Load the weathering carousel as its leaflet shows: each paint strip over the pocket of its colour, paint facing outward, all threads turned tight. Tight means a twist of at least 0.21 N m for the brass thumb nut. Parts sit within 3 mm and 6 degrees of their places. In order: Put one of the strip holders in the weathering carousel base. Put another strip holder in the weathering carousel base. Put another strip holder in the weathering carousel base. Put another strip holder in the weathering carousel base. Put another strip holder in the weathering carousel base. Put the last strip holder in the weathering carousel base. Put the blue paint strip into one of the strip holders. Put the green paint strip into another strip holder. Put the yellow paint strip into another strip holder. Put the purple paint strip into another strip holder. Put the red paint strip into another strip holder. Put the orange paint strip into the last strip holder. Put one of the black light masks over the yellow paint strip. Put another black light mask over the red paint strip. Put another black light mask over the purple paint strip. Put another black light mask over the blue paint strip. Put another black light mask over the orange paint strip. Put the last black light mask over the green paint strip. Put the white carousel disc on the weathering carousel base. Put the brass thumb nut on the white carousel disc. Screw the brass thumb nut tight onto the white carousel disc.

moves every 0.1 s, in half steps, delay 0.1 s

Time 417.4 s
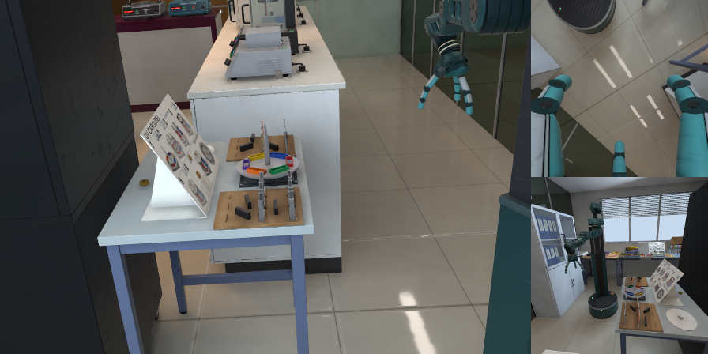C524 R635623654500600500458500591148t500416653i573542653m427542653e622545608

hold
R500494500
R500482500e500482500
R500466500e500468500
R500454500e500452500
R500450497e500450500
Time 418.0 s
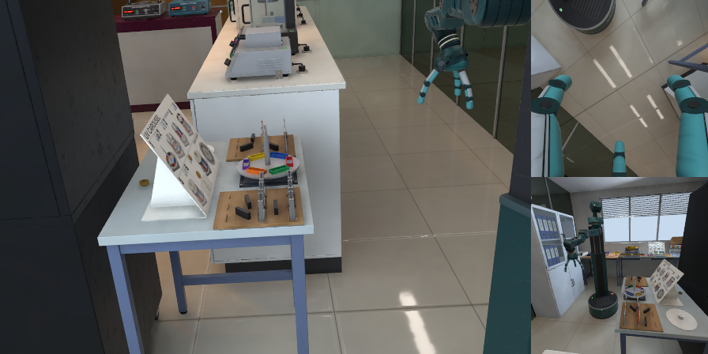C524 R635616654500600500458500591148t500416653i573542653m427542653e622538608

R500452497e500454500
R500456500e500456500
R500456500e500456500
R500458500e500458500
R500466500e500468500
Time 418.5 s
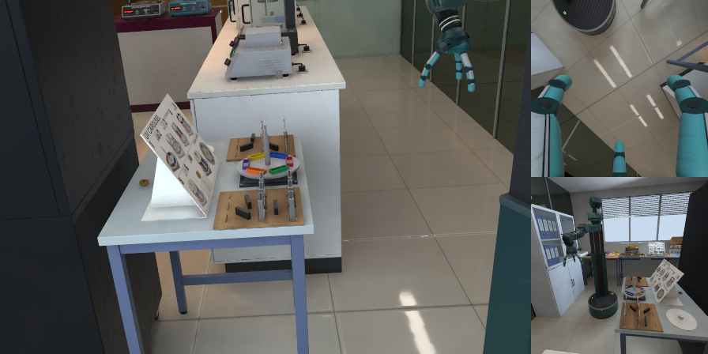C524 R635604654500600500458500591148t500416653i573542653m427542653e622525608

R500484500e500486497
Re500496497
R500500500
hold
hold
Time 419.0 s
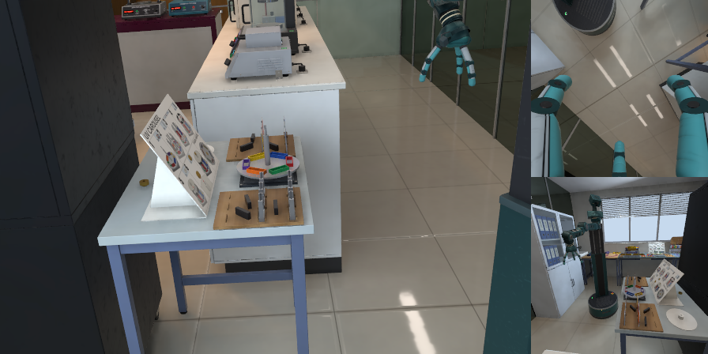C524 R635602654500600500458500591148t500416653i573542653m427542653e622523608

hold
B504500498
B513500493
B524500486
B536499480
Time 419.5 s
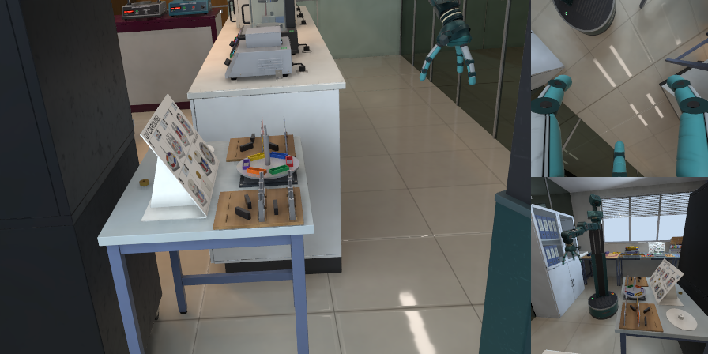C524 R636601658500600501460499592148t500416653i573542653m427542653e621523613

B546499474
B553499471
B559498467
R503500500 B564498463
B565498464
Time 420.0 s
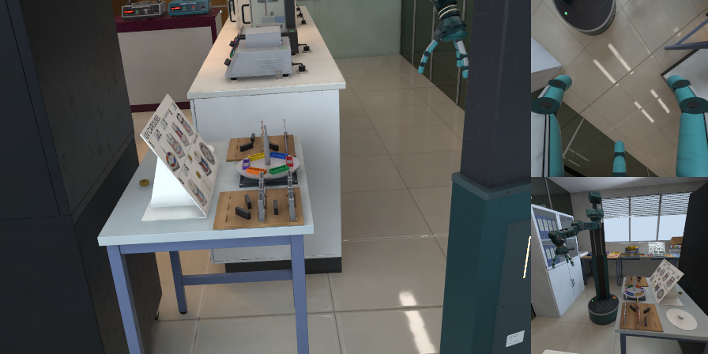C524 R643601684500600500471500596148t500416653i573542653m427542653e623523640

B564498464
B562498465
B557498469
B550498473
B541499478
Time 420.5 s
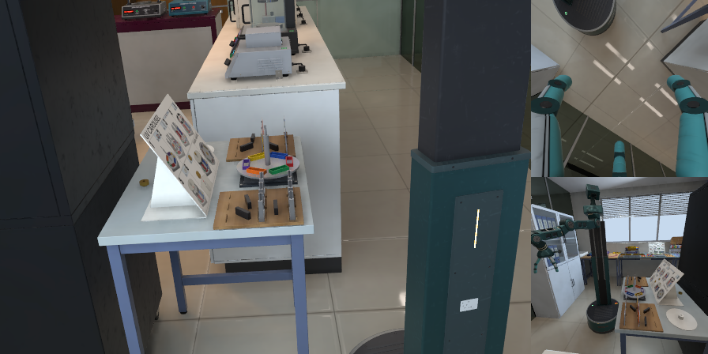C524 R654602711500600500484500599148t500416653i573542653m427542653e629524669

R500496493 B531499484
R497496494 B521499489
R499496495
B504500509
B506500526
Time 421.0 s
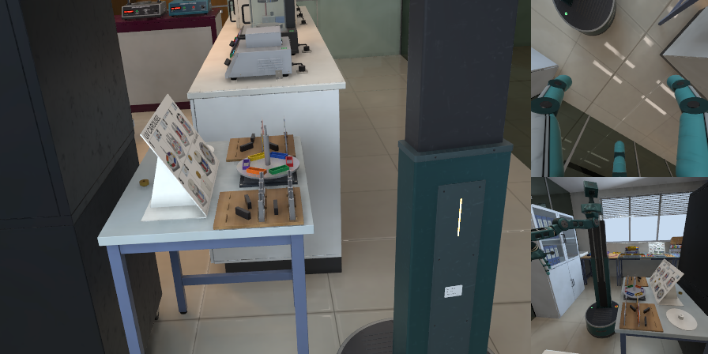C524 R656602719500600500486500599148t500416653i573542653m427542653e630523678

R498498499 B512500543
R493502508 B515500554
B516500557
B514500551
B510500537
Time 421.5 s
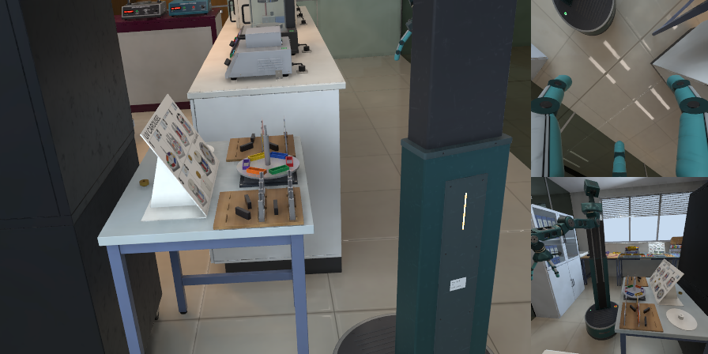C524 R627602734500600500468500595148t500416653i573542653m427542653e609523689

B504500518
R508494491
R510498495
hold
R499502504
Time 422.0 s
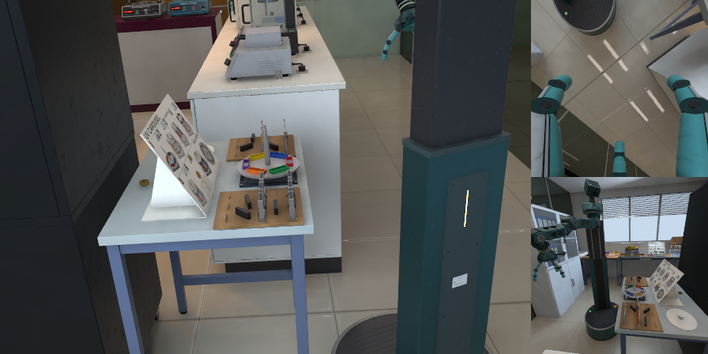C524 R623601735500600500465500594148t500416653i573542653m427542653e606524690

hold
hold
hold
hold
hold
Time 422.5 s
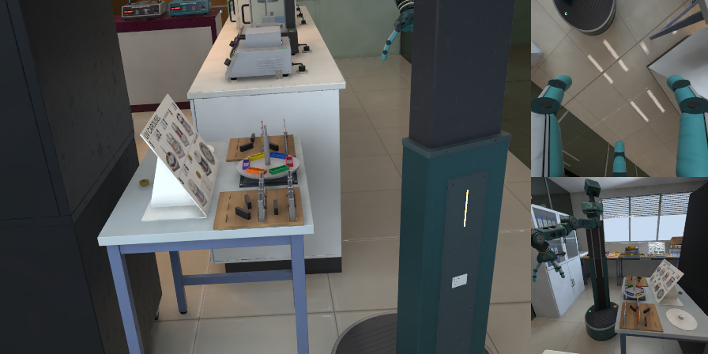C524 R623601735500600500465500594148t500416653i573542653m427542653e606523690

R493476523507496498500t500502500i498499500m502499500
R480452544513492498500t500508500i493496500m507496500
R448446555515484498500t500512500i490494500m510494500
R415456555515476498500t500511500i491495500m509495500
R395468548514470499500t500508500i491495500m509495500
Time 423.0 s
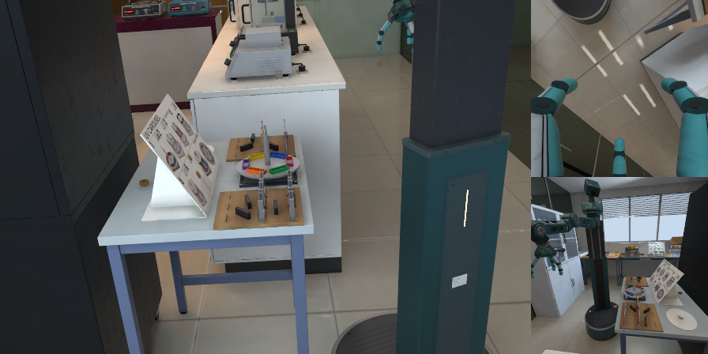C524 R610590748501599512452490587126t500429653i562536653m438536653e599519691

R384482538511468499500t500505500i491495500m509495500
R381492530508468500500t500505500i491495500m509495500
R381498522507468501500t500506500i491495500m509495500
R389502510507470501500t500507500i491495500m509495500e436498496
R393504503504472501500t500508500i490494500m510494500e439502490
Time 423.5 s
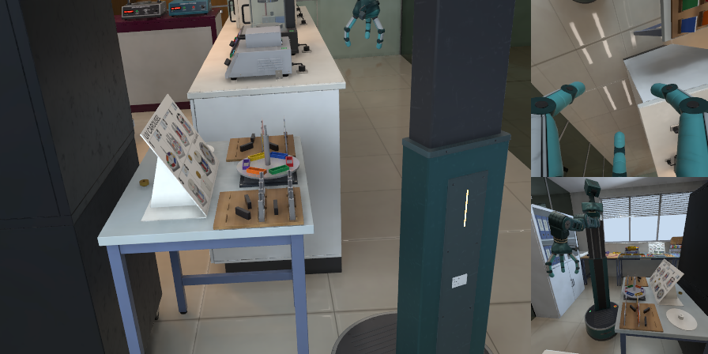C524 R581589754497598518430484570101t500438653i549529653m451529653e580520691

R392504497504472501500t500508500i490494500m510494500e441540482
R385508490504470501500t500508500i496498500m504498500e438546479
R380508483506468500500t500508500i496498500m504498500e434532478
R380514475503468500500t500508500e435522474
R382514469503470500500t500502499i494496499m506496499
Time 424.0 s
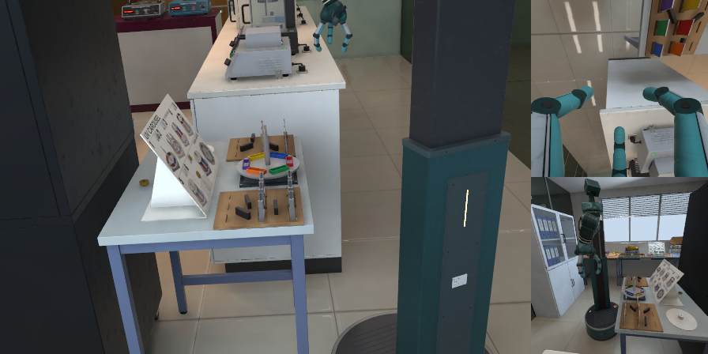C524 R549591751491598520413482547079t500450653i540523653m460523653e562528685

R385514463503470500500t500514498i480488495m520488495
R389516456503468500500t500501500i499499500m501499500
R393518449501468501500t500501500i506503501m494503501
R392520443501468501500
R395520437503470500500
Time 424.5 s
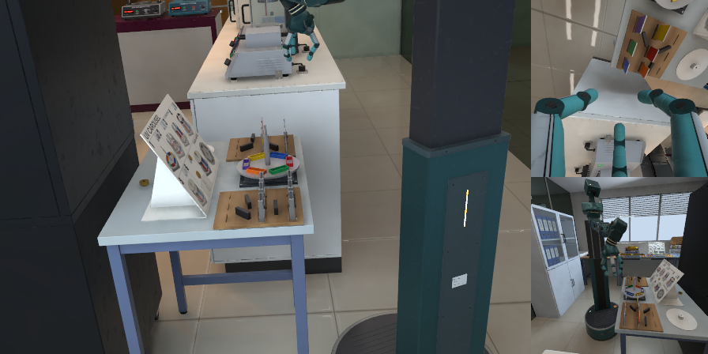C524 R518596738485597519403482519071t500455652i537522652m463522652e546536675

R400522431501470499500
R406522425500470500500
R411522420500468500500
R416524416501468499500
R421526412501468499500
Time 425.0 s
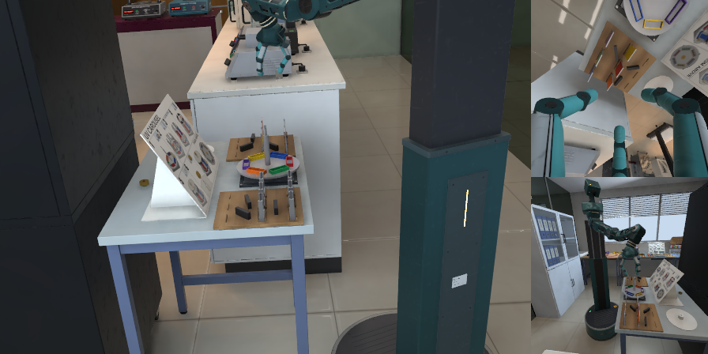C524 R492602717482597515402483489074t500455652i539522653m461523653e533545661

R426528406501470499500
R434528403500470497500
R438530398500468497500
R445532397500468497500
R452532392500468497500
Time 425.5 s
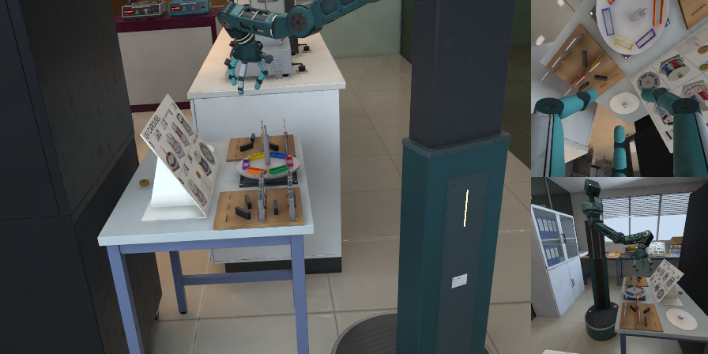C524 R474610690481598510409486461074t500455652i539523653m461523653e526554644

R459534390500470497500
R469536388498470496500
R476538387500468494500
R484540386500468494500
R496542386500468494500
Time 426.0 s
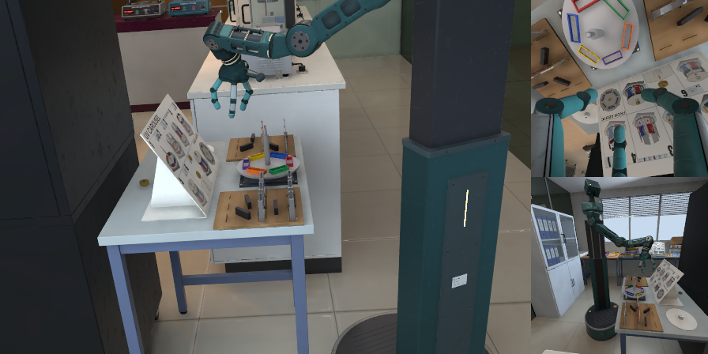C524 R465620659483599505424490435074t500455652i539523653m461523653e525564626

R507544388498468493500
R519548393500470492500
R530554398499472489500
R540554417499478489500
R544548440499484489500
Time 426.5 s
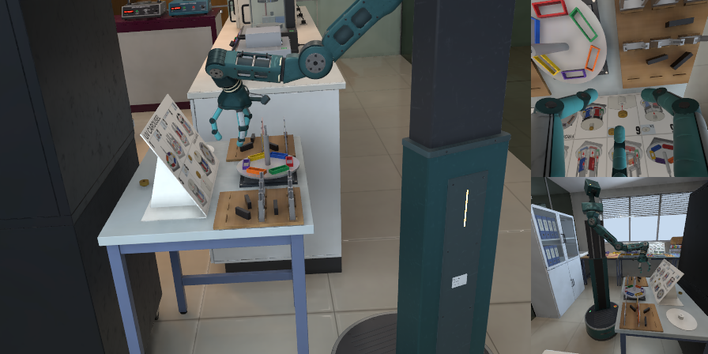C524 R471634630491600501443496418074t500455652i539523653m461523653e532575610

R543542461499488489500
R537534480500494492500
R529528491498498493500
R522520496498500493500
R514512499
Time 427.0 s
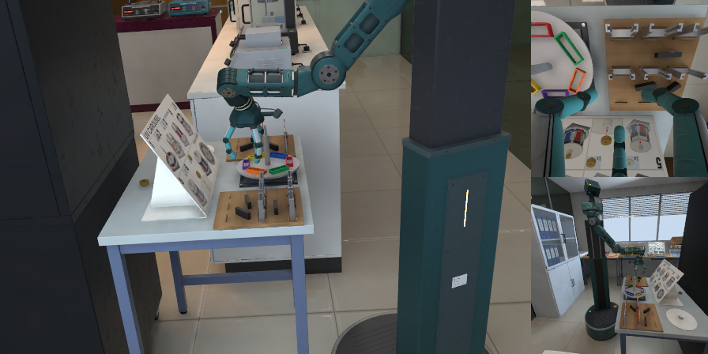C524 R481643624500600500448500415074t500455652i539523653m461523653e538581607

hold
hold
hold
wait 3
R503520497500498500500
R503540494
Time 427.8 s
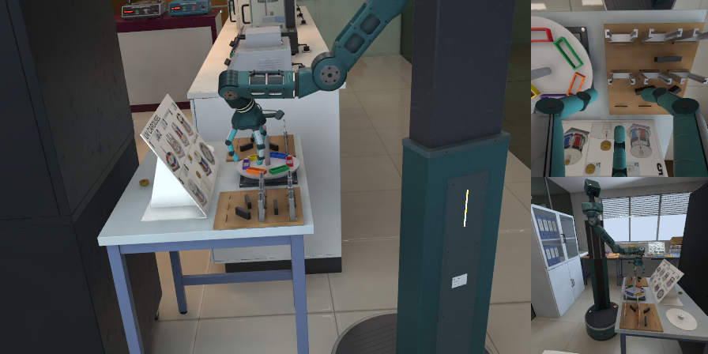C524 R481645624500600500448500414074t500455652i539523653m461523653e538581607

R501542496
R500534497
R499524499
R500516500
hold
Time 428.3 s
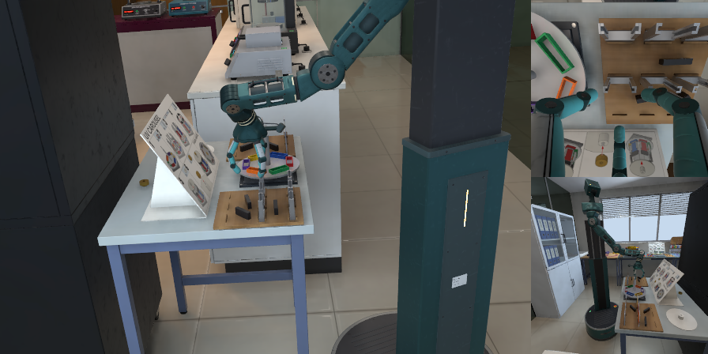C524 R482654623500600500449500414074t500455652i539523653m461523653e536580607

hold
R500500500
hold
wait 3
R500508500
R497516500
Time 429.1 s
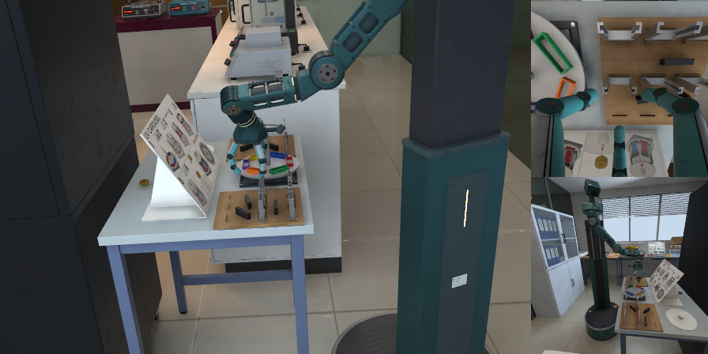C524 R482655623500600500449500414074t500455652i539523653m461523653e536579607

R499518501
R500514506
R502510507
R500508506
R500510506
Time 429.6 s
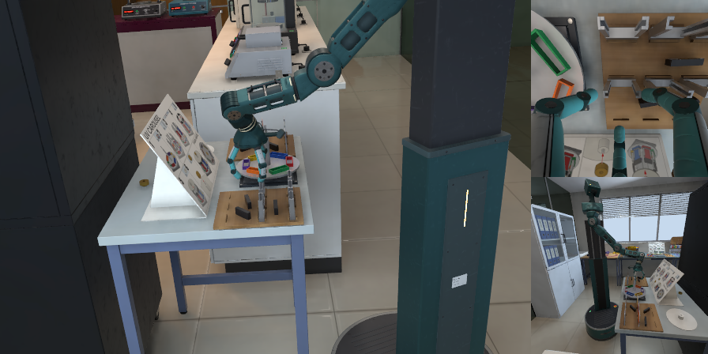C524 R481658625500600500449500414074t500455652i539523653m461523653e534578608

R500508506
R500506503
hold
hold
hold
Rt500505500i495497500m505497500
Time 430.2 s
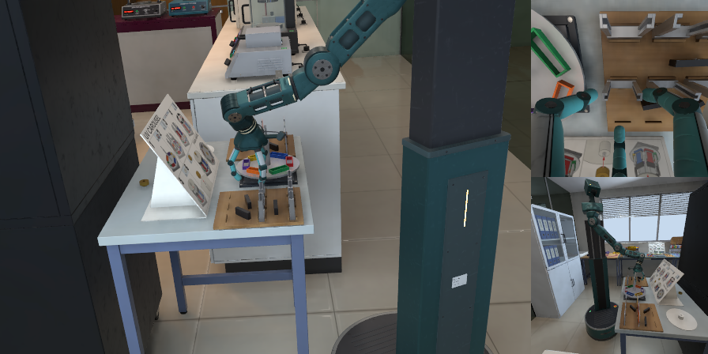C524 R481660625500600500449500414074t500455652i539523653m461523653e533577608

Rt500510500i491495500m509495500
Rt500508499i489494498m511494498
Rt500520494i474485490m525485490
Rt500531487i462478479m535480480
Rm528484483
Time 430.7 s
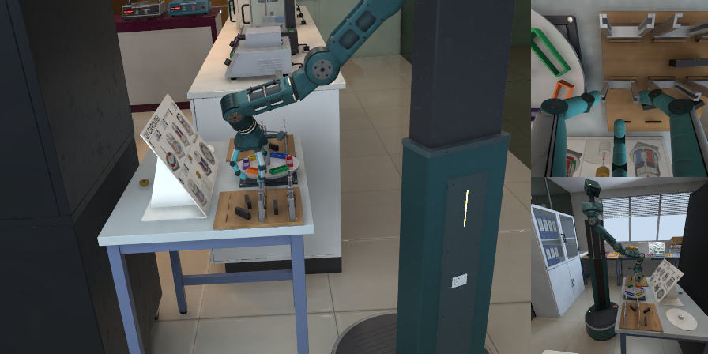C524 R481660625500600500449500414043t500462652i532519652m488507644e533577608

R500494500t500530489i465480482m512493494
R499486499t500524492i470483487m494504507
R500472500t500519495i476486491m486508512
R501452501500498500500t500515497i481489494m485509510
R501444514500480500500t500512498i485491496m487507506
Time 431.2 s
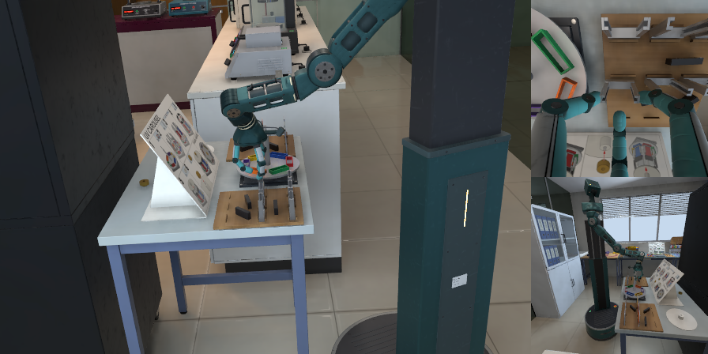C524 R481653625500600500449500414043t500462652i533519652m489507646e536580608

R499450534500452500500t500510498i488493497m490506504
R498464550500434500500t500508498i490494498m492505503
R497482554500430500500i490494498m494503502
R497494551501430499500m497501500
R497500548500434500500t500510497i487492496m501499499
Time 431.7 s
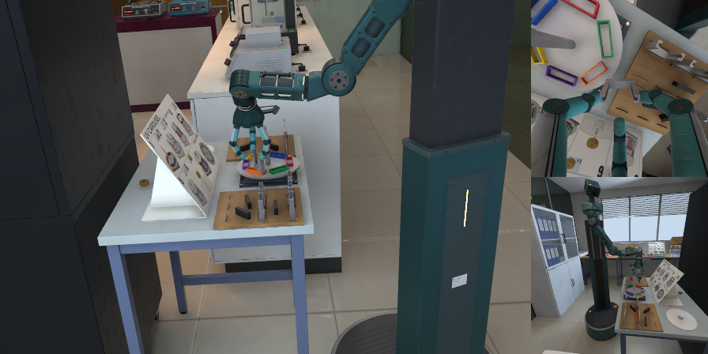C524 R481645637501600500504500400053t500462653i534520653m477513650e546587612

R498502541500442500500t500511497i485491495m504498498
R499504534501452501500t500513497i483490495m505497498
R499504528501462501500
R500506521500470500500
R499506513499480501500t500512497i484491496m500500501
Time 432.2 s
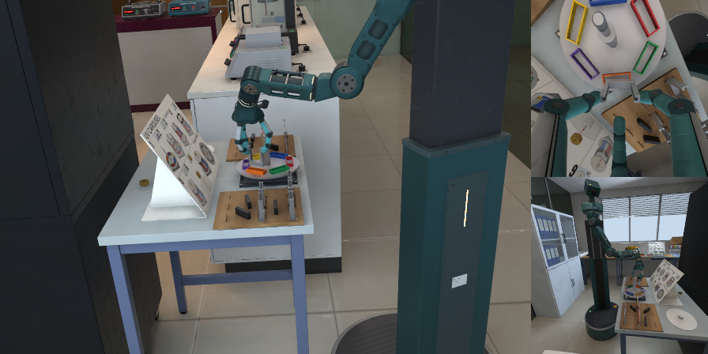C524 R480646646501600500545500411048t500463653i534519653m482510648e552589615

R500510506t500511497i486492496m498501501
R500510503501498501500t500510497i487492496m497502501
Rt500509498i488493497m496502501
Rt500508498i489494497
Rt500509498i488493497
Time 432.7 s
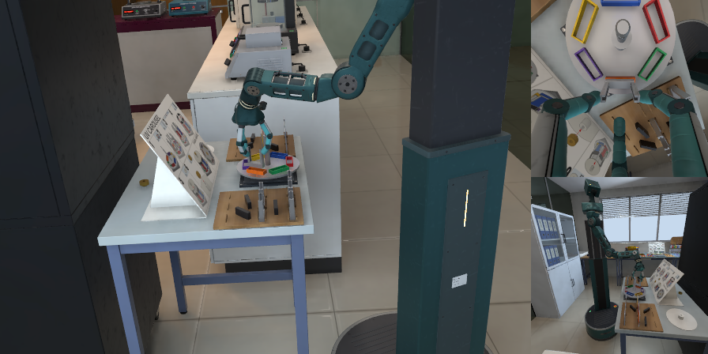C524 R480648647500600500549500413052t500462653i534519653m478513650e553590616

Rt500510498i487493497m501500500
Rt500511497i486492496m502499499
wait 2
R501502499496498502500t500510497i487492496
R501504499492498503500
R501502499
R500502500
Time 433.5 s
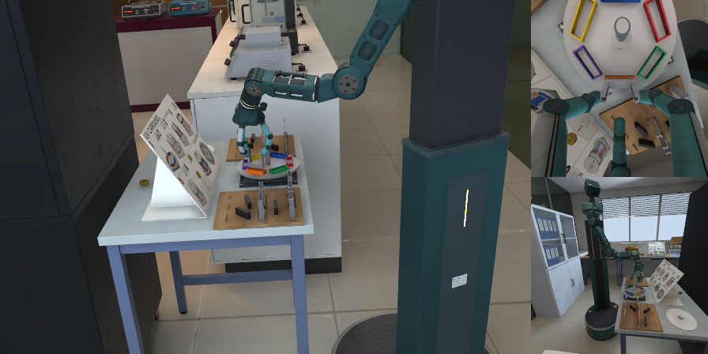C524 R480649647499600497549498413050t500462652i534519653m480512649e554590616

R500504500t500511497i485492496m501499500
R500506500
R500506500
R500506500
R500506500
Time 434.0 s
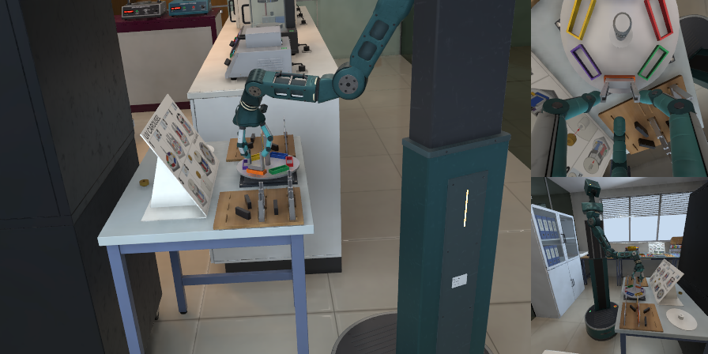C524 R480650647499600497550498413049t500463652i534519653m481511649e554590616

R500504500i486492496m499501500
R500502500
hold
Rt500510498m499500501
hold
Rt500511497i485492496m501500500
R500504500
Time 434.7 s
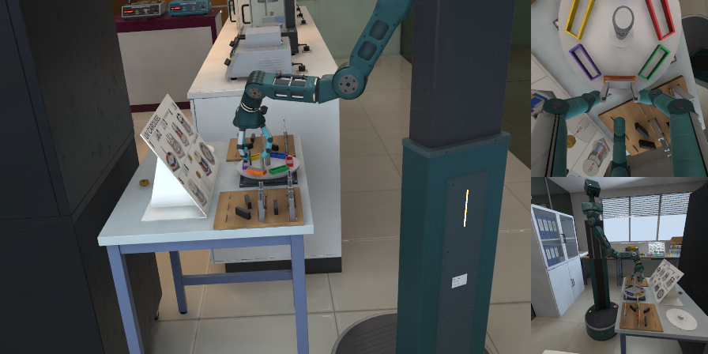C524 R480651647498600497549498413051t500462653i534519653m479512650e553590616

R500510500t500510497i487493496m500500499
R500510500m499501501
R500506500t500509498i487493497
Rt500510497i486493496
Rm501499499
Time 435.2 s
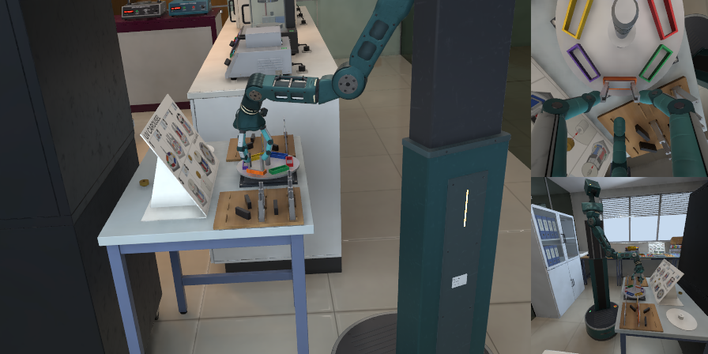C524 R480653647498600497549498413051t500462652i534519653m479512650e553590616

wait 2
Rt500505499i493496498
Rt500500501i499500500m499501501
Rt500499500i501500500m498501501
Rt500499500i501501500m497502501
Rt500498499i502501500
Rt500498500i502501500m497502501
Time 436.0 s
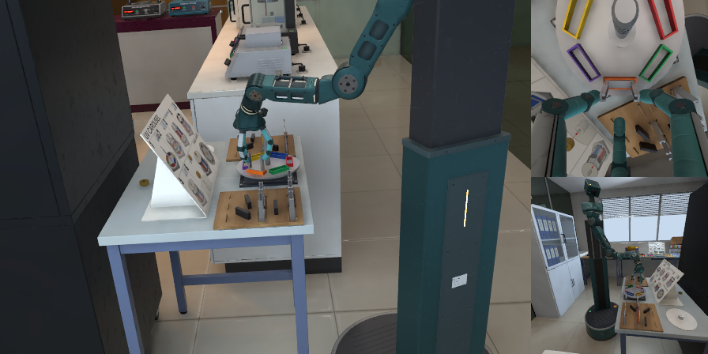C524 R480653647498600497549498413056t500460653i536521653m477513650e553590616

Rt500493500i506503500m488507502
Rt500495500i504502500m486508502
Rt500498500i502501499m488507501
hold
hold
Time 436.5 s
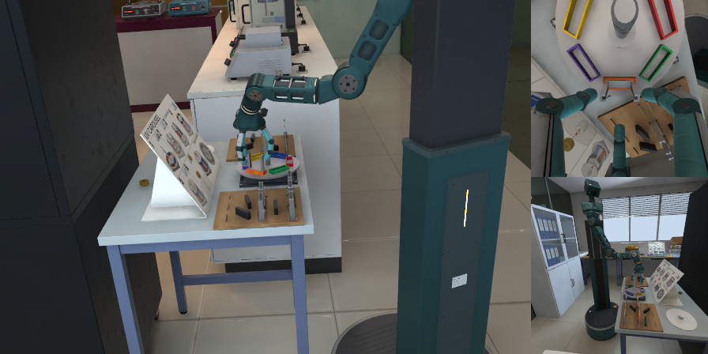C524 R480653647499600497549498413073t500455653i540523652m463521652e553590616

hold
Rm499501500
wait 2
R503476497500498500500
R506452487500494500500
R519456449500476500500
R534474409501456499500
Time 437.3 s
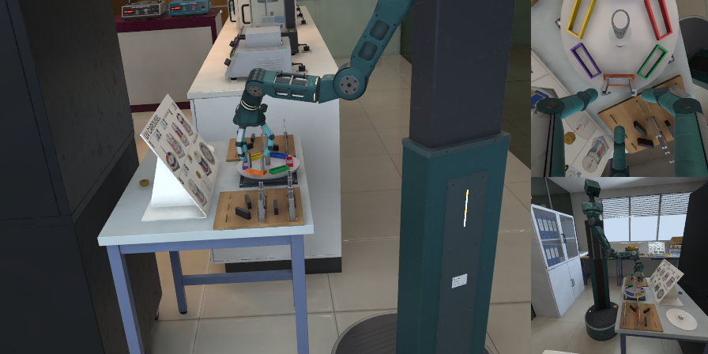C524 R481646644498600497553498415074t500455653i540523652m461522652e557592614

R544492386501444499500
R545504382501442499500
R545512382501442499500
R542514385500442500500
R541516389500444500500
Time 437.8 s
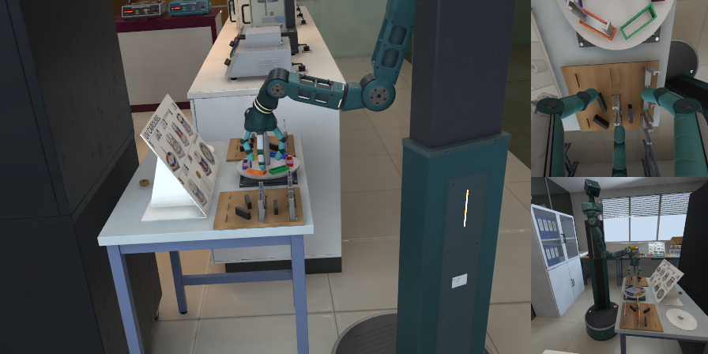C524 R494646610500600499591499458074t500455653i540523652m461522652e575598605

R539518395500448500500
R532520411500456500500
R525518428500464500500
R519518447499474499500
R512518465497484500500
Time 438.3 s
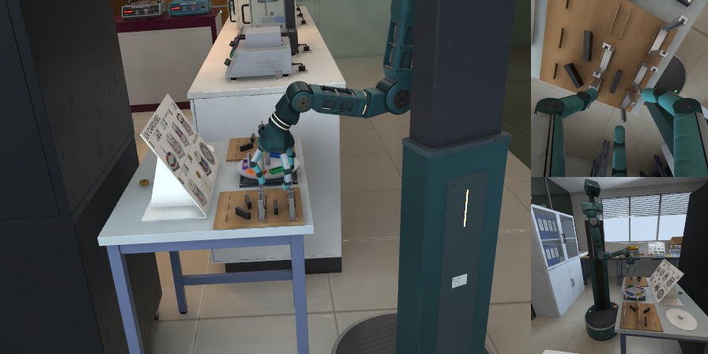C524 R501650589500600501600500493074t500455653i540523652m461522652e582599604

R506518481497492500500
R503516494
R501508499
R501502501500500500500
hold
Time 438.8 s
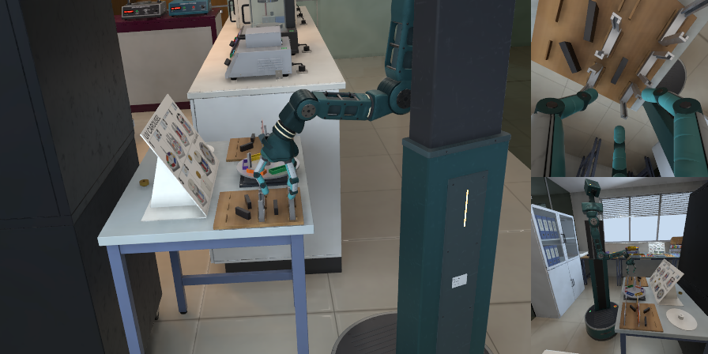C524 R502654586501600500600499499074t500455653i540523652m461522652e583599604

R500500500
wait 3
R501508501
R503516500
R503518497499502501500
R500514494
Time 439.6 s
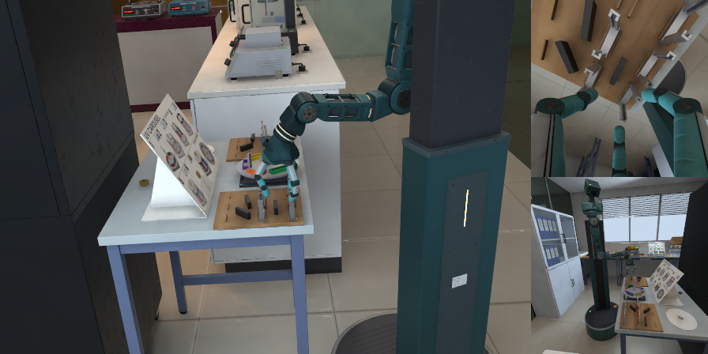C524 R503657585500600500600500498074t500455653i540523652m461522652e584599604

R500510494
R498508493
R498510493
R500510494
hold
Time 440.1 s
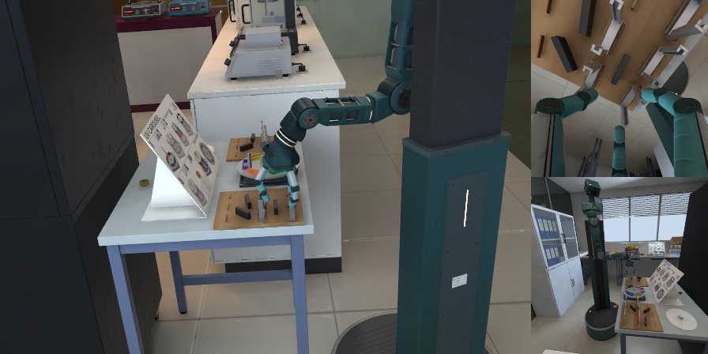C524 R502660584500600500600500498074t500455653i540523652m461522652e583599603

R501502501
hold
hold
hold
Rt500505500i495497501m504497501
Ri491495501m508495501
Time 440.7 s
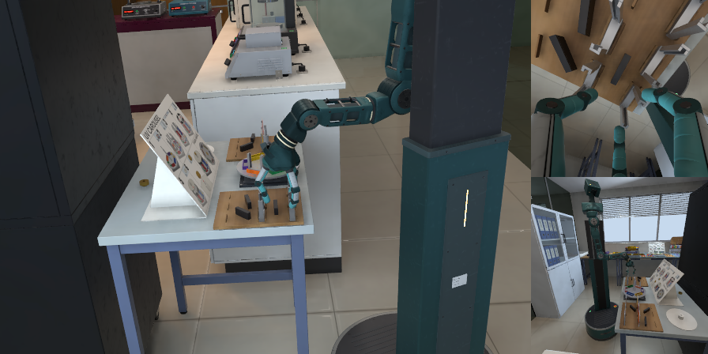C524 R503660584500600500600500498072t500456653i539522652m462522652e583599603

Rt500505500i491495500m504498500
Rt500505500i495497500m505497500
Rt500502500i498499500m501499500
Rt500507498i489494497m511494497
Rt500514495i478487492m522487492
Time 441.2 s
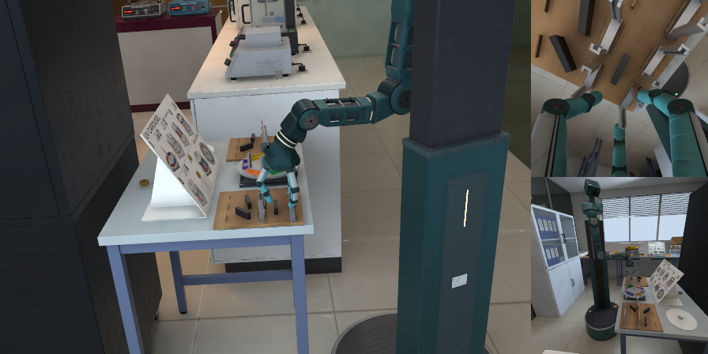C524 R503660584500600500600500498060t500464652i534519653m466520653e583599603

Rt500521492i470483486m530483486
Rt500513495i473484488m527484488
Rt500489505i497499500m503498500
R500494500
R500486500i496498500
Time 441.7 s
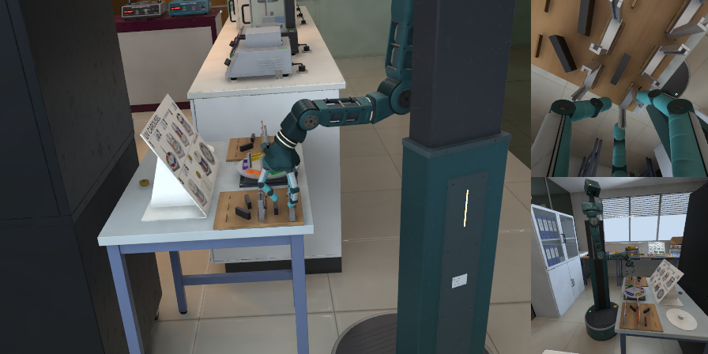C524 R503659584500600500600500498056t500469652i534520653m466520653e583599603

R500472500i495497499m505497500
R500452500i494496499m506496500
R492428509500502500500i493496498m507496499
R480408525500508500500i492496498m508496498
R464414551501516499500i492495498m508495498
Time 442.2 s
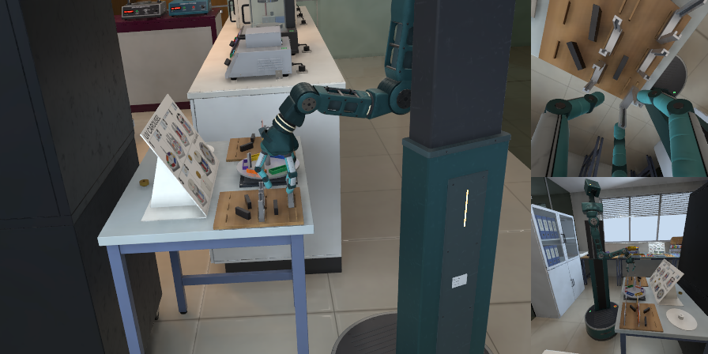C524 R501644586499600500600501495058t500466653i534519653m466519654e581599603

R447440576501524499500i491495498m509495498
R438460595501530499500m509495498
R440468605500532500500i490494497m510494497
R447468609500534500500m511494497
R455470610501534499500i489494497m511494496
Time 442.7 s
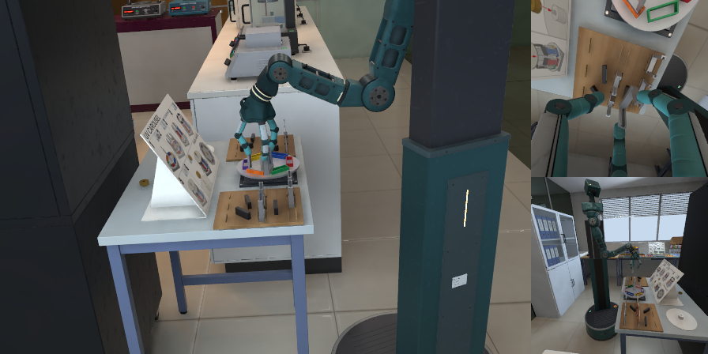C524 R485631615500600499594499465058t500466653i533519653m467519653e565596606

R460472612503534500500i488493497m512493496
R466474615501534501500
R473474616501534501500i487493496m513493496
R480476617501534501500i487492496
R488480621503534500500i486492496m514492496
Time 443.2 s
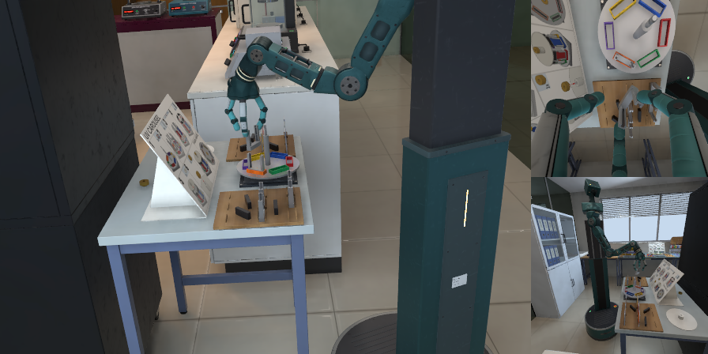C524 R478624644500600499579500439058t500466653i533519653m467519653e552589617

R495484622501534499500
R502496620500534500500i485491495m515492495
R509516616501532501500
R511540601501528501500i484491495m516491495
R511566580501522501500i484490495
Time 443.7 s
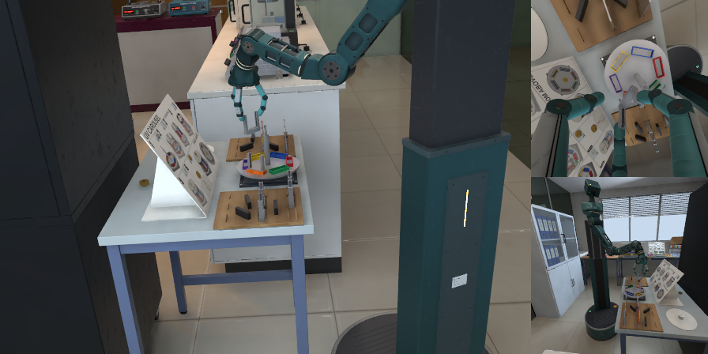C524 R479627676500600499557499418057t500465653i533519653m467519653e546582631

R510578558503516500500
R508574536503510500500i482490494m517490494
R504560522501506501500
R502546513501504501500i481489494m518490494
R503534506
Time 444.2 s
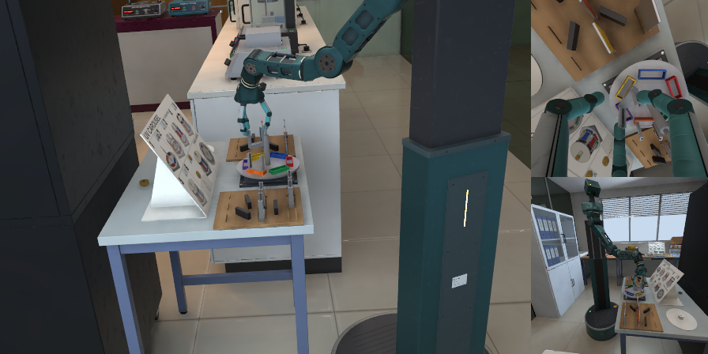C524 R481645686500600499549499413057t500465653i533519653m467519653e544579636

R501522501i480489493m519489494
R500512500
Ri480488493m519489493
Rm520488493
R500500500i479488492
Ri478487492m521488493
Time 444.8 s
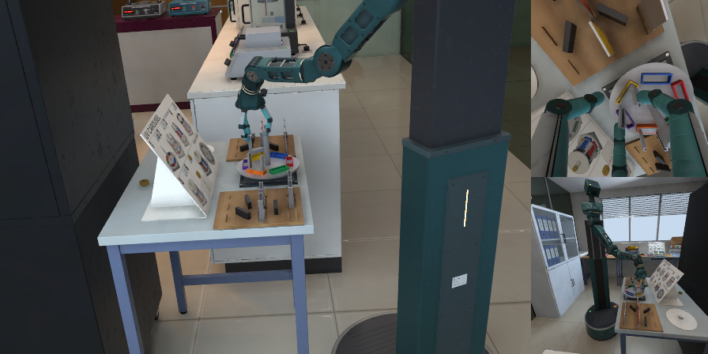C524 R481648686500600500549500413057t500465653i533519653m467519653e544579636

hold
Rm522487492
Ri477487491
hold
Ri476486491m523487492
Rm523486491
R501502499501502501500m524486491
R501506499503502503500i475486490
R501508499503502503500m525486491
R501508499i474485490
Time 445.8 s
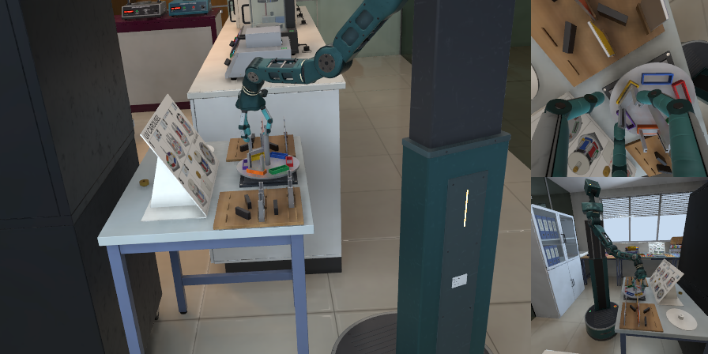C524 R481649686499600501548502412057t500465653i533519653m467519653e545580635

R501508499501500501500m525485490
R500506500m526485490
R500506500i473485489
R500504500m527485489
R500504500i473484489
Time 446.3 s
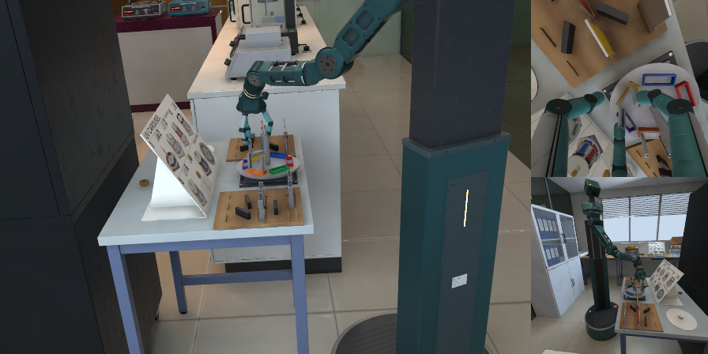C524 R481651686498600502548503412057t500465653i532519653m467519653e545580635

Rm527484489
Ri472484488m528484488
hold
Ri471483488m529483488
R501502501
R501506501i471483487
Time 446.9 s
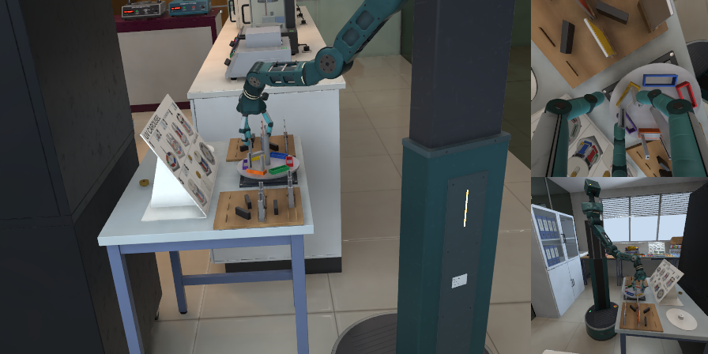C524 R481651686498600502548503412057t500465653i532519653m467519653e545580635

R500508500i470483487m530483487
R500508500
R500506500
Ri469482486m531482486
hold
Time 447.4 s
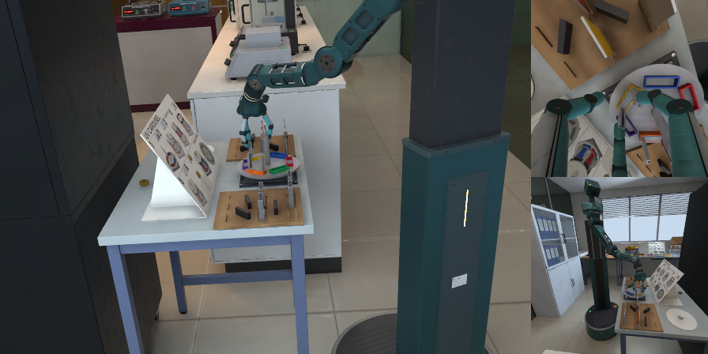C524 R481653686498600502548503412057t500465653i532519653m467519653e545579636

hold
Rt500494500i473485488m527484488
Rt500489500i478487490m523487490
Ri479488490m521488490
Ri480489491
Ri481489491m519489491
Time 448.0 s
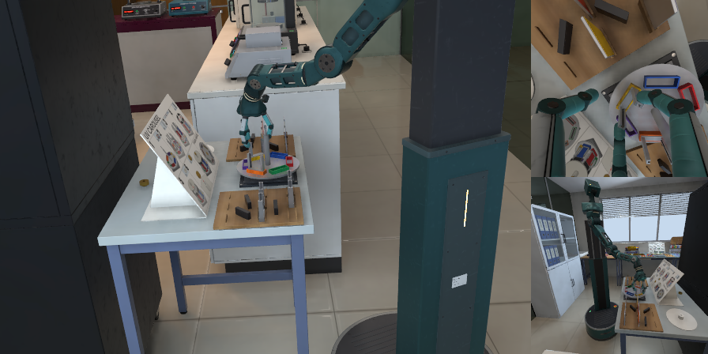C524 R481653686498600502548503412064t500455653i533519652m467519652e545579636

Ri482490492m518490492
Ri483490493m516490493
Ri484491494m516491494
Ri485491495m514492495
Ri486492496m513492496
Ri487493496m512493496
Ri489493497m511493497
Ri490494497m510494498
Ri491495498m509495498
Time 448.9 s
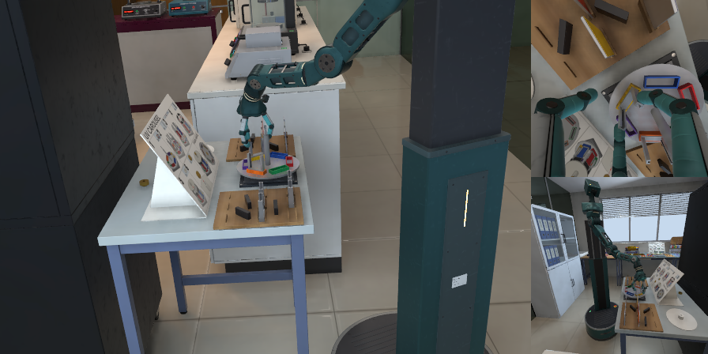C524 R481653686498600502548503412065t500455653i533519651m467519651e545579636

Ri492495498m508495498
Ri493496499m508496499
Ri494497499m507496499
Ri495497499m506497499
Ri496498499m504497499
Rm503498500
Ri498499500m502499500
Rm502499500
Ri499500500m501499500
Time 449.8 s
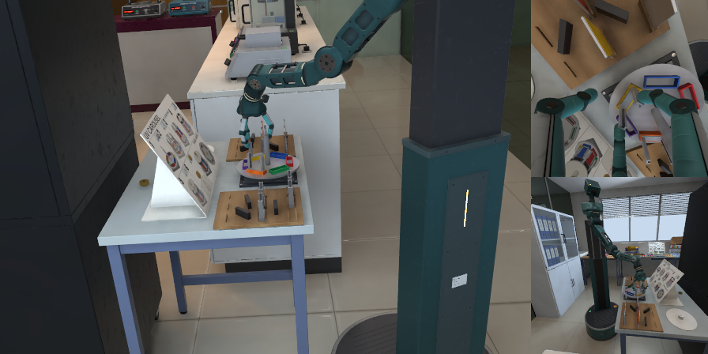C524 R481653686498600502548503412067t500455653i535520652m465520652e545579636

Ri501500500m500500499
Rm499500500
Ri501501500m499501500
Ri502501500m498501500
Ri503502501m497502501
hold
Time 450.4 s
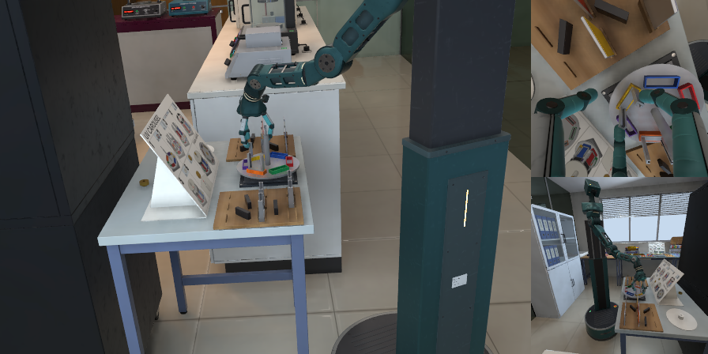C524 R481653686498600502548503412072t500455653i538522653m462522653e545579636

Ri502501500m498501500
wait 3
R500474500
R503446494
R513432471
R523426445
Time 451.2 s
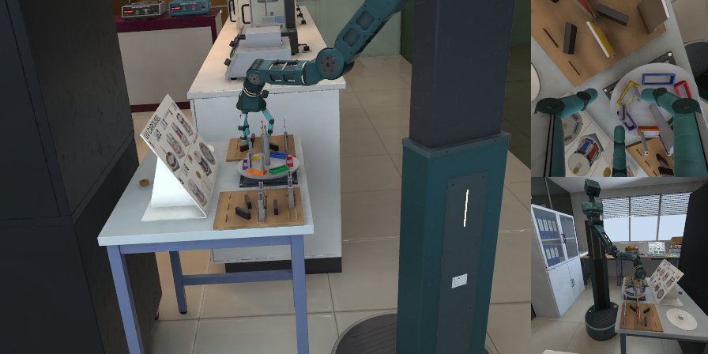C524 R482644684498600502548503412073t500455653i539522652m461522652e548583633

R530424425499500499500
R537430412
R540444402
R543460396498500496500
R544482392
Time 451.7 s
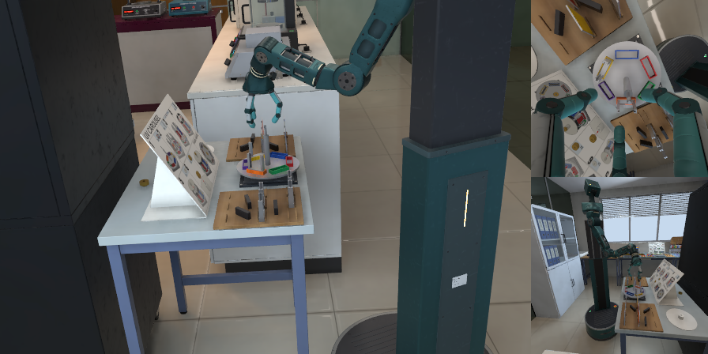C524 R492626659498600502548503412073t500455653i539522652m461522652e559592619

R545502390497500497500
R545524390
R544542392
R543552396497500497500
R542558400
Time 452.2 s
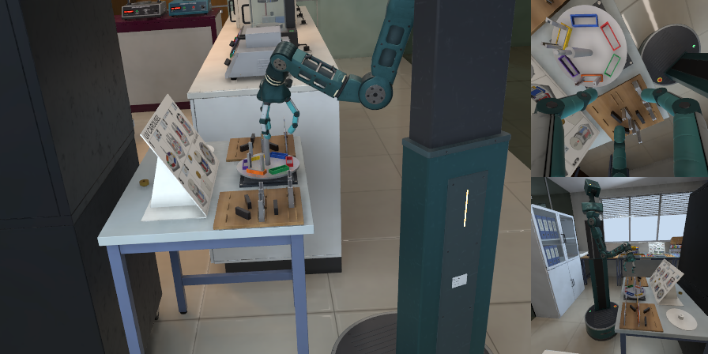C524 R503632632499600502548502412073t500455653i539522652m461522652e575598608

R539558406
R537556412
R530550428
R523544442
R516538458
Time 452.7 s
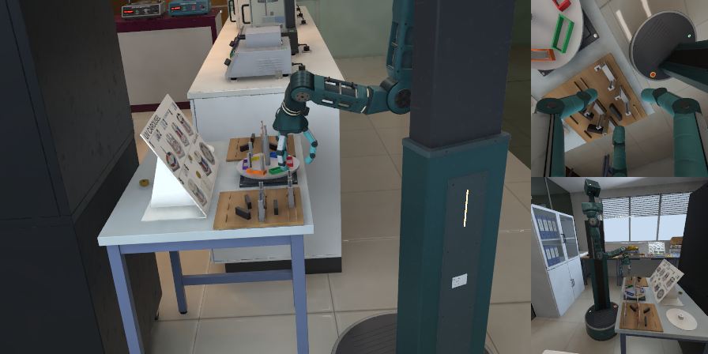C524 R512647609499600501548501412073t500455653i539522652m461522652e585599605

R510534474499498499500
R505526488
R501518496
hold
R500502500
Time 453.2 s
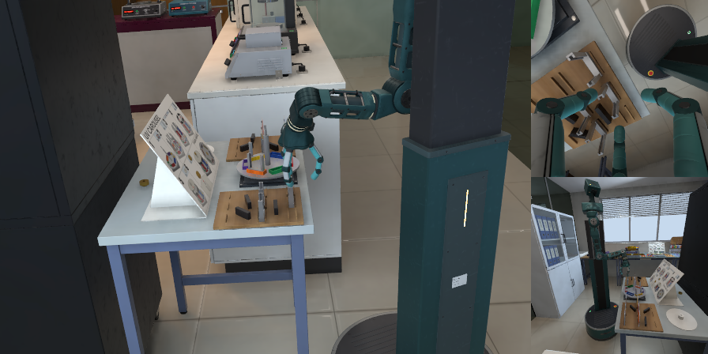C524 R514654604500600501548500412073t500455653i539522652m461522652e586599605

hold
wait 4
R497508500
R497516500497500500500
R499516499
R500512497500500500500
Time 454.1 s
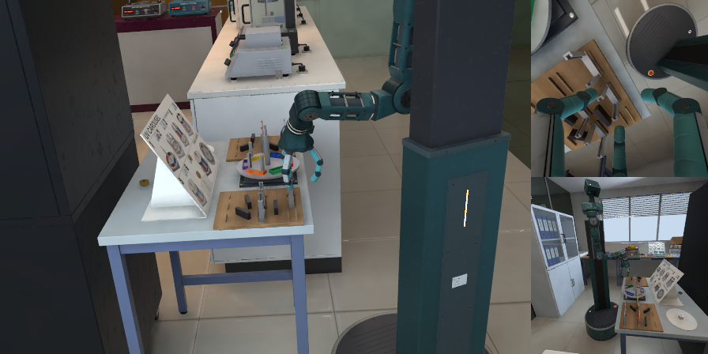C524 R514656604500600499549499413073t500455653i539522652m461522652e586599605

R500510494
R500510494
R500510497
R500510497
hold
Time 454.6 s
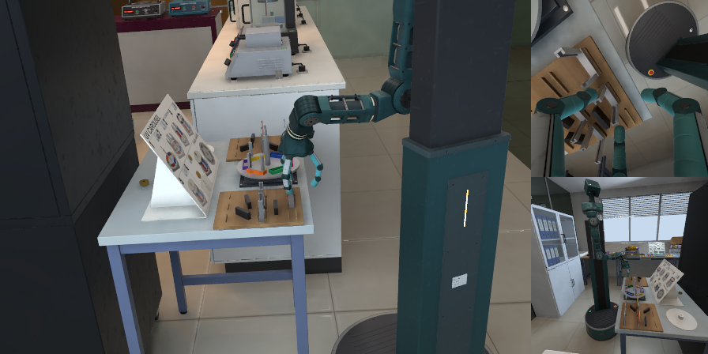C524 R513659603500600500549500413073t500455653i539522652m461522652e586599605

R500502500
R500500503
hold
hold
hold
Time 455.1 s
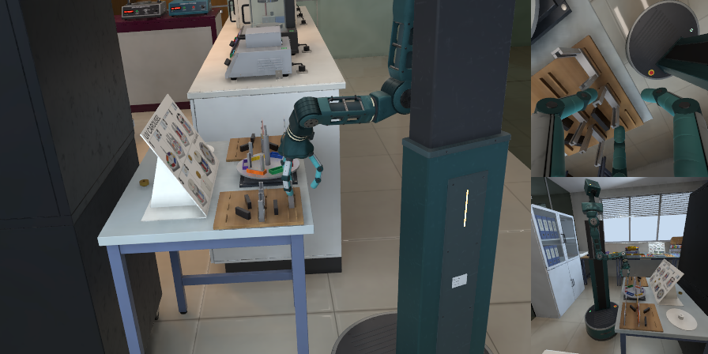C524 R513660603500600500549500413073t500455653i539522652m461522652e586599605

Rt500506500i495497500m504498500
Rt500511500i491495500
Rt500506500i496498500m504498500
Rt500505500i496498500m504498500
Rt500507498i493496498m509495498
Rt500519493i478487491m524486491
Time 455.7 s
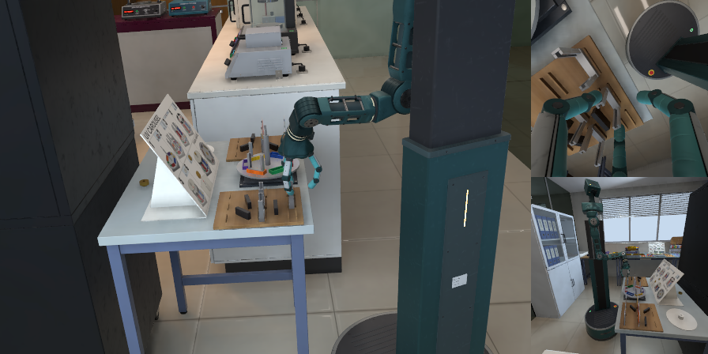C524 R513660603500600500549500413059t500462653i531518652m465520652e586599605

Rt500529488i468481483m536480483
Rt500525490i478487488m532481485
R500496500t500520493i496497499m527485489
R500488500t500515495i511507508m521488493
R500472500t500510498i516509510m516491496
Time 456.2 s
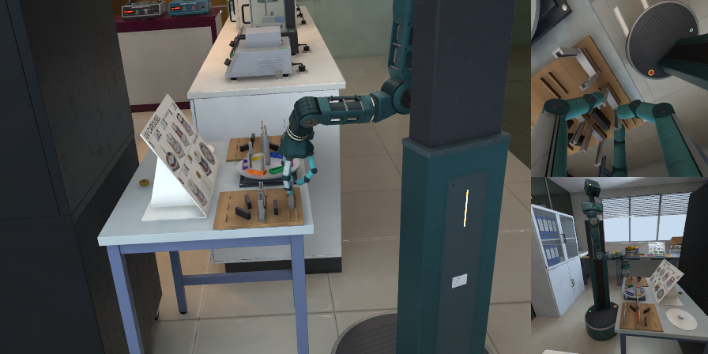C524 R513658603500600500549500413042t500464652i511506645m465520652e586599605

R501456499t500507498i515509507m512494497
R500434508t500506499i511506504m509495498
R501412523i507504502m509496498
R500420551t500509498i501500500m512494497
R500454589t500512497i495497498m515492496
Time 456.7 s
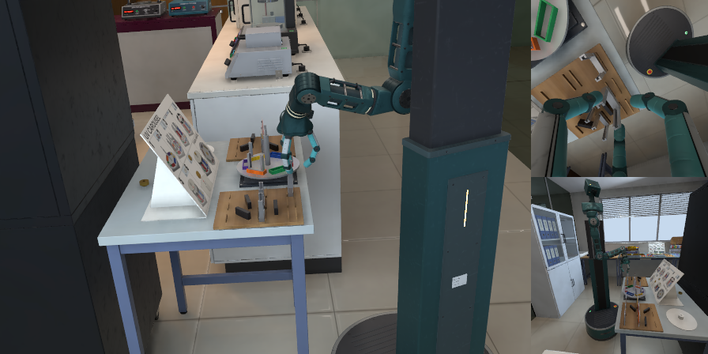C524 R514640609500600500549500413053t500463653i524514650m466520652e585599605

R500482613t500513496i493496497m517491495
R502494617m517491495
R502500617t500512497i499499500m516492496
R502504617t500510497i502501501m514493496
R500512613i503502501m513493496
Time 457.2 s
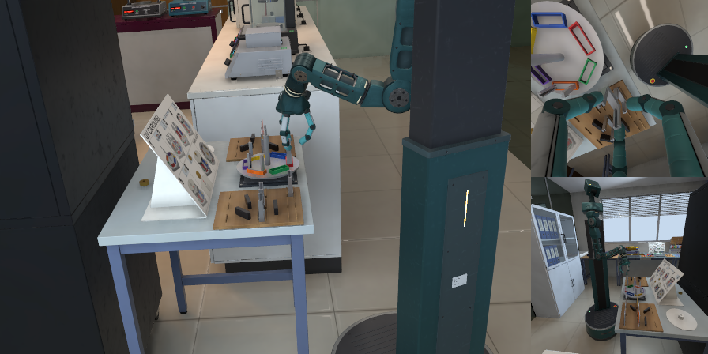C524 R514638640500600499549499413048t500464652i518511648m465520652e584599608

R500520605t500509498i503502501m513494497
R502526591m512494497
R499526572m513494496
R500524554t500510497i499500500m514493496
R501520538
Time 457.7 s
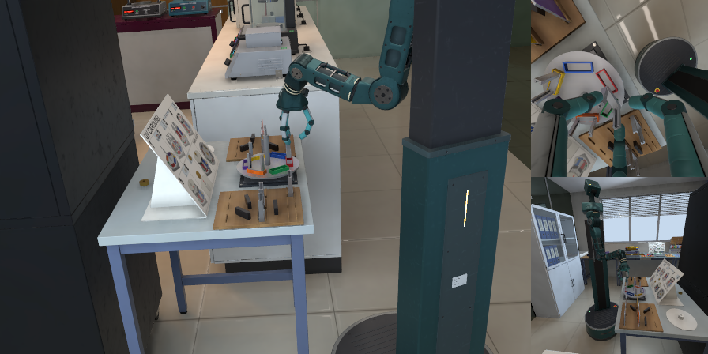C524 R515645663500600499549499413051t500463652i521512649m466520652e579598614

R501518523
R499514510
R500510503
R500504500
hold
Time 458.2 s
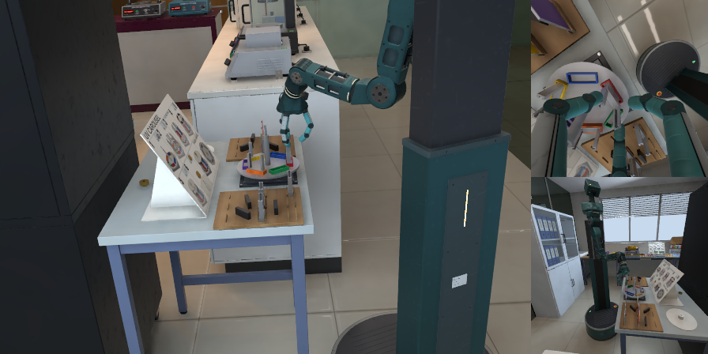C524 R515648666500600500549500413050t500463652i520512649m466520652e578598615

hold
hold
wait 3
R500502503500498497500m513494496
R500506506500498494500m513494496
R499504504500498494500m513494496
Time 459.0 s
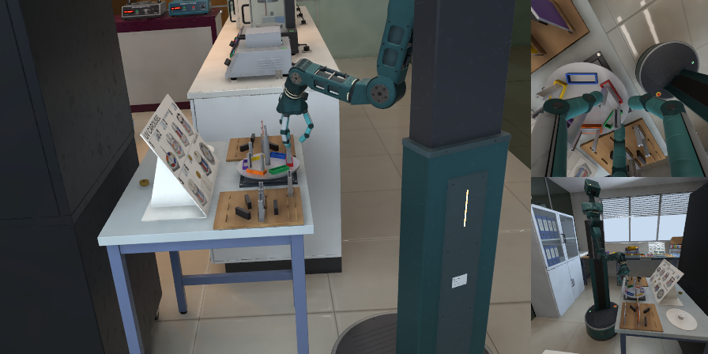C524 R515648667502600500549499413050t500463652i520512649m466520652e577598615

R500504503m514493497
R500504500
R500504500m514493496
R500506500
R500506500m514493496
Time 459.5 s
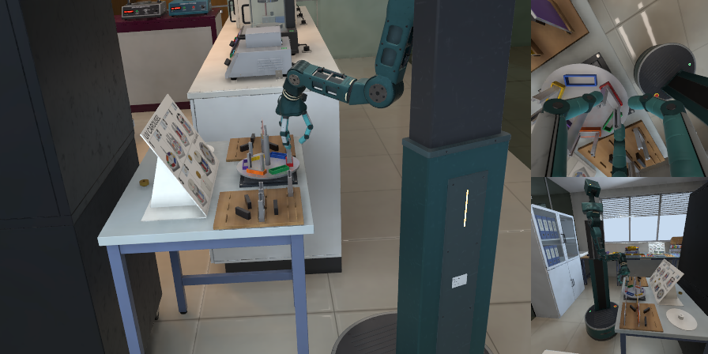C524 R515650667503600499550498413050t500463652i520512649m466520652e577598616

R500506500m514494496
R500506500m514494496
Rm514494496
Rm514494496
Rm514494496
Rm514494496
R500500500m514494496
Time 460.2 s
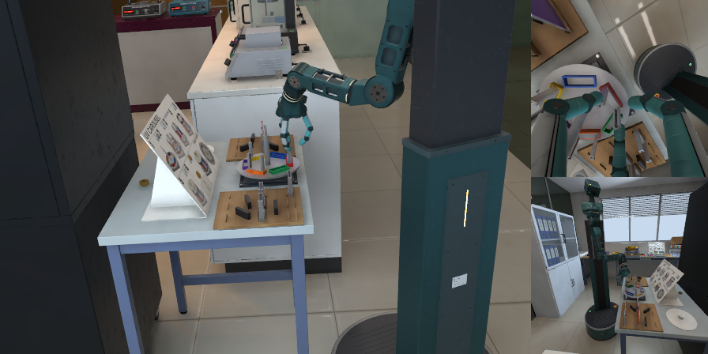C524 R515651667503600500550498413050t500463652i520512649m466520652e577598616

R500504500m514494496
R500510500m514494496
R500510500m514494496
R500506500m514494496
Rm514494496
Rm514494496
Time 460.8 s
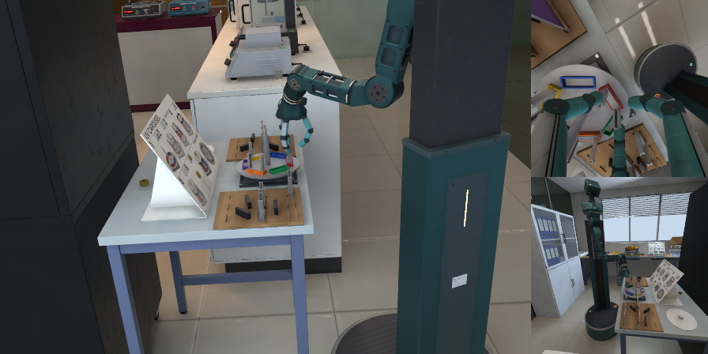C524 R515653667503600500550498413050t500463652i520512649m466520652e577598616

Rm514494496
R500500500m514494496
Rt500508498m511495497
Rt500503499m504498499
Rt500499500m499500500
Rt500499500i501501500
Rt500498500i502501500m499501500
Rt500498500i503502500m498501500
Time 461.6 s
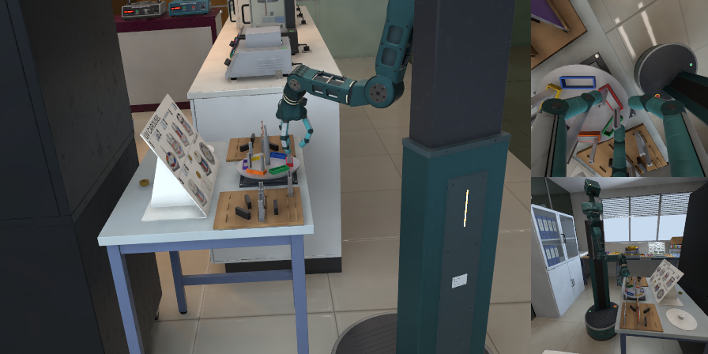C524 R515653667503600500550498413054t500461652i521512649m464521652e577598616

Rt500495500i508504501m495503500
Rt500494500i514508503m494503500
Rt500496500i514508503m497502500
Ri510506502m500500501
Rm502499500
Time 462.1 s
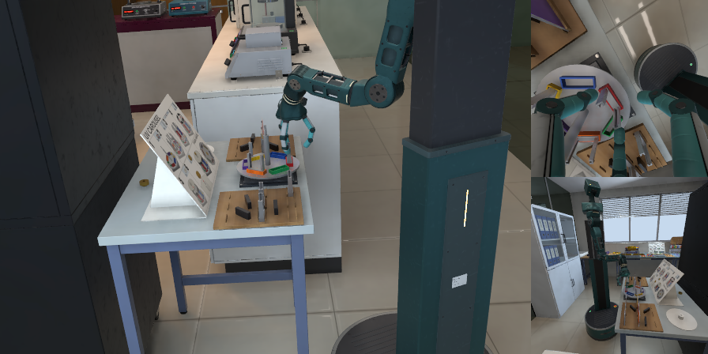C524 R515653667503600500550498413073t500455652i536521652m459524652e577598616

Ri503502500
hold
hold
R500476500
R498454493
R488458457
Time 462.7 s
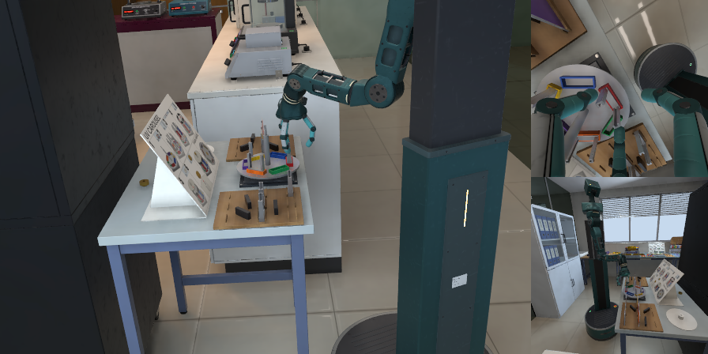C524 R515649667503600500550498413074t500455652i539523652m461523652e577598616

R479474416
R473486392499500501500
R469494385499502501500
R469500385
R469504388
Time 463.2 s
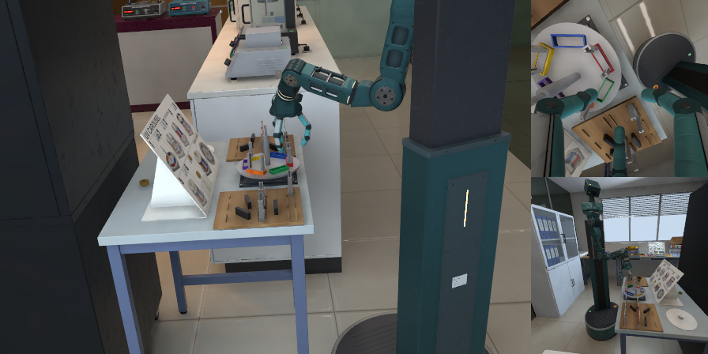C524 R508644642502600500549499413074t500455652i539523652m461523652e578598609

R469510388499500501500
R469512388
R469512388
R470514387499500501500
R471514395
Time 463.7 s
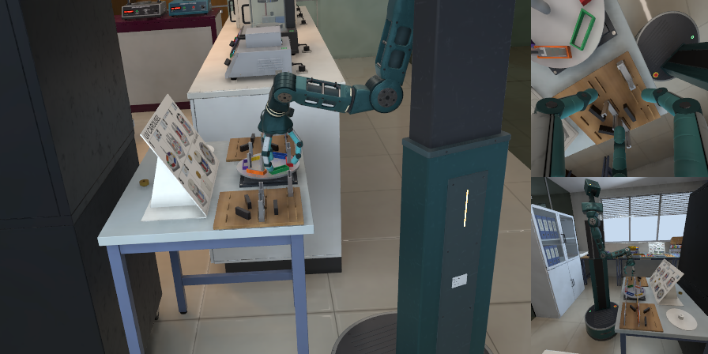C524 R498647608501600501549500413074t500455652i539523652m461523652e571597603

R474516406
R479516422
R483514439499502501500
R489514455
R493514469
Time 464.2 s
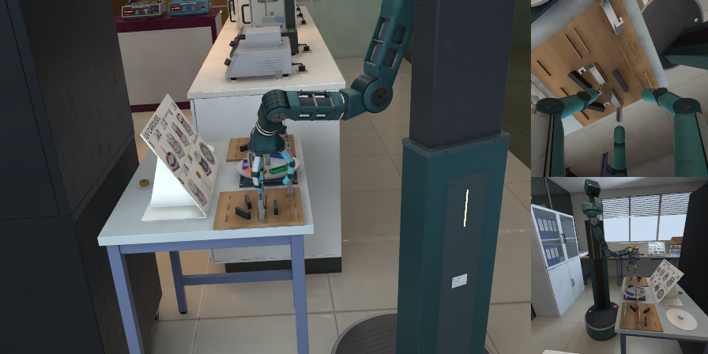C524 R493651589500600501548500412074t500455652i539523652m461523652e563594595

R496514483
R498512496
hold
hold
hold
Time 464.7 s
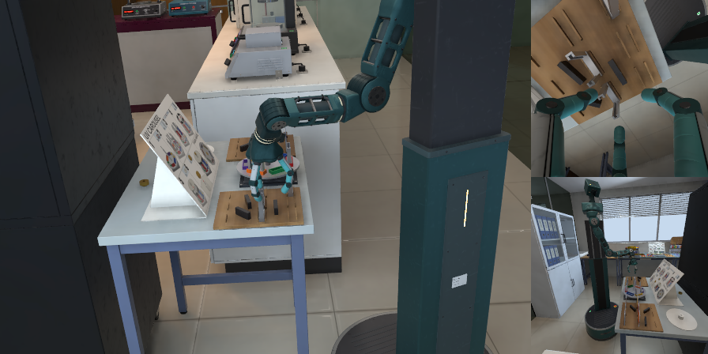C524 R492654586500600500548500412074t500455652i539523652m461523652e562593594

hold
R500500500
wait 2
R500508500
R500516500500498500500
R500518497
R500514494
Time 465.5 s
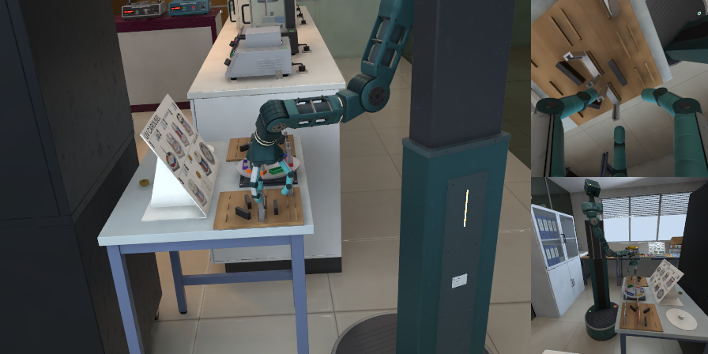C524 R492656586500600500549500413074t500455652i539523652m461523652e562593594

R500510494
R501510496
R501510496
R500508497
R499504499
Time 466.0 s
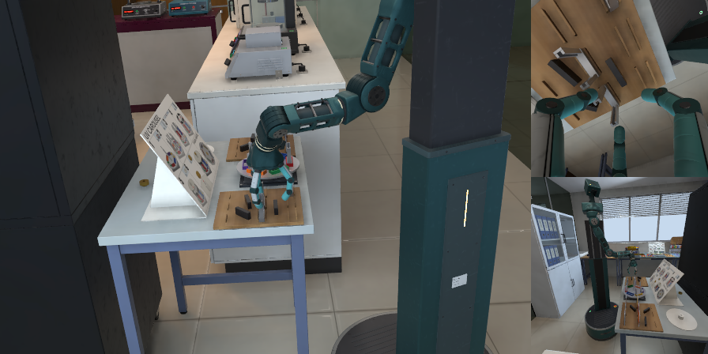C524 R492659585500600500549500413074t500455652i539523652m461523652e561593594

R500502500
hold
R501500501
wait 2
Rt500503500i498499500m502499500
Rt500508500i493496500m507496500
Rt500503500i496498500m504498500
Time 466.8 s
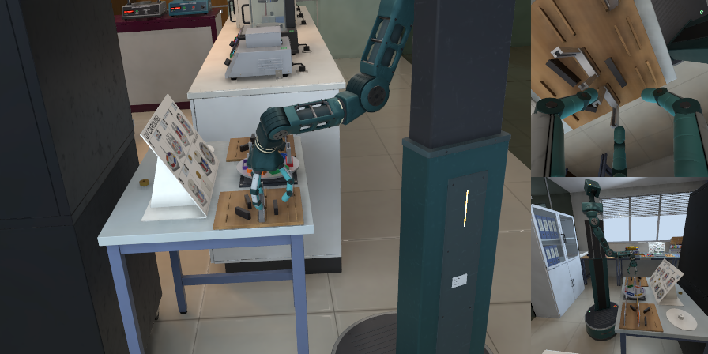C524 R492660585500600500549500413072t500456652i538522652m461522652e561593594

Rt500514496i482490495m518490495
Rt500501500i498499500m500500501
Rt500502500i499500501m502499500
Rt500515496i488493496m519489494
Rt500528490i471483485m534480483
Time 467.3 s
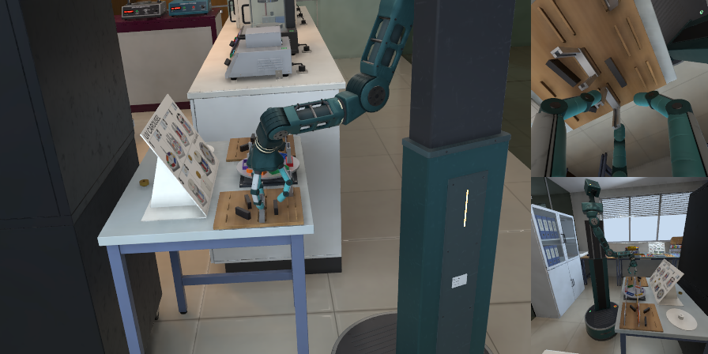C524 R492660585500600500549500413059t500461652i530517652m466520652e561593594

Rt500531487i468482481m538478479
R500492500t500527490i485492492m533481484
R500482500t500521493i505503505m527485489
R500464500t500516496i516509512m521488493
R500446503500502500500t500511497i518510510m515491495
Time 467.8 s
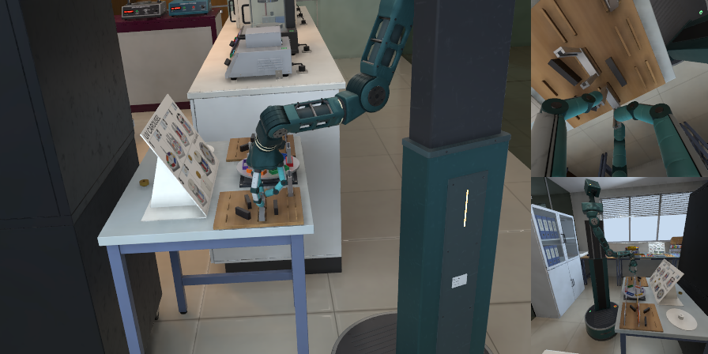C524 R492657585500600500549500413037t500463652i505503641m467519652e562593594

R502424515500508500500t500509498i514508506m512493497
R506410535500516500500t500508498i510505503m510494497
R512436567500532500500t500509498i504502501m511494497
R516470601501548499500t500512497i497498499m515491495
R519490617500556497500t500515496i493496497m519489494
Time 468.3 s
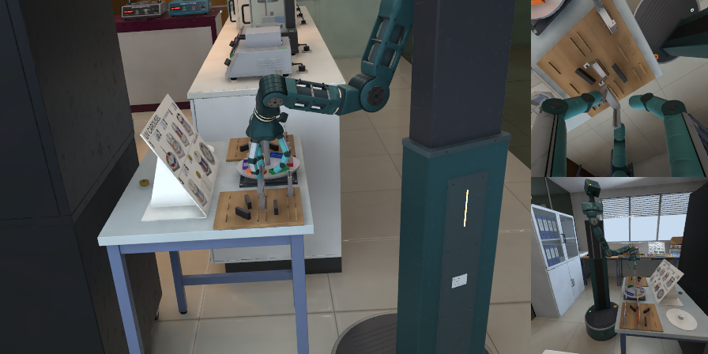C524 R494639595500600500532500405051t500462652i522513649m467519652e562594598

R519496617500558500500t500516496i492496497m520488493
R520504618501558499500t500515496i496498498m519489493
R520510615501556499500t500514496i501500500m517490494
R518518605501550499500t500512497i503502501m515491495
R516522595503546500500t500511497i505503502m514492496
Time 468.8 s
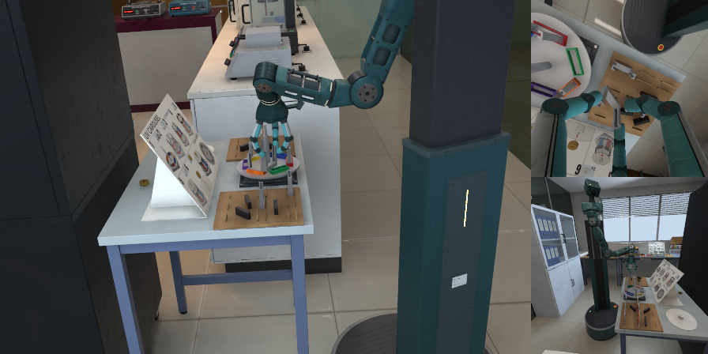C524 R500640627500600499479499402046t500462652i516509647m467519652e560594608

R512522579503538500500t500510497m513492496
R509520562500530500500t500511497
R506520544500522500500t500512497i499499500m515491495
R504516531503516500500t500514496i497498498m517490494
R504514517
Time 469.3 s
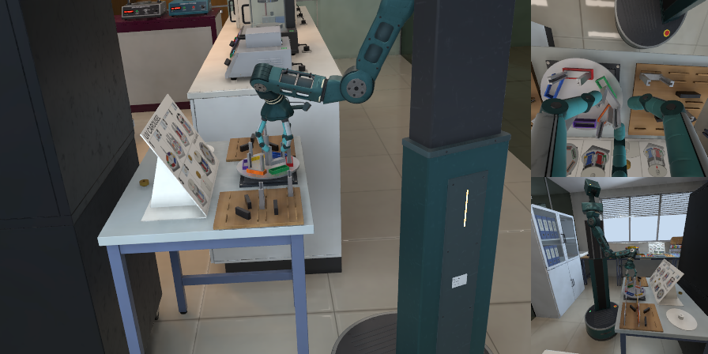C524 R503646646500600499450499414048t500462652i518511648m467519652e558592615

R502512507i498499499
R501508501
hold
hold
hold
Rt500513497i501501501m516491495
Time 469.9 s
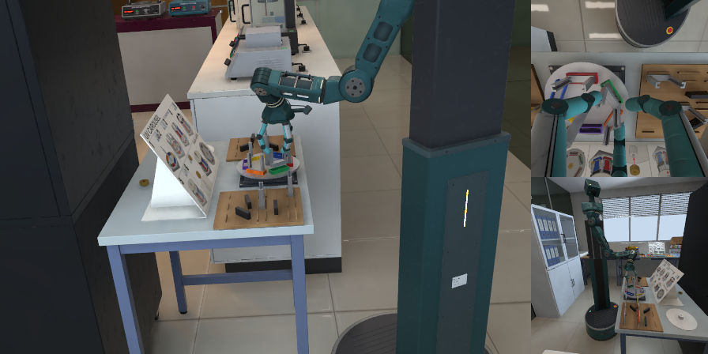C524 R503648647500600500449500414047t500462652i517510648m467519652e558592615

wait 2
R500504500497502500500
R503508500494504497500t500512497i501501500m514491495
R501508501t500511497
R500506500i502501501m514492496
R500504500t500512497i501500500m514491495
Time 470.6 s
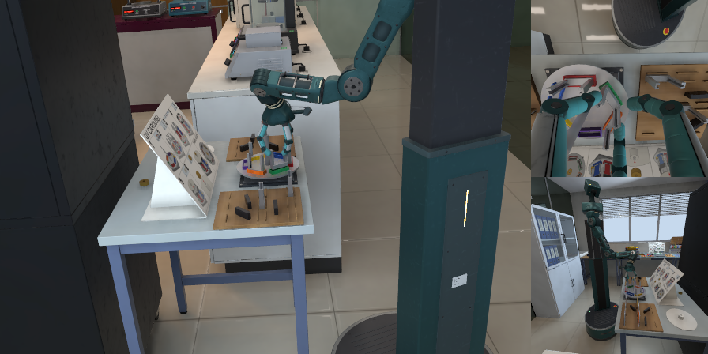C524 R503650647501600497448498415049t500462652i518511648m467519652e557592616

R500506500t500513497i499500500m515491495
R500506500
R500504500
R500502500
hold
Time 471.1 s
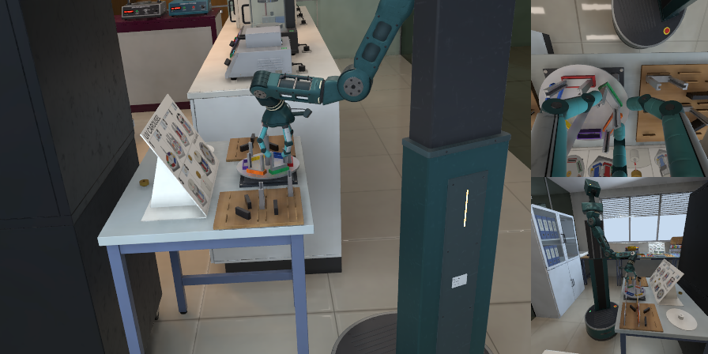C524 R503651647501600497448498415048t500462652i518510648m467519652e557592616

R500500500
Rt500511497i501501501m514491496
R500500500
R500504500i502501500m513492496
R500508500
R500510500m513492496
R500508500t500512497i499500500m514491495
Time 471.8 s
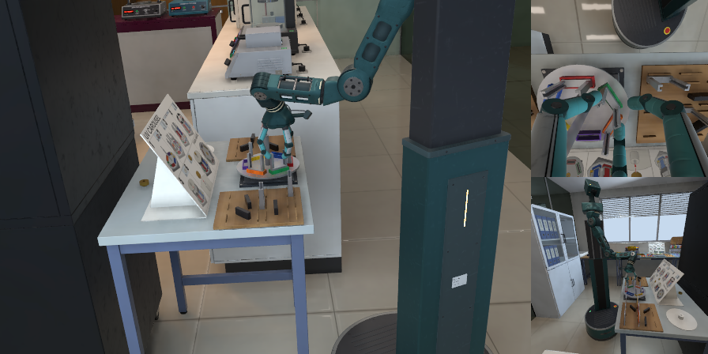C524 R503653647501600497448498415050t500462652i520511648m467519652e557592616

Rt500513496i498499499m516490494
Rt500514496i497498499m517490494
Rt500513496m516490494
Ri499499500m516490495
Rt500510497m512492496
Rt500503499m504497499
Rt500499500i501501500m499500500
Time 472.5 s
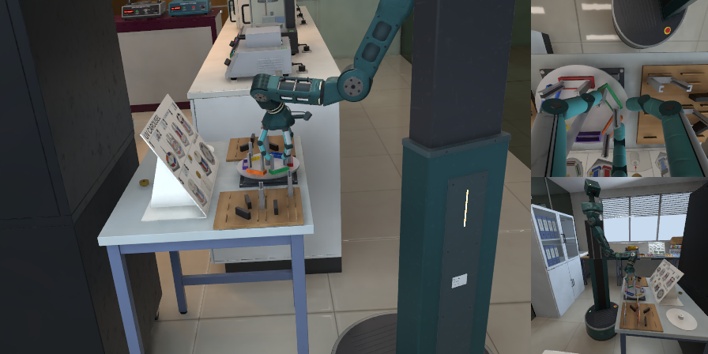C524 R503653647501600497448498415048t500461652i517510647m467519652e557592616

Rt500499500i502501500m499501500
Rt500499500i503502500m499501500
Rt500498500i503502500m498501500
Rt500495500i508504502m495503500
Rt500493500i515509504m494503500
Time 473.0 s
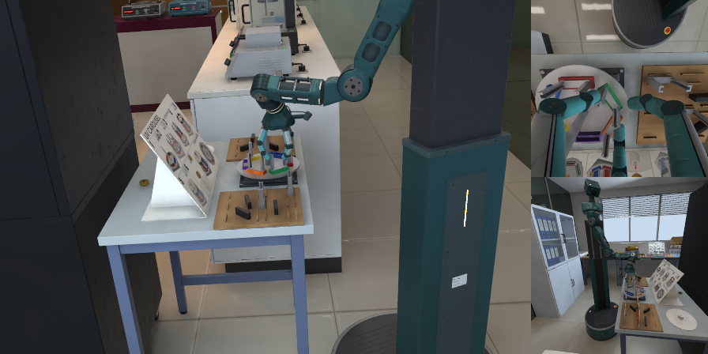C524 R503653646501600497448498415054t500458652i520512648m464521652e557592616

Rt500496500i515509504m497502500
Rt500500501i512507502m498501500
Rt500502500i507504501m498501500
hold
Rm498501501
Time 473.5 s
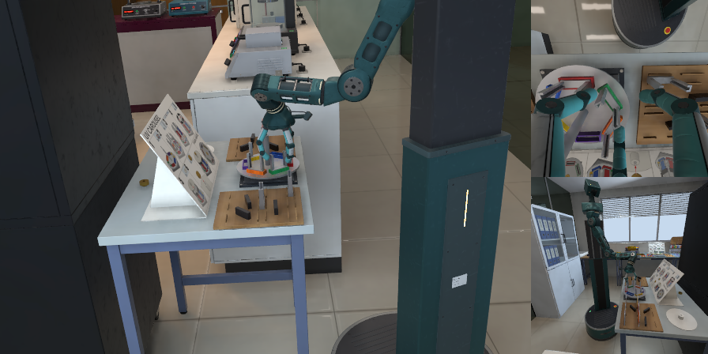C524 R503653646501600497448498415072t500455652i538522652m461522652e557592616

Rm497502501
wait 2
R499474501
R489452501500502500500
R449458500500510500500m501500499
R408474495500518500500
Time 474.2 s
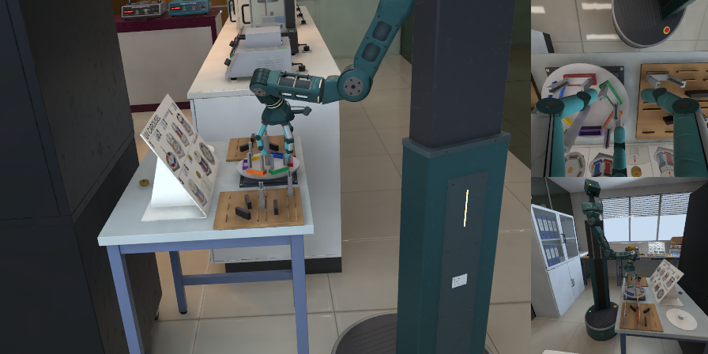C524 R501647647501600497446498416075t500455652i538522652m459524653e552589616

R395484488500530503500
R397490480500540508500m501499500
R415492472502550513500
R434494462501560517500
R457500455497568516500
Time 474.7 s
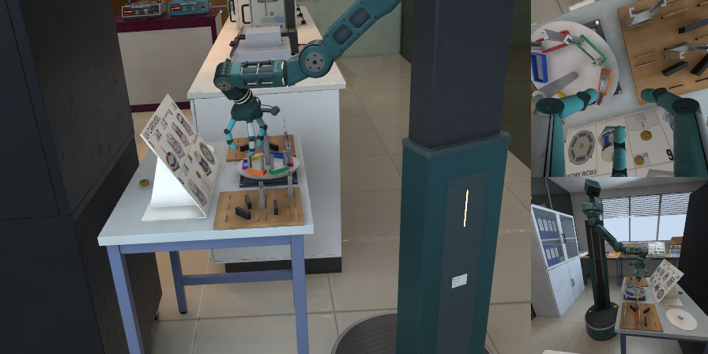C524 R474643642493600500420494440073t500455652i538522652m461523652e526568619

R474504452495570512500
R486508450492570509500
R496512451489570506500
R507514450487570502500
R514514448487570499500
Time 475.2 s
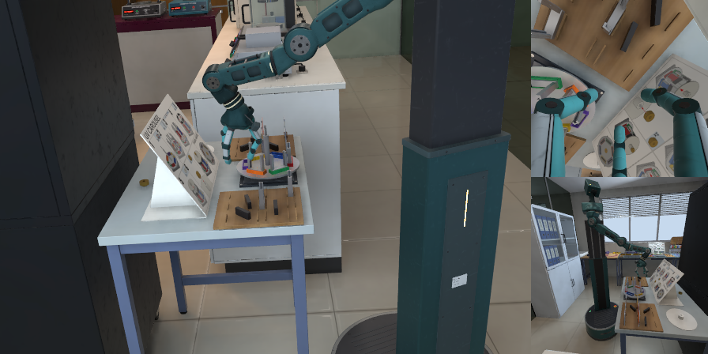C524 R469645628484599502401484503073t500455652i538522652m461522652e522563617

R521514447489570498500
R526514448488570495500
R529514448490566491500
R529514450492562485500
R528514458494556486500
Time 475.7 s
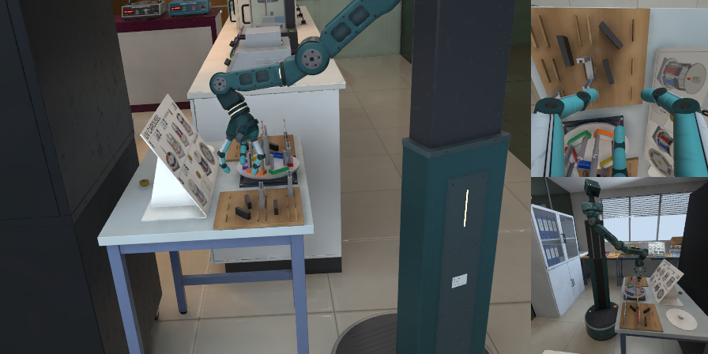C524 R476649612493600501427494568073t500455652i538522652m461522652e530573614

R522512466497546489500
R521512473498536493500
R516512479498526496500
R512514487499516499500
R504514496
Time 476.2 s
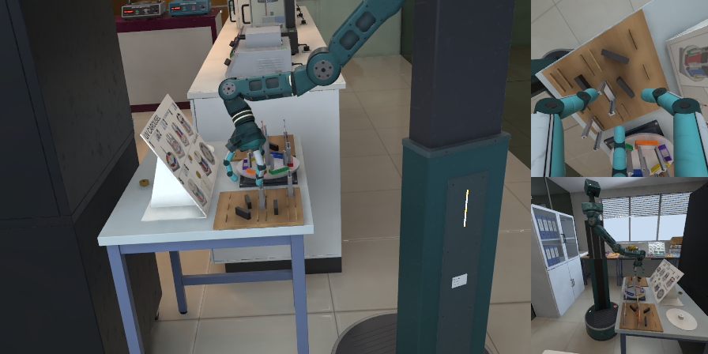C524 R481652605500600500451500587073t500455652i538522652m461522652e536579613

R501510499500502500500
hold
R500502500
hold
hold
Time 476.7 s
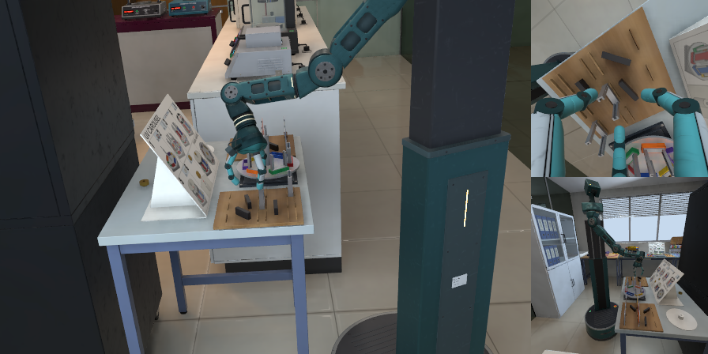C524 R481654604500600500452500588073t500455652i538522652m461522652e536579612

hold
hold
R502504504500498500500
R503510506500498497500
R503512503
R500512500
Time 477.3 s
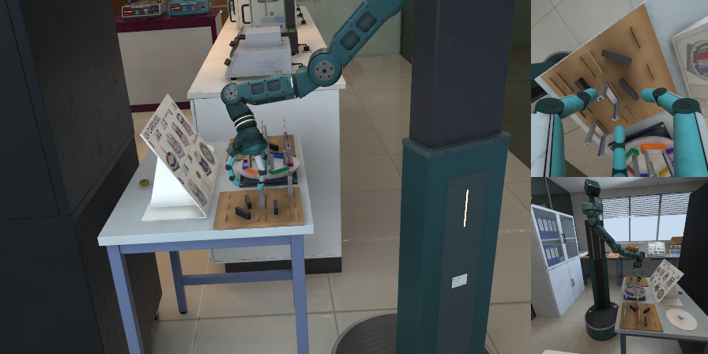C524 R482656605501600500451500587073t500455652i538522652m461522652e535578613

R500514500
R500514500
R500514500
R500510500
hold
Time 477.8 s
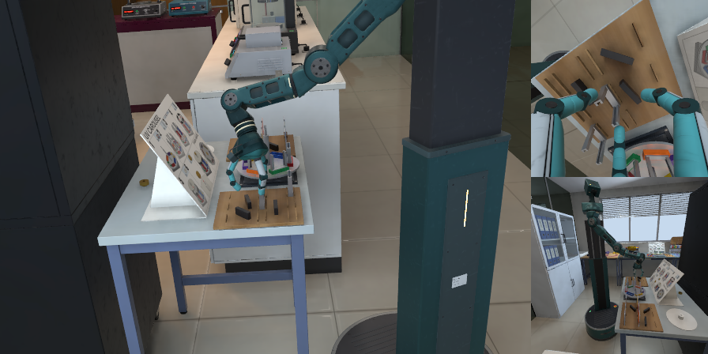C524 R482659605501600500451500587073t500455652i538522652m461522652e533576613

hold
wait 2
Rt500505500i496498500m505497500
Rt500510500m509495500
Rt500505500i496498500m504498500
Rt500501500i496498500m499500500
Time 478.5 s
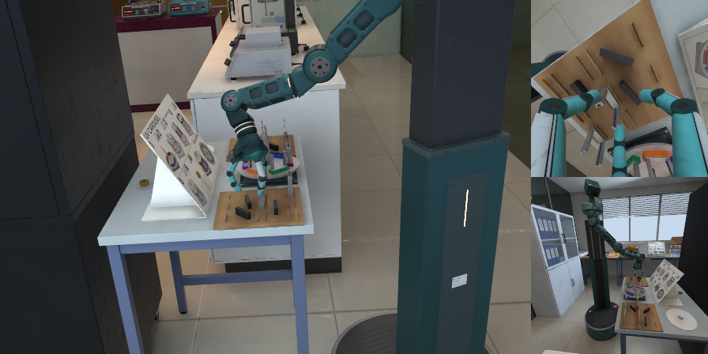C524 R482660605501600500451500587064t500460653i535520652m465520653e533576613

Rt500499500i496498500
Ri496498500
Rt500507498i493496498m509495498
Rt500521494i478487491m526485491
Rt500532487i466480480m538478480
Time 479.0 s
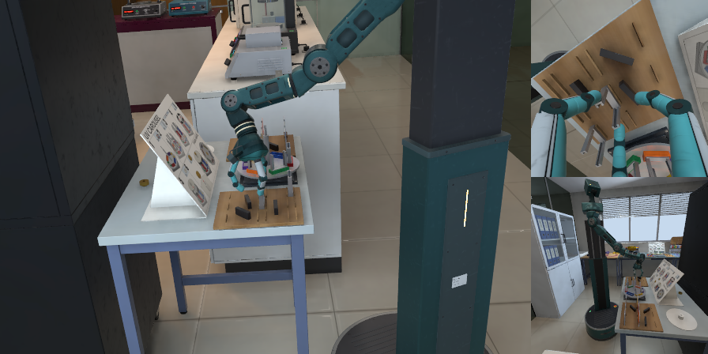C524 R482660605501600500451500587053t500462652i524514650m467519652e533576613

Rt500532487m538478479
R500496500t500527490i491495496m533481484
R500488500t500520493i510506509m526485489
R500472500t500514496i519511514m519489494
R501452501t500510498i519511510m514492496
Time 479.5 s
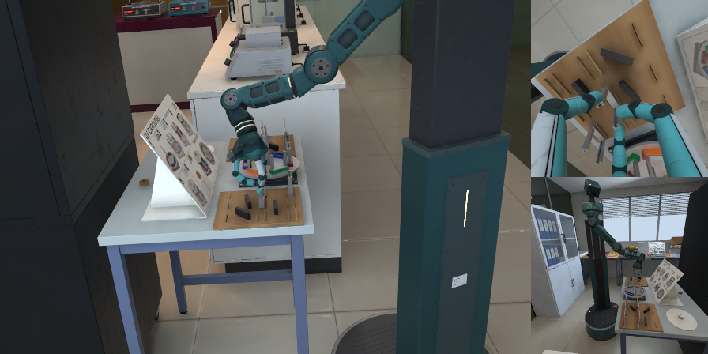C524 R482657605501600500451500587041t500463652i509505644m467519652e535578613

R511444512500516500500t500507498i514508505m510494497
R527446530500544500500t500507498i509505502m509495497
R543452545500564500500t500509498i502501501m511494497
R548458551500572500500t500514497i494497498m516490495
R545464554500572500500t500519495i488493495m522487492
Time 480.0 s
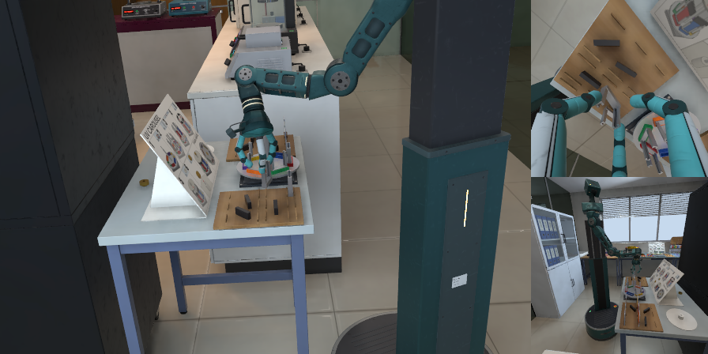C524 R489643614500600500491500600051t500462652i521512649m467519652e552589616

R541468556499572499500t500518494
R538472559499572499500t500516495i496498498m520488493
R537474563500572500500t500513497i504502502m517490495
R536474570501570499500t500510497i507504503m514492495
R534474576501570499500t500509498i508505504m512493497
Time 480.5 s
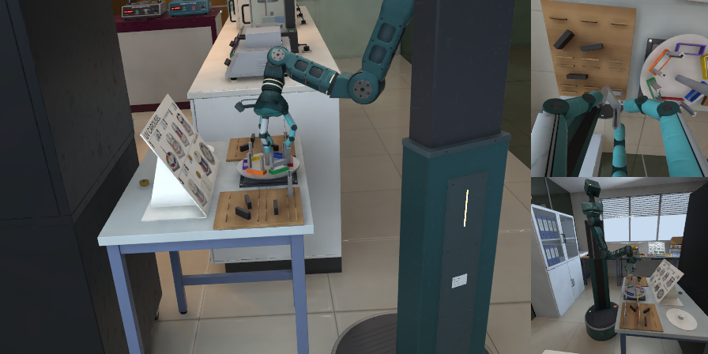C524 R500634631500600499556501583047t500463652i516509647m466519652e567595618

R530472581501570501500t500508498i506504502m511493497
R527472589503570500500t500509498i503502501m512493497
R521472599501568499500t500511497i499500499m513492496
R513474611500564500500t500512496i497498498m515491495
R504484617500558500500t500513496i496498498m516490495
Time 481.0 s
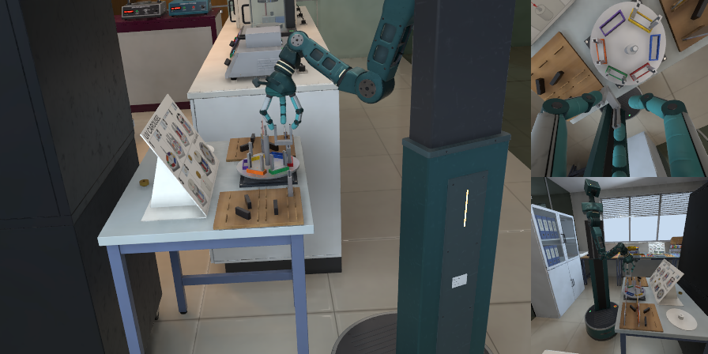C524 R507627657499600499595501532050t500462652i520512648m466519652e571595624

R496498621501550499500t500513496i497498499m517490494
R487520613503538500500t500514496i497498499m518490494
R484544596503524500500t500513496i498499500
R485560570503514500500i500500501m517490494
R491568537503506500500t500512497m516491495
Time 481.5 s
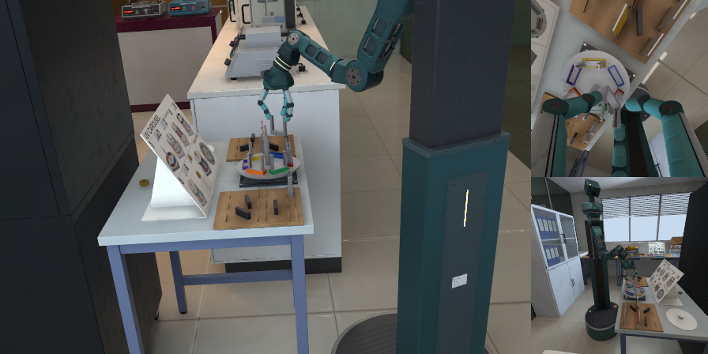C524 R504635684500600499600500499047t500463652i517510647m467519652e565590636

R495564514i502501501
R499550504t500511497i502501500m514492496
R499536501501500501500t500510497i503502500
R499526499m513492496
R499514499t500511497i501500500m514492496
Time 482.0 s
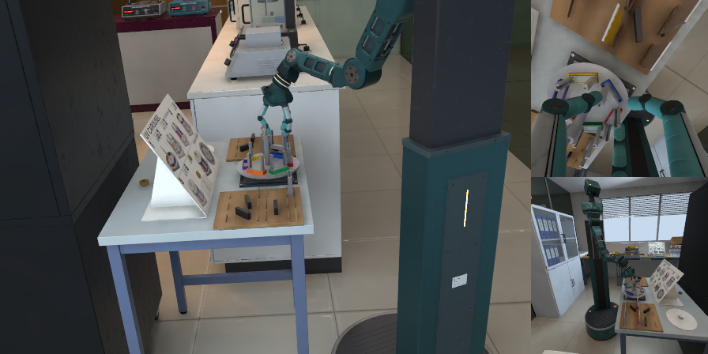C524 R504647687500600500600500498050t500462652i520511648m467519652e565589637

R500506500t500514496i497498499m517490494
Rt500516495i494497498m519489493
hold
Rt500515496i498499499m519489494
Rt500514496i501500500m518490494
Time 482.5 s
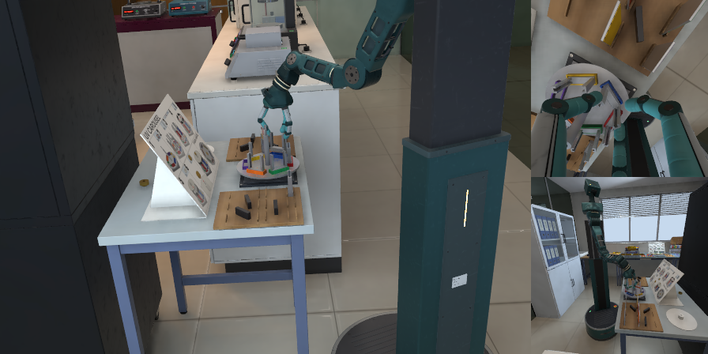C524 R504648687499600500600501498046t500463652i516509646m467519652e565590636

Rt500513497i503502501m516490495
Rt500512497i503502502m515491496
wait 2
R499504499501498499500
R497508497503496497500
R497506497t500511497m514491496
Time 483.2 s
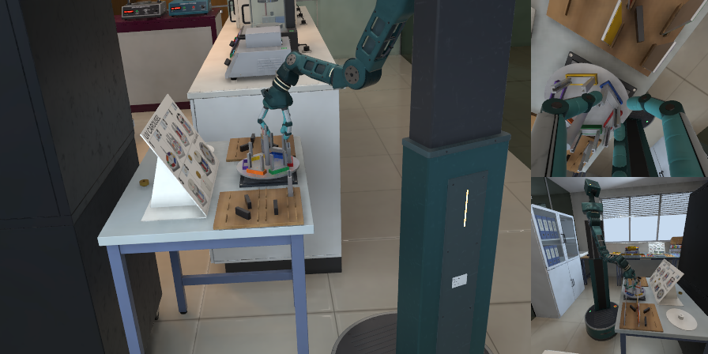C524 R504649686501600501600499500048t500462652i518511648m467519652e565589636

R499506499i501501500
R500506500
R500506500
R500506500
R500504500t500512497i499499500m515491495
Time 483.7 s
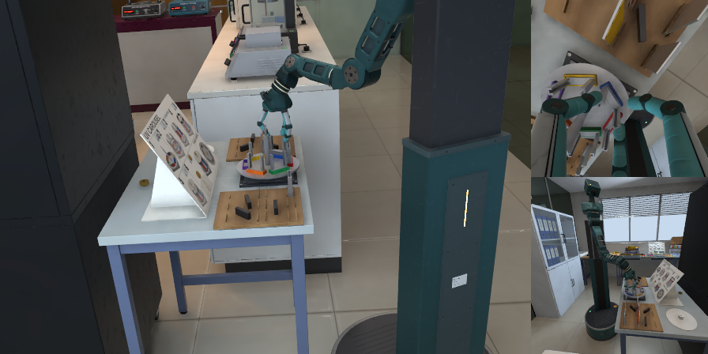C524 R503651686501600501600499500049t500462652i519511648m467519652e564589636

R500502500
hold
hold
R500504500
R500510500
R500510500t500511497i501501500m514492496
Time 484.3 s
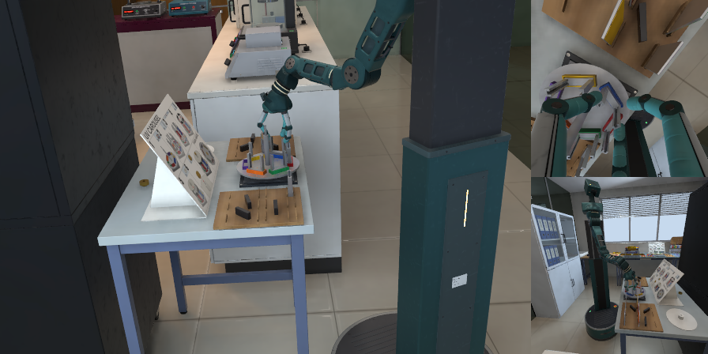C524 R503652686501600501600499500048t500462652i518510648m467519652e564589636

R500506500
R500502500
hold
Rt500512497i499499500m515491495
hold
Rt500509498m512493497
Rt500503499i501500500m504498499
Rt500499500m499500500
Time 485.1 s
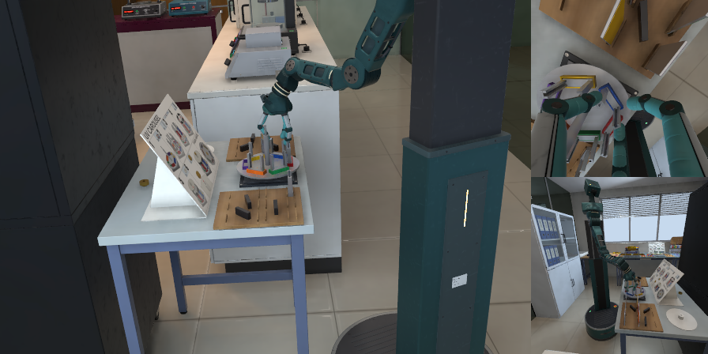C524 R503653686501600501600499500049t500462652i518510648m467519652e564589636

Rt500499500i502501500m499501500
Rt500498500i503502500m499501500
Rt500498500i503502500m498501500
Rt500495500i508505501m495503500
Rt500494500i515508503m494503500
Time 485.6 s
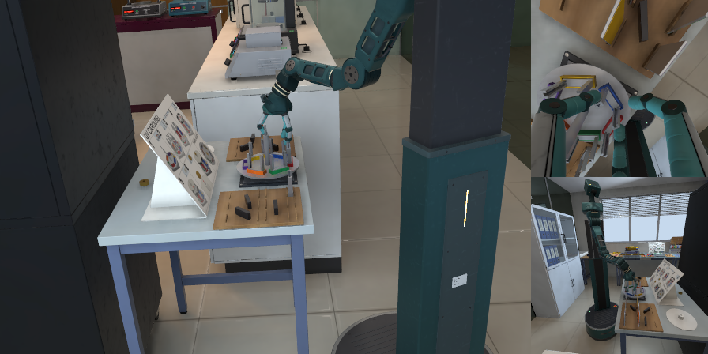C524 R503653686501600501600499500056t500459652i522513648m464521652e564589636

Rt500497500i514508503m497502500
Ri511506502
Ri506503501
Ri503502501m499501500
hold
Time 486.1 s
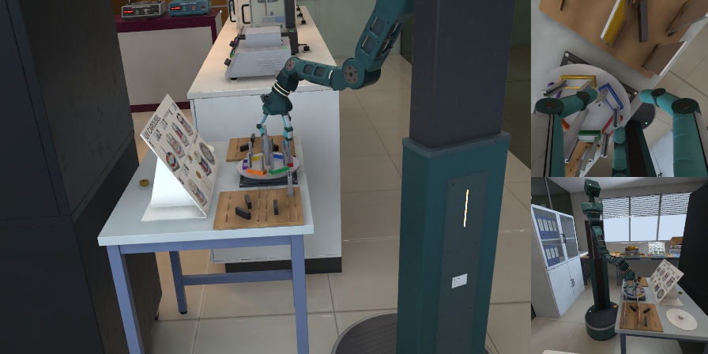C524 R503653686501600501600499500074t500455652i538522652m461523652e564589637

hold
R500474500
R504448493m498501501
R521434468m500500501
R542436438m501499500
R551450411
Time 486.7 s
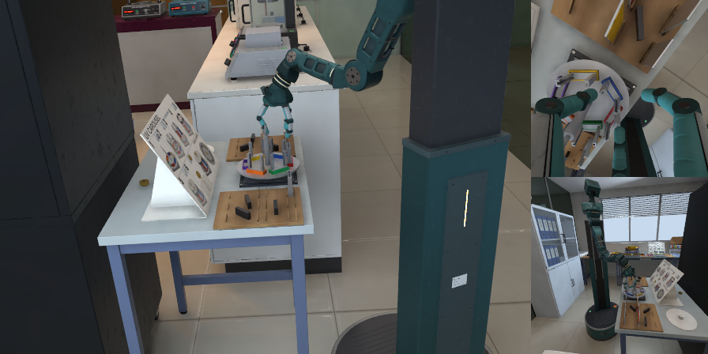C524 R506642682500600501600500500075t500455652i539522652m459523653e569593630

R549470396
R535494386499502499500
R518516384
R500532384
R484538386497500500500
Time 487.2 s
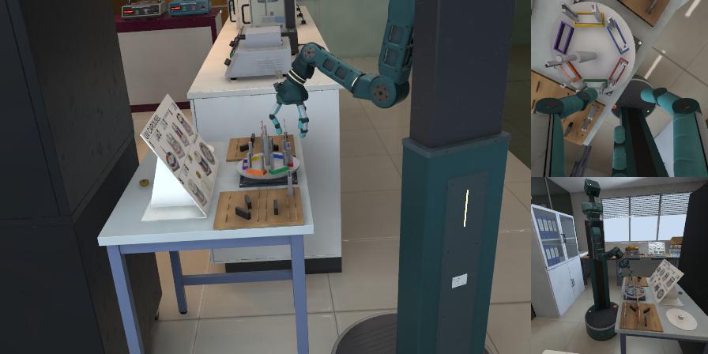C524 R515639652500600501600500499074t500455652i539522652m461523652e584599611

R471538398
R463538410
R461534427
R465528444
R473524462499502501500
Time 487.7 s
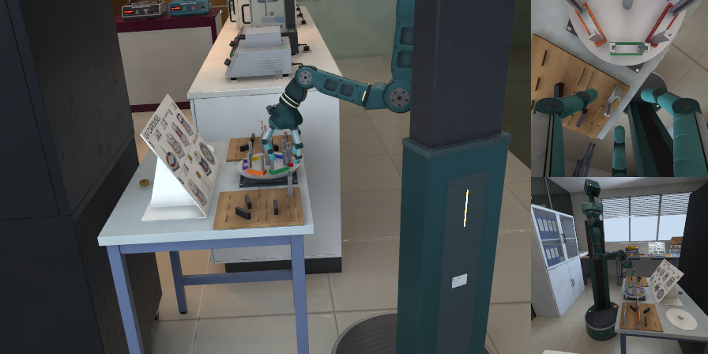C524 R506649628501600501600499499074t500455652i539522652m461523652e586599608

R483524474
R492520488
R497514497
R500506500
hold
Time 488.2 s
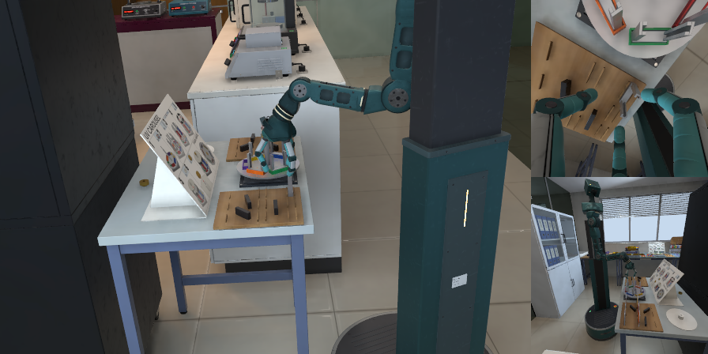C524 R503654623500600500600500498074t500455652i539522652m461523652e585599608

hold
hold
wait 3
R501512501
R503522500
R503524500
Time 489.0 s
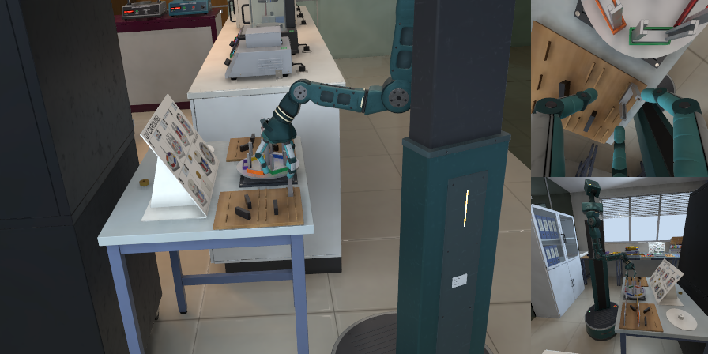C524 R503656623500600500600500498074t500455652i539522652m461523652e585599607

R500520500
R500514500
R500510500
hold
hold
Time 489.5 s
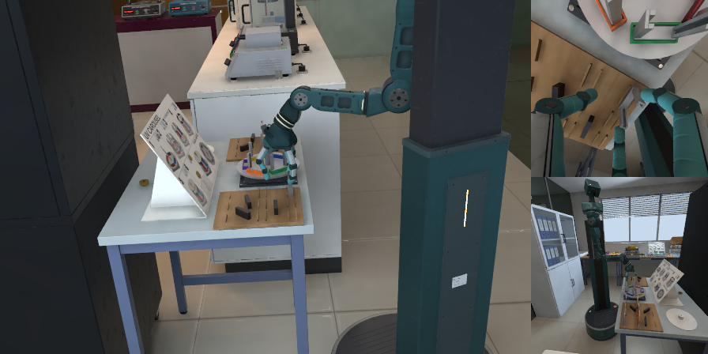C524 R503660623500600500600500498074t500455652i539522652m461523652e585599607

hold
Rt500505500i495497500m505497500
Rt500510500i491495500m509495500
Rt500509499i489494498m511494498
Rt500520494i475485490m525485490
Rt500528488i463478480m538478480
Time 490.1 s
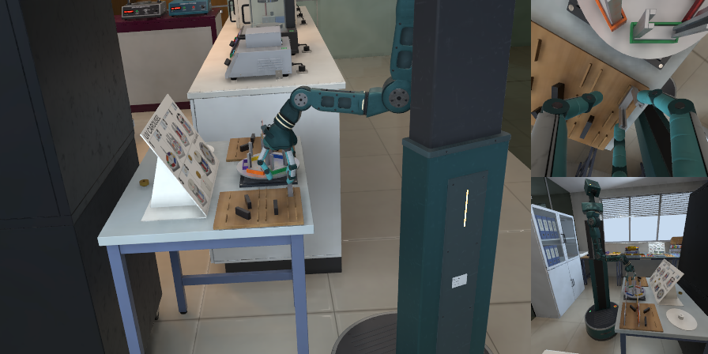C524 R503660623500600500600500498052t500473649i532519652m467519652e585599607

Rt500522490i464479481m536479481
Rt500505498i470483486m530482486
Rt500478510i498499501m503498501
R500496500i497498501
R500488500
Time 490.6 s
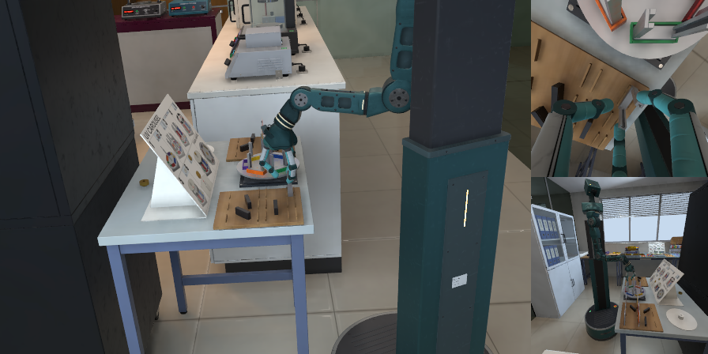C524 R503660623500600500600500498055t500470651i534520653m466520653e585599607

R500472500i495497500m506497500
R500452500i494496499m507496499
R491432510i493496499
R475412531i492495498m508496498
R459408552m508495498
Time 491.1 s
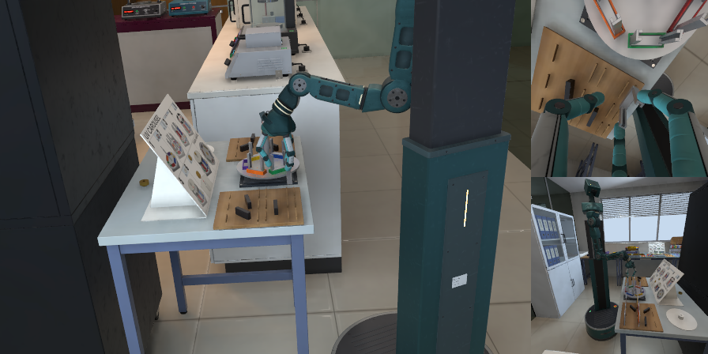C524 R501644626500600500600500498058t500466652i534520654m466519654e581599609

R448414566i491495498m509495498
R439434577i490494497
R431460588m510494497
R427482593i489494497
R425494594500500500500m511493497
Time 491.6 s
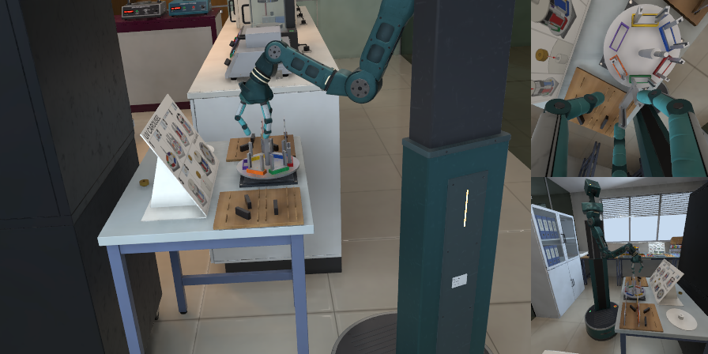C524 R484630648500600500600500498058t500466652i533519653m467519653e559592621

R429512590i488493496m512493496
R438532581
R453548560i487493496m513493496
R475558531i487492496m513492496
R491560513i486492496
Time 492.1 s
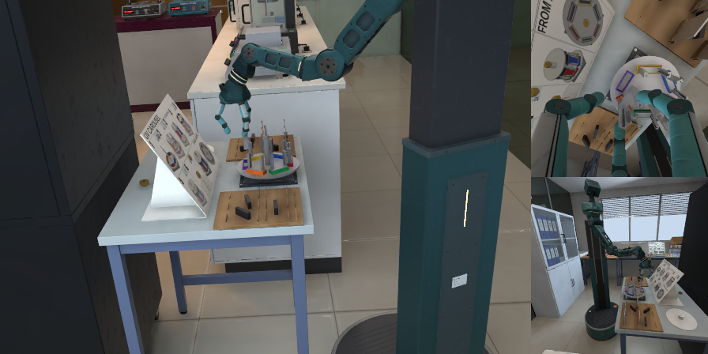C524 R470639666501600499600499498057t500466652i533519653m467519653e544580633

R497550503m514492495
R500536500i485491495m515491495
R499524499
R500514500i484491495m516491495
hold
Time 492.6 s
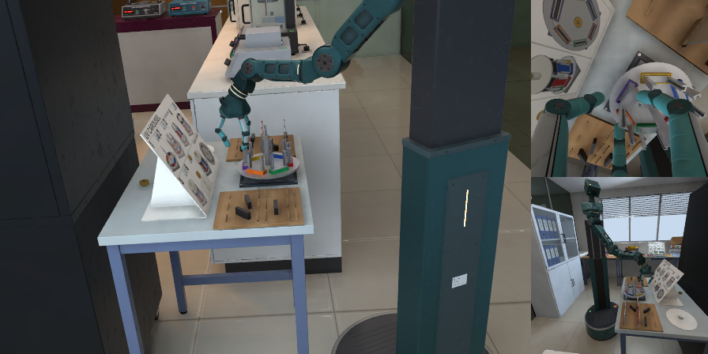C524 R469648667500600500600500498057t500466652i533519653m467519653e543579634

Ri483490494m517490494
hold
Ri482490494
R500500500m518490494
Ri481489494m518489494
Rm519489493
Ri480489493
Rm520489493
Ri479488493
R500500500m521488492
R500504500500500503500i478488492
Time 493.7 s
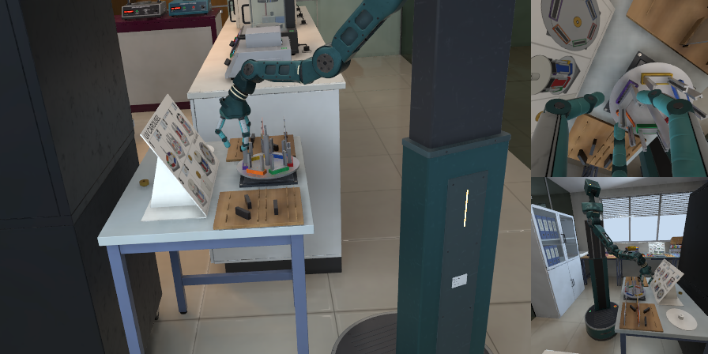C524 R469648667500600500600500498057t500466652i533519653m467519653e543579634

R500506500
R500508500i478487492m522487492
R500506500i477487492
R500506500i477487491
R500506500i476486491m523487491
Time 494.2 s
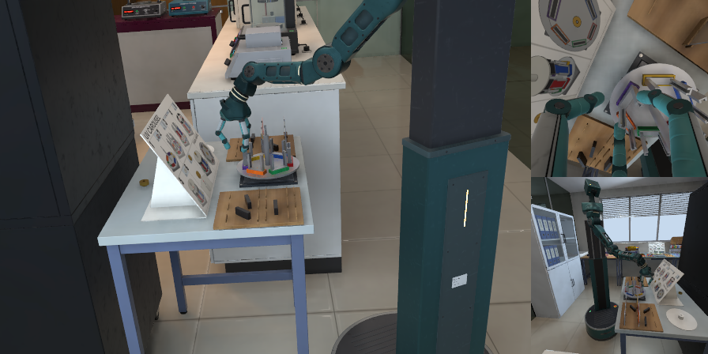C524 R469650667499600500600501498057t500466652i533519653m467519653e543579634

R500506500
Rm524486491
Ri475486490
R500500500
Ri474485490m525486490
Rm525485490
Ri474485489m526485490
R500504500i473485489
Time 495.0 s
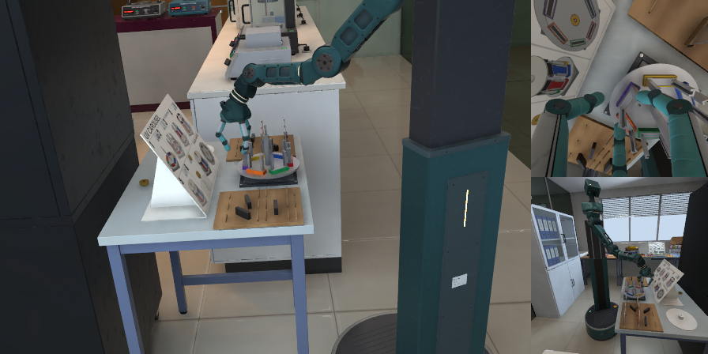C524 R469651667499600500600501498057t500466652i533519653m467519653e543579634

R500508500m527485489
R500508500i473484488
R500506500i472484488m527484489
R500504500
Rm528484489
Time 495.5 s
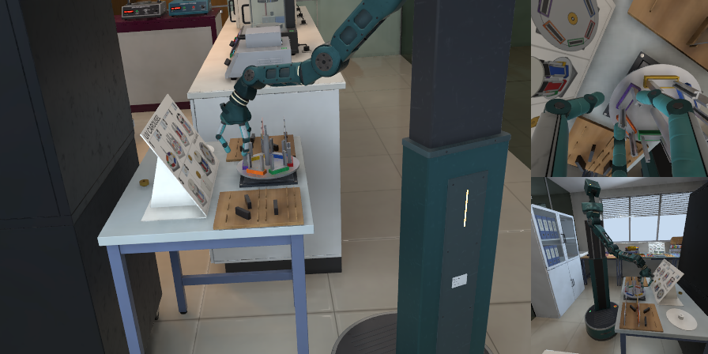C524 R469653667499600500600501498057t500466652i532519653m467519653e542578635

Ri471483487m529484488
hold
Rt500496500i473485488m527485488
Rt500491500i478487490m522487490
Rt500490500i480489491m519489491
Ri482489491m518490492
Ri483490492m517490493
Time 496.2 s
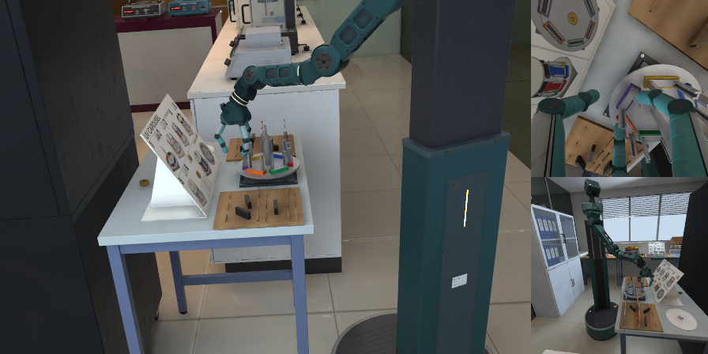C524 R469653667499600500600501498063t500456652i533519652m467519652e542578635

Ri484491493m516491493
Ri485491494m515491494
Ri486492495m514492495
Ri487493496m513492496
Ri488493497m512493497
Ri490494497m511494497
Ri491495498m510494498
Ri492495498m509495498
Ri493496498m508495498
Ri494496499m507496498
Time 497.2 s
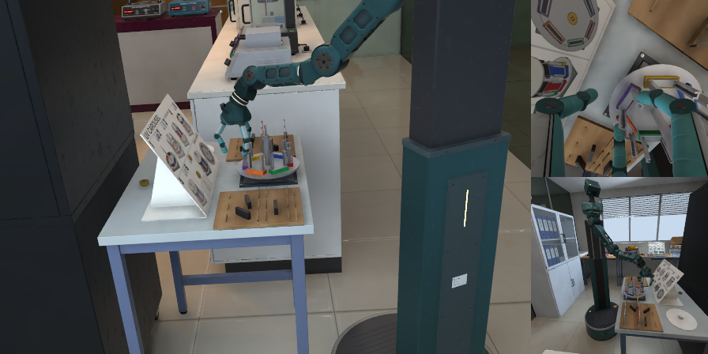C524 R469653667499600500600501498065t500455652i533519651m466519651e542578635

Ri495497499m506496499
Ri496498500m505497499
Ri496498500m504498500
Ri497498500m503498500
Ri498499500m502499500
Ri499499500m501499500
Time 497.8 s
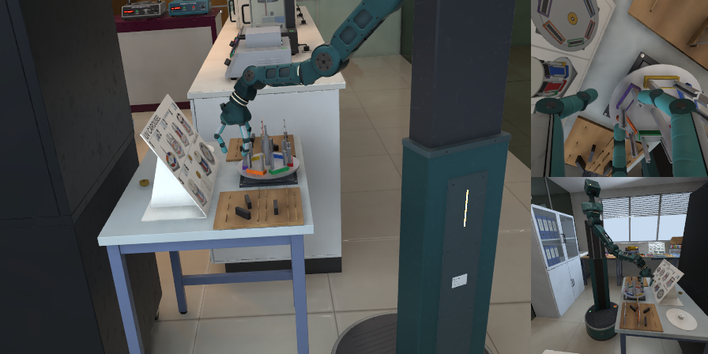C524 R469653667499600500600501498066t500455652i535520652m466520652e542578635

Ri499500500m501500500
Ri501500500m499500500
Rm499501500
Ri502501500m498501500
Ri502501500m498501500
Ri503502500m497502500
hold
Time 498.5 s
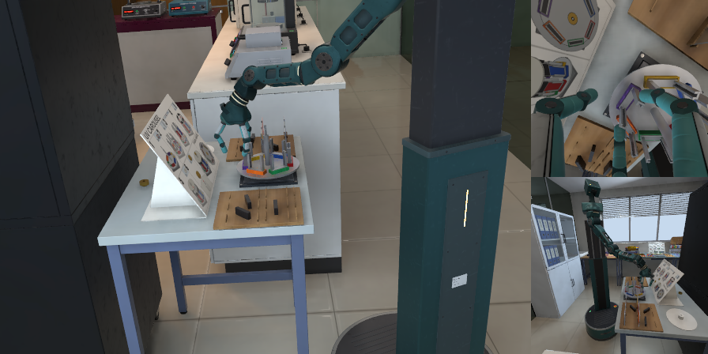C524 R469653667499600500600501498072t500455652i538522652m462522652e542578635

hold
hold
R501472499t500502500i498499500m502499500
R504444496t500507500i493496500m507496500
R520426483500496500500t500512500i490494500m510494500
R538418467499492499500t500512500i490494500m510494500
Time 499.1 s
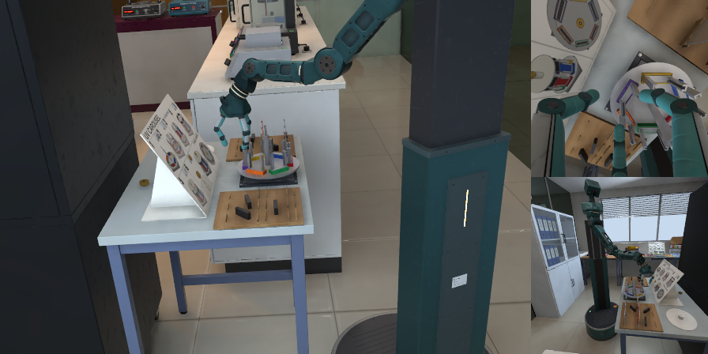C524 R471643665498600500600502500060t500462652i533519652m467519652e546582632

R556422450500490497500t500512500i490494500m510494500
R570436437500488494500t500505499i493496498m506496498
R580468427500486494500t500500501i499500500m501500500
R583500424500484494500t500502500i498499500m502499500
R574522433500486494500t500512496i486492495m514492495
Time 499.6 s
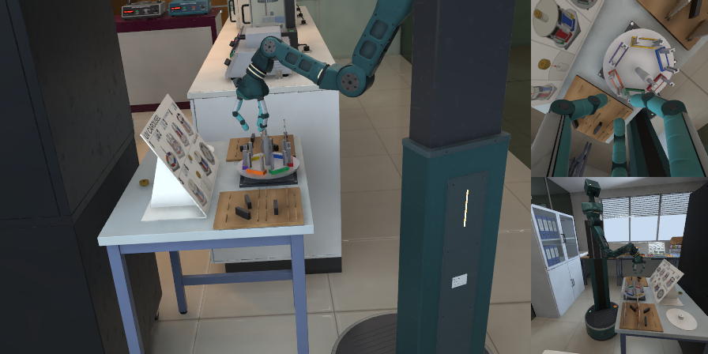C524 R489630648501600501599499511041t500471653i525514652m475514652e562593621

R561530445498490496500t500501500i501500501m499500501
R545530460498492496500t500501500i499499500m501499500
R531526472500494497500t500496503i505503503m495503503
R519520482500496497500t500499501i502501501
R512516489
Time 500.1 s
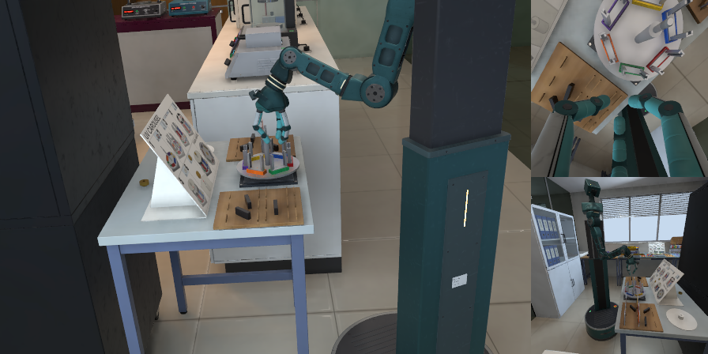C524 R501637638503600501598497518034t500474653i522513652m478513652e574597614

R507512495
hold
hold
hold
B502500495
B505500483
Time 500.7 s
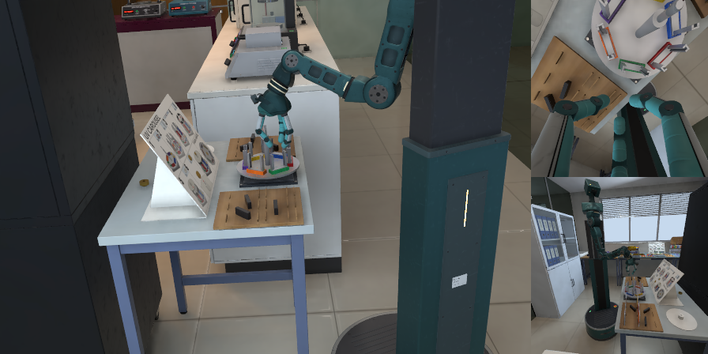C524 R502638637504600501598496518035t500474653i522513652m478513653e575598614

R499500501 B509500468
R499500504 B514499455
R501500506 B517499444
B520499437
B521499432
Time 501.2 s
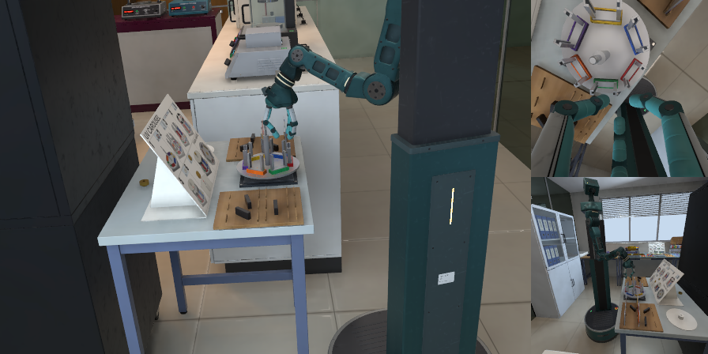C524 R510638662504600500600496500035t500474653i522513652m478513653e578598625

R502500501 B522499429
B521499430
B519499436
B517499443
B514499454
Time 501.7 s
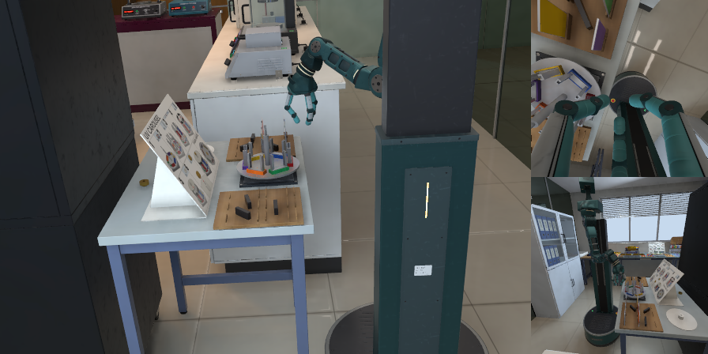C524 R529638693504600499597496475035t500474653i522513652m478513653e585598640

B510499467
R497498495 B506500482
B504500496
B510500506
B522500514
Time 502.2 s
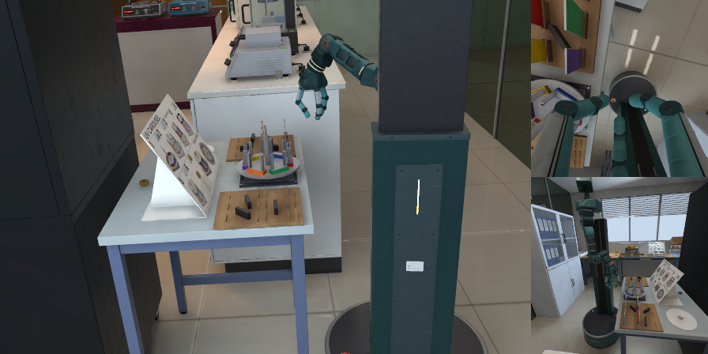C524 R535638700504600499595496469035t500474653i522513652m478513653e588598645

B534500522
B544501530
R499504510 B553502535
B559502537
B563502538
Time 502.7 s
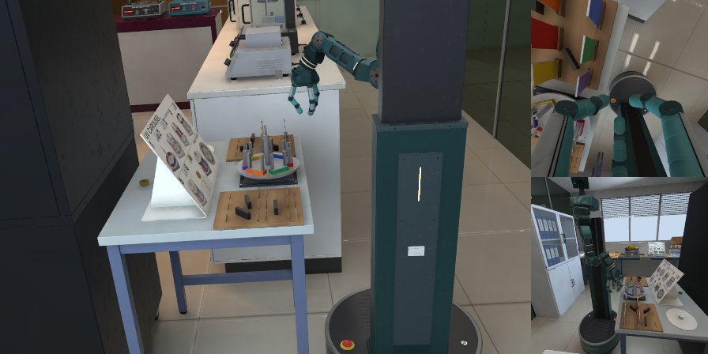C524 R528638718504600499598496480035t500474653i522513652m478513653e587598669

R498500499500498500500 B564502539
B562502539
B559502537
B552502532
B544501527
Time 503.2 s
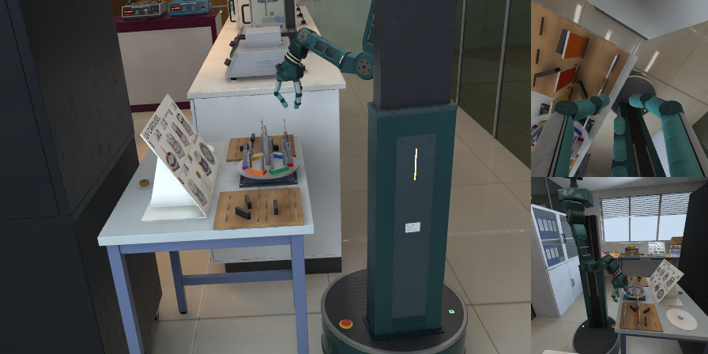C524 R515638741504600500600496495035t500474653i522513652m478513653e581598700

B533501520
R501498494 B522501514
R503498495 B511500506
hold
hold
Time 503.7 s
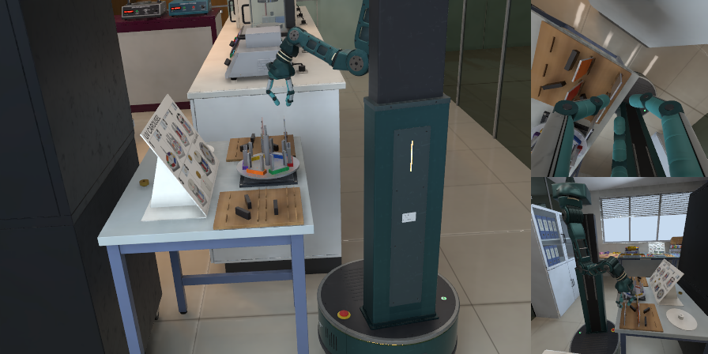C524 R511638747504600500600496500035t500474653i522513652m478513653e578598710

hold
hold
hold
hold
hold
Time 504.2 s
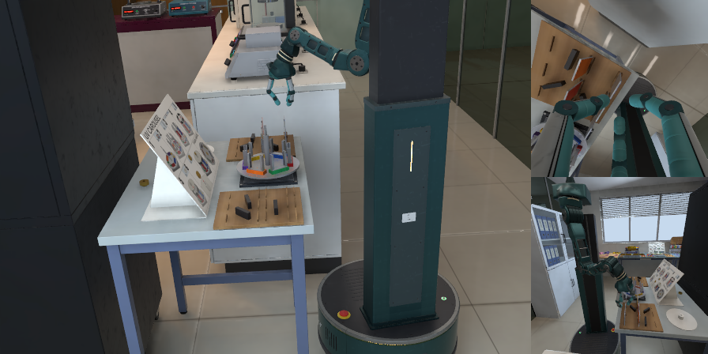C524 R511638747504600500600496499035t500474653i522513652m478513653e578598709

hold
hold
E512502
E537506
E570511
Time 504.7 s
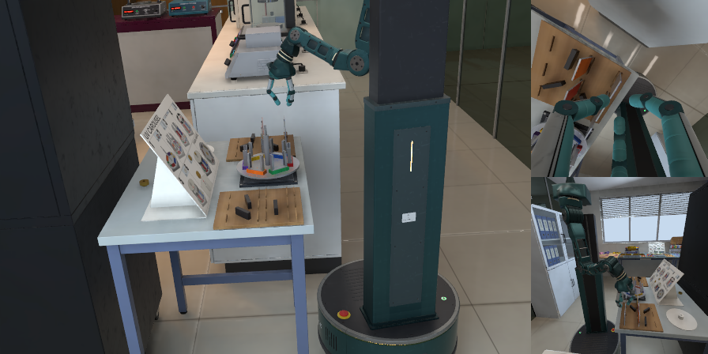C524 R511638747504600500600496499035t500474653i522513652m478513653e578598709

E602516
E627519
E639521
E639521
E626520
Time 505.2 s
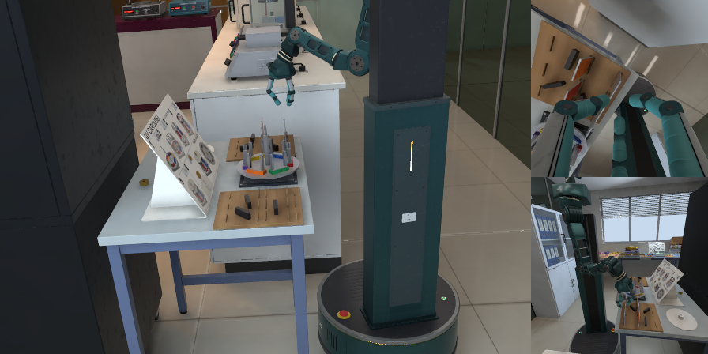C524 R511638747504600500600496499035t500474653i522513652m478513653e578598710

E601516
E567511
hold
hold
hold
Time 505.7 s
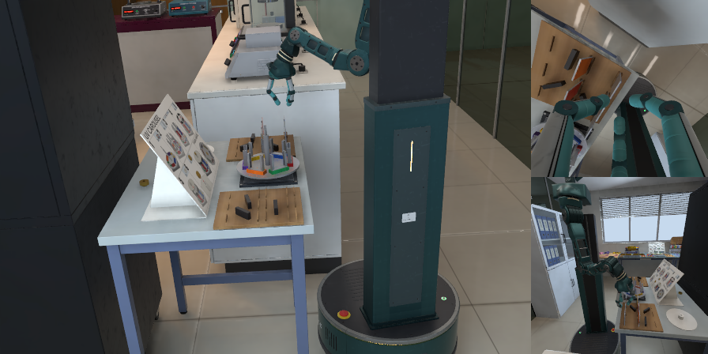C524 R511638747504600500600496499035t500474653i522513652m478513653e578598710

hold
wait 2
R500504500
R500520500
R500538500
R500540498500502500500
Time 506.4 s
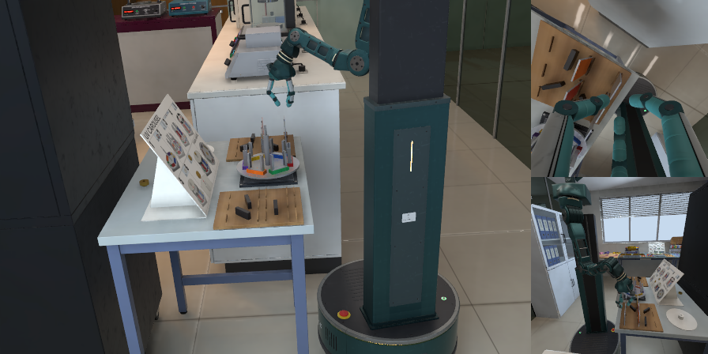C524 R511643747504600500600496499035t500474653i522513652m478513653e579598709

R500536498
R502526500
R502516500
R500508500
hold
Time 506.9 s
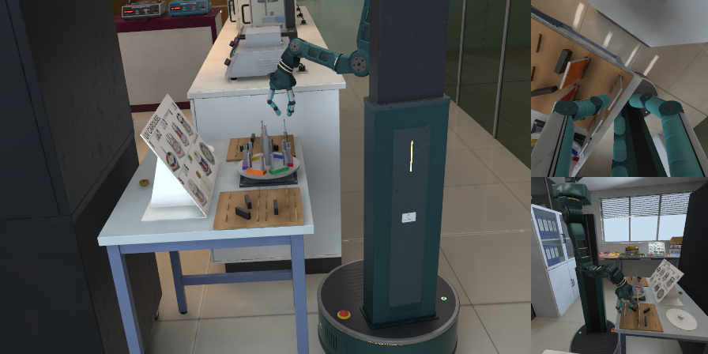C524 R511649747504600500600496498035t500474653i522513652m478513653e580598708

hold
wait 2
R500504494500500502500t500505500i496498500m505497500
R498510490500502502500
R498520494t500502500i498499500m502499500
R500526498t500506498i492496497m508495497
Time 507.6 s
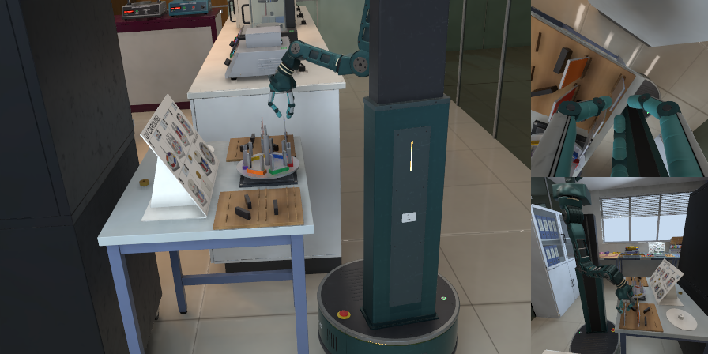C524 R511651746503600500600497498027t500478653i519511652m482511653e581598707

R500524500t500501500i498499500m501500500
R500516500t500504499i496498498m505497498
R500510500t500498501i502501501m497502501
R500506500
Rm497502501
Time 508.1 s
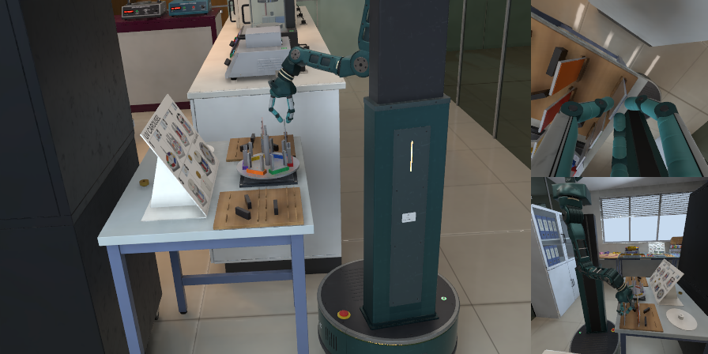C524 R511656745503600500600497498023t500480652i517510652m483510652e581598707

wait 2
R500500500t500505500i497498500m504498500
hold
Rt500505500i496498500m504498500
Rt500505500i496498500m504498500
Rt500505500i496498500m504498500
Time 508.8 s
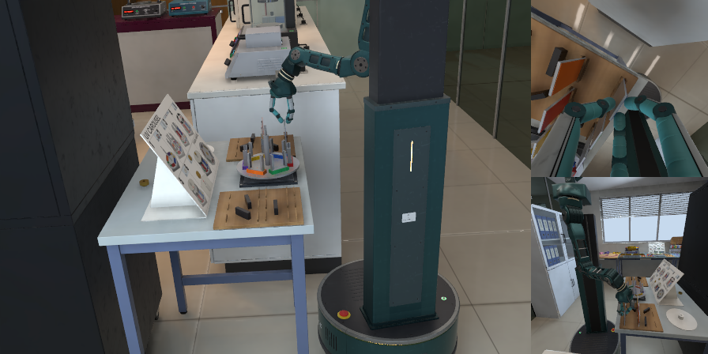C524 R511655746503600500600497498015t500485653i514508652m486508652e581598707

Rt500505500i496498500m504498500
Ri496498500m505497500
Rt500500499i501500500m505497500
Ri501500500m506497499
Rt500502499i499499500
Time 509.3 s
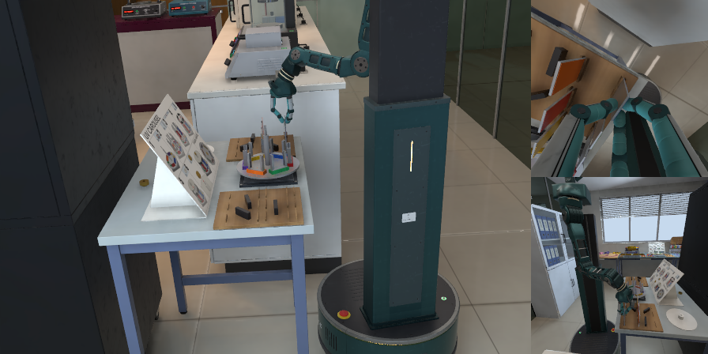C524 R511655745503600500600497498008t500487653i511507653m491505654e581598707

Rt500515493i483490490m516491489
Rt500527484i470483477m528484476
Rt500534475i465480466m536479463
Ri469482469m534480465
R500494500i469482471m533480467
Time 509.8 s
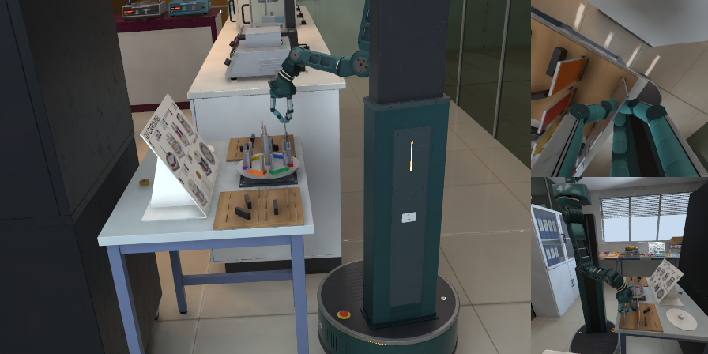C524 R511656746503600500600497498000t500489652i506503650m495503651e581598707

R500488500t500532477i470482471m533480467
R500472500i470482471m533480467
R500454500i470481471m533480467
R500430496500498500500i470481471m533479467
R499404488500494500500i470481471m532479467
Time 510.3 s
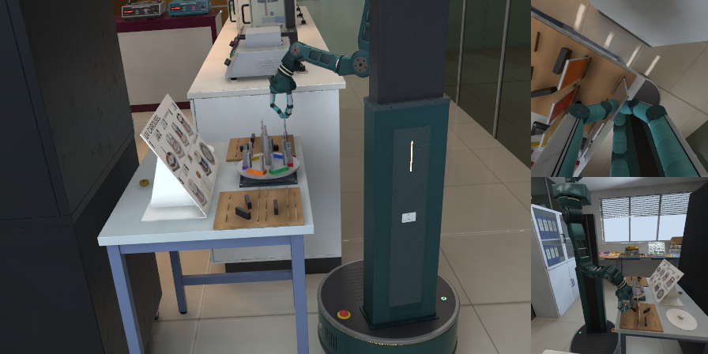C524 R511645745502600500600498498000t500489652i506503650m495503651e580598708

R494404464498482502500i470481471m532479467
R489428427494464502500t500533476i470481471m532479467
R484456399492450502500i471481471m532479467
R483476387492444502500i471481471m532478467
R481488381492442500500i471480471m532478467
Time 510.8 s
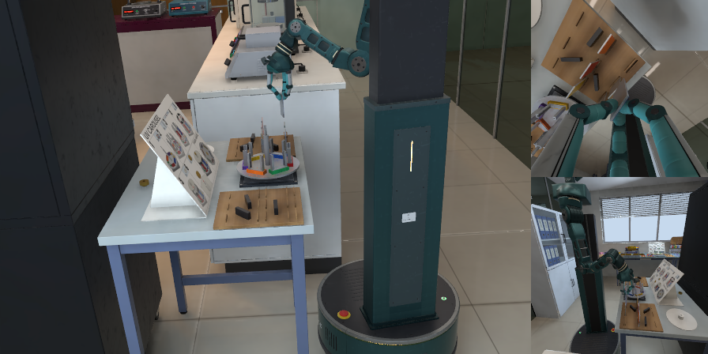C524 R508628728501600497596500527000t500489652i506503650m495503651e578598706

R481496381490442500500i471480472m531478467
R481498385490442500500i471480472m531478467
R483500391490446500500i471480472m531478467
R484502403490454498500i471480472m531477467
R487504419492460498500i471480472m531477467
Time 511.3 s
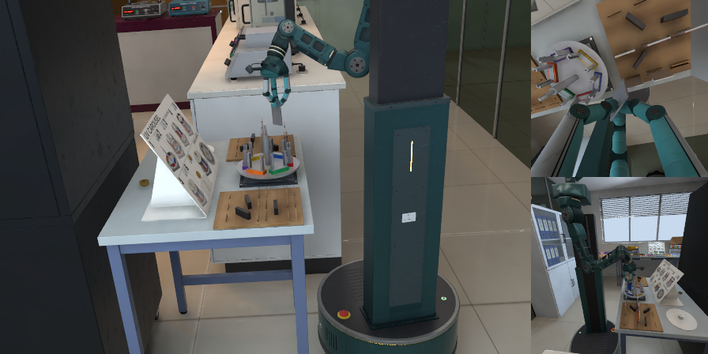C524 R503627697504600492570503571000t500489652i506503650m495503651e571597703

R491506438494468500500i472480472m531477467
R492508454496478500500i472480472m531477467
R495510470496486500500i472480472m531477467
R499512486i472480472m531477467
R500508496498498500500i472480473m530477468
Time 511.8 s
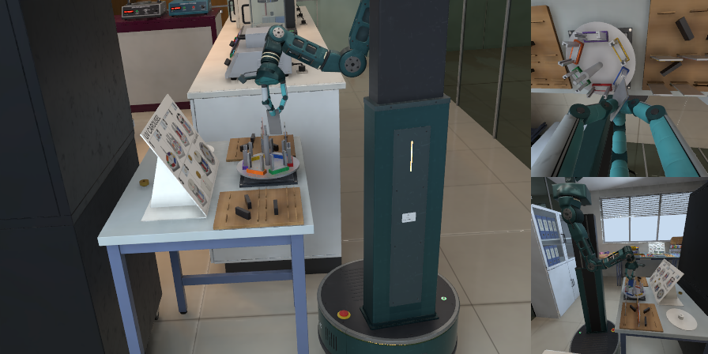C524 R500630684507599489552505585000t500489652i506503650m495503651e567596701

Ri472480473m530477468
R500500500t500533475i473479473m530477468
Ri473479473m530477468
Ri473479473m530477468
Ri473479473m530476468
Ri473479474m530476468
Rt500534475i473479474m530476468
Ri473479474m530476468
R500500500i474479474m529476468
Ri474479474m529476468
R502502498504500498500i474479474m529476468
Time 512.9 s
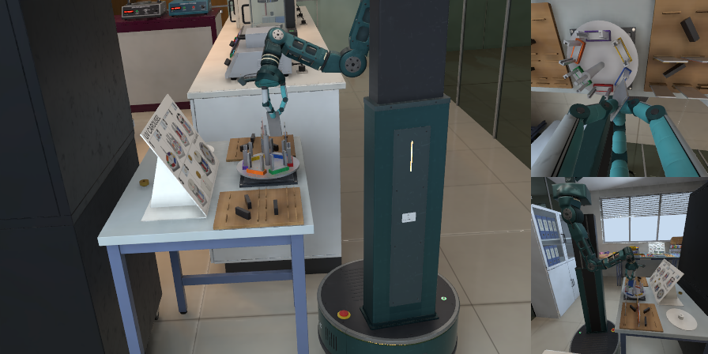C524 R500630684508599489552506585000t500489652i506503650m495503651e568596701

R504506496512500497500i474479475m529476469
R504508494512500497500i474479475m529476469
Ri474479475m529476469
R500504500i475479475m529476469
R500508502t500534474i475479475m529476468
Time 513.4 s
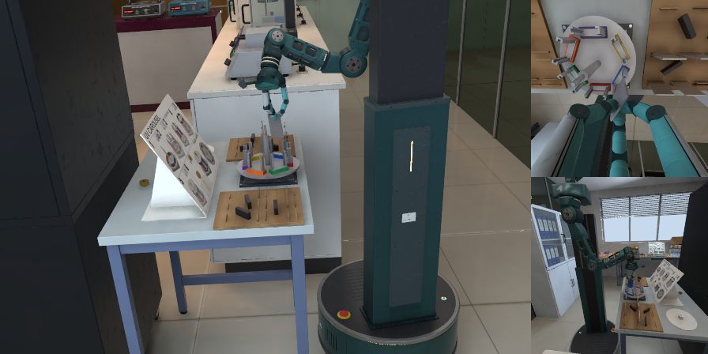C524 R501632683510599495552499586000t500489652i506503650m495503651e567596699

R500508502i475479475m529475469
R498506502502500502500i475479475m528475469
R498504500504500504500i475479476m528475469
R504504498506500508500i475479476m528475469
R508504494507500512500i476479476m528475469
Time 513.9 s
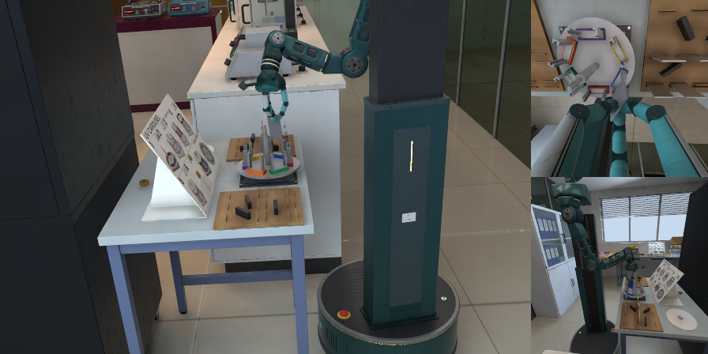C524 R501634683506600498552499585000t500489652i506503650m495503651e569596699

R512506493507500514500i476479476m528475469
R510504494506500510500i476479476m528475469
Ri476479477m528475470
Ri476479477m528475470
Ri476479477m528475470
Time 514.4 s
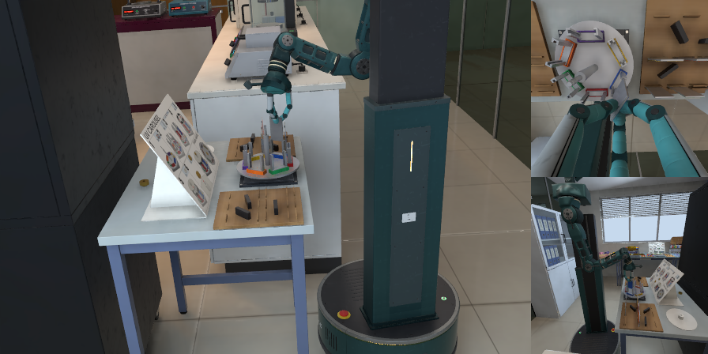C524 R503635682499600502552499585000t500489652i506503650m495503651e575598698

Ri477479477m527475470
R502504500i477479477m527475470
R502512500i477479478m527475470
R502520500i477479478m527474470
R500524500i477479478m527474470
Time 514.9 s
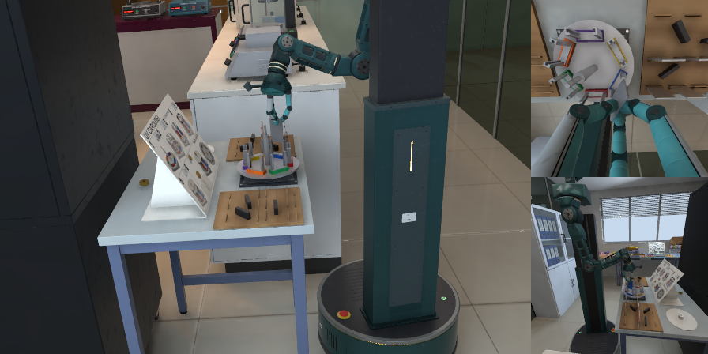C524 R503637682500600502552499585000t500489652i506503650m495503651e575598698

R500526500t499535473i477479478m527474470
R500526500i478478478m527474470
R502524500i478478478m527474470
R502522500i478478478m526474470
R500518500i478478478m526474470
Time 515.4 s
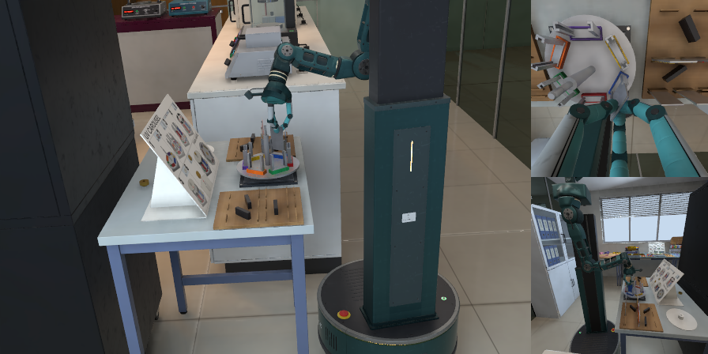C524 R503644682500600502552499585000t500489652i506503650m495503651e577598698

R500514500i478478478m526474470
R500508500i479478479m526474471
Ri479478479m526474471
Ri479478479m526474471
Rt500532477i468481468m534480465
hold
Rt500518490i482489486m520489485
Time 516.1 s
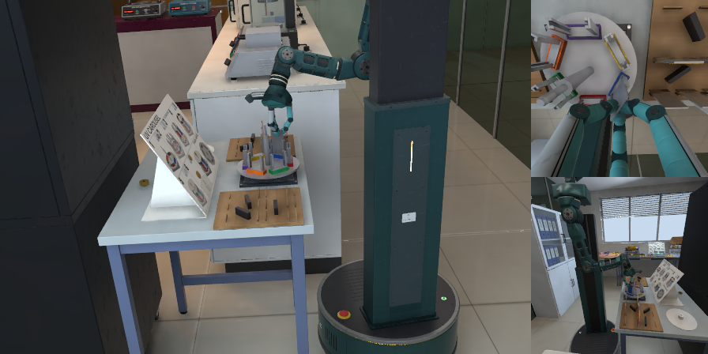C524 R503646682500600502552499585000t500489652i506503650m495503651e577598698

R500500500t500501500i500500501m500500501
Rt500499500i501500500m499500500
R500500500t500499500i501501500m499501500
R500488500t500499499i501501499m499501499
R500464500t500499499i502501499m498501499
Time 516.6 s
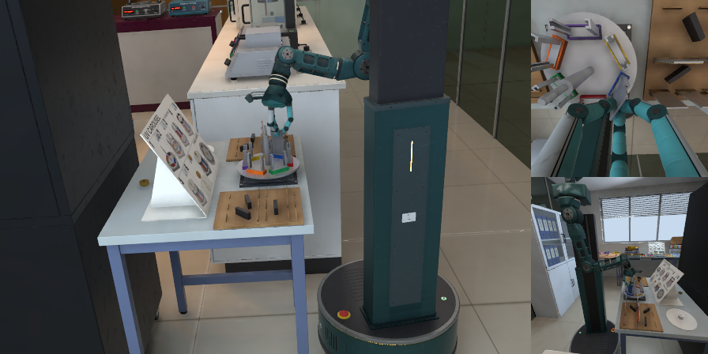C524 R503645682500600502552499585005t500486653i508505651m492504652e577598698

R503452524t500492499i509505501m490506500
R507456566t500486499i515509502m484509500
R512476599498502496500t500489500i512507502m487507501
R513500613t500496500m493504501
R511520613500500496500
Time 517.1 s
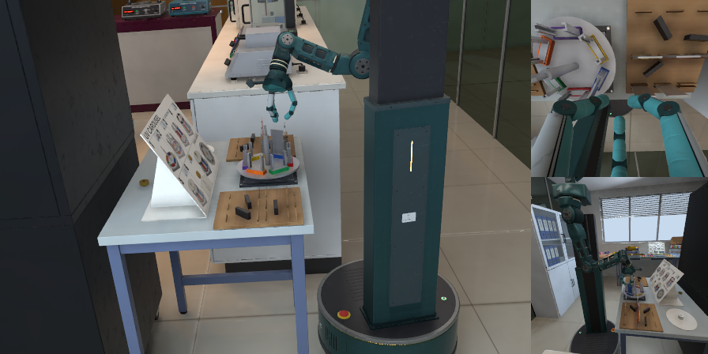C524 R505637701501600501553499585035t500473652i521512652m478513652e576598702

R512530605500500496500
R510530587
R507528570500502498500
R506526552
R504526536
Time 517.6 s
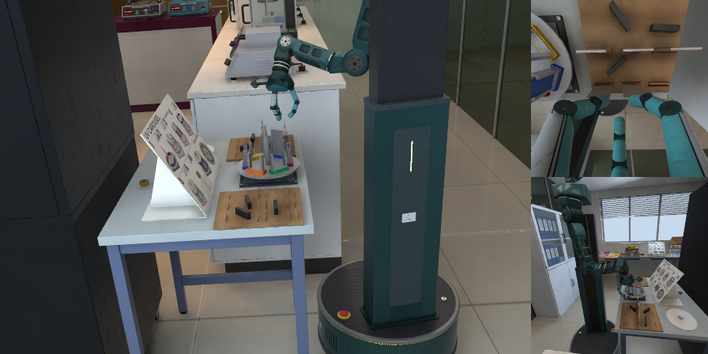C524 R508645723503600499553499585035t500474652i522513652m478513652e574597709

R503522520
R502516508
R500510502
R500506500
hold
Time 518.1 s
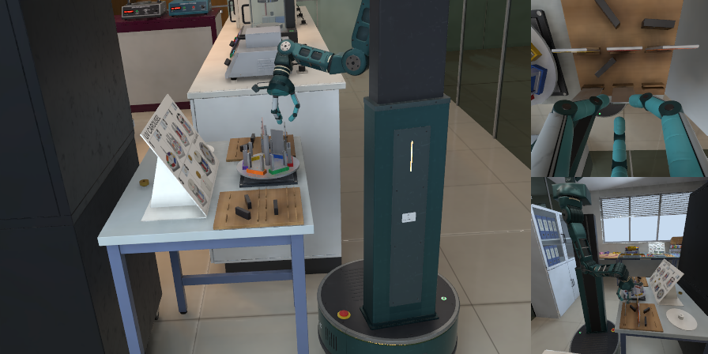C524 R508649726503600500553499584035t500474652i522513652m478513652e574597709

hold
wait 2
R498506508500498496500t500504500i496498500m504497500
R497512516500496494500
R497520512498496496500t500504500i496498500
R500526504i497498499m504498499
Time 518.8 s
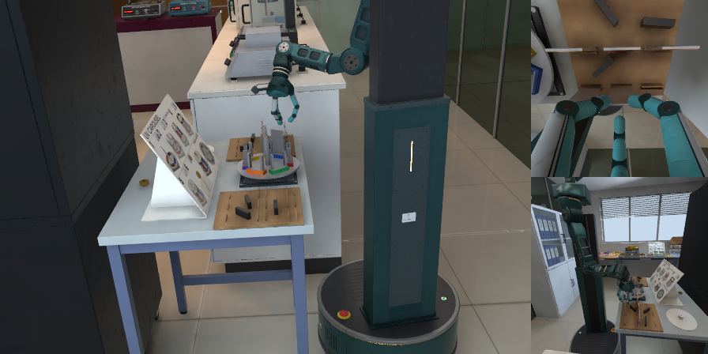C524 R508651728506600500552497585028t500477652i519511652m481511653e571596711

R500524500t500509497i489494495m512493495
R500516500t500501499i498499499m502499499
R500510500t500505498i493496497m507496497
Rt500497502i505503503m494503503
R500502500
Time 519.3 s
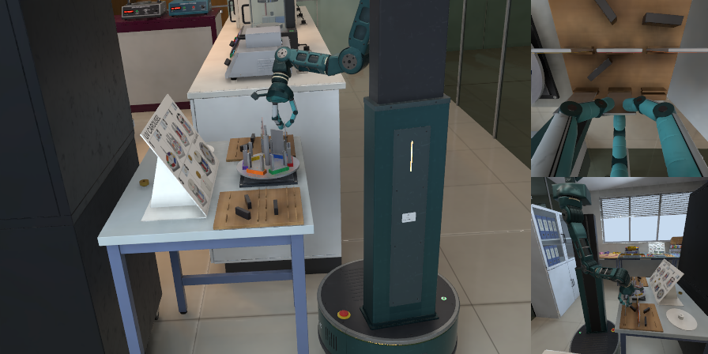C524 R508656728506600499551498586013t500483650i512507650m488507650e571596711

hold
hold
hold
Rt500505500i496498500m505497500
hold
Rt500505500i495497500m505497500
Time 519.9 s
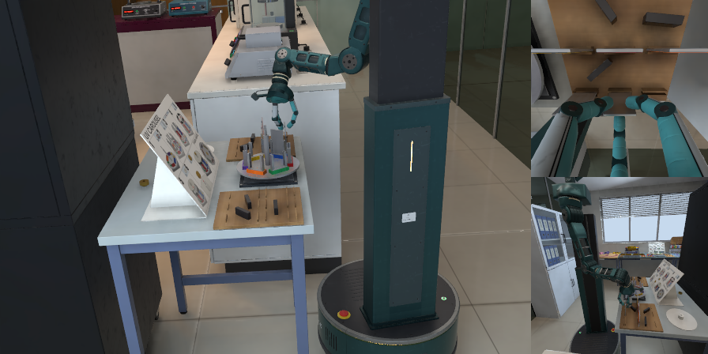C524 R508656728506600499551498586019t500483652i516509653m485509653e571596711

Rt500505500i495497500m505497500
Rt500505500i495497500m505497500
Rt500505500i495497500m505497500
Rt500499500i495497500m501499499
Ri494497499
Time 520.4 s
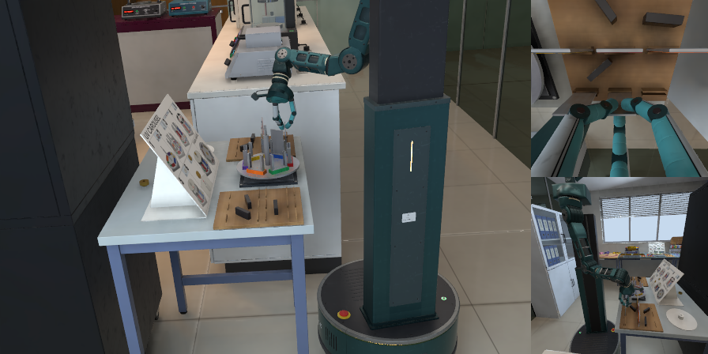C524 R508656728506600499551498586006t500489653i509505654m489506654e571596711

Rt500507497i491495495m511493494
Rt500521489i477487482m527485482
Rt500530480i466481467m538478466
Rt500529478i465480463m540477461
R500496500
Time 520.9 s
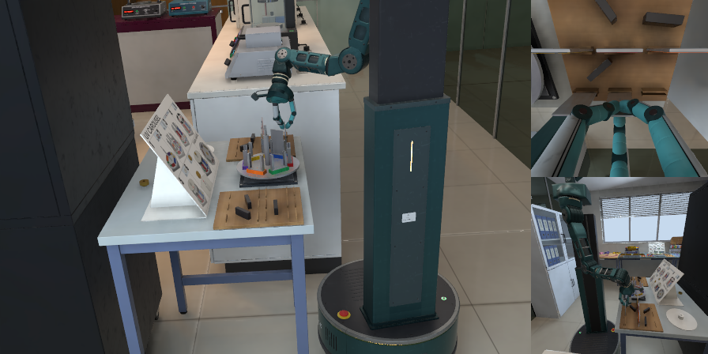C524 R508656728506600499551498586000t500494650i505503651m490506653e571596711

R500486500
R500470500502498500500
R500450498502496504500t500527480
R500444490505484516500
R503452480513464533500
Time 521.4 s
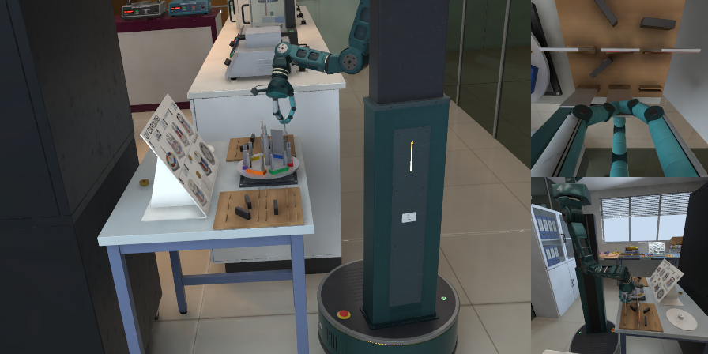C524 R508646727500600502547498588000t500494650i505503651m490506653e573596710

R505464472520452543500
R505472472524452547500
R505476472528452547500
R503480474532452545500
R501480472534450538500
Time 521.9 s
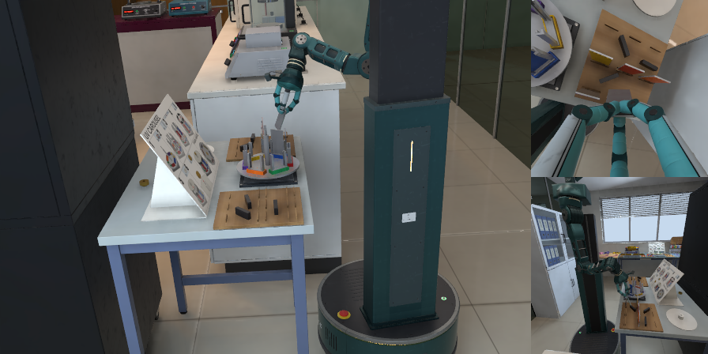C524 R508638721459590515510488599000t500494650i505503651m490506653e592600699

R499478468537446528500
R499478466541442520500
R500478464543442514500
R500478464544444510500
R498476464546446506500
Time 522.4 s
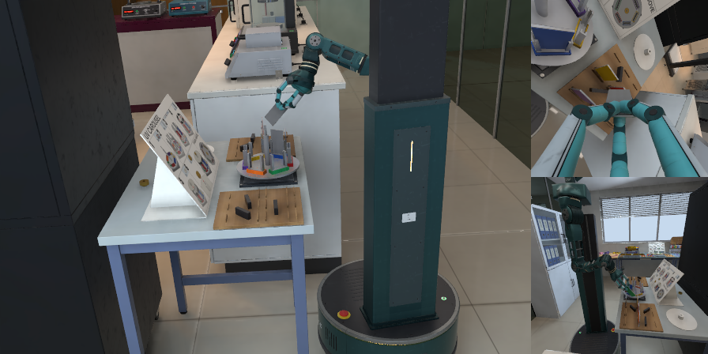C524 R507632712433572516466451580000t500494650i505503651m490506653e600599696

R498478462548444502500
R498478462548446502500
R498478464548446500500
R498478462550446500500
R498478462550448500500
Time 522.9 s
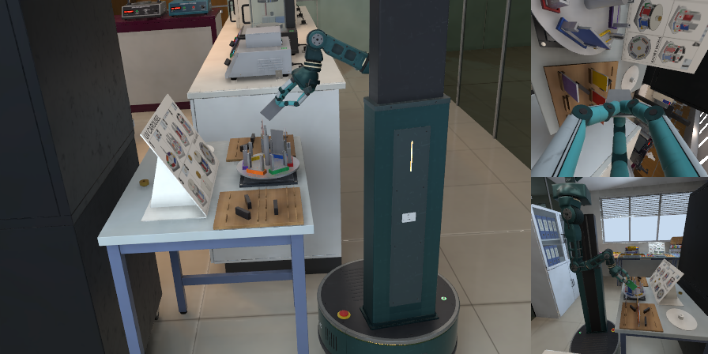C524 R506625700424564509438424518000t500494650i505503651m490506653e600599699

R498478462550448500500
R496478464550450502500
R496480462550450502500
R498480462552448502500
R498480464552448504500
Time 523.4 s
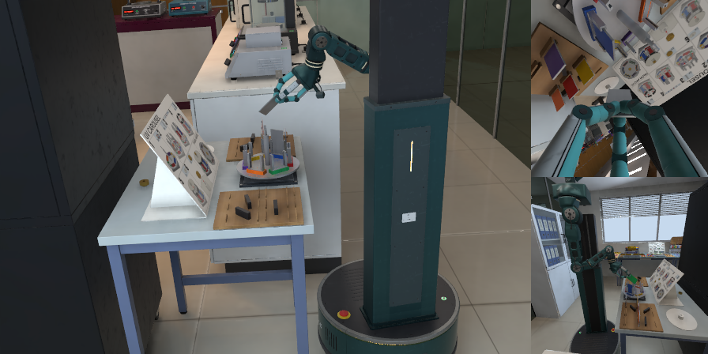C524 R505620691421562502444429458000t500494650i505503651m490506653e597599700

R498480464552448504500
R498482462552448502500
R498482462550448502500
R498486464550448500500
R498488464550446498500
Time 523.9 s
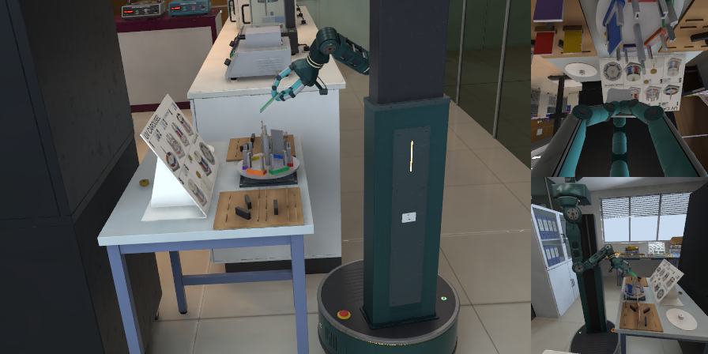C524 R504614680422562492479462410000t500494650i505503651m490506653e596599701

R496490464548446494500
R495492466546446490500
R495496466545446486500
R495498466543446480500
R495500468541444478500
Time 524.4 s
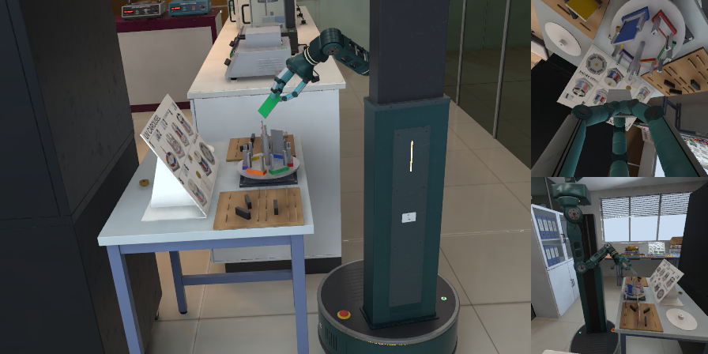C524 R503613670435575485528505404000t500494650i505503651m490506653e592600698

R495502470539442474500
R495504470535444471500
R493506470533442469500
R493512470529440469500
R495520470525440471500
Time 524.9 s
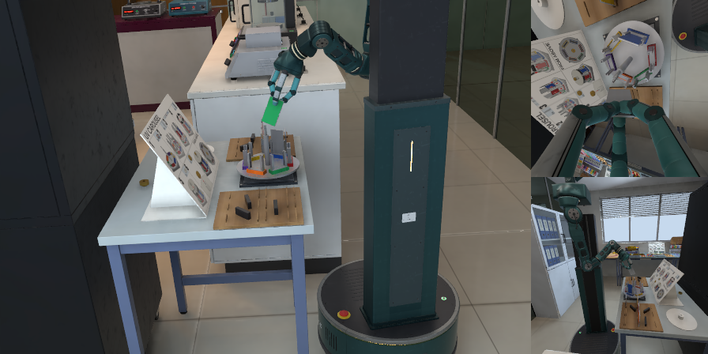C524 R502615661470595487580517443000t500494650i505503651m490506653e580598690

R495530470521440475500
R497536472515444481500
R499540478507452488500
R499538482502462496500
R501536488500472500500
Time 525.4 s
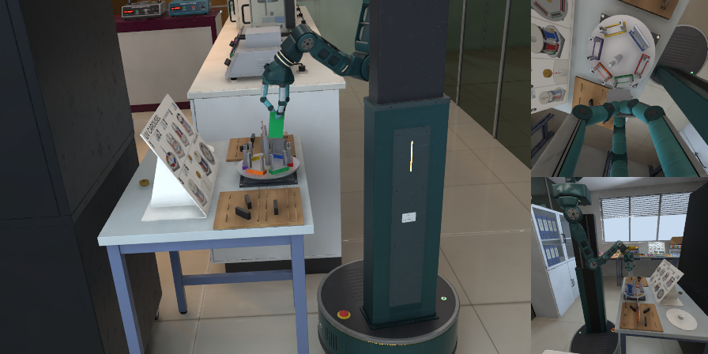C524 R502624654491599490599508486000t500494650i505503651m490506653e576597688

R500530492498482500500
R500522496498492500500
R500514498500496500500
hold
hold
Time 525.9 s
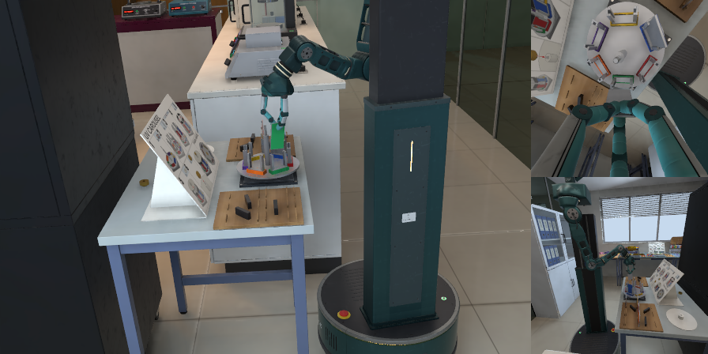C524 R502631653493599489600507499000t500494650i505503651m490506653e577598690

hold
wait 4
R502506500
R502514500502498502500
R502514500
R502512500
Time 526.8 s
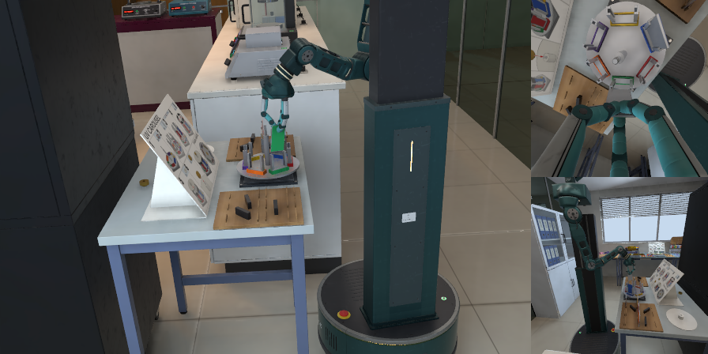C524 R502633653492599490600508499000t500494650i505503651m490506653e578598690

R502508502
R502506502502500498500
R498504500504500492500
R494504496507500488500
R490504494507500486500
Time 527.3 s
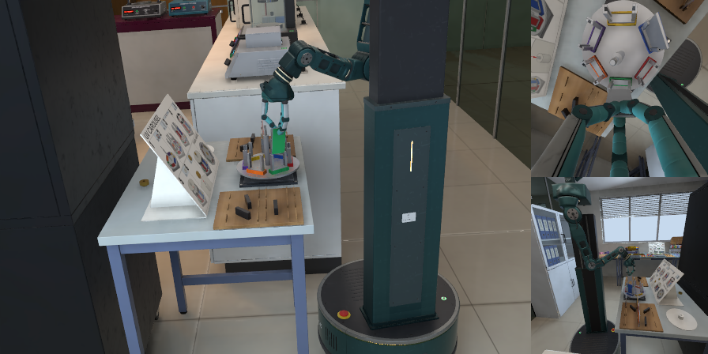C524 R502634653497600493600503500000t500494650i505503651m490506653e576597689

R490502494507500488500i466480465
R492500498504500492500
hold
hold
hold
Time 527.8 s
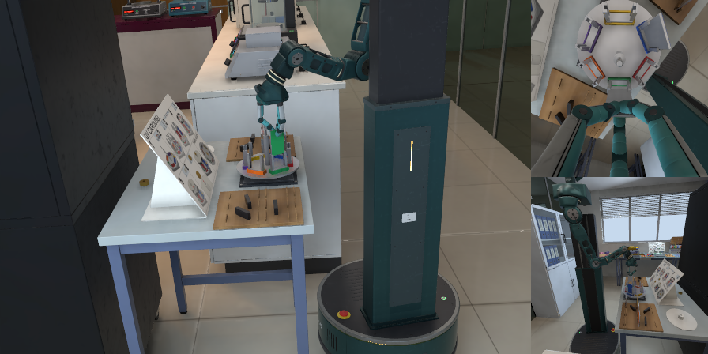C524 R500635652503600496600497500000t500494650i505503651m490506653e571596686

hold
R500508498
R500518498
R500524500
R500526502
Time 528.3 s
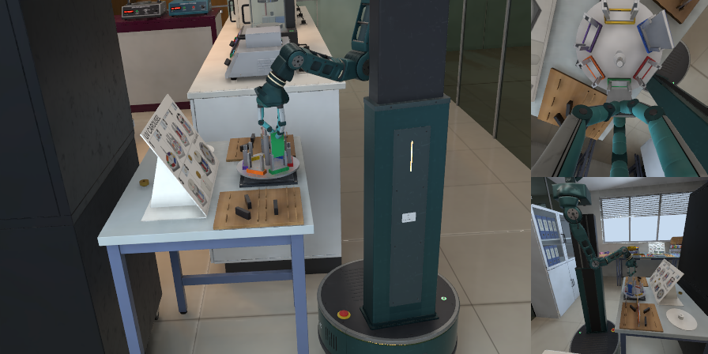C524 R500638652503600496600497500000t500494650i505503651m490506653e572596686

R500526500
R502526500
R500522500
R500520500
R500516500
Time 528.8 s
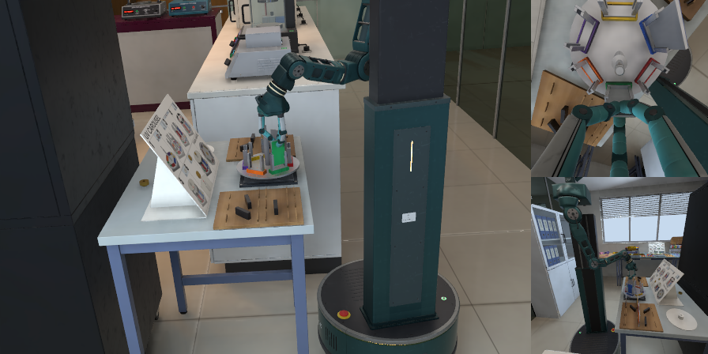C524 R500645652503600496600497500000t500494650i505503651m490506653e573596687

R500512500
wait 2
Rt500526480m539477462
R500500500t500517488i476486478m530483475
Rt500497498i498499494m507496492
R500496500t500482502i515509501m490506499
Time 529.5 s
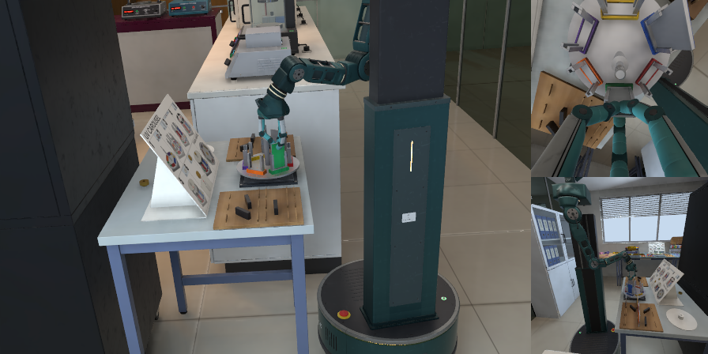C524 R500646652503600496600497500000t500494650i506503651m490506653e573596687

R500476500t500480503i517510502m487508500
R500448502t500480503i518510503m486508501
R495420518500510500500t500493501i508505501m493504501
R490408540502520500500t500500501i502501500
R483432571504538500500t500503500m501499500
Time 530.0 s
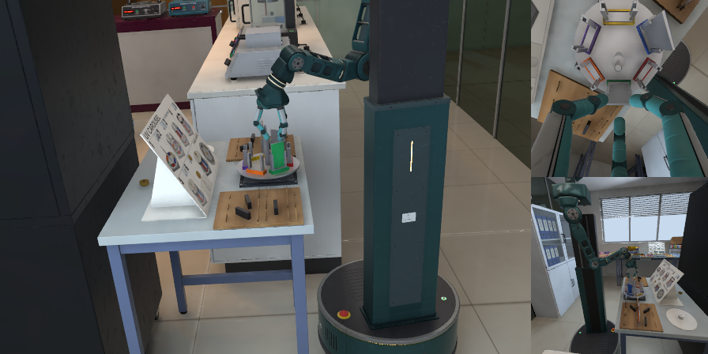C524 R500633654502600496600498495039t500472653i524514652m477514652e570596686

R476462599504554498500
R471486613504560498500
R471504617504562498500
R473528613506560498500
R473546605506556498500
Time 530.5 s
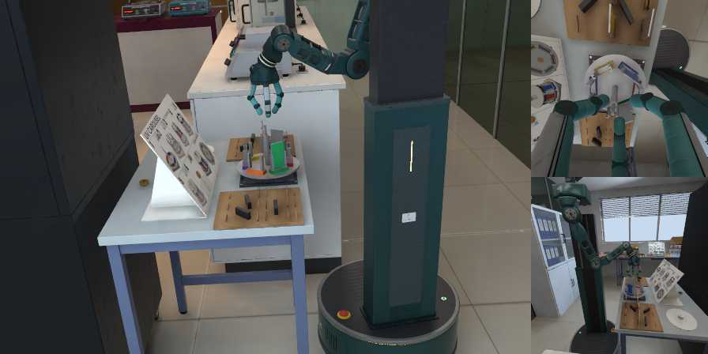C524 R493627682501600498584498446036t500474653i523513652m478513652e565595691

R476556595504550498500
R480560585504546498500
R483556569504538498500
R486548553504528500500
R492540536502518500500
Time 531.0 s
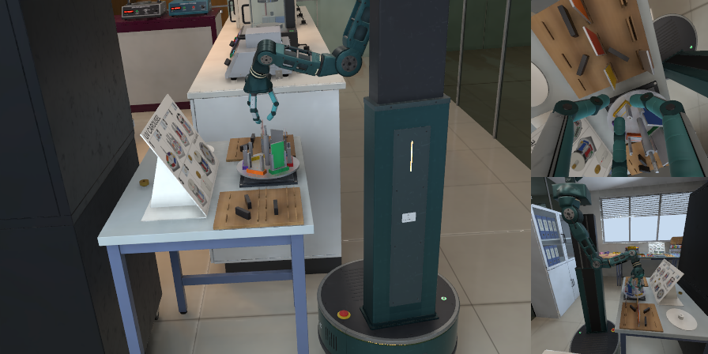C524 R488641705503600499555498416035t500474653i523513652m478513652e560593696

R497534520502512500500
R498522510
R498514502
R500508500
hold
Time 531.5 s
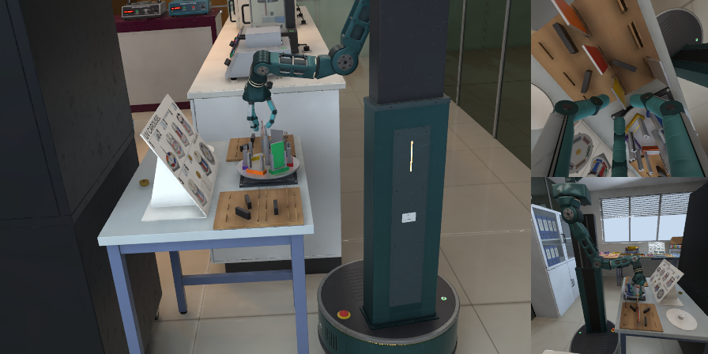C524 R487648709503600500549499413035t500474653i523513652m478513652e559593697

hold
hold
hold
R500514502498500502500t500505500i497498501m503498501
R498528504498500504500
R498530504t500505500i496498500m504498500
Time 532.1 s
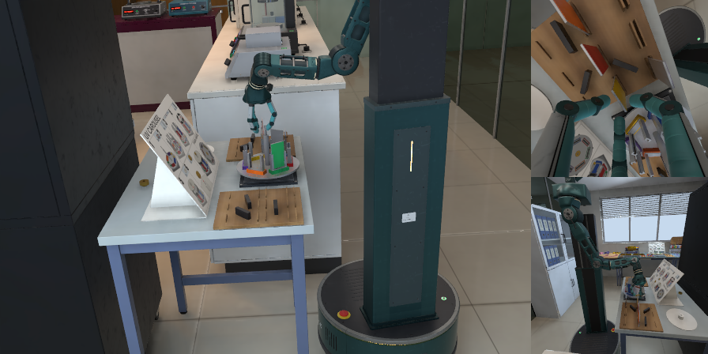C524 R487652709502600499549499413030t500478653i521512653m479512653e560593697

R500524502t500505500i495497500m505497500
R500516502t500505500i495497500m505497500
R500510500t500505500i495497500m505497500
Rt500505500i495497500m505497500
Rt500505500i495497500m505497500
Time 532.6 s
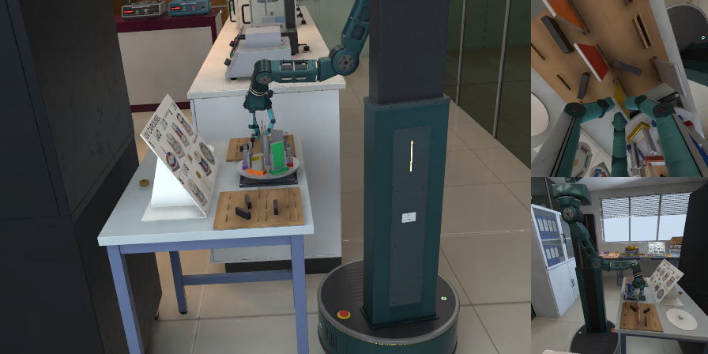C524 R486656710502600499549499413015t500485653i514508653m486508653e560593697

Rt500505500i495497500m505497500
Rt500505500i495497500m505497500
Rt500505499i498499499m506497499
Rt500500499m506497499
Rt500512493i482490489m515491490
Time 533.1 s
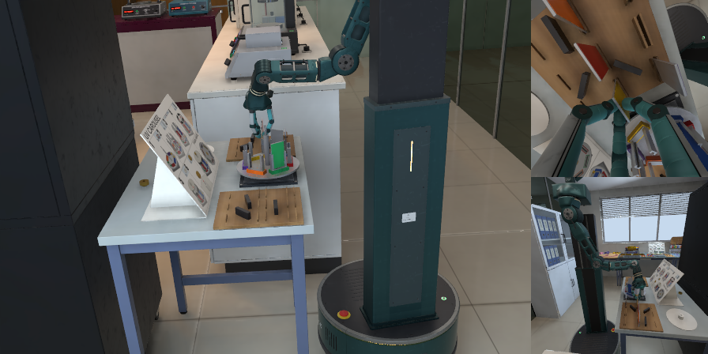C524 R486656710501600499549499413005t500491653i512507654m492504653e560593697

Rt500523485i468482476m528484476
Rt500531477i460477462m536479462
Rt500529478
R500490500m534480464
R498480500t500528479
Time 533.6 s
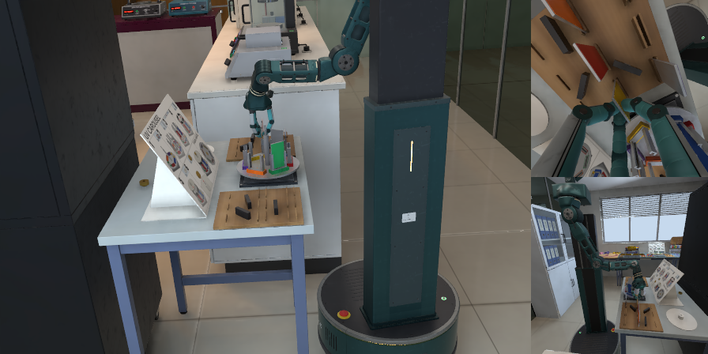C524 R487655710502600499549499413000t500494650i510506652m495503651e560593697

R494462500500504500500
R488448499500514500500
R468454495498538502500
R452468490498562500500
R446476490498572502500
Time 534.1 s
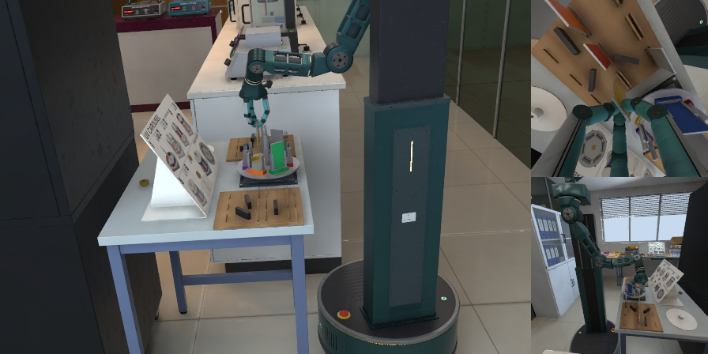C524 R480645709500600498523498403000t500494650i510506652m495503651e550588696

R448480488498572504500
R454482488496572508500
R462484488496572510500
R466484489493574512500
R469484487491572512500
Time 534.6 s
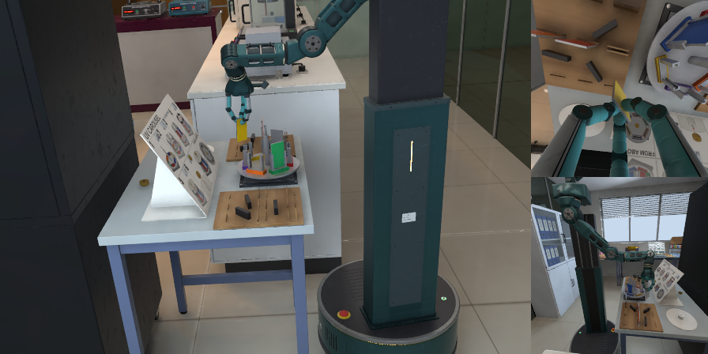C524 R467640705489599496450491414000t500494650i510506652m495503651e531573695

R473486485492570510500
R475486485492572510500
R479486485490572508500
R483486485488572505500
R489486485488572505500
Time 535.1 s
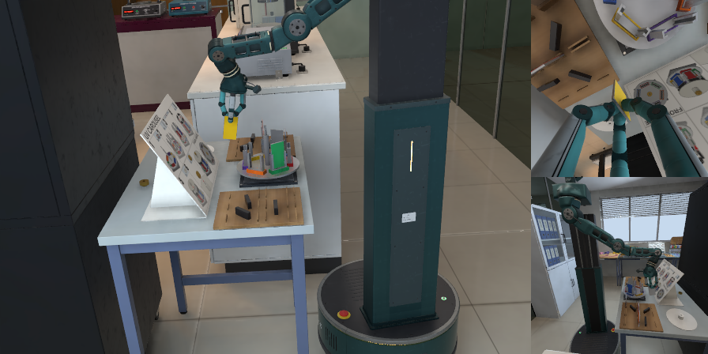C524 R461636700480598498408480466000t500494650i510506652m495503651e521560697

R491486486488572503500
R495488484488572501500
R497488482490572502500
R503490482490572500500
R507488482490572500500
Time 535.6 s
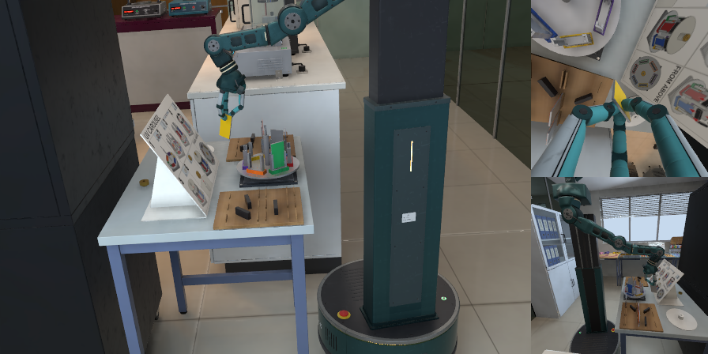C524 R460633696479598503406479527000t500494650i510506652m495503651e520559699

R511490480490574498500
R515492481492574496500
R517490481494572494500
R521492479494572492500
R525492477496572492500
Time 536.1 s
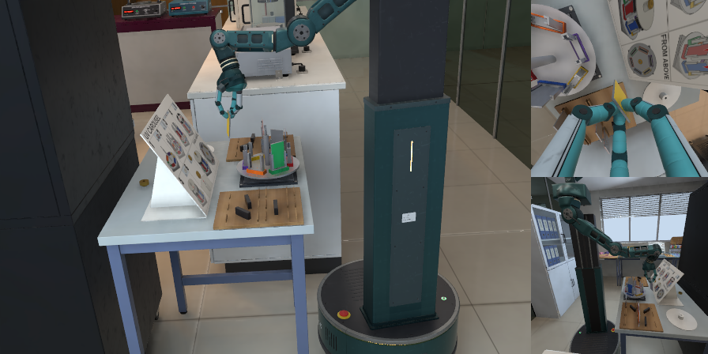C524 R464630691487599509445485582000t500494650i510506652m495503651e528569699

R531492477498574492500
R535494477498574492500
R537494478500572492500
R539496478500570494500
R541498480500566498500
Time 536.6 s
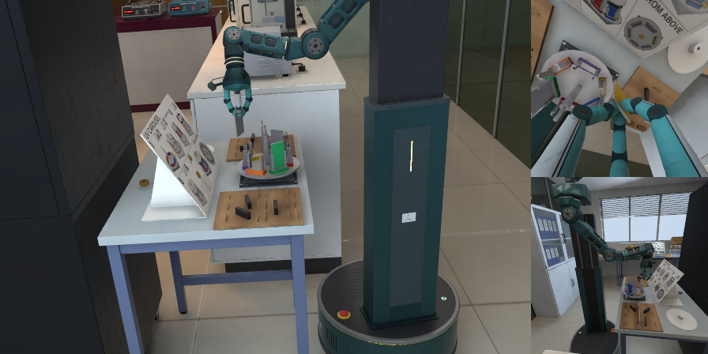C524 R475629684503599512515488598000t500494650i510506652m495503651e539580697

R539500482502558498500
R533500483502548498500
R525502487502536500500
R518504493500526500500
R512508497500514500500
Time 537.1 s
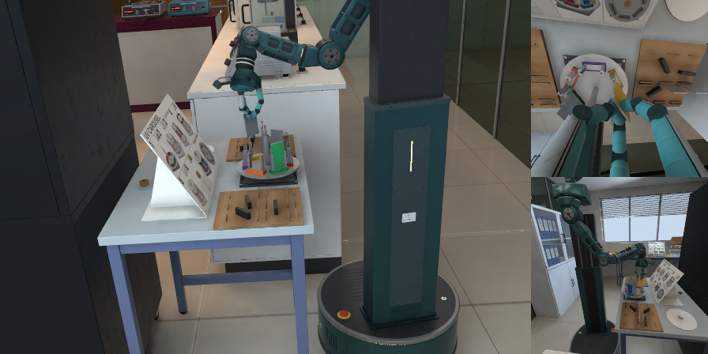C524 R482629680508599511548487587000t500494650i510506652m495503651e549587695

R506510498500506500500
R502506500
hold
R500500500
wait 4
R502504502498502498500
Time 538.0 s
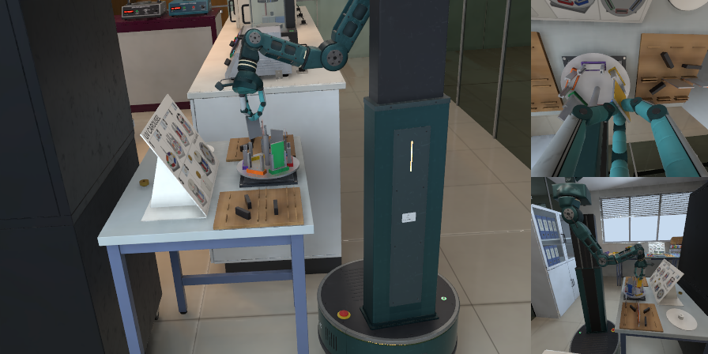C524 R482631680508599511550487585000t500494650i510506652m495503651e550588695

R502508504496504496500
R502508502
R500506500
R500508500
R500508500
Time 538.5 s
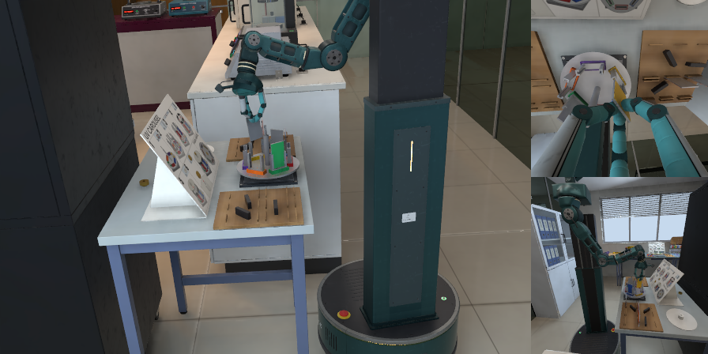C524 R483633680510599509552487585000t500494650i510506652m495503651e550588695

R500506500500500502500
R498504498498500504500
R502504500496500508500
R506504504493500512500
R510504506493500512500
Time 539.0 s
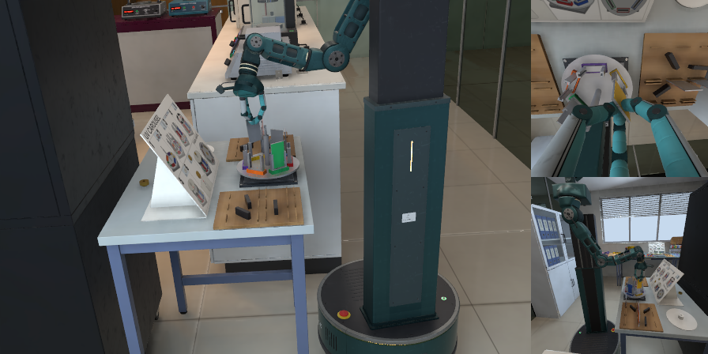C524 R483634681503600505552494585000t500494650i510506652m495503651e554590696

R512504507493500512500
hold
R502500502498500502500
R500500500
hold
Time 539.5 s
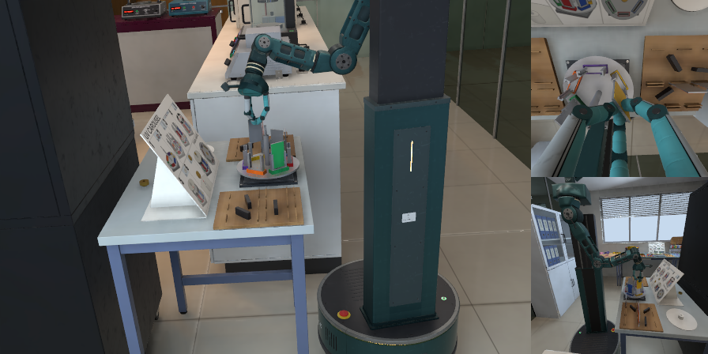C524 R484635681499600503552498585000t500494650i510506652m495503651e558592697

R500502500
R500508500
R502516500
R502522500
R500526500
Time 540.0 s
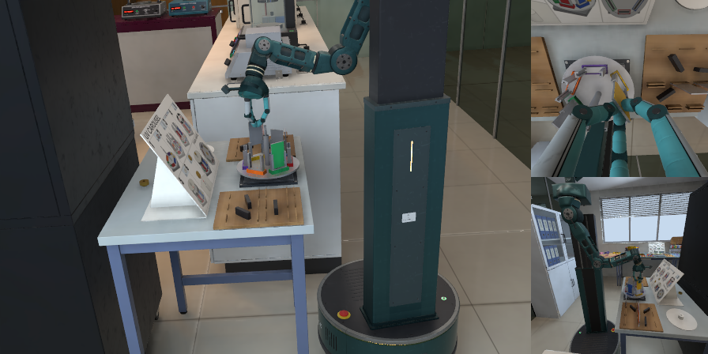C524 R484638681499600503552498585000t500494650i510506652m495503651e559592697

R500526500
R500526500
R502524500
R502520502
R500514502
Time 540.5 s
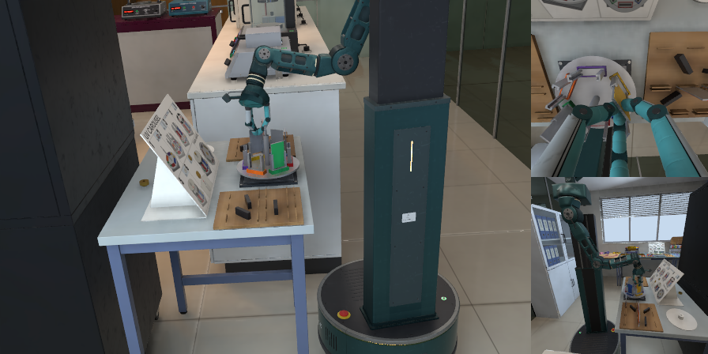C524 R484645681499600503552498585000t500494650i510506652m495503651e560593697

R500510500
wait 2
Rt500527480i462478464m534481466
R500500500t500518487i472484476m524486477
Rt500497498i493496493m502499494
R500496500t500482502i510506500m485509501
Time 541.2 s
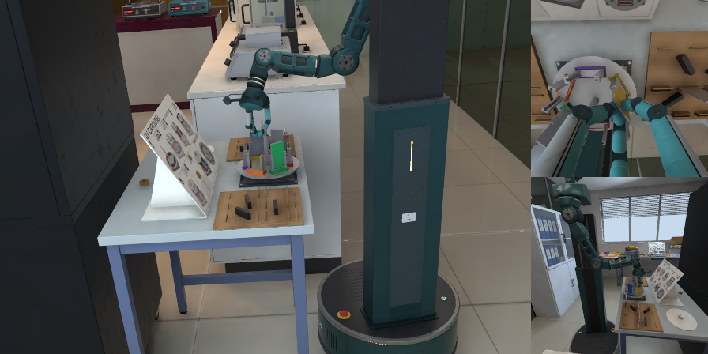C524 R484646681499600503552498585000t500494650i510506652m495503651e560593697

R500472500t500480503i513508501m482510502
R504450504500496502500t500481503i514508502m481511504
R515448519500474506500t500494501i507504501m492505502
R531458533501452512500i502501500m499501500
R533472535503442526500t500502500i499499500
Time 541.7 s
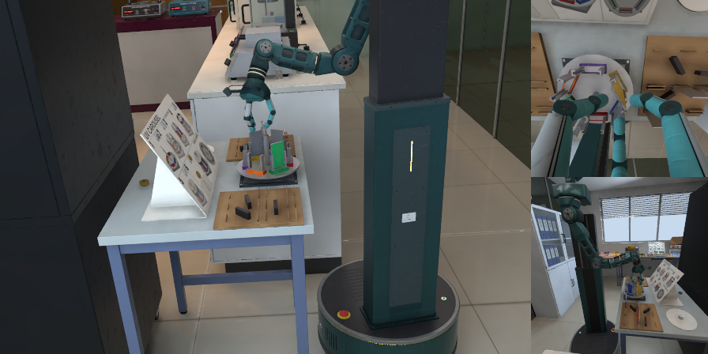C524 R488636685493600502536500593038t500473653i523514653m476514653e562594699

R527488529504442538500
R525496523508444542500
R521496519514446545500
R519498517520448543500
R517500519524446541500
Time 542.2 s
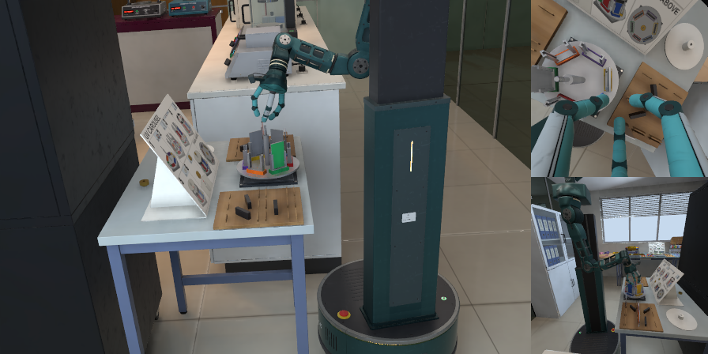C524 R493633691458591499488495599036t500474653i522513653m477513652e579598701

R517500519531446535500
R515500517537446530500
R513500515541446524500
R513502517545446518500
R513504515550446512500
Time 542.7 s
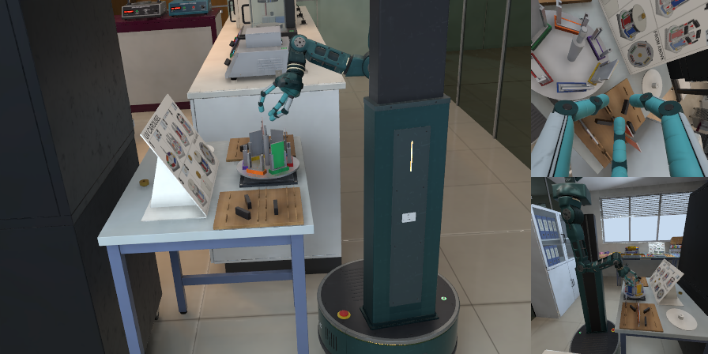C524 R496633696434575498448457574036t500474653i522513653m477513652e588599699

R513506513550448508500
R511508515550450506500
R511508515550448504500
R511510513550448500500
R511512513552450498500
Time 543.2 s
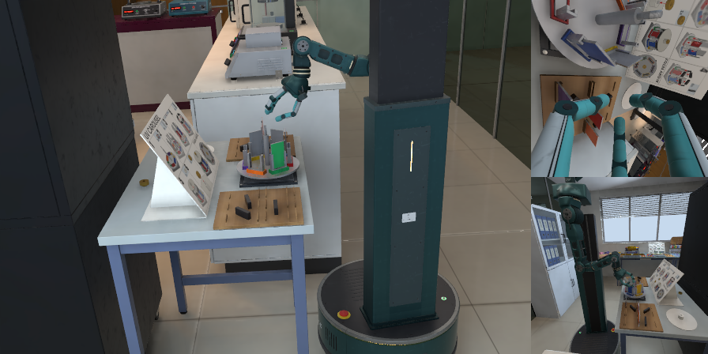C524 R500635700431572498429431514036t500474653i522513653m477513652e591600699

R509512512552450496500
R509510512550448494500
R510510510548448492500
R510512510548448492500
R510512510547446488500
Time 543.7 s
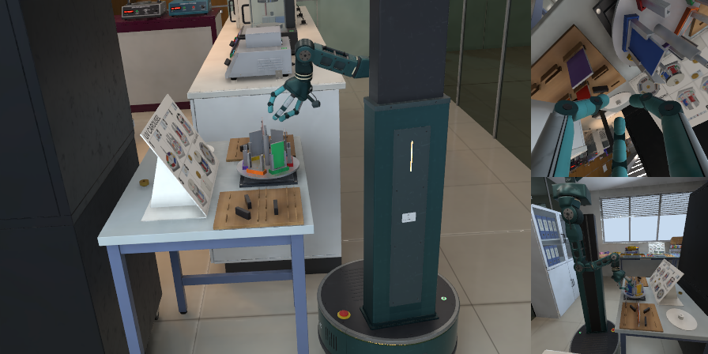C524 R503638703435576499435444448036t500474653i522513653m477513652e593600699

R508510510545446484500
R506510510543446482500
R506510510539446478500
R506510510533446469500
R504508508528446463500
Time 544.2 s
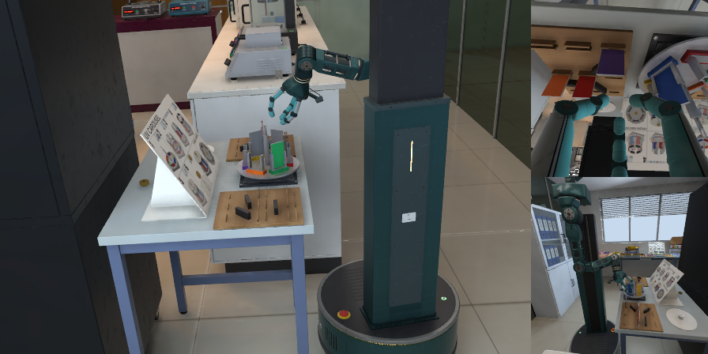C524 R505641706450587501468483407036t500474653i522513653m477513652e592600699

R504508508522446459500
R502510508516446457500
R502510508512448456500
R504510506508448460500
R504510506505452470500
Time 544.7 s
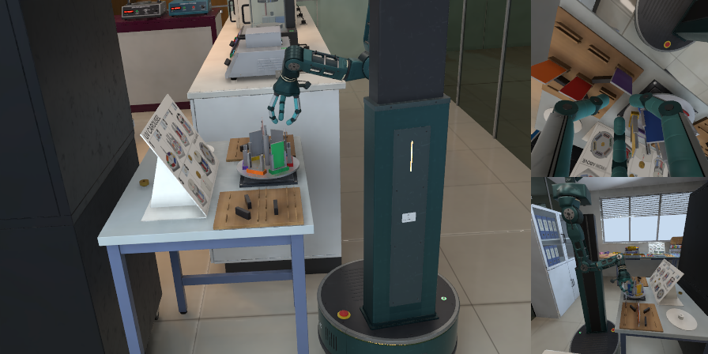C524 R507644708488599500517502401036t500474653i522513653m477513652e581599698

R504510506503460480500
R502510504501468488500
R502512502498476492500
R502512502498486496500
R502512500
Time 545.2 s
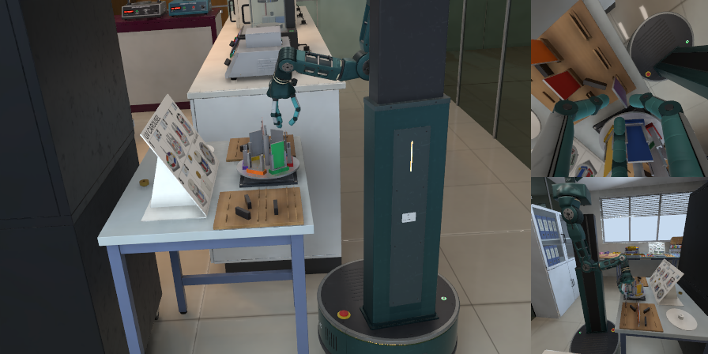C524 R508647709504600500547498412036t500474653i522513653m477513652e580599698

R502508500
hold
hold
R500500500
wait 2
R498514500500500502500t500506500i495497500m504498500
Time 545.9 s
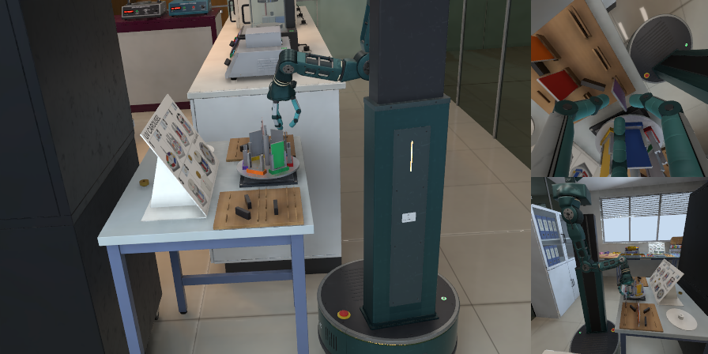C524 R508649709503600499548498412036t500474653i522513653m477513652e580599698

R496528500502498504500
R496528500502498504500t500506500i495497500m504498500
R500524500t500506500i495497500m504498500
R500518500t500506500i495497500m504498500
R500510500t500506500i495497500m504498500
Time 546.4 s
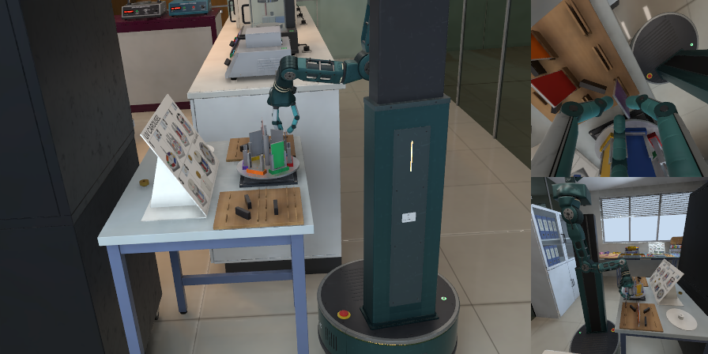C524 R508655709501600500549499413021t500482653i516509653m482510652e581599698

Rt500506500i495497500m504498500
Rt500506500i495497500m504498500
Rt500506499i495497499m504497500
Rt500501499i499499499m504497500
Rm505497500
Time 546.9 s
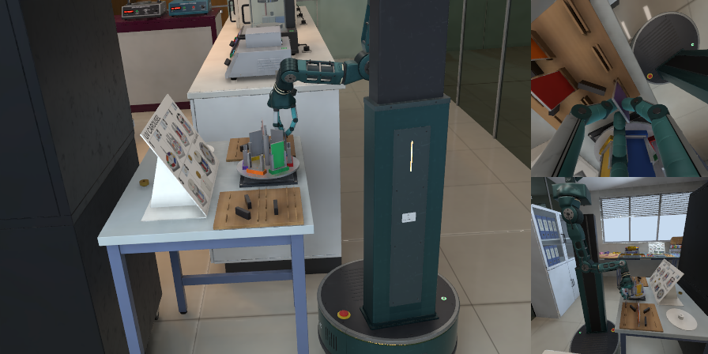C524 R507656709501600500549500413008t500490653i511506654m488507653e581599698

Rm505497500
Rm505497500
Ri498499499m501499499
Rt500512494i483490490m515491489
Rt500524485i469482476m529484475
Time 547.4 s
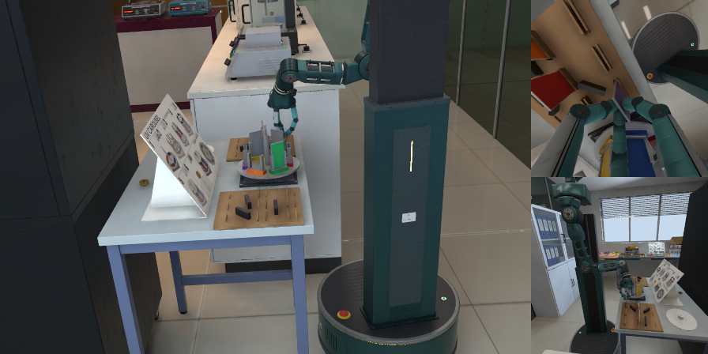C524 R508656709501600500549500413005t500490652i512507653m492504653e581599698

R500492500t500530478i462478463m536479463
R500480500m535480465
R496462500498504500500
R490450502498514502500i463479465
R474458503498538506500t500526480
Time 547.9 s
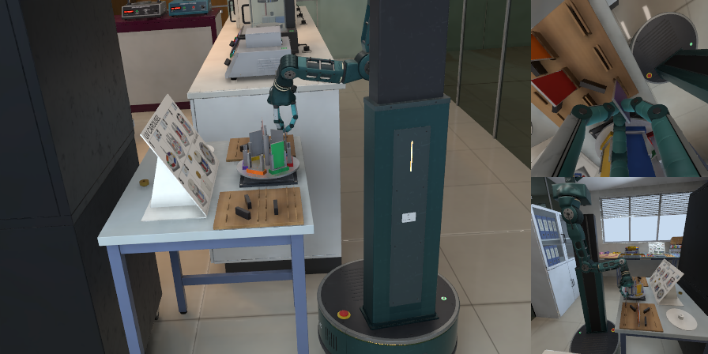C524 R507650709501600499546499411000t500494650i510506652m495503651e580599698

R460472504497558512500
R456482504495566520500
R460486502495564530500
R464488500491562534500
R466488499486560535500
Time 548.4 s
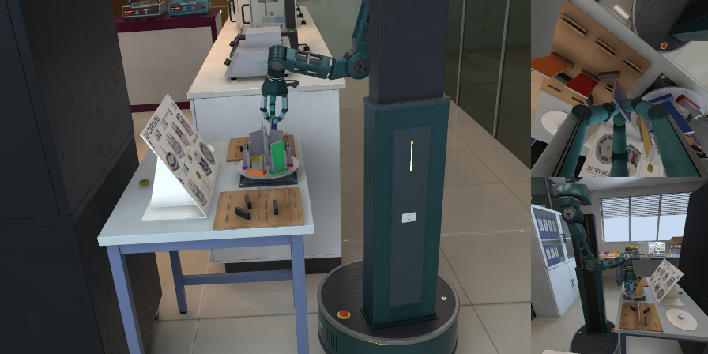C524 R495643710478597499488496401000t500494650i510506652m495503651e571597697

R464488498482562535500
R462488496479562533500
R460488494473560529500
R460488494469560525500
R462488492465560521500
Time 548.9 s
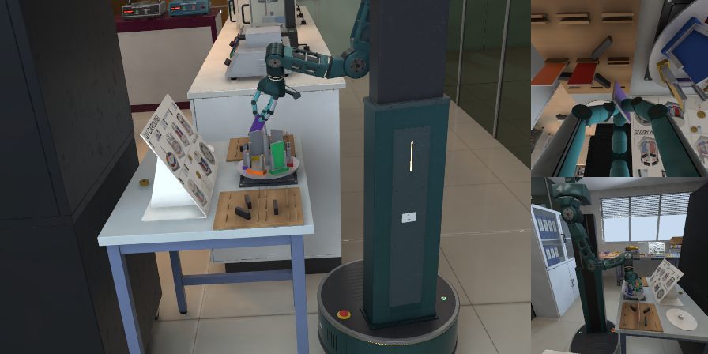C524 R485640709452588500445470422000t500494650i510506652m495503651e567596698

R464488488463560518500
R465486484461560514500
R465486482460560510500
R467486479460560508500
R469486475458558506500
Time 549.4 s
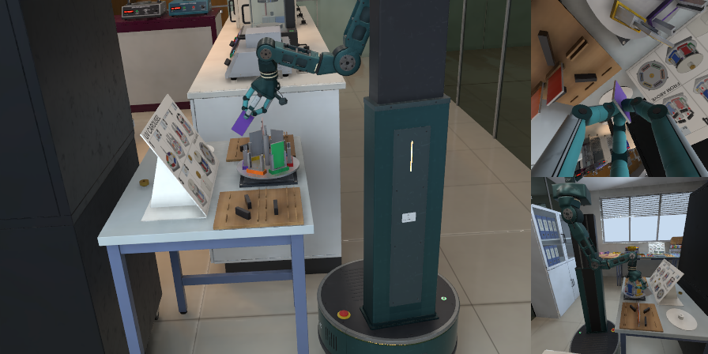C524 R475636705440580502421442479000t500494650i510506652m495503651e559593699

R473484469458558504500
R478484463458560500500
R482484455458558498500
R488484445458558494500
R495484432461558484500
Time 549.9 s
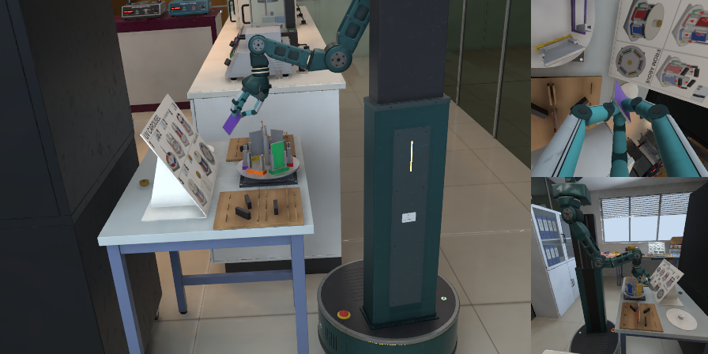C524 R468632695441581505429446545000t500494650i510506652m495503651e554590699

R503484420465556474500
R512486414475550465500
R520488417486540455500
R519492431496526454500
R514496451502516460500
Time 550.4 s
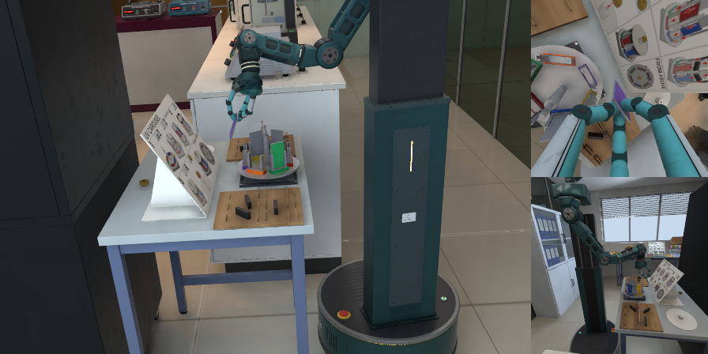C524 R471629673471596507449479583000t500494650i510506652m495503651e542582691

R514500465505510468500
R513502471505506476500
R509506480503504486500
R504508492500502494500
R502506498
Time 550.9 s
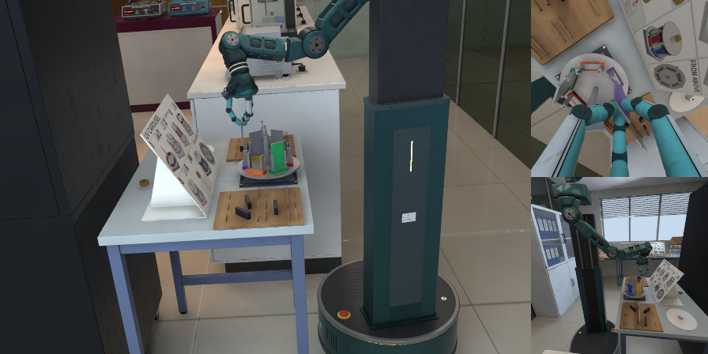C524 R475630665495599512451487587000t500494650i510506652m495503651e534575687

hold
hold
hold
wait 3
R500504504500500498500
R500508506500502494500
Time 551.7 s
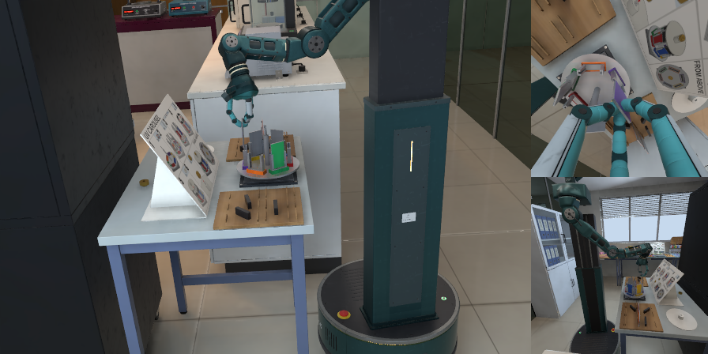C524 R475631665495599512451488586000t500494650i510506652m495503651e534575687

R500508504
R500506500
R500508500
R500508500
R500506498
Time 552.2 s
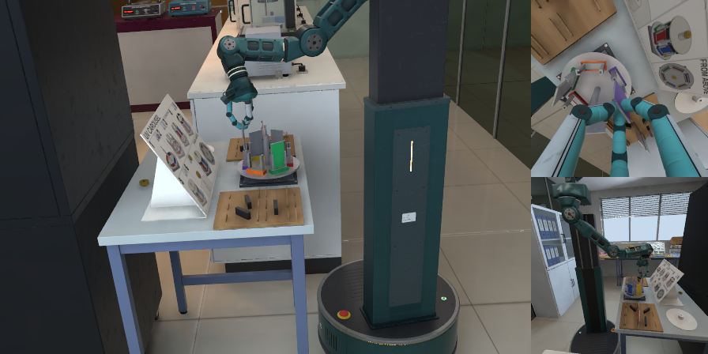C524 R475633666498599512452489587000t500494650i510506652m495503651e533574687

R500504496498500500500
R500504500492500500500
R500504508486500501500
R501504512484500501500
R501504512488500499500
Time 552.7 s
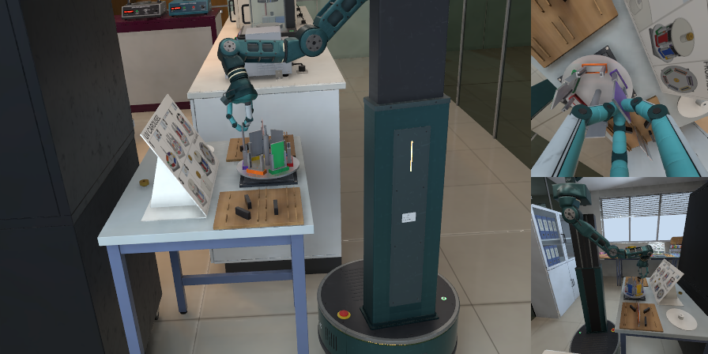C524 R475634666497600505452495587000t500494650i510506652m495503651e533575690

R500500508492500500500
hold
hold
hold
R502510500
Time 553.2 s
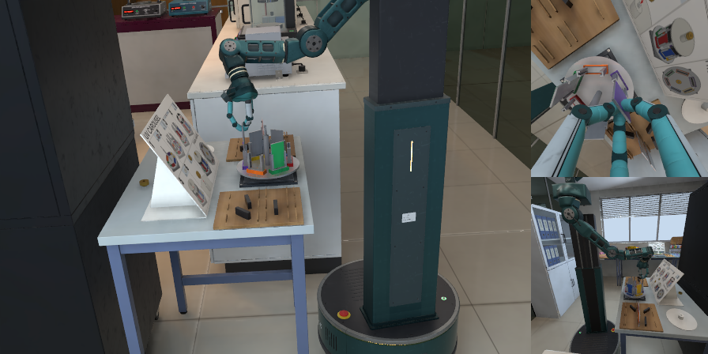C524 R475635667498600500452499588000t500494650i510506652m495503651e533575691

R502518502
R500524502
R500526500
R500526500
R500524500
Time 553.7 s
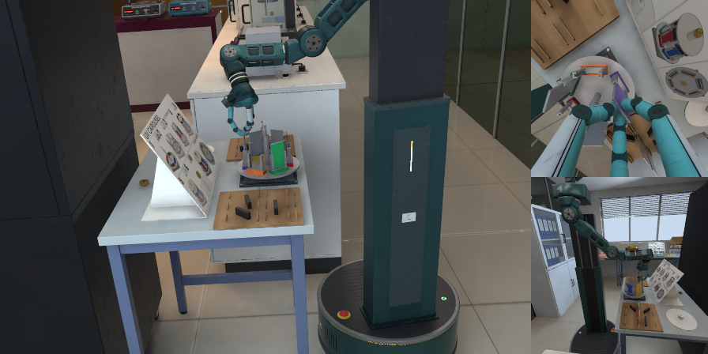C524 R475641667498600500452499588000t500494650i510506652m495503651e533575691

R500522500
R502520500
R500516500
R500510500
hold
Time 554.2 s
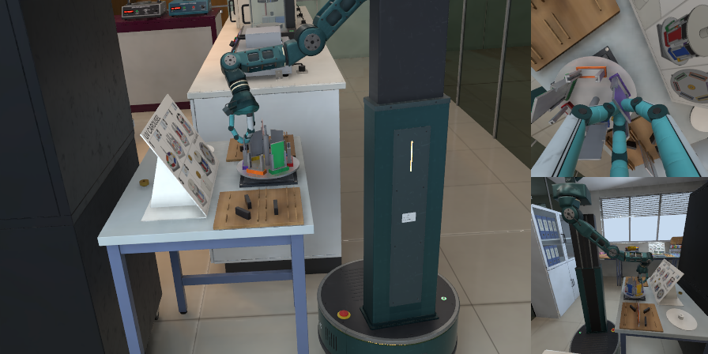C524 R475646667498600500452499588000t500494650i510506652m495503651e532573691

hold
Rm533481466
Rt500516488i473484477m524486478
Rt500497498i494496494m502499495
R500494502t500482502i510506500m485509501
R500472502t500482503i513508501m482510503
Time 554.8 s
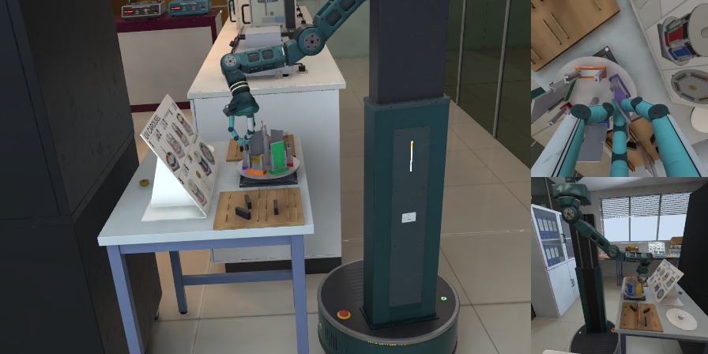C524 R475646667498600500452499588002t500491649i511506651m494504649e532574691

R502450510500504500500t500484504i514508502m481511504
R510452548502522498500t500494501i507504501m492505502
R516464589502544498500i501501500m498501500
R521478615500556498500
R523492623500560498500
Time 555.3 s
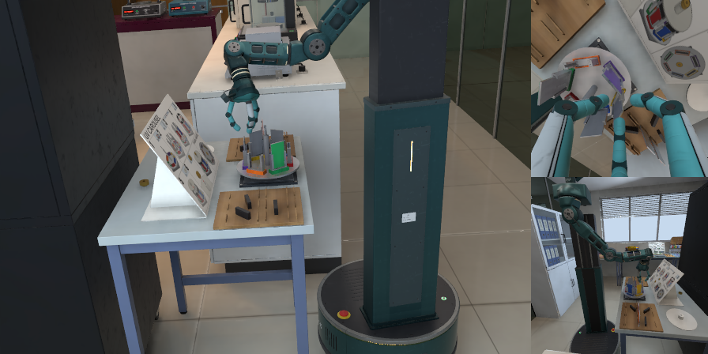C524 R477636680498600501472499596037t500474652i523513652m476514653e541582700

R523508625502560496500m501499500
R521518621502560496500
R521526615500556496500
R519534607500552498500
R516532589502544498500
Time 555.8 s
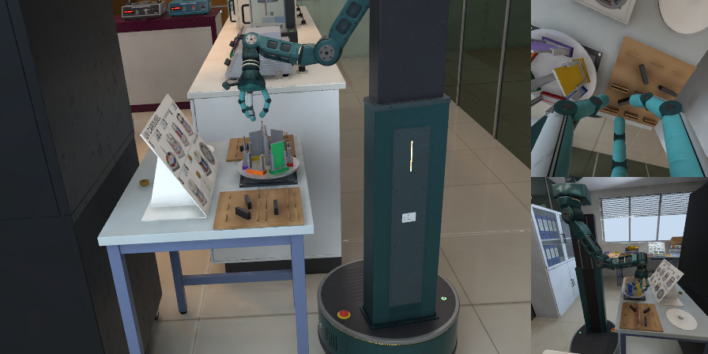C524 R484639713502600500527499596036t500474652i523513652m478513652e551588712

R513530571502534498500
R508526550502524500500
R507524532500516500500
R503520516500508500500
R500516506
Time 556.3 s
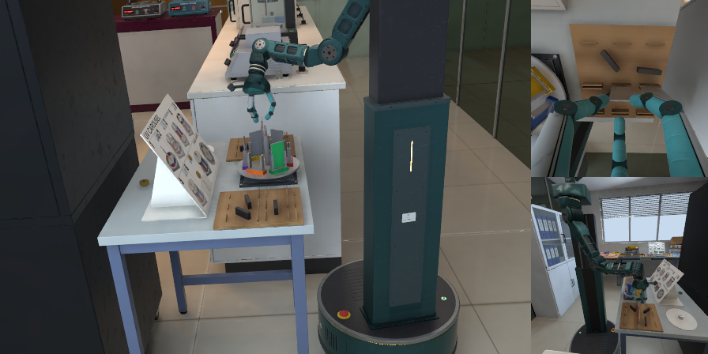C524 R487647728503600499551499586036t500474652i523513652m478513652e554588717

R500508502502500500500
R500502500
hold
hold
hold
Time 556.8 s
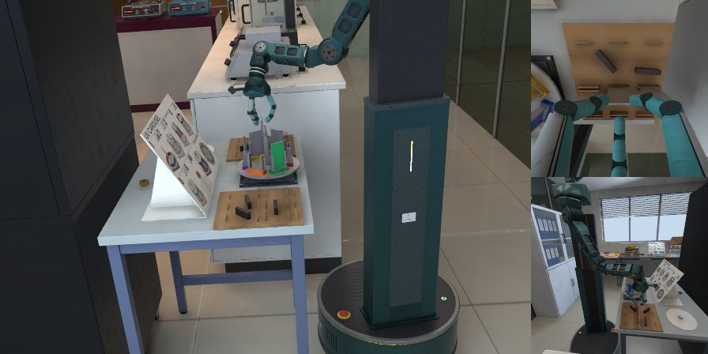C524 R487649729503600500551498586036t500474652i523513652m478513652e554588716

R500514498500500506500t500505500i496498500m504498500
R500526498500500510500
R502530498500502508500t500505500i496498500m504497500
R502524500t500505500i496498500m504497500
R500516500t500505500i496498500m504497500
R498510500t500505500i496498500m505497500
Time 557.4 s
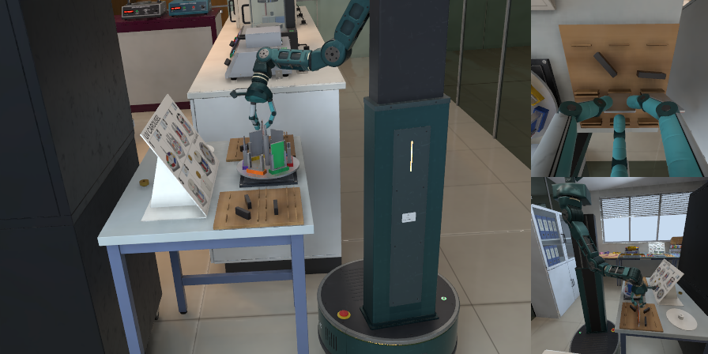C524 R487655729498600500552501585023t500481652i518510652m483510653e556589716

Rt500505500i496498500m505497500
Rt500505500i496498500m505497500
Rt500505500i496497500m505497500
Rt500505500i496497500m505497500
Rt500500499i495497500m501499499
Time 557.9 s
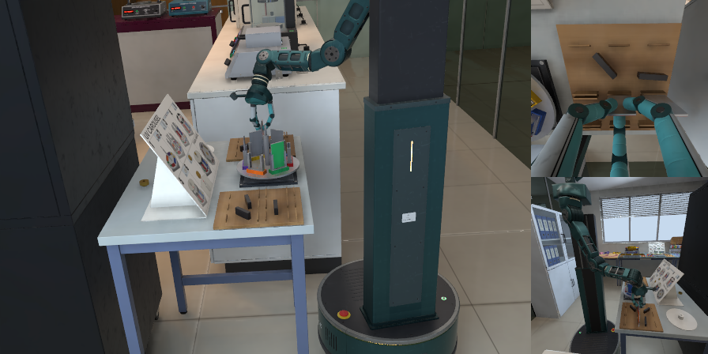C524 R486656728498600500552501585009t500488653i512507653m489506653e556589716

Rt500499500i495497500
Ri495497500
Ri494497499
Rt500512494i484491489m517490490
Rt500524485i472484475m531482477
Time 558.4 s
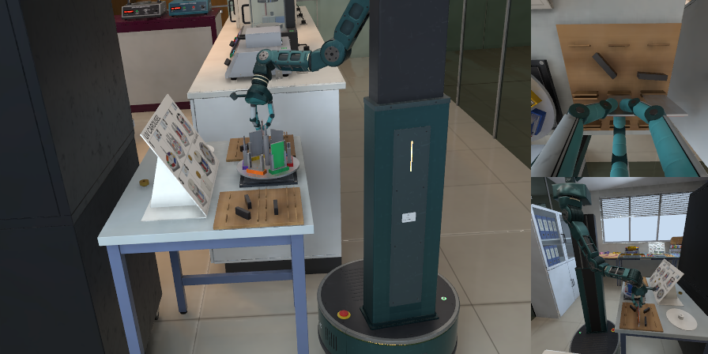C524 R486656729498600500552501585006t500488653i507504653m488507653e556589716

R500492500t500529478i465480462m539478463
R500480500
R500460500i466480464
R502440492498500500500t500526481i466480465
R514426465
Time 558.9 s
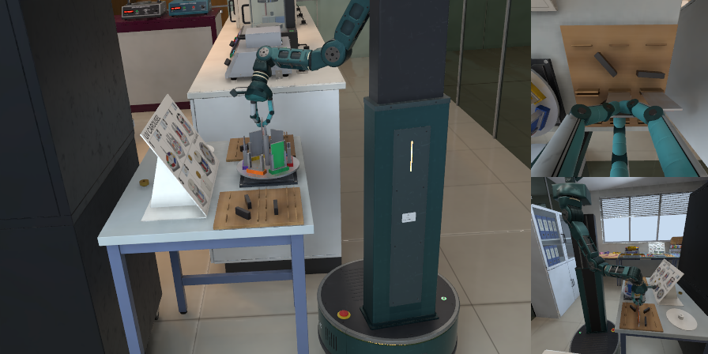C524 R487649728498600500552501585000t500494649i505503651m490506652e557590715

R525416435496500498500
R534416415494498496500
R536422407494498496500
R536428403494500496500
R536436401492500494500
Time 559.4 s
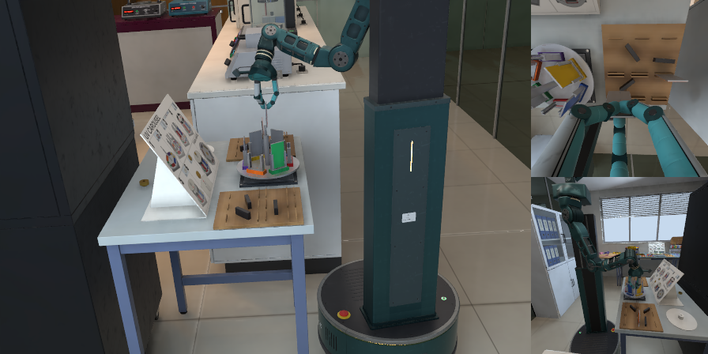C524 R494627709499600497551503586000t500494649i505503651m490506652e563594707

R541458394492500494500
R543478388492500496500
R543494388492500496500
R538506398492500496500
R529522421494500496500
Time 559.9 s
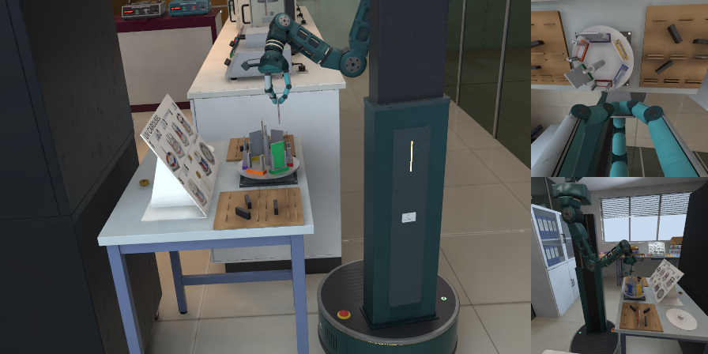C524 R505620679503600491552506585000t500494649i505503651m490506652e570596698

R520536445494500498500
R511540470
R507536486
R504528494
R500518498
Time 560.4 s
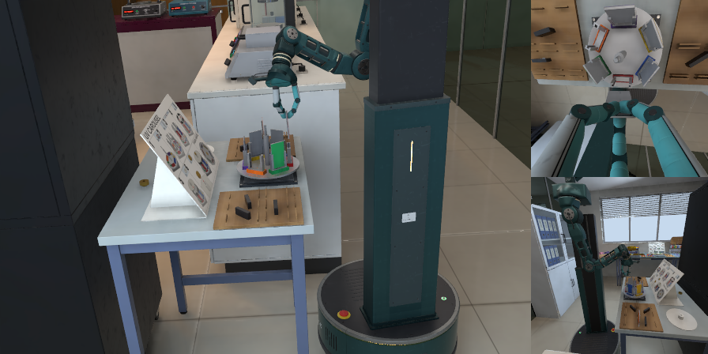C524 R509629668505599488552508585000t500494649i505503651m490506652e576598697

R500508500
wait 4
R500500500
hold
hold
R500504500500494498500
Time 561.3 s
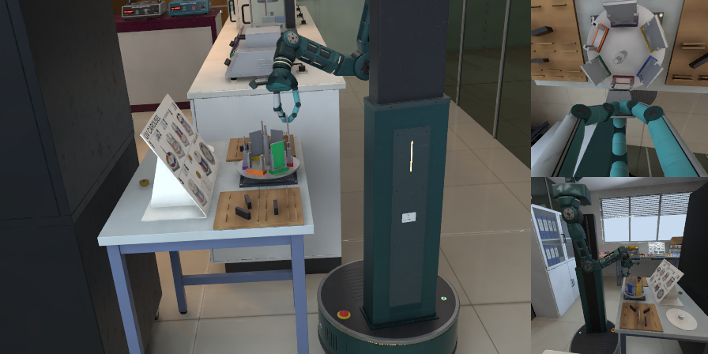C524 R509631668505599488552508585000t500494649i505503651m490506652e577598697

R502508500500490496500
R502508500
R500506500
R500508500
R500510500
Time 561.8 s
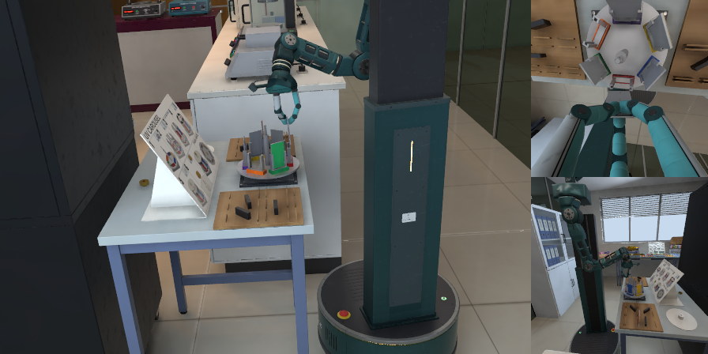C524 R509633668507599488548507587000t500494649i505503651m490506652e576598697

R500508502
R500504504502500500500
R500504500508500500500
R500506492514500501500
R501504488516500501500
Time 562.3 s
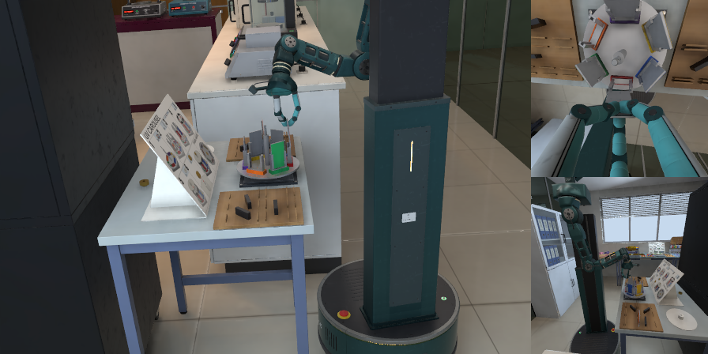C524 R509634668507599492548504588000t500494649i505503651m490506652e576598696

R501502488514500501500
hold
R500504498
hold
hold
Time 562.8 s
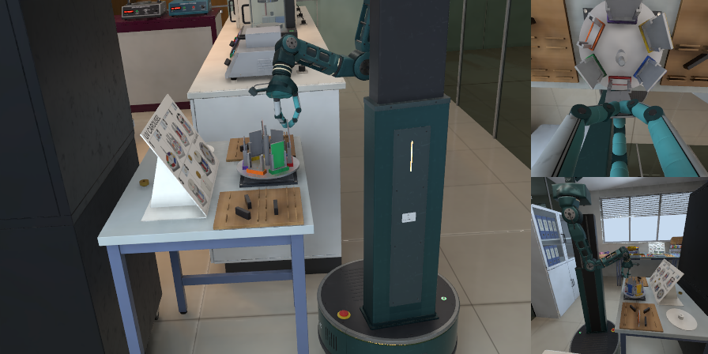C524 R509634666507600499548497588000t500494649i505503651m490506652e575598695

R500498500
R500494500
R500490498
R500486500
R500486500
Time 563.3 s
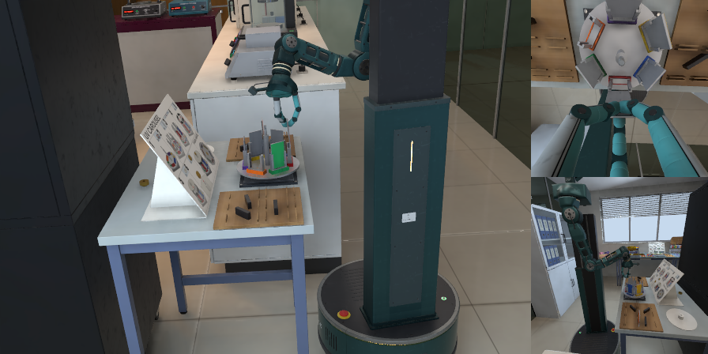C524 R509633666507600500548497588000t500494649i505503651m490506652e574597695

R502488500
hold
R500498500
hold
hold
hold
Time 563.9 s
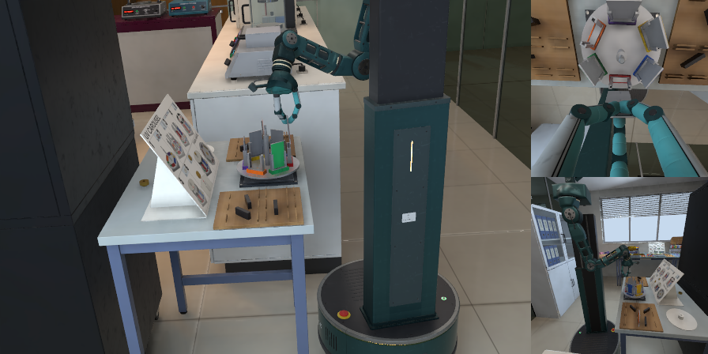C524 R509631666507600500548497588000t500494649i505503651m490506652e574597695

R500500504496500502500
R500502508492500506500
R499504512490502508500
R500506510490502508500
R500504508494500504500
R500504502
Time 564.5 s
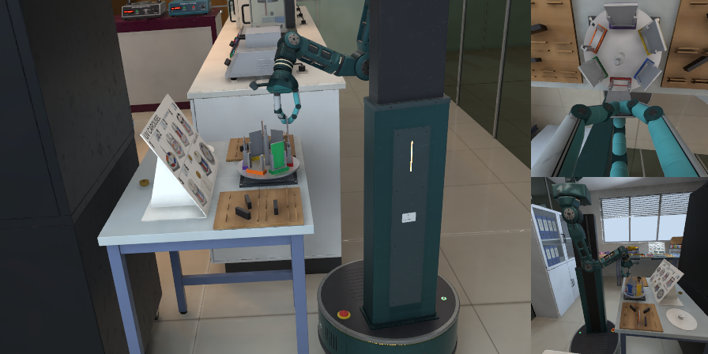C524 R509632668502600492549506587000t500494649i505503651m490506652e578598697

R500506500
R500510500
R500508502
R500504504502500500500
R500504500508500500500
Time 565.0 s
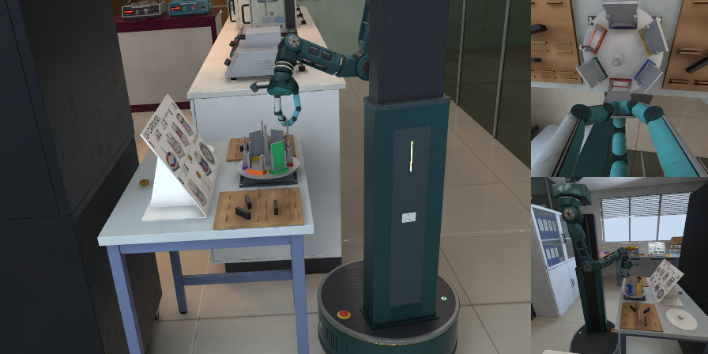C524 R509634669502600492548506587000t500494649i505503651m490506652e578598697

R500504494514500501500
R501502488516500501500
R501502486514500501500
hold
R500500498
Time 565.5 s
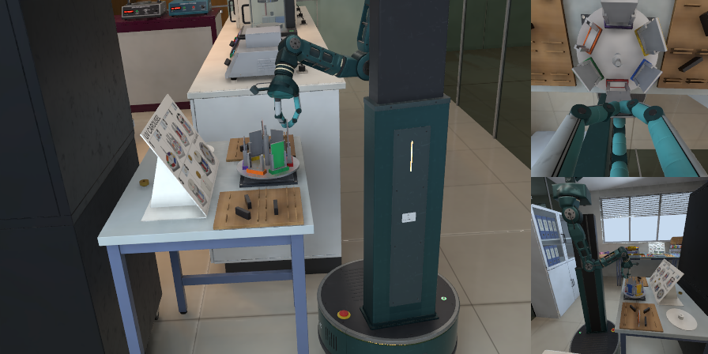C524 R509635667501600504548496588000t500494649i505503651m490506652e577598695

hold
hold
R500508500
R500518500
R500524500
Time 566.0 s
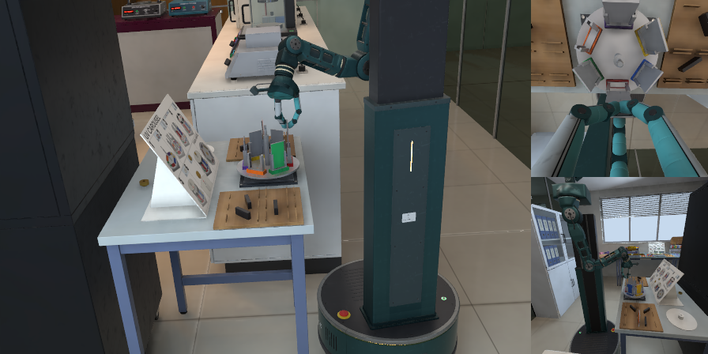C524 R509636667501600503548496588000t500494649i505503651m490506652e578598695

R500526500
R500526500
R502526500
R502524500
R500520500
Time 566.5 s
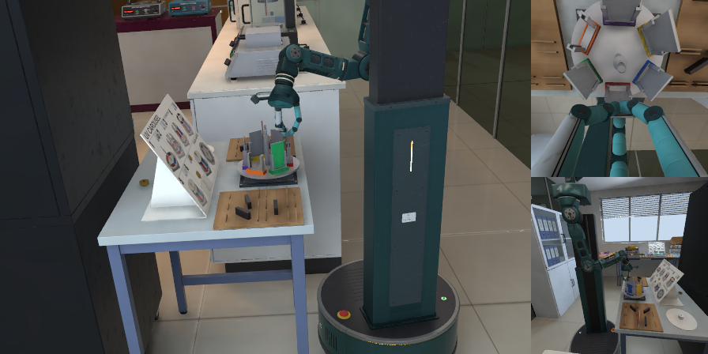C524 R509643667502600503548496587000t500494649i505503651m490506652e579598695

R500516500
R500510500
R500506500
hold
hold
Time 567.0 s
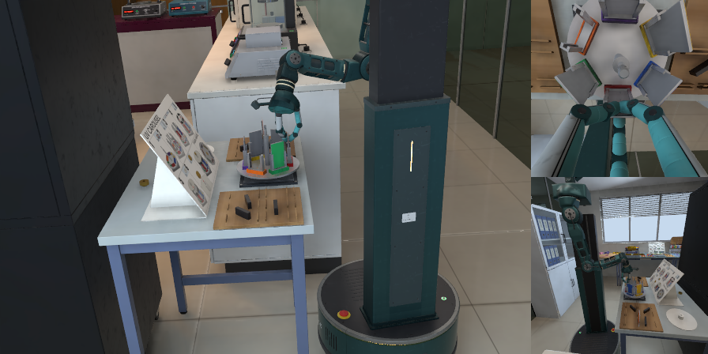C524 R509646667501600503548496588000t500494649i505503651m490506652e580598695

R500498500t500525482m537479465
Rt500516489i476486478m528484477
Rt500496498i498499494m506496493
R500496500t500482503i515509501m490506500
R500474500t500482503i518511502m487508501
R498454508t500483504i519511503m486508502
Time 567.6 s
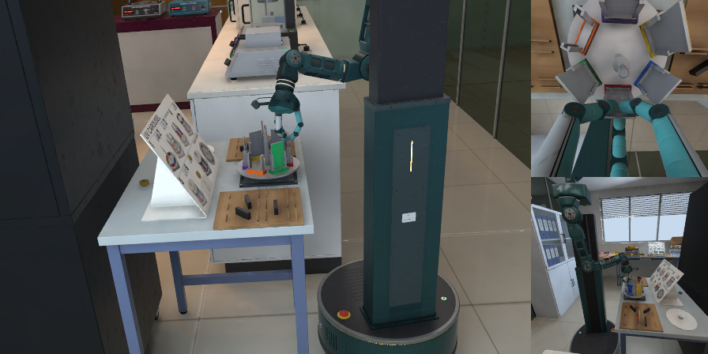C524 R509644667501600503548496587022t500479651i515509651m483510651e579598695

R488452542t500494501i509505501m493504501
R478462581500500498500i502501500m499501500
R471476605t500501500i498499500
R469490613498502498500
R467498615
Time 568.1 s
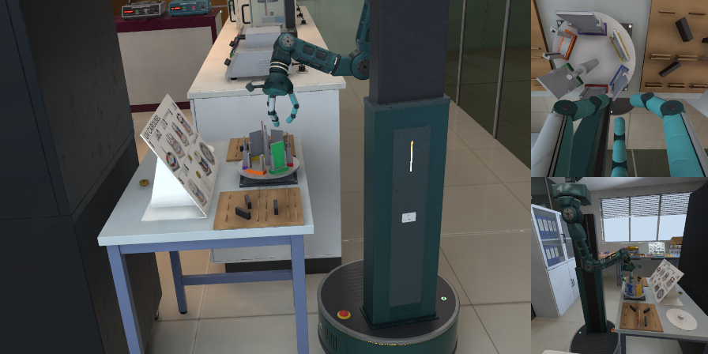C524 R503635688502600502549497587036t500474653i523513652m477513652e573597700

R469502615
R469508615
R469516613500502498500
R469520611
R469522613
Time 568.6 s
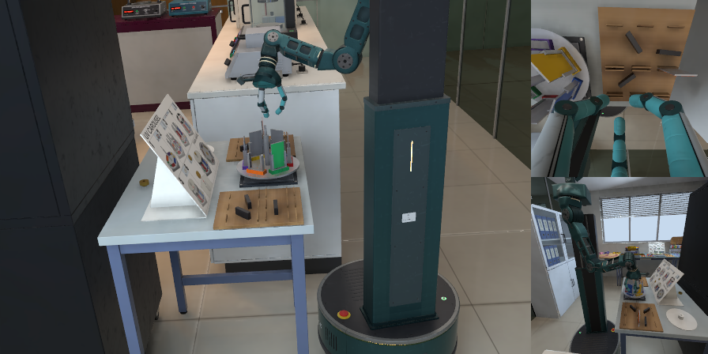C524 R494639722503600501550498587035t500474653i522513652m477513652e562593711

R471522605500500500500
R474522595
R479522579
R483520561500502500500
R488518544
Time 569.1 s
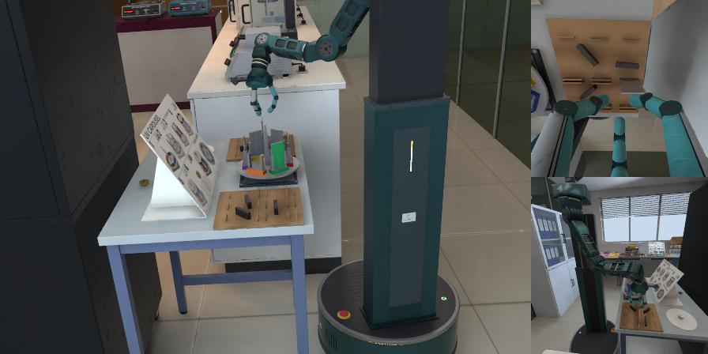C524 R488645745504600500550498586035t500474653i522513652m477513652e551584724

R493518530
R497516516
R498512504
R498506500
hold
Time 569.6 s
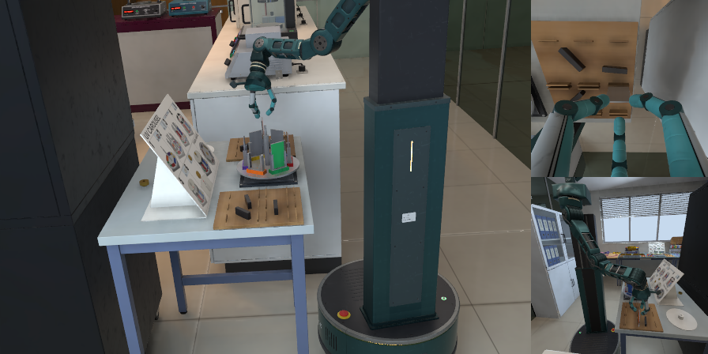C524 R487648748504600500550498586035t500474653i522513652m477513652e549582727

hold
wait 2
R498516498500500496500t500505500i497498500m503498500
R496530496500502494500
R496530496t500505500i496498500m504498500
R500524500t500505500i496498500m504498500
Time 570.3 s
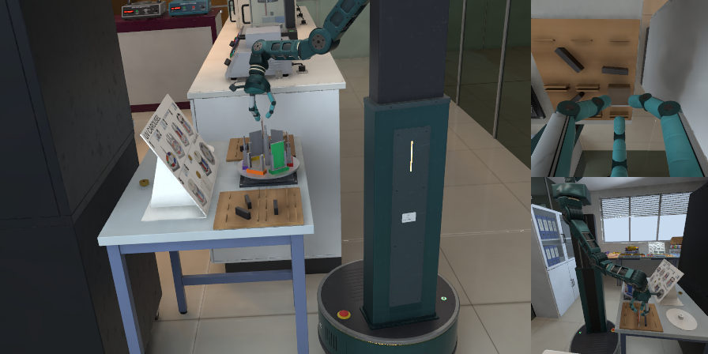C524 R487653747507600500551497586028t500479653i519511652m480511652e547580728

R502516500t500505500i496498500
R500510500t500505500i496498500m504498500
Rt500505500i496498500m504498500
Rt500505500i496498500m504498500
R500500500t500505500i496498500m504498500
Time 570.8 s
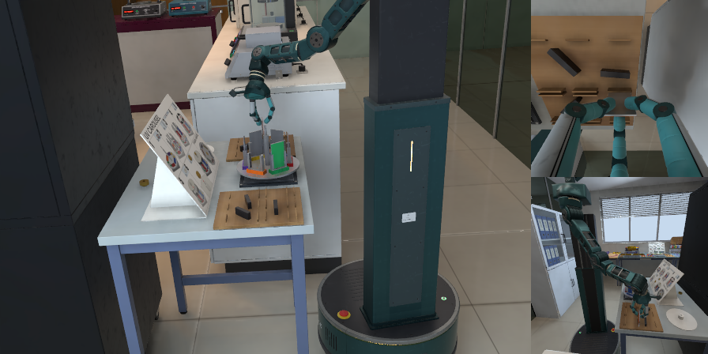C524 R487656747506600500551497586014t500487653i514508652m486508652e546579728

Rt500505500i496498500m504498500
Rt500505500i496498500m504498500
Rt500505500i496498500m504498500
Rt500500499i496498500m499500500
Rt500499499i496497500
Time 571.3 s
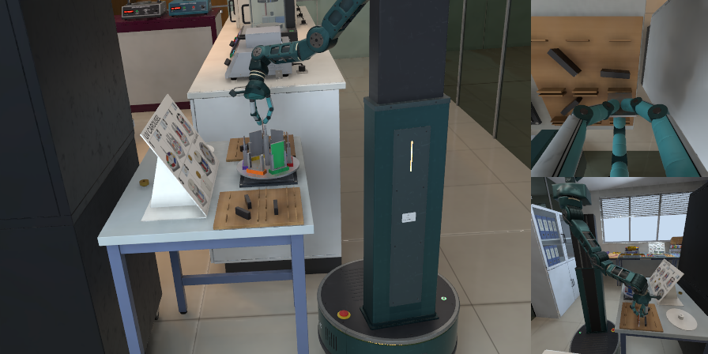C524 R487656747506600500551497586005t500492653i509505653m488507653e546579728

Ri495497500m500500499
Rt500508497i492496495m510494495
R500492500t500520488i478487482m525485483
R500480500t500530479i467481467m536479469
R500462498500496500500t500531476i465480463m537478464
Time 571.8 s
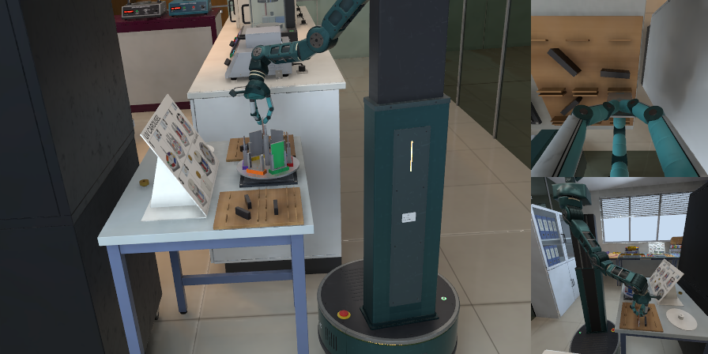C524 R487655747506600500551497586000t500493652i506503652m490506652e547580728

R502450494502488504500t500530477i466480464m537479465
R501456484509468514500
R503470474517450523500
R503478470523442529500
R503482472527442533500
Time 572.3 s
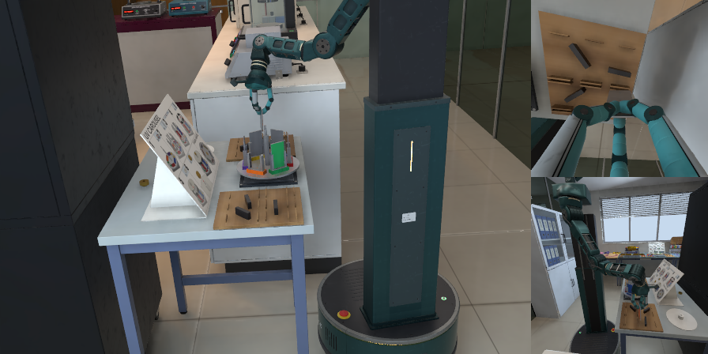C524 R487644742488599511520491597000t500494651i505503651m490506651e555587720

R503486472529444533500
R503488472531446533500
R503488470533444527500
R501486468535442520500
R499484466538442512500
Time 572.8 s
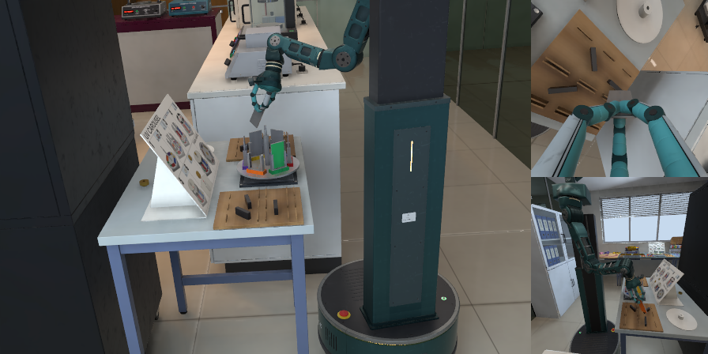C524 R487640736455586523479465591000t500494651i505503651m490506651e568595710

R499484466538442508500
R500484464538440504500
R500484464538440502500
R500484462538440500500
R500484460538440498500t500529478
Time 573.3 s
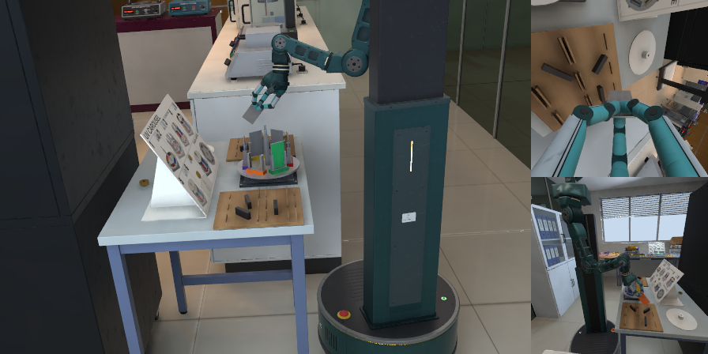C524 R486635726438575521440437549000t500494651i505503651m490506651e573597704

R498482460538440498500
R498482458538440498500
R500482456538440496500
R500482456538438496500
R498480454536438496500
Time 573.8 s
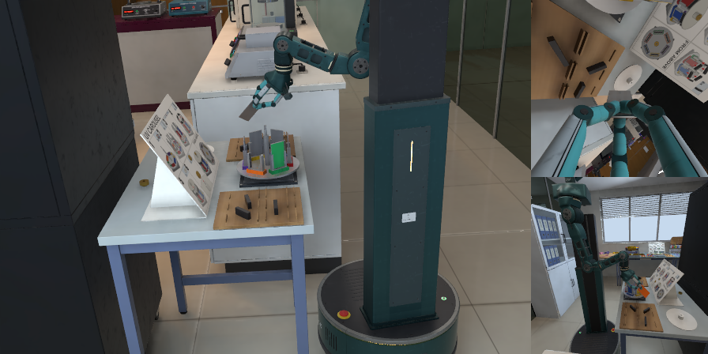C524 R485630713431572508429434477000t500494651i505503651m490506651e575598700

R496480452536440496500
R496480450536438496500
R496478448534438493500
R496478446532438491500
R496480442532436489500
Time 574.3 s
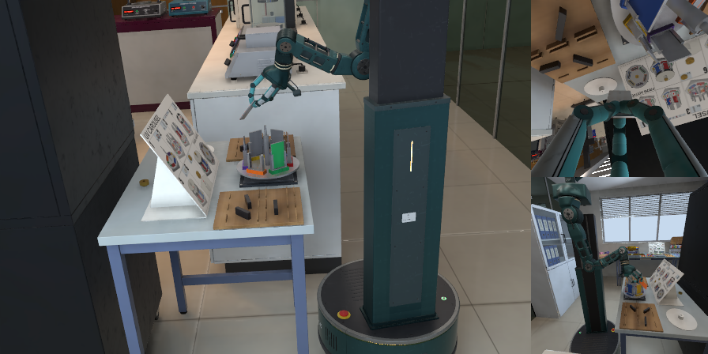C524 R484625700435575494452452427000t500494651i505503651m490506651e574597696

R497484440531436487500
R495486436527436485500
R493488432525436481500
R493492426525438475500
R493494422523440471500
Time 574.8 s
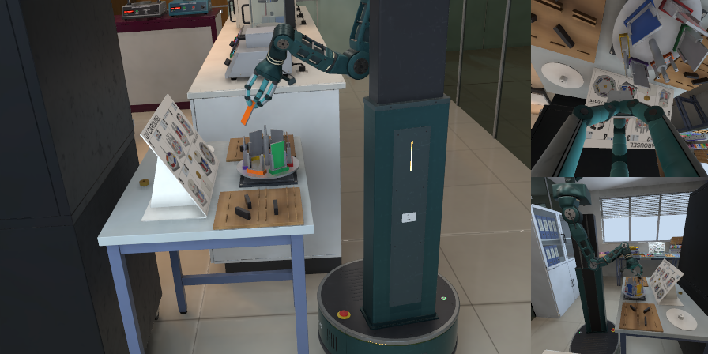C524 R483621680459589481506482402000t500494651i505503651m490506651e565594690

R494494416519442467500
R492498416518448461500
R492502418516456459500
R495516432514468465500
R496528446509478474500
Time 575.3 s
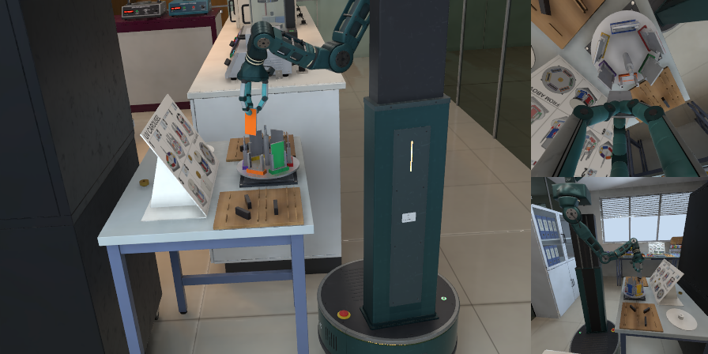C524 R482621659498599486542488410000t500494651i505503651m490506651e547583677

R497536468505490488500
R501534484500496496500
R502526494
R500518500
hold
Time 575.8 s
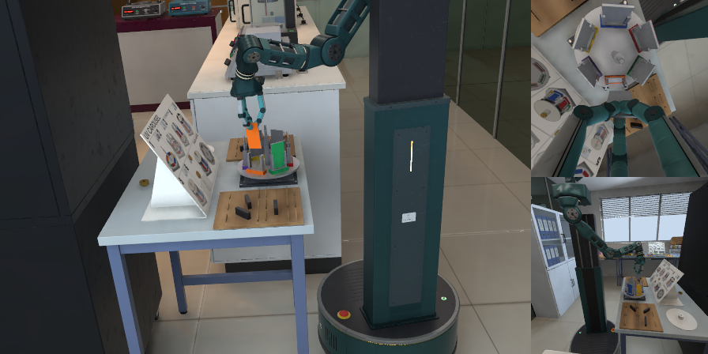C524 R482630653508599489548486413000t500494651i505503651m490506651e544580674

hold
hold
R500500500
hold
hold
hold
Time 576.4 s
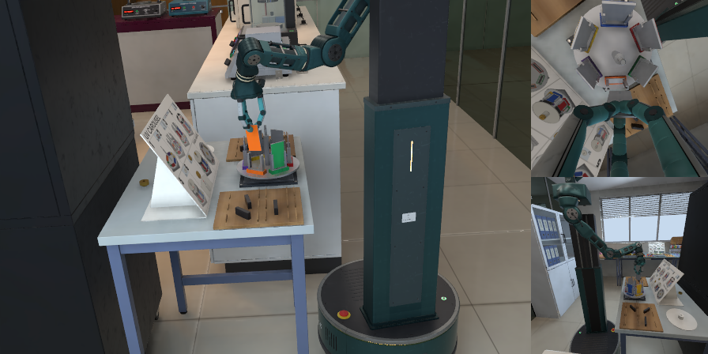C524 R482631653508599489548487413000t500494651i505503651m490506651e544580674

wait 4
R498504500504500498500
R496510500506498496500
R498512498
R498510500
R498508502500500502500
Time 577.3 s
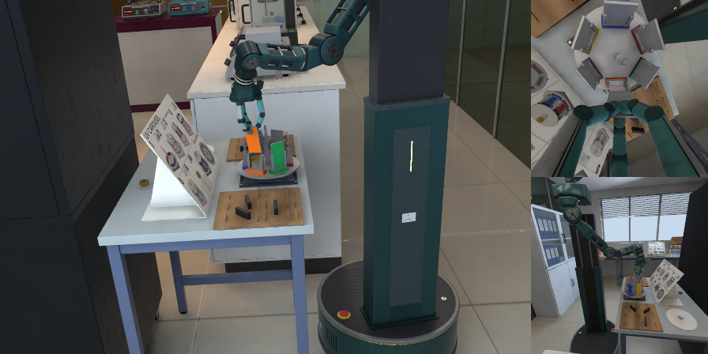C524 R482633653510599492549488413000t500494651i505503651m490506651e543579673

R498504502502500504500
R502504500506500506500
R506504496508500510500
R510504494507500514500
R512502495505500512500
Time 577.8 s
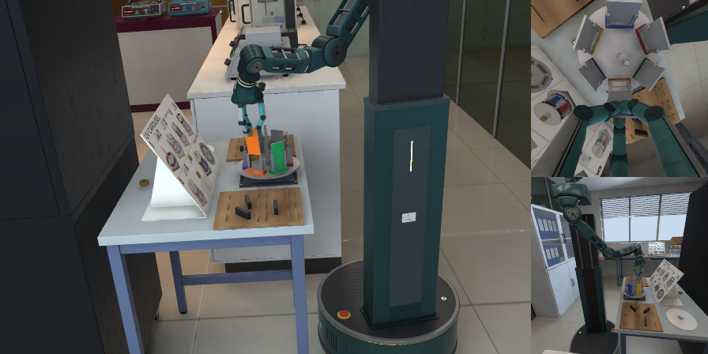C524 R482634653502600497549496413000t500494651i505503651m490506651e547581672

R508500496504500506500
hold
hold
hold
R500510500
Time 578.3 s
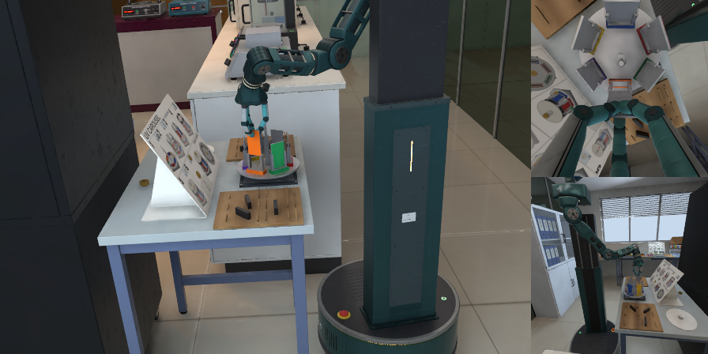C524 R483635652499600498549499413000t500494651i505503651m490506651e549582672

R500518500
R500524500
R502526500
R502526500
R500524500
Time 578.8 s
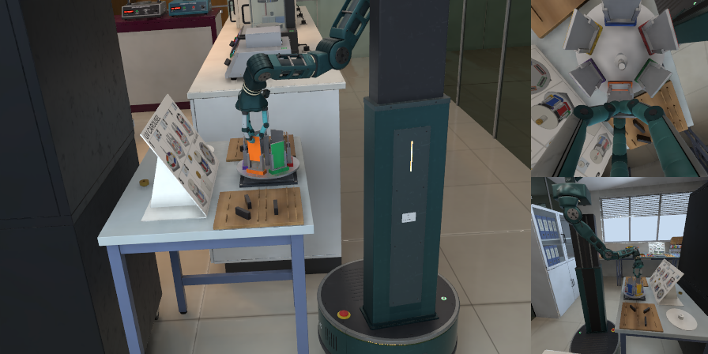C524 R483641652499600498549499413000t500494651i505503651m490506651e549582672

R500522500
R500520500
R502516500
R500510498
hold
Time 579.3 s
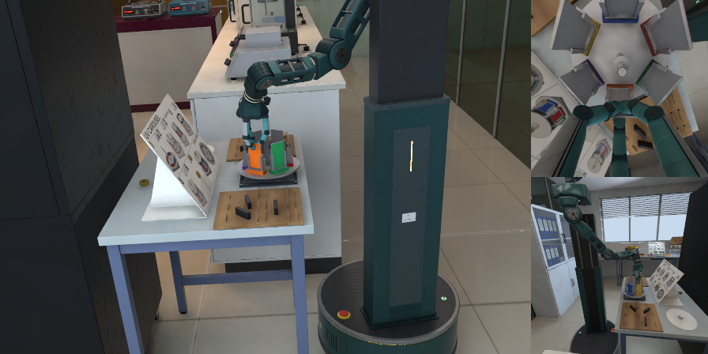C524 R483646652499600498549499413000t500494651i505503651m490506651e549582672

R500500500
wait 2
Rt500525481i470483470m533481471
R500498500t500507493i488493488m515491488
Rt500484500i512507499m492505499
R500494500t500476502i521512502m483510501
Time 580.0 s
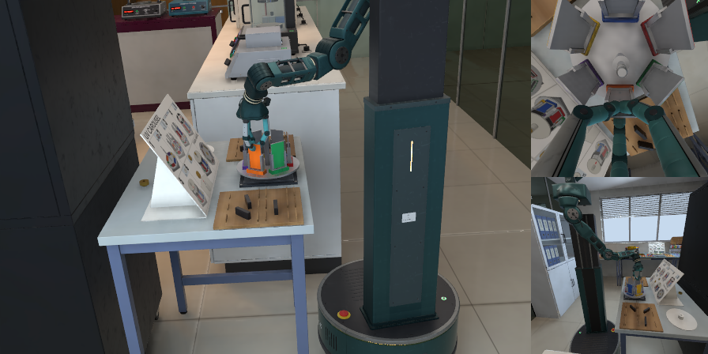C524 R483646652499600498549499413001t500493650i506503650m490506651e549582672

R500472500t500474503i523513503m481511502
R502446506t500486502m488507502
R501420526500504500500t500497501i505503501m496502501
R502410552500506500500t500501500
R508434584500508498500t500502500
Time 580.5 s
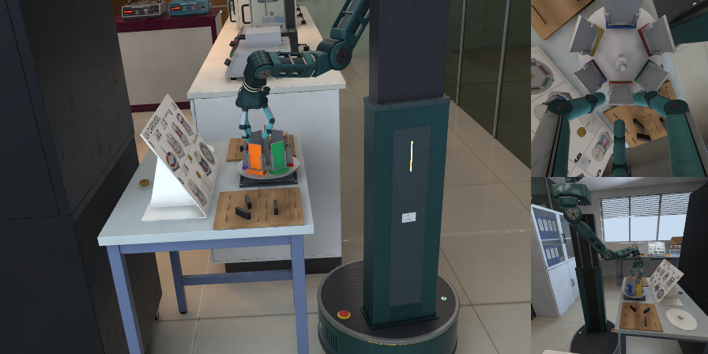C524 R483632656499600498548499412048t500468653i528516653m473516653e549584675

R517468613502512498500
R531494623502514498500
R545506618502516498500
R561514609502516498500
R574518597502514498500
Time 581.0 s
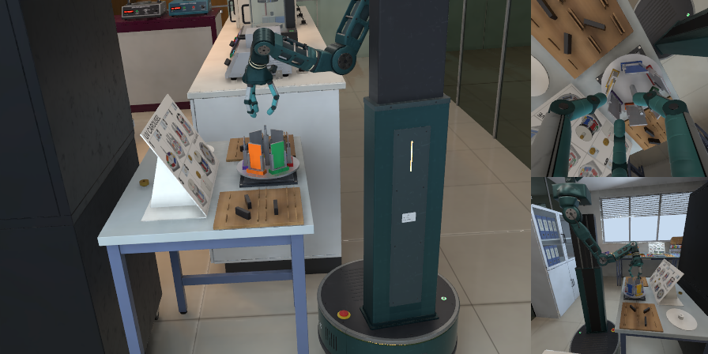C524 R491627686499600499536499407046t500469653i527516653m473516653e560592689

R584520584502514498500
R589522570502514500500
R582522554502512500500
R568518537502508498500
R551516524502506498500
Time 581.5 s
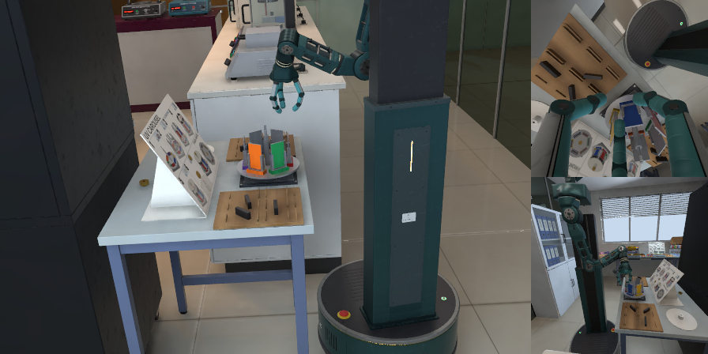C524 R514632705499600499525499403046t500469653i527516653m473516653e581599697

R537514516502504498500
R524512509
R514510507500502500500
R508506502500502500500
R502502500
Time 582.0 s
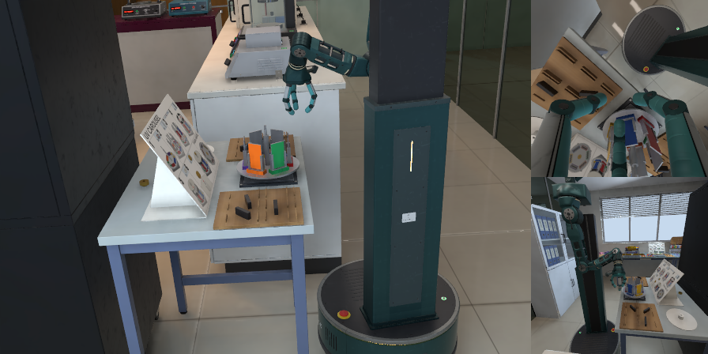C524 R522635709500600500522500402046t500469653i527516653m473516653e588599698

hold
hold
R500500500 B499500501
B494500508
B483500521
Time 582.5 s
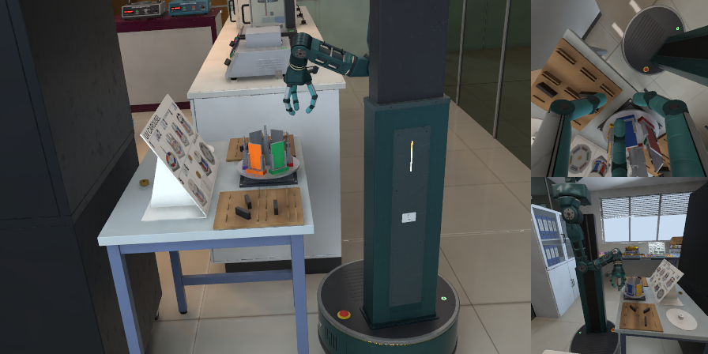C524 R522636708500600500522500402046t500469653i527516653m473516653e588599697

B471499535
R501498490 B460498548
B452498557
B445497564
B442497570
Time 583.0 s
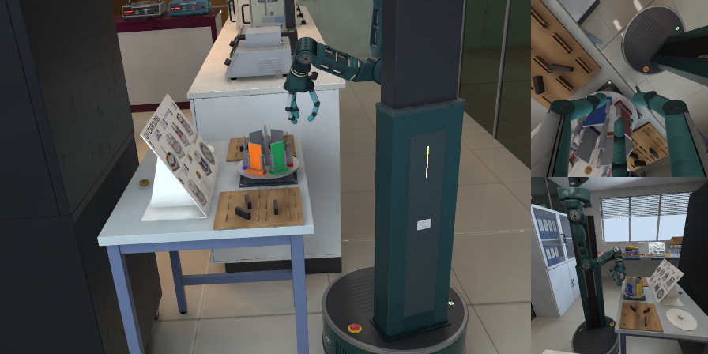C524 R523636675500600500538500408046t500469653i527516653m473516653e590599673

R502500500 B442496572
B444496569
B448497562
B456498551
B465498542
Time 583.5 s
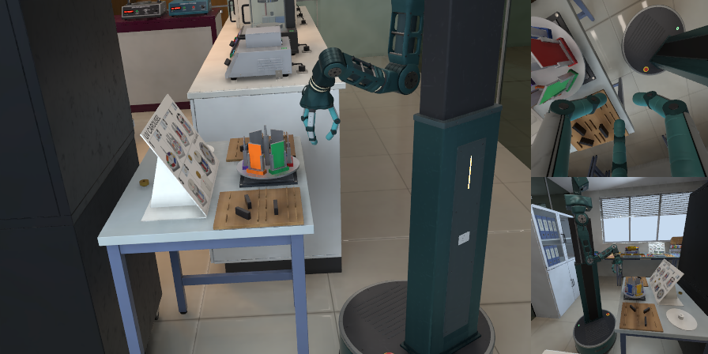C524 R535636627500600501561500421046t500469653i527516653m473516653e600599644

R499500506 B477499529
B489499513
B500500508
R495502509 B510500517
B519500533
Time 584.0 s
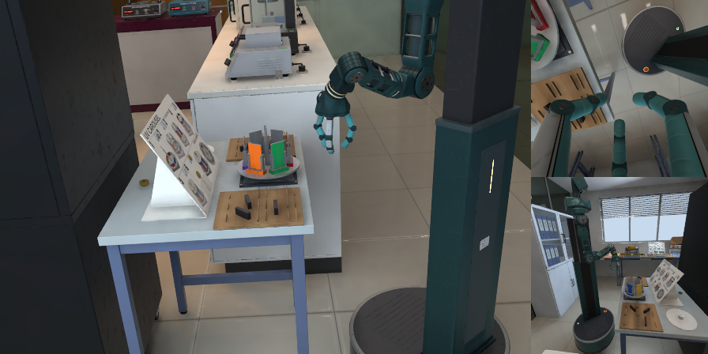C524 R540635615500600500567500426046t500469653i527516653m473516653e602599639

R497500501 B526501549
B531501562
B535502568
B539502573
B540503575
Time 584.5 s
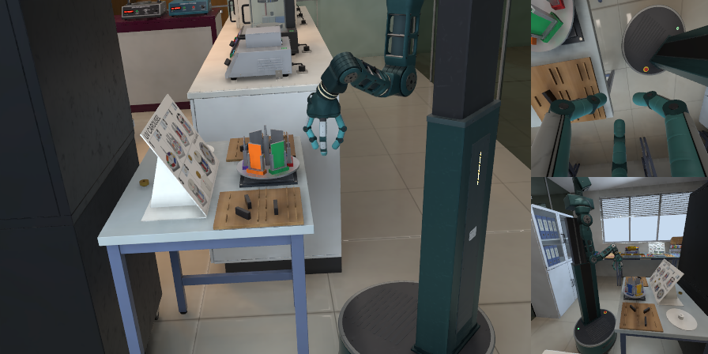C524 R533635611500600500580500440046t500469653i527516653m473516653e587599647

B539503574
B536503567
B532502558
B526502547
B518501533
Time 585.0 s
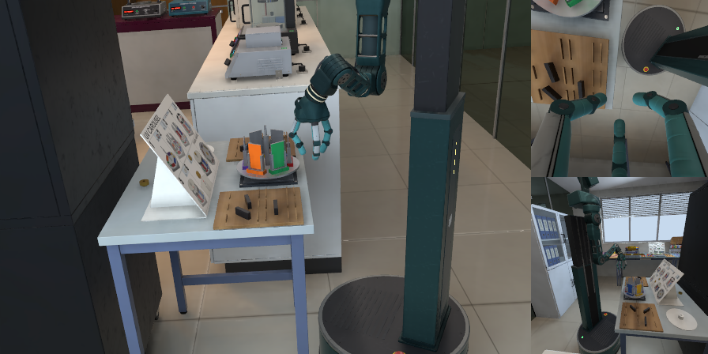C524 R524636604500600500593500462046t500469653i527516653m473516653e570599652

B510501518
hold
R503498501
hold
hold
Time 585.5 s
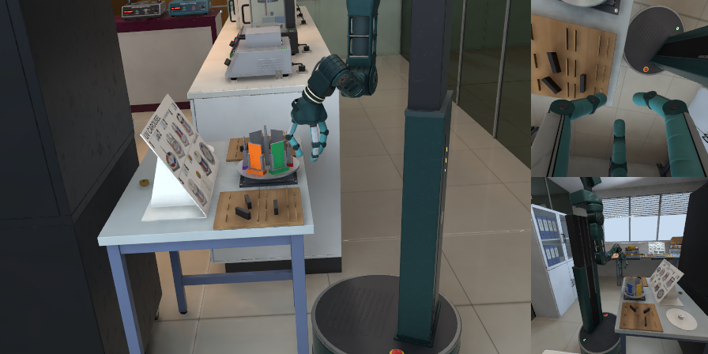C524 R524635602500600500594500467046t500469653i527516653m473516653e567599653

hold
B500500500 E499500
E486500
E461500
E429501
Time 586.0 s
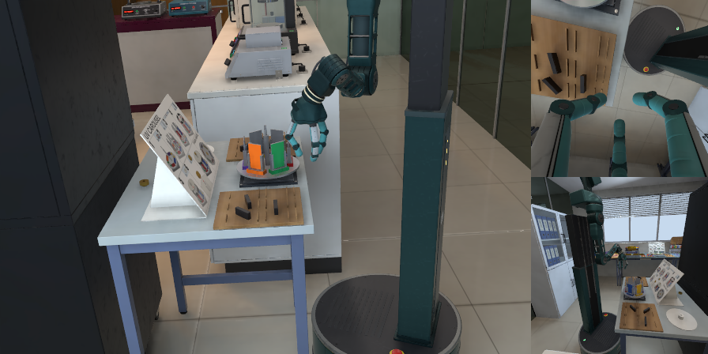C524 R524635603500600500594500467046t500469653i527516653m473516653e567599653

E397501
E373501
E357502
E354502
E363502
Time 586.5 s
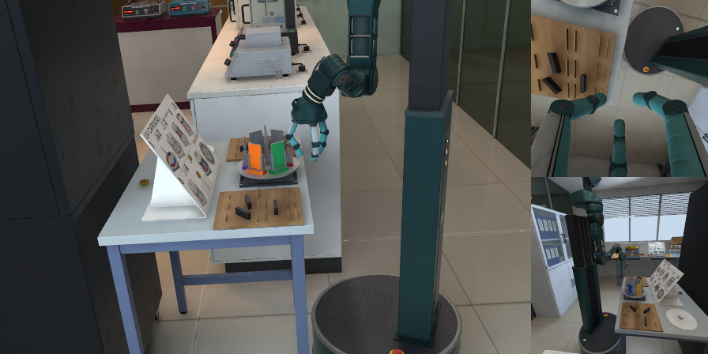C524 R523635603500600500594500467046t500469653i527516653m473516653e567599653

E384501
E414501
E449501
hold
hold
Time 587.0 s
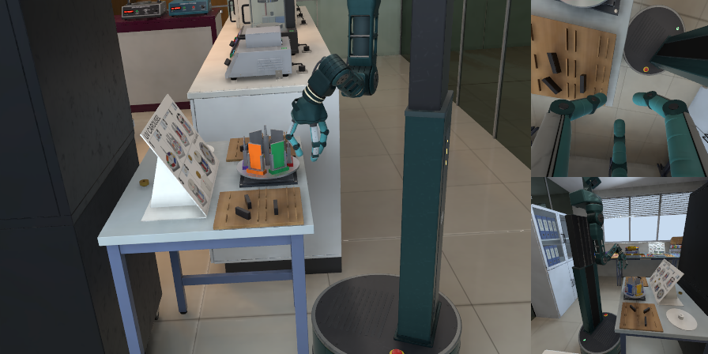C524 R524635603500600500594500467046t500469653i527516653m473516653e567599653

hold
hold
hold
hold
R491490521500502500500
R480480545500506500500
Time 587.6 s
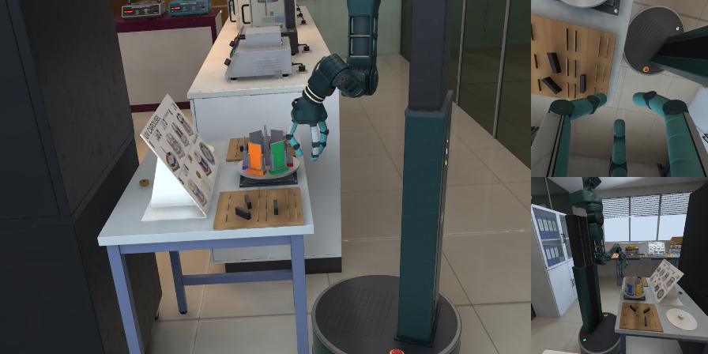C524 R523635604500600500594500466046t500469653i527516653m473516653e568599654

R469478573500510500500
R462478594500512500500
R455478605500514500500
R453480607502514500500
R454482609502514502500
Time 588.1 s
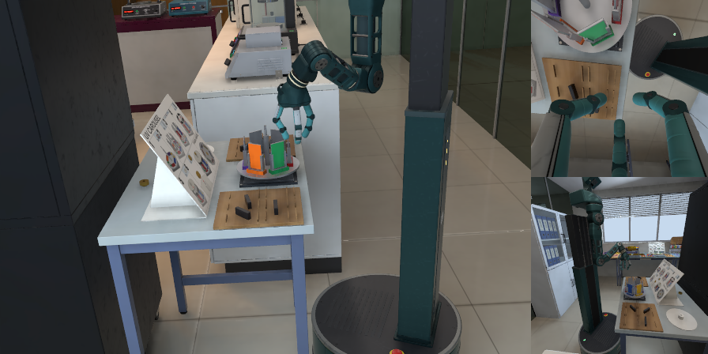C524 R511628632501600499589499454046t500469653i527516653m473516653e573599660

R452484609502514502500
R452486609502516502500
R452490609502516502500
R452496611502514502500
R452498611502514500500
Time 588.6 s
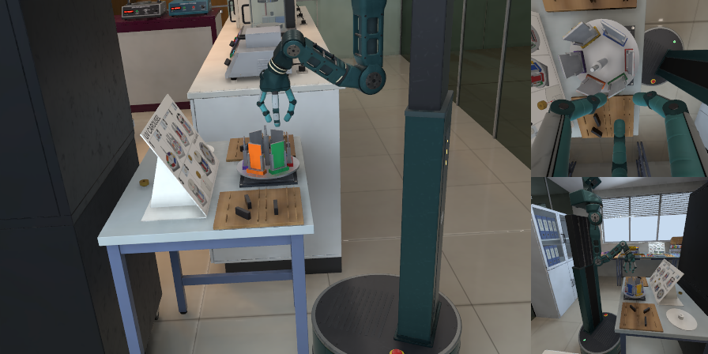C524 R500625659500600499583499444046t500469653i527516653m473516653e571600658

R452500611502514500500
R450504609502514502500
R452514609502516502500
R453524607502516502500
R455542603502514500500
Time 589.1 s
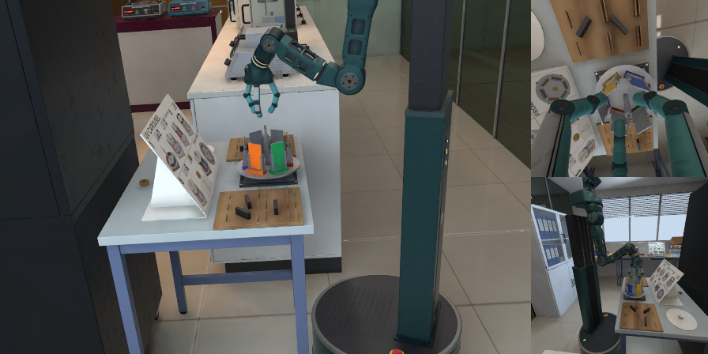C524 R487628689500600499574499432046t500469653i527516653m473516653e557599661

R456558594502512500500
R461570588502512502500
R464578581502510502500
R467580571502508502500
R471578560502508502500
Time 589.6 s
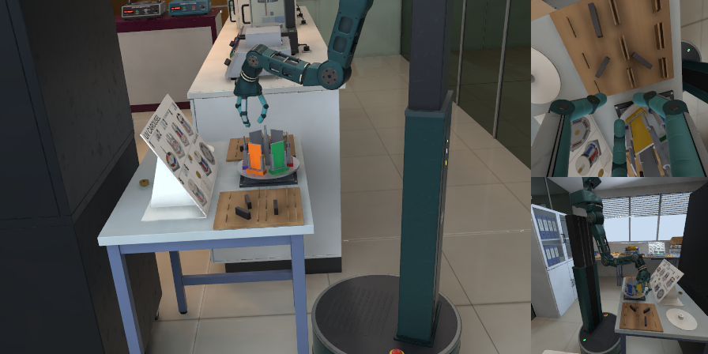C524 R477647712501600499566499425046t500469653i527516653m473516653e547596669

R478570547502508502500
R484560534
R488546520500502502500
R493536511500502502500
R497526504
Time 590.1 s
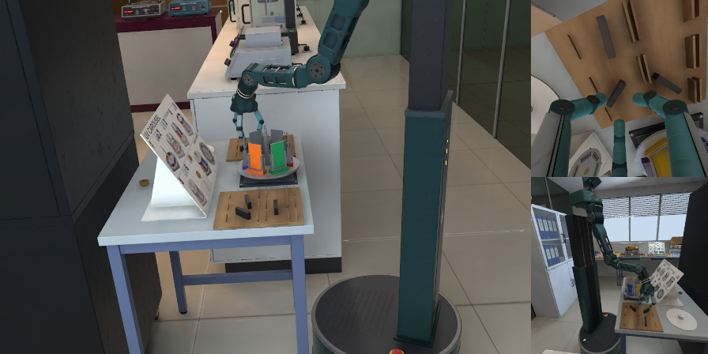C524 R473662721501600499563499422046t500469653i527516653m473516653e540593675

R498516500
R500508498
hold
hold
hold
hold
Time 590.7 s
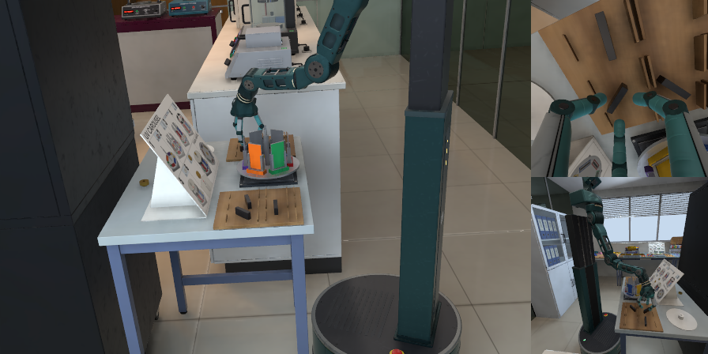C524 R473664721500600500563500422046t500469653i527516653m473516653e540592675

R502512500t500506500i495497500m505497500
R502522498
R500524498502502500500t500506500i495497500m505497500
R500524498t500506500i495497500m505497500
R500518500500500500500t500506500i495497500m505497500
R500510500t500506500i495497500m505497500
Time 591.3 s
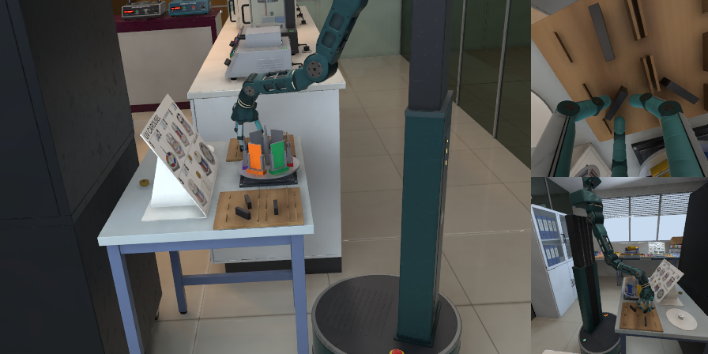C524 R474670721501600500563500422030t500478653i521512653m479512653e538592675

Rt500506500i495497500m505497500
Rt500506500i495497500m505497500
Rt500506499i495497499m505497499
Rt500500499i499499499m506497499
Rt500503499i497498499m503498499
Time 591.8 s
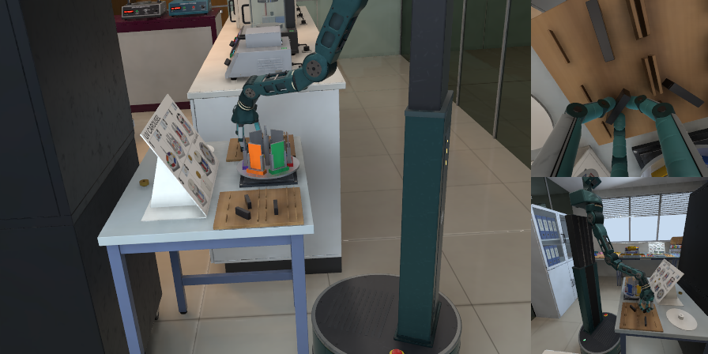C524 R473671721500600500563500422018t500484654i515509653m485509653e538592676

Rt500516492i482490490m517490490
Rt500528484i469482478m529483478
Rt500535476i463479467m537479466
hold
R500498500i471483472m529483472
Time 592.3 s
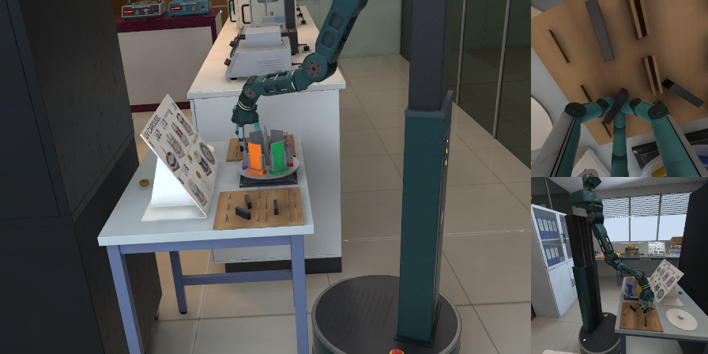C524 R474671721500600500563500422005t500482654i506503649m494503649e538592676

R500492500i471483471m529483471
R500482498
R503466492
R505448479500502500500
R512430456502506500500
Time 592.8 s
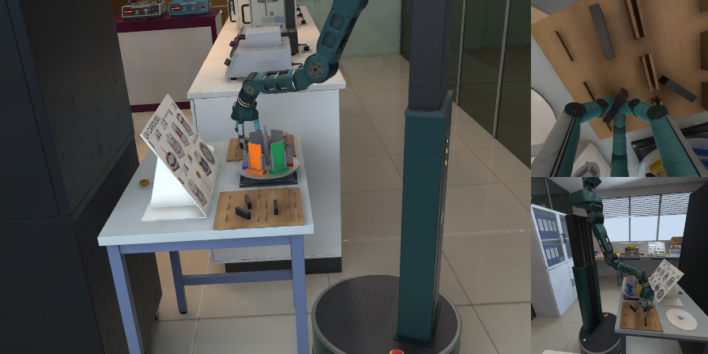C524 R474665719500600500562500422004t500482654i506503649m494503649e542593673

R518414433502508502500
R522410421502510502500
R523412416502510500500
R523420414502510500500
R522432419500510500500
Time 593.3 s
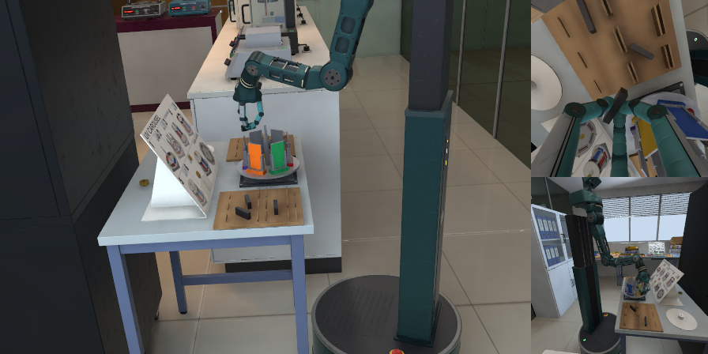C524 R479642700498600503556504417005t500482654i506503649m494503649e552598663

R521450427500510500500
R518468435500508500500
R513484448500506498500
R509494461500504498500
R505504477
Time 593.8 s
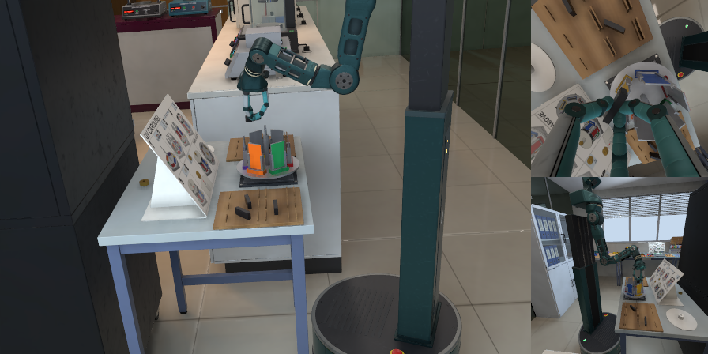C524 R484632683498600505549505413005t500482654i506503649m494503649e555598659

R503510490500502500500
hold
R500502500
hold
hold
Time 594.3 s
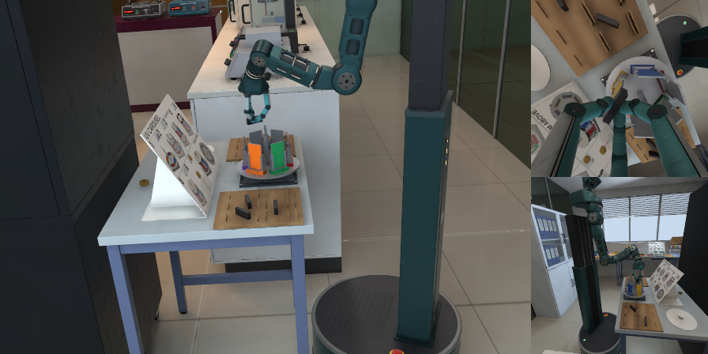C524 R484633680498600505549505413005t500482654i506503649m494503649e556599658

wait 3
R498508498503500494500
R494514497506500487500
R493516495506500487500
R493516495506500487500
R496518497
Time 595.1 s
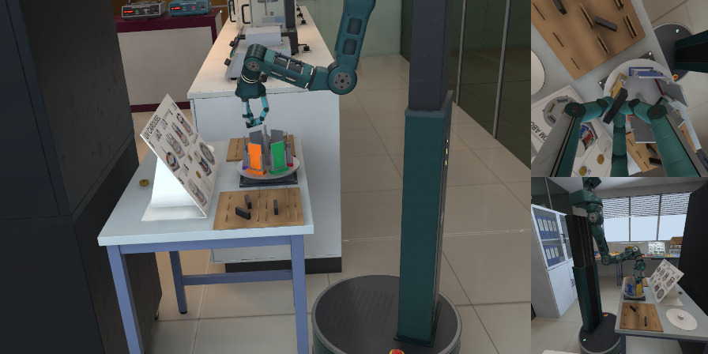C524 R483636680507599509549505413005t500482654i506503649m494503649e551598658

R498516500
R502514502
R502510502
R504506501
R504506503500500502500
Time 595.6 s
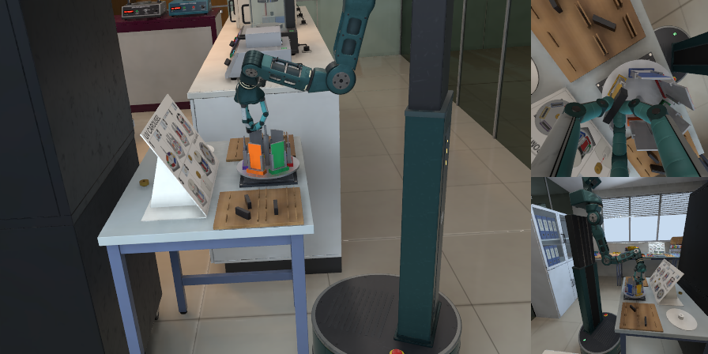C524 R484640680508599510549505413005t500482654i506503649m494503649e552598658

R504506503497500508500
R506504503494500513500
R506504503492498513500
R502504502493498511500
R500502500497500506500
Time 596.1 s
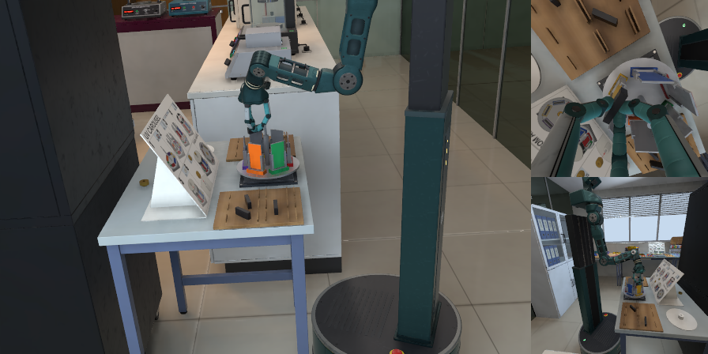C524 R484641681498600505549505413005t500482654i506503649m494503649e558599658

hold
hold
hold
R500506500
R500512500
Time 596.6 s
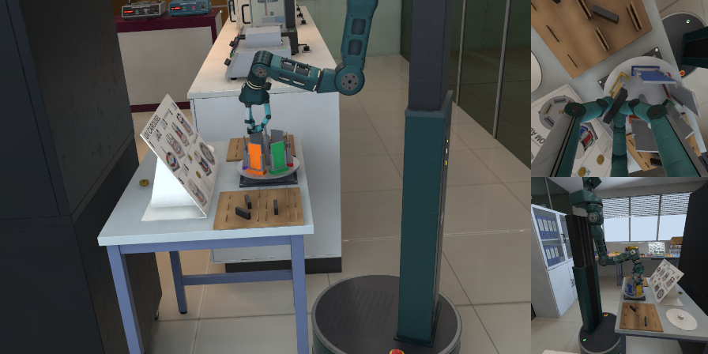C524 R484642680498600505549505413005t500482654i506503649m494503649e559599658

R500514500
R500512500
R500510500
R500508500
hold
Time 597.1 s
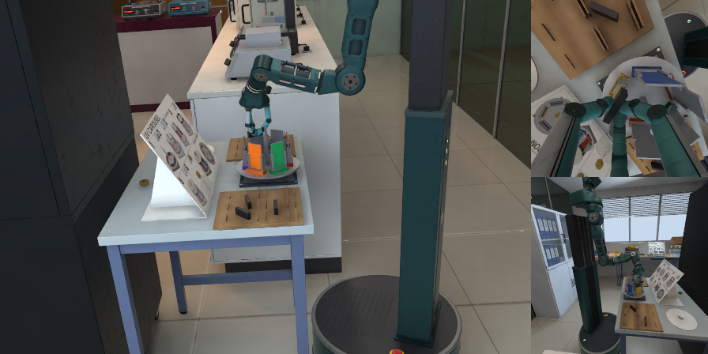C524 R484645680498600505549505413005t500482654i506503649m494503649e559599658

hold
Rt500530483i477486480m523486480
R498500500t500511495i491495494m509495494
Rt500499500i501500500m499500500
R500500500t500499500i501501500m499501500
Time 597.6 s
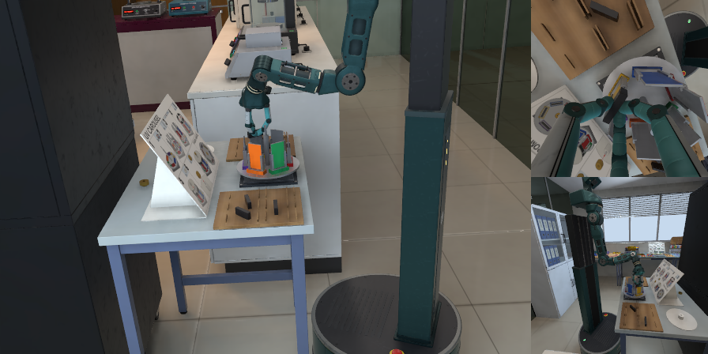C524 R484645680498600505549505413007t500480654i506504649m493504649e559599658

Rt500499500i502501500m498501500
R500496498t500499499i502501500m498501500
R500474498t500496499i506504501m494504501
R499446494t500491498i514508502m486508502
R497422474498498500500t500490499i516509503m484509503
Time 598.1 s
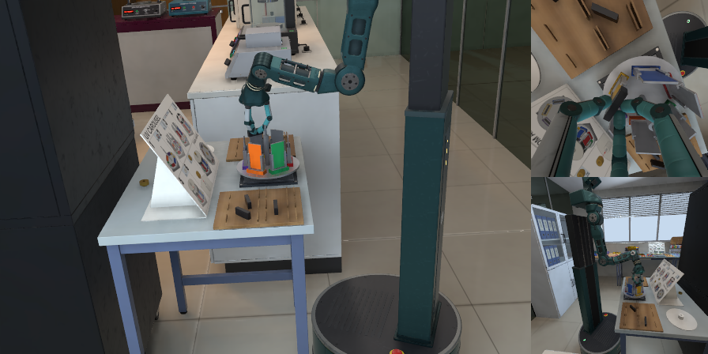C524 R484639680497600505549505413021t500475653i514508650m486508650e558599658

R493414448498496498500t500494499
R489440415500492498500i507504501m493504501
R485476387498490498500
R486510377498490496500
R486532379498490496500
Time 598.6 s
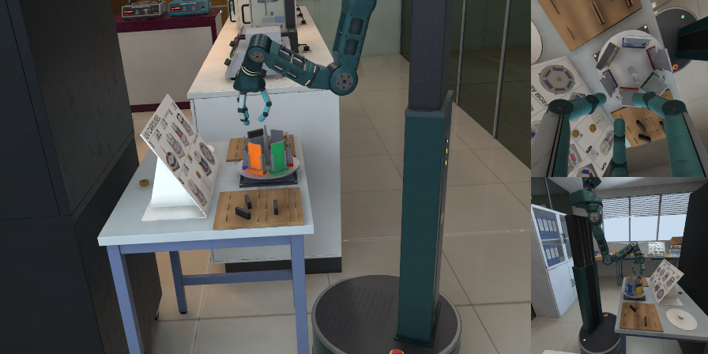C524 R481627656498600503555504417044t500469652i526515652m474515652e550597653

R487548387496490499500
R486558391496492499500
R486568395496492499500
R489570397496490501500
R489572403498492500500
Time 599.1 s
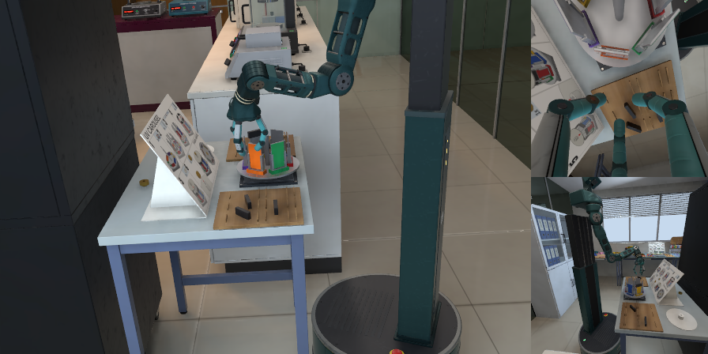C524 R477643626500600502562501422045t500469652i526515652m474515652e545595644

R491570412498494498500
R493562426496494499500
R493554444496494501500
R495544464
R499534478498498500500
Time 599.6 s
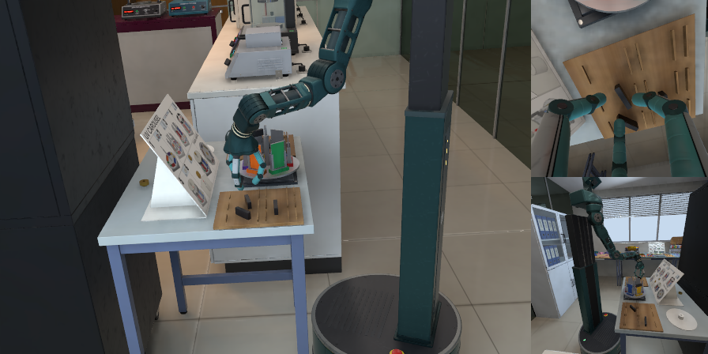C524 R475660608500600500566500425045t500469652i526515652m474515652e538590634

R499524490
R499518496
hold
R500502500
hold
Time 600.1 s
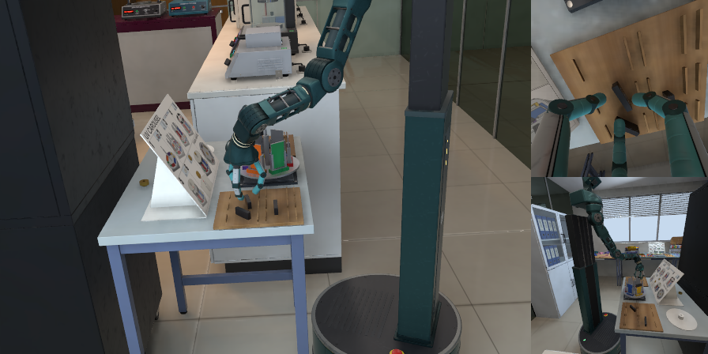C524 R475664606500600500566500425045t500469652i526515652m474515652e537589632

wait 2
R500512500t500504500i496498500m504498500
R500522500
R498526500t500504500i496498500m504498500
R500524500t500504500i496498500m504498500
R500516500t500504500i496498500m504498500
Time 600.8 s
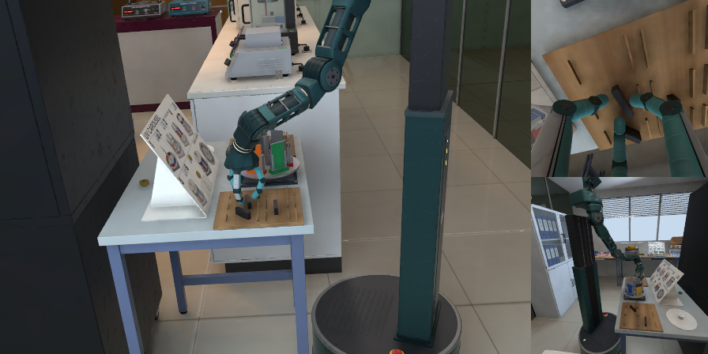C524 R475669606501600500566499425035t500474652i522513652m478513652e535588631

R500508500500500502500t500504500i496498500m504498500
Rt500504500i496498500m504498500
Rt500504500i496498500m504498500
R500500500t500504500i496498500m504498500
Rt500504500i496498500m504498500
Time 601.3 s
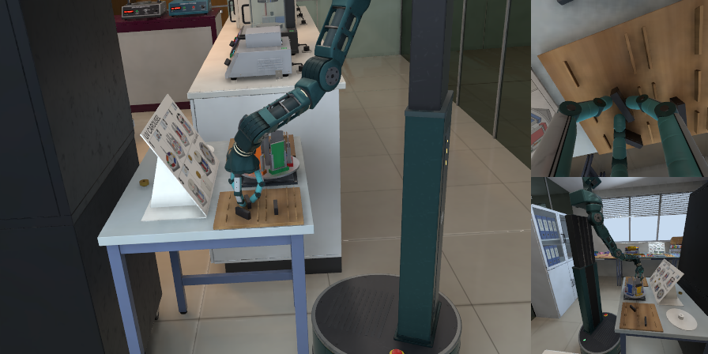C524 R475670606500600500566500425022t500480652i516509652m484509652e535588631

Rt500504500i496498500m504498500
Rt500504500i499500500m504497500
Rt500505500m501500500
Rt500505500
Rt500505500
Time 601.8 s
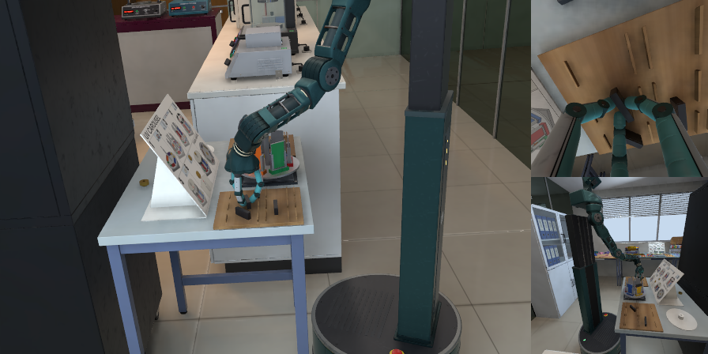C524 R475670606500600500566500425016t500486653i516509653m486508653e535588631

Rt500505497i491495496m508495496
R500494500t500517489i475486484m524486484
R500482502t500527481i463479470m534480471
R505466507t500528480i461477465m533481468
R510448519500502500500t500524482m531482470
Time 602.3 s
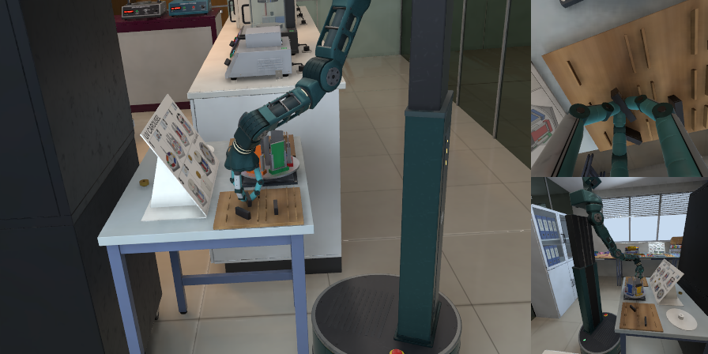C524 R475666607500600500566500425004t500494649i516509653m494503649e537589632

R522430542502506498500t500523483
R532416562502506498500
R540414576500508498500
R542416579499508496500
R545420583501508496500
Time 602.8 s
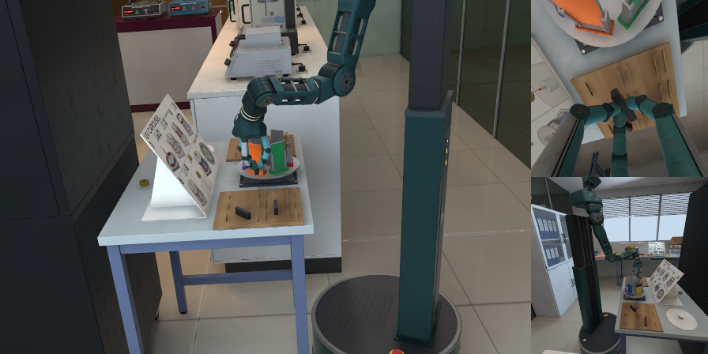C524 R484644623501600499562499421004t500494649i516509653m494503649e549596645

R545428587503508496500
R550446594501510496500
R553464602501512496500
R554480604501510496500
R551488596502510498500
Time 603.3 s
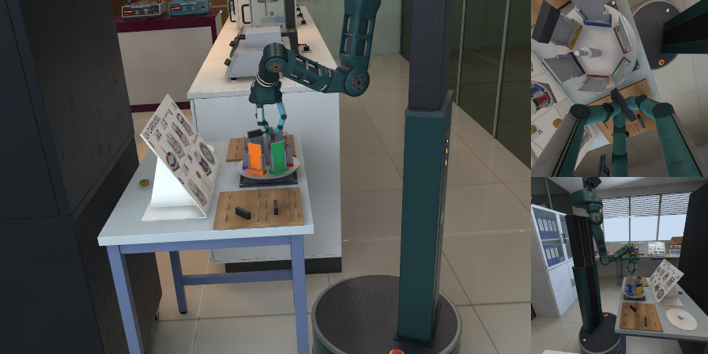C524 R498631649504600499554498416004t500494649i516509653m494503649e562599655

R545494581502508498500
R534500564502508498500
R525504549504506498500
R519506536
R511508521502502500500
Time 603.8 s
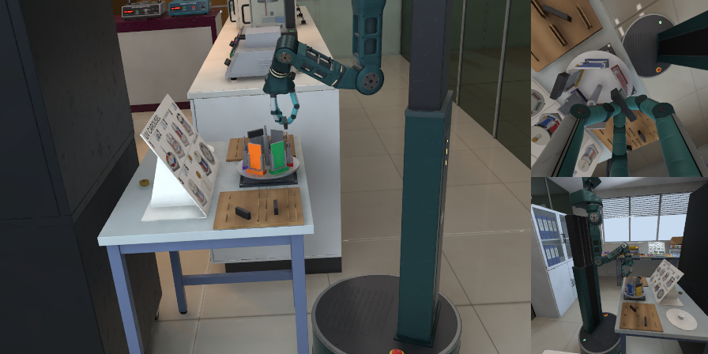C524 R508631666505600500549497413004t500494649i516509653m494503649e573600658

R503510510
R500508502
hold
hold
hold
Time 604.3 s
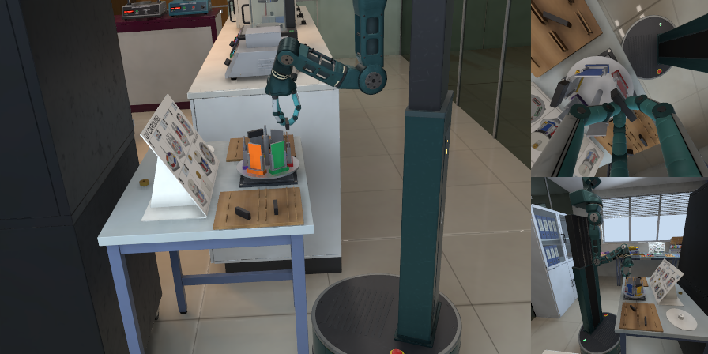C524 R508632666505600500549498413004t500494649i516509653m494503649e574599658

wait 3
R500506498505504495500
R499512496513508490500
R497514494515510490500
R497514494515510492500
R500514498509506495500
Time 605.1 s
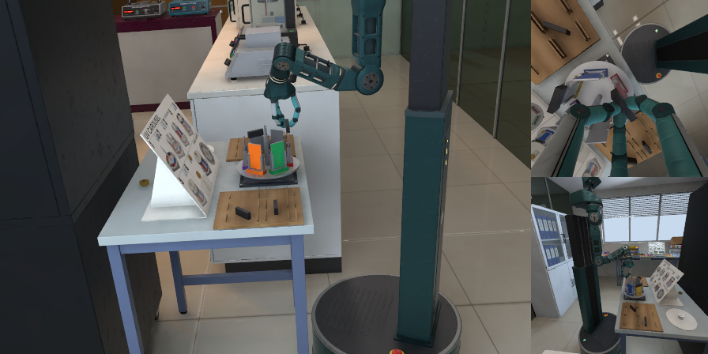C524 R508635666511599509543503410004t500494649i516509653m494503649e570600657

R500516500
R502514500
R502512502
R501508504498500500500
R499504506496500501500
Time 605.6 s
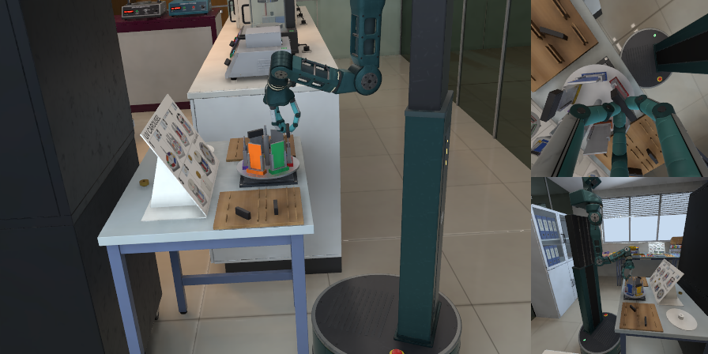C524 R508638666513599511542505409004t500494649i516509653m494503649e570600657

R499506508492500501500
R499506508488500500500
R501504504486500500500
R500502502486500502500
hold
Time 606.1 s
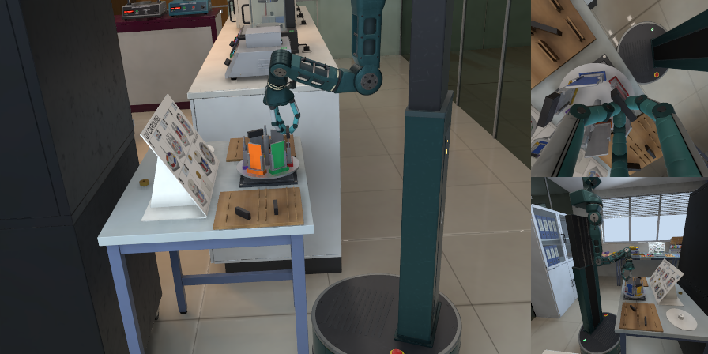C524 R508640667513599501542495409004t500494649i516509653m494503649e571600658

hold
hold
R500508500
R500514500
R500514500
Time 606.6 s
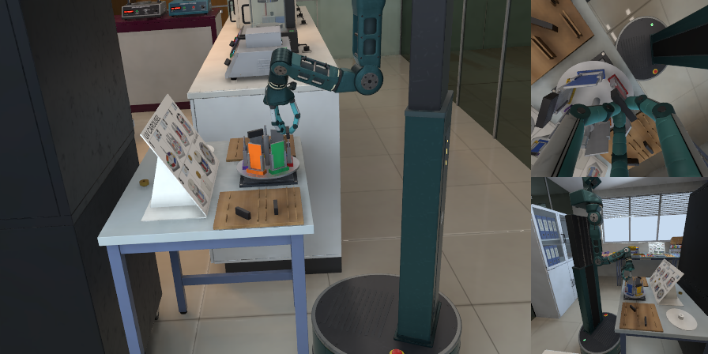C524 R508641667513599499542494409004t500494649i516509653m494503649e572600658

R500512500
R500510500
R500508500
hold
R500502500
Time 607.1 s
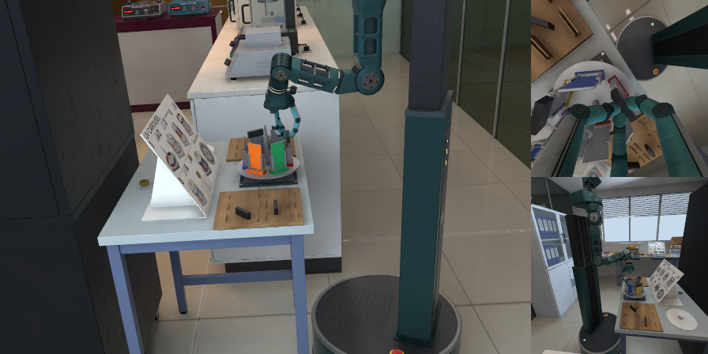C524 R508644667513599499542494409004t500494649i516509653m494503649e572600658

hold
hold
R500498500t500522484i461477466m530483472
Rt500512490i470483477m520489482
Rt500492500i492495493m498501498
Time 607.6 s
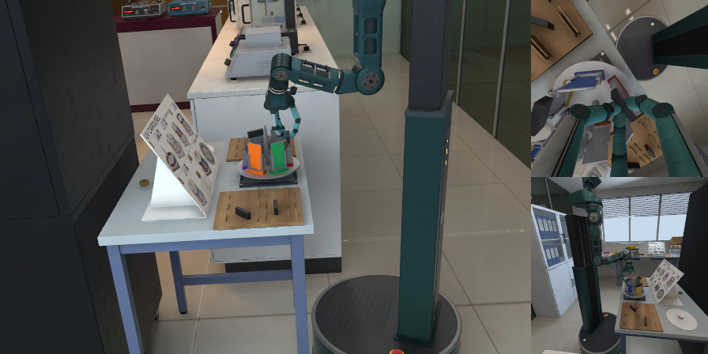C524 R508644667512599499542494409004t500494649i516509653m494503649e572600658

Rt500477503i509505499m481511503
Rt500475504i511506500m478513504
R500496500t500478504i513507502m477513505
R500476498t500493502i506504501m491505502
R497454492500498500500t500501500m499501500
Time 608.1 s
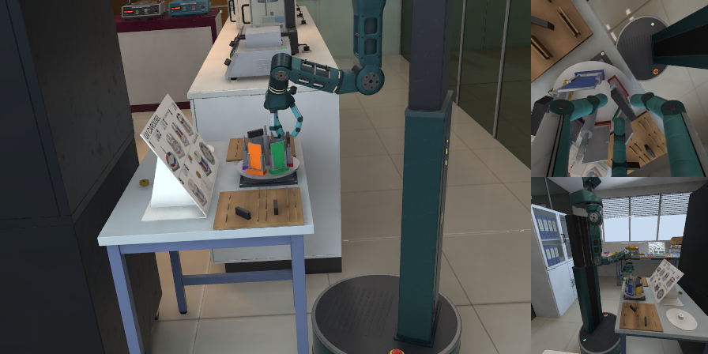C524 R508643667512599499542494409048t500466652i527515652m472516653e572600658

R483440466500488500500i499500500
R471440435498480502500t500502500
R460464410498474502500
R455492399501470504500
R454512393499468504500
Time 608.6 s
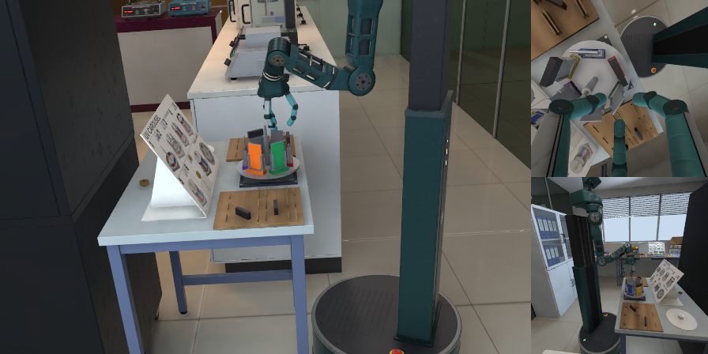C524 R501630651510599501556495417046t500469653i527516652m473516652e561599654

R454524395497468504500
R454534397497470504500
R457542399497470504500
R457548403497470504500
R455552403497472504500
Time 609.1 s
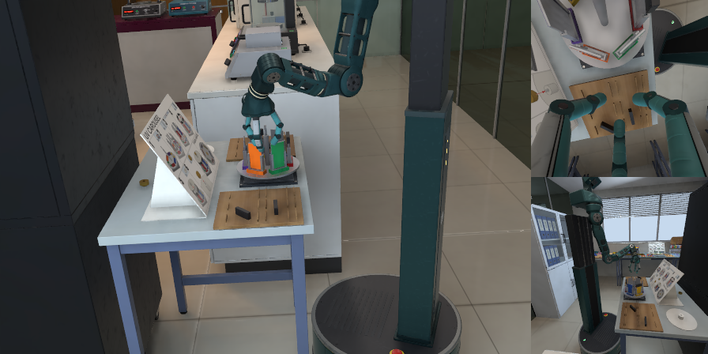C524 R488638623506600503578497437046t500469653i527515652m473516652e551596645

R457556403495472505500
R460558406495472505500
R463556416497474504500
R466552424497478504500
R472546439495482505500
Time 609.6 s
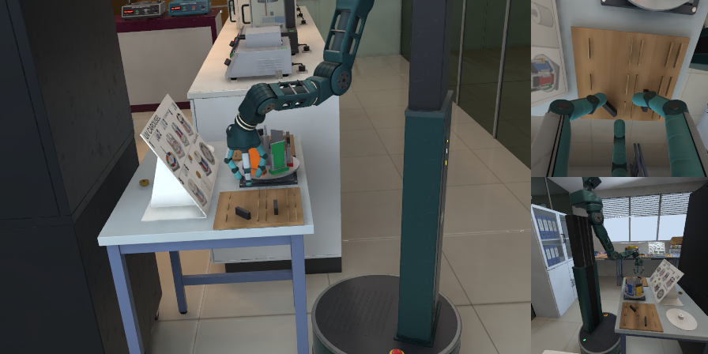C524 R477653598503600503591499459046t500469653i527515652m473516652e540590632

R478542452494484503500
R484536470496490502500
R490530481498494502500
R495522491
R500514498
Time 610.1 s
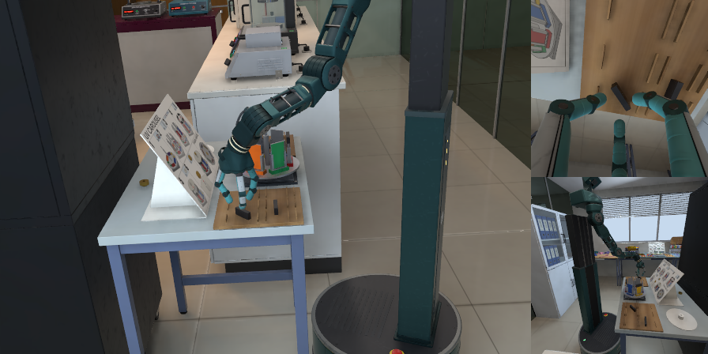C524 R472663588501600501595499470046t500469653i527515652m473516652e534585625

hold
R500502502
hold
hold
hold
R500512498t500506500i496498500m504498500
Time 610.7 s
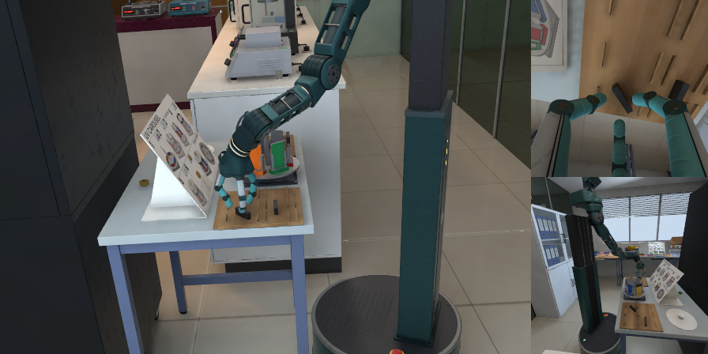C524 R472664588501600500595500469046t500469653i527515652m473516652e535585625

R500524498
R500528498t500506500i496498500m504498500
R500526500t500506500i496498500m504498500
R500516500498500502500t500505500i496498500m504498500
R502508502t500506500i496498500m504498500
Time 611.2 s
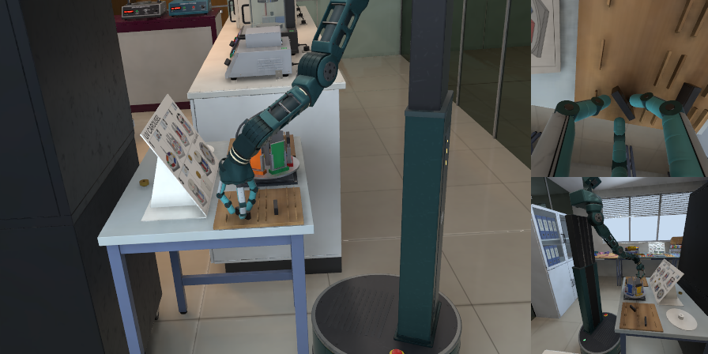C524 R472670588500600500595500469031t500479653i521512652m479512652e532582622

R502504502500500500500t500506500i496498500m504498500
R500502500t500506500i496498500m504498500
Rt500506500i496498500m504498500
Rt500506500i496497500m504498500
Rt500506500i495497500m504498500
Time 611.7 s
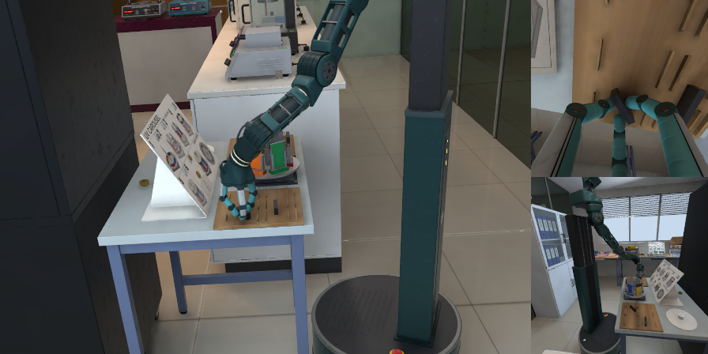C524 R472671588500600500595500469018t500487653i517510653m483510652e531582622

Rt500500499i500500499m504498500
Ri500500499m504498500
Rm505497500
Rm505497500
R500498500m505497499
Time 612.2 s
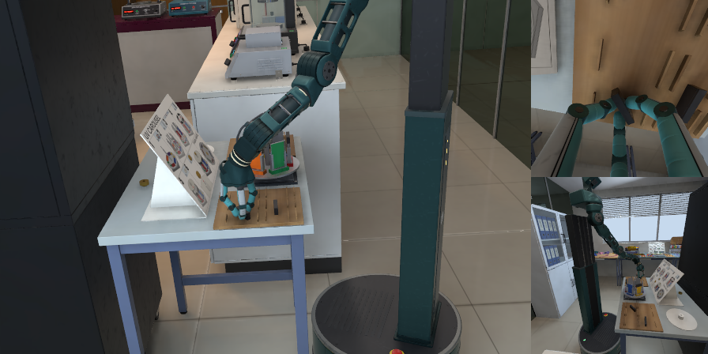C524 R472671588500600500595500469014t500487652i517510653m488507653e531582622

R500492500m506497499
R500484502m502499499
R499472510500502500500t500511494i483490491m515491490
R499460524500506500500t500523486i469482479m528484476
R498446551500514500500t500529479i461478466m536479463
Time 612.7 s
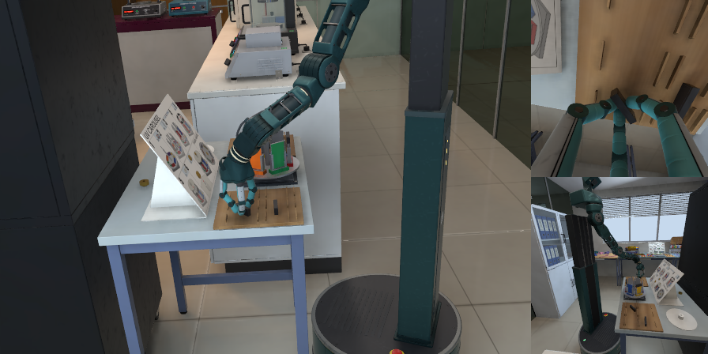C524 R472666589500600500595500468007t500491650i516509652m494504651e535586626

R500438579502522498500t500525482i462478467m534480466
R500436595502526498500
R499438599502528498500
R499442601502528498500
R499444603502528498500
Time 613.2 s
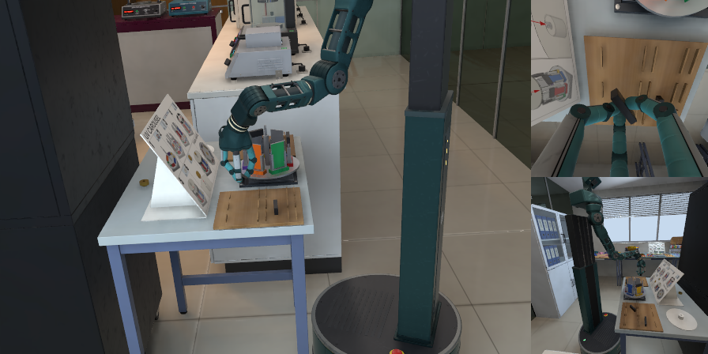C524 R472649612501600500586499448004t500494649i516509652m495503651e542593640

R497446603501528496500
R497448605503530496500
R498452609504530498500
R498460609502530498500
R497470603502528498500
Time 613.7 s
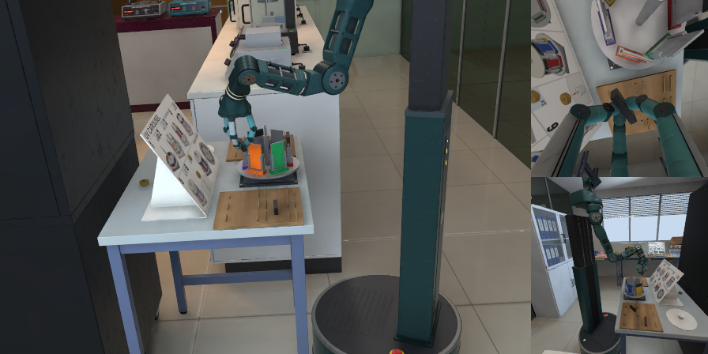C524 R472635641503600500569498427004t500494649i516509652m495503651e543595649

R498480595502526498500
R498488581502524498500
R499494567502518498500
R498500551502514498500
R498504534502510500500
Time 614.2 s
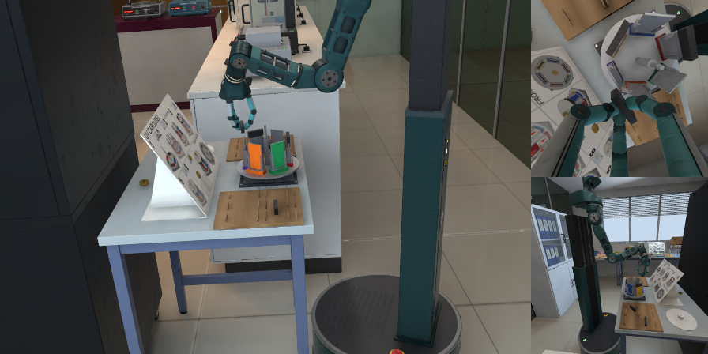C524 R472631663505600499552497414004t500494649i516509652m495503651e540594655

R501508520502506500500
R501510508
hold
hold
hold
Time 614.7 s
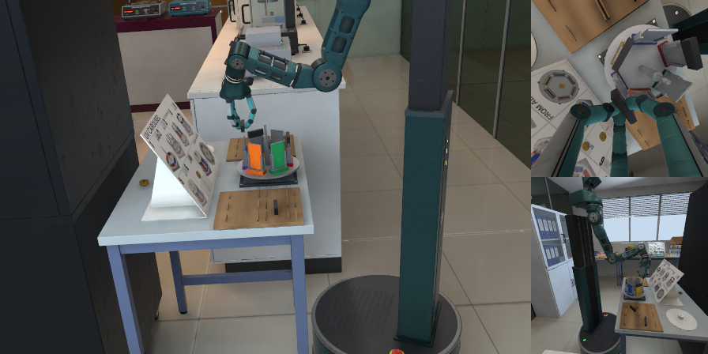C524 R472633667505600500548497412004t500494649i516509652m495503651e540594656

hold
R500500500
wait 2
R501514496508500501500
R501528492514502502500
R501526494512502502500
R500518498
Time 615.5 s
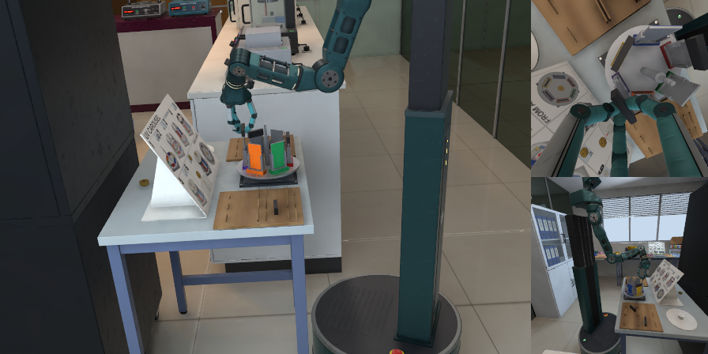C524 R472637666504600507547504412004t500494649i516509652m495503651e542595654

R500514500500500500500
R500512502
R501508504498500500500
R501506506496500501500
R501504506492500499500
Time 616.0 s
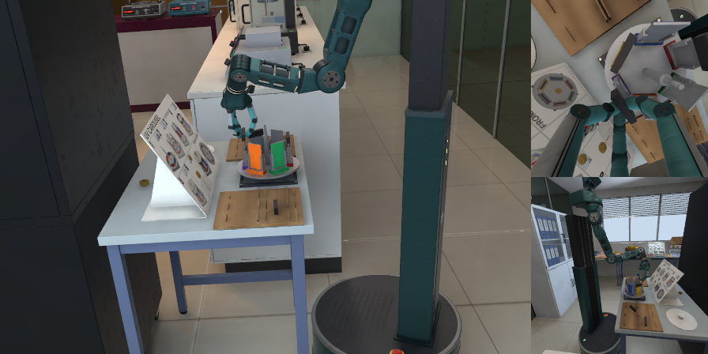C524 R472640667504600506547503412004t500494649i516509652m495503651e543595655

R501504506488500500500
R499504504486500500500
R501504504486500500500
hold
R500500500
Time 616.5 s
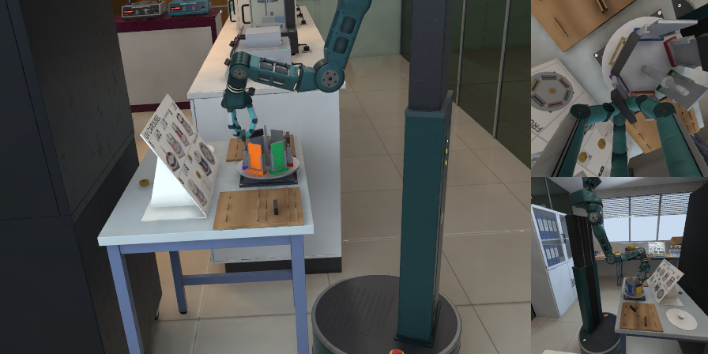C524 R472641667504600495547493412004t500494649i516509652m495503651e543595657

hold
hold
R500506500
R500512500
R500514500
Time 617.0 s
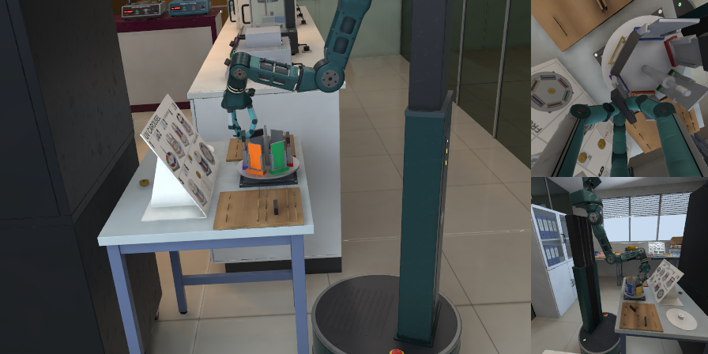C524 R472643667505600495547493412004t500494649i516509652m495503651e543595657

R500514500
R502512500
R502508500
hold
hold
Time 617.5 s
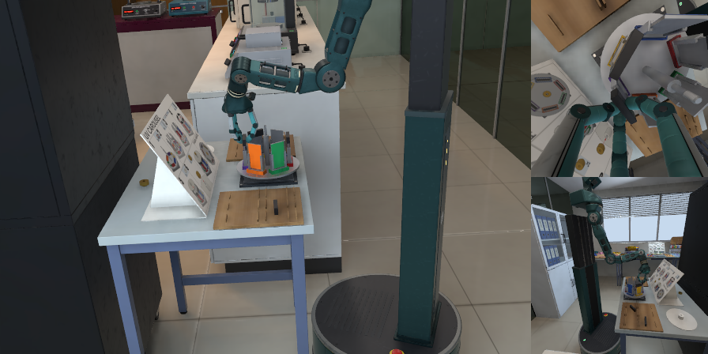C524 R472645667505600495547494412004t500494649i516509652m495503651e543595657

Rt500523483i463478468m533481467
R498498500t500513490i472484479m523487479
Rt500492500i492496494m499500496
Rt500477503i509505500m481511501
Rt500475504i511506501m477513503
R500496498t500479504i513507502m477513504
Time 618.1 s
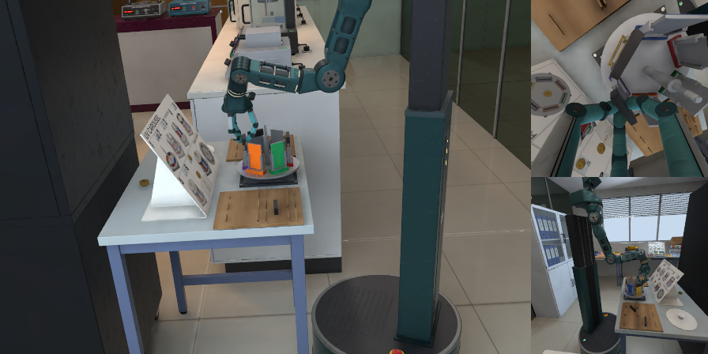C524 R472645667505600495547494412023t500479651i519511651m486508650e543595657

R499474496t500493501i506504501m491505501
R492452487500502500500t500501500i502501500
R474456453500512500500t500503500m502499500
R455474415500524502500i499499500
R454496391497538510500
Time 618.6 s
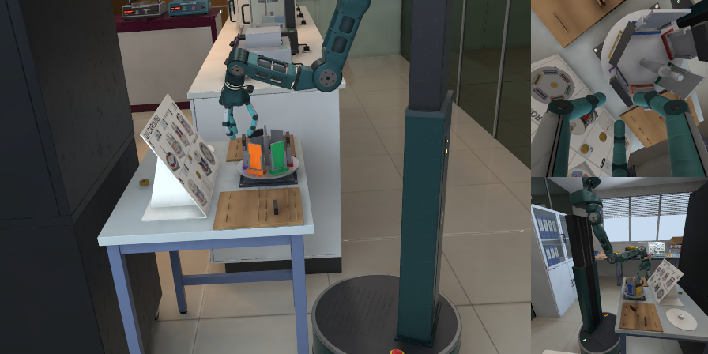C524 R468637660503600495542494409047t500469653i527516652m472516652e536592653

R461510386494550519500
R477518400487556528500
R491520416480558535500
R505522429474560534500
R510520436469560528500
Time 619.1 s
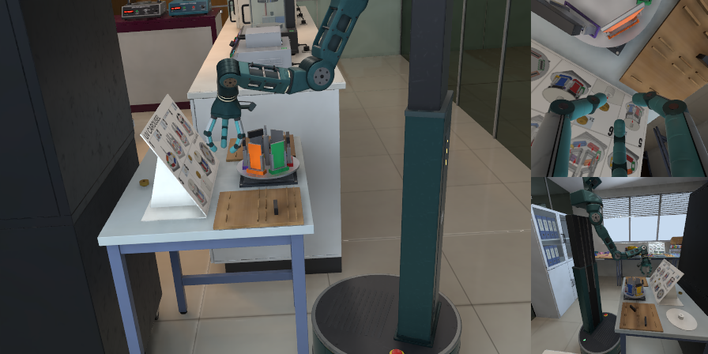C524 R460640633476597489496487401045t500469653i527515652m473516652e535591644

R514522440466562518500
R517522443465564509500
R524524449464564499500
R528522454463562493500
R533520457462562489500
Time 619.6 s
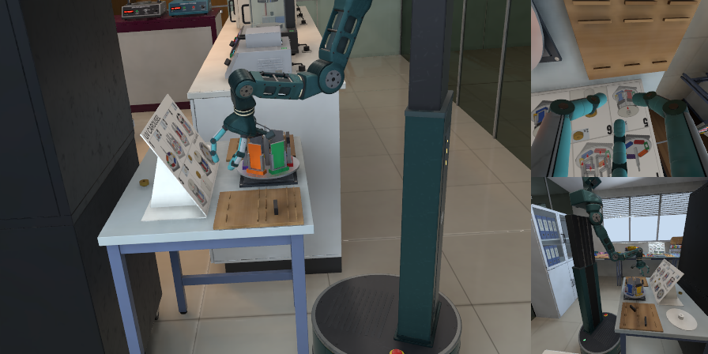C524 R465646616457588481445457428045t500469653i527515652m473516652e540593643

R535518461464562485500
R536518465465562480500
R536518469467562478500
R539518471469562476500
R541518473472562473500
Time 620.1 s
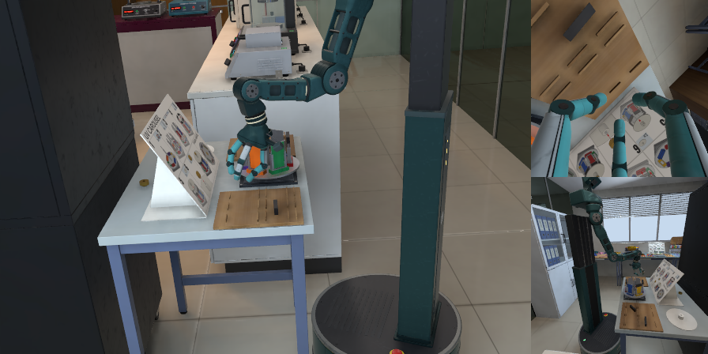C524 R475652606459588479411455487045t500469653i527515652m473516652e543594645

R543518474478562469500
R541518477483562466500
R540516479493562463500
R540516479501560460500
R538516481507558461500
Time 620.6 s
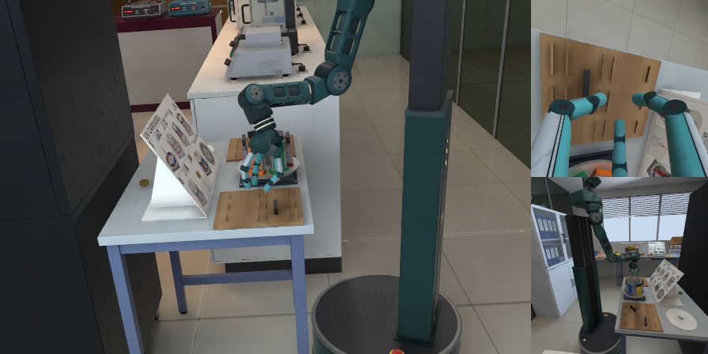C524 R488657599480597488415489551045t500469653i527515652m473516652e543594644

R536516483510554464500
R532516486509548475500
R529514488508542483500
R525516493505534489500
R518516496501524496500
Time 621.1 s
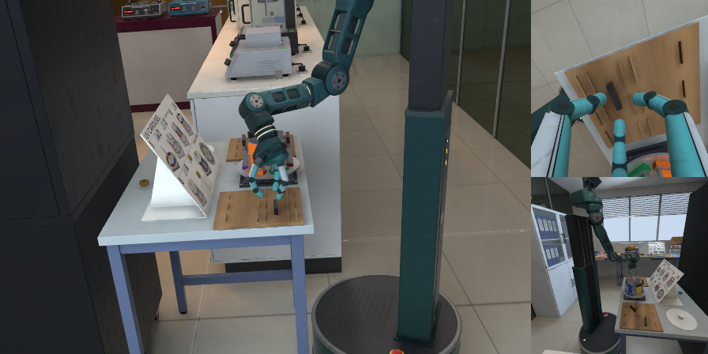C524 R496661595499600500441500581045t500469653i527515652m473516652e544594643

R510516499500512500500
R504514499500504500500
hold
hold
hold
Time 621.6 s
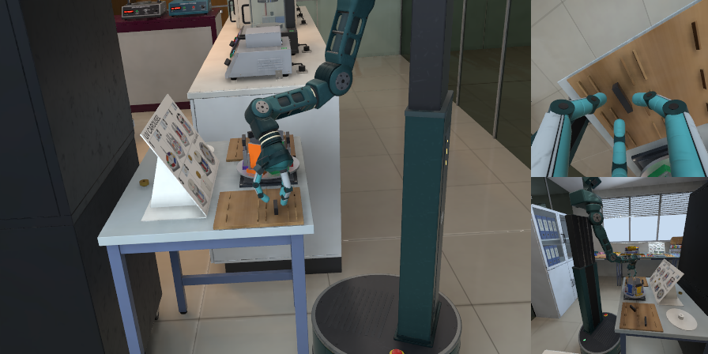C524 R498664595500600500448500585045t500469653i527515652m473516652e545595643

R500500500
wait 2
R500512502500502500500t500503500i498499500m502499500
R500522502t500506500i496498500m504498500
R500526502m504498500
R500524500t500505500i496498500m504497500
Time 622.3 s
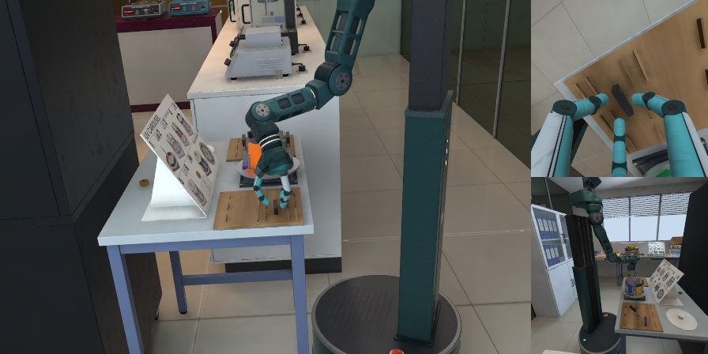C524 R498669595500600500449500586036t500475653i523513652m477514652e544594643

R500516500t500505500i496498500m504497500
R500508500t500505500i496498500m504497500
Rt500505500i496498500m504497500
Rt500505500i496498500m504497500
Rt500505500i496498500m504497500
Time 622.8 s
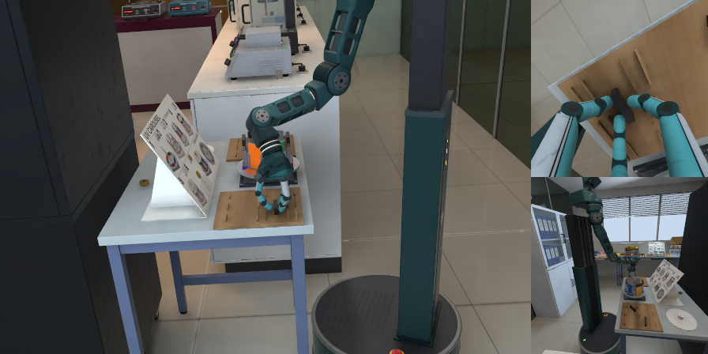C524 R498671595500600500449500586023t500482653i518511652m482510653e544594642

Rt500505500i496498500m505497500
R500502500t500505500i496498500m505497500
Rt500506500i496497500m505497500
R500500500t500500499i500500499m505497500
Rt500499499i500500499m506497499
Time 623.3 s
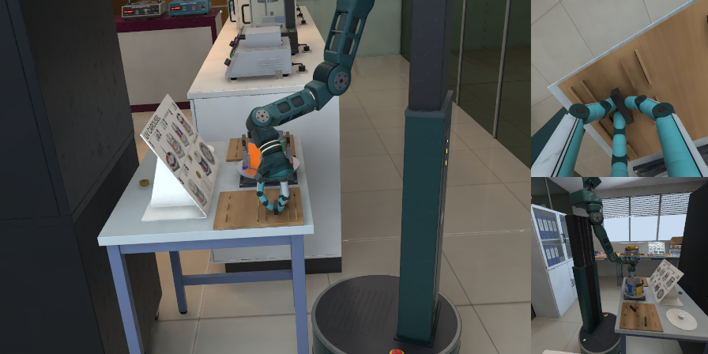C524 R498671595500600500449500586014t500487653i516509653m488507653e544594642

Rm506496499
Rm506496499
R500492500t500505497i492495496m508495495
R500482502t500518491i477487486m522487483
R502466512500508500500t500527482i465480472m533481468
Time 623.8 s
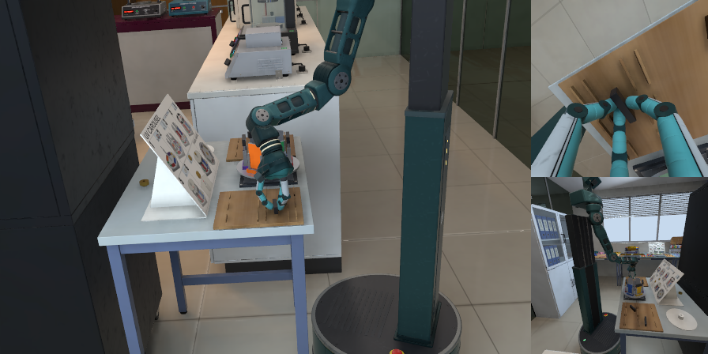C524 R498669595500600500449500586007t500491650i516510652m494504652e545595643

R501450526500518500500t500526481i461478467m534480465
R501434552500538502500
R500424579500556502500t500523483i462478468
R502422593500566500500
R502424596500570500500
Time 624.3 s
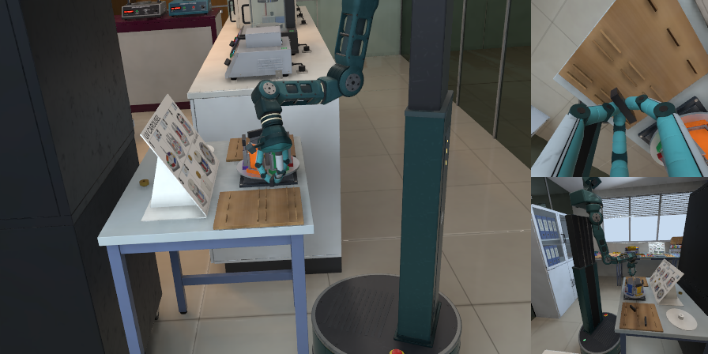C524 R499651611499600500486500599004t500494648i516509652m495503651e558599653

R501428599502572502500
R501432599504572501500
R501436599504572499500
R501440599504572499500
R501446601504572501500
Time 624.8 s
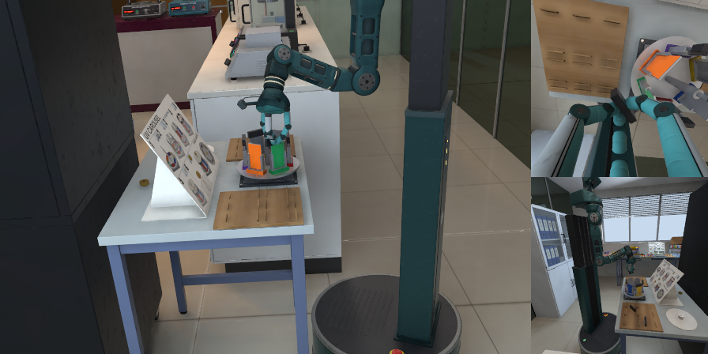C524 R499632638499600501551499586004t500494648i516509652m495503651e570600657

R501454601504572501500
R501468601504572499500
R501484599504570499500
R498496595504568499500
R499506587504564499500
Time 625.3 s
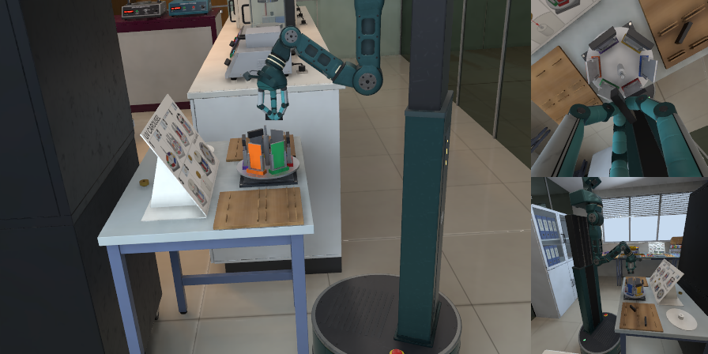C524 R500625667501600503595498531004t500494648i516509652m495503651e572600657

R500516575504554499500
R500524563504544499500
R500526544504532499500
R500526530502520500500
R500522516502510500500
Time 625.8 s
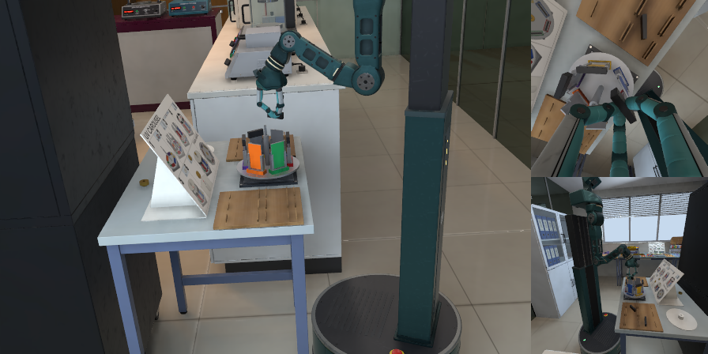C524 R500631680502600504600498500004t500494648i516509652m495503651e573599656

R499516506
R500508500
hold
R500500500
hold
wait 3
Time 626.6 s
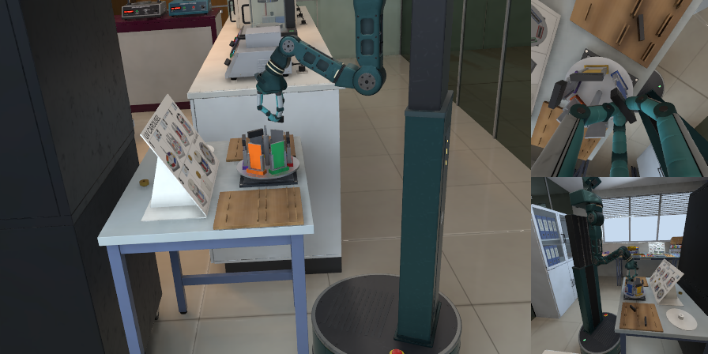C524 R500633680502600505600498499004t500494648i516509652m495503651e574599656

R498504500495502495500
R496510502493504489500
R495512505492504487500
R494512503492502487500
R494510503492502487500
R496510502492502487500
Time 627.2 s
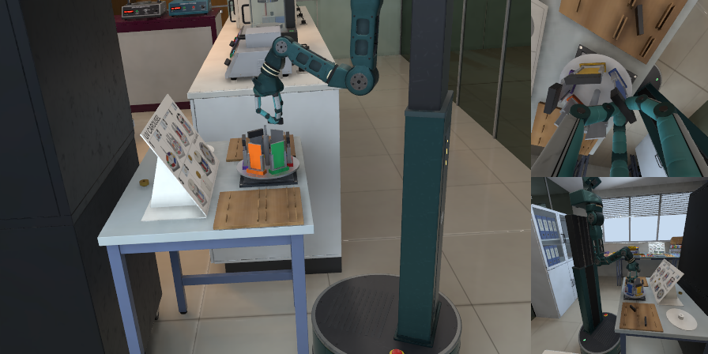C524 R499636681513599498599487497004t500494648i516509652m495503651e566599659

R500512500
R500514500
R500514500500500500500
R500512500
R504508498
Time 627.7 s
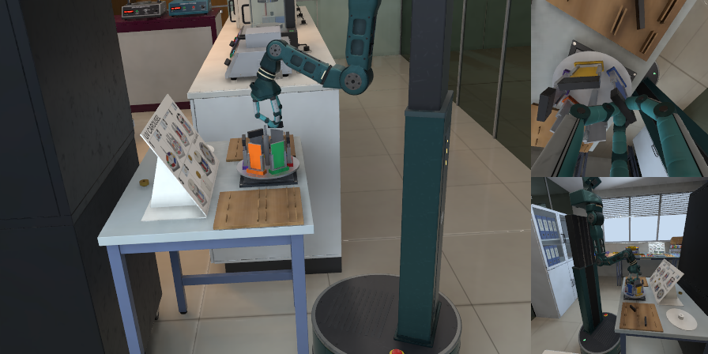C524 R499639681517598495598482496004t500494648i516509652m495503651e565599659

R506504497500500502500
R506504497505500507500
R506504497508500513500
R506504497508500513500
R502504498506500511500
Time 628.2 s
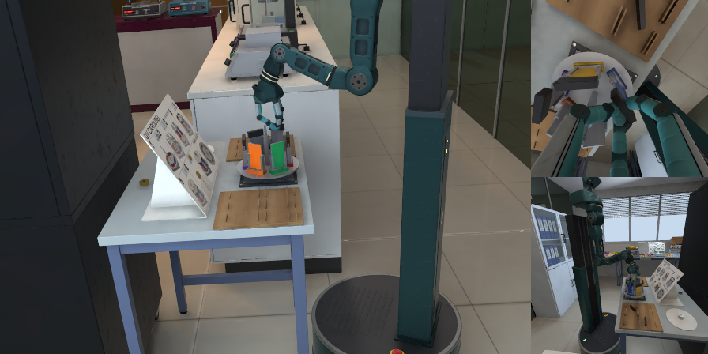C524 R500641680511599499599489496004t500494648i516509652m495503651e571600657

R500502500503500508500
hold
hold
hold
R500506500
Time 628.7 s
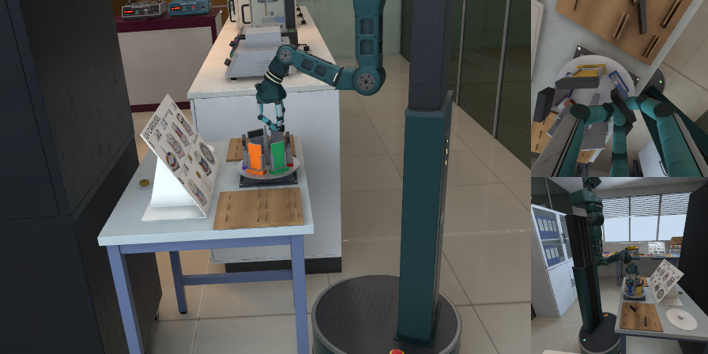C524 R500641680507600501600493495004t500494648i516509652m495503651e574599656

R500512500
R500514500
R500514500
R500512500
R498508500
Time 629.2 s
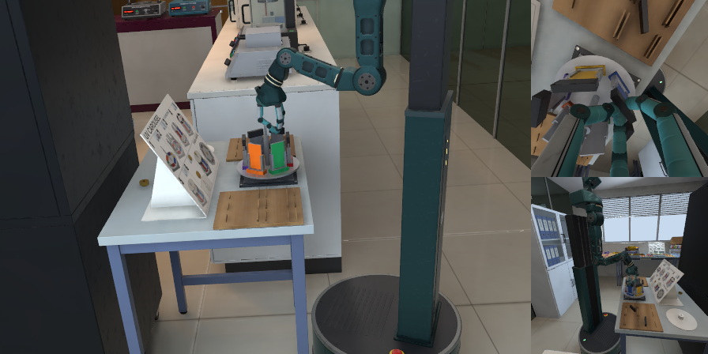C524 R500644680507600501600493495004t500494648i516509652m495503651e574599656

hold
hold
hold
Rt500519486i466480473m530483471
R500498500t500503496i481489488m512493488
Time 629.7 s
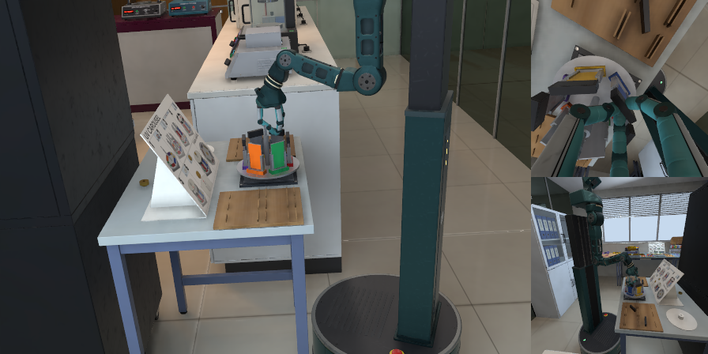C524 R500645680507600501600493495004t500494649i516509652m495503651e574599656

Rt500483503i502501499m488507500
Rt500476504i511506501m479512502
Rt500475504i512507501m477513503
R500496500t500486502
R500474500t500497501i503502501m495503501
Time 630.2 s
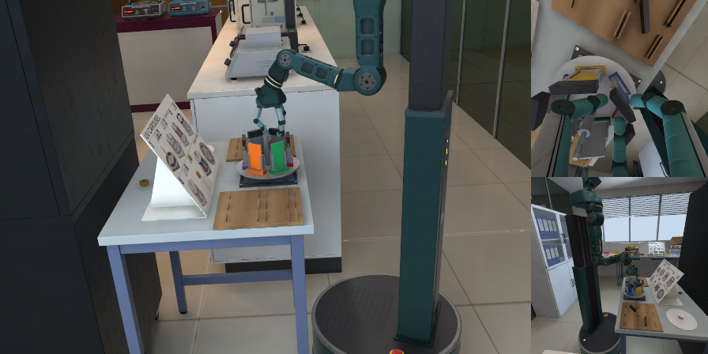C524 R500644680507600501600493495047t500467652i527515652m473516652e574599656

R497452508t500502500
R486452544502502500500m502499500
R472466582506502501500i499500500
R465486605506502503500
R462504612506502503500
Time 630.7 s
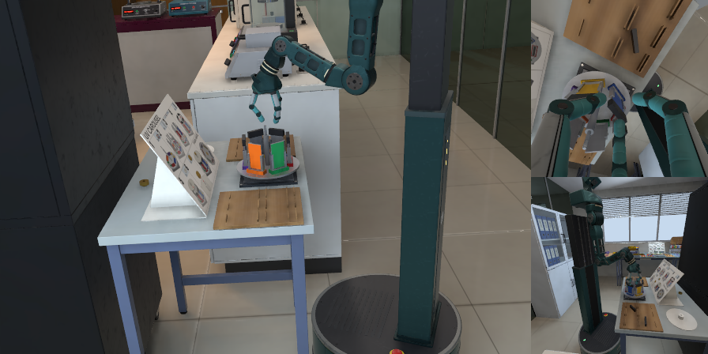C524 R495635696505600504600495494046t500469652i527516653m473515652e563599661

R462526612506502503500
R465544607508502503500
R467554603508502503500
R466558599506502503500
R468560595506502503500
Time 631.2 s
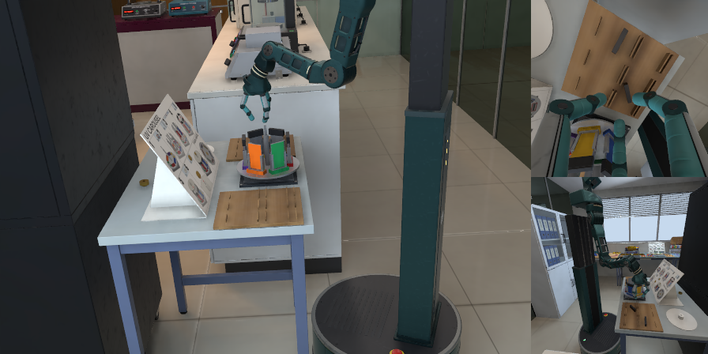C524 R486646725504600509600497492045t500469652i527516653m473515652e550595675

R471560586506502503500
R477552570506502503500
R483544553506502503500
R488538536
R493532521
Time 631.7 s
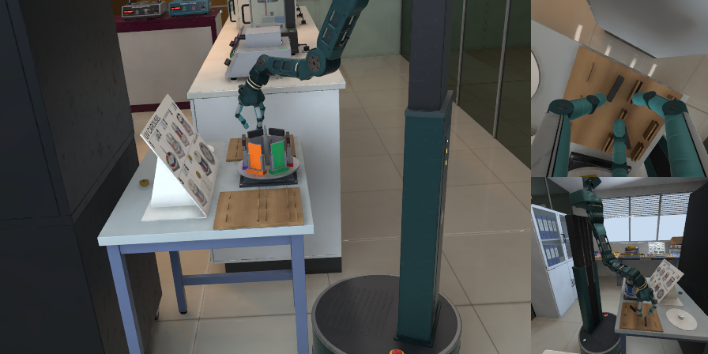C524 R480660743502599513599499490045t500469652i527516653m473515652e541589687

R495524509502500502500
R498516502
R500508500
hold
R500500498
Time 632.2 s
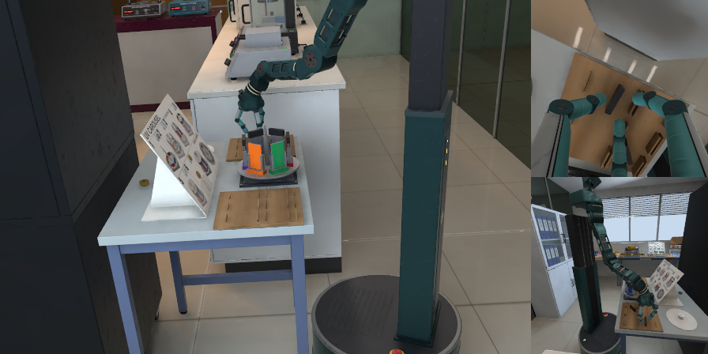C524 R480664745502599514599500490045t500469652i527516653m473515652e540588689

hold
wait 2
R498512500t500505500i495497499m504498500
R498524498500498502500
R498528498t500505500i495497500m504498500
R500524500500500500500t500505500i496498500m504498500
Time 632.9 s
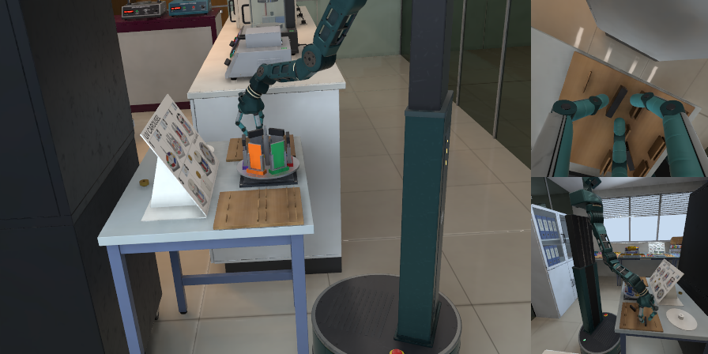C524 R479668744501599514600500491036t500474652i522513652m477513652e539587690

R500516500t500505500i496498500m504498500
R500508500t500505500i495497500m504498500
Rt500505500m504497500
Rt500505500i496498500m504498500
Rt500505500i495497500m504497500
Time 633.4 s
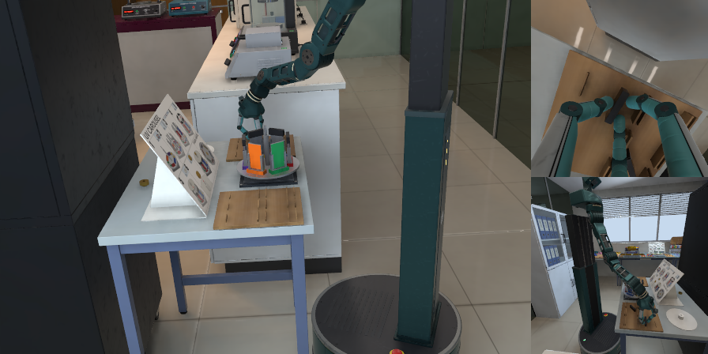C524 R479670745501599514600500490022t500482652i517510653m482510653e538586691

Rt500505500m504497500
R500502500t500499500i499500500m505497500
Rt500499499m505497499
Rm506497499
Rt500501500m503498500
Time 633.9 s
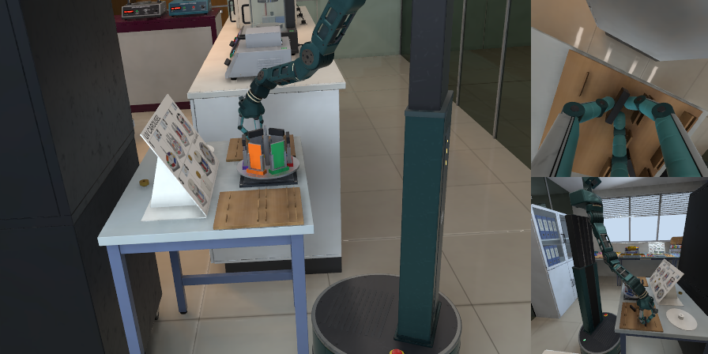C524 R479670744501599514600500490017t500482652i515509653m487507653e538586691

Rt500513494i484491491m515492491
R500498500t500525486i470483478m528484478
R500492500t500533478i464479468m535479466
R500484498t500535476i472483475m530482471
R501470490500496500500t500534478i474484477m528483474
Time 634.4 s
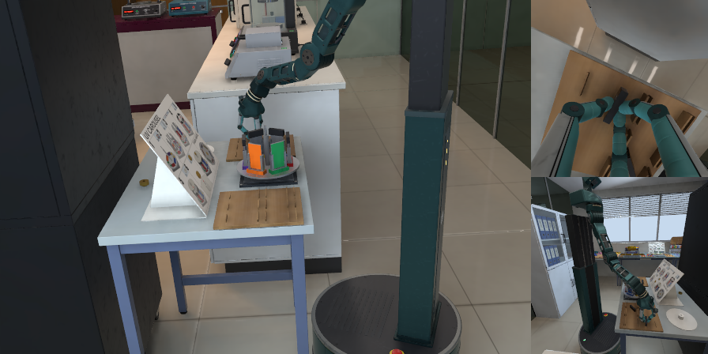C524 R479669744501599514600500490005t500482653i506503648m494503649e538587690

R501454476500492500500i475484477m527483474
R503438447500482500500t500534477i475484477m527482474
R506430423500472502500i475483478m527482474
R508428406500468502500i476483478m526481474
R507430400498466500500i476483478m526481474
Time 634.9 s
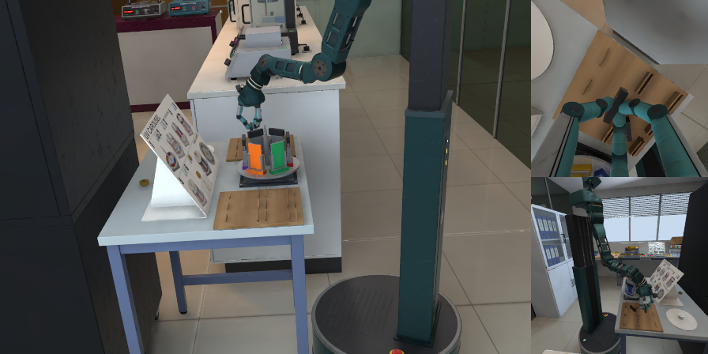C524 R480652729497599515600502510004t500482652i506503649m494503649e548594677

R505432401498464500500i476482478m526481474
R505436401498464500500i477482478m525480474
R505440399498464500500i477482478m525480474
R505442395498462500500t500535476i477482478m525480474
R506448390498460500500i478481479m524479475
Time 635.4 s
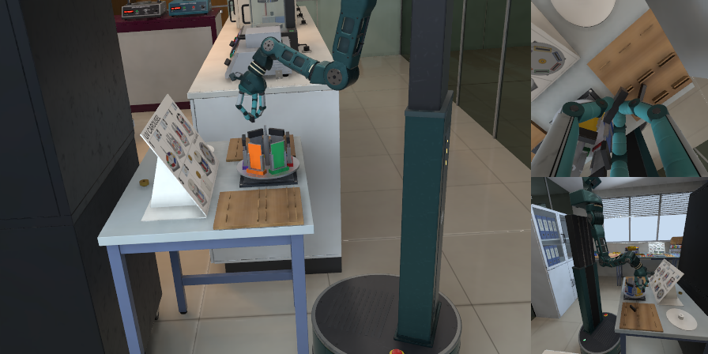C524 R482635701491599513591503542004t500482652i506503649m494503649e555598667

R506454388496460501500i478481479m524479475
R505464384496458501500i478481479m524479475
R505474384496458501500i479481479m524479475
R506488390496460501500i479481480m523479475
R505500399498464500500t500535475i479481480m523478475
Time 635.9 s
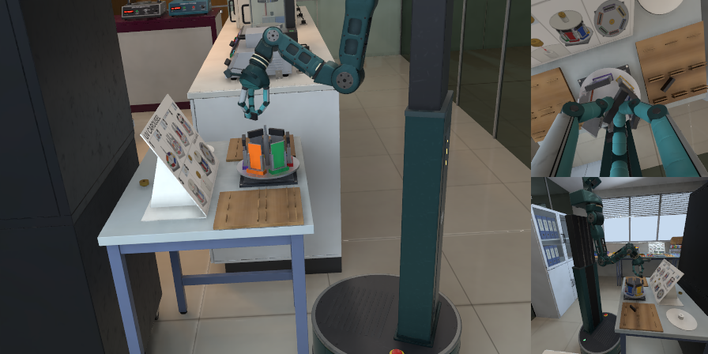C524 R483626670487599507568504573004t500482652i506503649m494503649e559599661

R503512415498470500500i480481481m523478476
R501518433496476501500i480481481m523478476
R502524453496482501500i481481481m522478476
R500524470498488500500i481481481m522478476
R500520484t500536475i481481482m522478477
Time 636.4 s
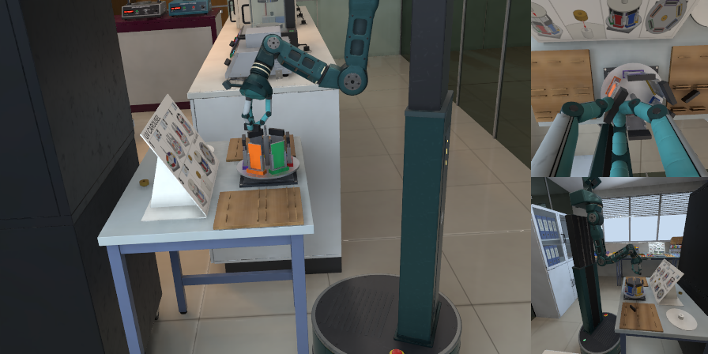C524 R484631653486599503551505586004t500482652i506503649m494503649e562599658

R499514494i482481482m521477477
Ri482480483m521477477
Ri483480483m521477477
R500500502t500536474i483480483m521477477
Ri483480483m520477477
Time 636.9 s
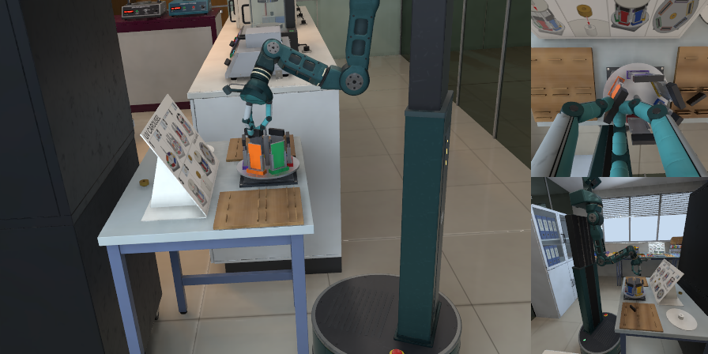C524 R484633653486599503551505586004t500482652i506503649m494503649e563599658

Ri484480484m520477478
Ri484480484m520476478
Ri485480484m519476478
Ri485480485m519476478
Ri485480485m519476478
Rt500536473i486480485m518476478
Ri486480486m518476479
R498506500499498494500i487480486m518475479
R496512501498498486500i487480486m518475479
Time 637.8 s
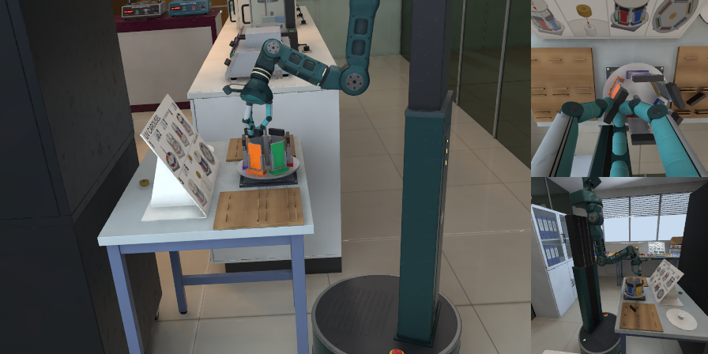C524 R484633653486599503551505586004t500482652i506503649m494503649e562599658

R496516501498498484500i487479486m517475479
R496516501498498486500t500537473i488479486m517475479
R498514500499498490500i488479486m517476479
R500514500i488479487m517476480
R502514500i489479487m517476480
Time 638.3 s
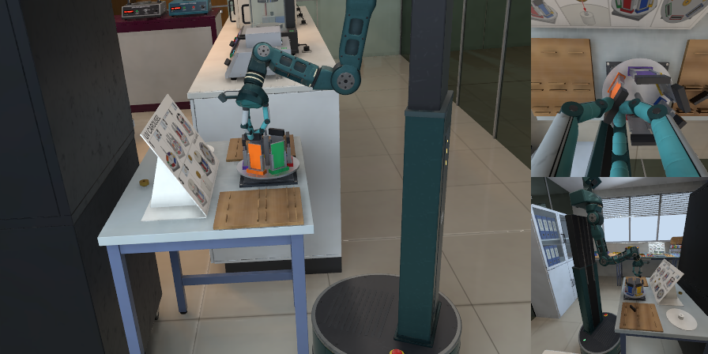C524 R483637653498600501550500587004t500482651i506504649m494503649e556598659

R502512500i489479487m517476480
R504508498500500502500i489479487m517476480
R506504497501500504500i489479487m517476480
R505504495503500508500i489479487m517476480
R505506495507500511500i489479487m517476480
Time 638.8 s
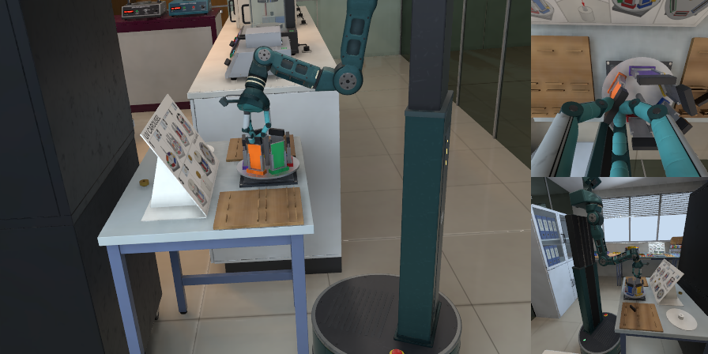C524 R484639652495600501550501587004t500482651i506504649m494503649e560599659

R506504497508500513500i489479487m517476480
R504504499506500511500i489479487m517476480
Rt499537472i489479487m517476480
R498500500502500502500i489479487m517476480
R498500500i489479487m517476480
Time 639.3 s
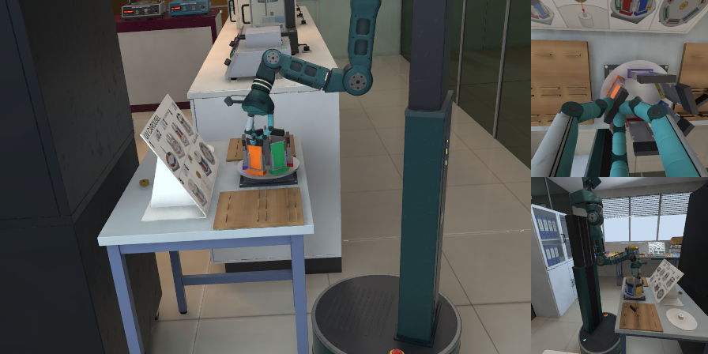C524 R485641652487599506550501587004t500482651i506504649m494503649e565599658

Rt499537472i489479487m517476480
Rt499537472i489479487m517476480
R500502500t499537472i489479487m517476480
R500508502t499537472i489479487m517476480
R500512502t499537472i489479487m517476480
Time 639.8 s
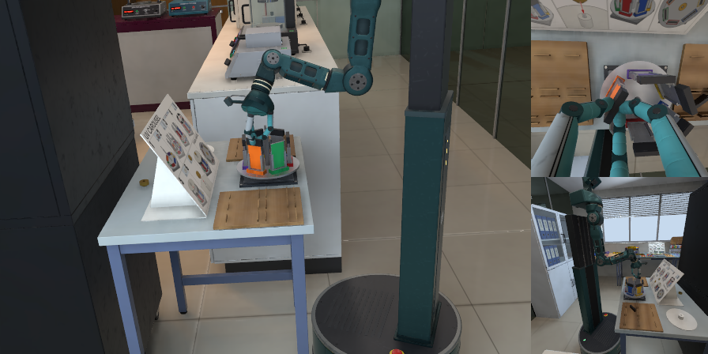C524 R484641652487599507550500587004t500482651i506504649m494503649e565599658

R500514500t499537472i490479488m517476481
R498512500t499537472i490479488m517476481
R500510500t499537472i490479488m517476481
R500506500t499537472i490479487m517476480
Rt499537472i490479487m517476480
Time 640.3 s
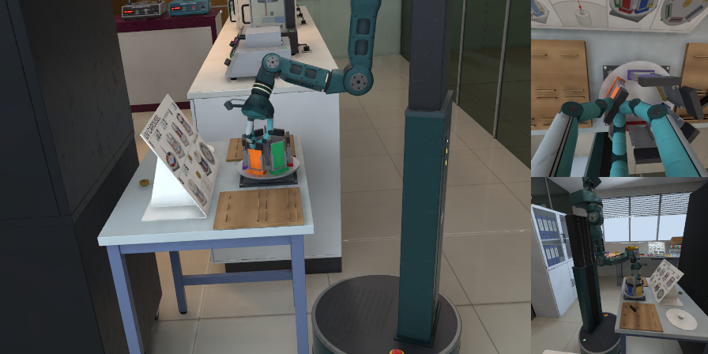C524 R484644652487599507550500587004t500482651i506504649m494503649e565599658

Rt499537472i490479487m517476480
Rt499537472i490479488m517476481
Rt499537472i490479488m517476481
Rt500523487i493488494m511486490
R500498500t500502499i499499499m501498499
Rt500499500i501500500m499500500
Rt500499500i501501500m499501500
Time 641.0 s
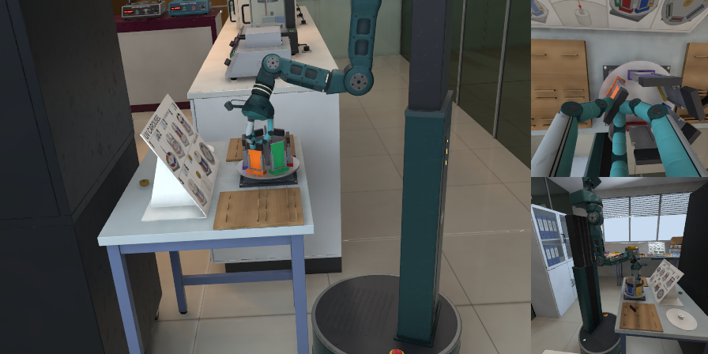C524 R484644652487599507550500587007t500480652i507504649m494504650e565599658

Rt500500499i502501500m498501500
Rt500499499i502501500m498501500
Rt500493500i512507502m488507501
Rt500486500i519511503m480511502
R500488500t500489500i515509502m484509502
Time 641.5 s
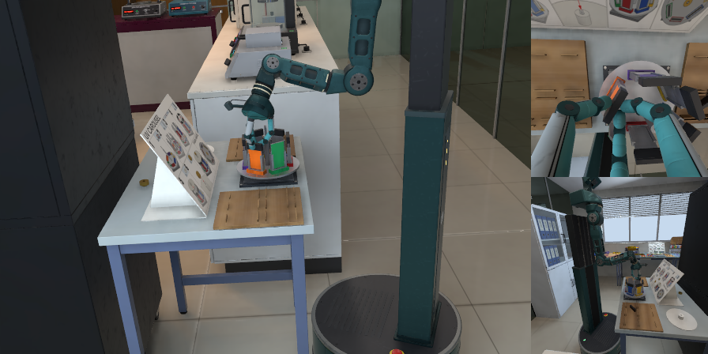C524 R484644652487599507550500587030t500471652i518510651m483510651e565599658

R500464502500502500500t500496500i509505501
R502436514500510500500t500502501i503502501
R505416540498524498500
R511422567498542496500t500502500
R516452593495560495500
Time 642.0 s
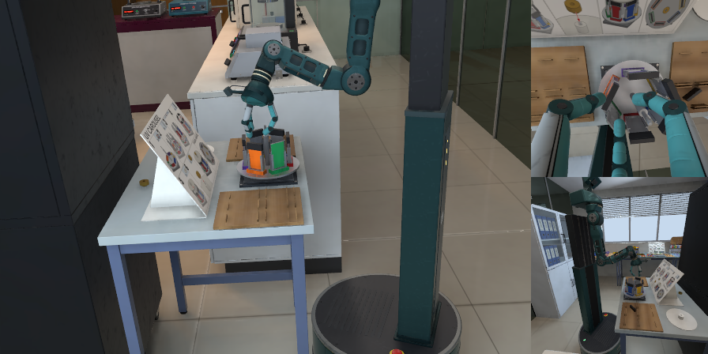C524 R485629658488599507561501579045t500469653i527515652m474515652e562599659

R520482608495570493500
R521504614495572493500
R521520614496572497500
R521536614494572497500
R520552608494570497500
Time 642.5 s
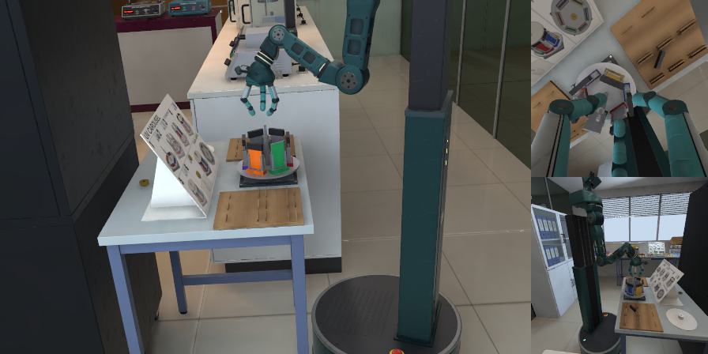C524 R491628687497600505597501526045t500469652i527515652m474515652e562599662

R517568603496566499500
R515582589498556500500
R513594571498544500500
R511594553500534500500
R509582537500524500500
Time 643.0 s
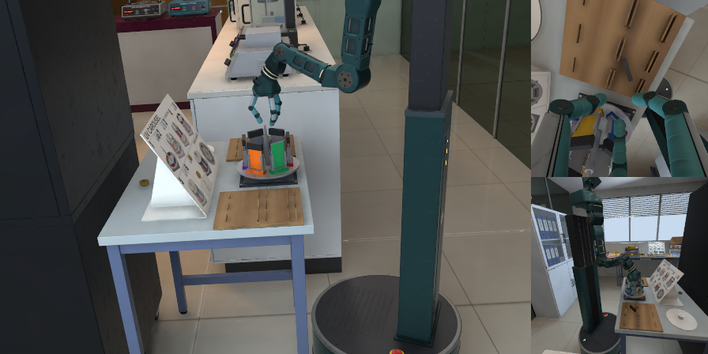C524 R496648711500600500597500474045t500469652i527515652m474515652e562599664

R507566525502516502500
R504552514502510502500
R503538506
R501524504500502500500
R500514502
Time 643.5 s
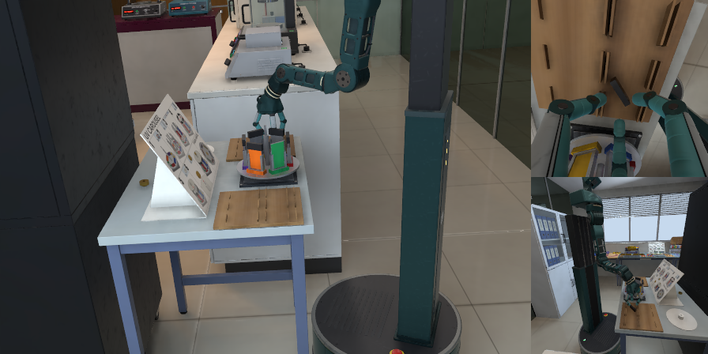C524 R497663716500600500593500463045t500469652i527515652m474515652e561599665

R500506500
hold
hold
hold
hold
R500512498t500504500i496497500m503498500
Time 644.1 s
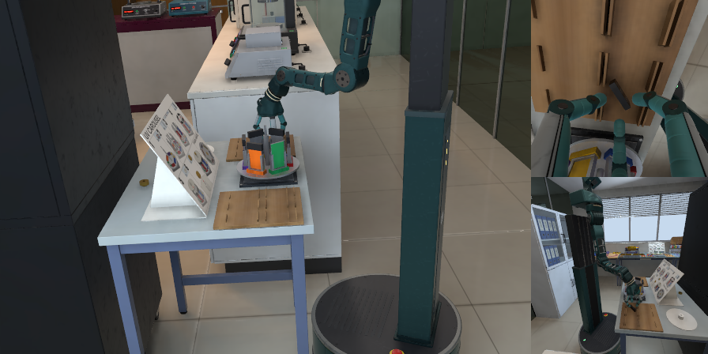C524 R497664716500600500593500463045t500469652i527515652m474515652e561599665

R500524498502500500500
R498528498t500504500i496497500m503498500
R500524500t500504500i496497500m503498500
R500516500t500504500i496497500m503498500
R500510500t500504500i496497500m503498500
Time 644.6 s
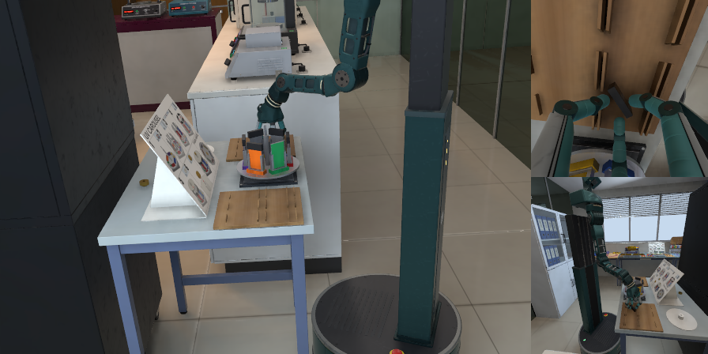C524 R497670716500600501593500463032t500476652i520512653m478513652e561599666

Rt500504500i495497500m503498500
Rt500504500i495497500m503498500
Rt500504500i495497500m503498500
Rt500504500i495497499m503498500
Rt500504500i495497499m503498500
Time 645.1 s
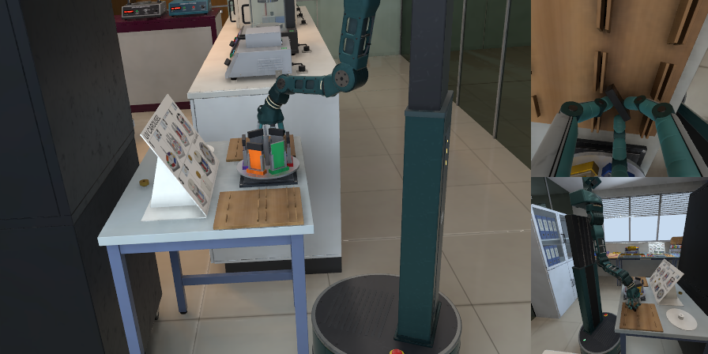C524 R497671716500600501593500463020t500482652i514508653m482510652e561599666

Rt500499500i500500499m504498500
Rt500499500m504498500
Rm505497500
Ri499500500m505497500
Rt500507497i492495496m508495496
R500492500t500519490i476486485m522487484
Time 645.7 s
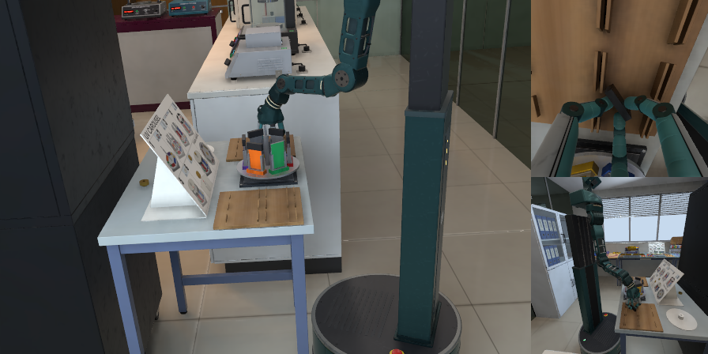C524 R497671716500600501593500463016t500483652i515509653m488507653e561599666

R500482500t500529482i465480470m533481470
R500466498500498500500t500526482i462478466m532481469
R501448490500494500500t500521485m529483472
R502426471500484498500t500519486m528484473
R504408455500472498500
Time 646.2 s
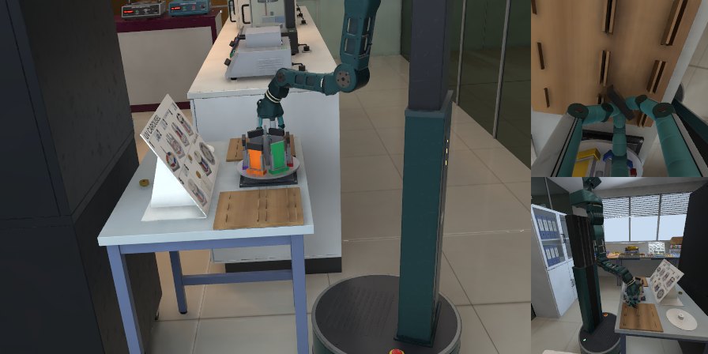C524 R497659713500600501595500469004t500493647i516509652m494503648e563599663

R506400441500464498500
R507404432500460498500
R508412424500454498500
R509420416500448498500
R510432406500440498500
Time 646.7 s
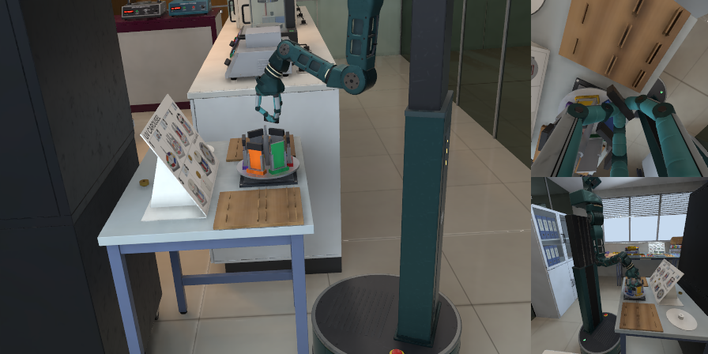C524 R499636697500600503600500503004t500493647i516509652m494503648e567600659

R511448396500436498500
R512462390500432498500
R512476390500432498500
R511494396500436500500
R510508404500442500500
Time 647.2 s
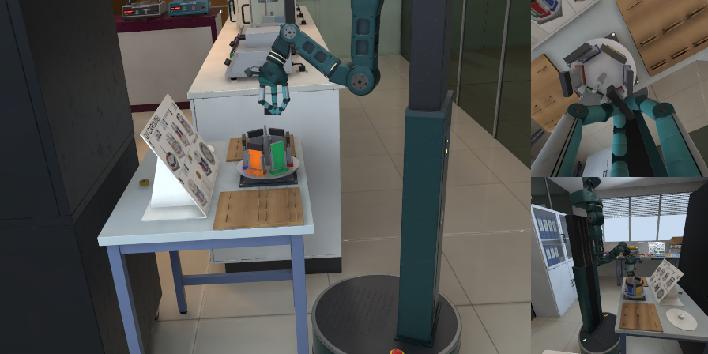C524 R502625668499600505580498560004t500493647i516509652m494503648e571600657

R508518420500452500500
R506526439500462500500
R505528457498472500500
R502526471498482500500
R500520486498492500500
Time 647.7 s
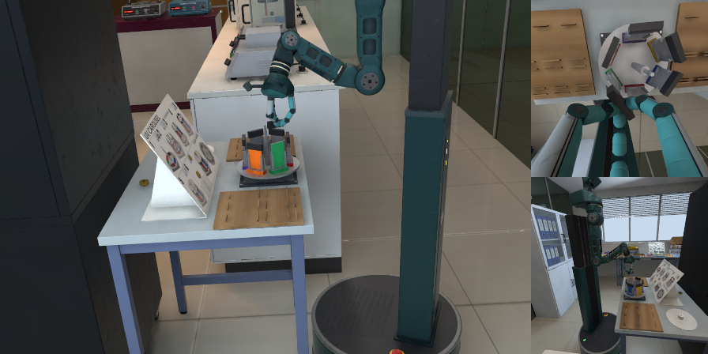C524 R503630651497600505553497585004t500494647i516509652m494503648e574599657

R501516496
hold
R500502500
hold
hold
R500500500500498500500
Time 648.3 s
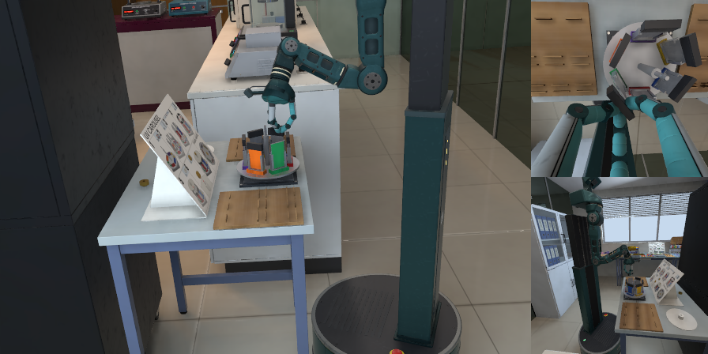C524 R503633650497600505552498586004t500494647i516509652m494503648e575599657

hold
hold
R498504498505504493500
R496508499511506489500
R494510497512504486500
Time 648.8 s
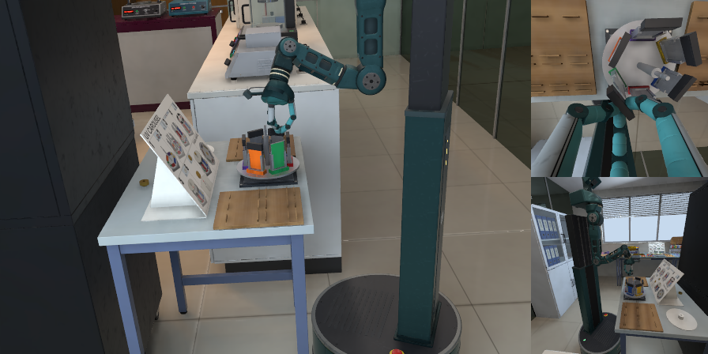C524 R503634650501600509553492585004t500494647i516509652m494503648e573600657

R494512497510504487500
R494512499510506487500
R496510499511506489500
R498512498507502493500
R500514500
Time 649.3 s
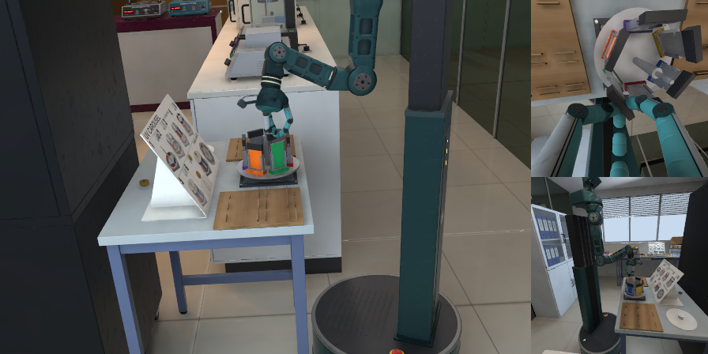C524 R502637649513598517554478581004t500494647i516509652m494503648e566600657

R500514502
R502512500
R504508501
R504504503498500502500
R504504503495500509500
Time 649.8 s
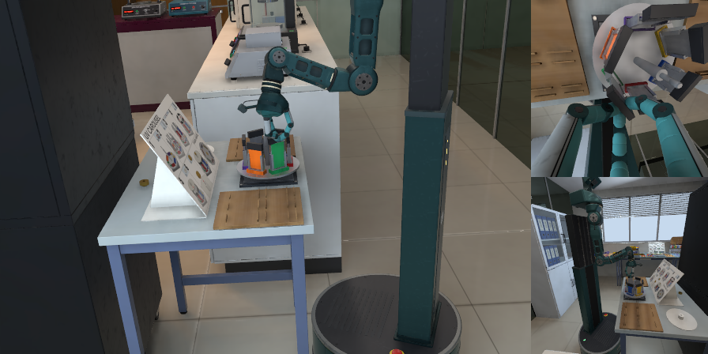C524 R503640650513598517554479581004t500494647i516509652m494503648e568600657

R506506503494500513500
R506506503494500513500
R502504502493500511500
R500502500495500507500
hold
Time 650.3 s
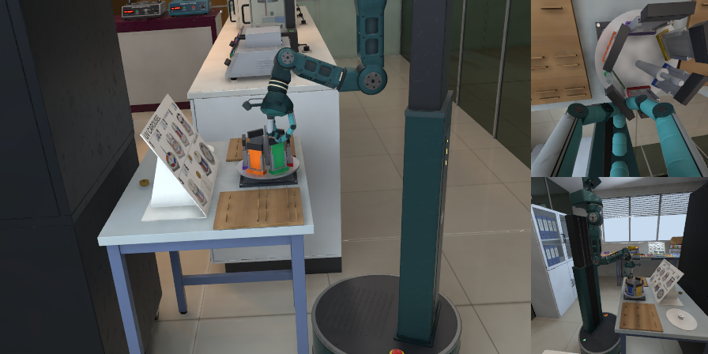C524 R503641650503599511556489582004t500494647i516509652m494503648e575599657

hold
R498506500
R498512500
R500514500
R500512500
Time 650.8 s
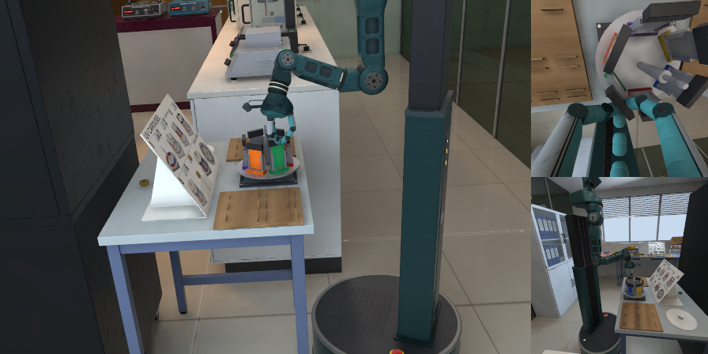C524 R503644650503599511556489582004t500494647i516509652m494503648e576599657

R500510500
R500508500
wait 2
R500500500
hold
Rt500518487i461478467m527484474
Rt500508494i472484479m517490485
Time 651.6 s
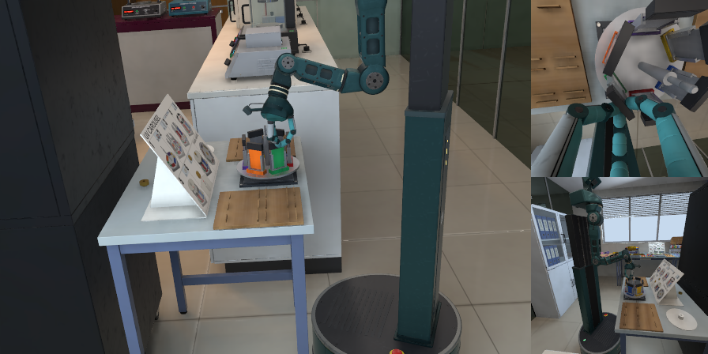C524 R503645650503599511556489582004t500494647i516509652m494503648e576599657

R500498498t500487502i495497494m494503499
Rt500474505i513508500m477513504
Rt500470506i516510501m473516505
Rt500478504i518510502m476514505
Rt500493501i508505501m490506501
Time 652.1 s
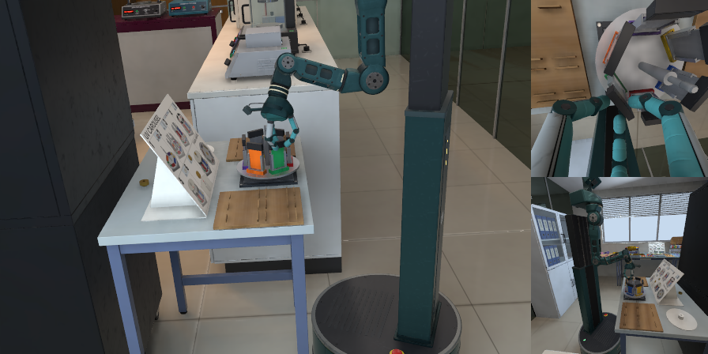C524 R503645650502599511556489582048t500466652i527516652m473516652e576599657

Ri502501500m498501500
R500496500t500502500
R500474502
R496448502m501499500
R479424511498504500500
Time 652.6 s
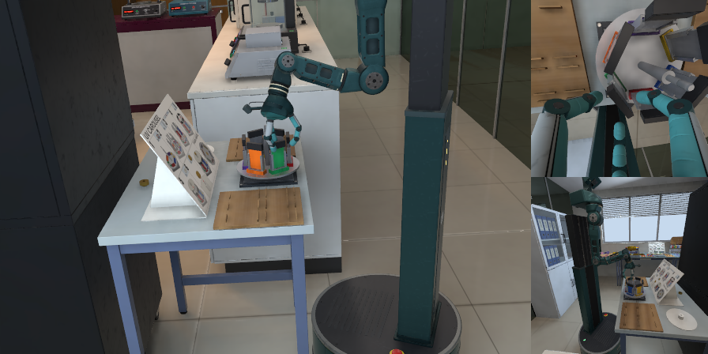C524 R503641650502599511556489582058t500463653i532519652m468519652e574599657

R458416522496510501500
R432442535492514501500
R413476545490518501500
R419494543490516501500
R432500535492514503500
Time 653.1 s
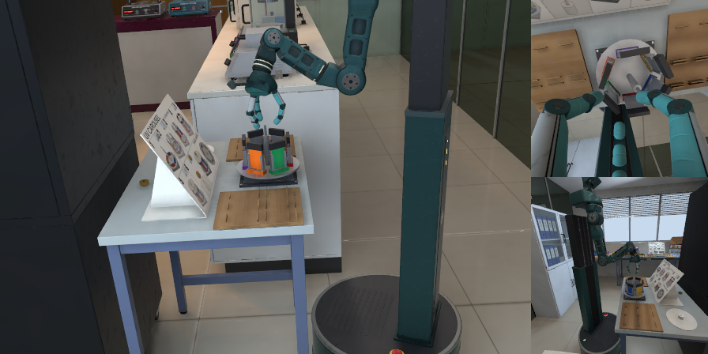C524 R487627658502600505565495576057t500463653i532519652m468518652e554598660

R451504526494510503500
R466504518496508502500
R477504513
R487506508500502502500
R492504503
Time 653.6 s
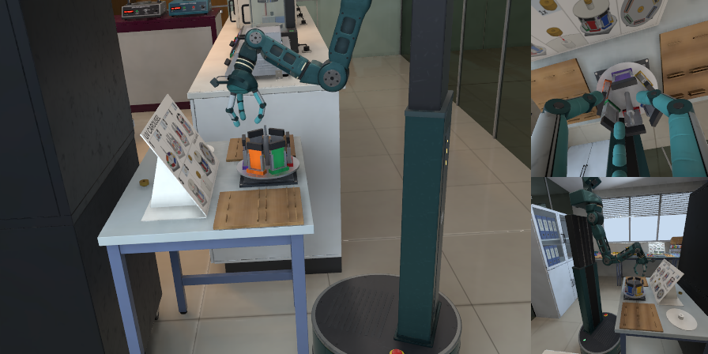C524 R476628664501600500571499571057t500463653i532519652m468518652e547596663

R498502500
hold
hold
B501500499
B510500490
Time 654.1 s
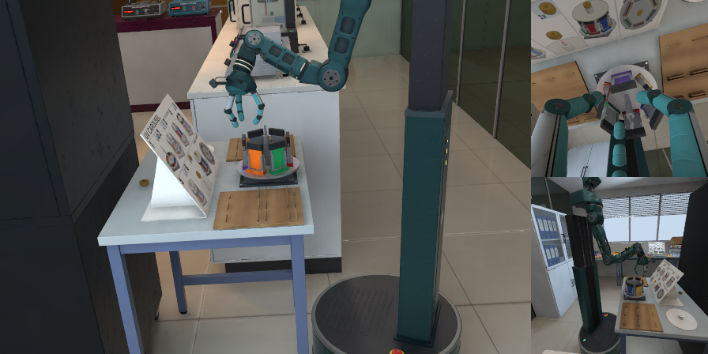C524 R476628664500600500571499571057t500463653i532519652m468518652e547596663

B524499476
R495502505 B534499465
B533499468
B521500479
B509500487
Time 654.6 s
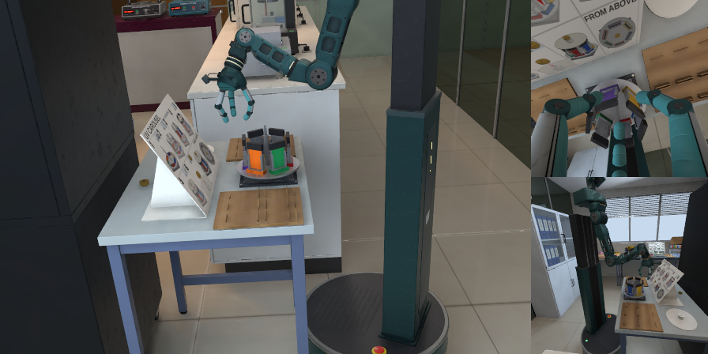C524 R464629682501600500577499563057t500463653i532519652m468518652e536596673

R514492491 B506500482
B510500469
B512499463
B510500471
B505500488
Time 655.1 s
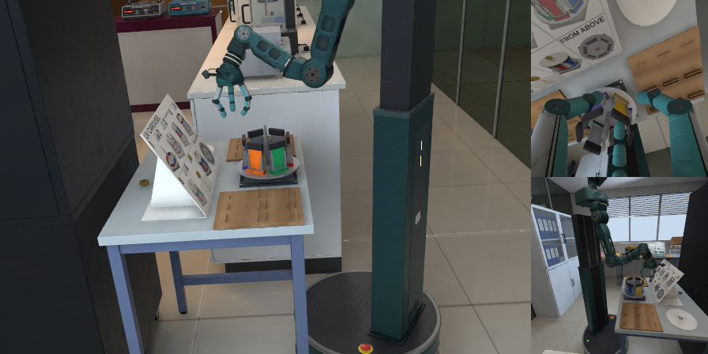C524 R465628693500600501583500556057t500463653i532519652m468518652e534596679

hold
hold
R511494490
hold
hold
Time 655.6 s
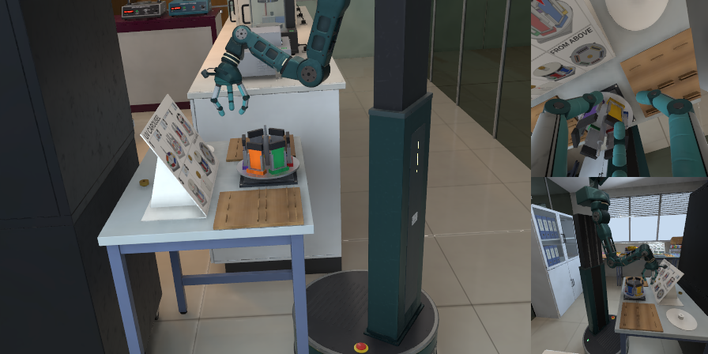C524 R465628695500600501584500555057t500463653i532519652m468518652e534596679

hold
R498506501
R503512497e500514500
R505524496e500530500
R502536499e500540500
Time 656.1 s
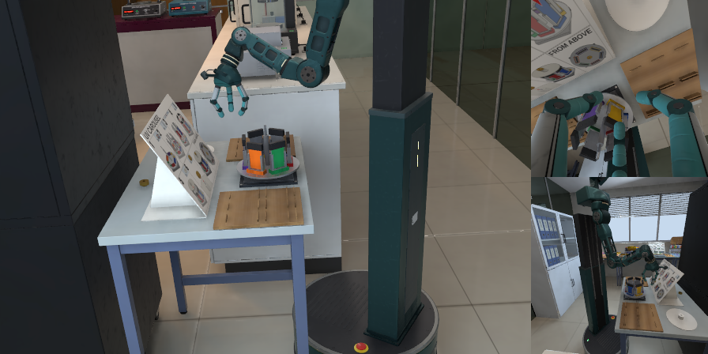C524 R464631695501600500584499555057t500463653i532519652m468518652e534600679

R499548503e502542499
R497554503e504542499
R498548501e502540499
R501540497e500540500
R501538497e500542500
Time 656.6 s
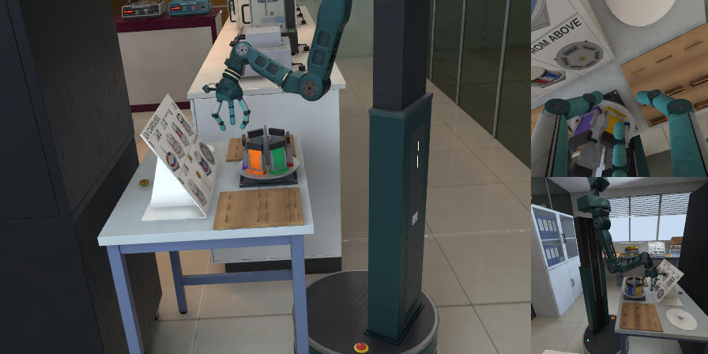C524 R464644695501600500584499555057t500463653i532519652m468518652e534611679

R502540499e500542500
R501542502e500542500
R499542503e500542500
R500542500e500542500
R500538500e500542500
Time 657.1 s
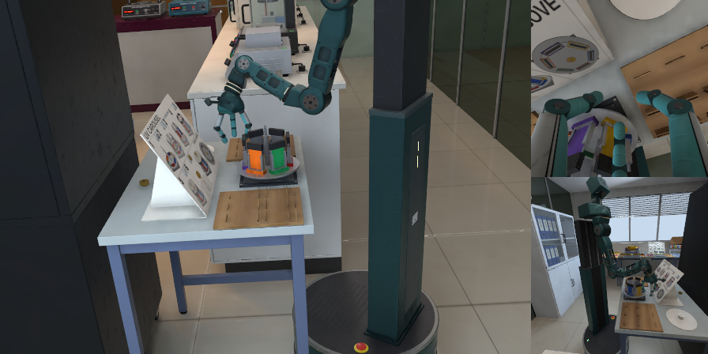C524 R464655695500600500584499555057t500463653i532519652m468518652e534622679

R500540500e500542500
R500542500e500542500
R500540500e500542500
R500532500e498540501
R500522500e496532501
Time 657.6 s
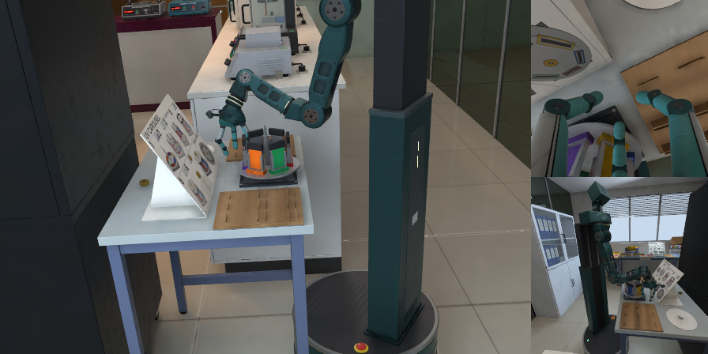C524 R464666695500600500584499555057t500463653i532519652m468518652e534634679

Re496516501
hold
hold
hold
hold
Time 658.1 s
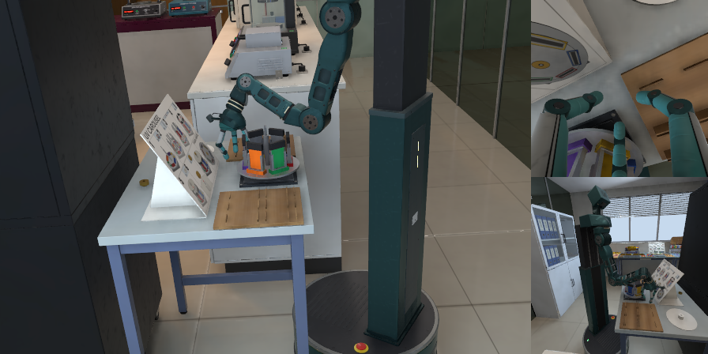C524 R464667695500600500584500555057t500463653i532519652m468518652e534636680

R496488518500502500500
R491474541500506500500
R479470568500512500500
R465474590500516500500
R449482598500518500500
R434492592500518500500
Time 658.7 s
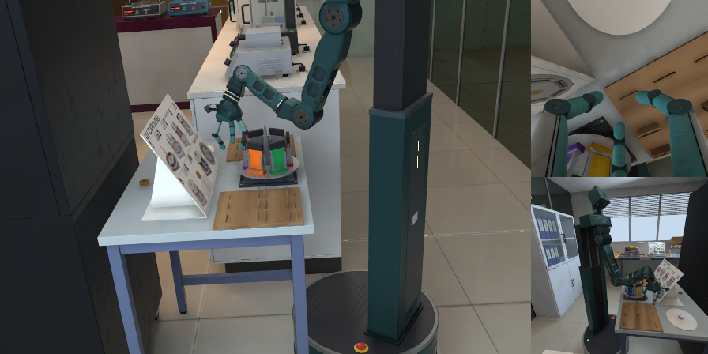C524 R456661715501600500589500545057t500463653i532519652m468518652e523630690

R418498581501520502500
R406504564501522502500
R403506544503520501500
R406508528503516501500
R416508514503512501500
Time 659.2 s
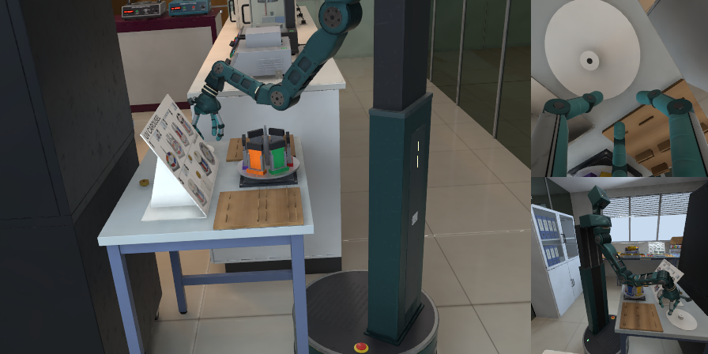C524 R432662731501600499596499528057t500463653i532519652m468518652e504615702

R432508504501510504500
R449510499501508504500
R465512497
R480514498
R493514498
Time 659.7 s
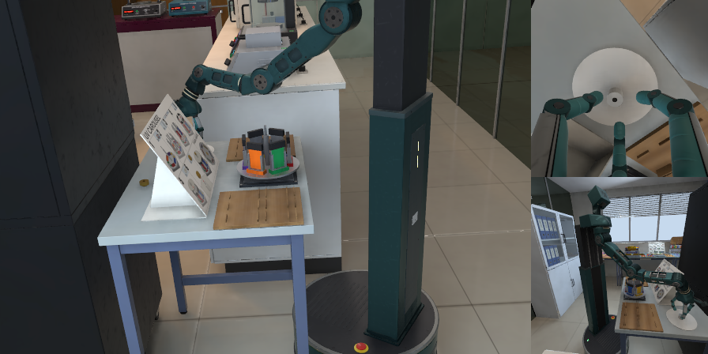C524 R420664732500600500597500522057t500463653i532519652m468518652e494604704

hold
hold
R500500500
R500502500500502500500
hold
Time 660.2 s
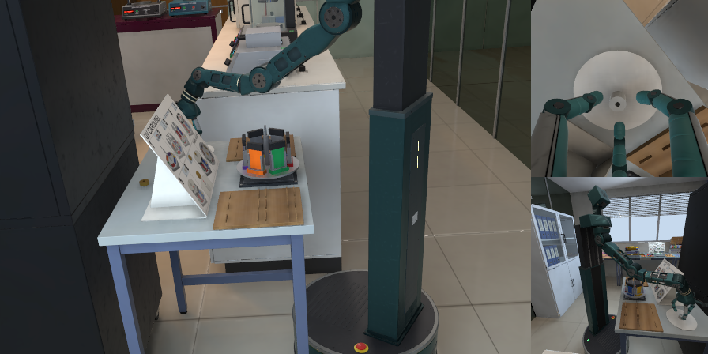C524 R420666732500600500598500522057t500463653i532519652m468518652e495605703

R500500500
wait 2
R501504496t500506500i496498500m504498500
R501510491500498500500
R501520491i496498500m504498500
R501528496t500503499i497498499m503498499
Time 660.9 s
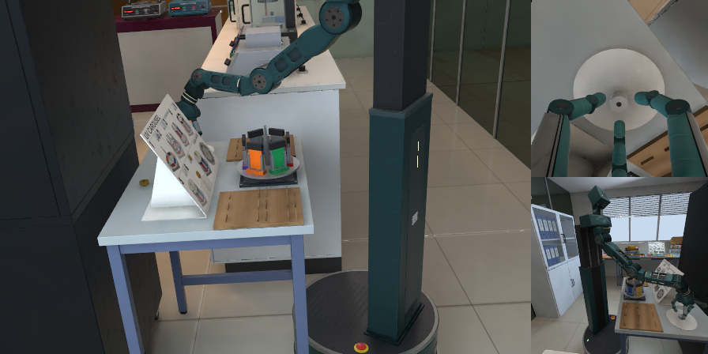C524 R420668730500600500597500523048t500469653i529517652m472516652e495605703

R500524500t500500499i498499500m501499500
R499516503
R501510502
R500506500
hold
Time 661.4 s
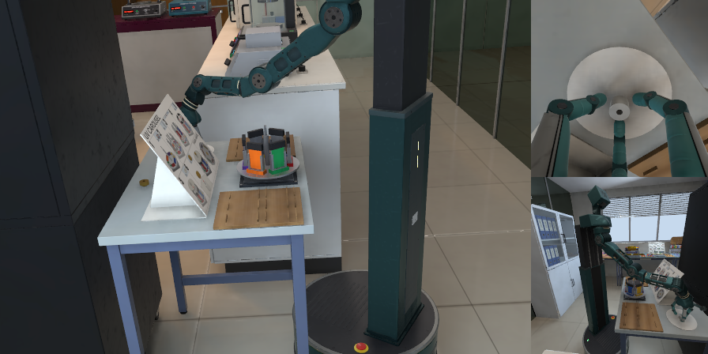C524 R420673730500600500597500522046t500469652i527515652m473516652e494605703

hold
Rt500500501
hold
Rt500501500i498499500m502499500
Rt500505500i496498500m504498500
Rt500505500i496498500m504498500
Rt500505500i496498500m504498500
Rt500505500i496498500m504498500
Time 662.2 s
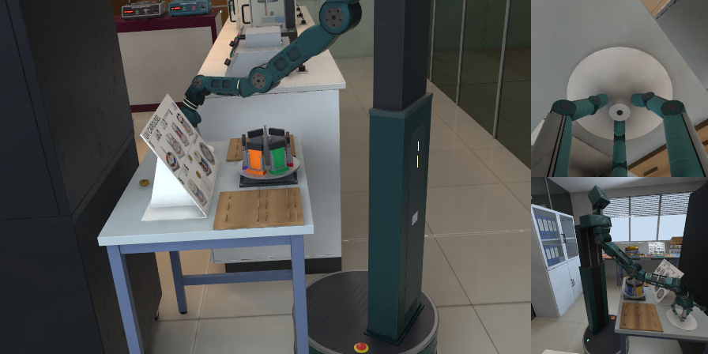C524 R420673730500600500597500523036t500474653i523513652m477513652e494605703

Rt500505500i496498500m504498500
Rt500505500i496498500m504498500
Rt500505500i496498500m504498500
Rt500501500i496498500m504498500
Rt500502499i498499499m501499499
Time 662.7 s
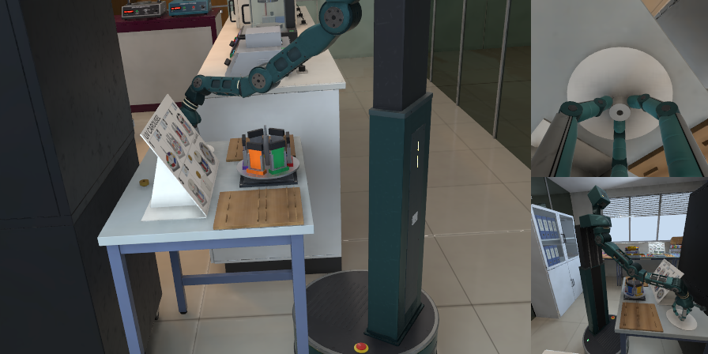C524 R420672730500600500597500523026t500479653i519511653m481511653e494605703

Rt500514493i484490491m516491491
Rt500526486i470483479m530483479
R500498500t500533479i462478468m538478469
R500486500t500531480m536479470
R500478500
R500484500m535480471
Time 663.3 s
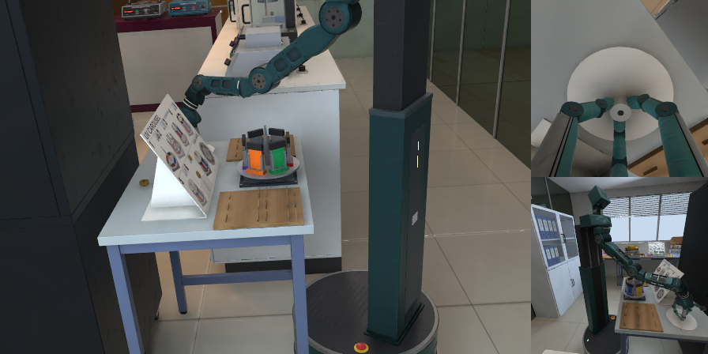C524 R420671730500600500597500523021t500482651i518510652m484509651e495605703

R502494499
R500498500
hold
hold
hold
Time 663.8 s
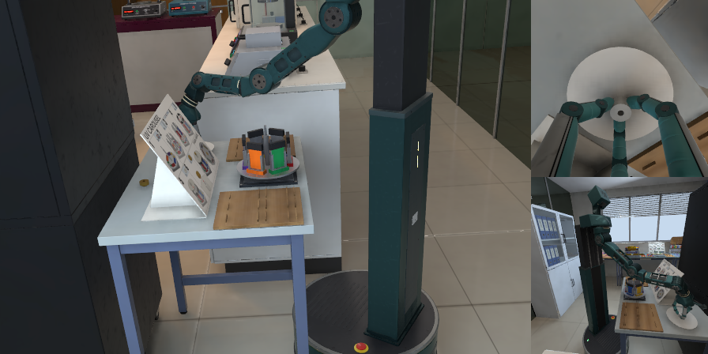C524 R420670730500600500597500523021t500482651i518510652m484509651e495605703

R500492500e500494500
R500480500e500482500
R500468500e500470500
R502458499e502464499
R502448499e502462499
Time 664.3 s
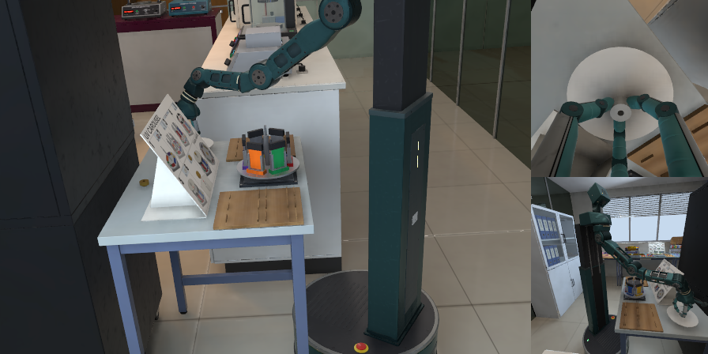C524 R420663730500600500597500523021t500482651i518510652m484509651e495600703

R500448500e500460500
R500456500e500460500
R500462500e500460500
R500462500e500460500
R502460499e500460500
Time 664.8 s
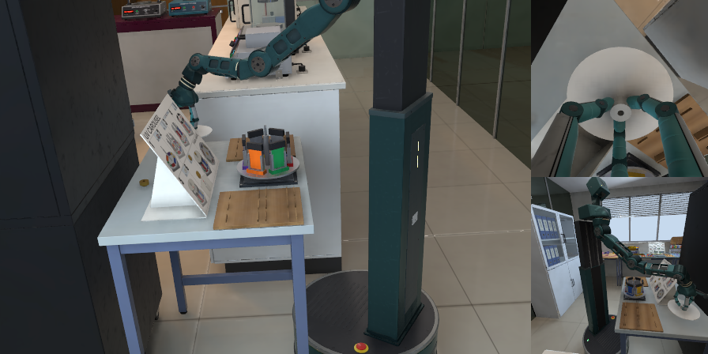C524 R420651730500600500597500523021t500482651i518510652m484509651e495589703

R502458499e500460500
R500458500i462478467m536481471e500460500
R500462500m536481471e500460500
R500460500m536481471e500460500
R500460500i462478468m536481471e500460500
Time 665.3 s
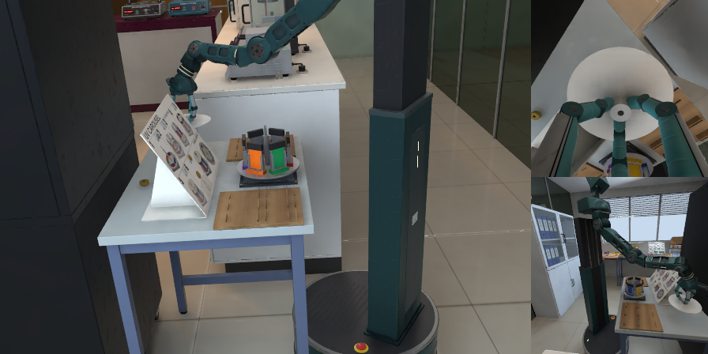C524 R420640730500600500597500523021t500482651i518510652m484509651e495578703

R500460500m536481471e500460500
R500460500m536481471e500460500
R500462500m536481471e500460500
R500470500m536481471e500460500
R502482499t501530481m536481471e500472500
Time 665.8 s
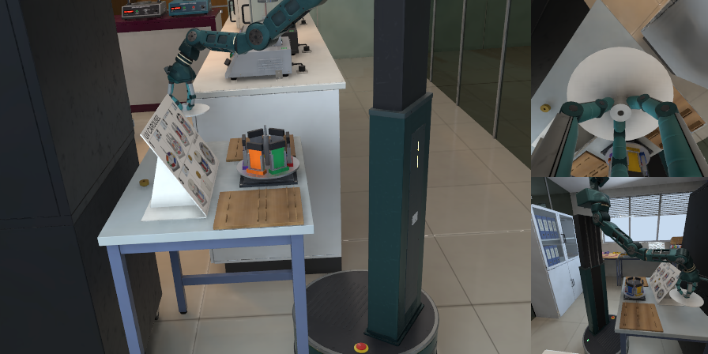C524 R420630730500600500597500523021t500482651i518510652m484509651e495567703

Rm536481471
R500500500m536482471
Rm536482471
Rm536482471
Ri462477467m536482471
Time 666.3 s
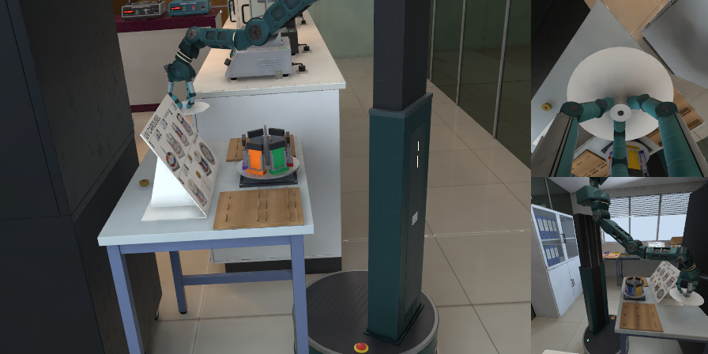C524 R420630730500600500597500523021t500482651i518510652m484509651e495565703

R504486499m536482471
R509462497500498500500m536482471
R529446492500494500500m536482471
R558442484500488500500t501529481m536482471
R584454473499484498500t501529481m536482471
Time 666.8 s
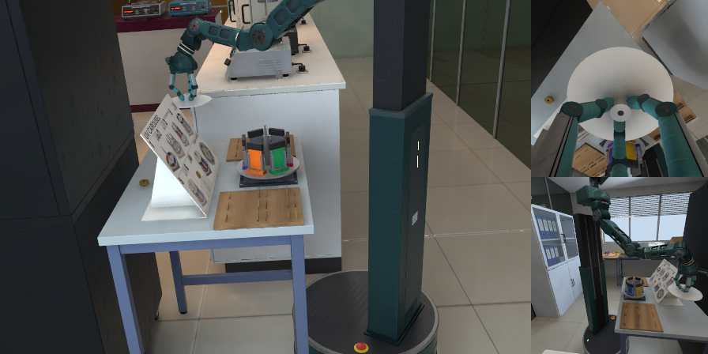C524 R426620728499600500596501527021t500482651i518510652m484509651e501572701

R602474463499478498500t501529481m536482471
R611492454499476498500t501529481m536482471
R610502445499474498500t501529481i462477467m536482471
R603504437499474498500t501529481i462477467m536482471
R599506432499474498500i462477467m536482471
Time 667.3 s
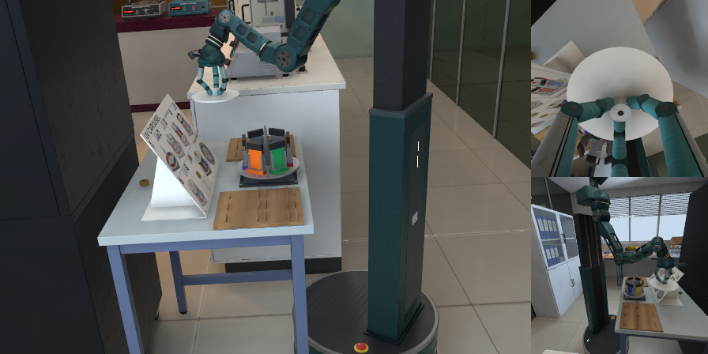C524 R455617715499600501588501548021t500482651i518510652m484509651e521589691

R595510425499474496500i462477467m536482471
R589512419499472496500t501529482i462477467m536482472
R584512412499472498500t501529482i462477467m536482472
R578512406497474499500t501529482i462477467m536483472
R569514405497476499500t501529482i462477467m536483472
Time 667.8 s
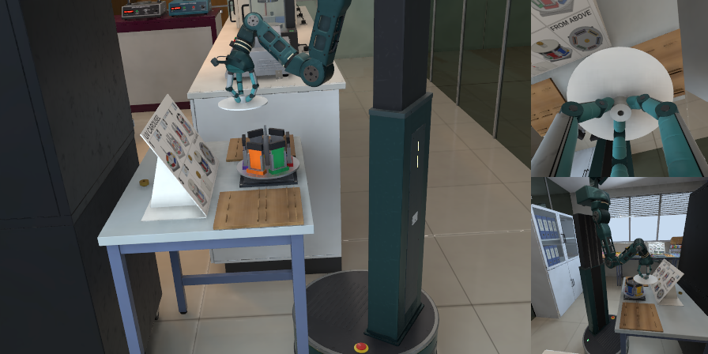C524 R478619692499600501574500568021t500482651i518510652m484509651e541598677

R559516406499476498500t501529482i462477467m536483472
R549514414499478498500t501529482i462477467m536483472
R539514428497484499500t501529482m536483472
R529514442497488499500t501529482m536483472
R519512456497490499500t501529482i461477466m536483472
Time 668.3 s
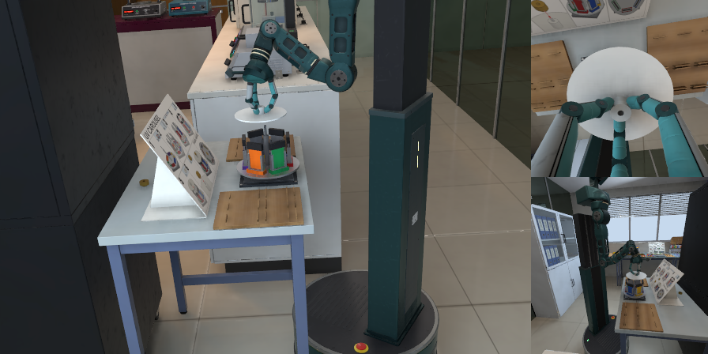C524 R491623671500600501560500580021t500482651i518510652m484509651e556599669

R511510471t501529482i461477466m536483472
R506510485500496500500t501529482m536483472
R502510495500498500500t501529482m536483472
Rt501529482m536483472
Rt501529482m536483472
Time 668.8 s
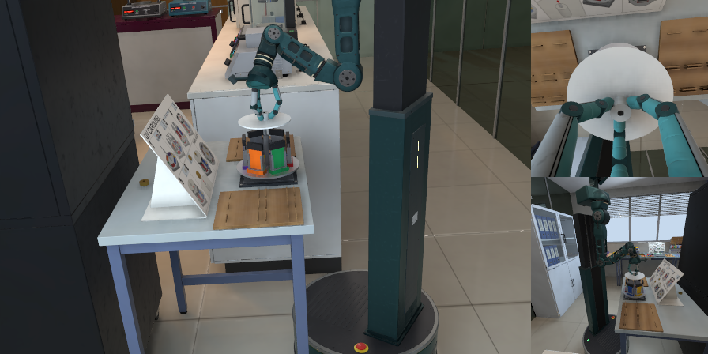C524 R492626667500600500558500582021t500482651i518510652m484509651e560599669

Rt501529482i461477466m536483472
Rt501529482i461477466m536483472
Rt501529482i461477466m536483472
Rt501529482i461477466m536483472
Rt501529482i461477466m536483472
Rt501529482i461477466m536483472
Rt501529482m536483472
Rt501529482m536483472
R499502498t501529482m536483472
R499512496t501529482m536484472
R501516496t501529482m536484472
R501512497t501529482m536484472
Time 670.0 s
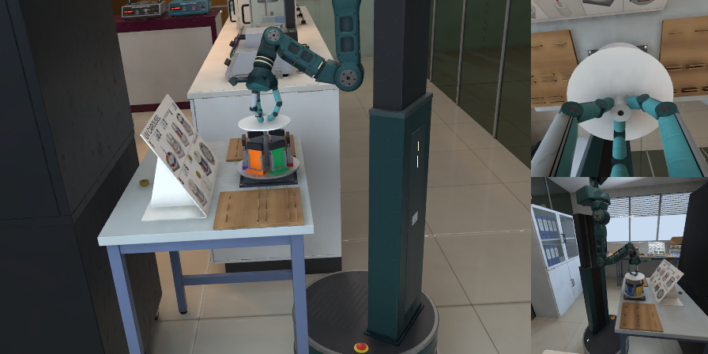C524 R492628666500600500558500582021t500482651i518510652m484509651e561599669

R500508500t501529482m536484472
R500506500t501529482i461477465m536484472
R500506500t501529482i461477465m536484472
R500506500t501529483i461477466m536484473
Rt501529482i462477466m536484473
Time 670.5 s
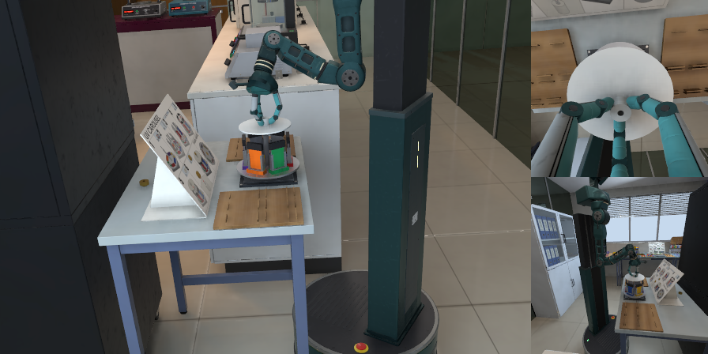C524 R492631666500600500558500582021t500482651i518510652m484509651e562599668

R500500500t501529482i461477466m536484473
Rt501529482i461477465m536484473
Rt501529482i461477465m536484473
Rt501529483m536484473
R500502500t501529483i461477466m536484473
R500510500t501529482i461477466m536484473
R500518500t501529482i461477465m536484473
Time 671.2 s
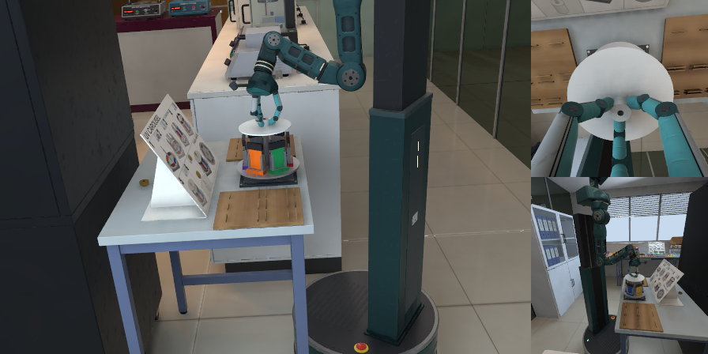C524 R492632666500600500558500582021t500482652i518510652m484509651e562599668

R500522500t501529482i461477465m536484473
R500520500t501529482i461477465m536484473
R500518500t501529482m536484473
R500516500t501529482i461477465m536484473
R500512500t501529482m536484473
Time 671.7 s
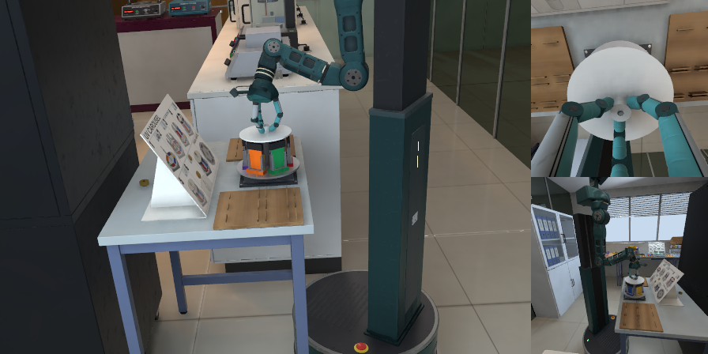C524 R492637666500600500558500582021t500482651i518510652m484509651e564598668

R500508500t501529482i461477465m536484473
Rt501529482i461477465m536485473
R500502500t501529482i462477466m536485473
Rt501529482i462477466m536485473
Rt501528482i462477466m536485473
Rt501518491i474484483m524490487
Rt500503499i495497498m505498498
R500500500t500499500i501500500m499500500
Rt500499500
Rt500499500i501500500m499501500
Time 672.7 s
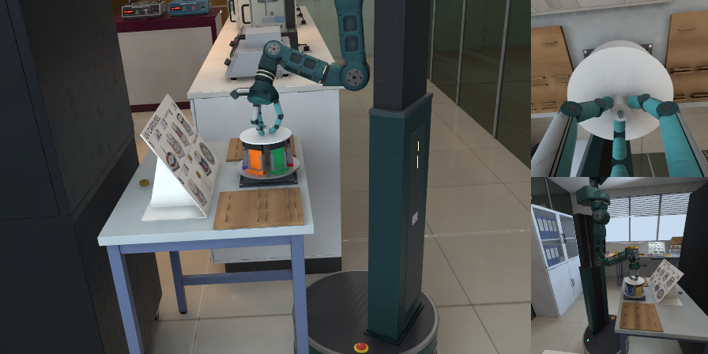C524 R492638666500600500558500582027t500480652i520511652m482511652e565598668

Rt500498500i501501500m499501500
Rt500492500i506504500m494504500
Rt500485500i513507500m487507500
Rt500486500i511506500
Rt500492500
Ri502501500
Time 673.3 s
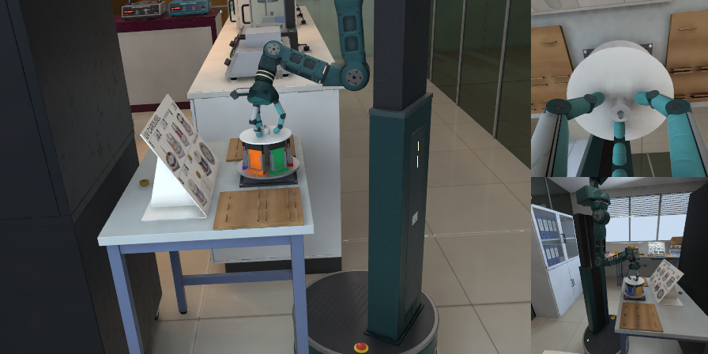C524 R492638666500600500558500582055t500464652i531518652m469518652e565598668

hold
R500492500
R500470500
R501450510500506500500
R504438537500524500500
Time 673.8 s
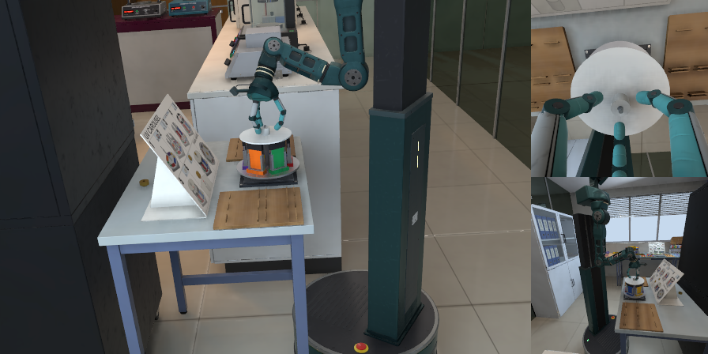C524 R492632667500600500559500581057t500464652i532518652m468518652e563599668

R509438563500542500500
R511454583500556500500
R513470593499562498500
R513482588499558498500
R510488579502552499500
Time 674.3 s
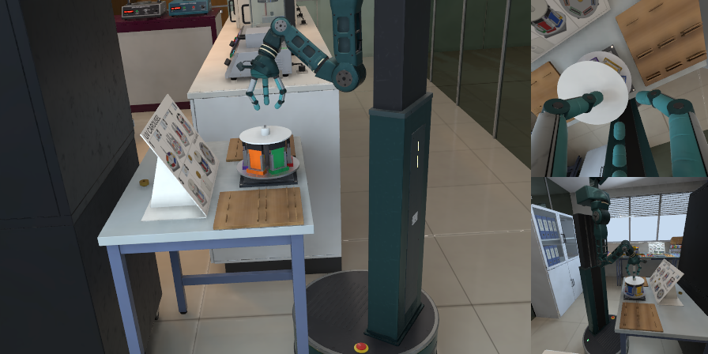C524 R495621688499600499590501543057t500464652i532518652m468518652e559599667

R507494565502542499500
R507498551501534497500
R505502539501526497500
R503504528502518499500
R502504518503512501500
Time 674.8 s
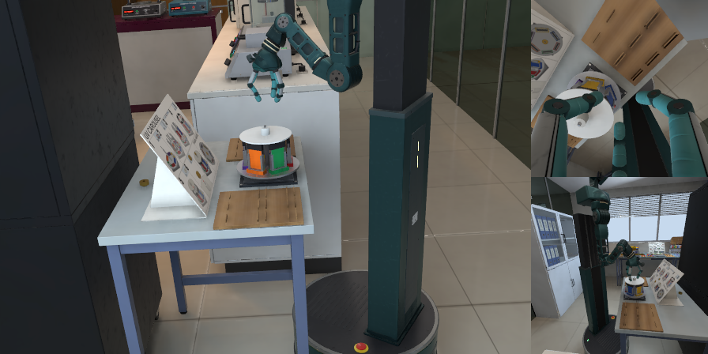C524 R497620701500600499599500515057t500464652i532518652m468518652e556599668

R501506510
R501504504500502500500
hold
hold
B499500499
B497500496
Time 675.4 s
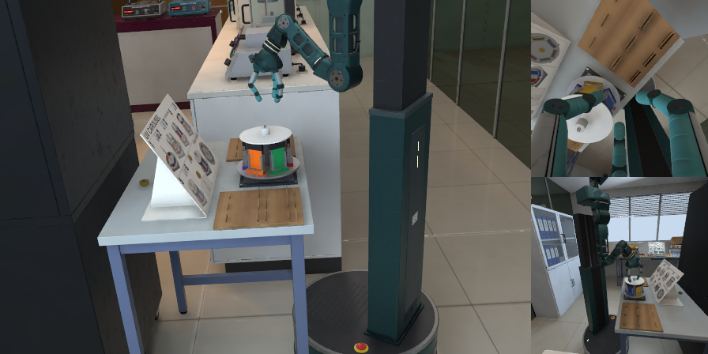C524 R497621702500600500599500512057t500464652i532518652m468518652e557599668

B494500492
B491500486
B488500481
B484500476
B480501471
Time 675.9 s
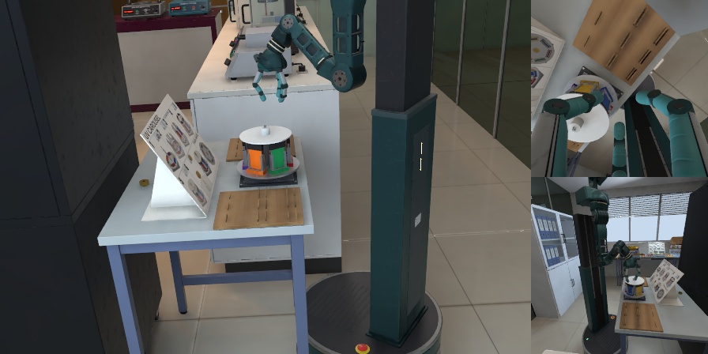C524 R503621703500600500600500507057t500464652i532518652m468518652e562599665

B477501466
B475501463
R502500499 B471501458
B468501454
B466502449
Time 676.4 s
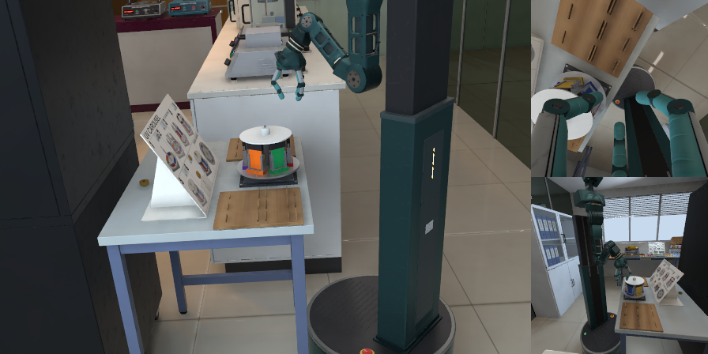C524 R524621704500600500600500491057t500464652i532518652m468518652e575599657

R502498499500502500500 B463502444
B461502442
B458502438
B456503434
B454503431
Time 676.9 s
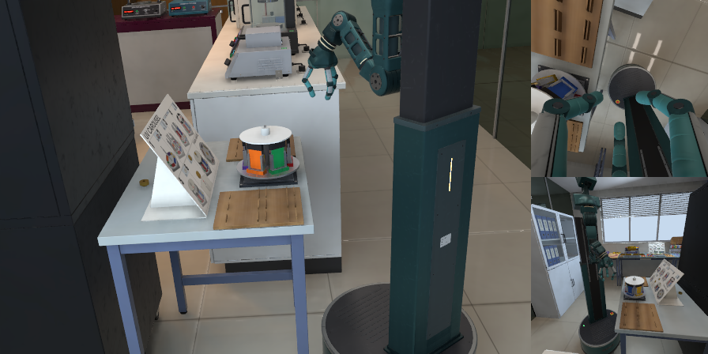C524 R549621700499600500595500470057t500464652i532518652m468518652e591599642

B452503428
B449504425
B448504422
B447504422
B446504421
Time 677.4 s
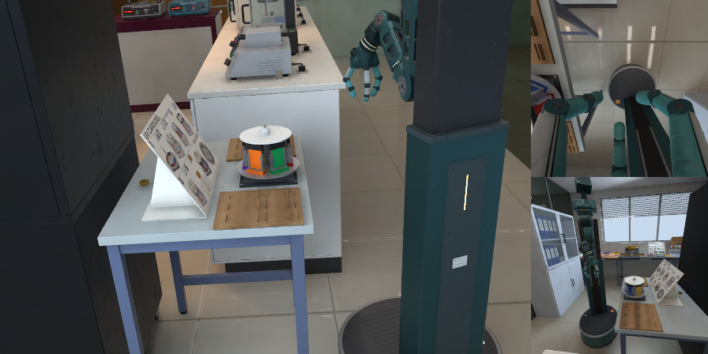C524 R582621685499600500583500444057t500464652i532518652m468518652e606599618

B445505418
R498500499 B444505416
B443505417
B443505417
B443505416
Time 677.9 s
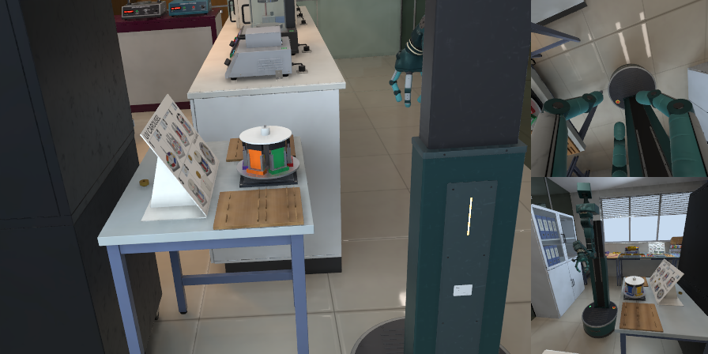C524 R612621659499600500561500420057t500464652i532518652m468518652e613599587

R498500500 B444505417
B444505417
B444505417
B444505418
B446505420
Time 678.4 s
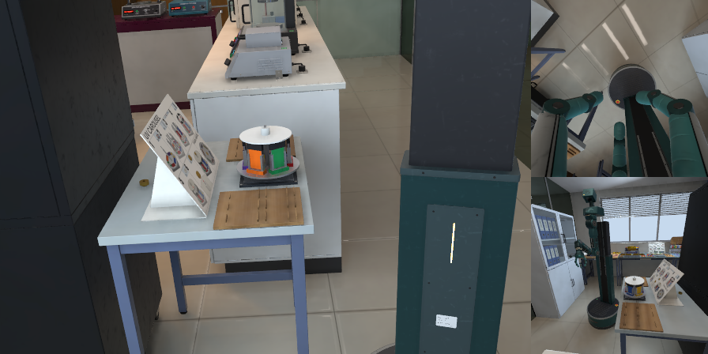C524 R633621624499600500532500405057t500464652i532518652m468518652e610599556

B446505421
B448505425
B449504426
B451504429
B453504432
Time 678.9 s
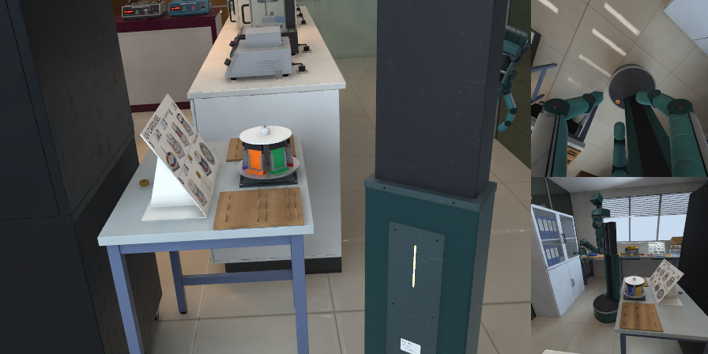C524 R641621587499600501502501400057t500464652i532518652m468518652e599599529

B455504436
B457503440
B459503444
B462503447
B464502451
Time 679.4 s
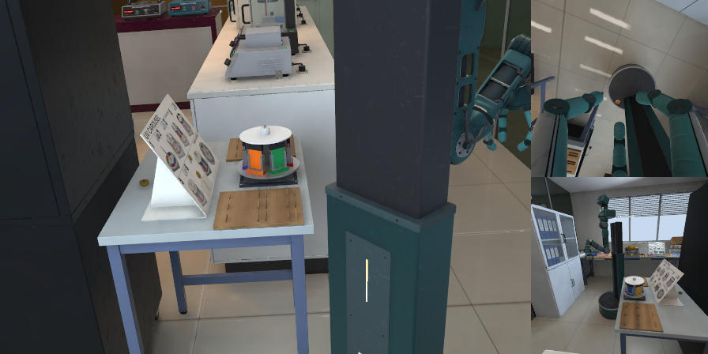C524 R639621555500600501476501403057t500464652i532518652m468518652e584599510

B467502456
B470502460
B473501465
R500500503 B476501471
B479501473
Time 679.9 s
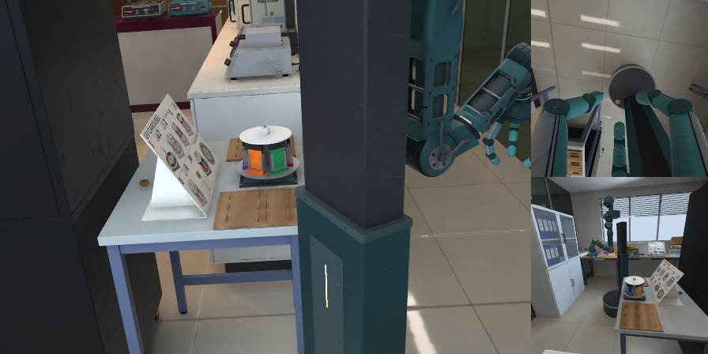C524 R631621532500600501458501409057t500464652i532518652m468518652e571599500

B483501477
B486501482
B489501486
B492500490
B495500493
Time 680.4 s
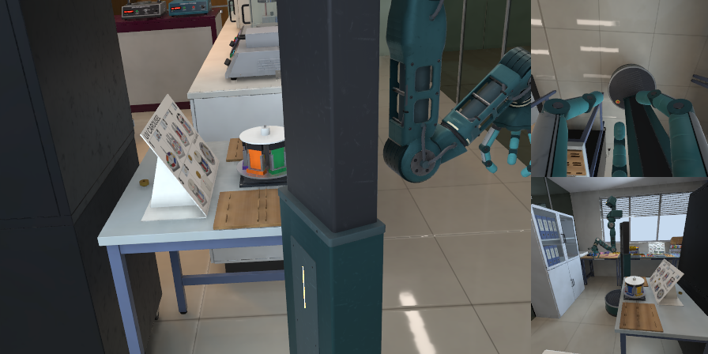C524 R627621524500600501452501412057t500464652i532518652m468518652e565599496

B497500495
B493501491
B483501483
B472501477
B462501474
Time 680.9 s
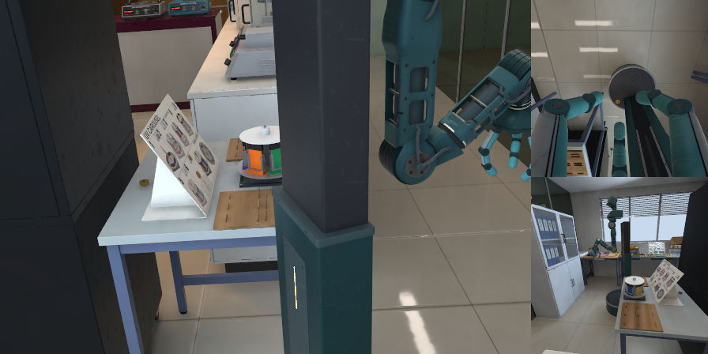C524 R625621519499600500448500415057t500464652i532518652m468518652e558599492

B453501466
B445502459
B440502453
B437502449
R500500500 B435502446
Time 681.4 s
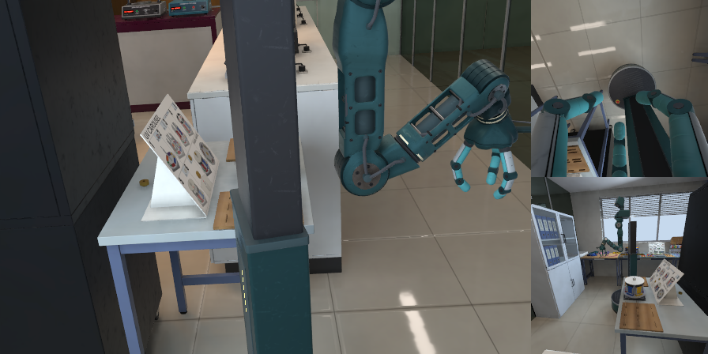C524 R596621496500600501432500426057t500464652i532518652m468518652e529599483

B434503445
B436503445
B441502449
B445502454
R505502503 B452501459
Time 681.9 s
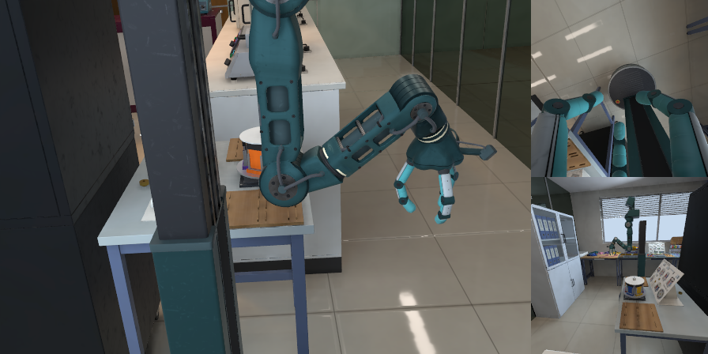C524 R566621479500600501420501440057t500464652i532518652m468518652e495599480

B461501466
B471500474
B482500484
R506502501 B492500493
B495500502
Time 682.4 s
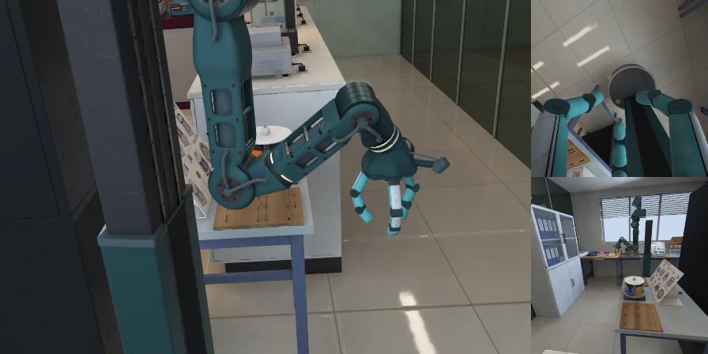C524 R548621473501600501414501448057t500464652i532518652m468518652e481599480

B489500511
B479499523
R492498503498498500500 B470499535
B461498545
R491496503 B454497554
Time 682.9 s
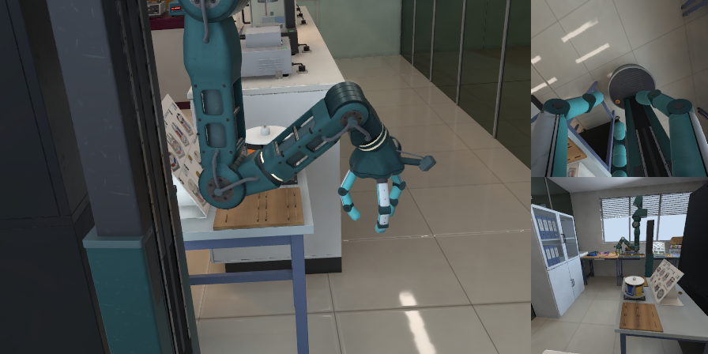C524 R537621484500600500421500439057t500464652i532518652m468518652e468599483

B448497561
B442496566
B437495572
B434495575
B432495577
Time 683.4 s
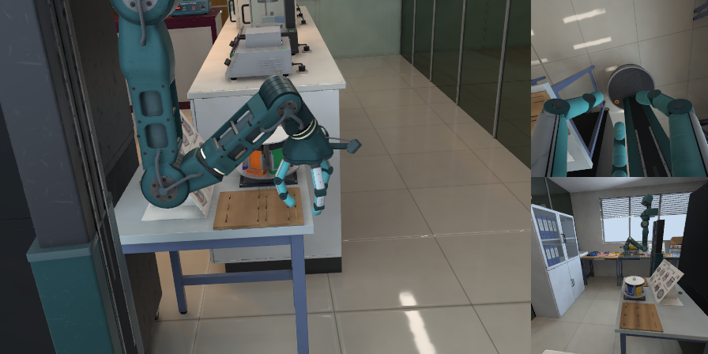C524 R507621503500600500437499423057t500464652i532518652m468518652e436599486

B431495578
B431495577
B433495575
B437495571
B441496566
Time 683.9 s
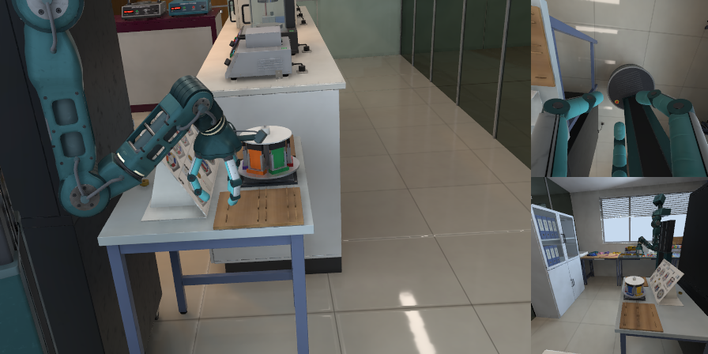C524 R461621515500600500462500407057t500464652i532518652m468518652e399599479

B447496559
B453497553
B460497543
R506502501501500502500 B468498534
B477498524
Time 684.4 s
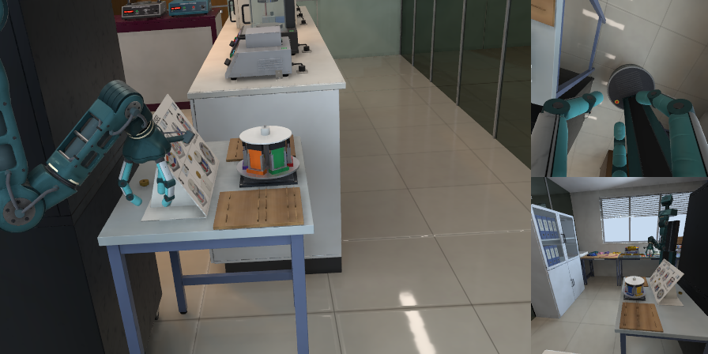C524 R428621516500600500482500402057t500464652i532518652m468518652e377599468

B486499514
B495499506
B503499509
B510499521
B515499536
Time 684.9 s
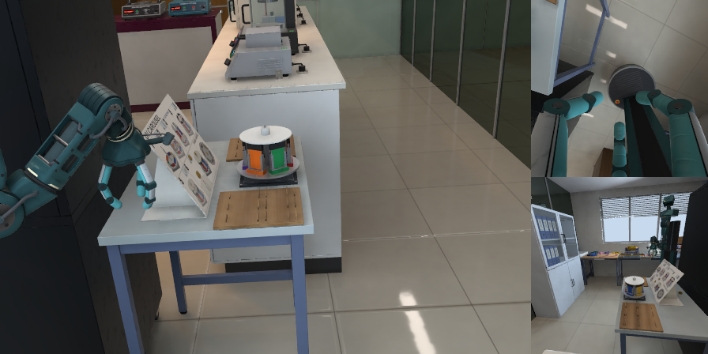C524 R422621516500600500487500401057t500464652i532518652m468518652e375599468

B520500550
B524500561
B528501569
R499500503 B531502577
B533502582
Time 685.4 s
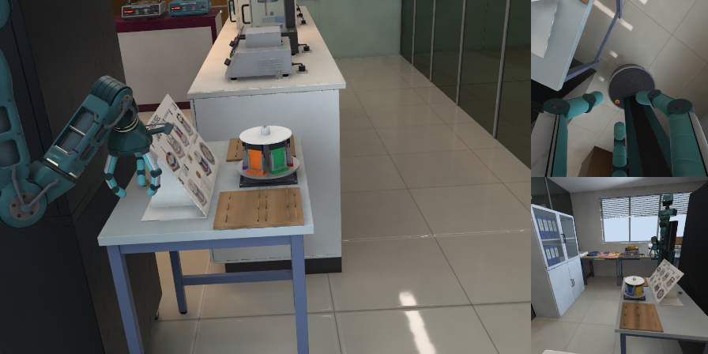C524 R419621535500600500505500400057t500464652i532518652m468518652e381599480

B534502583
B534503583
B533503581
B531503574
B529502567
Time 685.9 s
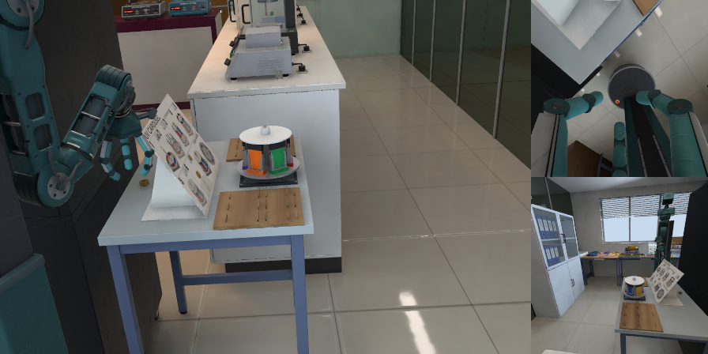C524 R406621562500600500533500406057t500464652i532518652m468518652e386599498

B525502558
B519502547
B514501534
R500498496 B509501519
hold
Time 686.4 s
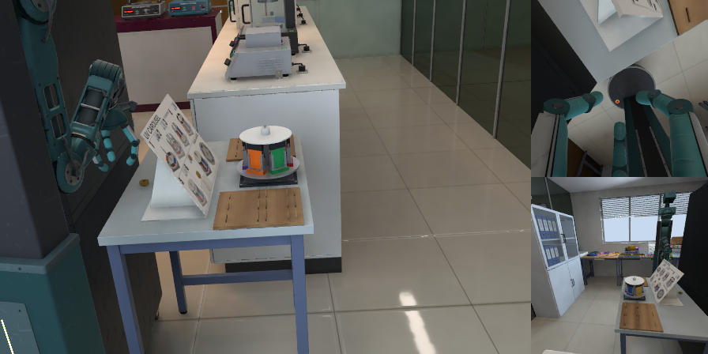C524 R395621576500600500549500413057t500464652i532518652m468518652e386599508

R502500496
hold
hold
R500500502
hold
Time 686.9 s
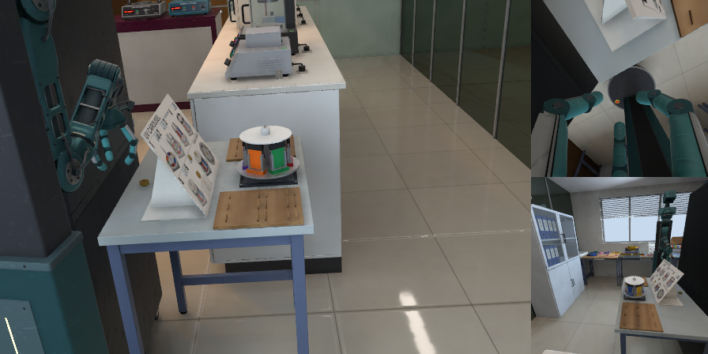C524 R395621575500600500550500413057t500464652i532518652m468518652e386599508

hold
hold
R489500519 B500500500
R479500543500502498500
R471500564500504498500
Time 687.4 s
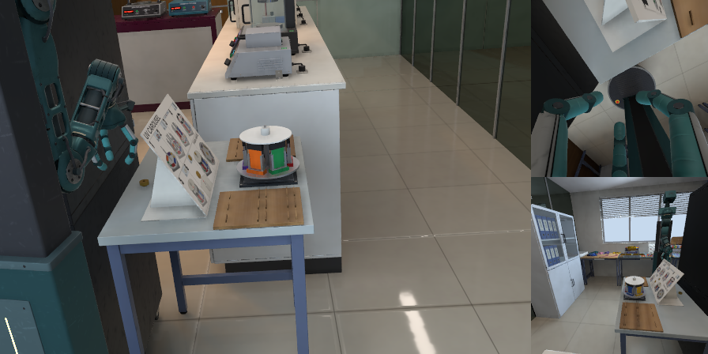C524 R393621579500600500550500413057t500464652i532518652m468518652e387599511

R468502578502506498500
R470504586502506498500
R476504589502506498500
R484504589502506498500
R490506589502506498500
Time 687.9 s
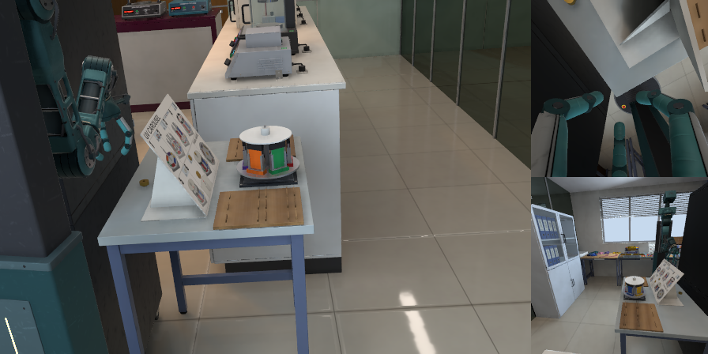C524 R386622601502600500545499411057t500464652i532518652m468518652e388597530

R496506590504506498500
R500508590504506498500
R502510590504506498500
R502512590502506498500
R502512590502506500500
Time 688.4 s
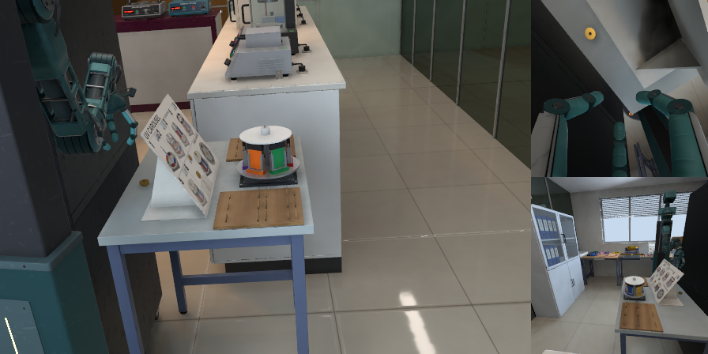C524 R385624626504600501539499408057t500464652i532518652m468518652e388590549

R502512590504506498500
R502514588504506498500
R500514584504506498500
R501512572
R502512560504504498500
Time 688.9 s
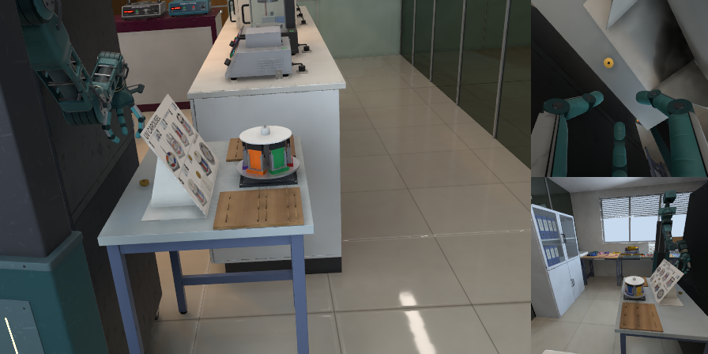C524 R385628650506600502534500406057t500464652i532518652m468518652e387577568

R503510546
R502508534502502500500
R502506526502502500500
R503504518
R501502508
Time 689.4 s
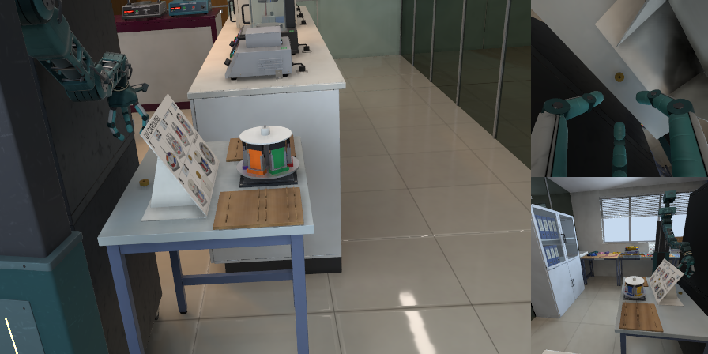C524 R386630661506600503532501405057t500464652i532518652m468518652e387568577

hold
R500500500
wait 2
R500504500
R500512500e500514498
R500524500e500528498
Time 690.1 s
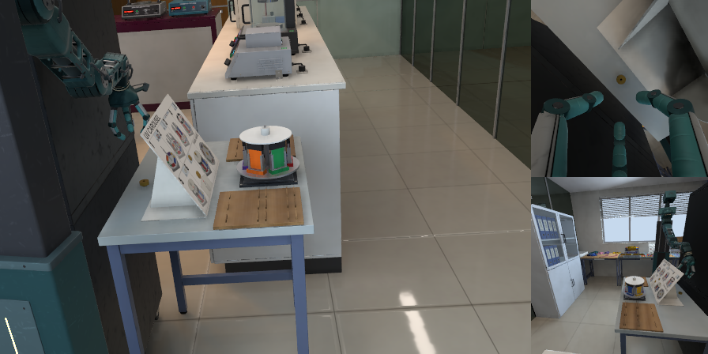C524 R386631661506600503532501405057t500464652i532518652m468518652e387569577

R500538498e500540498
R500546500e500540500
R500554500e500540502
R500546502e500540500
R500542500e500542500
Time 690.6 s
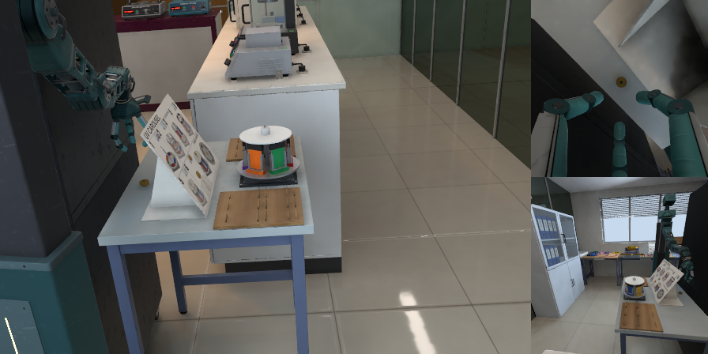C524 R386643661506600503532501405057t500464652i532518652m468518652e387579577

R500542500e500542500
R500542500e500542500
R500540500e500544500
R500542500e500544498
R500544500e500544498
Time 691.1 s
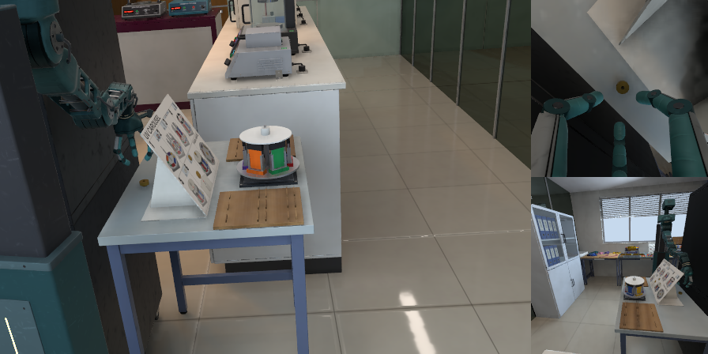C524 R386655661506600503532501405057t500464652i532518652m468518652e387591577

R500544500e500544500
R500542500e500544500
R500540500e500544498
R500532500e500544498
R500520500e500534498
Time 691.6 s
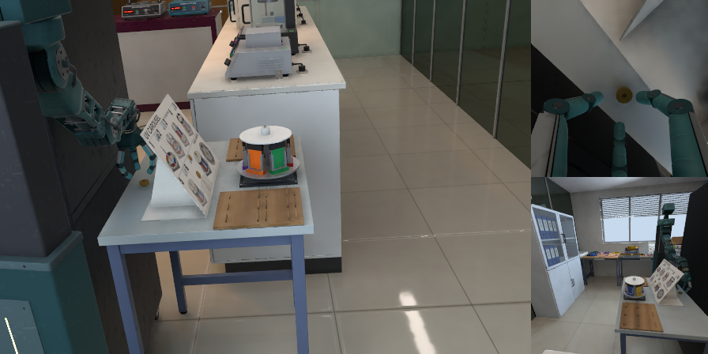C524 R385667661506600503532501405057t500464652i532518652m468518652e387603577

R502508500
hold
hold
hold
R500502500
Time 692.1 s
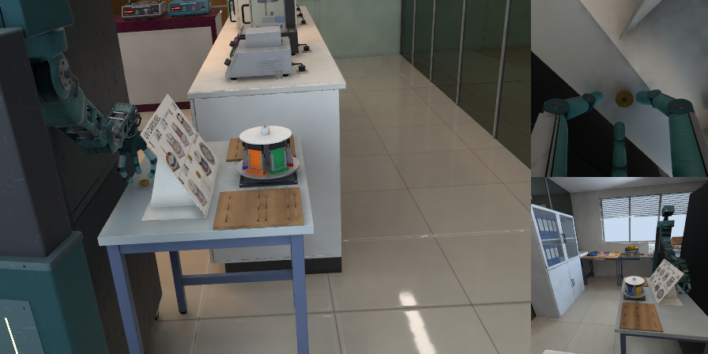C524 R386668661506600503532501405057t500464652i532518652m468518652e387605577

R508508499496498502500t500504500i496498500m503498500
R514516497494498506500
R514520497t500504500i496498500
R508520499m502499500
R502518498t500509497i489494496m511494496
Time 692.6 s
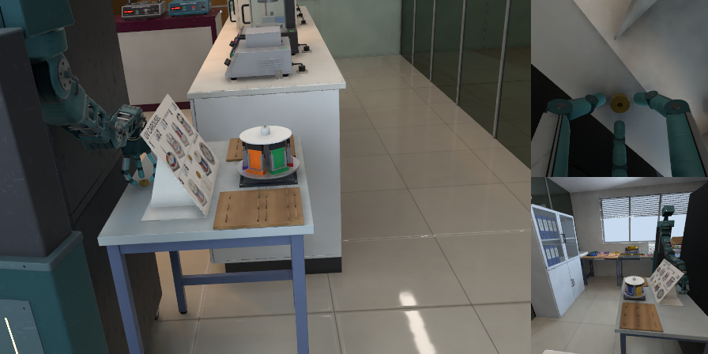C524 R388672661504600500533499406048t500468652i528516652m471516652e389603579

R500514500t500501500i499499500m501500500
R500510500t500506499i493496498m507496499
Rt500496502i505503502m496502503
hold
R500500500m496502501
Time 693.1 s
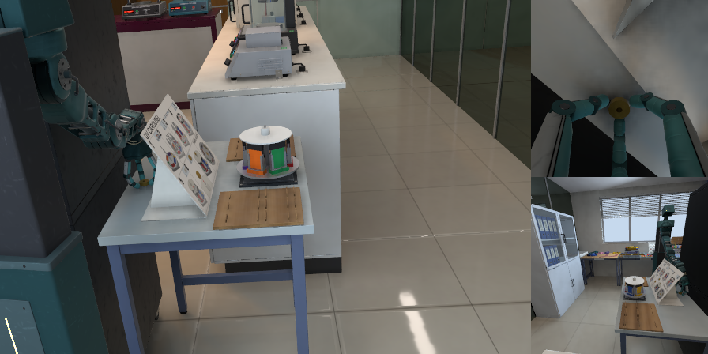C524 R388674661504600501533499406042t500470652i525515652m475514652e390602579

R500502500498498500500m497502500
hold
R500502500500500500500m497502501
Rt500499500m499501501
hold
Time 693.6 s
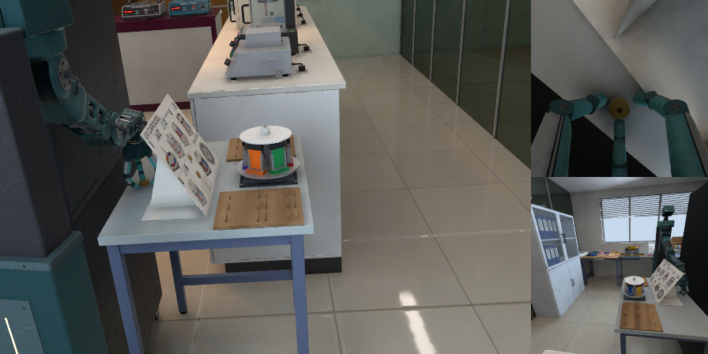C524 R388674661504600500534499406046t500469653i527516652m473515652e390601580

Rt500503500i498499500m501499500
Rt500505500i496498500m504498500
Rt500505500
Rt500505500i496498500m504498500
Rt500505500i496498500m504498500
Rt500505500i496498500
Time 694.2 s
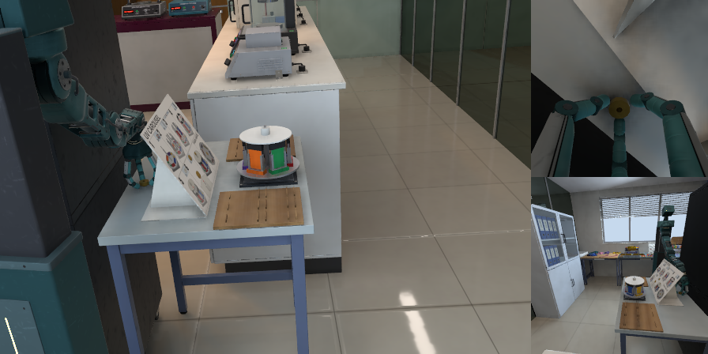C524 R388674661504600500534499406034t500476653i522513652m477513652e390601580

Rt500505500i496498500m503498500
Rt500503500i496498500m503498500
Rt500500499i501500500m504498501
Rm504498500
Rt500508497i491495496m507496497
Rt500521491i474485486m521488487
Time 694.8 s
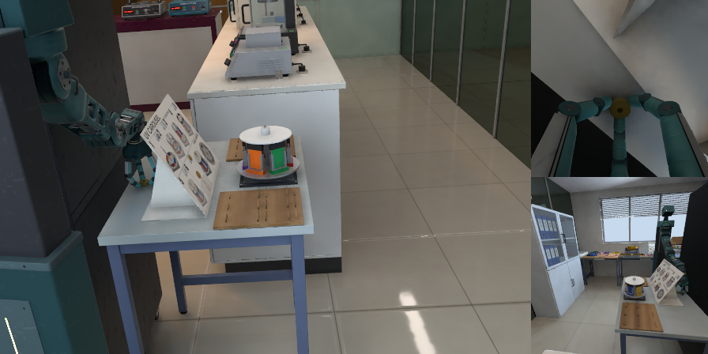C524 R388674661504600500534499406028t500479652i521512652m482510652e390601580

Rt500532482i463479473m533481474
hold
R500500500t500530482i466480475m531482476
R500494500t500525487i472484482m525485484
R500486498m524485484
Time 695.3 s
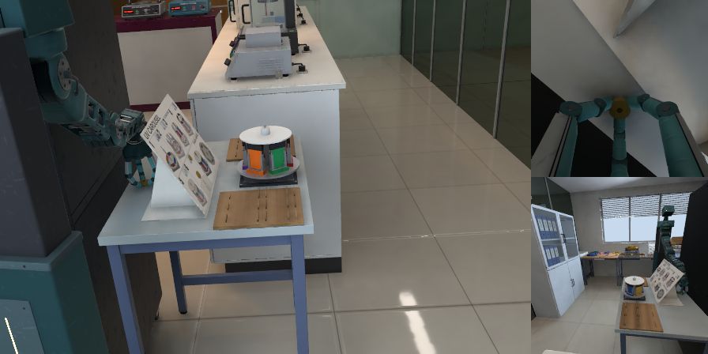C524 R388674661504600500534499406024t500480652i518511652m483510651e390602579

R494470496m524485484
R489460487m524485484
R487456463498498498500t500526486i471482480m526484482
R488458439t500531482i466479474m531481476
R489466423498496500500t500534479i463477470m534479472
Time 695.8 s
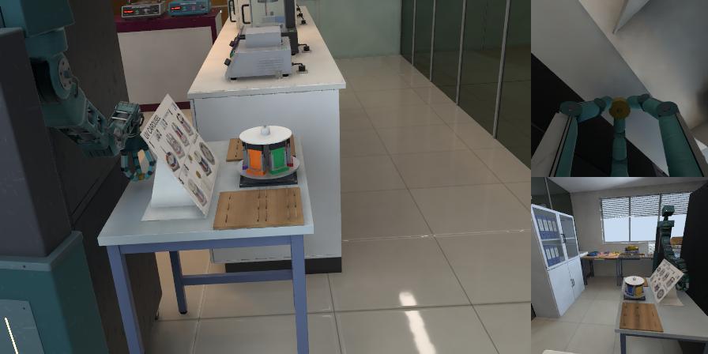C524 R386665655505600500534498406024t500480652i518511652m483510651e388612570

R492474415498494500500i463477470m534479472
R494482409498494500500i464477470m534479472
R497488408498494502500t500533479i464477470m533479472
R497490408i464477470m533479472
R499492408498496500500i464477470m533479472
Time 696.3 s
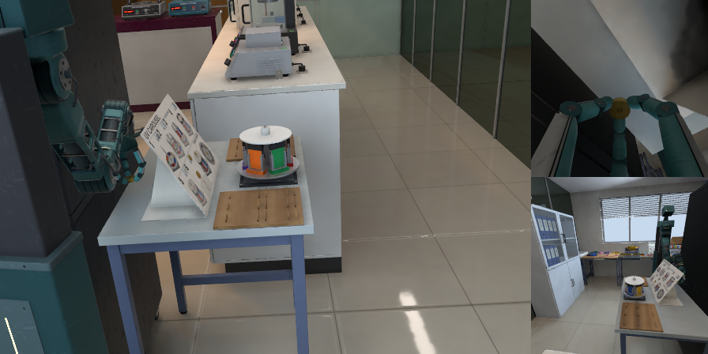C524 R384659631504600501539499408023t500480652i518510652m484509651e388626551

R499494408498494500500i464477470m533479473
R501496408498494502500i464477470m533479473
R500498410498494502500i464477470m533479473
R500498410498494502500i464477470m533479473
R503498408498494502500i464477470m533478473
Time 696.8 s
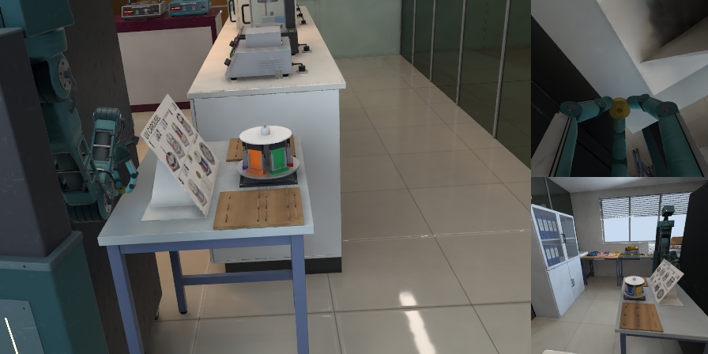C524 R384657606503600501543499410023t500480652i518510652m484509651e388634531

R505498408498494502500i464477470m533478473
R504500412i464476470m533478473
R504500416498496502500i464476470m532478473
R507500428498496502500i464476470m532478473
R508500442498496502500i464476470m532478473
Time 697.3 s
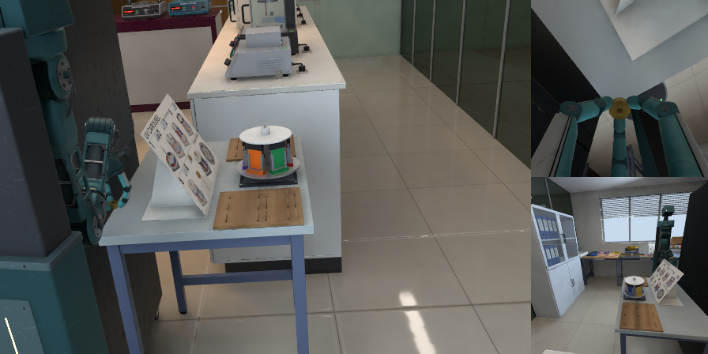C524 R385657582502600501547500412023t500480652i518510652m484509651e387636510

R507502456i465476470m532478473
R508502469498498500500i465476470m532478473
R509500481500498500500i465476470m532478473
R509500491i465476470m532477473
R506500496498500502500i465476470m532477473
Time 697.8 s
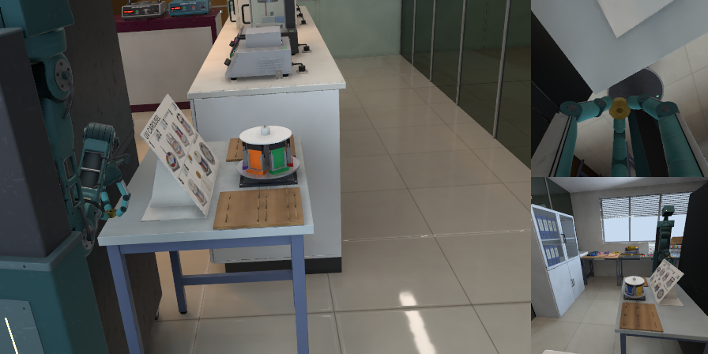C524 R387657572501600500549500413023t500480652i518510652m484509651e386636503

Ri465476470m532477473
R500500500500500500500i465476470m532477473
Ri465475470m532477473
Ri465475470m532477473
Ri465475470m531477473
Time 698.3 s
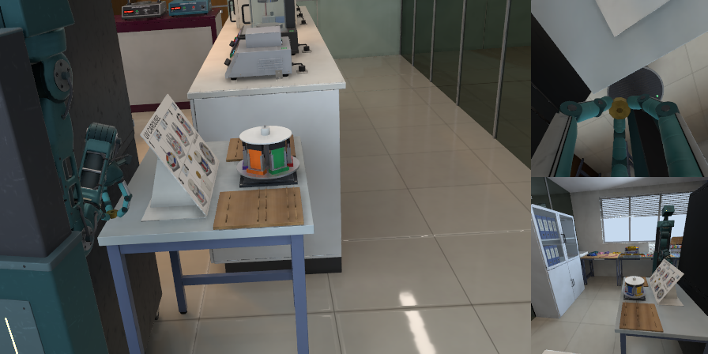C524 R387657572500600500549500413023t500480652i518510652m484509651e386636503

Ri465475470m531477474
Ri465475470m531477474
R500498500i465475471m531477474
R500494500i465475471m531477474
R500484500i465475471m531477474e500484500
R500470500i465475470m531477474e500468498
R500460500i465475471m531477474e500458500
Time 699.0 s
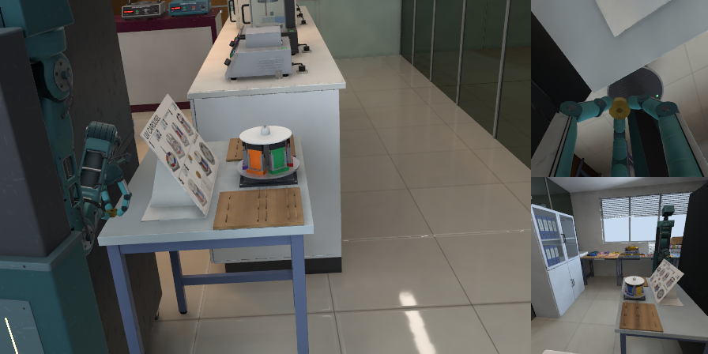C524 R387654572500600500549500413023t500480652i518510652m484509651e386633503

R500452500i466475471m531477474e502460506
R500450500i466475471m531477474e502460506
R500452500i466475471m531477474e502460504
R500458500i466475471m531477474e500460502
R500462500i466475471m531477475e500460498
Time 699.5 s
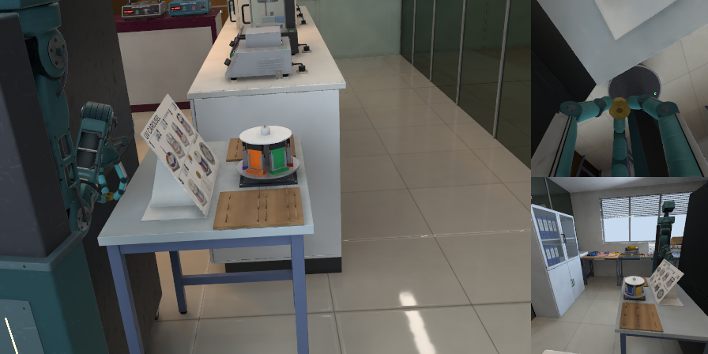C524 R387641572500600500549500413023t500480652i518510652m484509651e386622504

R500462500i466475471m530477475e500460498
R500460500i466475471m530477475e500460500
R500460500i466475471m530477475e500460500
R500458500i466475471m530477475e500460500
R500458500i466475471m530477475e500460500
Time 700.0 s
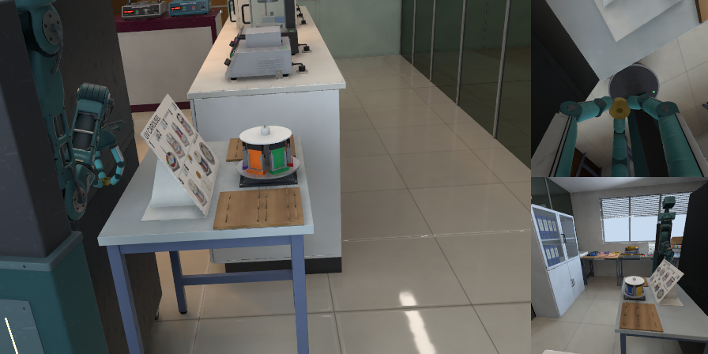C524 R387631572500600500549500413023t500480652i518510652m484509651e386611504

R500460500i466475471m530476475e500460500
R500462500i466475471m530476475e500460500
R500466500i466475471m530476475e498460496
R500474500i466475471m530476475e499460490
R500486500i466475471m530476475e499476492
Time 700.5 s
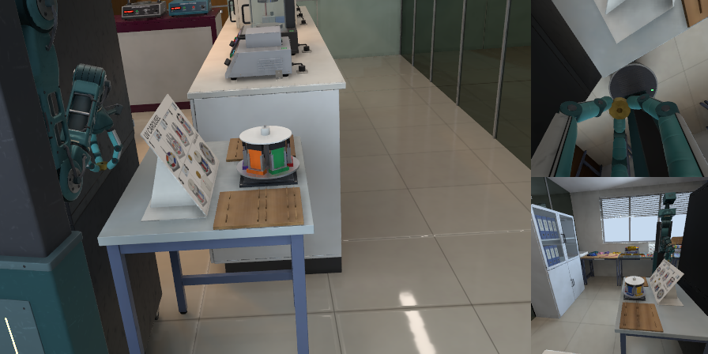C524 R387621572500600500549500413023t500480652i518510652m484509651e386600503

Ri466475471m530476475
Ri467475471m530476475
Ri467474471m530476475
Ri467474471m529476475
Ri467474471m529476475
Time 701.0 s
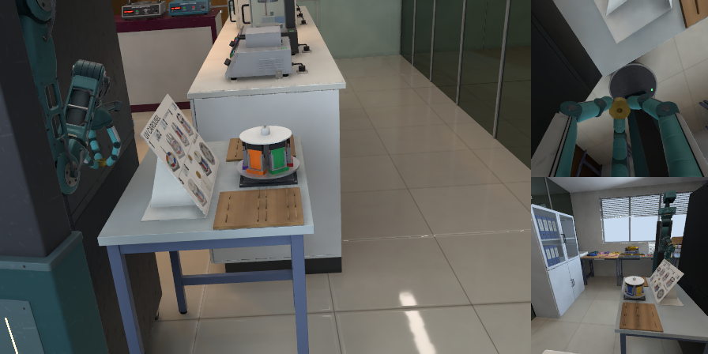C524 R387620572500600500549500413023t500480652i518510652m484509651e386599503

Ri467474471m529476475 B498500497
Ri467474471m529476475 B493500489
Ri467474472m529476476 B487500479
Ri467474472m529476476 B481501470
R500498494i467474472m529476476 B476501461
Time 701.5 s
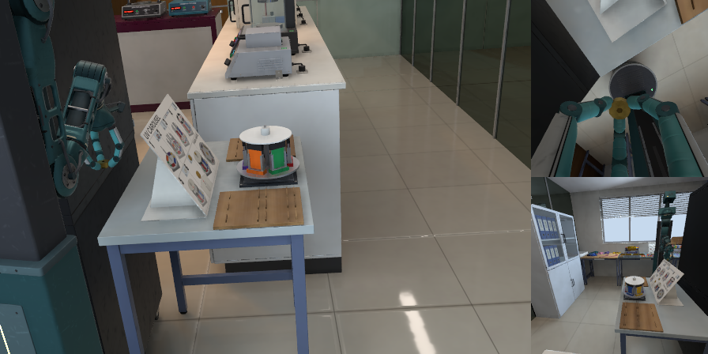C524 R391620567500600500544499410023t500480652i518510652m484509651e385599498

Ri467474472m529476476 B470501453
R500498496i467474472m529476476 B465502445
R500498498i467474472m529476476 B461502437
Ri467474472m529476476 B458503433
Rt500534478i467474472m529476476 B454503428
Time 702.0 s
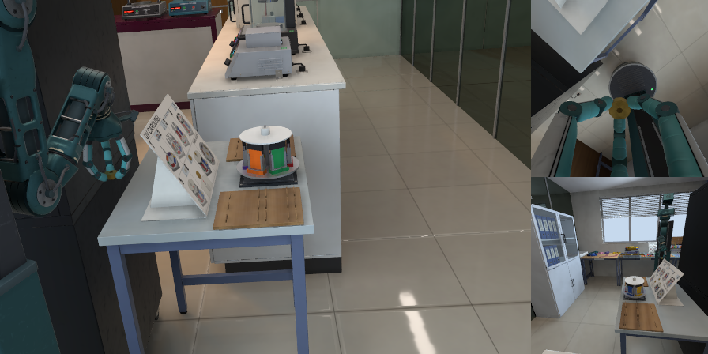C524 R402620545500600500523500403023t500480652i518510652m484509651e381599479

Ri467474472m528476476 B452503425
Ri468474472m528476476 B451504423
Ri468474472m528476476 B450504421
Ri468474472m528476476 B450504421
Ri468474472m528476476 B451504422
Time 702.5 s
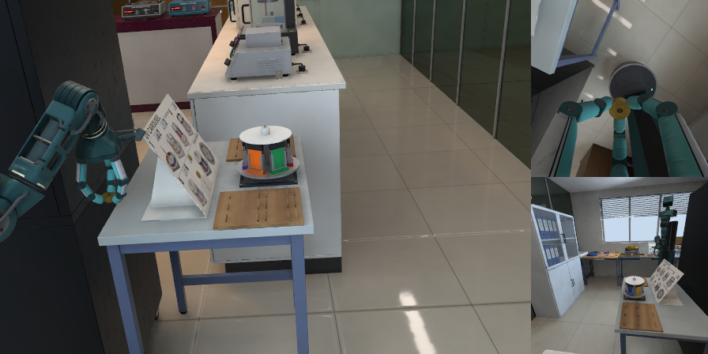C524 R407620511500600500494500400023t500480652i518510652m483510651e368599455

Ri468474472m528476476 B452504425
Ri468474472m528475476 B454503429
Ri468474472m528475476 B457503434
Ri468474472m528475476 B461503439
Ri468474472m528475476 B465502445
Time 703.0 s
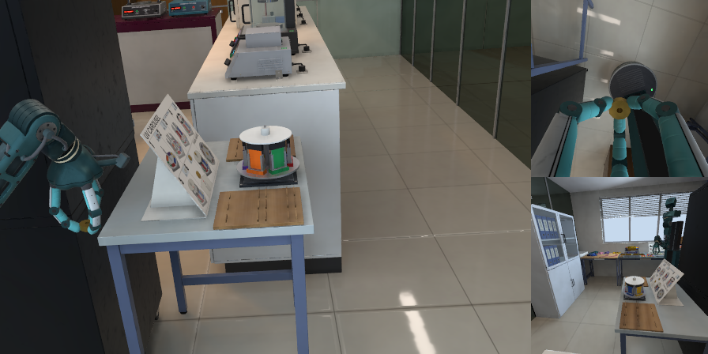C524 R403620481500600500467500406023t500480652i518511652m484510651e350599437

Ri468474472m528475476 B470502454
Ri468474472m528475476 B475502461
Ri468474472m528475476 B481501470
Ri468474472m528475476 B487501480
Ri468474472m527475476 B493501488
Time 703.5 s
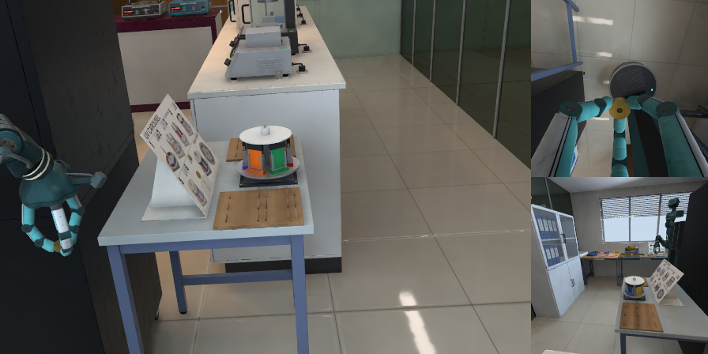C524 R398619466500600500455500411023t500480652i518511652m484510651e339599430

R502500504i468474472m527475476 B499501494
Ri468473473m527475477 B507501495
Ri468473473m527475477 B515501491
Ri469473472m527475477 B523500485
Ri469473472m527475477 B530500479
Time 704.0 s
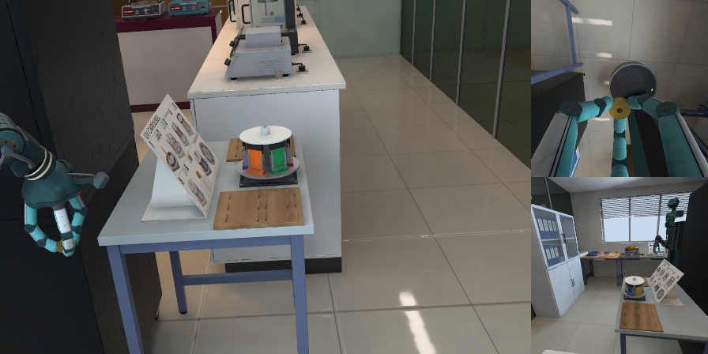C524 R403619467500600500453500412023t500480652i518511652m483510651e344599432

R506502499i469473472m527475477 B537500476
Ri469473473m527475477 B543499474
Ri469473473m527475477 B550499470
Ri469473473m527475477 B555498468
Ri469473472m527475477 B560498466
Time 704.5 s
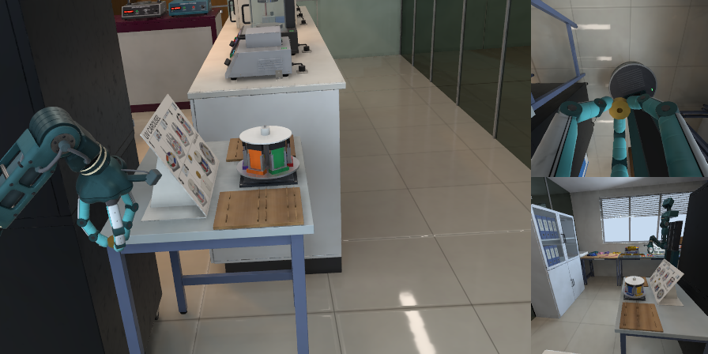C524 R430619469500600500446500416023t500480652i518511652m483510651e368599438

Ri469473473m527475477 B563498466
Ri469473473m527475477 B567497465
Ri469473473m527475477 B569497463
Ri469473473m526475477 B570497465
Ri469473473m526475477 B571497465
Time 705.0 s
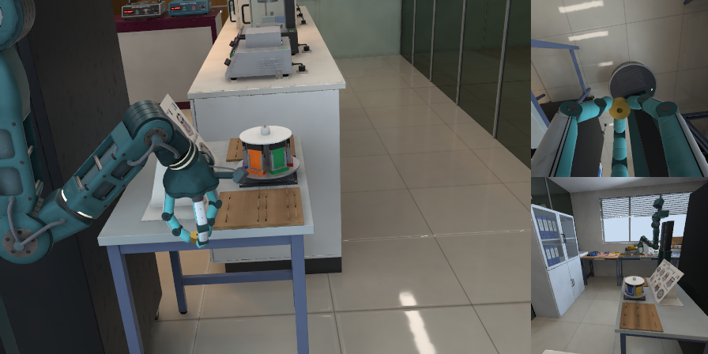C524 R474620466500600500434500425023t500480652i518511652m483510651e404599445

Ri469473473m526475477 B570497466
Ri469473473m526475477 B569497467
Ri469473473m526475478 B567497468
Ri469473473m526475478 B563497470
Ri469473473m526474478 B559497474
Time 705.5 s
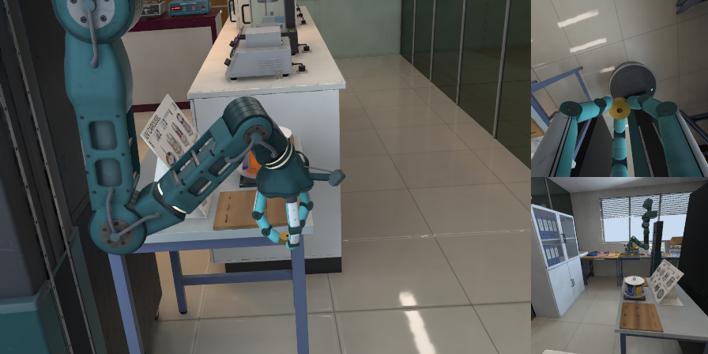C524 R513620459500600500425500434023t500480652i518511652m483510651e442599446

Ri470473473m526474478 B554498477
Ri470473473m526474478 B549498480
Ri470473473m526474477 B543498481
Ri470473473m526474477 B536498484
Ri470473473m526474477 B529499489
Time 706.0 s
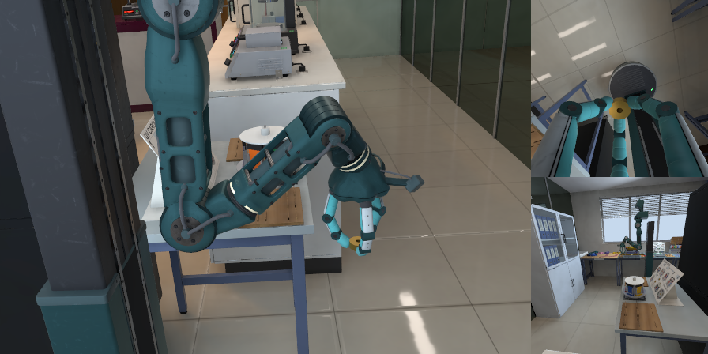C524 R536620452500600500420499440024t500480652i518511652m483510651e467599444

R496498501i470473473m526474477 B522499493
Ri470473473m526474478 B513499495
Ri470473473m526474478 B506499498
Ri470473473m526474478 B503499501
Ri470473473m526474478 B506499506
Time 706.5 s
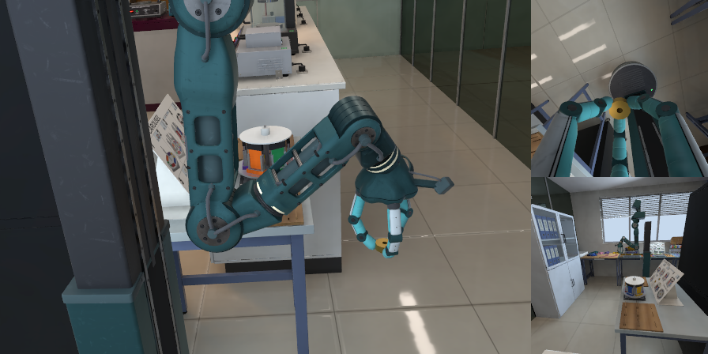C524 R543620451500600500420500440024t500480652i518511652m483510651e474599444

Ri470473474m525474478 B512499512
Ri470473474m525474478 B517499519
Ri470473474m525474478 B522500527
Ri470472474m525474478 B528500535
Ri470472474m525474478 B533501541
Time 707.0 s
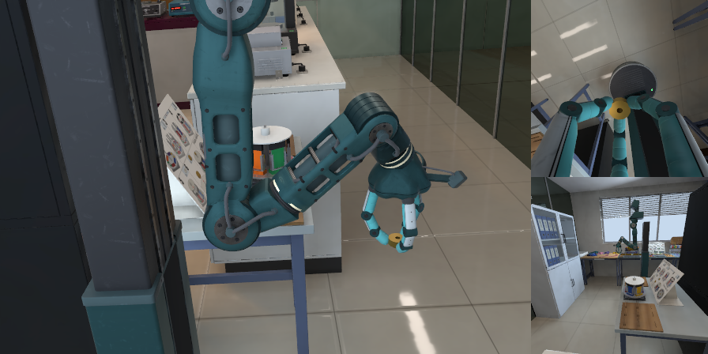C524 R552620455500600500424500435024t500480652i518511652m483510651e484599444

Ri470472474m525474478 B537501547
R501500502i470472474m525474478 B541502552
Ri471472474m525474478 B546502557
Ri471472474m525474478 B550503561
Ri471472474m525474478 B553504564
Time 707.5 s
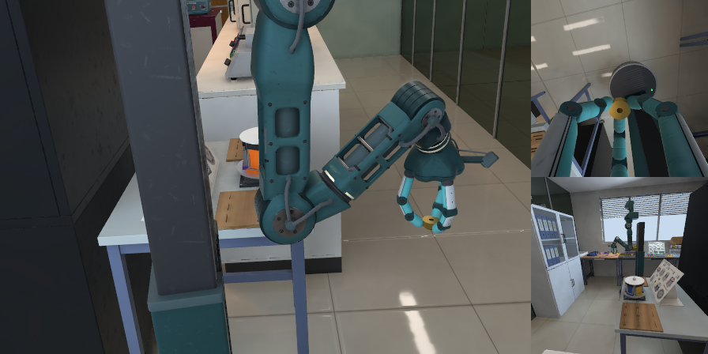C524 R572620471500600500437500423024t500480652i518511652m483510651e507599448

Ri471472474m525474478 B557504568
Ri471472474m525474478 B561505569
Ri471472474m525474478 B564505572
Ri471472474m525473478 B566506574
Ri471472474m525473478 B568506576
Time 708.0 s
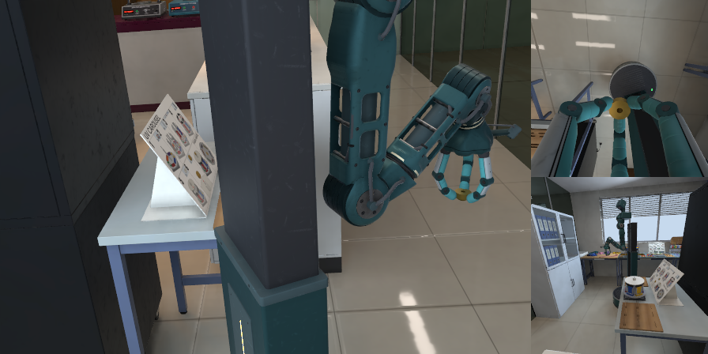C524 R595620501500600500459500409024t500480652i518511652m483510651e539599461

Ri471472474m525473478 B570506576
Ri471472474m524473478 B572506576
Ri471472474m524473478 B572507578
Ri471472474m524473478 B573507579
Ri471472474m524473478 B573506576
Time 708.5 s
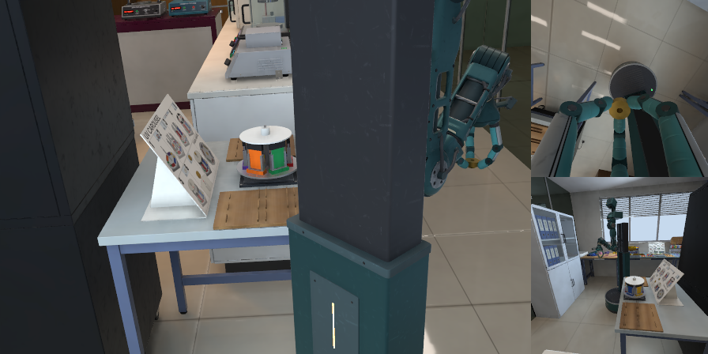C524 R611620541500600500489500401024t500480652i518511652m483510651e570599486

Ri471472474m524473478 B574506576
Ri471472474m524473478 B574507578
Ri471472474m524473478 B573507578
Ri472472474m524473478 B571506574
Ri472472474m524473478 B569506572
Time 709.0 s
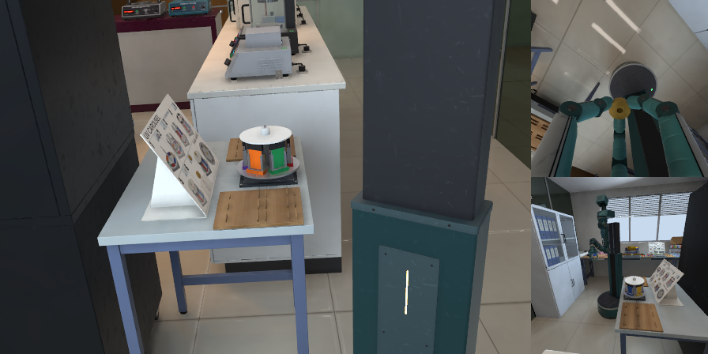C524 R616620585500600500519500402024t500480652i518511652m483510651e592599519

Ri472472474m524473478 B568506572
Ri472472475m524473479 B566505569
Ri472472475m524473479 B563505565
Ri472472475m524473479 B561505564
Ri472472475m524473479 B557504558
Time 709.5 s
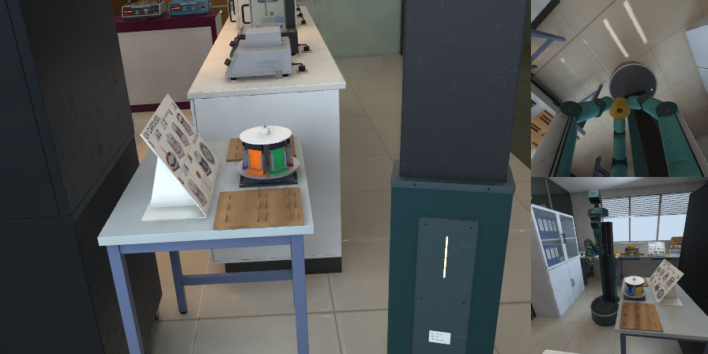C524 R607620623500600500546500411024t500480652i518511652m483510651e603599554

Ri472472475m524473479 B554504553
Ri472472475m524473479 B549503550
Ri472472475m523473479 B546503545
Ri472472475m523473479 B542502540
Ri472472475m523473479 B537502534
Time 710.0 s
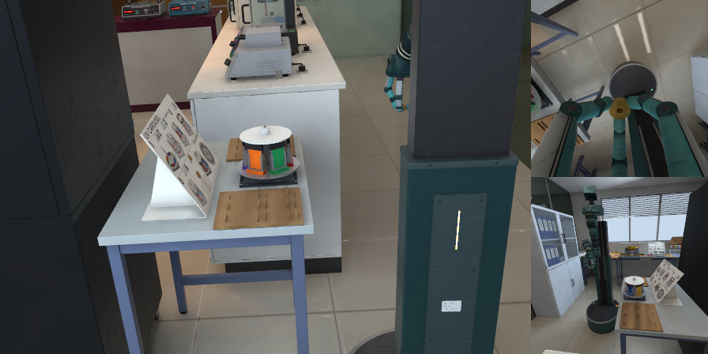C524 R594620650500600500563500423024t500480652i518511652m483510651e604599582

Ri472472475m523473479 B533501530
Ri472472475m523473479 B528501525
Ri472471475m523473479 B523501520
Ri472471475m523473479 B518500515
R501498496i472471475m523473479 B513500509
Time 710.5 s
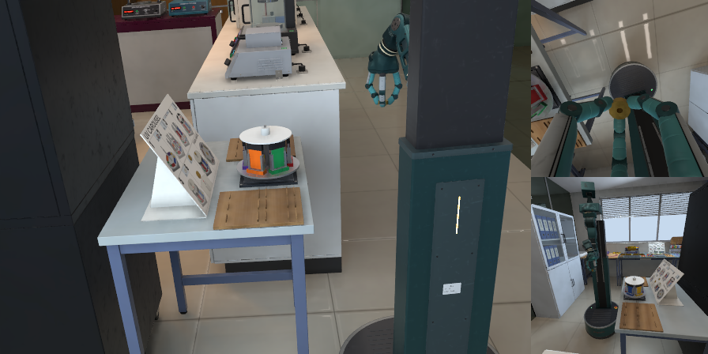C524 R585620663500600500571499430024t500480652i518511652m483510651e602599596

Ri472471475m523473479 B508500506
Ri473471475m523473479
Ri473471475m523473479
R501498498i473471475m523473479
Ri473471475m523473479
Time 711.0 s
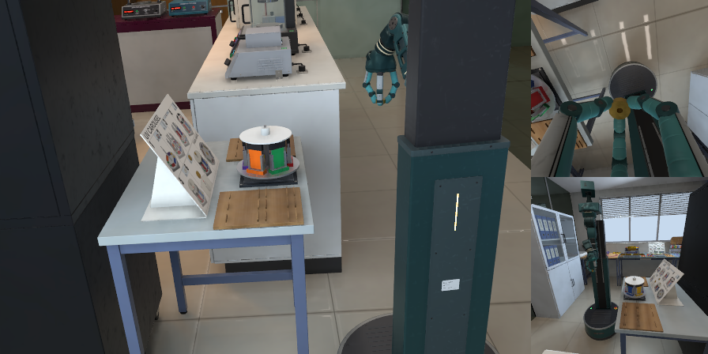C524 R584619665500600500572500430024t500480652i518511652m483510651e602599598

Ri473471475m523473479
Ri473471475m523473479
Ri473471475m523473479
Ri473471475m523473479
Ri473471475m523473479
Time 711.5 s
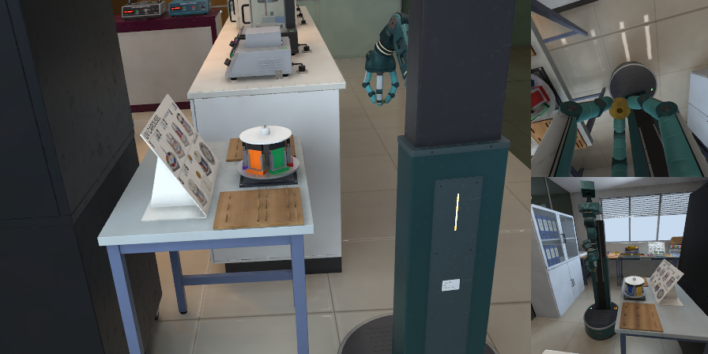C524 R584620665500600500572500431024t500480652i518511652m483510651e602599598

Ri473471475m523473479
Ri473471475m523473479 E502499
Ri473471475m523473479 E518497
Ri473471475m523473479 E547492
Ri473471475m523473479 E580487
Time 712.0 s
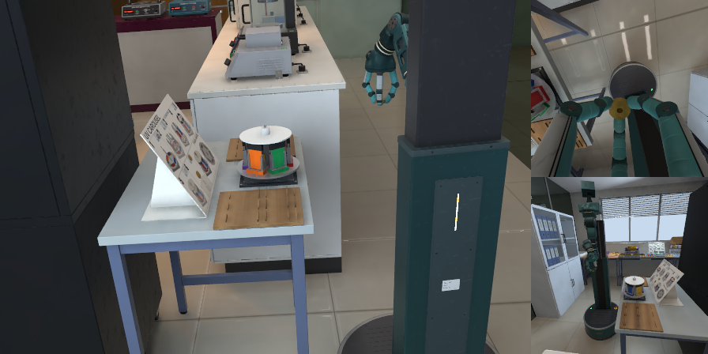C524 R584620665500600500572500431024t500480652i518511652m483510651e602599598

Ri473470475m523473479 E606483
Ri473470475m523473480 E616481
Ri473470475m523473480 E607482
Ri473470475m523473479 E581486
Ri473470475m523473479
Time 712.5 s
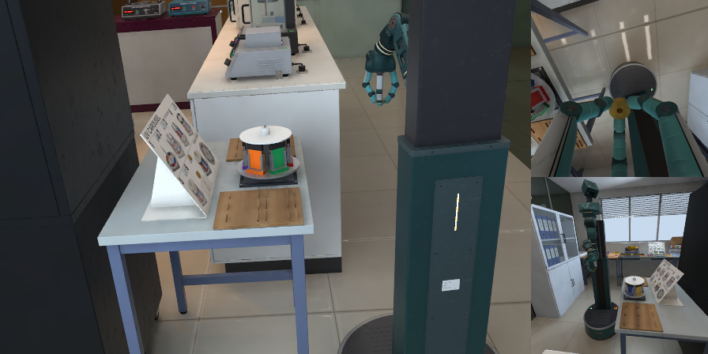C524 R584620665500600500572500431024t500480652i518511652m483510651e602599598

Ri473470475m523473479
Ri473470475m523473479
Ri473470475m523473479
Ri473470475m523473479
Ri473470475m523473479
Ri473470475m523473479
R491498500500494500500i473470475m523473479
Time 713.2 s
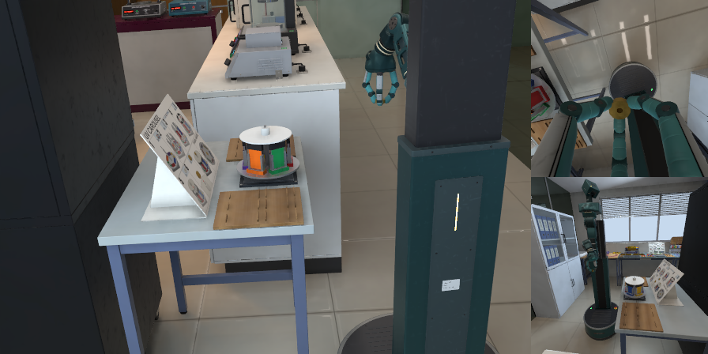C524 R584620665500600500572500431024t500480652i518511652m483510651e602599598

R472494500500480500500i473470475m523473479
R445492501502464499500i473470475m523473479
R419494502503446501500i473470475m523473479
R402498500503434501500i473470475m523473479
R395498501503430501500i473470475m523473479
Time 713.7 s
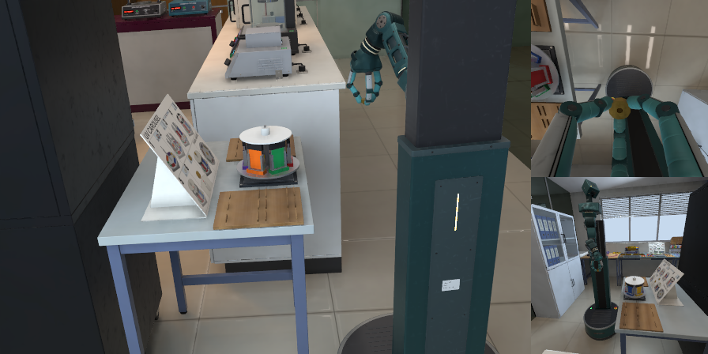C524 R567618665501600502593500463024t500480652i518511652m483510651e601599607

R394500500501428502500i473470475m523473479
R393504501500428504500i473470475m523473479
R393506501501428506500i473470475m523473479
R395506501503428505500i473470475m523473479
R395506501504428507500i473470475m523473479
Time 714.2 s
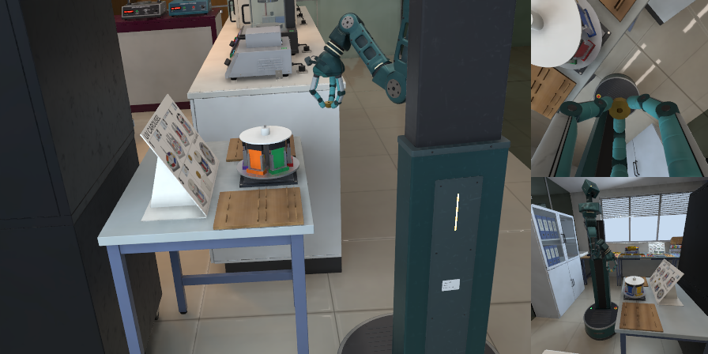C524 R538620666498600504595501530024t500480652i518511652m483510651e589596623

R394508502505428509500i473470475m523473479
R395508501509430511500i473470475m523473479
R397510500510430513500i473470475m523473479
R400512501510430513500i473470475m523473479
R404512501509434509500i473470475m523473479
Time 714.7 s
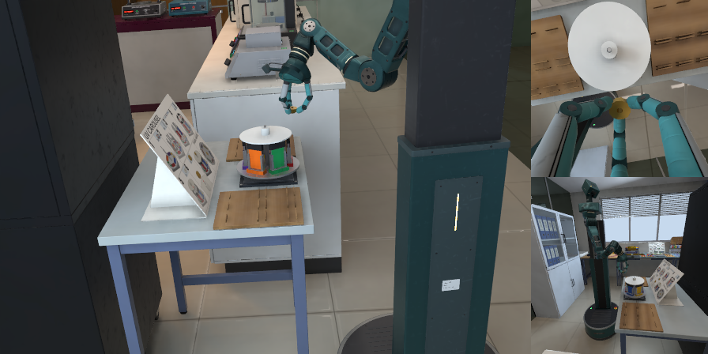C524 R509623666486599506555503583024t500480652i518511652m483510651e572589634

R412514503507440505500i473470475m523473479
R428514502504452503500i473470475m523473479
R448512502499466498500i473470475m523473479
R471510502495482491500i473470475m523473479
R492508502493494488500i473470475m523473479
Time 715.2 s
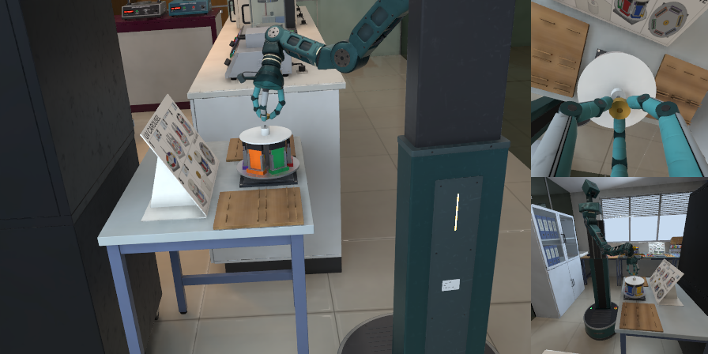C524 R492627667486599501519502598024t500480652i518511652m483510651e555576642

R500504500493498488500i473470475m523473479
R500502500496500493500i473470475m523473479
R500500500498500497500i474470475m523473479
Ri474470475m523473479
Ri474470475m523473479
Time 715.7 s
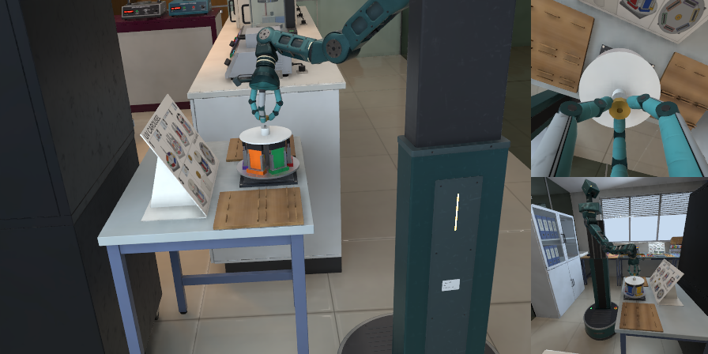C524 R492627666492600497518504598024t500480652i518511652m483510651e552571645

Ri474470475m523473479
Ri474470475m523473479
Ri474470475m523473479
Ri474470475m523473479
Ri474470475m523473479
Ri474470475m523473479
Ri474470475m523473479
R500502500502500499500i474470475m523473479
R500508500503500498500i474470475m523473479
R500512500i474470475m523473479
R500512500i474470475m523473479
R500510500i474470475m523473479
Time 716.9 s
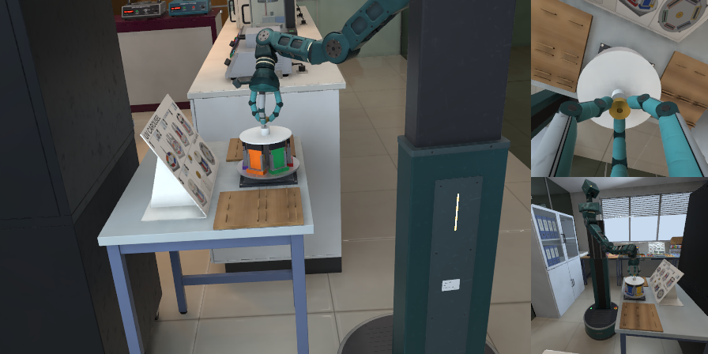C524 R492629666493600498518503598024t500480652i518511652m483510651e552571644

R500508500i474470475m523473479
R500506500i474470475m523473479
R498504501500500500500i474471476m524473479
R497502499500514500500i474471476m524473479
R497502499500548500500i474471476m524473479
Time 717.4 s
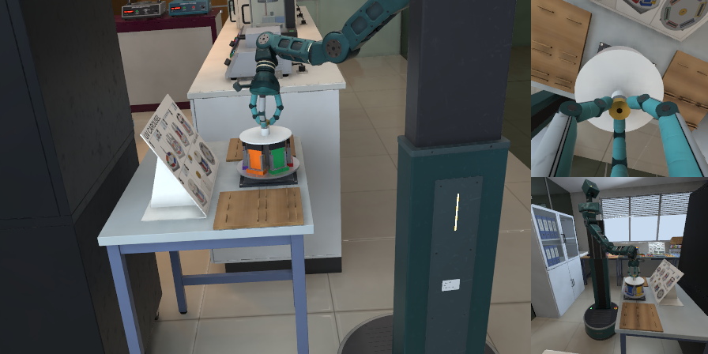C524 R492631667494600499520503598024t500480652i518510651m483510651e552572644

R497502499500576500500i474471476m524473478
R498502501501586502500i474471476m524473478
R498502501501588502500i474471476m524473478
R498502501500588500500i474471476m524473478
R498502501500588500500i474471476m524473478
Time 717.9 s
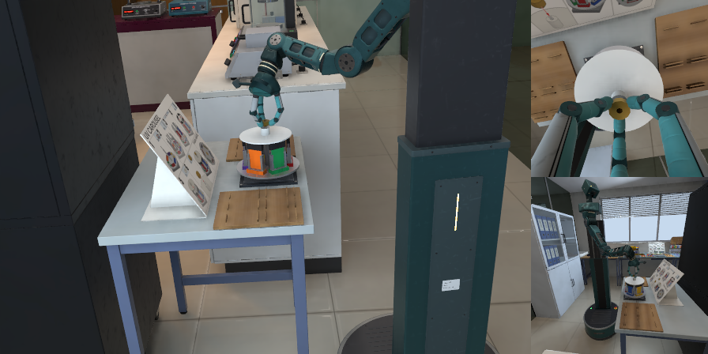C524 R492631666495600503579502561024t500480652i518510651m483510651e562583635

R498502501501588502500i474471476m524473478
R498502501503588501500i474471476m524473478
R498502501503588501500i474471476m524473478
R498500501501574502500i474471476m524473478
R498496501501540502500i474471476m524473478
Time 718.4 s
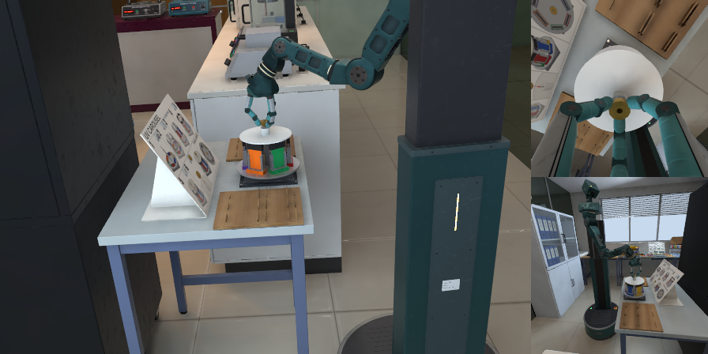C524 R492631666499600506599502484024t500480652i518510651m483510651e566588627

R499492503i474471476m524473478
Ri474471476m524473478
R499492503502500499500i475471476m525473478
Ri475471476m525472478
Ri475471476m525472478
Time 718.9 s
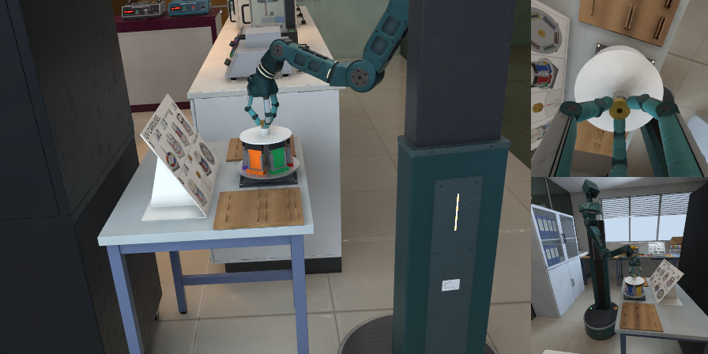C524 R492631666500600506596502473024t500480652i518510651m483510651e565588626

Rt500522489i481483487m518485489
Rt500504499i497496499m503497499
R499494503t500499500i501500500m499500500
Rt500499500i501501500
Rt500499499i501501499m499500499
Rt500498499i502501499m499500499
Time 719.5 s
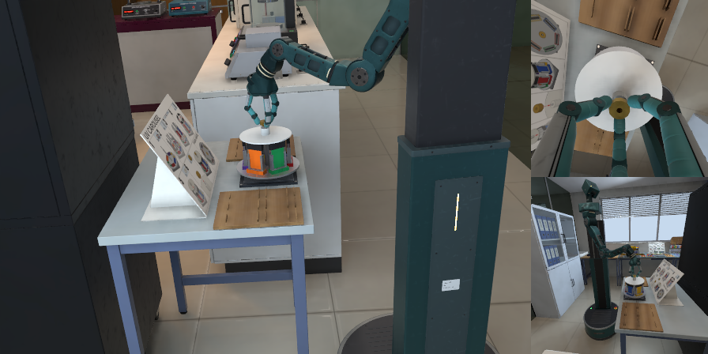C524 R492630667499600507596502473030t500478652i520512652m479512652e565588626

Rt500492500i506503500m495503500
Rm494504500
Rm494503500
Rt500498500i502501500m498501500
R503498496497500499500
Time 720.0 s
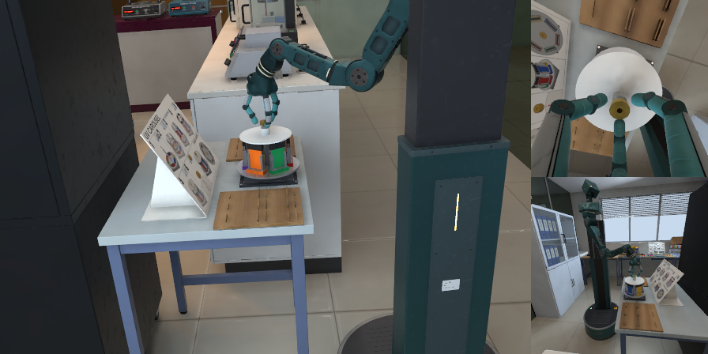C524 R492630667499600507596502474044t500470652i526515652m473515652e565588626

R509496491490500499500
R518494495487500498500
R527496515
R532498528497500499500
R537500521
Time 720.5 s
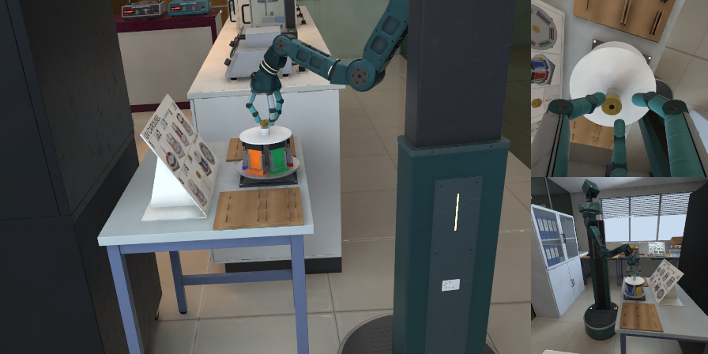C524 R498629669500600500596500474047t500466653i526515652m474515652e567589628

R538500506
R537500488t500505499
R530502476t500506499
R517502465
R503500460t500503499
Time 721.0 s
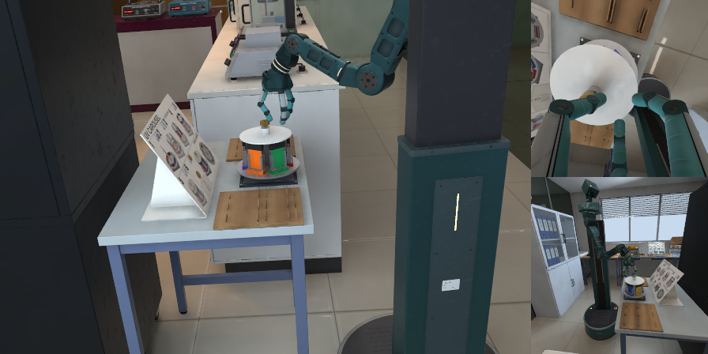C524 R505629665500600500596500473043t500472652i526515652m474515652e573592625

R487500461
R478502473t500499500
R470502487t500498501
R465498499t500495501
R467498511
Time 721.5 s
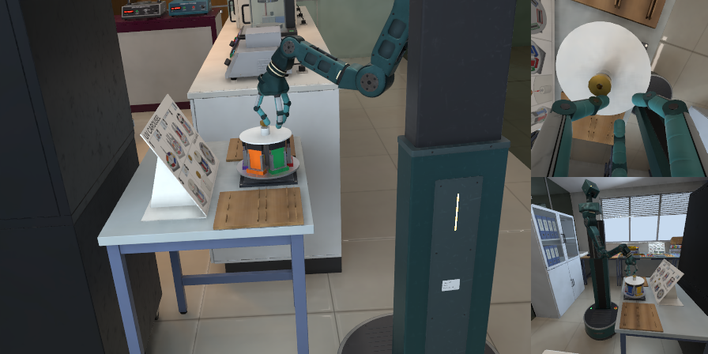C524 R499630659501600500597499474041t500475651i526515652m474515652e570591624

R471500526t500492502
R479500537t500491502
R495502544t500492502
R514504541
R526500529t500500501
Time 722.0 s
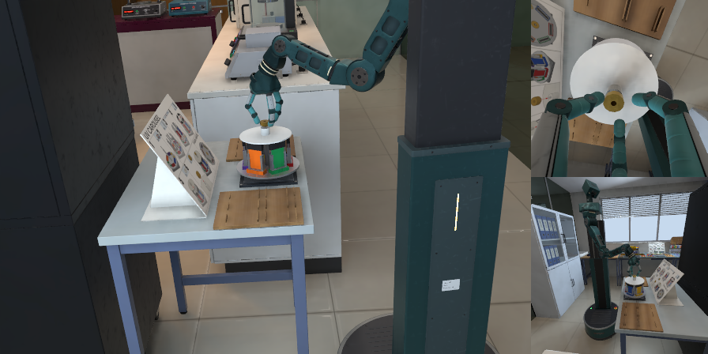C524 R496630668501600500597499474048t500465653i526515652m474515652e566588628

R533498514t500503500
R533498502t500504499
R531500490t500505499
R526502476t500506498
R518502467t500506498
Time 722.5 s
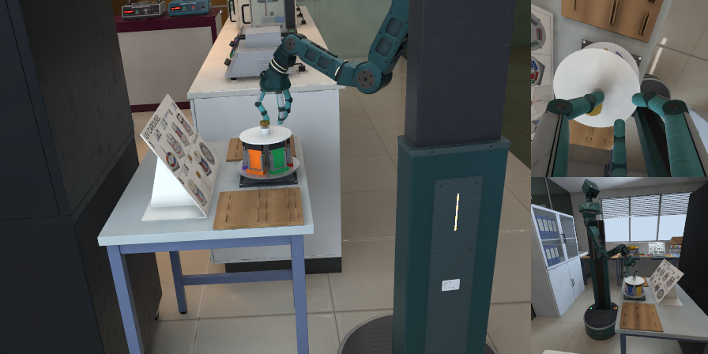C524 R504630668500600501596500473046t500467653i526515652m474515652e572591626

R506500458t500505499
R488498458
R476500470t500499500
R468502484t500498500
R465500499t500496501
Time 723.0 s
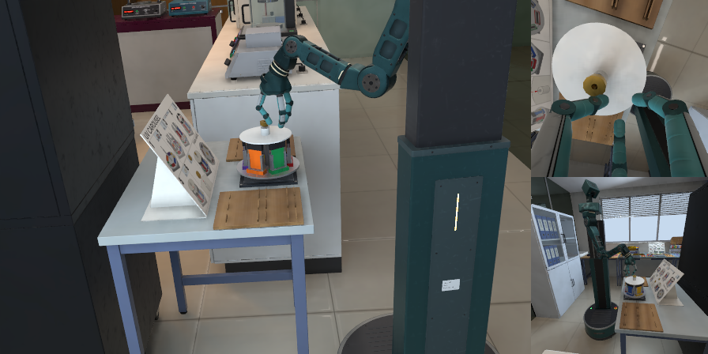C524 R500630659501600500596499474042t500473651i526515652m474515652e572592623

R468500513
R473500526t500494502
R481500536t500493502
R497500543t500494502
R514502541
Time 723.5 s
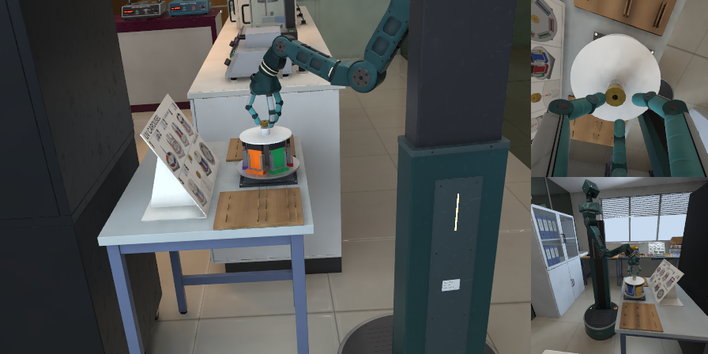C524 R495630665501600500597499474047t500466653i526515652m474515652e566589627

R525500532
R533500518t500502500
R536500503t500503499
R532500487t500504499
R526500476
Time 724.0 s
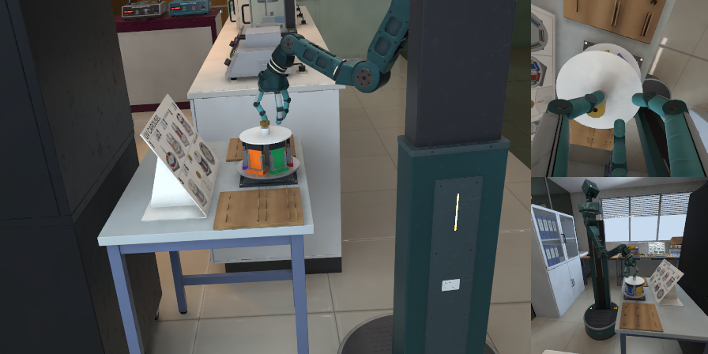C524 R503630669500600501596500473047t500465654i526515652m474515652e571591627

R515500466t500505499
R503500460t500504499
R489500460
R476500470
R468502484t500498500
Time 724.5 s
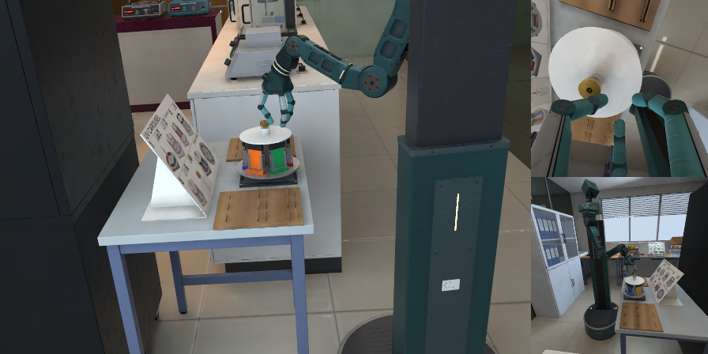C524 R503630660501600500596500474042t500473652i526515652m474515652e573592623

R464500497t500496501
R466500512t500495501
R473500525t500494502
R483500535t500493502
R497500543t500494501
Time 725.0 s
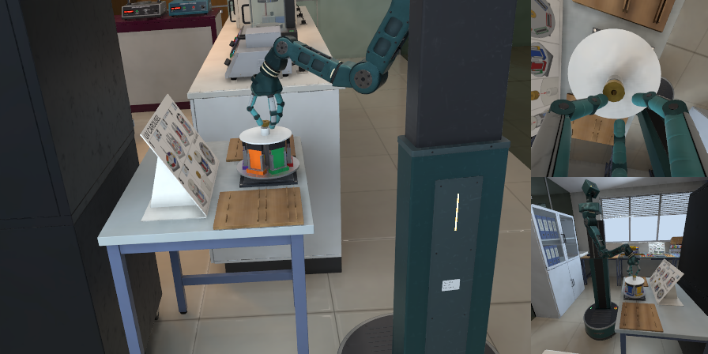C524 R495630663501600500597499474045t500468653i526515652m474515652e567589626

R512502542
R525500532t500501500
R532500516t500503500
R531500506
R518498499t500504499
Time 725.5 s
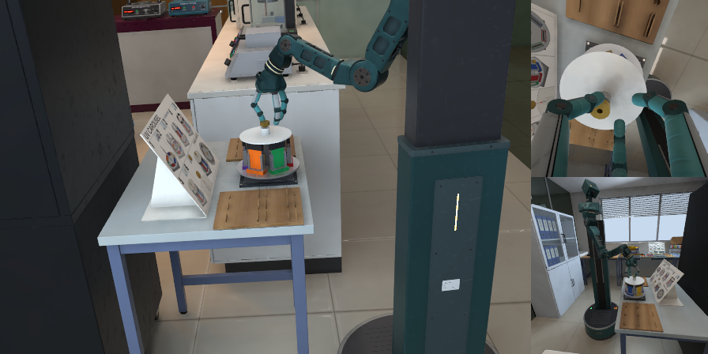C524 R501630670500600500596500474047t500466653i526515652m474515652e569590628

R505500497t500505499
hold
Rt500503499
Rt500502499
hold
hold
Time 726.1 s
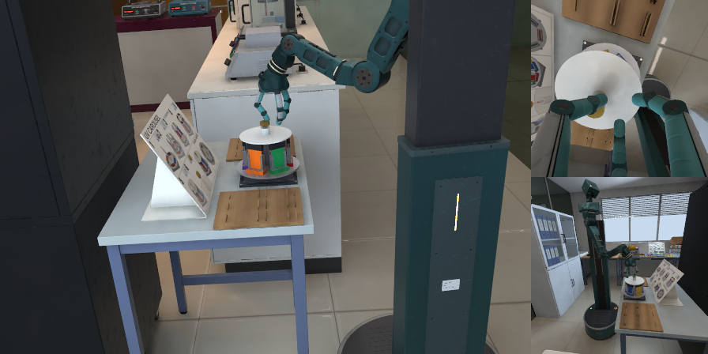C524 R501630670501600500596499473043t500471652i526515652m474515652e570590628

hold
R510500490t500499500
R522500478t500499501
R521502468t500499501
R510502460
R494500460t500498501
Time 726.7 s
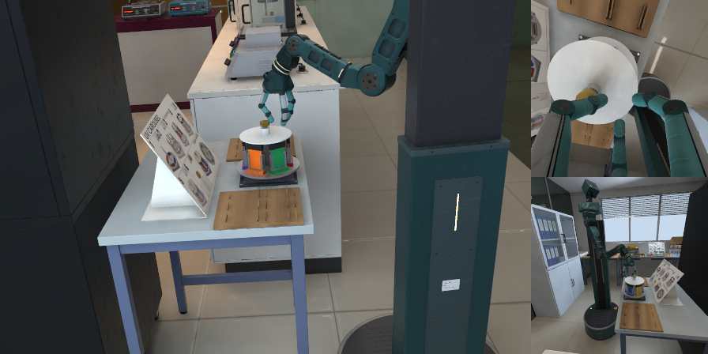C524 R505630664500600500596500473043t500472652i526515652m474515652e574592624

R480500468t500497501
R470502483
R465502495
R468500509t500497500
R471500521t500495501
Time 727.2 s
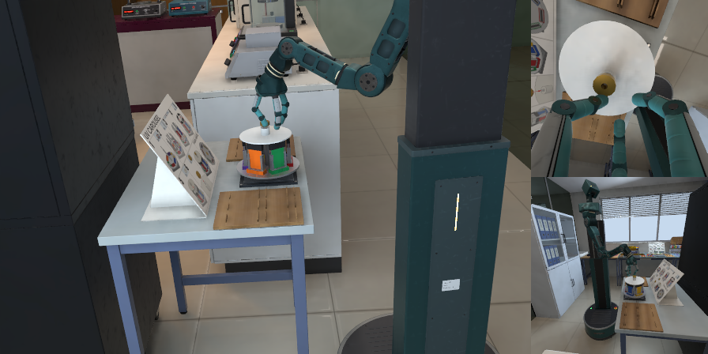C524 R498630659501600500597499474043t500472652i526515652m474515652e569591624

R479500532t500495501
R493500541t500495501
R508500539t500498500
R521500534
R531500522t500502499
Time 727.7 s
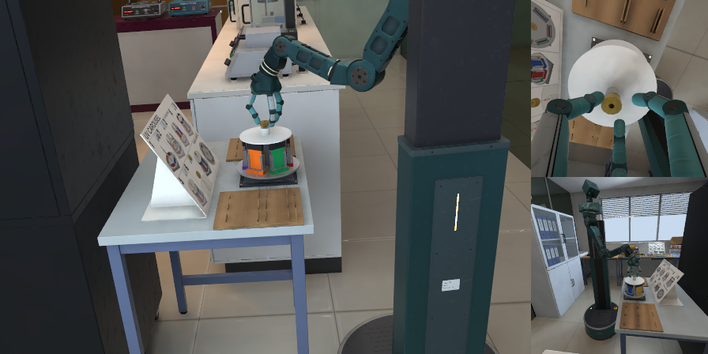C524 R496630668500600500597500474048t500464653i526515652m474515652e567589628

R536500507t500504499
R535500492t500505499
R529500479t500506499
R519500469t500507499
R509500458t500507499
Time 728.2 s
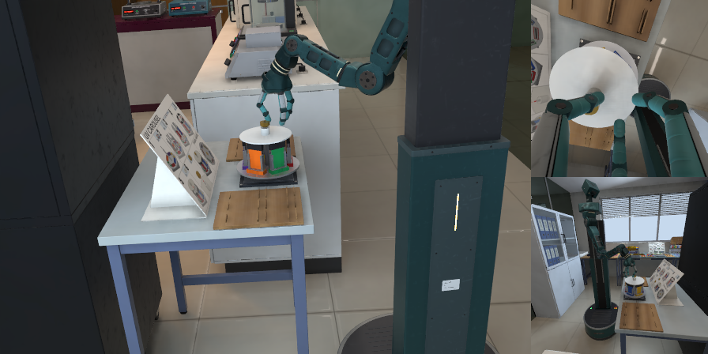C524 R505630667500600501596500472044t500469652i526515652m474515652e573592625

R493500456
R479500463500498500500
R470500480t500498500
R466500496t500497500
R466500510
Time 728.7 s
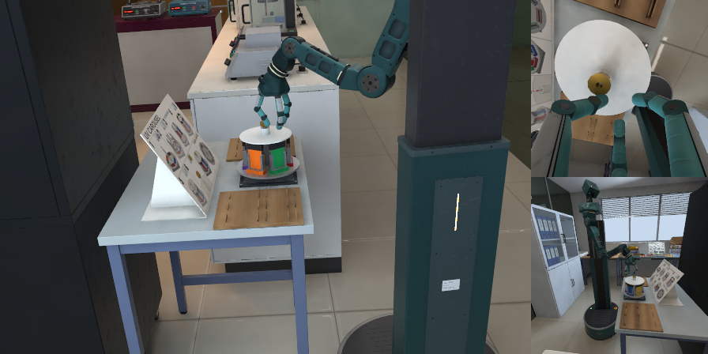C524 R499630659501600500597499474042t500474651i526515652m474515652e571592623

R471500521t500495501
R481500531t500494502
R493500541t500494502
R507502542t500497501
R521500537
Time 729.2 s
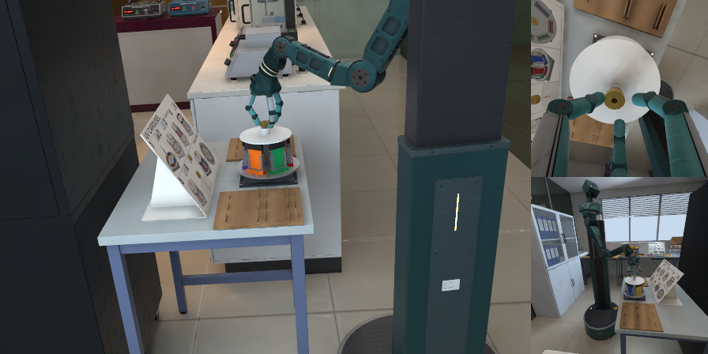C524 R496630667500600500597500474047t500465653i526515652m474515652e567589628

R532500524t500502500
R536500507t500503500
R534500490t500504499
R529500479t500505499
R519500469t500506498
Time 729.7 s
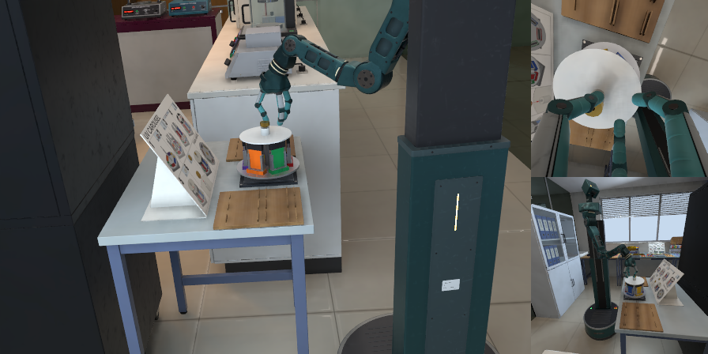C524 R504630668500600501596500473047t500466653i526515652m474515652e572591626

R507500459t500506498
R493500458
R479500466
R470502480t500498501
R467500494t500497501
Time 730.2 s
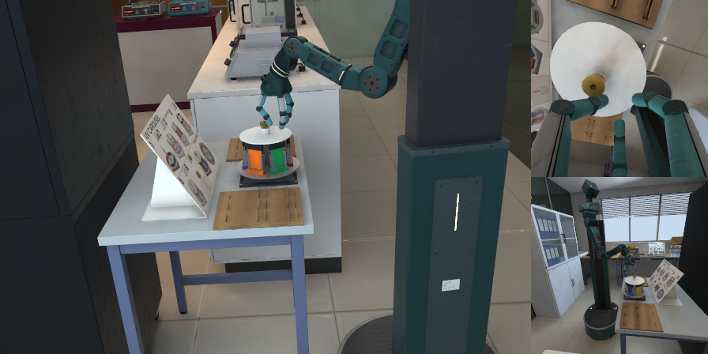C524 R501631659500600500597500474043t500472652i526515652m474515652e572592623

R468500509
R471500521t500496501
R479498532t500495502
R491498542t500494502
R507502542
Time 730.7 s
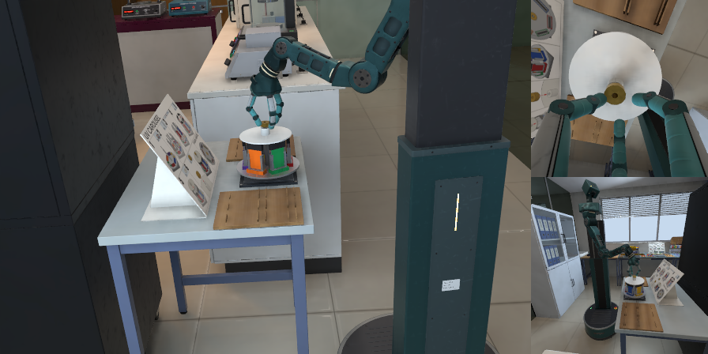C524 R495630664500600500597500474046t500467653i526515652m474515652e566589627

R522502536
R533500523t500502499
R534498508t500503499
R521498500t500504499
Rt500505499
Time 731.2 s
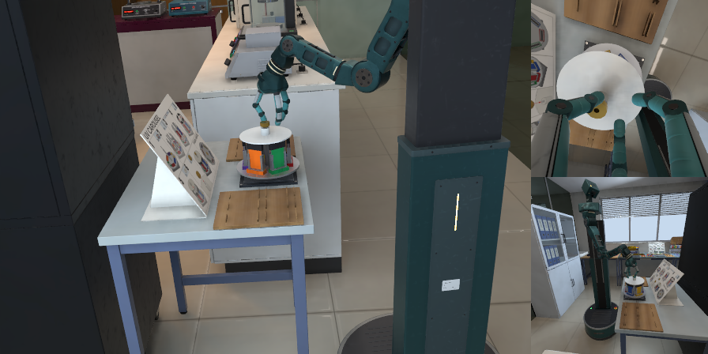C524 R501630670500600500596500474047t500465653i526515652m474515652e570590628

hold
Rt500506498
hold
R503500496t500505498
hold
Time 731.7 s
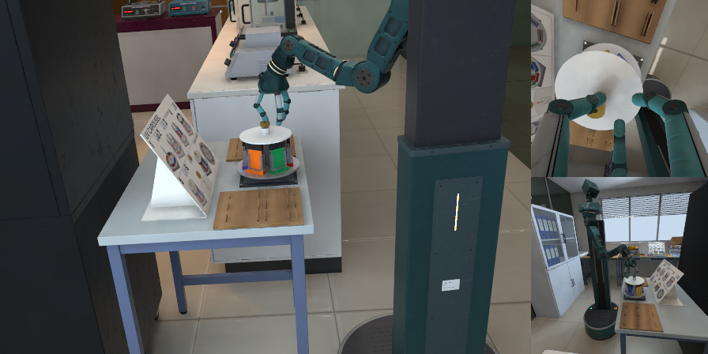C524 R501631670500600500596500474045t500469652i526515652m474515652e570590628

Rt500504499
hold
hold
R512498489
R522498478
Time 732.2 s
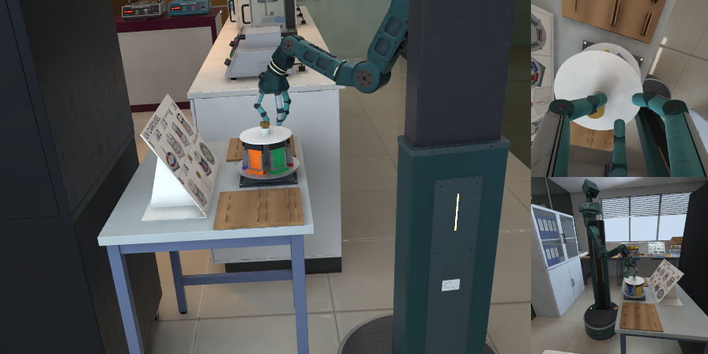C524 R503631669500600500596500473044t500470652i526515652m474515652e571591627

R519500469
R506500462t500501500
R492500461t500499501
R482500471t500497501
R471502482
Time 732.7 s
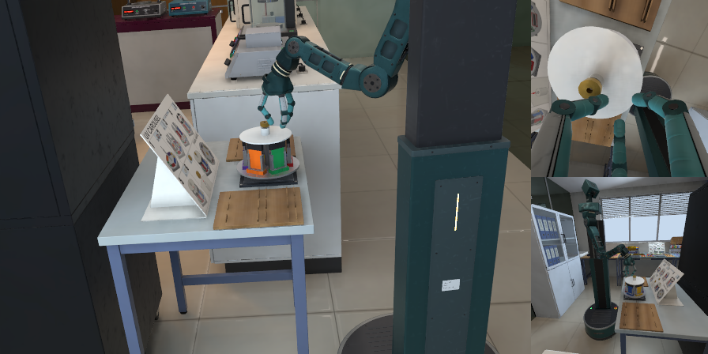C524 R503631661500600500596500474042t500473652i526515652m474515652e573593623

R465500495t500496501
R465498508
R469498522t500494502
R477498533t500493502
R491500542
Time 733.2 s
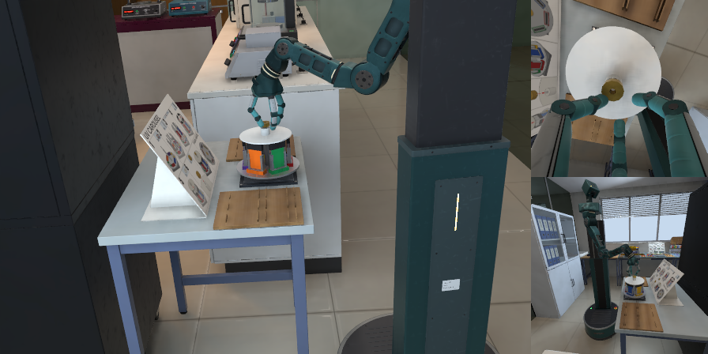C524 R495631662500600500597499474045t500468653i526515652m474515652e567589626

R509502541t500497500
R521500534t500500499
R530498520t500501500
R533498506t500503500
R532500491t500504499
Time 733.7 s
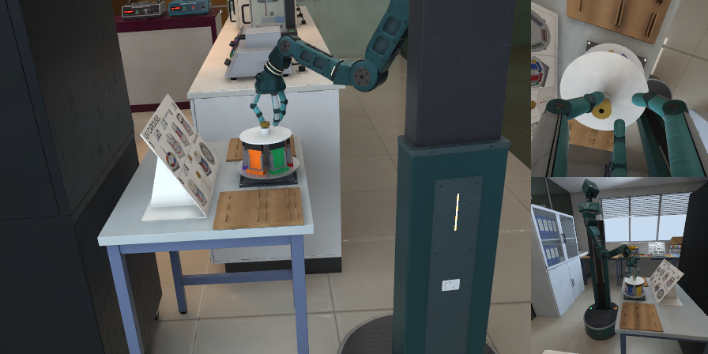C524 R500631670500600500597500474048t500463654i526515652m474515652e570590628

R530502481t500507498
R521502468t500507498
R509500458t500507499
R493500458
R479500466
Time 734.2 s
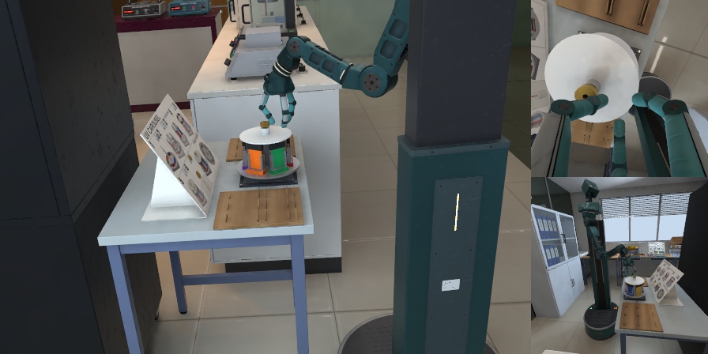C524 R504631662500600500596500474042t500472652i526515652m474515652e574593623

R470502480t500498500
R465500495t500496501
R466500510
R471500521t500494502
R481498531t500493502
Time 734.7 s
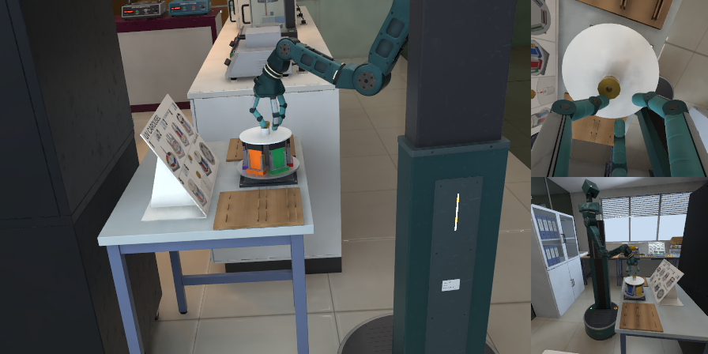C524 R496631660500600499597499474042t500473652i526515652m474515652e568590625

R489498543
R498496542t500497500
R503490535500494500500
R502490515500462500500t500502499
R497494499500426500500
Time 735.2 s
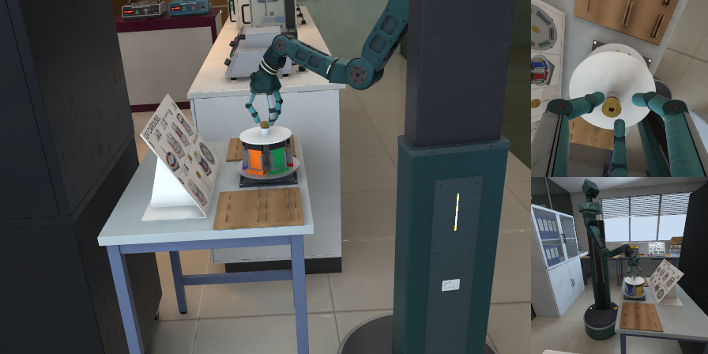C524 R495629669501600500599499486046t500466653i526515652m474515652e565587630

R493496492500410500500t500503500
R493498495500406500500
R492498498498406501500
R492496498498408501500
R493496495500406500500
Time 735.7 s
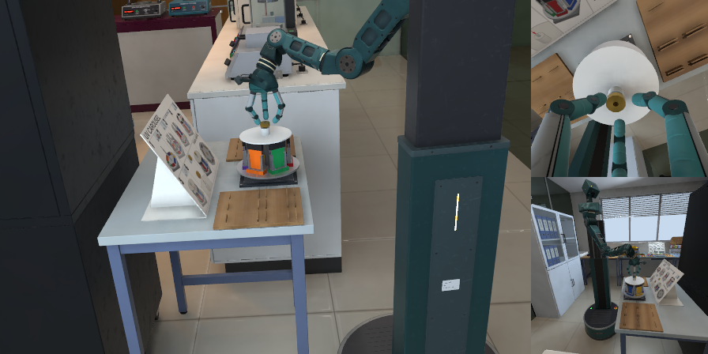C524 R493629667500600500574499567044t500469653i526515652m474515652e558579639

R494498494500406500500
R495508496498406501500
R497516499498414501500
R500518500500446500500
R500516500
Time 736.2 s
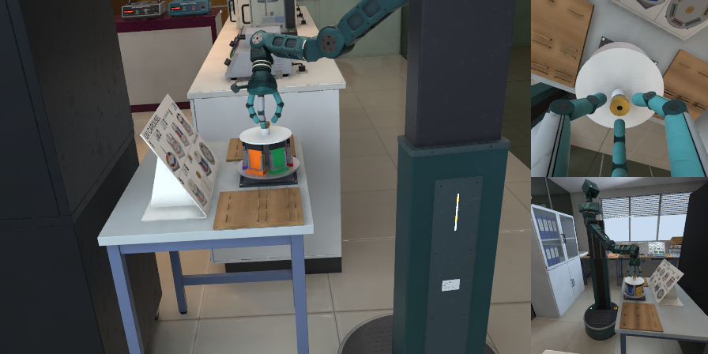C524 R492631666500600500507500600044t500469653i526515652m474515652e547566645

R500508500500498500500
R501502502500500500500
hold
hold
R500500500
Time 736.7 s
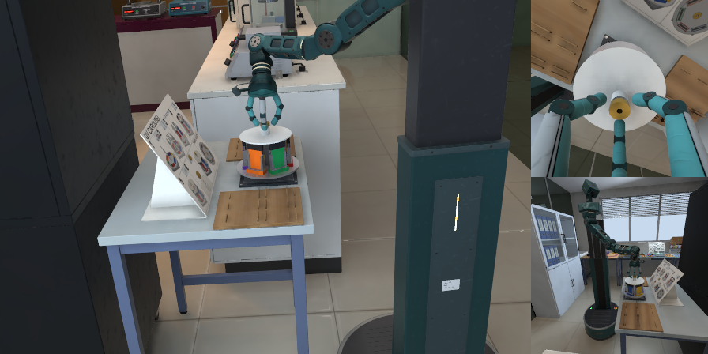C524 R492633667500600500505500600044t500469653i526515652m474515652e546565646

hold
hold
Rt500506500i497498501m503498501
hold
Rt500506500i496498500m504498500
Rt500506500i495497500m505497500
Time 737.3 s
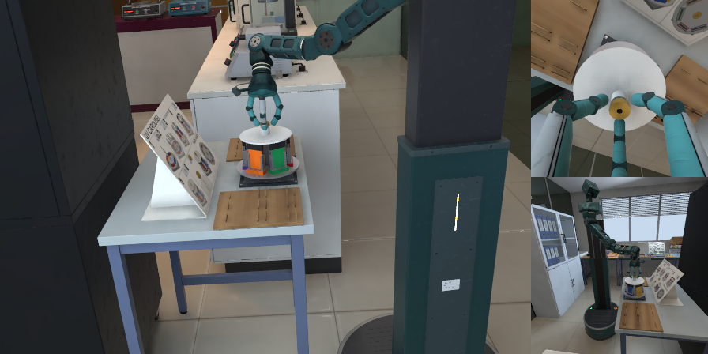C524 R492632667500600500505500600037t500475653i524514653m476514653e546565646

Rt500506500i495497500m505497500
Rt500501500i495497500m505497500
Ri495497500m505497500
Rt500503499i497499499m502499499
Rt500516493i483490490m516491491
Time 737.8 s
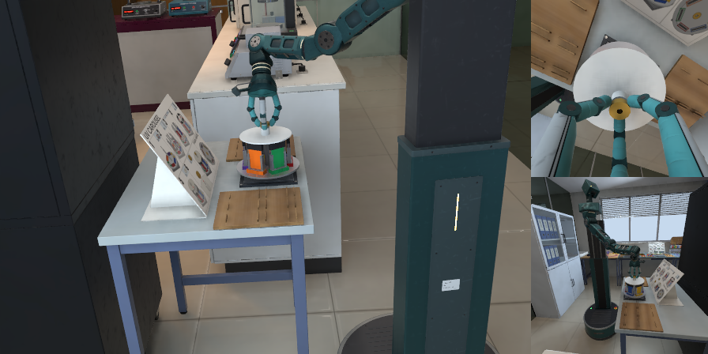C524 R492632667500600500505500600027t500478653i519511653m481511653e546565646

Rt500528485i469482478m530482479
Rt500535478i461477467m538478468
Rt500533479i462478468
R501498502500522500500i463478469m538478468
R502496503500558500500t500532480
R502496503500584500500
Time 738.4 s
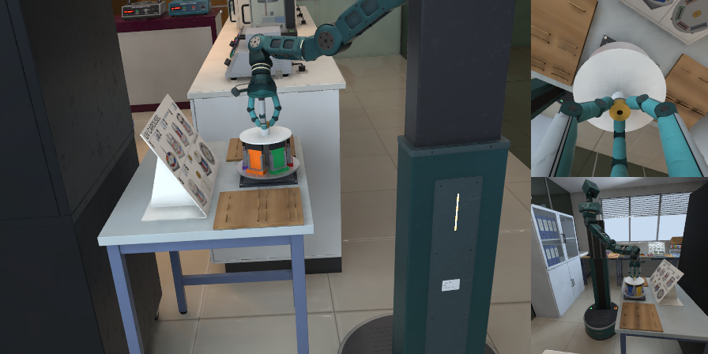C524 R492633666500600500518500598023t500481652i517510652m482510652e549570644

R504496503500594500500
R503496501498596501500
R503496501499596503500
R504496500501596502500
R504496500503594501500
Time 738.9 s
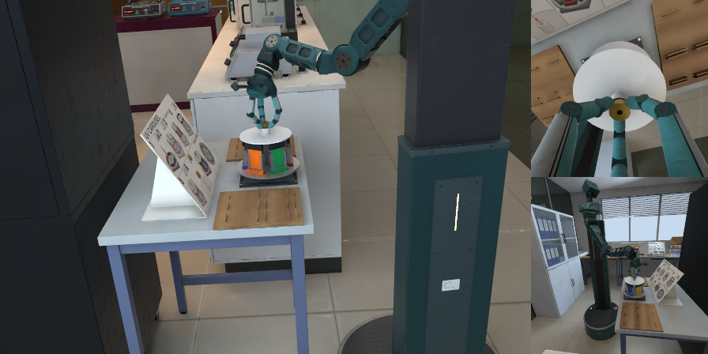C524 R492633667500600499587500549023t500481652i517510652m482510652e561583635

R503496498500594500500
R503496498500594500500
R503496498501574502500
R502496499501536502500
hold
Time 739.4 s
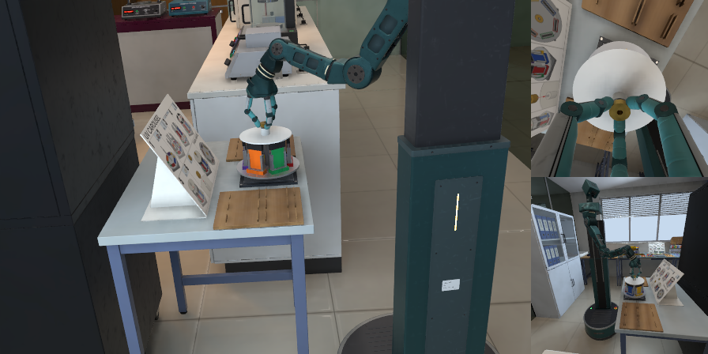C524 R492633667500600499597500475023t500481652i517510652m482510652e565587629

hold
Rt500525486i470483479m531482478
Rt500509497i489494495m512493495
Rt500499500i500500501m500500501
Rt500499500i501500500m499500500
Rt500499499i501500499m499501499
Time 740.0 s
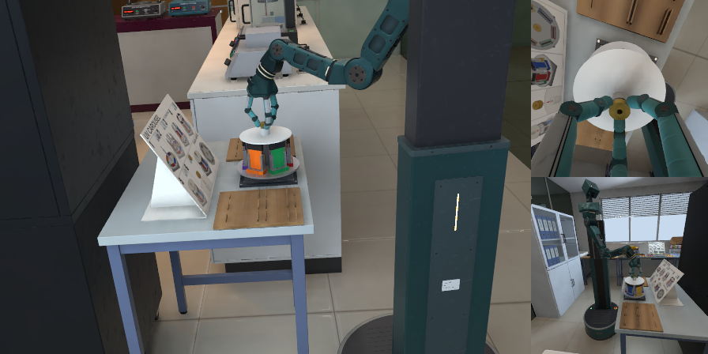C524 R492632667500600499597500475028t500478653i519511653m480511653e564587629

Rt500499499i501501499m499501499
Rt500496499i504502499m496502499
Rt500494500i505503500m496503500
Rt500496500i504502500m497502500
hold
R500500500500494500500
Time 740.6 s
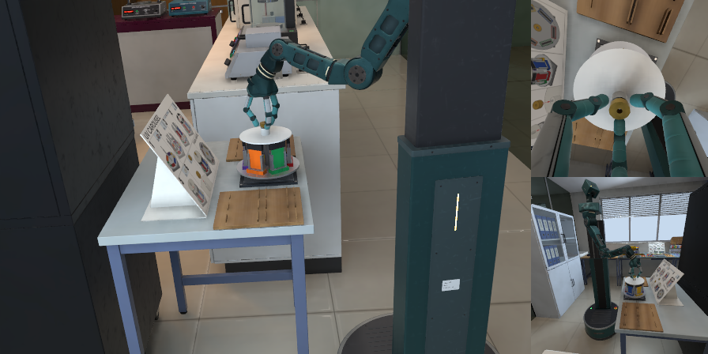C524 R492632667500600499597500475039t500472652i524514652m476514652e564587629

R502500499502462499500
R502500499502426499500
R501500502500410500500
R499500503498406501500
R499500503498406501500
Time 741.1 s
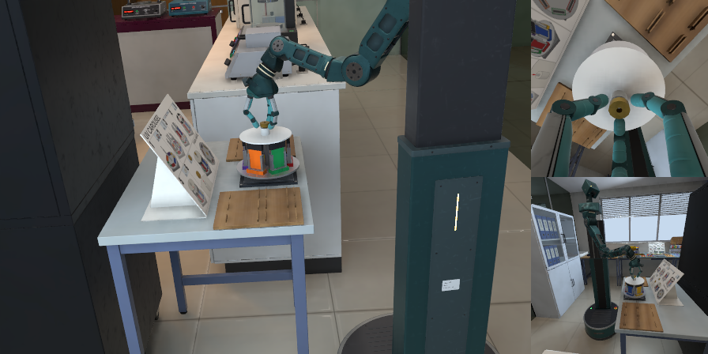C524 R492632667500600500596500529039t500473652i524514652m476514652e561584635

R500498500498406501500
R500498500500406500500
R498498501500406500500
R498500501499408498500
R500500500499414498500
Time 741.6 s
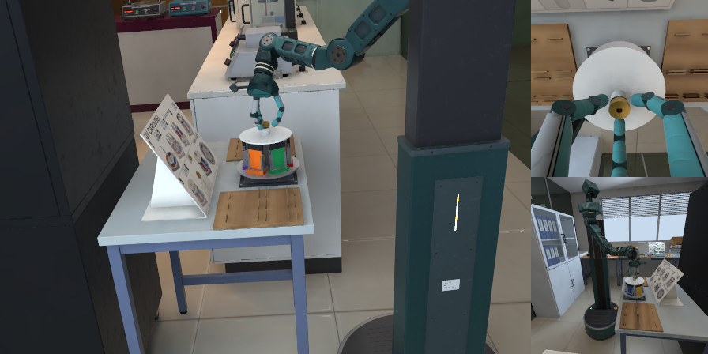C524 R492632667500600500537500593039t500473652i524514652m476514652e550570644

R499498498498446501500
R500498500500480500500
hold
hold
Rt500502500i498499500m502499500
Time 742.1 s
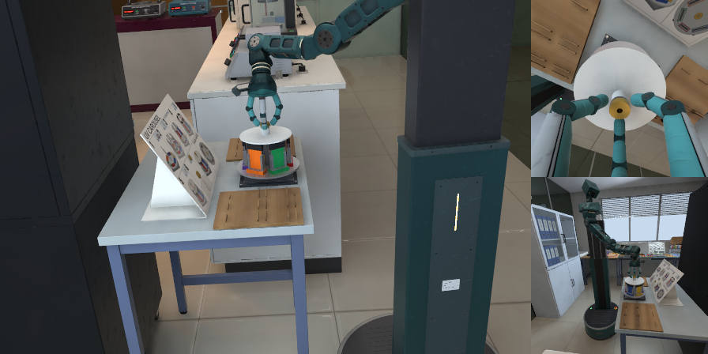C524 R492632666500600500505500600039t500473652i524514652m476514652e546565646

Rt500504500i496498500m504498500
hold
Rt500504500i496498500m504498500
Rt500504500i496498500m504498500
Rt500499500i496498500m504498500
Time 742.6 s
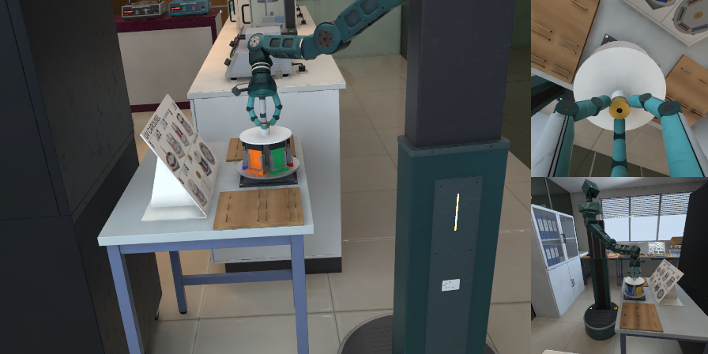C524 R492632667500600500505500600030t500477652i520512652m480512652e546565646

Ri500500501m502499500
R500500500t500512495i485491492m515491492
Rt500525488i471483480m529483480
Rt500532481i462478468m538478468
R500498500500508500500m537479469
R498498501500540500500
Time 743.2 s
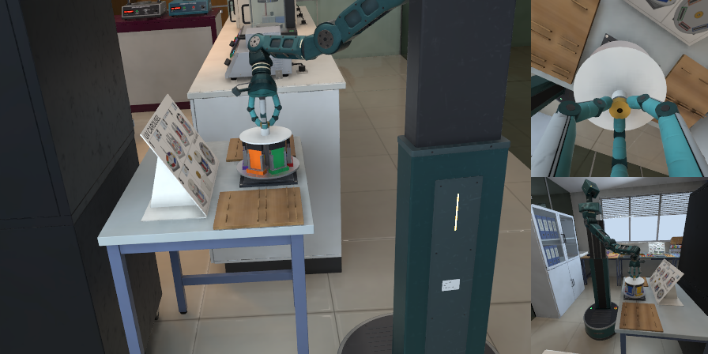C524 R492633666501600500506500600023t500480651i518510652m484509651e546565646

R498498501501574502500t500529482
R498498501501592502500
R499498503500594500500
R499498503500594500500
R501498502501594502500
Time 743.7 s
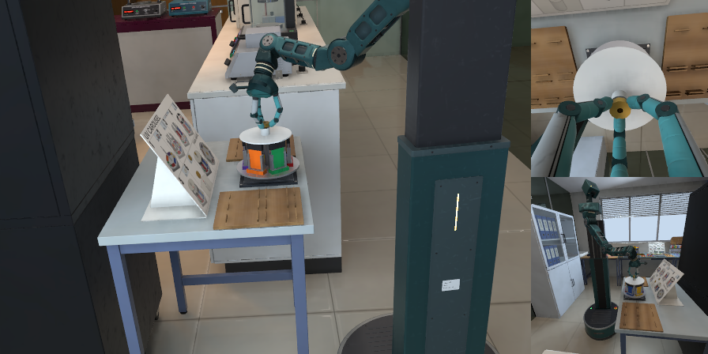C524 R492633666501600499577500564023t500480651i518510652m484509651e558580638

R501498502501594502500
R501498502501594502500
R501500502500594500500
R501498502500586500500
R501498502503554501500i462479469m536480470
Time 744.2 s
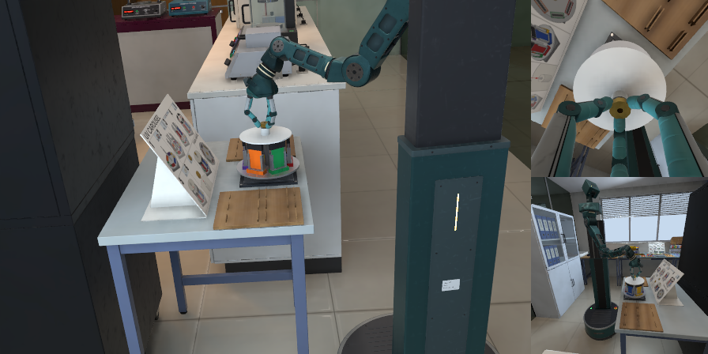C524 R492633666500600499599500490023t500480651i518510652m484509651e564587629

hold
R501498502500504500500i462479469m536480470
Ri462479469m536481470
Ri462479469m537481470
Rt500523488i469483479m529485480
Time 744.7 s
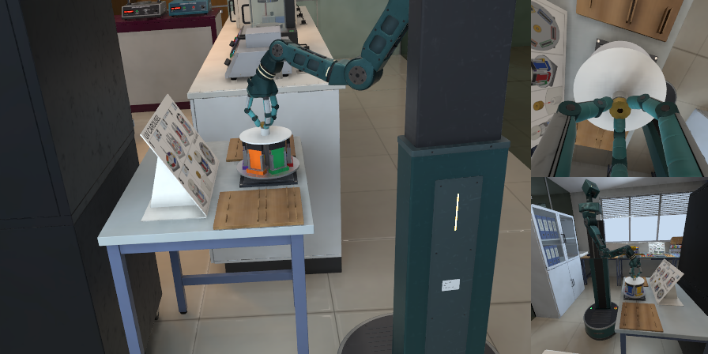C524 R492633666499600500596501473023t500480651i518510652m483510651e565588628

Rt500508497i488494495m511494495
Rt500499500i500500501m500500501
Rt500499500i501500500m499500500
Rt500499499i501501499m499500499
Rt500499499i501501499m499500499
Rt500497499i503502499m498501499
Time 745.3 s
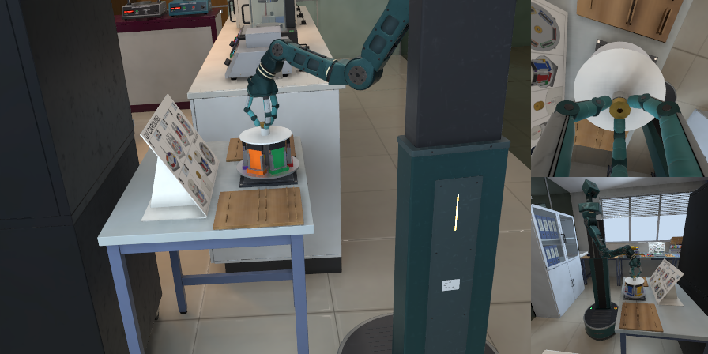C524 R492632667499600500596501473030t500477651i520512652m480512652e565587628

Rt500497500
Rt500499500i502501500
R502500499t500501500
R502500499500492500500t500500501i501501501m498501501
R502500499500460500500t500498501
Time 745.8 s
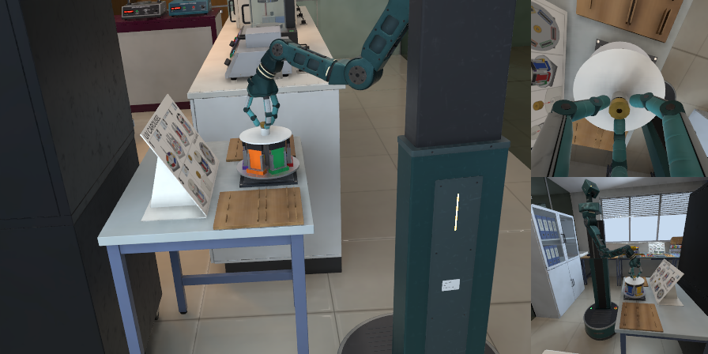C524 R492632666500600500598500480035t500475651i523513652m478513652e565587628

R500502500499426498500m498501500
R500500500500408500500t500498501m498501500
R500500500500406500500
R501500502500406500500
R499498503498406501500
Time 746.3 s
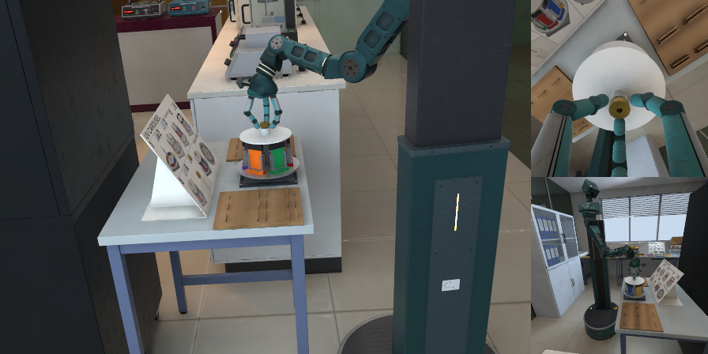C524 R492633666500600501584499554038t500473652i524514653m476514652e560582636

R498498501498408501500
R498500501500408500500
R500500500500406500500
R500498500499412498500
R499498498499446498500
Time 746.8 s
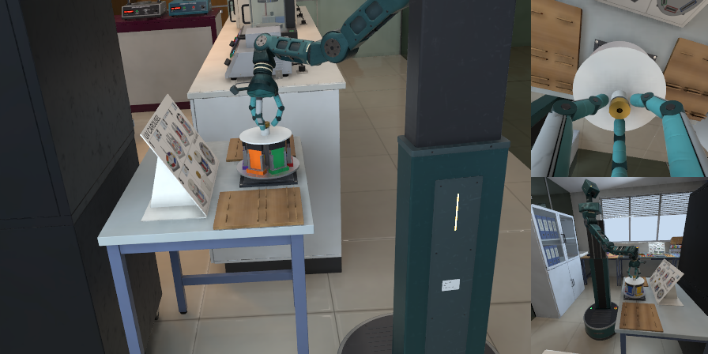C524 R492633667500600500513500599038t500473652i524514653m476514652e548567645

R499498498500482500500
R502500499500498500500
hold
R501500502t500503500i497498500m502499500
Rt500505500i495497500m504498500
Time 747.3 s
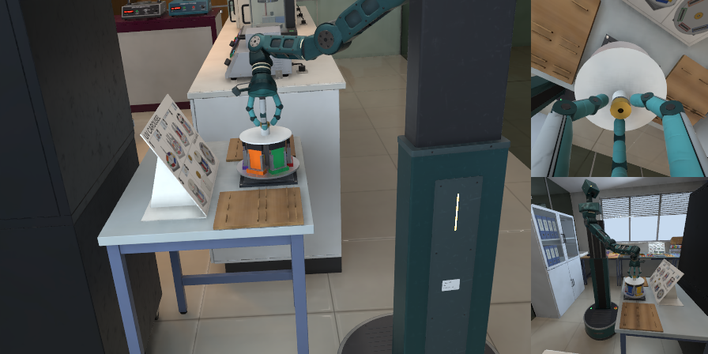C524 R492632666500600500505500600037t500473652i523513653m476514652e546565646

Rt500505500
Rt500505500i495497500m504498500
Rt500505500i499500500m504498500
Rt500501500m501499500
Rt500512494i483490491m515491492
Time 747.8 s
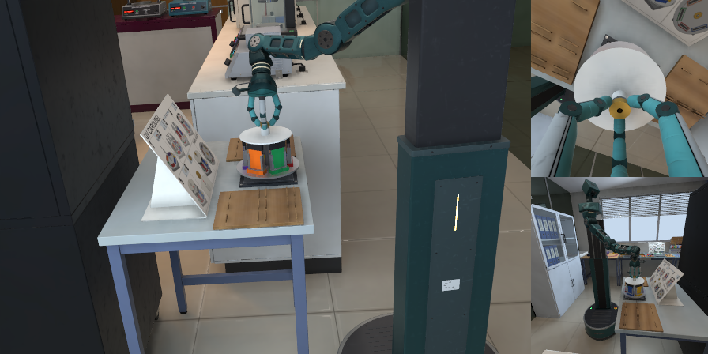C524 R492632666500600500505500600029t500479653i520512653m480512653e546565646

Rt500521488i471483481m526485483
R500500500500506500500t500523487i469482479m528484481
R500500500500540500500
R500498500500574500500i471483480
R501498502500590500500t500523487i469482479m529484481
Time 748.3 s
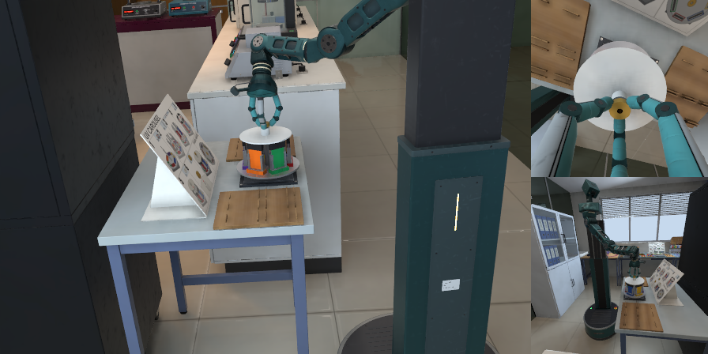C524 R492633666500600500534500594024t500481652i518510652m482510651e551571644

R501498502500594500500i470483480m528484482
R500498500501594502500t500525486i468481477m530483479
R500498500501594502500t500528483i465479472m533481475
R503498501500594500500t500527484i465480473m533482476
R503498501500594500500t500522488i471483480m526485483
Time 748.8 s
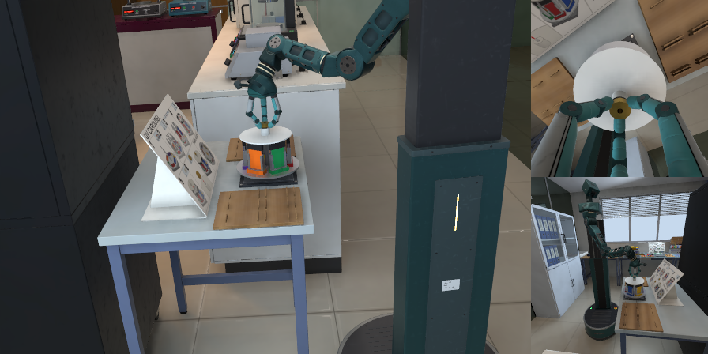C524 R492633666500600499594500533024t500481652i518510652m482510651e562584634

R503498501502594499500t500525486i467481477m529483480
R503498501502588499500t500527483i464479472m533482475
R503498501501556502500t500530481i461477468m535480472
R505498502500522500500i460477467
Ri461477468
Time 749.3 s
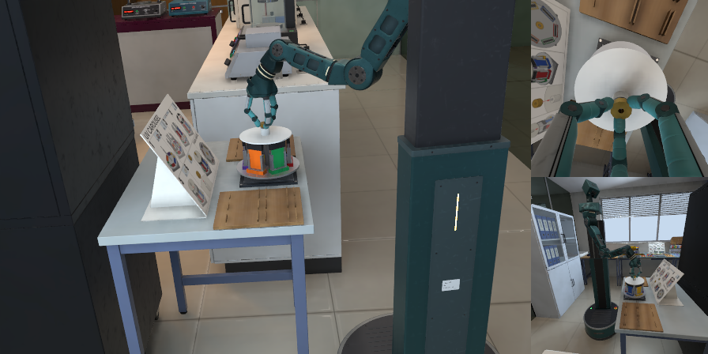C524 R491633666499600500597501475023t500482651i519511652m483510651e565588628

Rm534481473
R505498502t500523487i468482478m528485481
Rt500508496i488493494m510494495
Rt500499500i500500501m500500501
Rt500499500i501500500m499501500
Rt500499500i501500500m499501500
Rt500499499i501501499m499501499
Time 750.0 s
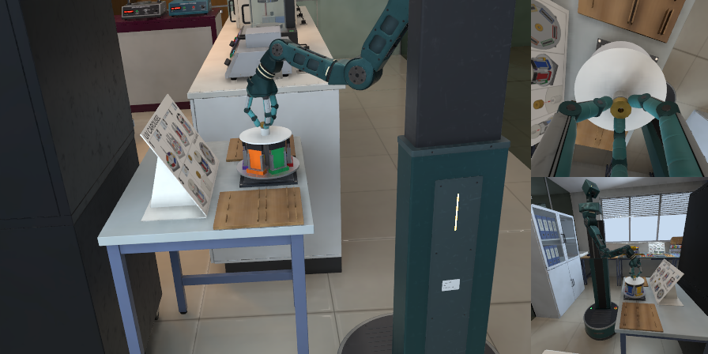C524 R492632666499600500597501474028t500478652i521512653m481511652e565587628

Rt500496499i504502499m496502499
Rt500495500m495503500
Rt500495501
Rt500497501m498501501
R499500498500494500500
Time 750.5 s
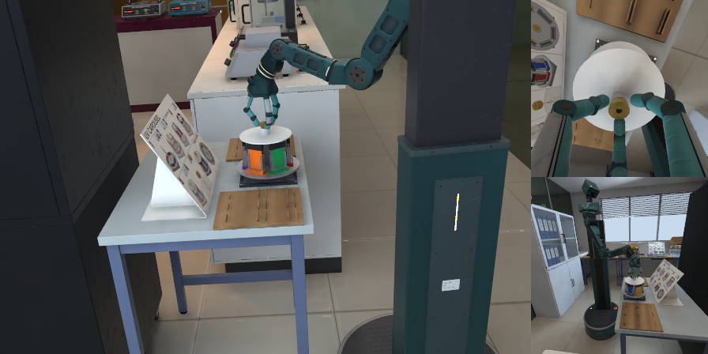C524 R492632667500600500597500474039t500472652i524514652m476514652e565587628

R499500498500464500500
R500500500500432500500
R501500502500418500500
R501500502500416500500
R501500502500416500500
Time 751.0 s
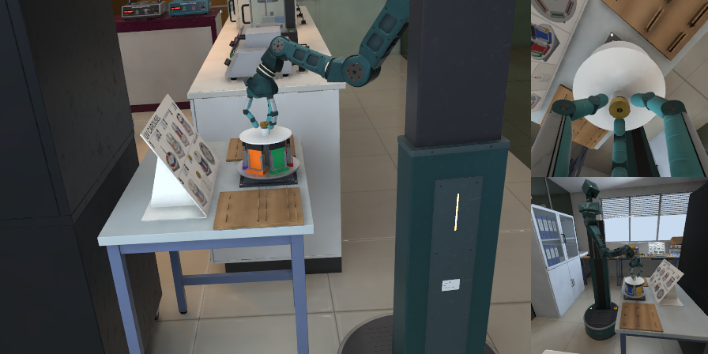C524 R492632666500600500597500524040t500472652i525514652m476514652e562584634

R498500501498422501500
R498498501498452501500
R500498500500484500500
hold
hold
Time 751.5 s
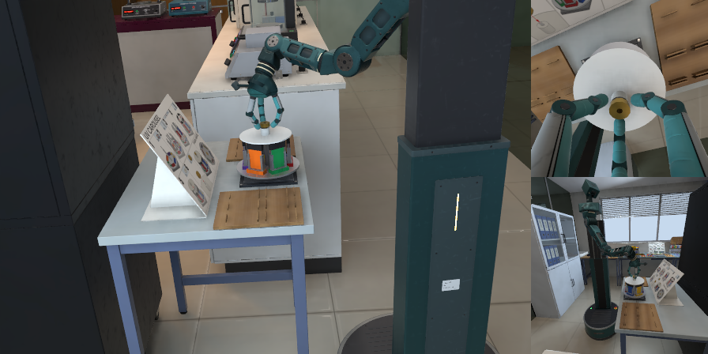C524 R492632667500600500577500564040t500472652i525514652m476514652e558580638

Rt500502500i498499500m502499500
Rt500505500i496498500m504498500
hold
Rt500505500i496498500m504498500
R500500500t500505500i496498500m504498500
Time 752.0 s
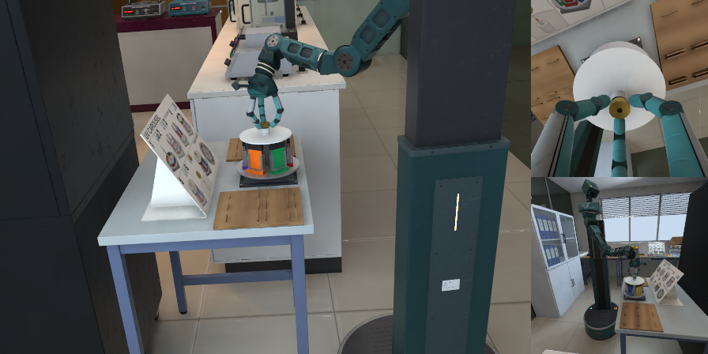C524 R492632666500600500577500564032t500477652i521512652m479512652e558580638

Rt500505500i496498500m504498500
Rt500499500i499499500m499500500
Rt500512494i485491492m515491492
Rt500524486i471483480m530483480
Rt500526485i469482478m531482478
R500498500500506500500t500523488i472484482m527484482
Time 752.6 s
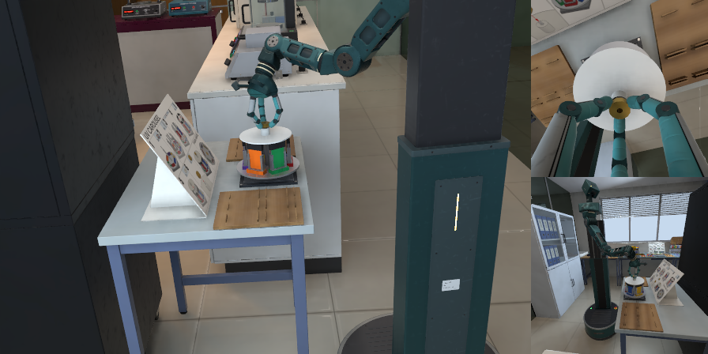C524 R492633666500600500577500564024t500480651i518510652m483510651e558580638

R501498502500534500500t500525486i469482478m530483478
R501498502500566500500t500524487i470482479m529483480
R501498502500582500500i469482478m530483479
R502498503500588500500t500527484i464479473m532482476
R504500503500588500500t500530482i462478469m536479471
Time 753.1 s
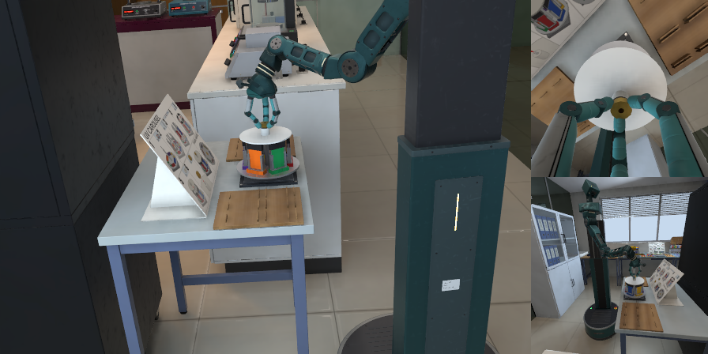C524 R492632667500600500599500513024t500481651i517510651m481511652e563585632

R503500496501582502500t500529482i464479470m539478469
R502498495501554502500i466480471m539478469
Rt500532481i466481473
R496500500t500534480i467481473m535480471
hold
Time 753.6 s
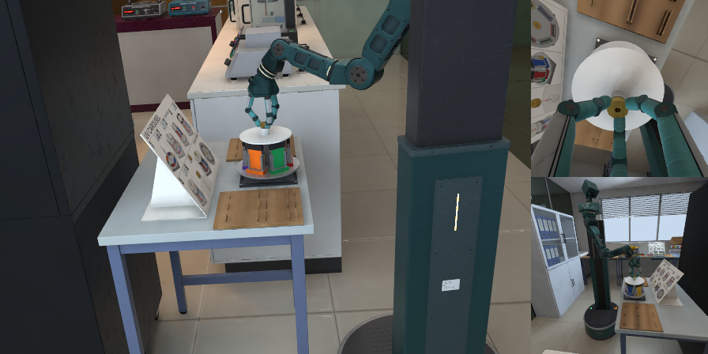C524 R493632666500600500597500476023t500478652i516509651m483510651e565588628

Rt500526486i474485481m528483480
Rt500509496i490494495m511494495
Rt500499500i500500501m499500500
Rt500499500i501501500
Rt500499500i501501500m499501500
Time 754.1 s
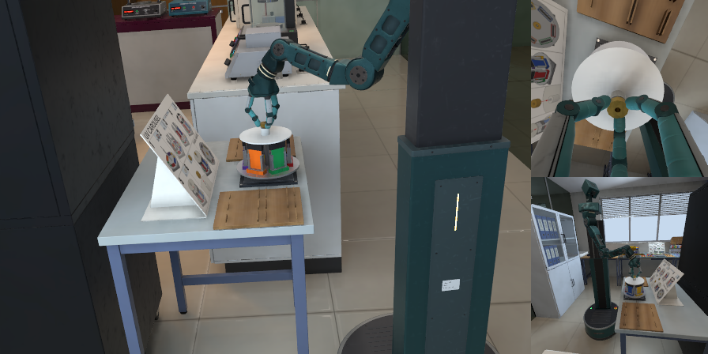C524 R492632666499600500597501475028t500476652i518510652m481511652e565588628

Rt500498500i501500499m499500499
Rt500495500i505503500m495503500
Rt500491500i510506500m490506500
Rt500493500i510506500
Ri506503501m495503500
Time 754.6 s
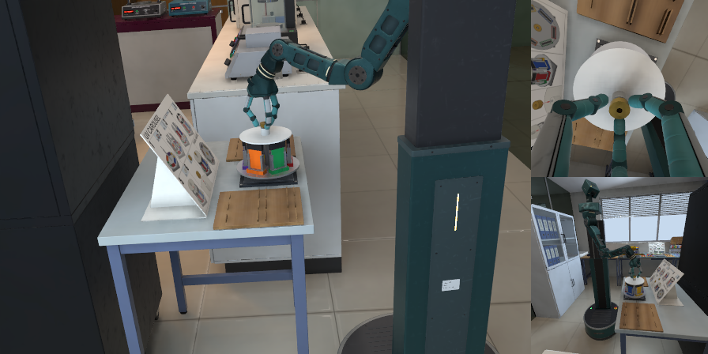C524 R492632666500600500597500474044t500469652i525514652m474515652e565588628

hold
hold
R500496500500496500500
R500476500500478500500
R503454498500456500500
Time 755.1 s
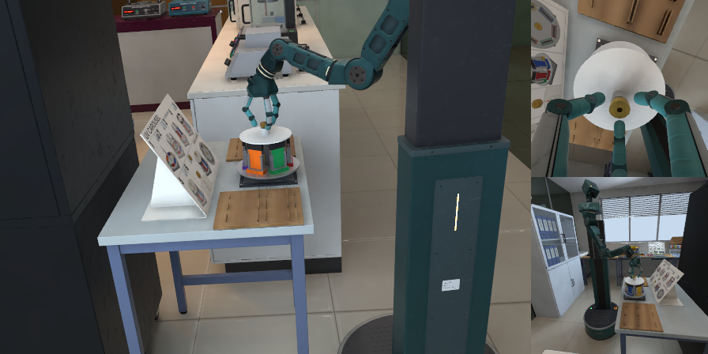C524 R492630666500600500598500481050t500467652i529517653m471517652e564587629

R524442489500438500500
R545442477499432498500
R566450466499446498500
R578460459499466498500
R579470458497484499500
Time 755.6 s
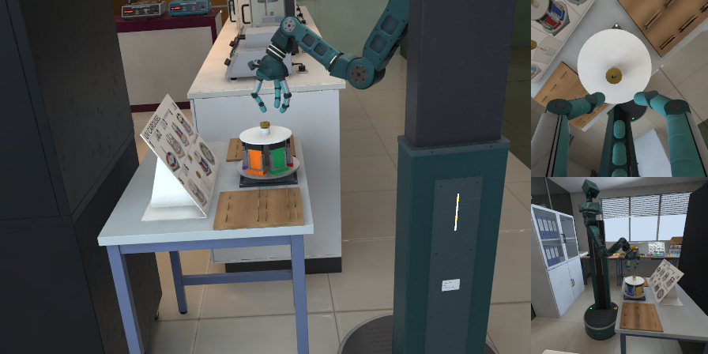C524 R505616659499600501595501530050t500467652i529517653m471517652e569589630

R572480462
R558488468
R542492477
R521496488
R507500496499500498500
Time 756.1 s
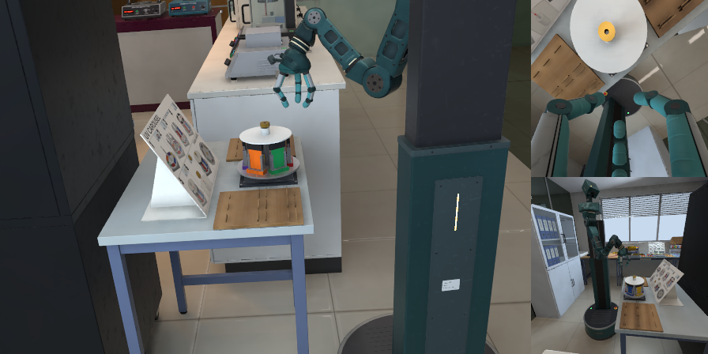C524 R518612652499600500595501532050t500467652i529517653m471517652e577593625

hold
hold
hold
hold
hold
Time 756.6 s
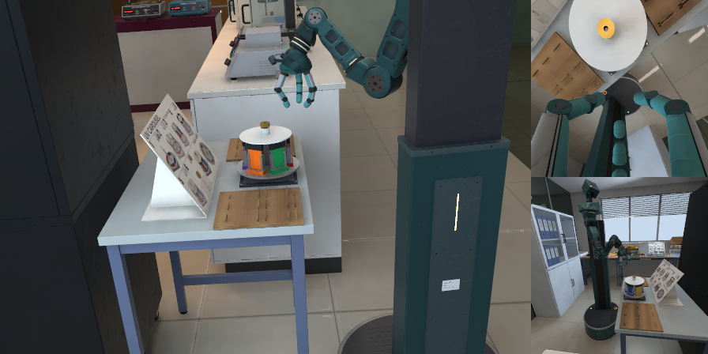C524 R518612652500600500595500532050t500467652i529517653m471517652e577593625

hold
hold
hold
hold
hold
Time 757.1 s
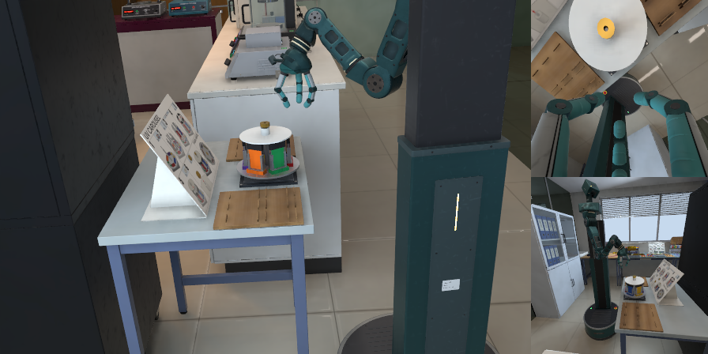C524 R518612652500600500595500532050t500467652i529517653m471517652e577593625

done
